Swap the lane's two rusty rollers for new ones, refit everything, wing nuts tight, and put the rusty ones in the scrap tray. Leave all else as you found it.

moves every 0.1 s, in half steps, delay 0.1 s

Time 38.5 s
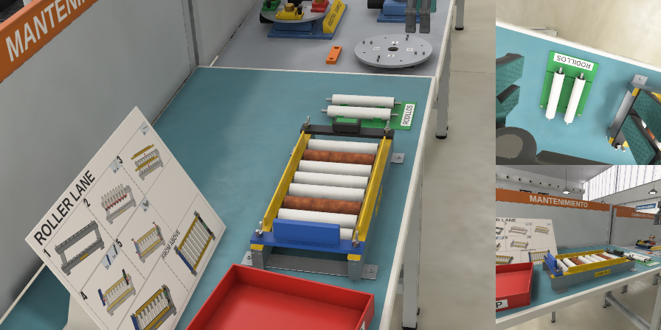C531 R584677683500600500471500404112e664532662

hold
B500500504
B501500513
B503500526
R497500497 B505500539
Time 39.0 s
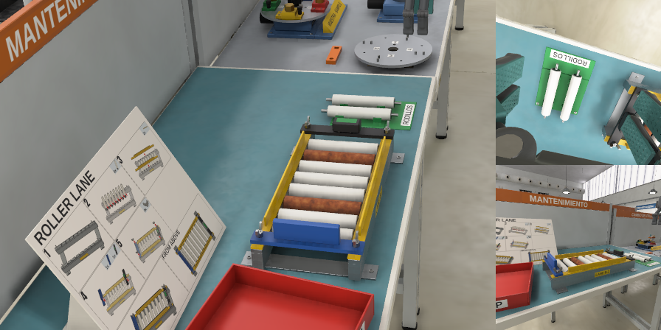C531 R581677680500600500473500404112e662532662

R495500495 B506500550
B507500560
B507500567
R499500498 B508501572
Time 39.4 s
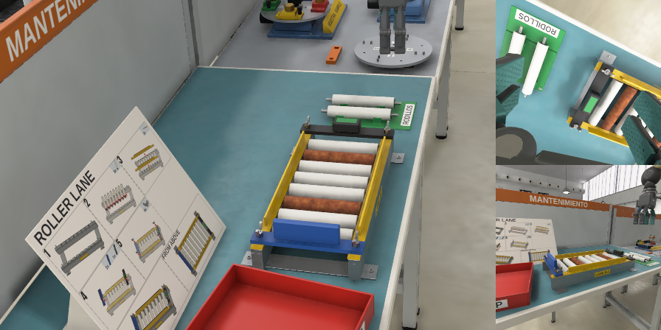C531 R564677659500600500486500401112e647533652

B508501574
B508501574
R502498499 B508501572
B508501566
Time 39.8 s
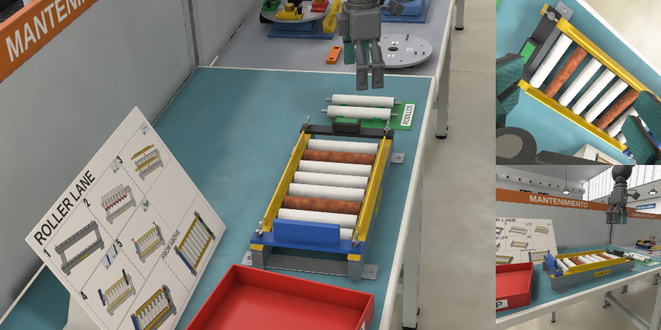C531 R543678616501600500512500401112e627533632

B507500560
B506500551
R501500502 B505500540
B503500527
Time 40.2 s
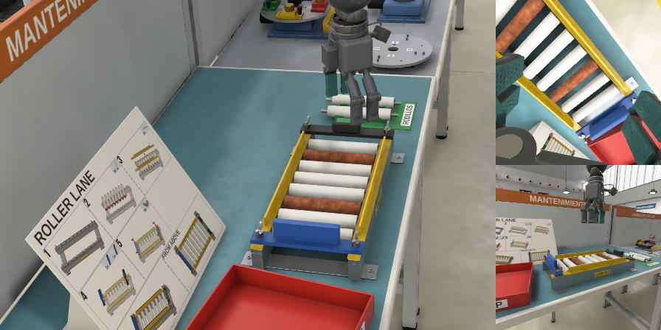C531 R535677587500600501527500404112e614533613

R501500504 B501500514
R502498507
hold
hold
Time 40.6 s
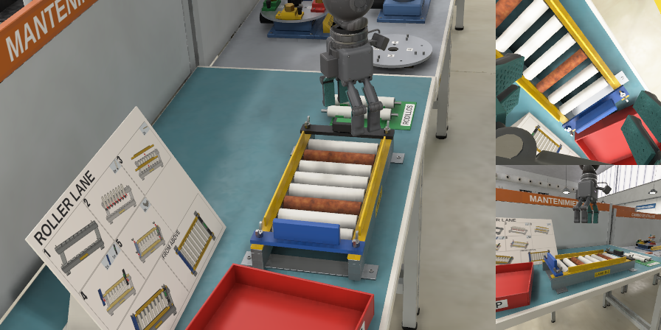C531 R534677579500600500532500405112e611533608

hold
hold
hold
R498506485500506500460
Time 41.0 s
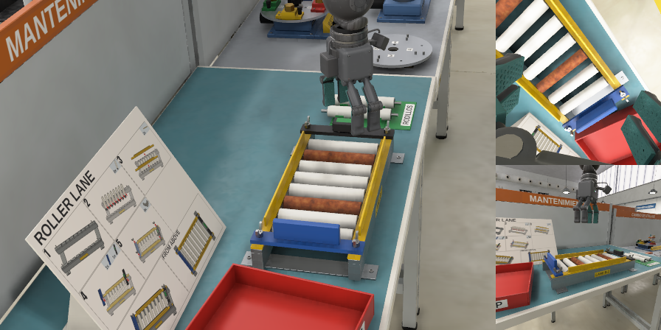C531 R534677579500600500532500405112e611532608

R494516466500516500460
R492528440500526500460
R487534420500534500460
R484542405500542500460
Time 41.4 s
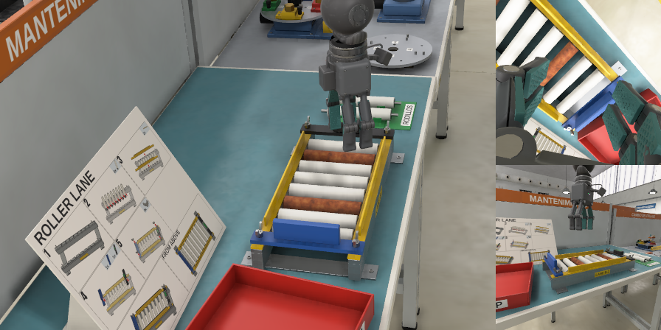C531 R532682569501600500517500402062e609535600

R484548397500548502460
R485546402500546502500
R486536416498538501500
R490524442498526501500
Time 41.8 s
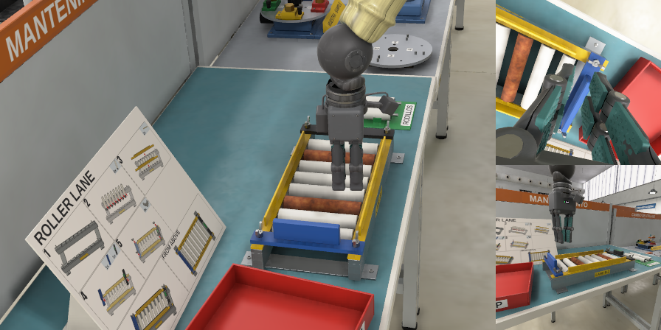C531 R529692548500600501484501401020e605544577

R494516466500516500500
R498506483500508500500
R500502494
hold
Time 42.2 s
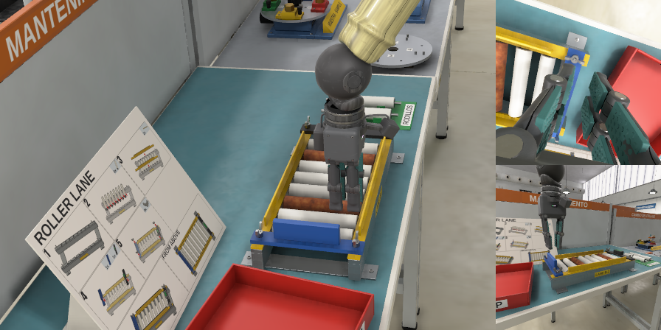C531 R528695541500600501473501404020e604548568

hold
R500498502
hold
hold
R500498500
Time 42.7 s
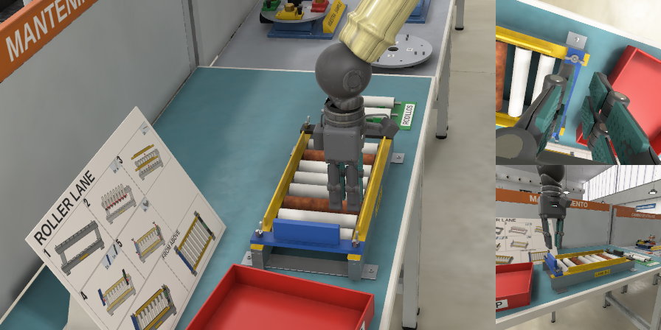C531 R528695541500600500473500404020e604548568

hold
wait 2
R506514501500500500480
R511532505
R517550506
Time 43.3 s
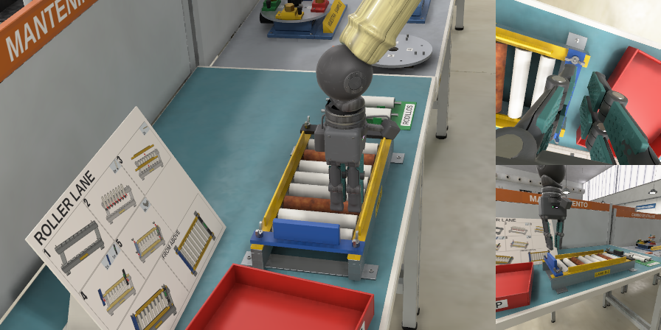C531 R528697542500600500473500404008e604549568

R521556507
R516550504
R508538502
R504530501
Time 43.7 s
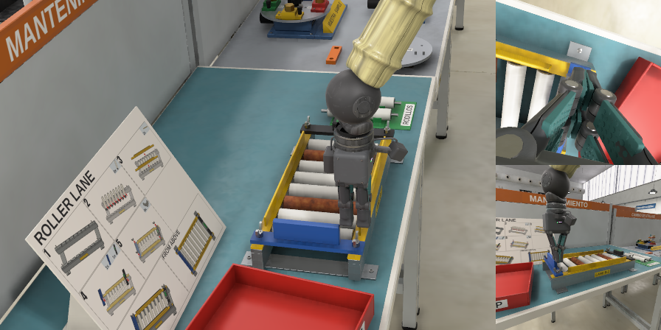C531 R531708543500600500473500404000e600553566

R502526500500502502500
R500526500500504502500
R500526500500502500500
R500518500500472500500
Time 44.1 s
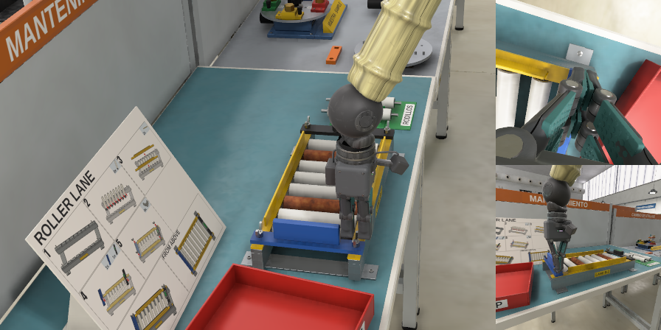C531 R532714543500600500472500404000e597557565

R500506500500436500500
R500498500500408500500
R502498500500390500500
R502498500500384500500
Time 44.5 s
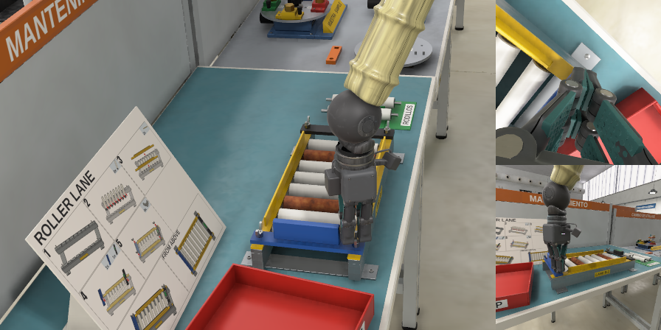C531 R532716543500600500524500403000e592558572

R502498500500382500500
R502498500500380500500
R502500500500382500500
R502500500500382500500
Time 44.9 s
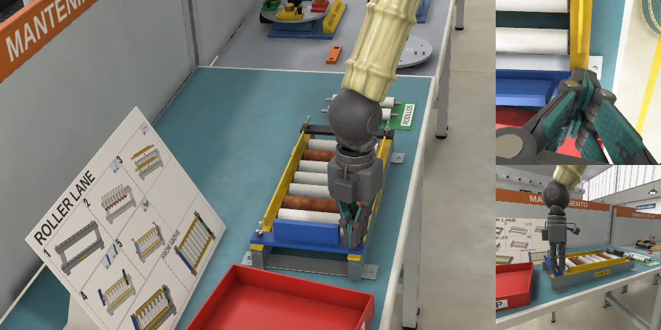C531 R532716543500600501586501449000e585559588

R502500500500382498500
R502500500500384498500
R502500500500382500500
R500500500500382500500
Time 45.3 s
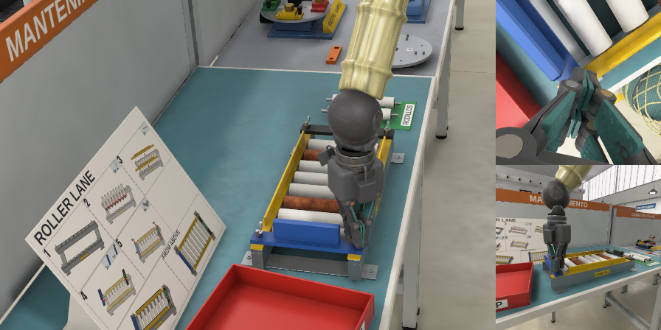C531 R532716543500600501589500545000e577565604

R500500500500382500500e468548581
R500500500498386500500
R500500500498396500500
R500488500500456500500
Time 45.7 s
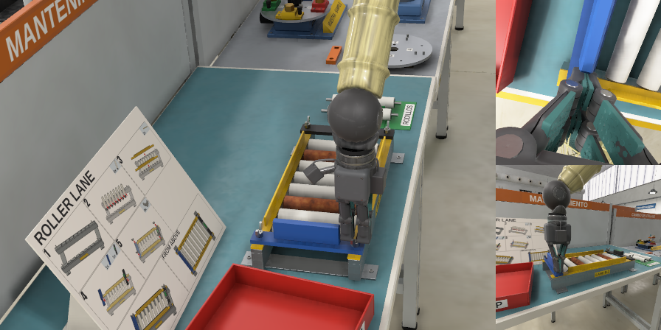C531 R532715543500600500532500595000e571574620

R500476500500530500500
R503478497500582500500
R505492497500606500500
R500500498500616500500
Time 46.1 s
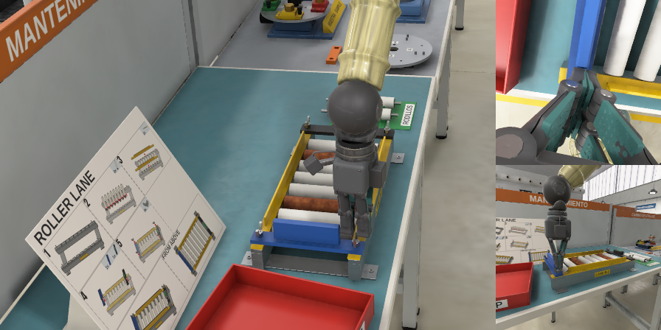C531 R532712543500600500548500588000e573571620

R498500500500618500500e527462434
R500498500500618500500
R502498500500618500500
R502500499500618500500
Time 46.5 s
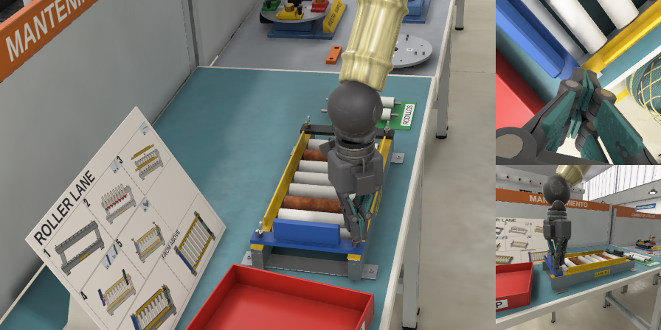C531 R532712543500600500599500517000e579563606

R500498498500618500500
R500498500500616500500
R500500500500616500500
R500500500500618500500
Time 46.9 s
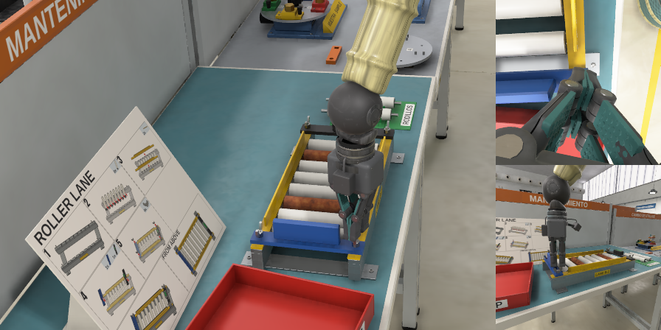C531 R532712543500600500574500433000e586557589

R500498498500618500500
R502500499500618500500
R502500500500612500500
R500500500500572500500
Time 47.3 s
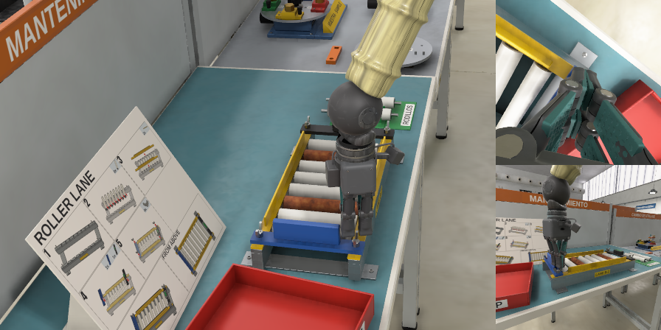C531 R532712543500600500494500400000e594555572

R500500500500526500500
hold
hold
hold
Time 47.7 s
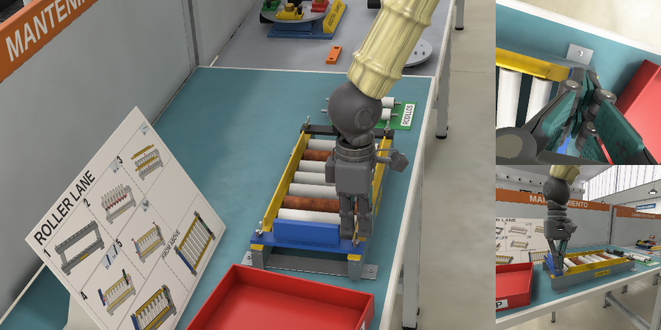C531 R532712543500600500472500404000e597556566

R500498498
hold
R500500498
hold
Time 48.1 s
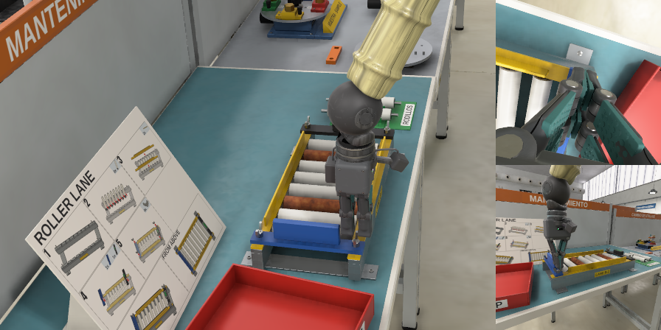C531 R532712543500600500473500404000e597556566

hold
hold
hold
R500512500500504500500
R500524500500502500500
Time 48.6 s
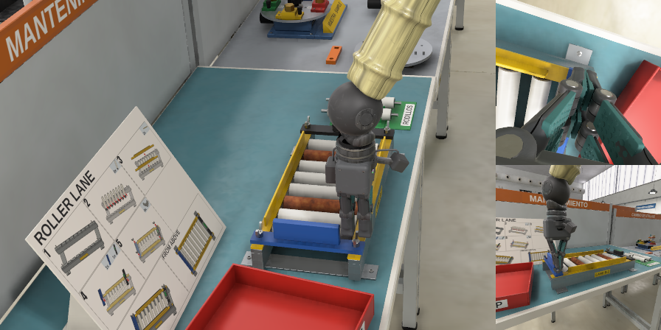C531 R532712543500600500473500404000e597556566

R500520500500472500500
R500506500500436502500
R500498502500408502500
R502498500502390500500
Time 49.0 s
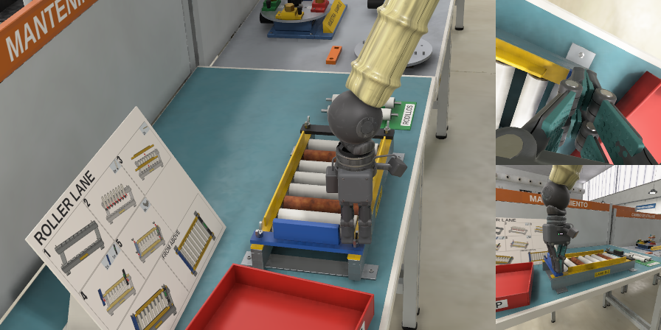C531 R532716543500600500487500401000e594558569

R502498500502384500500
R502500499500380500500
R502500500500380498500
R500500500500382498500
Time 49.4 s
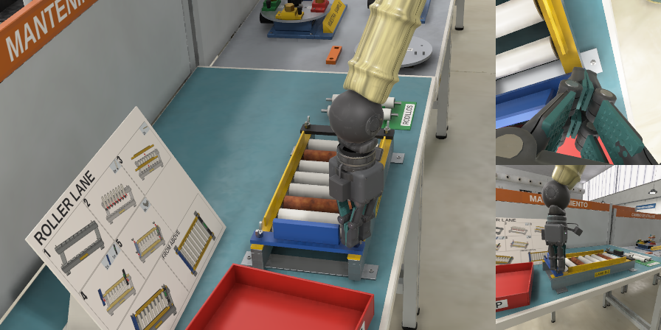C531 R532716543499600500572501431000e587558584

R500500500500384500500
R500500500500382500500
R500500500500382500500
R500500500500382500500
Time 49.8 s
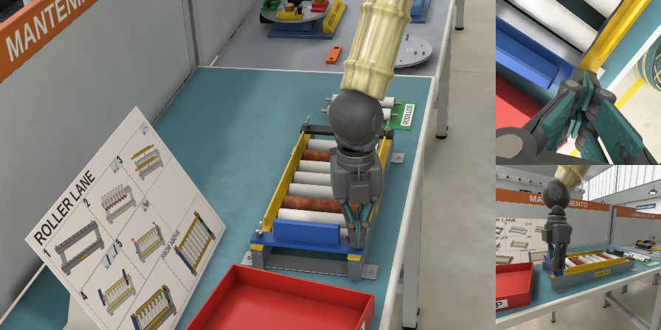C531 R532715543499600501599500514000e579563600

R500500500500384500500e468542581
R500500498500384498500
R500500498500384498500
R500500500500394500500
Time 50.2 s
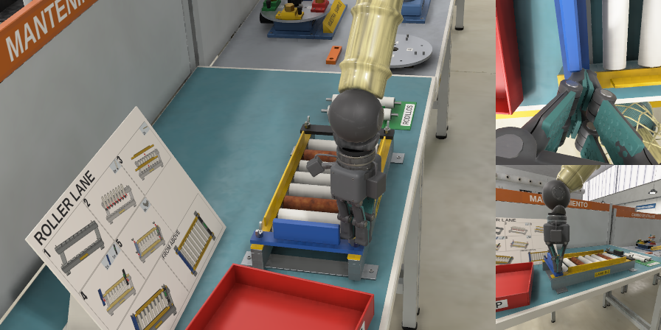C531 R532715543499600501561500579000e572572616

R502490500498458500500
R502478499498530500500
R503478497498580500500e522462470
R502490499500608500500e525460450
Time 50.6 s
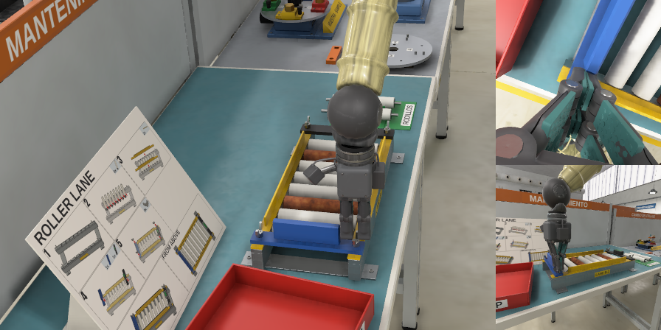C531 R532713543499600500521500598000e571574622

R500498498500618500500e526458436
R500500500500618500500
R500500500500618500500
R500498498500618500500
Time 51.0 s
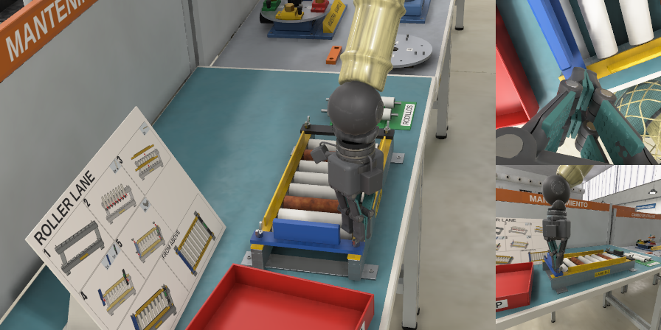C531 R532712543499600500588500548000e577565610

R500498498500616500500
R500500500498616500500
R500500500498618500500
R502500500500618500500
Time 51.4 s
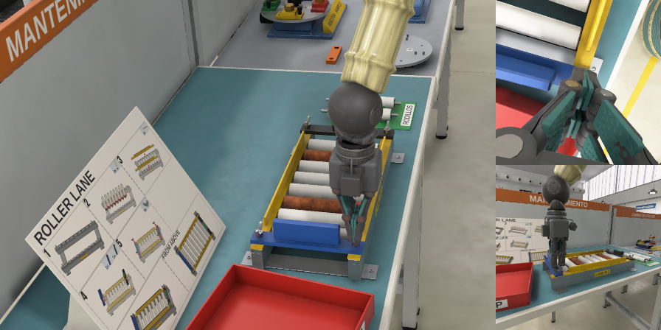C531 R532712543500600500592500461000e584558593

R502498499500616500500
R500498498500616500500
R500500500500618500500
R500500500500612500500
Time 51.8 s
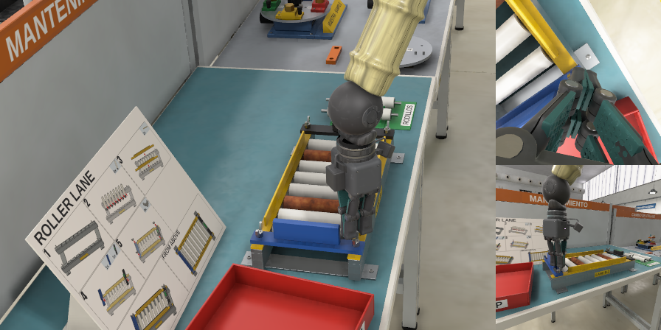C531 R532712543500600500527500404000e592555576

R500500500500570500500
R500500500500526500500
hold
R502500500
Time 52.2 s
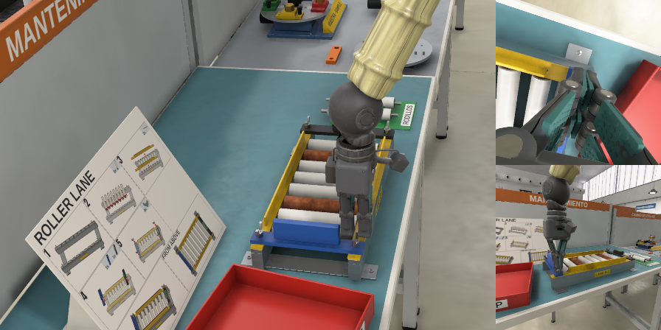C531 R532712543499600500472500404000e597556566

R502500499
R502510499500502500500
R500522500
R500520502502474500500
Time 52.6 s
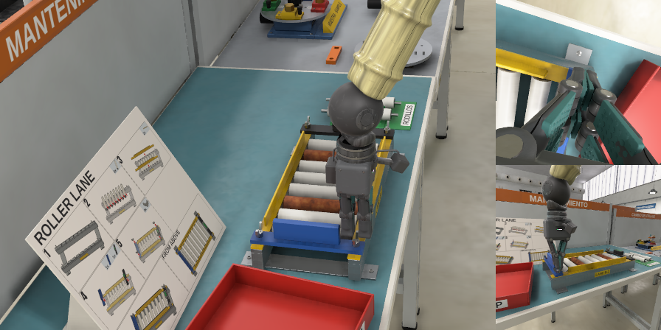C531 R532713543499600500472500404000e597556566

R500508502502440500500
R500498500500410500500
R502498500500392500500
R502498500500384500500
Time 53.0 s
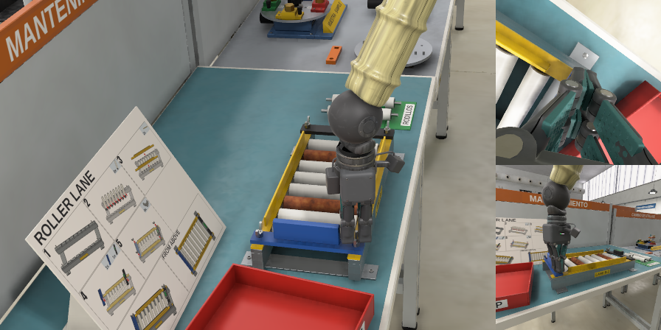C531 R532716543500600501512501401000e592558572

R502498499500380500500
R502498499500380500500
R502500500500382500500
R502500500502382500500
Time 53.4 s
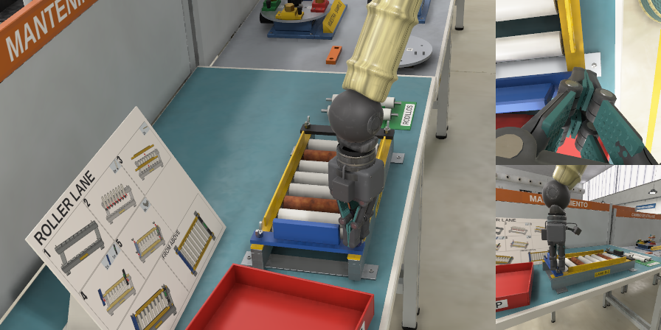C531 R532715543499600500578501438000e585559588

R500500500502382500500e463530584
R500500500500382498500
R500500500499384498500
R500500500500384500500
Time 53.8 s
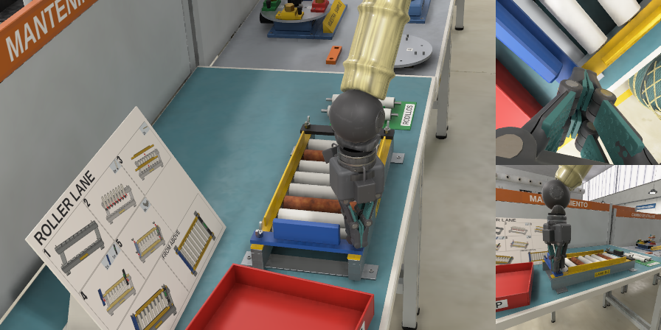C531 R532715543499600501594500534000e577565605

R500502500500384500500
R500502500500384498500
R500500500500390498500
R500490500500450500500
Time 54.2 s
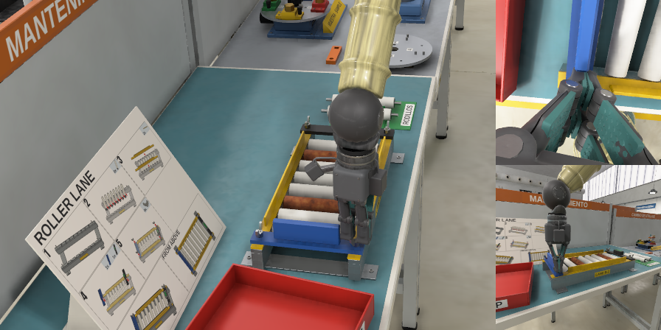C531 R532715543499600501533499594000e571574620

R502478499500524500500
R503478497500576500500e521464474
R503490497498606500500
R500498498498616500500
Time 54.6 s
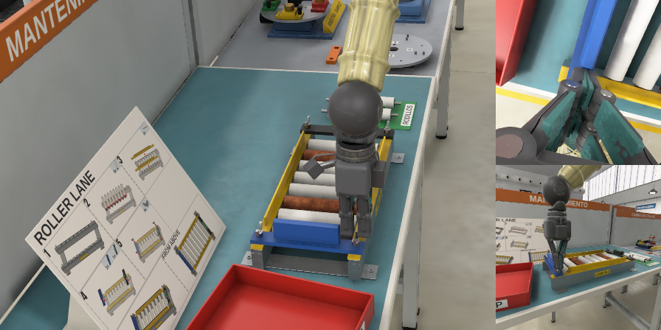C531 R532712543499600501527500596000e572572621

R500500500500618500500
R500498498500618500500
R502498499500618500500
R500500500500618500500
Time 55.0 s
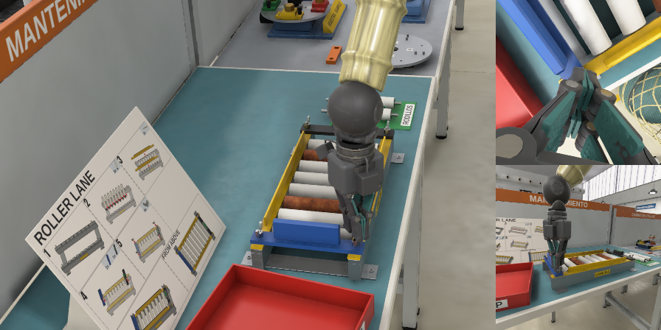C531 R532712543500600500591500540000e579563606

R500500500500616500500
R500498498500618500500
R502498499500618500500
R500498500500616500500
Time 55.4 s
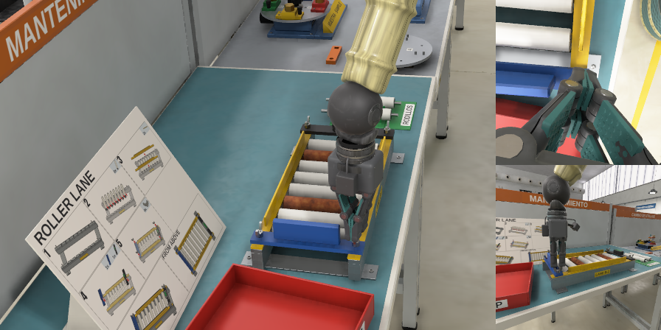C531 R532712543500600500583500444000e586557589

R500500500500616500500e531492432
R500500500500618500500
R500500500500614500500
R500500498500576502500
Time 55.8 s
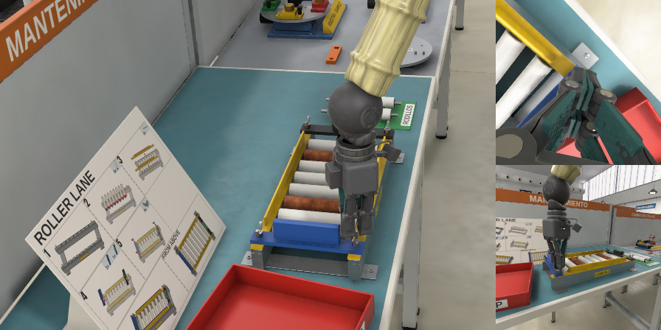C531 R532712543500600500507500400000e594555573

R502500499500530502500
hold
hold
hold
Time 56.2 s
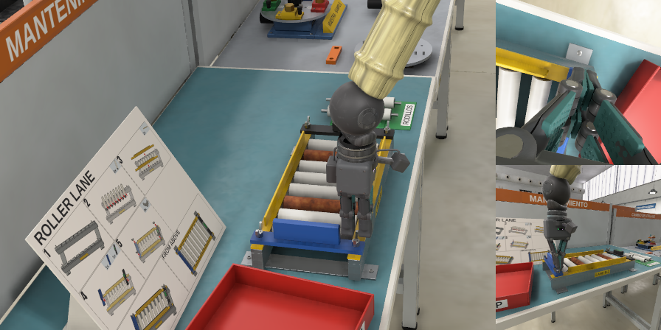C531 R532712543499600500473500404000e597555567

R500498498
R500504500
R500516500500504498500
R500522500500496498500
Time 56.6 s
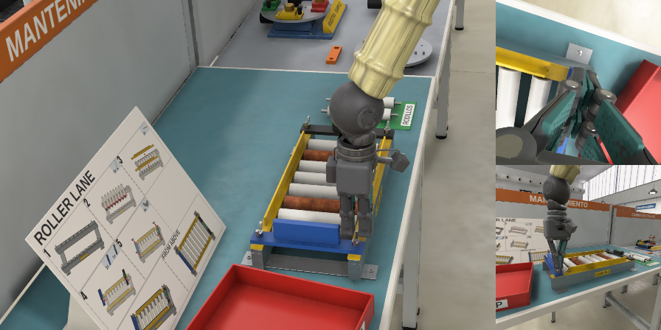C531 R532712543499600500473500404000e597556567

R500514498500462500500
R500504500500426500500
R500498502500402500500
R502498500500388500500
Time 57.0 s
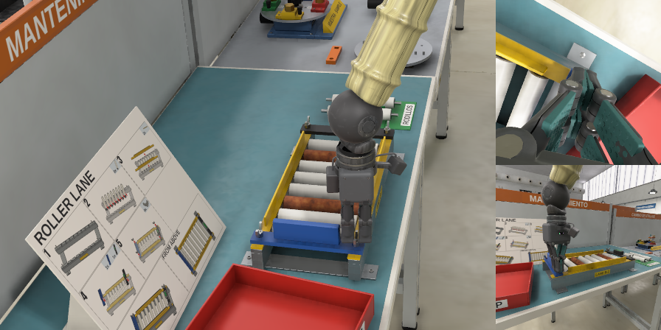C531 R532715543500600501500501400000e593558571

R502498500500382500500
R502500499500380500500
R502500500500382500500
R502500500500382500500
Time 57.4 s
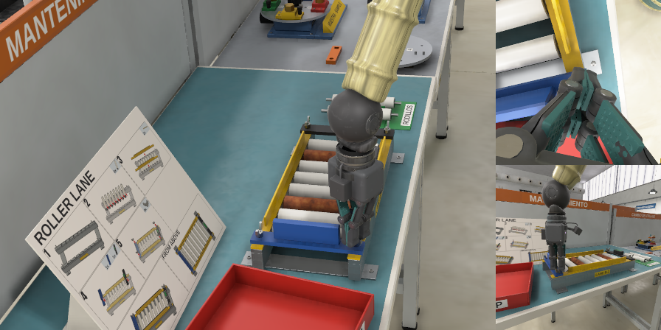C531 R532715543500600501577501436000e585559586

R500500500500384500500
R500500500500384500500
R500500500500382500500
R500500500500382500500e465542582
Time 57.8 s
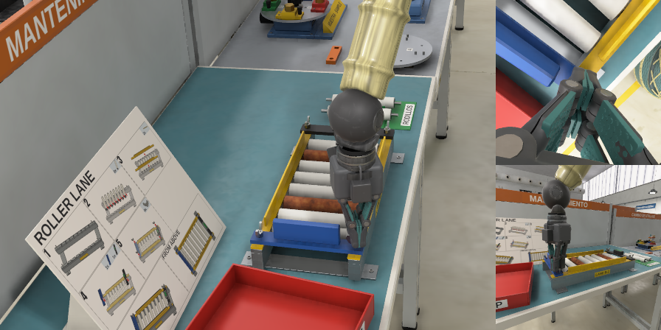C531 R532715543499600501598501520000e578564603

R500500500500384498500
R500502500500384498500
R500502498500384500500
R500496498500410500500
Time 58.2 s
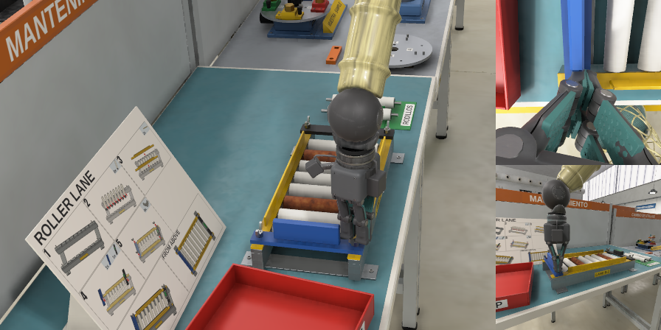C531 R532715543500600501545499589000e571573619

R502484499500480500500
R502476499498548500500e514476493
R503482497498590500500e520464470
R502494499500610500500
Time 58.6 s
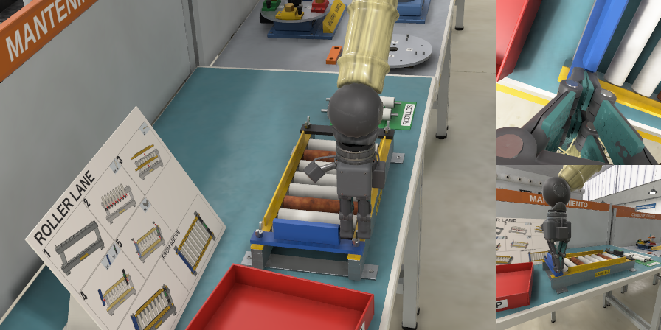C531 R532712543499600500526500597000e571573623

R500500500500618500500
R500500500498618500500
R500498500498618500500
R500498500500618500500
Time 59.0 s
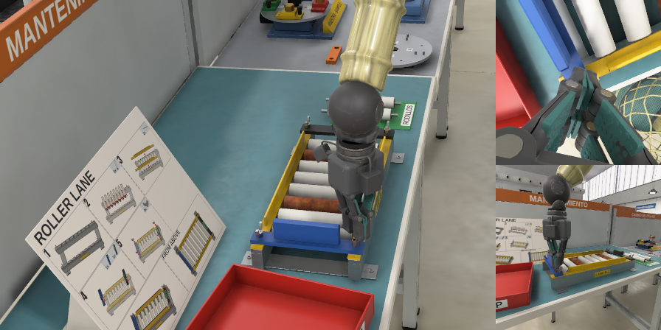C531 R532712543499600500591500542000e577564610

R500500498500616500500
R500500498500616500500
R502498500500618500500
R502498500500618500500
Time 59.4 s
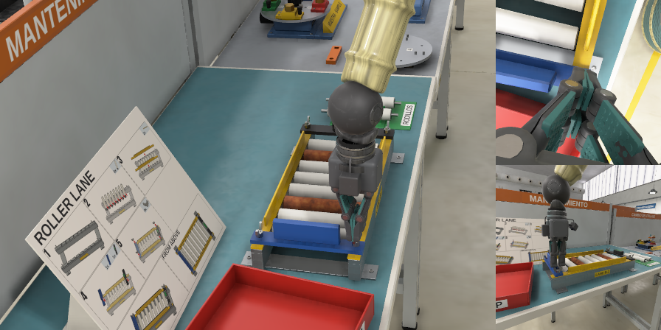C531 R532712543500600500590501456000e585558592

R500498498500616500500
R500500498500616500500
R500500500500616500500e533498432
R500500500500604500500
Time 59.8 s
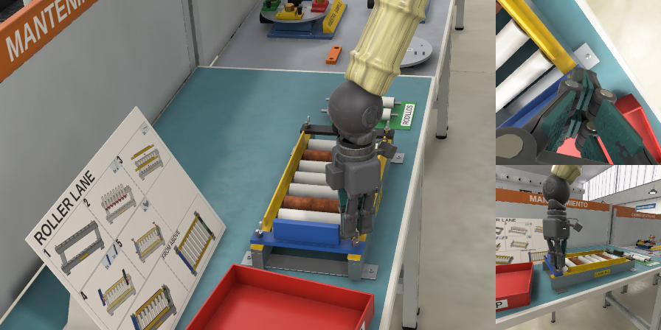C531 R532712543500600500521501402000e593555575

R500500500500558500500
R500500500500516500500
hold
hold
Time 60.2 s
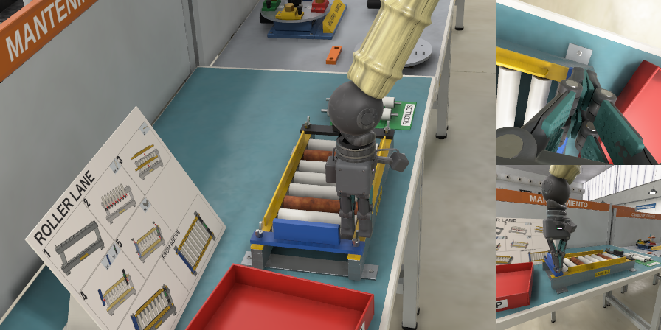C531 R532712543500600501473501404000e597556567

hold
hold
R502500500
hold
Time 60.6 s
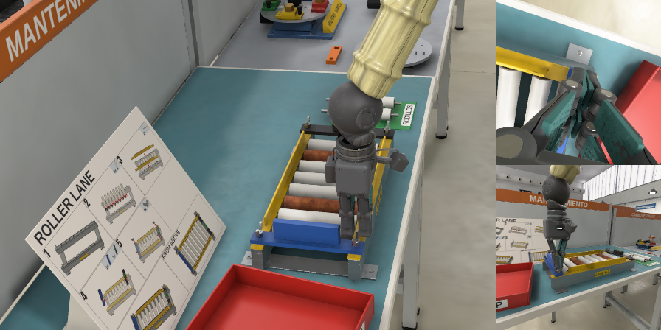C531 R532712543500600501473501404000e597556567

hold
hold
R500512500500504500500
R500524500500502500500
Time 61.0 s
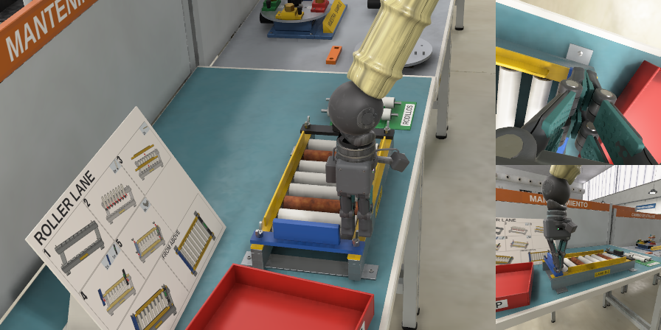C531 R532712543500600501473500404000e597556568

R500520500500474500500
R500506500500438500500
R502498500500408500500
R502498500500390500500
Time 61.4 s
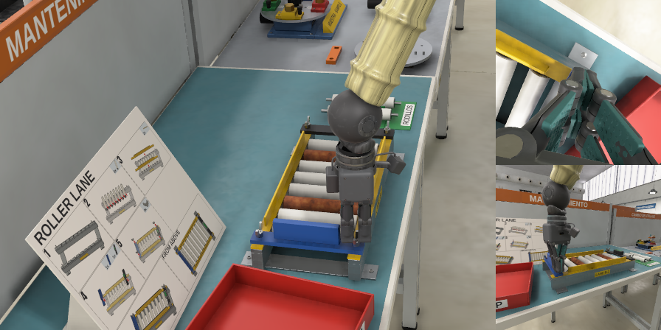C531 R532715543500600501503501400000e593558571

R502498500500382500500
R502498499500380500500
R502500499500380500500
R502500500500380500500
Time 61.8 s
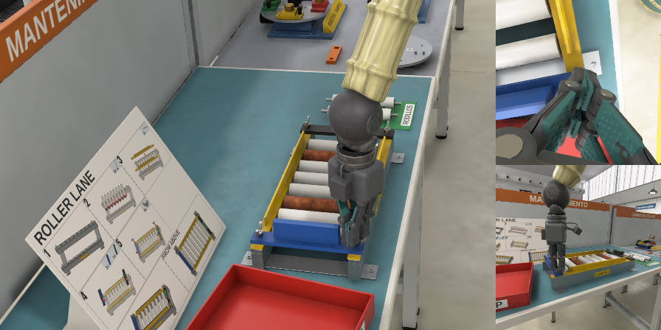C531 R532715543499600501579501439000e586559586

R502500500500382500500
R500500500502382500500
R500500500502384500500
R500500500500384498500e464542586
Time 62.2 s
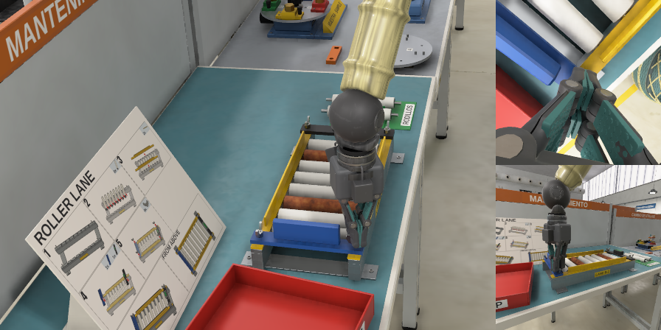C531 R532715543499600501597501525000e579563602

R500500500500382498500
R500500500500382500500
R500500500500384500500
R502500499500396498500
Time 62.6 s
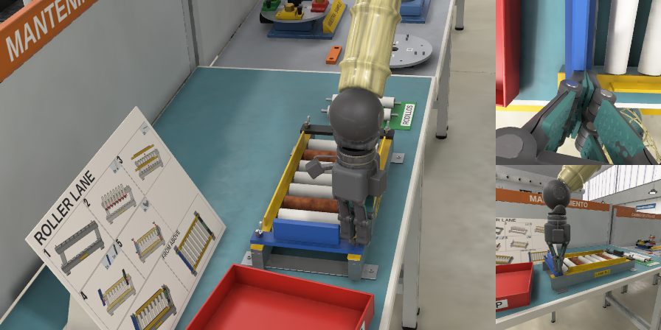C531 R532715543499600501541500591000e572572618

R502488499500458498500e492516531
R502478499498530500500
R502480499498580501500
R503492497500606500500
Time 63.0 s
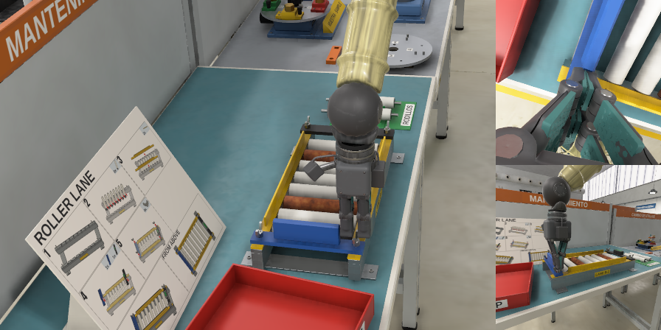C531 R532713543499600500521500598000e570575624

R500498498500616500500
R498500500498618500500
R500498500498620500500
R502498500500618500500e530466427
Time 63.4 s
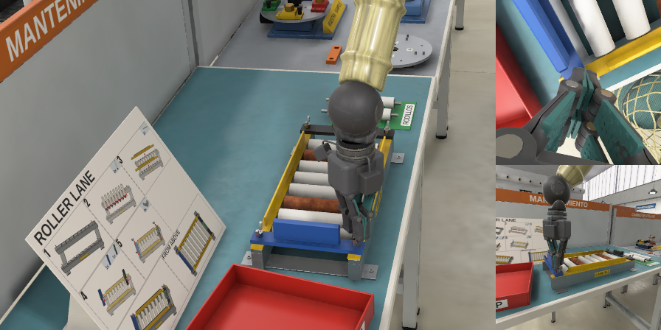C531 R532712543500600500592500538000e577565611

R500498498500616500500
R500500498500618500500
R500498500500618500500
R502498500500618500500
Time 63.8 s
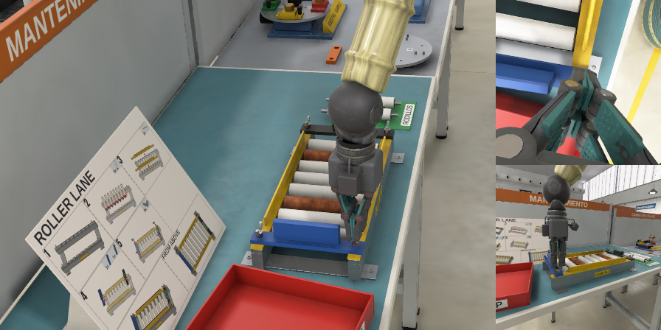C531 R532712543500600500587500451000e584558595

R500498498500616500500
R500500498500616500500
R500500500500618500500
R502500500500612500500
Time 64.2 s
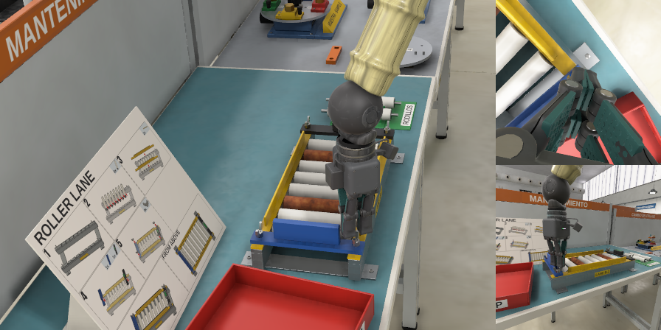C531 R532712543500600500517500401000e592555578

R500500498500572502500
R500500498500526502500
hold
hold
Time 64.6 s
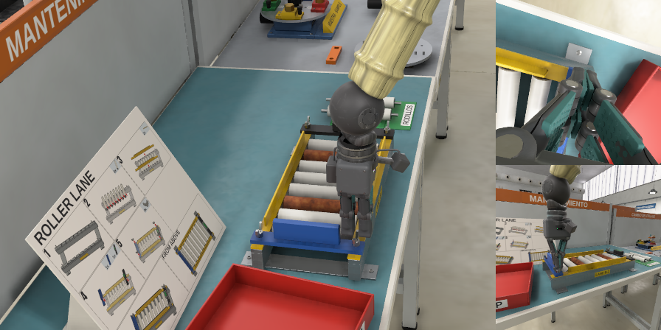C531 R532712543499600500472500404000e597555567

R502512500500502498500
R500524500500500498500
R500520500500472500500
R500506500500436500500
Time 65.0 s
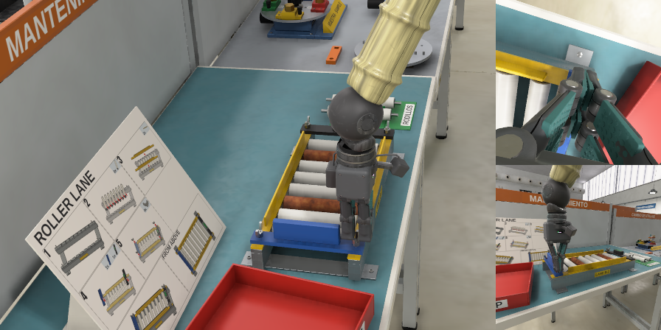C531 R532715543500600501475501403000e595557567

R501498502500408500500
R502498500500390500500
R502498500500382500500e464506580
R502498500500380500500
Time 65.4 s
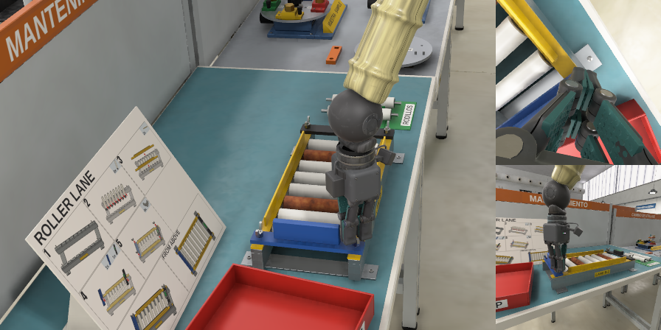C531 R532715543500600501535501406000e589558578

R502500500500380500500
R502500500502380500500
R502500500502382500500
R502500500500382498500e462532587
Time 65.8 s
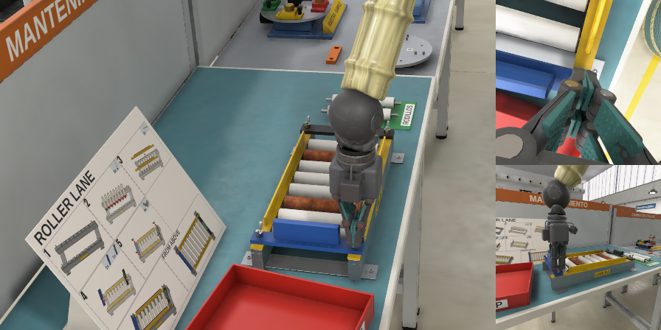C531 R532715543499600501595501469000e582561594

R502500500500382498500
R500500500500382500500
R500500500500382500500
R500500500500384500500
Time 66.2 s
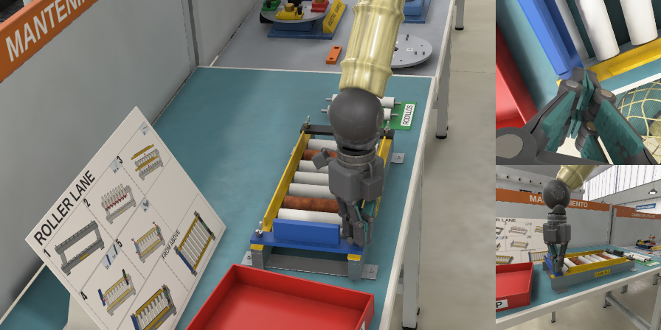C531 R532715543499600501577500564000e575568611

R500500500500384498500e472550569
R500500500500396498500
R500490500500456500500
R500476498498530500500
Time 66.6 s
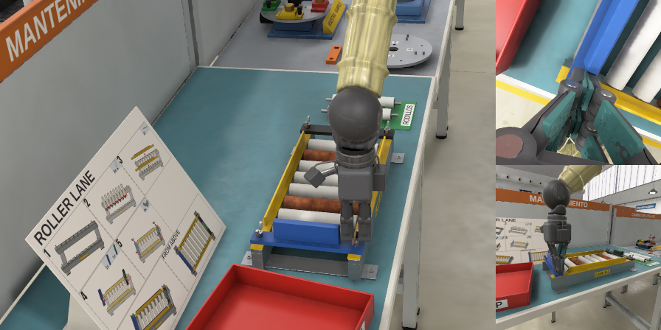C531 R532715543500600501509499600000e569577625

R503478497500578500500
R503490497500602500500e522460452
R500500498500614500500e525460442
R500502500500616500500
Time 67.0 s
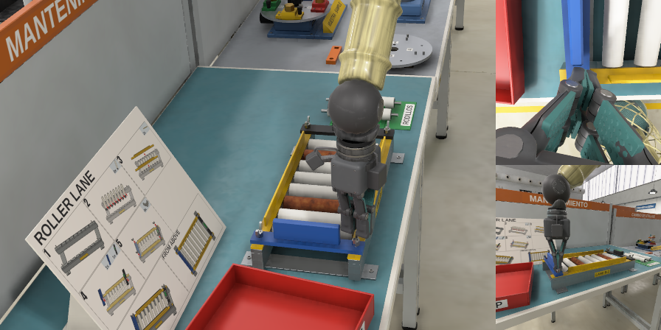C531 R532712543500600500565500576000e573571620

R500498500500616502500
R502496499500618502500
R502498499500618500500
R500500500500618500500
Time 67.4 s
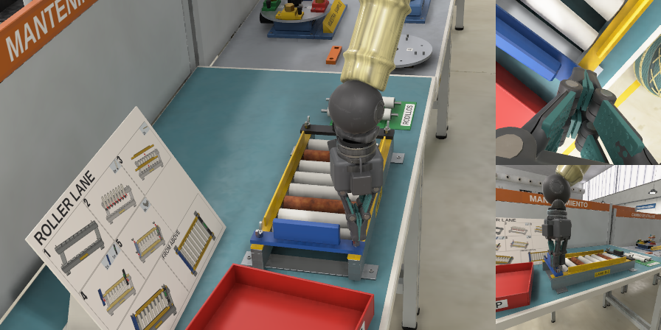C531 R532712543499600500600501497000e580562604

R498500500500618500500
R500500498498618500500
R502498499500616500500e531486432
R502498500500618500500
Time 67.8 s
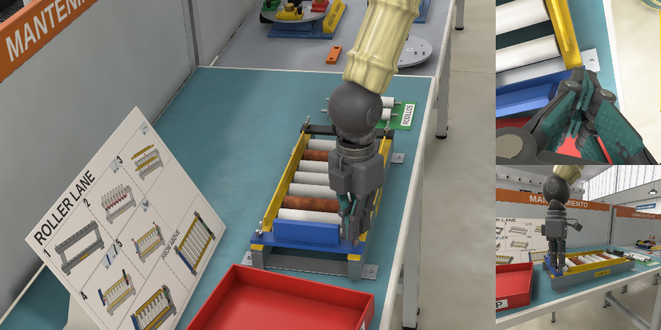C531 R532712543500600500560500420000e587557587

R500500500500618500500
R500500500500614500500
R500500500500576500500
R500500500500528500500
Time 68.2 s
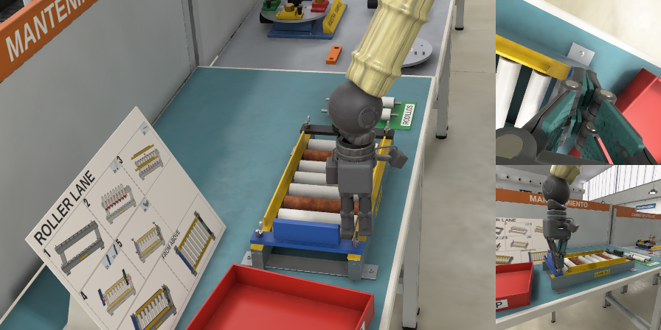C531 R532712543500600501479501402000e595555571

hold
R500500502500500500500
hold
R502510499500502502500
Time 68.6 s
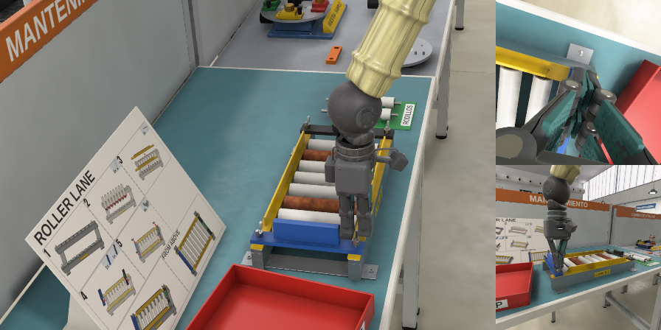C531 R532712543500600500473500404000e596555569

R500522500500504502500
R500520500500480500500
R500508500502444500500
R500498500502412500500
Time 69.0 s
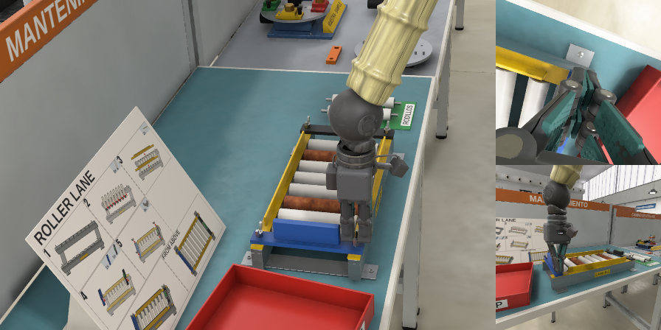C531 R532715543499600500484500401000e594557569

R502498500500392500500
R502498500500384498500
R502498500500382498500
R502500500500382500500
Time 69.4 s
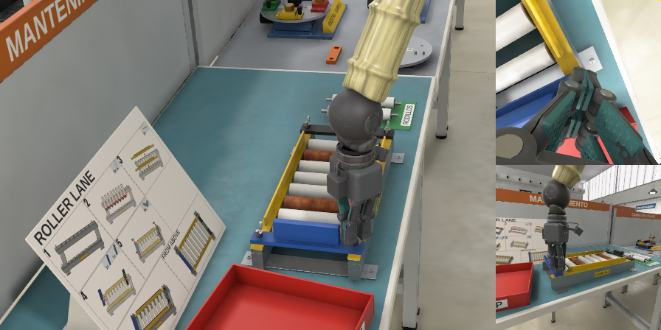C531 R532715543500600501560501420000e588558582

R502500500500380500500
R502500500500380500500
R500500500500382500500e464532586
R500500500502382500500
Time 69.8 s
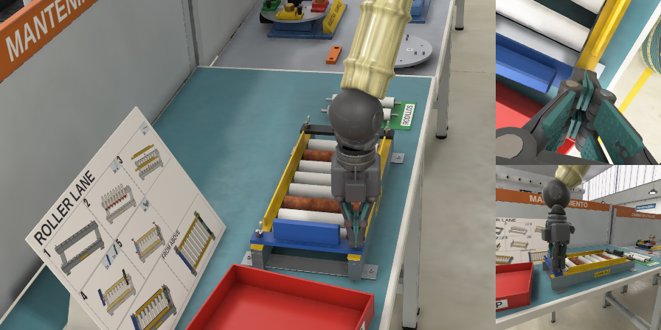C531 R532715543499600500600501498000e580562598

R500500500500382500500
R500500500500384498500
R502500500500382498500
R500500500500384500500
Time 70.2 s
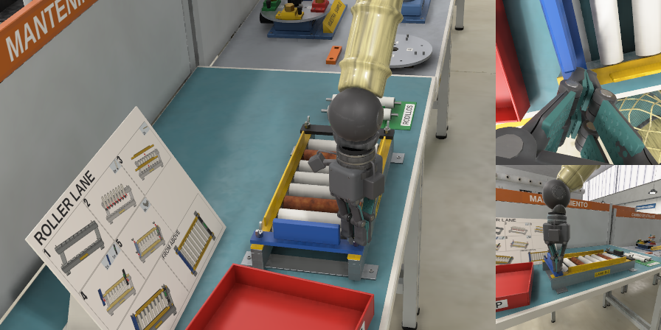C531 R532715543499600501564500577000e573570615

R500500500500390500500e477546560
R500492500500444500500
R502480500500516500500
R502478499500570500500
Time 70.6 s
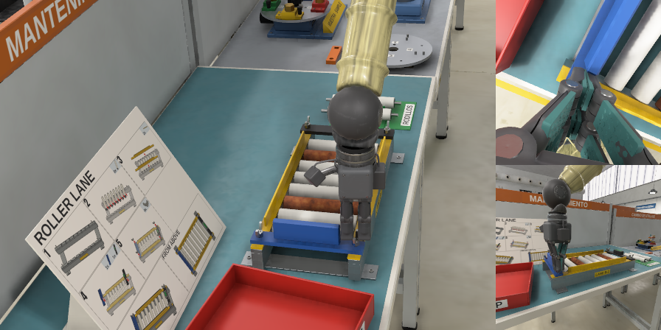C531 R532714543499600500513500599000e569578626

R503486497500600500500
R501496496498612500500e524460446
R500500500498616500500
R500500502500618500500
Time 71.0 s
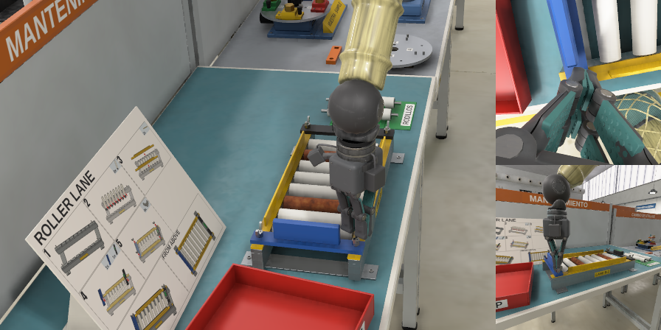C531 R532712543500600500577500564000e574569617

R502498499500618500500
R503498497500618500500
R500500498500618500500
R498500500500618500500e532476428
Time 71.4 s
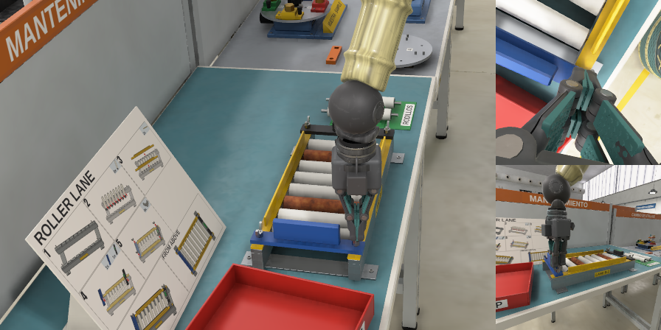C531 R532712543500600500598500479000e581561601

R500498500500618500500
R502498500500616500500
R502498499500616502500
R500500498500616500500
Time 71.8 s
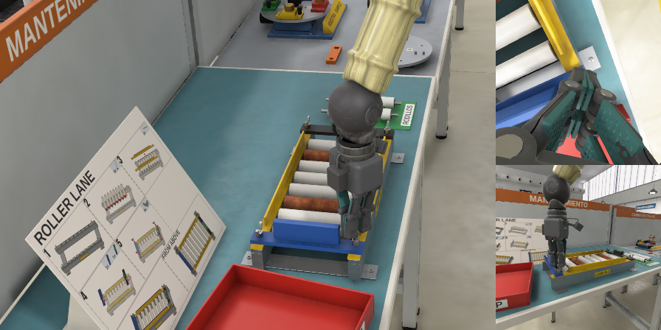C531 R532711543500600501544501410000e589556585

R500500500498616500500
R500500500500586500500
R500500500500538500500
R500500500500508500500
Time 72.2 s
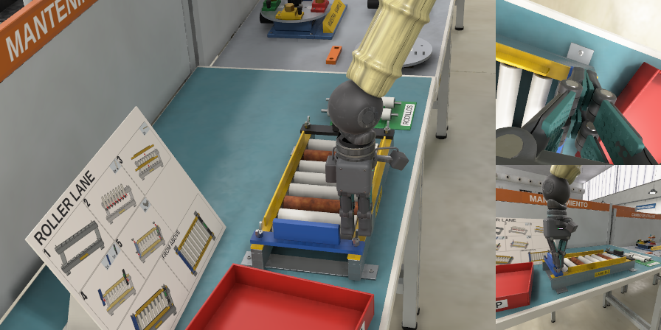C531 R532712543500600501474501403000e596555570

R500500502
hold
hold
R502512499500504500500
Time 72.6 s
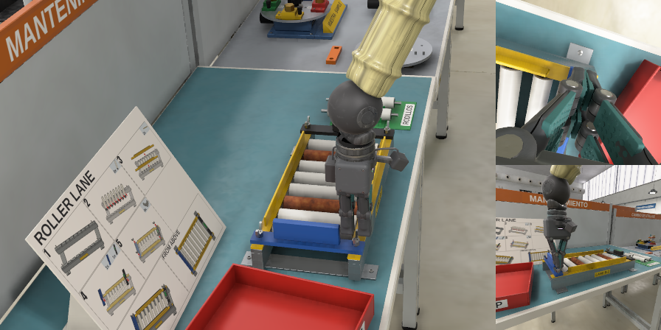C531 R532712543500600501473500404000e596555569

R500524500500502500500
R500518500500472500500
R500506500500438500500
R502498500500414500500
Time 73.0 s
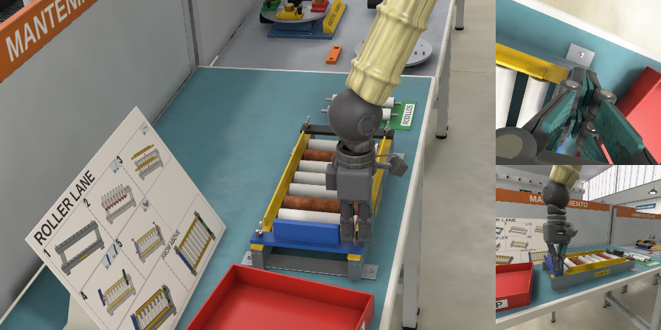C531 R532715543500600501487501401000e594557570

R502498500500402500500
R502498500500398500500
R502500500502396500500
R502500500502396500500
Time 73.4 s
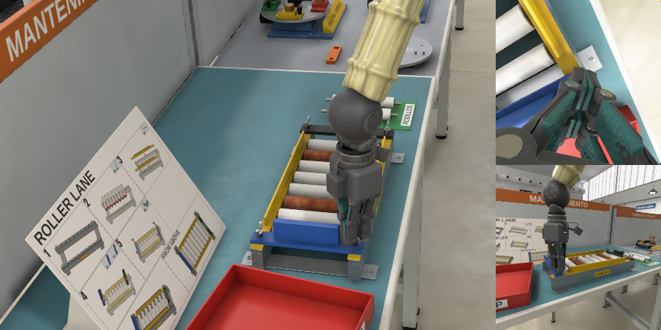C531 R532715543499600501557501418000e588558582

R502500499500396498500e465518576
R502500500500396498500
R500498502500410500500
R500486500500470500500
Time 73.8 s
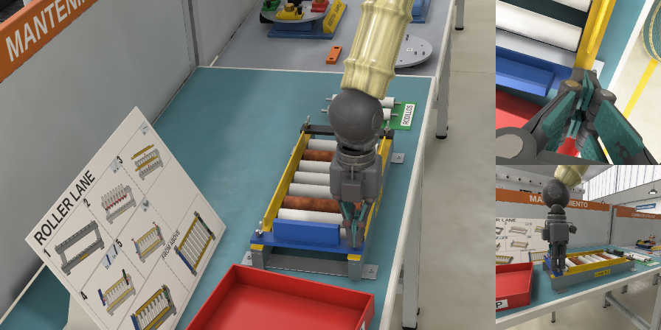C531 R532715543499600501598501482000e581561597

R502474499498534500500
R502476499498560500500
R502484499498566500500
R500486500500578500500
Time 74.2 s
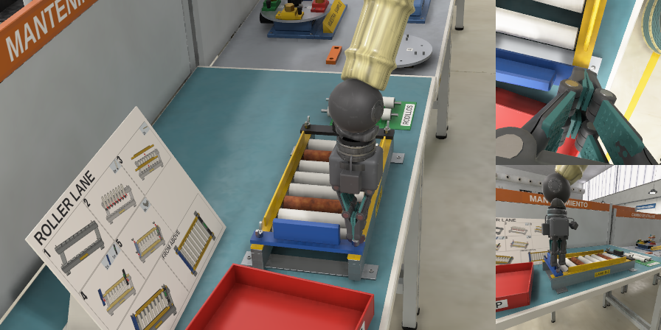C531 R532711543499600500592501461000e583559597

R500484500500592500500
R500482498500598500500e534478445
R502486499500600500520
R500492500500600500500
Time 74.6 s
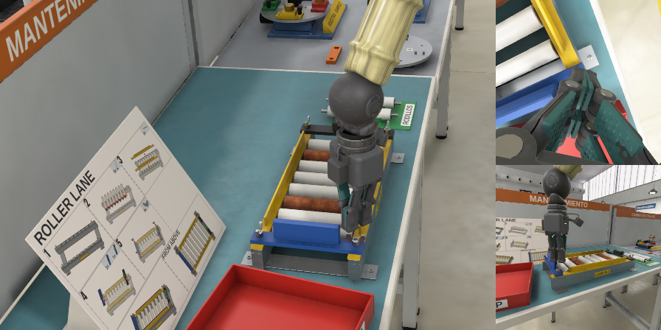C531 R532707543499600500546500411000e590554586

R500498500500596500500
R500500498500578500500
R500500498500558500500
R500500502500532500500
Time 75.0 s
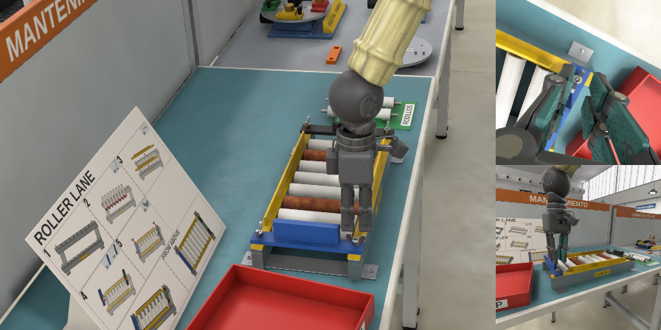C531 R532707543499600501487500401020e597552573

hold
hold
hold
R500516498500504500500
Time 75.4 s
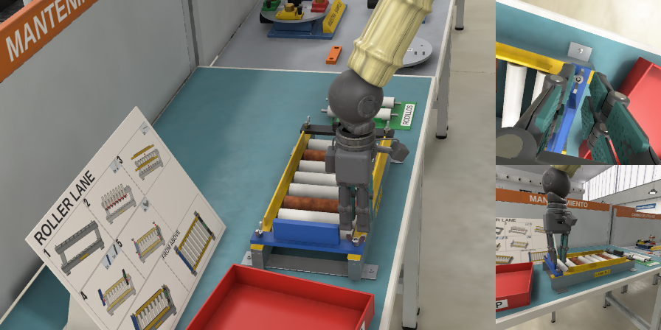C531 R532707543499600501473500404020e598552570

R500532500500506500500
R500538500500504500500
R498530500500502500480
R500516500
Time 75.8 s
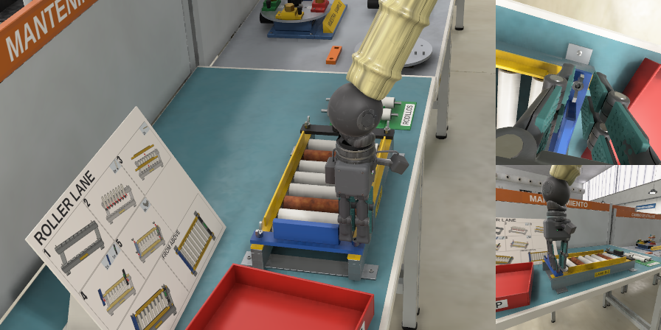C531 R532713543500600501470500405020e596556569

R502506500
hold
R500500500500492500500
R500500500500454500500
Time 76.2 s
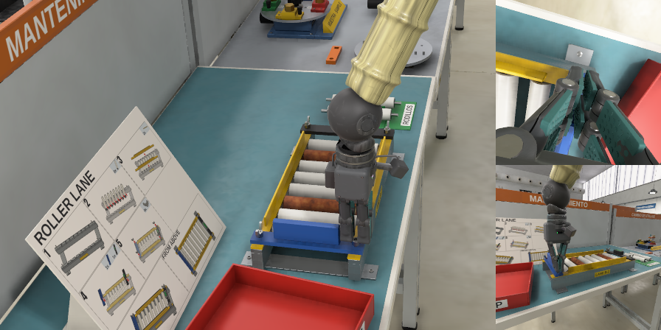C531 R532715543500600501471501404003e594557568

R500500500500414500500
R500500500500396500500
R500500500500394500500
R500500500500392500500
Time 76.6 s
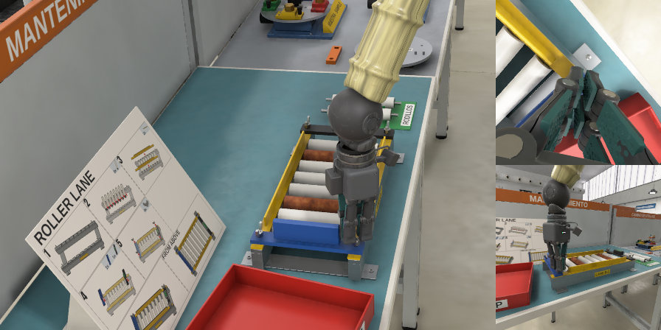C531 R532715543499600501533501406003e590557577

R500500500500392500500e464514580
R500500500500394500500
R500500500500394498500
R500500500500394498500
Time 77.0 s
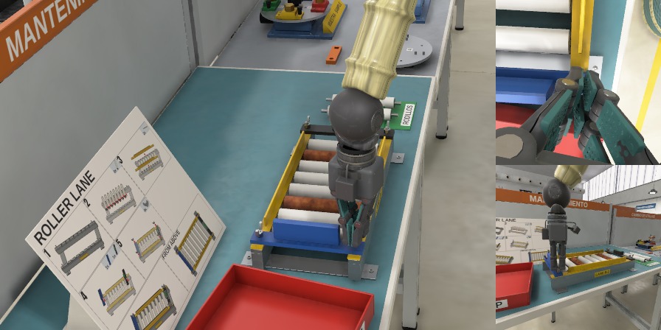C531 R532715543499600501591501460003e583560592

R500500500500402498500
R500498498500438500500
R500496498
R502494499500498500500
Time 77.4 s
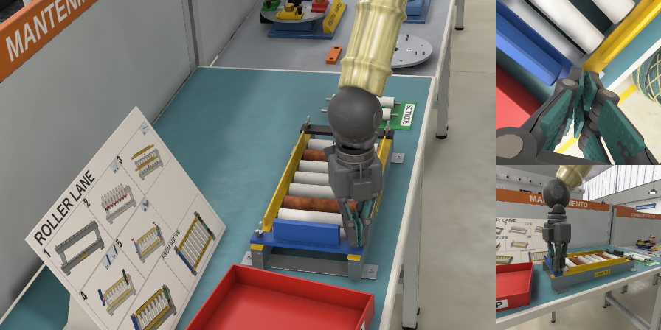C531 R531715543499600500599501516003e577565606

R502492499
hold
hold
hold
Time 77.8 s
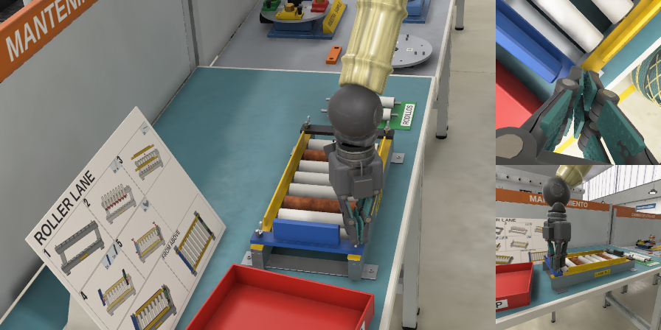C531 R532713543499600500599500516003e578564606

R500482502
R494462507500502500500
R485450521498506500500
R470452538500510500500
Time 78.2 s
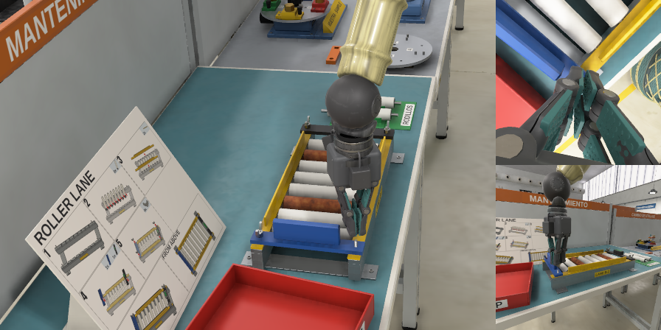C531 R531710544499600500599501516003e579562608

R448468561500518500500
R431486578500524500500e492512558
R423496594500526500500
R420500600500528500500
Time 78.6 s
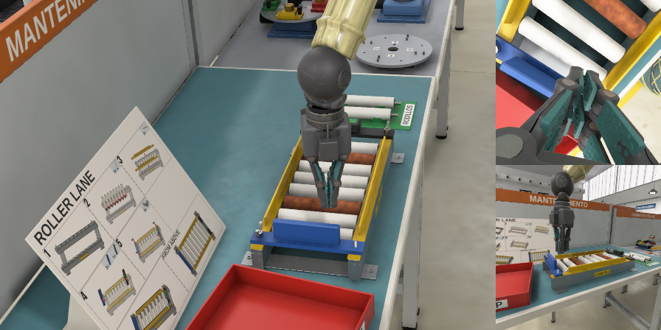C531 R521702556500600500600500503003e580561620

R420500600500528500500
R421500596502528500500
R421500596502528500500
R418500597501528502500
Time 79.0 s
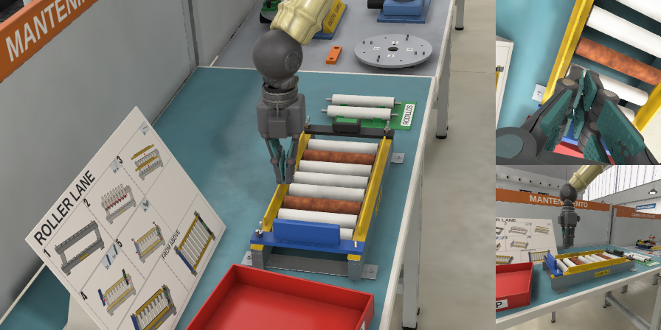C531 R501702580500600500598500479003e577566631

R420500598501528502500e486534540
R420500598502528500500
R418498597500528500500
R421498596500528502500
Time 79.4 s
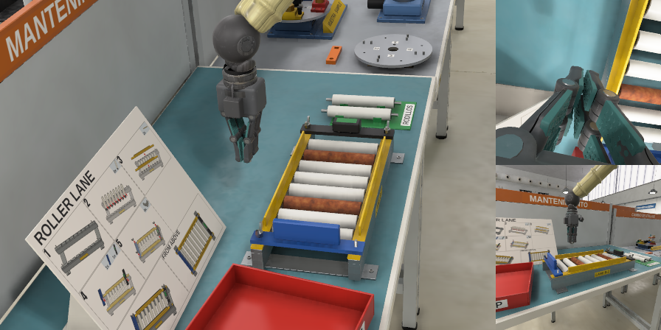C531 R485702599500600500592500461003e573574640

R420500598501528502500
R420500598501528502500
R421500596501528502500
R421500596501528502500
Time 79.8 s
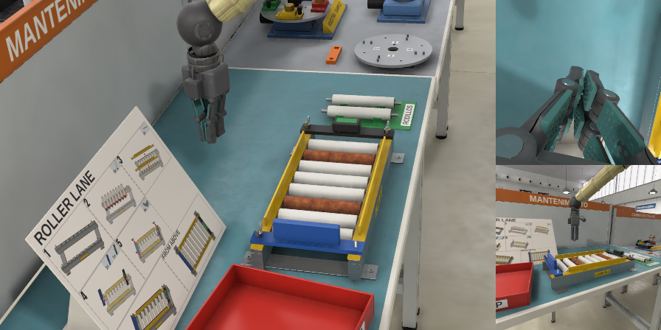C531 R465702623500600499580500440003e569585645

R424500592501526502500
R429508586501524502500
R444528567502520500500
R460552544502514500500
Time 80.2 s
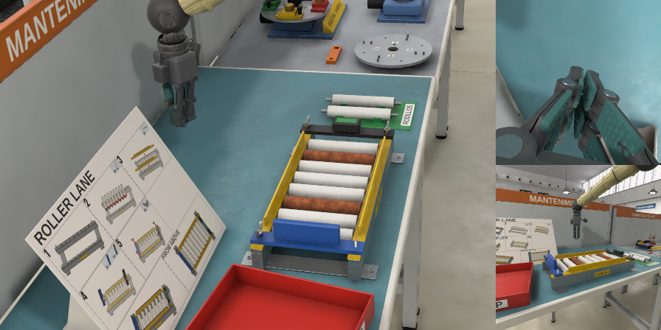C531 R448704643500600500567500426003e562601646

R478580521501508502500
R493598504
R500594498
R501574496
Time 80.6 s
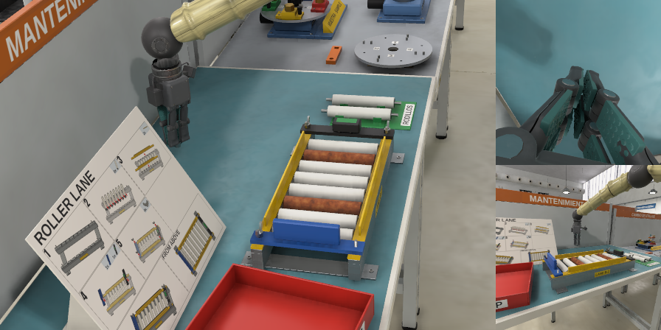C531 R444722648500600500563500423003e557619644

R501546496
R501526496500500500510
R502510499
R502502499
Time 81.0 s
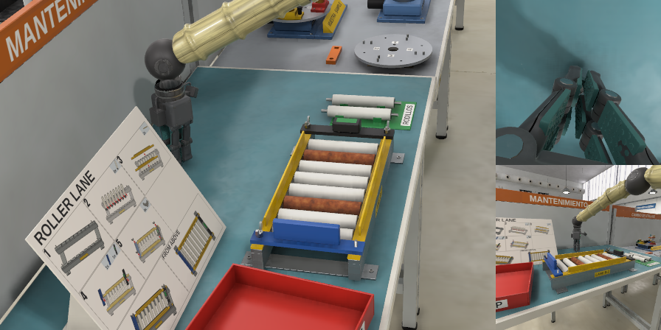C531 R444731647500600500563500423014e556627643

hold
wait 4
R500496498
hold
hold
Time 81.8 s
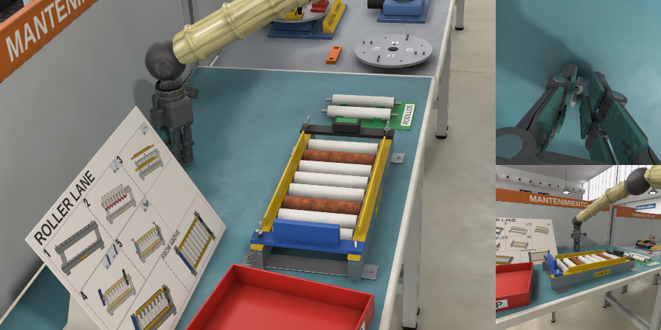C531 R444731647500600500563500423016e556627643

hold
R500482500e506490510
R500460500
R500430498
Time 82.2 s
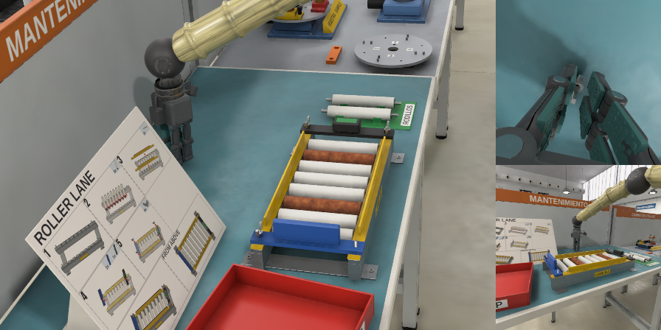C531 R444729647500600500563500423016e556627644

R503412495
R507406487500502500500
R512418476500506500504
R522444452500514500500
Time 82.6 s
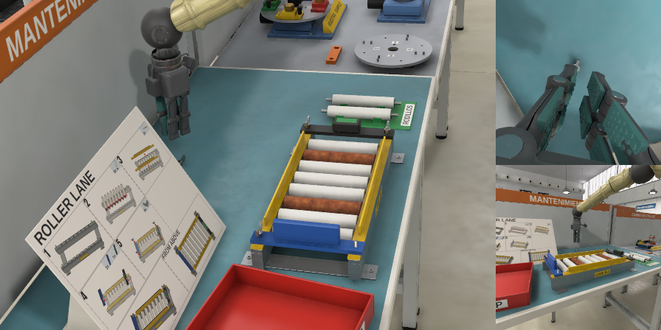C531 R445711646499600500562501422016e558614646

R532468428500520500500
R543486408500526498500
R551494393500530498500
R555498388500532500500
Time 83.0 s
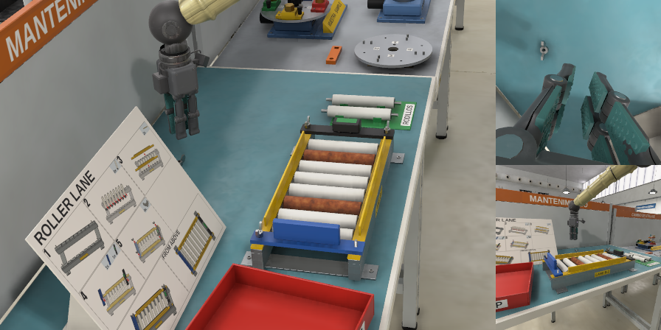C531 R453705629499600500548501413020e562599641

R555498388500534500500e515444448
R553498387498534500500e514452442
R553498387498532500500e514454434
R553498387500532498500
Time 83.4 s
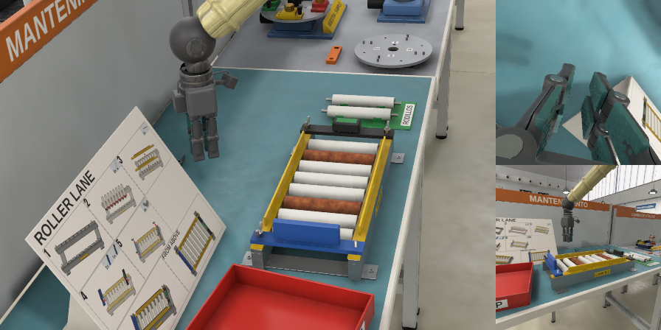C531 R464705605499600500525501403020e565586629

R555498386499532498500
R553498385498532500500
R552498389500532500500
R554500390500532498500
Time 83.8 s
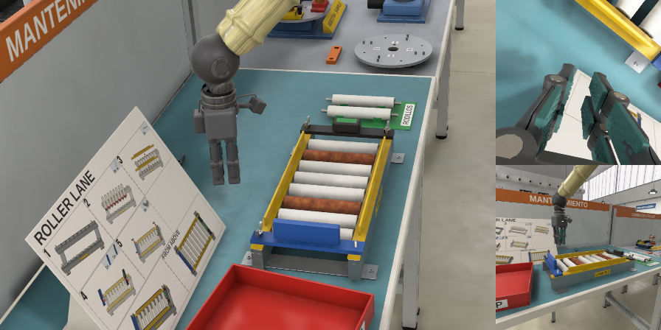C531 R476705580499600501500501400020e569577611

R551498393498532500500
R543498410498526500500
R534500430500520500500
R522508452500514498500
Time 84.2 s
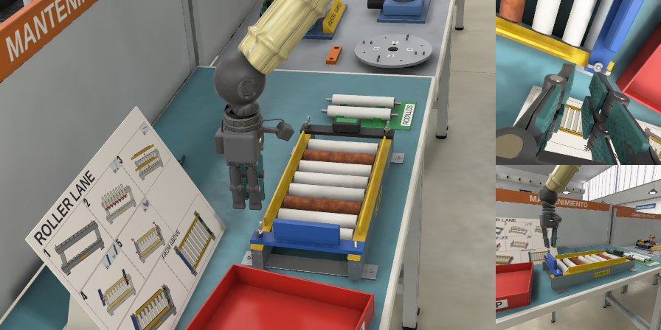C531 R487705559499600501478501402020e574572593

R511512472
R504508491498502500500
hold
hold
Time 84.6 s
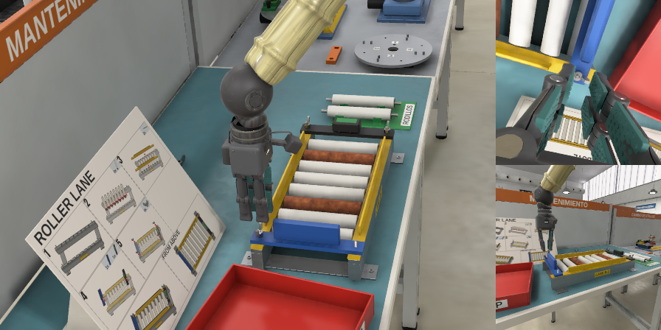C531 R489707554500600501474501404020e576572587

R500500498
R500500500
hold
R499500504
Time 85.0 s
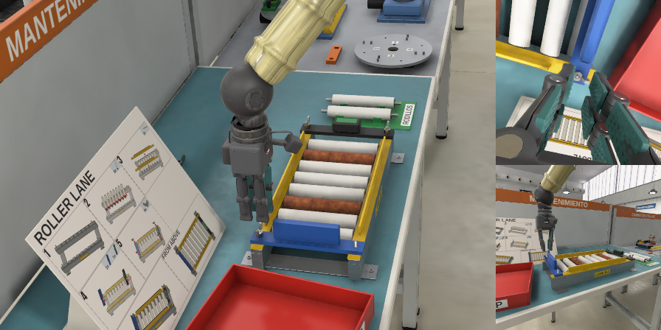C531 R489707554500600500473500404020e576572587

hold
hold
R502500500
hold
hold
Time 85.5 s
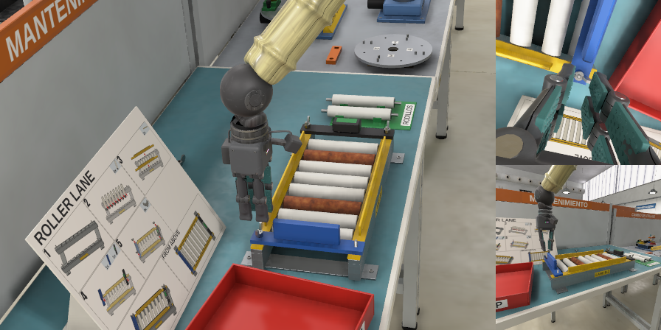C531 R489707555500600500473500404020e575572588

R500510498500500500480
R500522498e491514502
R500526498e489516501
R500524500e492514498
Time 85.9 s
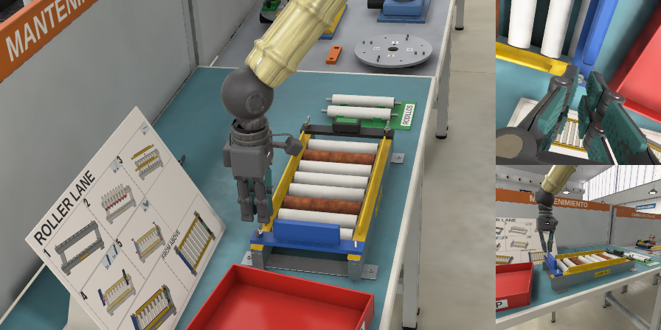C531 R489709555500600500474500404002e575573588

R500524500500504500500e493514496
R502526500500502500500
R500518500500472500500
R500506500500436500500
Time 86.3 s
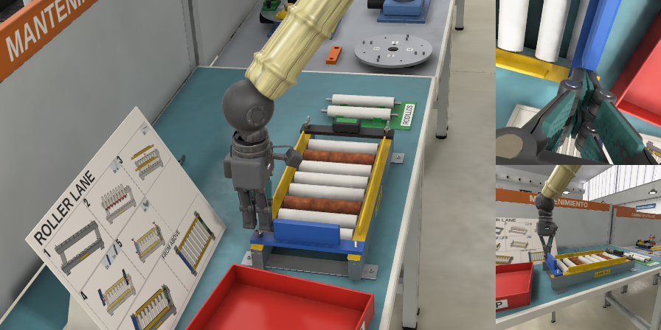C531 R489715555500600500472500404000e573577587

R500498502500408500500
R500496502502392500500
R500498502502384500500
R498498501500382500500e480520573
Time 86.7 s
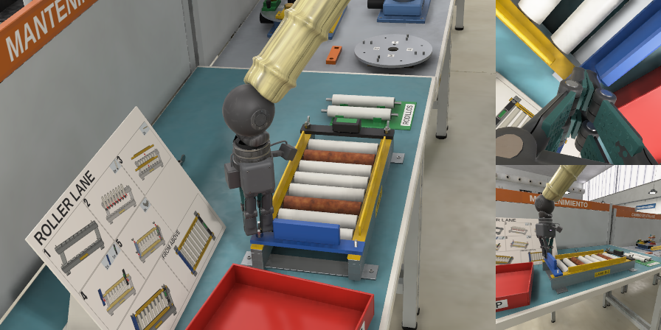C531 R489716555500600501535501406000e569579597

R500498500500382500500
R500500500500382500500
R500500500500382498500
R502500500500384498500
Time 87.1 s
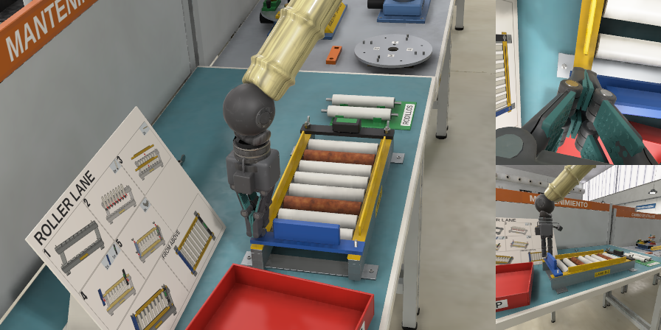C531 R489716555499600501595501469000e566583611

R501500502500384500500e485534560
R501500502500386500500
R501500502500388498500
R502502500500388498500
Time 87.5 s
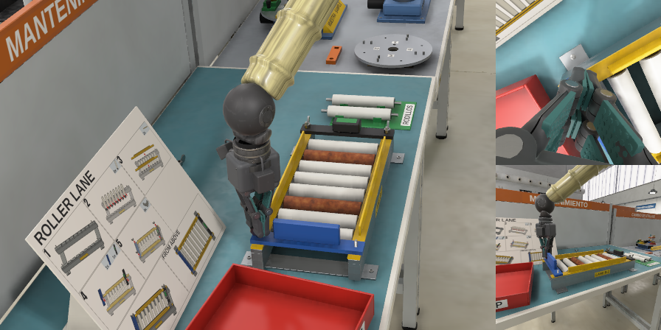C531 R489715555499600501584500554000e562590623

R500502502500390500500e490536539
R500502502500392500500
R500492502
R500478500500512500500
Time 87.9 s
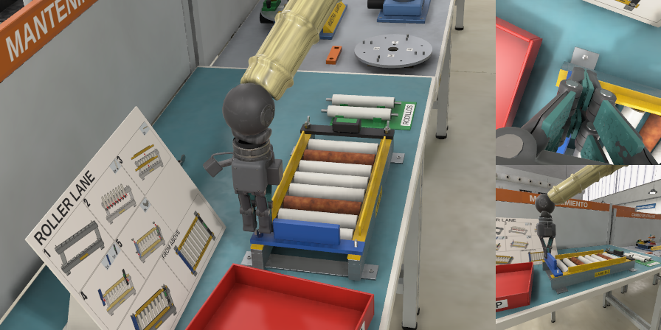C531 R489715555499600500517500599000e561597631

R503476497500566500500e508472485
R503486497500594500500e508472477
R500498498500606500500
R500502498500610500500
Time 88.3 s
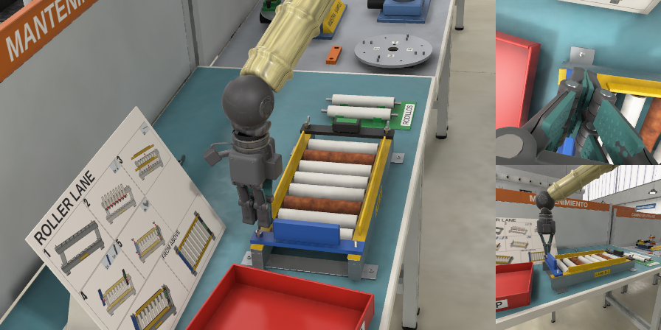C531 R489712555499600500551500586000e562593629

R500500498500612500500
R502496499500612502500
R502496500500614502500e513470456
R500498500500616500500
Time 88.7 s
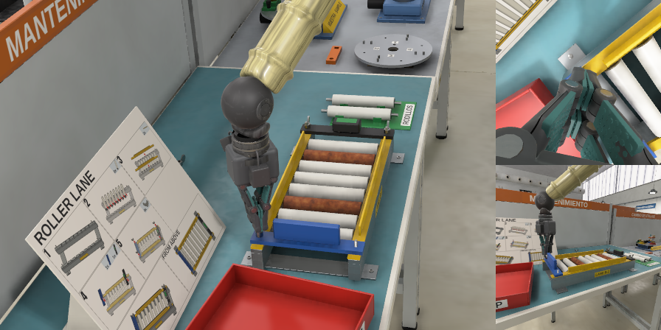C531 R489712555500600501595500530000e565585619

R500502500498616500500
R500498498500618500500
R502498499500618500500
R500498498500618500500
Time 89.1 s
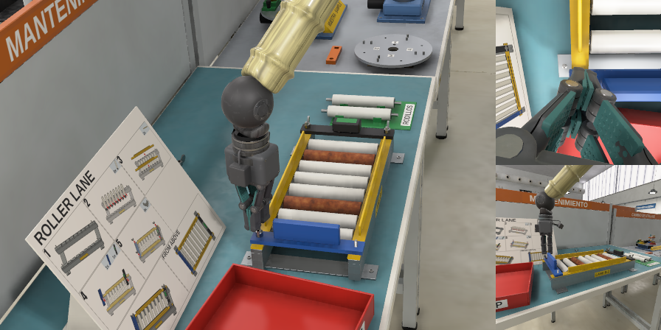C531 R489712555500600500577500436000e568580607

R500498500500618500500
R500500500500616500500e520486435
R500500498500602502500
R500498498500558500500
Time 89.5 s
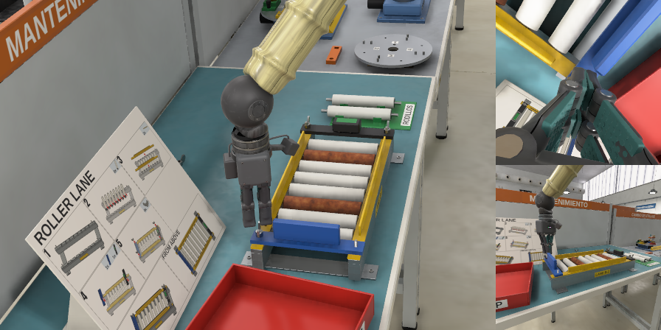C531 R489712555500600500498500400000e572576592

R502498500500518500500
hold
hold
hold
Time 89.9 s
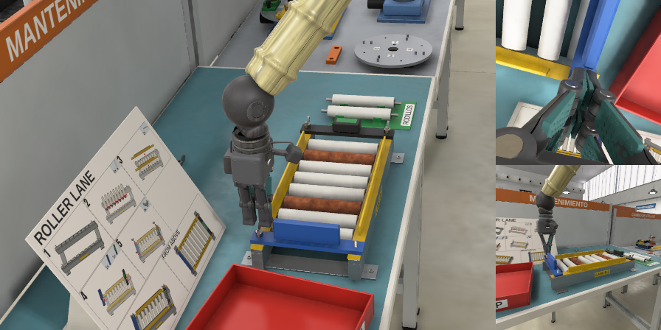C531 R489712555499600500472500404000e574575588

hold
R501500496
R501500496
hold
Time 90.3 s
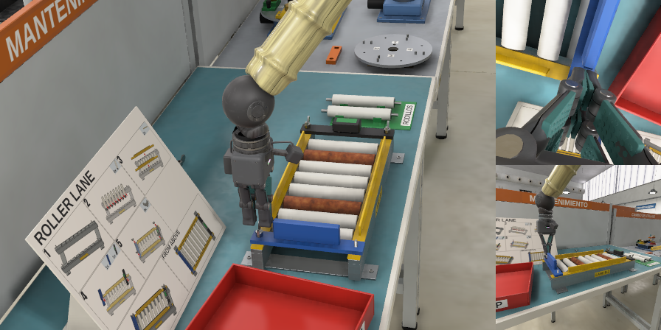C531 R489712555499600500473500404000e574575588

hold
hold
R500512500500504500500
R500524500500502500500
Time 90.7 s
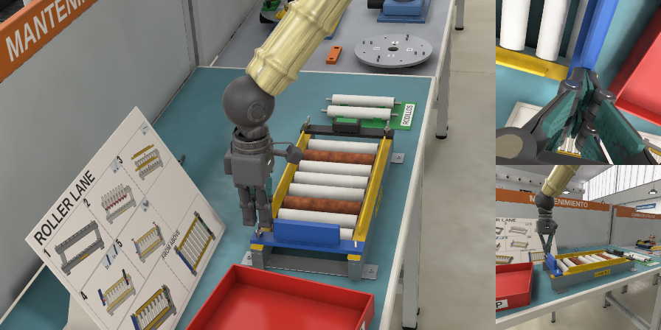C531 R489712554499600500472500404000e574575588

R500518498502472500500
R500506498502436500500
R500498502500408500500e481510561
R500498502500390500500
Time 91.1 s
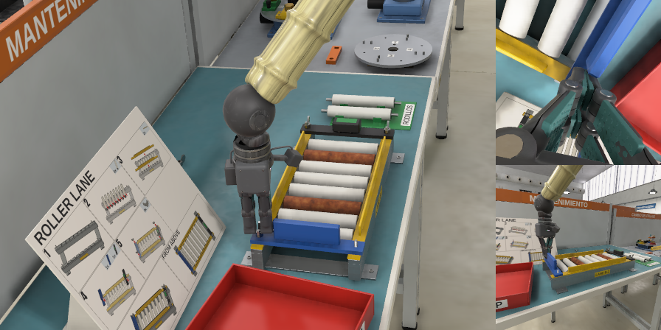C531 R489716554499600501504501400000e572577590

R500500502500384498500
R500500500500382498500
R498500500500382500500
R500500500500382500500e482528566
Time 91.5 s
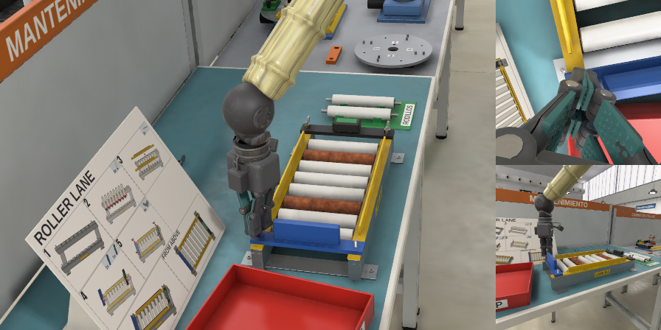C531 R489715554500600501580501439000e567581605

R500500498500382500500
R500502498500382500500
R500502498500384500500
R500500498500386498500
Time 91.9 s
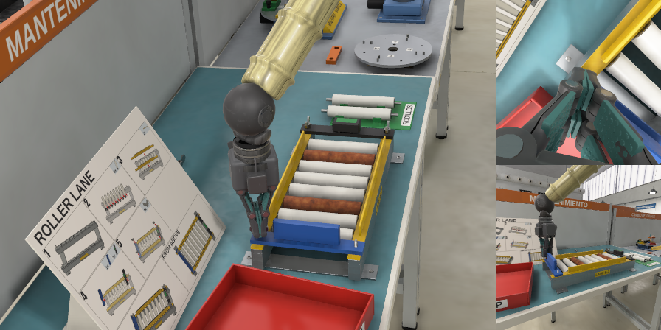C531 R489715554499600501597501524000e564587617

R500500500500388498500e488538549
R500502500500388500500
R500502500500390500500
R500500500500392498500
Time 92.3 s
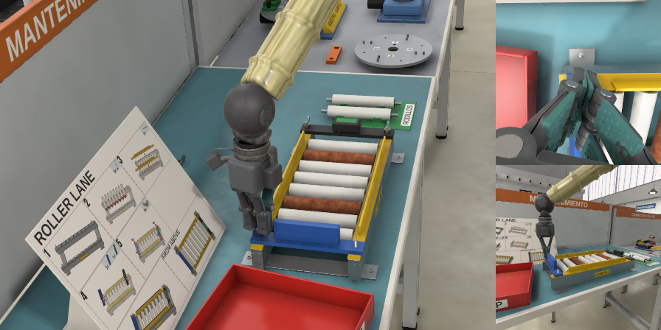C531 R489715554499600501545500589000e561594627

R500492500e496518526
R500480502500510500500
R500476500500566502500
R503486497500594502500
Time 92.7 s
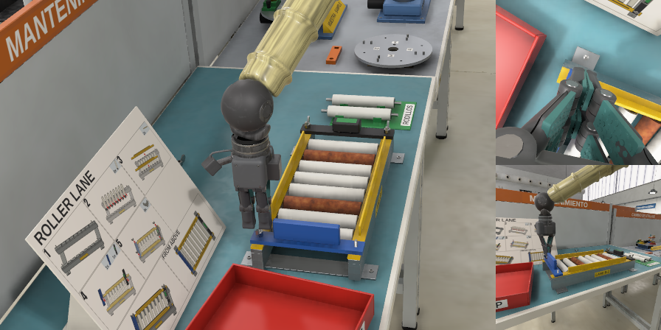C531 R489713555500600501524499597000e561597631

R503496497498606500500
R500500498498610500500e509472465
R500500502500612500500
R502498500500612500500
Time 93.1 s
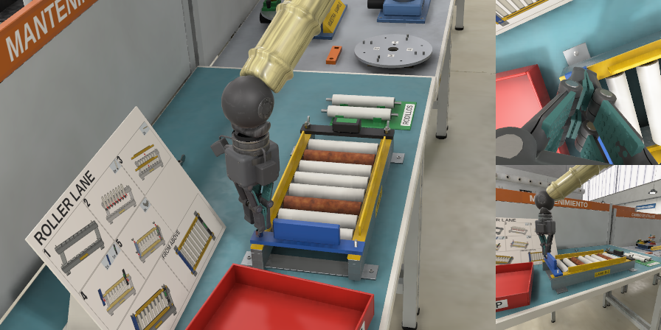C531 R489712554500600500586500550000e563589624

R500498498500614502500
R501498496500614502500e514472450
R502500499500616500500
R500498500500618500500
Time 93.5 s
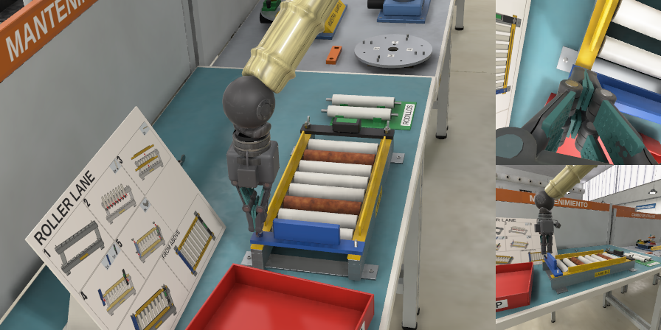C531 R489712554499600500594501466000e566583614

R500498500500618500500
R502498499500618500500
R500498498500618500500
R500498500500618500500e517486438
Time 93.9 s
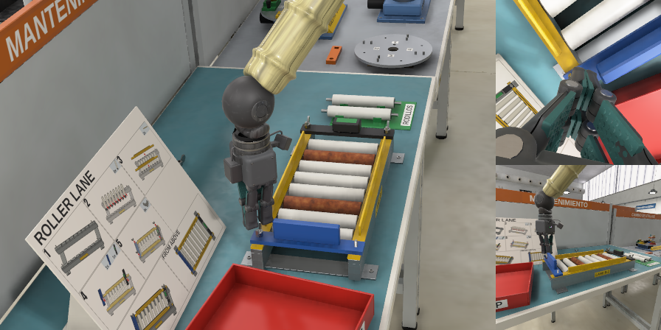C531 R489712554500600501532501405000e570577600

R500500500500602502500
R500500500500558502500
hold
hold
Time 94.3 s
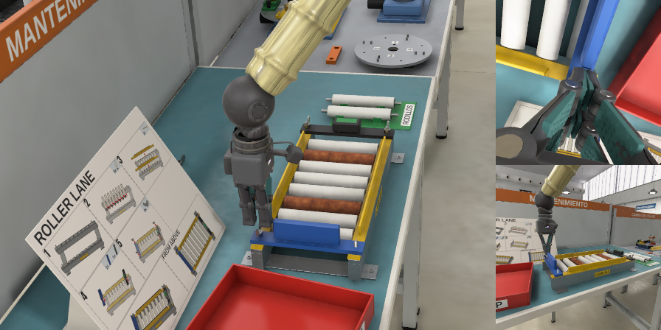C531 R489712554499600501473500404000e573575589

hold
hold
R502512499500504500500
R500524498500502500500
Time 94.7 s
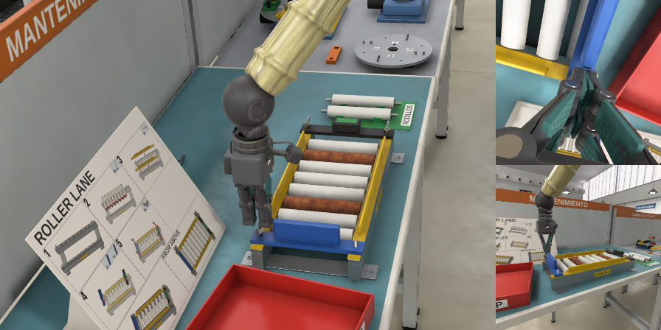C531 R489712554499600501473500404000e573575589

R500520500500472498500
R500506500500436498500
R500498500500408500500
R502498500500390500500
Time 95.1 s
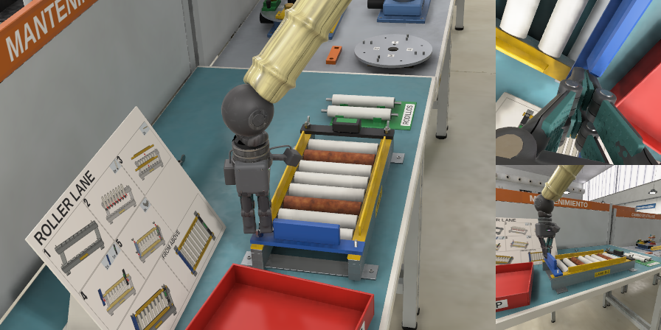C531 R489715554500600501504501400000e571578592

R500498500500382500500
R500500500500382500500e481522569
R498500500500382500500
R498500500500382500500
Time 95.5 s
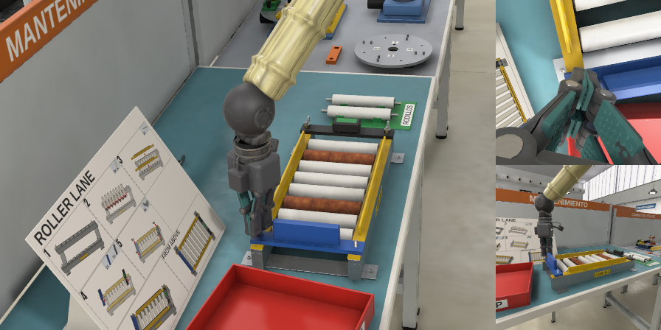C531 R489715554500600501580501440000e567581605

R498500500500382500500
R500500500500382500500
R500500498500386500500e486536556
R500500498500388498500
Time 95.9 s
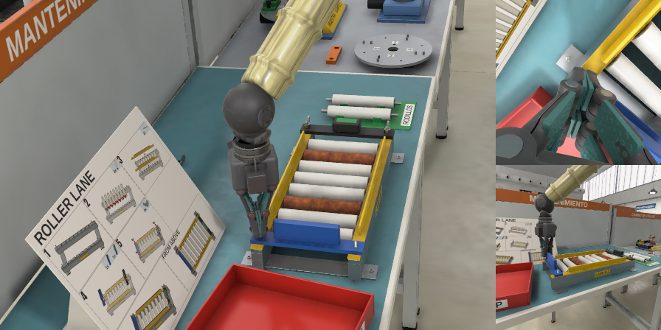C531 R489715554499600501597500524000e564587618

R500502500500388498500
R502502500500392500500
R502502500500392500500
R501502502500392498500e490536539
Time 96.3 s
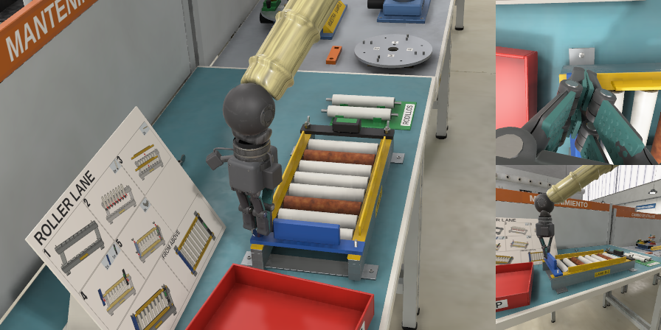C531 R489715554499600501547500588000e561594627

R500494500500434498500
R500480500498506500500
R500476498498562501500
R503484497500592500500
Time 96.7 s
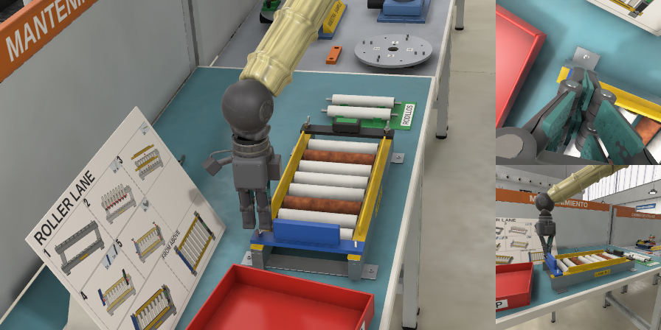C531 R489713555500600500523500597000e561597632

R501496496500604500500e508472467
R498500500500610500500
R500500500500612500500
R502496499500612500500
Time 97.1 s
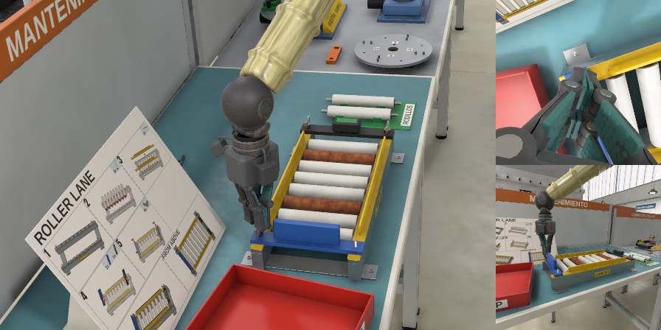C531 R489712555500600500586500552000e563590625

R503498497500612502500e513468456
R500498498500616502500
R500500500500618500500
R500498500500616500500
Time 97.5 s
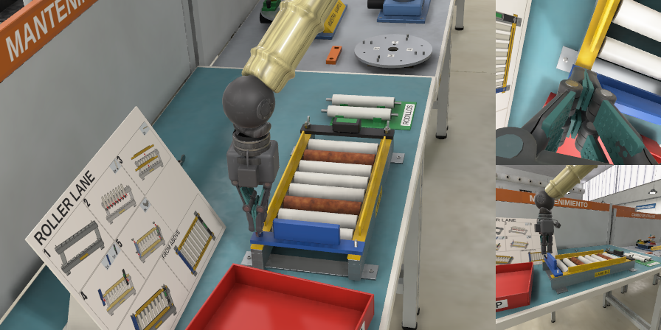C531 R489712554499600500595501467000e566583615

R500498498500616500500
R502498499500618500500e517480440
R500498500500618500500
R500500500500618500500
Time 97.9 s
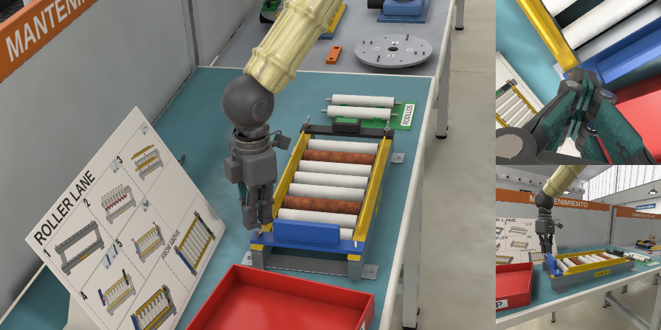C531 R489712554500600501534501406000e569578601

R500500500500606500500
R500498498500562502500
hold
R501500502500502500500
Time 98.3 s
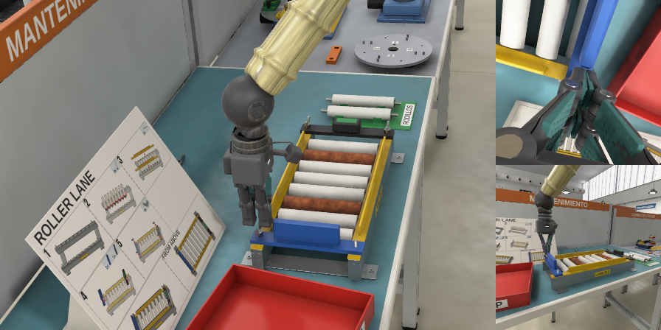C531 R489712554499600500473500404000e573575590

hold
R500504498
R500514498500504500500
R502522500500500500500
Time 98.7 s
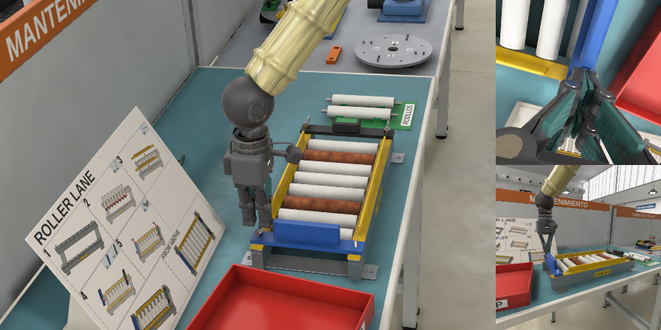C531 R489712554499600500473500404000e573575589

R501518502500468500500
R500506500500432500500
R500498500500406500500
R500498500500390500500
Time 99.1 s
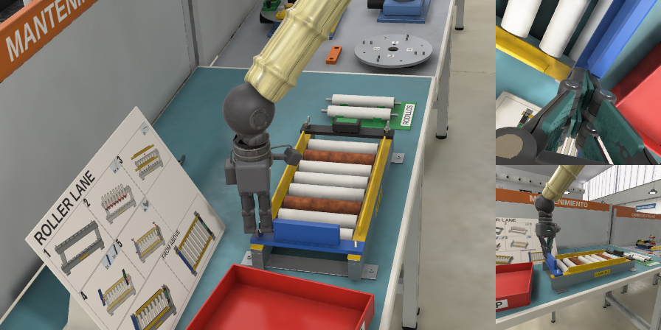C531 R489715554500600500497500400000e571578593

R500498500502384500500e481520569
R500498500502382500500
R498500500500382498500
R498500500500382498500
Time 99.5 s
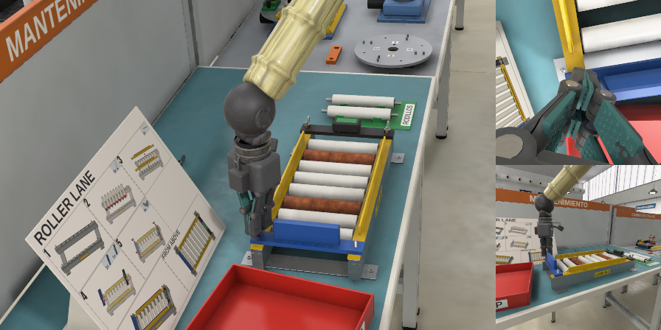C531 R489715554500600501581501441000e567582607

R500500500500382500500
R500500498498382500500
R500500498499386498500e484538556
R500500500500388500500
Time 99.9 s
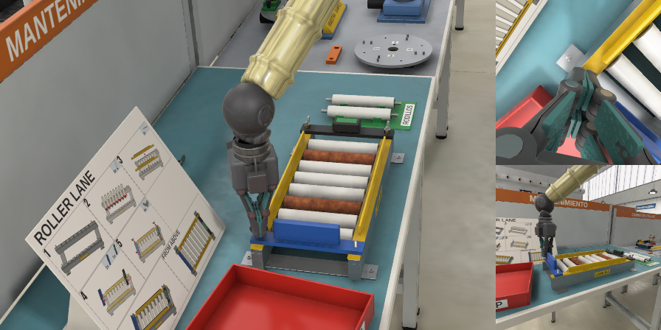C531 R489715554500600501596500526000e564588619

R502502500500390500500
R502502500500392500500
R500502502500392498500e490536539
R500502502500394498500
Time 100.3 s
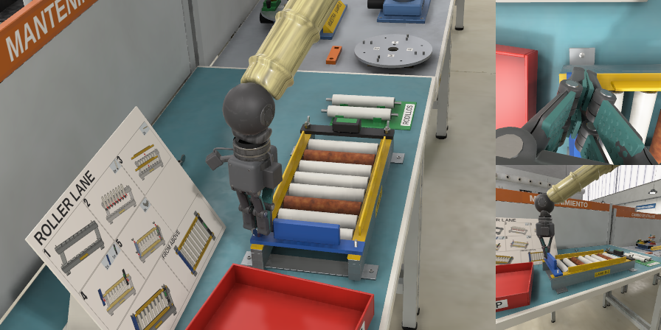C531 R489715554499600501545500589000e561594628

R500492502500440500500
R502480500500512500500
R503476497500566502500e509472488
R503488497500594502500
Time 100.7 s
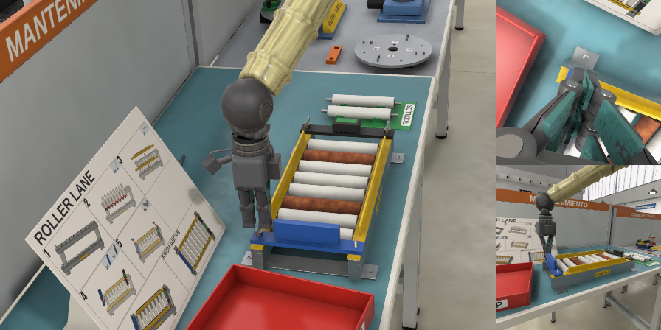C531 R489712555500600501524499597000e561597632

R500498498498606500500
R498500500498610500500
R500500500500612500500e510470459
R502496499500614500500
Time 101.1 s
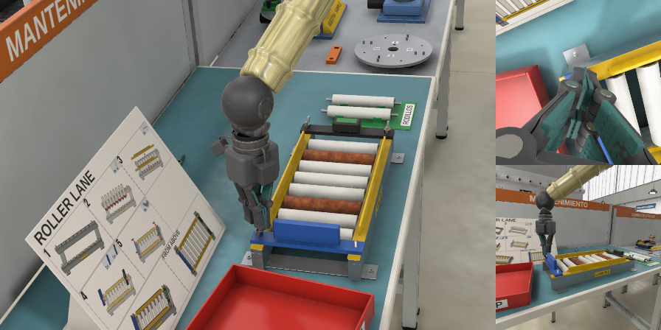C531 R489712555500600500587500550000e563590625

R502498499500612500500
R500498498500614500500
R500500498500616500500e513472448
R500498498500618500500
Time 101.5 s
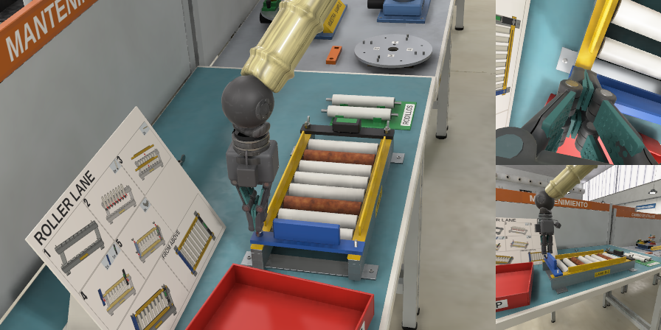C531 R489712554500600500594500466000e566583615

R500498500500618500500
R500498500500618500500
R500498498500618500500
R500498498500618500500e520484435
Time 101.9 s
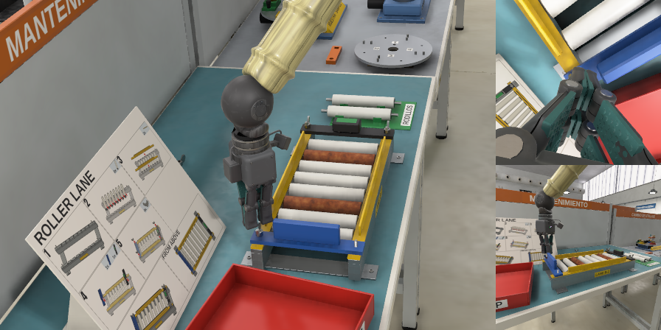C531 R489712554500600500542500409000e569578602

R502500500500602500500
R502500500500556500500
R500500500502516500500
R500500502502502500500
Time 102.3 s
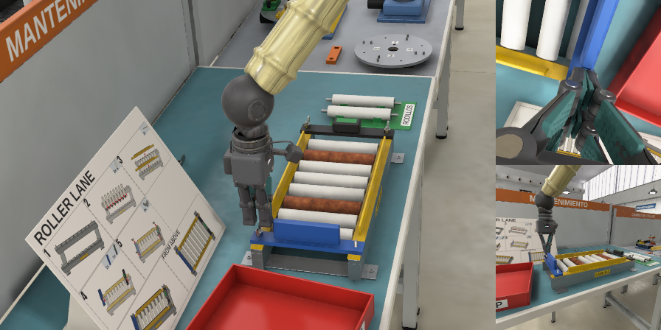C531 R489712554500600500473500404000e573575591

hold
R500502498500500500500
R500514498500504500500
R500522500500496500500
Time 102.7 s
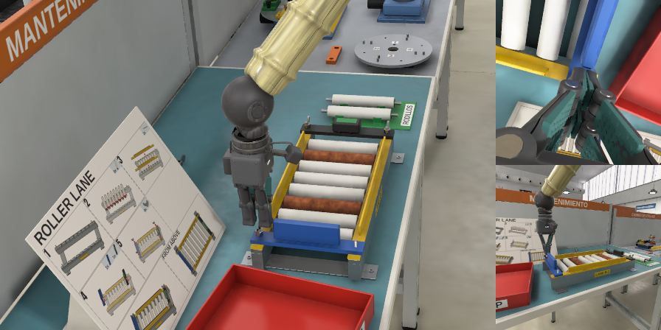C531 R489712554500600501472501404000e573575590

R500516500500464500500
R500504500500430500500
R501498502500404500500
R501498502500390500500e481516569
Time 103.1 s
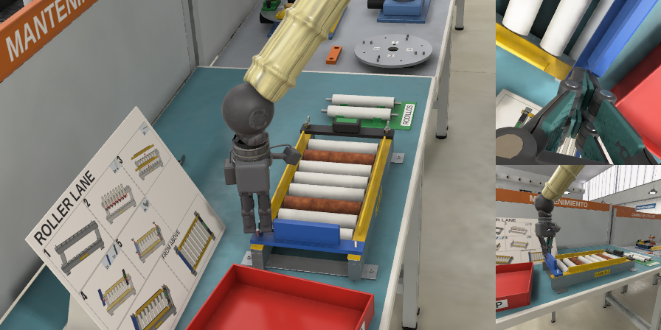C531 R489715554500600501499501400000e571578593

R500500502500384500500
R498500500500382500500
R498500500500382500500
R499500498500382500500
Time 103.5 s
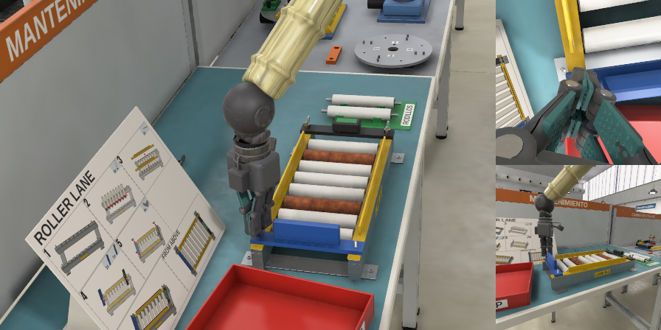C531 R489715555500600501575501434000e567582607

R500500498500384500500e483532560
R500500500500386498500
R500500500500388498500
R500502500500390500500
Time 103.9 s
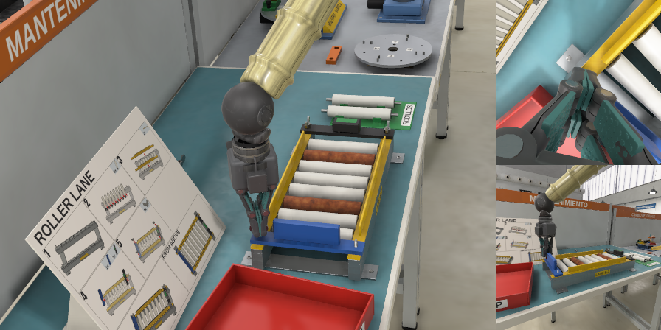C531 R489715554500600501596500527000e563588619

R502502500500390500500e488536547
R502502500500390500500
R501502502500392498500
R500500502500394498500
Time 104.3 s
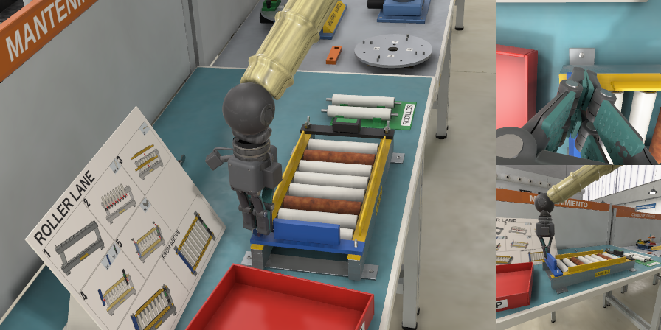C531 R489715554499600501545500589000e561595629

R500492500500440500500
R500480500500512500500e505490505
R500476498500566500500e508476492
R502488499500594500500
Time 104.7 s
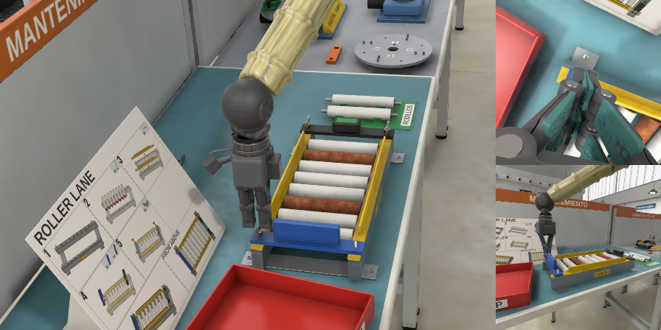C531 R489712555500600501524499597000e561597632

R502498499500606500500
R501498496500610502500
R501498496500612502500e510470461
R500498500500612500500
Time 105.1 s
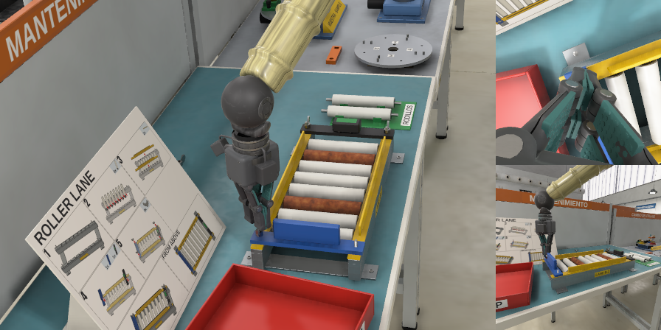C531 R489712554500600501587500550000e563590625

R500500502500612500500
R500498500500616500500
R502498499500616502500
R502498499500618502500
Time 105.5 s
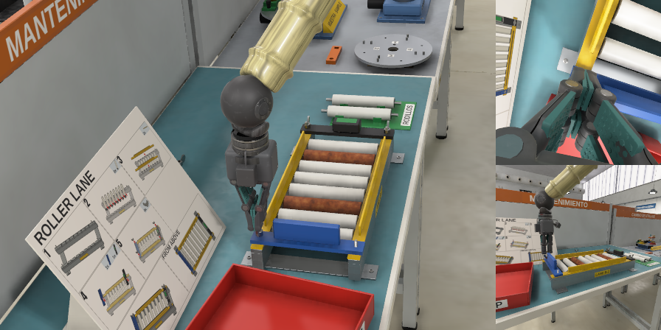C531 R489712555500600501594500466000e565584616

R500498498500618500500
R500500500500618500500e516480442
R500500500500618500500
R500498500500616500500
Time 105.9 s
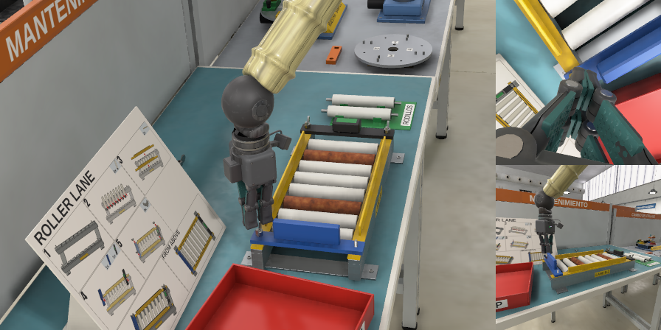C531 R489712554500600501531501405000e569578602

R500498498500602500500
R500498498500558500500
hold
hold
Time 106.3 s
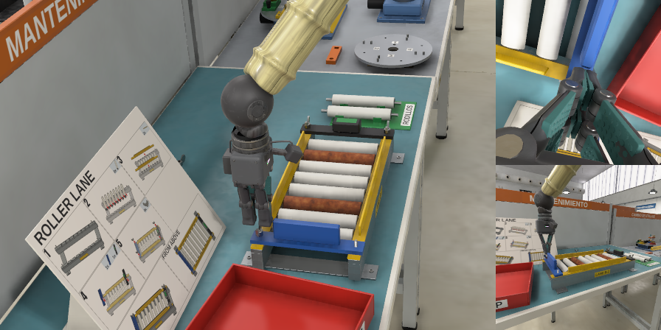C531 R489711554500600501473501404000e573575591

hold
hold
R502514499500504500500
R502524499500502500500
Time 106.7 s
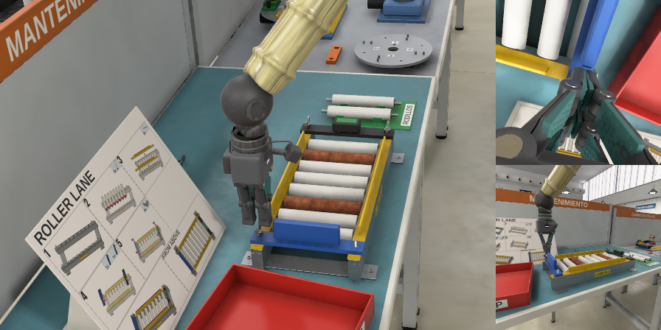C531 R489712554500600500473500404000e573575591

R500520500500472500500
R500506500500436500500
R502498500500408500500
R502498500500392500500e482514566
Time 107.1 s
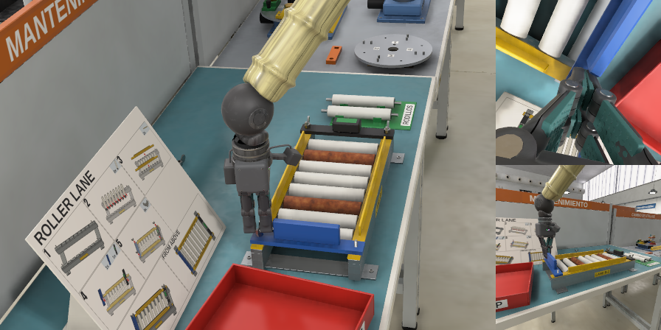C531 R489715554500600501504501400000e570578594

R500498500500384500500
R500500500500382500500
R498500500500382500500
R498500500500382500500e484532564
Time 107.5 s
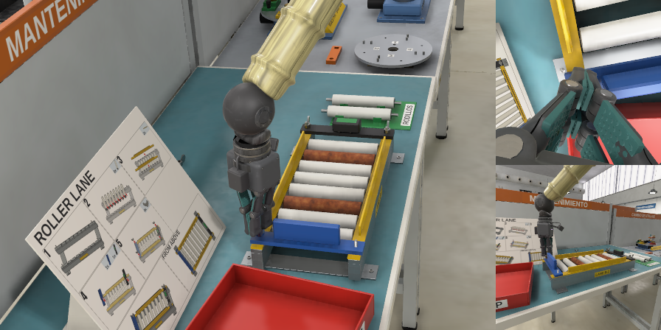C531 R489715554500600501572501431000e567582607

R498500500500384500500
R500500500500386500500
R500500498500388500500
R500500498500388498500e487536550
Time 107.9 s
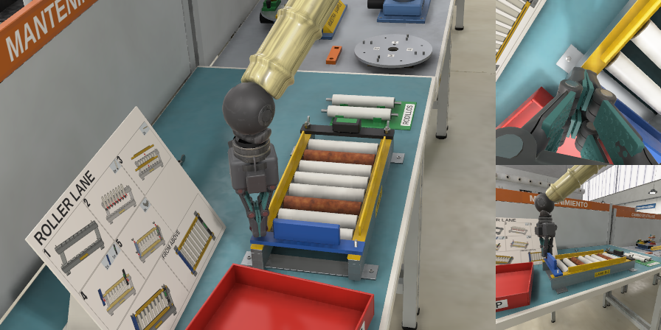C531 R489715554499600501599501512000e563588619

R502500500500390498500
R502502500499392498500
R502502500500392500500
R500502500500392500500e494532533
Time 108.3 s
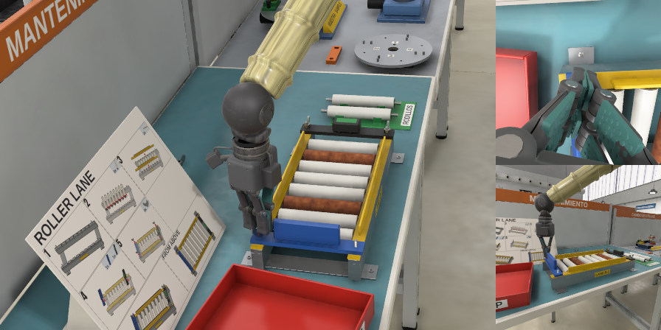C531 R489715554500600501549500587000e561595628

R500494502500426500500
R500482502500496500500
R500476500500558500500
R501482496500592500500e507472479
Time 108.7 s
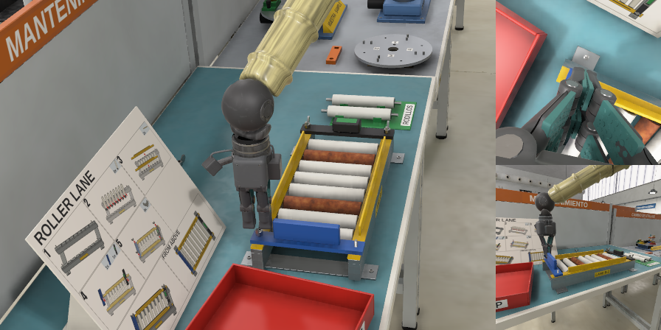C531 R489713555500600500521500598000e561598633

R503494497500604500500
R500500498500610500500
R500500500500612500500
R500498498500612502500
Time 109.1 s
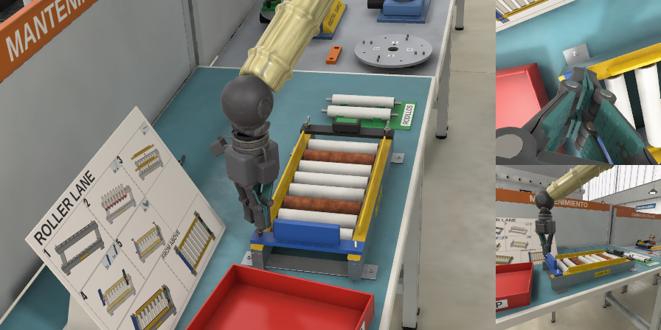C531 R489712554500600501578500562000e562591627

R502498499500612502500e512468460
R502498499500614500500
R500498500498618500500
R500500500500618500500
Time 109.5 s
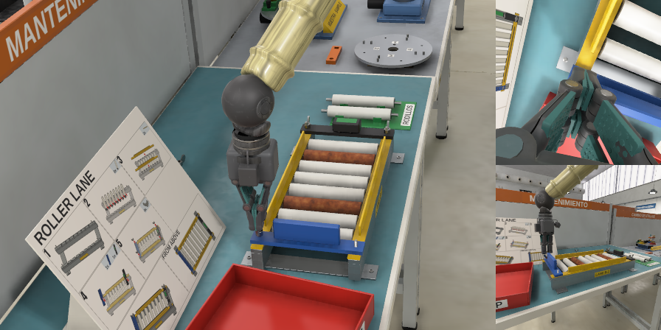C531 R489711554500600500595500470000e565584617

R500498498500618500500
R500498498500618500500e517476440
R500498498500618500500
R500500500500616500500
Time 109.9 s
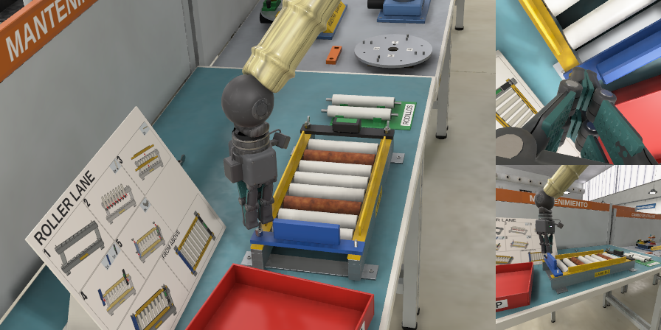C531 R489712554500600500536500407000e569578604

R500500500500608500500
R502498499500568500500
R500498498502524500500
R500500502
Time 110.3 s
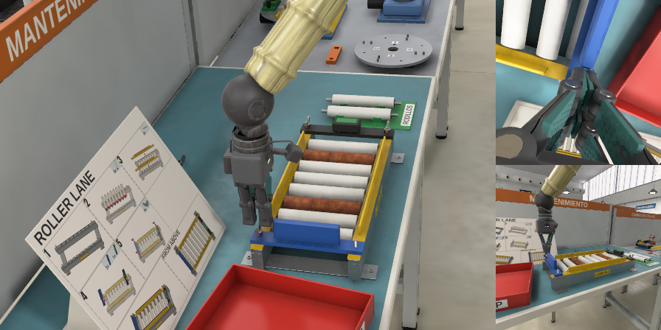C531 R489711554500600500473500404000e572575592

hold
hold
hold
R502512499500504500500
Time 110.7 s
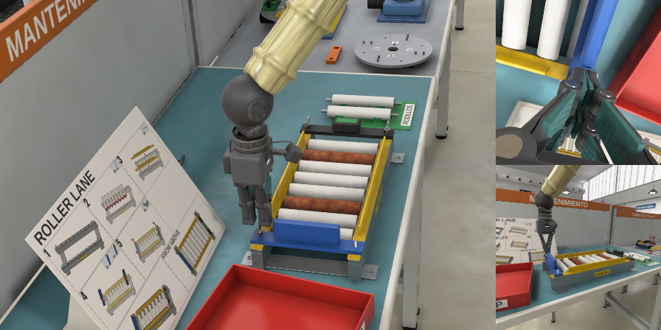C531 R489711554500600501473501404000e573575591

R502524500500500500500
R500520500500472500500e488516524
R500506500500438500500
R500498502500408500500
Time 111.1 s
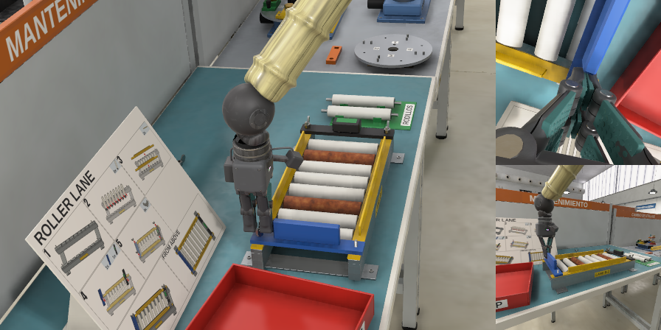C531 R489715554500600501487501401000e571577592

R500496500500390500500
R500498500500382500500
R500500500500382500500
R498500500500382500500
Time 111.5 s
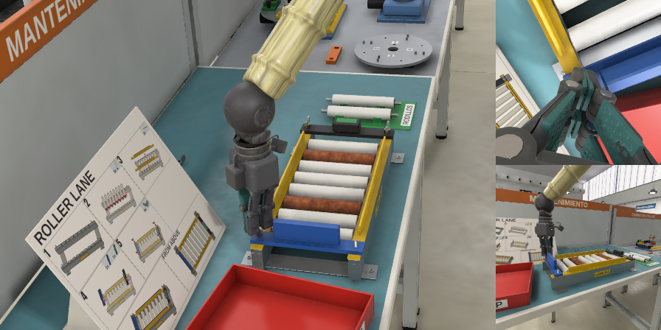C531 R489715554500600501564501423000e568581605

R498500500500382500500e480534563
R500500498500386500500
R500500500500388498500
R500500498500388498500
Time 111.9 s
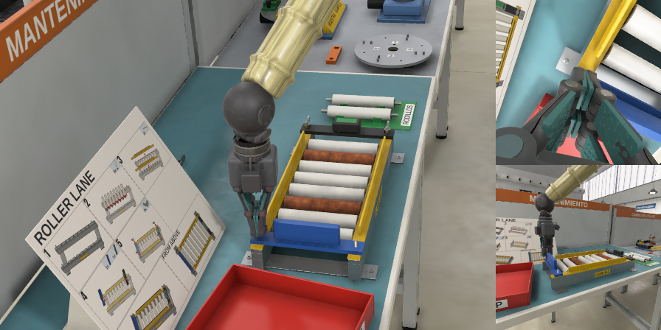C531 R489715554499600501600501501000e564587618

R500500498500388500500e487536550
R502502500500388500500
R502502500500390500500
R502502500500392498500
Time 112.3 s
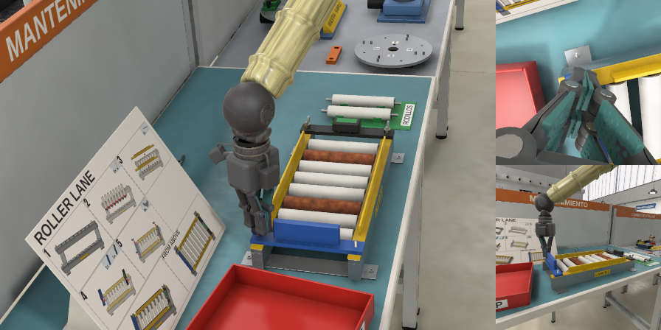C531 R489715554499600501565500576000e561594627

R500500500500394498500e492534531
R500494502500428500500
R500482502500496500500
R500476500498556500500
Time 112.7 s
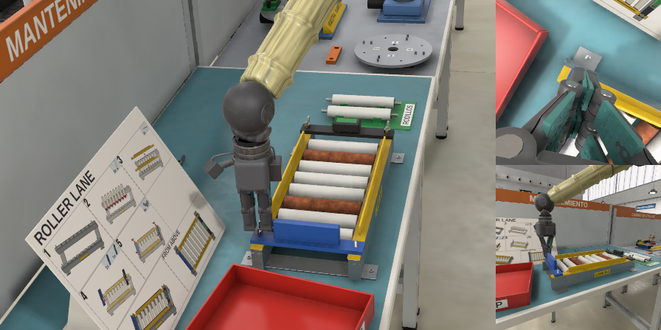C531 R489714555500600501510499599000e560599633

R501484496498590501500e509470482
R503496497500604500500e507472471
R500498498500610500500
R500498500500612500500
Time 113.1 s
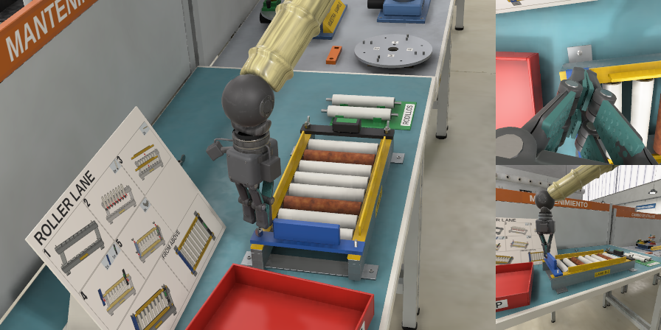C531 R489711554500600500571500571000e562593629

R502498499500612500500e510470461
R502498499500614500500
R500500500500614500500
R499498498500616500500
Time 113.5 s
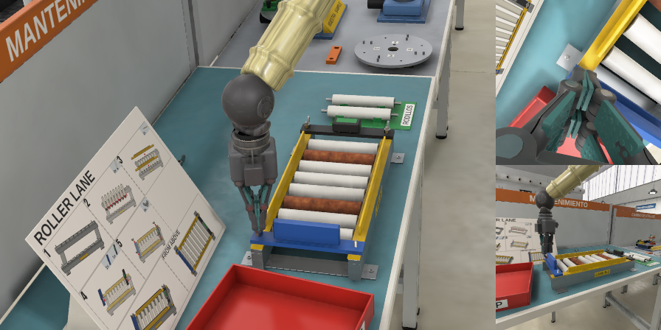C531 R489711554500600500600500492000e564586621

R500498498500618500500e515472446
R500498498500618502500
R502500500500618500500
R502500500500618500500
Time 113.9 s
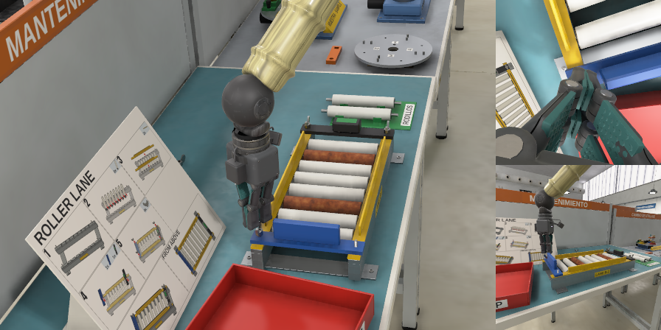C531 R489711554499600500556500417000e568580608

R500498498500618500500
R500498498500608500500e516486442
R500498500500568500500
hold
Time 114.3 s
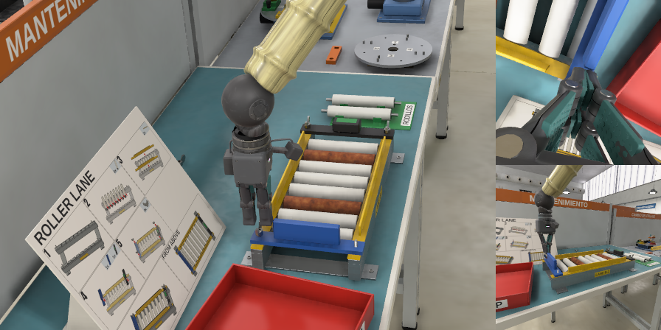C531 R489711554500600500483500401000e572576594

hold
hold
R500512498500504500500
R500524498500502500500
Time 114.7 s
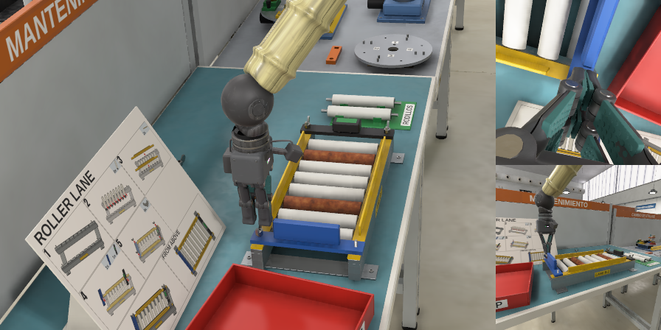C531 R489711555500600500473500404000e572575593

R500520500500472500500
R500506500500438500500
R501498502500414500500
R502498500500402500500
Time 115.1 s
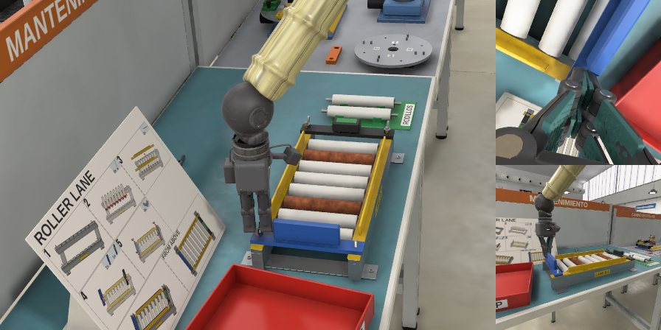C531 R489715554500600500494500400000e570578596

R500498500502398500500
R500500500500396500500e483522560
R498500500500396500500
R498500500500396500500
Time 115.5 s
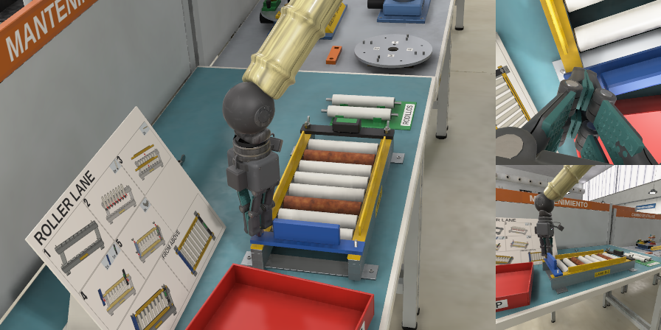C531 R489715554500600501572500431000e567581607

R500500500500398500500e487528554
R500498498500410500500
R500486498500468500500
R500476498498534500500
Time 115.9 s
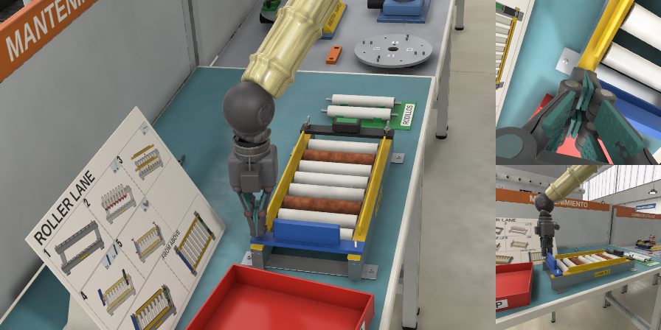C531 R489714554500600501600500491000e564587618

R503474497498560500500
R503482497500564500500
R500486500500578500500e514474468
R500484500500592500500e515472463
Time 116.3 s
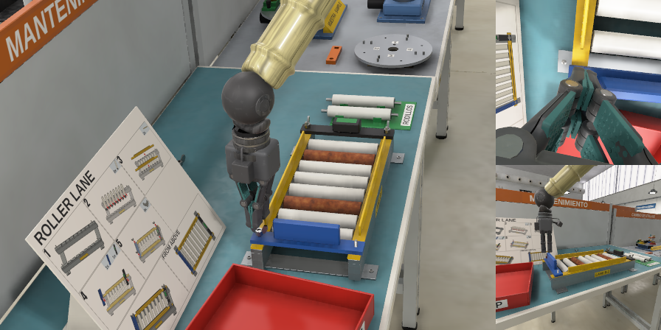C531 R489710554500600500586501449000e566582614

R502484500500598500500
R500486498500600500520
R500492498500600500500
R500496498500596500500
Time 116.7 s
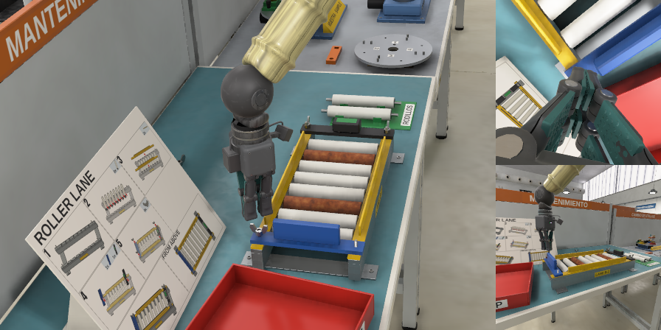C531 R489707554500600500537500407000e570576604

R500498500500580500500
R500498500500558500500
R500500500500532500500
hold
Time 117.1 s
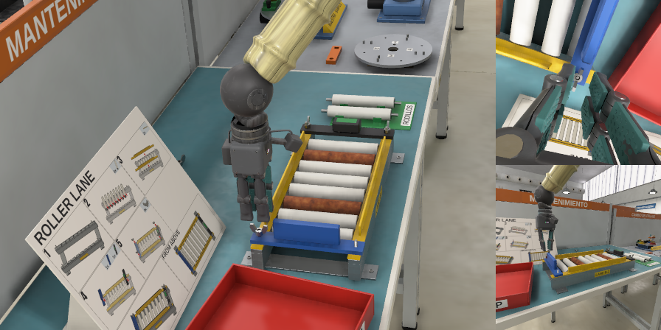C531 R489707554500600500475500403020e574573594

hold
hold
R502516500500504500500
R502532500500508500500
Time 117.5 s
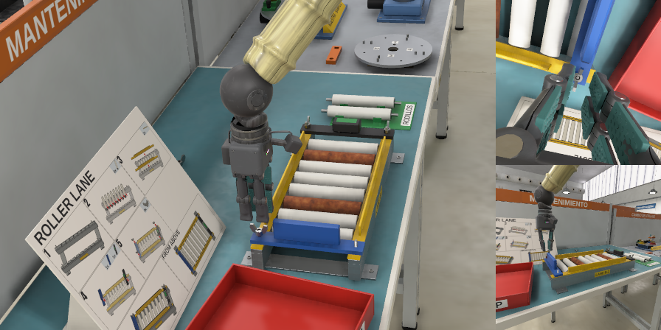C531 R489707554500600500473500404020e574573593

R502538500500506500500e489520495
R500530500500504502480e490516500
R502518500
hold
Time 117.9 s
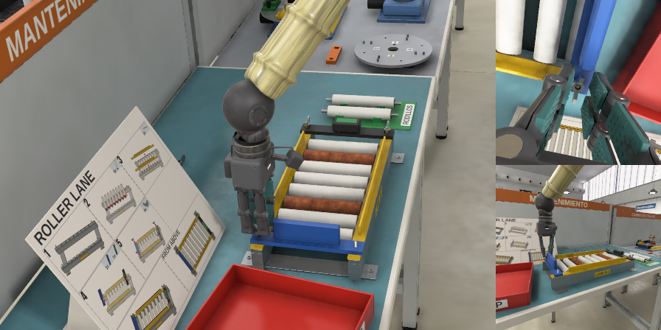C531 R489715555500600500468500405017e572577592

R500498498
R500498498500492500500
R500498498500454500500
R500498498502414500500
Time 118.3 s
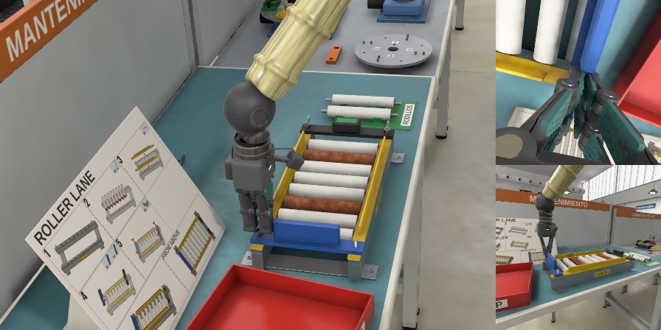C531 R489715555499600500470500404003e571577592

R500498498502394500500
R500498498500390500500
R500498498500390500500e480524565
R500498498500392500500
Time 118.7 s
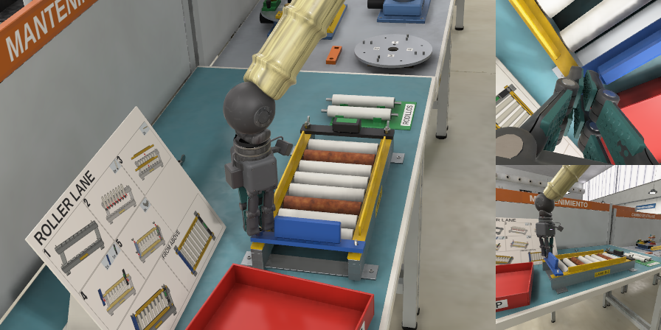C531 R489715554499600501551501414003e568580603

R500498498500392498500
R500498500500392498500
R500498500500392498500e484534556
R500498500500398500500
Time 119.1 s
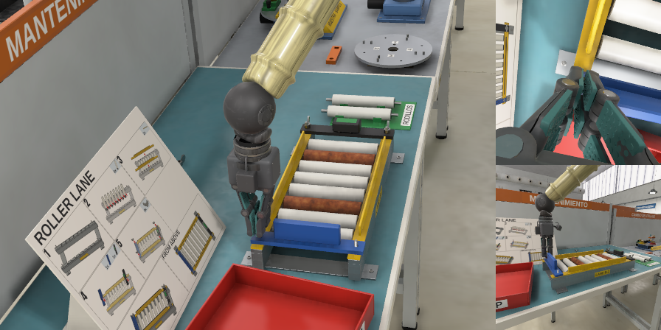C531 R489715554499600500598501479003e565585615

R500498500500438500500
R500496500
R500494498
hold
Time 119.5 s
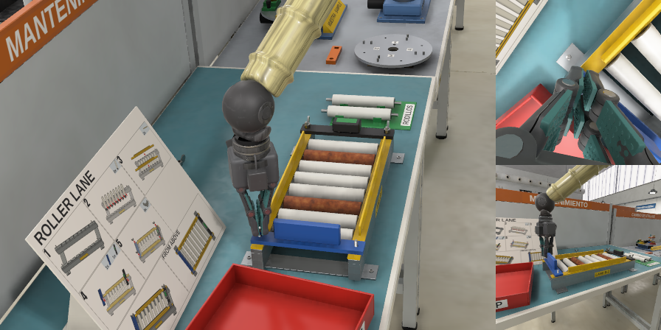C531 R489714554500600500599500517003e563589622

R502496500500500500500
hold
R500500498
R500500498
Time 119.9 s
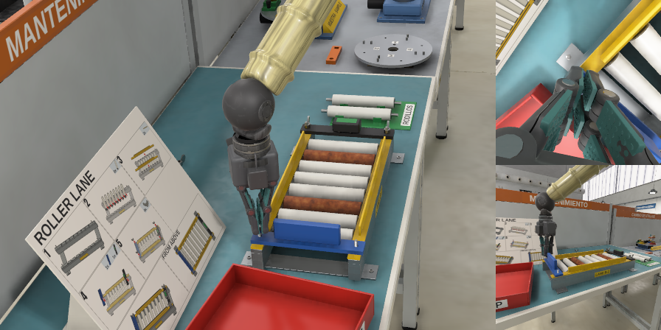C531 R489713555500600500599500516003e563589622

R500496500
R500482502
R498466508500502500500
R491458527500510500500
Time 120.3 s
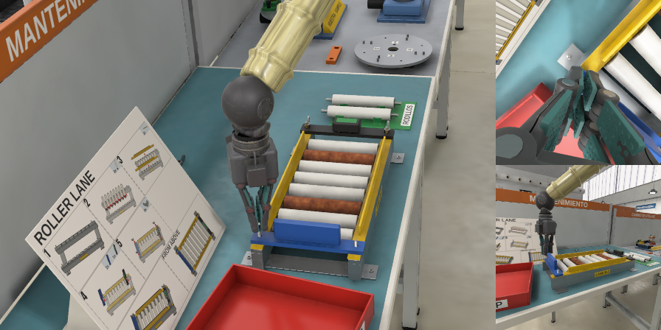C531 R489711555500600500599500516003e564588623

R482460547500520500500
R471476575500532500500e507494545
R459492597500540500500
R456502611500544500500
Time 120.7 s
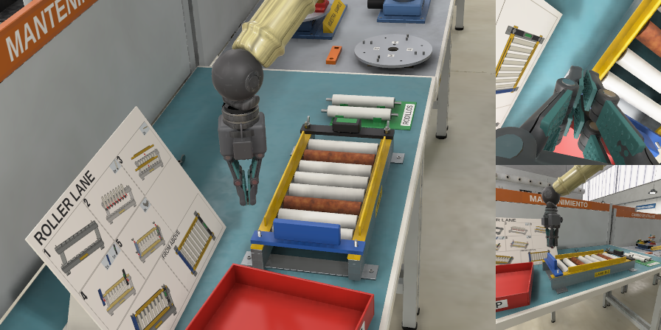C531 R484704568499600500600501498003e566584629

R455502615500546500500
R456500619500548500500
R457498617500546500500e502516544
R455500617502546500500e500520541
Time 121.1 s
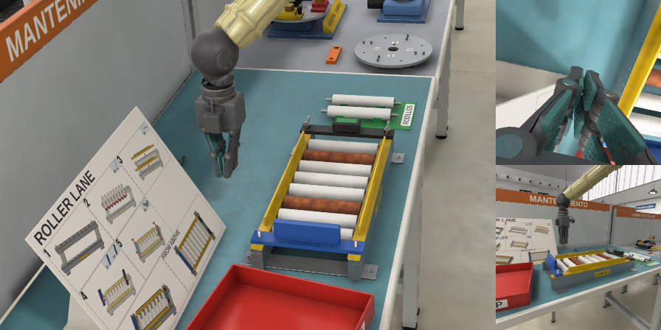C531 R474705593500600500593500463003e567586639

R453502616502546500500
R456502611502546500500
R460504601502542500500
R470518581502532500500
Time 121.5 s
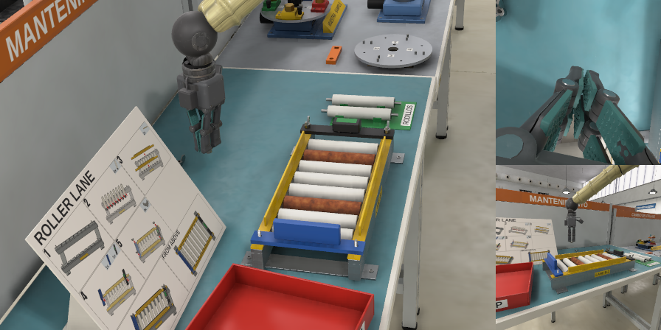C531 R463705618500600500575500433003e566591648

R478540556500524502500
R486570530500514502500
R495590511
R500588500e483552496
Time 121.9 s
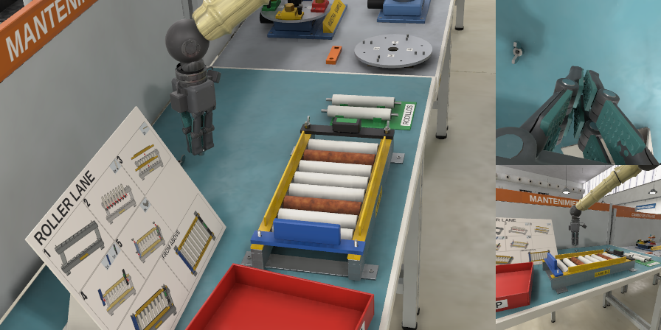C531 R459717629500600499564499423003e563600650

R500568498e486544499
R502544499e492528498
R502524499500500502510e495514497
Re498506501
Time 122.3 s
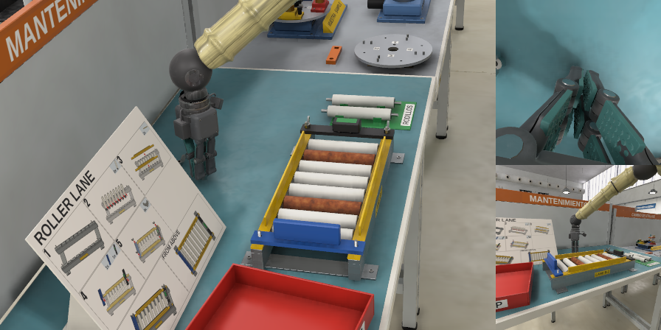C531 R459730629500600500564500423003e560610649

R500500498
R501498496
hold
R502498499
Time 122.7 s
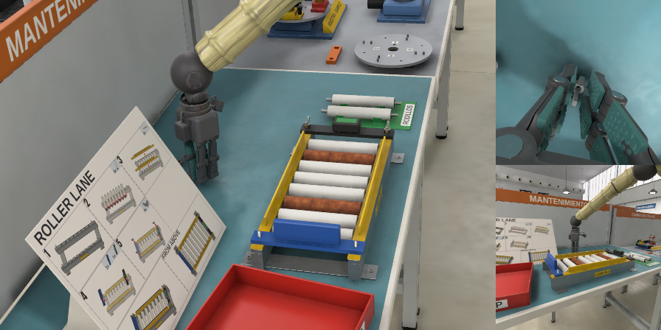C531 R459731629500600500564500423016e560610649

R502498500
hold
hold
R500482498
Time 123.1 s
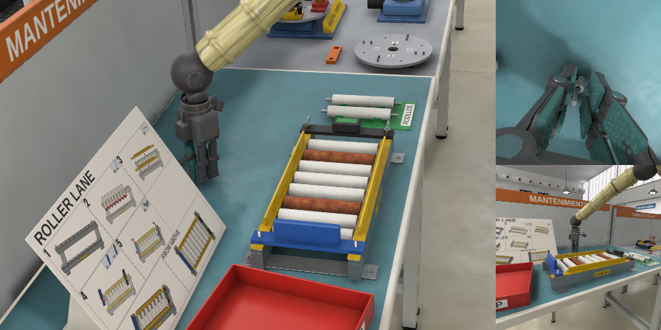C531 R459731629499600500564500423016e560610649

R500458498
R502428499
R505408497
R507406489502504499500
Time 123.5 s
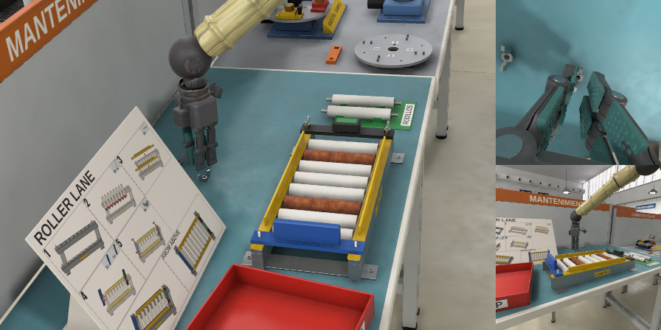C531 R459720629499600499564500423016e562605650

R514418477502508499520
R528446453500514500500
R544470432500522500500e517448480
R557486411500530498500
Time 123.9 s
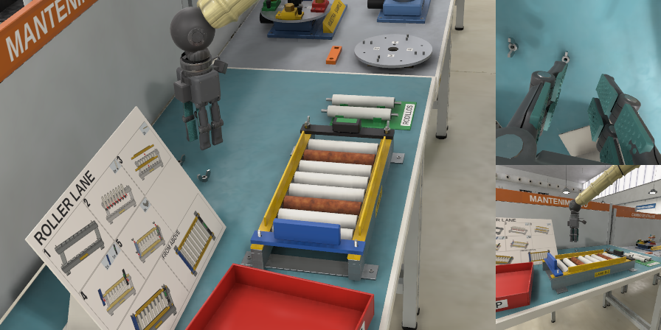C531 R463706622499600500557501418036e566591648

R565492397500534498500
R566496393500536500500
R568498391498536500500
R568498393499536498500e515454430
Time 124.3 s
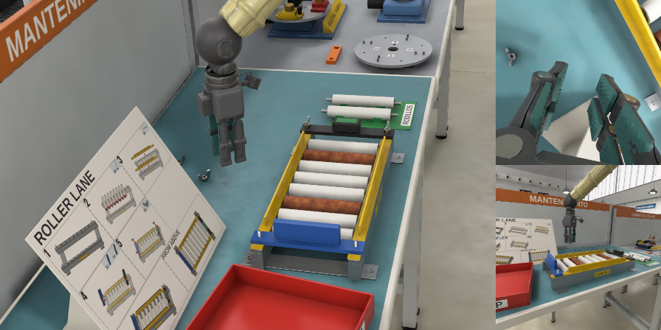C531 R477704600499600501534501406036e570579637

R567498395500536498500e516458426
R568498393500536500500
R566496393498534500500
R568496391498534500500
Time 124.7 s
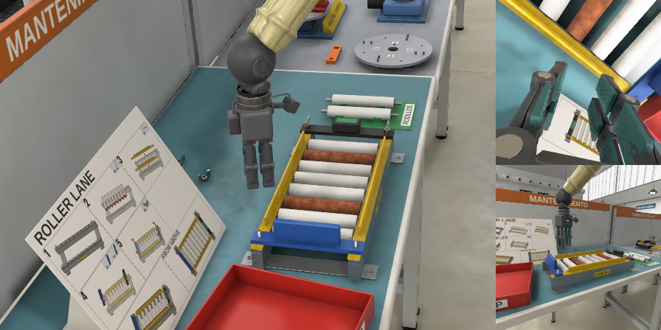C531 R492704577499600501507501400036e574569620

R567498395500536498500
R559498405500532498500
R549498417498526500500
R537498441498520500500
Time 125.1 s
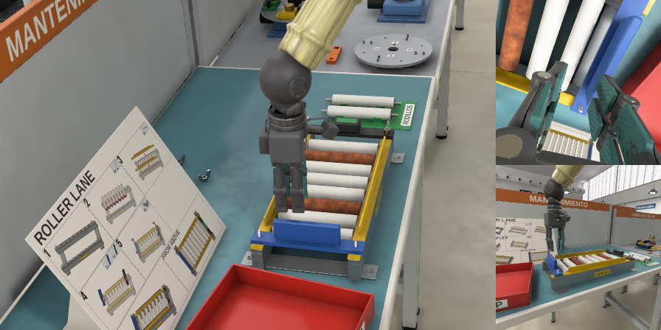C531 R506704555499600501481501402036e580562599

R524498463498512500500e510494476
R511500482e501500494
Re498502501
R500500500
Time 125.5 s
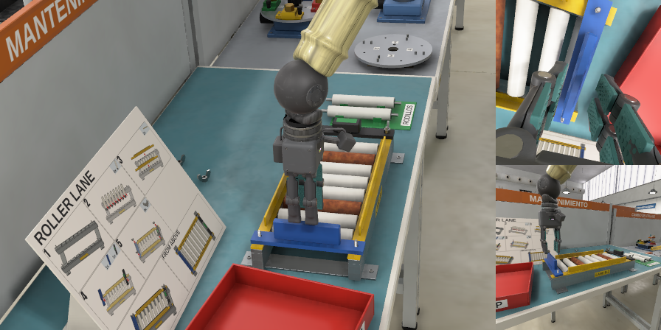C531 R511704548499600500474500404036e583560591

R500498500500500500500
R500502500
R500516502
R501532502500502500500
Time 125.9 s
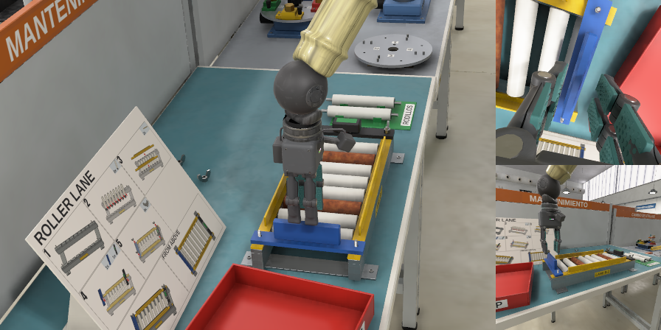C531 R511704548499600500474500404036e583560591

R502542500
R502548499
R500540498
R500526500500500500464
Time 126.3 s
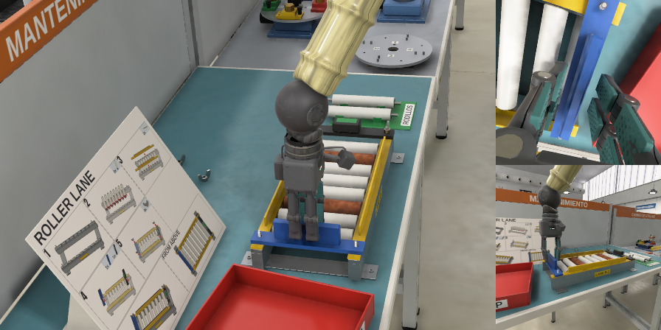C531 R511714548500600500473500404036e580565589

R500512500
hold
hold
R500496500
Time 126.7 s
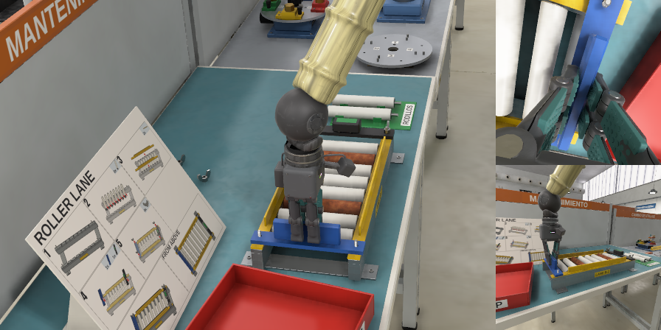C531 R511716549500600500473500404012e579567588

R500486500
R500476500
R502472499
R502476499
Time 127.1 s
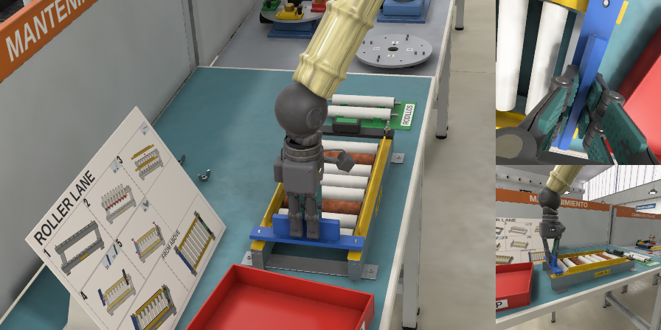C531 R510714549499600500473500404011e580566589

R502486500
hold
hold
hold
hold
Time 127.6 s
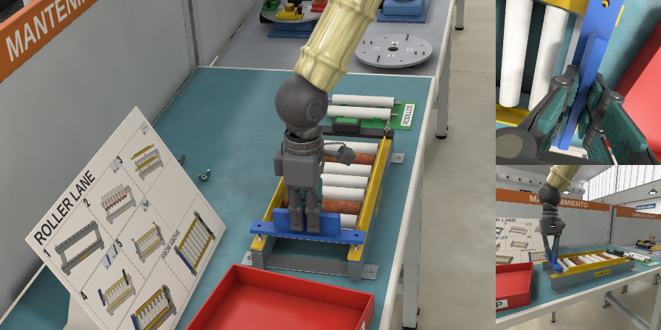C531 R511711549500600500473500404011e581564589

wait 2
R500500500
hold
R500498500
hold
R500496500
R500480500e503492511
R501462502
R506448518
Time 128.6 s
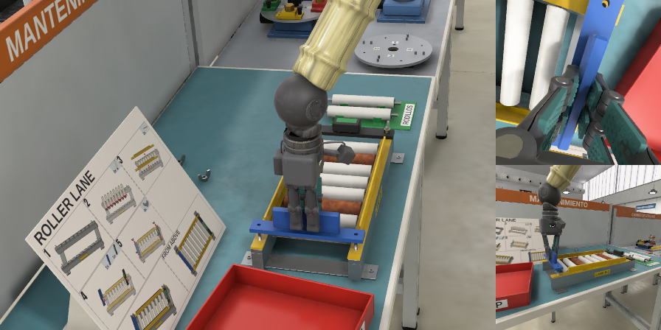C531 R510709549500600500473500404011e581563590

R513446538
R519460564
R527484589
R531500607
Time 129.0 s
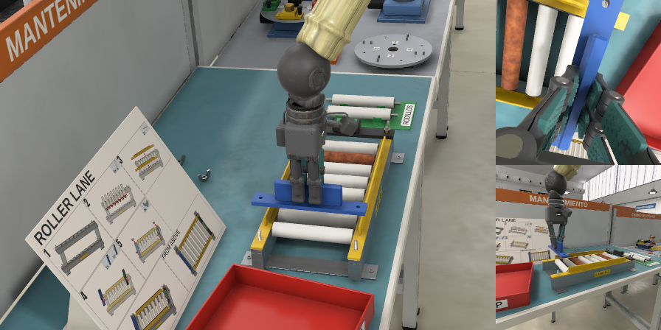C531 R513699557499600500473500404011e586555598

R533504615
R534504620e515480582
R535506624
R535506624
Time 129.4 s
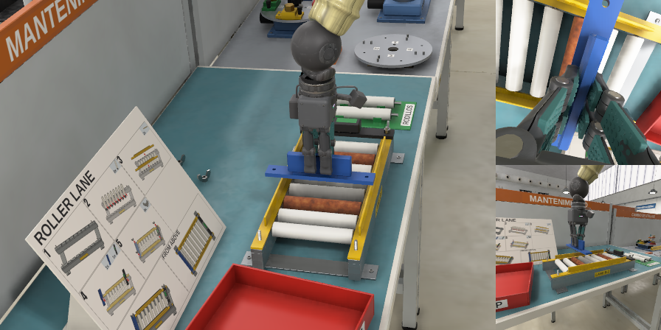C531 R520700582499600500473500404011e590549614

R534506620
R535506618
R535506618
R534506620e525496580
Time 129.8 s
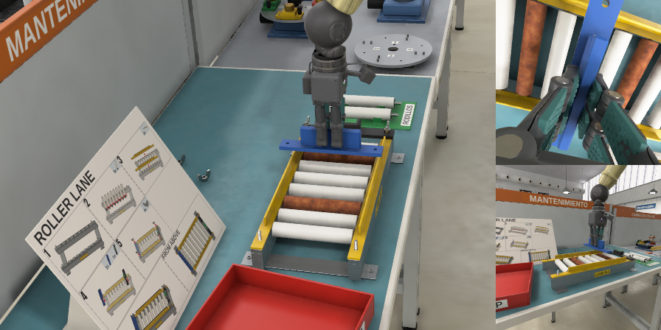C531 R527701609499600500473499404011e595546632

R532506621e529500583
R534506622e530500579
R534506620e533502576
R535506618e533504574
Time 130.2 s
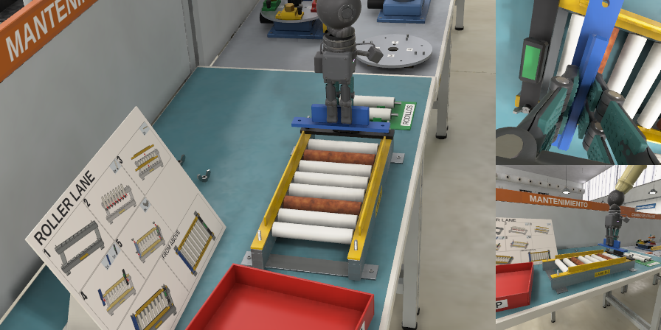C531 R534703635499600499473499404011e601546651

R534508613e532508570
R527520597
R519540573
R508568541
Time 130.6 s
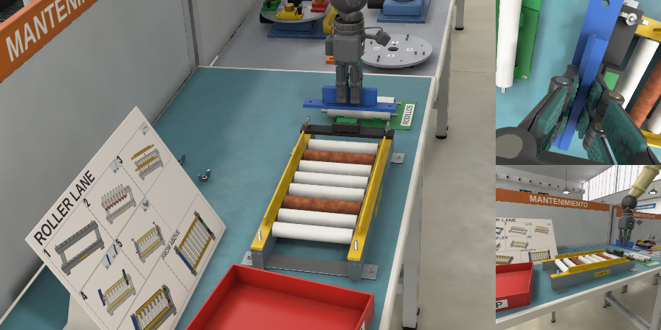C531 R542706659499600499473499404011e608548668

R504588517
R500584506
R500566500
R502544499
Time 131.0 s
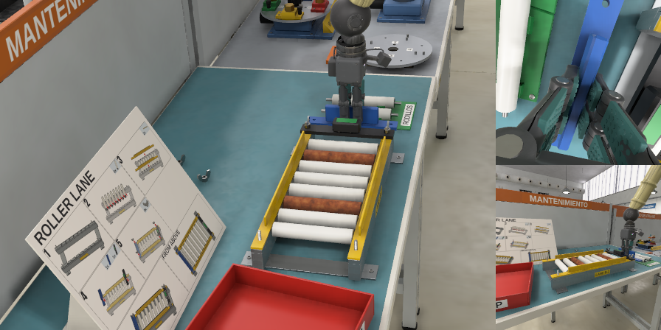C531 R543721665500600500473500404011e598558669

R502524499500500500512
R500508498
R499502498
hold
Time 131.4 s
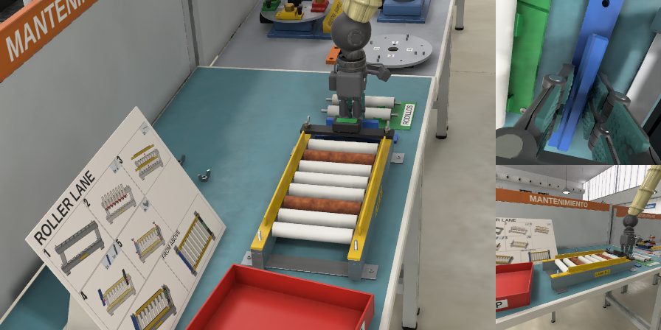C531 R543730666500600500473500404024e593563669

R500498498
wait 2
R502498500
hold
R502496500
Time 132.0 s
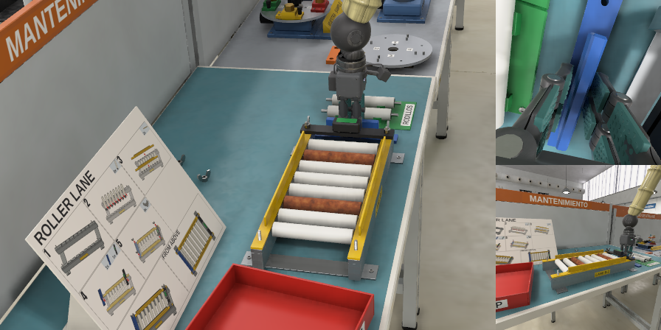C531 R543730665500600500473500404024e593563669

R502482500e513488505
R500462498e527476507
R500436498e544458505
R500418498500502500500e553448501
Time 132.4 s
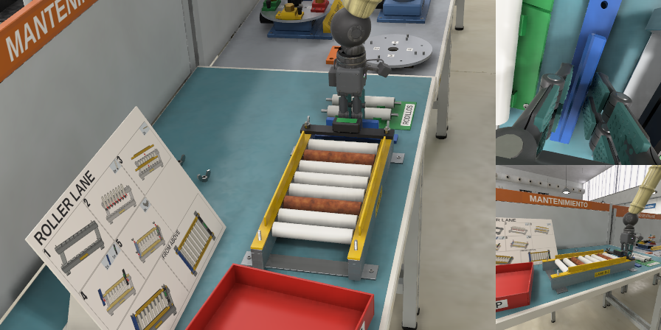C531 R543726666500600500473500404024e596560670

R504422493500518500500e546448489
R509440488500538500497e530454468
R513466481500566500500e506462442
R515486475500590498500e487472420
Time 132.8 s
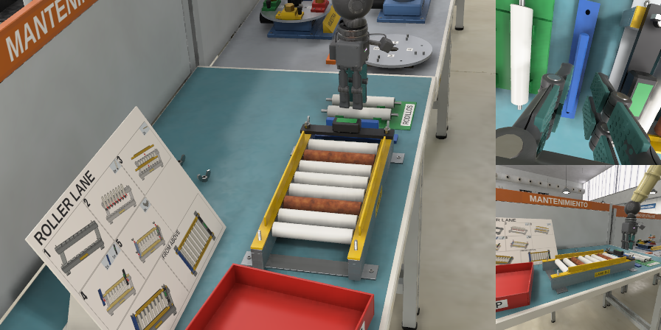C531 R544710664499600500459500409021e606549667

R517496471500604498500e478478412
R520496470500606500500e482482413
R522496470500606500500
R519496472500606500500
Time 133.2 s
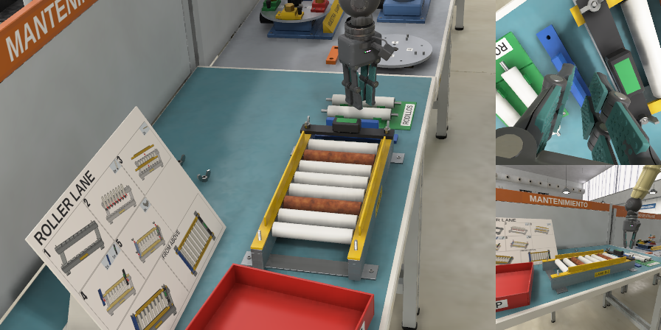C531 R547708659500600501408500461021e602544648

R517496471500606500500
R520496470498606500500
R520496470498606500500
R519496472500606500500e493498422
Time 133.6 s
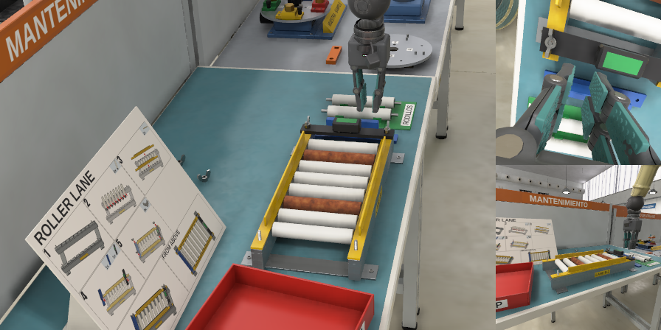C531 R551708653500600501405500531021e599542629

R519498472500606500500
R519498472500606500500
R519496472500604500500
R517496473500596500500
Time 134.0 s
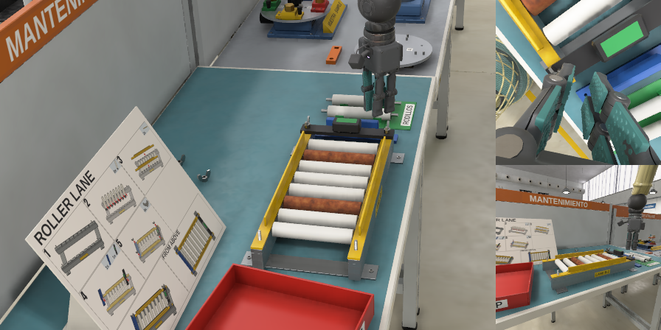C531 R556707646500600500467500594021e598542611

R514498479500574500500
R509500488500548500500
R505500495500524500500
R502500499500508500500
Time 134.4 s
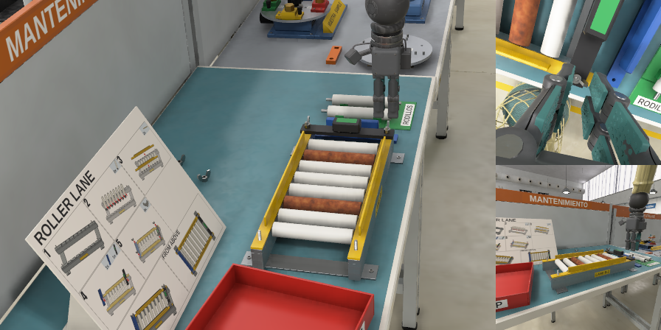C531 R559707642500600501520499598021e597545595

hold
hold
R500510498500498500479
R502520499500496500500
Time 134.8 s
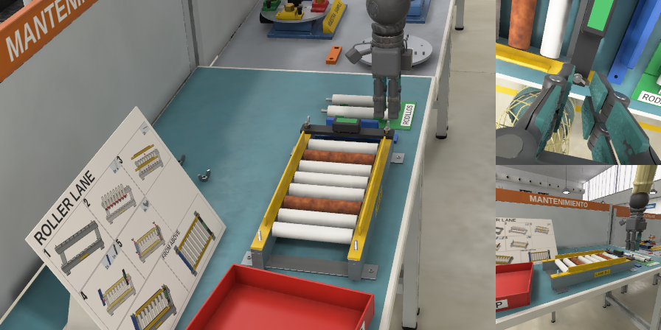C531 R559707642500600501527499596021e597545594

R502524500
R502524500
R500526498500504500500
R500526498500502500500
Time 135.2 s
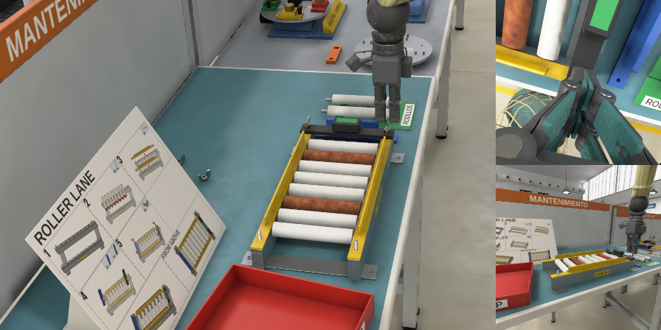C531 R559712642500600501526499597000e594547598

R500516500500472500500e496500542
R500504500500436500500e507486562
R502498500500408500500
R500498500500392500500
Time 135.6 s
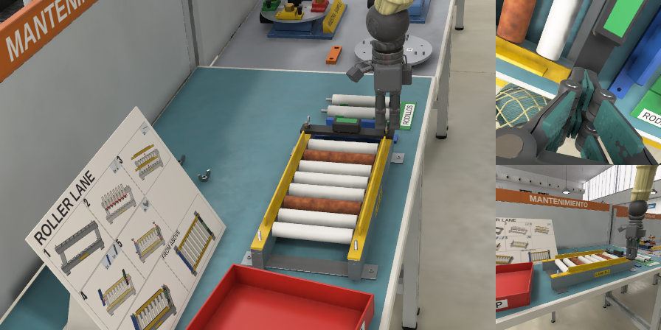C531 R559715642500600501504499600000e592548606

R500498498498384500500
R500498498498382500500
R502498500500384500500
R500498500500384500500
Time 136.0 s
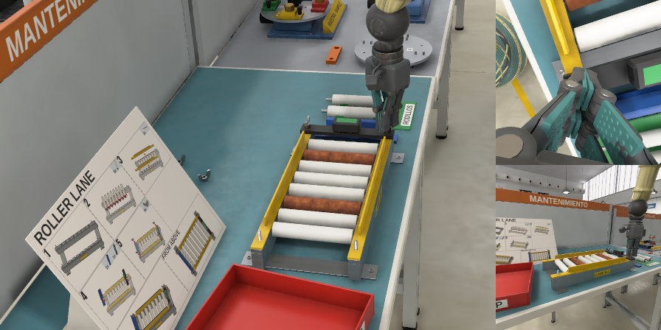C531 R559715642501600501427500568000e595545620

R502500499498384500500
R502500500498384500500e513498565
R502500500500384500500
R500498500500384500500
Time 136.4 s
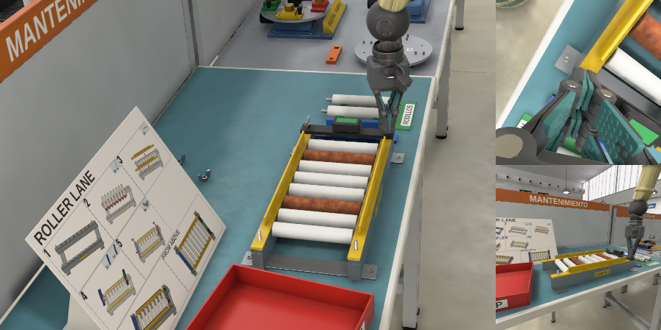C531 R559715642500600500401500486000e597544633

R500498498500384500500e514504561
R500500500500384500500
R500500500500384500500
R500498500500396500500
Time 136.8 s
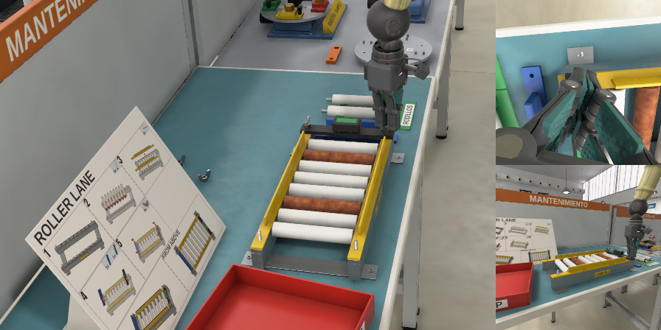C531 R559715642500600500449500414000e600545645

R500486500500462500500
R500474498500534500500
R501480496500584500500e506480458
R501492496500610500500e494488443
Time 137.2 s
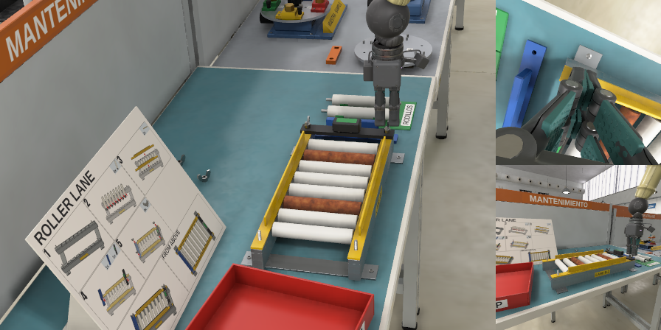C531 R559713642500600500477500403000e604543650

R500500500500616500500e486494439
R500500502500618500500
R502500500500618500500
R500498498500618500500
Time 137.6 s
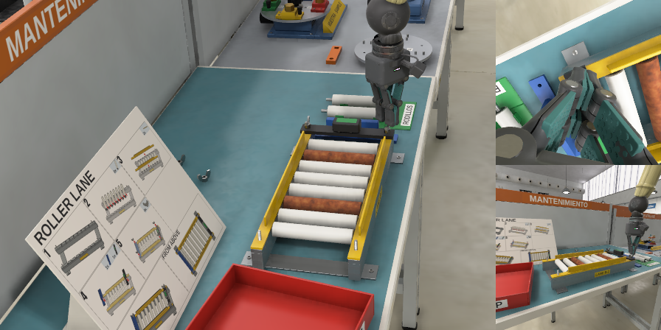C531 R559712642500600500411500454000e601541637

R500498498500618500500e489502444
R500500500500616500500
R500500500500616500500
R500500500500618500500e487508437
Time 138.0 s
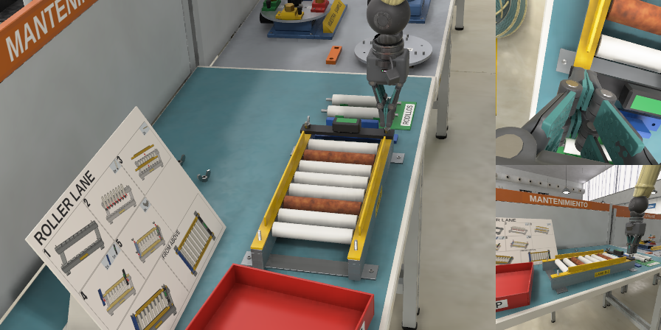C531 R559712642500600500409500541000e599542624

R500500498500616500500
R502498499500616500500
R502500499500616500500e485518420
R500500500502610500500
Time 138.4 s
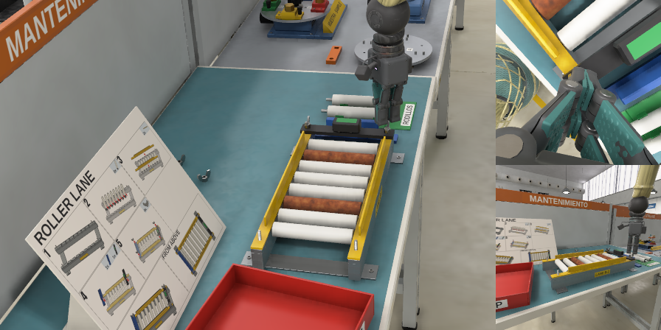C531 R559712642500600500475500597000e596544609

R500500500500568500500
R500500498500522500500
hold
hold
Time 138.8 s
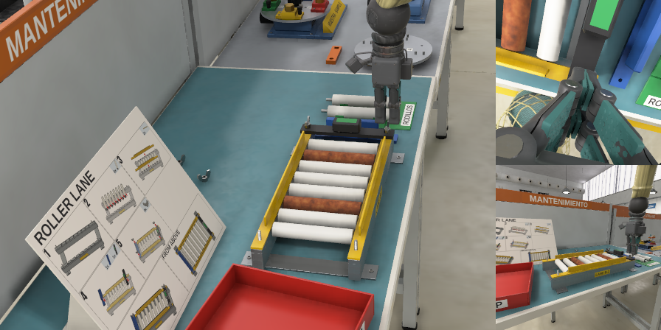C531 R559712641500600500528500596000e594548597

R500512500500502500500
R500522500500500500500
R500518500500472500500
R500506500500436500500e504488557
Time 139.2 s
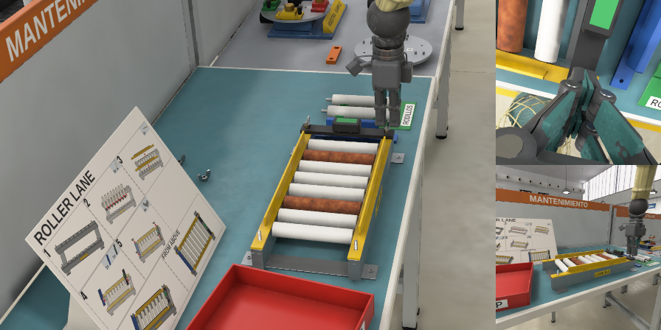C531 R559714641500600500528500596000e592549599

R502498500500408500500
R500496500500390500500
R500498500500384500500
R500498498498384500500
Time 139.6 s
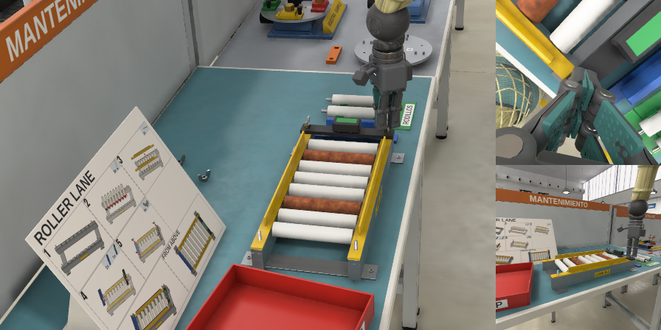C531 R559715642500600501465499594000e593546612

R502498499498382500500
R502500499498382500500e514494569
R502500500500382500500
R500500500500384500500
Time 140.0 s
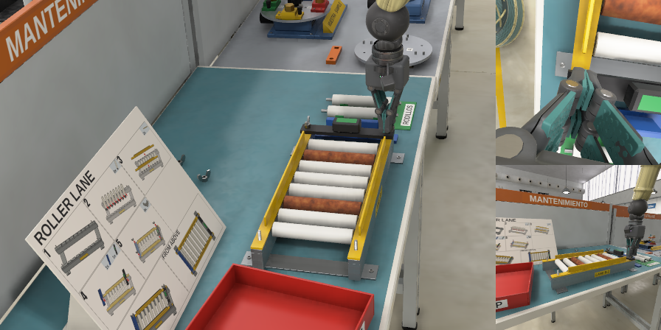C531 R559715642501600500405500531000e596544627

R500500500500384500500
R500500500500382500500
R500500500498382500500e514504567
R502500500498382500500
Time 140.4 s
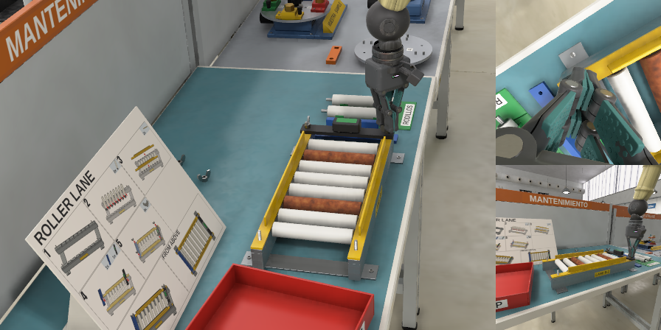C531 R559715641500600501411501455000e599544638

R502500500500384500500
R500496500500396500500e516508562
R499486498500462500500
R500476498500536500500
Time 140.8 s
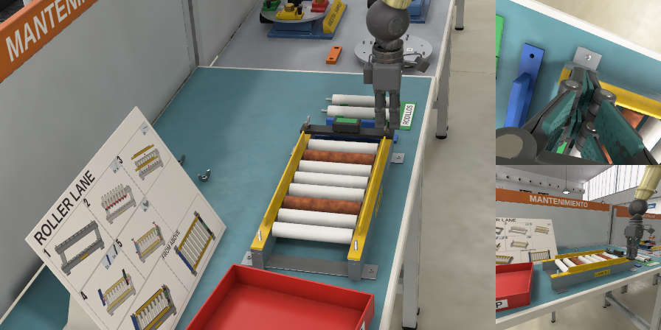C531 R559715642501600500488501401000e602545652

R500480498500584500500
R501490496500608500500
R500498500502618500500e487492437
R500500502502618500500
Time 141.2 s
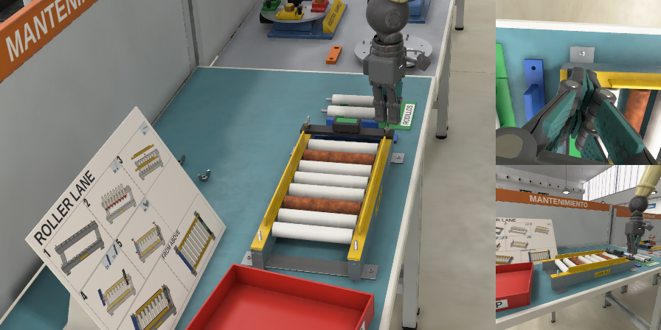C531 R559711641501600500440500420000e603542644

R502500500500618500500
R500500498500618500500
R500500498500616500500
R500500500500616500500
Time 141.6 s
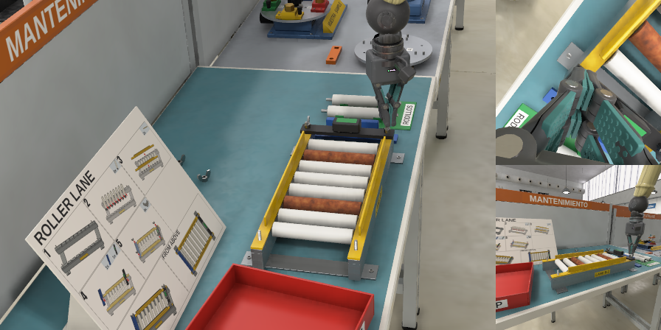C531 R559712642501600500400501497000e600541631

R500498500500618500500
R502498500500618500500e489508436
R500500498500616500500
R500500498502618500500e486516424
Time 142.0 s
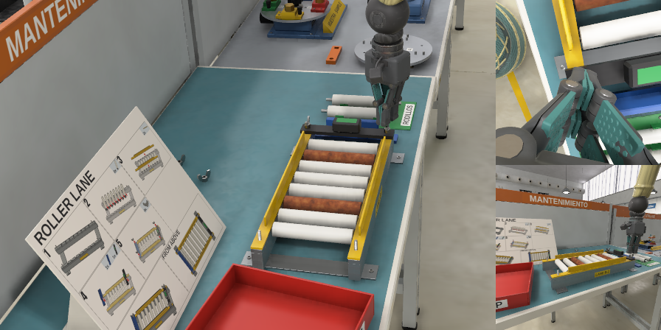C531 R559712642501600500436500576000e597543617

R500500498502616500500
R500500500500608500500
R500500498500568500500
R500500500500524500500
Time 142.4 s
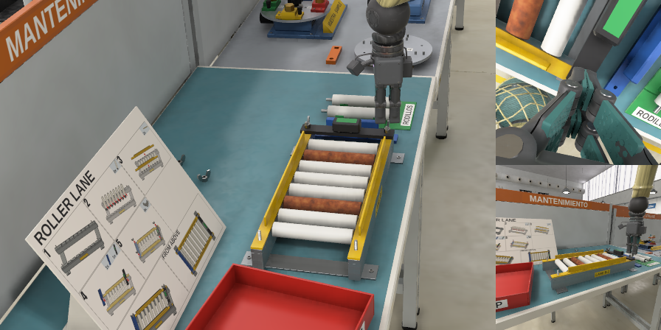C531 R559712642500600500507500600000e594547600

hold
hold
R502486499
R502476499500500500520
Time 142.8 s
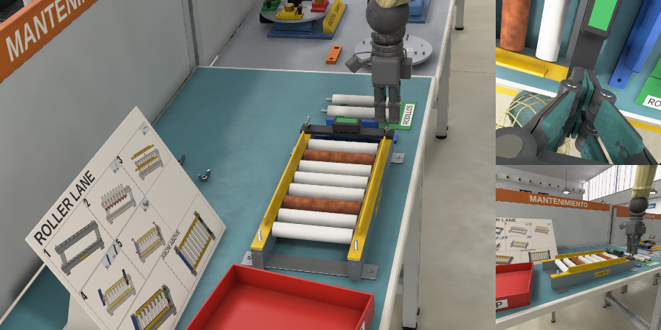C531 R559712642500600500527500596000e594548598

R502474500
R502478500
R500488500
hold
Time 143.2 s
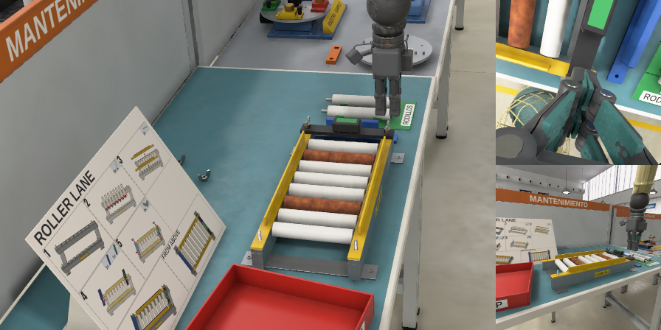C531 R559707642500600500527500596000e597545594

hold
hold
hold
hold
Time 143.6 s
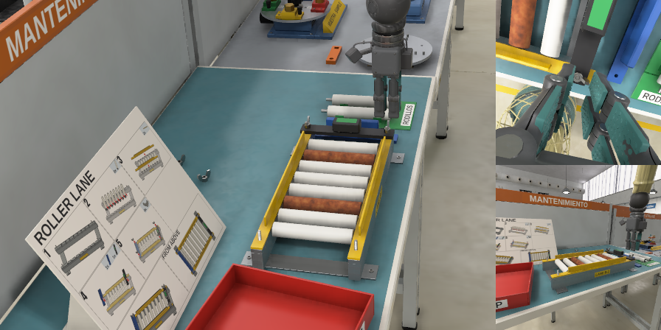C531 R559706642500600500527500596020e597545594

R500510498500500500480
R500522498
R500526500
R500524500500502500500
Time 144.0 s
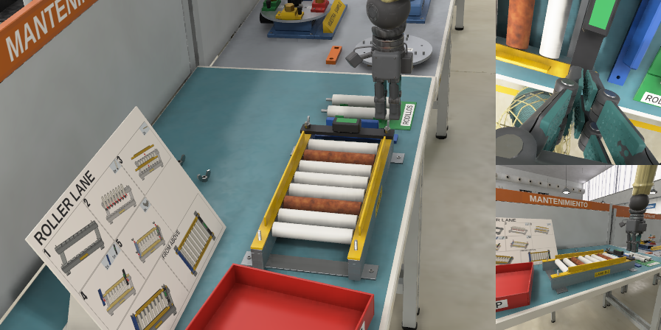C531 R559709642500600500528500596000e596546595

R500524500500506500500
R500524498500502500500
R500516498500472500500
R500506500500436500500
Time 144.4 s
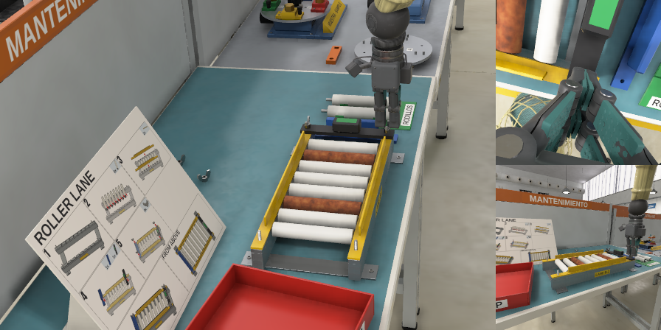C531 R559715641501600500526500596000e592549599

R501498502500408502500
R500498500500390502500e517478582
R500498498500384500500
R500498498500382500500
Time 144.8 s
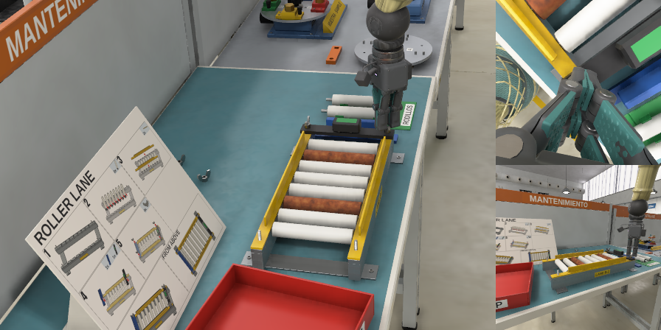C531 R559715642500600500456500590000e594546613

R500498498498382500500
R502498499498382500500
R500500500500384500500e513496565
R500500500500384500500
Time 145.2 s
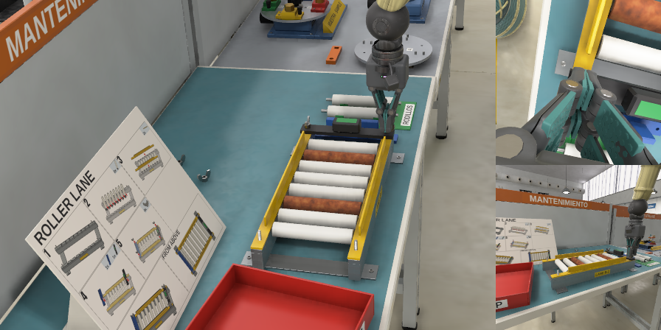C531 R559715642500600500402500521000e596544626

R500500500498382500500
R500500500498382500500
R502500500500384500500
R502500500500384500500
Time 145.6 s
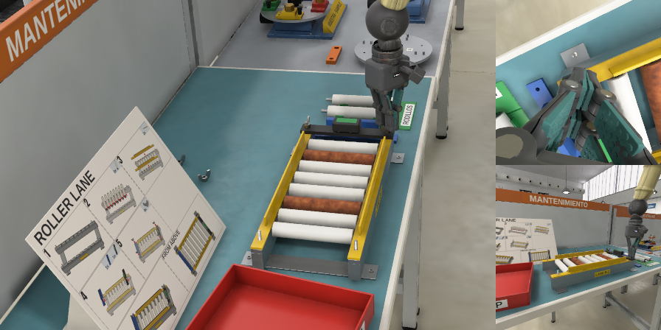C531 R559715642501600500423501436000e599544639

R500500500500382500500
R500496500498396501500
R500486500498460500500
R500476498500534500500
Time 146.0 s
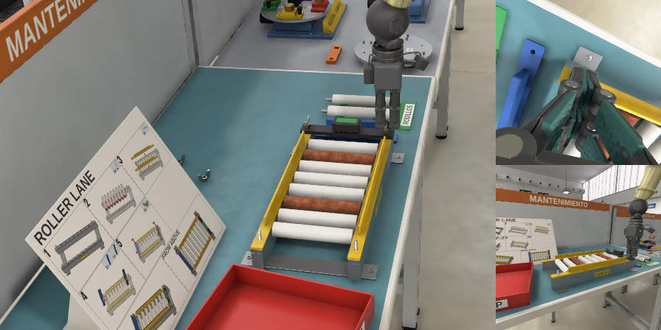C531 R559715642501600500490500401000e602545652

R499480496502584500500e505480454
R501492496502608500500
R500498498500618500500
R500500500500620500500
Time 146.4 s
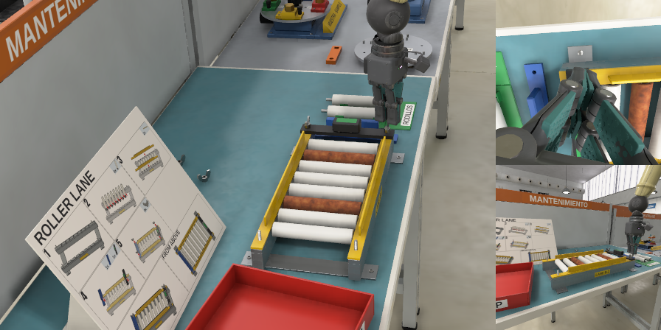C531 R559711641500600500432500427000e603542644

R502500500500618500500
R502498499500616500500
R500498500500616500500e487502445
R498500500500616500500
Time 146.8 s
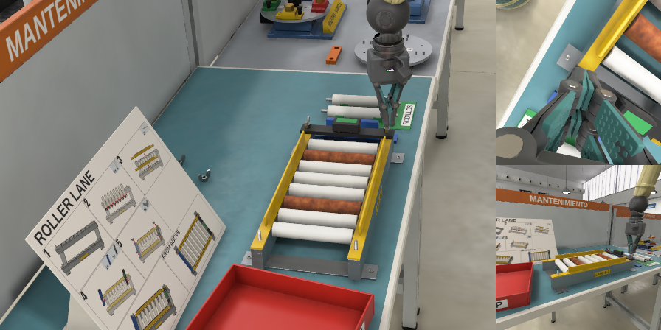C531 R559711642500600500400500509000e600541630

R500500500500616500500
R502500500500618498500e487508437
R502500499500618500500
R500498498502616500500
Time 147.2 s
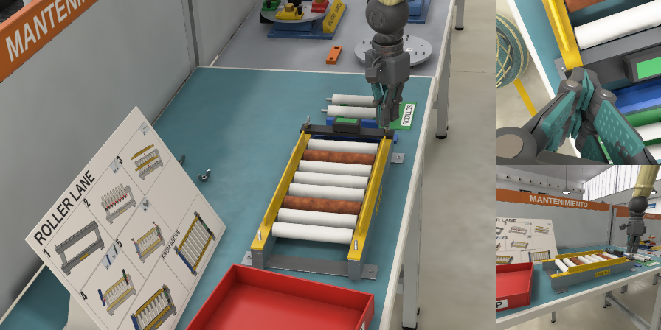C531 R559711642501600500445500583000e597543617

R500500498500616500500
R500500498500608500500
R500500500500568500500
R500500500500524500500
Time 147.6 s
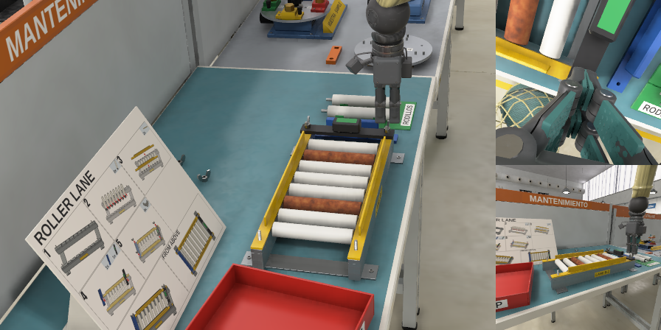C531 R559711641500600500523500597000e594547599

hold
hold
R500512500500502500500
R500522500500498500500
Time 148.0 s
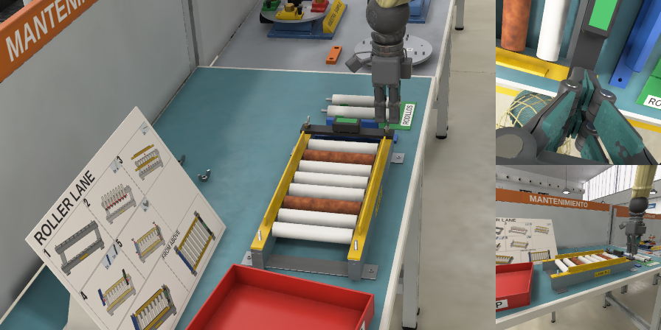C531 R559712642500600500528500596000e594548597

R502518500500470500500e493500535
R502506500500436500500e505486553
R502498500500408500500
R500496498500390500500e514480576
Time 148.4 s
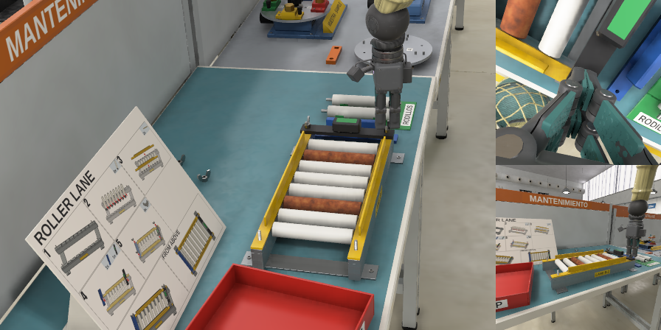C531 R559715642501600500496500600000e592548604

R500498498500384500500
R500500498498382500500
R500500498498382500500
R500500498498382500500
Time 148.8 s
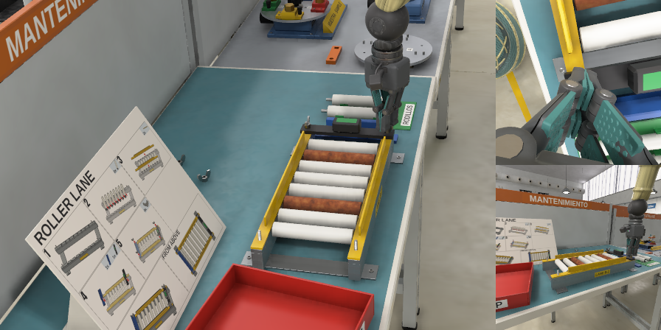C531 R559715642501600500420501560000e595545619

R502498500500384502500
R500498500500384502500
R500500500498384500500e515500564
R500500500498382500500
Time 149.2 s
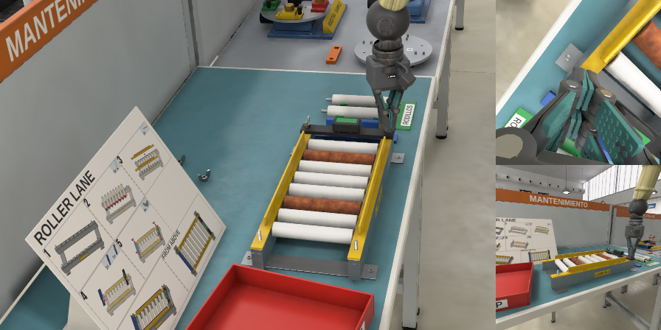C531 R559715642500600501403501475000e597544632

R500500500500382500500
R502500500500382500500e514504561
R500500500500384500500
R500496500500396500500
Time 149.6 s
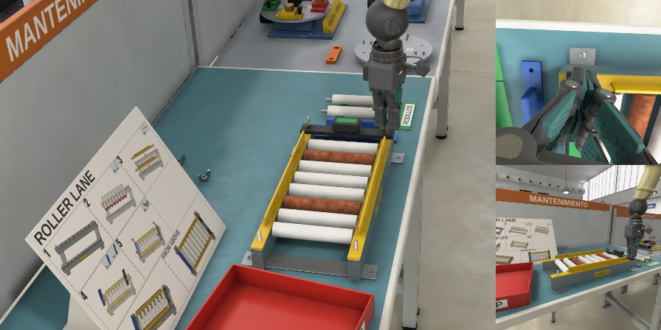C531 R559715642501600500460501409000e601544645

R500486500500462500500
R500476498500536500500
R501480496500584500500
R500492498500608500500e493488445
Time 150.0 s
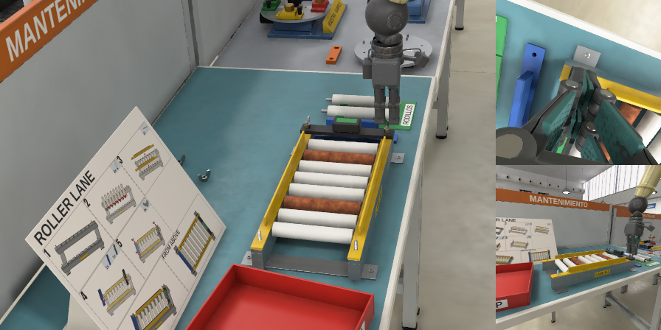C531 R559712642501600500469500405000e604543650

R500500500500618500500e485494443
R500500500500618500500
R502500500502618500500
R502498499502618500500
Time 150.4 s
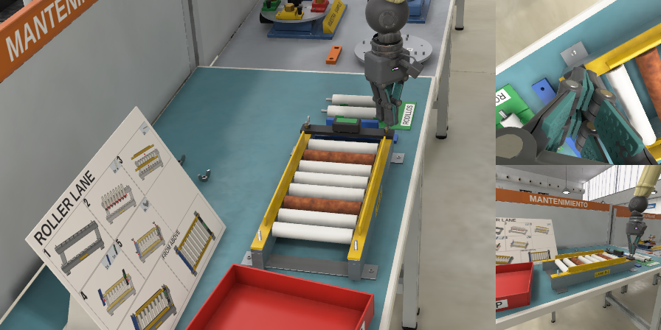C531 R559711642501600500407501464000e602541637

R500498498500616500500e489502446
R500500500500616500500
R500500500500616500500
R500500498500618500500e487508437
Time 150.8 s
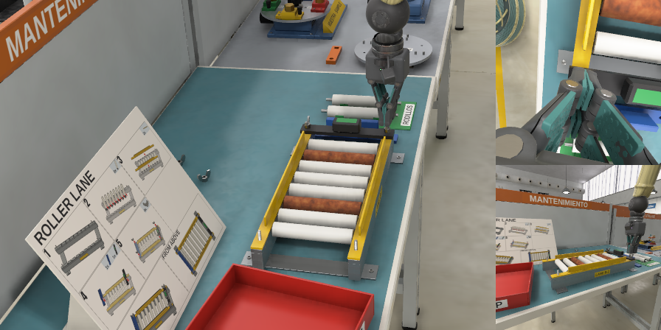C531 R559711642501600500414500550000e599542623

R500498498500618500500
R500498500500616500500e486516424
R500500500500616498500e484522416
R500500498502608499500
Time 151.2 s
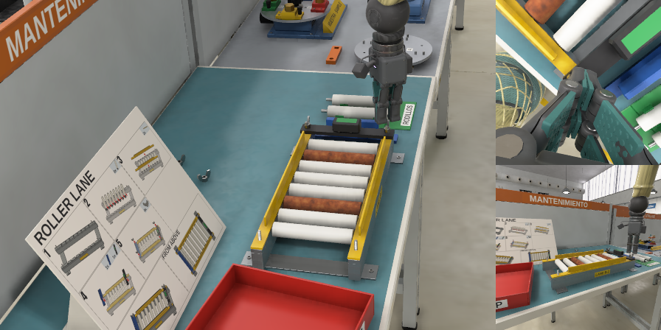C531 R559711642501600500486500599000e596544608

R500500498502568500500
hold
hold
hold
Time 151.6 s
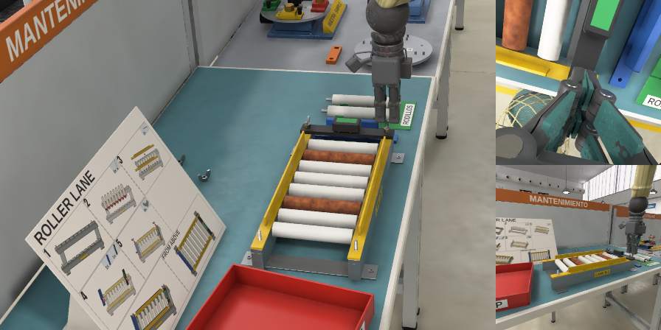C531 R559711642501600500527500596000e594548596

R500512498500504500500
R500522498500502500500
R500518500500472500500
R500506500500436500500
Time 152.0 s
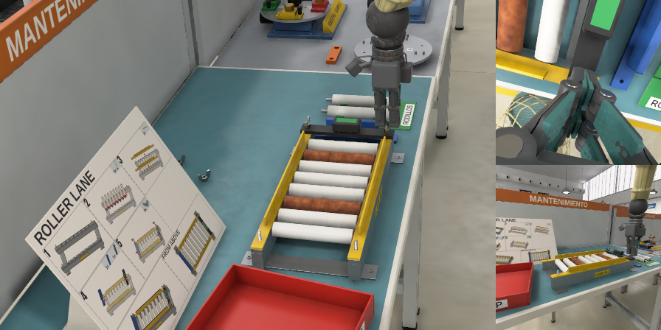C531 R559714642501600500525499597000e592549598

R502498500500408500500
R502498499500390500500e514480584
R500500498498382500500
R500500500498382500500
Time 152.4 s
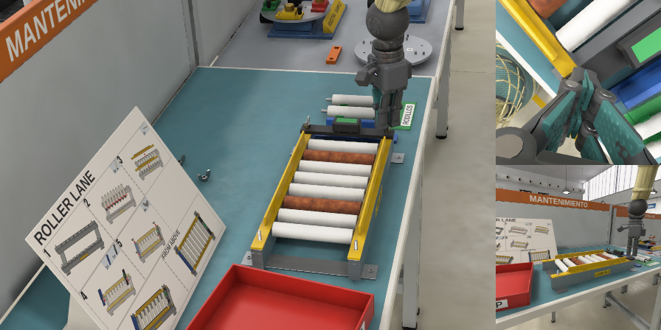C531 R559715641501600501454500589000e594546611

R500498500498384500500
R502498499498382500500
R502498500500382502500
R502500500500382502500
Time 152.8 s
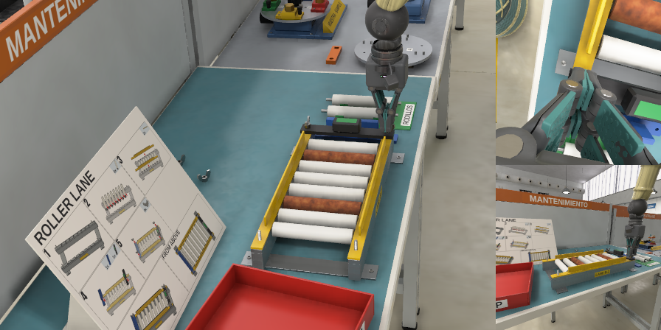C531 R559715642501600500402501520000e596544626

R500500500498382500500
R502500500499384498500
R500500500500384500500e514504561
R500500500500382500500
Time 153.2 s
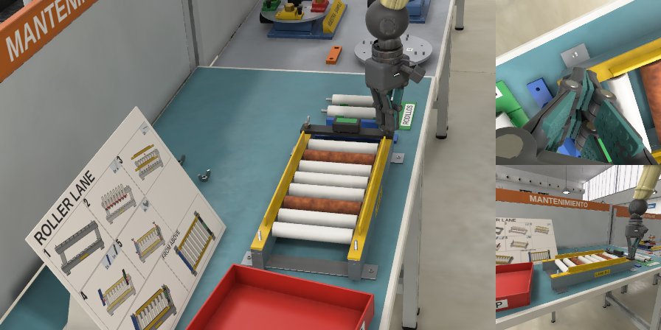C531 R559715642501600500423501436000e599544638

R500500500500382500500
R500496500500396500500
R500486500500462500500
R500476500500536502500
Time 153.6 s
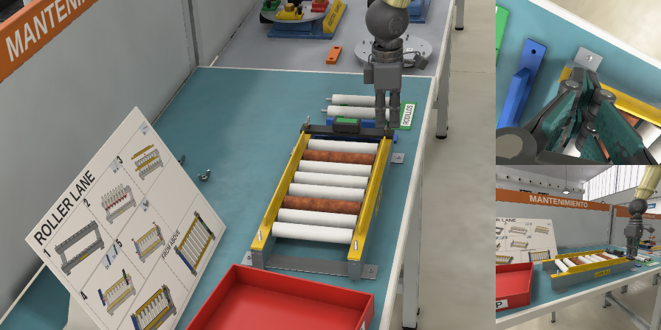C531 R559714642501600501491501400000e602545651

R501480496500584500500
R503492497500608500500
R500500498500618500500e488494441
R500500500500618500500
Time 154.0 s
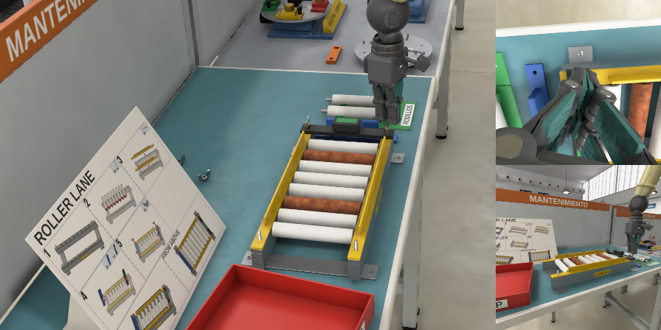C531 R559711641500600500432500427000e603542643

R500500500500616500500
R500498498500616500500
R500498500500618498500e488502441
R500500500500618498500
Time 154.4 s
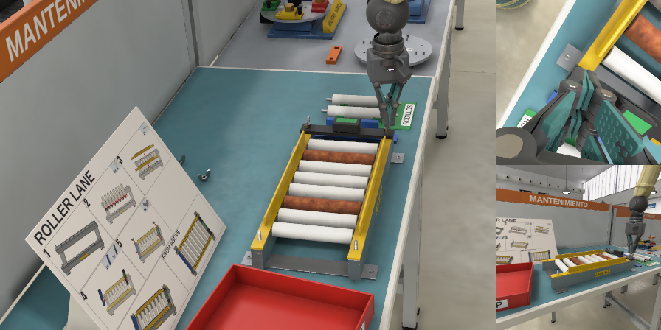C531 R559711642501600500400501508000e600541630

R500500500502618500500
R500498500502616500500e487506435
R502498499500616500500
R502500500500616500500
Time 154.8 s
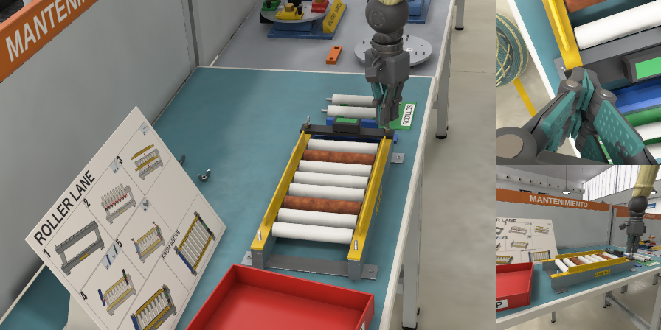C531 R559711642501600500444500583000e597543616

R500502500502618500500
R499500498502610500500
R501498496500566500500
R502498499500522500500
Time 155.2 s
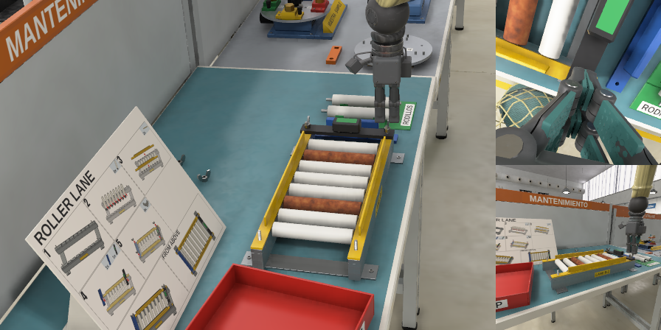C531 R559711641501600500523499597000e594547598

hold
hold
R500514498500502500500e492506517
R500524498e484510525
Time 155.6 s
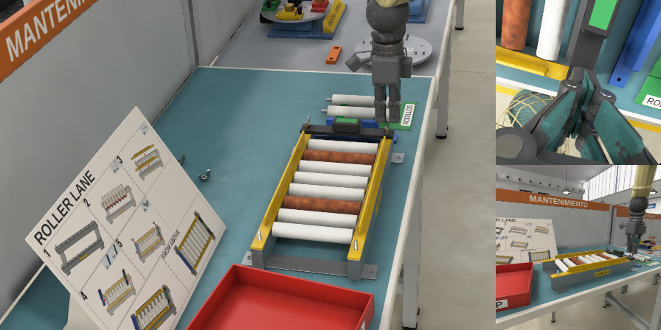C531 R559711642501600500527500596000e594548595

R500518502500472500500
R500506500498436500500
R502498500500408500500
R502498500500390502500
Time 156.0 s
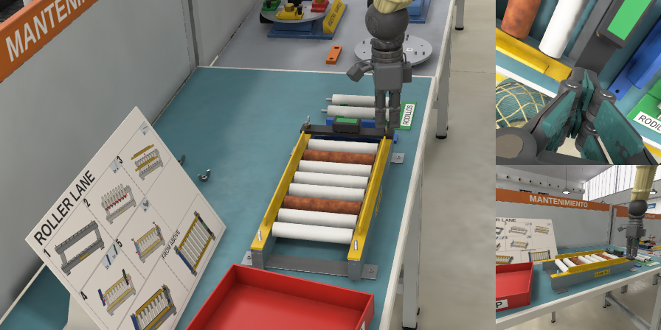C531 R559715642501600500496500600000e592548603

R500498498498384500500
R500498498498382500500
R500498498500382500500e515490572
R502498499500384500500
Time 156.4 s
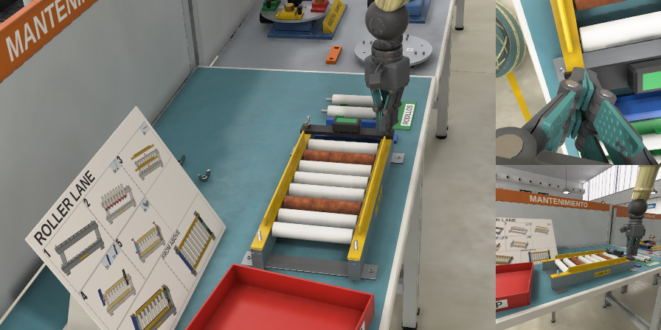C531 R559715642501600500427501569000e595545618

R502500500498382500500
R500500500498382500500
R500500500498384500500
R500500500498384500500
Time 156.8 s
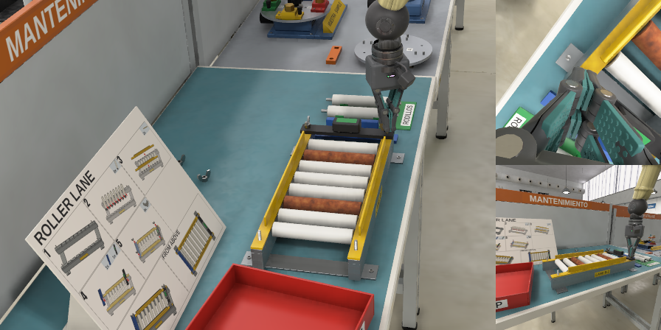C531 R559715642501600500403501475000e598543632

R502500500498382501500
R502500500500382502500
R500500500500384500500e515508565
R498496500500396500500
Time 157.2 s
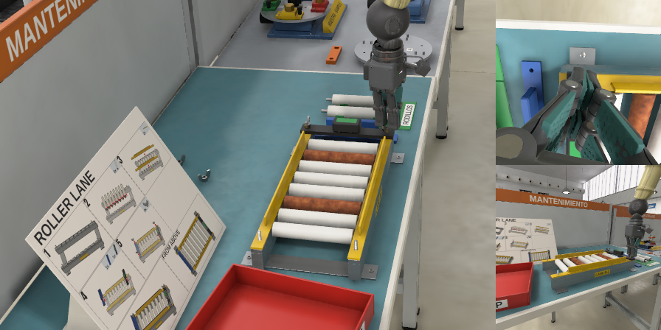C531 R559715642501600500459500409000e600544645

R500486500500462500500
R500476500500534500500
R501480496500584500500
R503492497500610500500
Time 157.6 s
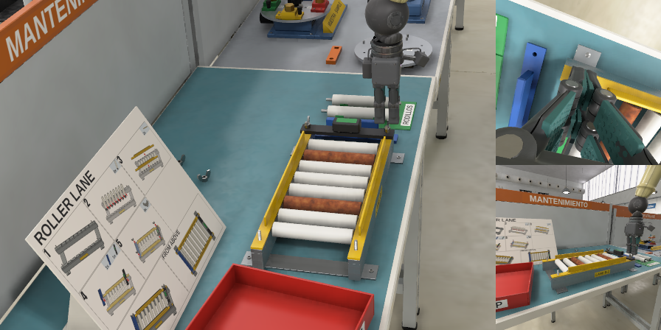C531 R559711642501600500470500405000e604543651

R500498498500618500500
R498500500500618498500
R500500500500618498500e486498441
R502500499502618500500
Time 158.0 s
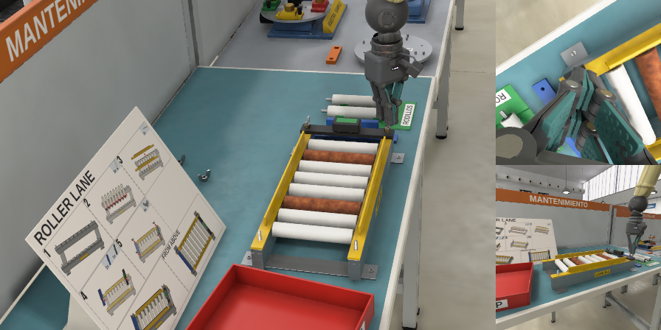C531 R559711642501600500407501464000e602541637

R502498500502616500500
R500498500500616500500
R500500500500616500500e488506441
R500500500500618500500
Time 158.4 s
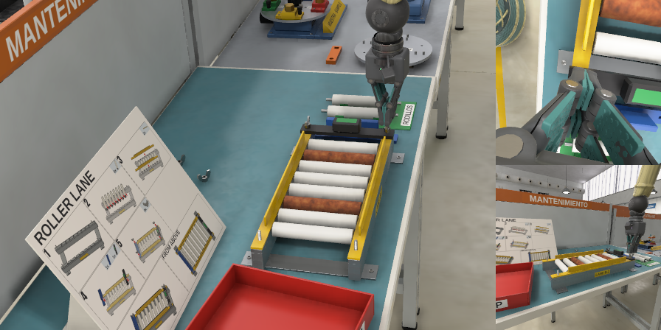C531 R559711642501600500414501550000e599541623

R500500498500618500500e487512429
R500498498502618499500e484516422
R500500498502616499500
R500500500500608500500
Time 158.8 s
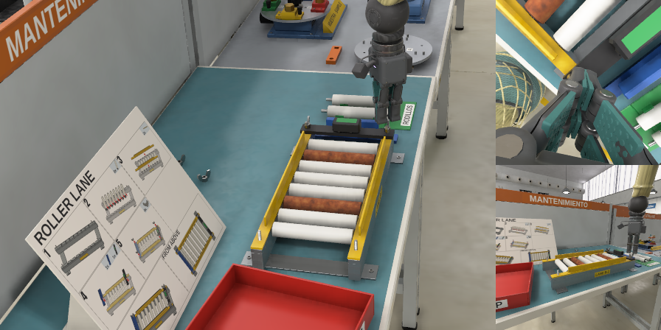C531 R559711642501600500486500599000e596544608

R500500500500568500500
R502500500500524500500
hold
hold
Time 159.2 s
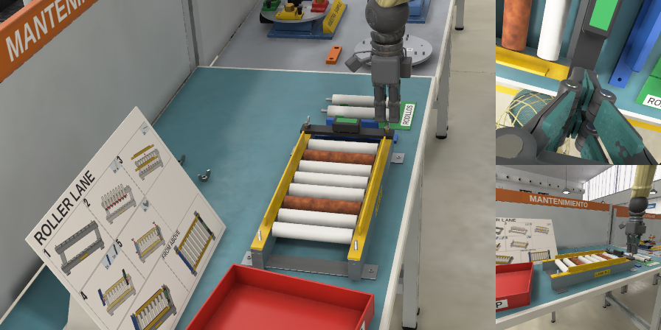C531 R559711642501600500527500596000e593548597

R500512498500502500500
R500522498502500500500
R500518500500472500500
R500506500500438500500
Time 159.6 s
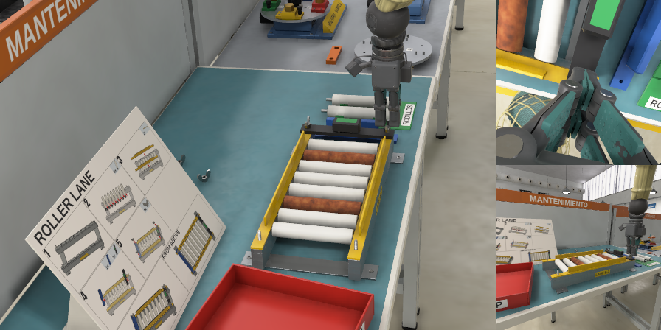C531 R559714642501600500525499597000e592549598

R500498500500408500500
R500498498500390500500
R500498498498382500500
R500498500498382500500
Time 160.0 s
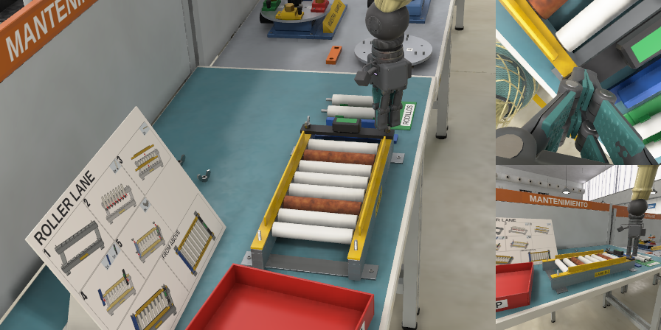C531 R559715642501600501455500589000e593546610

R502500500498382501500
R500500498498384501500
R502500499500382500500e515496565
R500498500500382500500
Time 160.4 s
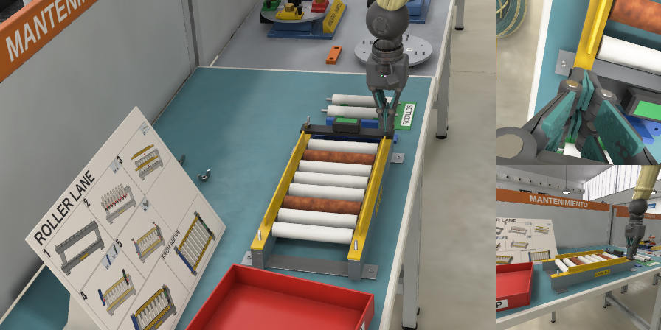C531 R559715642501600500402501520000e596544625

R500498500498382500500
R500500500498384500500
R500500500500384500500
R500500500500384500500
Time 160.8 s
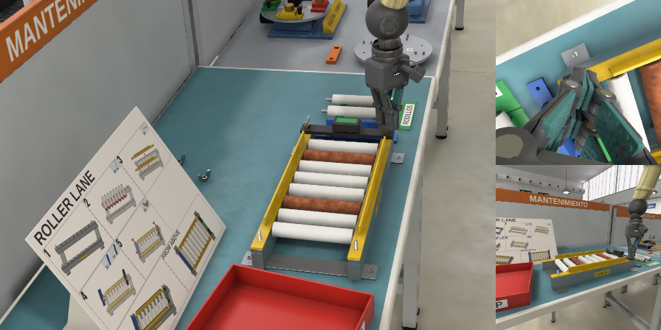C531 R559714642501600500424501435000e599544639

R500500500500382500500
R500498500498394501500
R500486500498462501500
R500474500500536500500e517482488
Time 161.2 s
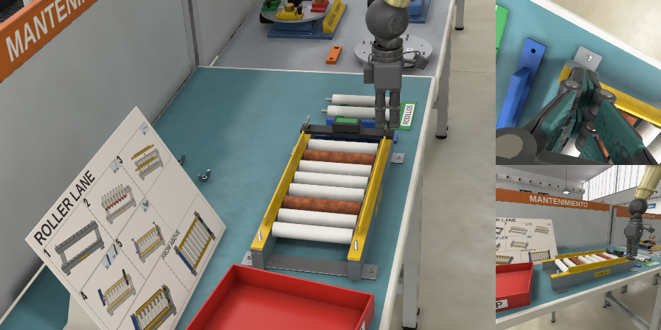C531 R559714642501600500491500400000e602545651

R501480496502584500500e505480454
R503492497502610500500
R500500498500618500500
R500500500500618500500
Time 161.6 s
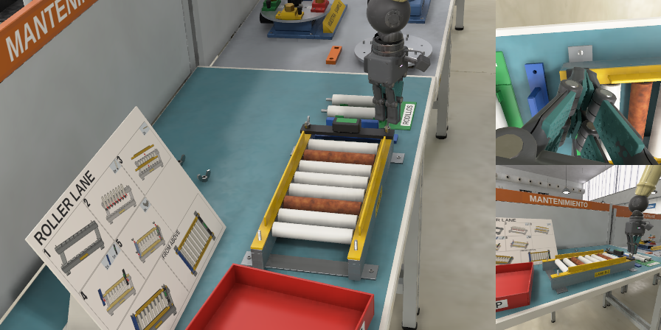C531 R559711641500600500432500427000e603541643

R502500500500616498500
R500498498500618500500
R500498498500618500500
R500500498500616500500e488504441
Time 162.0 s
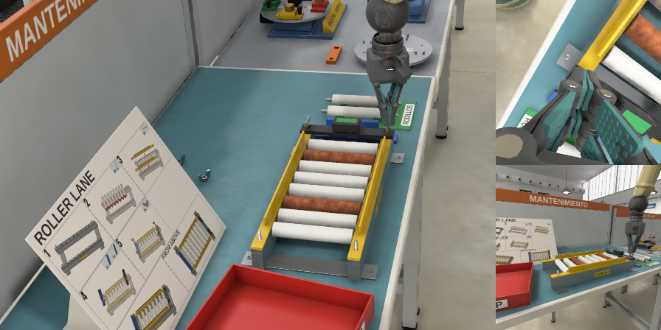C531 R559711642501600500400500508000e600541629

R500500500500616500500
R501500502502618500500
R500500500502616500500e485512428
R500498498500616500500
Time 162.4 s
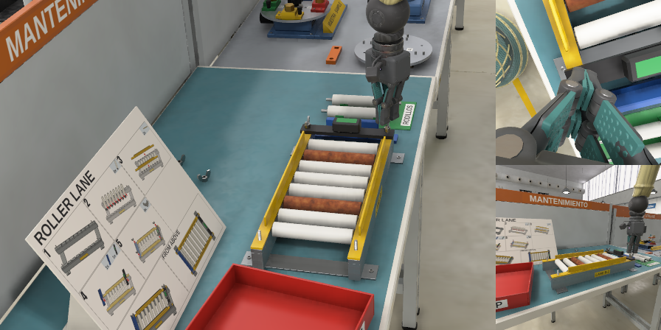C531 R559711642500600501444500583000e597543615

R500498500500616500500
R500500500500610500500e484526416
R500500498500568500500
hold
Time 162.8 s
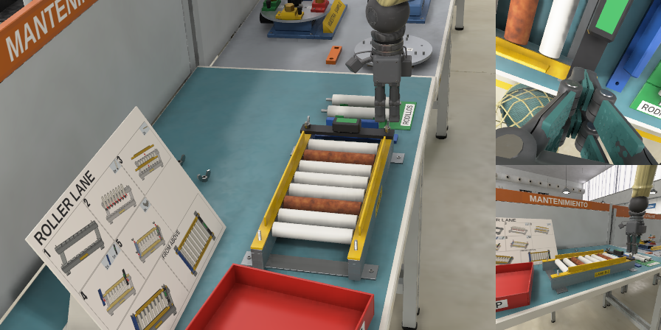C531 R559711642500600500517500598000e594547598

R501500502500502500500
hold
R500498498
R500488498
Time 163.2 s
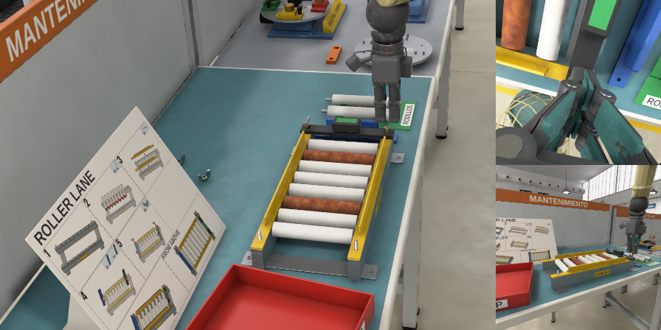C531 R559711642500600500527500596000e594548596

R500480500500500500520
R502478499
R500482498
R500490498
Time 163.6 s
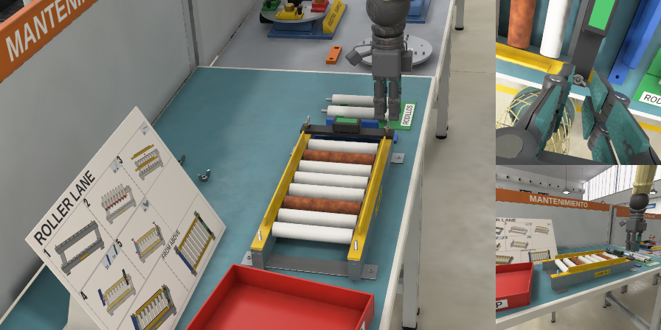C531 R559707642500600500527500596020e596546593

R500496500
hold
hold
R500510500500500500480
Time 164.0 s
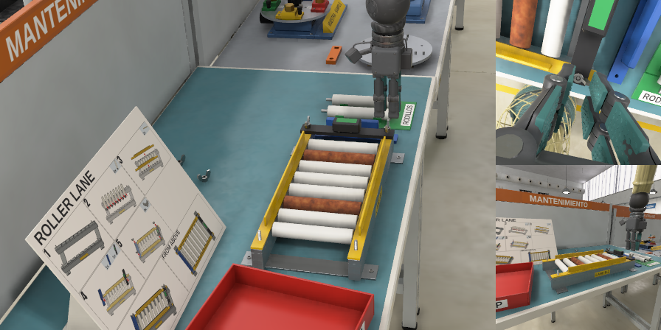C531 R559706642501600500527500596020e597546592

R500520500500502500500
R500522500
R500520498
R502522499500504500500
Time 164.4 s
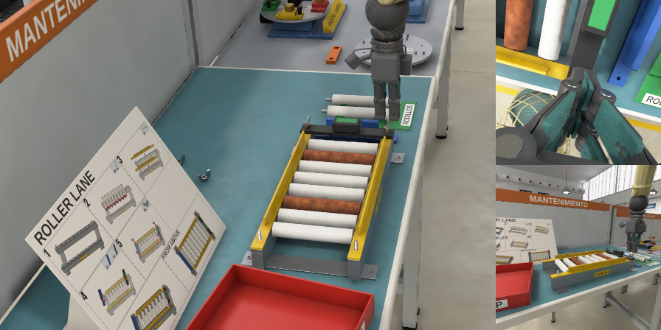C531 R559710642501600500528500596000e594547594

R502524499500502500500
R500516500500472500500
R498506501500438500500
R500498500500414500500e512480569
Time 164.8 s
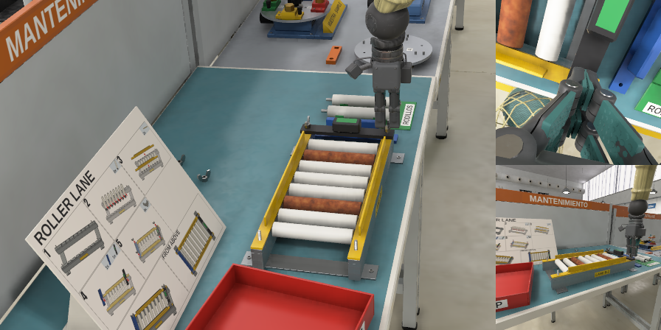C531 R559714642501600500514500599000e592549599

R502498499500402502500
R500498498500396502500
R500500500500396500500
R500500498498396500500
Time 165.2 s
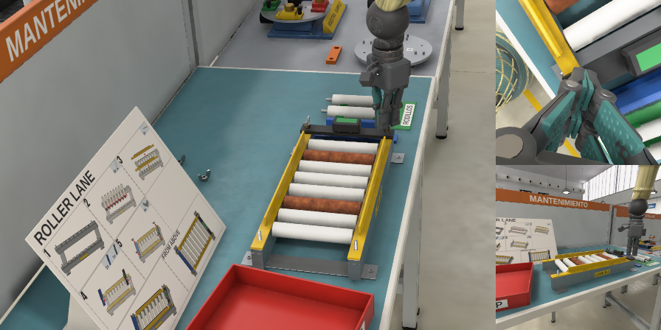C531 R559714642500600501443500582000e594545614

R500498498498396500500
R502498500498396500500
R500498500500408500500
R500486498500470500500
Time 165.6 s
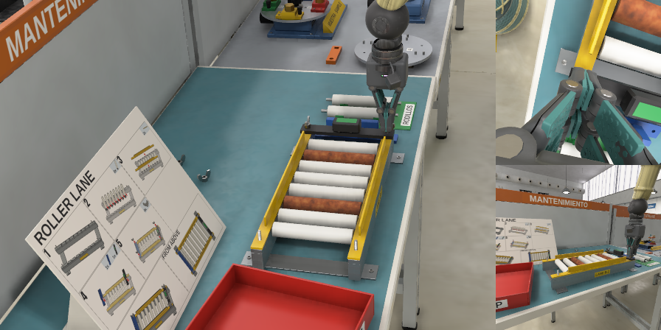C531 R559714642501600500402501518000e597544626

R500474500500536500500
R500476498500560500500
R500484498502564500500e505494462
R500486500502578500500
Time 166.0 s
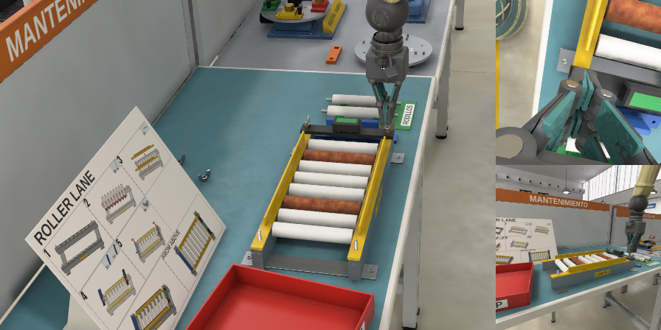C531 R559710642501600500406501533000e599541623

R500484500500592500500
R502484499500600500500
R502488499500600500520
R500492498500600500500
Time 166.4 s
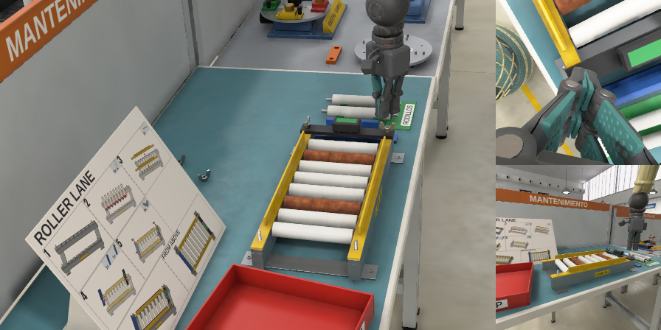C531 R559707642501600500446500584000e599541610

R500498500500596500500e488522425
R500500500500580500500
R502500500500558500500
R500498500500530500500
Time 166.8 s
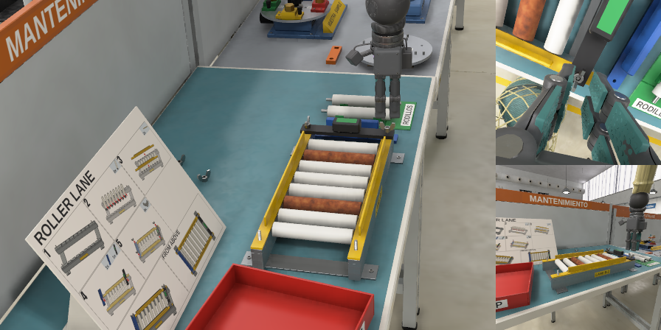C531 R559706642501600500519500598020e597545595

hold
hold
hold
R502516499502504500500
R502532499502508500500
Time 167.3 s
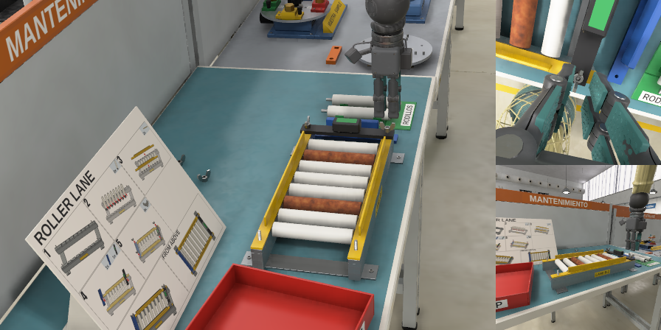C531 R559706642501600500527500596020e597546591

R500538500500506500500
R498532500500502500480
R502518500
R502504499500500500500
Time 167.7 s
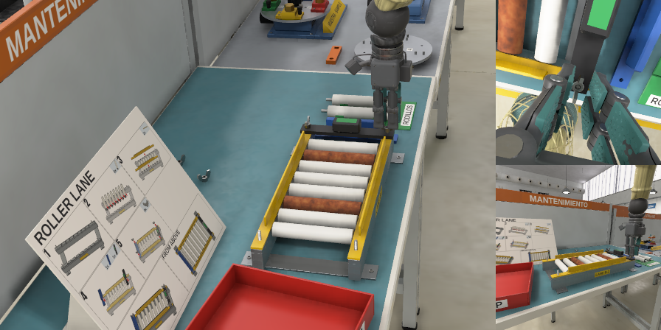C531 R559714642501600500531499595015e592550594

R502498500
R502498500500492500500
R502498500500454500500e506484541
R502498500500414500500
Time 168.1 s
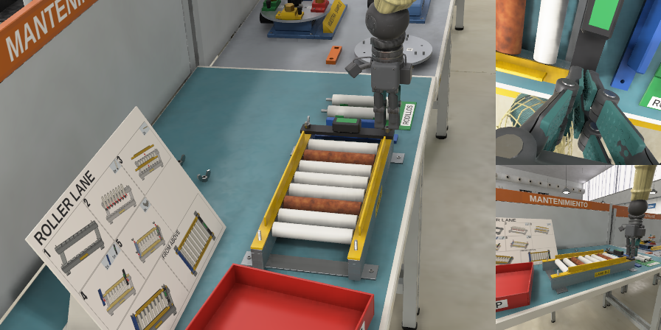C531 R559714641501600500528500596003e591550596

R502498500498394500500
R502498500498392500500
R502498500498392500500
R502498500498392500500
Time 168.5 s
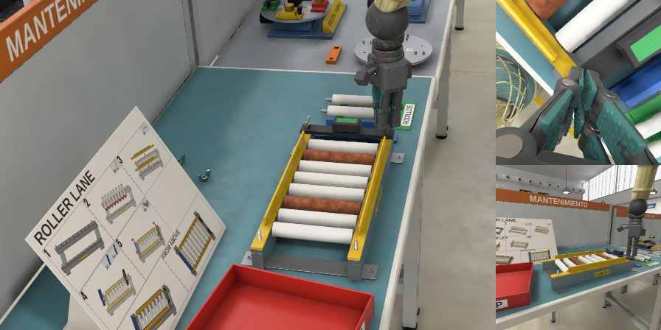C531 R559714641501600501457500590003e594546610

R502498500498392500500e515490572
R500498500498390500500
R502498500498392500500
R500498500498400500500
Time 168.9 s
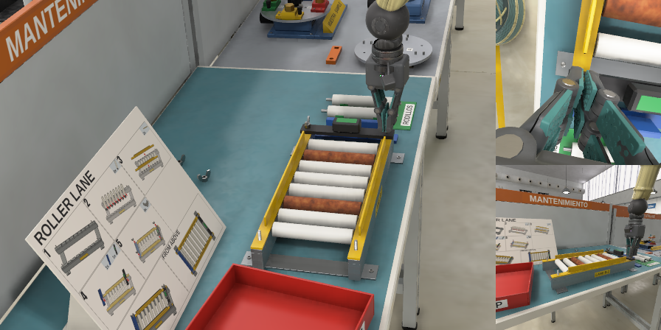C531 R559714641501600501404501529003e596544625

R500496500500438500500
R500494500500480500500
R500494500500498500500
R500494500
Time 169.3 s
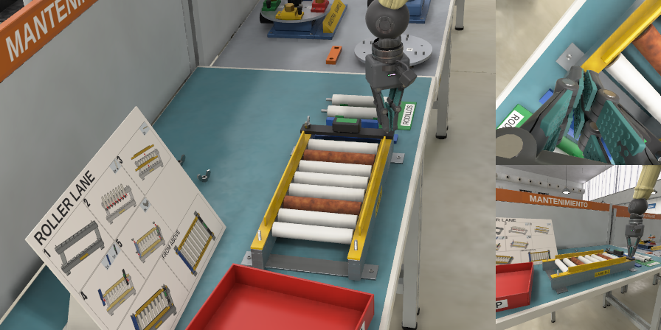C531 R559714642501600500402501482003e598543632

hold
R500498498
R500498498
hold
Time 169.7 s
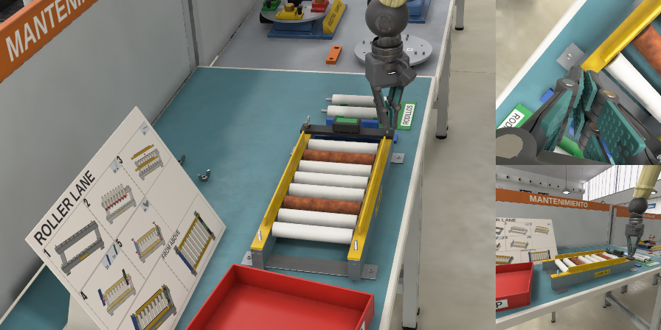C531 R559713642501600500402501482003e599542632

R500496500
R499482504502498500500
R498466508501494502500
R491460520500482502500
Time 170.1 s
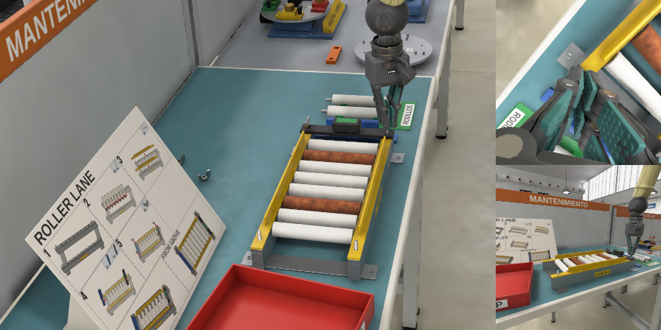C531 R559712642501600500402501482003e600541631

R480464540500466500500
R465482567500446498500
R454500587500430498500e507522605
R448508601500418500500
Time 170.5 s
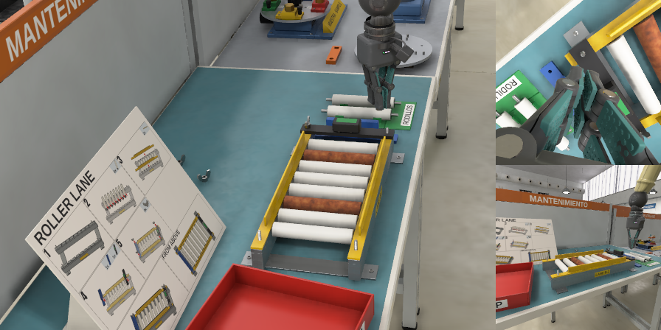C531 R555704651500600500410500457003e606539640

R446508610501412502500
R445506612501410502500
R444506610501410502500
R442508611502408500500e528572635
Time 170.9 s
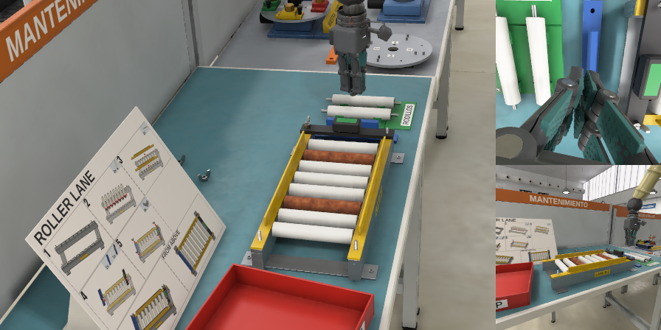C531 R543706674500600500455500411003e609548670

R442508609502408500500
R444508608501410502500
R446508602501416502500
R454514585501428502500e502570558
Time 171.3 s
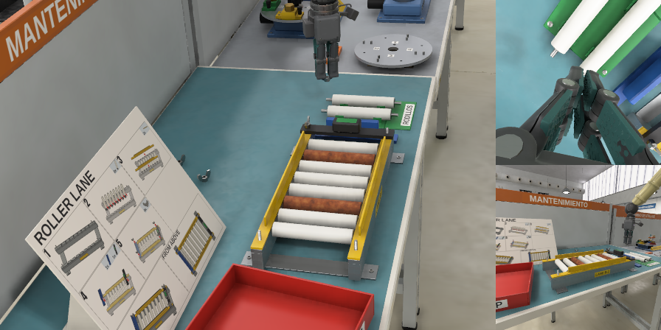C531 R530708699500600499523499403003e616566698

R466526564502444500500e488556532
R479550534502464500500e479558526
R491568512501482502500e474560520
R498570500e473558516
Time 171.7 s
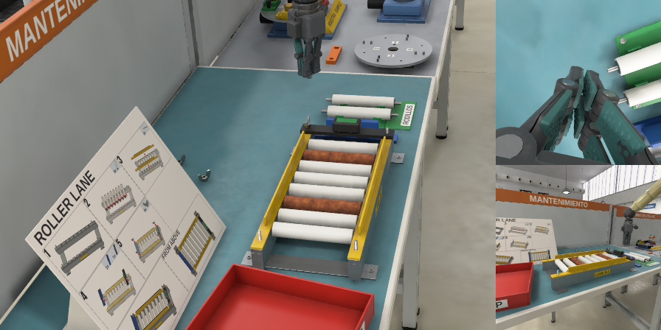C531 R521716715501600499562499421003e614580708

R502560490e476552513
R503540486e483544512
R505520489502500500510e490538514
R503504488
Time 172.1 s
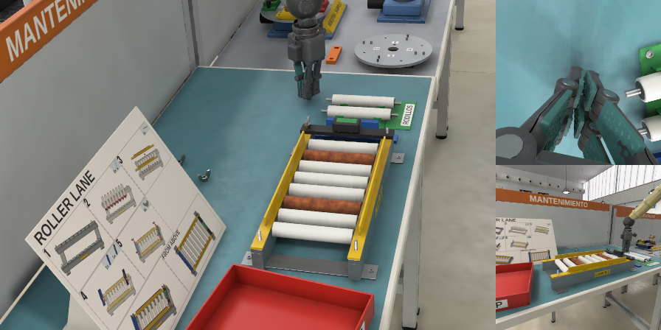C531 R521730716500600499564499423003e610586709

hold
hold
hold
hold
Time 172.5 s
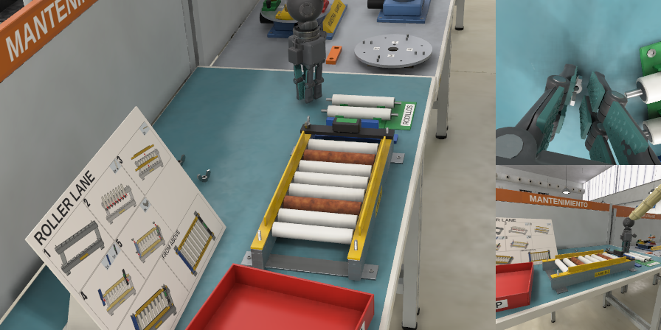C531 R521731715500600500564500423016e609585708

hold
R500502500
hold
hold
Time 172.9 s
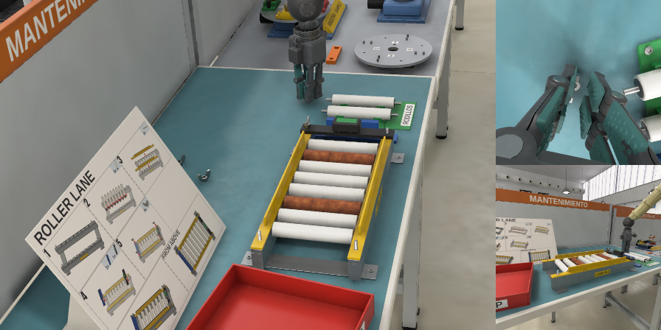C531 R521730714500600500564500423016e609586708

hold
R500506502
R497508503
hold
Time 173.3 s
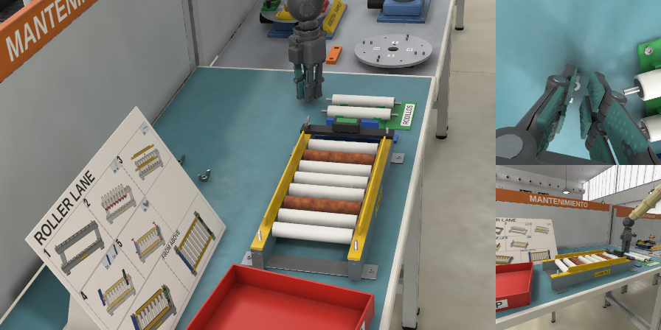C531 R521730714500600500564500423016e609588709

R500504502
hold
hold
R500488502
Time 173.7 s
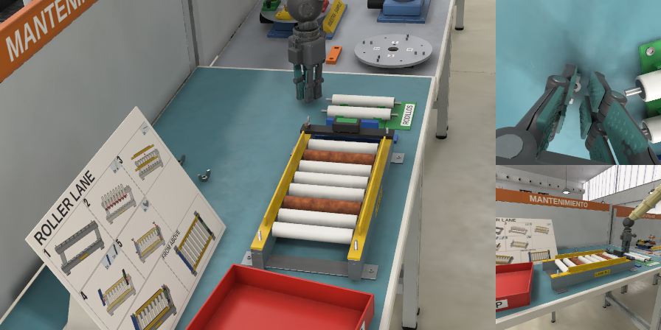C531 R521731715500600500564500423016e609590710

R500468500
R500442500
R500424498
R499420485500504500500e525458492
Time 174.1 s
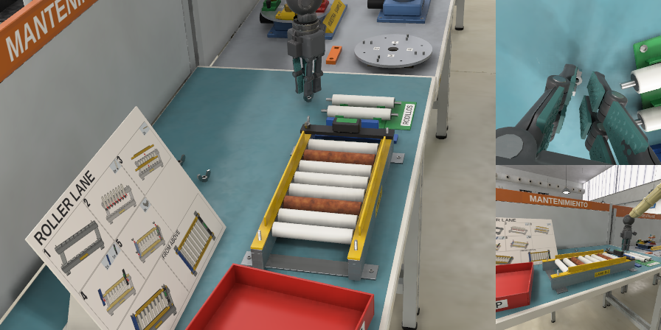C531 R521724715500600500564500423016e611586709

R499430469500512500504e516460485
R500454442500522500500e493462469
R495472419500532500500e474464454
R493484395502542499500e460468438
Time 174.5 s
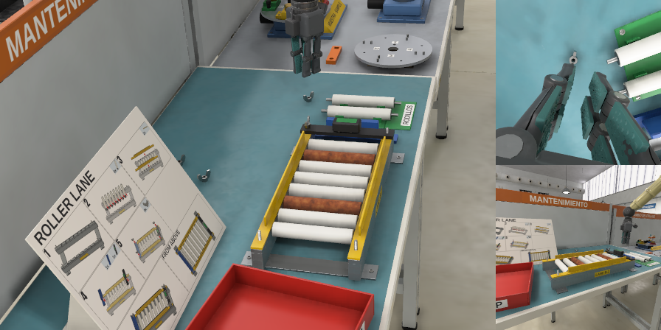C531 R520711710499600499556500417020e614574704

R494488383502548499500e452470428
R495490377500550500500
R493490377498552500500
R492492381498552500500
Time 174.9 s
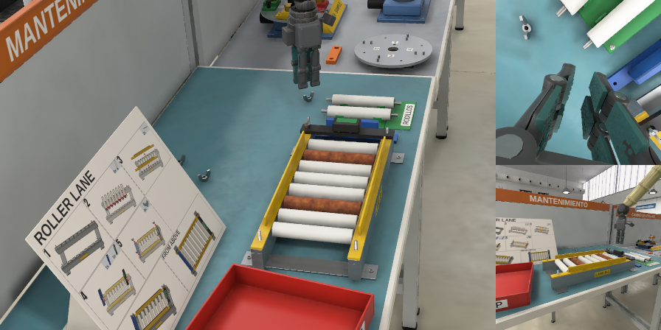C531 R519709687500600501524501403020e605563684

R489494386500550500500
R490498401500544500500
R491502421498536501500
R492504457496526501500e486502474
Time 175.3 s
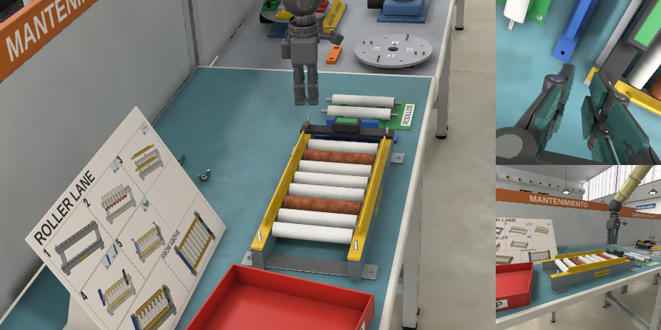C531 R518707663500600502491502400020e595556662

R494508482496516499500e493502488
R498504493498508500500
R502496492
R504494491
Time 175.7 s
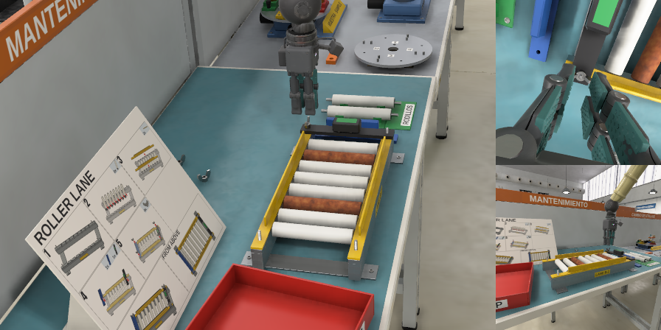C531 R516708654500600500473500404020e593556656

hold
hold
R500502508
R500510508498500500480
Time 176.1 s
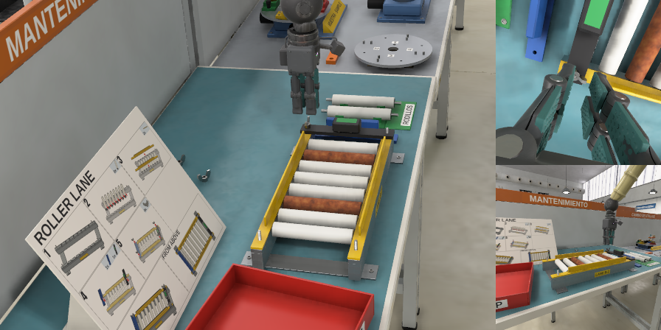C531 R516706652500600501474501404020e593556656

R502516500
R503520495
R503520495
R500522498502502500500
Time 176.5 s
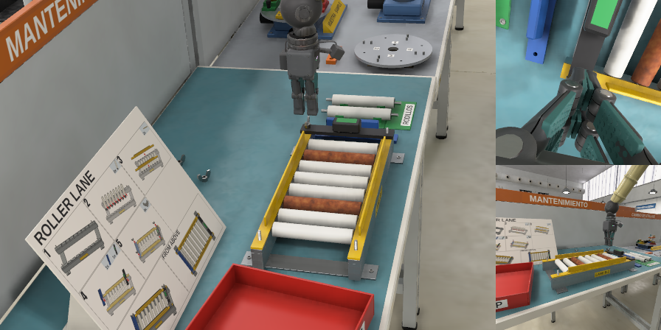C531 R517710653500600500473500404000e591558657

R500528502500506500500
R500524500500488500500
R500510498500454500500
R502498499500424500500
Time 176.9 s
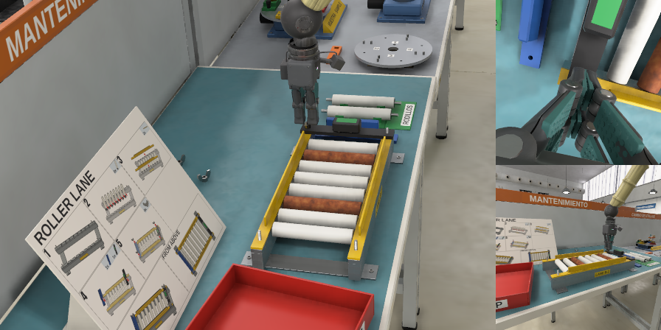C531 R516716653500600500476500403000e588561657

R502498500500408500500e518522570
R500500502500400500500
R498500500500396502500
R499500498500396502500
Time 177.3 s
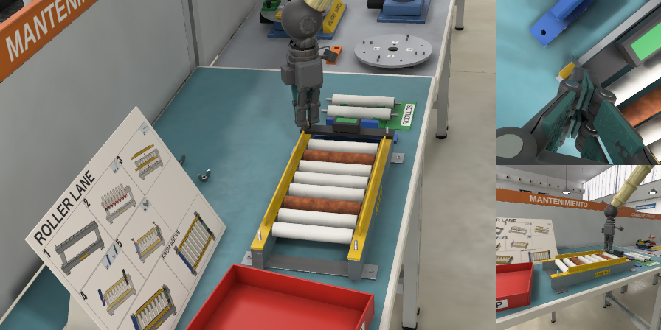C531 R517716653500600501540500408000e592565670

R500498498500396500500e521540575
R500500498500398500500
R500500498500398500500
R500492498500436500500
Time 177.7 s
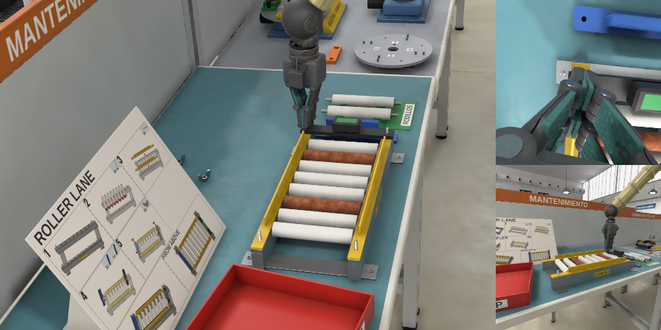C531 R517716653500600501593501464000e596573685

R500480498498506500500e511494507
R501476496498566500500e502470474
R503486497500600500500e491458446
R500496498500614500500
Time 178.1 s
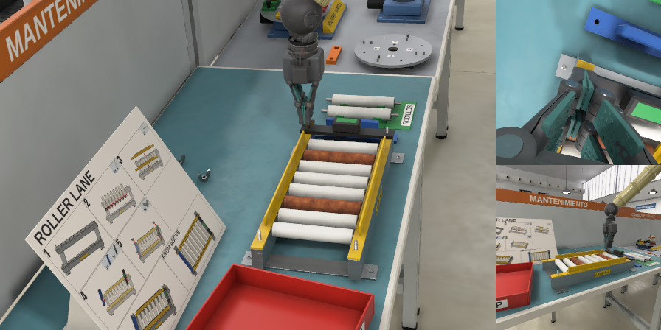C531 R516713653500600500597500477000e598573687

R500500498500618500500
R500498500500618500500
R502498500500618500500e479468420
R502498499500618500500
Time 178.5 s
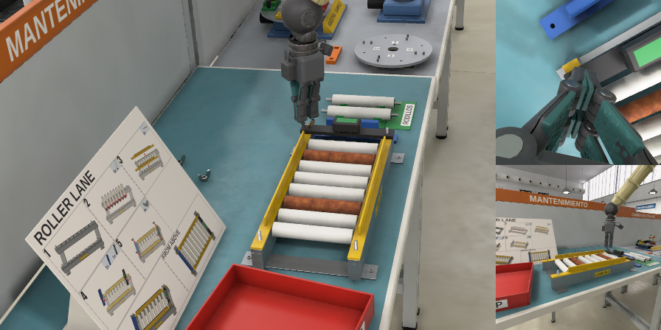C531 R516712653500600500536500407000e593563670

R502498499500616500500
R499498498500616500500
R500500498500618500500
R500498500500618500500e482492423
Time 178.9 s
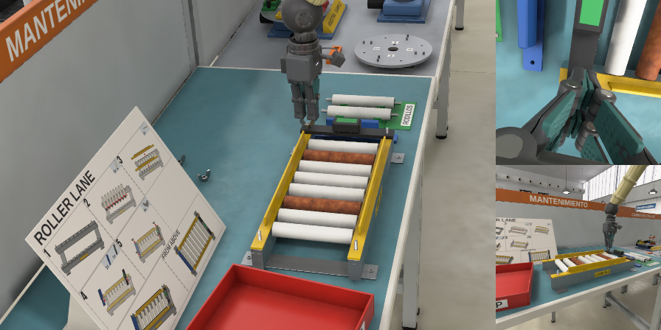C531 R517712653500600500449500414000e589558651

R502498500500616500500
R502500500500616500500
R500500498500618500500
R499498498500590502500
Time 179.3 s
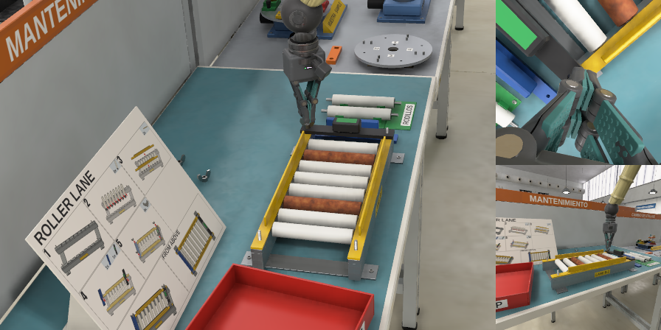C531 R517712653500600501401500486000e584557634

R500498498500542502500
hold
hold
hold
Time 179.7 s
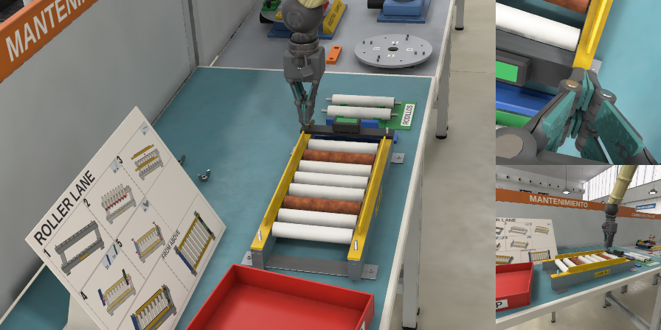C531 R517712653499600500404499528000e583558625

R500498498
hold
R502496499
R503494497
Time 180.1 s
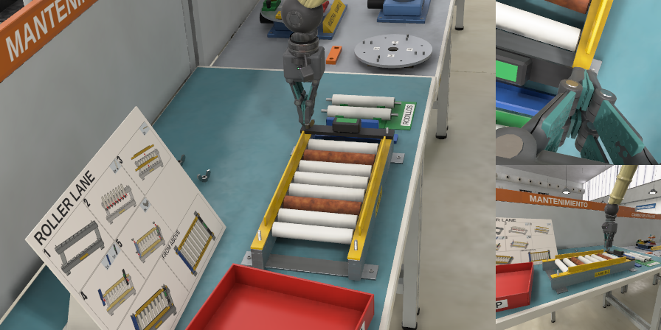C531 R517712653499600500404499527000e583558625

hold
hold
hold
hold
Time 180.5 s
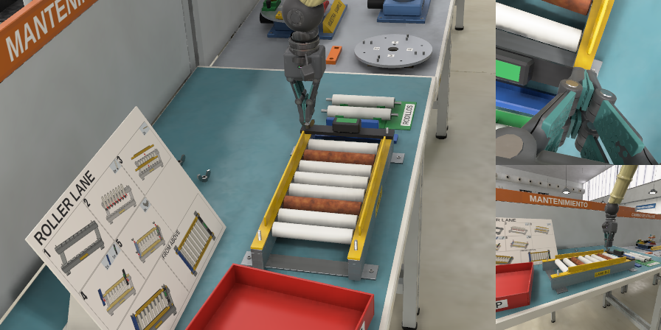C531 R517711653499600500404499527000e583557625

R500514502500504498500
R500524502500502498500
R500518500500472498500
R502506500500436500500
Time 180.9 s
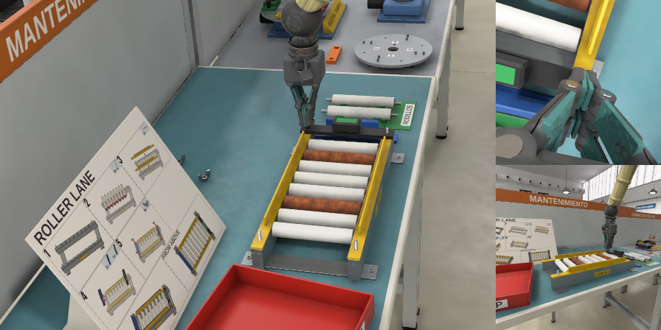C531 R517715653500600501403500525000e581559625

R502498500500408500500e515494572
R502498499500390500500
R499498498498384500500
R500500500498384500500
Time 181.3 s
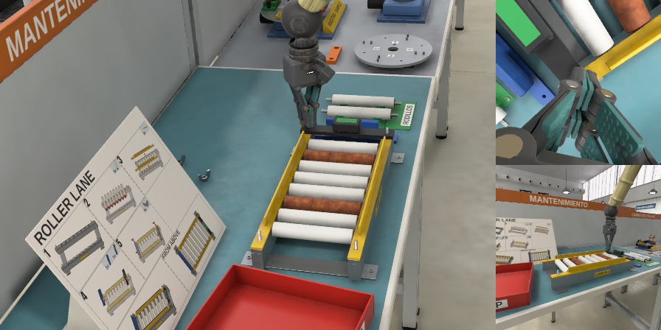C531 R517715653501600501411501454000e584559638

R500500500500382500500
R502500500500382500500
R500498498498384500500e525520591
R500498498498382500500
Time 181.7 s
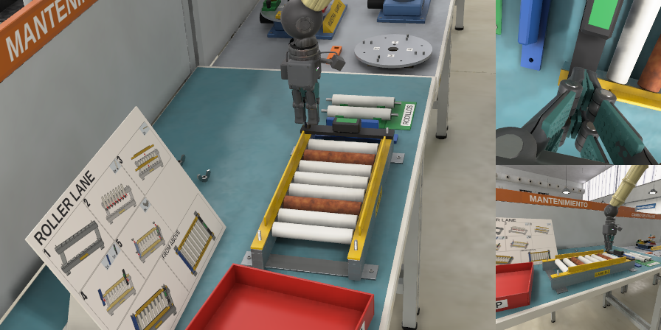C531 R517715653501600501480501402000e588561655

R500498500498382500500
R500500498500382500500
R500500498500384500500e524540586
R500500498498382500500
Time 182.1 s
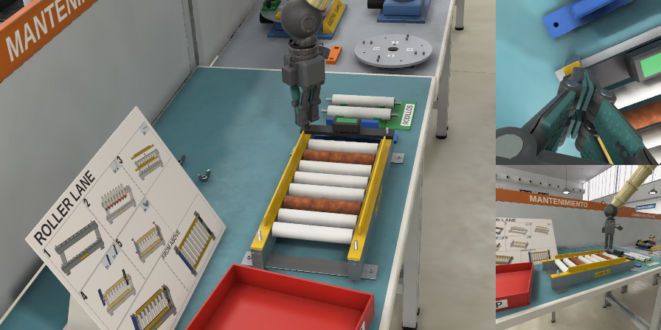C531 R517715653501600501564500423000e593567674

R500500500498382500500
R500498500498396500500
R500488498500462500500
R500476498500536502500e507478487
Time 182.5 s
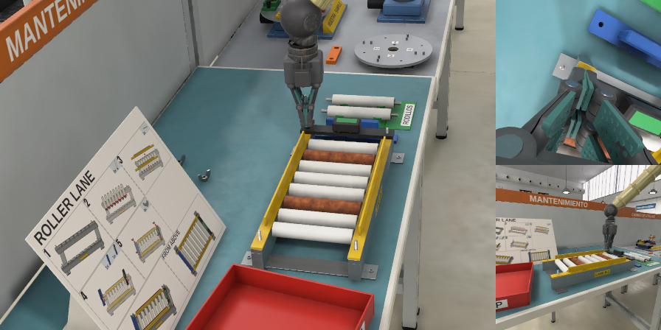C531 R517715653501600501600499491000e597576690

R503478497500584502500e497460460
R505490497500608500500e485456436
R501498496500616500500e478456422
R499500498500618500500
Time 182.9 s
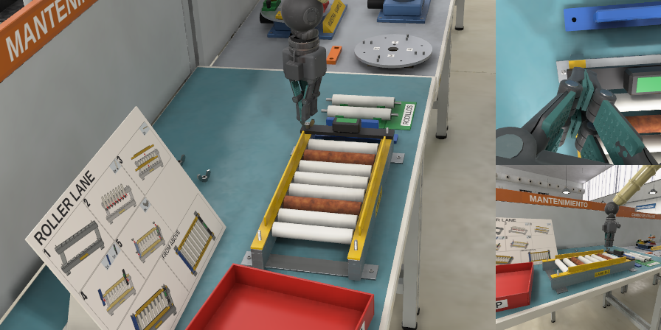C531 R517711653500600500573500432000e597569682

R500500500500618500500
R502498500500618500500e477470418
R502498499500618500500
R501498496500618500500
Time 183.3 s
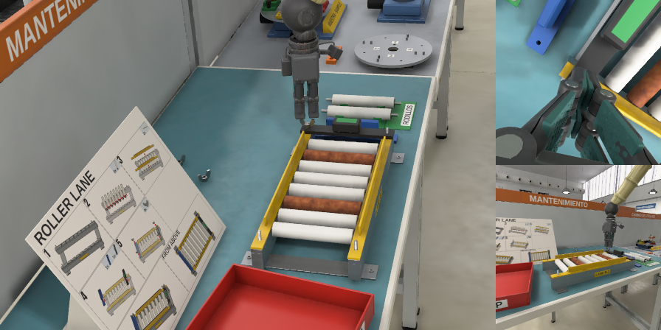C531 R517712653500600500492500400000e592561664

R499498496500618500500e480484415
R500498498500616498500
R501498502500616500500
R502498500502618500500e480496421
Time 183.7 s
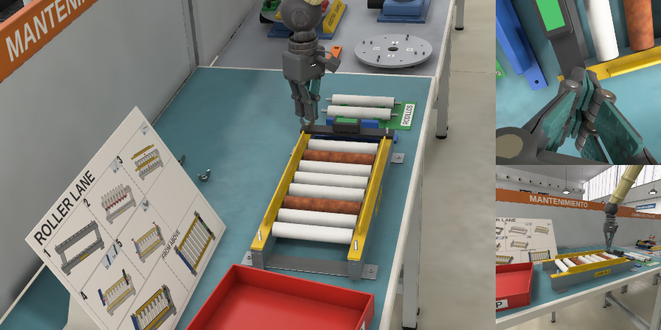C531 R517712653501600500417500444000e588557645

R502500499502618500500
R500500498500608500500
R500500500500566500500
R500498500500522500500
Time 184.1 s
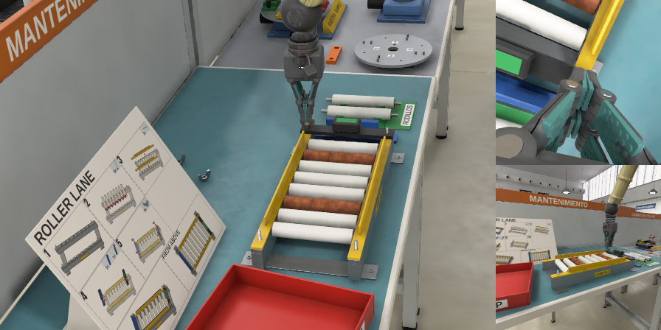C531 R517712653500600500403500523000e583557628

hold
hold
R502512500500504500500
R502524500500502500500
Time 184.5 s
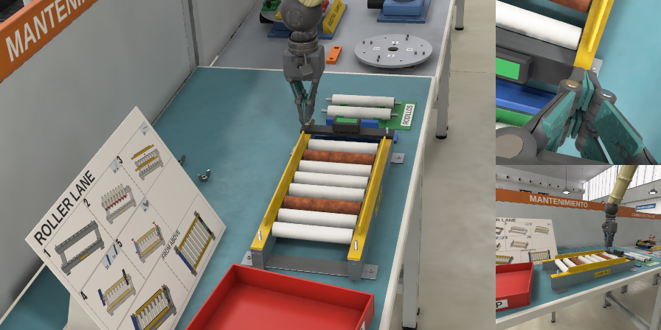C531 R517712653500600500404500527000e583557626

R500518500500472500500
R500506500500436500500
R502498499500408500500
R502496499500390500500
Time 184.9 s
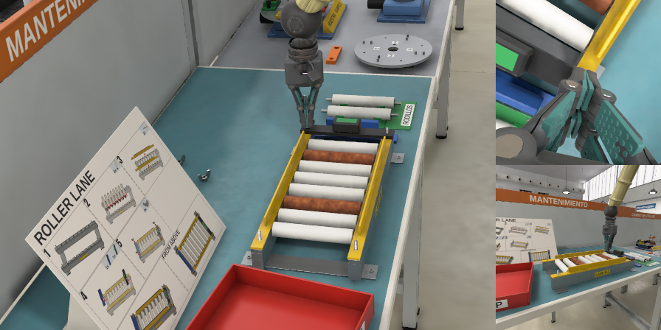C531 R517715653501600500400501497000e582559631

R500498500500382500500
R500498500500382500500e522506588
R500498500498382500500
R500500500498382500500
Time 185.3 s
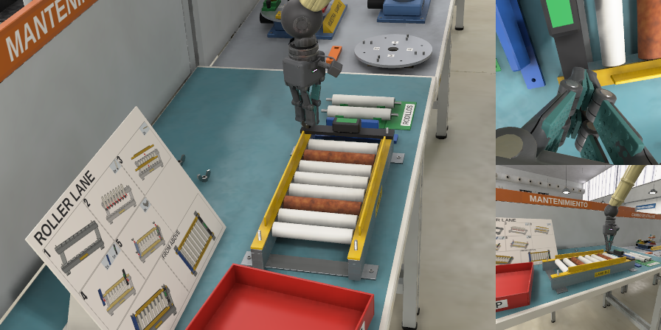C531 R517715653501600501440501420000e586559647

R500500500500384500500
R500500498500382500500
R500500498498382500500e525532591
R500500500498384500500
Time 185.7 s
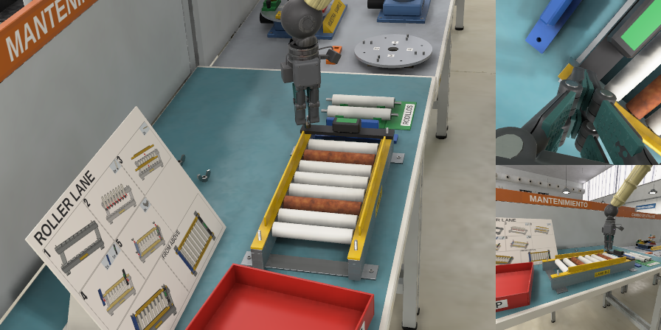C531 R517715653501600501525501403000e590563665

R500500500500382500500e524542586
R500500498500382500500
R502500499498384500500
R502498499498396500500
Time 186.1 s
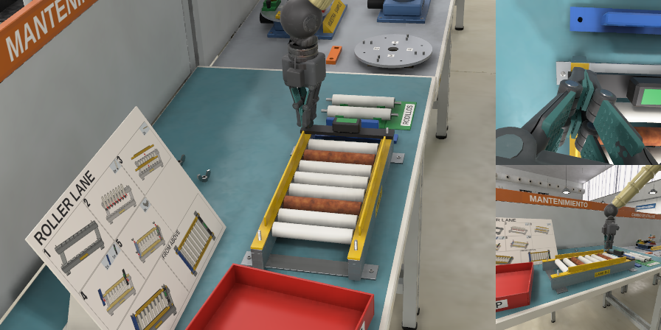C531 R517715653501600501591500459000e595572683

R502486499498460500500e516514529
R500476498500536500500e507478489
R501478496500584500500e495458455
R501490494500608500500e485452435
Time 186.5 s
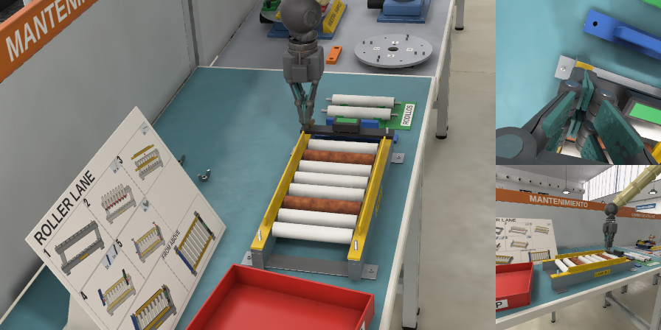C531 R517713654501600500597500477000e599575690

R503498497502618500500e479456425
R502498499502618500500
R502500500500618500500
R500500500500620500500
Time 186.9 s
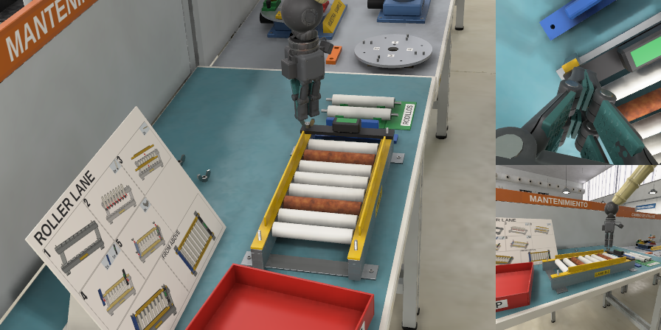C531 R517711653500600501537500407000e595565674

R499498498500618500500
R500498498500616500500e480480421
R500498498500616500500
R500498498500618500500
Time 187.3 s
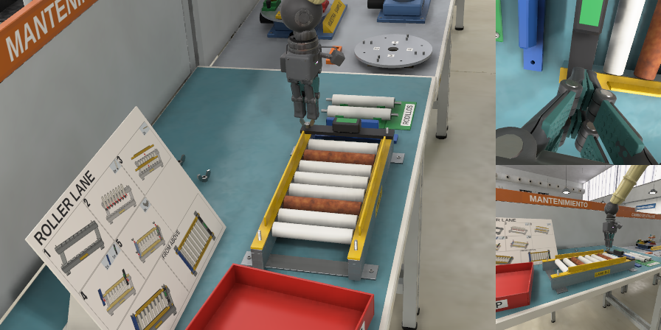C531 R517712653500600500449500414000e590559655

R500498500502618500500e481490419
R502498500502618500500
R502500500500616500500
R500500498500608500500
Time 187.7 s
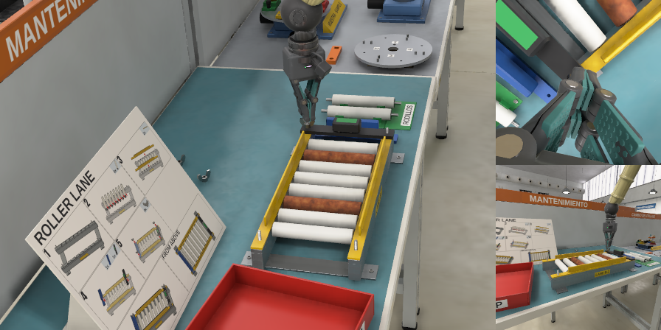C531 R517711653500600501401500486000e586556637

R500500498500568500500
R500498500500524500500
hold
hold
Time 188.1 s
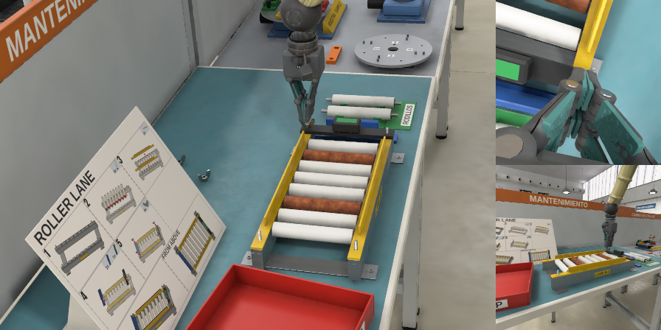C531 R517711653500600500404500528000e583557626

R500500498
hold
hold
R502500499
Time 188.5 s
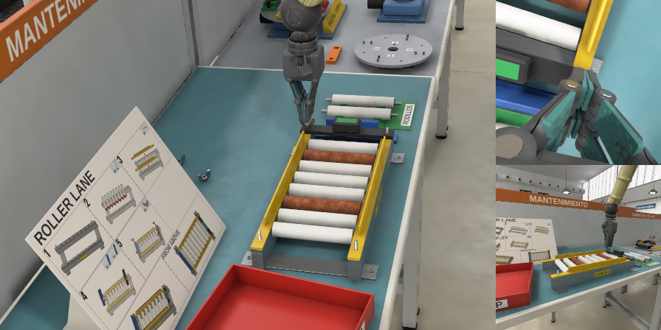C531 R517711653500600500404500527000e583557626

hold
hold
hold
R500512500500504500500
R500522500500502500500
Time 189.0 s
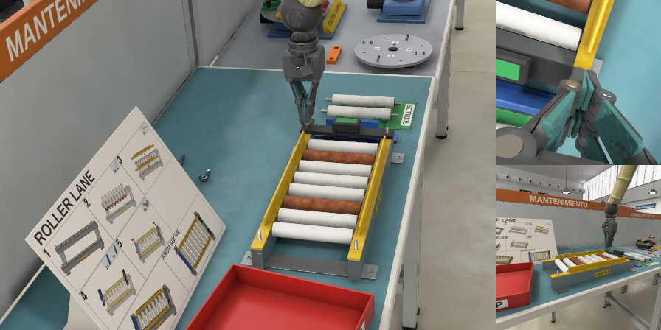C531 R517712653500600500404500527000e583557626

R500518500500472500500
R500506500500436500500
R502498499500408500500
R502496499500390500500e519498581
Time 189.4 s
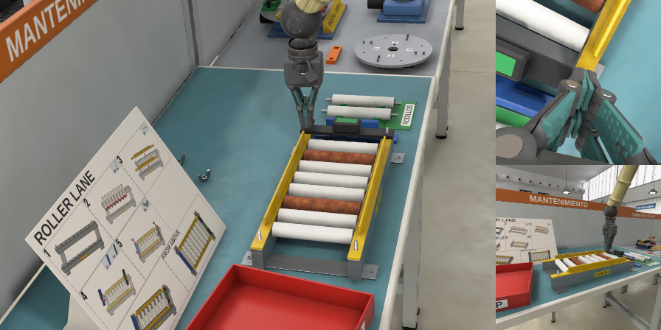C531 R517715653501600500400501505000e582559631

R500498498500382500500
R500498500498382500500
R500498498498384500500
R500500498498382500500
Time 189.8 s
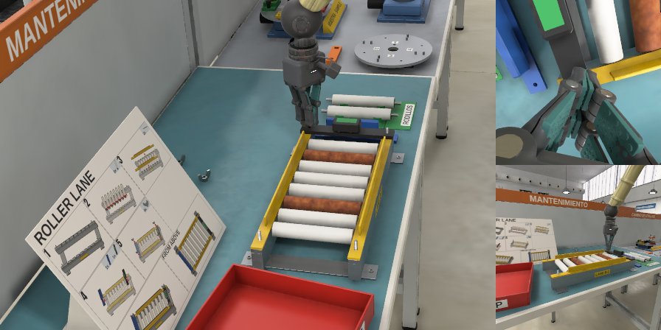C531 R517715653501600501431501428000e586559648

R500500498500382500500e523522588
R500500500500384500500
R500500500498384500500
R500500500498382500500
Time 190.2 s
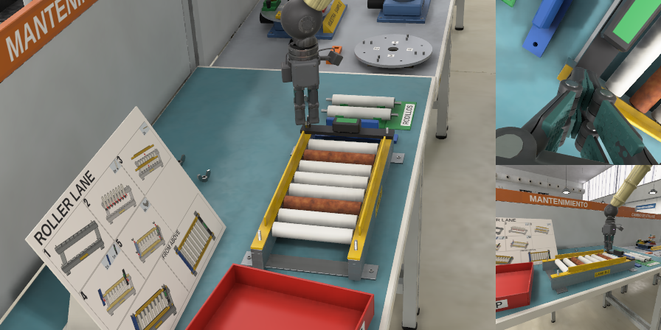C531 R517715653501600501514501401000e591564666

R500500500498382500500
R500500498498384500500e523544582
R500500498498384500500
R500498498498396501500
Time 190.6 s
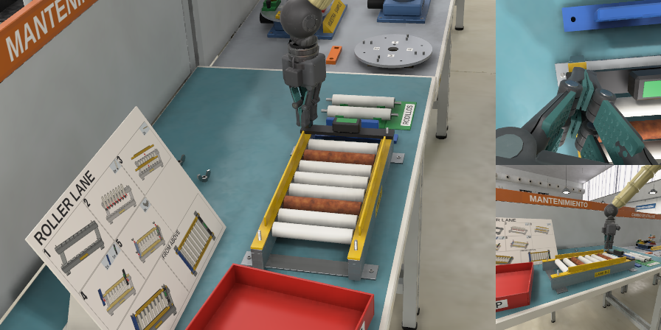C531 R517715653501600501586500449000e596572684

R500486498500460502500e518512529
R500476498500534500500
R503480497500584500500
R503492495500608500500
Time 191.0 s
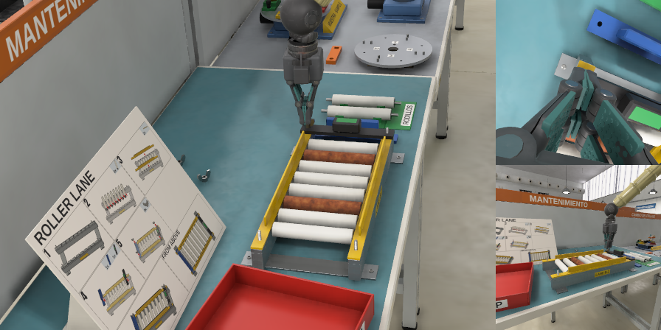C531 R516713654500600500597500477000e599575690

R503496497500618500500e480456429
R500498498500620500500
R500500500500618500500
R500500500500618500500e479470419
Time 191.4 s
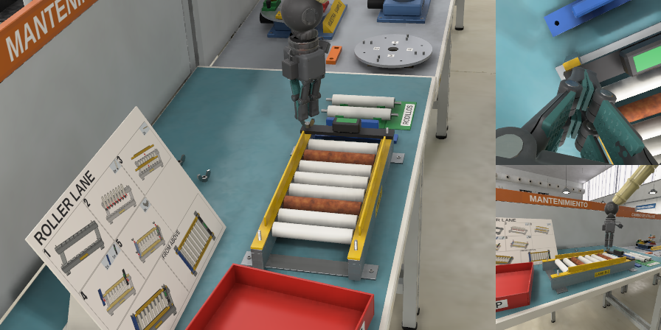C531 R517711653500600500546500411000e595565675

R500498498500618498500
R502498499500616498500
R500498498502616500500
R500500500502618500500
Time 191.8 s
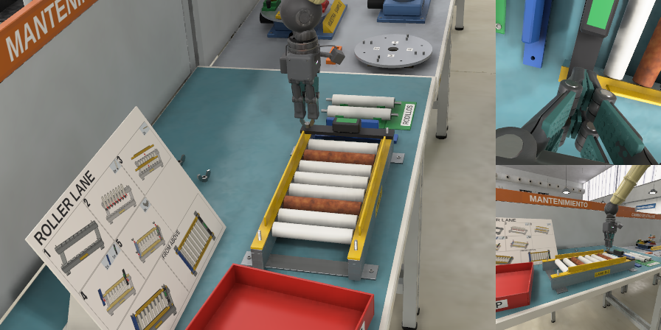C531 R517712653501600500459500409000e590559656

R502498500500616500500e482492423
R502498500500616500500
R502498500500618500500
R500498498502608500500e483504426
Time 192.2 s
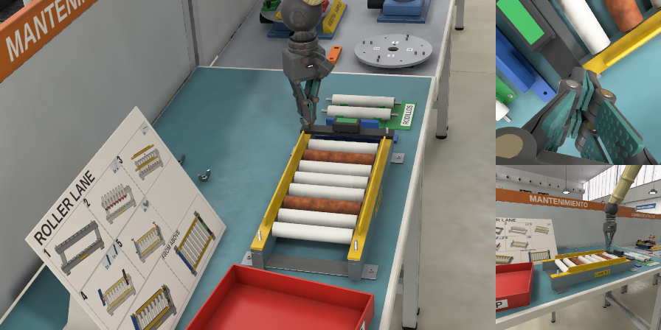C531 R517712653501600500403501475000e586557638

R501500496502566500500
R500500498500524500500
hold
hold
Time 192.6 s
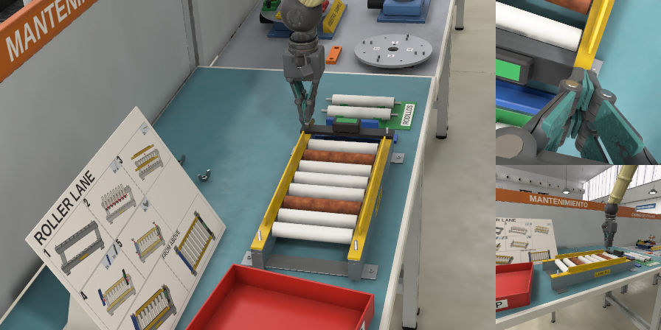C531 R517711653500600501404500528000e583557627

hold
hold
R502510500500502500500
R502522500500500500500
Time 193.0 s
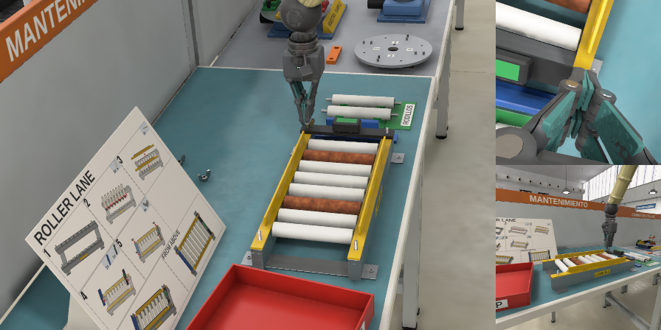C531 R517712653501600500404500527000e583557627

R500518500500472500500
R498506500500438500500
R502498500500408500500
R502496499500390502500
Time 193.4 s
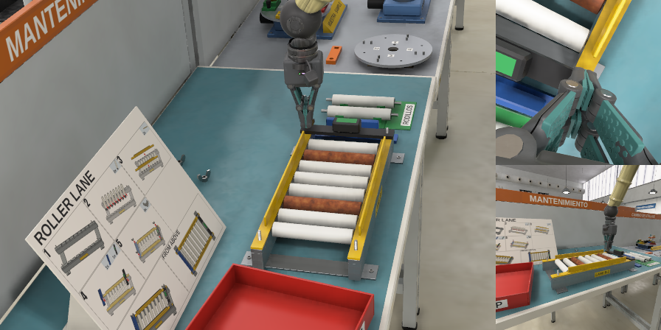C531 R517715653501600501400501506000e583559632

R500498498498384500500
R500498498498382500500e521508590
R500498498500382500500
R500498498500382500500
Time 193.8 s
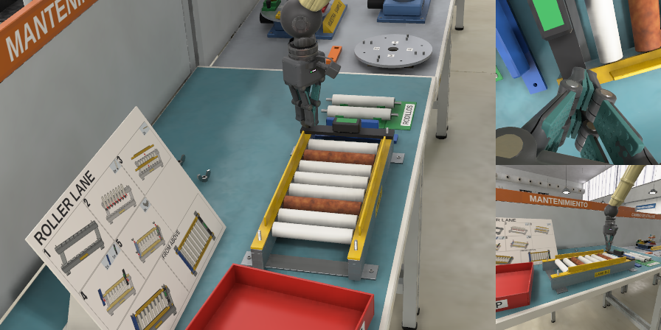C531 R517715653501600500431501428000e587559649

R500500498498382500500e522522592
R500500500498382500500
R502500500498384500500e525532591
R500500500500384500500
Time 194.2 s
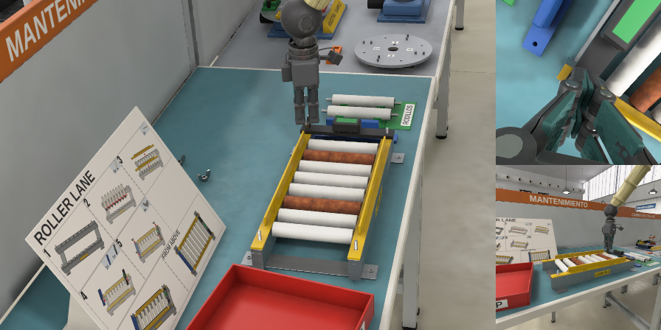C531 R517715653501600501514500401000e591564667

R500500500500384500500
R500500498498384500500e525548582
R500500498498384500500
R500498498498394501500
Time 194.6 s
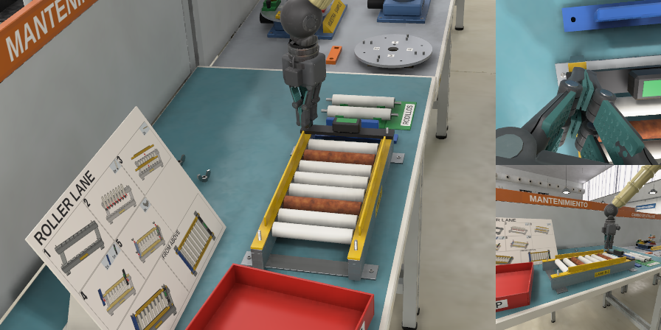C531 R517715653501600501586500449000e596572685

R500488498500456502500e515514531
R500476498500530500500e508482494
R503478497500582500500e496460460
R503492497500606500500
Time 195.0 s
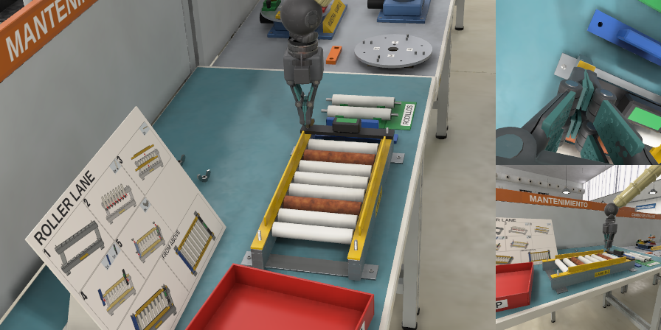C531 R516712653500600500598500479000e599575691

R501498496500616500500
R500498498500618500500
R500498500500618500500e479462420
R500498500500618500500
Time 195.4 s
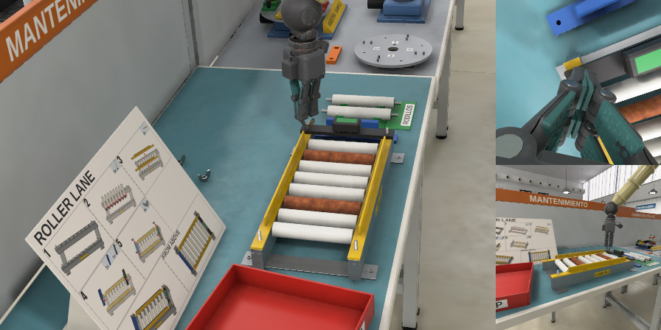C531 R517711653500600500549500413000e595565675

R502498499500618500500
R501498496500618500500
R501498496500616500500e479482417
R500498498500616500500
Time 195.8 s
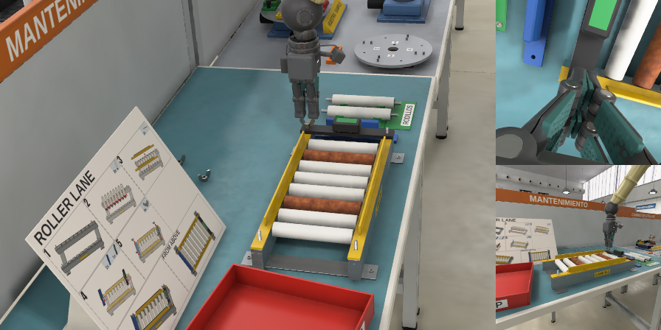C531 R517711653500600500472500404000e590559657

R501500502500618498500e479492419
R500500502502618499500
R500500498502618500500
R500498498500612502500e485502426
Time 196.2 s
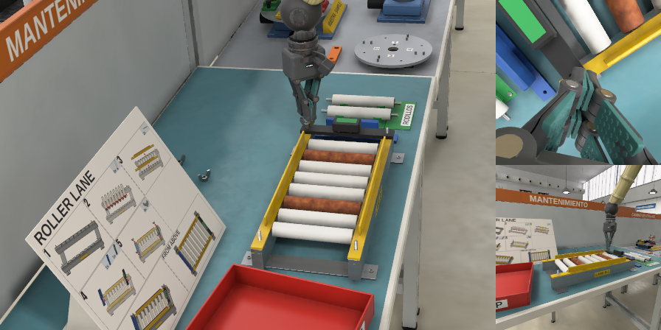C531 R517711653501600500404501473000e586557638

R502498499500572500500
hold
R500500500500504500500
hold
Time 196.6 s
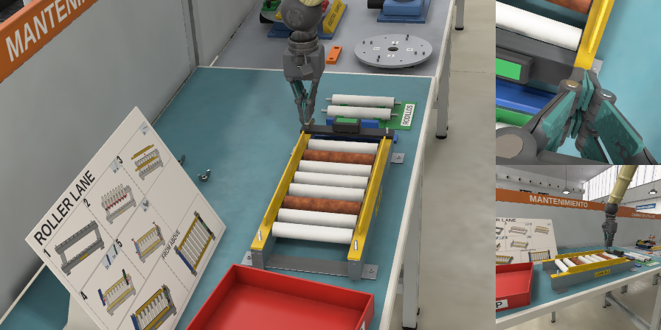C531 R517711653501600500404500527000e584557627

hold
R502510500500502500500
R502522500
R500520500500474500500
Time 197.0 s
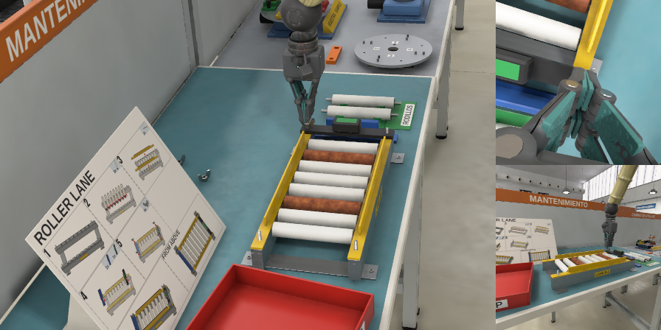C531 R517712653500600500404500528000e583558627

R500506498500440500500e507500547
R502498499500410500500
R502496500500392502500
R500498500500384500500
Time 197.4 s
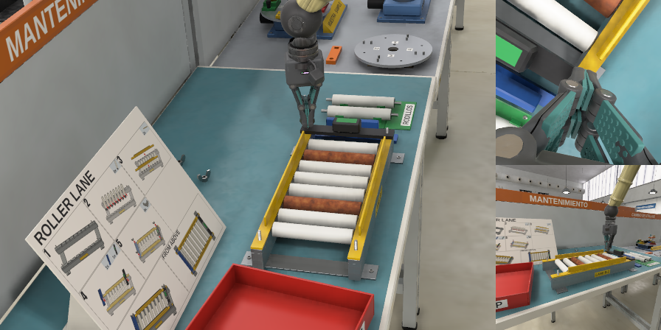C531 R517715653501600500401501488000e584559636

R500498500500382500500e520508585
R500498498500382500500
R500498500498382500500
R500500500498384500500
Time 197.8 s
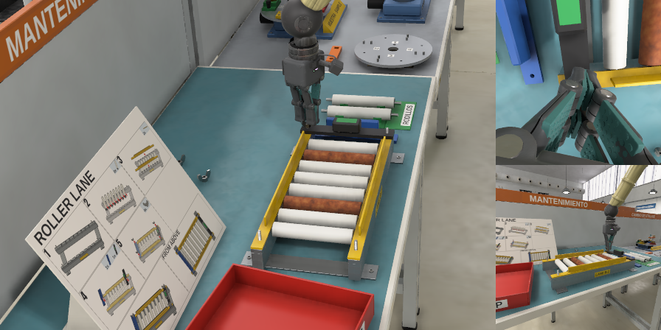C531 R517715653500600501447501415000e588560653

R500500498500382500500e525528591
R500500498500382500500
R500500500498382500500
R500500500498382500500
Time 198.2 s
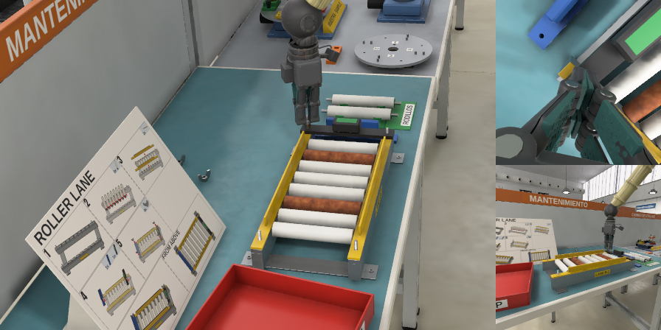C531 R517715653501600501533501406000e593566672

R500500498500384500500
R500500498500386502500e521548573
R502500499498392500500
R502490500498450500500
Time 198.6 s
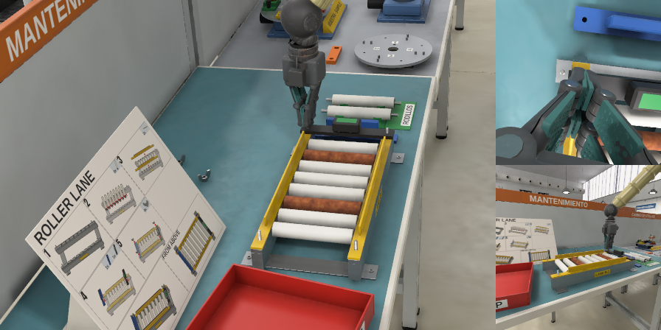C531 R517715653500600501594500467000e597575688

R500478498500524500500
R501476494500578500500e499460463
R504486493500606500500e489456446
R503494495500616500500e481456434
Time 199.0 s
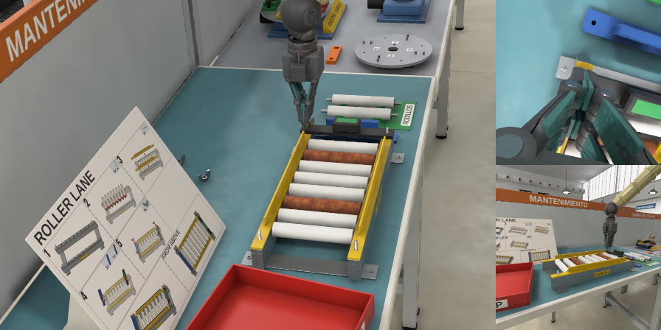C531 R517712654501600500593500463000e599573688

R500498498500618500500
R500502500500618500500e478464422
R499502504500618500500
R500500502500618500500
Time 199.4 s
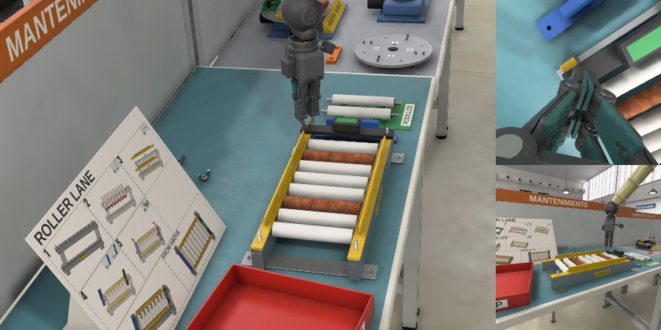C531 R517711653500600500530500405000e594564672

R500496498500618500500e479474417
R503496497502618500500
R501496496500616500500e479484417
R501500496500616500500
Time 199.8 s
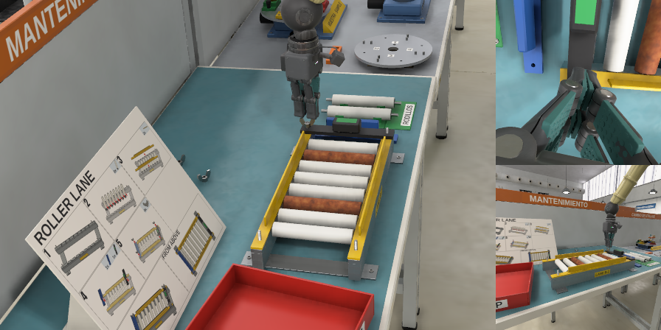C531 R517711653500600500444500417000e590558653

R500500500500618500500e480494421
R502500500500616498500
R502498500500612500500
R500498500500576500500
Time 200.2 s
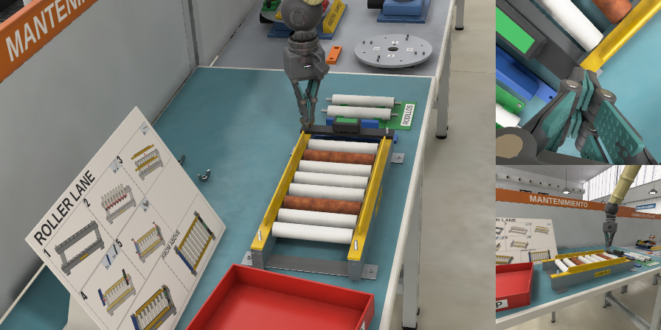C531 R517711653500600500400500493000e585556636

R500498498500530500500
hold
hold
hold
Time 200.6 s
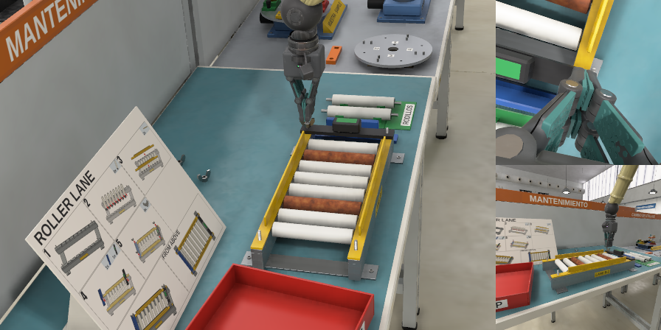C531 R517711653500600500404500527000e584557628

hold
R500512500500504500500
R500524500500502500500
R500518500500472500500
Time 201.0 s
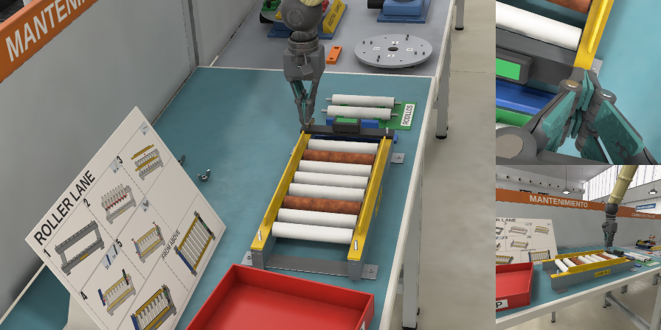C531 R517712653500600500404500528000e583557628

R500504498500436500500
R502498500500408500500e516496568
R502498500500390500500
R500500498500384500500
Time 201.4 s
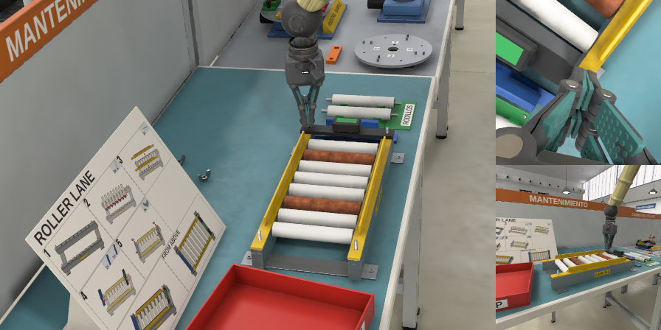C531 R517715653501600500401501486000e584559637

R500500498500384500500
R500498498500382500500e523514590
R500498500498382500500
R502500500498382500500
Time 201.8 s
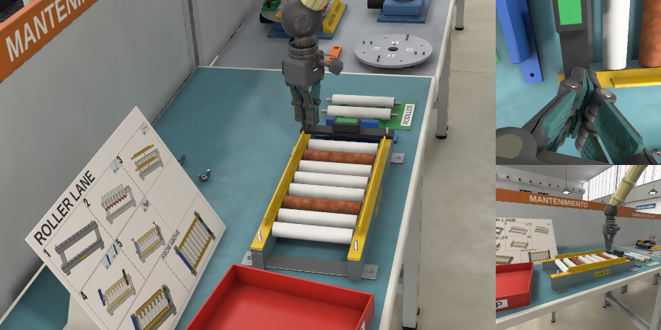C531 R517715653501600501449501414000e588560654

R500500500498382500500
R500500498500382500500
R500500498500382502500e524538584
R500500498498384500500
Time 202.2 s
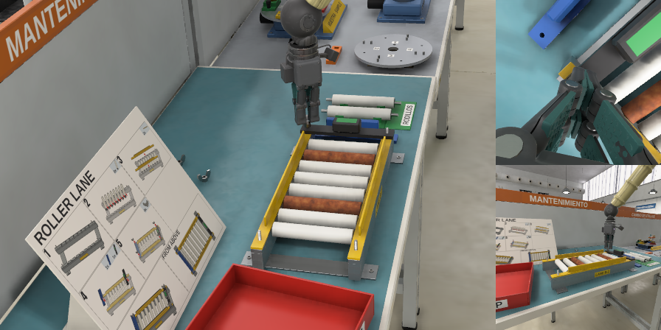C531 R517715653501600501536501407000e593566673

R500500500498384500500
R500500498500384500500e521548573
R500498498500396500500
R500488498498456500500
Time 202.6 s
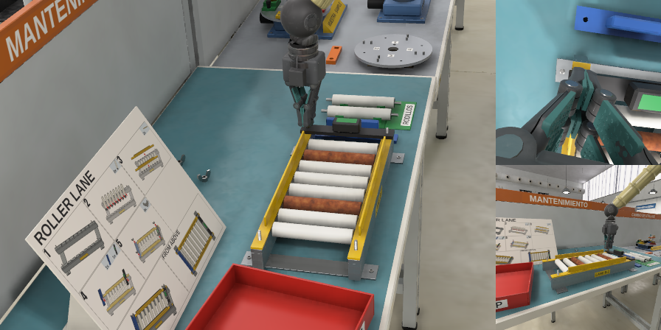C531 R517715653500600501595500469000e597576690

R500476498498530501500
R503476497500580500500
R503490495502606500500e486454439
R501498496502616500500
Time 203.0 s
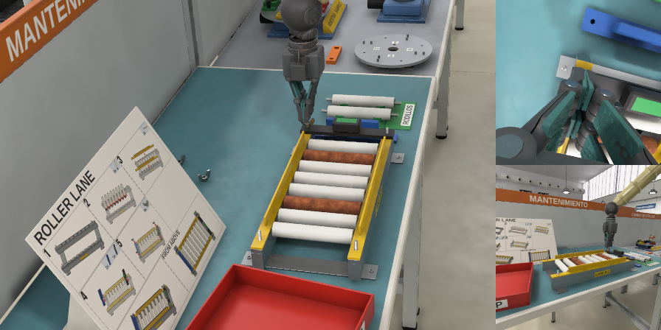C531 R517711654500600500592500461000e599573689

R500498498500618500500
R500498500500618500500
R502500500500620500500
R500498498500618500500e479472420
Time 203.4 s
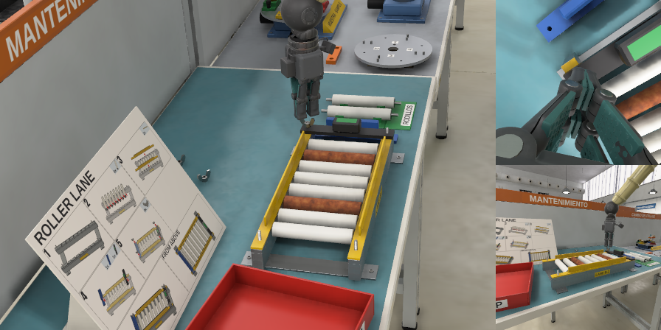C531 R517711653500600501528501404000e594564672

R500498498500618500500
R500498498500616500500
R500498498500616500500
R502500499500618500500e480490421
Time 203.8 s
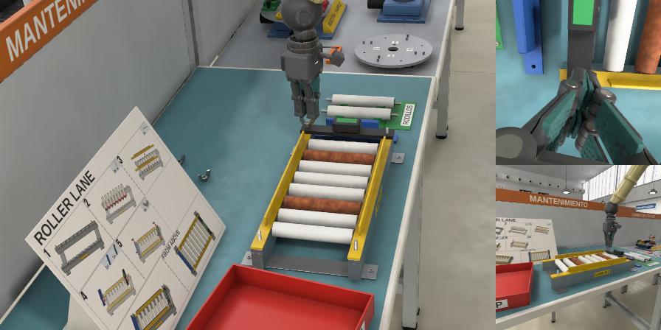C531 R517711653500600500442500418000e590558654

R502500500500618500500
R502498500500616500500
R500498500502610500500
R500498498502572500500
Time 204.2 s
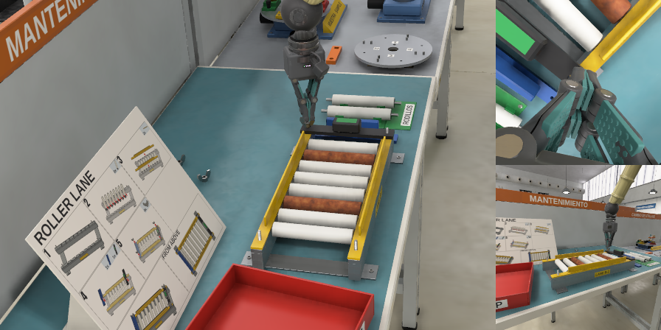C531 R517711653500600500400500495000e586556636

R500498498500528500500
hold
hold
hold
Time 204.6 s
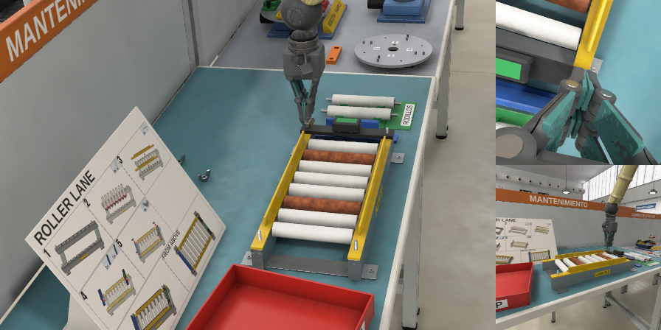C531 R517711653500600500404500528000e584557628

hold
R500512498500502500500
R502524500500500500500
R500520500500472500500e497510528
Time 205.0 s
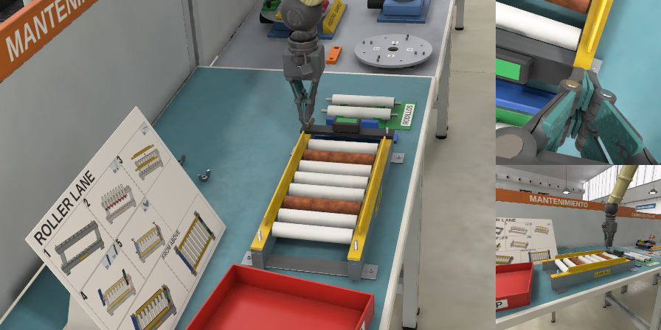C531 R517712653500600500404500528000e583557628

R500506498500438500500e508500551
R502496500500408500500
R502496499500390500500
R500498498500382500500
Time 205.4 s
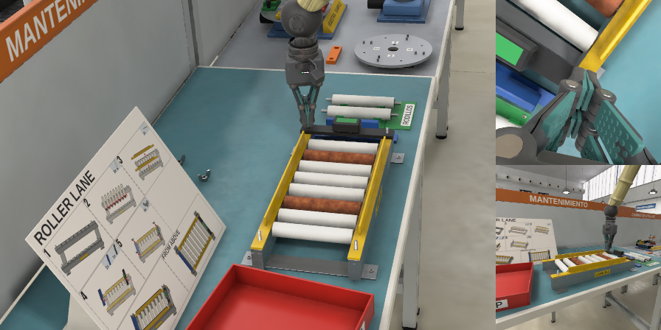C531 R517715653501600500400501497000e584558638

R500500498500382500500e522510588
R500498498498382500500
R500498500498382500500
R500500500498382500500
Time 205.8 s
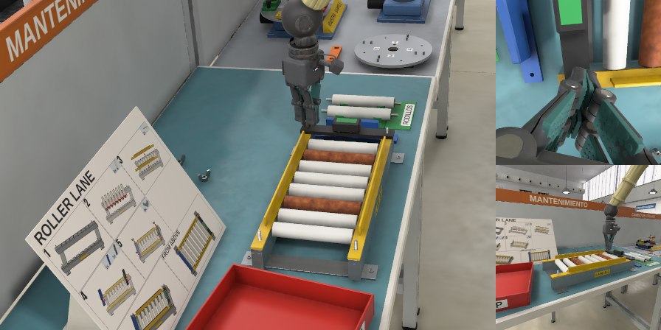C531 R517714653501600501449501414000e588560656

R500500498500382500500
R500500498500382500500e524534586
R500500498498384500500
R500500500498384500500
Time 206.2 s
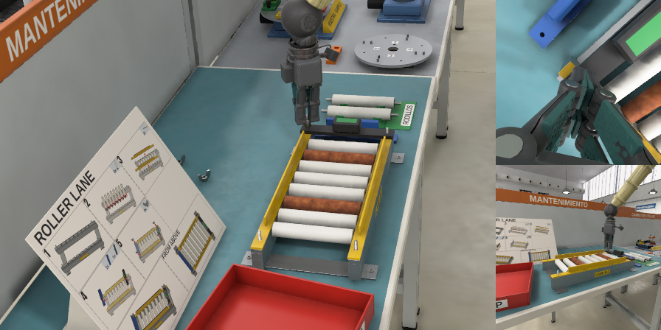C531 R517714653501600501525501403000e593566674

R500500500500382500500
R500500498500384500500e521550573
R500498498498396500500
R500488498498456501500
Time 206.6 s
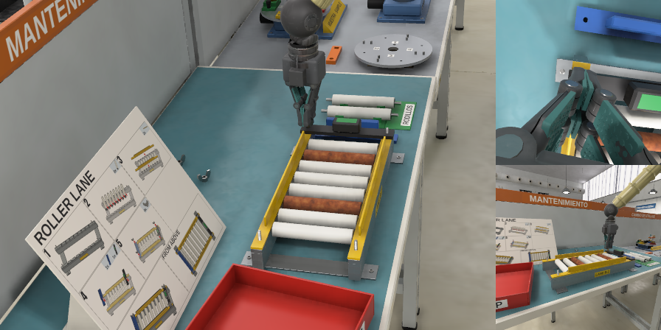C531 R517714653501600502595500469000e598576690

R500476498500526502500
R503474495500558500500
R504478491498564500500e501470471
R504482493500576500500e498468465
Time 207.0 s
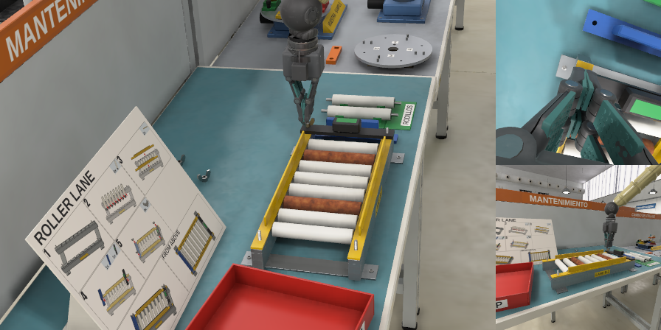C531 R517711654500600500595500469000e600574690

R503482497500592500500e494460451
R500484500500600500500e488456439
R497490503500600500520
R500494502500600500500
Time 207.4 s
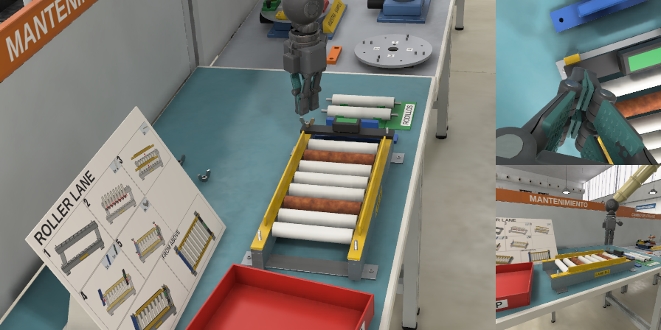C531 R517707653499600500556500417000e599565680

R500494498500598500500
R501496496500582500500
R500498498500560500500
R501500502500532500500e496494483
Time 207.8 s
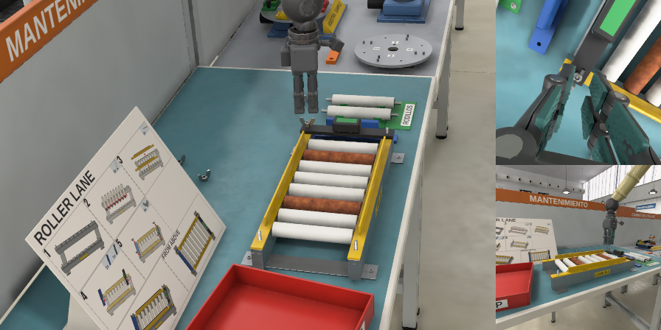C531 R517706653499600500488500401020e595558665

R501500502500512500500
R500498498
hold
R500498498
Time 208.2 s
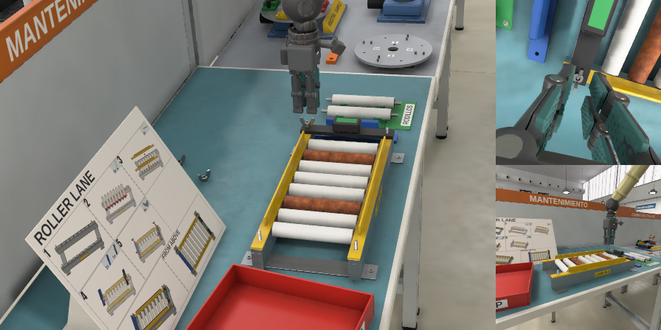C531 R517706653499600500473500404020e595557662

hold
R501500502
R501500502
hold
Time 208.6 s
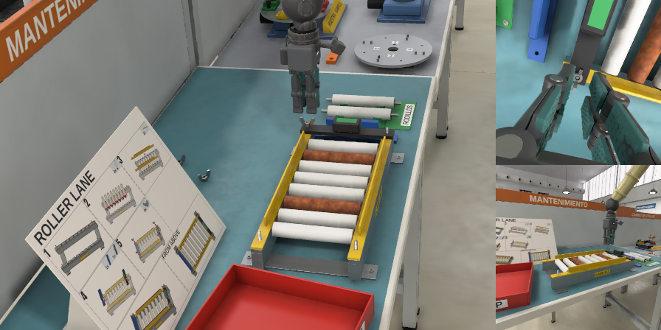C531 R517706653499600500473500404020e595557662

hold
R502514500500502500500
R500530500500504500500
R500538500
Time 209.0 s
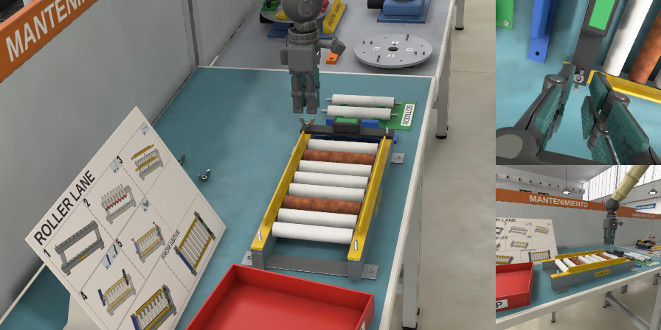C531 R517708653499600500473500404020e594558662

R500532498500502500480
R502518499
R502502499500500500500
hold
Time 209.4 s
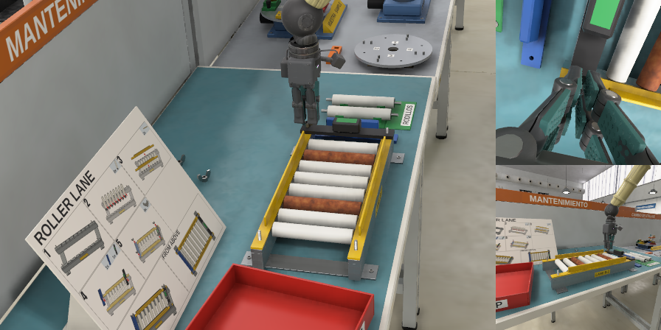C531 R517714653500600500471500404004e590561661

R502498500500492500500
R502498500500454500500
R502498500500414500500e517522564
R502498500500398500500
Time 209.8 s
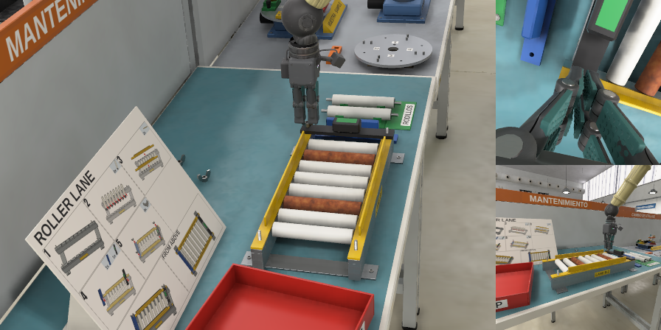C531 R517714653500600500478500402003e591562664

R502498500500394500500e521534580
R502498500500392500500
R502500500500394500500
R502500500500394500500e521546571
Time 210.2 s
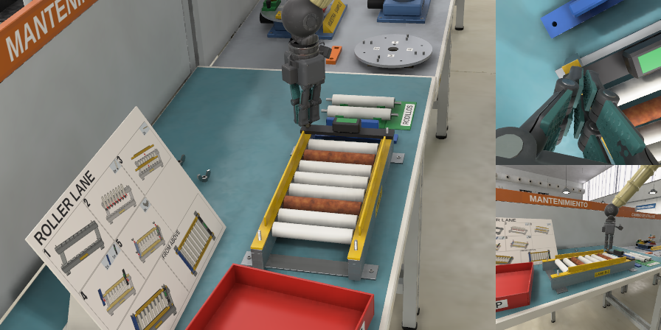C531 R517714653500600500561500421003e595569680

R502500500500392500500
R501500502500392500500e520548561
R501498502500400500500
R501498502502438500500e511528532
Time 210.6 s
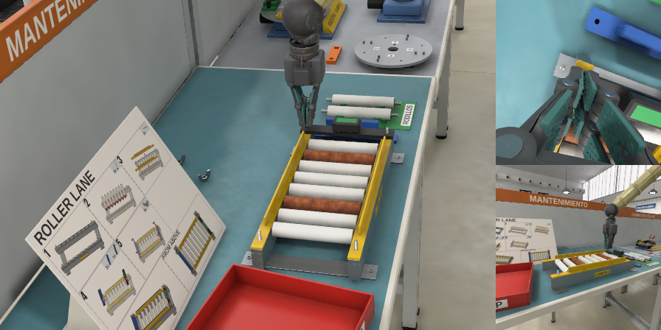C531 R517714653500600500599500490003e599579694

R501496502
R500494500
R500492502
hold
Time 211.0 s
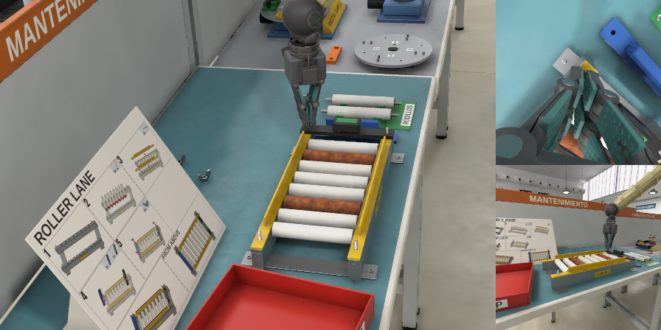C531 R517714653500600500599500517003e601582699

hold
hold
R499482504
R496466507500504498500
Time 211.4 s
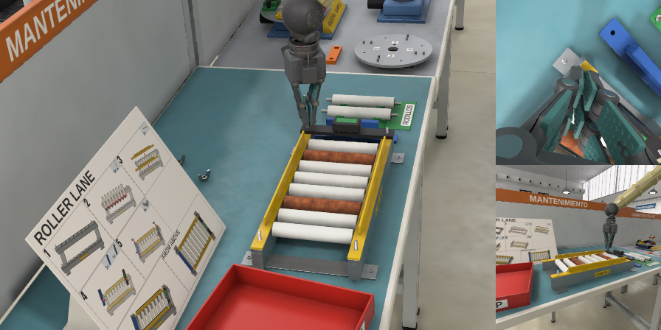C531 R517713653500600500599500517003e601582699

R486458521500512500500
R475464535500522500500
R455480555500534500500
R443498572500546500500e484518498
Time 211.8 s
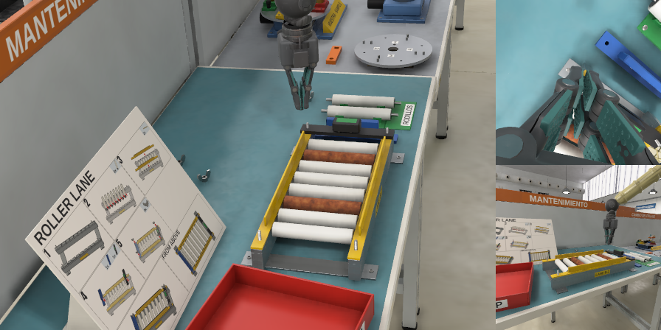C531 R513705659500600500600500505003e604580700

R436508585500552500500e478526499
R432510592502556500500e471530493
R429506596502558500500
R431506596501558502500
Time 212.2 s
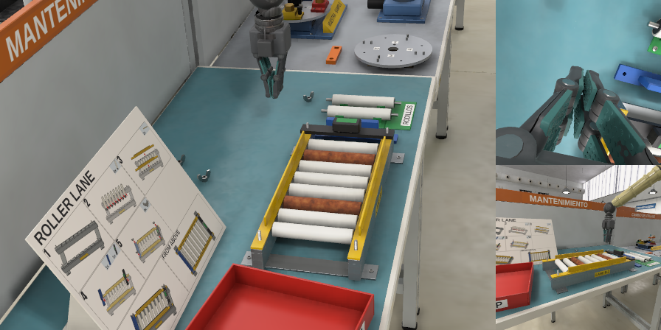C531 R498707679501600499594499465003e599585699

R432506592501556502500
R438508585501552502500
R448518568501542502500
R463532551502530500500
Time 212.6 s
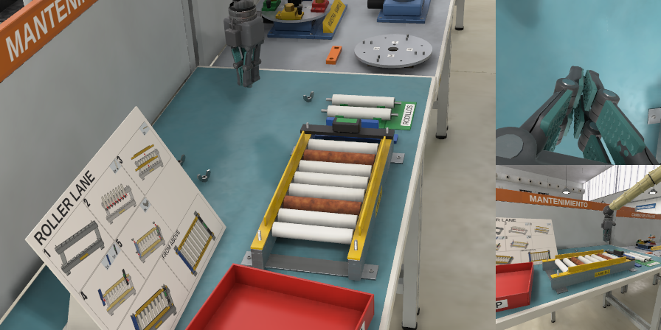C531 R485709696500600499575499434003e591594695

R479556528502518500500e471550491
R491576512501508502500e476552496
R498576501e480546497
R501560496501500502500e486536499
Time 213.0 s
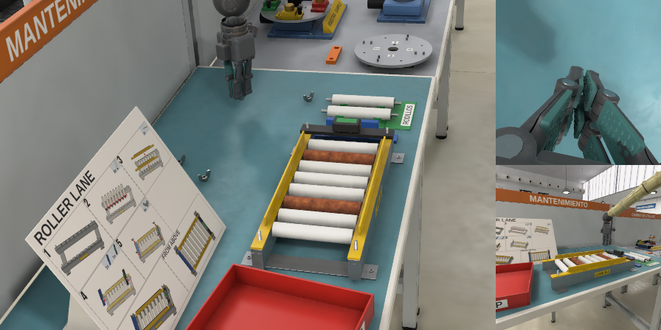C531 R479721704501600499564499423003e584605693

R503538495
R503520495502500500510
R503504495500500500500
R504500493
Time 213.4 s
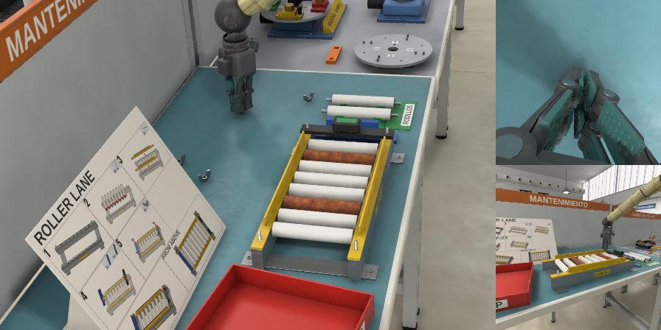C531 R478731705500600500564500423008e582609692

hold
R502496492
R503496495
hold
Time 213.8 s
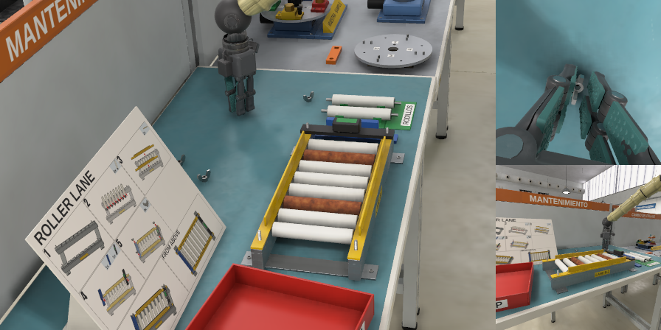C531 R479731704500600499564500423016e582608692

hold
hold
hold
hold
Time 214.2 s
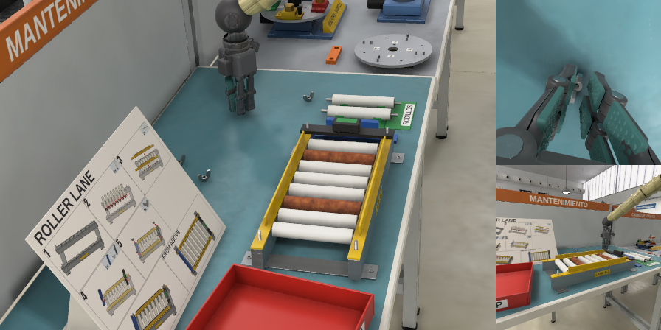C531 R479730704500600500564500423016e582608692

R500502498
R500504498
hold
hold
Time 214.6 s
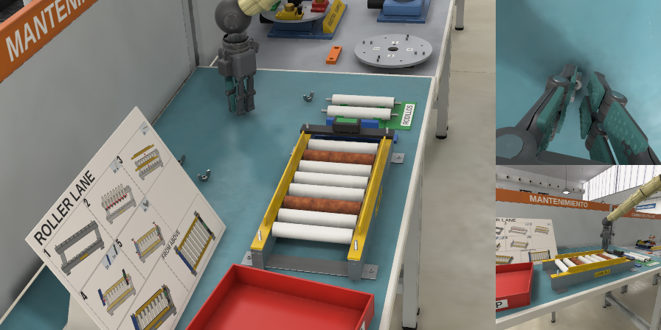C531 R479731703500600500564500423016e582609691

hold
R502484500
R502464500
R502436500
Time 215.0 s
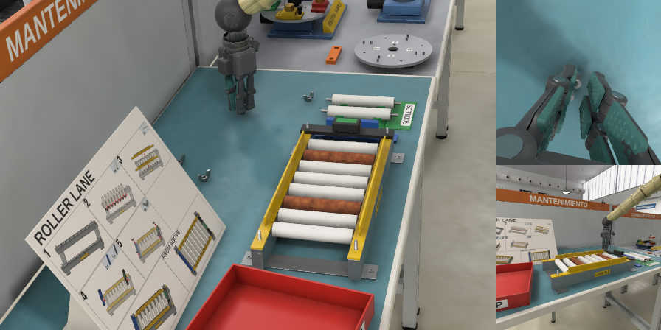C531 R479728703500600500564500423016e582609692

R505416497
R512416484500506500500
R526432471500512500536
R547456452500520500500
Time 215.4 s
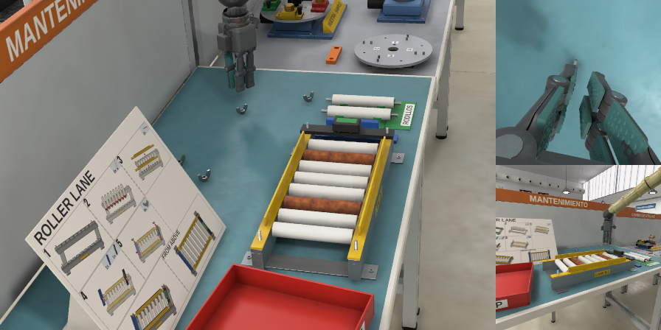C531 R481713702499600499561500421016e586599693

R566476434502530499500e533440500
R580486419500536498500e531436491
R587490408500540498500e528430478
R591492407500542498500
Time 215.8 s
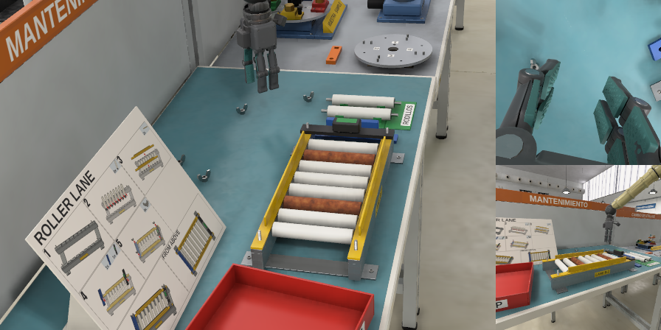C531 R495708689499600500542500409052e594583692

R591492407500542498500
R591494407499542498500
R589496409499540498500
R590498413499540498500e512448445
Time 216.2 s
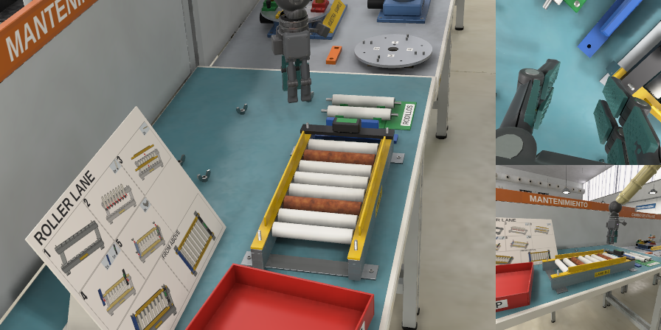C531 R515707670499600500511501401052e599564680

R586500418499540498500e511450441
R577502432499538498500e508456442
R562504447498532500500
R545502460498522500500
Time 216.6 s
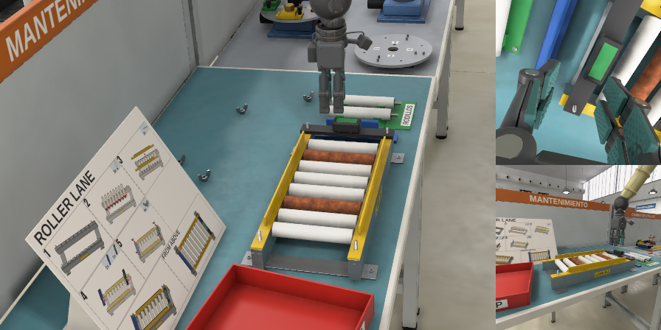C531 R533706653499600501482501402052e602552665

R530496468499514498500
R515496479
hold
hold
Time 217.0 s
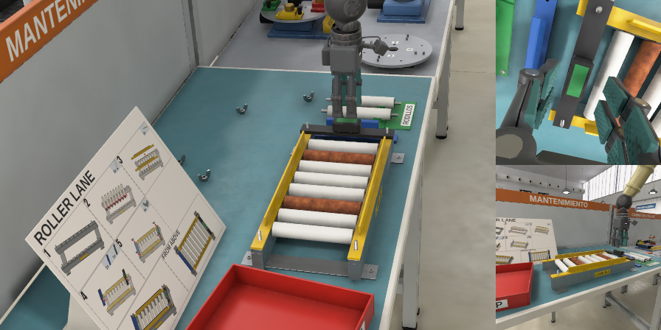C531 R538706647500600500473500404052e603547658

hold
hold
R502498499
R502498500
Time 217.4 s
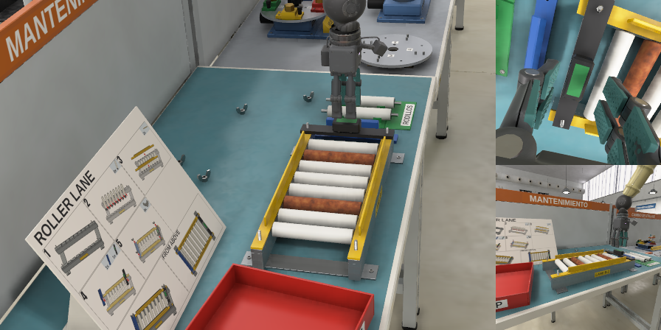C531 R538706647500600500473500404052e603548658

R501496502
hold
R500498498
hold
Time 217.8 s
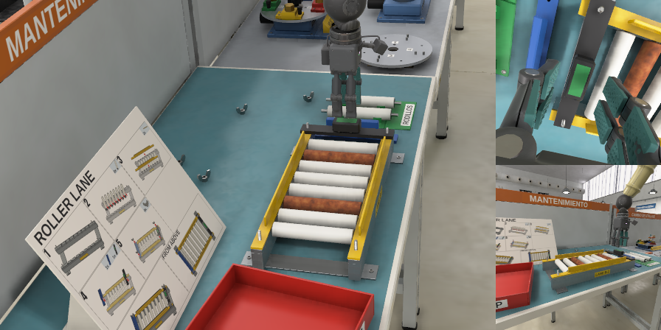C531 R538706648500600500473500404052e603547659

hold
R500514500
R500528498
R500540498
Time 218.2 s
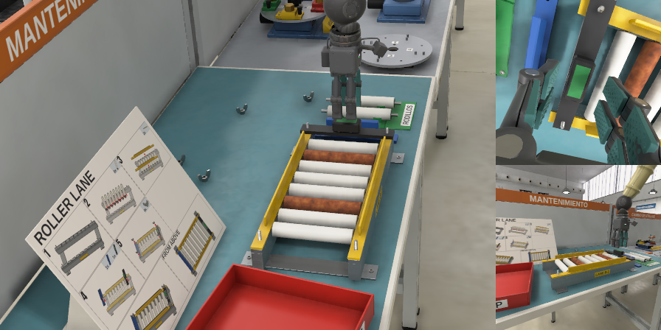C531 R538708647500600500473500404052e602548658

R500544498
R500536500
R502522500500500502460
R502510499500500502460
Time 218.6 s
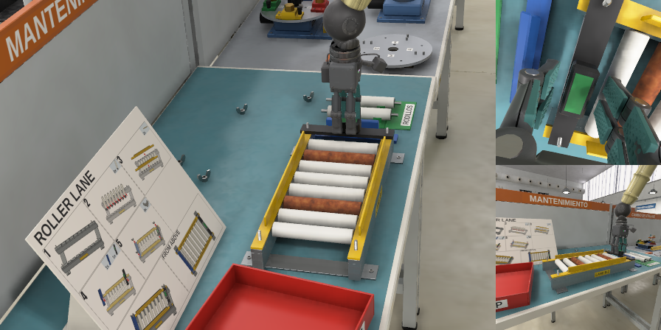C531 R538716647500600500474500404052e596553657

R502502499502502500460
R500498498502502500466
R500496498500500500500
R500488500
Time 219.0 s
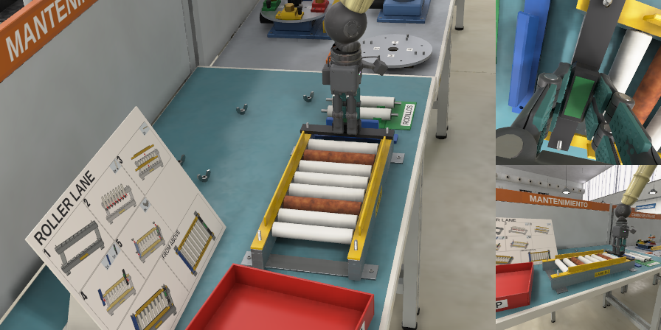C531 R538717647500600501473501404027e595553656

R502478500
R502472499
R500474498
R500484498
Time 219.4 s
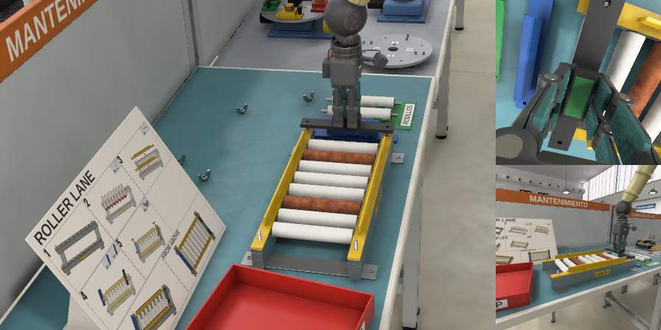C531 R538713647499600500473500404027e598551657

hold
hold
hold
hold
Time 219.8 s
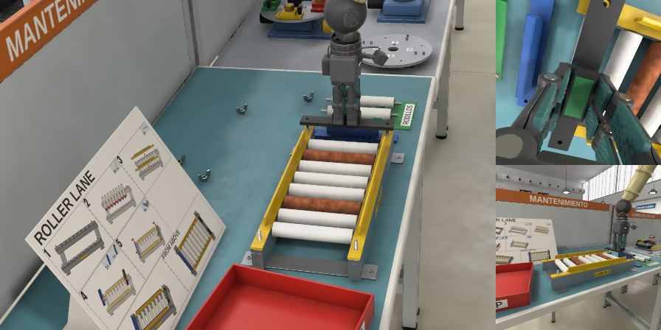C531 R538712647500600500473500404027e599550657

R500480500e512492509
R496464499500498500500e525484515
R487452503500490500500
R473452508500482500500
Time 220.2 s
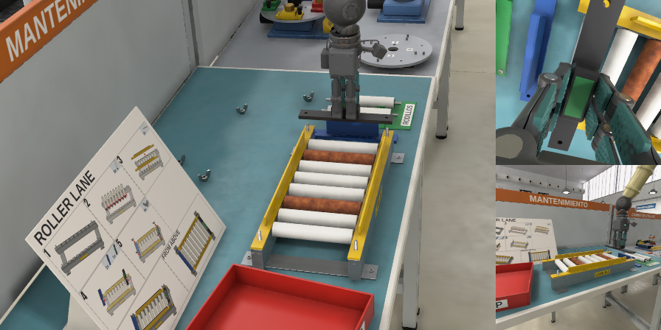C531 R538707647500600500475500403027e601548658

R447470514500466500500
R423494520500452498500
R401510527500440498500
R389514532500432502500
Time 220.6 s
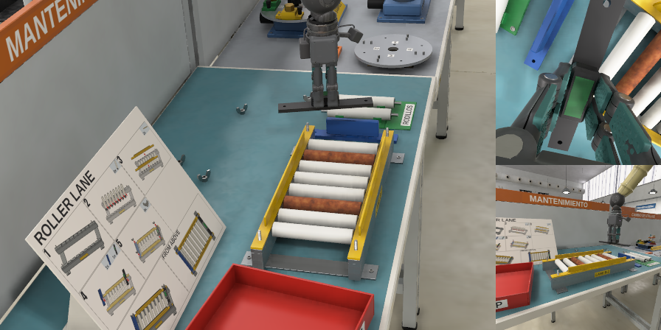C531 R524702651501600500504500400027e602552667

R387512532499428504500
R385512531500426502500e456596553
R383514531500426502500e451600539
R383516533500426502500e449596522
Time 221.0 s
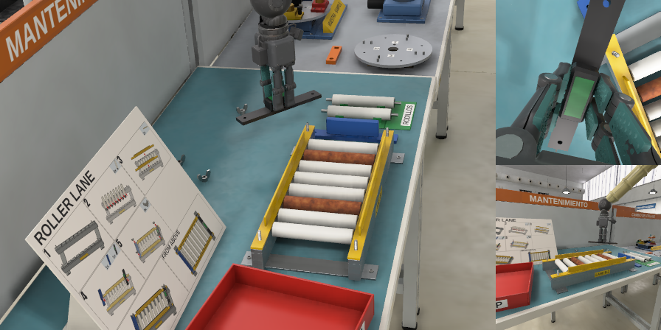C531 R499705658501600500556499417027e593572679

R385514531501426504500e447592507
R392514529501430504500
R412522522499444504500
R435534515499458504500
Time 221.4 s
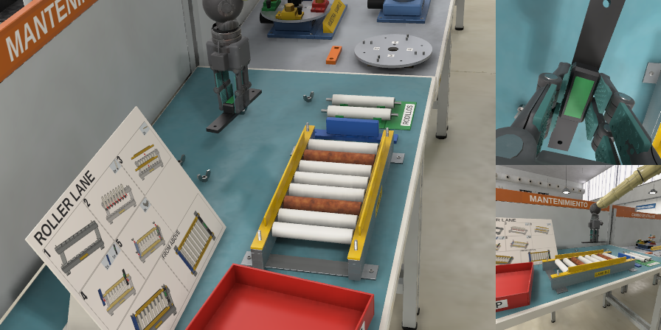C531 R474708665502600500590498457027e581592681

R459558508501474504500
R481576501501486502500
R493578496
R498564493
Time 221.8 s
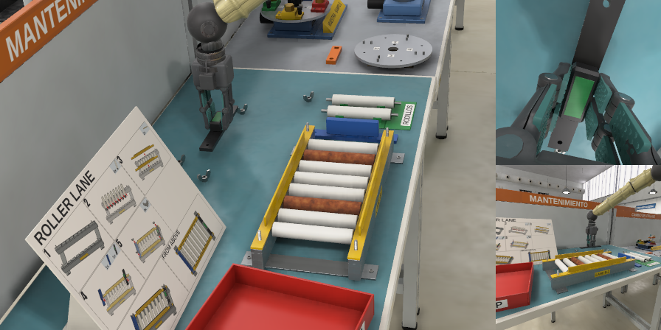C531 R467720667501600500596499473027e573606677

R501542494
R503522495500500502515
R503506497
hold
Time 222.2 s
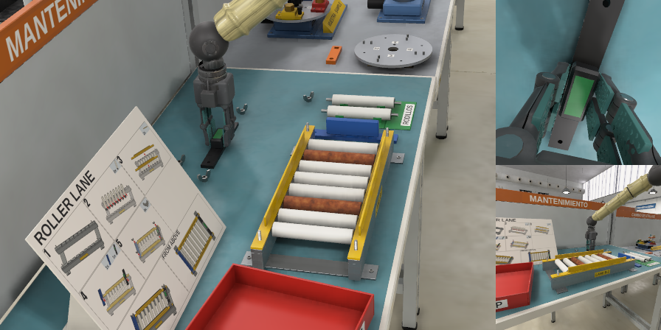C531 R466731666500600499597500474039e570612675

R500500498
R502500500
hold
hold
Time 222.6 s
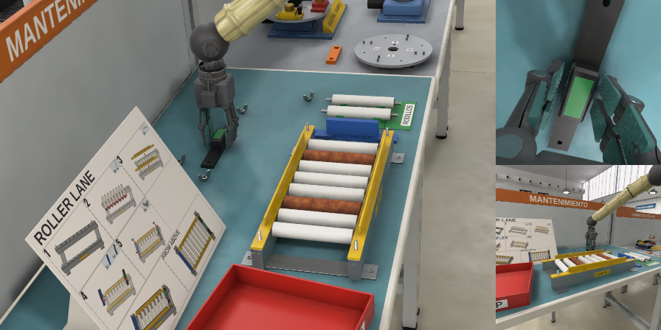C531 R466731667500600499597500474043e570612676

hold
R500480498
R500460498e510482509
R503434497e516466510
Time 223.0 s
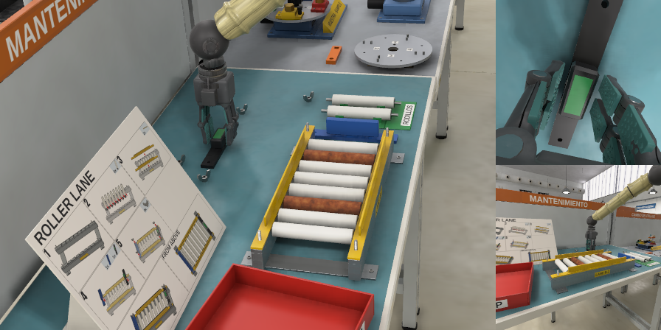C531 R466728667500600499597500474043e571611676

R506420493e518456509
R512424476e519450505
R525442457500500498486e518454502
R538466431
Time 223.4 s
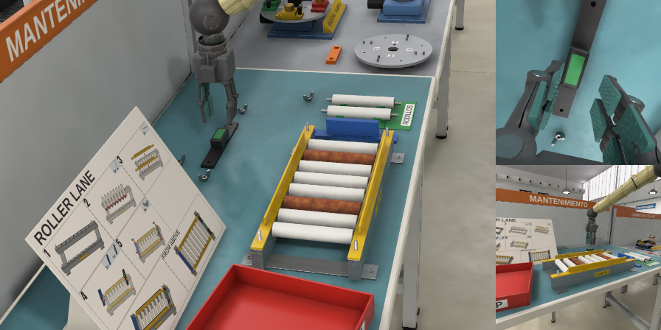C531 R469713663500600499596500474043e575602678

R551482412
R558490399
R562490392500500500500
R562492390e507454471
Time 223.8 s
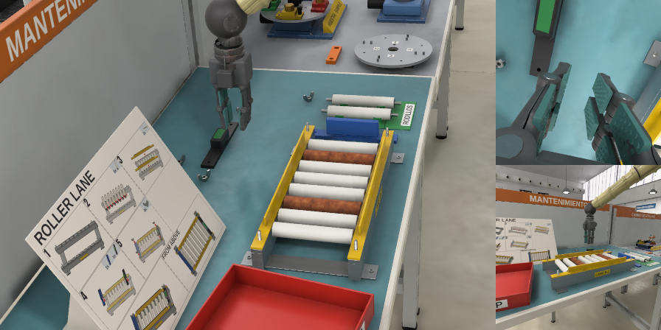C531 R480710644500600500597500474029e578591675

R562492392e506458468
R561492394e502458459
R559492393e501460455
R555492402e500466457
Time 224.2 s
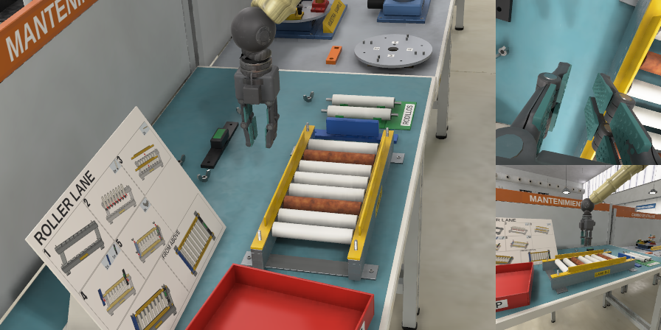C531 R493708621500600500596500474029e580580667

R548492415e499472461
R535496441e499480471
R521498464e499490481
R509498480e500498492
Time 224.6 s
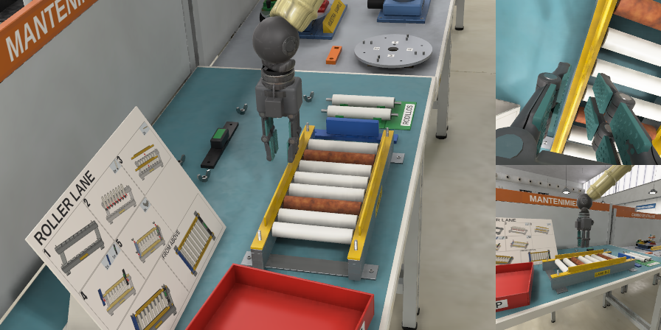C531 R503707605500600500596500474029e580573658

Re498502500
hold
hold
hold
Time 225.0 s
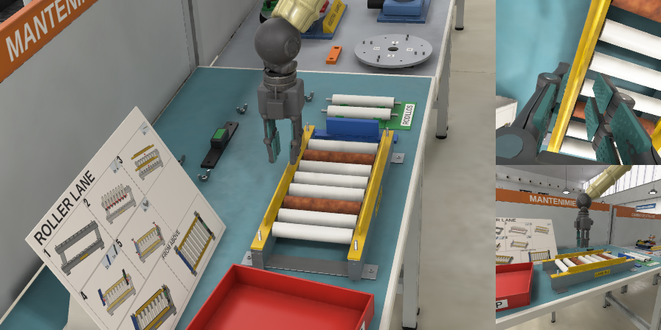C531 R503707604500600500596500474029e579573657

R502500500
R502506500
R500520500
R498534500
R498544500
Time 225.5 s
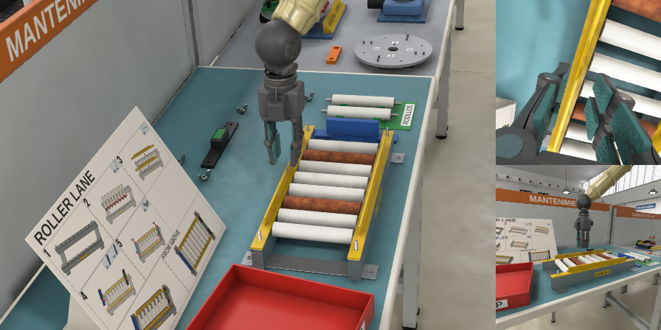C531 R503708604500600500596500474029e579574657

R500540500
R502528500
R502514499500502500472
R502506499
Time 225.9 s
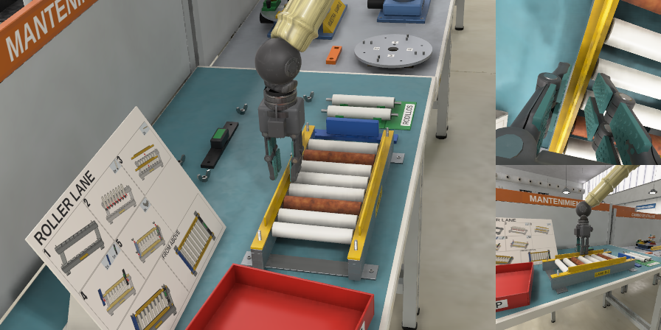C531 R503717604500600500596500474029e575578655

hold
hold
hold
hold
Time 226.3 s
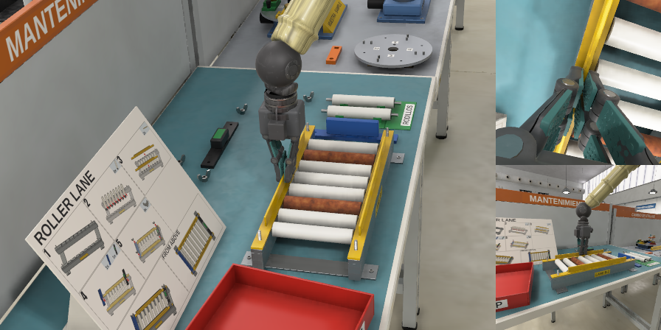C531 R503718604500600500596500473004e575578655

R500492498
R500480498
R500468498
R500466498e512488511
R500474498
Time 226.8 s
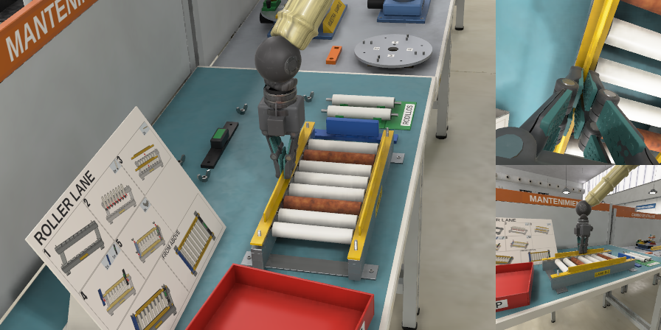C531 R503715604501600500596499473004e576576655

R500488500
hold
hold
hold
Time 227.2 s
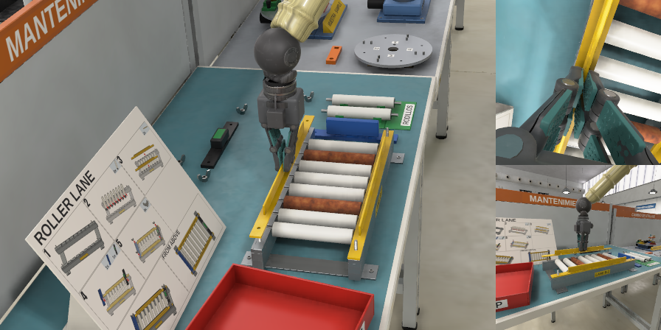C531 R503712604501600500596499473004e577575656

R502480499
R500462500
R497448512
R493448529
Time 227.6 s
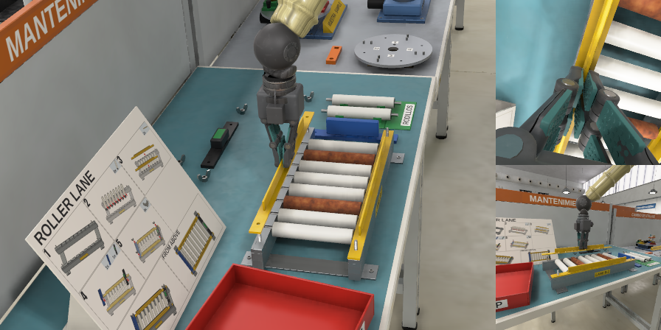C531 R503708604500600500596500473004e579573657

R485468554
R474494578e512518550
R467510599e508532558
R464516613e510536560
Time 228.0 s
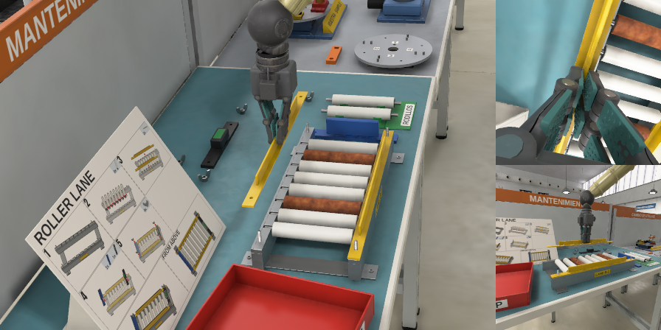C531 R500701615501600500596499473004e583573665

R465516615e508538558
R466516613e508538551
R465516615e507540547
R466520613e504544542
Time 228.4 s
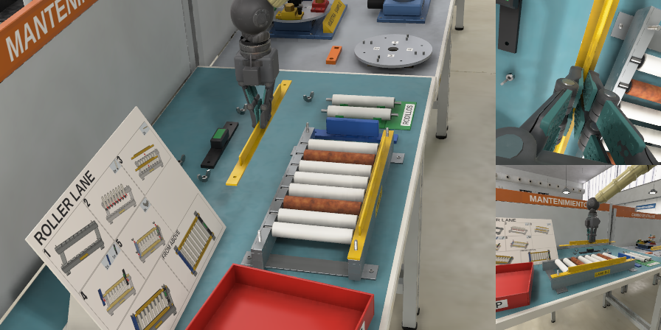C531 R491705640501600499596499473004e585582678

R470524596e500542533
R478534573
R487556544
R495576519
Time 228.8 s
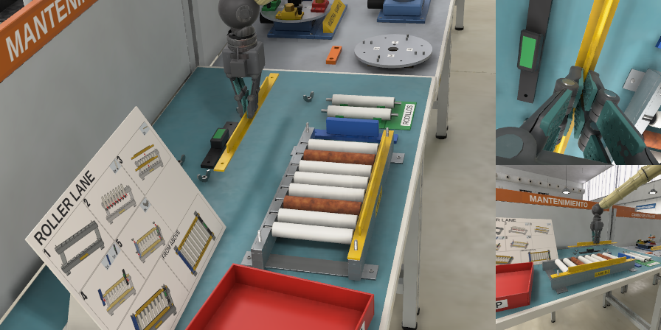C531 R484711661501600499596499473004e585592686

R497576503
R501562496
R503542497
R500522498500500502510
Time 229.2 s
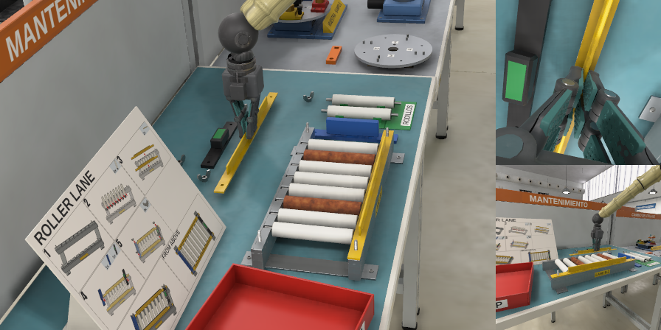C531 R483726665501600500596499473004e579600684

R500508498
R501500496
hold
hold
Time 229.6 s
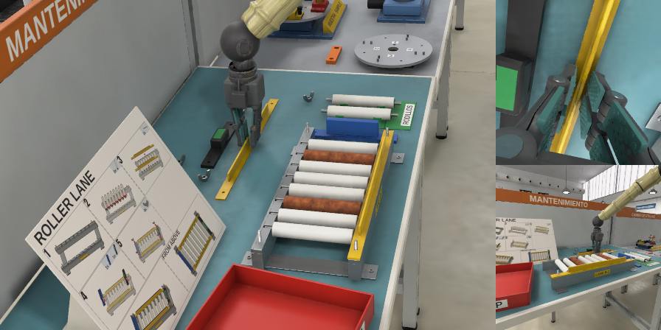C531 R483731664500600499596499473016e579602684

hold
hold
R502498500
R502496500
R500482498e506496508
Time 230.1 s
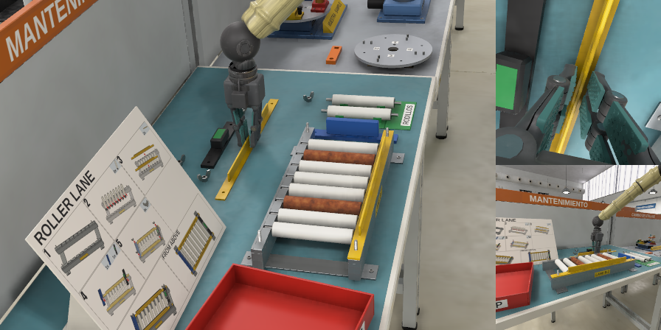C531 R483731664500600500596500473016e579602684

R500464498
R503440497
R508422494
R515424479
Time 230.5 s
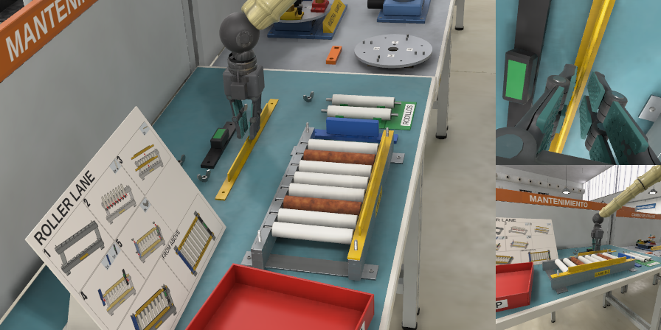C531 R483726664500600499596500473016e581598685

R529440466500500498512
R547464444e523454498
R562482425e520454493
R573492415e516452483
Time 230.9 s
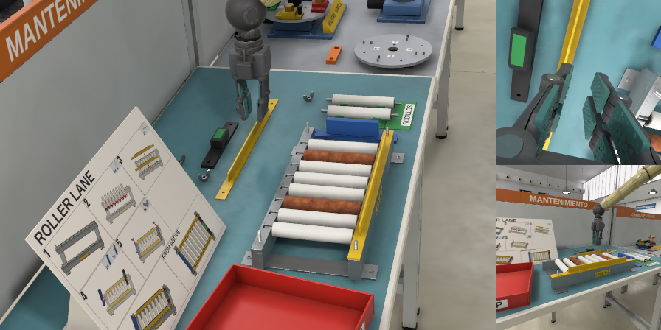C531 R490711657500600499596500473029e587588686

R576492410e514452477
R578494408500500500500e511452472
R576494408e509452465
R576494408e506456460
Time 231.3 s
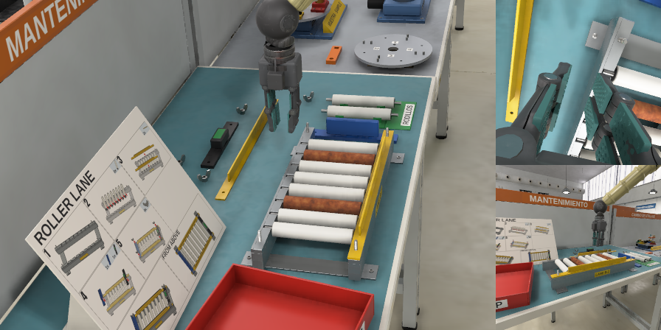C531 R504710641500600500596500473028e590576681

R578494408e505458456
R578494408e504458451
R578494408e501460447
R576494408e498460440
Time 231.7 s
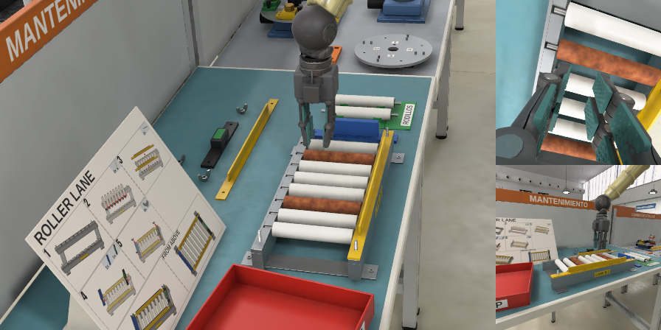C531 R523708619499600500596501473028e591566671

R574494411e499462438
R568494418e500468440
R559494430e501474447
R541496450e499484463
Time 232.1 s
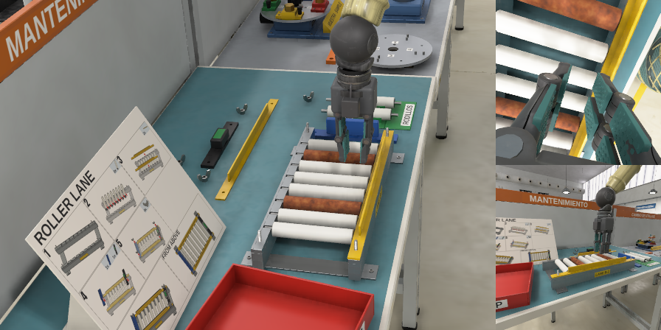C531 R539707600500600500596501473028e592557656

R526498469e499492477
R512500484e500500492
R504500493
hold
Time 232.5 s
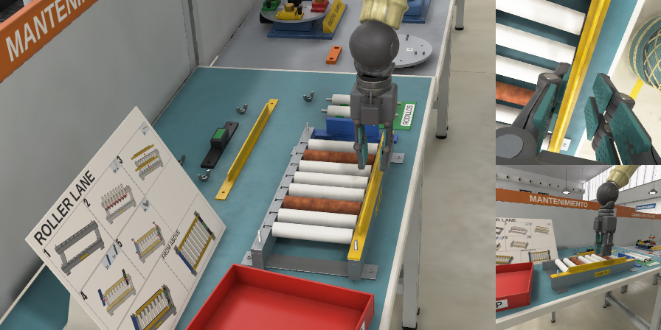C531 R546707592500600500596500473028e592554650

hold
hold
R500500502
R499500504
R499500504
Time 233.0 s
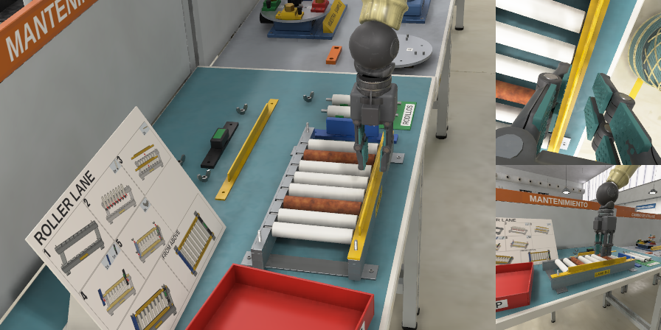C531 R546707592500600500596500473028e592554650

hold
hold
R499514498
R499530498
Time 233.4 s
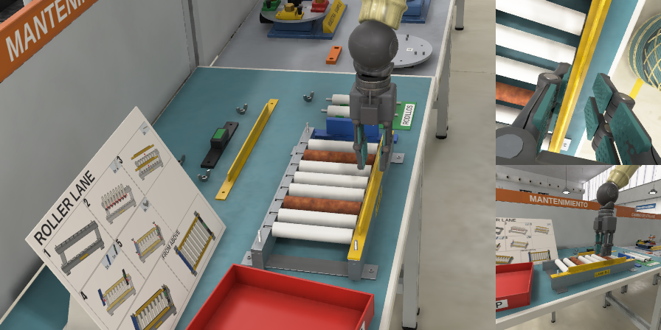C531 R546707593500600500596500473028e592554651

R499540498
R500542498
R502534499500500500500
R502524500500500500472
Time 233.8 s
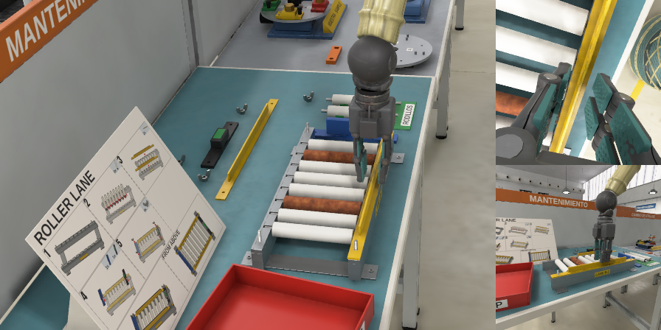C531 R545715592500600500596500473028e587558646

R500512500
hold
hold
R500496500
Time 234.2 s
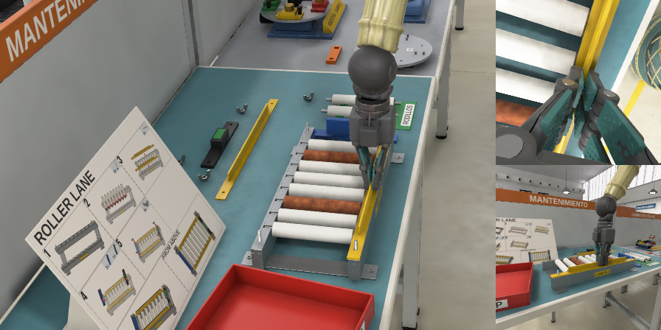C531 R545719592500600500596500473004e585559644

R500486500e507496514
R500474500e514490520
R500468500e517486516
R500470498e517486513
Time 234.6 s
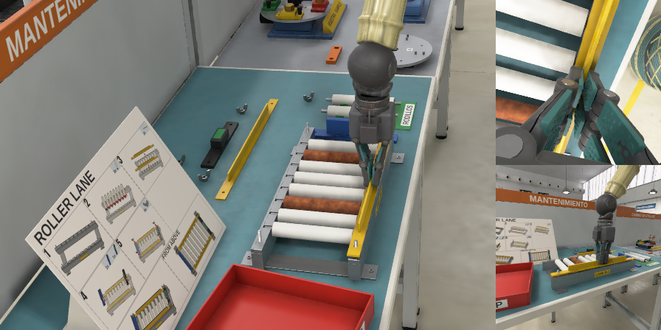C531 R545716593501600500596499473004e586559646

R500482498e511492507
R500492498
hold
hold
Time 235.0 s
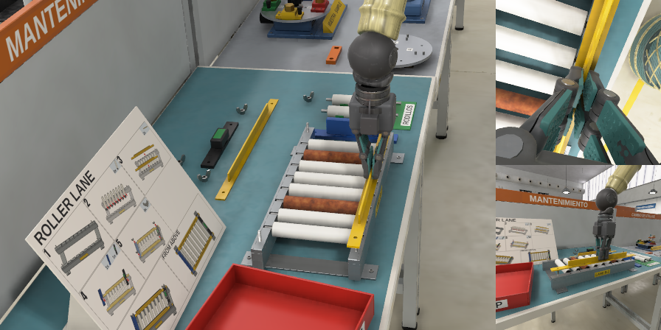C531 R545712592500600500596500473004e589557648

R500480498
R500462500
R493448511
R482446524
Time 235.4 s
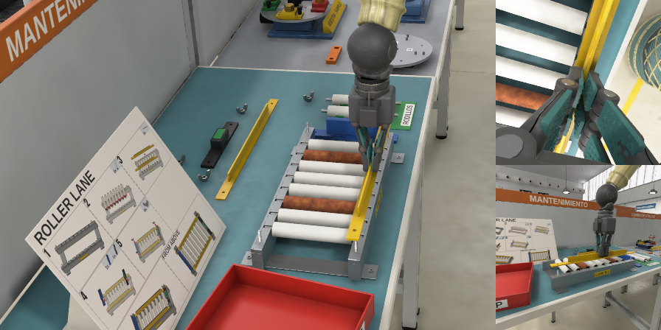C531 R545707593500600500596500473004e591555650

R462466544
R445490565e504526561
R430508582e494542565
R424514592e493546562
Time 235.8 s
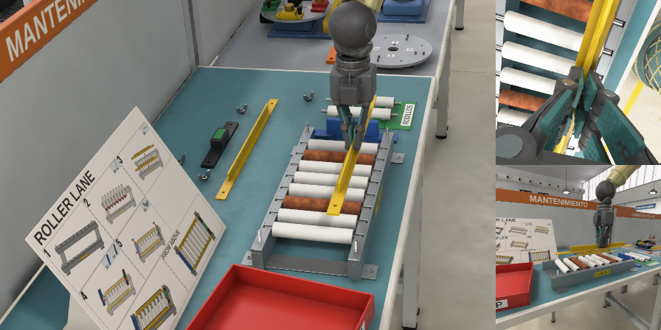C531 R537701602501600500596499473004e595556661

R423516594e492548558
R422512592e492546549
R421512594e491548545
R421514594e488550540
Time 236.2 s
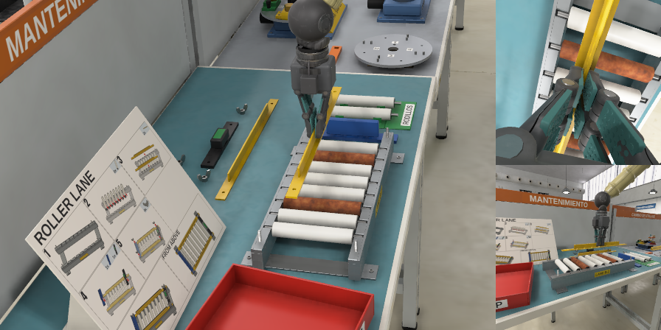C531 R518704624501600499596499473004e593567675

R421514596e487550536
R424516592e485550529
R434522576e481548518
R446532559e477546509
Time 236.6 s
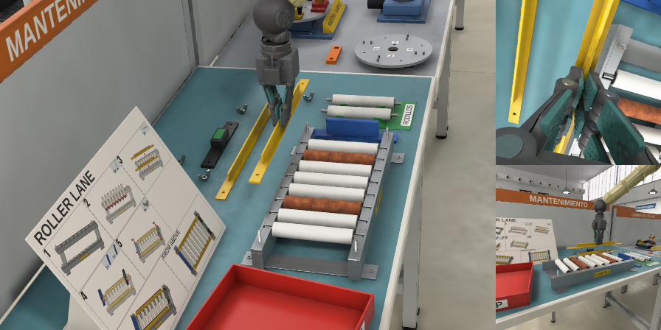C531 R501709645501600499596499473004e591579684

R466556537e473544500
R483576518e467546492
R495576505e471540491
R500564498e477534492
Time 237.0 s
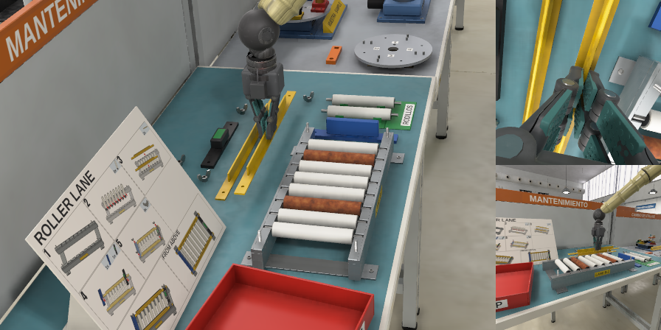C531 R494722653501600500596499473004e585589684

R503542497
R503524497500500502510
R501508496
R501502494
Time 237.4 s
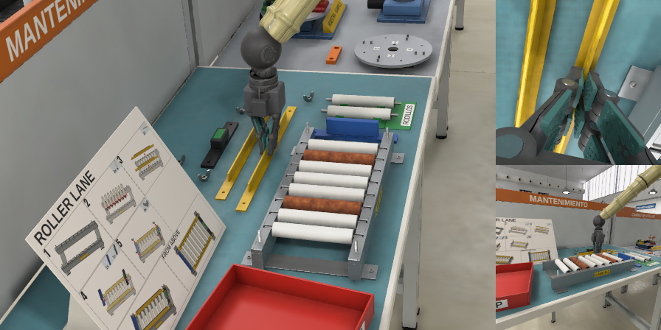C531 R494731653500600499596500473008e581595683

hold
hold
R502498500
hold
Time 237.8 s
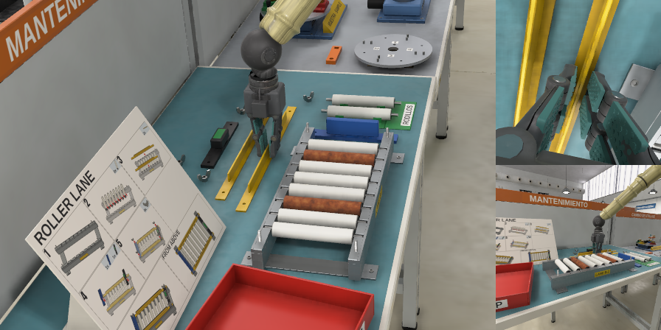C531 R494731652500600499596500473016e581595683

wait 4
R501498496
hold
hold
hold
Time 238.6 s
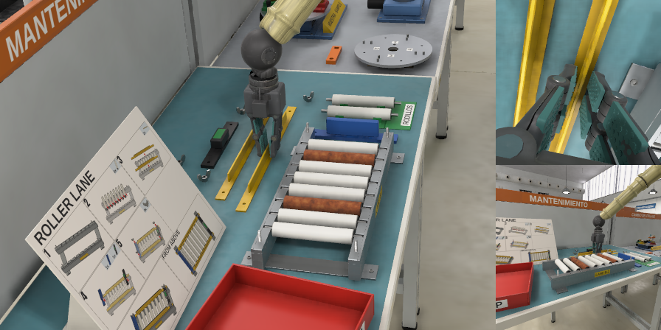C531 R494731652500600499596500473016e581595683

R502480499
R502460499
R504440493502504500500
R506430483502510499500
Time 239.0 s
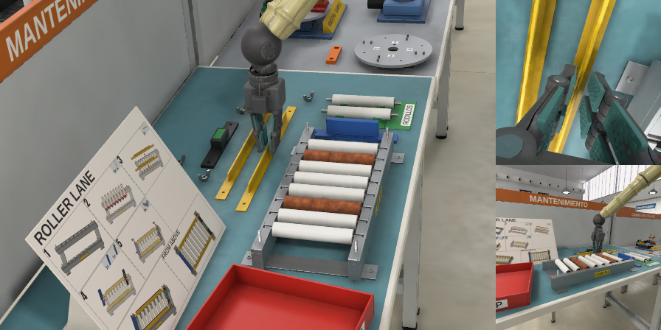C531 R495727652500600499596500473016e582592683

R512442462500522498500e513456483
R521464441500536500516e502458466
R529482417500552500500e491450438
R534490395500566500500e483442411
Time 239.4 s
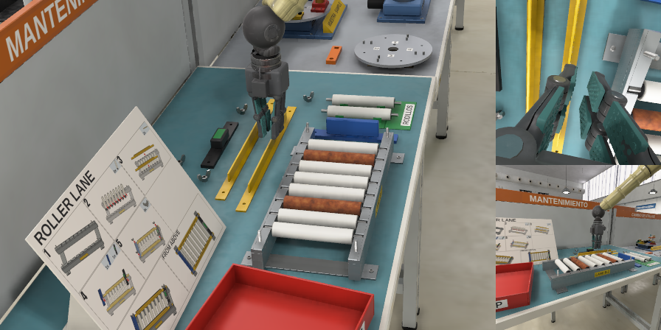C531 R497716644500600500590500457018e585583679

R539494384500572500500e479442392
R541494383500572498500e484444383
R543492383500574498500e488448375
R541494384500574500500
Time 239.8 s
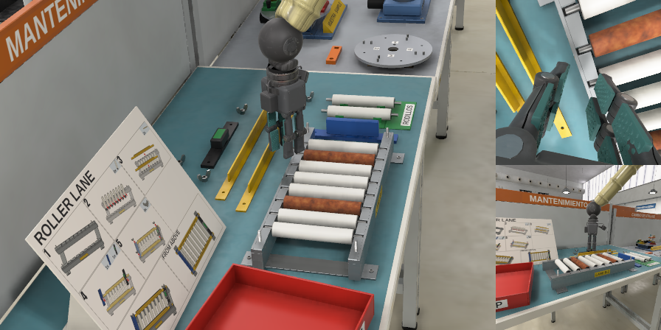C531 R506714620500600500557500418032e581570656

R541494384498574500500
R541494386498572500500
R535496400500562500500
R529496417500552500500
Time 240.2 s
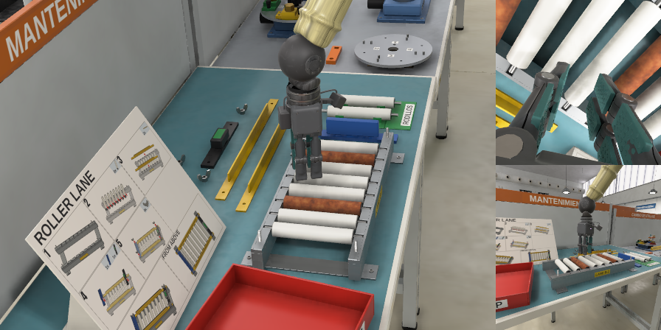C531 R515713596500600500504500400032e581560627

R519496441498538500500
R513498464498522500500
R506500485498510500500
hold
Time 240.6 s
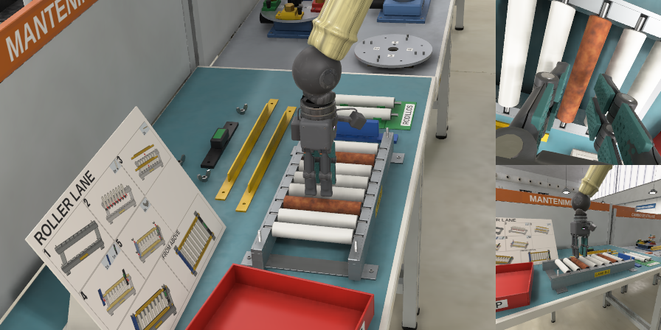C531 R519713582500600501474501403032e583557610

R500500500500500500500
hold
R502502500
R501514502e492510508
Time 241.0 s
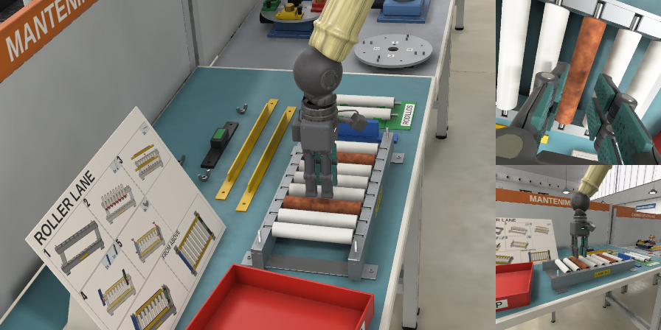C531 R520713581500600501473501404032e583557609

R500528502
R500542500
R500546500
R502538499
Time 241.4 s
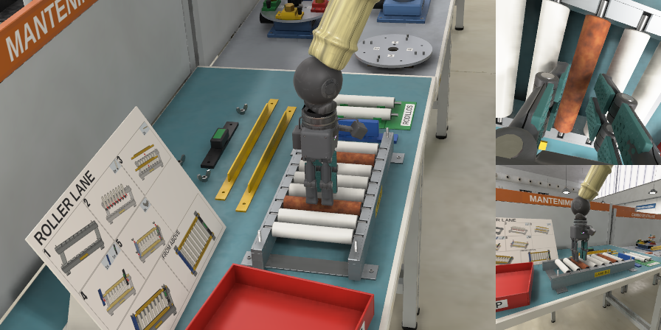C531 R520719582500600501473500404032e580561609

R502524500500500500468
R502512500
R500504500
hold
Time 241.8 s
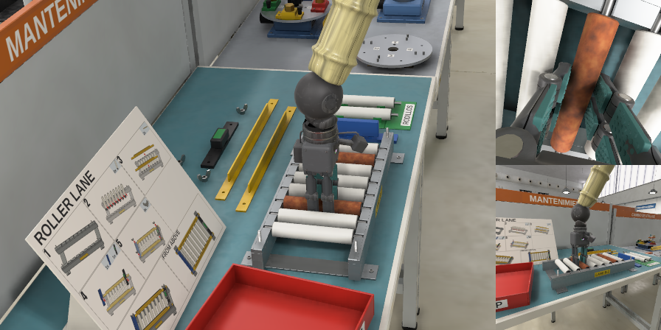C531 R520725582500600501473501404027e577564608

R500500500
R500488500
R500476500
R500470498
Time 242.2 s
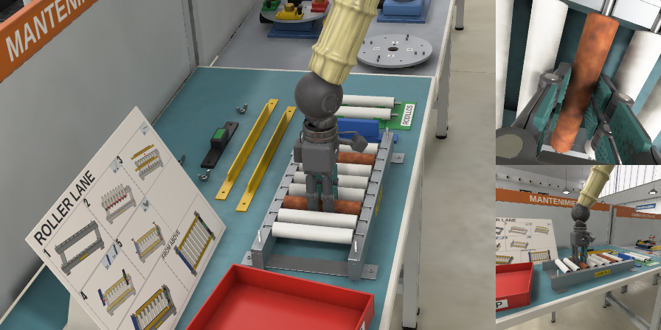C531 R520724582500600501473501404027e578564608

R502474499
R500484498
hold
hold
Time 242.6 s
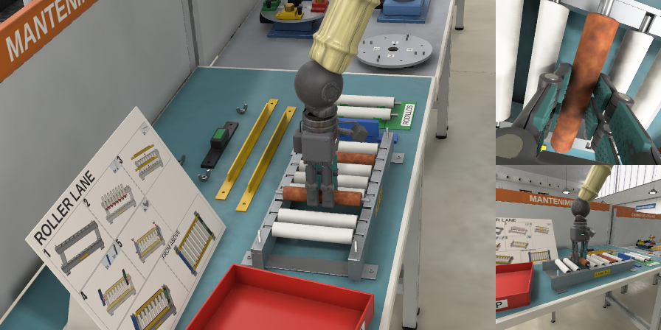C531 R520719582500600501473501404027e580561609

hold
R500482498
R498466491
R494460476
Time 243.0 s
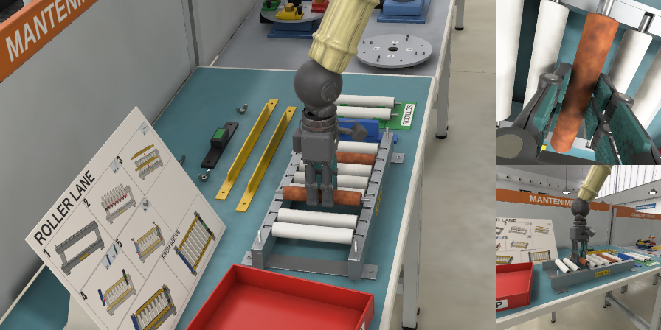C531 R520719582500600501473501404027e581560609

R486462455500502500500
R477476428500504500500
R469492408500506500500e491518446
R466502395500506500500
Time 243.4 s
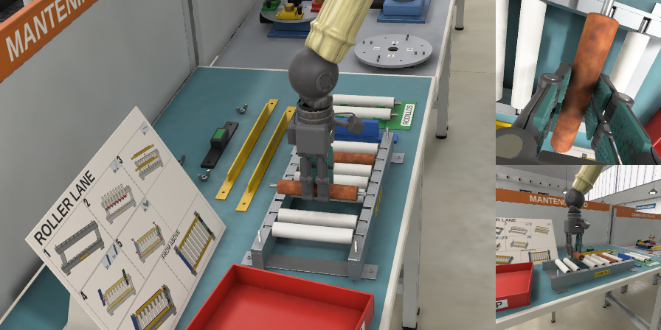C531 R517710572500600500472500404027e583558604

R463500390500506502500
R466500388500506502500
R466500387498506501500
R463500390500506502500
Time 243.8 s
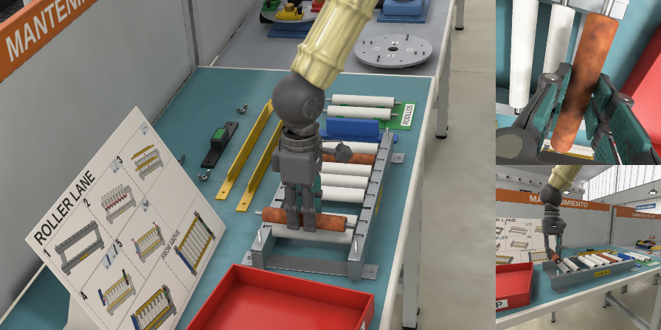C531 R509711548500600501467501406027e581565588

R464500388500504500500
R464500386500504500500
R463500390498506501500e490554442
R466500395498506501500e491556444
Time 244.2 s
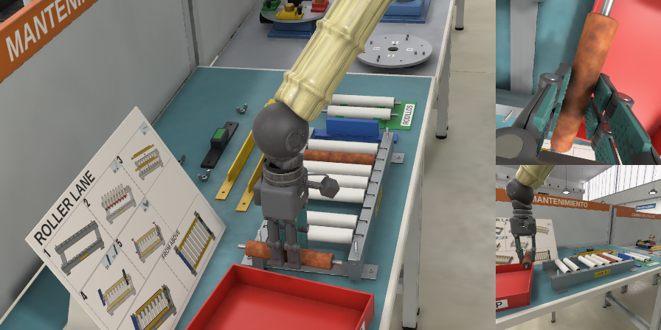C531 R501711524501600502463502407027e579575572

R468502405500506502500e493558447
R476512424500504502500e493556455
R482524446498504501500
R491530471
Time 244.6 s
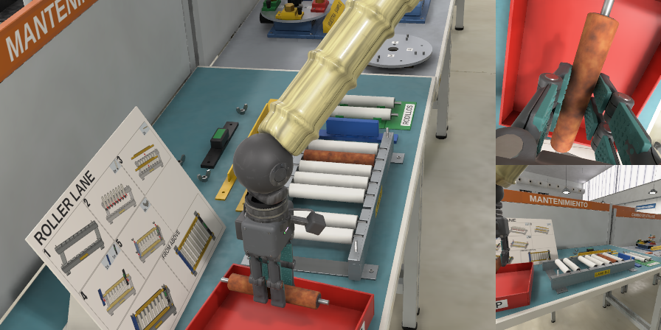C531 R495712503501600501460501409027e577588560

R494526490
R498516500
hold
hold
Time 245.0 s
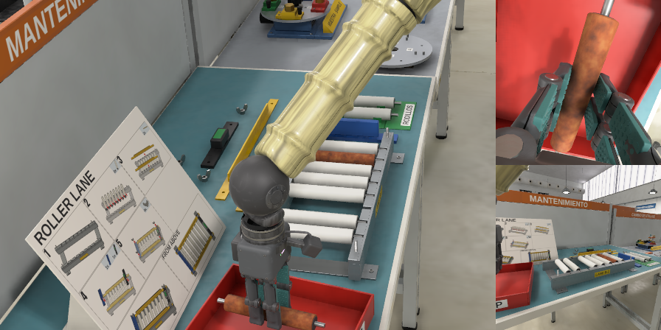C531 R493718499500600500459500409027e576594557

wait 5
R502500500
hold
hold
R500498500
R500508500
R498526500
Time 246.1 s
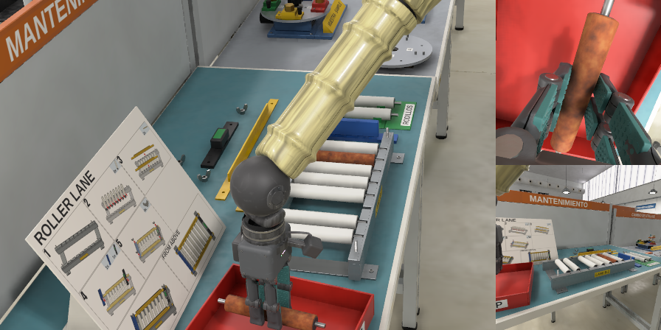C531 R493718499500600500459500409027e576594557

R499544498
R499556498
R500552500
R502534500
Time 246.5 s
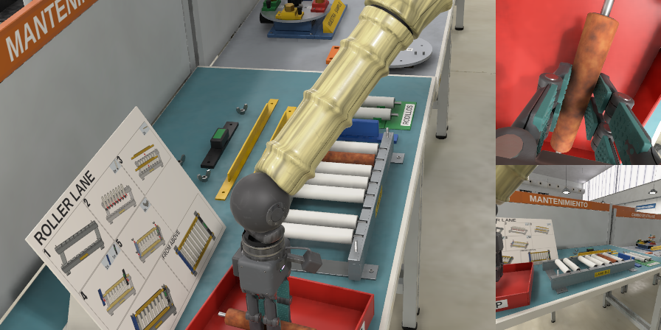C531 R493727498500600500459500409027e574601556

R502516500500500502513
hold
R500500500
hold
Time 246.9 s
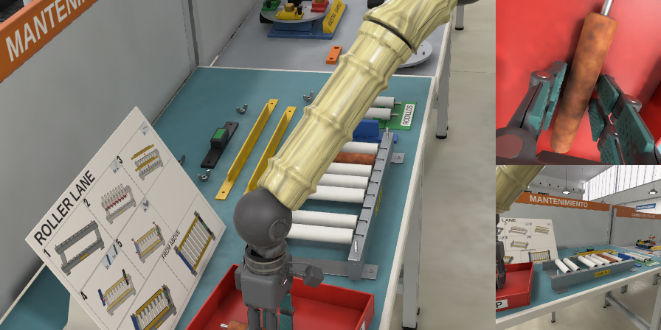C531 R493732499500600500459500409040e573604555

hold
hold
hold
R502482500
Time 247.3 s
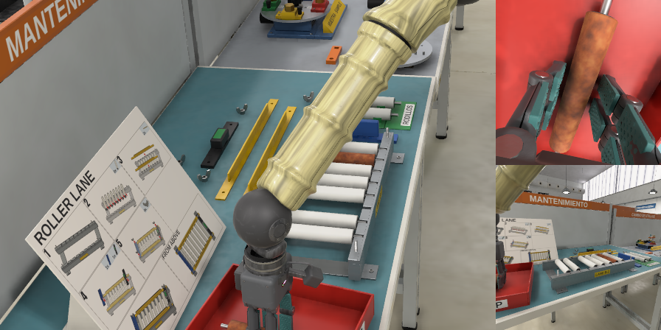C531 R493732499500600500459500409040e573604555

R502462500
R502438507
R506426516
R513436538500498500500
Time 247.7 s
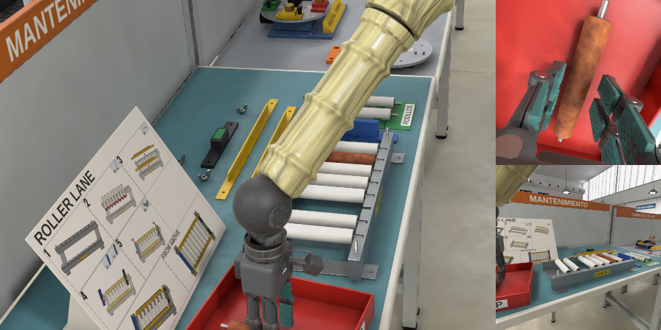C531 R493724499499600500459500409040e575598556

R521458565500496498492
R527478591e504434561
R533490607500496500500e502436568
R537496616e505440571
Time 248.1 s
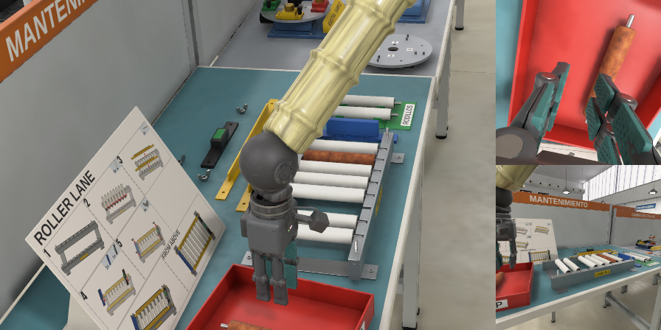C531 R497714512500600500460500408032e577583565

R539498617502496499500e507446572
R537498618502496499500e507452572
R536498620500496498500
R536498620500496498500
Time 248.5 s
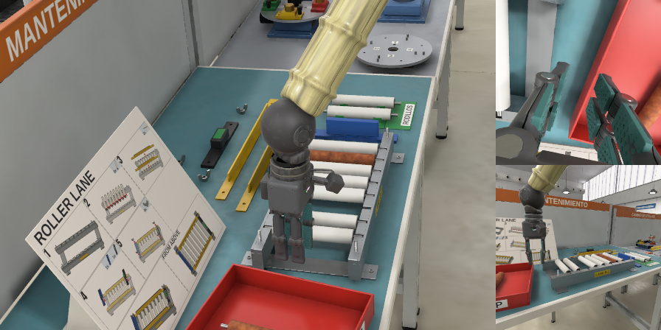C531 R505714538499600500463500407032e578570581

R537498618500496498500
R537498616502496499500
R537498616502496499500
R537498616500496500500
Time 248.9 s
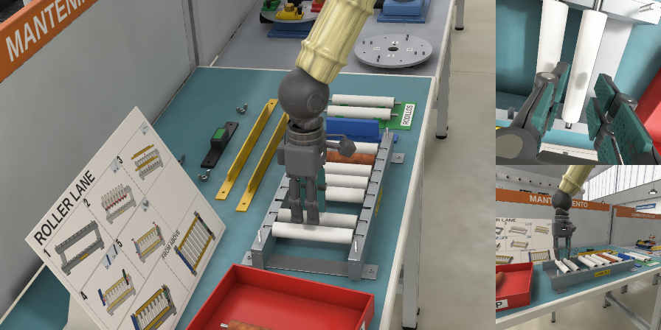C531 R513713564499600500466500406032e581562598

R537498618500496500500
R537498618502496499500e515478582
R537498616502496499500
R537498616500496498500
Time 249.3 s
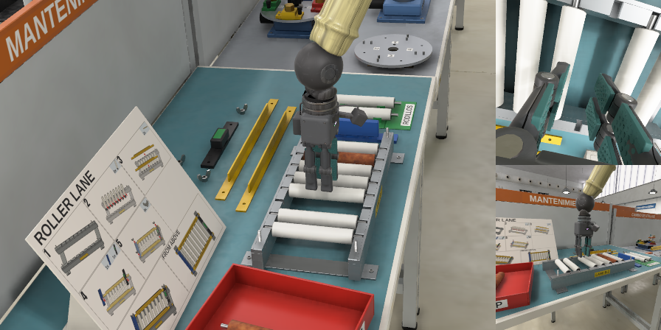C531 R521713590499600500469500405032e584556616

R538498614500496498500
R534498605502496500500
R527498589
R519500564502498499500
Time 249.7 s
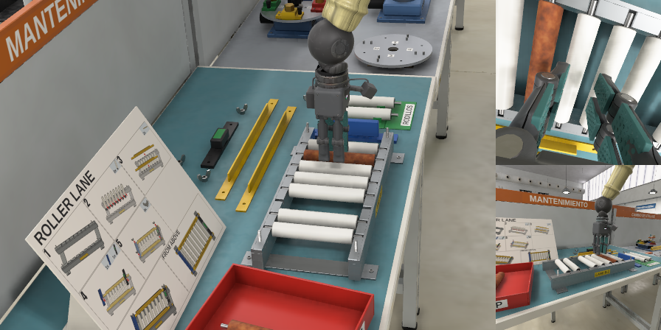C531 R529713615499600499472499404032e589552634

R513500540
R506500518
hold
hold
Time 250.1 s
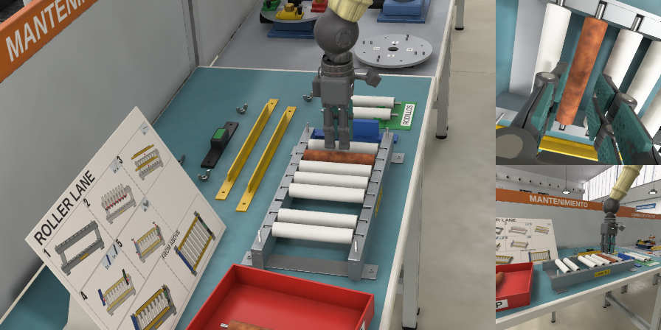C531 R532713625500600500473500404032e591552641

R500498498
hold
hold
R500514500
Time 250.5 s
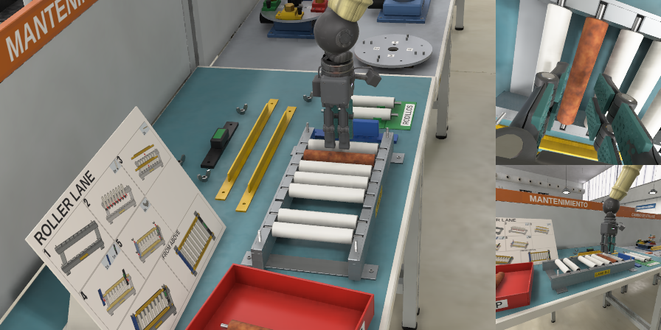C531 R532713625500600500473500404032e591551641

R500530498
R500544498
R500546500
R500538500
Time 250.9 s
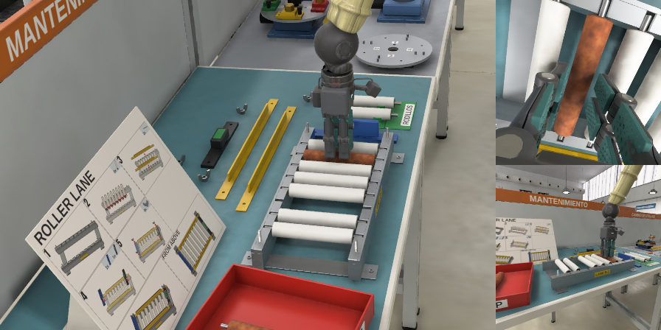C531 R532720625500600500473500404032e587555639

R500524498500500502468
R502512499
R502502500500500500500
hold
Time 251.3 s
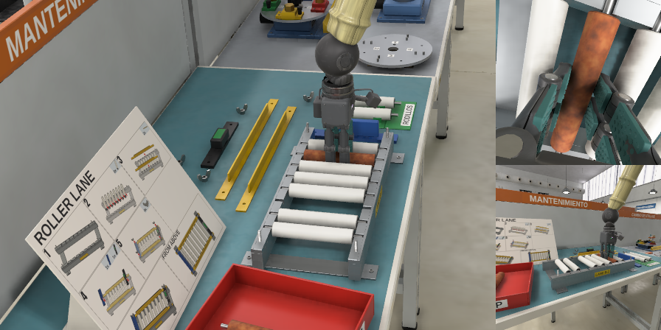C531 R532725625500600500473500404027e584559638

R500498500
R500488500
R500474500e516486512
R502470499
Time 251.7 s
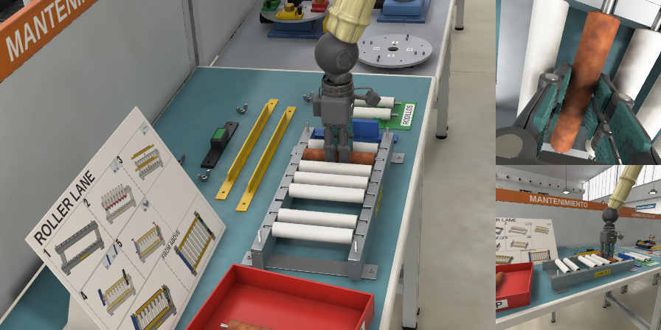C531 R532723625500600500473500404027e584559638

R502474499
R500484498
hold
hold
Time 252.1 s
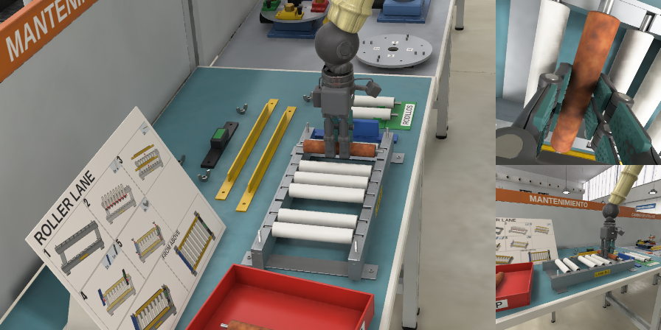C531 R532719625500600500473500404027e587555640

hold
R500482498
R498464491
R494454474
R487458452500502500500
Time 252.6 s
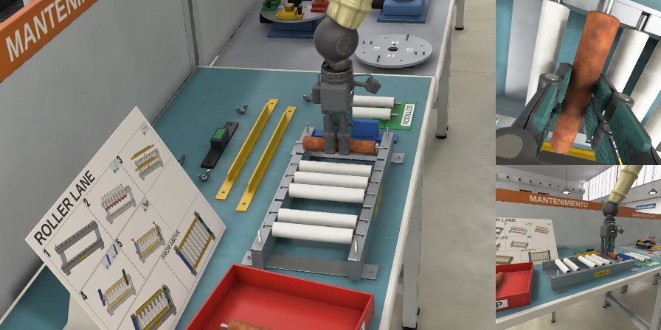C531 R532715625500600500473500404027e590553640

R478474424500504500500
R471490402500504500500
R467500391500504500500e477512428
R467500385500504500500e477516426
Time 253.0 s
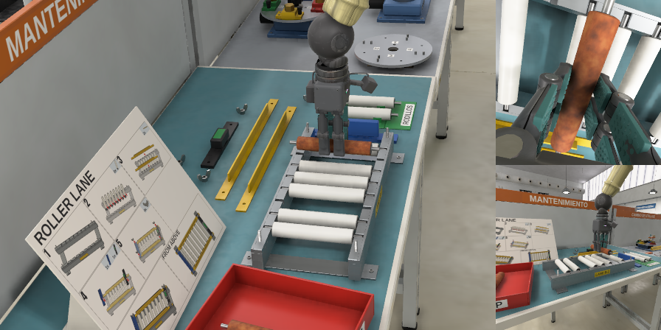C531 R527709609500600500471500404027e590551629

R467500385500504502500
R465500384498504501500
R465500382498504501500
R465502382500504500500
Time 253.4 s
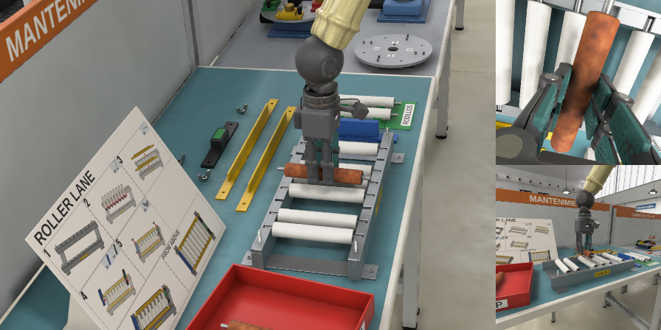C531 R520710584500600501468501405027e585555612

R465502382500504500500
R467500383500504502500e486532431
R467500385498506501500e488534433
R464500386e489538429
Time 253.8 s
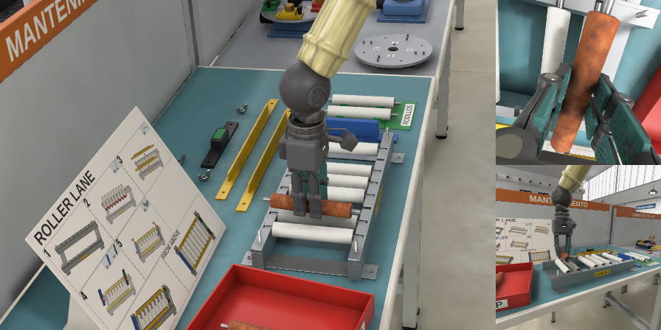C531 R512711558500600501465501406027e582561594

R464502386500504502500e491540430
R466502387500504502500
R468500387500504502500
R470502396500504502500
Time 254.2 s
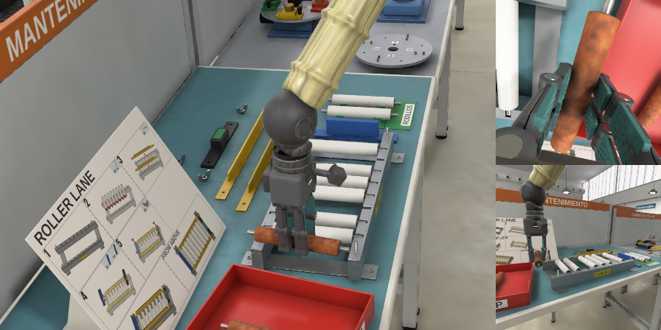C531 R505711533500600501462501408027e580570578

R476512416498504501500
R481522442
R489528470
R495528486500500500500
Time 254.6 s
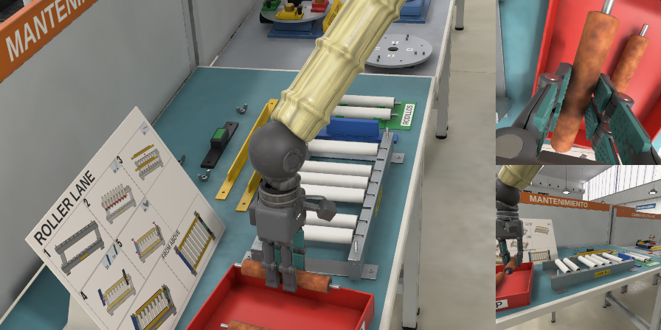C531 R500714514500600501459501409027e578581566

R499518496
hold
hold
hold
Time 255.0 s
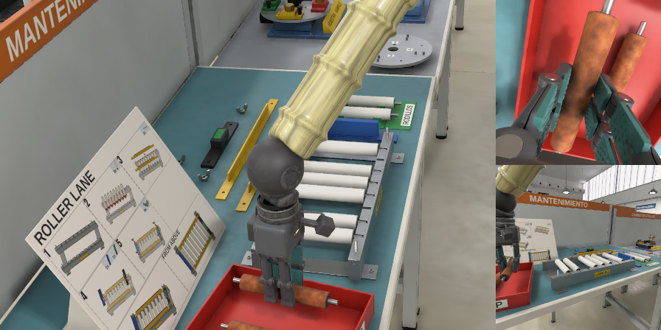C531 R499718512500600501459501409027e577585564

R501516502
R502536500
R500554500
R500558500
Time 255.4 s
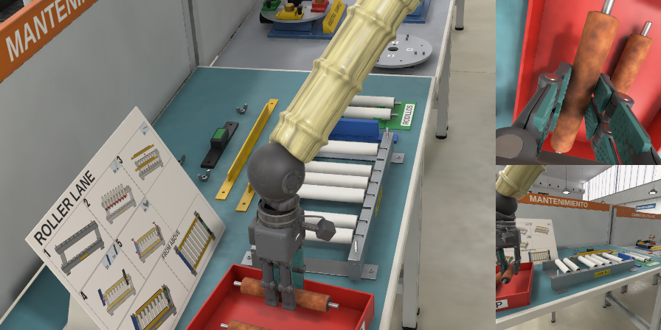C531 R499722512500600501459501409027e576587563

R502544500
R502526500500500502513
R502510500
hold
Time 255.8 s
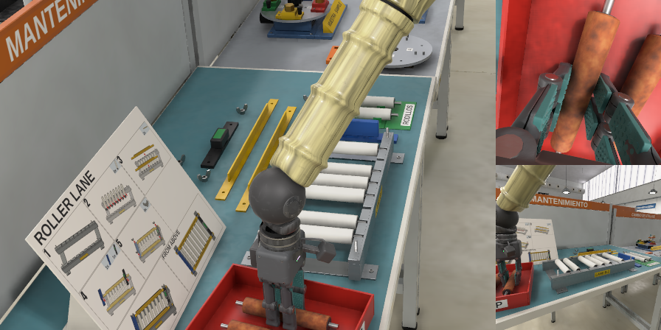C531 R499731512500600500459500409030e574593562

hold
hold
hold
hold
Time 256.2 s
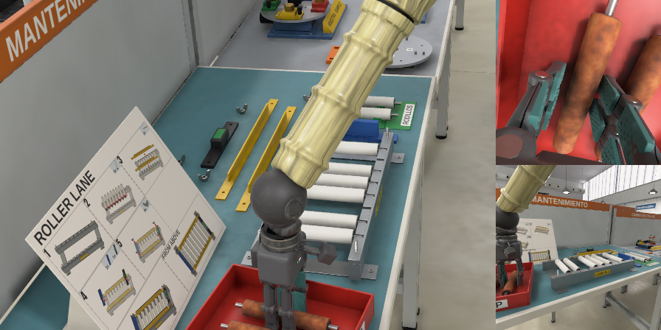C531 R499732512500600500459500409040e574593562

hold
hold
R500482500
R500460500
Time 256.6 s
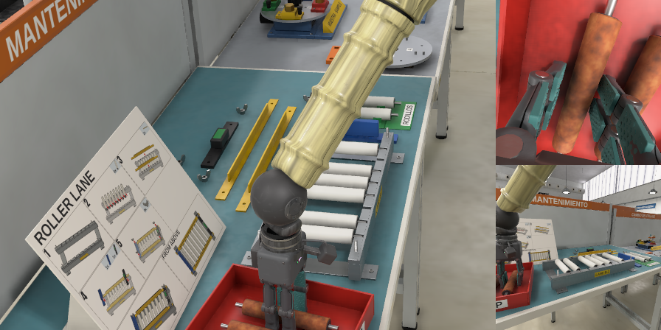C531 R499732512500600500459500409040e574593562

R502436507
R508426518e516444527
R513438540
R519460564500498498492
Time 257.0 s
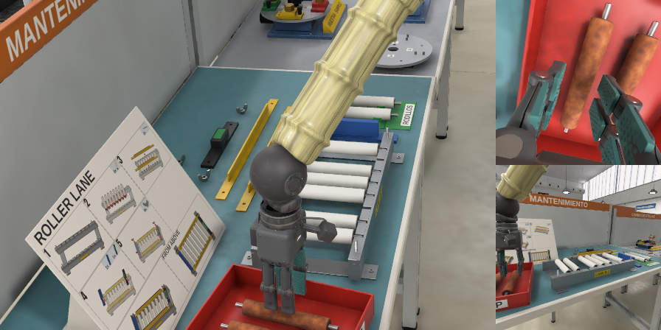C531 R500720514499600500459500409040e577584565

R527480591
R533494607500498500500
R535500616500496500500
R534500620
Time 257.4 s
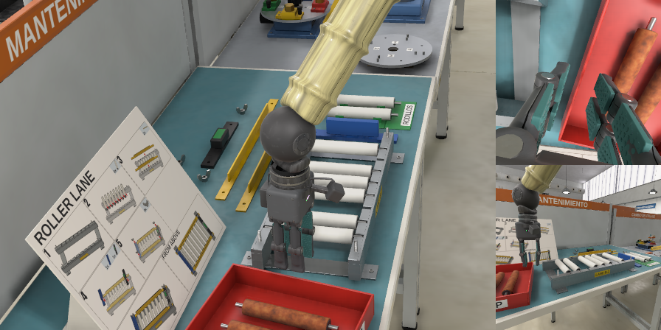C531 R505715533499600500460500408032e579572577

R534500620500498498500e503462581
R536500620500498498500e504466583
R534500620500496498500e507470578
R535500618e510472575
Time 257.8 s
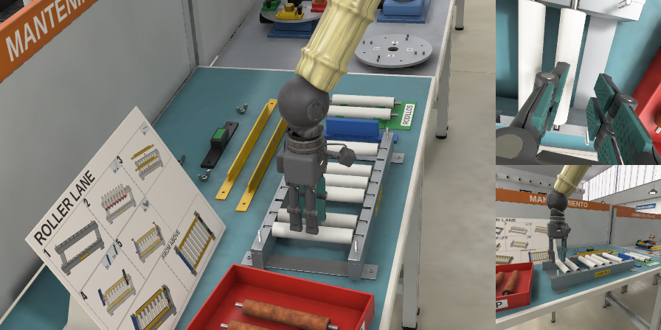C531 R513715559499600500462499407032e580563594

R535500616502498499500e512474577
R535500618502496500500
R534500620
R536500620500498498500
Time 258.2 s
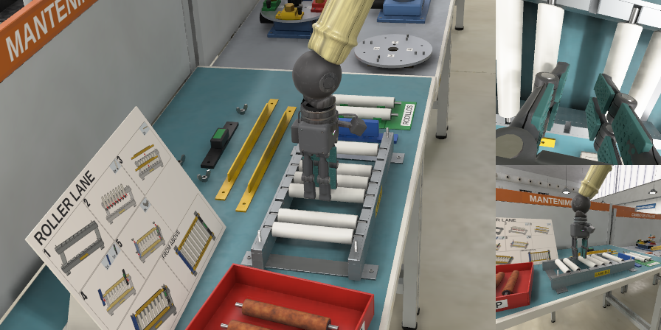C531 R520715585499600500465499406032e583557612

R535500618502498499500
R535502618502496499500
R535500616
R535500618500498500500
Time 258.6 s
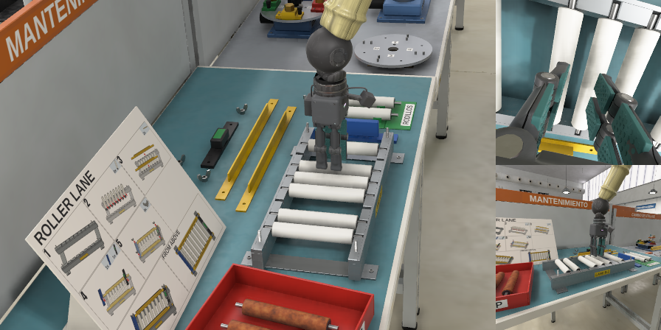C531 R528715612500600500467500406032e587554630

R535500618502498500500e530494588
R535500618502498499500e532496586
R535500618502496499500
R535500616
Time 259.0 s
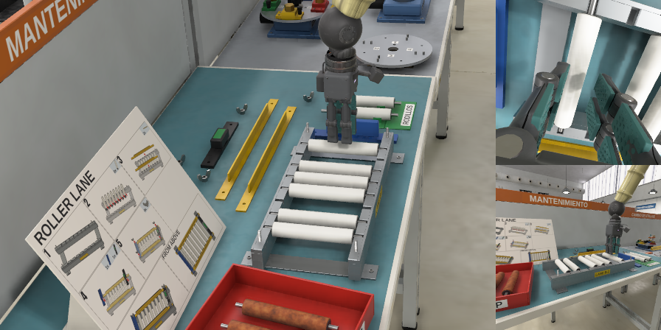C531 R535715638500600500469500405032e593553650

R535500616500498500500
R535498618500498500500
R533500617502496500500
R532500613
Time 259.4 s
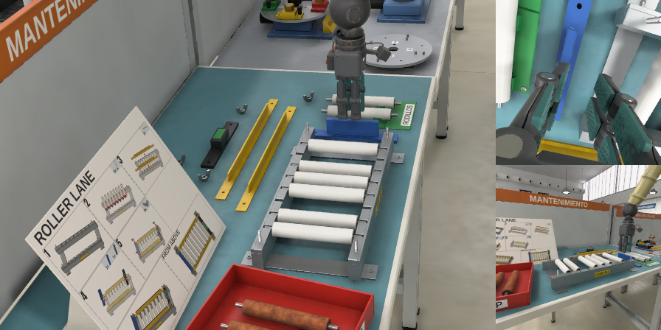C531 R543715664500600499471499404032e603553669

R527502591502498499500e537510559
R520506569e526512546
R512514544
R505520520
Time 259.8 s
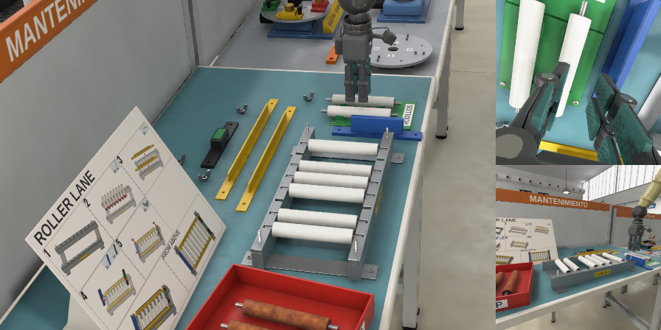C531 R549716684500600499473499404032e611556683

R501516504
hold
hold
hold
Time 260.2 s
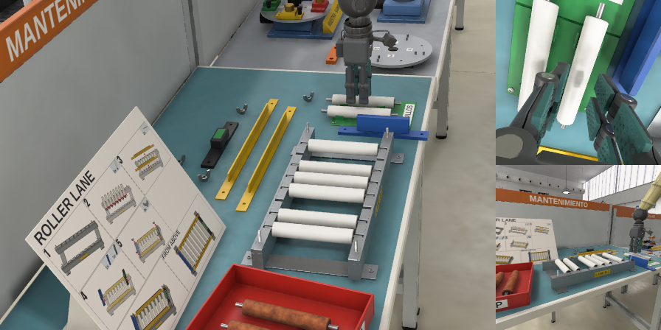C531 R549719687500600500473500404032e610558685

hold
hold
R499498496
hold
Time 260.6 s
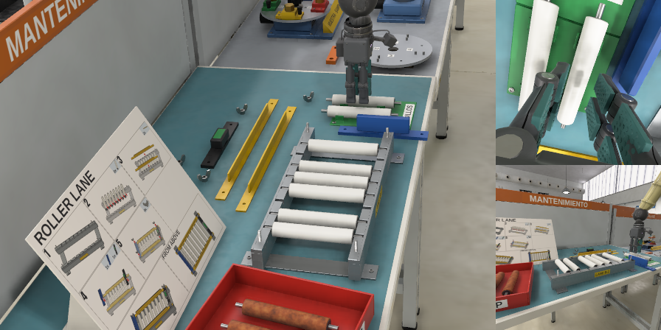C531 R549719687500600500473500404032e610558684

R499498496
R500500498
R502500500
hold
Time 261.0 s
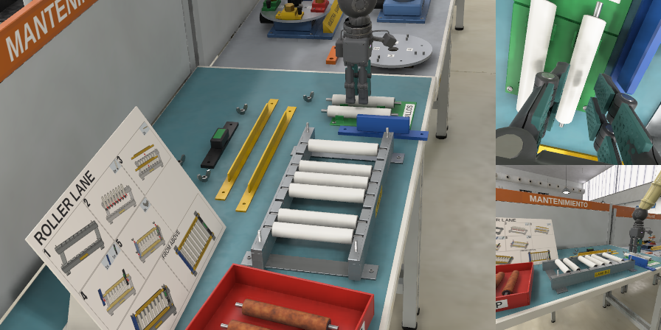C531 R549719686500600500473500404032e609558684

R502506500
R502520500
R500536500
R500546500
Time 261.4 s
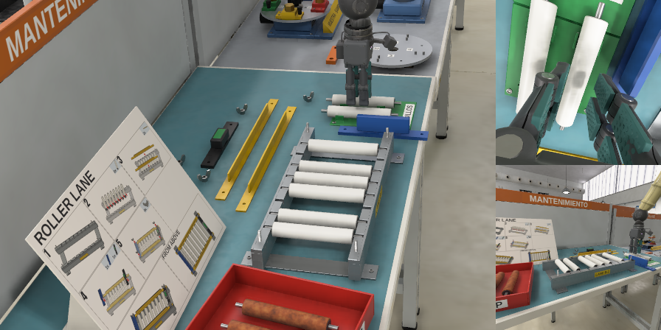C531 R549721687500600500473500404032e608559684

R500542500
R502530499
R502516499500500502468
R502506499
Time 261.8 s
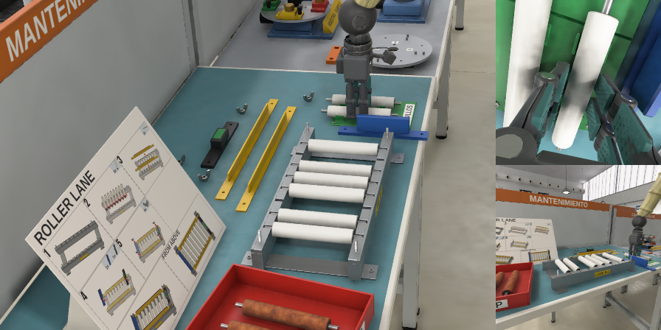C531 R549730687500600500473500404032e602565684

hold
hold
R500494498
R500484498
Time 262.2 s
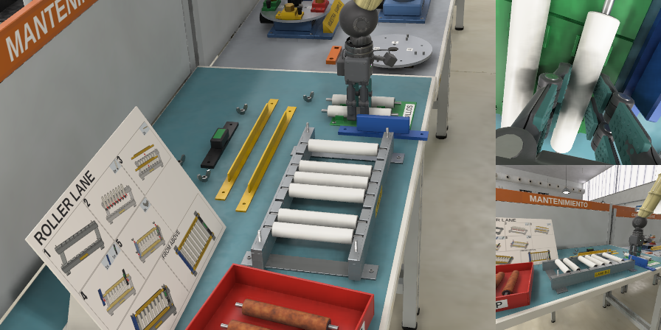C531 R549731687500600500473500404027e602565685

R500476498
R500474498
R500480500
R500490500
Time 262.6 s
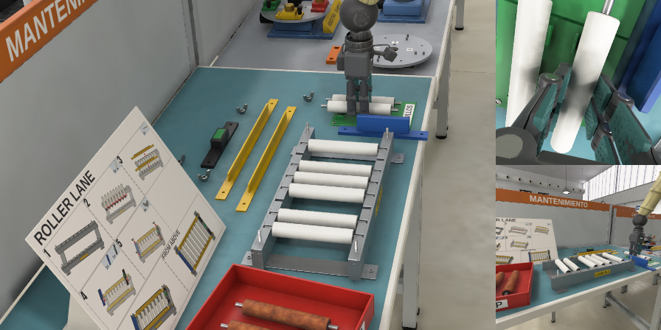C531 R549727687500600500473499404027e605563684

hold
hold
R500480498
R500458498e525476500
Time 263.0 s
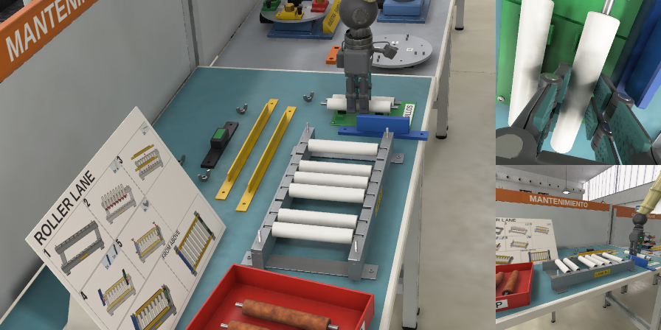C531 R549726687500600500473500404027e605562684

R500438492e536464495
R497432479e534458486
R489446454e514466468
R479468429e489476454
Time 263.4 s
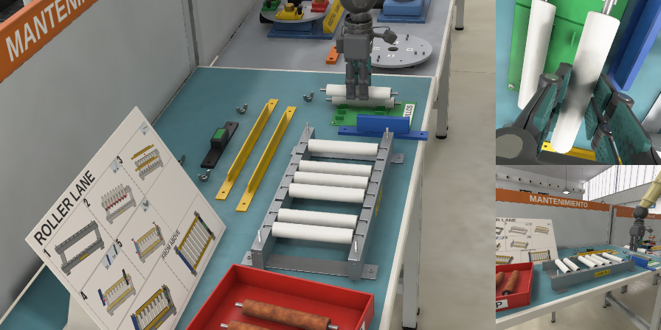C531 R549715685499600500473499404027e612555683

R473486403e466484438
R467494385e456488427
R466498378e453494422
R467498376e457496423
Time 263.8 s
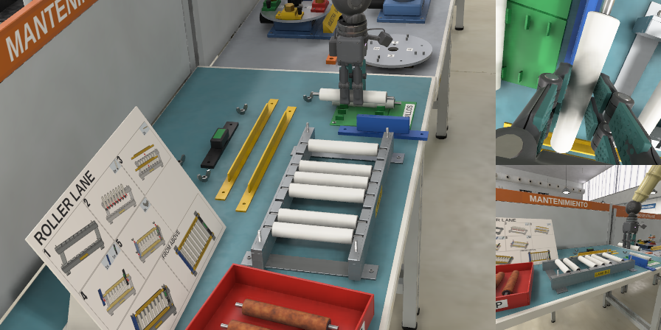C531 R543711665500600500473500404027e606550669

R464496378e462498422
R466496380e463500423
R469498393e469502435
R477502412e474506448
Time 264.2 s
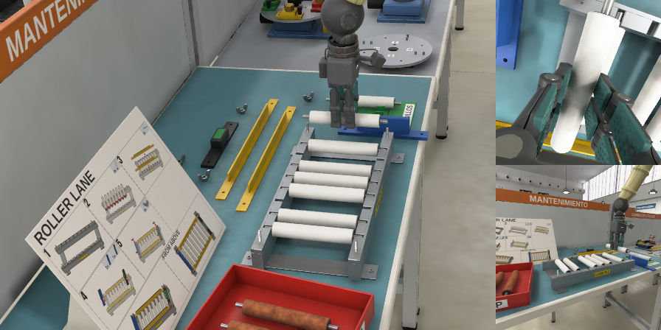C531 R536710642500600501473501404027e597550650

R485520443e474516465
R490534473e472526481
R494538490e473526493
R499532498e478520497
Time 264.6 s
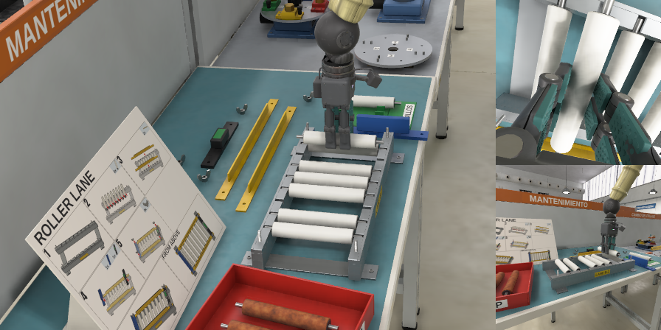C531 R532715625500600500473500404027e590553641

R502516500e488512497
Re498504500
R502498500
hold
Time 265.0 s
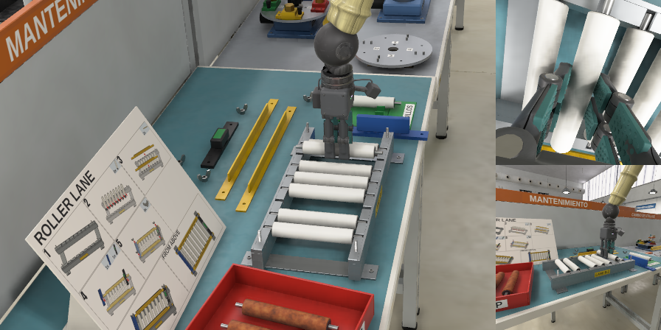C531 R532719625500600500473500404027e587556640

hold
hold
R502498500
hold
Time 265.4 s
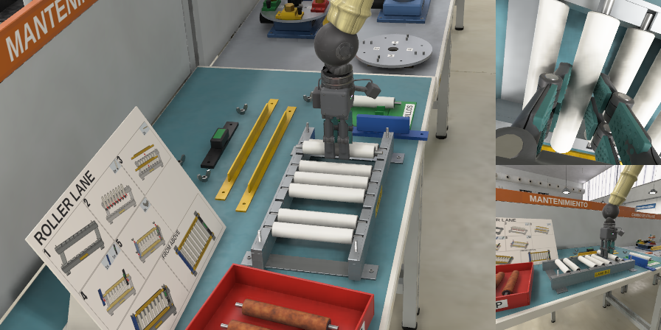C531 R532719625500600500473500404027e587556640

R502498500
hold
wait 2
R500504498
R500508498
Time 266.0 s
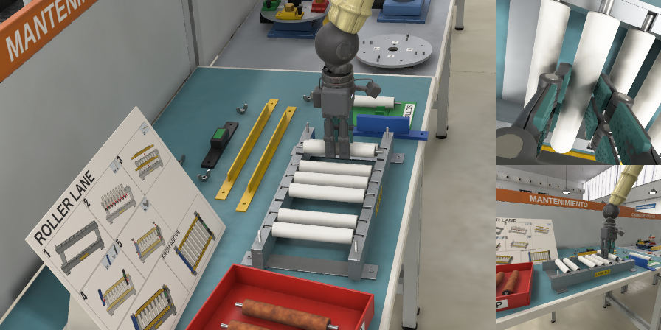C531 R532719625500600500473500404027e587556640

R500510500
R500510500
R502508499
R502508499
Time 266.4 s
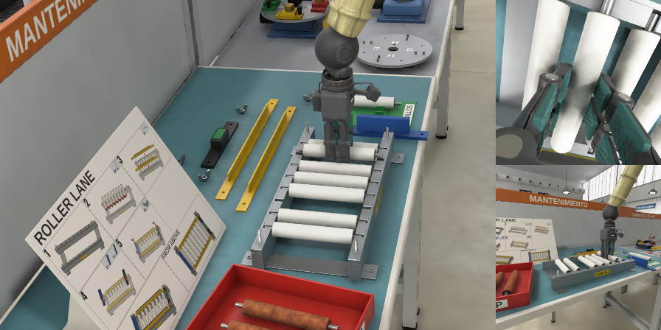C531 R532722625500600500473500404027e586557640

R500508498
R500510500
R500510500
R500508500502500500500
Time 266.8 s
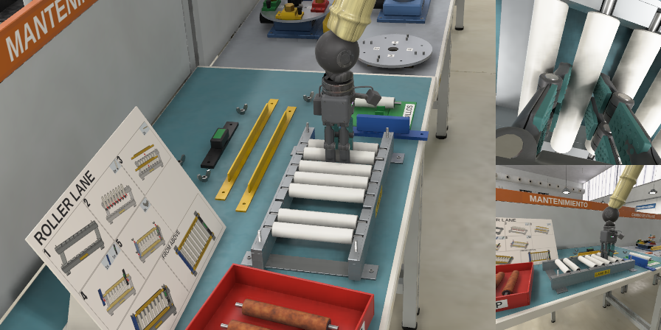C531 R532724625500600500473500404027e584559639

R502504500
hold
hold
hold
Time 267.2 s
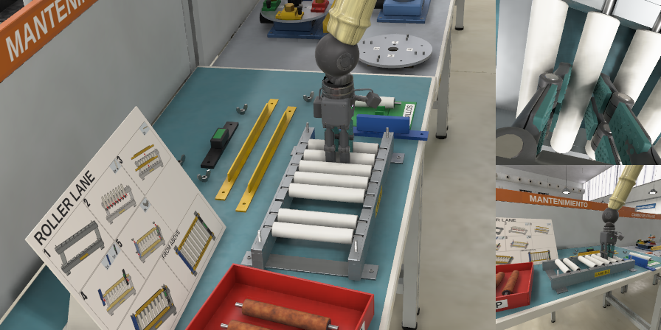C531 R532725625500600500473500404027e584559638

R500502500500500500510
R500502500500500500505
hold
hold
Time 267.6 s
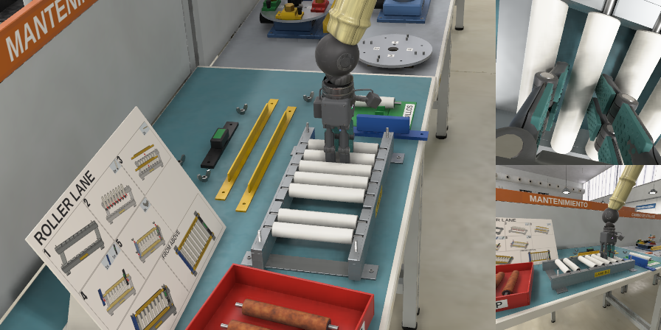C531 R532725625500600500473500404036e584559639

R500488498
R500470498
R502452507
R508442518e542464529
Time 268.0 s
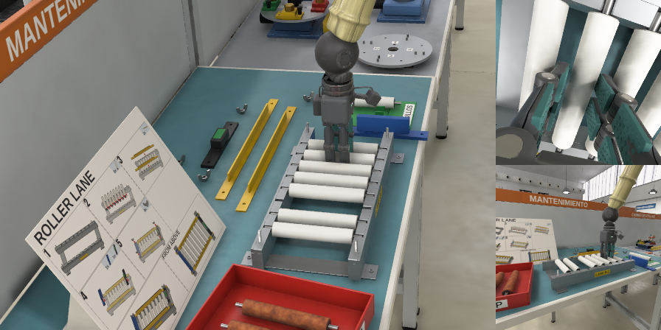C531 R532722625500600500473500404032e585557639

R515450541e544468546
R521470567
R524490593
R530502611
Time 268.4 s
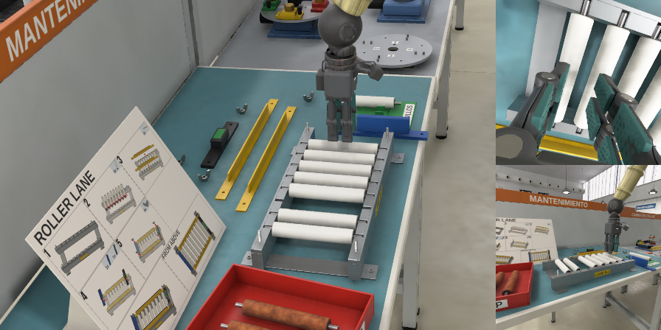C531 R535712634500600500473500404032e594551648

R536506620
R538506623
R537506625e543510585
R536506622e547514586
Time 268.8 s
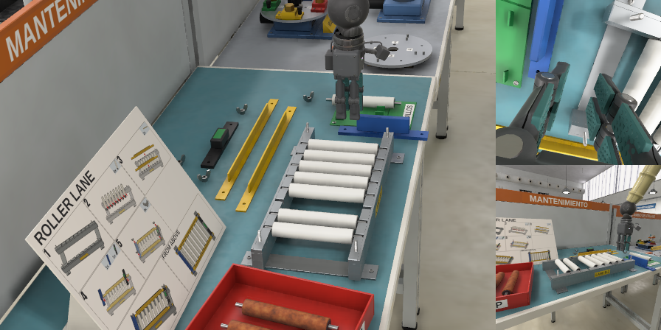C531 R541713656500600499473499404032e602552666

R536506622
R534506620
R531506607
R525506589
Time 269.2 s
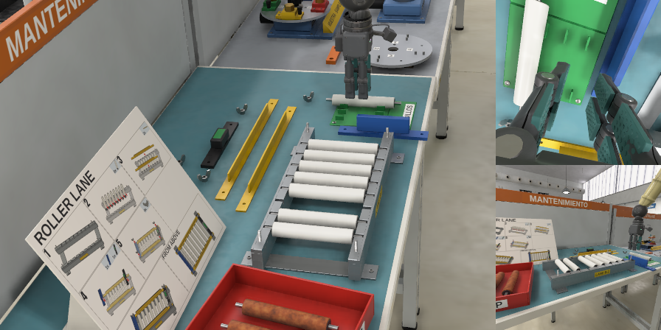C531 R549715687500600499473499404032e613555685

R518512562
R508522533
R501522511
R500510502
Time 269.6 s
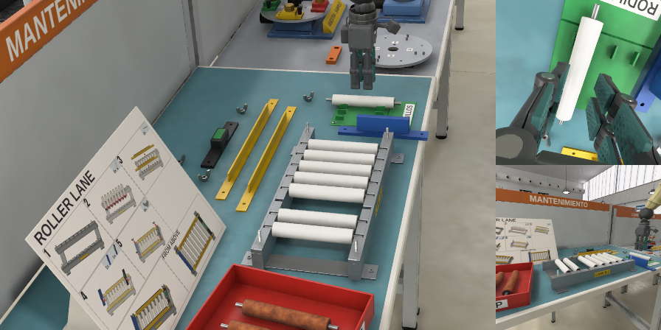C531 R553717701500600499473499404032e617559693

hold
hold
hold
hold
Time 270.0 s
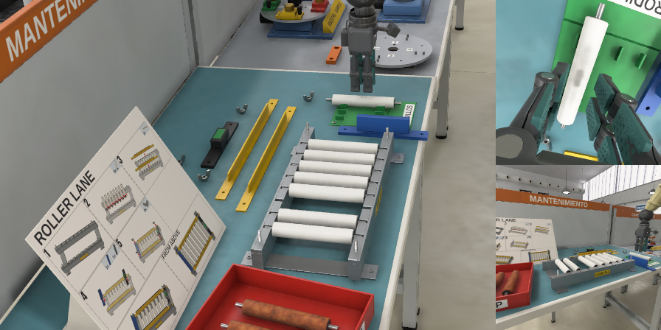C531 R553719701500600500473500404032e616560693

R499498496
R499498496
hold
R500498500
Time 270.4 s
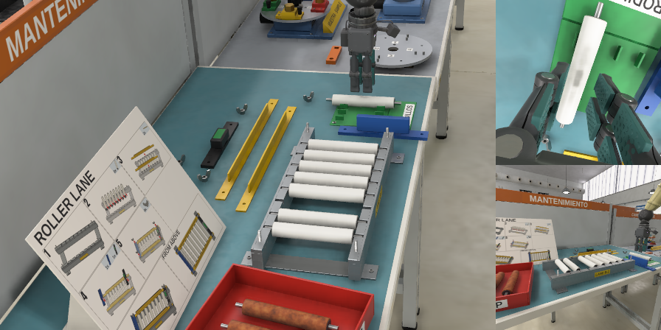C531 R553719701500600500473500404032e616560692

hold
hold
R502514499
R502530499e487522511
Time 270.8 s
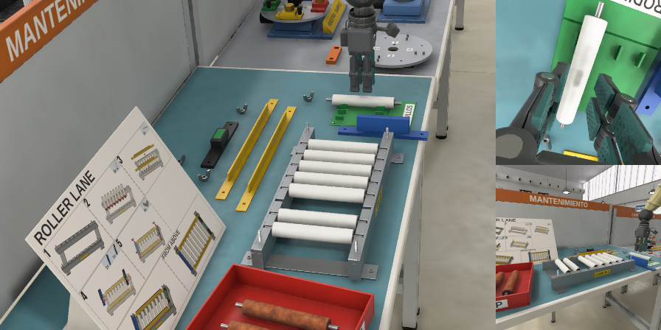C531 R553719701500600500473500404032e616560692

R500542500e480530514
R500546500e473530508
R502538500
R502524499500500500468
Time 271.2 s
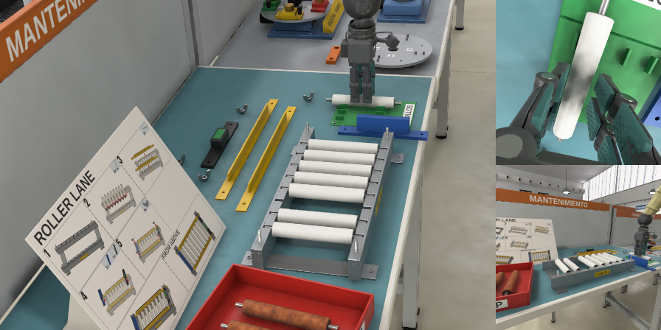C531 R553728701500600500473500404032e612565694

R501510496
hold
hold
R500500498
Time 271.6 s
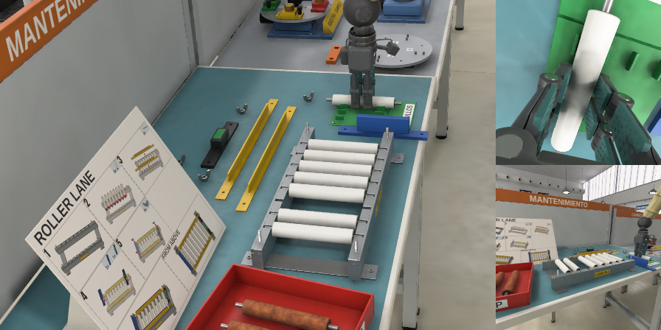C531 R553731701500600500473500404027e610568695

R500490498
R500480498
R500474498
R502476499
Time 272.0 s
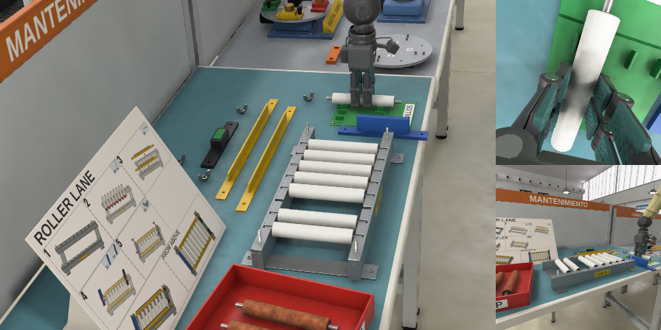C531 R553730701500600500473500404027e611566694

R502484499
hold
R500500500
hold
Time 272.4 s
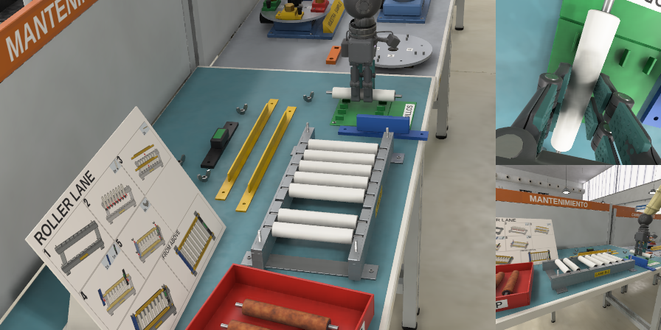C531 R553726701500600500473500404027e612564694

R500494498
R501478496
R501462494
R497446479
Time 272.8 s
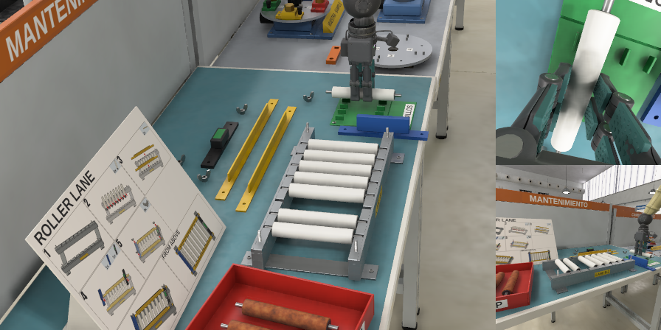C531 R553725701500600500473500404027e613563694

R490438458
R480454429
R473474403e476476447
R466488387
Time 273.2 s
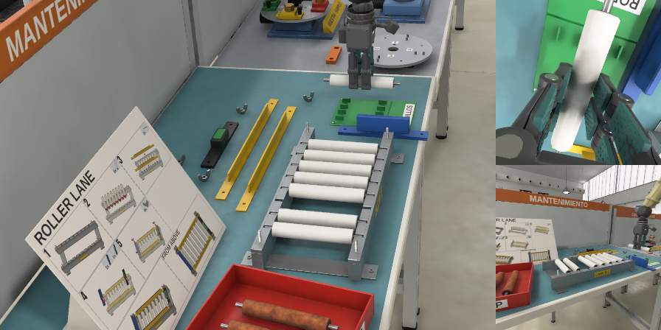C531 R551714693500600500473500404027e615555686

R466492380
R466492378
R467492376
R467492376e463492427
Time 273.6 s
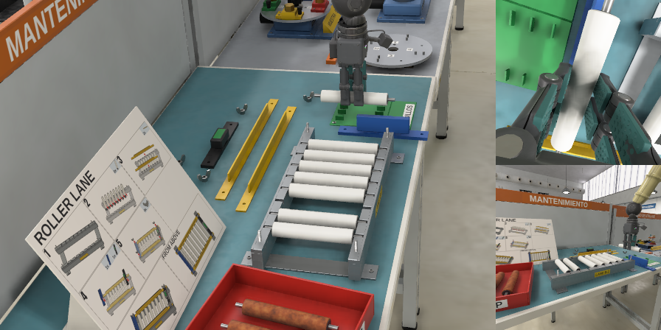C531 R543712667500600501473501404027e605551670

R467494376e464496427
R464494378e465498425
R464492378e467500424
R465492376e470502422
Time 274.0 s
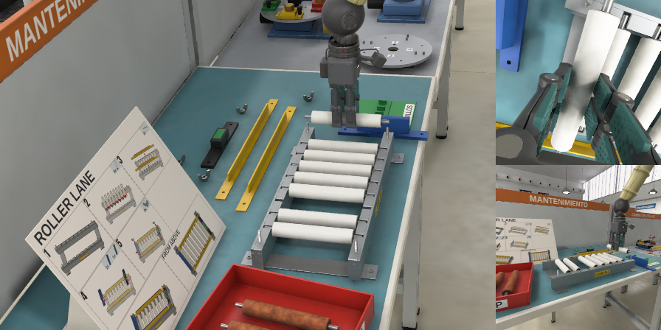C531 R536711640501600501473501404027e597550651

R466492378e474504423
R464492378e476506422
R464494378e478508424
R464494380e478510424
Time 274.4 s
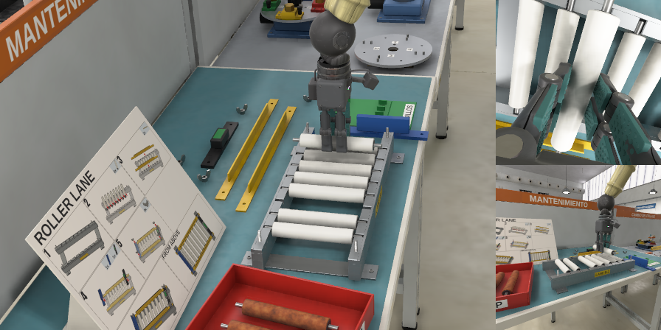C531 R529710613501600501473501404027e590551633

R467494385e481512427
R473498401e484514438
R478504422e485516451
R485524453e479524468
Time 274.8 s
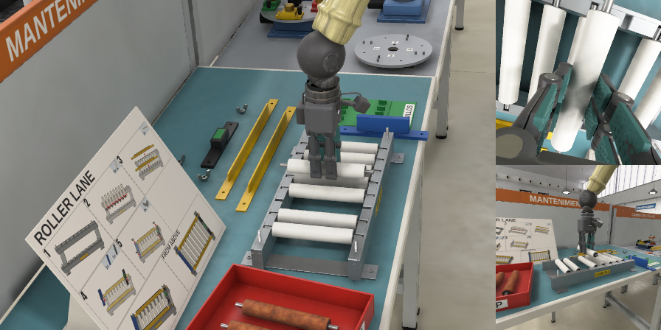C531 R522709591501600501473501404027e586554616

R491544477e474532481
R496546493500500502500e476530488
R500534498
R502516500
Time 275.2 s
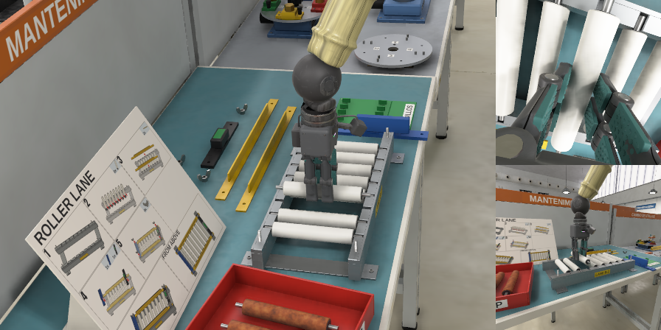C531 R519717582500600500473501404027e581560610

hold
hold
hold
hold
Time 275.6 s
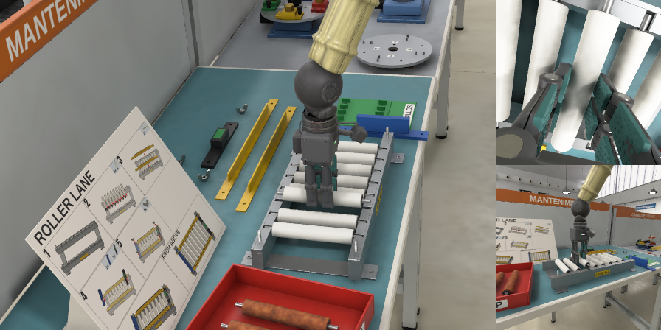C531 R520719582500600500473500404027e580561609

R502498500
R504498501
hold
hold
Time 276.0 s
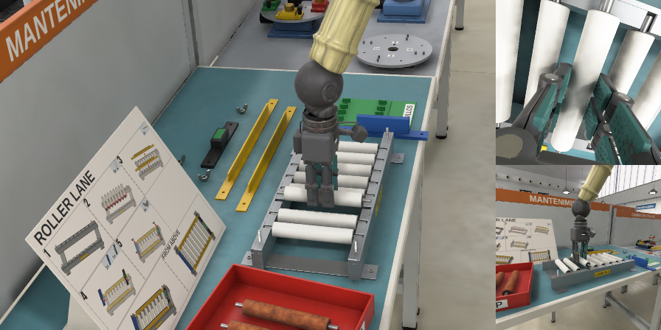C531 R520719582500600500473500404027e580561610

hold
R498502500
R498506500
R498508500
R498508500
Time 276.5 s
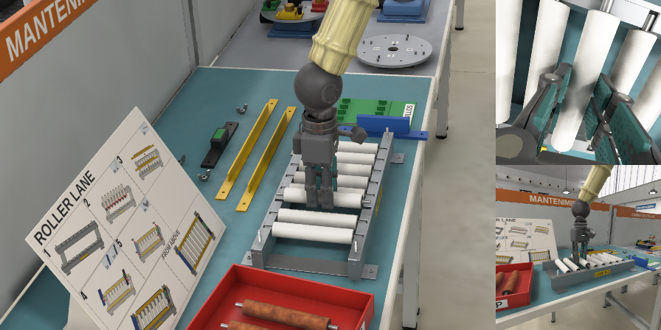C531 R520720582500600500473500404027e579561609

R500508500
R500508500
R500508500
R500510500
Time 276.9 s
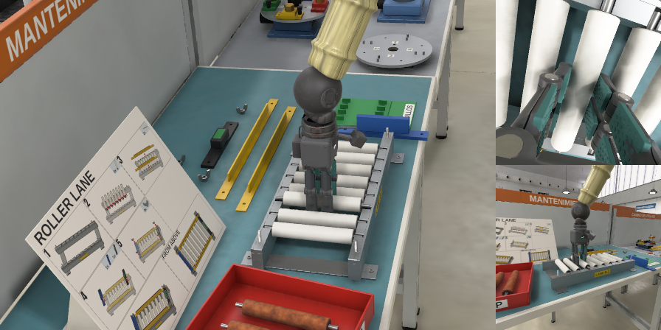C531 R519722582500600500473500404027e578563609

R502510500
R502508500
R502506500
R500504500
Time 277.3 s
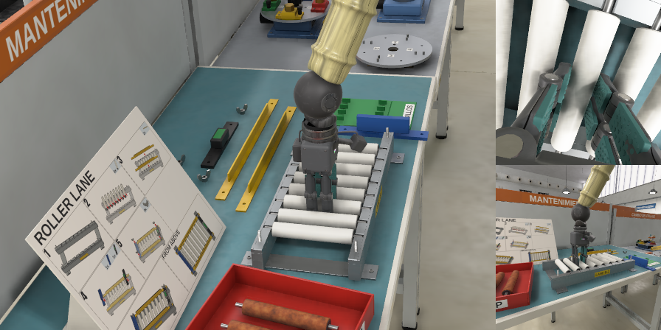C531 R519725582500600500473500404027e577564609

R500502500
R500500500500500500500
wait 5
R500500498500500500510
R500500498500500502505
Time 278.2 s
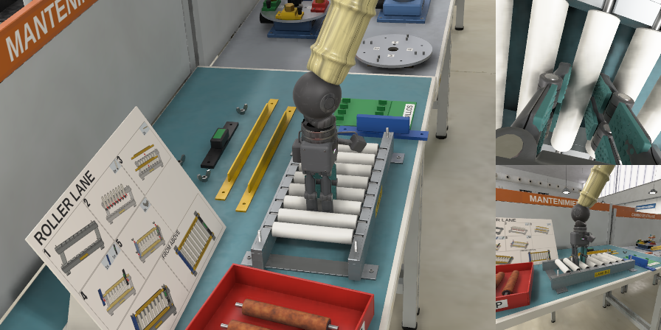C531 R519725582500600500473500404027e577565609

hold
hold
R500498500
R500486500
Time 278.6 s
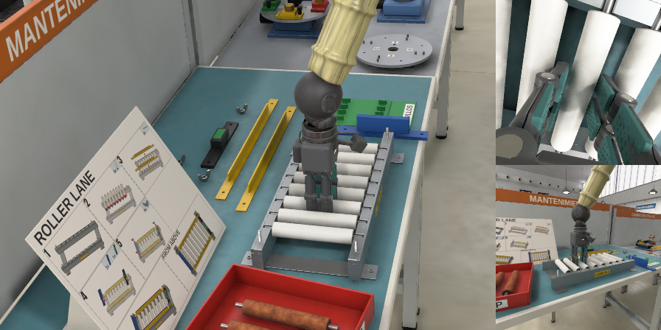C531 R519725582500600500473500404032e577565609

R500468500
R499452506500496500500
R496442517500488500496
R488452540500474500500
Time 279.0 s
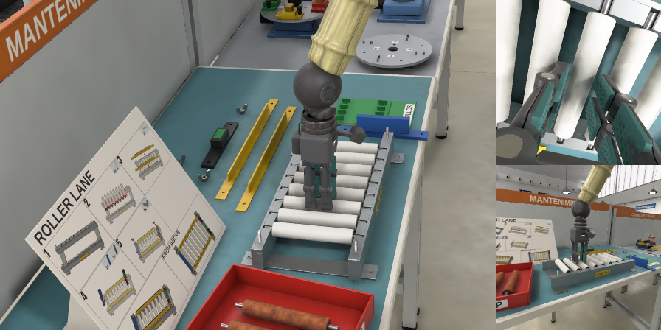C531 R519719582500600500474500403032e580561611

R480474565502460499500
R470496589502444499500
R461504606500432500500e492534634
R459506616500426500500
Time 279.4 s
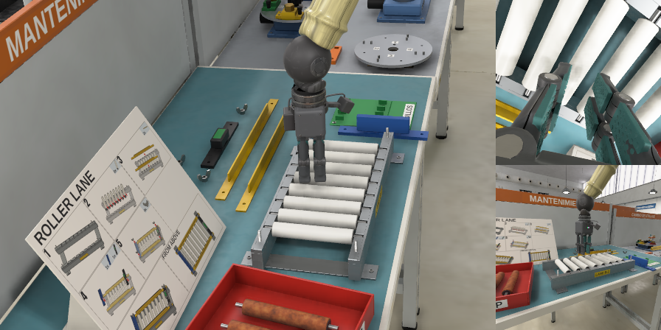C531 R515712596500600501504501400028e582559627

R460508620500424500500
R459508617500422500500
R459506614500424500500
R461506614501426502500e517562615
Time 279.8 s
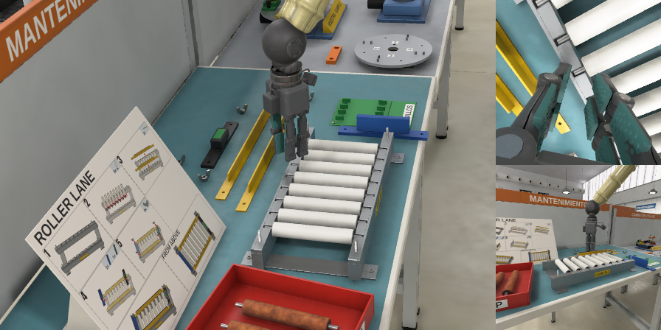C531 R505714621500600499558499418028e582570658

R462506610501428502500
R468508595502438500500
R474510572500452500500
R483516543500470500500
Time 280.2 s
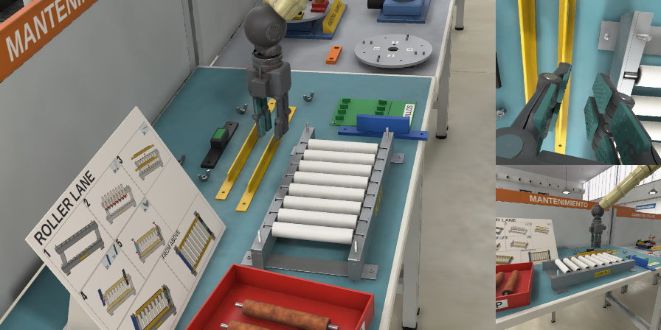C531 R497715645501600499591499459028e585584680

R493520519501484502500
R499516504
hold
R500500498500500500500
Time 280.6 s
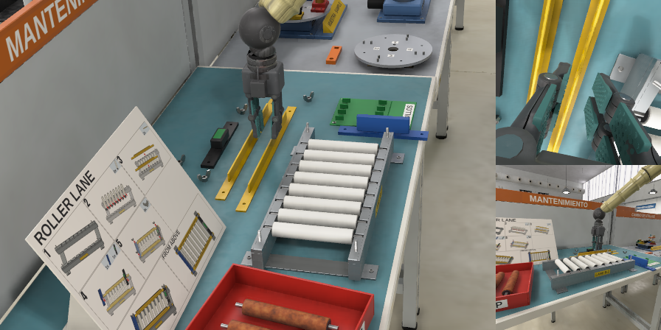C531 R494719652500600500596500473028e585589684

hold
hold
R500508500
R501522502
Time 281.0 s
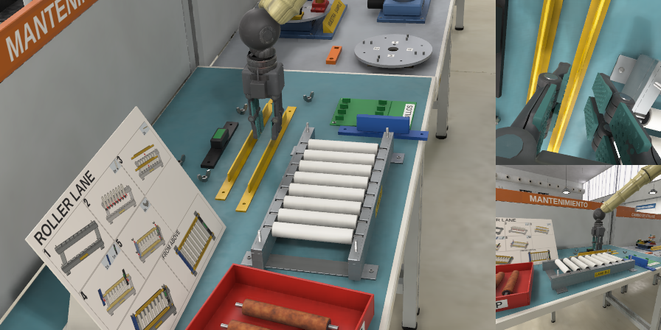C531 R494720652500600499596500473028e585589684

R501534502
R500544502e486526499
R500538500e486524499
R502528500502500500472e490516498
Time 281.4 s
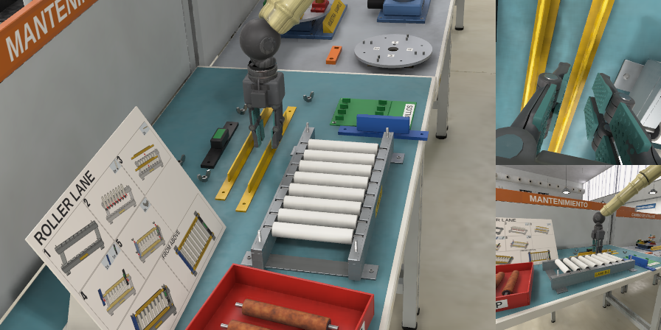C531 R494727652500600499596500473028e582593684

R502512499e494508499
Re498502500
R500498498
hold
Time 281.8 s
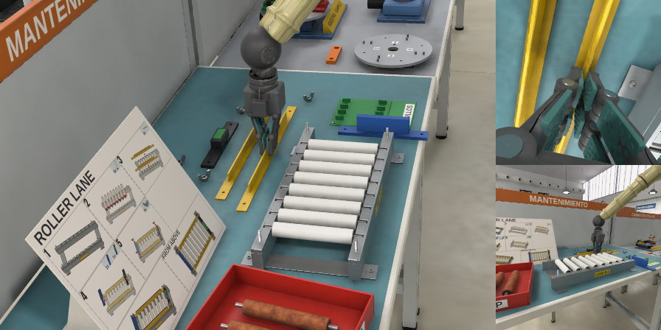C531 R494731652500600500596500473004e581595683

R500492498
R500482498
R500482498
R502488499
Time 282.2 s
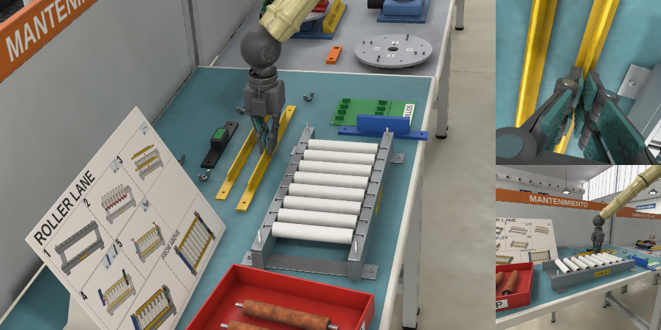C531 R494729652500600500596500473004e581594684

hold
hold
R500480500
R500460498
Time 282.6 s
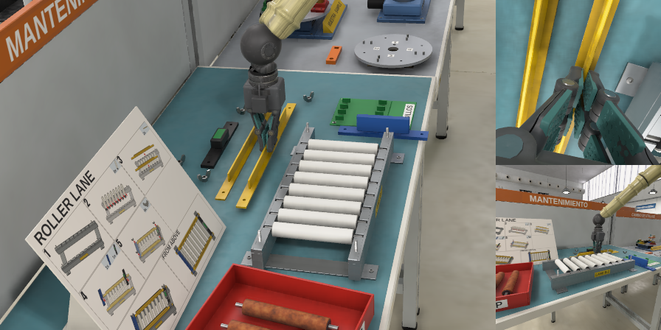C531 R494728652500600500596500473004e582594684

R503434497
R508422494
R517426480
R530442460e525460500
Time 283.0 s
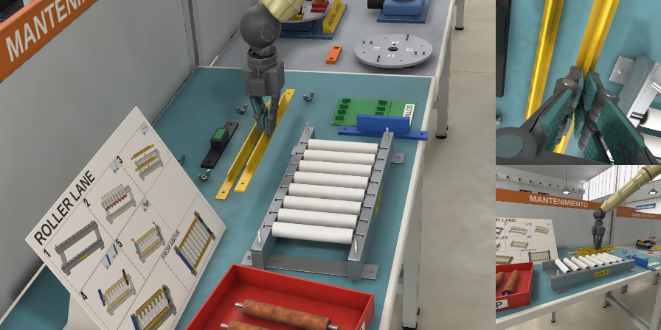C531 R495716652500600500596500473004e586587685

R550462438
R565478421
R574484411
R577484406e512456470
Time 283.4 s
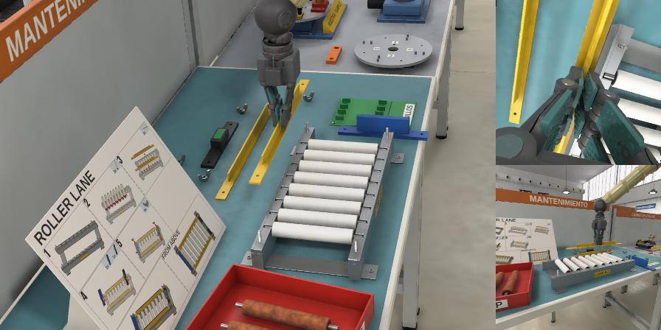C531 R505708640500600501596501473004e591577682

R579486406e510458467
R578486408e508456459
R576486408e506454450
R577486406
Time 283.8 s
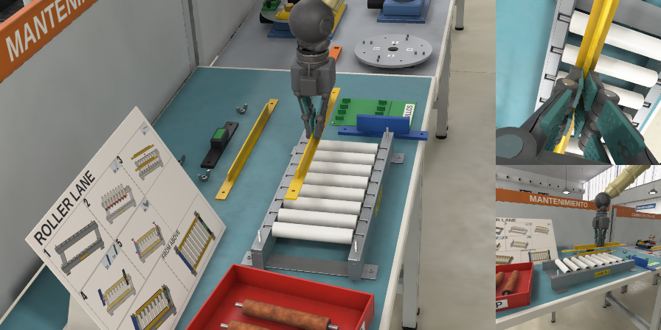C531 R520705623500600501596501473004e593566674

R577486406
R574486411
R560492426e503474455
R545500443e498488467
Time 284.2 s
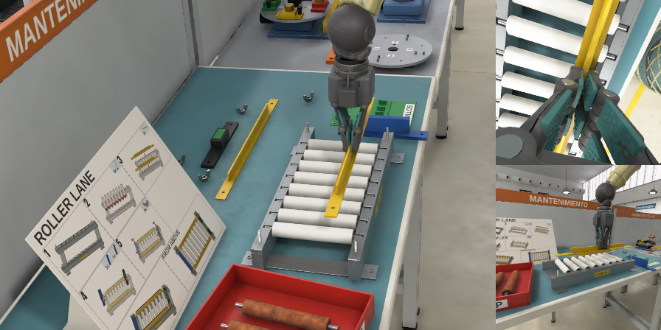C531 R538702601500600501596501473004e594555659

R529520466e486500472
R515536483498500500500e478510474
R504538493
R500530498
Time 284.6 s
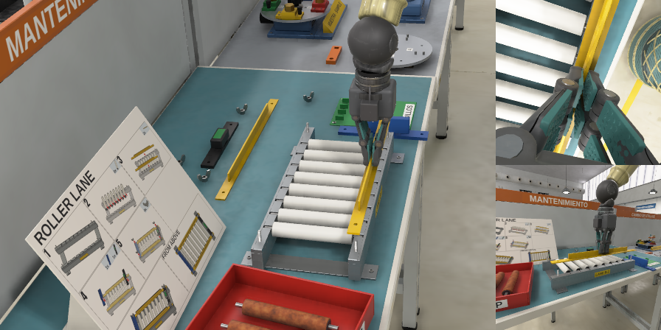C531 R545706592500600501596500473004e592555652

R502516500
hold
hold
hold
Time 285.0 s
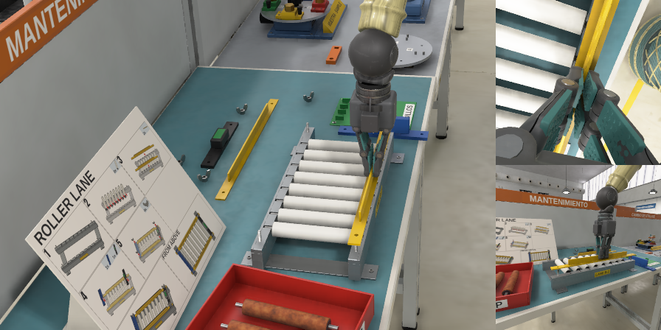C531 R546711592500600500596500473004e589556649

hold
R500502500
R500508498
R500510498
R500508500
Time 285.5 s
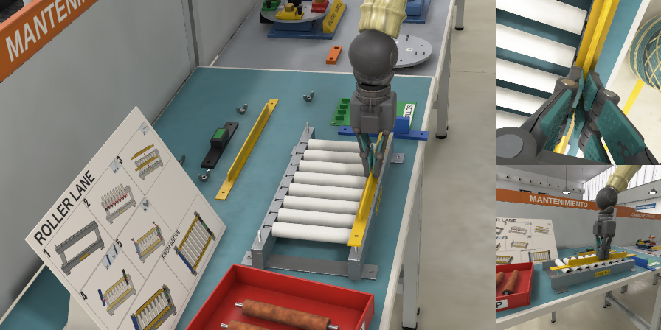C531 R546712592500600500596500473004e589557649

R500508500
R500508500
R500508498
R500508498
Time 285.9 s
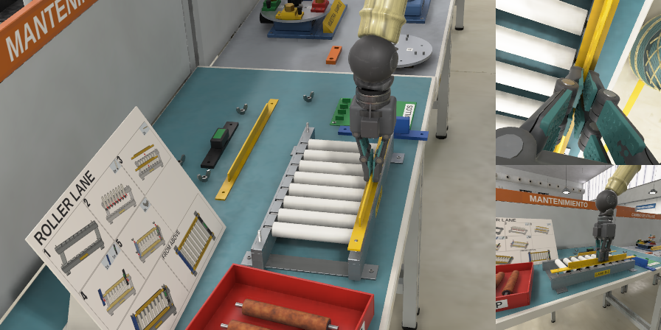C531 R545714592500600500596500473004e587558647

R500508498
R500508500
R500508500
R500510498
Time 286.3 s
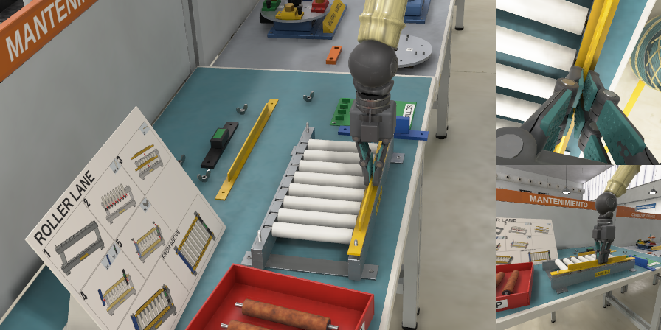C531 R545716592500600500596500473004e586559646

R502508499
R502508500
hold
hold
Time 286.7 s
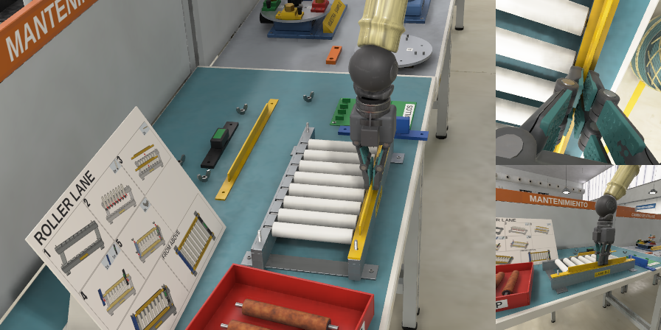C531 R546718592500600501596500473004e585560644

R500502498498500500510
hold
hold
hold
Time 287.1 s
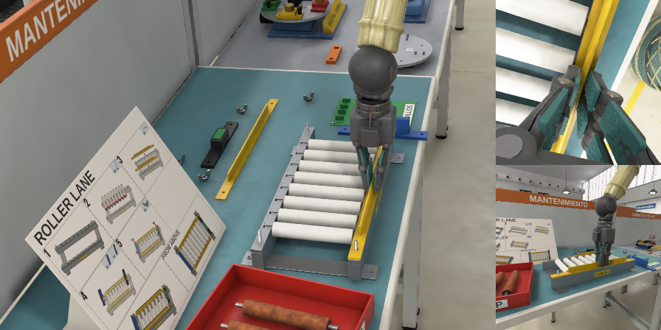C531 R546719592500600500596500473016e585560645

R500496500
R500484500
R498468501
R491454512
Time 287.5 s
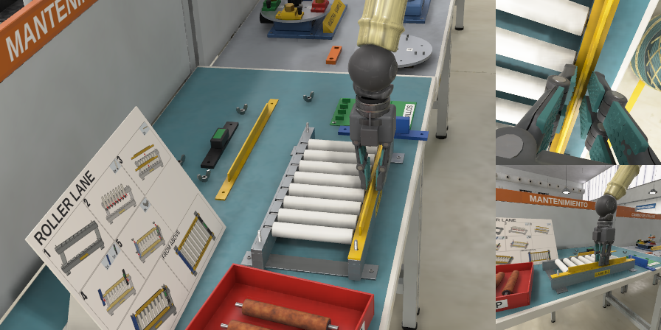C531 R545718592500600500596500473016e585560646

R480450524500500500512e529490550
R462466544e520506561
R447486563e509522564
R433498578e502534566
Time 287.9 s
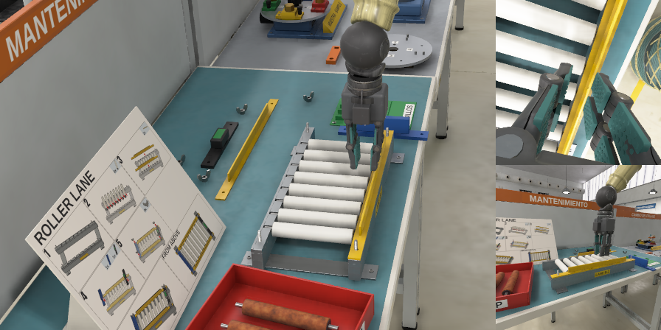C531 R541708598500600500596500473028e591558656

R427502587e501540564
R426504589e500542560
R426504589e497542553
R424504588e497542547
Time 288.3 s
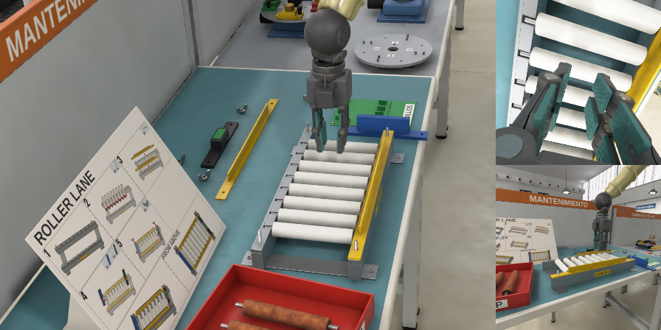C531 R525708616501600499596499473028e591566671

R425506586e496544542
R424506588e493544537
R424504588e490544531
R424504588e489546526
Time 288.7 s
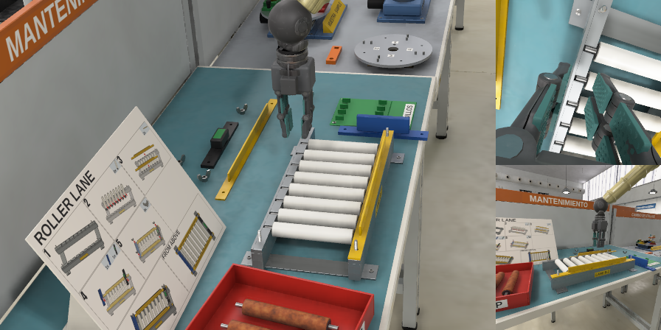C531 R508709635501600499596499473028e590576681

R427504587e486546521
R430506584e484544515
R434508574e482544508
R449522557e479544503
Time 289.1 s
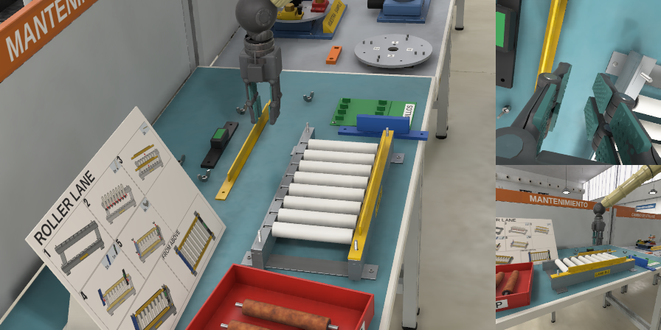C531 R492710654501600499596499473028e587587687

R466536539e478540499
R483538520e483528496
R495530505e489516495
R500514498e495506497
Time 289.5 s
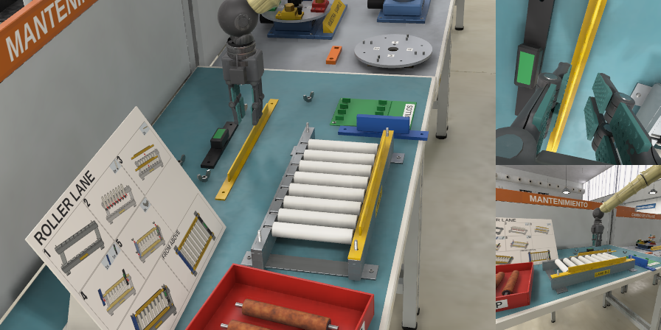C531 R484717664501600499596499473028e583596687

Re499500498
R501498496
hold
hold
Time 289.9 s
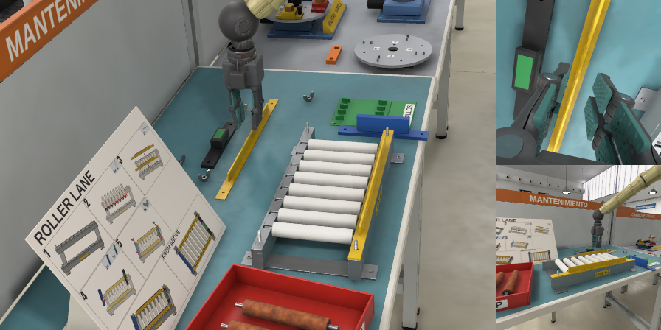C531 R484719664500600499596499473028e583596686

hold
R500512500
R500528500
R500540500
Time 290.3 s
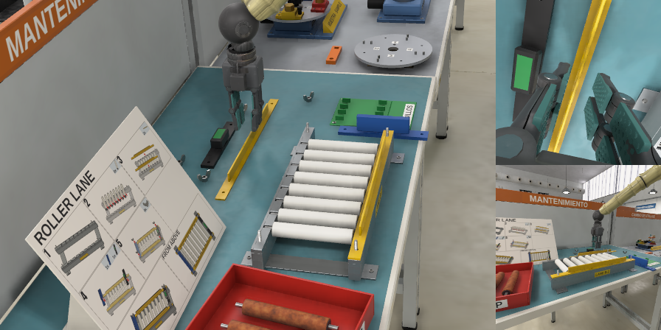C531 R483721664500600499596500473028e582597686

R500542500
R502534500
R500520498502500500472
R502510499
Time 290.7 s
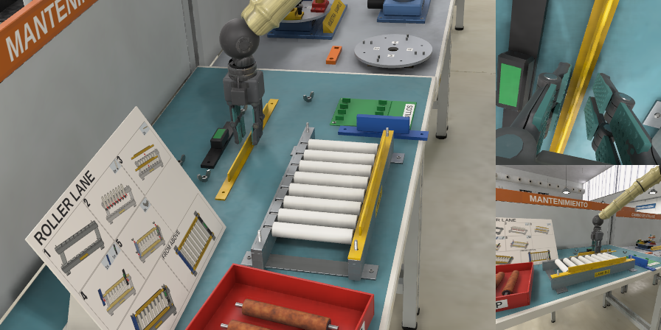C531 R483730664501600499596499473027e579601685

hold
R502498500
hold
R500488500e506500510
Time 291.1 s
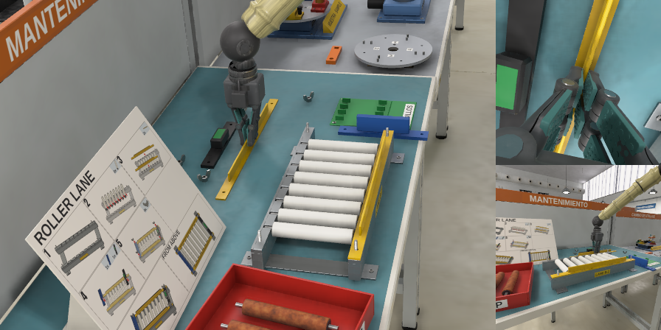C531 R483731664501600500596499473004e579602684

R500480498
hold
R500492498
R500496498
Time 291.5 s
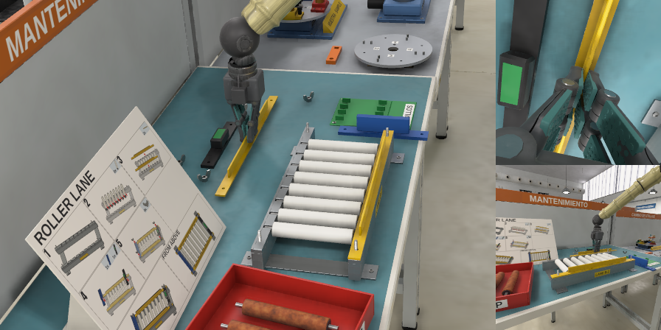C531 R483728664500600500596500473004e580601685

hold
hold
hold
R502494499
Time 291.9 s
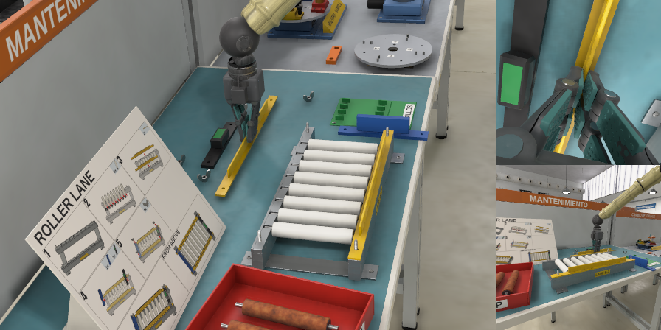C531 R483728664501600500596500473004e580601685

hold
hold
hold
R500482498
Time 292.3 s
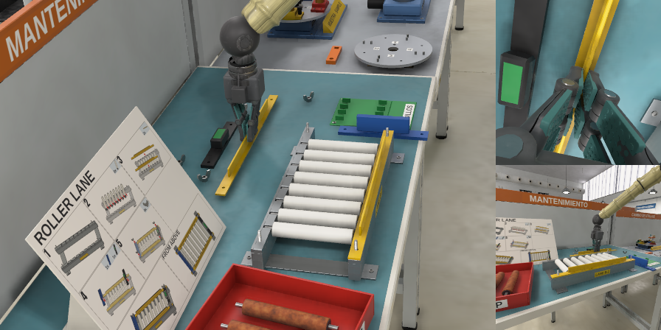C531 R483728664500600500596500473004e580601685

R500462498
R503436497
R504420491
R508424475
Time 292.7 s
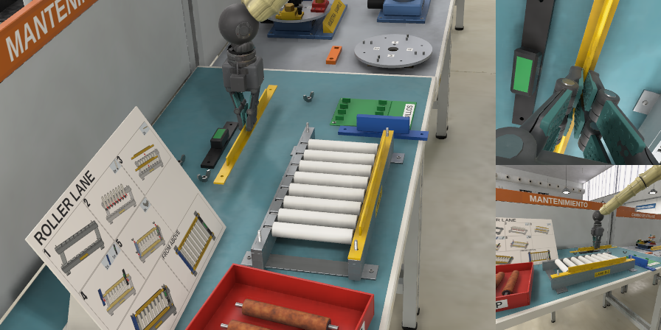C531 R484719664500600500596500473004e582597686

R513440458500500500500
R521460431e510464486
R529476408
R535482393
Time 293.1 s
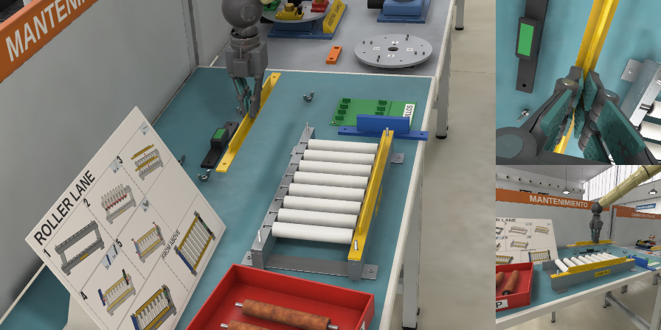C531 R487708653500600500596500473004e585588685

R536482387
R537482385e493466455
R538484388
R536486389
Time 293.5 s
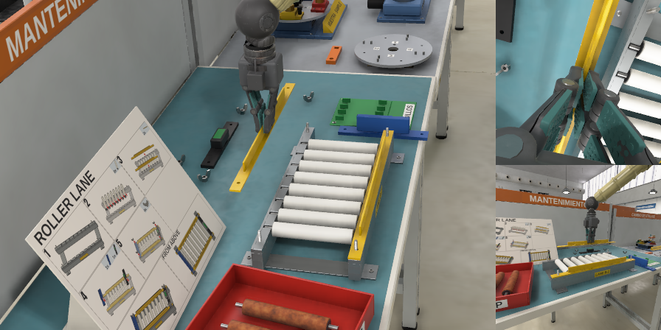C531 R495704629500600501596500473004e584579674

R533484393
R528488410e492480457
R523496432
R514516458
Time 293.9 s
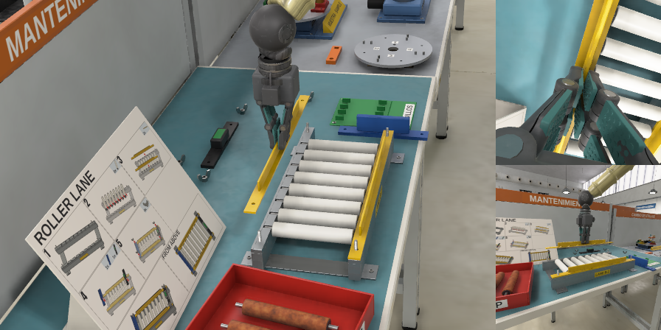C531 R502702608500600501596500473004e582572662

R505534481
R502538492
R500526498
R502512500
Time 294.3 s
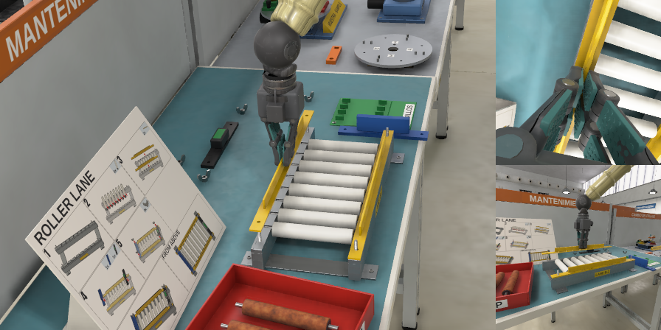C531 R503709604500600500596500473004e579574657

hold
hold
R500498500
R500502498
R500508498
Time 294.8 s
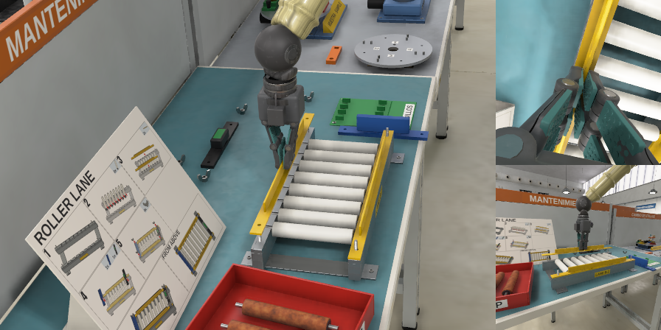C531 R503710604500600500596500473004e578575657

R500510498
R500508500
R502508500
R502508499
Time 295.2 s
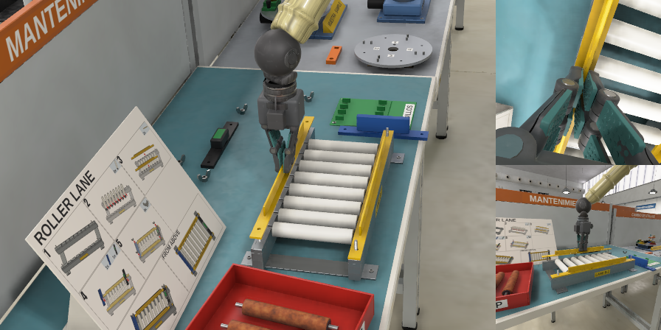C531 R503713604500600500596500473004e577576656

R502510499
R500508498
R500508498
R500508498
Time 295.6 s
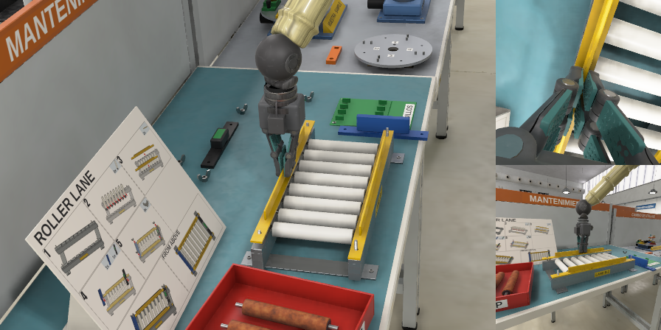C531 R503715604500600500596500473004e576577656

R500508500
R500508500
R502508499
R502508499
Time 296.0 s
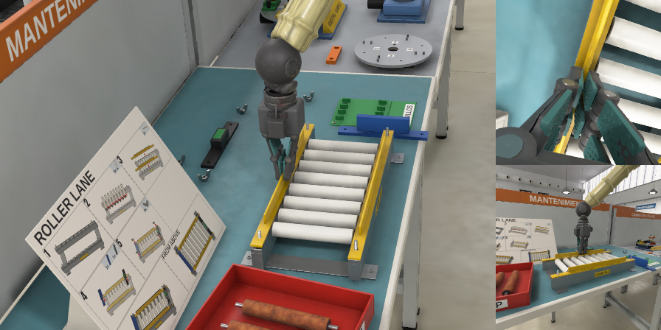C531 R503717604500600500596500473004e575578655

hold
hold
R502504500500500500510
hold
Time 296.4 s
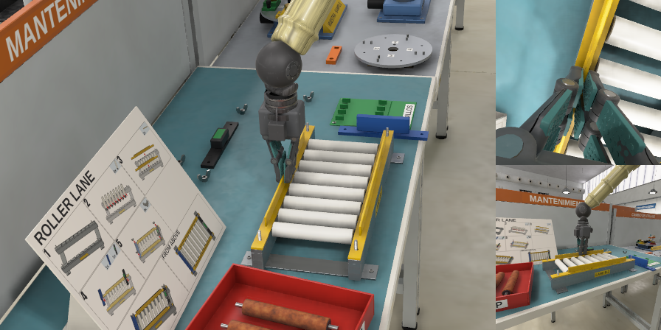C531 R503718603500600500596500473004e575579655

R500502498
hold
R500496498
R502480500
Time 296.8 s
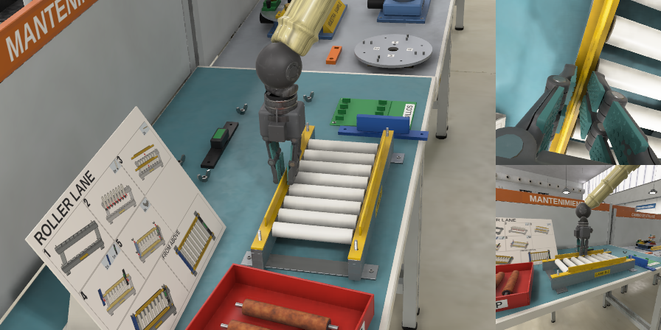C531 R503719603500600500596500473016e575579655

R503464503500504500500e516486518
R509454513500512500500e525476525
R520454528500520500520e531464524
R535470550500536500500e539458526
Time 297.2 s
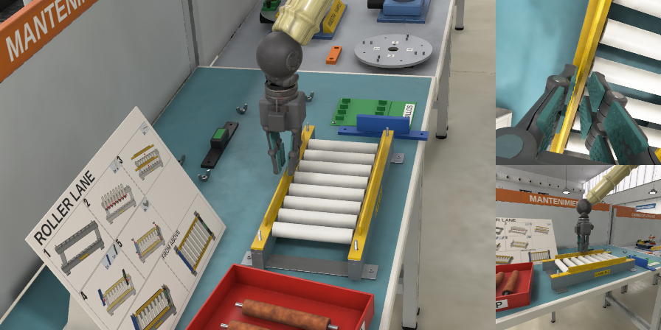C531 R504714604500600500596500471016e578576658

R547488569500552500500
R557500586500564500500
R564502598500572498500
R568504601500574498500
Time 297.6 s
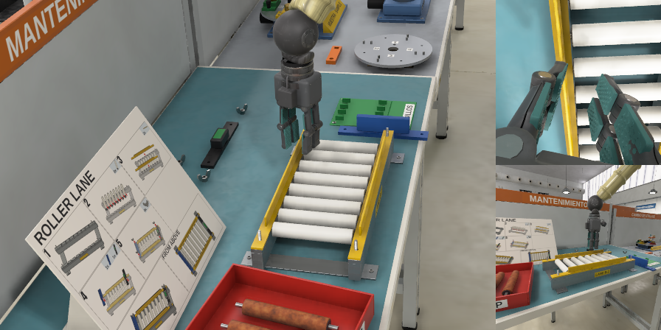C531 R513709620499600500577500437036e587566663

R568504601500574500500
R568504599500574500500
R568504601500574498500e540466512
R565504596500572498500e536472511
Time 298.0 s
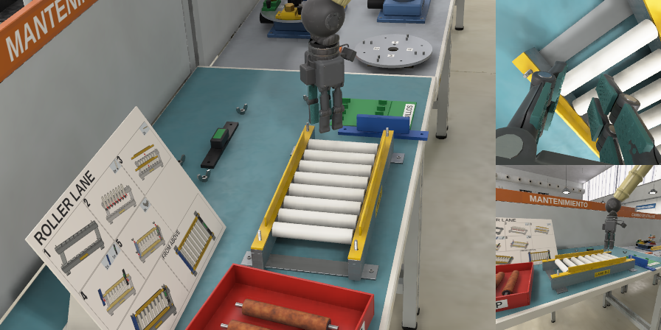C531 R528710642499600499531499405036e598557667

R558504589502566499500e530476505
R546512571502552499500e516488500
R533520549500538498500e500498498
R518526527500522498500e488508497
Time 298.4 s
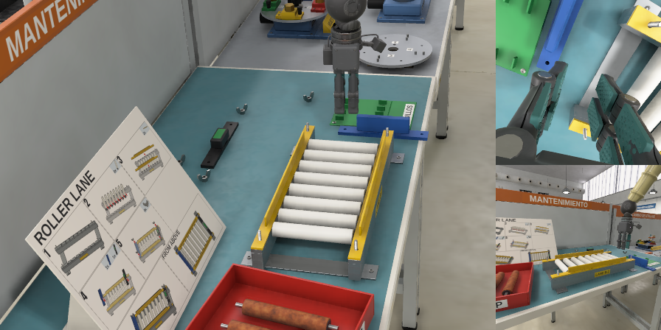C531 R540711661499600499483499401036e605552670

R507528512502508499500e481512495
R503518503502502499500
hold
R500498498
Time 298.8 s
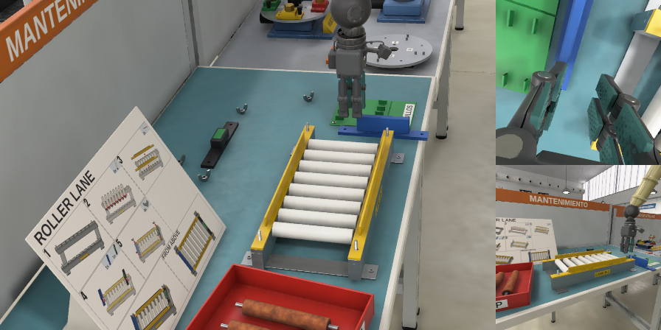C531 R543717665500600500473500404036e602554670

hold
hold
hold
R500500500
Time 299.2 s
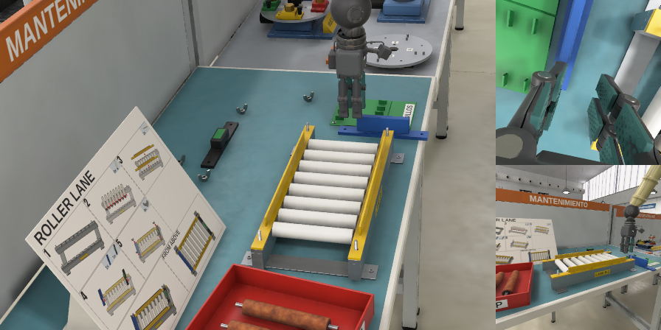C531 R543717665500600500473500404036e602554670

hold
R500500498
hold
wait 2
R518498500
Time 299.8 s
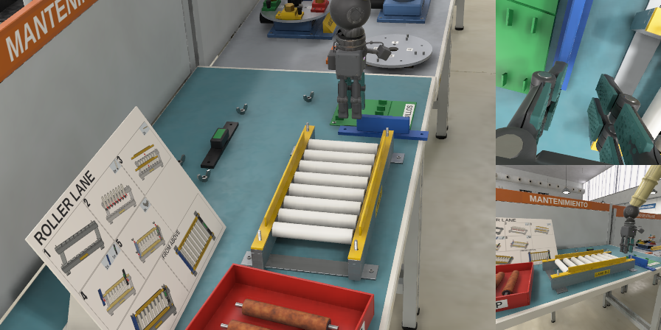C531 R543717665500600500473500404036e602554670

R539498501
R561498505
R573498504
R565498504
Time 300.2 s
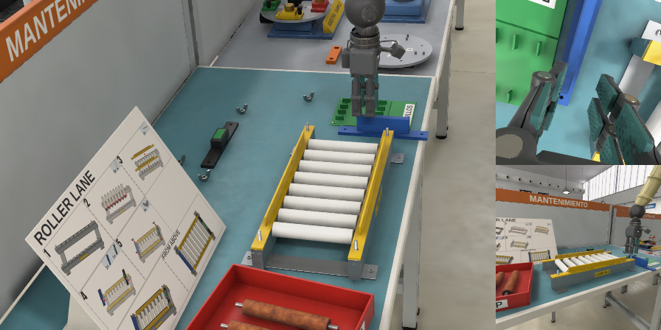C531 R550717666500600500473500404036e604552669

R543500502
R520500501
hold
hold
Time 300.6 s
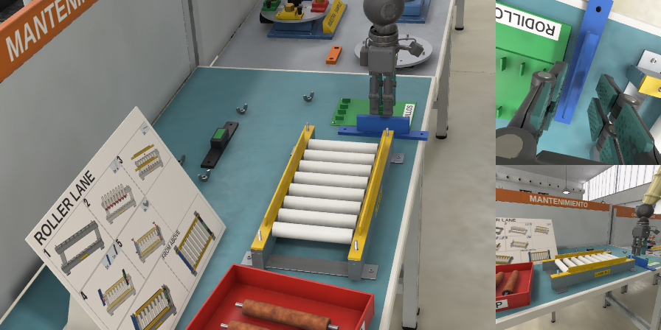C531 R560717667500600500473500404036e608549669

hold
R500516498
R500532498
R500546498
R500548500
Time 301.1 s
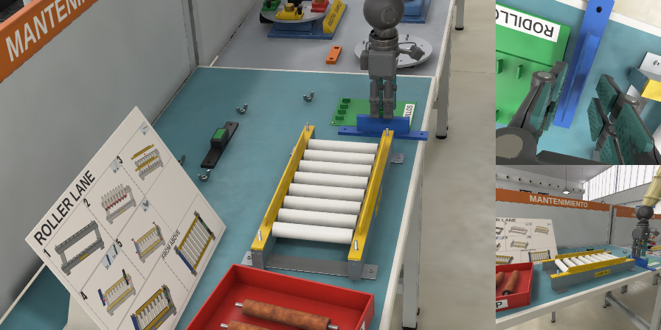C531 R561719667500600500473500404036e605551668

R502538500
R500524498500502502464
R500512498
R502502499500500500500
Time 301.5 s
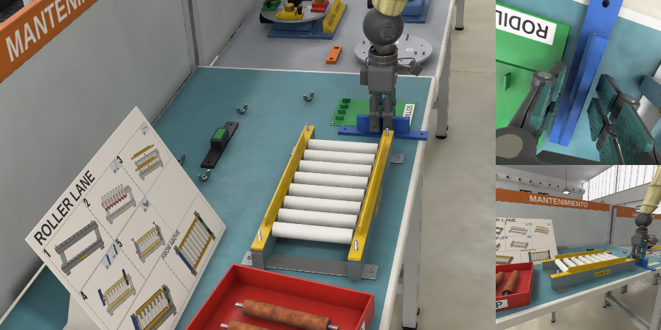C531 R560729667500600500472500404033e598557668

hold
hold
R500490498
R500480498
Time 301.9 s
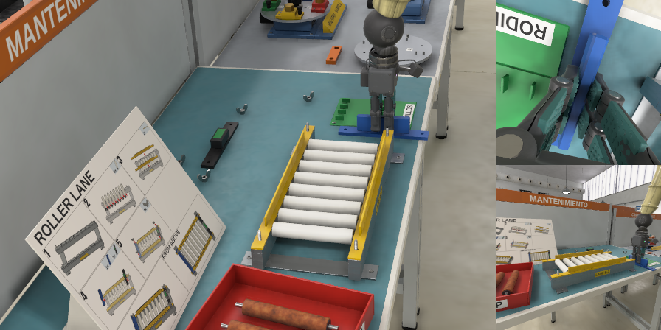C531 R560729667500600500472500404011e597557667

hold
R500494500
R498498500
hold
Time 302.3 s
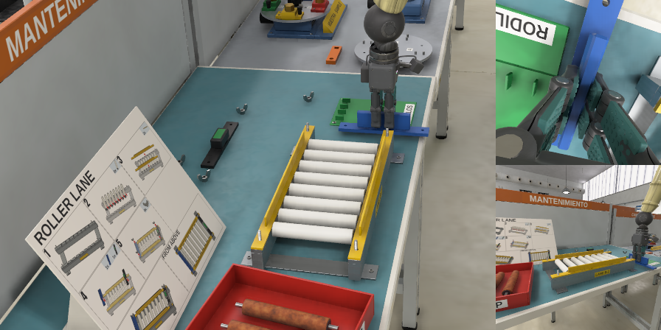C531 R561727667500600500472500404011e599555668

R502494499
R502480499
R500460498e533476508
R499434496e554458507
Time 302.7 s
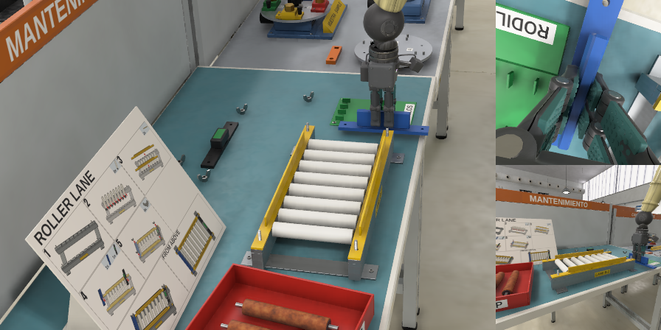C531 R560725667500600500472500404011e601554668

R497418489e562450499
R488424466e546456482
R478442441e519468464
R463468415e487482445
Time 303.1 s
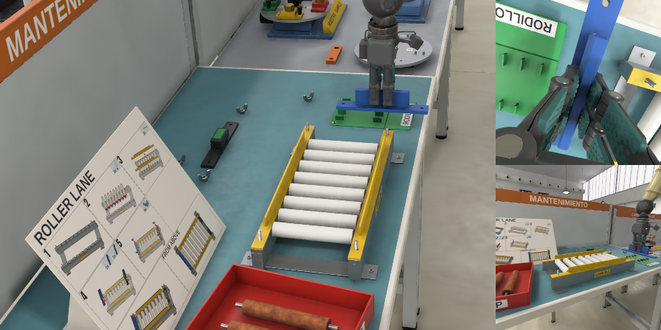C531 R559710663499600500472500404011e612544667

R454484396e467494434
R450490387e460500428
R452490385e464502429
R451490383e466506430
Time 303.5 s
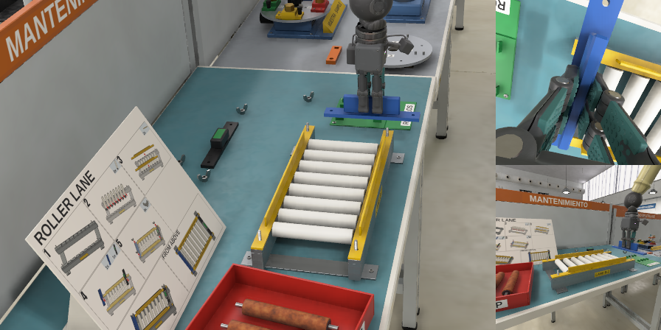C531 R551705645500600501472501404011e607542652

R449490382e467508432
R448490384
R450492385
R451492383
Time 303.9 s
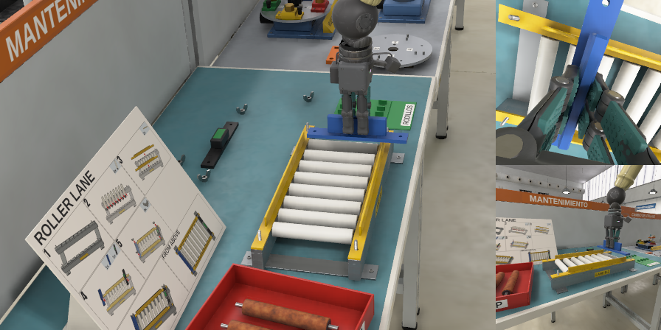C531 R539703617500600501472501404011e599543635

R449490382
R449490382
R449490382e475522434
R449490382e477524437
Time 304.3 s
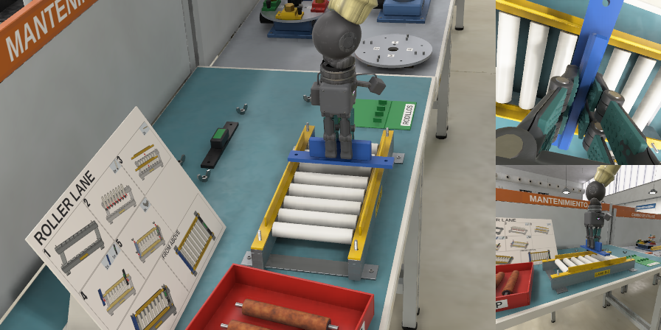C531 R528702591500600501472501404011e593546618

R450490385e477526435
R450490387e478528433
R453492391e479530433
R460498405e483530444
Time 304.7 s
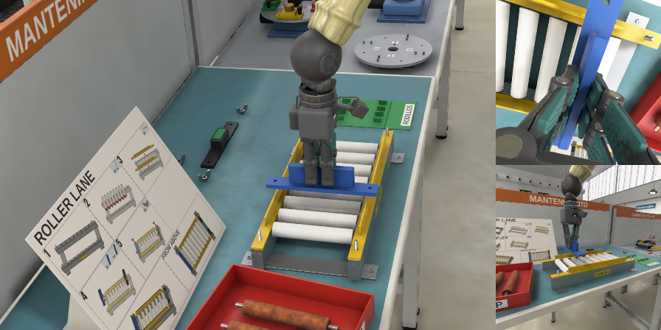C531 R517700566500600501472501404011e588552603

R469504426e484530455
R480524458e481530470
R490544481e478532480
R497546495e480528489
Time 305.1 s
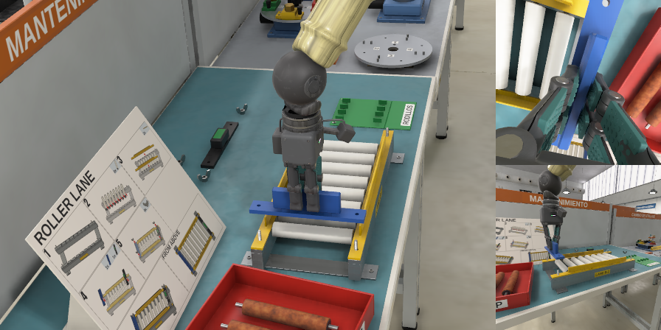C531 R511702549500600501472501404011e584559592

R500534500e485520494
R500516500
hold
hold
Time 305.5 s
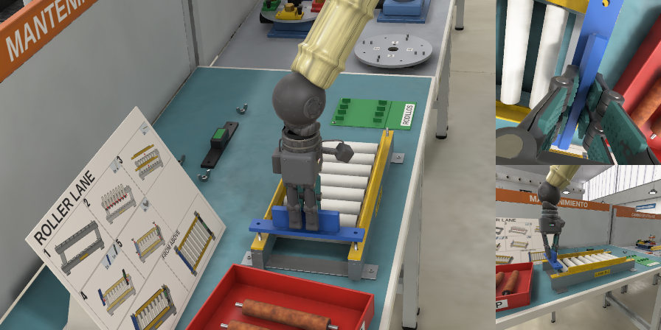C531 R510710549500600500473500404011e581563590

hold
hold
R502498500
hold
R502498500
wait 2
R500500500
R500504500
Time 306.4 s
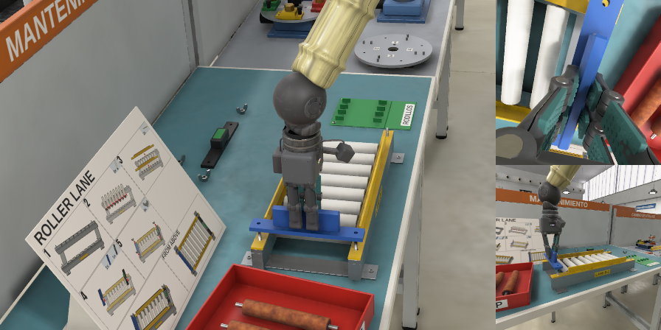C531 R510709549500600500473500404011e581563590

R500508500
R500510500
R500510500
R502510500
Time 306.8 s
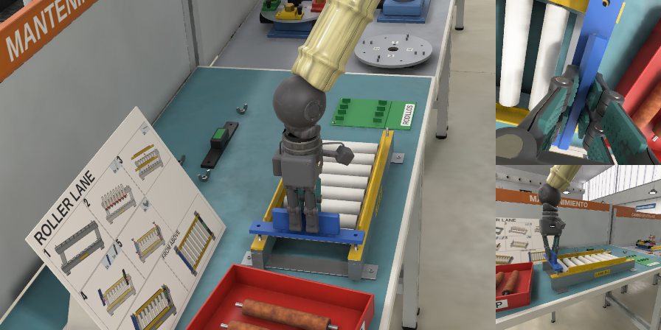C531 R510711549500600500472500404011e580564590

R502510500
R500510500
R500510500
R500510500
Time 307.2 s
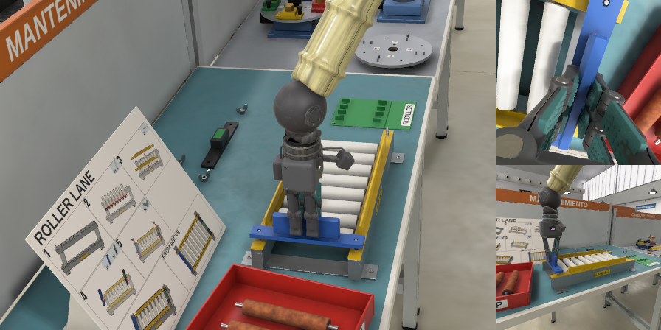C531 R510714549500600500473500404011e579566589

R502508499
R502508499
R500508500
hold
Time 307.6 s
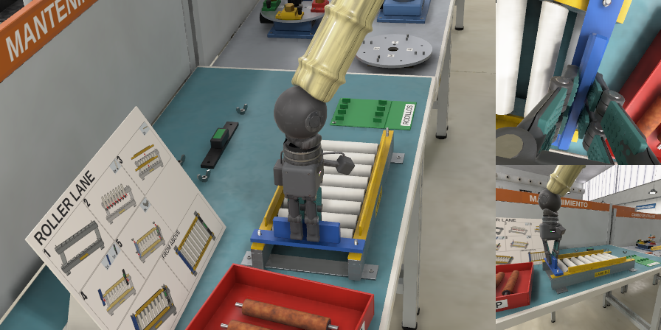C531 R510716549500600500473500404011e579567589

hold
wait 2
R500502500500500500512
hold
hold
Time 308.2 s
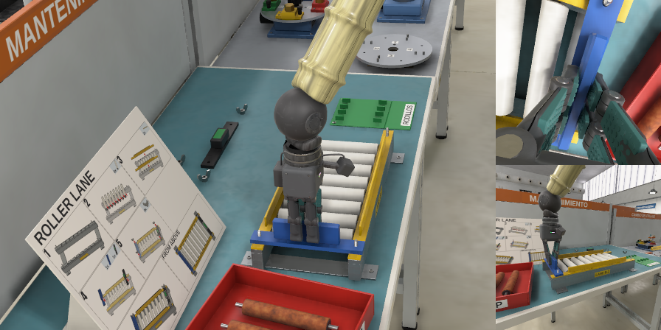C531 R510716549500600500473500404012e578567588

hold
R502490499
R502474499
R500452502500498500500
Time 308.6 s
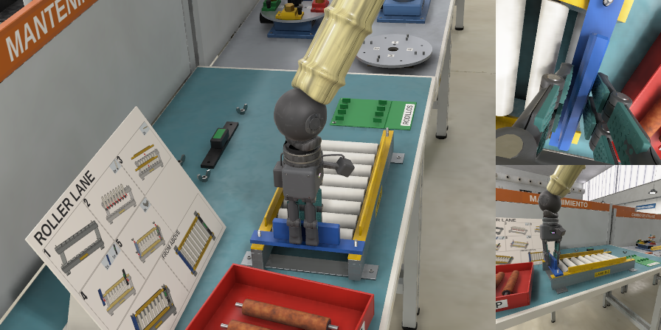C531 R510716549500600500473500404024e579567588

R498434510500496500500
R491434527500490500500
R484450548500482500500e506478559
R474474572500474498528e491494578
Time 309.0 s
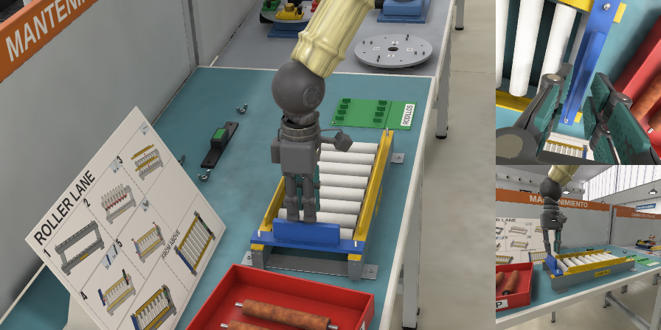C531 R509704552499600500476500403024e583560593

R466494595500464498500e481508592
R461504608500458500500e479518602
R460506612500458500500e480524604
R459504614502458500500e485526603
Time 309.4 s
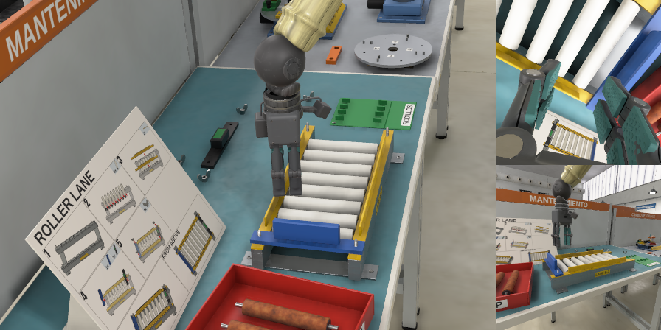C531 R502701571500600500502500400052e580561613

R460504612502458500500
R462504612500456500500
R460504612500456500500
R460504612500458500500
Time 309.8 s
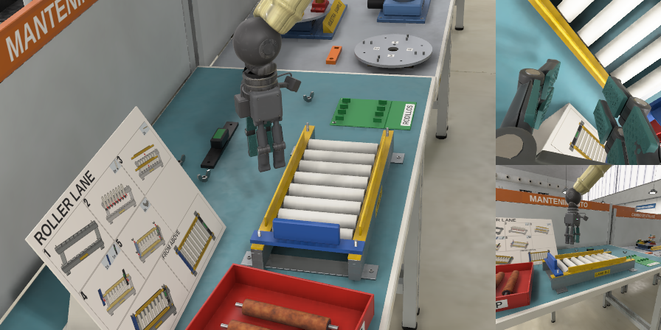C531 R493702595500600500534500406052e577567636

R460504612502458500500
R460504612501458502500e501544587
R460504612501458502500
R461506614500456500500
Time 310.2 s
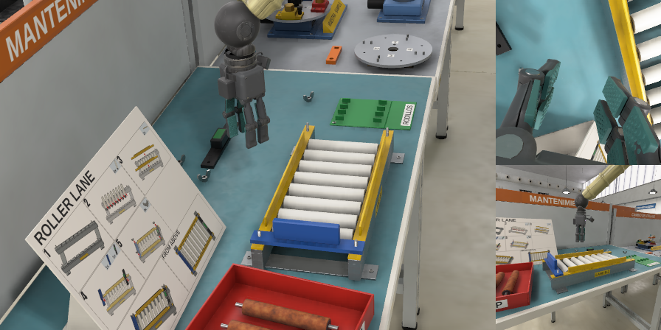C531 R485703617501600500560500420052e577576656

R460504612500456500500
R460504612502458500500
R460504610501458502500e501554554
R463510600501460502500e501556548
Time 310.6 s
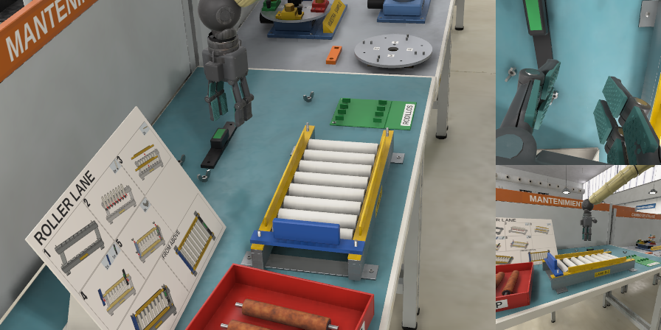C531 R475704645501600499585499447052e577588670

R471520585500466500500
R478538563502476500500
R487558536501486502500
R494558515501492502500
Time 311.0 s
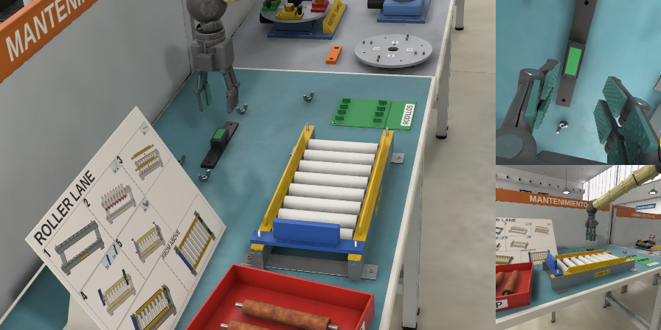C531 R468709665501600499595499470052e576600678

R497544503
R500526498
hold
hold
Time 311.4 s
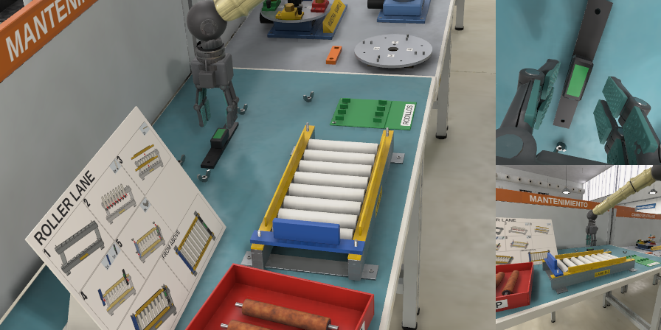C531 R467719667501600500596499474052e573606677

hold
hold
hold
R501498496
hold
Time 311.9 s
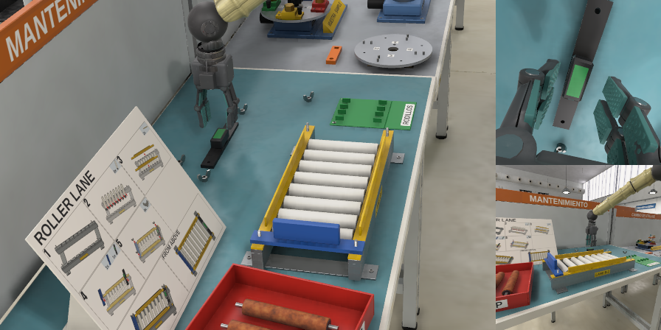C531 R467719667500600500596500474052e573606677

hold
hold
R500512498
R499528498
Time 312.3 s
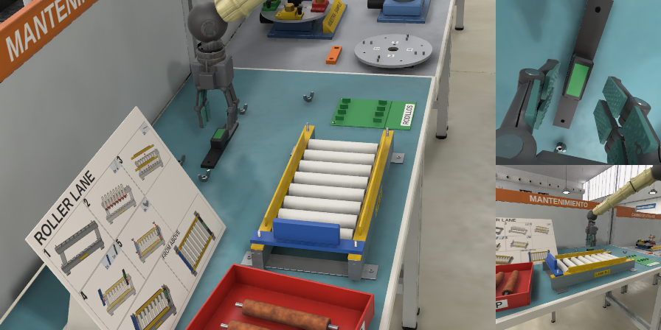C531 R467719667500600500596500474052e573606677

R499540498
R500542498
R500534498
R500522498500500500460
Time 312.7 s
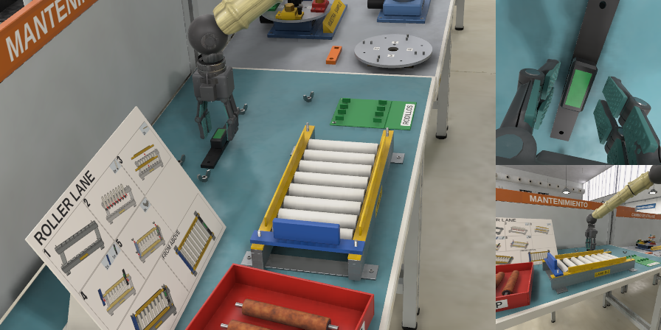C531 R466727666500600500596500474052e571610676

R500508498500500500460
R502502499500500500460
R502498499500500500460
hold
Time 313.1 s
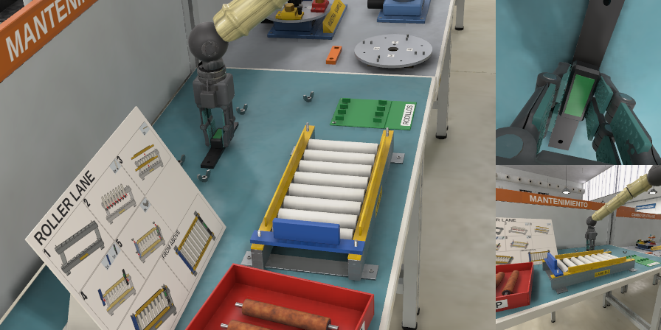C531 R466731666501600500596499474027e570612675

hold
hold
R502490499
R502480499
R500482498
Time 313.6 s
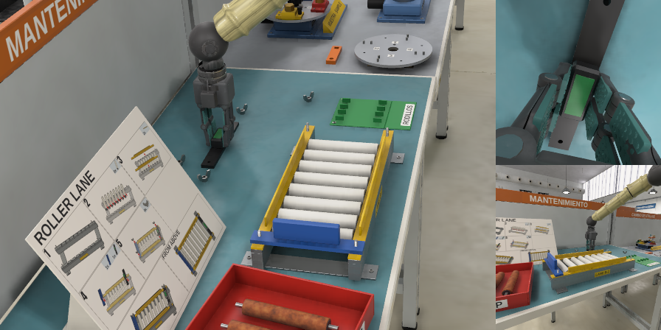C531 R466731666501600500596499474027e570612675

hold
hold
hold
hold
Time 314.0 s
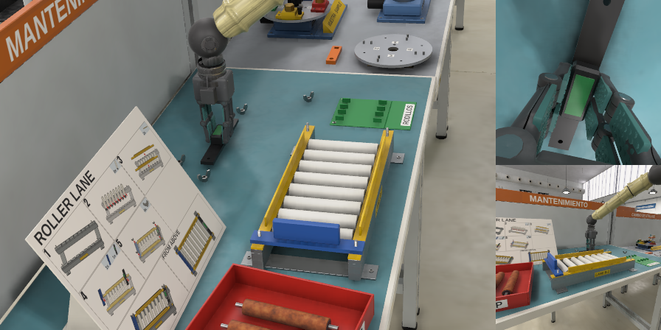C531 R466728666501600500596499474027e571611675

hold
R502496500
hold
hold
hold
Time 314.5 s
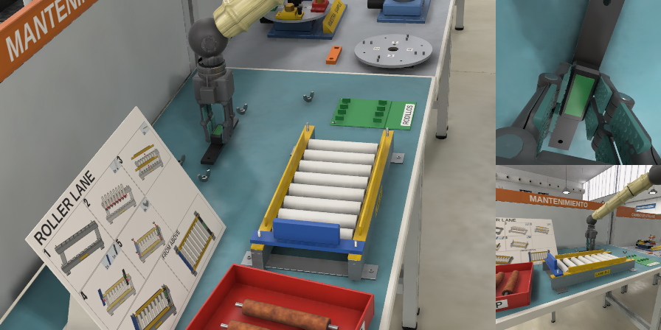C531 R466728666501600500596499474027e571611676

R500480498
R502460499e512482511
R504436499
R507422498500504500500
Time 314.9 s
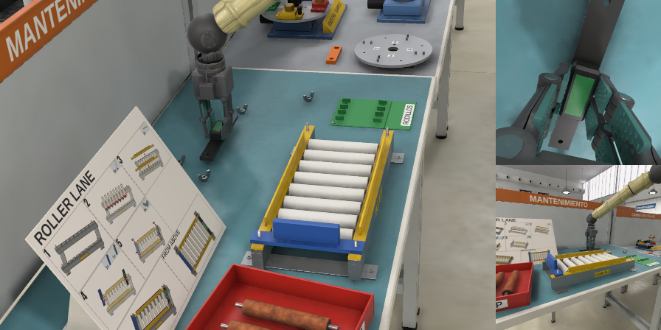C531 R466724666501600500596499474027e572609677

R521426491500512500500
R541444485500524500500
R566462481500540500500
R587476474500554498500
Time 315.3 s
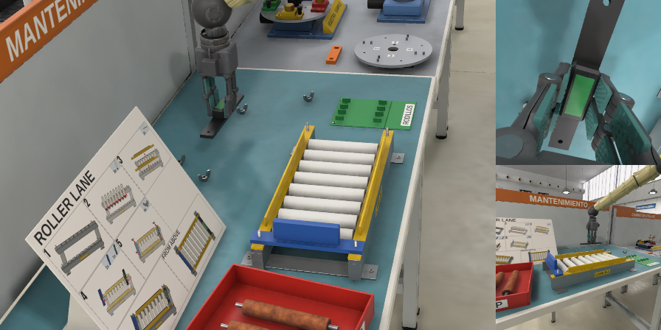C531 R471710665500600500593500464027e578597680

R604484470500564498500e552422515
R612484466499570498500
R616484465499572498500
R616484465500572498500
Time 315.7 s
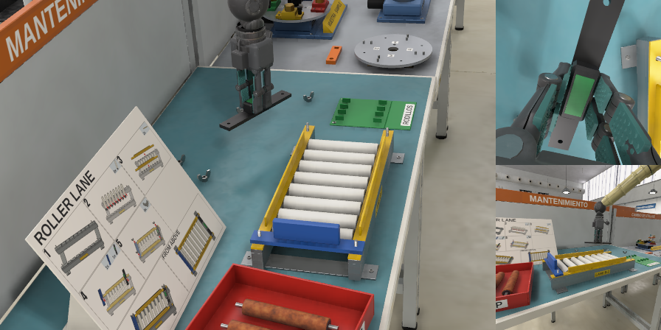C531 R492706660499600500568501426027e589580683

R615486467500572498500
R615486467499572498500
R611486468499570498500
R604486472501566496500e535430441
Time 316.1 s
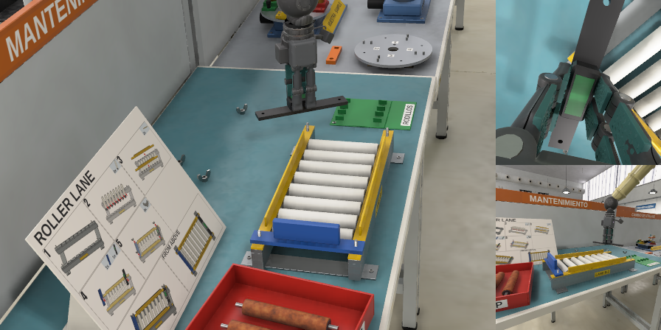C531 R517703653499600500519500402027e599560674

R584492476501554496500e527448449
R563500480500540498500e515464456
R537520491499524498500e495488470
R517538496499512498500e477510484
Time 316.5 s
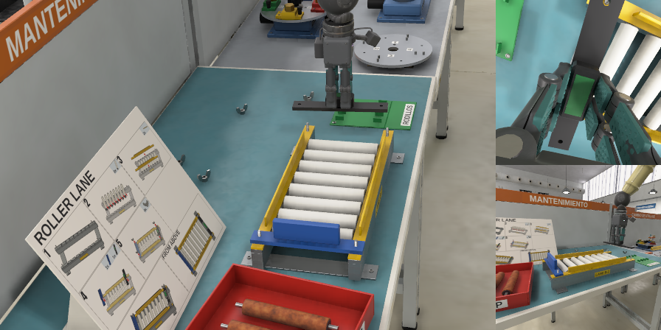C531 R536702648499600501478500402027e606547663

R507540498e475518492
R502530499e481514495
R500514498e488508497
Re496502499
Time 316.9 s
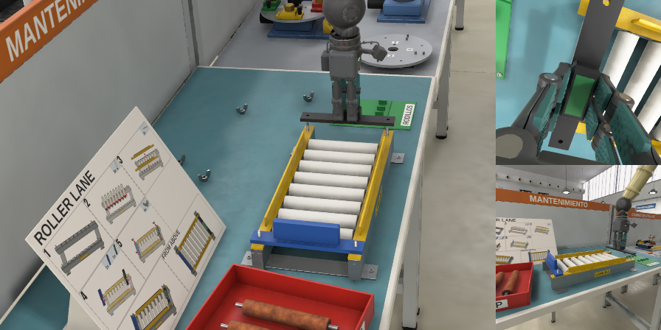C531 R538710648501600500473500404027e601550660

hold
hold
hold
hold
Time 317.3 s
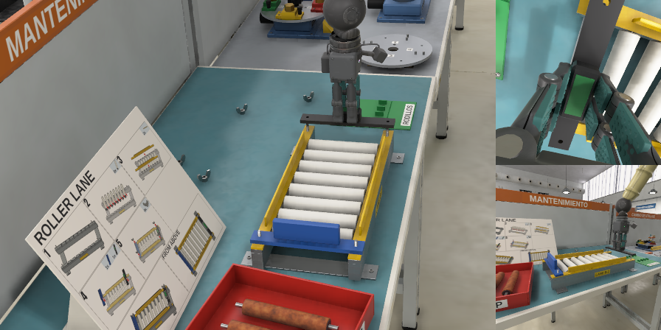C531 R538710647500600500473500404027e600550660

hold
hold
R500500500
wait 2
R502498499
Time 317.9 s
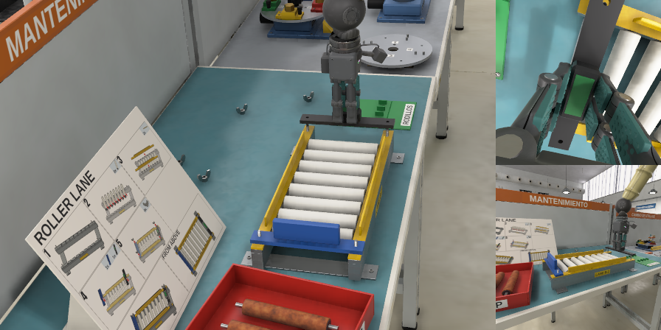C531 R538710647500600500473500404027e600550660

R502500499
R500504500500502502500
R498508500
R500510500
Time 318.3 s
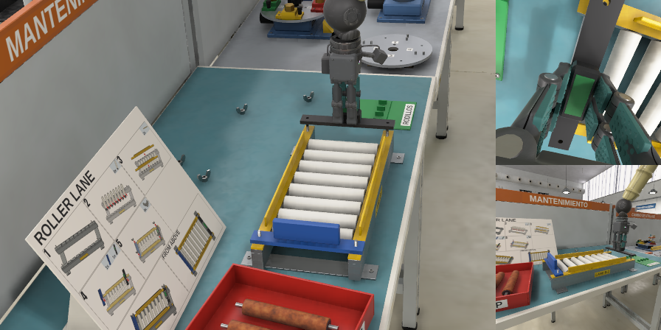C531 R538711647500600500473500404027e600551660

R500510498
R500508498
R500508498
R500508498
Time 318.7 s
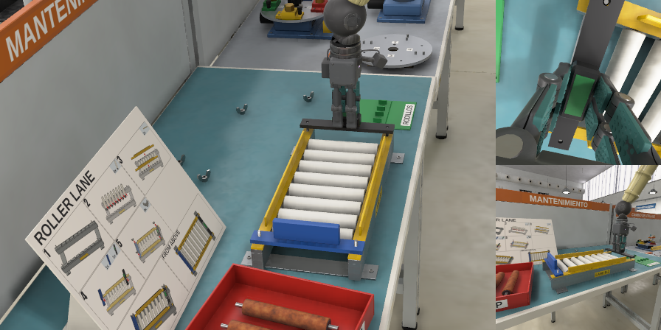C531 R538714647500600500473500404027e598552660

R502508500
R502508500
R500510498
R500508498
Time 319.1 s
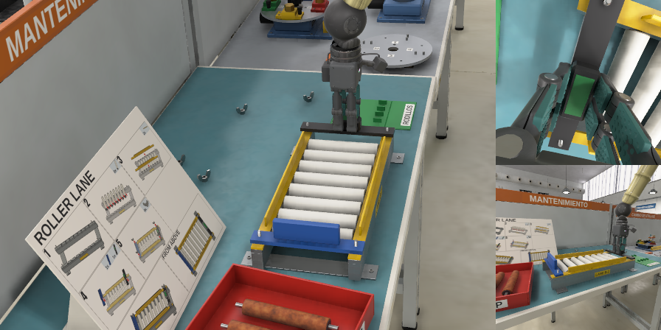C531 R538716648500600500473500404027e597553659

R500506498
hold
R500498500
R500498500
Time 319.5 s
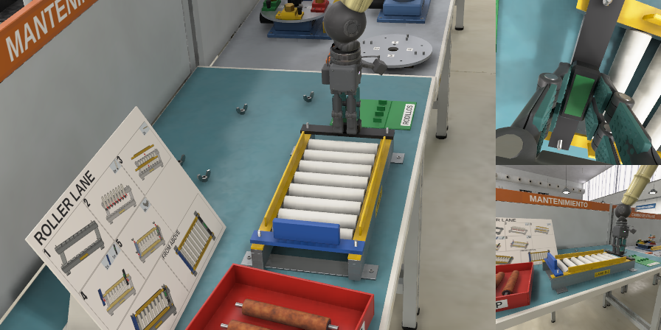C531 R538717647500600500473500404027e596554659

hold
hold
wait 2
R500500498500500500515
hold
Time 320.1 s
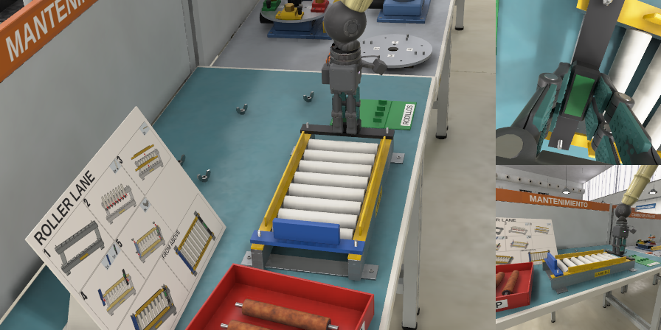C531 R538717647500600500473500404027e596554659

hold
R502498500
hold
R500486498
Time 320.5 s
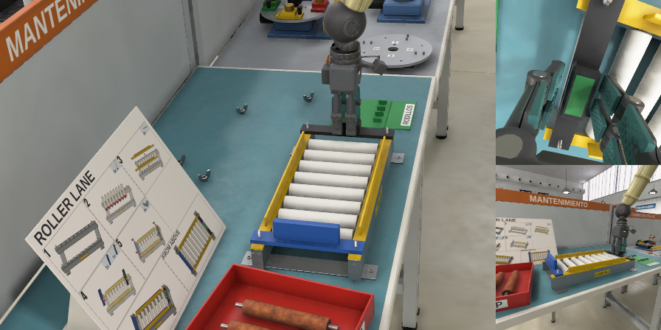C531 R538717647500600500473500404042e596554659

R500470498
R499454506502496500500
R498446518502492500484
R491456537500484500500
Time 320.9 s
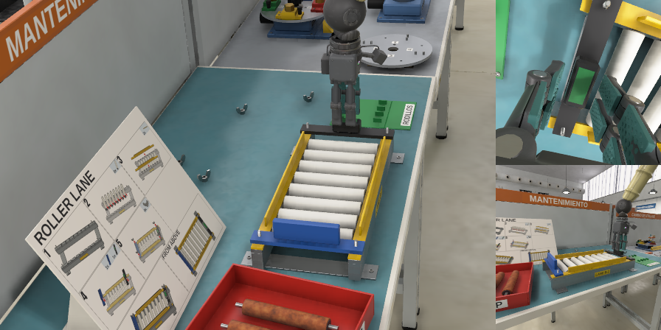C531 R538710649499600500475500403043e600551660

R487478561500476498500
R481496584500466498500e527530589
R475504601500460500500
R475506609500456500500
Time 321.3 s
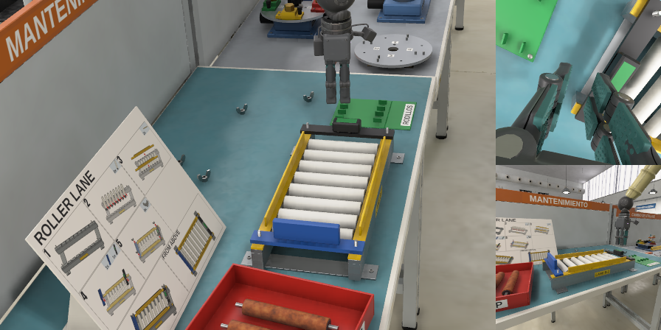C531 R534705663500600500496500400027e607552673

R475506609500454500500
R473506609502454500500e531558590
R473506609502454500500e529562583
R475506611502454500500
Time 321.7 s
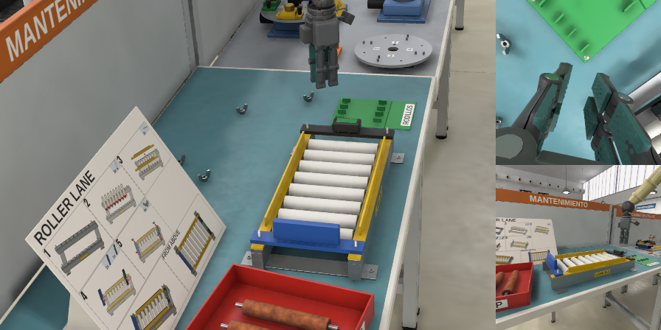C531 R528707688500600499530499405027e614564695

R475508607502456500500e511546546
R479514592502462500500e499538529
R483520570502470500500
R489536543501480502500
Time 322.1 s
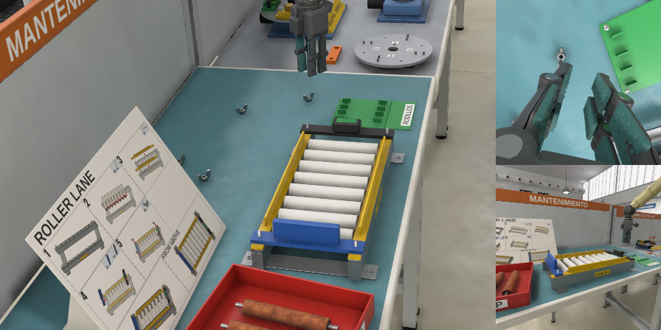C531 R523709708501600499555499417027e617576708

R495552521501490502500
R499548506
R501534496
R504514491
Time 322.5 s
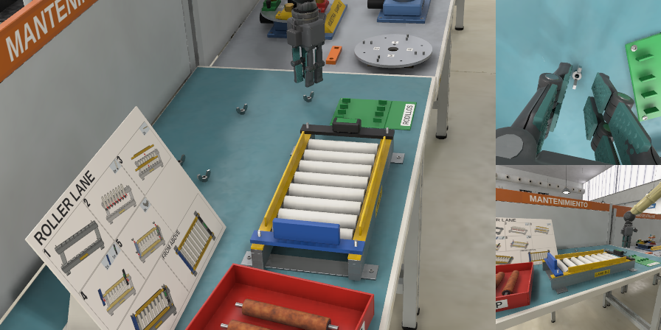C531 R521721716500600499563499422027e615584711

R505500489
R503492488502498500500
hold
hold
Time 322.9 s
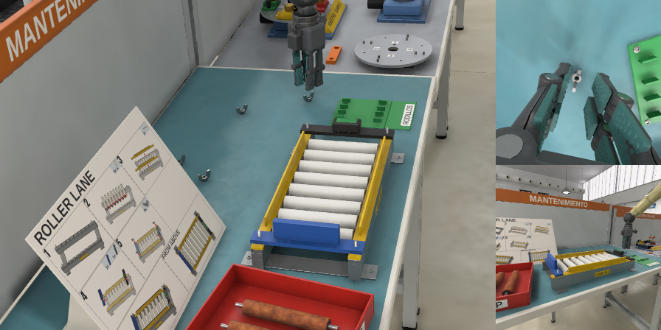C531 R521722716500600499564499423026e614582709

R501506496e498548526
R500518502e495558530
R497532503e489564528
R496538501500498500500e485564525
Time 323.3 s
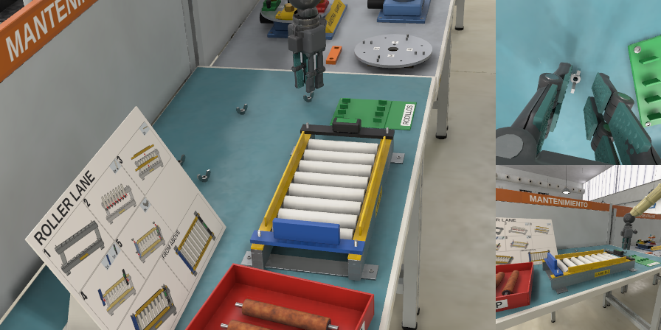C531 R521724715500600500564500423027e613583710

R498534501
R500526502500500502474
R501516502
hold
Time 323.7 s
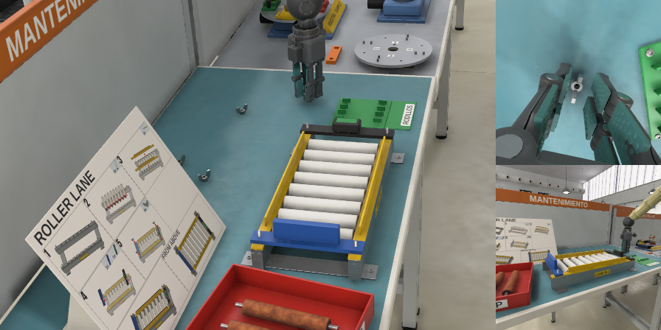C531 R521730715500600500564500423018e611589711

hold
hold
hold
hold
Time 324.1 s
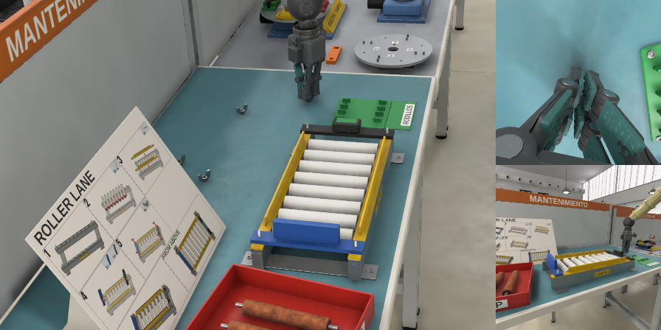C531 R521730716500600500564500423003e611590712

hold
R500504500
hold
hold
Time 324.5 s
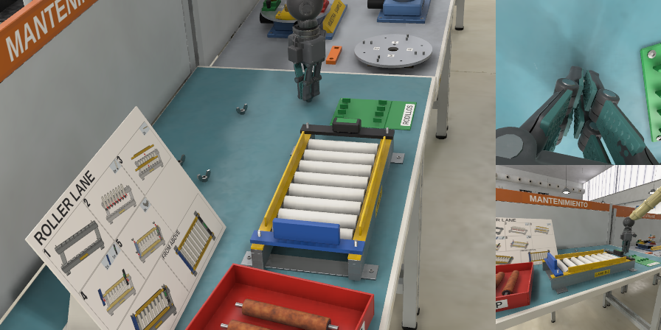C531 R521730716500600500564500423003e611591712

R500488500
R500468500
R500438498
R503418495e526462496
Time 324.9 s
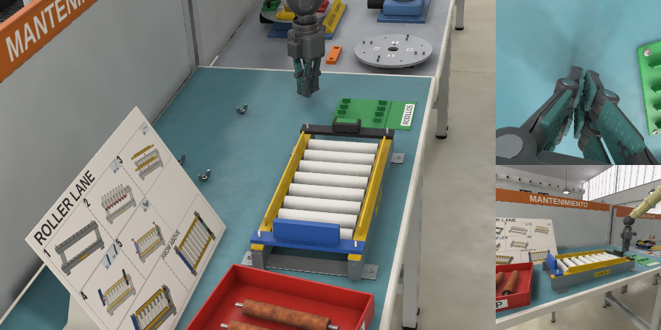C531 R521726716499600499564500423003e612590712

R509418482500506498500e525458492
R518432461500512498500e508444469
R527454434500520498500e489432446
R539470411502530499500e484438440
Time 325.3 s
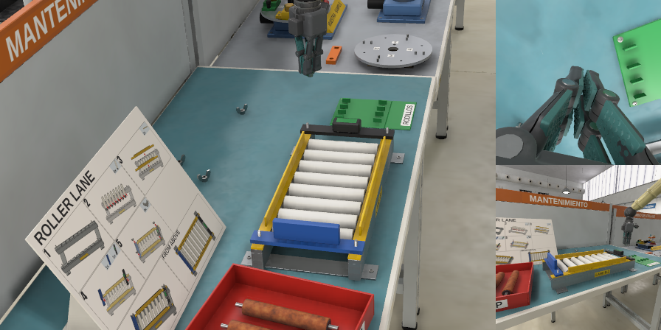C531 R523711712499600499559500419003e617576707

R547480392502536500500
R553484385500540500500
R554486382498542500500
R550490383498542500500
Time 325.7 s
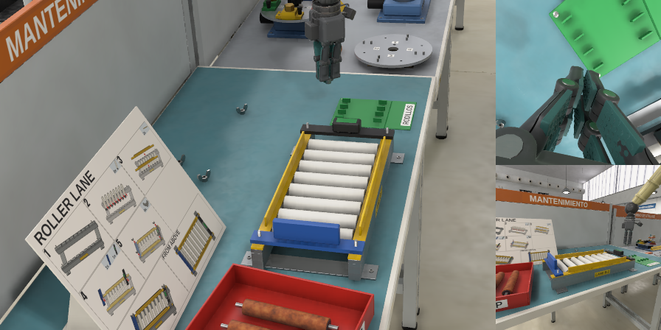C531 R533707690499600500534501406003e614558688

R549492386499542498500
R548494390499542498500e482474438
R546496396498540500500e487476437
R544498406498540500500
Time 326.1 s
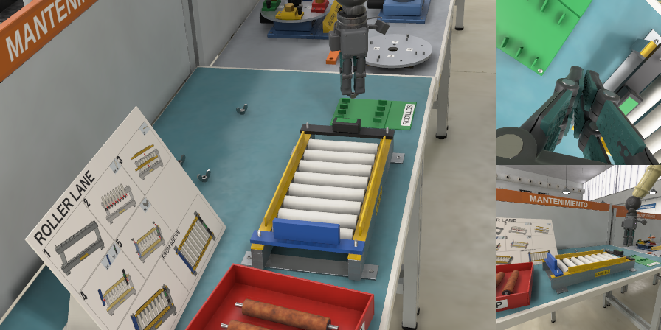C531 R545704663500600501503501400003e610546667

R538502423496536499500
R533504432496532499500
R527496443498522500500
R519494457498514500500
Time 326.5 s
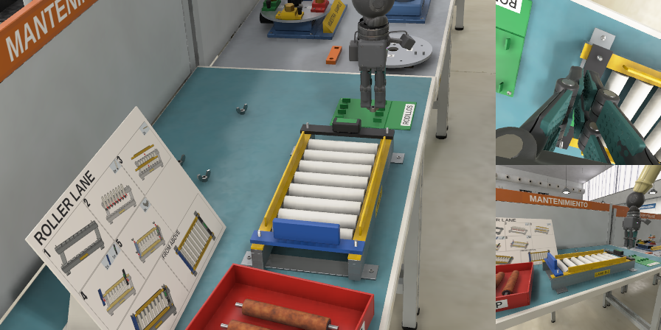C531 R553705647500600501477501403003e608540650

R509496480
hold
R497502503500500500500
hold
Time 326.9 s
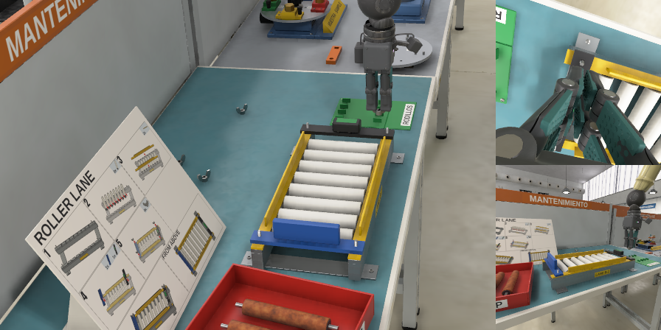C531 R555704643500600500473500404003e608538646

hold
R502498499
hold
hold
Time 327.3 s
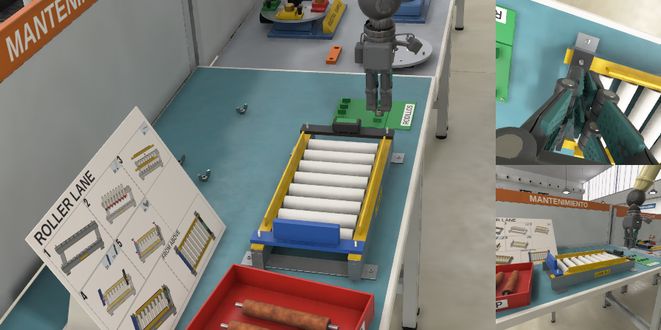C531 R555704643500600500473500404003e608538645

R502498500
hold
hold
hold
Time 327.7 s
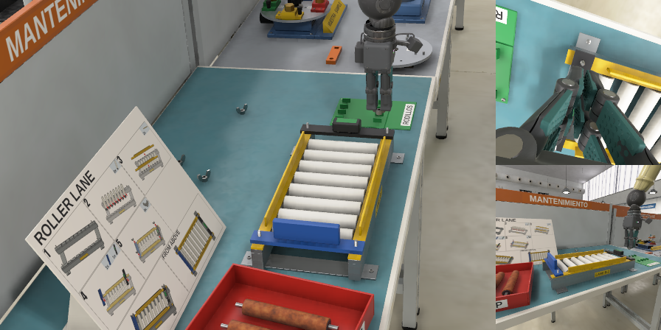C531 R555704643500600500473500404003e608538645

hold
R504502499
R509502496
R509504496
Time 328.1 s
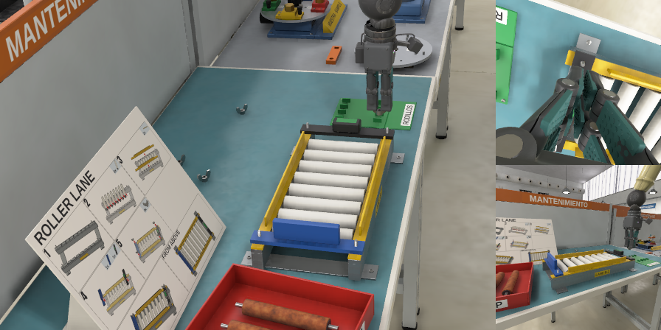C531 R556704643500600500473500404003e608538645

R509504496
R511506497
R509506496
R507506498
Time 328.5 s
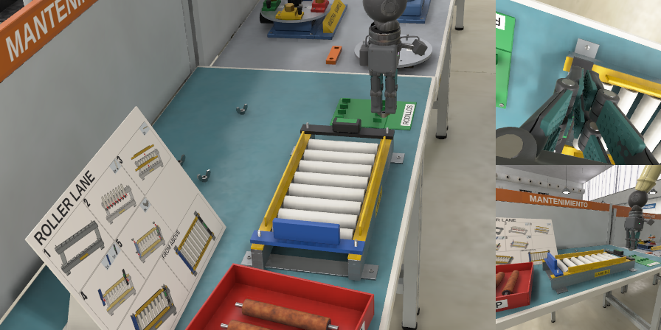C531 R558705642500600500473500404003e608538644

R507508498
R507510498
R507508498
R505508497
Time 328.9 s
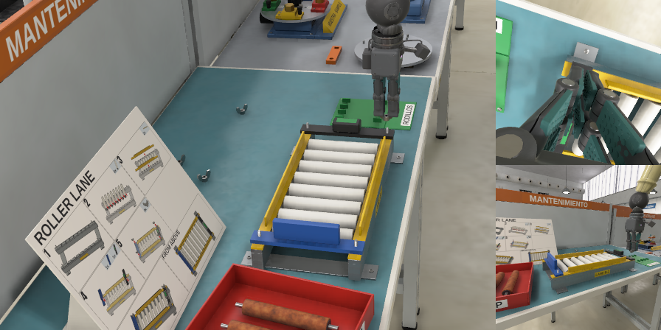C531 R559707642500600500473500404003e607539644

R502510499
R500510500
R500510500
R500510498
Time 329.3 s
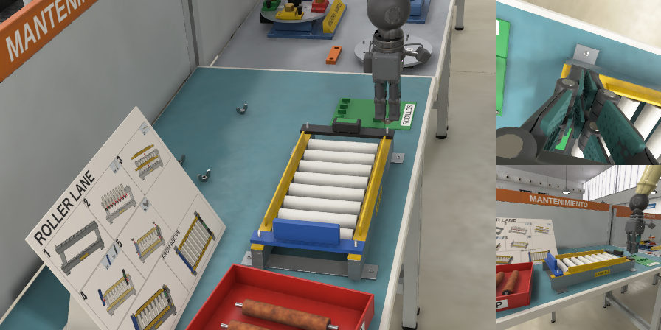C531 R559710642500600500473500404003e605540644

R500508498
R500508500
R502508500
R502508499
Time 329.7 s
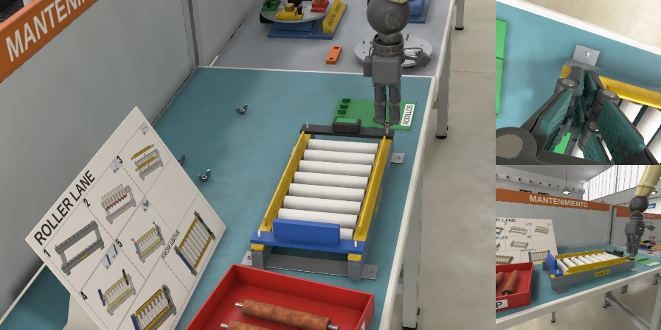C531 R559712642500600500473500404003e603542643

R500508498
R500512500
R500510500
R500506500
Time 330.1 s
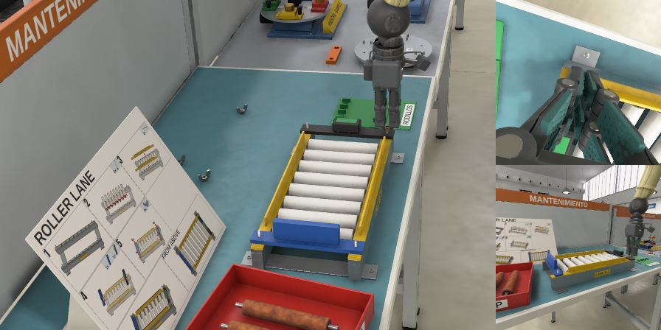C531 R559714641500600500473500404003e601543643

R500500500
hold
hold
hold
hold
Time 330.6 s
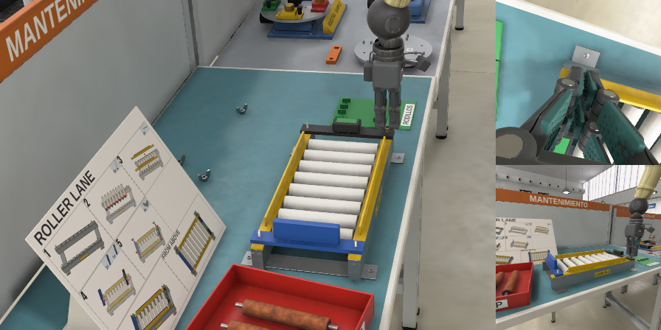C531 R559714641500600500473500404003e601543643

hold
R501500502500516500500
R501502502500536500500
R500502500500568500500
R500502500500594500500
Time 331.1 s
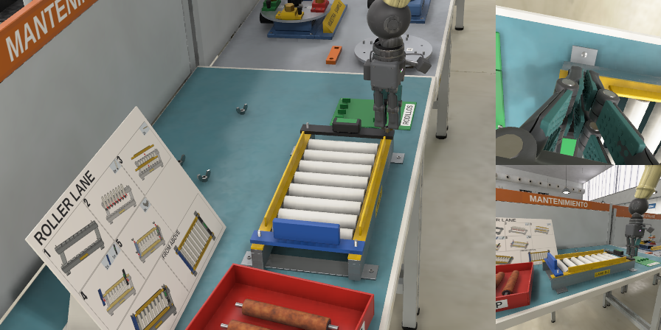C531 R559714641500600500455500411003e601543642

R502502500500606500500
R501502502500610498500
R501502502500610498500
R501502502500606500500
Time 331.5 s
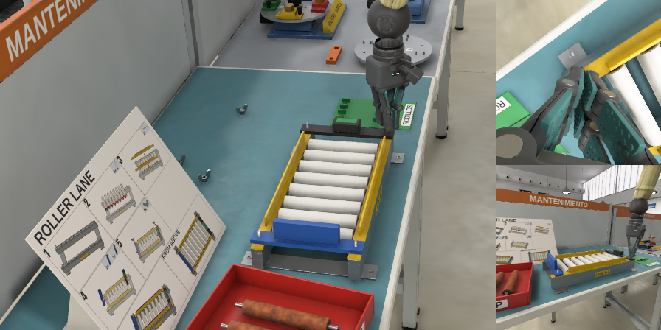C531 R559714641500600500405500470003e598543631

R501502502500582500500
R501500502500554500500
R501500502500532500500
R501500502500516500510
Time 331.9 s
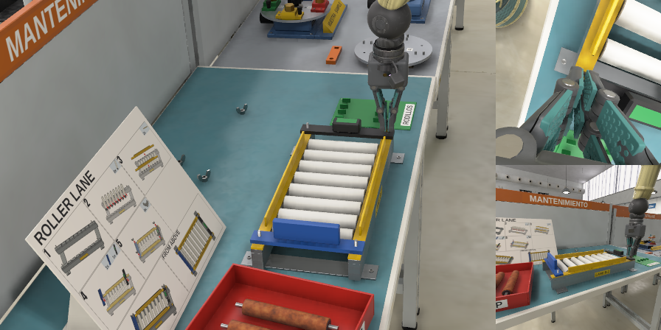C531 R559714641499600500403499522003e597543622

R501500502500506500508
hold
R500500498
R500498498
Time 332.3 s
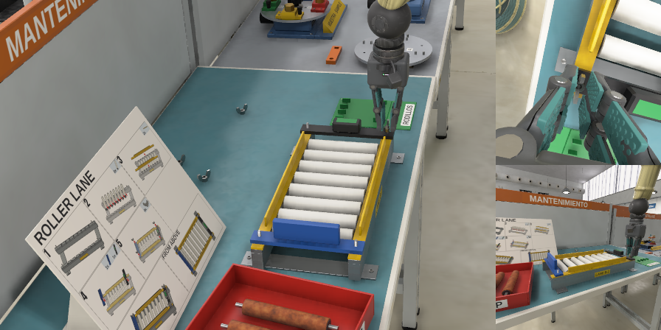C531 R559714642499600500404499527014e596544621

R500486498
R500476500500502498486
R500482500e512490495
Re505496505
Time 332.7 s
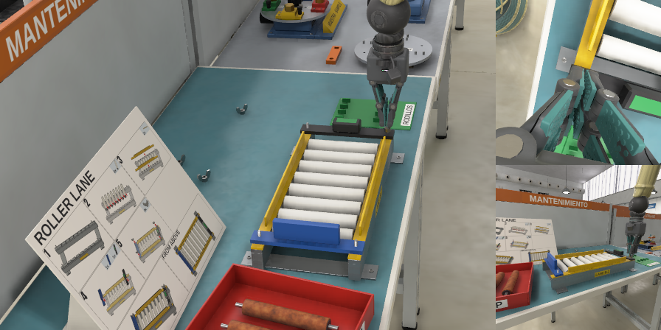C531 R559711642500600500404500527000e598542619

hold
R500500500500492500500
R500498498500456500500
R500498498500418500500
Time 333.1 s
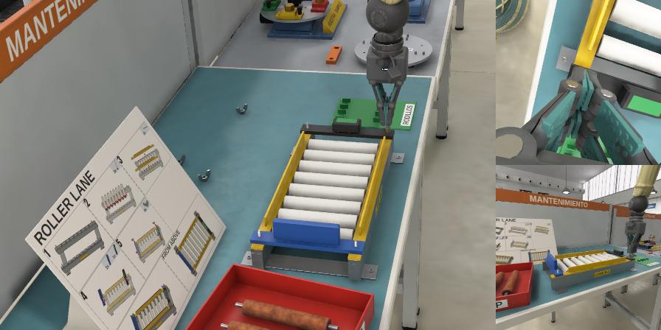C531 R559711642500600500402500521000e599542620

R500500500500400500500
R500500502500396500500
R500500500500396500500
R502500499500398500500
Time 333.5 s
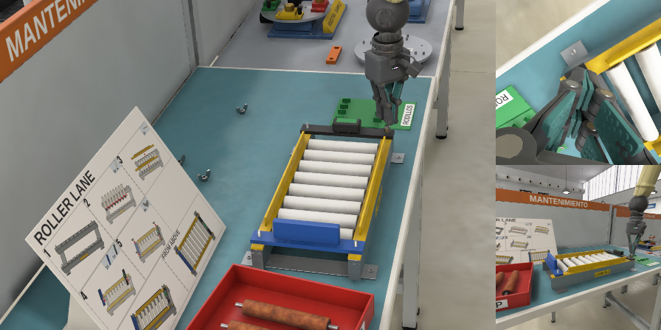C531 R559711642500600500415500448000e601541631

R500498498500400500500
R500498500500406500500
R500500500500440500500
hold
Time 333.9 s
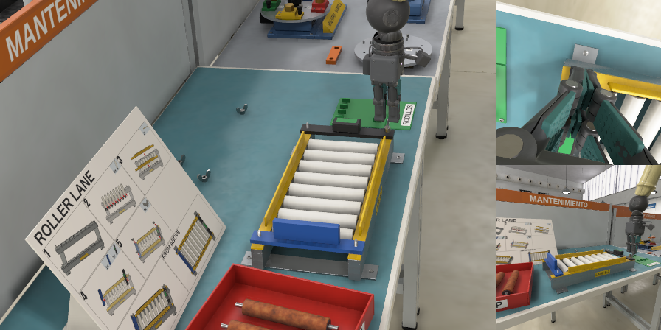C531 R559711642500600500470500405000e603541642

hold
hold
hold
R500498498
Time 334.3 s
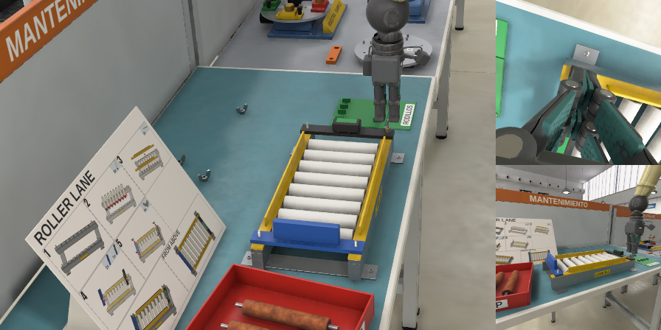C531 R559711642500600500473500404000e603541643

R501498496
hold
hold
hold
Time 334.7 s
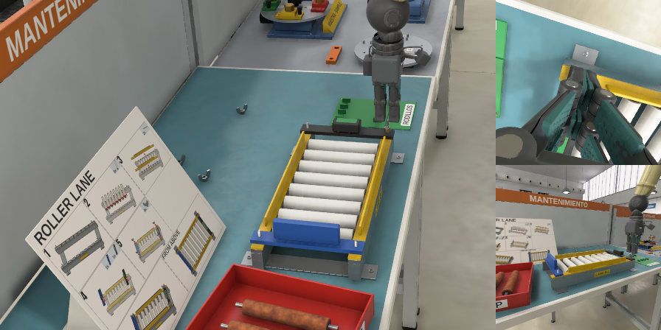C531 R559711641500600500473500404000e604541643

R500514500500496500500
R500526498500498500500
R500520498500526500500
R500506500500562500500
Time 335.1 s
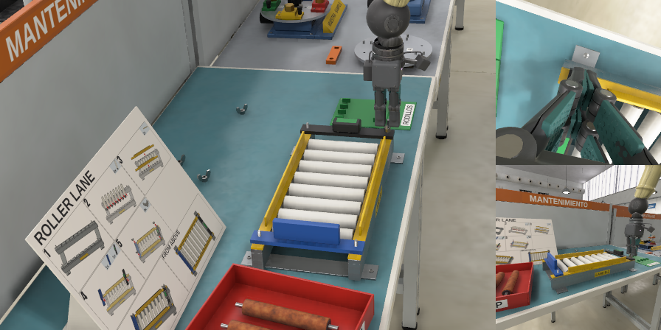C531 R559714641500600500471500404000e601543643

R502498499500592502500
R502496499500610502500
R500498500500618500500e490498450
R500500500500618498500
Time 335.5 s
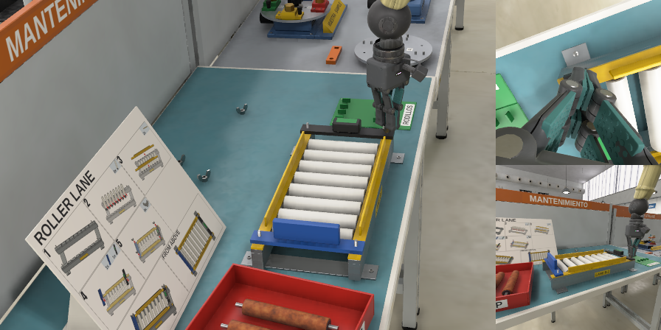C531 R559714642499600500415500447000e599543634

R500500500500618500500
R500500498500618500500
R500500500500618500500
R500498500500616500500
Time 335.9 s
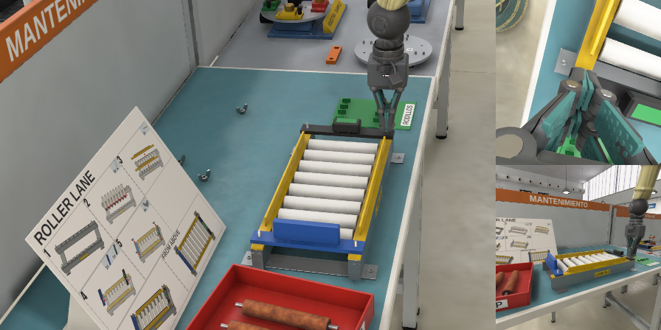C531 R559714641500600500406500535000e596544622

R500498498500616500500
R502500500500616500500e486518424
R502500499500618498500
R500500500500618498500
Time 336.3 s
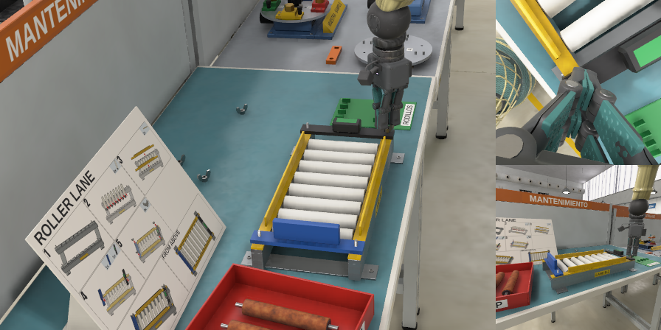C531 R559714642500600500468500595000e593547607

R500500498500618500500e483536409
R500498500500604500500
R502488500500538500500
R502478500502466500500
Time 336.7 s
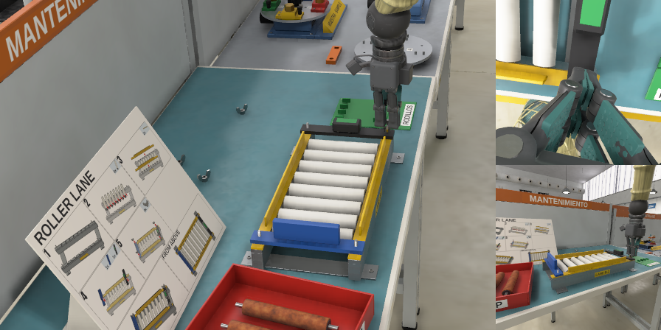C531 R559714641500600500544500590000e590554587

R502482500502416500500
R502492500500390500500
R500500500500382500500
R498500500500382500500
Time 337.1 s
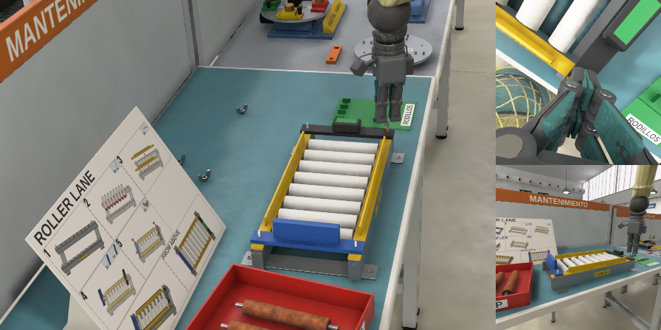C531 R559711641500600500480500598000e594547596

R500498500500382500500
R500498498500384500500e517482582
R500500498500382500500
R500500500500382500500
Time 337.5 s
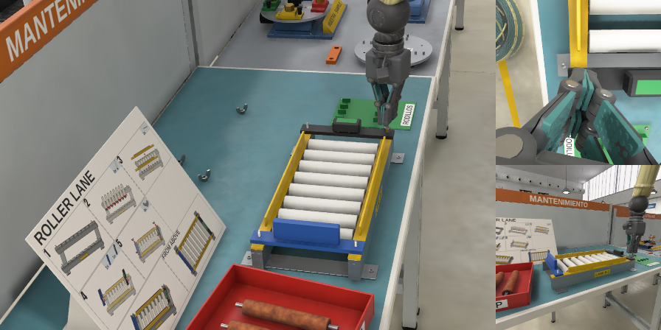C531 R559711641500600500411500545000e597543615

R500498500501384502500
R500498498500384500500
R502500499500384500500
R500500500500384500500
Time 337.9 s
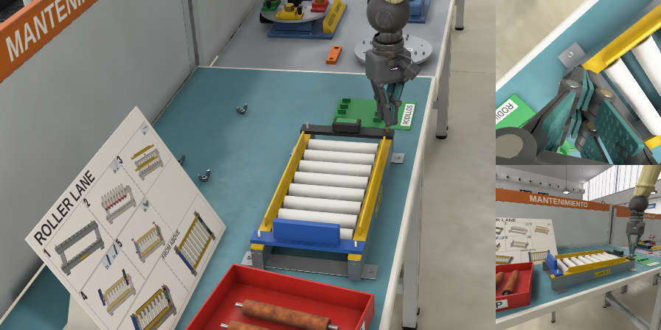C531 R559711641500600500409500458000e600541629

R500500500500384500500
R500498500502390500500
R500500498502432500500
R500500498500478500500
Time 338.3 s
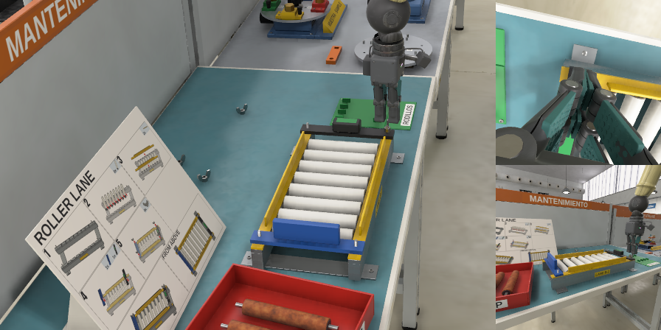C531 R559711642500600500470500405000e603541641

hold
hold
R502512500500498500500
R502522500500500500500
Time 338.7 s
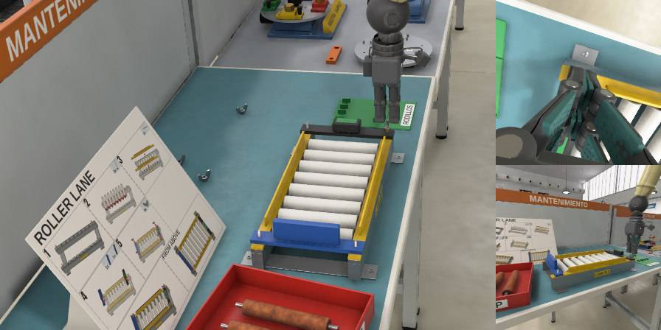C531 R559711641500600500473500404000e603541642

R500516500500528500500
R500506500500562500500
R500498498500592500500e491498463
R500498498500610500500
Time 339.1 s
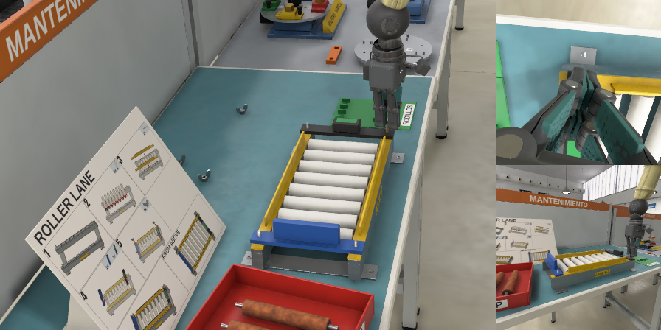C531 R559715642500600500445500416000e600543639

R500498498500618500500
R500500500500618500500
R500500500500618500500
R500500500500616500500
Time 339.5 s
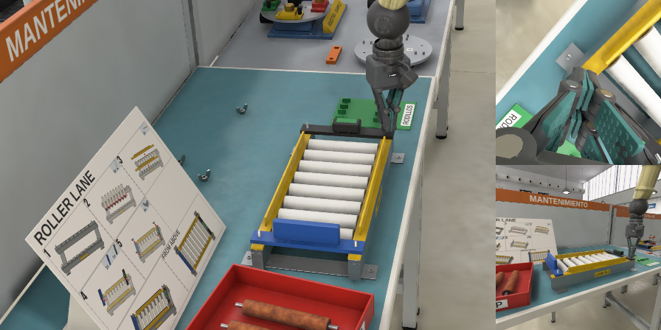C531 R559714642500600500401500490000e597543628

R500500500500616500500
R500500500500618500500e488510433
R500500500500618498500
R502500500500618498500e485518418
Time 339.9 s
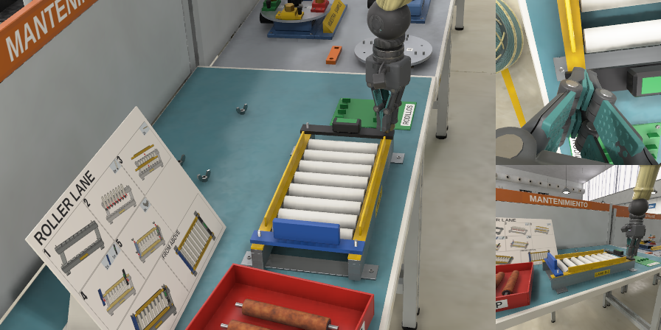C531 R559714642500600500430500572000e595545615

R502500499500616500500
R502498499500616500500
R502498500500616498500
R500498498502604499500
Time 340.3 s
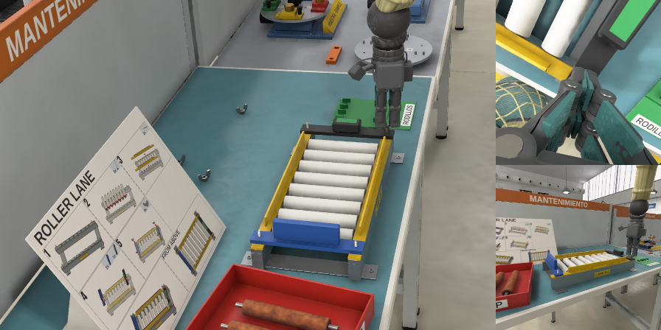C531 R559714642500600499513501599000e592550597

R500488498502538500500
R502478500500466500500
R503482503500416500500
R501494502500392500500
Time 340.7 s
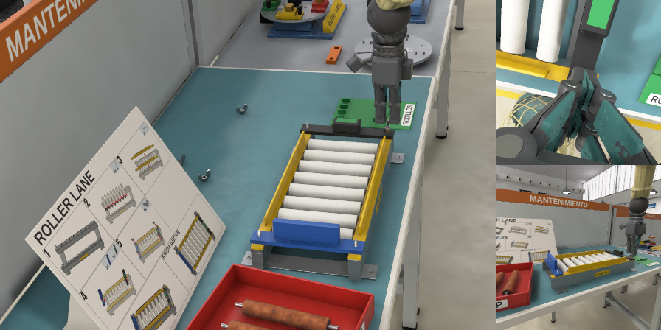C531 R559711642500600500523500597000e592552587

R498500500500382500500
R499500498502380500500
R500498498502382500500
R502498499500382500500e516482584
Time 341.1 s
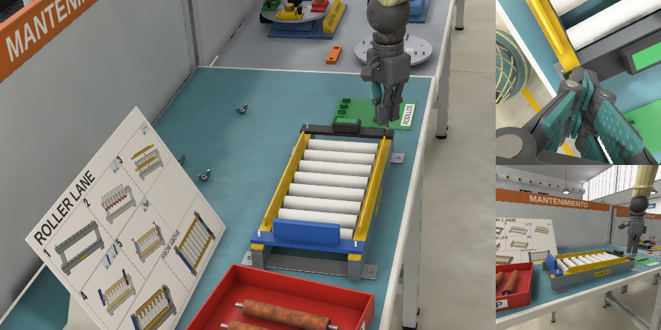C531 R559711641500600500439499579000e596545605

R500500500500382500500
R500500500500382500500
R500498500500384500500
R500498498500384500500
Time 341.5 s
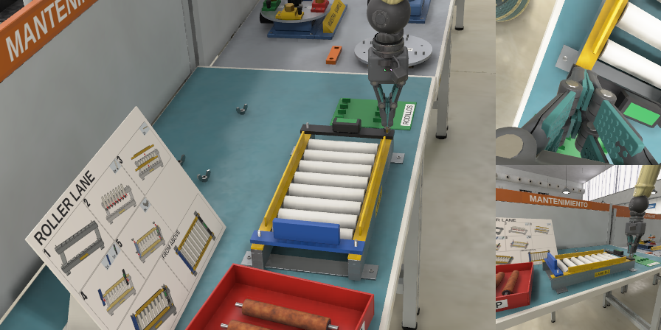C531 R559711642500600500400500501000e599542622

R500500500502382500500
R500500500502382500500
R500500498500384500500
R502498499500392500500e515504565
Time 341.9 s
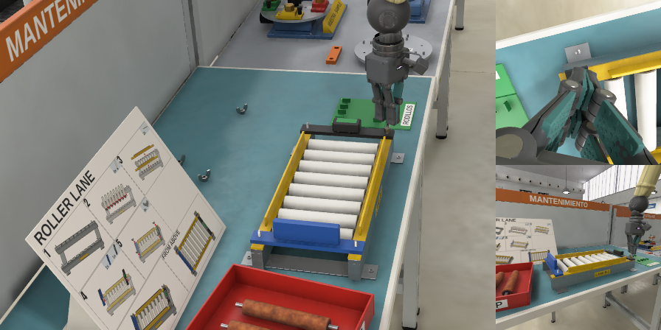C531 R559711642500600500437500423000e601541634

R502498500500432500500
R500500500
hold
hold
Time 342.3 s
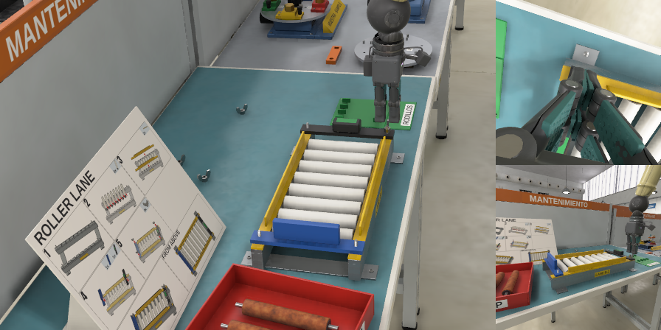C531 R559711642500600500473500404000e603542644

R502512500500496500500
R502522500500498500500
R498518500500528500500
R499506498500564500500
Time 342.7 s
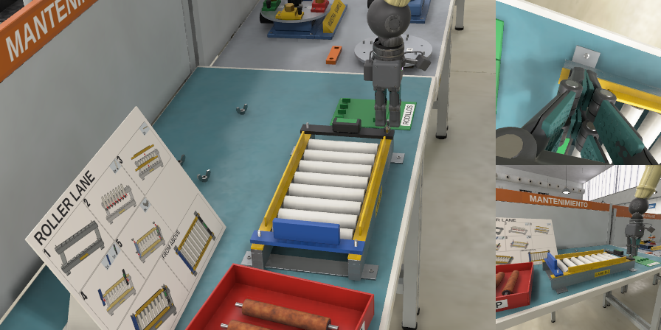C531 R559714642500600500471500404000e601543644

R502498499500592500500
R502496499500610500500
R500498498500618500500
R500500498500618500500
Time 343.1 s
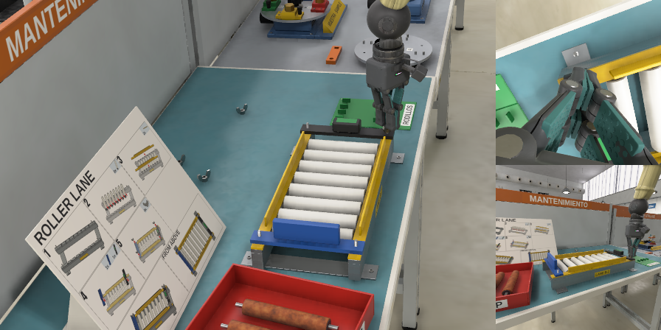C531 R559714642500600500415500448000e599543634

R500500500500618500500
R500500500500618500500
R500500500500616500500e488506439
R500500500500618500500
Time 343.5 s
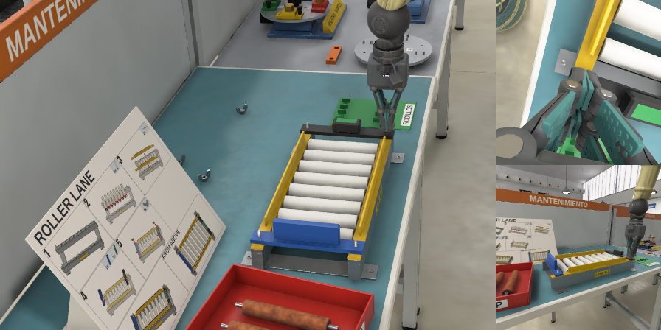C531 R559714642499600500406500534000e596544622

R500500500500616498500
R500500498500616498500
R500500498500618500500e485522418
R502500499500618500500
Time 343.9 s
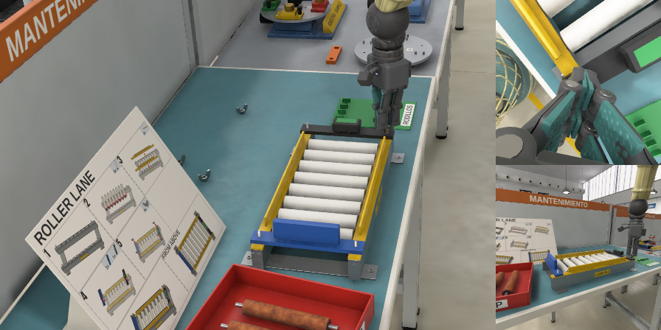C531 R559714641500600500468500595000e593547605

R502500500500616500500
R500498500500602500500
R500486498502538500500
R502478500502466500500
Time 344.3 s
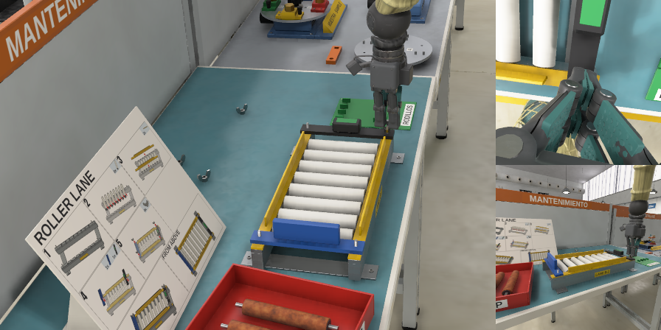C531 R559714641499600500544500590000e590554587

R501482502500416500500
R501494502500390498500
R500500500500382498500
R500500498500382500500e518470595
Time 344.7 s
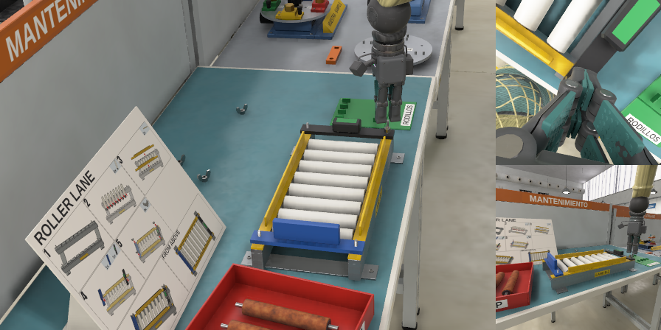C531 R559711642500600500480500598000e594548595

R500498498500382502500
R500498500500382502500
R500500500500384500500
R500500498502384500500
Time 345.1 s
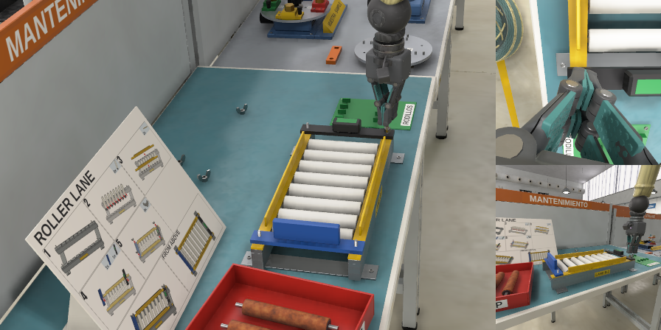C531 R559711642500600500411500545000e597543615

R500498498502382500500
R502498499500382500500
R500500500500384500500
R500500500500384500500e513500563
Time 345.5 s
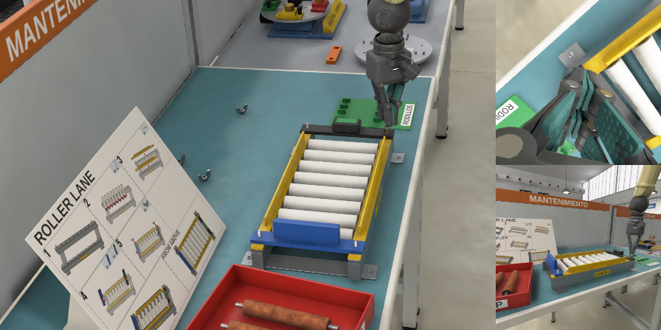C531 R559711641500600500409500458000e600541628

R500500500502382500500
R500498500502390500500
R500498498500434500500
R500500498500478500500
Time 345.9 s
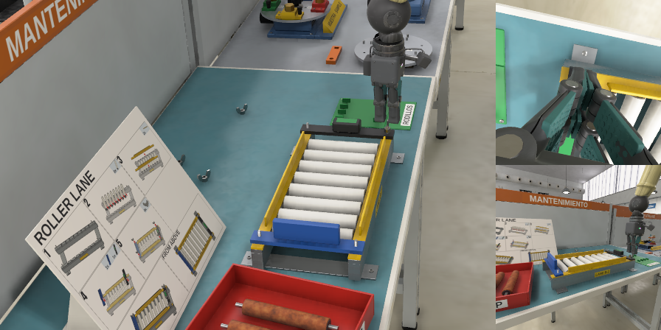C531 R559711642500600500469500405000e603541640

hold
hold
R500512500500496500500
R502522500500498500500
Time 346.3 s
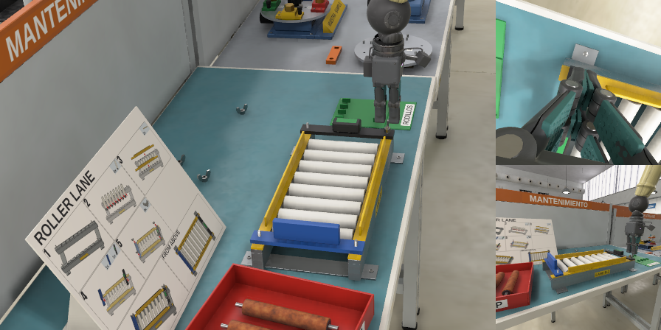C531 R559712641500600500473500404000e603541642

R500518500500528500500
R500506498500564500500
R500498498500594500500
R500496498500610500500
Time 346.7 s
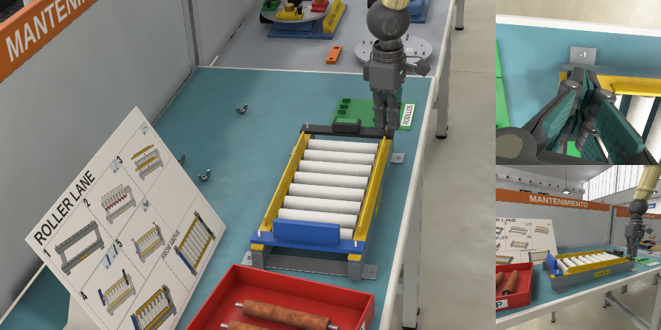C531 R559715642500600500445500416000e599544639

R500498498500616500500e491500454
R500500500500618500500
R502500500500618500500
R500498500500618500500
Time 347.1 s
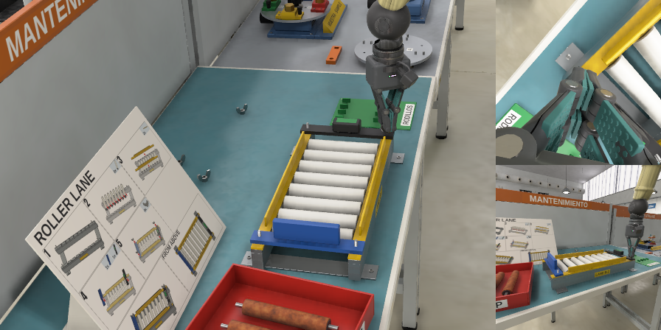C531 R559715642500600500400500490000e597543628

R500498498500616500500
R500500500500618500500
R502500499500616500500
R502500499500616500500
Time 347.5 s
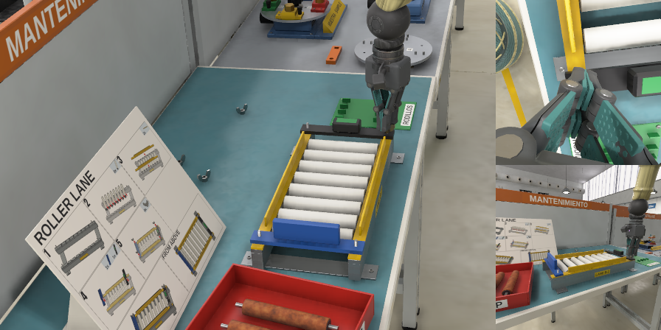C531 R559715642500600500430500572000e594545615

R502500499500618500500
R500500500500618498500
R500500500500616498500e483538403
R500498500500604500500
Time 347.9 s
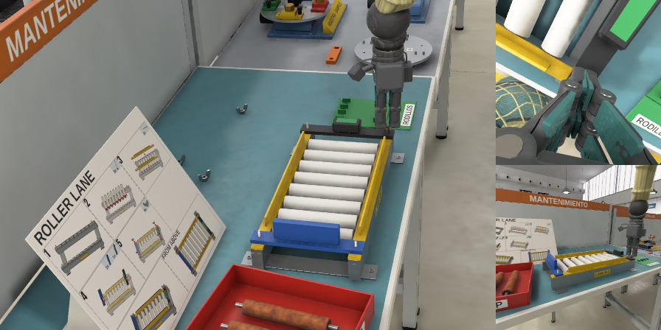C531 R559715641500600500512500599000e591550595

R502488500502538500500
R502478500502464500500
R502482500500416500500
R501492502500392500500
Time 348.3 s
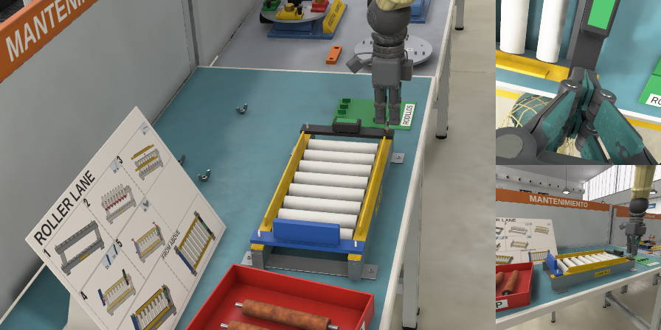C531 R559712641499600500531500595000e592552588

R500500502500384500500
R498500500500382500500
R500498498502382500500
R500498498502382500500
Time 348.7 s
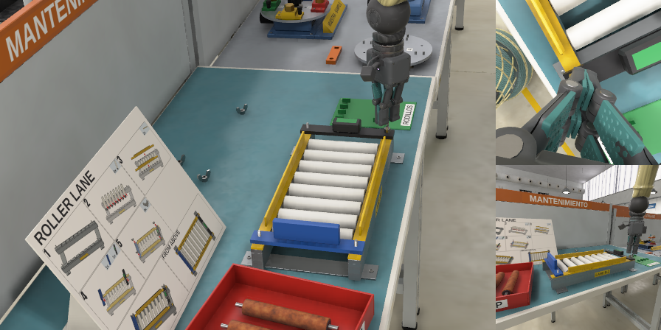C531 R559711642500600500439500580000e595545606

R500500498500382500500
R500500498500382500500
R500500500500382500500
R500498498500382500500
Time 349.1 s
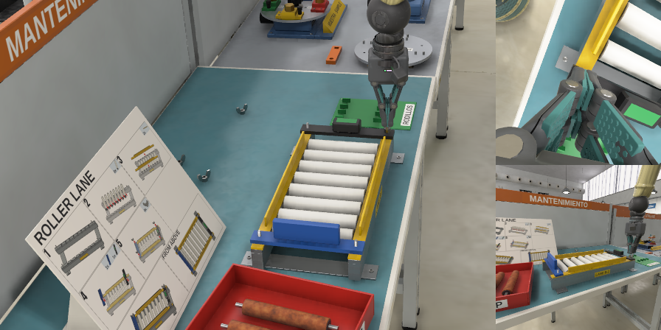C531 R559711641500600500400500501000e598542621

R500498500500384500500e515498564
R500498500500384500500
R502500500502384500500
R500500500502392500500
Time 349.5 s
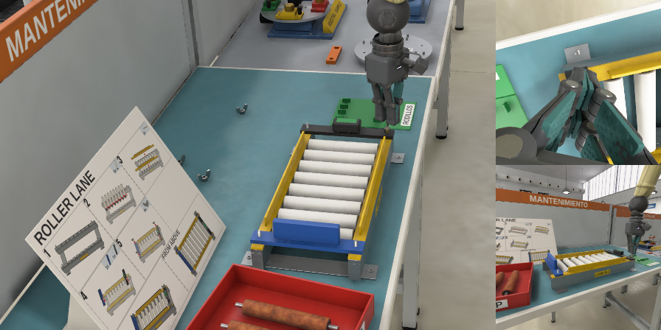C531 R559711641500600500428500430000e602541635

R500500498500432500500
hold
R502500499500498500500
R500498498
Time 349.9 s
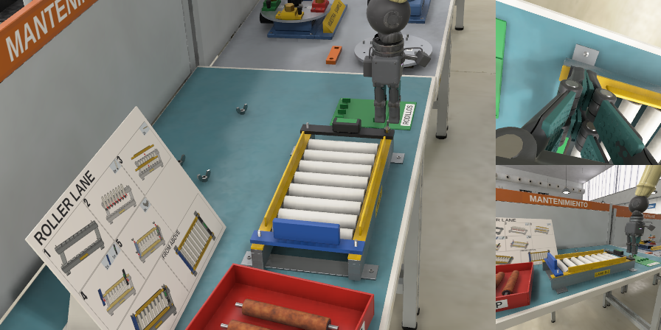C531 R559711642500600500473500404000e603542642

hold
hold
R502514500500496500500
R500524500500498500500
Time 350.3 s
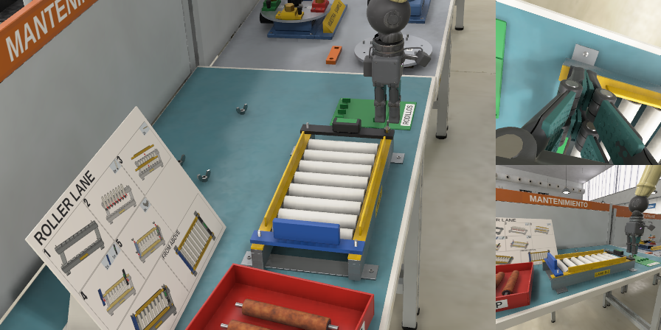C531 R559711641500600500473500404000e603542642

R500518500500528500500
R500506500500564500500
R502498499500592500500e491498463
R500498498500610500500
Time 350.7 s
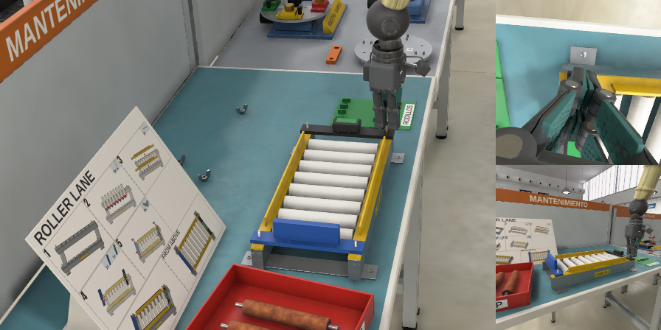C531 R559715642500600500445500416000e599544639

R500498498500618500500
R500498498500618500500
R500498500500618500500
R500500500500618500500
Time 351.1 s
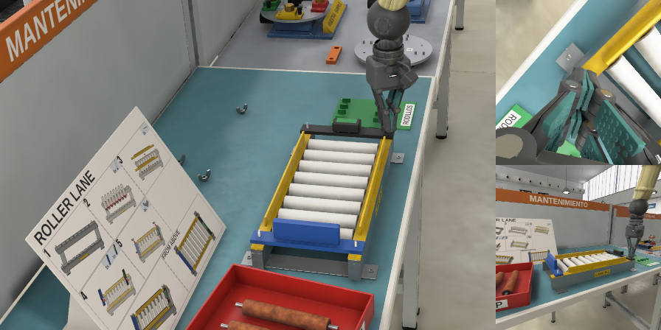C531 R559715642500600500402500479000e597544628

R500500500500618500500
R500500500500616500500e487510435
R500500500500616500500
R502500500500618498500e485518420
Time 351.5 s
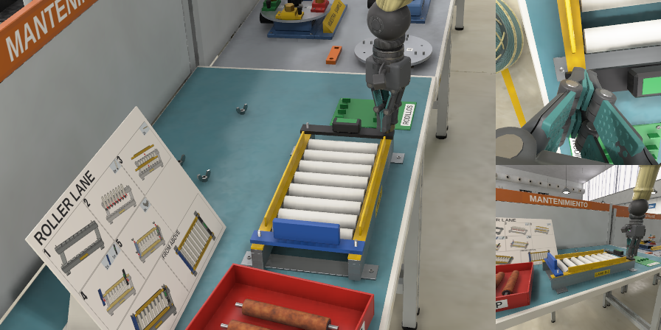C531 R559715642499600500430500571000e594545615

R502500499500618498500
R500500498500616500500
R500500500500616500500
R500498500500604498500
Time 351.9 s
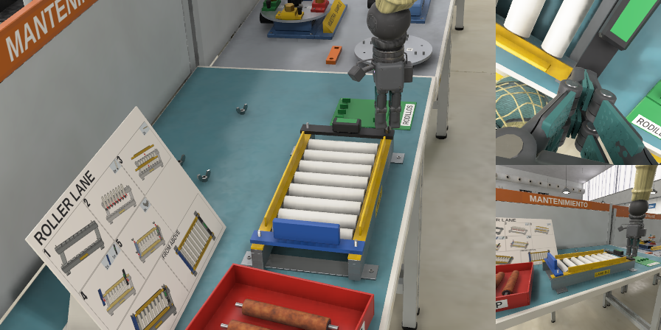C531 R559715641499600499512501599000e591550597

R500486500502540499500
R500478500502466500500
R503482503500414500500
R504494501500390500500
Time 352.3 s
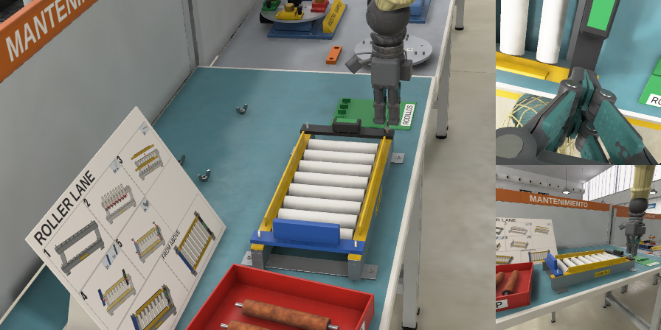C531 R559712641500600500523500597000e592552587

R500500500500382500500
R499500498500382500500
R500498498500382500500
R500498500500384500500
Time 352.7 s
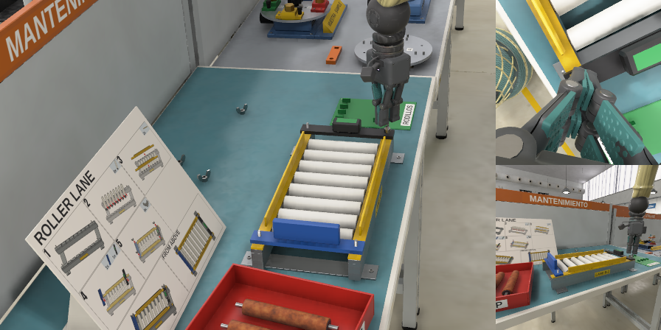C531 R559712641500600500439500579000e595545605

R500500500500382500500
R500500498500382502500
R500498500500382502500
R502498500502384500500
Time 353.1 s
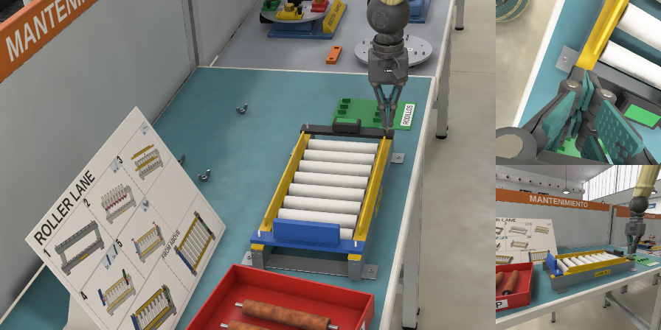C531 R559712641500600500400500501000e598542622

R500500498502384500500e512498559
R499500498500384500500
R500500500500382500500
R502498500502392500500
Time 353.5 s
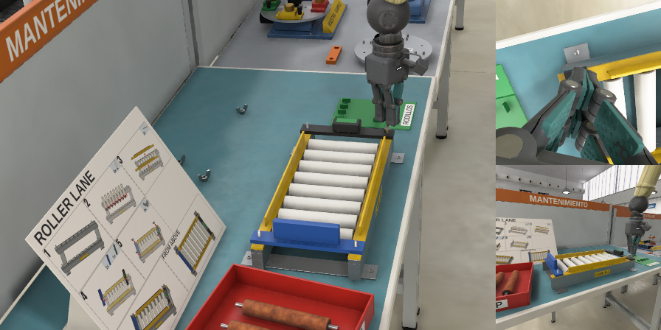C531 R559712642500600500437500423000e601541635

R502498499502434500500
R500498498500478500500
hold
R500500500
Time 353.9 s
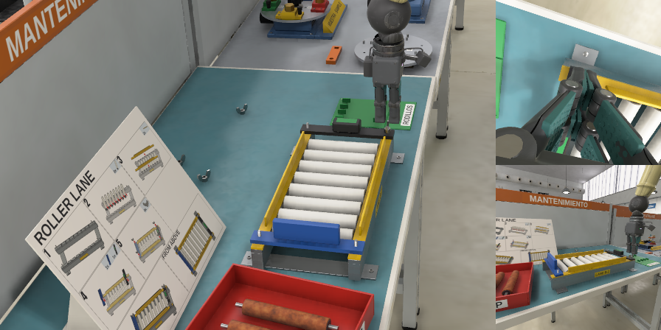C531 R559711641500600500473500404000e603542642

R500502500500500500500
R500512498500496500500
R502522499500500500500
R500518500500528500500
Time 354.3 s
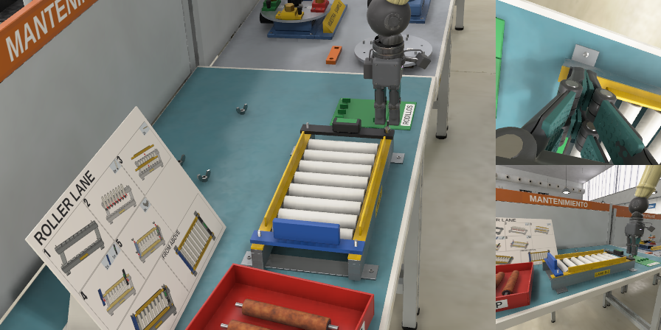C531 R559713641500600500474500403000e602542643

R500506500500564500500
R500498498500592500500
R500498498500610500500
R500498500500616500500
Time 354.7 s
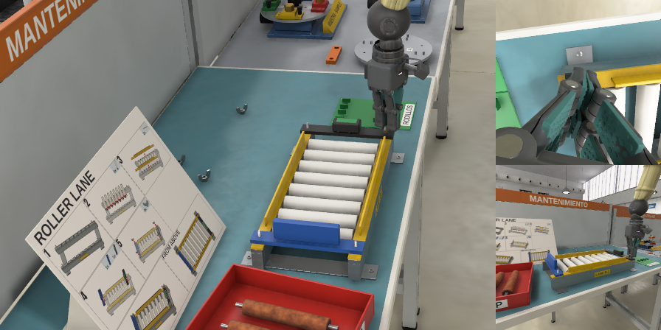C531 R559715642500600500429500430000e599544637

R500498500500618500500
R500498500500618500500e488502448
R500498500500618500500
R502500500500618500500
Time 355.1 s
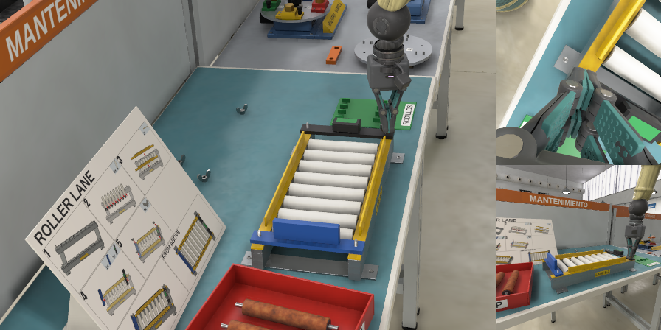C531 R559715641500600500401500513000e596544625

R502500500500616500500
R502500499500616498500
R502500500500618498500
R500500498500618500500e486524416
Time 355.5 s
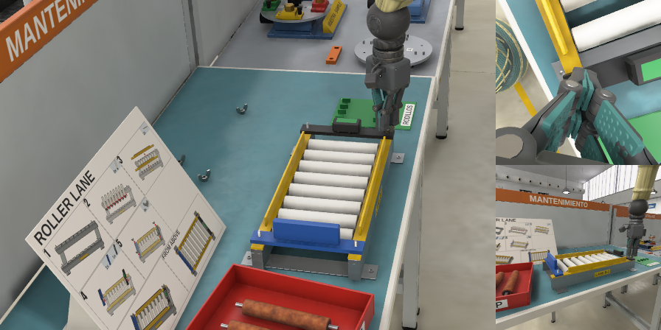C531 R559715641500600500448500585000e593546610

R500500500500616500500
R502500500500616500500
R500498498500604500500
R500486498500538500500
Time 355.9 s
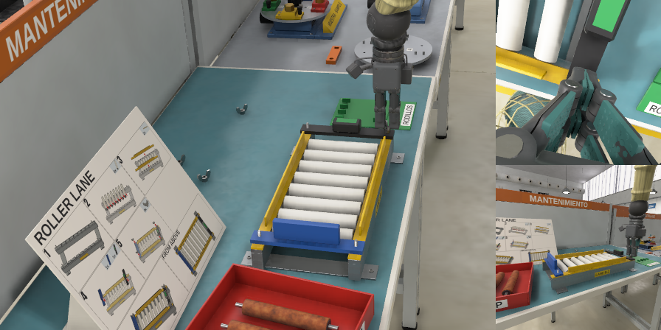C531 R559715642500600500533500594000e590553590

R502478500500466500500
R503482503500416500500
R502494500502392500500
R498500500502382500500
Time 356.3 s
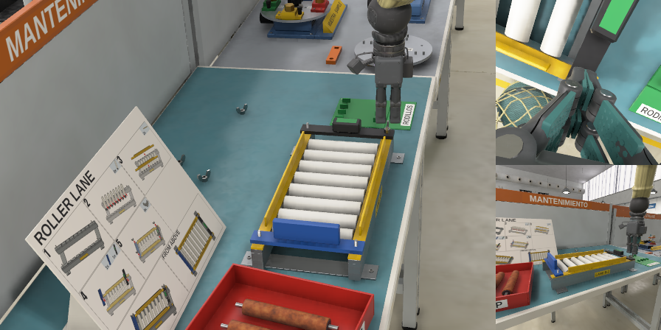C531 R560711642500600500503500600000e593550591

R498500500500380500500
R500498500500382500500e517476589
R502498500500382500500
R500500498502382500500
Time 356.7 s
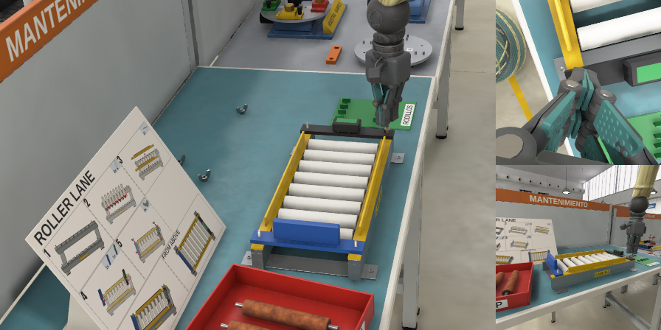C531 R559712642500600500423500564000e596544610

R499500498502382500500
R500498498500384500500
R502498499500384500500
R502500500500384500500
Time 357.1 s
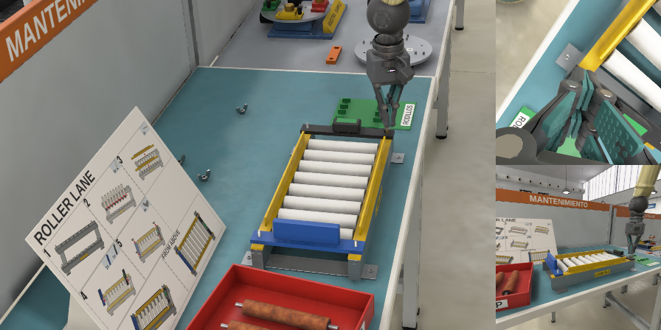C531 R559712641500600500402500479000e599542624

R500500500500384500500
R500500500502382500500e513502563
R500500500502390500500
R500498498500434500500
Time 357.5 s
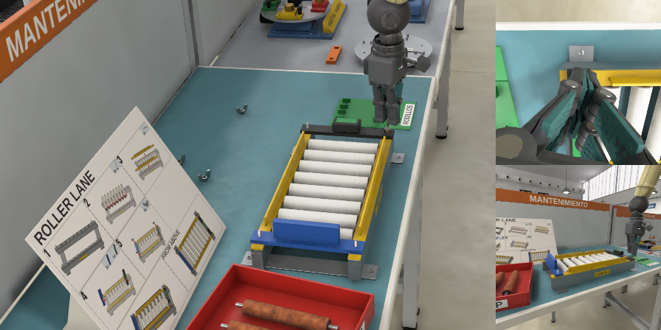C531 R559712642500600500455500411000e602541638

R500498498500478500500
hold
hold
R502512500500498500500
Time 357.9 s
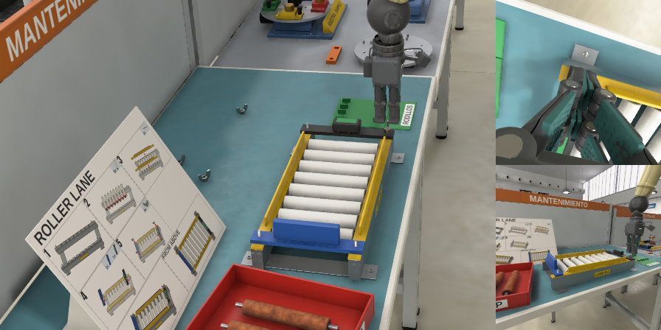C531 R559712641500600500473500404000e603542643

R501524502500500500500
R500520500500528500500
R500506498500562500500
R500498498500592500500
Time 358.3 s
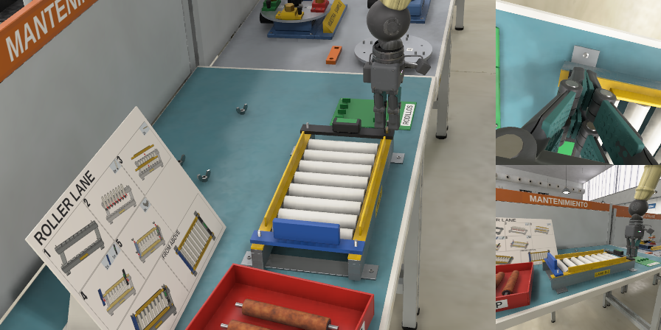C531 R559715642500600500460500408000e600544641

R500498498500610500500
R500498498500618500500
R500498500500618500500
R500498500500618500500
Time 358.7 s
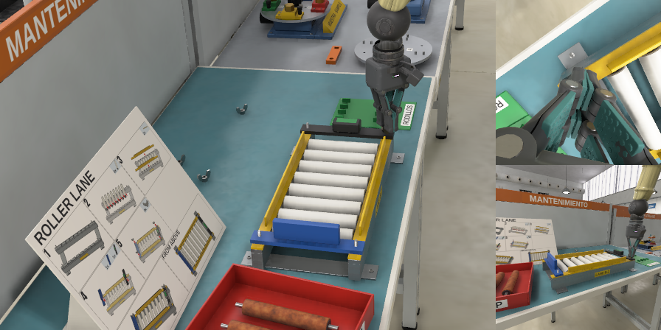C531 R559715641500600500405500468000e597544630

R500498500500618500500
R500498500500616500500
R502500500500616500500e488510439
R502500500500618500500
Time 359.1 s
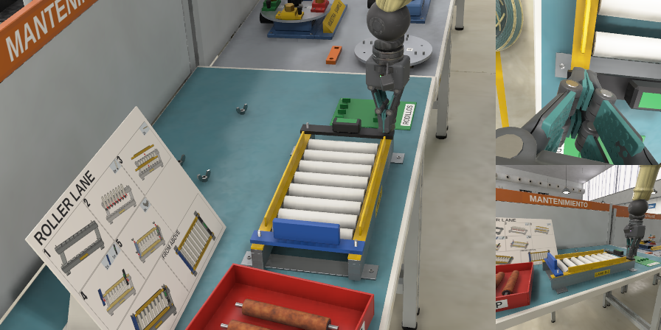C531 R559715642500600500416500554000e595545617

R502500500500618500500
R500500498500616500500
R500500498500616500500
R502500500500618498500e483538403
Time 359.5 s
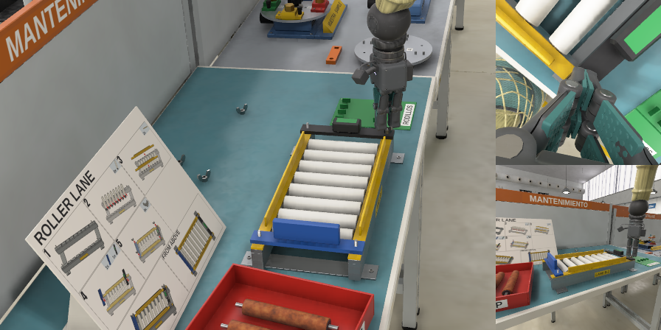C531 R559715641499600500490500600000e592549601

R500498500500606498500
R500488500500538500500
R502478500500464500500
R504482501500420500500
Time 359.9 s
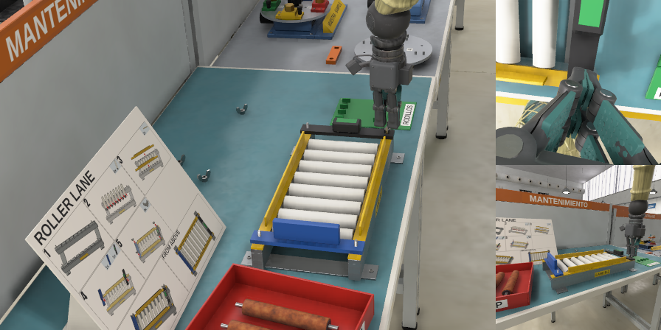C531 R559713641500600500538500593000e590554586

R502494500502400500500
R498500500502394500500
R498500500500394500500
R500498498500394500500
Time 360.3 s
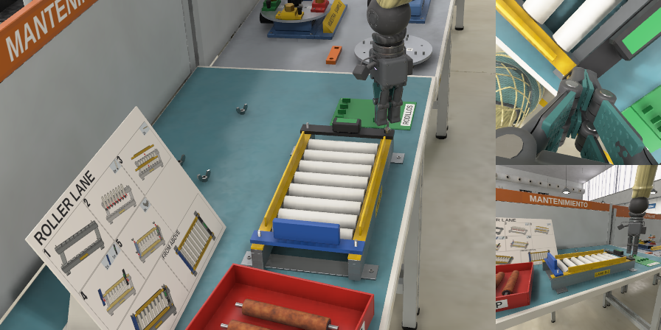C531 R559712641500600500465500594000e594547599

R502498500500394500500
R500498498500394500500
R500500498500394500500
R500500500500394500500
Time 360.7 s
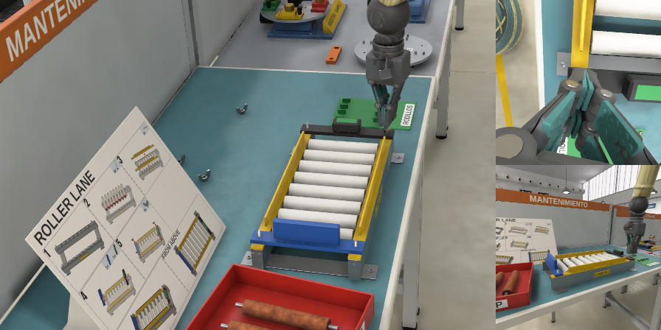C531 R559712642500600500412500548000e597543615

R500498500500394500500
R500498498500396500500
R502500499500396500500
R500500500500396500500
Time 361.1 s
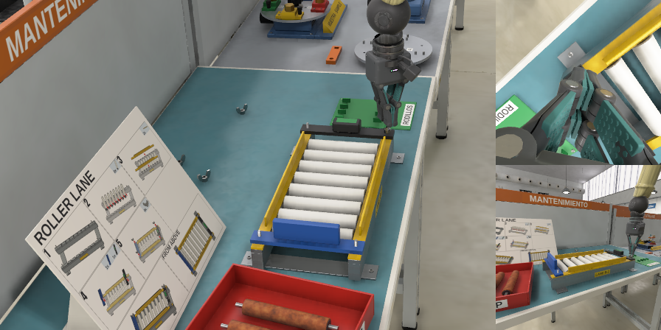C531 R559712641500600500408500460000e599542628

R500500500502394500500
R500500500502394500500e513502557
R500498498500402500500
R500498500500440500500
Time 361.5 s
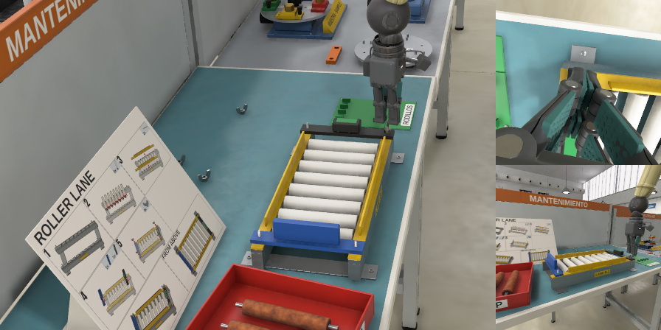C531 R559712641500600500465500406000e602542639

R500500500500480500500
hold
hold
R502512500500512500500
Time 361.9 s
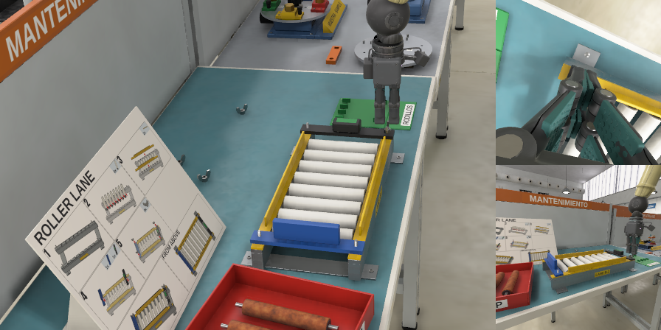C531 R559712641500600500483500401000e603542644

R502522500500524500500
R500518500500542500500
R500506498500562500500
R502498499500578500500
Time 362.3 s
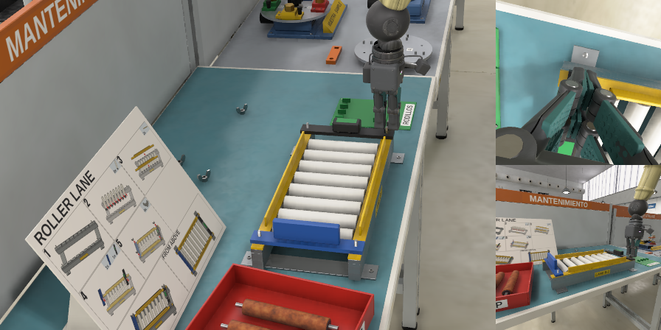C531 R559715642500600500459500409000e600544642

R502498499500588500500
R500498500500590500500
R500498500500592500500
R500498500500592500500
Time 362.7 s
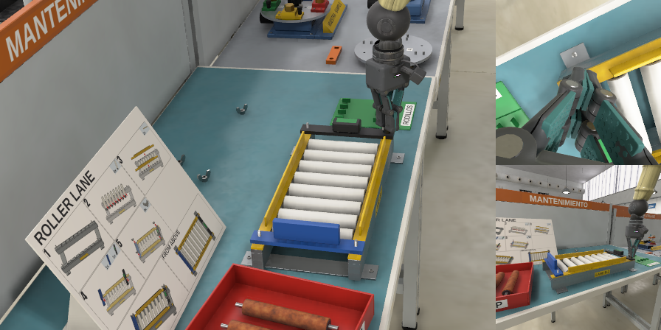C531 R559715642500600500412500453000e598544633

R500498500500590500500
R500500500500590500500
R500500500500592500500
R502500500500592500500
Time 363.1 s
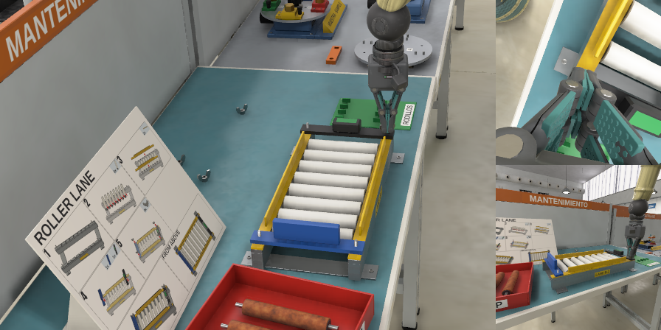C531 R559715642500600500402500521000e596544624

R502500500500592500500
R502500500500588498500
R500500498500588498500
R500500498502588499500e488516433
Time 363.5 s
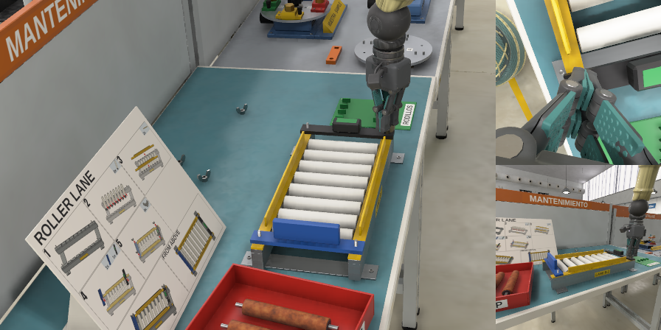C531 R559715642500600499438500578000e594546612

R502500500500588498500
R502500500500586500500
R502500500500584500500
R500500498500562500500
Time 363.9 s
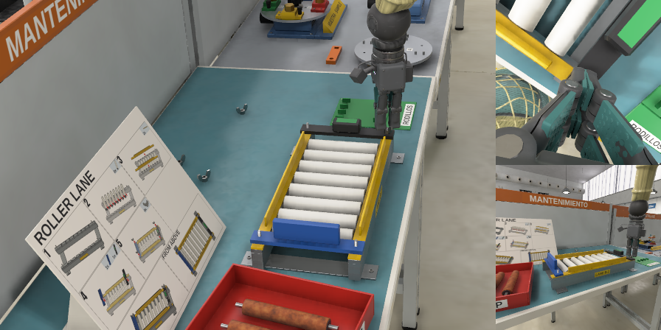C531 R559715642499600500498500600000e591549599

R500500498500536498500
R502500500500526498500
R502500500500524500500
R500500498500498500500
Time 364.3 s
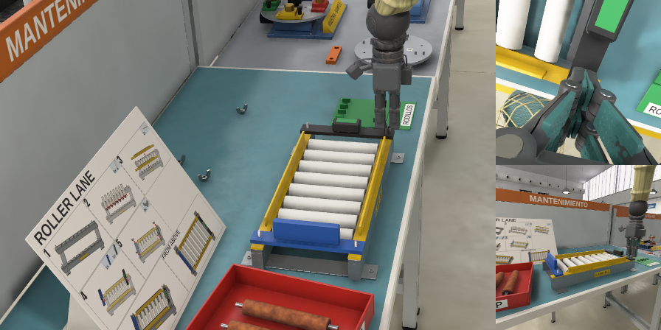C531 R559715642500600500524500597000e590553591

hold
hold
R500500498500502500500
hold
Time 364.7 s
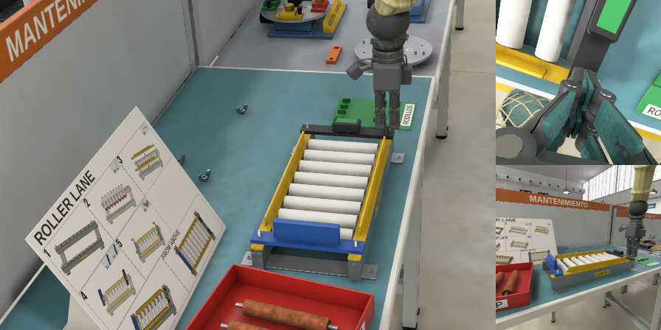C531 R559715642500600500520500598000e590553591

R500500498500498500500
R500500498500472500500
R500498498500442500500
R500482500500450500500
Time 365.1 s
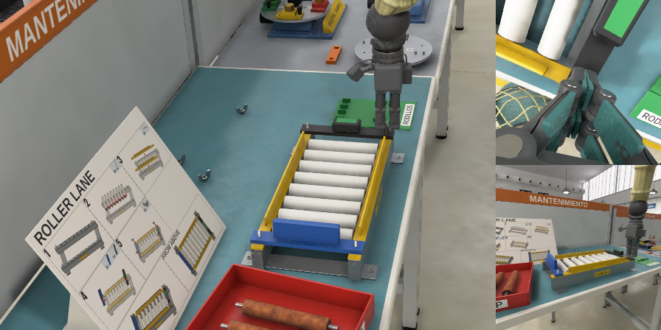C531 R559715641500600501505499600000e590552593

R499466504500476500500
R490452506500480500500
R478450515500468500526
R459466533498446500500
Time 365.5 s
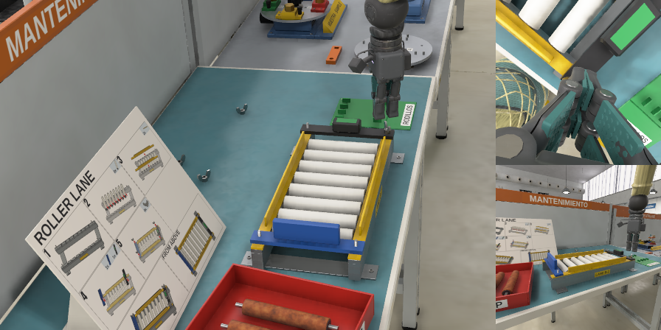C531 R558707642500600501480499598000e595547595

R443488548498424500500
R428500556500408500500
R422502559502398500500
R419504560502394500500
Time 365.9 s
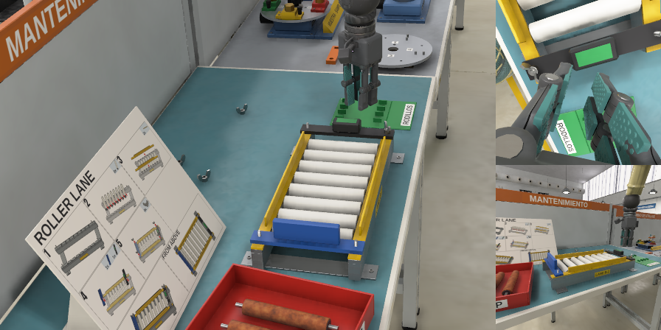C531 R544705653501600500428501569026e594546607

R419504560500392502500
R421504563500392502500
R421504563500394502500
R419504560500394502500
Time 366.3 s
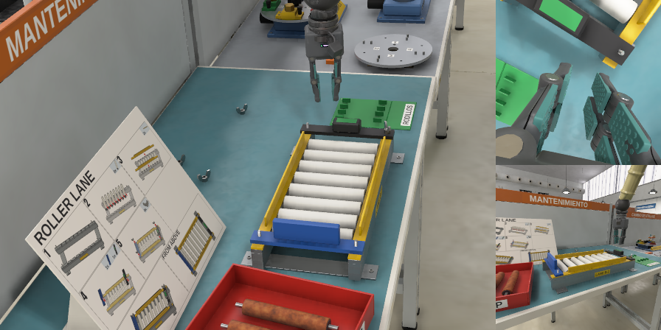C531 R526706667501600500400501493026e590550631

R422504559501394502500
R421504561501394502500e499550613
R421504561500394502500e498558615
R421504563500392502500e498566607
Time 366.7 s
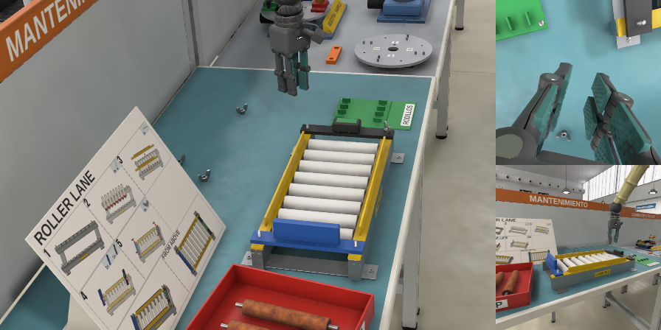C531 R508706680501600500436500423026e588560655

R421506561501394502500
R422506559501394502500
R422504557500394502500
R432510551500406502500
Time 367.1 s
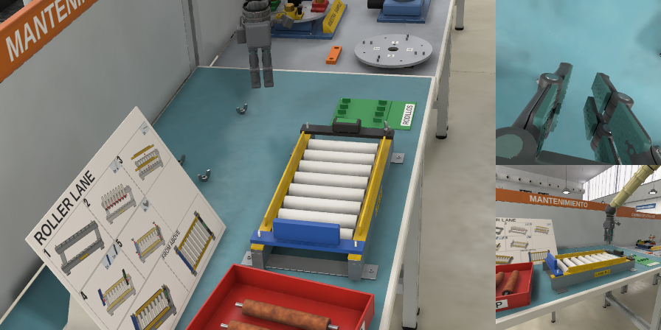C531 R491708694501600500513500401026e587577676

R442520543500422502500
R460538529500444502500
R476554513500466502500
R490552500501484502500
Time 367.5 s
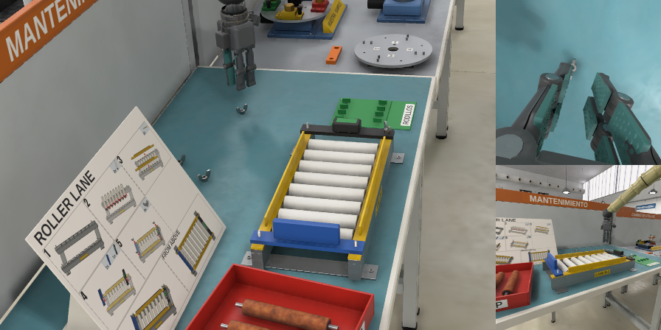C531 R479715704501600499561499421026e583595685

R498538491
R505516489
R505500489
hold
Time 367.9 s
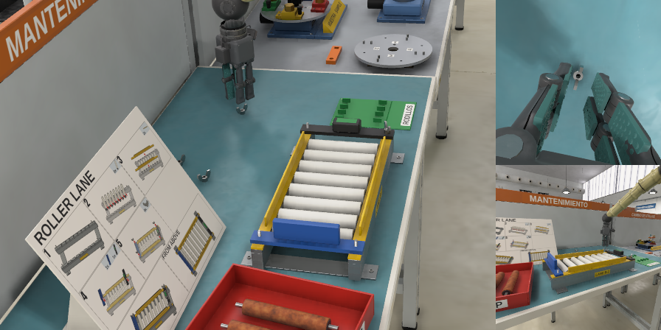C531 R478722704501600500564499423026e580600685

hold
hold
hold
R503500495
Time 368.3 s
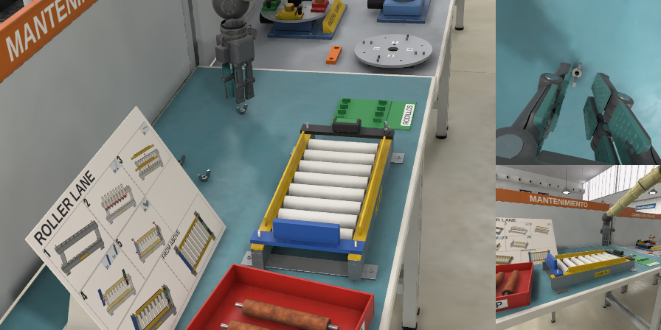C531 R478722703500600500564500423026e581598684

R504500493
R501502494
R500504498
hold
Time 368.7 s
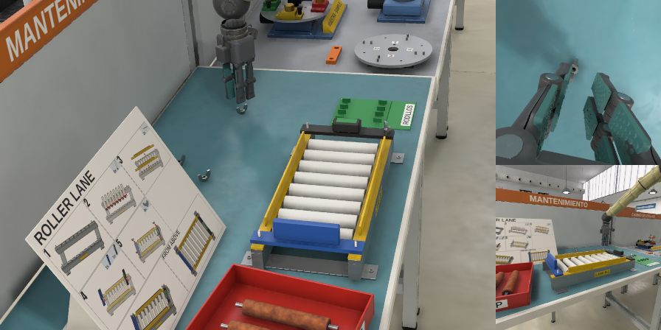C531 R479721702500600500564500423026e580598684

hold
R500514510
R499526514
R499536512
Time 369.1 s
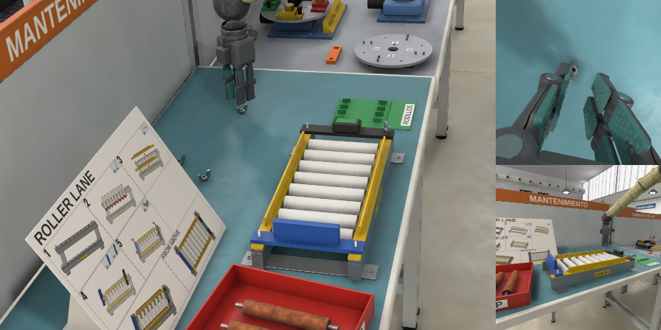C531 R479723702500600500564500423026e580601685

R499536504
R502526499
R503514495500498502474
hold
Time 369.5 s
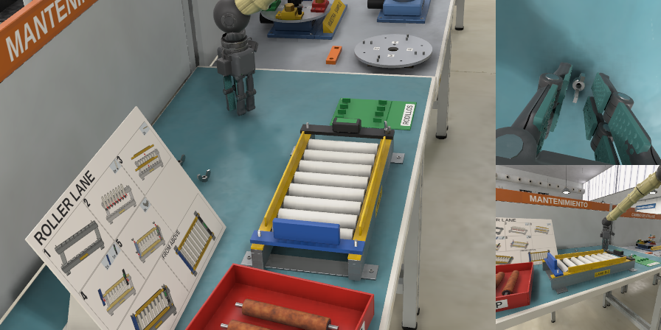C531 R478731704500600499564499423025e578606685

hold
hold
hold
hold
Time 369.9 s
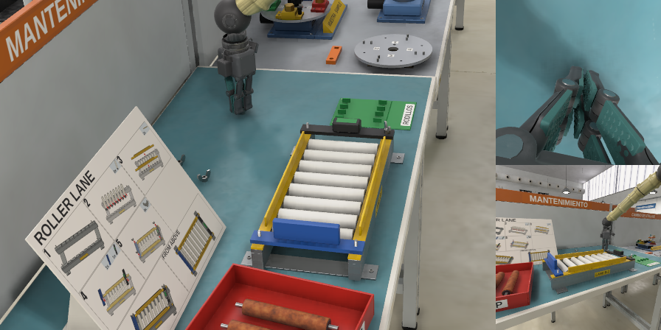C531 R478731704500600499565500424003e578605685

hold
hold
R502502499
hold
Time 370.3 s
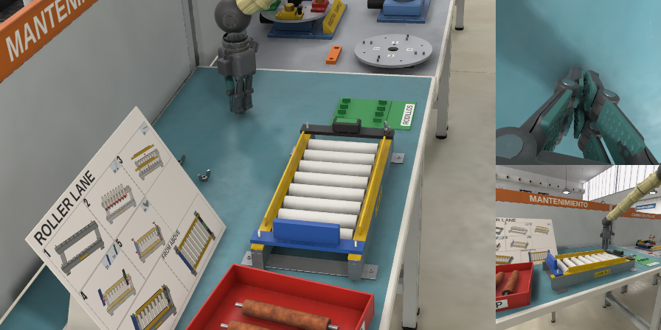C531 R478730703500600499565500424003e578604685

hold
R501502504
R500504508
R498506510
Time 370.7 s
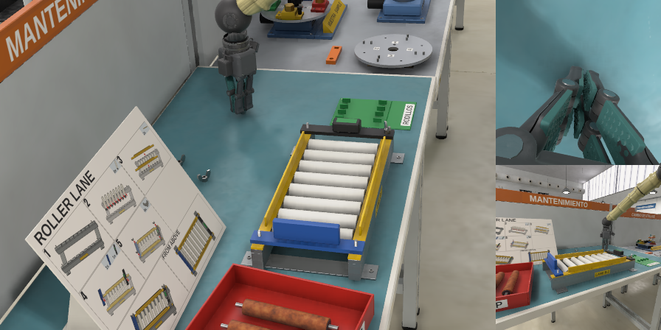C531 R479730703500600500565500424003e578606685

hold
hold
hold
hold
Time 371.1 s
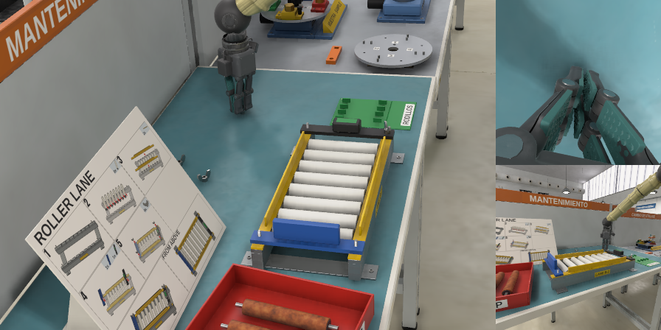C531 R478731705500600499565499424003e578608686

R502482499
R503462497
R501436496
R503418495e519456505
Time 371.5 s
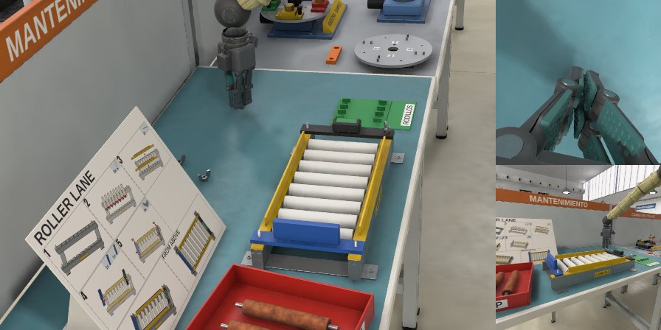C531 R478726705500600499565500424003e579605686

R511418482500496498500e525450506
R523432466500492498500
R535456443500484500500
R549474419500476500500
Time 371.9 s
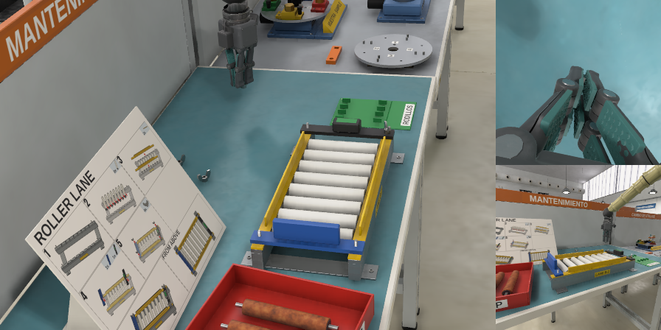C531 R481711701499600499568500427003e585593687

R561482404502472499500
R565484395500470498500
R568486391500470498500e526460496
R567488395500470498500e523466498
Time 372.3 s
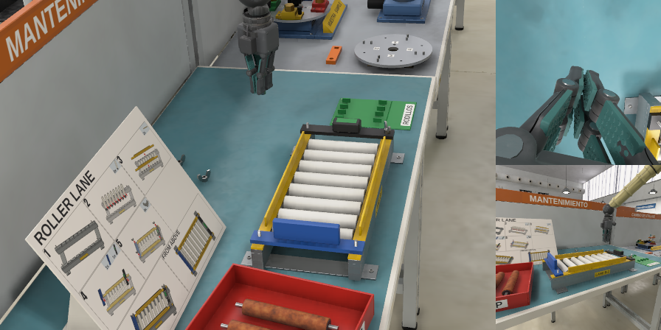C531 R494707681499600500582500443003e591578684

R565490397499468498500
R562492400499468498500
R557496413498474500500
R546498431498478500500
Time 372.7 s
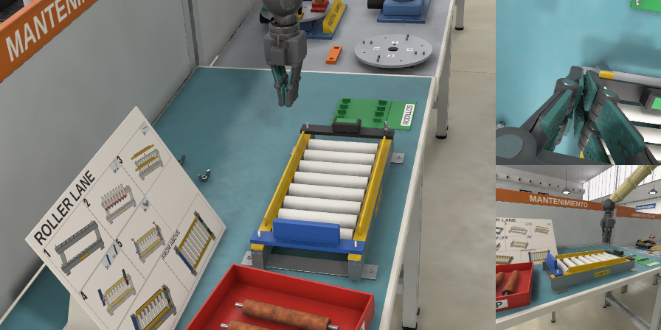C531 R509705657500600501593501463003e596568680

R534500453499484498500
R520498468498488500500
R509496480
R504498493
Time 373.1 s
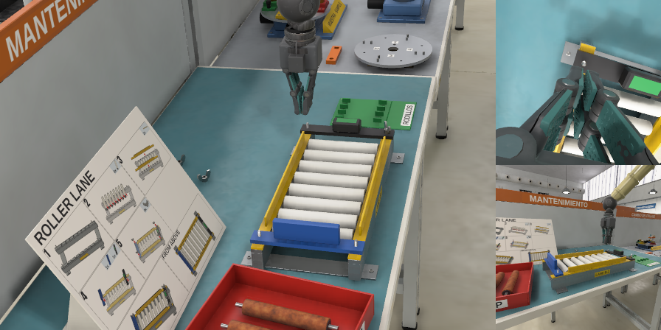C531 R515704648500600500596500473003e598564677

hold
hold
hold
hold
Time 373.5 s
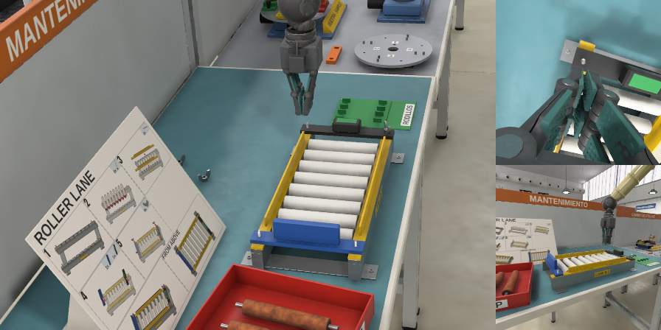C531 R515705648500600499596500474003e598564677

R503496497
R501494496
hold
hold
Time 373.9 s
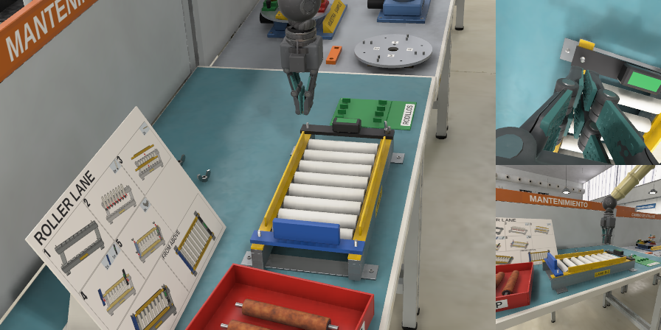C531 R515704648500600500596500474003e598563677

hold
R502500500
R503502505500500498500
R504502509
R504504509
R504504509
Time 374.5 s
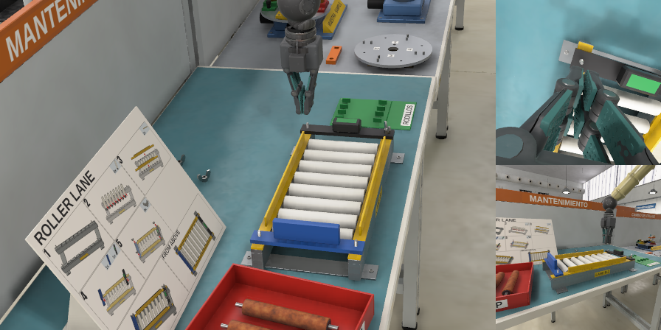C531 R516704649501600500596499473003e598564678

R504504509
R502504507
R502506507
R502508507
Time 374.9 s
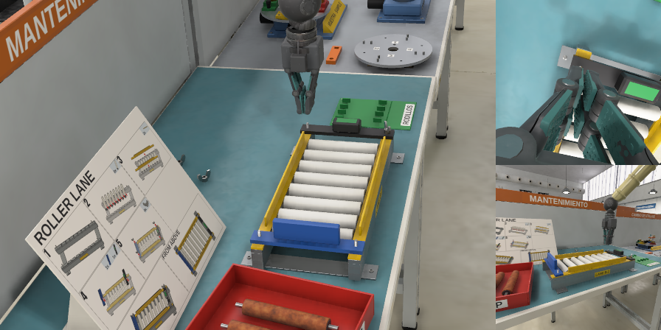C531 R516706651501600500596499474003e598564679

R503508505
R503508503
R503508503
R502510500
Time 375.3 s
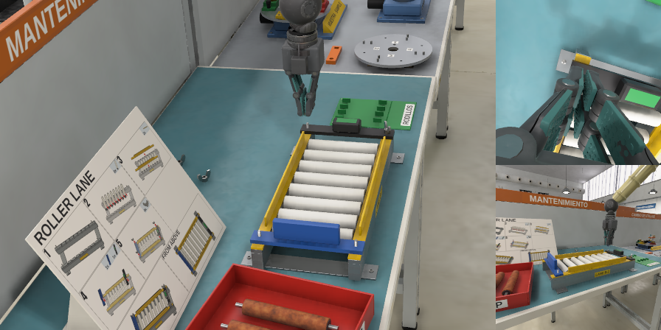C531 R517708652501600500596499474003e598565679

R500510498e495508503
R500508498e495508503
R500508500e496506501
R500510500e496506499
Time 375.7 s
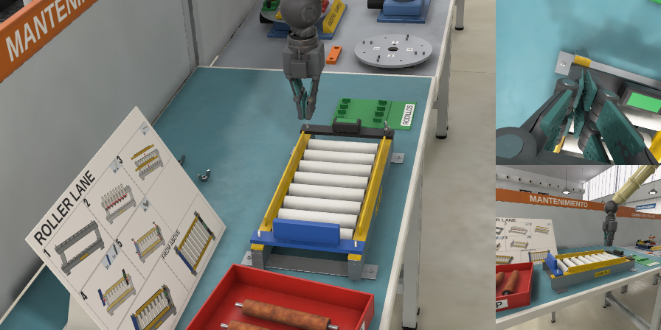C531 R517710653501600500596499474003e597567680

R502510499e495504497
R502508499e496504499
R500508498e496504501
R500508500e494506499
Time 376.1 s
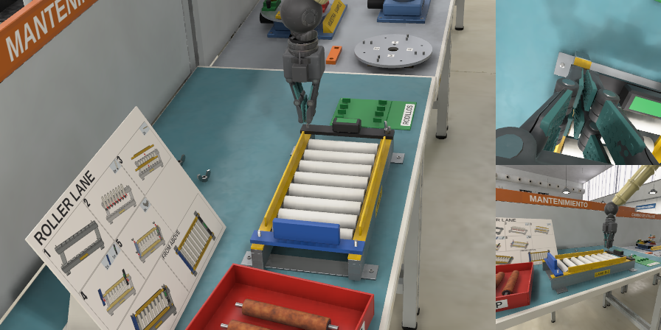C531 R517712653501600500596499474003e596568679

R502510500e494504499
R502510499e496504499
Re496504499
hold
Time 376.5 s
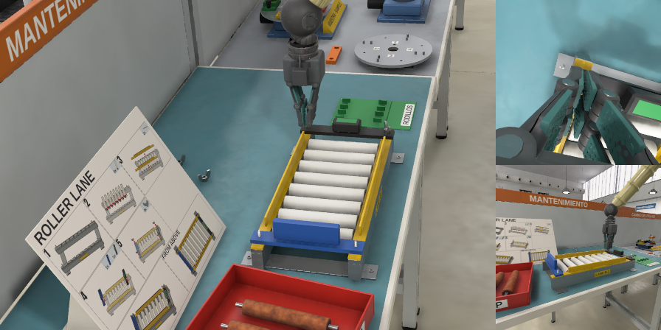C531 R517714653501600499596499474003e595569679

hold
R502502500502516500500
R502502500502536500500
R502502499500568498500
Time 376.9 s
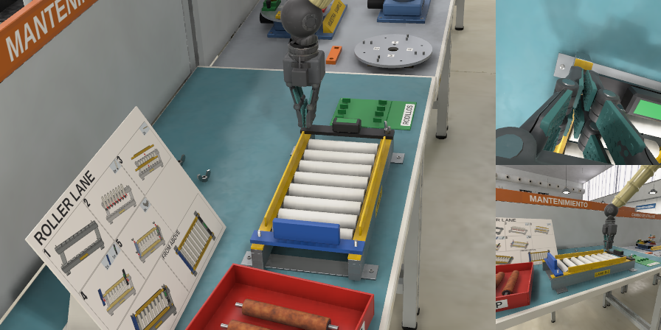C531 R517714653500600500595500469003e594568678

R502502499500594498500
R504502499502606499500
R504502499502610499500e478476422
R505502497500610498500
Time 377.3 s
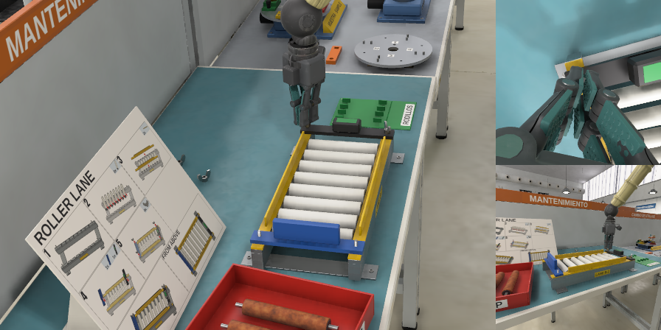C531 R516714653500600499558500419003e591563666

R507502498500606498500
R507502496500582498500
R505502495501556496500
R505502495500532498500
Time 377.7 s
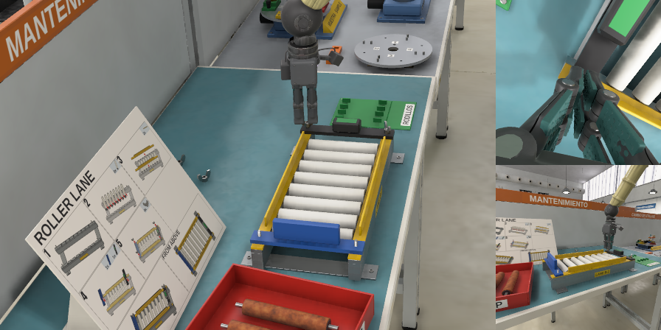C531 R516715653499600500489500401003e588559652

R506502493500516498510
R506502493499506498508
hold
hold
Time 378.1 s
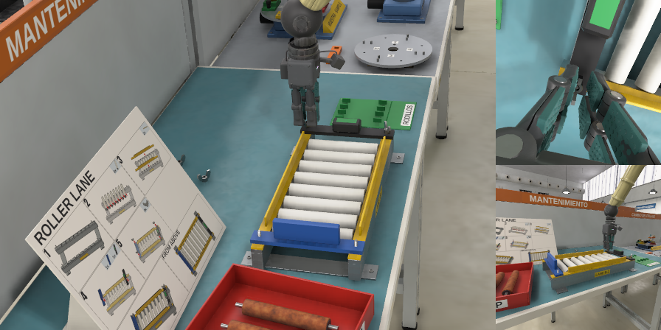C531 R517715653500600500473500404014e586559648

R502498500
R502486500
R502472500500500500486
R502476500
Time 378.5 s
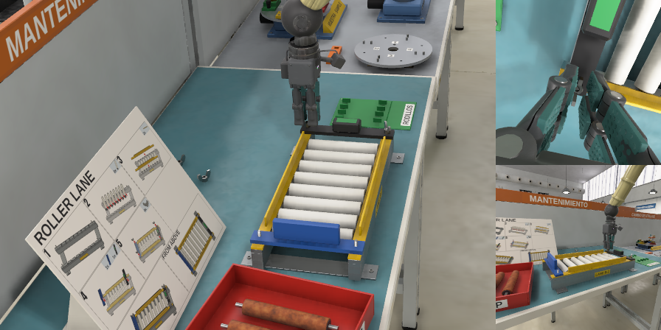C531 R517714653500600500473500404014e587558648

hold
hold
R498502500502494500500
R500500498502458500500
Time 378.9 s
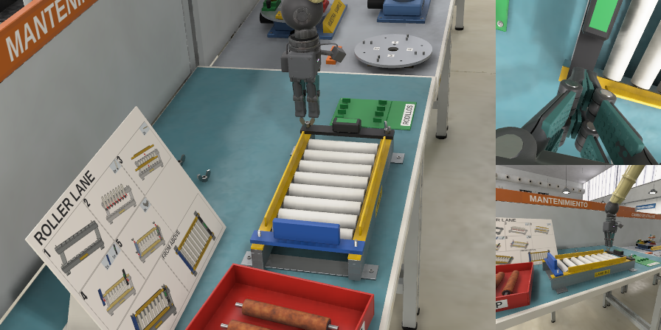C531 R517711653500600500473500404000e589557648

R500498498500418500500
R500498500498400500500
R501500502500396500500
R500500500500398502500e521524580
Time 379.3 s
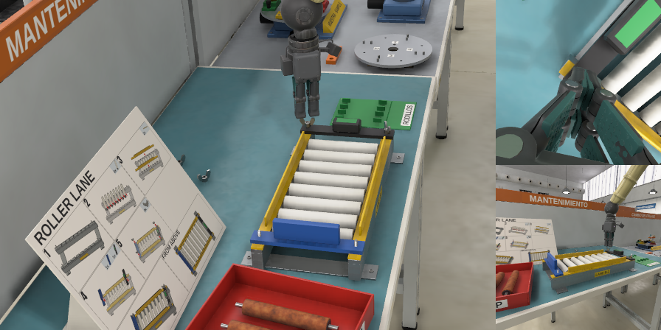C531 R517711653501600500524500403000e591559658

R501498496500398500500
R502498499500398500500
R500498498500404500500
R500500498500440500500
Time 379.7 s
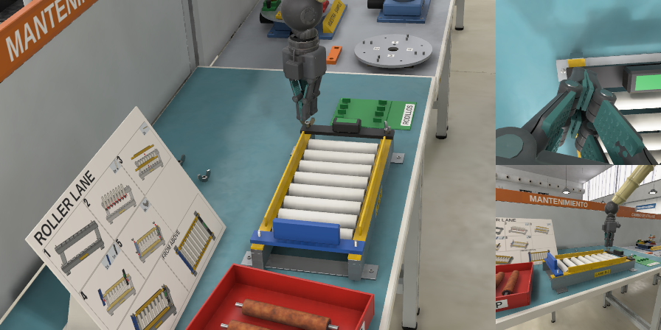C531 R517711653500600500586500449000e595564674

hold
hold
hold
hold
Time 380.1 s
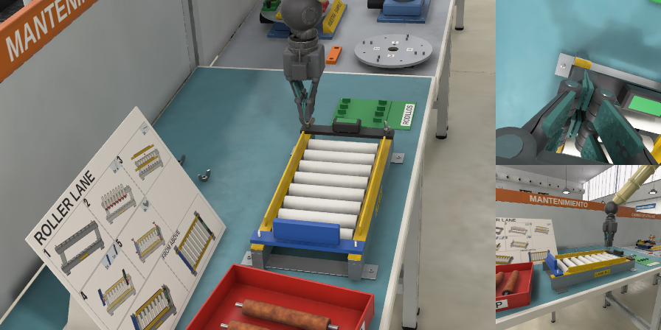C531 R517711653500600500596500473000e596567679

hold
R500500500
R502500500
R502500500
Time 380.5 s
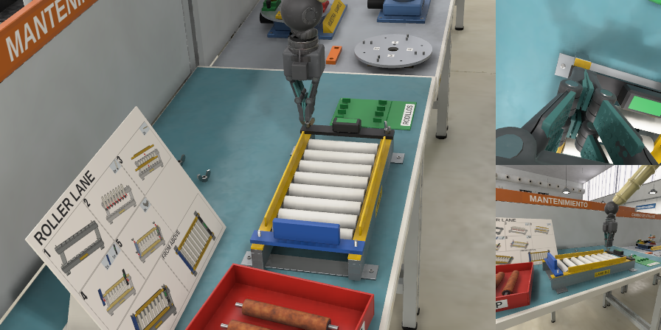C531 R517711653500600500596500473000e596567679

hold
hold
R500512498500494500500
R500522498500496500500
R500518500500528500500e489504487
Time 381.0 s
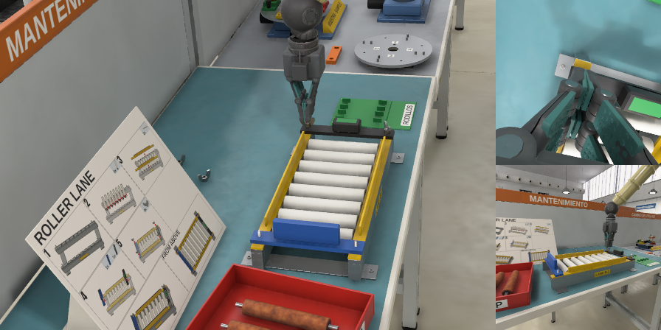C531 R517712653500600500597500474000e596568679

R500504500500564500500
R500496498500592500500
R502496499500610500500
R502498499502616500500
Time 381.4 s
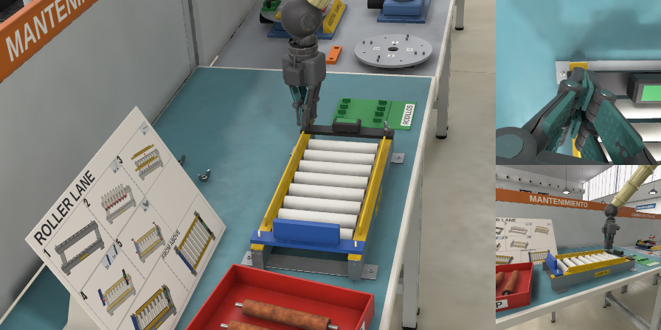C531 R517715653501600500578499437000e593566672

R500498498502618500500
R500498498500618498500
R500496500500618498500e480486423
R500498500502618500500
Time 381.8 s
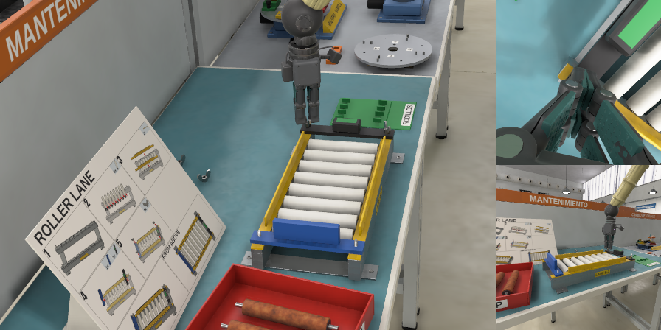C531 R517715653500600500500500400000e588560653

R502498500502616500500
R500498498500618500500
R500498498500618498500
R500498500500616498500
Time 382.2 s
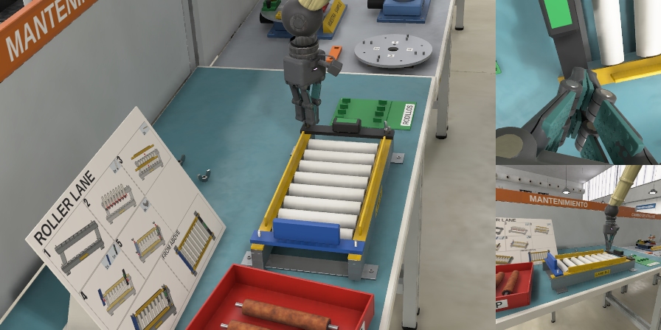C531 R517714653500600500421500438000e584558636

R502500499502616500500
R502500499502618500500e482514415
R502498499502604499500
R500486500500538498500
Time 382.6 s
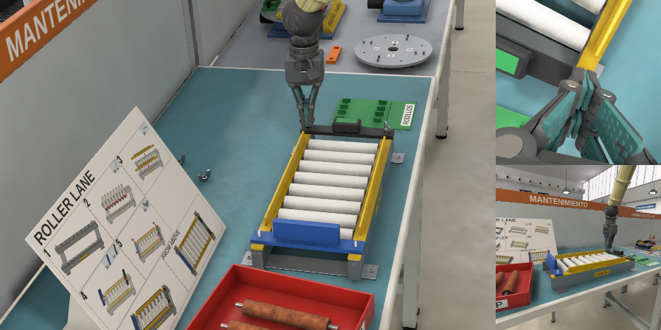C531 R517714653500600500403500523000e580561618

R500476500500464500500
R502480500500416502500
R504494501500392500500
R500500500500384500500
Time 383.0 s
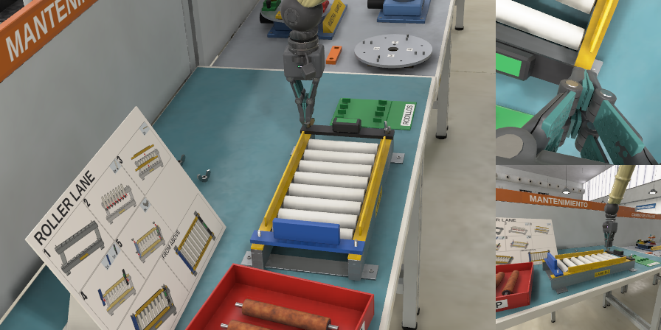C531 R517711653500600500402500522000e582558619

R498500500500382500500
R500498500500382500500e521496590
R502498499500382500500
R500498498500384500500
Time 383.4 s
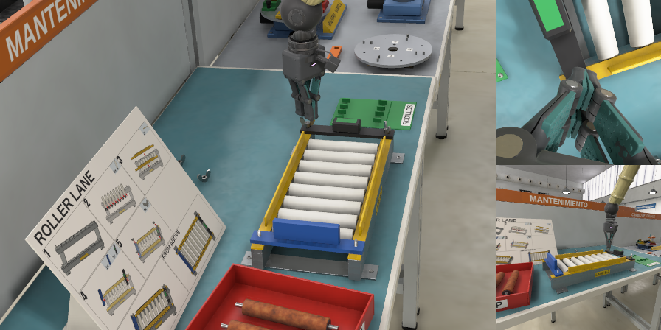C531 R517711653500600500429500430000e586556637

R499500498500382500500
R500500498500382500500
R502498500498382500500
R502498500498384500500
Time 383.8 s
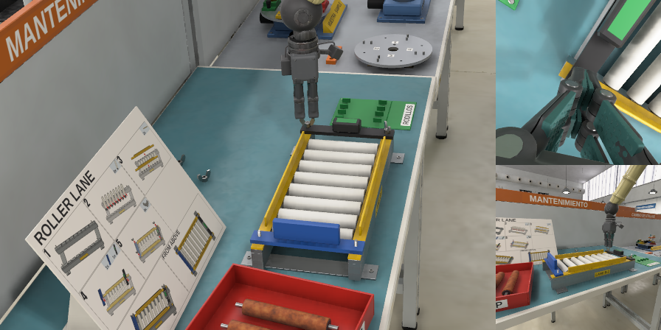C531 R517711653500600500511500401000e590558655

R500500500500384502500e523530588
R500500498500384502500
R500500498500392500500
R500498498500432500500
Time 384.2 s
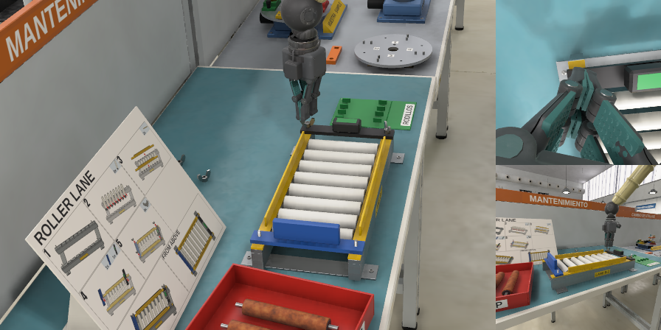C531 R517711653500600500584500446000e595565675

R502500499500476500500
hold
hold
hold
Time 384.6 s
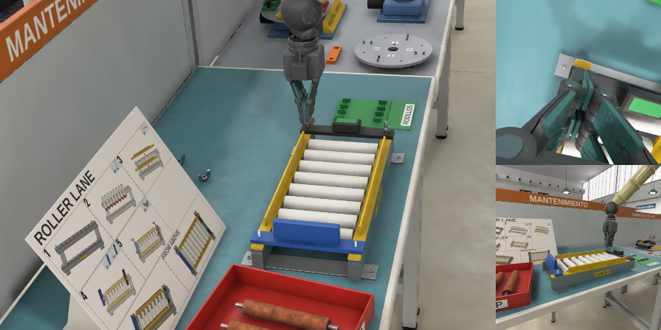C531 R517711653500600500597500474000e597568680

hold
R500512500500496500500
R500522498500498500500
R500516498500528500500e486500482
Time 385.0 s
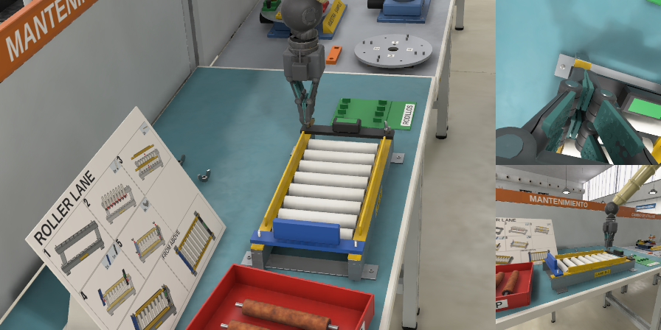C531 R517712653500600500597500475000e596568680

R500504500502564500500e485482459
R500498498502592500500
R503496497500610500500
R502496499500618500500
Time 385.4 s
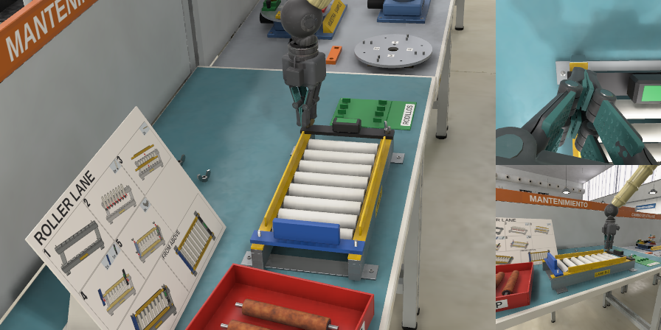C531 R517715653500600500584500445000e593566672

R500498500500618500500
R500498500502618500500
R500498498502618499500
R500498498500618498500
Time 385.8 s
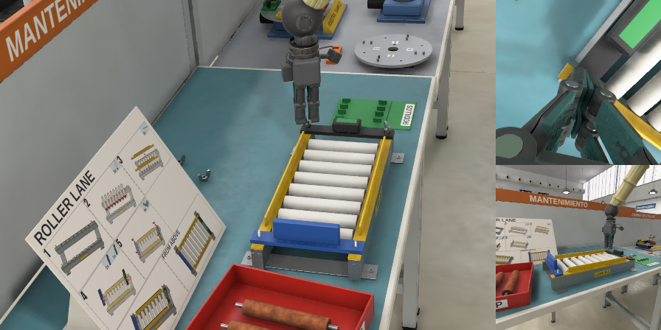C531 R517715653500600500500500400000e588560654

R500498498500618500500
R502498500502618500500
R502498500502616500500e482502421
R500498498500618500500
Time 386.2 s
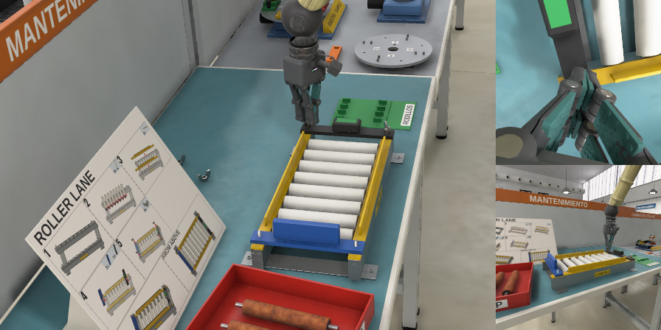C531 R517715653500600500421500438000e584558635

R500498500500618500500
R500500500500616498500
R500498498500604498500
R500486498502538500500
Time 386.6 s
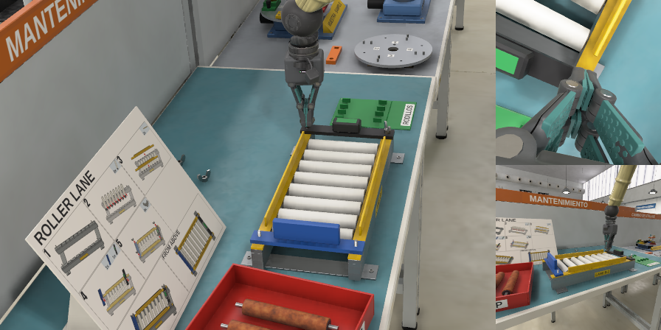C531 R517714653500600499403500523000e580561618

R502476500502464500500
R504480501500416500500
R502494500500390500500
R498500500500382500500
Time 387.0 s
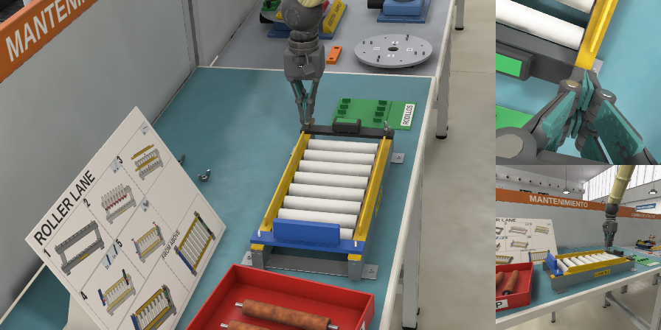C531 R517711653500600500401500513000e582558619

R500500500500382500500
R502498499500382500500e521496590
R502498499500382500500
R500500500500384500500
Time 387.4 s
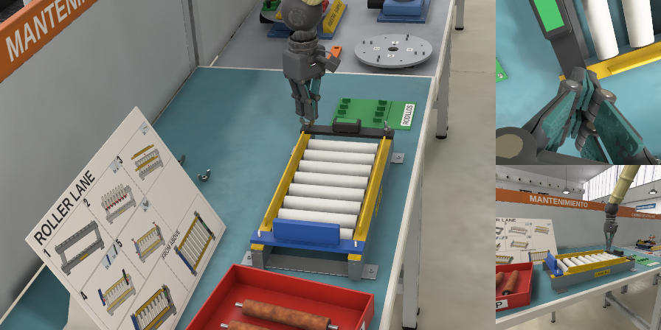C531 R517711653500600500429500430000e586556637

R498500500500384500500
R500500498500382500500
R502498499500382500500
R502498499500382500500
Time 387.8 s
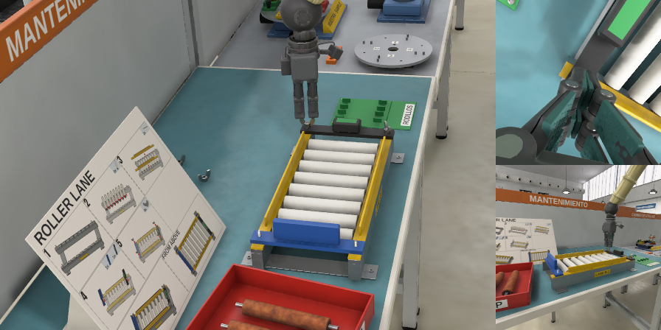C531 R517711653500600500499500400000e590558655

R500498498500384500500e524532593
R500500500500384500500
R500500500498392500500
R500500500498434500500
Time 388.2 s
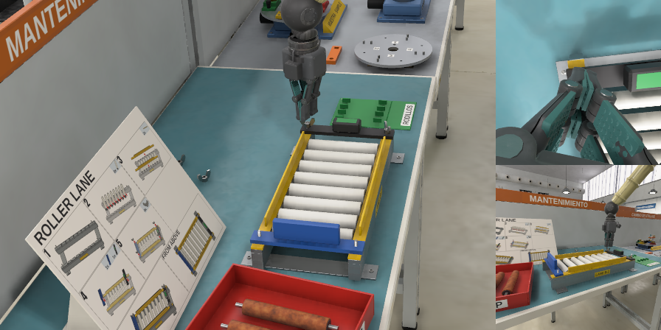C531 R517711653500600501584500446000e595565675

R502500499500476500500
R501498496
hold
hold
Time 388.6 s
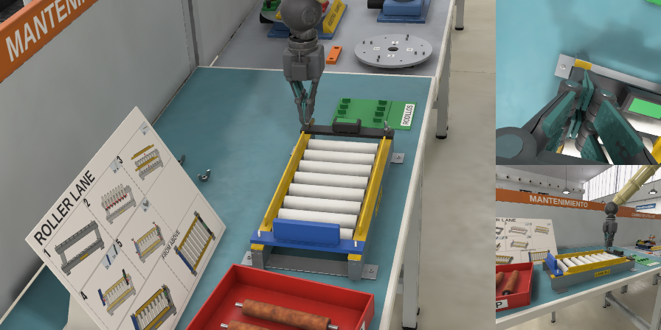C531 R517711653501600500597499474000e597568681

hold
R502514500500498500500
R502524499500500500500
R500518498500528500500
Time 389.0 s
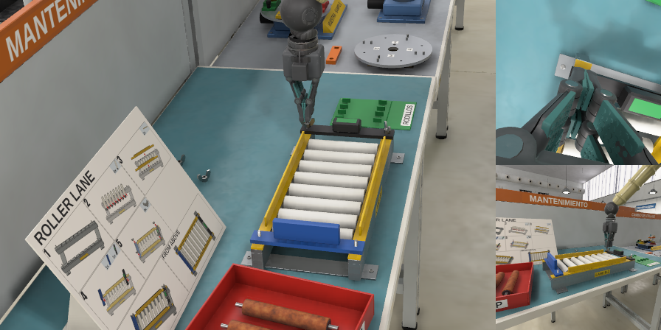C531 R517712653501600500597499474000e596569681

R500504498500564500500
R500496498502592500500
R502496499502608500500
R502496499500618500500
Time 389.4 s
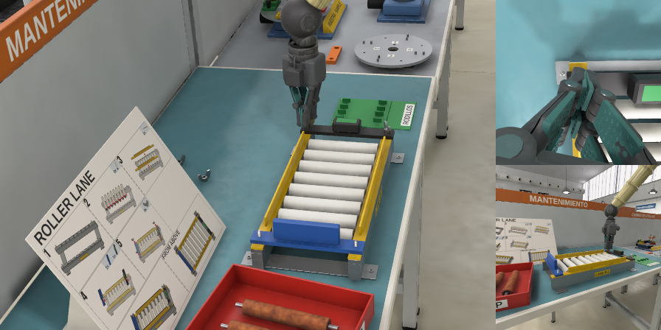C531 R517715653501600500584499445000e592566672

R502496499500618500500e480476421
R500498500502618500500
R500498500502618499500
R502498499500618498500
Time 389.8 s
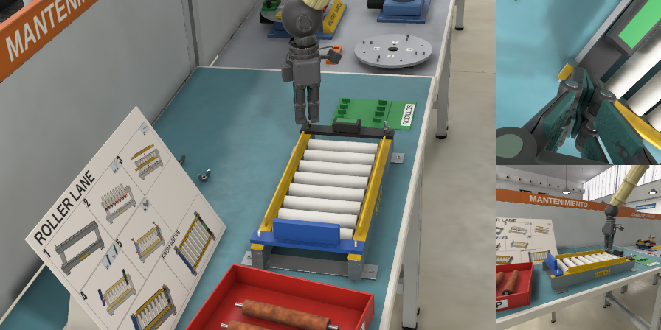C531 R517715653500600500499500400000e588560654

R502498499500616500500
R502498500502616500500
R502498500502618499500e481502419
R500498498500618498500
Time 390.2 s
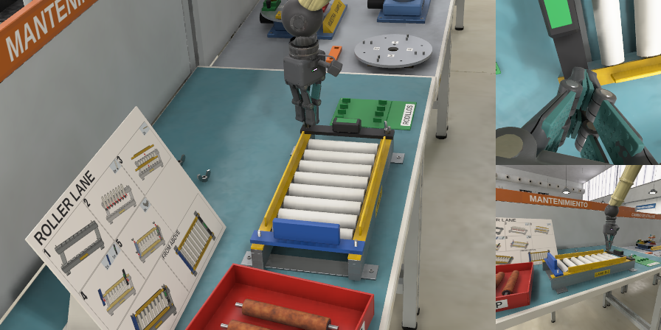C531 R517715653500600500421500438000e584559636

R500500498500618500500
R500500500502616500500
R500498500502604500500
R500486498502538500500
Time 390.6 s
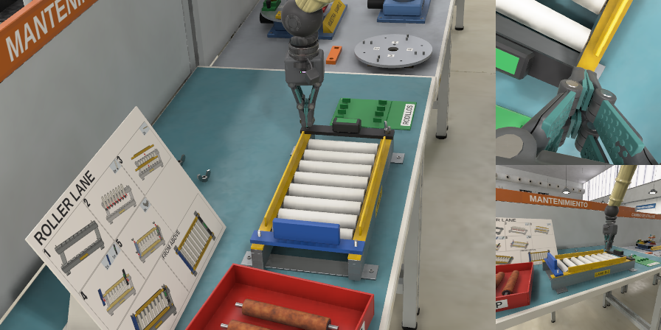C531 R517715653500600500403500523000e580561619

R502476500500464500500
R502480500500416500500
R502494500500392500500
R500500498500382500500
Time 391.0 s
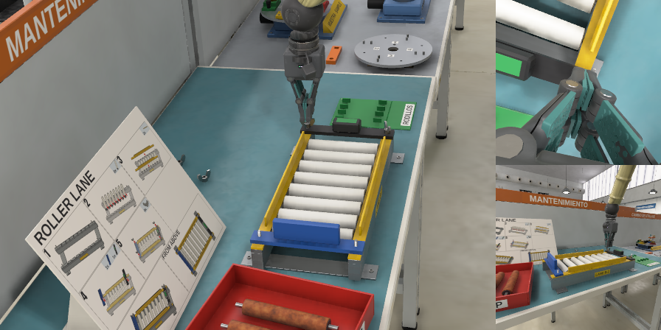C531 R517711653500600500401500513000e582558620

R498500500500382500500
R500500500500382500500
R502498500500382500500
R502498500500384500500
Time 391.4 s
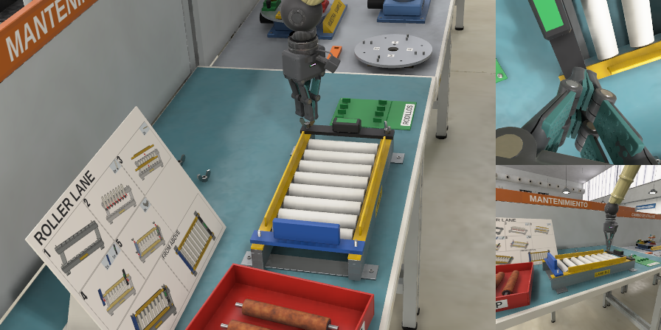C531 R517711653500600500429500430000e586557637

R500498498500384500500e522510588
R500500498500384500500
R500500500500384500500
R500500498500382500500
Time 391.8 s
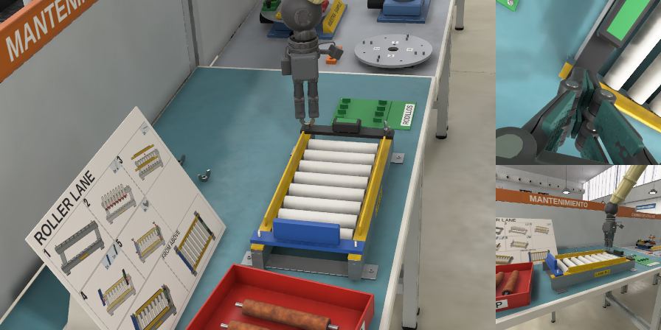C531 R517711653501600500509500400000e590559656

R500498498500382502500
R502498499498382500500
R502500500500392500500e521540581
R500500500500434500500
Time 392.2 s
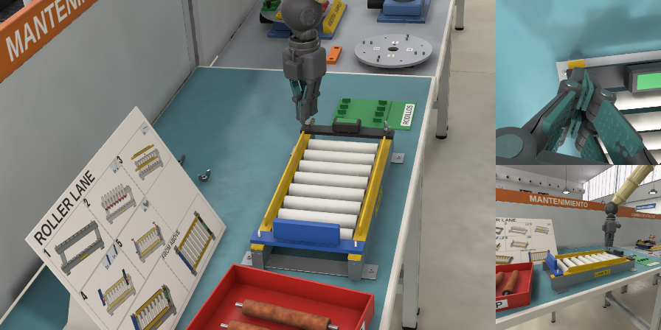C531 R517711653500600500577500437000e595565674

R500500498500478500500
hold
hold
hold
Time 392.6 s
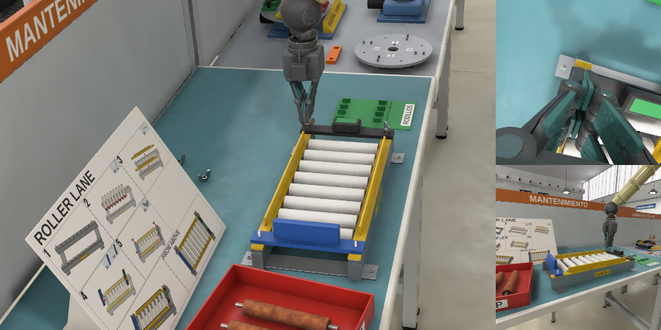C531 R517712653500600500596500473000e597568681

hold
R500512500500496500500
R502522499500498500500
R502518499500528500500
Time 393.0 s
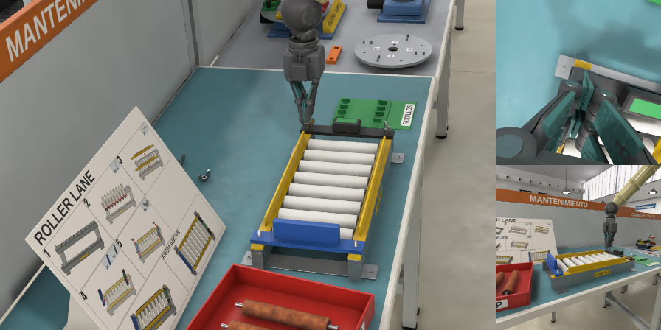C531 R517712653500600500597500474000e596569681

R500504498500564500500
R500498498500592500500
R502496499500608500500
R502496499500616500500
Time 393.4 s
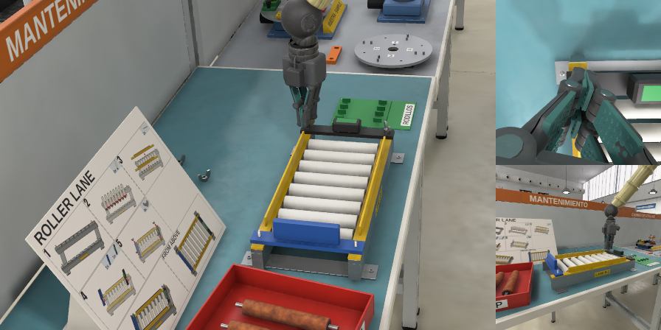C531 R517715653501600500578499437000e593566672

R500496500502618500500e479474417
R500498500502618499500
R502498499500618498500
R502498499500618500500
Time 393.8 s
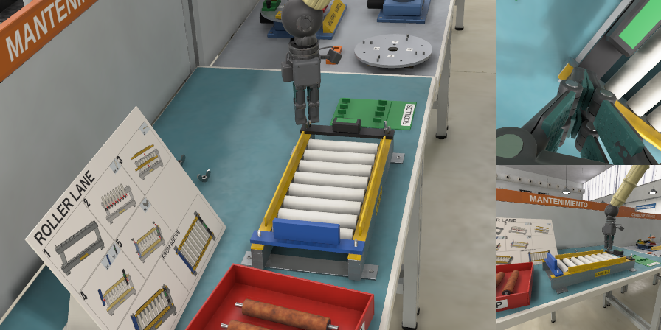C531 R517715653500600500499500400000e588560655

R502498500502618499500
R502498500502618499500
R500498498500616500500
R500498498500616500500
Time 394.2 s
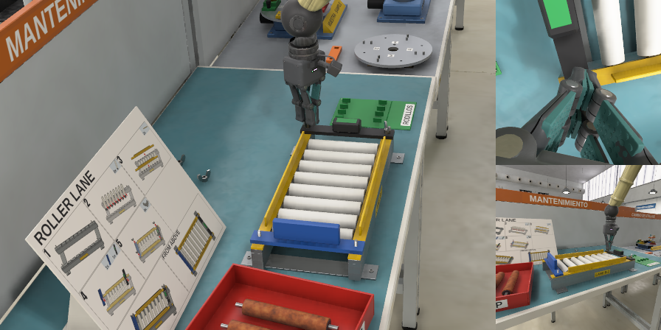C531 R517715653501600500421500439000e584559636

R502498500500618498500
R502500499502616499500e481514417
R500498498502604500500
R500486500502538500500
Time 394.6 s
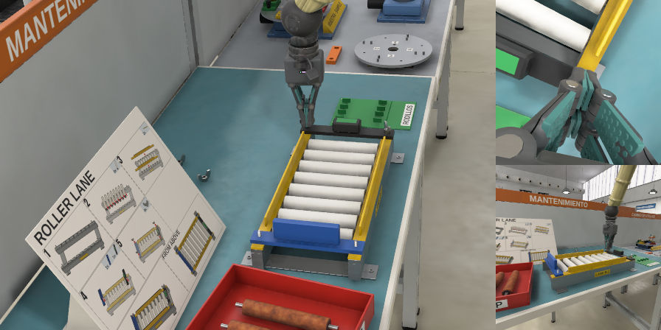C531 R517715653500600500403501523000e580561619

R500476500500464500500
R502482500500416500500
R504494501500392500500
R500500498500384500500
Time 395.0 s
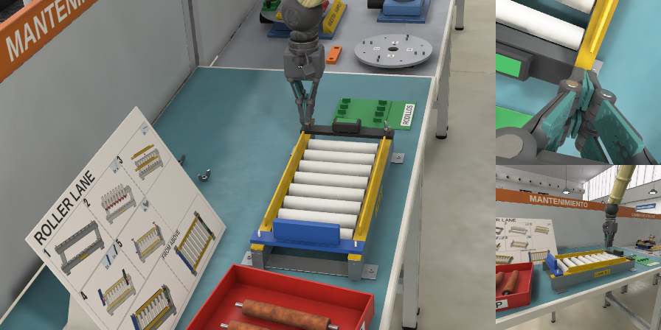C531 R517711653500600500401500513000e582558620

R498500500500382500500
R500498500500382500500
R502498499500382500500
R502498499500382500500
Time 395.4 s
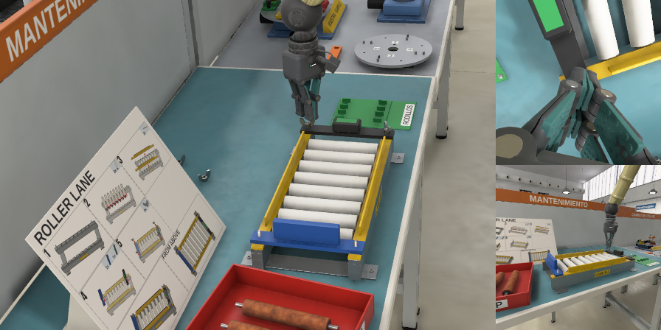C531 R517711653500600500428500430000e586557638

R500498500500384500500e521510590
R500500500500382500500
R500500500500382502500
R500500498500384500500
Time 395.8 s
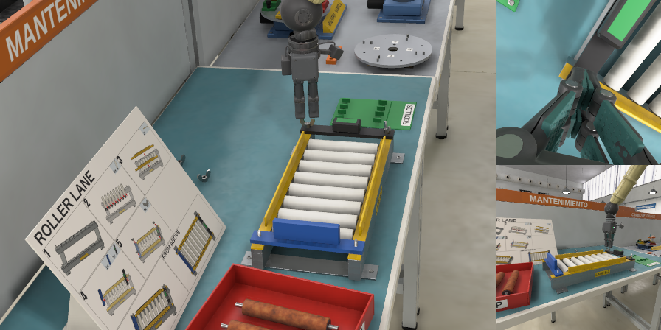C531 R517711653501600500510500401000e590559657

R500498498500384500500
R500498498500384500500
R502500499498390500500
R502500500500432500500e516528553
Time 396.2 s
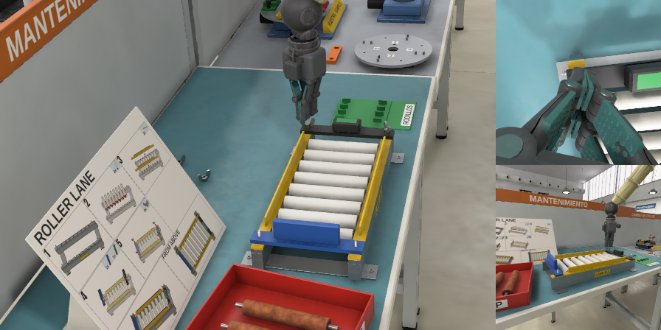C531 R517711653500600500584500445000e595565674

R500500500500478500500
hold
hold
hold
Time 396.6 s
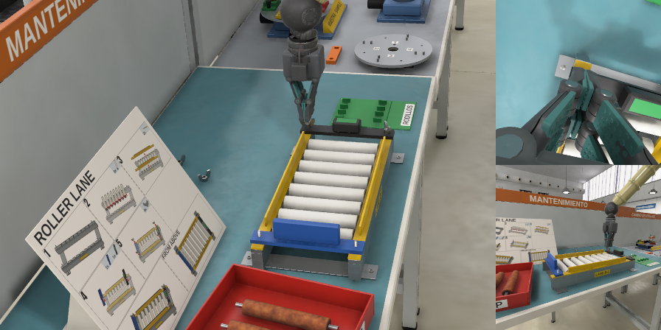C531 R517712653501600500596499473000e597569681

hold
R502512500500496500500
R500522498500498500500
R500518498500528500500
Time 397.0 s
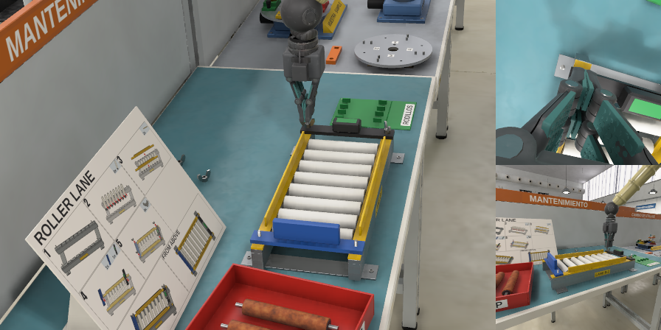C531 R517712654501600500597499474000e596569681

R500504498500562502500
R502498499500592500500
R502496499500610500500
R502496499502618500500
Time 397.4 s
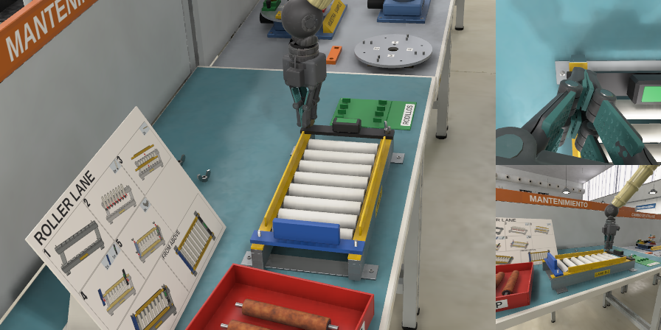C531 R517715653500600499578499437000e593566673

R500496498502618499500
R500498498500618498500e479482420
R502498500500618500500
R502498500500618500500
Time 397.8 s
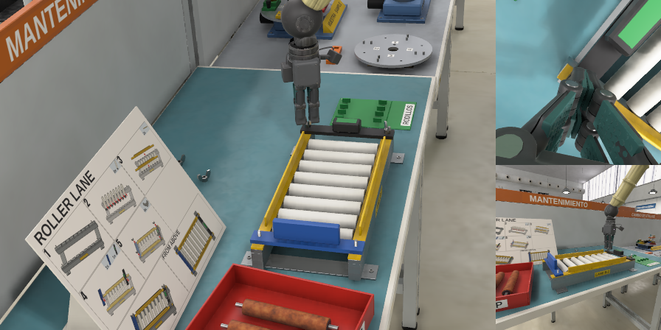C531 R517715653500600500499500400000e588560655

R502498500500618498500
R502498499502618499500
R500498498502618499500
R500498498500618500500
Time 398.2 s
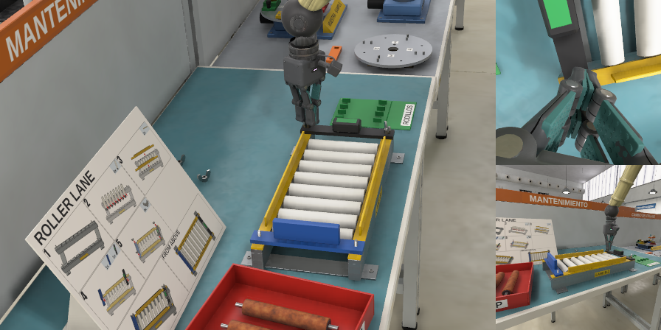C531 R517715653500600500421500439000e584559636

R502498499500616500500
R502500500502616499500e483514420
R500498500502604499500
R500486500502540500500
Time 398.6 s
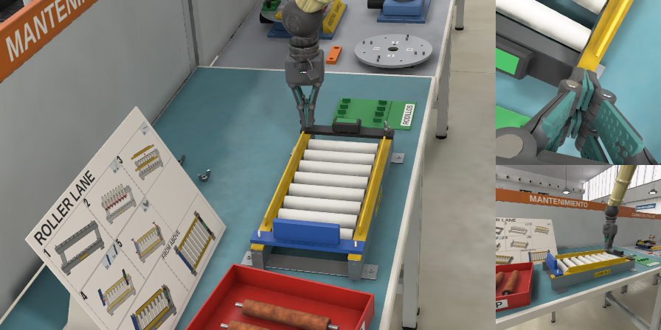C531 R517715653500600500403501523000e580561619

R500476500500466500500
R502480500500416500500
R502494500500390500500
R500500498500382500500
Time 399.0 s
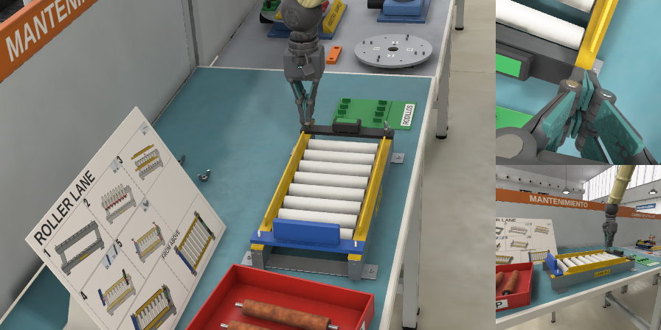C531 R517711653500600500401500513000e582558620

R500500500500382500500
R502500499500384500500
R500498498498382500500
R500498500500382500500
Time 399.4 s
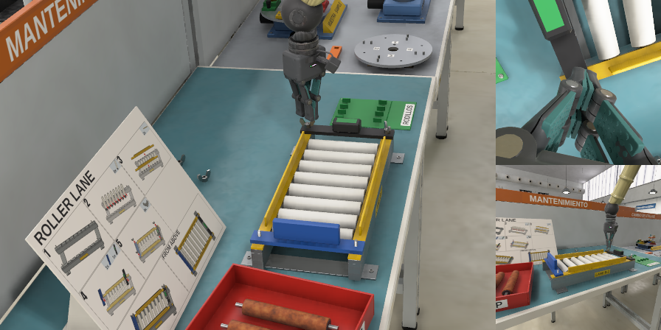C531 R517712653500600500428500431000e586557638

R500498500500384500500
R500500498500382500500
R500498498500382500500e522520592
R502500499500382500500
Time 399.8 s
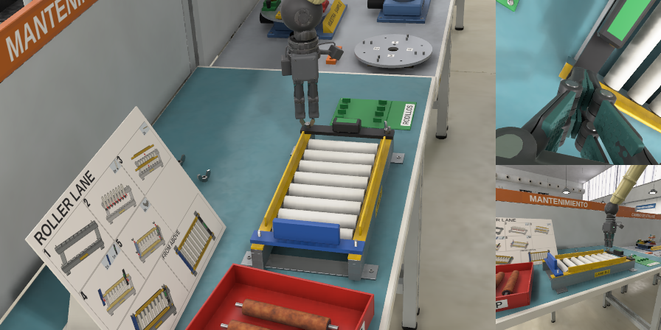C531 R517712653500600500498500400000e590558656

R500500500498382500500
R500500500500384500500
R500500498500392502500
R501498496500432502500
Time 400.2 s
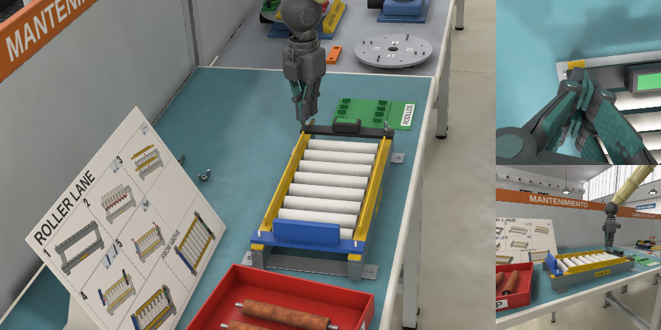C531 R517712654501600500584500445000e595565675

R502498499500476500500
hold
hold
R500512500500498500500
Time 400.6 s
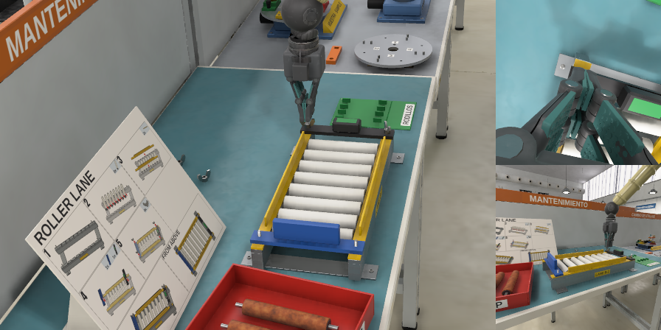C531 R517712653500600500597500474000e597568681

R500524500500500500500
R500520498500528500500
R500504498500564500500e489484462
R502496499500592500500
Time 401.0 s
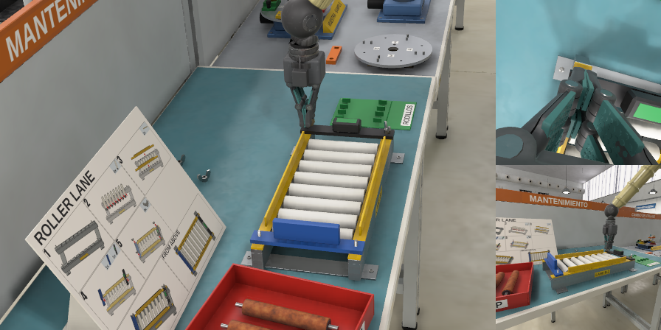C531 R517715653500600500594500466000e594569679

R502496499500610500500
R502496499500618500500
R500498498500618498500
R500498500502618499500
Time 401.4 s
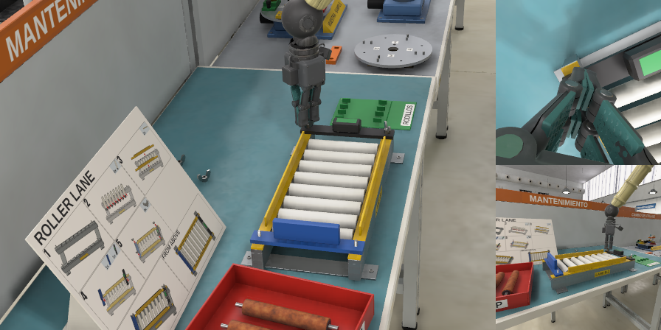C531 R517715653500600499543499410000e591563664

R502498500502618499500
R502498499502618500500e480488421
R502498499500618500500
R502498500500618500500
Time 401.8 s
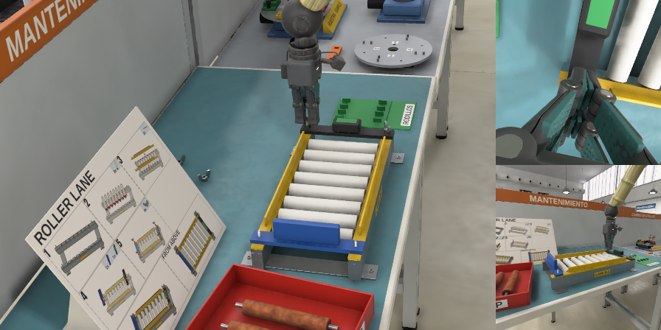C531 R517715653500600500456500410000e586559646

R502498499500616498500
R500498498500616498500
R500498498502616499500
R500498498502618499500
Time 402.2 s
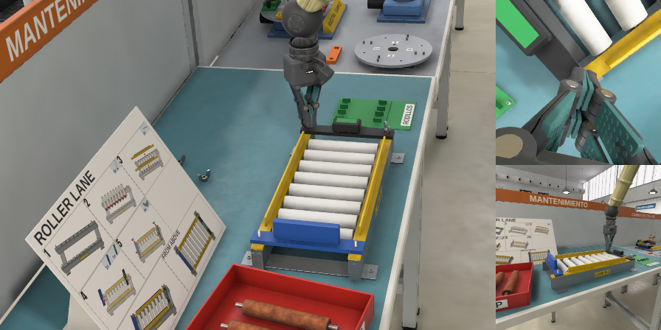C531 R517715653500600499402500479000e582559629

R500496498502604500500
R500486498502538500500
R502476500500466500500
R502482500500416500500
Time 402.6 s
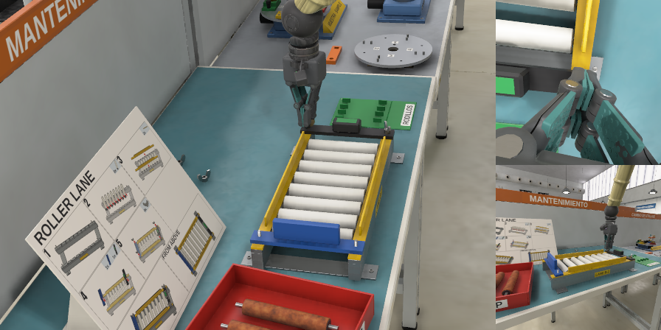C531 R517714653500600500409500542000e579561614

R501494502500390500500
R500500500500382500500e521488592
R500500500500382500500
R502498499500382500500
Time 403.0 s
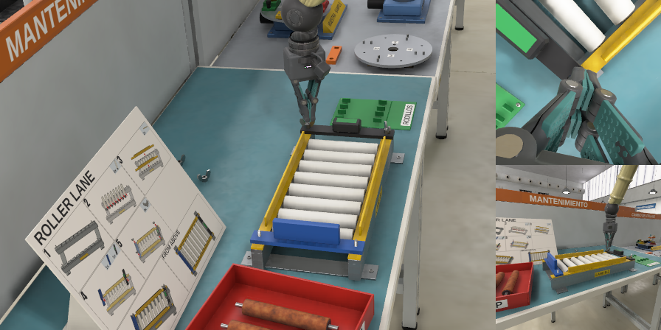C531 R517712653500600500405500469000e584557629

R500498498500382500500
R500500498500384500500
R500500500500382500500
R500500500500382500500
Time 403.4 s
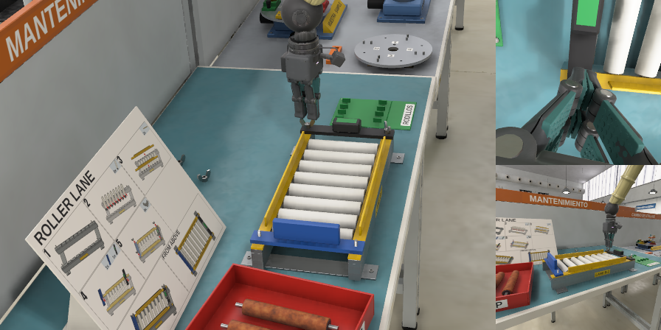C531 R517712653500600500465500406000e588557647

R500498498498382500500
R502498499498384500500e524526595
R500498500500384502500
R500500500500382502500
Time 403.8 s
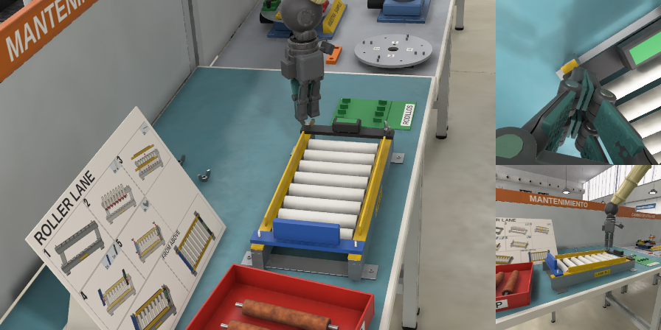C531 R517712653501600500552499414000e593562666

R500500498500392500500e520540577
R500498498500434500500
R502498499500478500500
hold
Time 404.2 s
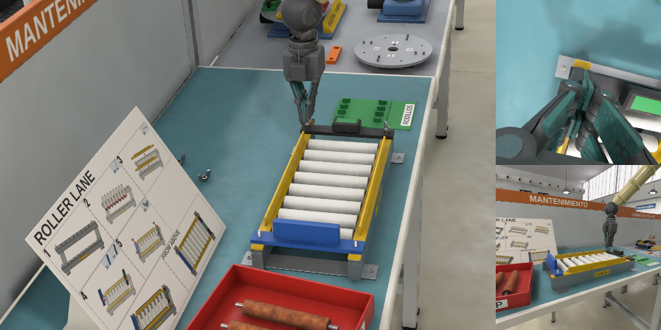C531 R517712654500600500596500472000e597568681

hold
R500500498
R500500500500500500500
R500506500500498500500
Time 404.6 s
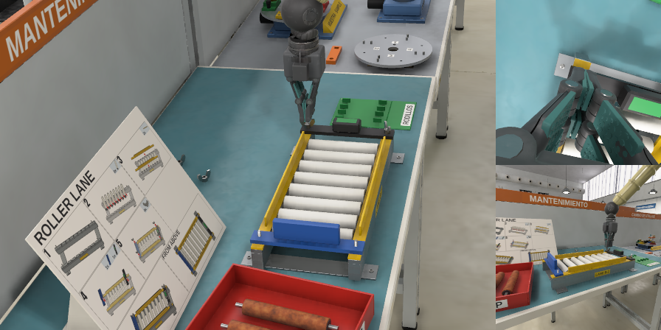C531 R517712653500600500596500473000e597568681

R500518498500494500500
R502520499500512500500
R500510500500546500500
R500500498500578500500
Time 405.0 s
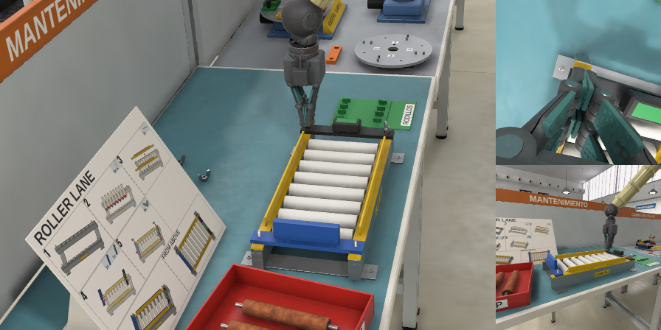C531 R517715653501600500596499471000e595570681

R501498496502602500500e480468431
R502498499502616500500
R502498499500618500500
R502498499500618498500
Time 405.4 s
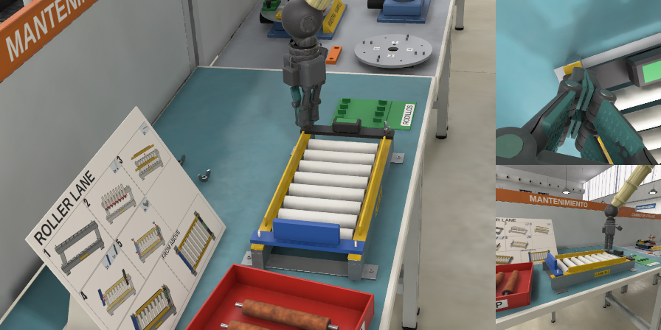C531 R517715653500600500552500415000e591564667

R502498500500618498500
R500498500502616500500
R502498500502618500500
R502498499500618498500
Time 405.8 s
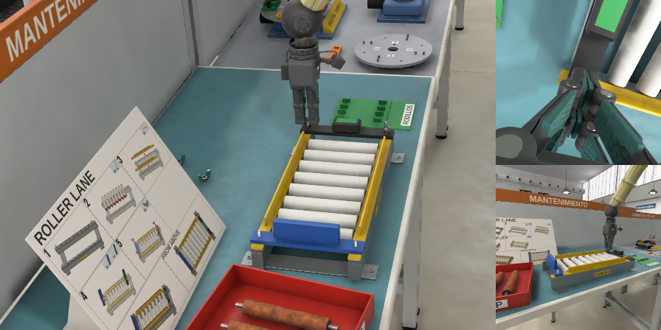C531 R517715653500600500466500406000e586559648

R500498498500616498500
R500498498502616499500e483502420
R502498499502618500500
R502498499500618500500
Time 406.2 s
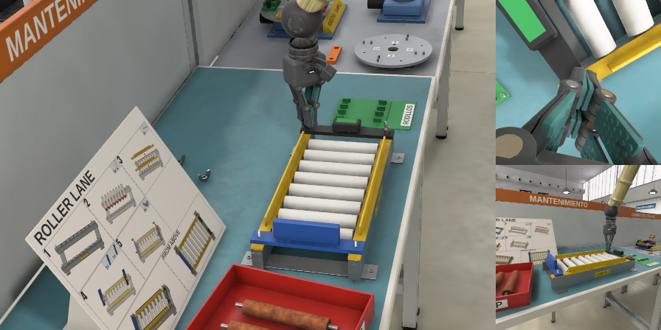C531 R517715653501600500405501468000e582559631

R502498500500618500500
R500492498502574499500
R500480498502500499500
R502476500500440500500
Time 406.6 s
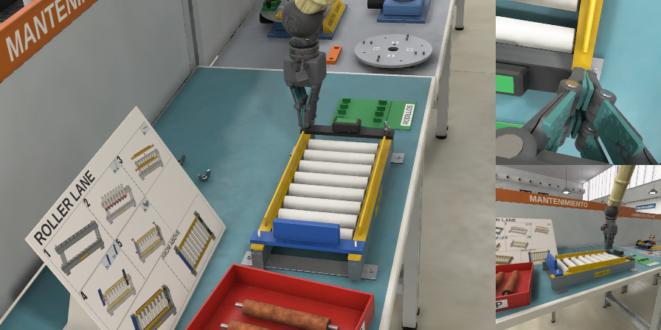C531 R517715653500600500410500543000e579562615

R501486502500408502500
R500498500500396500500
R498502500500392500500
R499500498500392500500
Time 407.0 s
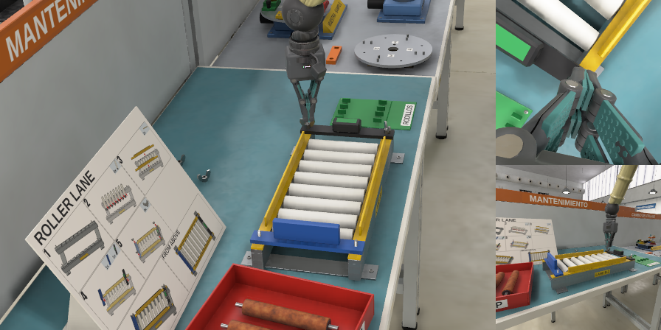C531 R517712653500600500400500495000e583557626

R502498499500394500500
R502496499500396500500
R502498500500394500500
R500500500500394500500e521510583
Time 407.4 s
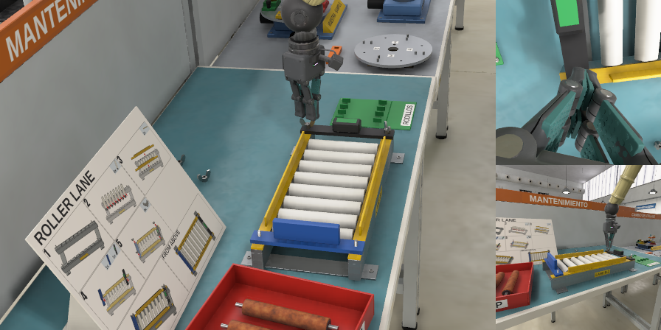C531 R517712653500600500444500417000e587557642

R500500498500396500500
R500500500500394500500
R500500498500394500500
R500498498500394500500
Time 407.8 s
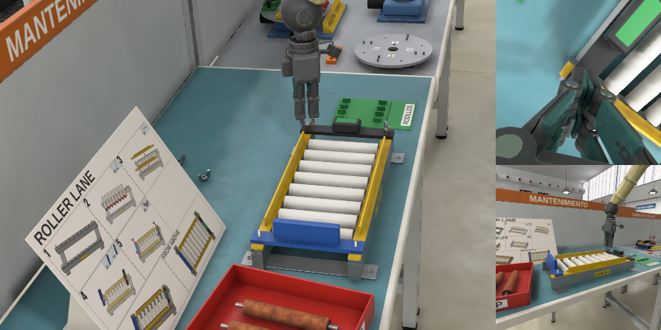C531 R517712653500600500521500402000e591560659

R502498499500394500500
R502500500498394500500
R500500498498394500500e521540581
R500498500500418500500
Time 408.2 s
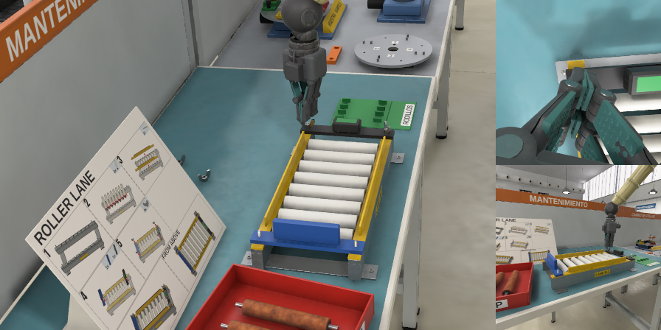C531 R517712653501600500585500448000e595566676

R500500498500462500500
R501500496
hold
hold
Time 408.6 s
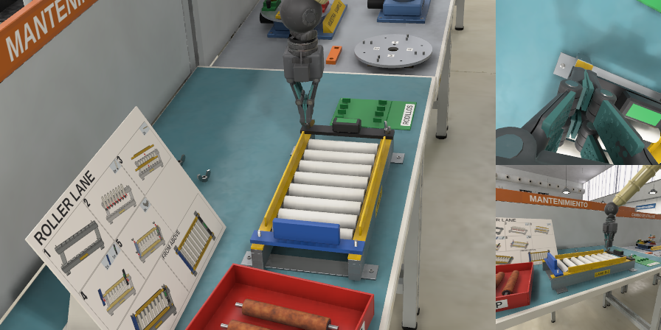C531 R517712653501600500599499483000e597570683

hold
R500512500500510502500
R500522498500522502500
R502516499500542500500
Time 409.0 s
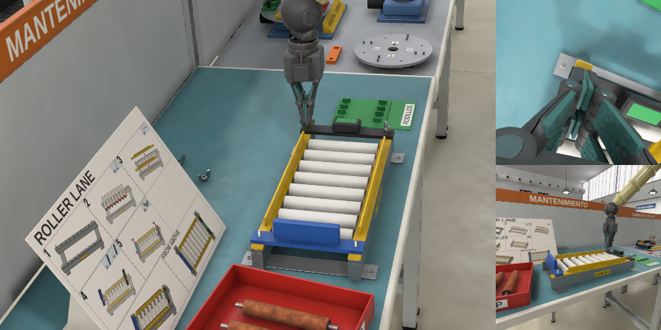C531 R517713653500600500598500480000e596570683

R500504500500562500500e487482462
R500498498500578500500
R502498499500588498500
R502498499500590498500
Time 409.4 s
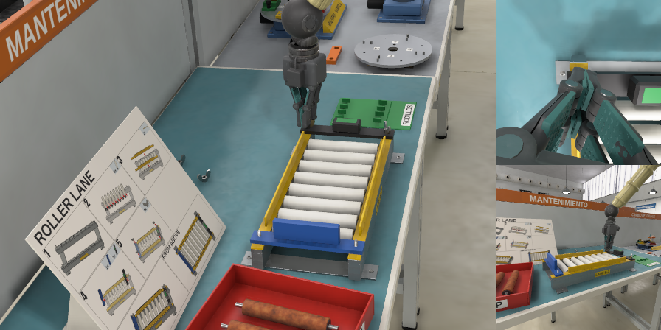C531 R517715653500600499580500440000e593567674

R502498500502592500500e485476436
R502498500502592500500
R500498500500592500500
R500498500500592498500
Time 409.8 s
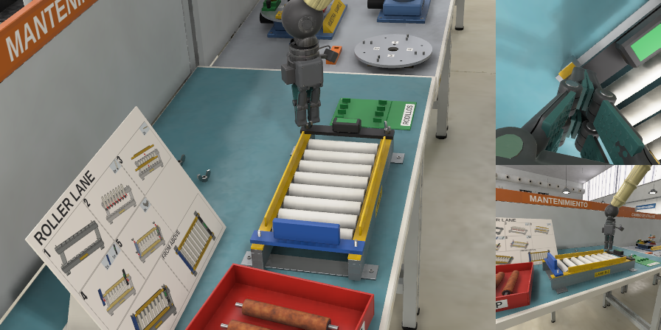C531 R517715653500600500522500403000e589562661

R502498499500592498500
R502498499502590500500
R502498499502590500500
R502498499502590499500
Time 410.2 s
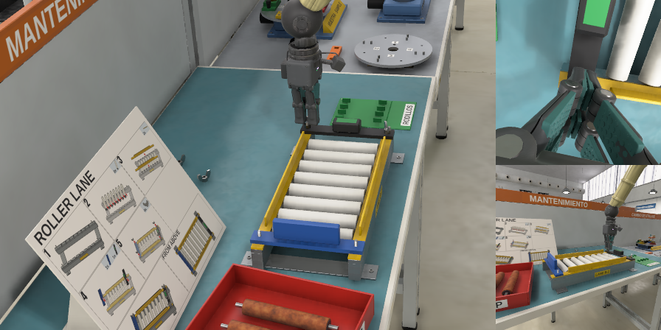C531 R517715653500600499455499411000e586559646

R502498499500588498500
R502498499500588498500
R502498500502588499500
R500498498502588499500
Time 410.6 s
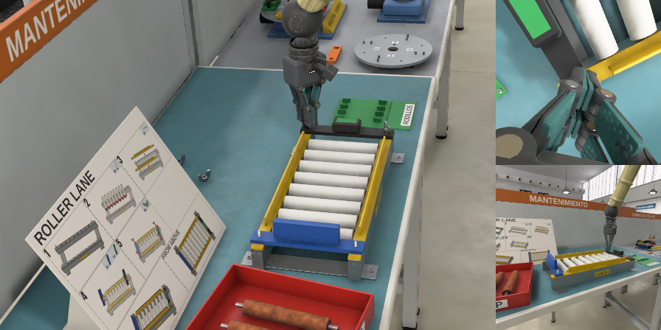C531 R517715653500600499409500459000e583559633

R500498498502584499500e488508439
R500498498502560499500
R502498500500536498500
R502498500500526498500
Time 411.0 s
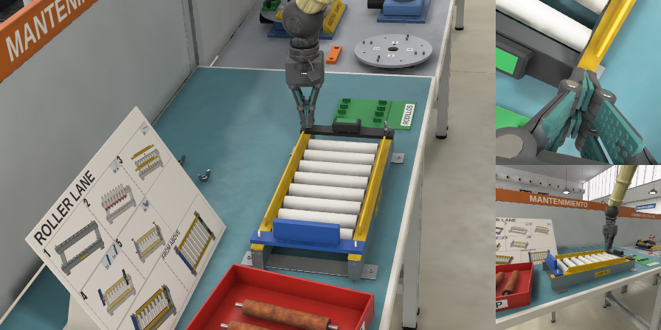C531 R517715653500600500401500513000e581560622

R502498500500526498500
R500498498500494500500
hold
hold
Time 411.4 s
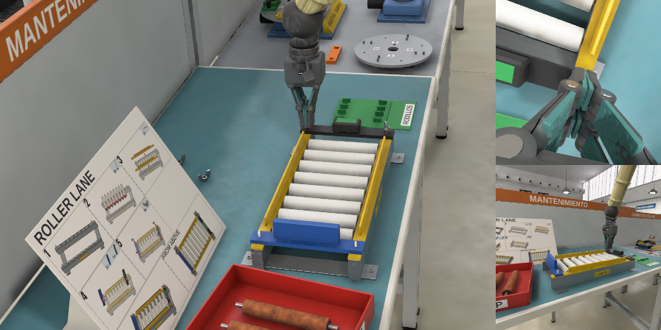C531 R517715653500600500402500520000e580561621

hold
hold
R500498498500468500500
R500496498500438500500
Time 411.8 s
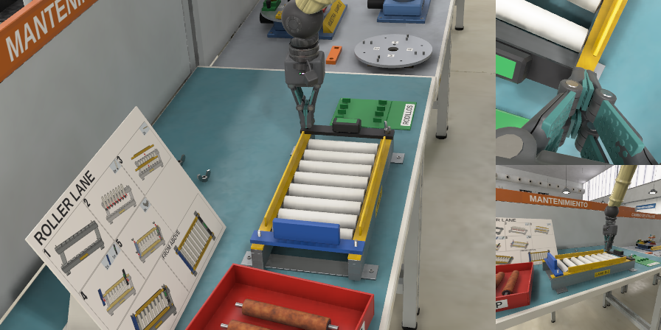C531 R517715653500600500402500517000e580561622

R500482500500452500500
R498468500502478500500
R486456497502484500500
R472454495500474500526
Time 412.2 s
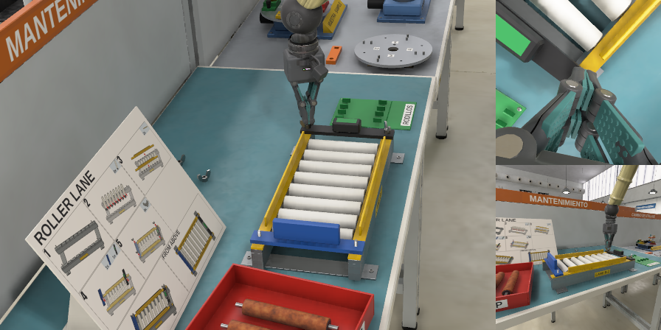C531 R516712653500600500401500485000e583558626

R450470496500456500500
R425490496500440500500
R403504490500422500500
R391506490500410500500
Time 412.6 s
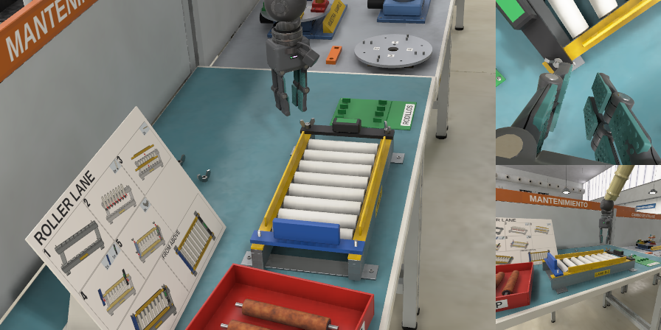C531 R506705652500600500411500455026e583558630

R386506488500404500500
R383506490500402502500
R383508490500400502500
R383506490500400502500
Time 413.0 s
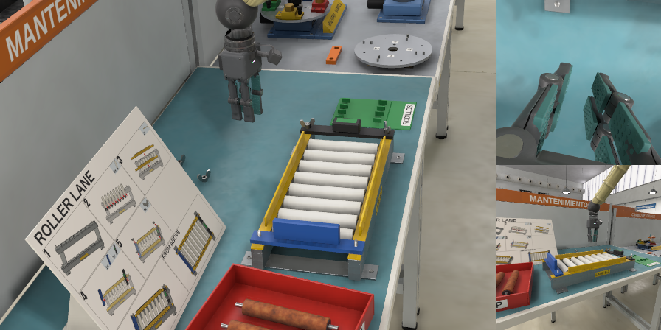C531 R481707650501600500463501407026e574574641

R386506488500404502500
R391508490499408504500
R409514492499424504500
R428522492500440502500
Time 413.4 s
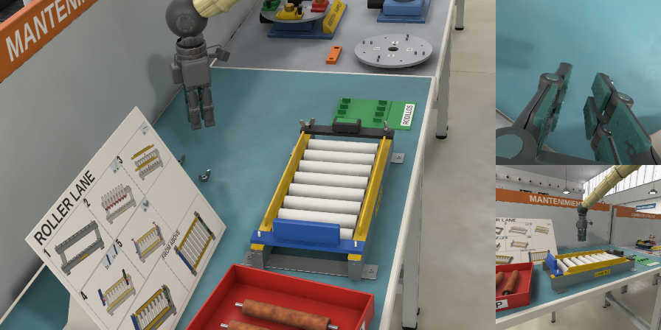C531 R456708647501600500534500406026e564597646

R454540493500460502500
R475556494500478502500
R489552495500490502500
R497538495
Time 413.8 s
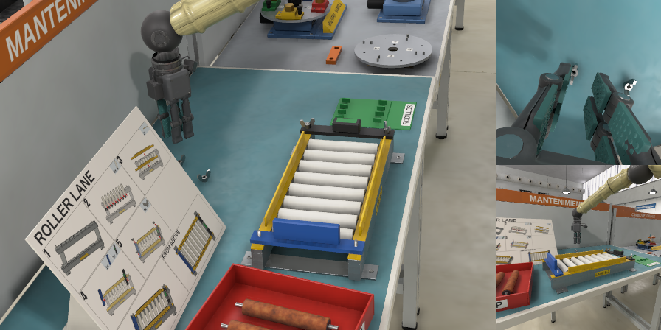C531 R445717647501600500563499422026e557617643

R501516496
R503502497
hold
hold
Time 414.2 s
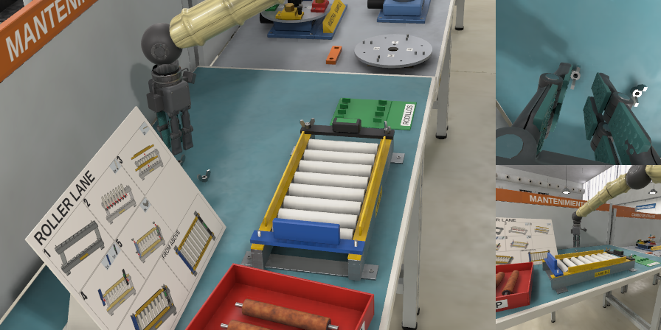C531 R444722646501600500564499423026e556621642

hold
hold
R500496498
hold
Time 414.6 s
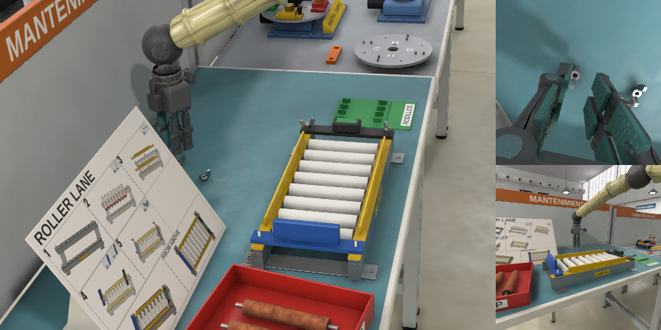C531 R444722646501600500564499423026e556620642

hold
hold
R500510502
R499522504
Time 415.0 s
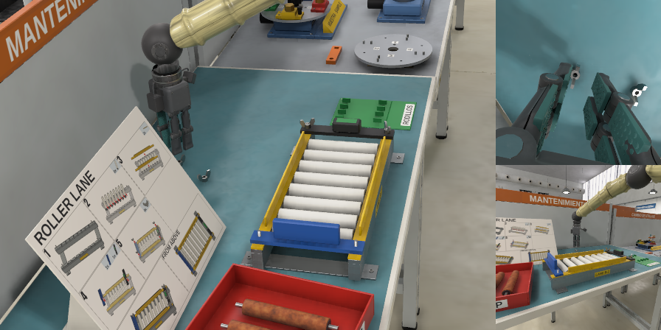C531 R444722646500600500564499423026e556620642

R499532504
R499534504
R500528500
R502518499500500502474
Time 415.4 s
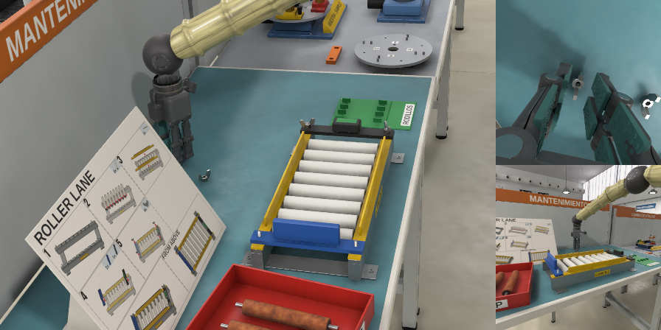C531 R444729647501600500564499423026e555626642

R500506498
hold
hold
hold
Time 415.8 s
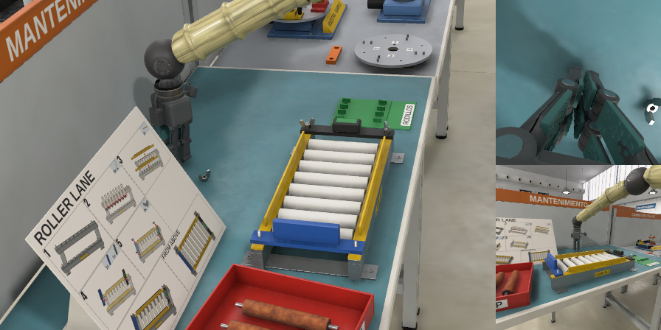C531 R444731647500600499564500423003e555628642

hold
R502480500
R502458499
R502426499
R503406497502498499500
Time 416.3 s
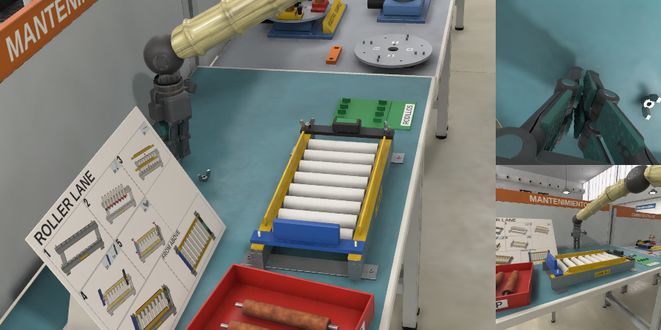C531 R444727647500600499564500423003e556624642

R512406486500492498500
R524424471500484498500
R544450449500472498500e526416511
R561472431500460500500
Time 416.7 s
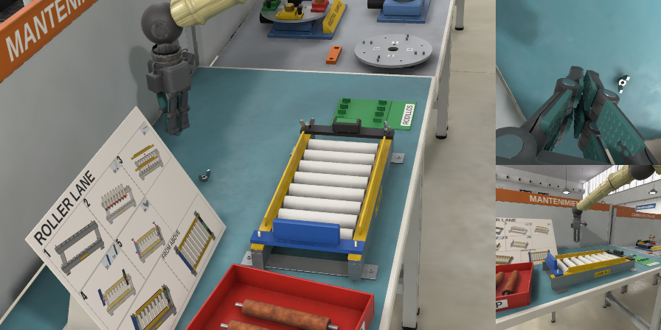C531 R446708644500600500568500427003e559608643

R575488414500450500500
R581494405500446498500
R582496401500444498500
R582496401499444498500
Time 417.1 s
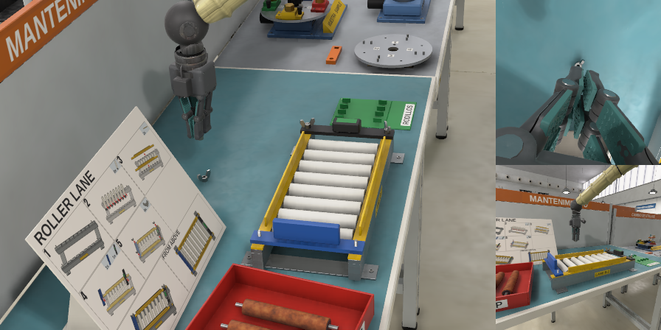C531 R462705627499600501589501455003e566590644

R584498403499444498500
R586500404499444498500e521460497
R584500401499444498500e518466494
R584498401500442498500e515468487
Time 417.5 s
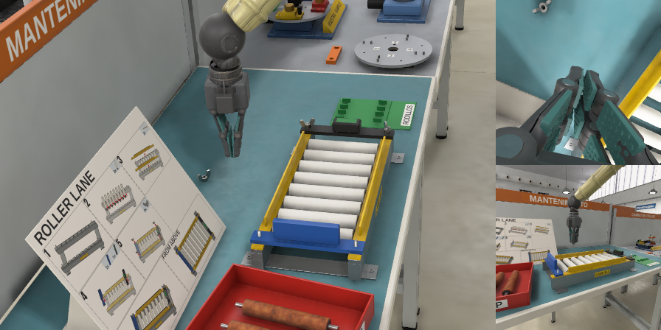C531 R480705606500600500600500496003e572578643

R582498401500442500500e514472485
R584498403498444500500
R584498403499446498500
R582498403500444498500
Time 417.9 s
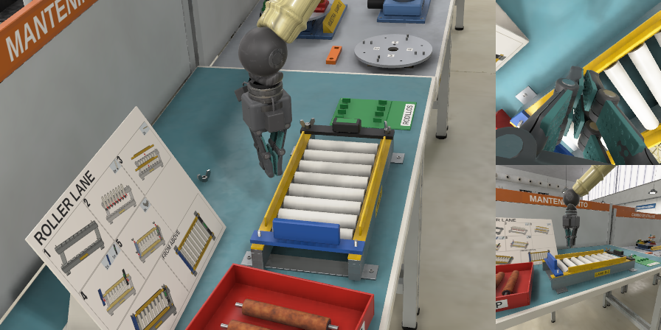C531 R498704585500600501592500539003e575571639

R582500403500444498500
R582500403499444498500
R584498403499444498500
R581498407498446500500e500496467
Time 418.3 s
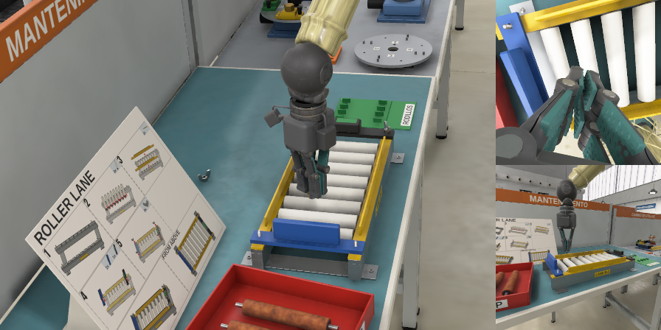C531 R517704564500600501567499574003e577567631

R573498415500450500500e498498468
R561498427500456500500
R545500445499470498500
R529502468499482498500
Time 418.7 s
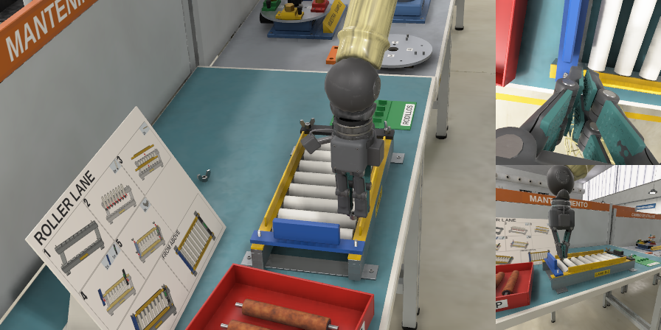C531 R533704546500600501535499594003e577565623

R514500487
R503500497498498500500
hold
R500500498
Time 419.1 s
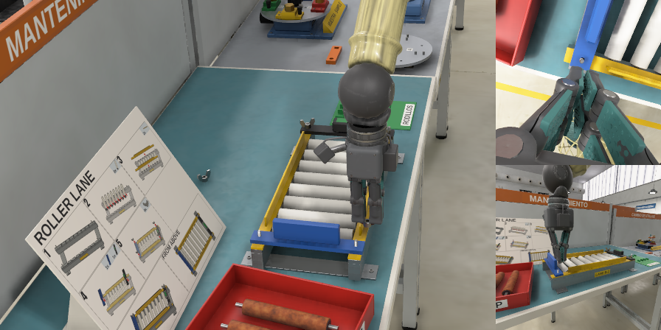C531 R537704542501600501527499596003e576566622

hold
hold
R498500501
R493502502
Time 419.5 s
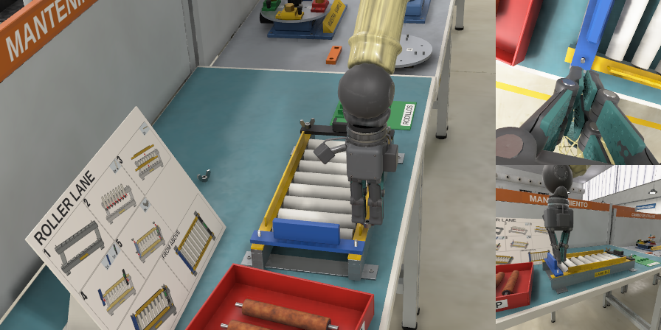C531 R537704541501600500527499596003e576566622

R491504502
R491504502
R491504502
R491504502
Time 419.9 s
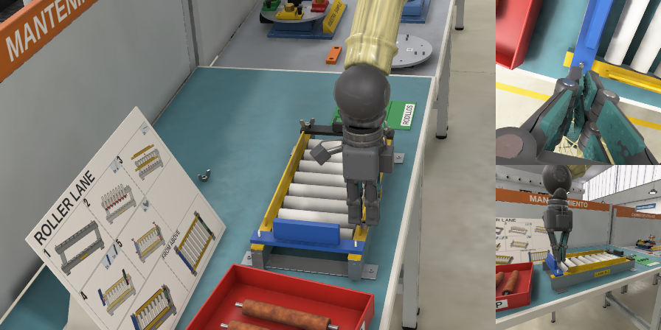C531 R535705542501600500527499596003e576567622

R491506502
R492508500
R494508500
R496510501
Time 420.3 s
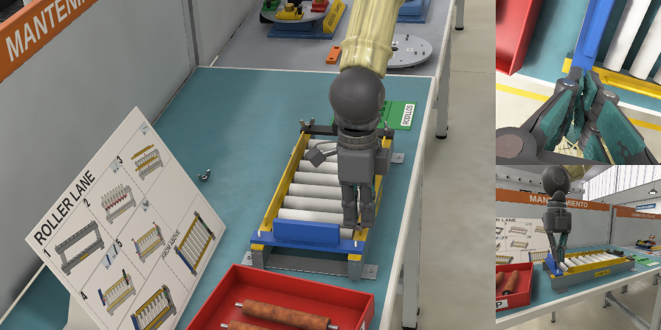C531 R533706542501600500527500596003e575568622

R496510501
R498510501
R500510500
R500510500
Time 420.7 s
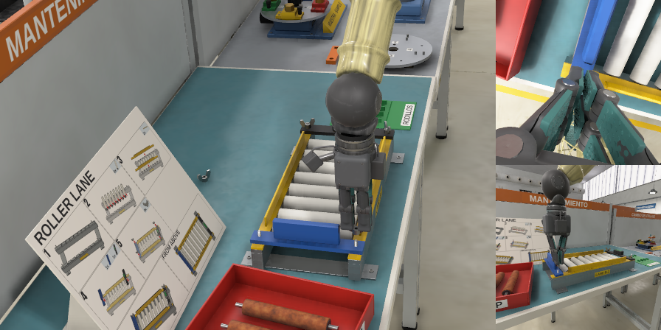C531 R532709543501600500527499596003e574570621

R500508500
R500508500
R500510500
R500510500
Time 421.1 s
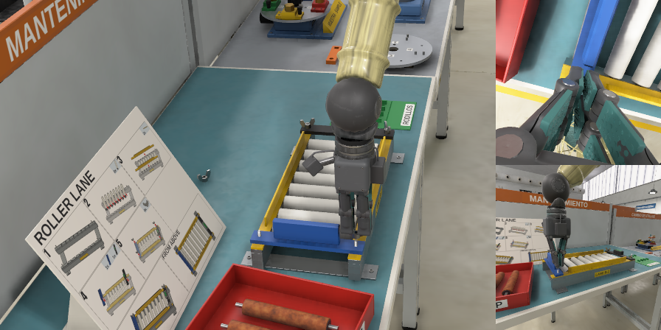C531 R532711543501600500527500596003e573571620

R502508499
R502508499
R500510500
R500512500
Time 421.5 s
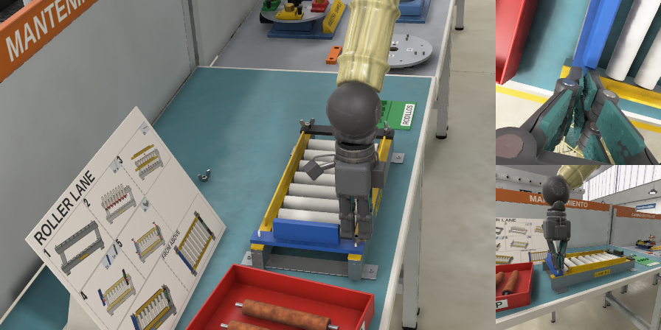C531 R532712542501600500527499596003e572572619

R500516500
hold
R502502499
hold
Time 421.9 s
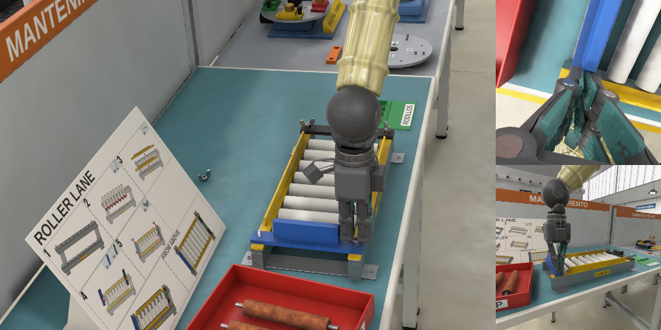C531 R532714543500600501527499596003e572572619

hold
R502502499500516500500
R502502499500536500500
R502500499500566500500
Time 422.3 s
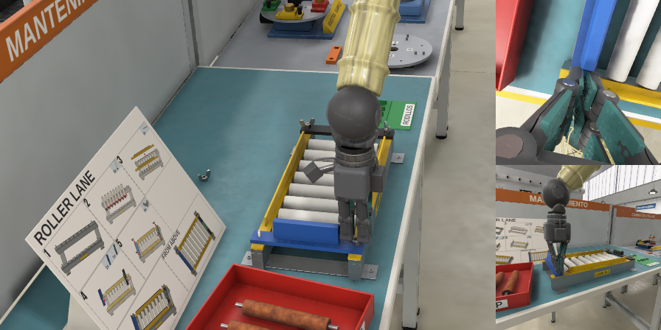C531 R532714543500600500535500594003e572572618

R502500499500594500500
R502500499500608500500
R503500497500610498500
R503500497500610498500e527474433
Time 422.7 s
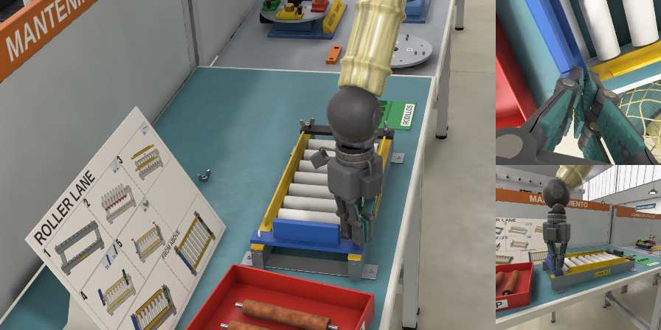C531 R532714543500600500587500549003e577565607

R502500499500604500500
R502500499500580500500
R502500499502554500500
R502500499500530498500
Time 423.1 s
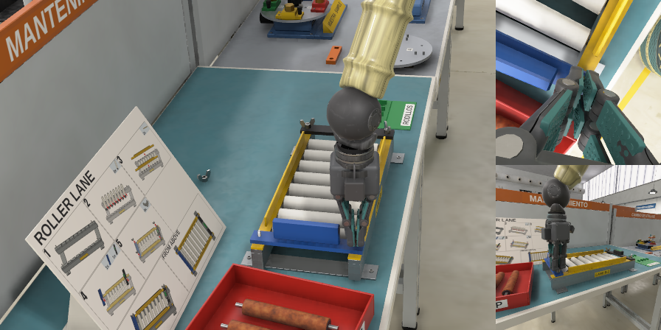C531 R532714543500600500599500488003e582560594

R502500499500516498510
R504500499500506500508
hold
R500498498
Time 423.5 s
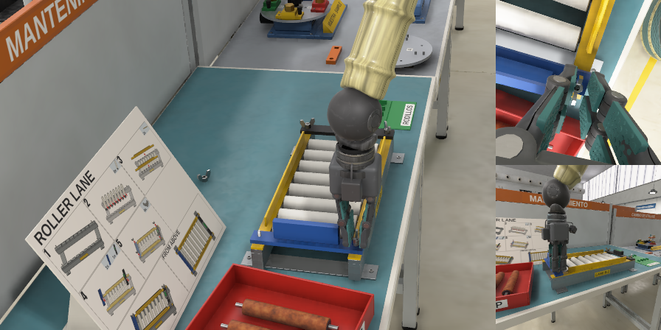C531 R532715543500600500596500473014e584560591

R500498500
R500488500
R500476500500500500486
R502480500
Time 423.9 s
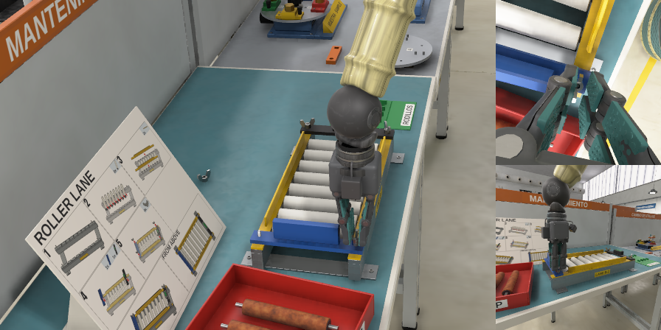C531 R532713543500600500596500473011e584559591

hold
hold
R498500500500494500500
R500500500500456500500
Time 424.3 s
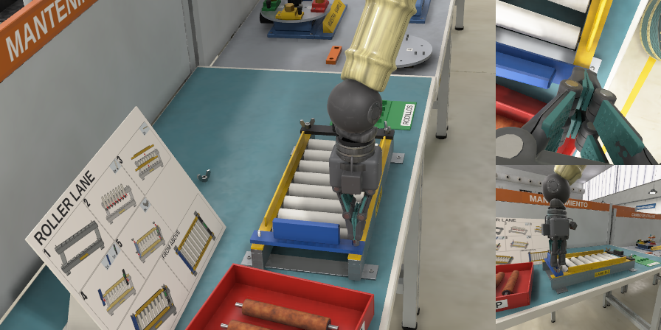C531 R532711543500600500596500473000e585557592

R502500500500418500500
R500500500500400500500
R500500500500398500500
R500500500500398500500
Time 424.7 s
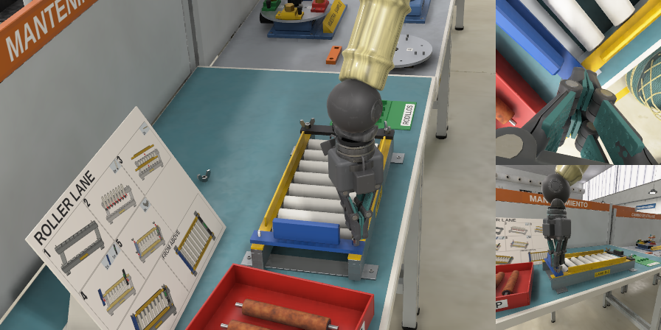C531 R532711543501600500594499534000e581561602

R500500500500398500500
R500500500500396500500
R500500500500404500500e474540562
R500500500498442500500
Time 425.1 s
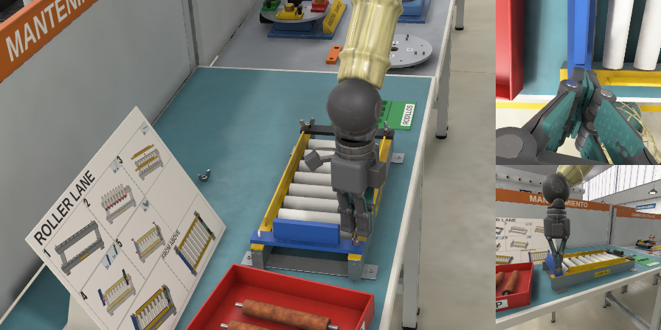C531 R532711543500600501543499590000e575568616

R500500500498480500500
hold
hold
hold
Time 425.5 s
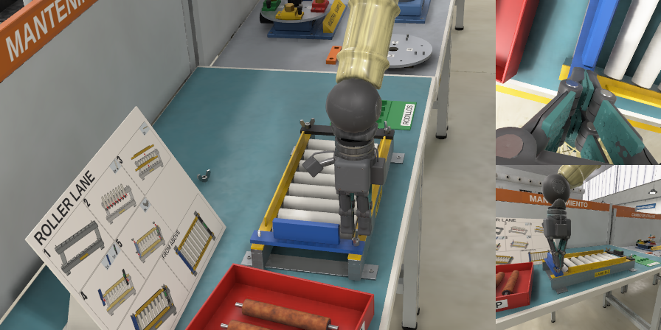C531 R532711543501600500527500596000e572572622

hold
hold
R500500500
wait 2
R502514500500496500500
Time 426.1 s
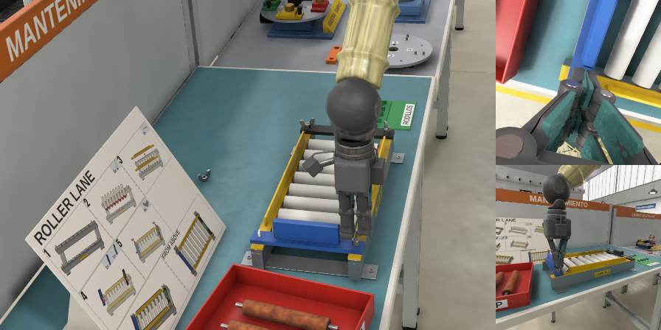C531 R532711543501600500527500596000e572572622

R502526499502498500500
R500520498502528500500
R499504498500562500500
R500496498500590500500
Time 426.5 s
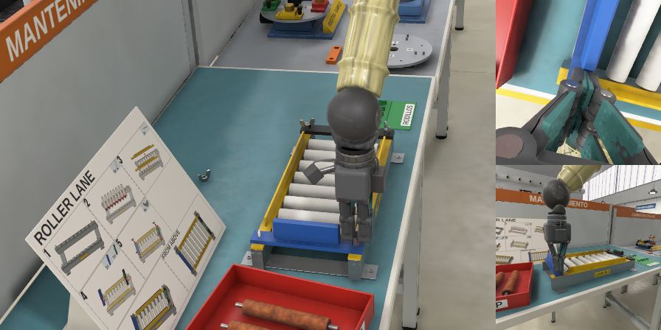C531 R532715543501600501534499594000e572572618

R502498500500610500500
R502500499502618500500
R502498499502618500500
R502498499502618500500
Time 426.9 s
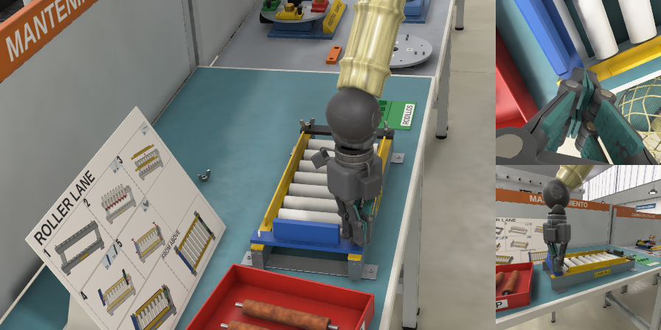C531 R532715543501600500590499543000e577565605

R500498498500618500500
R500498498500618500500
R500498498502618500500
R500498500502618500500
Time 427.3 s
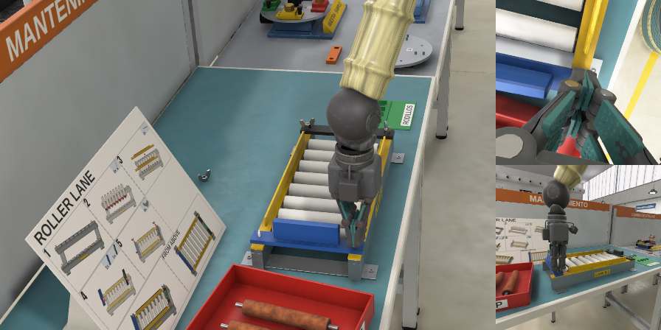C531 R532715543501600500590499456000e585559589

R502498500502618500500
R502498500502616500500
R502498500502616500500
R502500500502616500500
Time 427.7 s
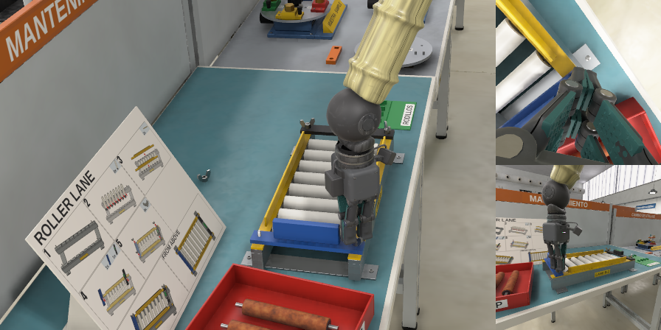C531 R532715543501600500532500405000e593558572

R502498500502606500500
R504486501500540500500
R504476501500464500500
R501482502500414500500
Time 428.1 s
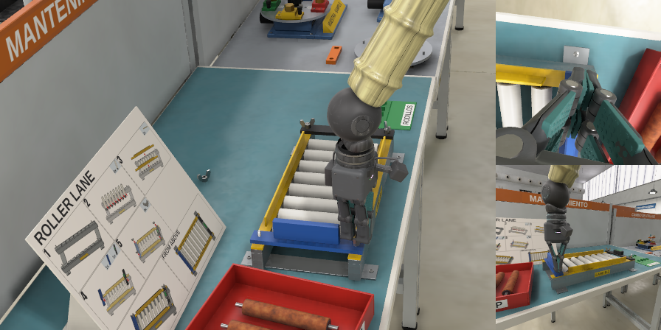C531 R532714542500600500458500409000e599558560

R501496502500390498500
R498500500500384498500
R498500500500382500500
R502500500500382500500
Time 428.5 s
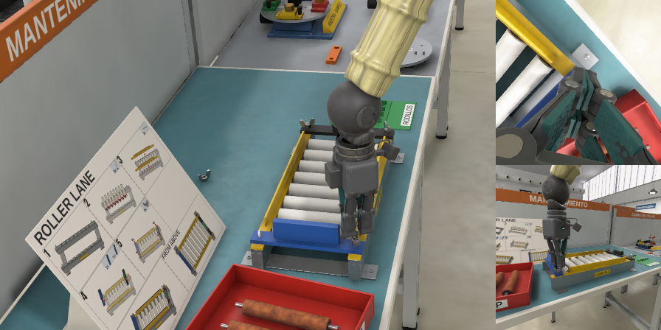C531 R532712543501600501532500405000e594556574

R502500500500382500500
R500500500500384500500
R500500500498382500500
R500498500498384500500
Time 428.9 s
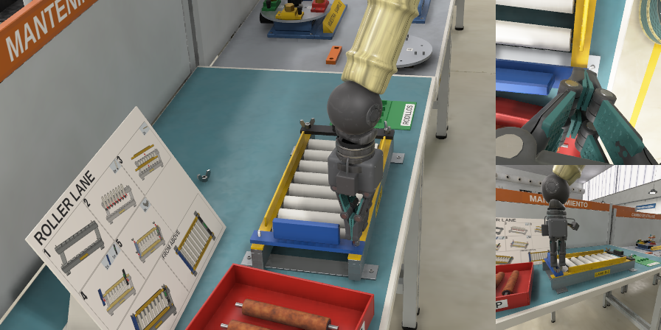C531 R532712543500600501594500466000e586558590

R500500502500384500500e462532585
R500500500500382500500
R500500500500382500500
R500500500500384500500
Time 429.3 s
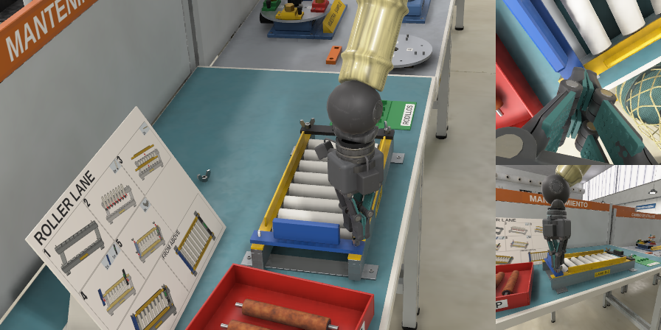C531 R532711543500600501585499552000e578564609

R502500499498390500500
R500500500498432500500
R500500500500478500500
hold
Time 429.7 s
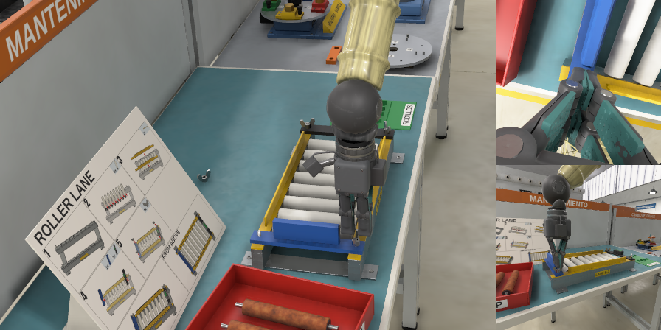C531 R532711543500600500528500596000e573572621

hold
hold
hold
R500512500500496500500
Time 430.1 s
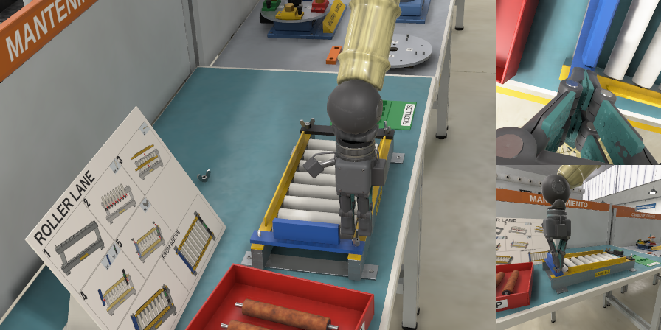C531 R532711543500600501527499596000e573572621

R500522498500498500500
R500518500500528500500
R500506500500564500500
R502498499500592500500
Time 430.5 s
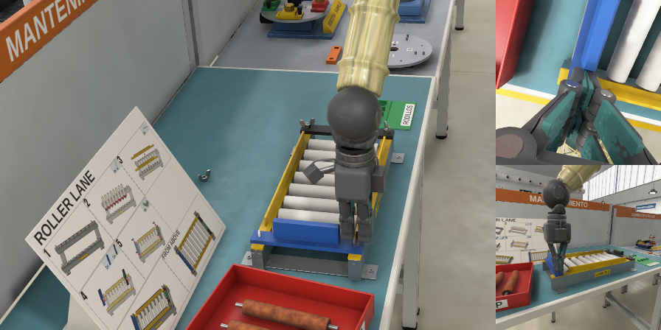C531 R532715543501600501534499594000e572573619

R502498499500610500500
R502498499500616500500
R500498498500618500500
R500498498502618500500e531472425
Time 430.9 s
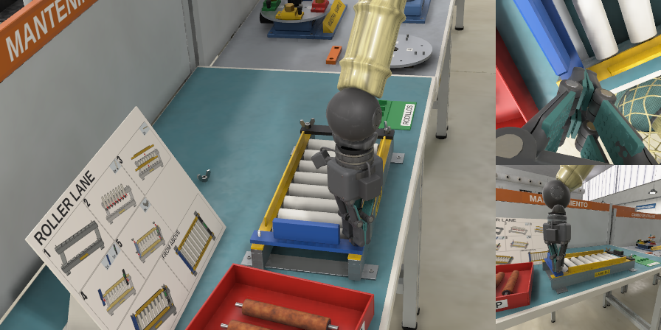C531 R532715543501600500590500543000e577565605

R500498498502618500500
R502498499500618500500
R502498499500618500500
R500498500502618499500
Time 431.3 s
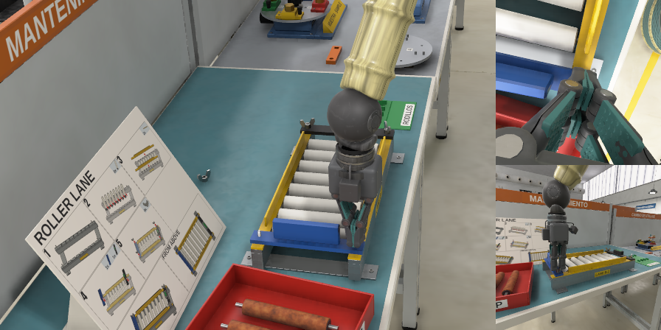C531 R532715543500600500590500456000e584559590

R500498500502618499500
R502498500502616500500
R502498500502616500500
R502500500502618500500
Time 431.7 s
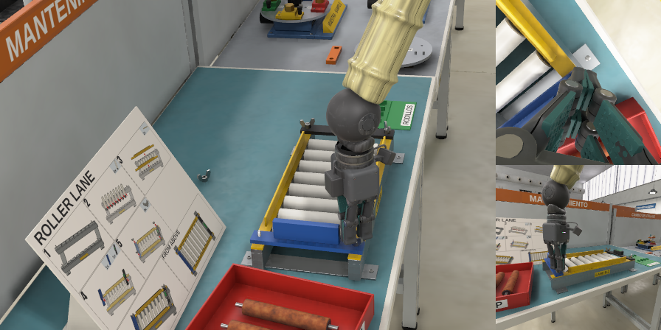C531 R532715543501600500532500405000e592558573

R502498500502606500500
R502486500500538500500
R502476500500464500500
R501482502500414500500
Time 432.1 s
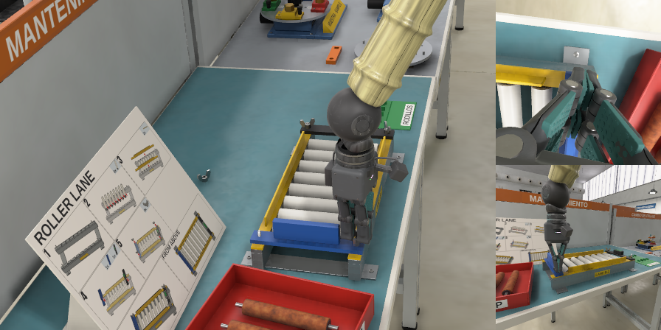C531 R532714542500600500458500409000e598558561

R501496502500390500500
R500500500500384500500
R500500500500382500500
R502500500500382500500
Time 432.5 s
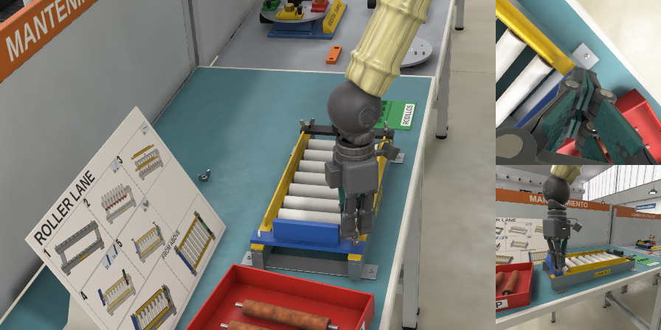C531 R532712543500600500532500405000e593555575

R500500500500382500500
R500500500500384500500
R500500500500384500500
R500498500500382500500
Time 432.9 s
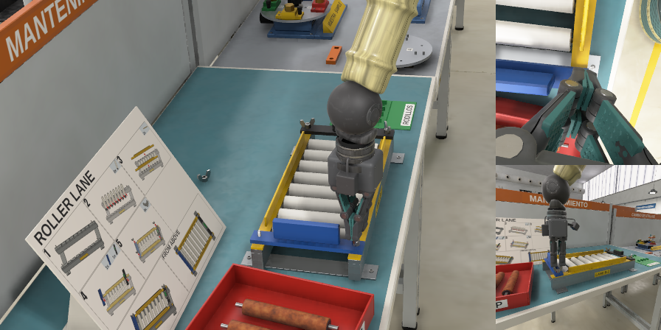C531 R532712543500600501594500466000e585558592

R500500500498384500500
R500500500498384500500
R500500500500382500500
R502500500500382500500
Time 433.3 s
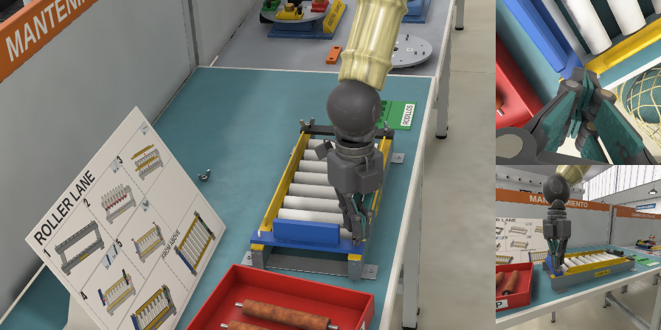C531 R532712543500600500585500552000e578564609

R500500498500390500500
R500500500500434500500
R500500500500478500500
hold
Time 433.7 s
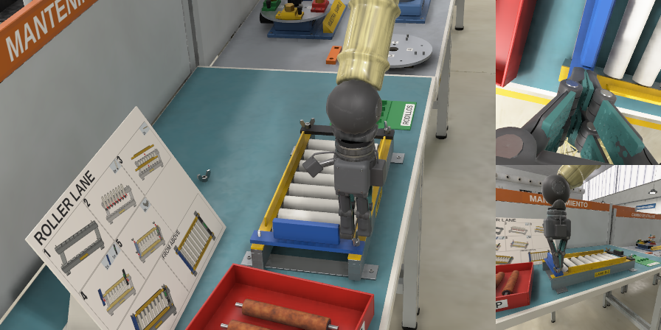C531 R532712543500600500528499596000e572572621

hold
hold
R500500500
R500506498500498500500
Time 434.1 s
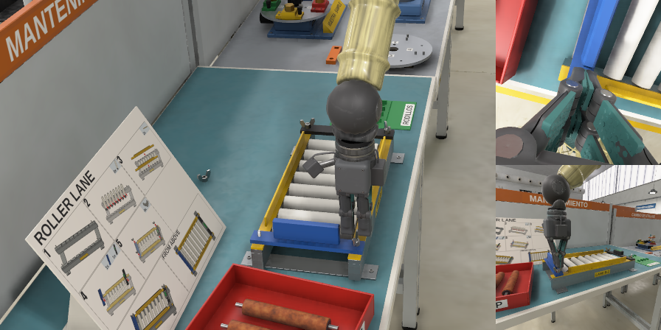C531 R532712543500600501527499596000e572572621

R502518499500494500500
R500522498500512500500e493512494
R500512500500546500500e503494478
R500500500500580500500
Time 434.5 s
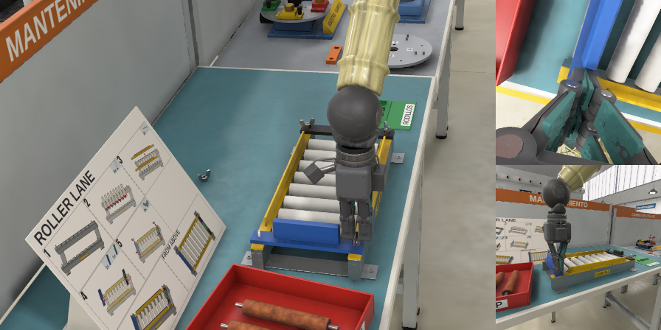C531 R532714543501600501526499597000e571574620

R502496499500602500500
R503498497500614500500
R500498498502618500500
R500498498502618500500
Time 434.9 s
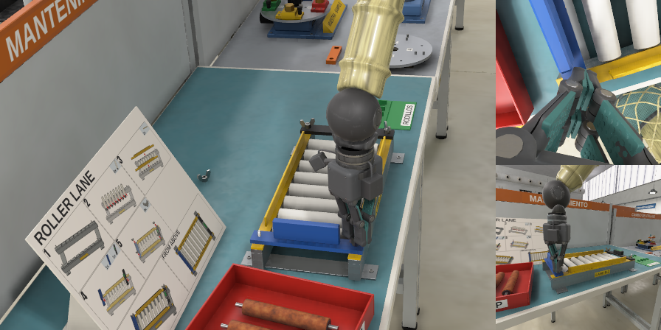C531 R532715543501600500585499553000e576567608

R502498499500618500500
R500498498500616500500
R500498500502616500500
R500498500502618500500
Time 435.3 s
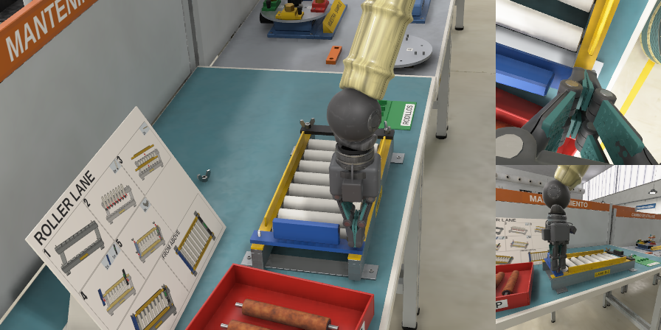C531 R532715543501600500594499467000e583560592

R502498499502618500500
R502500500502618500500
R502500500500618500500
R502500500500616500500
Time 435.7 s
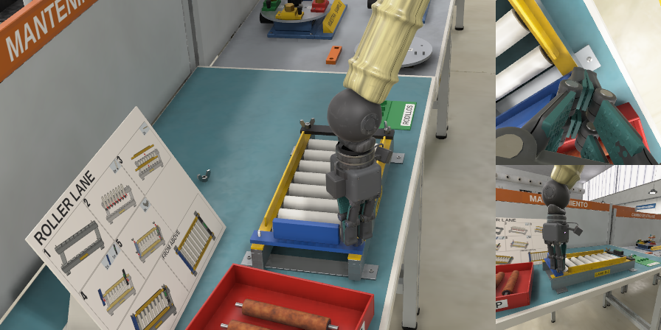C531 R532715543500600500532500405000e591558574

R502500500502616499500
R502492500502576499500
R502480500500500500500
R503478503500436500500
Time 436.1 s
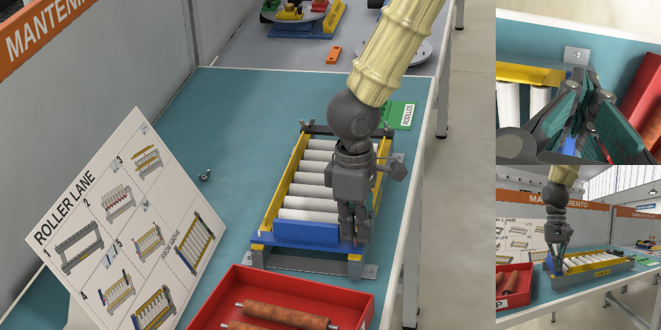C531 R532715543501600500457501410000e598558561

R501488504500400500500
R500498500500386500500
R500500498500382500500
R500500500500382500500
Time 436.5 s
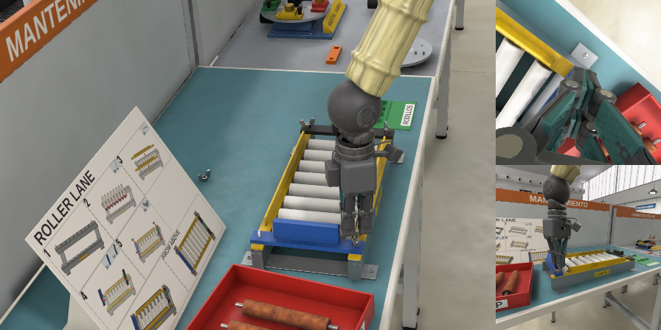C531 R532712543500600500521500402000e594556573

R500500500500382500500
R500500500500384500500
R500500500498384500500
R500500500498382500500
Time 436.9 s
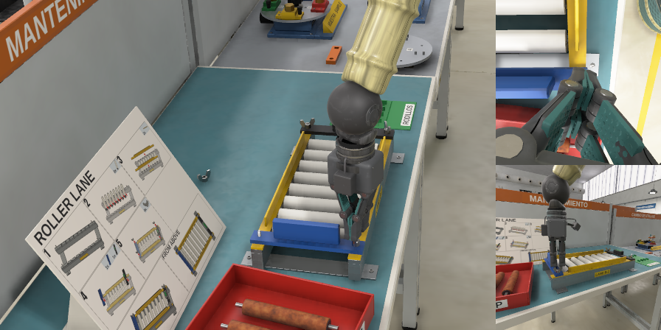C531 R532712543500600501590500455000e586557589

R502500500500384500500
R500500500500384500500e463536582
R500500500500382500500
R500500500498382500500
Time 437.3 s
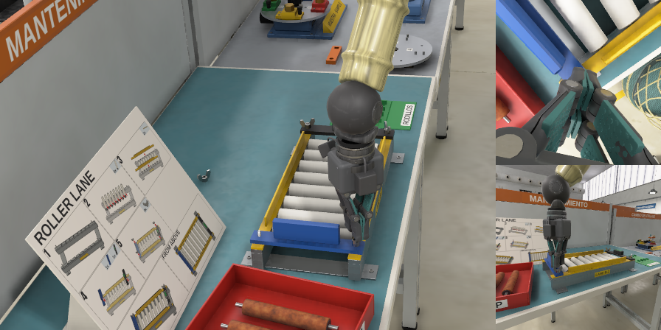C531 R532712543501600501591499542000e578563607

R500500500498384500500
R500500500500410500500
R500500498500458500500
R502500499500490500500
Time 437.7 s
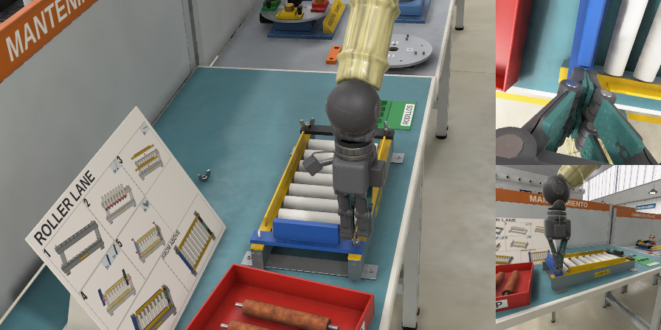C531 R532712543501600500531499595000e572572621

hold
hold
R500512500500496500500
R500524498500498500500
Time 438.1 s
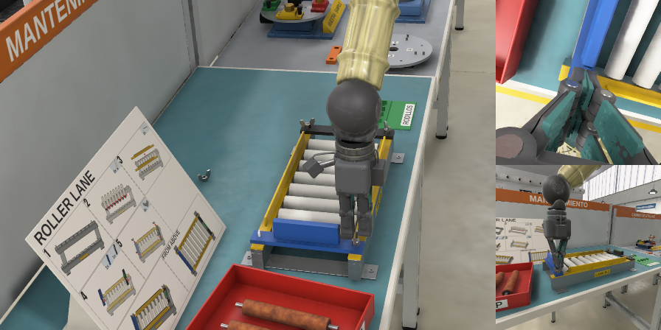C531 R532712543501600500527499596000e572572622

R500518498500528500500
R500504500500564500500
R502498499500592500500e518470453
R502498499500610500500
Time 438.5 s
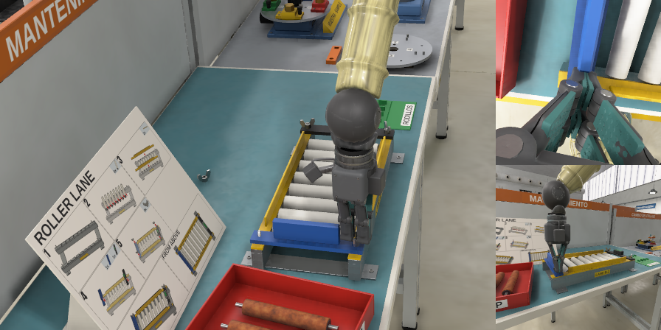C531 R532715543501600500547499588000e572572617

R500500498502618500500
R500498498502618500500
R502498499502616500500
R502498499500618500500
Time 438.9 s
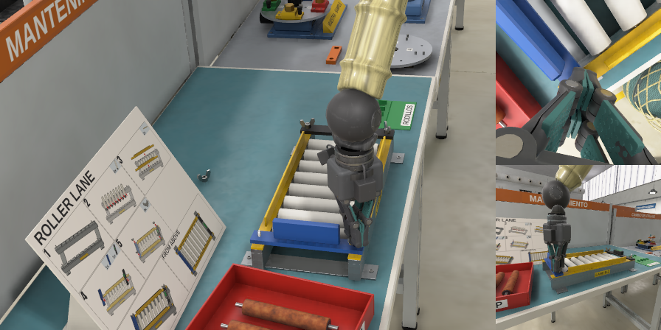C531 R532715543501600500598499522000e578564602

R500498498500618500500
R500498498502618500500
R500498498502618500500
R500498500502616500500
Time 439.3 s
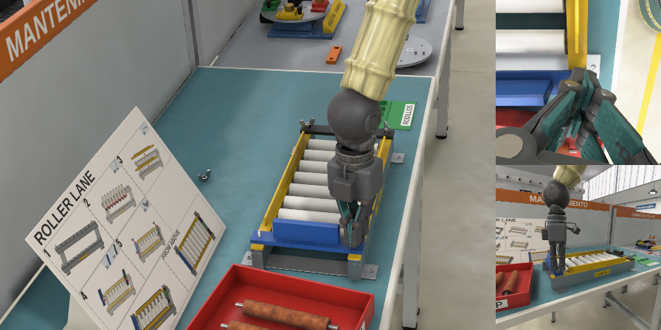C531 R532715543501600500577500437000e586559585

R502500500500616500500
R502500500500618500500
R502500500502618499500
R502498500502604499500
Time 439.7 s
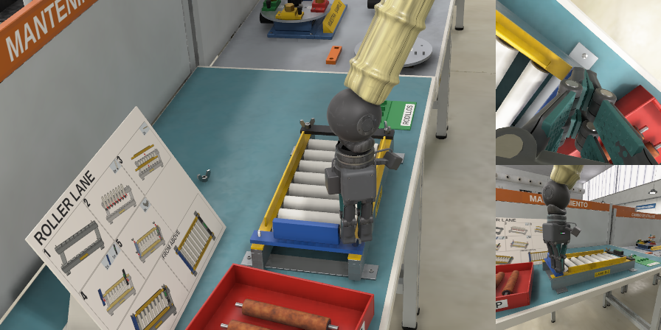C531 R532715543500600500499500400000e594558569

R502486500502538500500
R504476501500464500500
R503482503500414500500
R501496502500390500500
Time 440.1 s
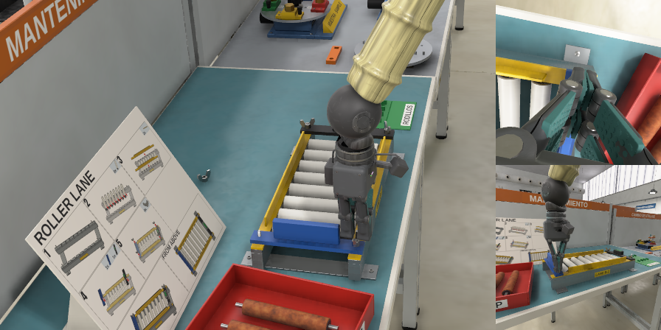C531 R532712543500600500469500405000e598557564

R498500500500382500500
R499500498500382500500
R500500500500382500500
R502500500500382500500
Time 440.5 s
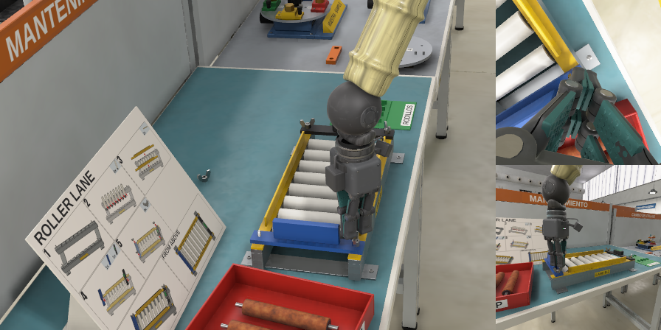C531 R532712543500600501552500415000e591556579

R500500500499384498500e460518587
R500500500499384498500
R500500500500382500500
R500500500500384502500
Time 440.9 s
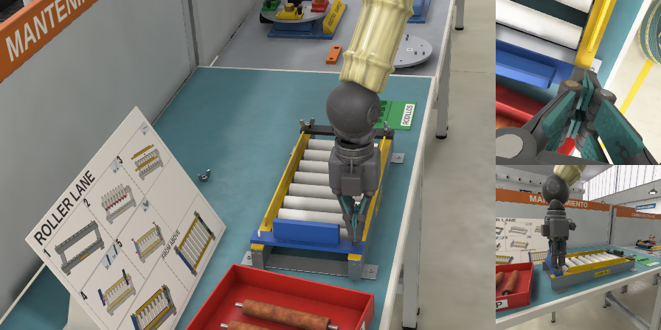C531 R532712543501600500599499488000e582560597

R500498498498384500500
R502500500498384500500e465544582
R500502502500382500500
R500500502500390500500
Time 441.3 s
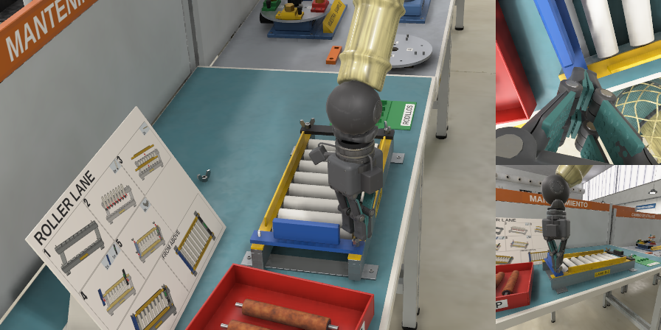C531 R532712543501600500572499570000e575567614

R500498498500432500500
hold
hold
R502500499500500500500
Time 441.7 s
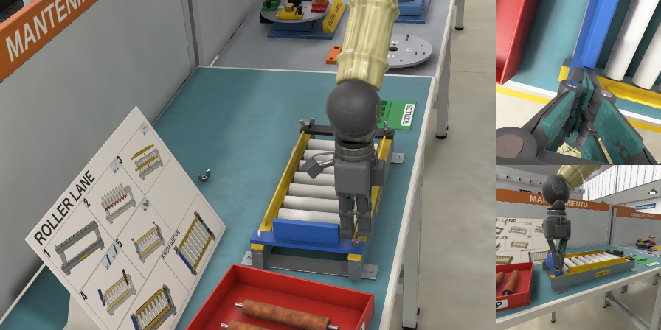C531 R532712543500600501527499596000e572573622

R500502500
R500512500498496500500
R500522500500498500500
R500518500500528500500
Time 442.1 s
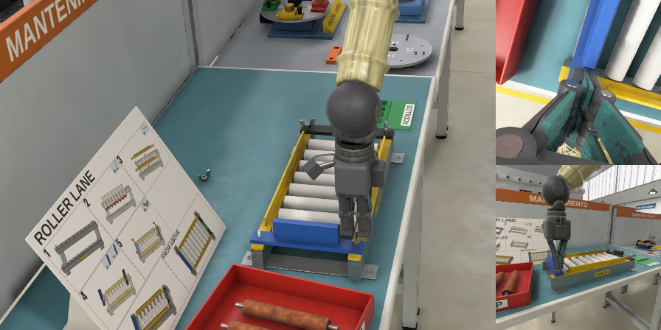C531 R532713543501600500525500597000e571574622

R500506498500564500500e510482469
R502498499500592500500
R502496499500610500500
R502498499502616500500
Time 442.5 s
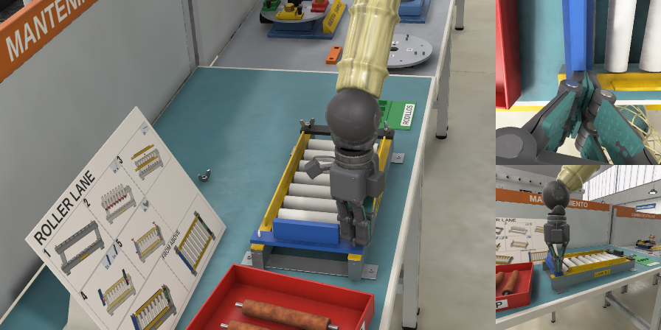C531 R532715543501600500563500578000e573571615

R502498499502618500500
R502498499500620500500
R502498499500618500500
R500500498502618499500
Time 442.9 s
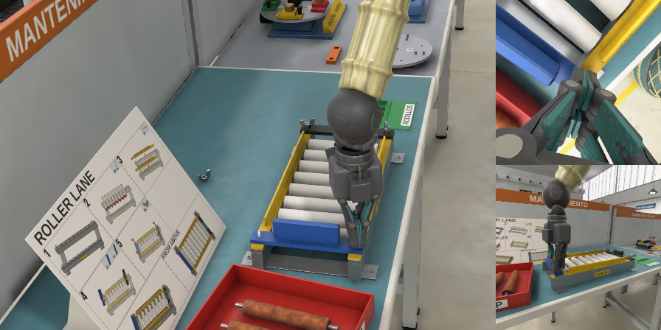C531 R532715543500600500600500500000e580562599

R500498498502618499500
R500498498502618500500
R500498500502616500500
R502500500502616500500
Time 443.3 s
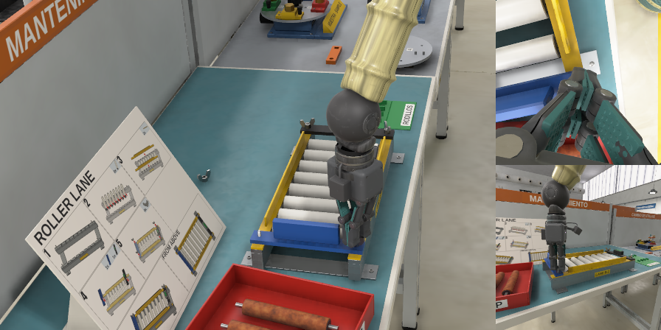C531 R532715543501600500561500421000e588558582

R502500500502616500500
R502500500502618500500
R502496500502606500500
R502486500500538500500
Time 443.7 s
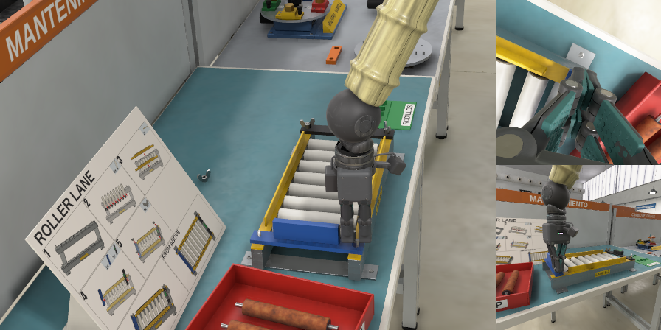C531 R532715543501600500477500403000e596558565

R504476501500464500500
R501482502500416500500
R500496502500392500500e465494576
R500502500500382500500
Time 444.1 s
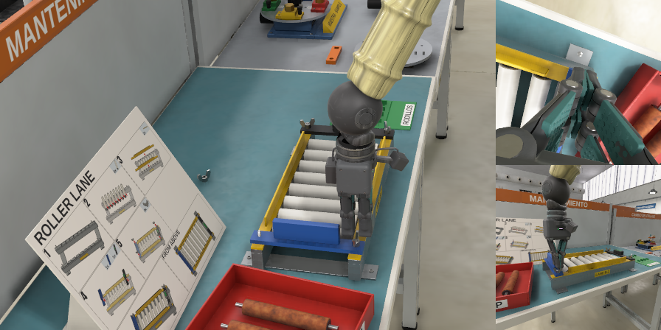C531 R532712543500600500477500403000e597556568

R500500500500380500500
R502498500500382500500
R500498500500384500500
R500500500500384500500
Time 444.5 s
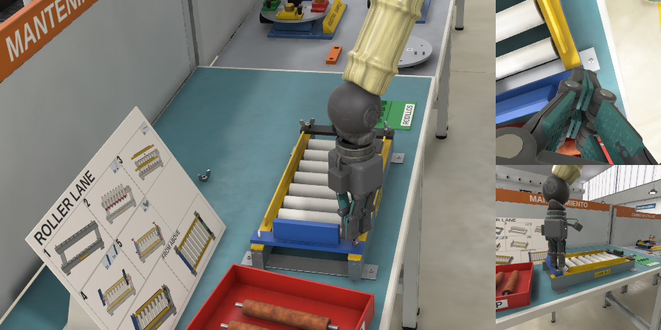C531 R532712543500600501570500428000e588556585

R500500500498384500500
R502500500499382498500
R500500500500382500500
R498500500500382500500
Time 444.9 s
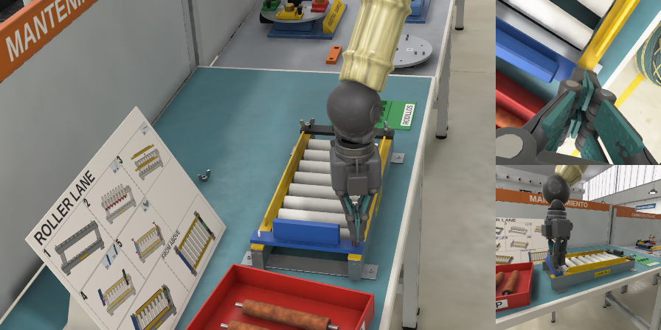C531 R532712543501600500600499510000e580561602

R500500498500382500500
R500500500498384500500
R502500500498392500500e473546567
R500500500500432500500
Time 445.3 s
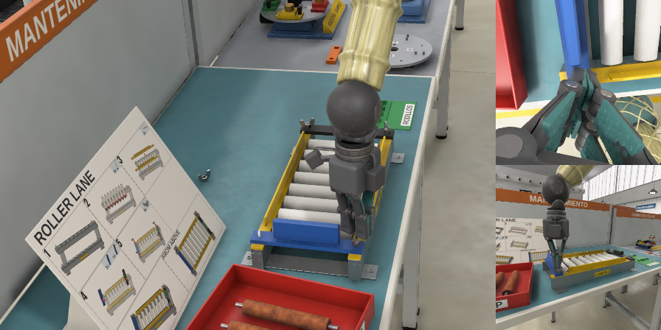C531 R532712543501600501554499584000e574570618

R500500500500476500500
hold
R502500499
hold
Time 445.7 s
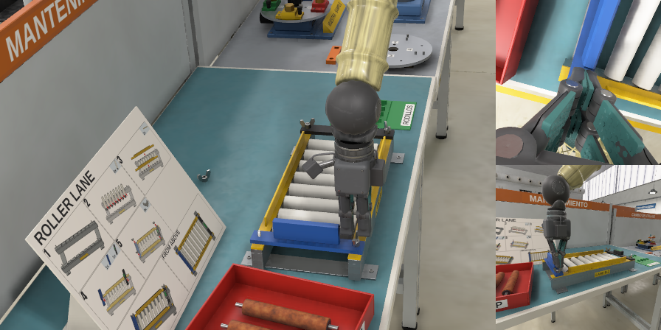C531 R532712543501600500526499597000e571574623

hold
R500512500500498500500
R502524499500500500500
R500518498500528500500
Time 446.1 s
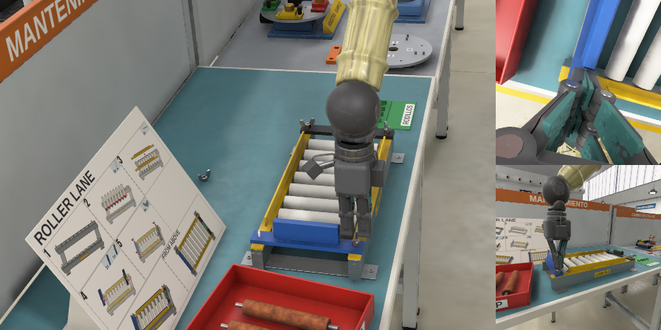C531 R532713543501600500526499597000e571574623

R500506500500562500500
R502498499500592500500
R502498499500610500500e525462440
R500498498502616500500
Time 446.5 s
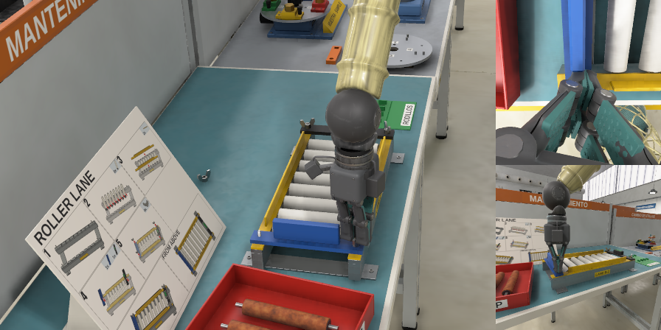C531 R532716543501600500563499578000e573571615

R500498498502618500500
R502498499500618500500
R502498499500618500500
R502498499502618500500
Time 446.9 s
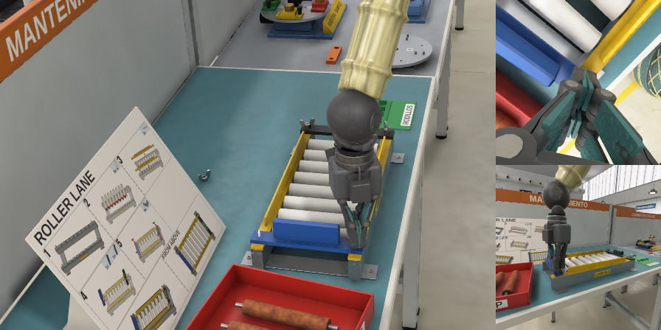C531 R532715543501600500600499500000e580563600

R500498498502618499500
R500498498502618499500
R500498500502618500500
R500498500502618500500
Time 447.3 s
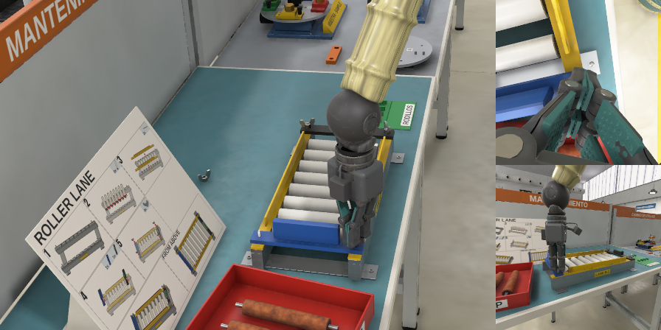C531 R532715543501600500562499421000e587559582

R502500500502618500500e531498432
R502500500502616500500
R502498500500604500500
R502486500500540500500
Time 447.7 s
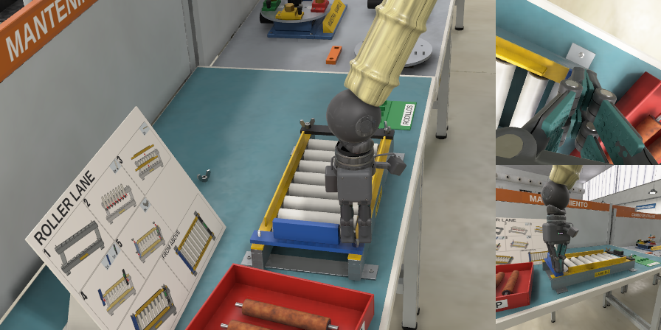C531 R532715543501600500477500403000e595558567

R504476501502464500500
R503482503500414500500
R501496502500390500500
R498502501500384500500
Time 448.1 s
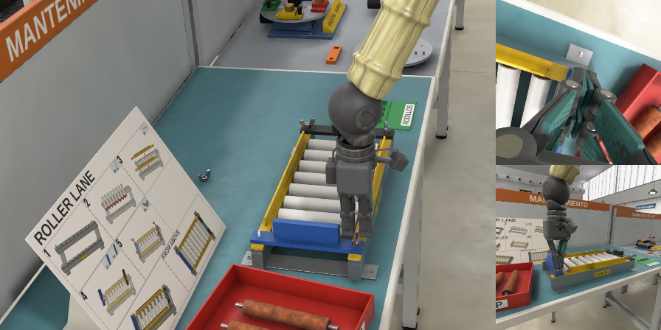C531 R532712543500600500488500401000e596556570

R498500500500382500500
R500498498500382500500
R502498500500384500500
R500500500500382500500
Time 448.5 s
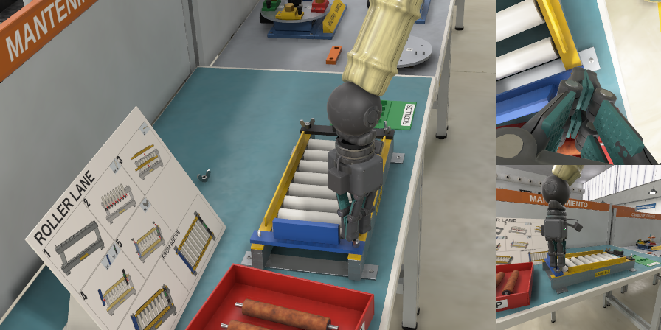C531 R532712543500600500570500428000e588557585

R500500500498382500500
R500500500500382500500
R500500500500384500500
R500500500500384500500
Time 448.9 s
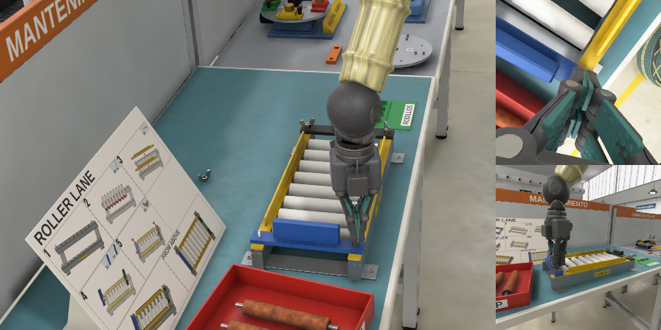C531 R532712543500600501599500510000e580562602

R502500500498382500500
R500500500498382500500
R500500500500392500500
R500500500500434500500e484530539
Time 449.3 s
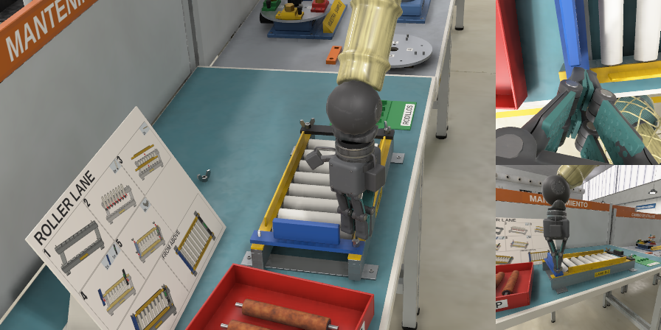C531 R532712543501600500554500584000e573570618

R502500499500476500500
hold
hold
R500500500
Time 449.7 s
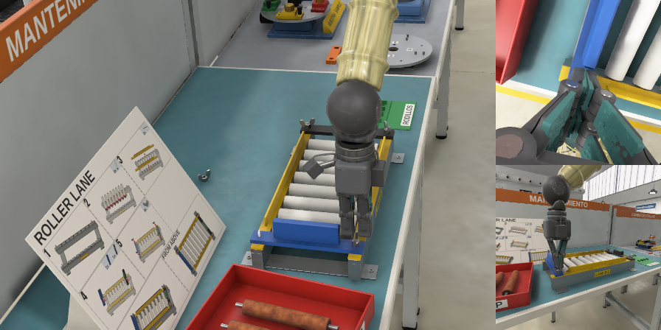C531 R532712543500600500526500596000e571574623

hold
R500506500500498500500
R500520500500496500500
R500522500500512500500
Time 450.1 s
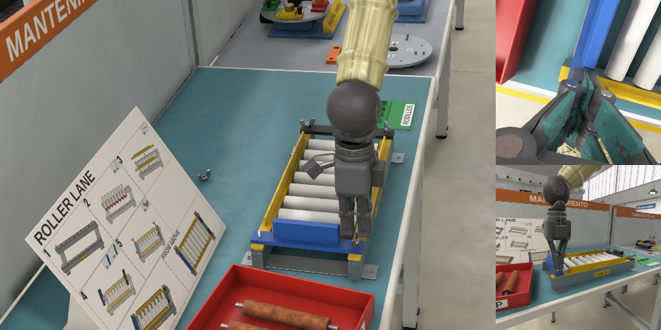C531 R532713543500600500526500597000e571574623

R500512498500546500500
R502500499500578500500
R502496499500602500500
R502498499500616500500
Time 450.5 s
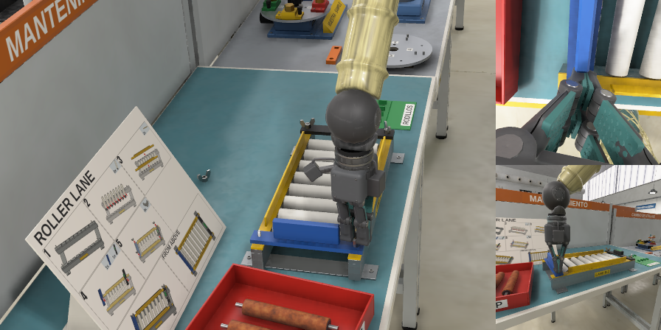C531 R532716543501600500555500584000e572572617

R502498499502618499500e528464431
R502498499502618499500
R500498498502618500500
R500498498502618500500
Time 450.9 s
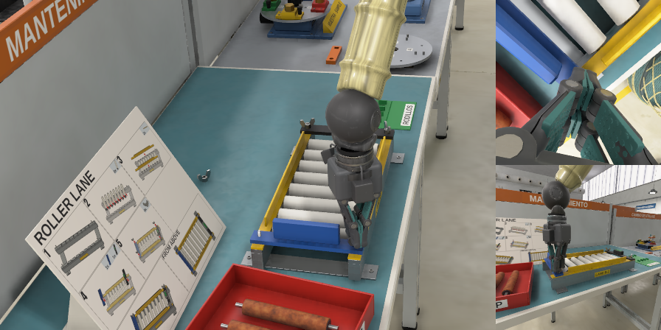C531 R532716543501600500599499511000e578564602

R500498498502618500500
R500498498500618500500
R500498500500616500500
R502498500502616500500
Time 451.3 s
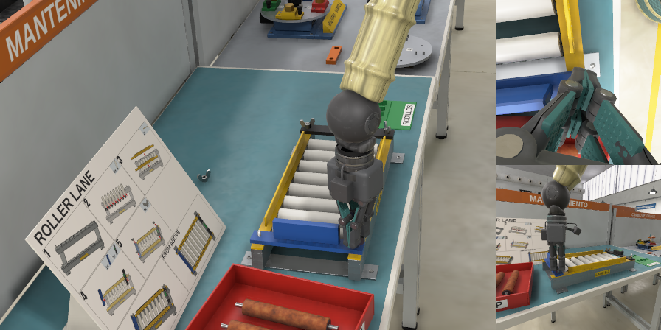C531 R532716543501600500570499428000e586559586

R502500500502618500500
R502500500502618499500
R502500500502616499500
R502492500502574500500
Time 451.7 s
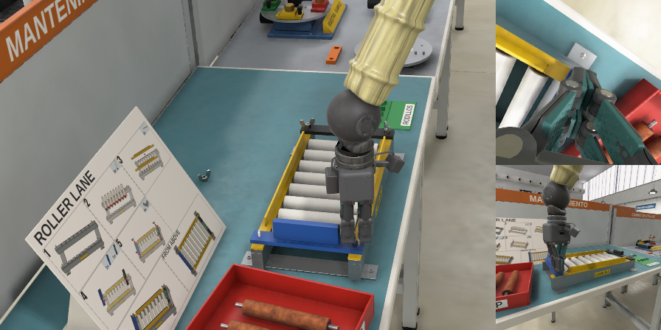C531 R532715543501600500499500400000e593558569

R504480499502500500500
R504478501500440500500
R501490502500408500500
R500500502500396500500
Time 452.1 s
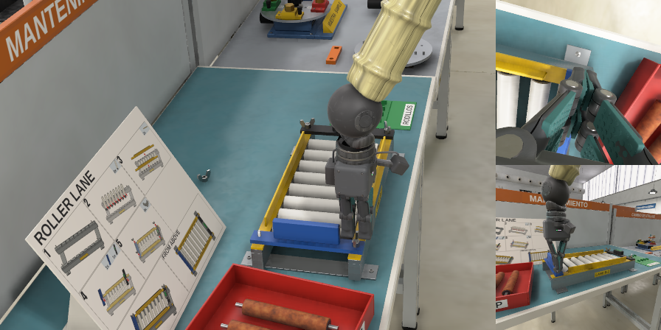C531 R532712543500600500476500403000e597556567

R498500500500392500500
R500498500500392500500
R502500500500394500500
R502500500500396500500e462516577
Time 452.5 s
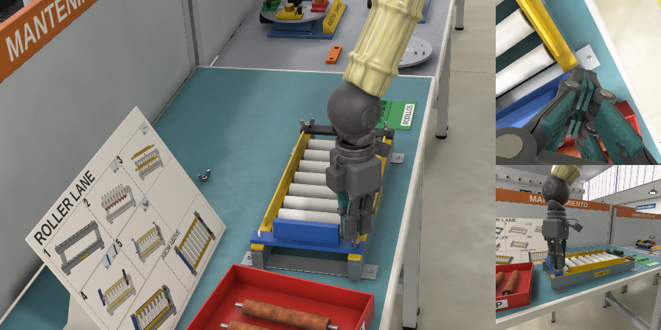C531 R532712543500600501554500416000e590556581

R500500500499396498500
R498500500498394500500
R500500502500394500500
R502498499500394500500
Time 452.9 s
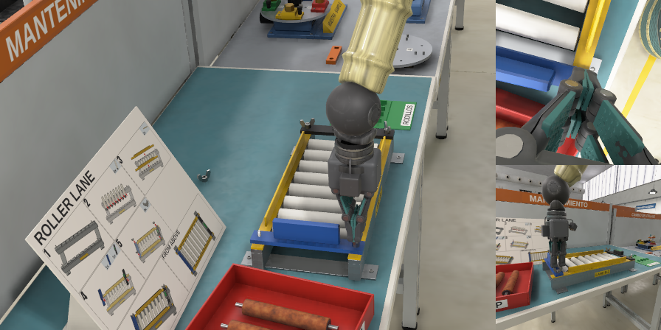C531 R532712543501600500598499480000e582560598

R500498498498394500500
R500502502498394500500
R500502502500394500500
R500500500500394500500
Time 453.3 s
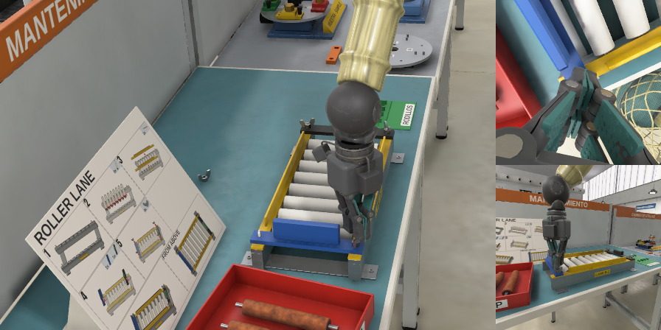C531 R532712543501600500582499558000e575567613

R500498498498394500500
R500500498498418500500
R500502500500462500500
hold
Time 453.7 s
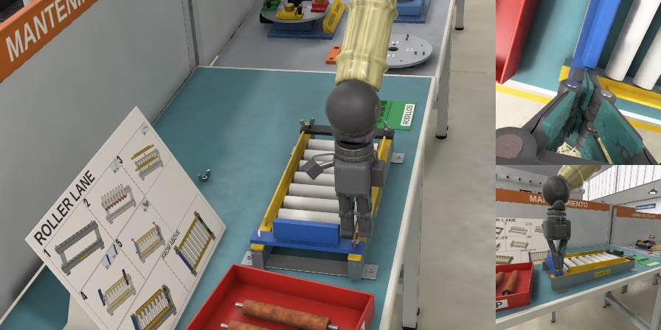C531 R532712543501600500521500598000e571575624

R503498497
hold
hold
R500514500500510500500
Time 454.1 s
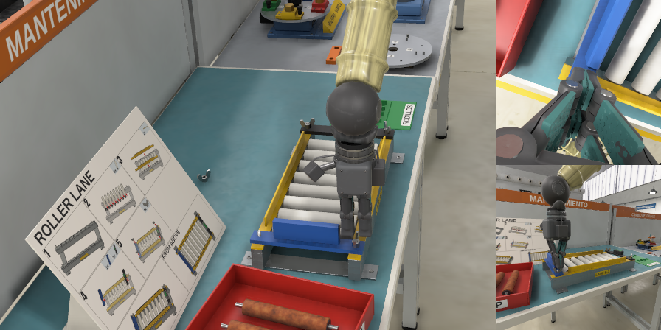C531 R532712543501600501517499599000e570575624

R500524500500524500500
R500518498500542500500e501496480
R500504498500562502500e509484473
R502498500500578500500
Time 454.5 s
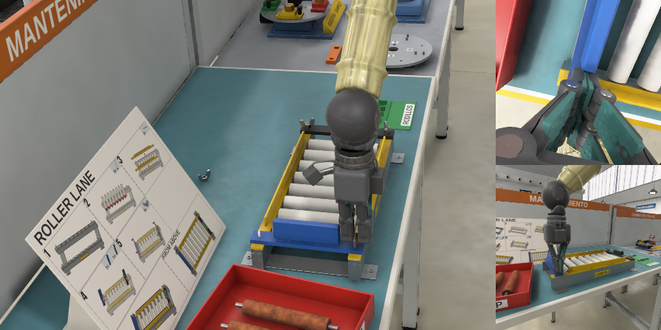C531 R532716543501600500535499594000e570575621

R502498500500586500500
R502498499500590500500
R502498499502592500500
R502498499502592500500
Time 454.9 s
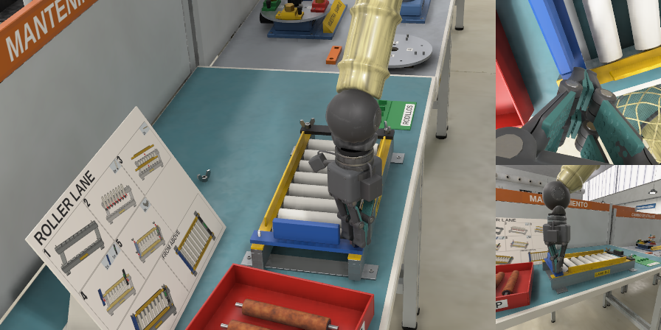C531 R532716543501600500584500555000e574569612

R500498498500592500500
R500498498500592500500
R500498498500592500500
R500498498500590500500
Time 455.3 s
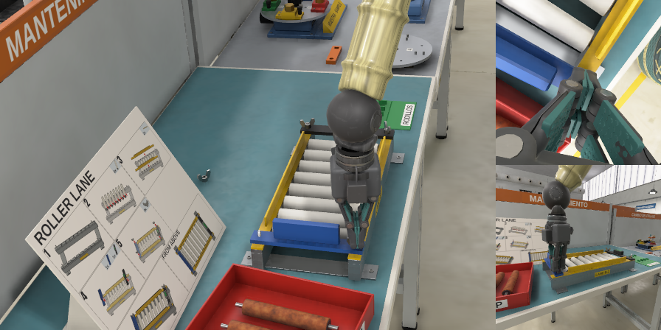C531 R532716543501600500600499496000e580563599

R500498498502590499500
R502498499502590499500
R502498499502588500500
R502498500502588500500
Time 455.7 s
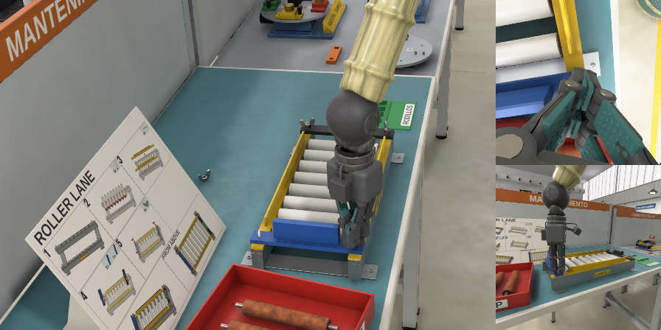C531 R532716543501600500568499427000e586559586

R502498500502588500500
R502498500502588500500
R502498500502584500500
R502498500502560500500
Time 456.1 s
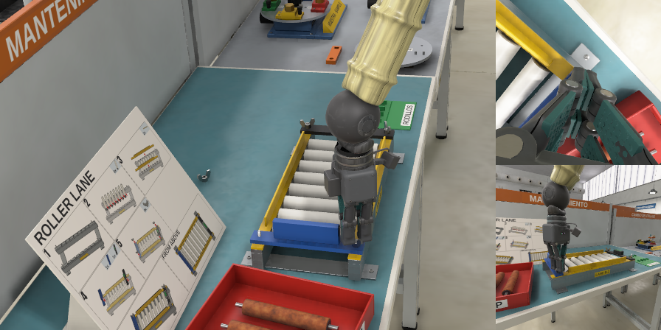C531 R532716543501600500510500401000e591558574

R502498500502536500500
R502498500502526500500
R502498500502524500500
R502498500502524500500
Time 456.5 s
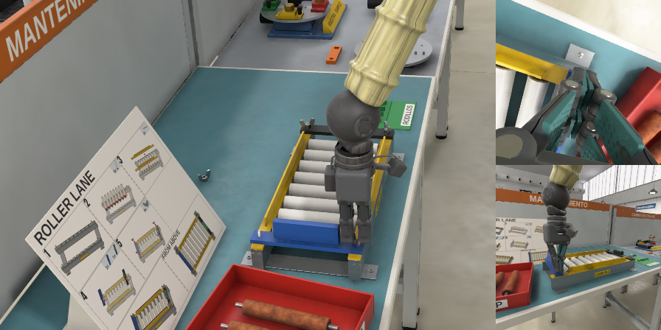C531 R532716543501600500478500402000e594558568

R500498500500494500500
hold
hold
hold
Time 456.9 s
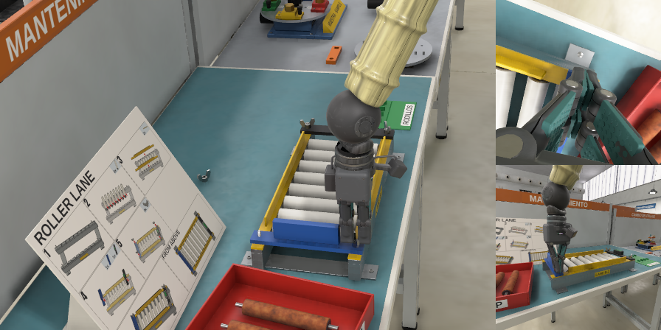C531 R531716543501600500478500402000e594558568

hold
R502500500500468500500
R502496500500438500500
R500482500500454500500
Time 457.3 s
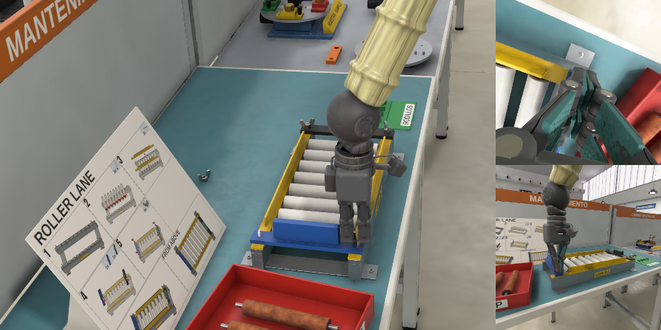C531 R532716543500600500488500401000e593558569

R500462500500482502500
R500434500
R497418503500498500500
R485426521500496500500
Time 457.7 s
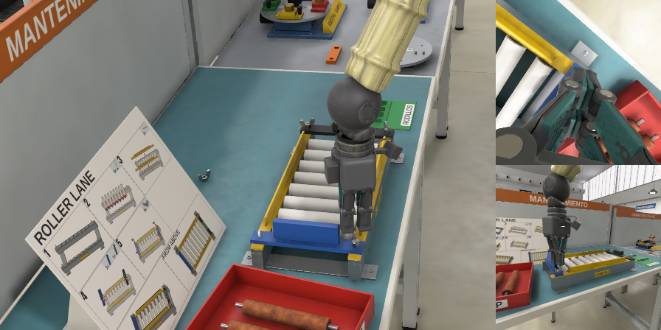C531 R531708543499600500510500400000e596553575

R468444539500492500526
R447470563500488498500
R432490582500484498500
R426500591500482500500
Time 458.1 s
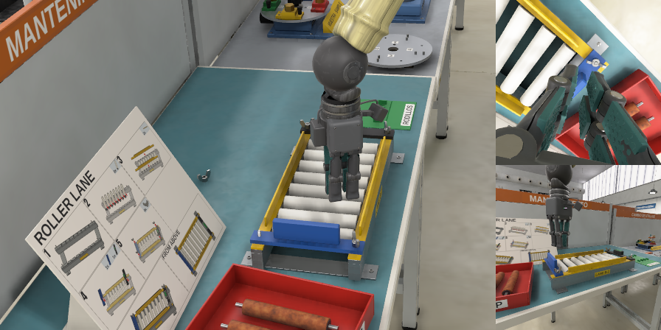C531 R525695551499600500516500401026e598547585

R421500596500482500500
R423500596500482500500
R423500596502482500500
R421500596502482500500
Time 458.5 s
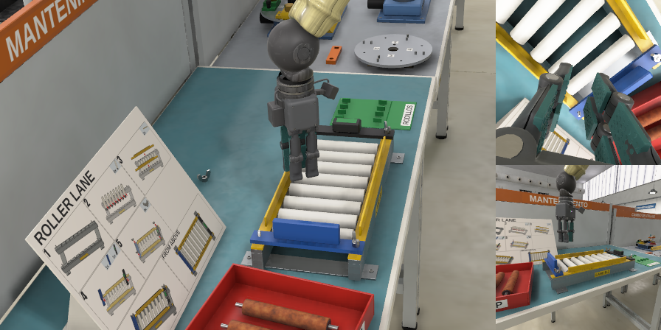C531 R508695571501600499529499404026e588553603

R421500594500482502500
R421498596500480502500
R423500596501480502500
R421500596501482502500
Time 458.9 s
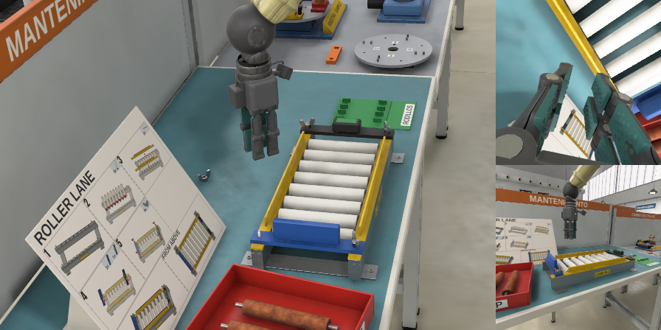C531 R490695592501600499543499410026e580561619

R423500594502482500500
R423498596500482500500
R424502592500482502500e469564558
R433512580501484502500e470564546
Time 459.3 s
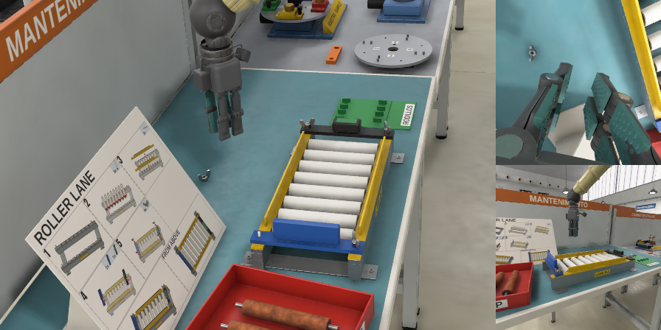C531 R472695614501600500555499417026e573573632

R447526565501488502500e472562528
R466552539500492502500e474560514
R483578518e474558504
R492592506501498502500e476554498
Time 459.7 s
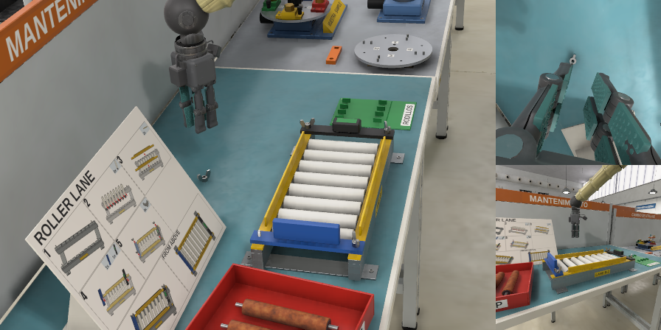C531 R460701628501600499563499423026e566588640

R498590500
R503568497
R503542495
R503518497
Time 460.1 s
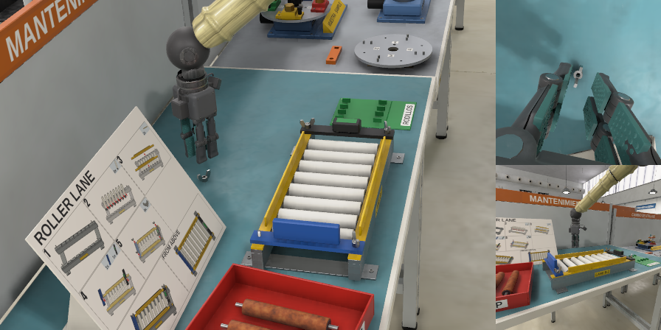C531 R459720630501600500564500423026e561599639

hold
hold
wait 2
R501498496
R501498494
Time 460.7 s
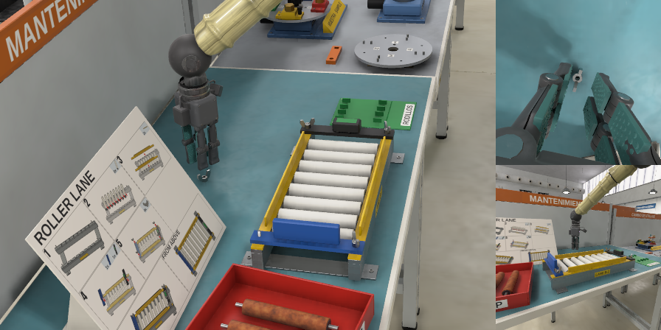C531 R459722629500600500564500423026e561600639

hold
hold
hold
R500508502
R500520502
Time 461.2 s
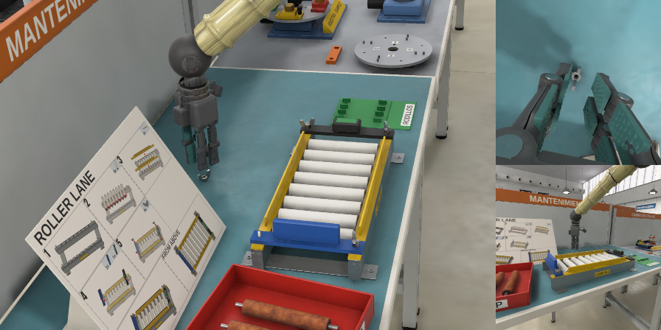C531 R459722629500600500564500423026e561600639

R500532502
R498534500
R500526500
R502518499500500500474
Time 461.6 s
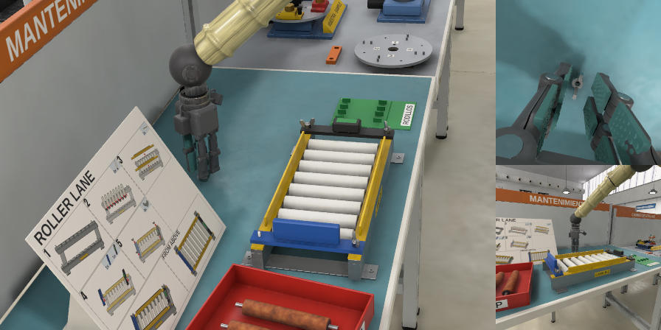C531 R459728629500600500564500423026e559604638

hold
R500500500
hold
hold
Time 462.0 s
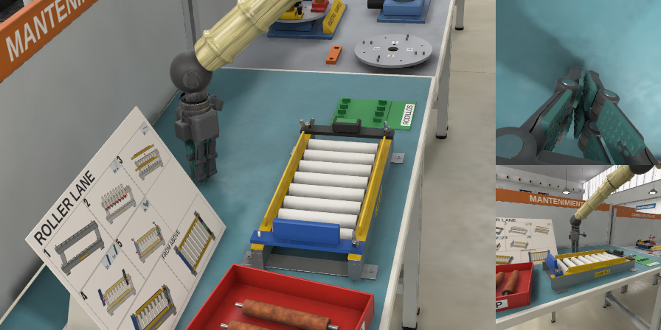C531 R459731629500600500564500423003e559606638

hold
R500480498
R500458498
R502428499
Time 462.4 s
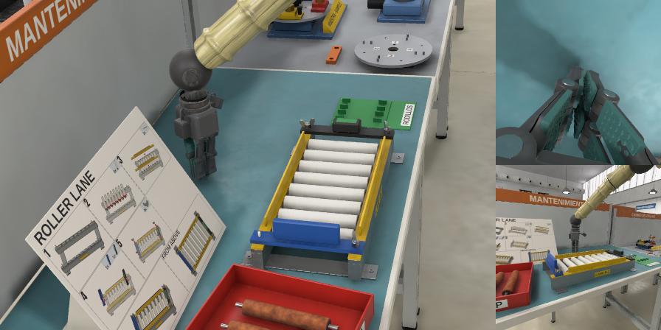C531 R459728629500600500564500423003e559605638

R503408497
R504400493500496498500
R508408485500490498500
R514434468500474500500
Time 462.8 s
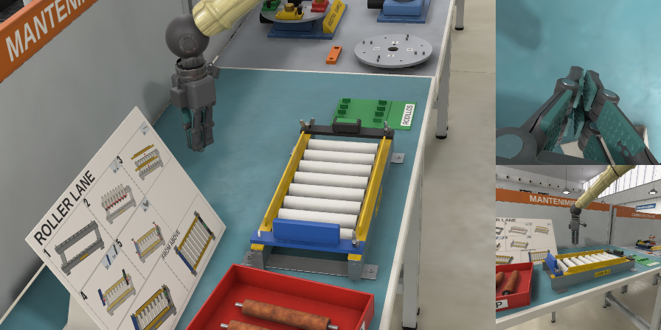C531 R459709628500600500566500425003e563594639

R523458448500458500500
R536482422500438498500
R543494400500422498500e510478494
R548498388500412500500
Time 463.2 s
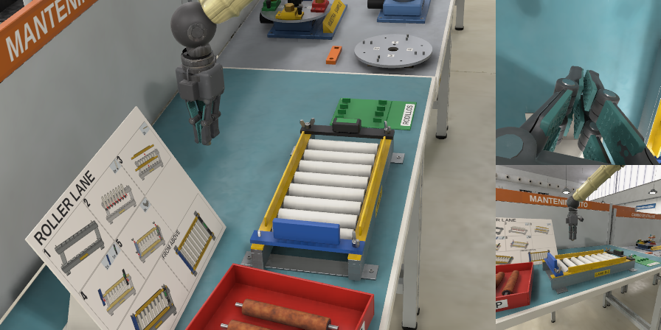C531 R466702615501600500589500455003e567585638

R551498387500408500500
R553498385498408500500
R551498385498408500500
R551500387498406500500
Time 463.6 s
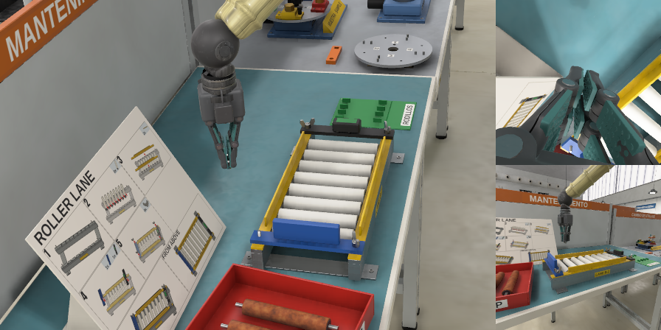C531 R475702594500600500599500514003e569581636

R551500387499408498500
R550498389500410498500
R547498394500416500500e493510480
R540500413498430500500
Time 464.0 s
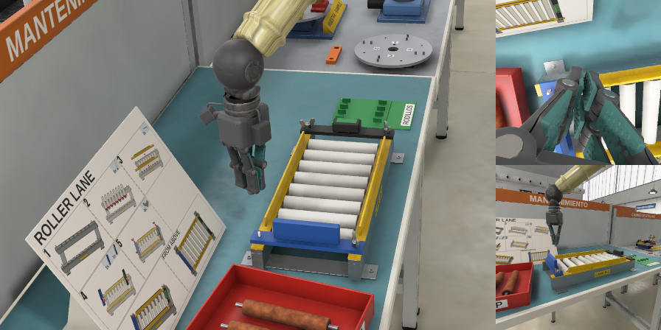C531 R488701566501600501560499580003e568580630

R530502435498446500500
R516508459498466500500
R510514478498482500500
hold
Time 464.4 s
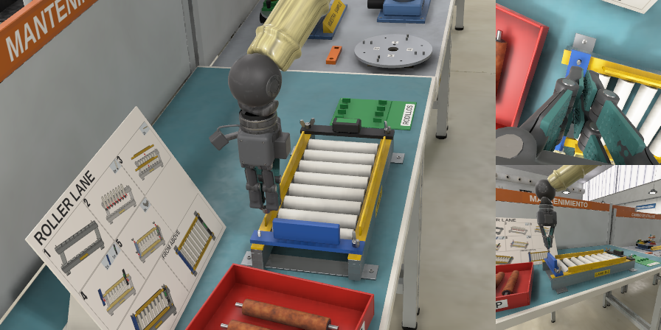C531 R493702554500600501530499595003e567583626

hold
R500500500
hold
hold
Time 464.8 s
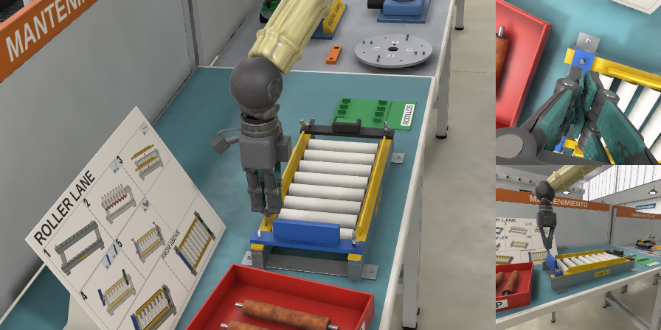C531 R494704553501600500527500596003e566584626

hold
R501498502
hold
R500500500
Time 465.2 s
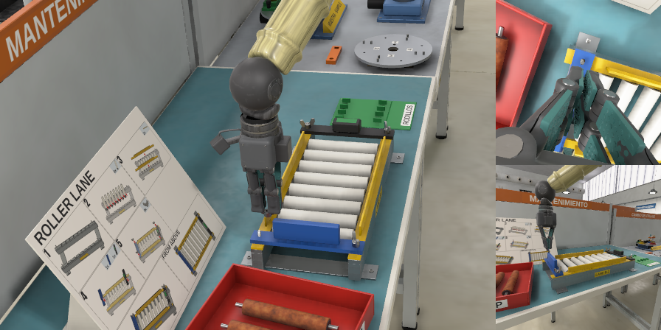C531 R494703553501600500527500596003e566583626

hold
hold
hold
R498500500
R494502500
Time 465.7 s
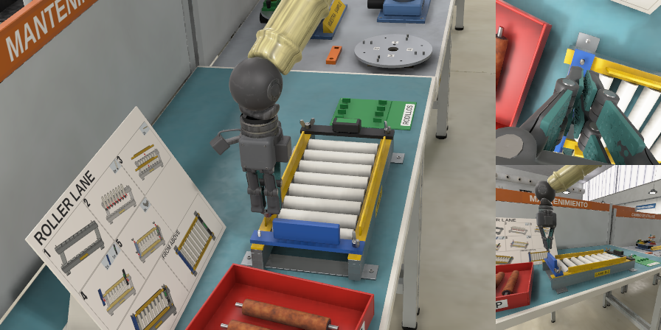C531 R494704553501600500527500596003e566584626

R491504502
R491504504
R491504504
R491504502
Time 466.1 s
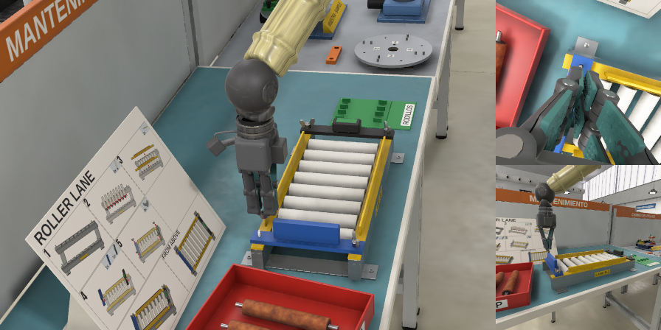C531 R492705554501600500527500596003e565585626

R494506500
R494508500
R494510500
R496510501
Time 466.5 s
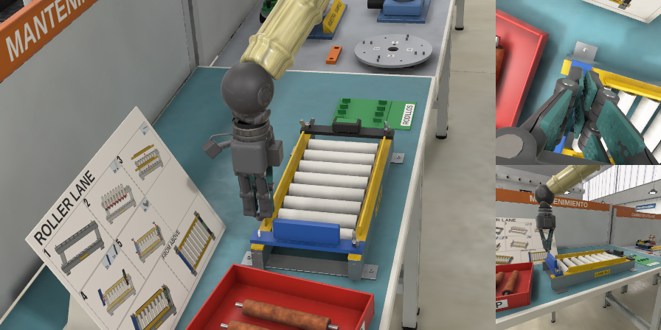C531 R490706554501600500527500596003e565587626

R498508501
R498508500
R500510500
R500510500
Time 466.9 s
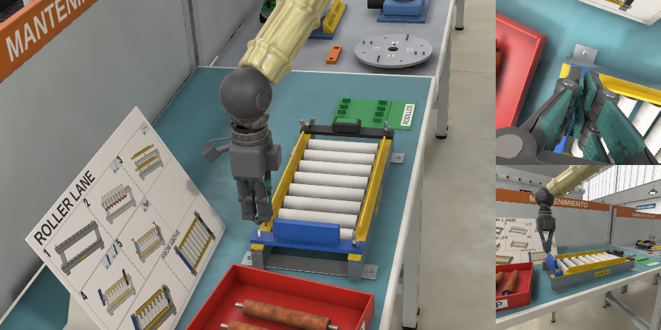C531 R489709554501600500527500596003e564588625

R500510500
R500510500
R502510499
R502510499
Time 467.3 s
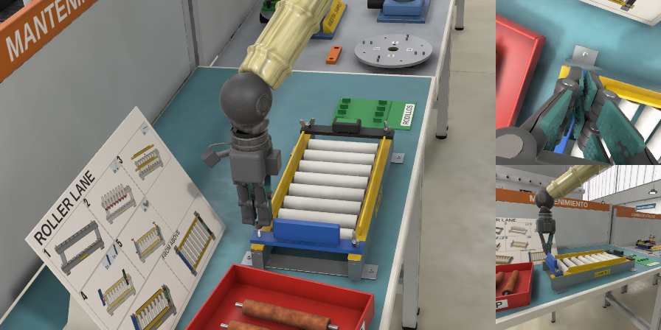C531 R489711555501600500527500596003e563589625

R502510500
R500510500
R500510500
R500510500
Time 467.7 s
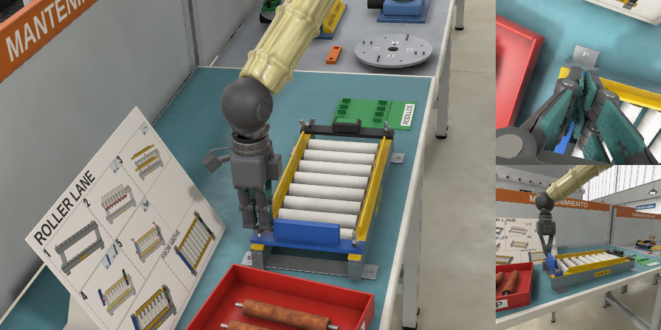C531 R489713554501600500527500596003e563591624

R500506498
R502502500
hold
hold
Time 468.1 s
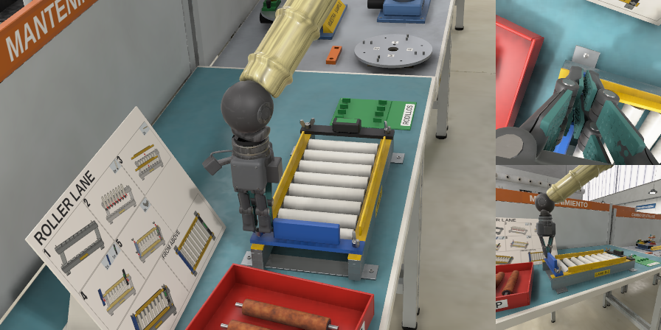C531 R489714554501600500527500596003e562591624

R500502500502514500500
R500502500500536500500
R500500500500568500500
R502500500502594500500
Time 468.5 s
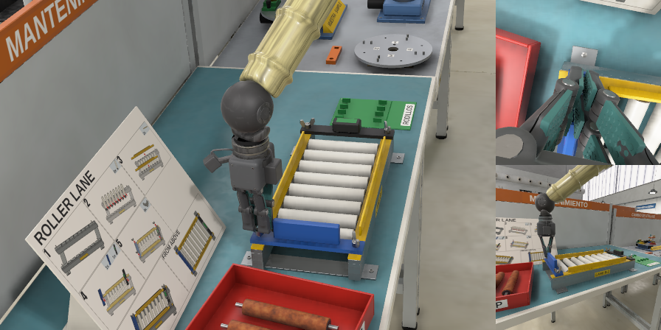C531 R489714554500600500545500589003e563590623

R500500498502606499500e511474455
R502500499502612500500
R502500499502612500500
R500500498502604500500
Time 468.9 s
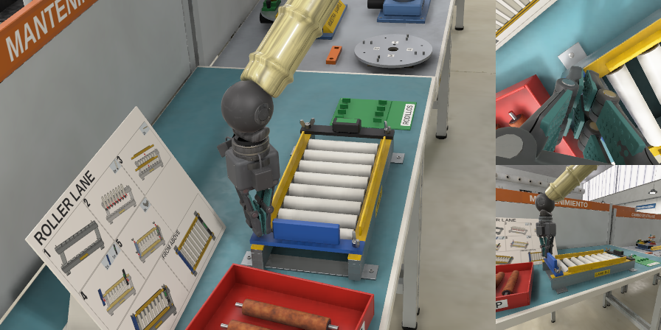C531 R489714555501600500592500540003e565584614

R500500498502580500500
R500500498502552500500
R500500498502530500500
R500500498502514499510
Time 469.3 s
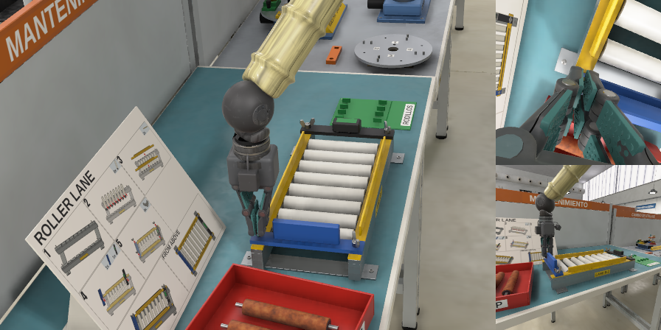C531 R489714555500600500597500477003e568580605

R500500498500506498508
hold
hold
R500498500
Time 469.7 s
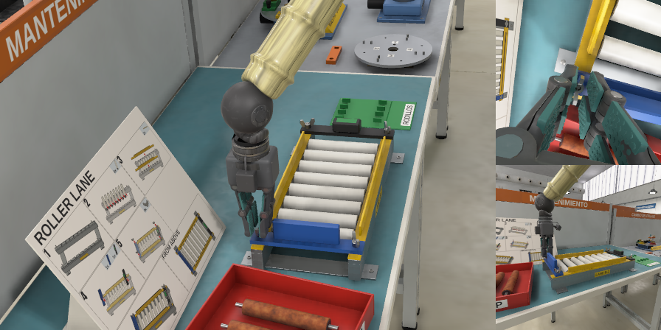C531 R489715554501600500596499473014e568580603

R500486500
R500476500500500502486
R500480500
hold
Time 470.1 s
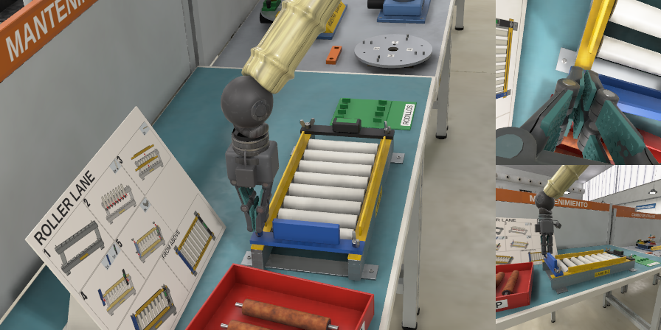C531 R489712555500600500596500473000e569578604

hold
R500500500500492498500
R500500500500456500500
R500500500500418500500
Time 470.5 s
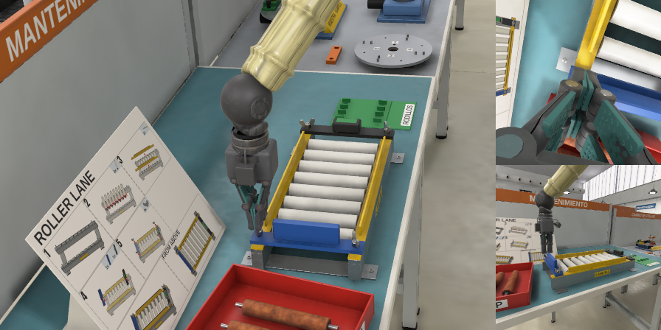C531 R489711554501600500598499480000e569578604

R502500500500400500500
R500500500500398500500
R502500500500398500500
R500498500500398500500
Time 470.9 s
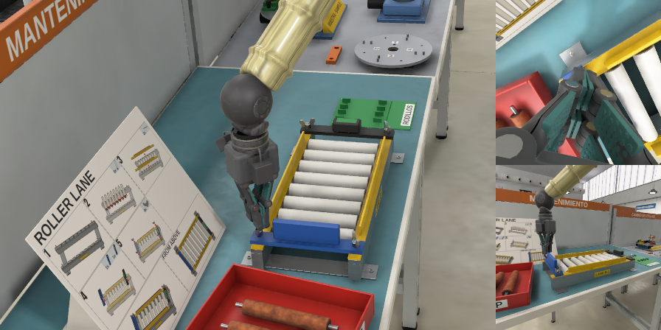C531 R489711555501600500586499552000e566583614

R500498500500398500500e487532550
R500502500500404500500
R500502500498440500500
hold
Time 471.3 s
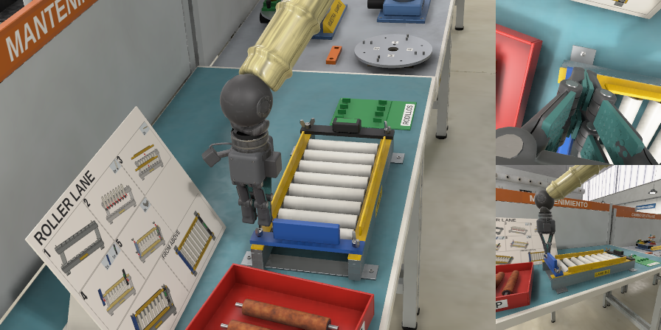C531 R489711555501600501530499595000e563589624

hold
hold
R502512500500496500500
R502524500500498500500
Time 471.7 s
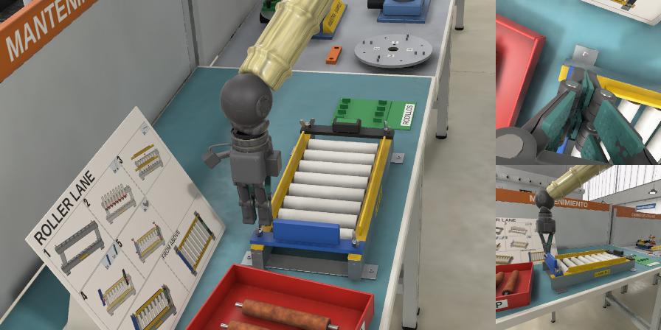C531 R489711554501600500527500596000e563590625

R500520498502528500500
R500504498502562500500
R501496496500590500500
R500496498500606500500
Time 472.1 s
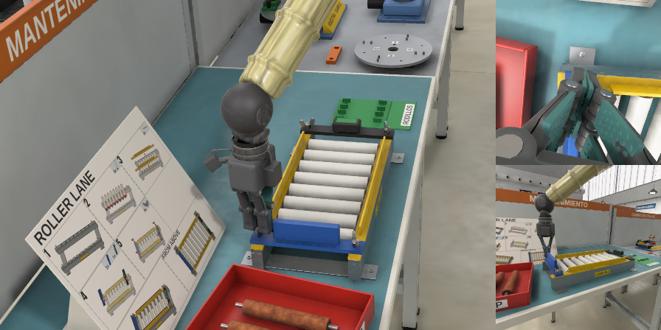C531 R489715555501600501554499584000e563590622

R500498498500614500500
R500498500502616500500
R500498498502618500500e516472444
R500498498502618500500
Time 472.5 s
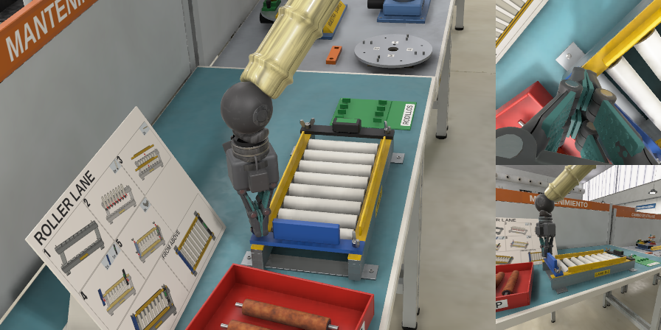C531 R489715554501600500599499513000e566583611

R500498500502618500500
R500498498502618500500
R502498499502618500500
R502498499502618500500
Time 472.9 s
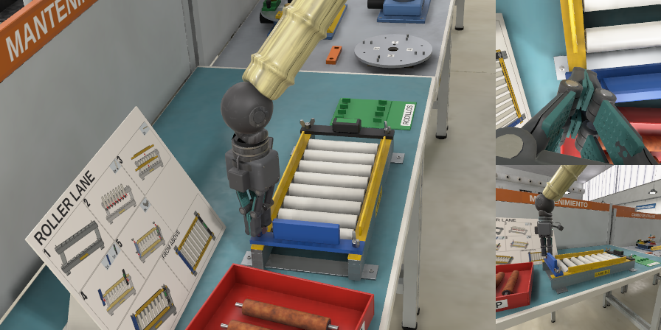C531 R489715555501600500572499430000e569579597

R500498498502618500500
R500498500502616500500
R500498498500618500500
R500498498500608500500
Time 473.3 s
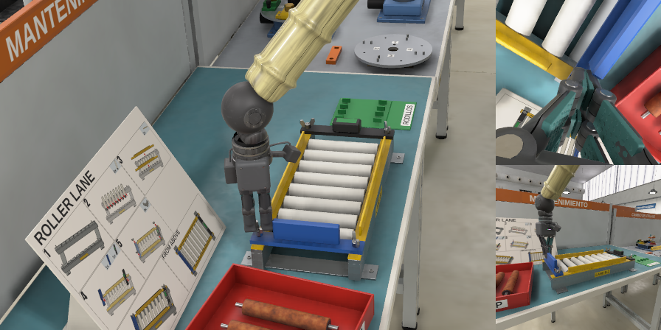C531 R489715555501600500490500400000e574577582

R500488500502546500500
R500476500502472500500
R501480502500420500500
R501494502500392500500
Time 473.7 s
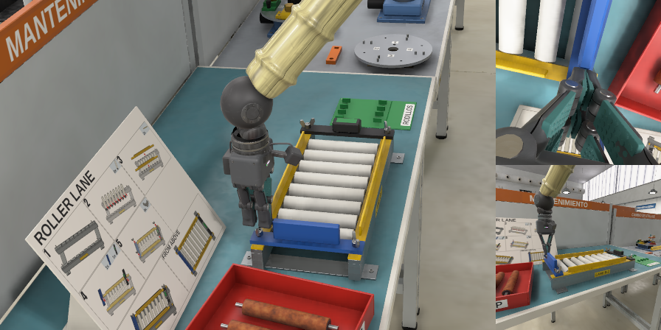C531 R489711554500600500475500403000e577575576

R500502500500384500500
R500500498500382500500
R500498500500382500500
R500498500498382500500
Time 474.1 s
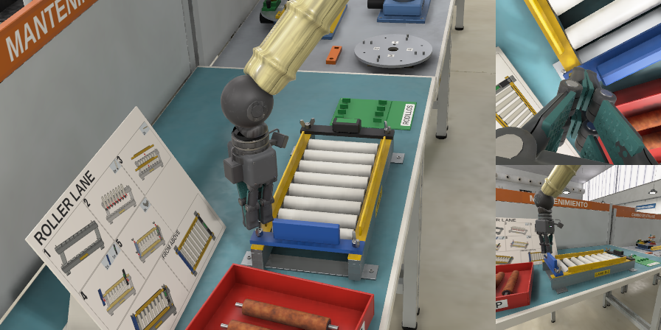C531 R489711554500600501559500419000e573575590

R500500500498382500500
R500502500500382500500
R502500500500382500500
R502498500500382500500e481530569
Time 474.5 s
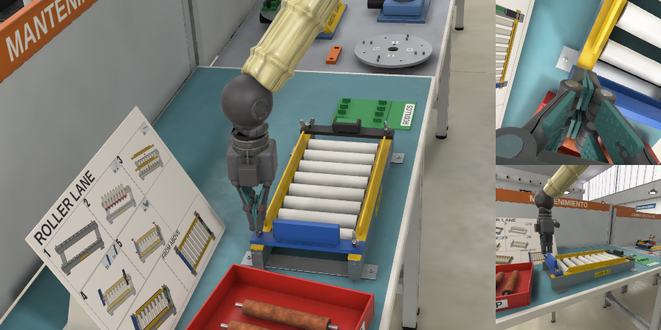C531 R489712554500600500599500485000e568579605

R500498500498382500500
R500502502498384500500
R500500500500386500500
R502500499500390500500
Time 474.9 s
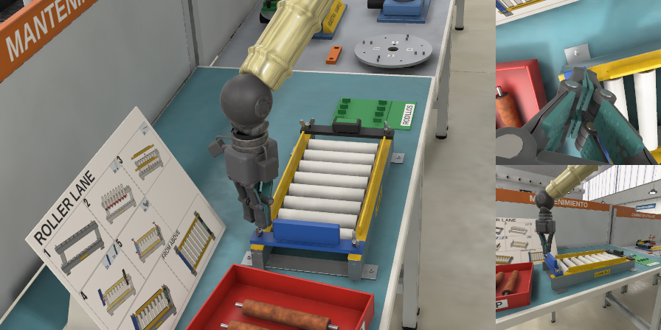C531 R489711555501600500573499568000e565586619

R500498498500426500500
R500500500500472500500
hold
hold
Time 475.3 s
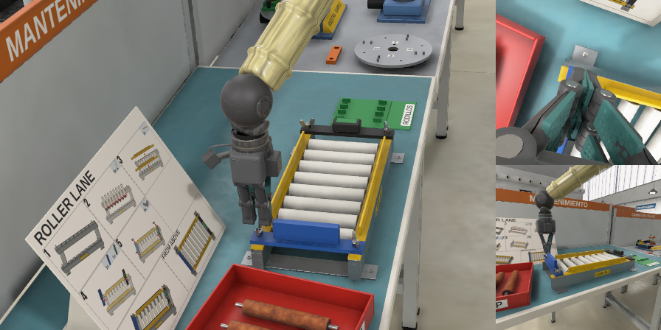C531 R489711555501600501527499596000e563590625

R502512499500496500500
R502524500500498500500
R500518500500528500500
R499504498500564500500
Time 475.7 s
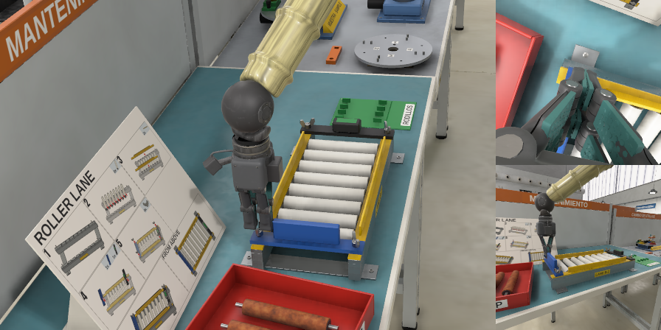C531 R489715555501600501528499596000e562591624

R500496498500590500500e508478469
R500496498500606500500
R500498498500614500500
R500498500502616500500
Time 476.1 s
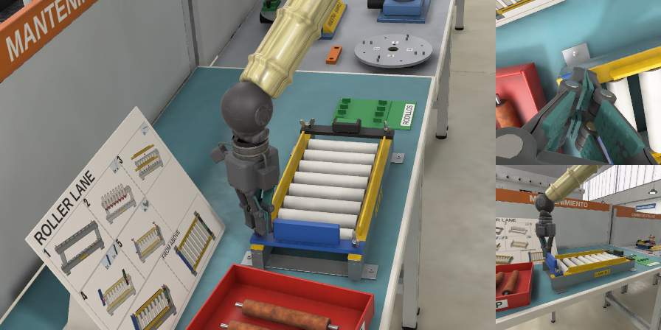C531 R489715554501600500584499554000e564587618

R500498498502618500500
R500498498502618500500
R500498498502618500500
R500498498502618500500
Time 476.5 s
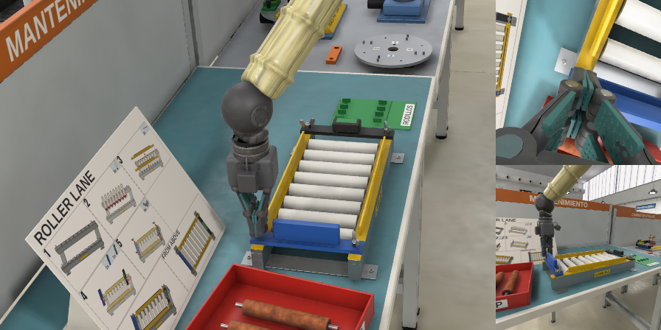C531 R489715555501600500595499469000e567581605

R502498499502618500500
R502498499502618500500
R500498498502618500500e520492437
R500498500502618500500
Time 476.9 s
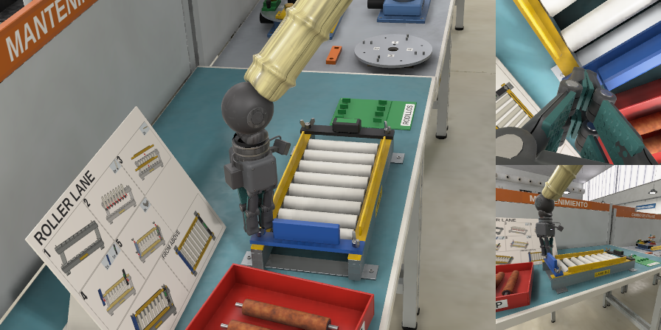C531 R489715554501600500534500406000e572577590

R500498498500618500500
R500498498502608500500
R500488498502546500500
R500478500500472500500
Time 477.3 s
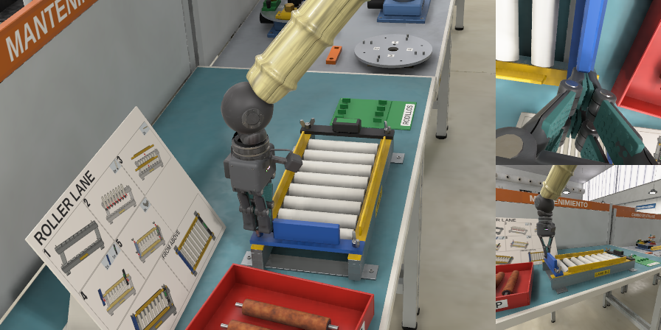C531 R489715554501600500457501410000e576577576

R501480502500420500500
R501492504500392500500
R500500500500382500500
R500502498500382500500
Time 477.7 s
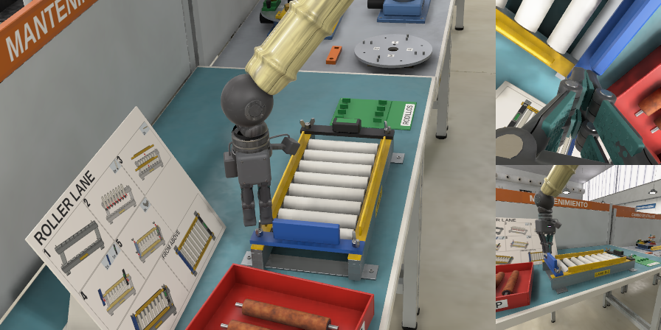C531 R489711555500600500518500402000e575575584

R500500500500382500500
R500498502498382500500
R500500500498382500500
R500500500500384500500
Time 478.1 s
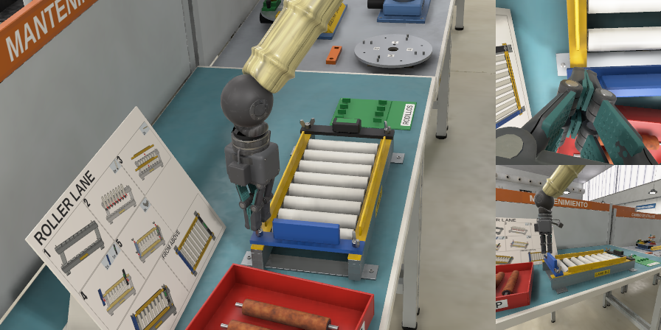C531 R489711554501600500589500453000e570577599

R502500500500382500500
R502498499500382500500
R500500500498384500500
R500500500498382500500
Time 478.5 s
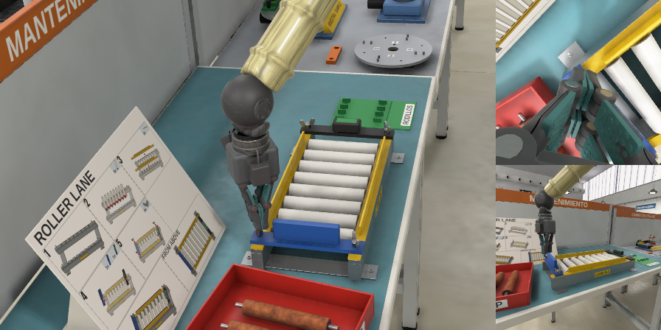C531 R489711554500600501592499540000e566582612

R500500500500384500500
R502500500500390500500e488534549
R500500500500426500500
R500500500500472500500
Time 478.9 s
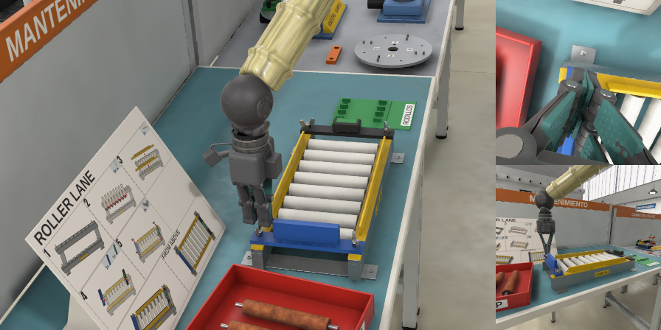C531 R489711555501600500532499595000e563589624

hold
R503498497500500500500
hold
R500500500
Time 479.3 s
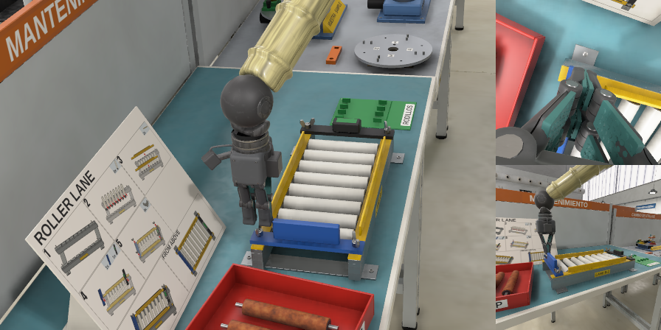C531 R489711554501600501526499596000e563590625

R500512500500498500500
R500522500500496500500
R500518498500520500500
R500506498500556500500
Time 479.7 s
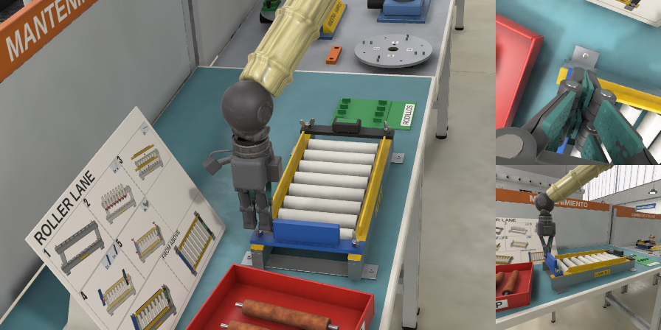C531 R489715555501600501527499596000e562592625

R502498499500586500500
R502496499500604500500
R500498498500612500500e513472456
R500498500502616500500
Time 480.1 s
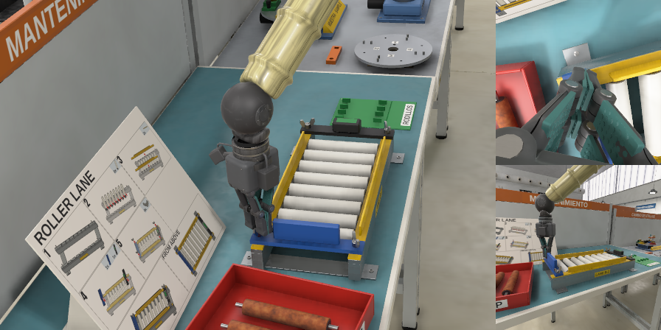C531 R489715554501600500581499558000e564587618

R500498500502618500500
R500498498502618500500
R500498498502618500500
R500498500502618500500
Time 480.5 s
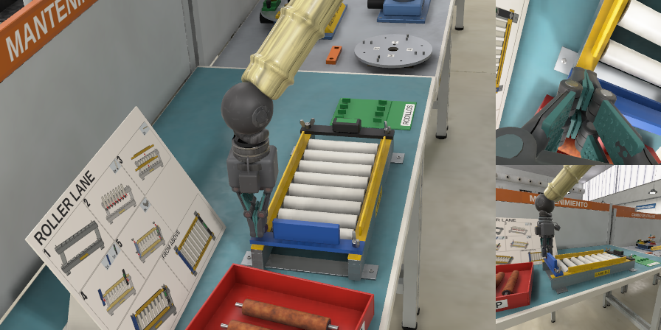C531 R489715554501600500596499473000e567581606

R500498498502618500500
R500498498500616500500
R500498498500616500500
R500498500502618500500
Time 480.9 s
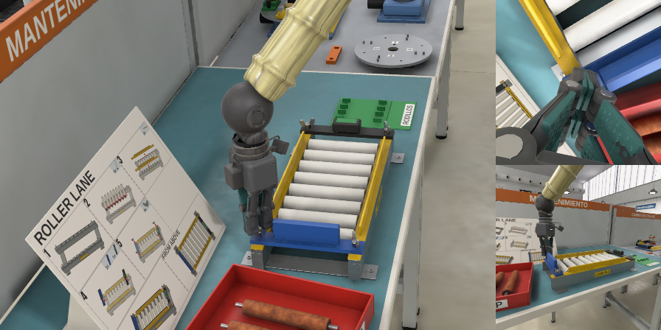C531 R489715555501600499539499408000e571578591

R500498498502618499500e521498433
R500498498502614500500
R500490500502560500500
R502480500500486500500
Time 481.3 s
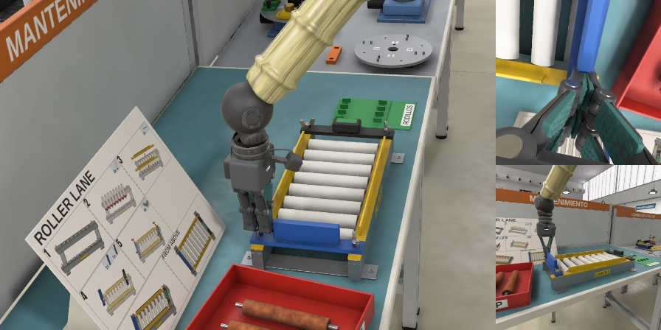C531 R489715554501600500458500409000e576577577

R502480500500428500500
R501492502500396500500
R500498500500384500500
R500500500500382500500
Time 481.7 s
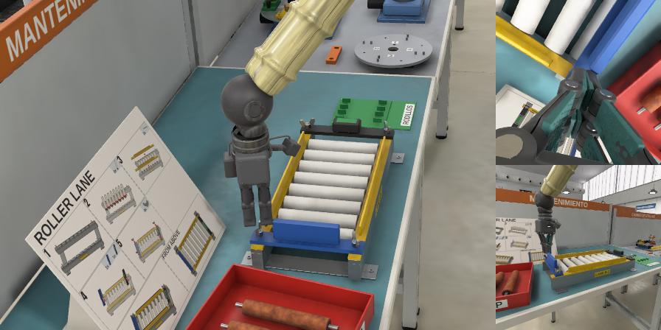C531 R489712554501600500513500401000e575575583

R502500500498382500500
R501500502498382500500
R500500502500382500500
R500500500500380500500
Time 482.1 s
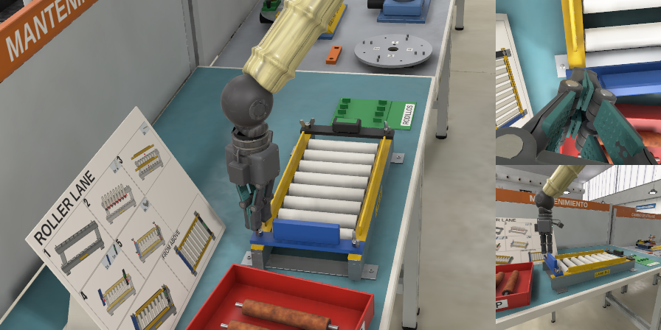C531 R489712555501600500586499449000e570577599

R500498498498382500500
R500498500498384500500
R500500500498382500500
R500502500500382500500e483534560
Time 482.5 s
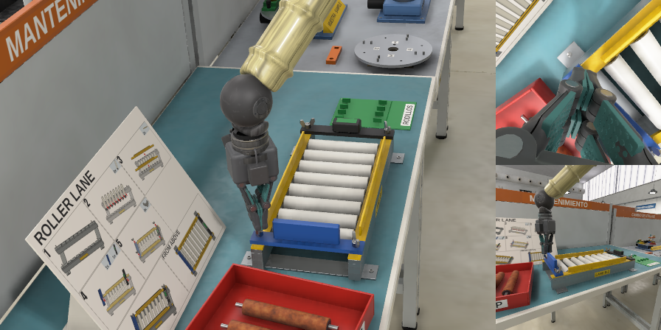C531 R489711555501600500593499536000e566582612

R500500500500384502500
R502500500498386500500
R502500500498418500500
R500500500500464500500
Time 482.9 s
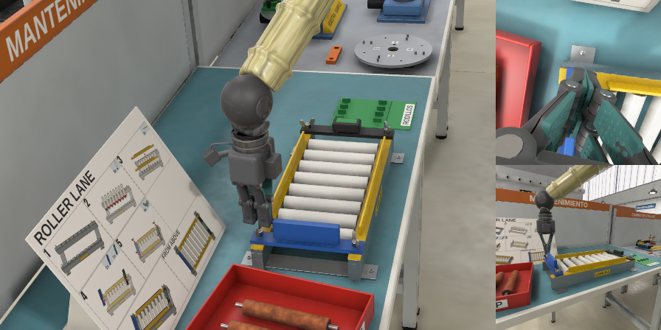C531 R489711555501600500534499594000e563589624

R500500498
hold
hold
hold
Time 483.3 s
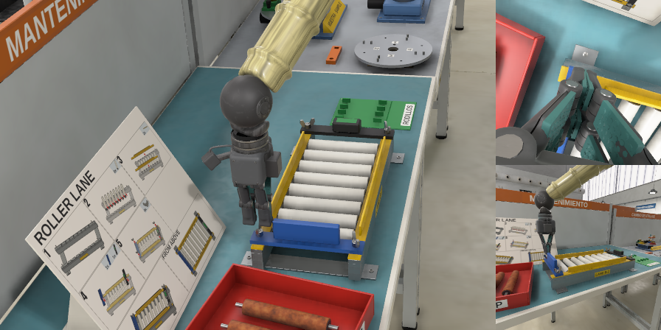C531 R489712554501600501527499596000e563591625

R500512500500496500500
R500524498500498500500
R502518499500528500500
R502504499500564500500
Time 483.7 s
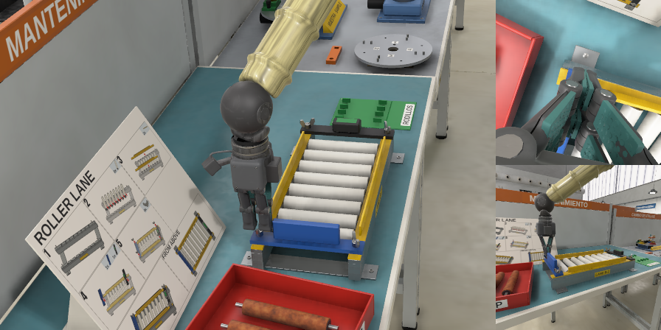C531 R489714554501600500525499597000e562592625

R502498499500590500500
R500498498500606500500e510474461
R500498498502614500500
R500498500502616500500
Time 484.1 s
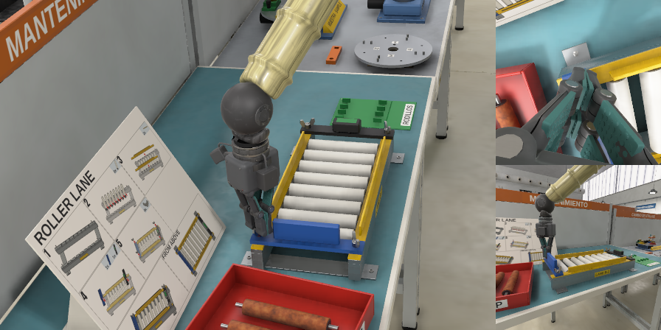C531 R489715554501600500584499554000e564588618

R500498498502618500500
R500498498502618500500
R500498498502618500500
R500498498502618500500
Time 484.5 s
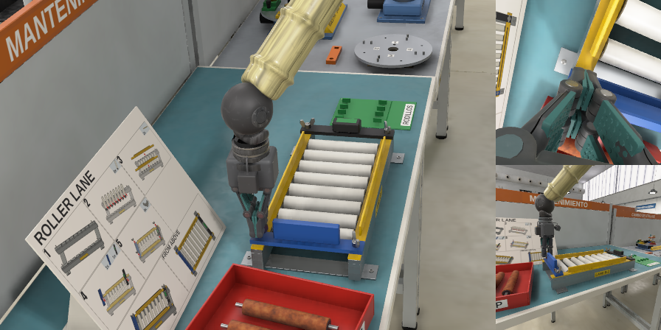C531 R489715554501600500595499469000e567581605

R500498498502618500500
R500498498502618500500
R500498498500618500500e519492439
R500498498500616500500
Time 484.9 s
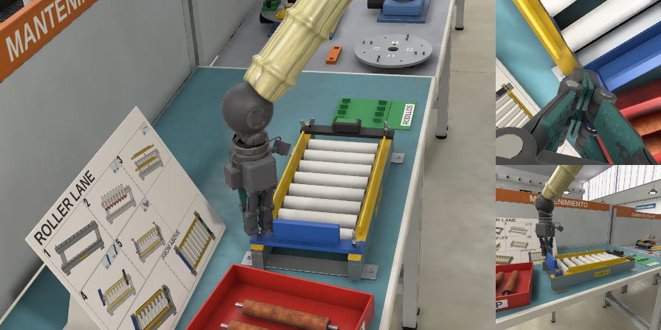C531 R489715554501600500534500406000e571578590

R500498498502616500500
R500496498502610500500
R500486498500548500500
R502478500500472500500
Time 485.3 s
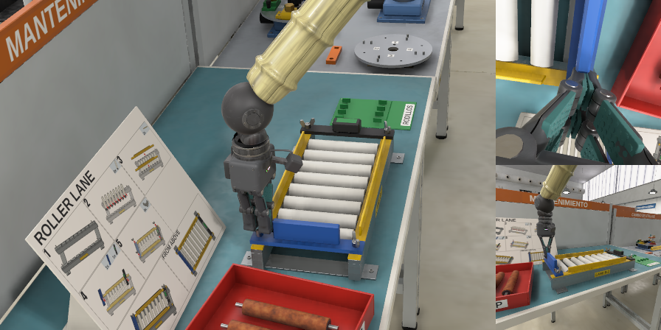C531 R489715554500600500456500410000e576577576

R501482504500418500500
R501494502500392500500
R498500500500384500500
R500500498500382500500
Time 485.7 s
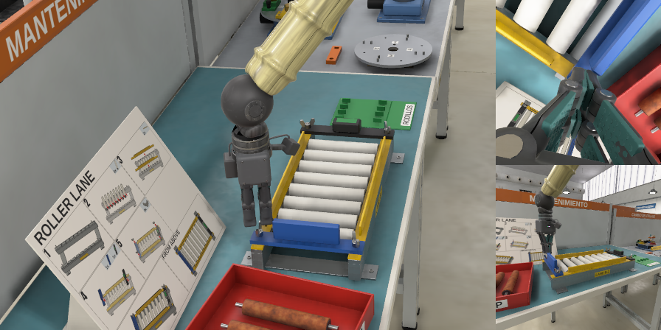C531 R489712554501600500518500402000e575575585

R502500500500382500500
R502500500500382500500
R500500500498384500500
R500500500498384500500
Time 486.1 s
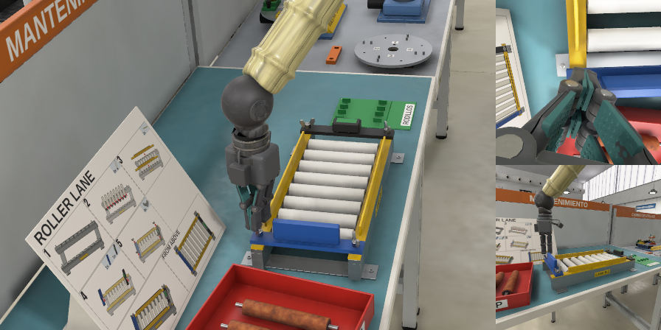C531 R489712554501600501588500453000e570577599

R500498500500382500500
R500498500500382500500e482530566
R500500498498382500500
R500502500498384500500
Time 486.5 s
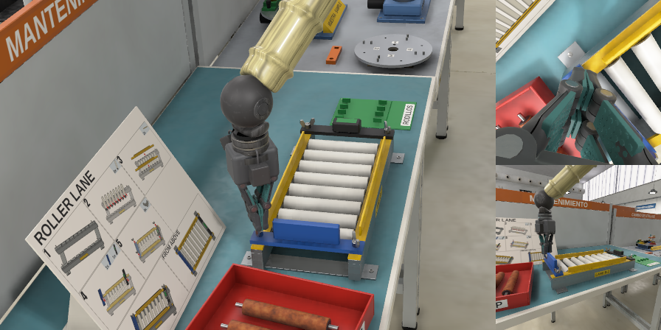C531 R489712554501600501592499540000e566583613

R502500500500384500500
R502500500500390500500
R500498498498426500500
R500500500498472500500
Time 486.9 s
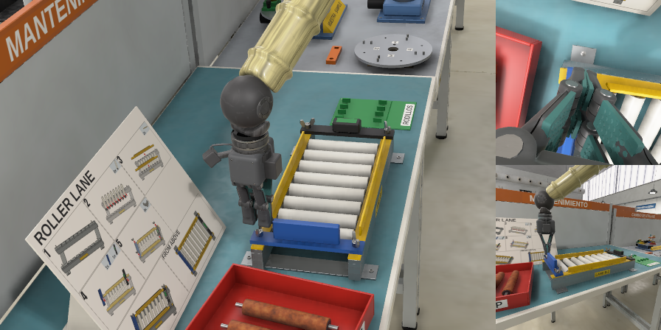C531 R489712554501600501532499595000e563589624

hold
hold
hold
hold
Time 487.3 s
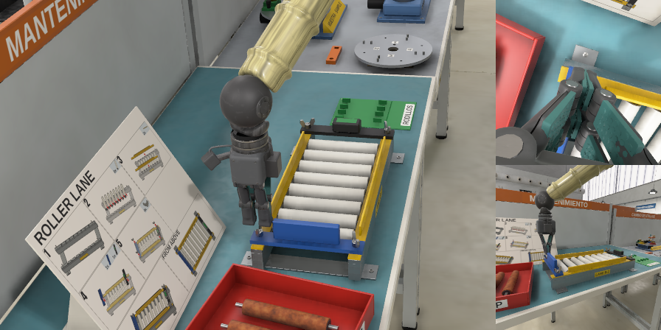C531 R489712554501600500527500596000e563591626

R500512498500496500500
R500524498500498500500
R502520499500528500500
R502506500500564500500e505486481
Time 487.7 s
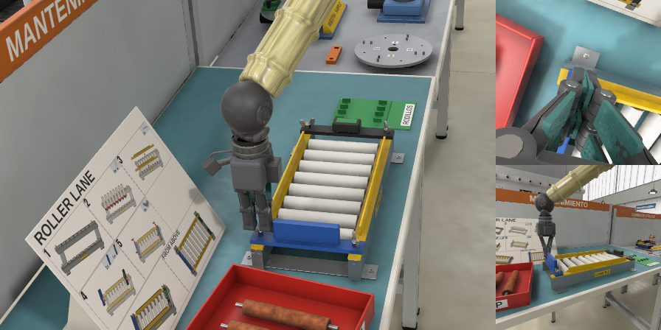C531 R489715554501600500528500596000e562592625

R502498500502590500500
R500496500502604500500
R500496498500612500500
R500498498500616500500
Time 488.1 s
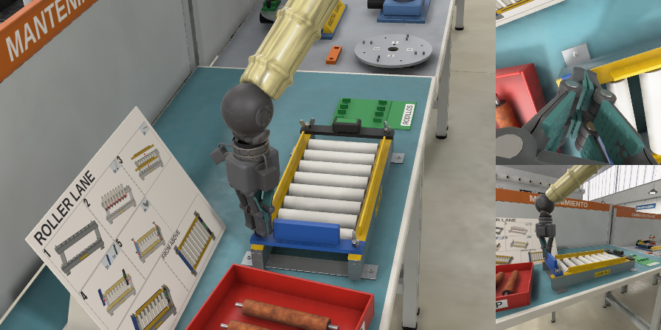C531 R489715554501600500584499555000e564588618

R500498498502618500500e516472444
R500498498502618500500
R500498498502618500500
R500498498502618500500
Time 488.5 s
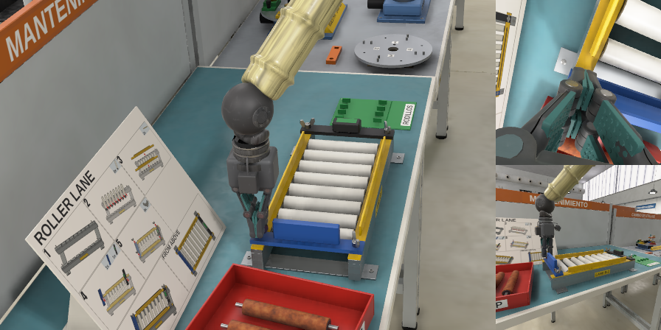C531 R489715554501600500598499480000e567582606

R500498498502618499500
R500498498500618498500
R500498498502618500500
R500498500502618500500
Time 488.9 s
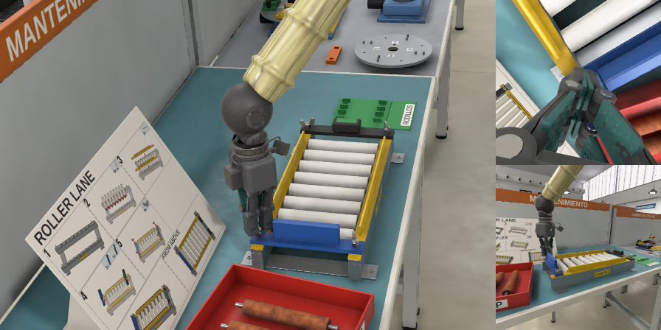C531 R489715554501600500534499406000e571578592

R500498498502618500500
R500496498502608500500
R500488498502546500500
R502478500500472500500
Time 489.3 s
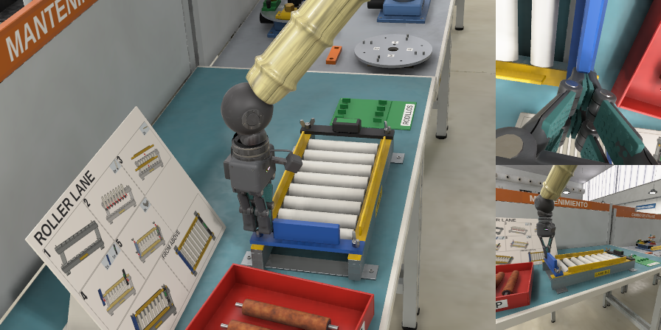C531 R489715554501600500457500410000e576577577

R501480502500420500500
R501492502500394500500
R500500500500384500500
R500502500498382500500
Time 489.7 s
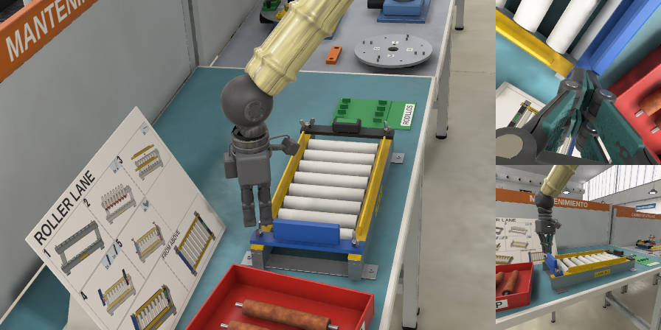C531 R489712554501600500507500400000e575575584

R502500500498380500500
R500500502500382500500
R500500500500382500500
R500500498498382500500e480524573
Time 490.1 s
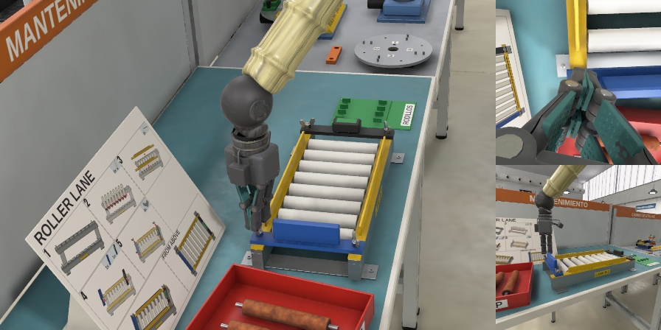C531 R489712555501600501583500444000e570577599

R500498500498382500500
R500500502498384500500
R502502500500384500500
R500500498500382502500
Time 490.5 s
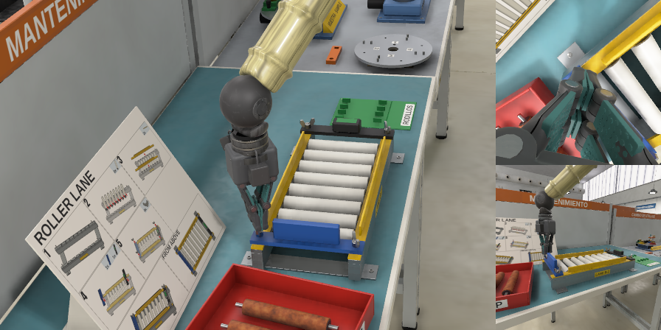C531 R489712555501600500592499540000e566583614

R502498499498384500500
R502500500498390500500e487536550
R500500500500426500500
R500500500500472500500
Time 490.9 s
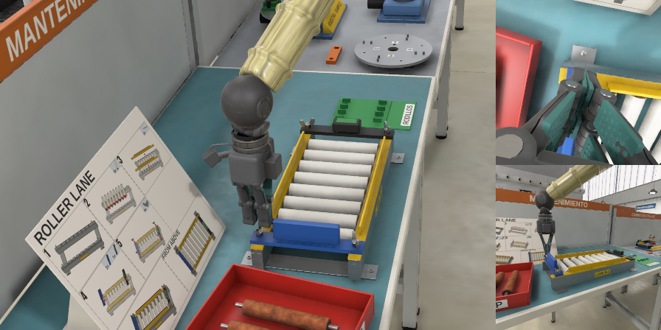C531 R489712554501600500539500592000e563590625

hold
hold
R500500498500500500500
hold
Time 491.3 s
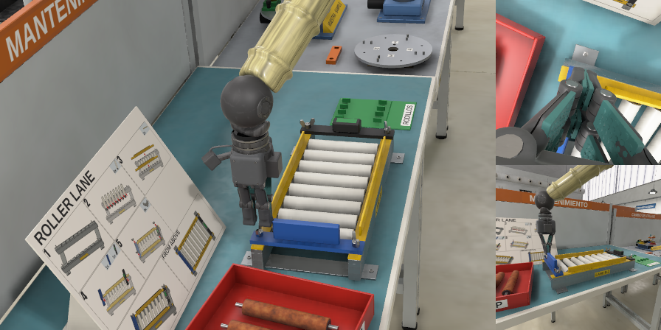C531 R489712554501600500527500596000e563591626

R500510500500498500500
R502520500500496500500
R502518500500520500500
R500508498500556500500
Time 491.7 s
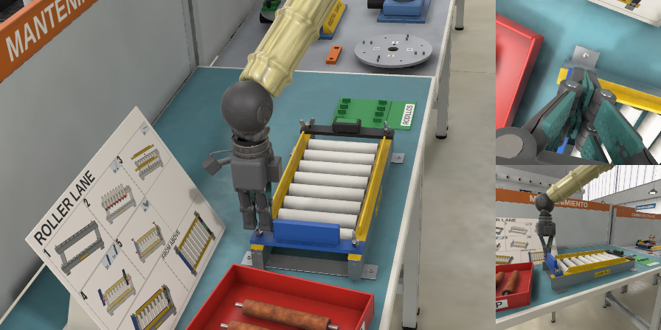C531 R489714555501600500525500597000e562592626

R500500498500586500500
R500498498500604500500e509474463
R500498498502614500500
R500498500502616500500
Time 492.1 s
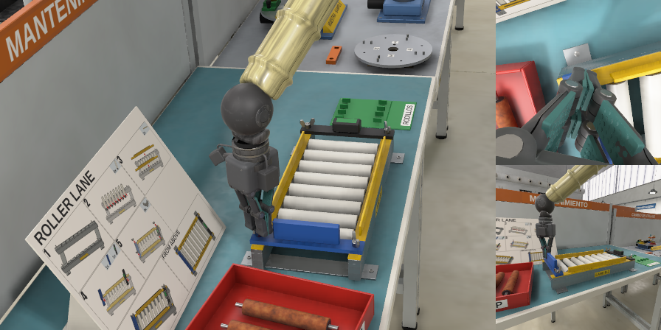C531 R489715554501600500581499558000e563589619

R500498500502618500500
R500498498502620500500
R500498498502618500500
R500498498502618500500
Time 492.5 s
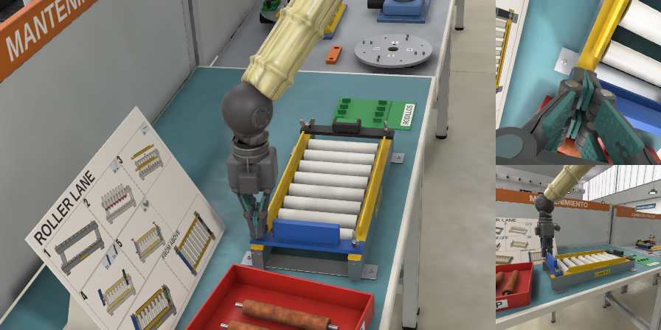C531 R489716554501600500596499473000e567582606

R500498498502618500500e517484440
R502498499500618500500
R500498498500618500500
R500498498502618500500
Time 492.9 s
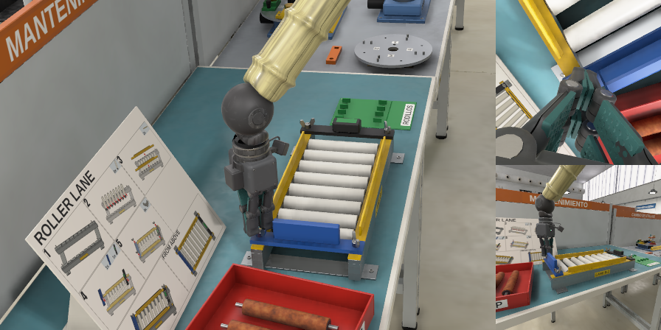C531 R489716555501600499539499408000e571578593

R500498498502618499500
R500498498502614500500
R500490500502562500500
R500478500500484500500
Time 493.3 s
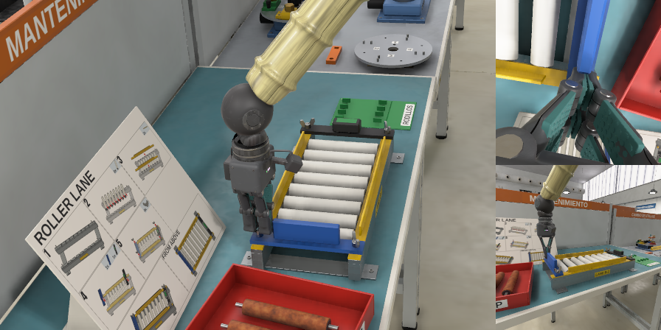C531 R489715554501600500458501409000e575577578

R501478502500428500500
R501492502500396500500
R500500500500384500500
R500502500500382500500
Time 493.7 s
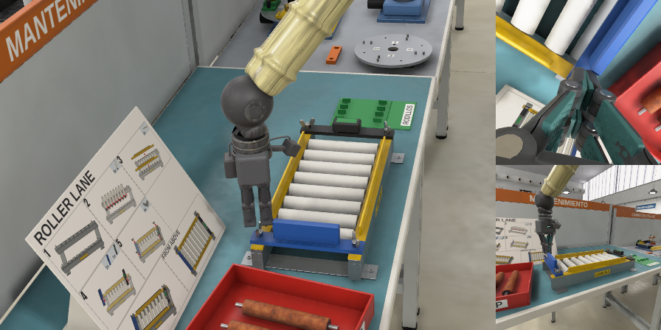C531 R489712554501600500514500401000e574575585

R502500500498382500500
R500498500498382500500
R500500500500382500500
R500500500500382500500
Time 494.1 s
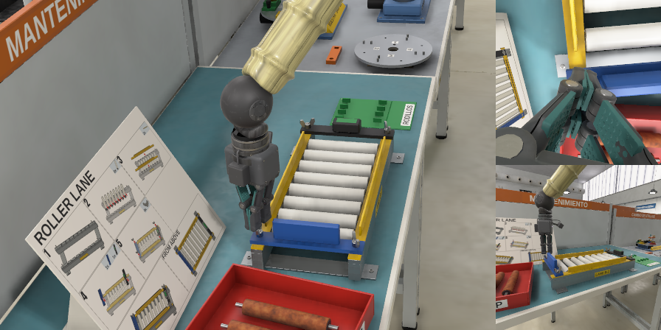C531 R489712554501600500580499440000e570578600

R500498498498382500500
R500498500498382500500
R502502500500386500500
R500502498500388500500
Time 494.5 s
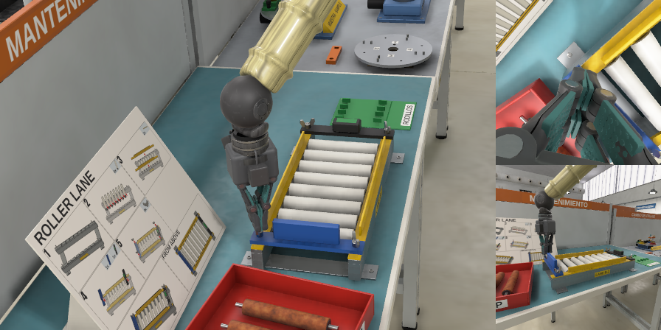C531 R489712555501600500593499536000e566583613

R500500498498386500500e486536556
R500498500498388500500
R500498502498414500500
R502500500500458500500
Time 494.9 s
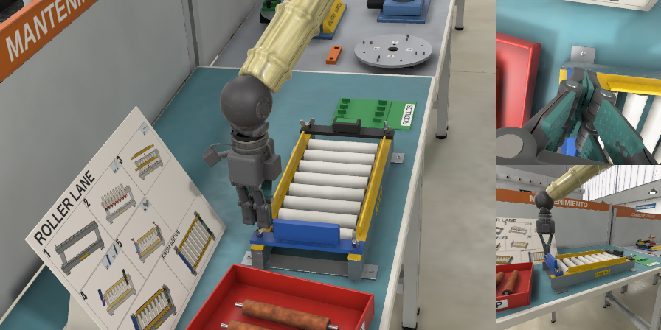C531 R489712554501600500536499593000e563590624

hold
hold
hold
R500514500498498500500
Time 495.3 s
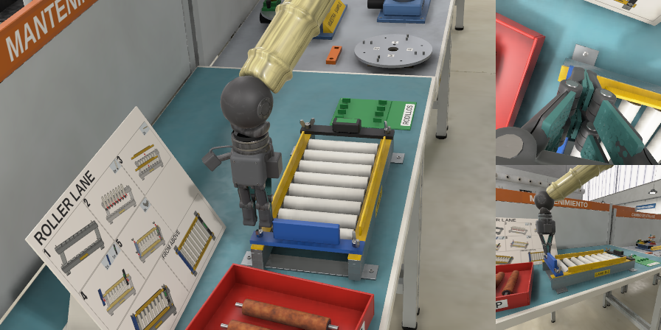C531 R489712554501600501526499596000e563591626

R500524500500500500500
R500518500500528500500
R500504498500562500500
R503498497500590500500e508476469
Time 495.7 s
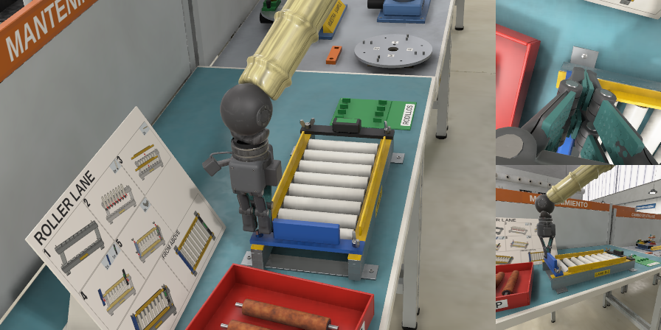C531 R489716555501600500540500592000e562592625

R500498498502606500500
R500498498502614500500
R500498498502616500500
R500498498500618500500
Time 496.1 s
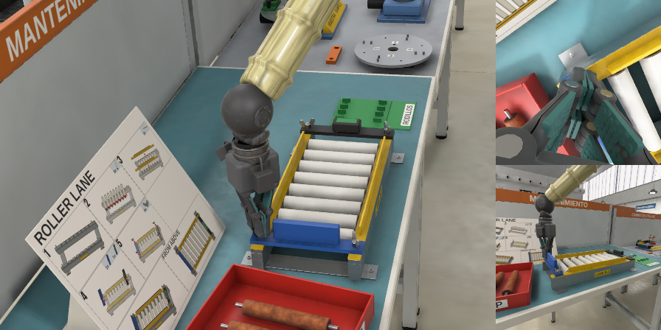C531 R489716554501600500594499535000e564587616

R500498500500618500500e516474444
R500498500502618500500
R500498498502618500500
R500498498502618500500
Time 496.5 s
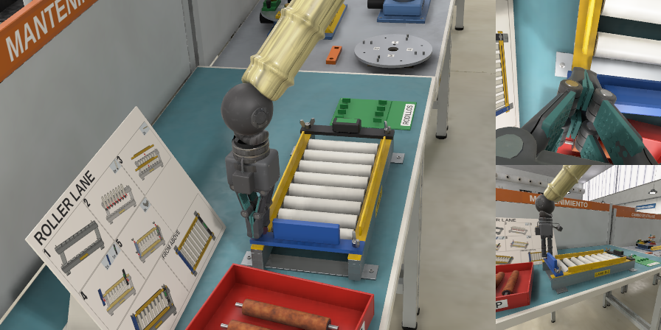C531 R489716555501600500586499448000e568581603

R500498498502618499500
R500498498502618499500
R500498498502618500500e520492437
R500498498502618500500
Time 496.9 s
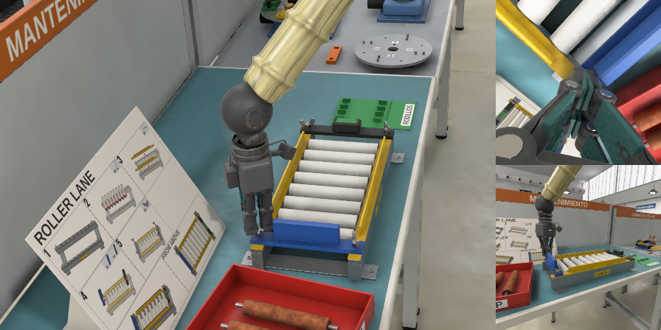C531 R489716555501600500513500401000e572578588

R500496500500610500500
R500488500500546500500
R500476500502472500500
R501480502500424500500
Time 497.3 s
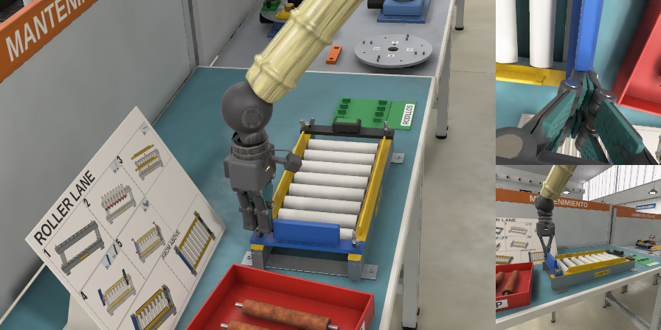C531 R489714554501600500461500408000e575577578

R502494500500402500500
R500502500500394500500
R500502498500392500500
R502500500498394500500
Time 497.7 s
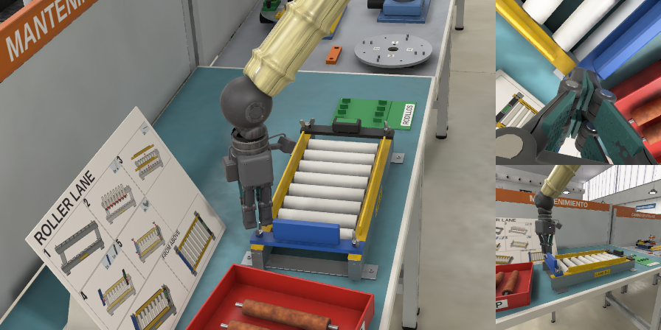C531 R489712554501600501533500406000e573576589

R502498500498394500500
R500500500500394500500
R498500500500394502500
R500498500498394500500
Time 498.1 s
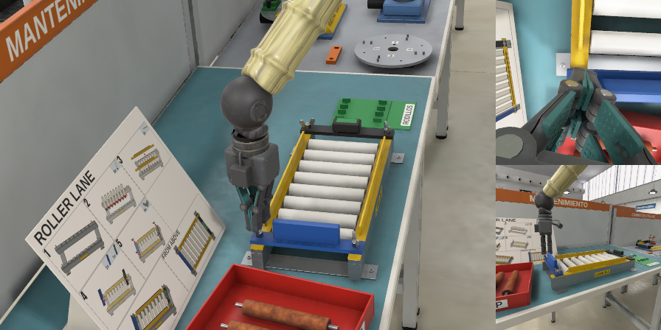C531 R489712554501600501591500459000e569578602

R502498500498394500500
R500500500500394500500
R500502500500394500500
R500500498498394500500e486532556
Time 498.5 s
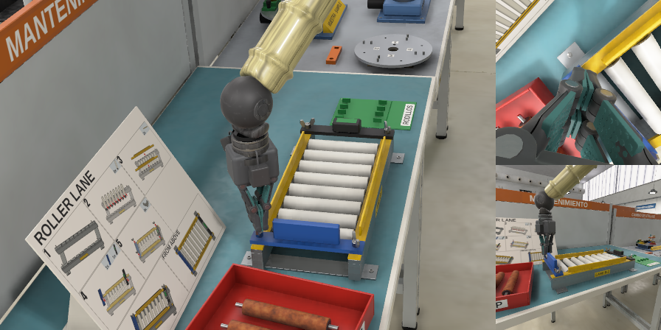C531 R489712554501600501592499539000e566583614

R502500500498394500500
R500500502498392500500
R500500500500398502500
R502500499500436502500
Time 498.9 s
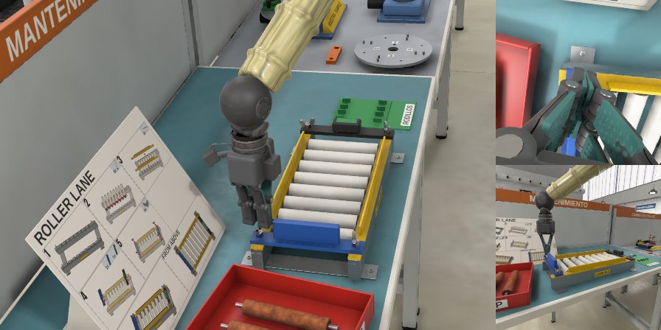C531 R489712555501600500535500593000e563590624

R503498497500476500500
hold
hold
R500512500500512500500
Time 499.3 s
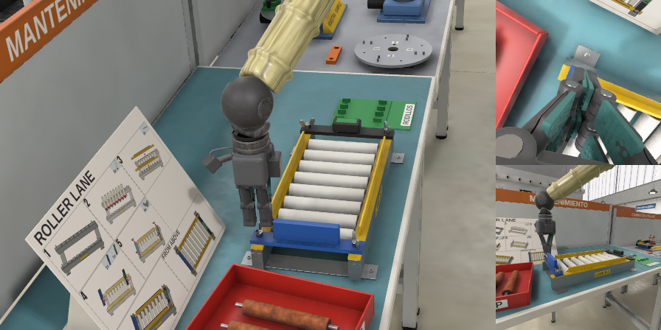C531 R489712554501600500516500599000e562592627

R500524500500526500500
R500518500500544500500e497504487
R500506498500562500500
R502498499500576500500
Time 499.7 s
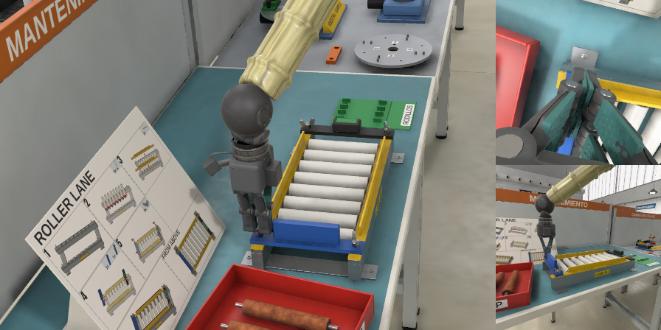C531 R489716555501600500540499591000e562593625

R500498498500588500500
R499498498500592500500
R500498500502592500500
R500498500502592500500
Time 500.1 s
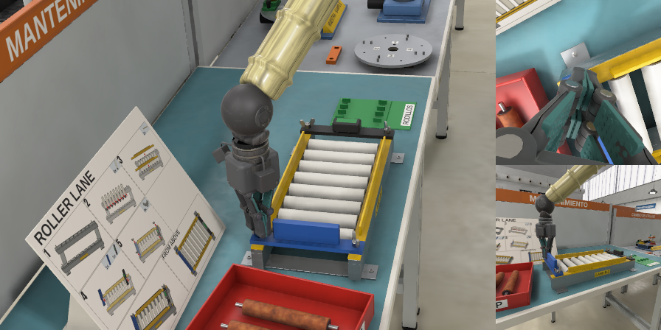C531 R489716554501600500588499547000e563588618

R500498500502592500500
R500498500502590500500e512480460
R500498500502590500500
R500498500500592500500
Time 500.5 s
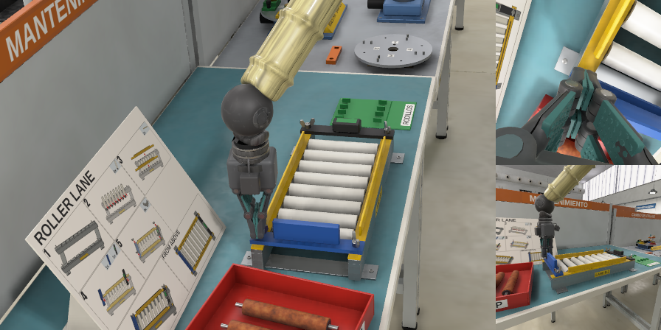C531 R489716554501600500599499488000e566583608

R500498498500592500500
R500498498502590500500
R500498498502588500500
R500498498502588500500
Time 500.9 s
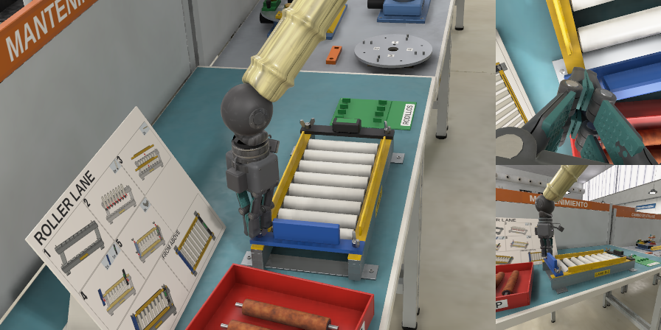C531 R489716555501600500562499422000e569579598

R500498498502588500500
R500498498500588500500
R500498498500584500500
R500498498502562500500
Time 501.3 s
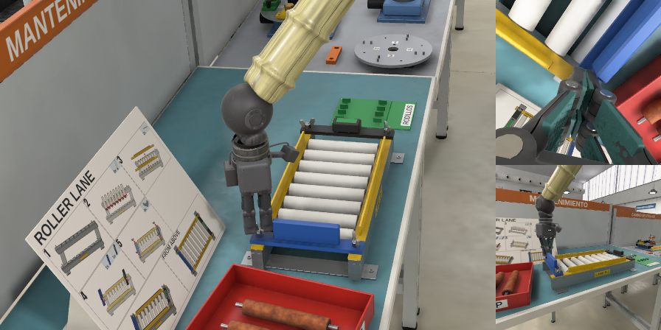C531 R489716555501600500503500400000e572578587

R501498496502536500500
R501498496502526500500
R501498496502524500500
R501498496500524500500
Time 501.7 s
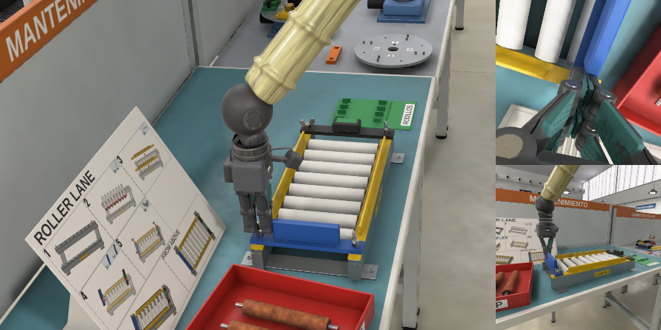C531 R489716555501600500476500403000e574577581

R500500498500494500500
hold
hold
hold
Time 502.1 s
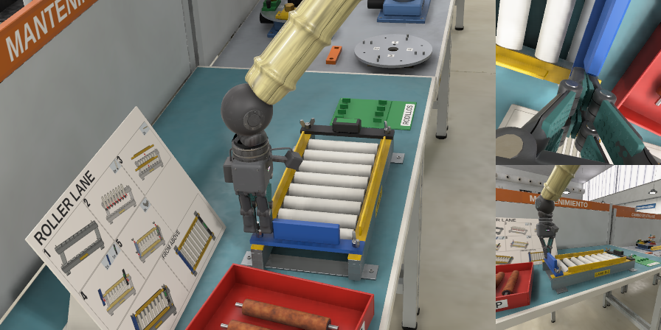C531 R489716555501600500478500402000e574578581

hold
R500500498500468500500
R500496498500438500500
R500482498498452501500
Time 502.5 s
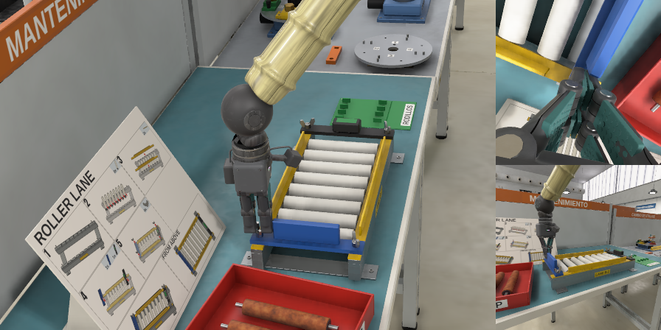C531 R489716555501600501494501400000e574578582

R504462499500478502500
R513432497500490502500
R525412492500490500540
R540404487500488500540
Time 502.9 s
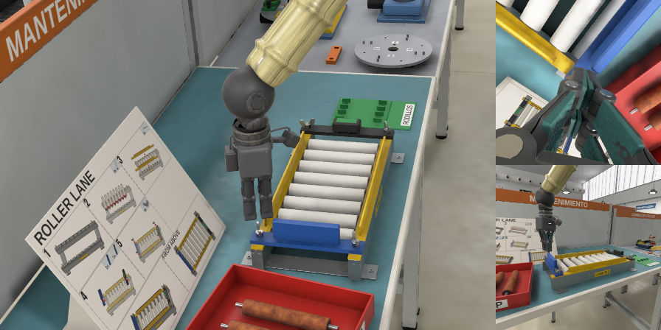C531 R490706554500600500512500401000e576572587

R542414488500486500540
R533440492500488498540
R519464497500492498540
R509484498500496498540
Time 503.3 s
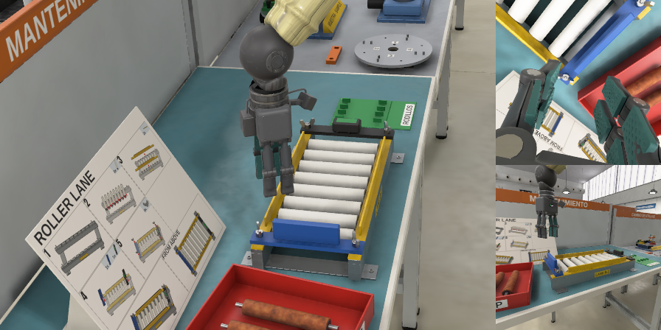C531 R498689552499600500521500402053e585558590

R502494499500498500540
R500500498500500500526
hold
hold
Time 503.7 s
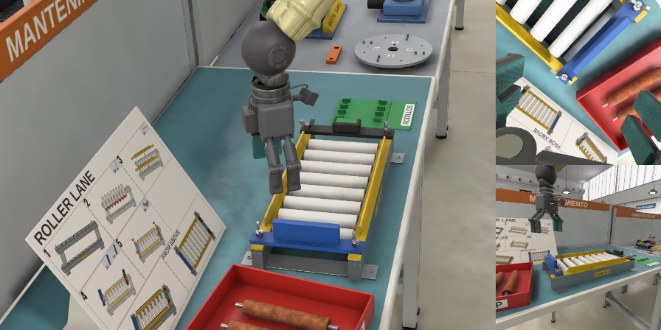C531 R499688552500600500522500402112e587557590

hold
hold
hold
hold
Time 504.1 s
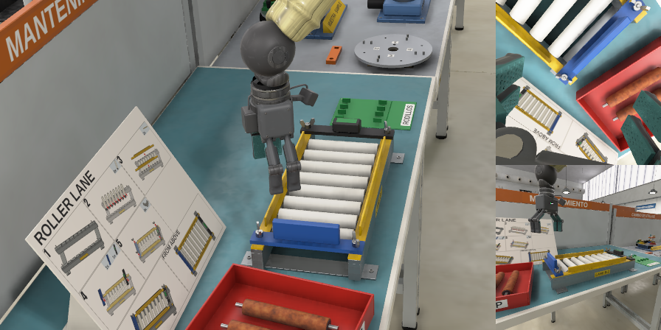C531 R499688552500600500522500402112e587557590

hold
hold
hold
hold
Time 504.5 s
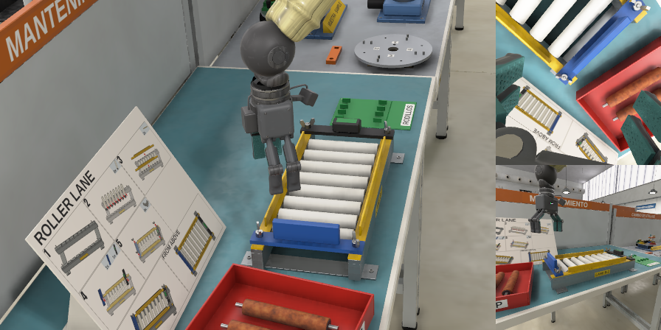C531 R499688552500600500522500402112e587557590

done
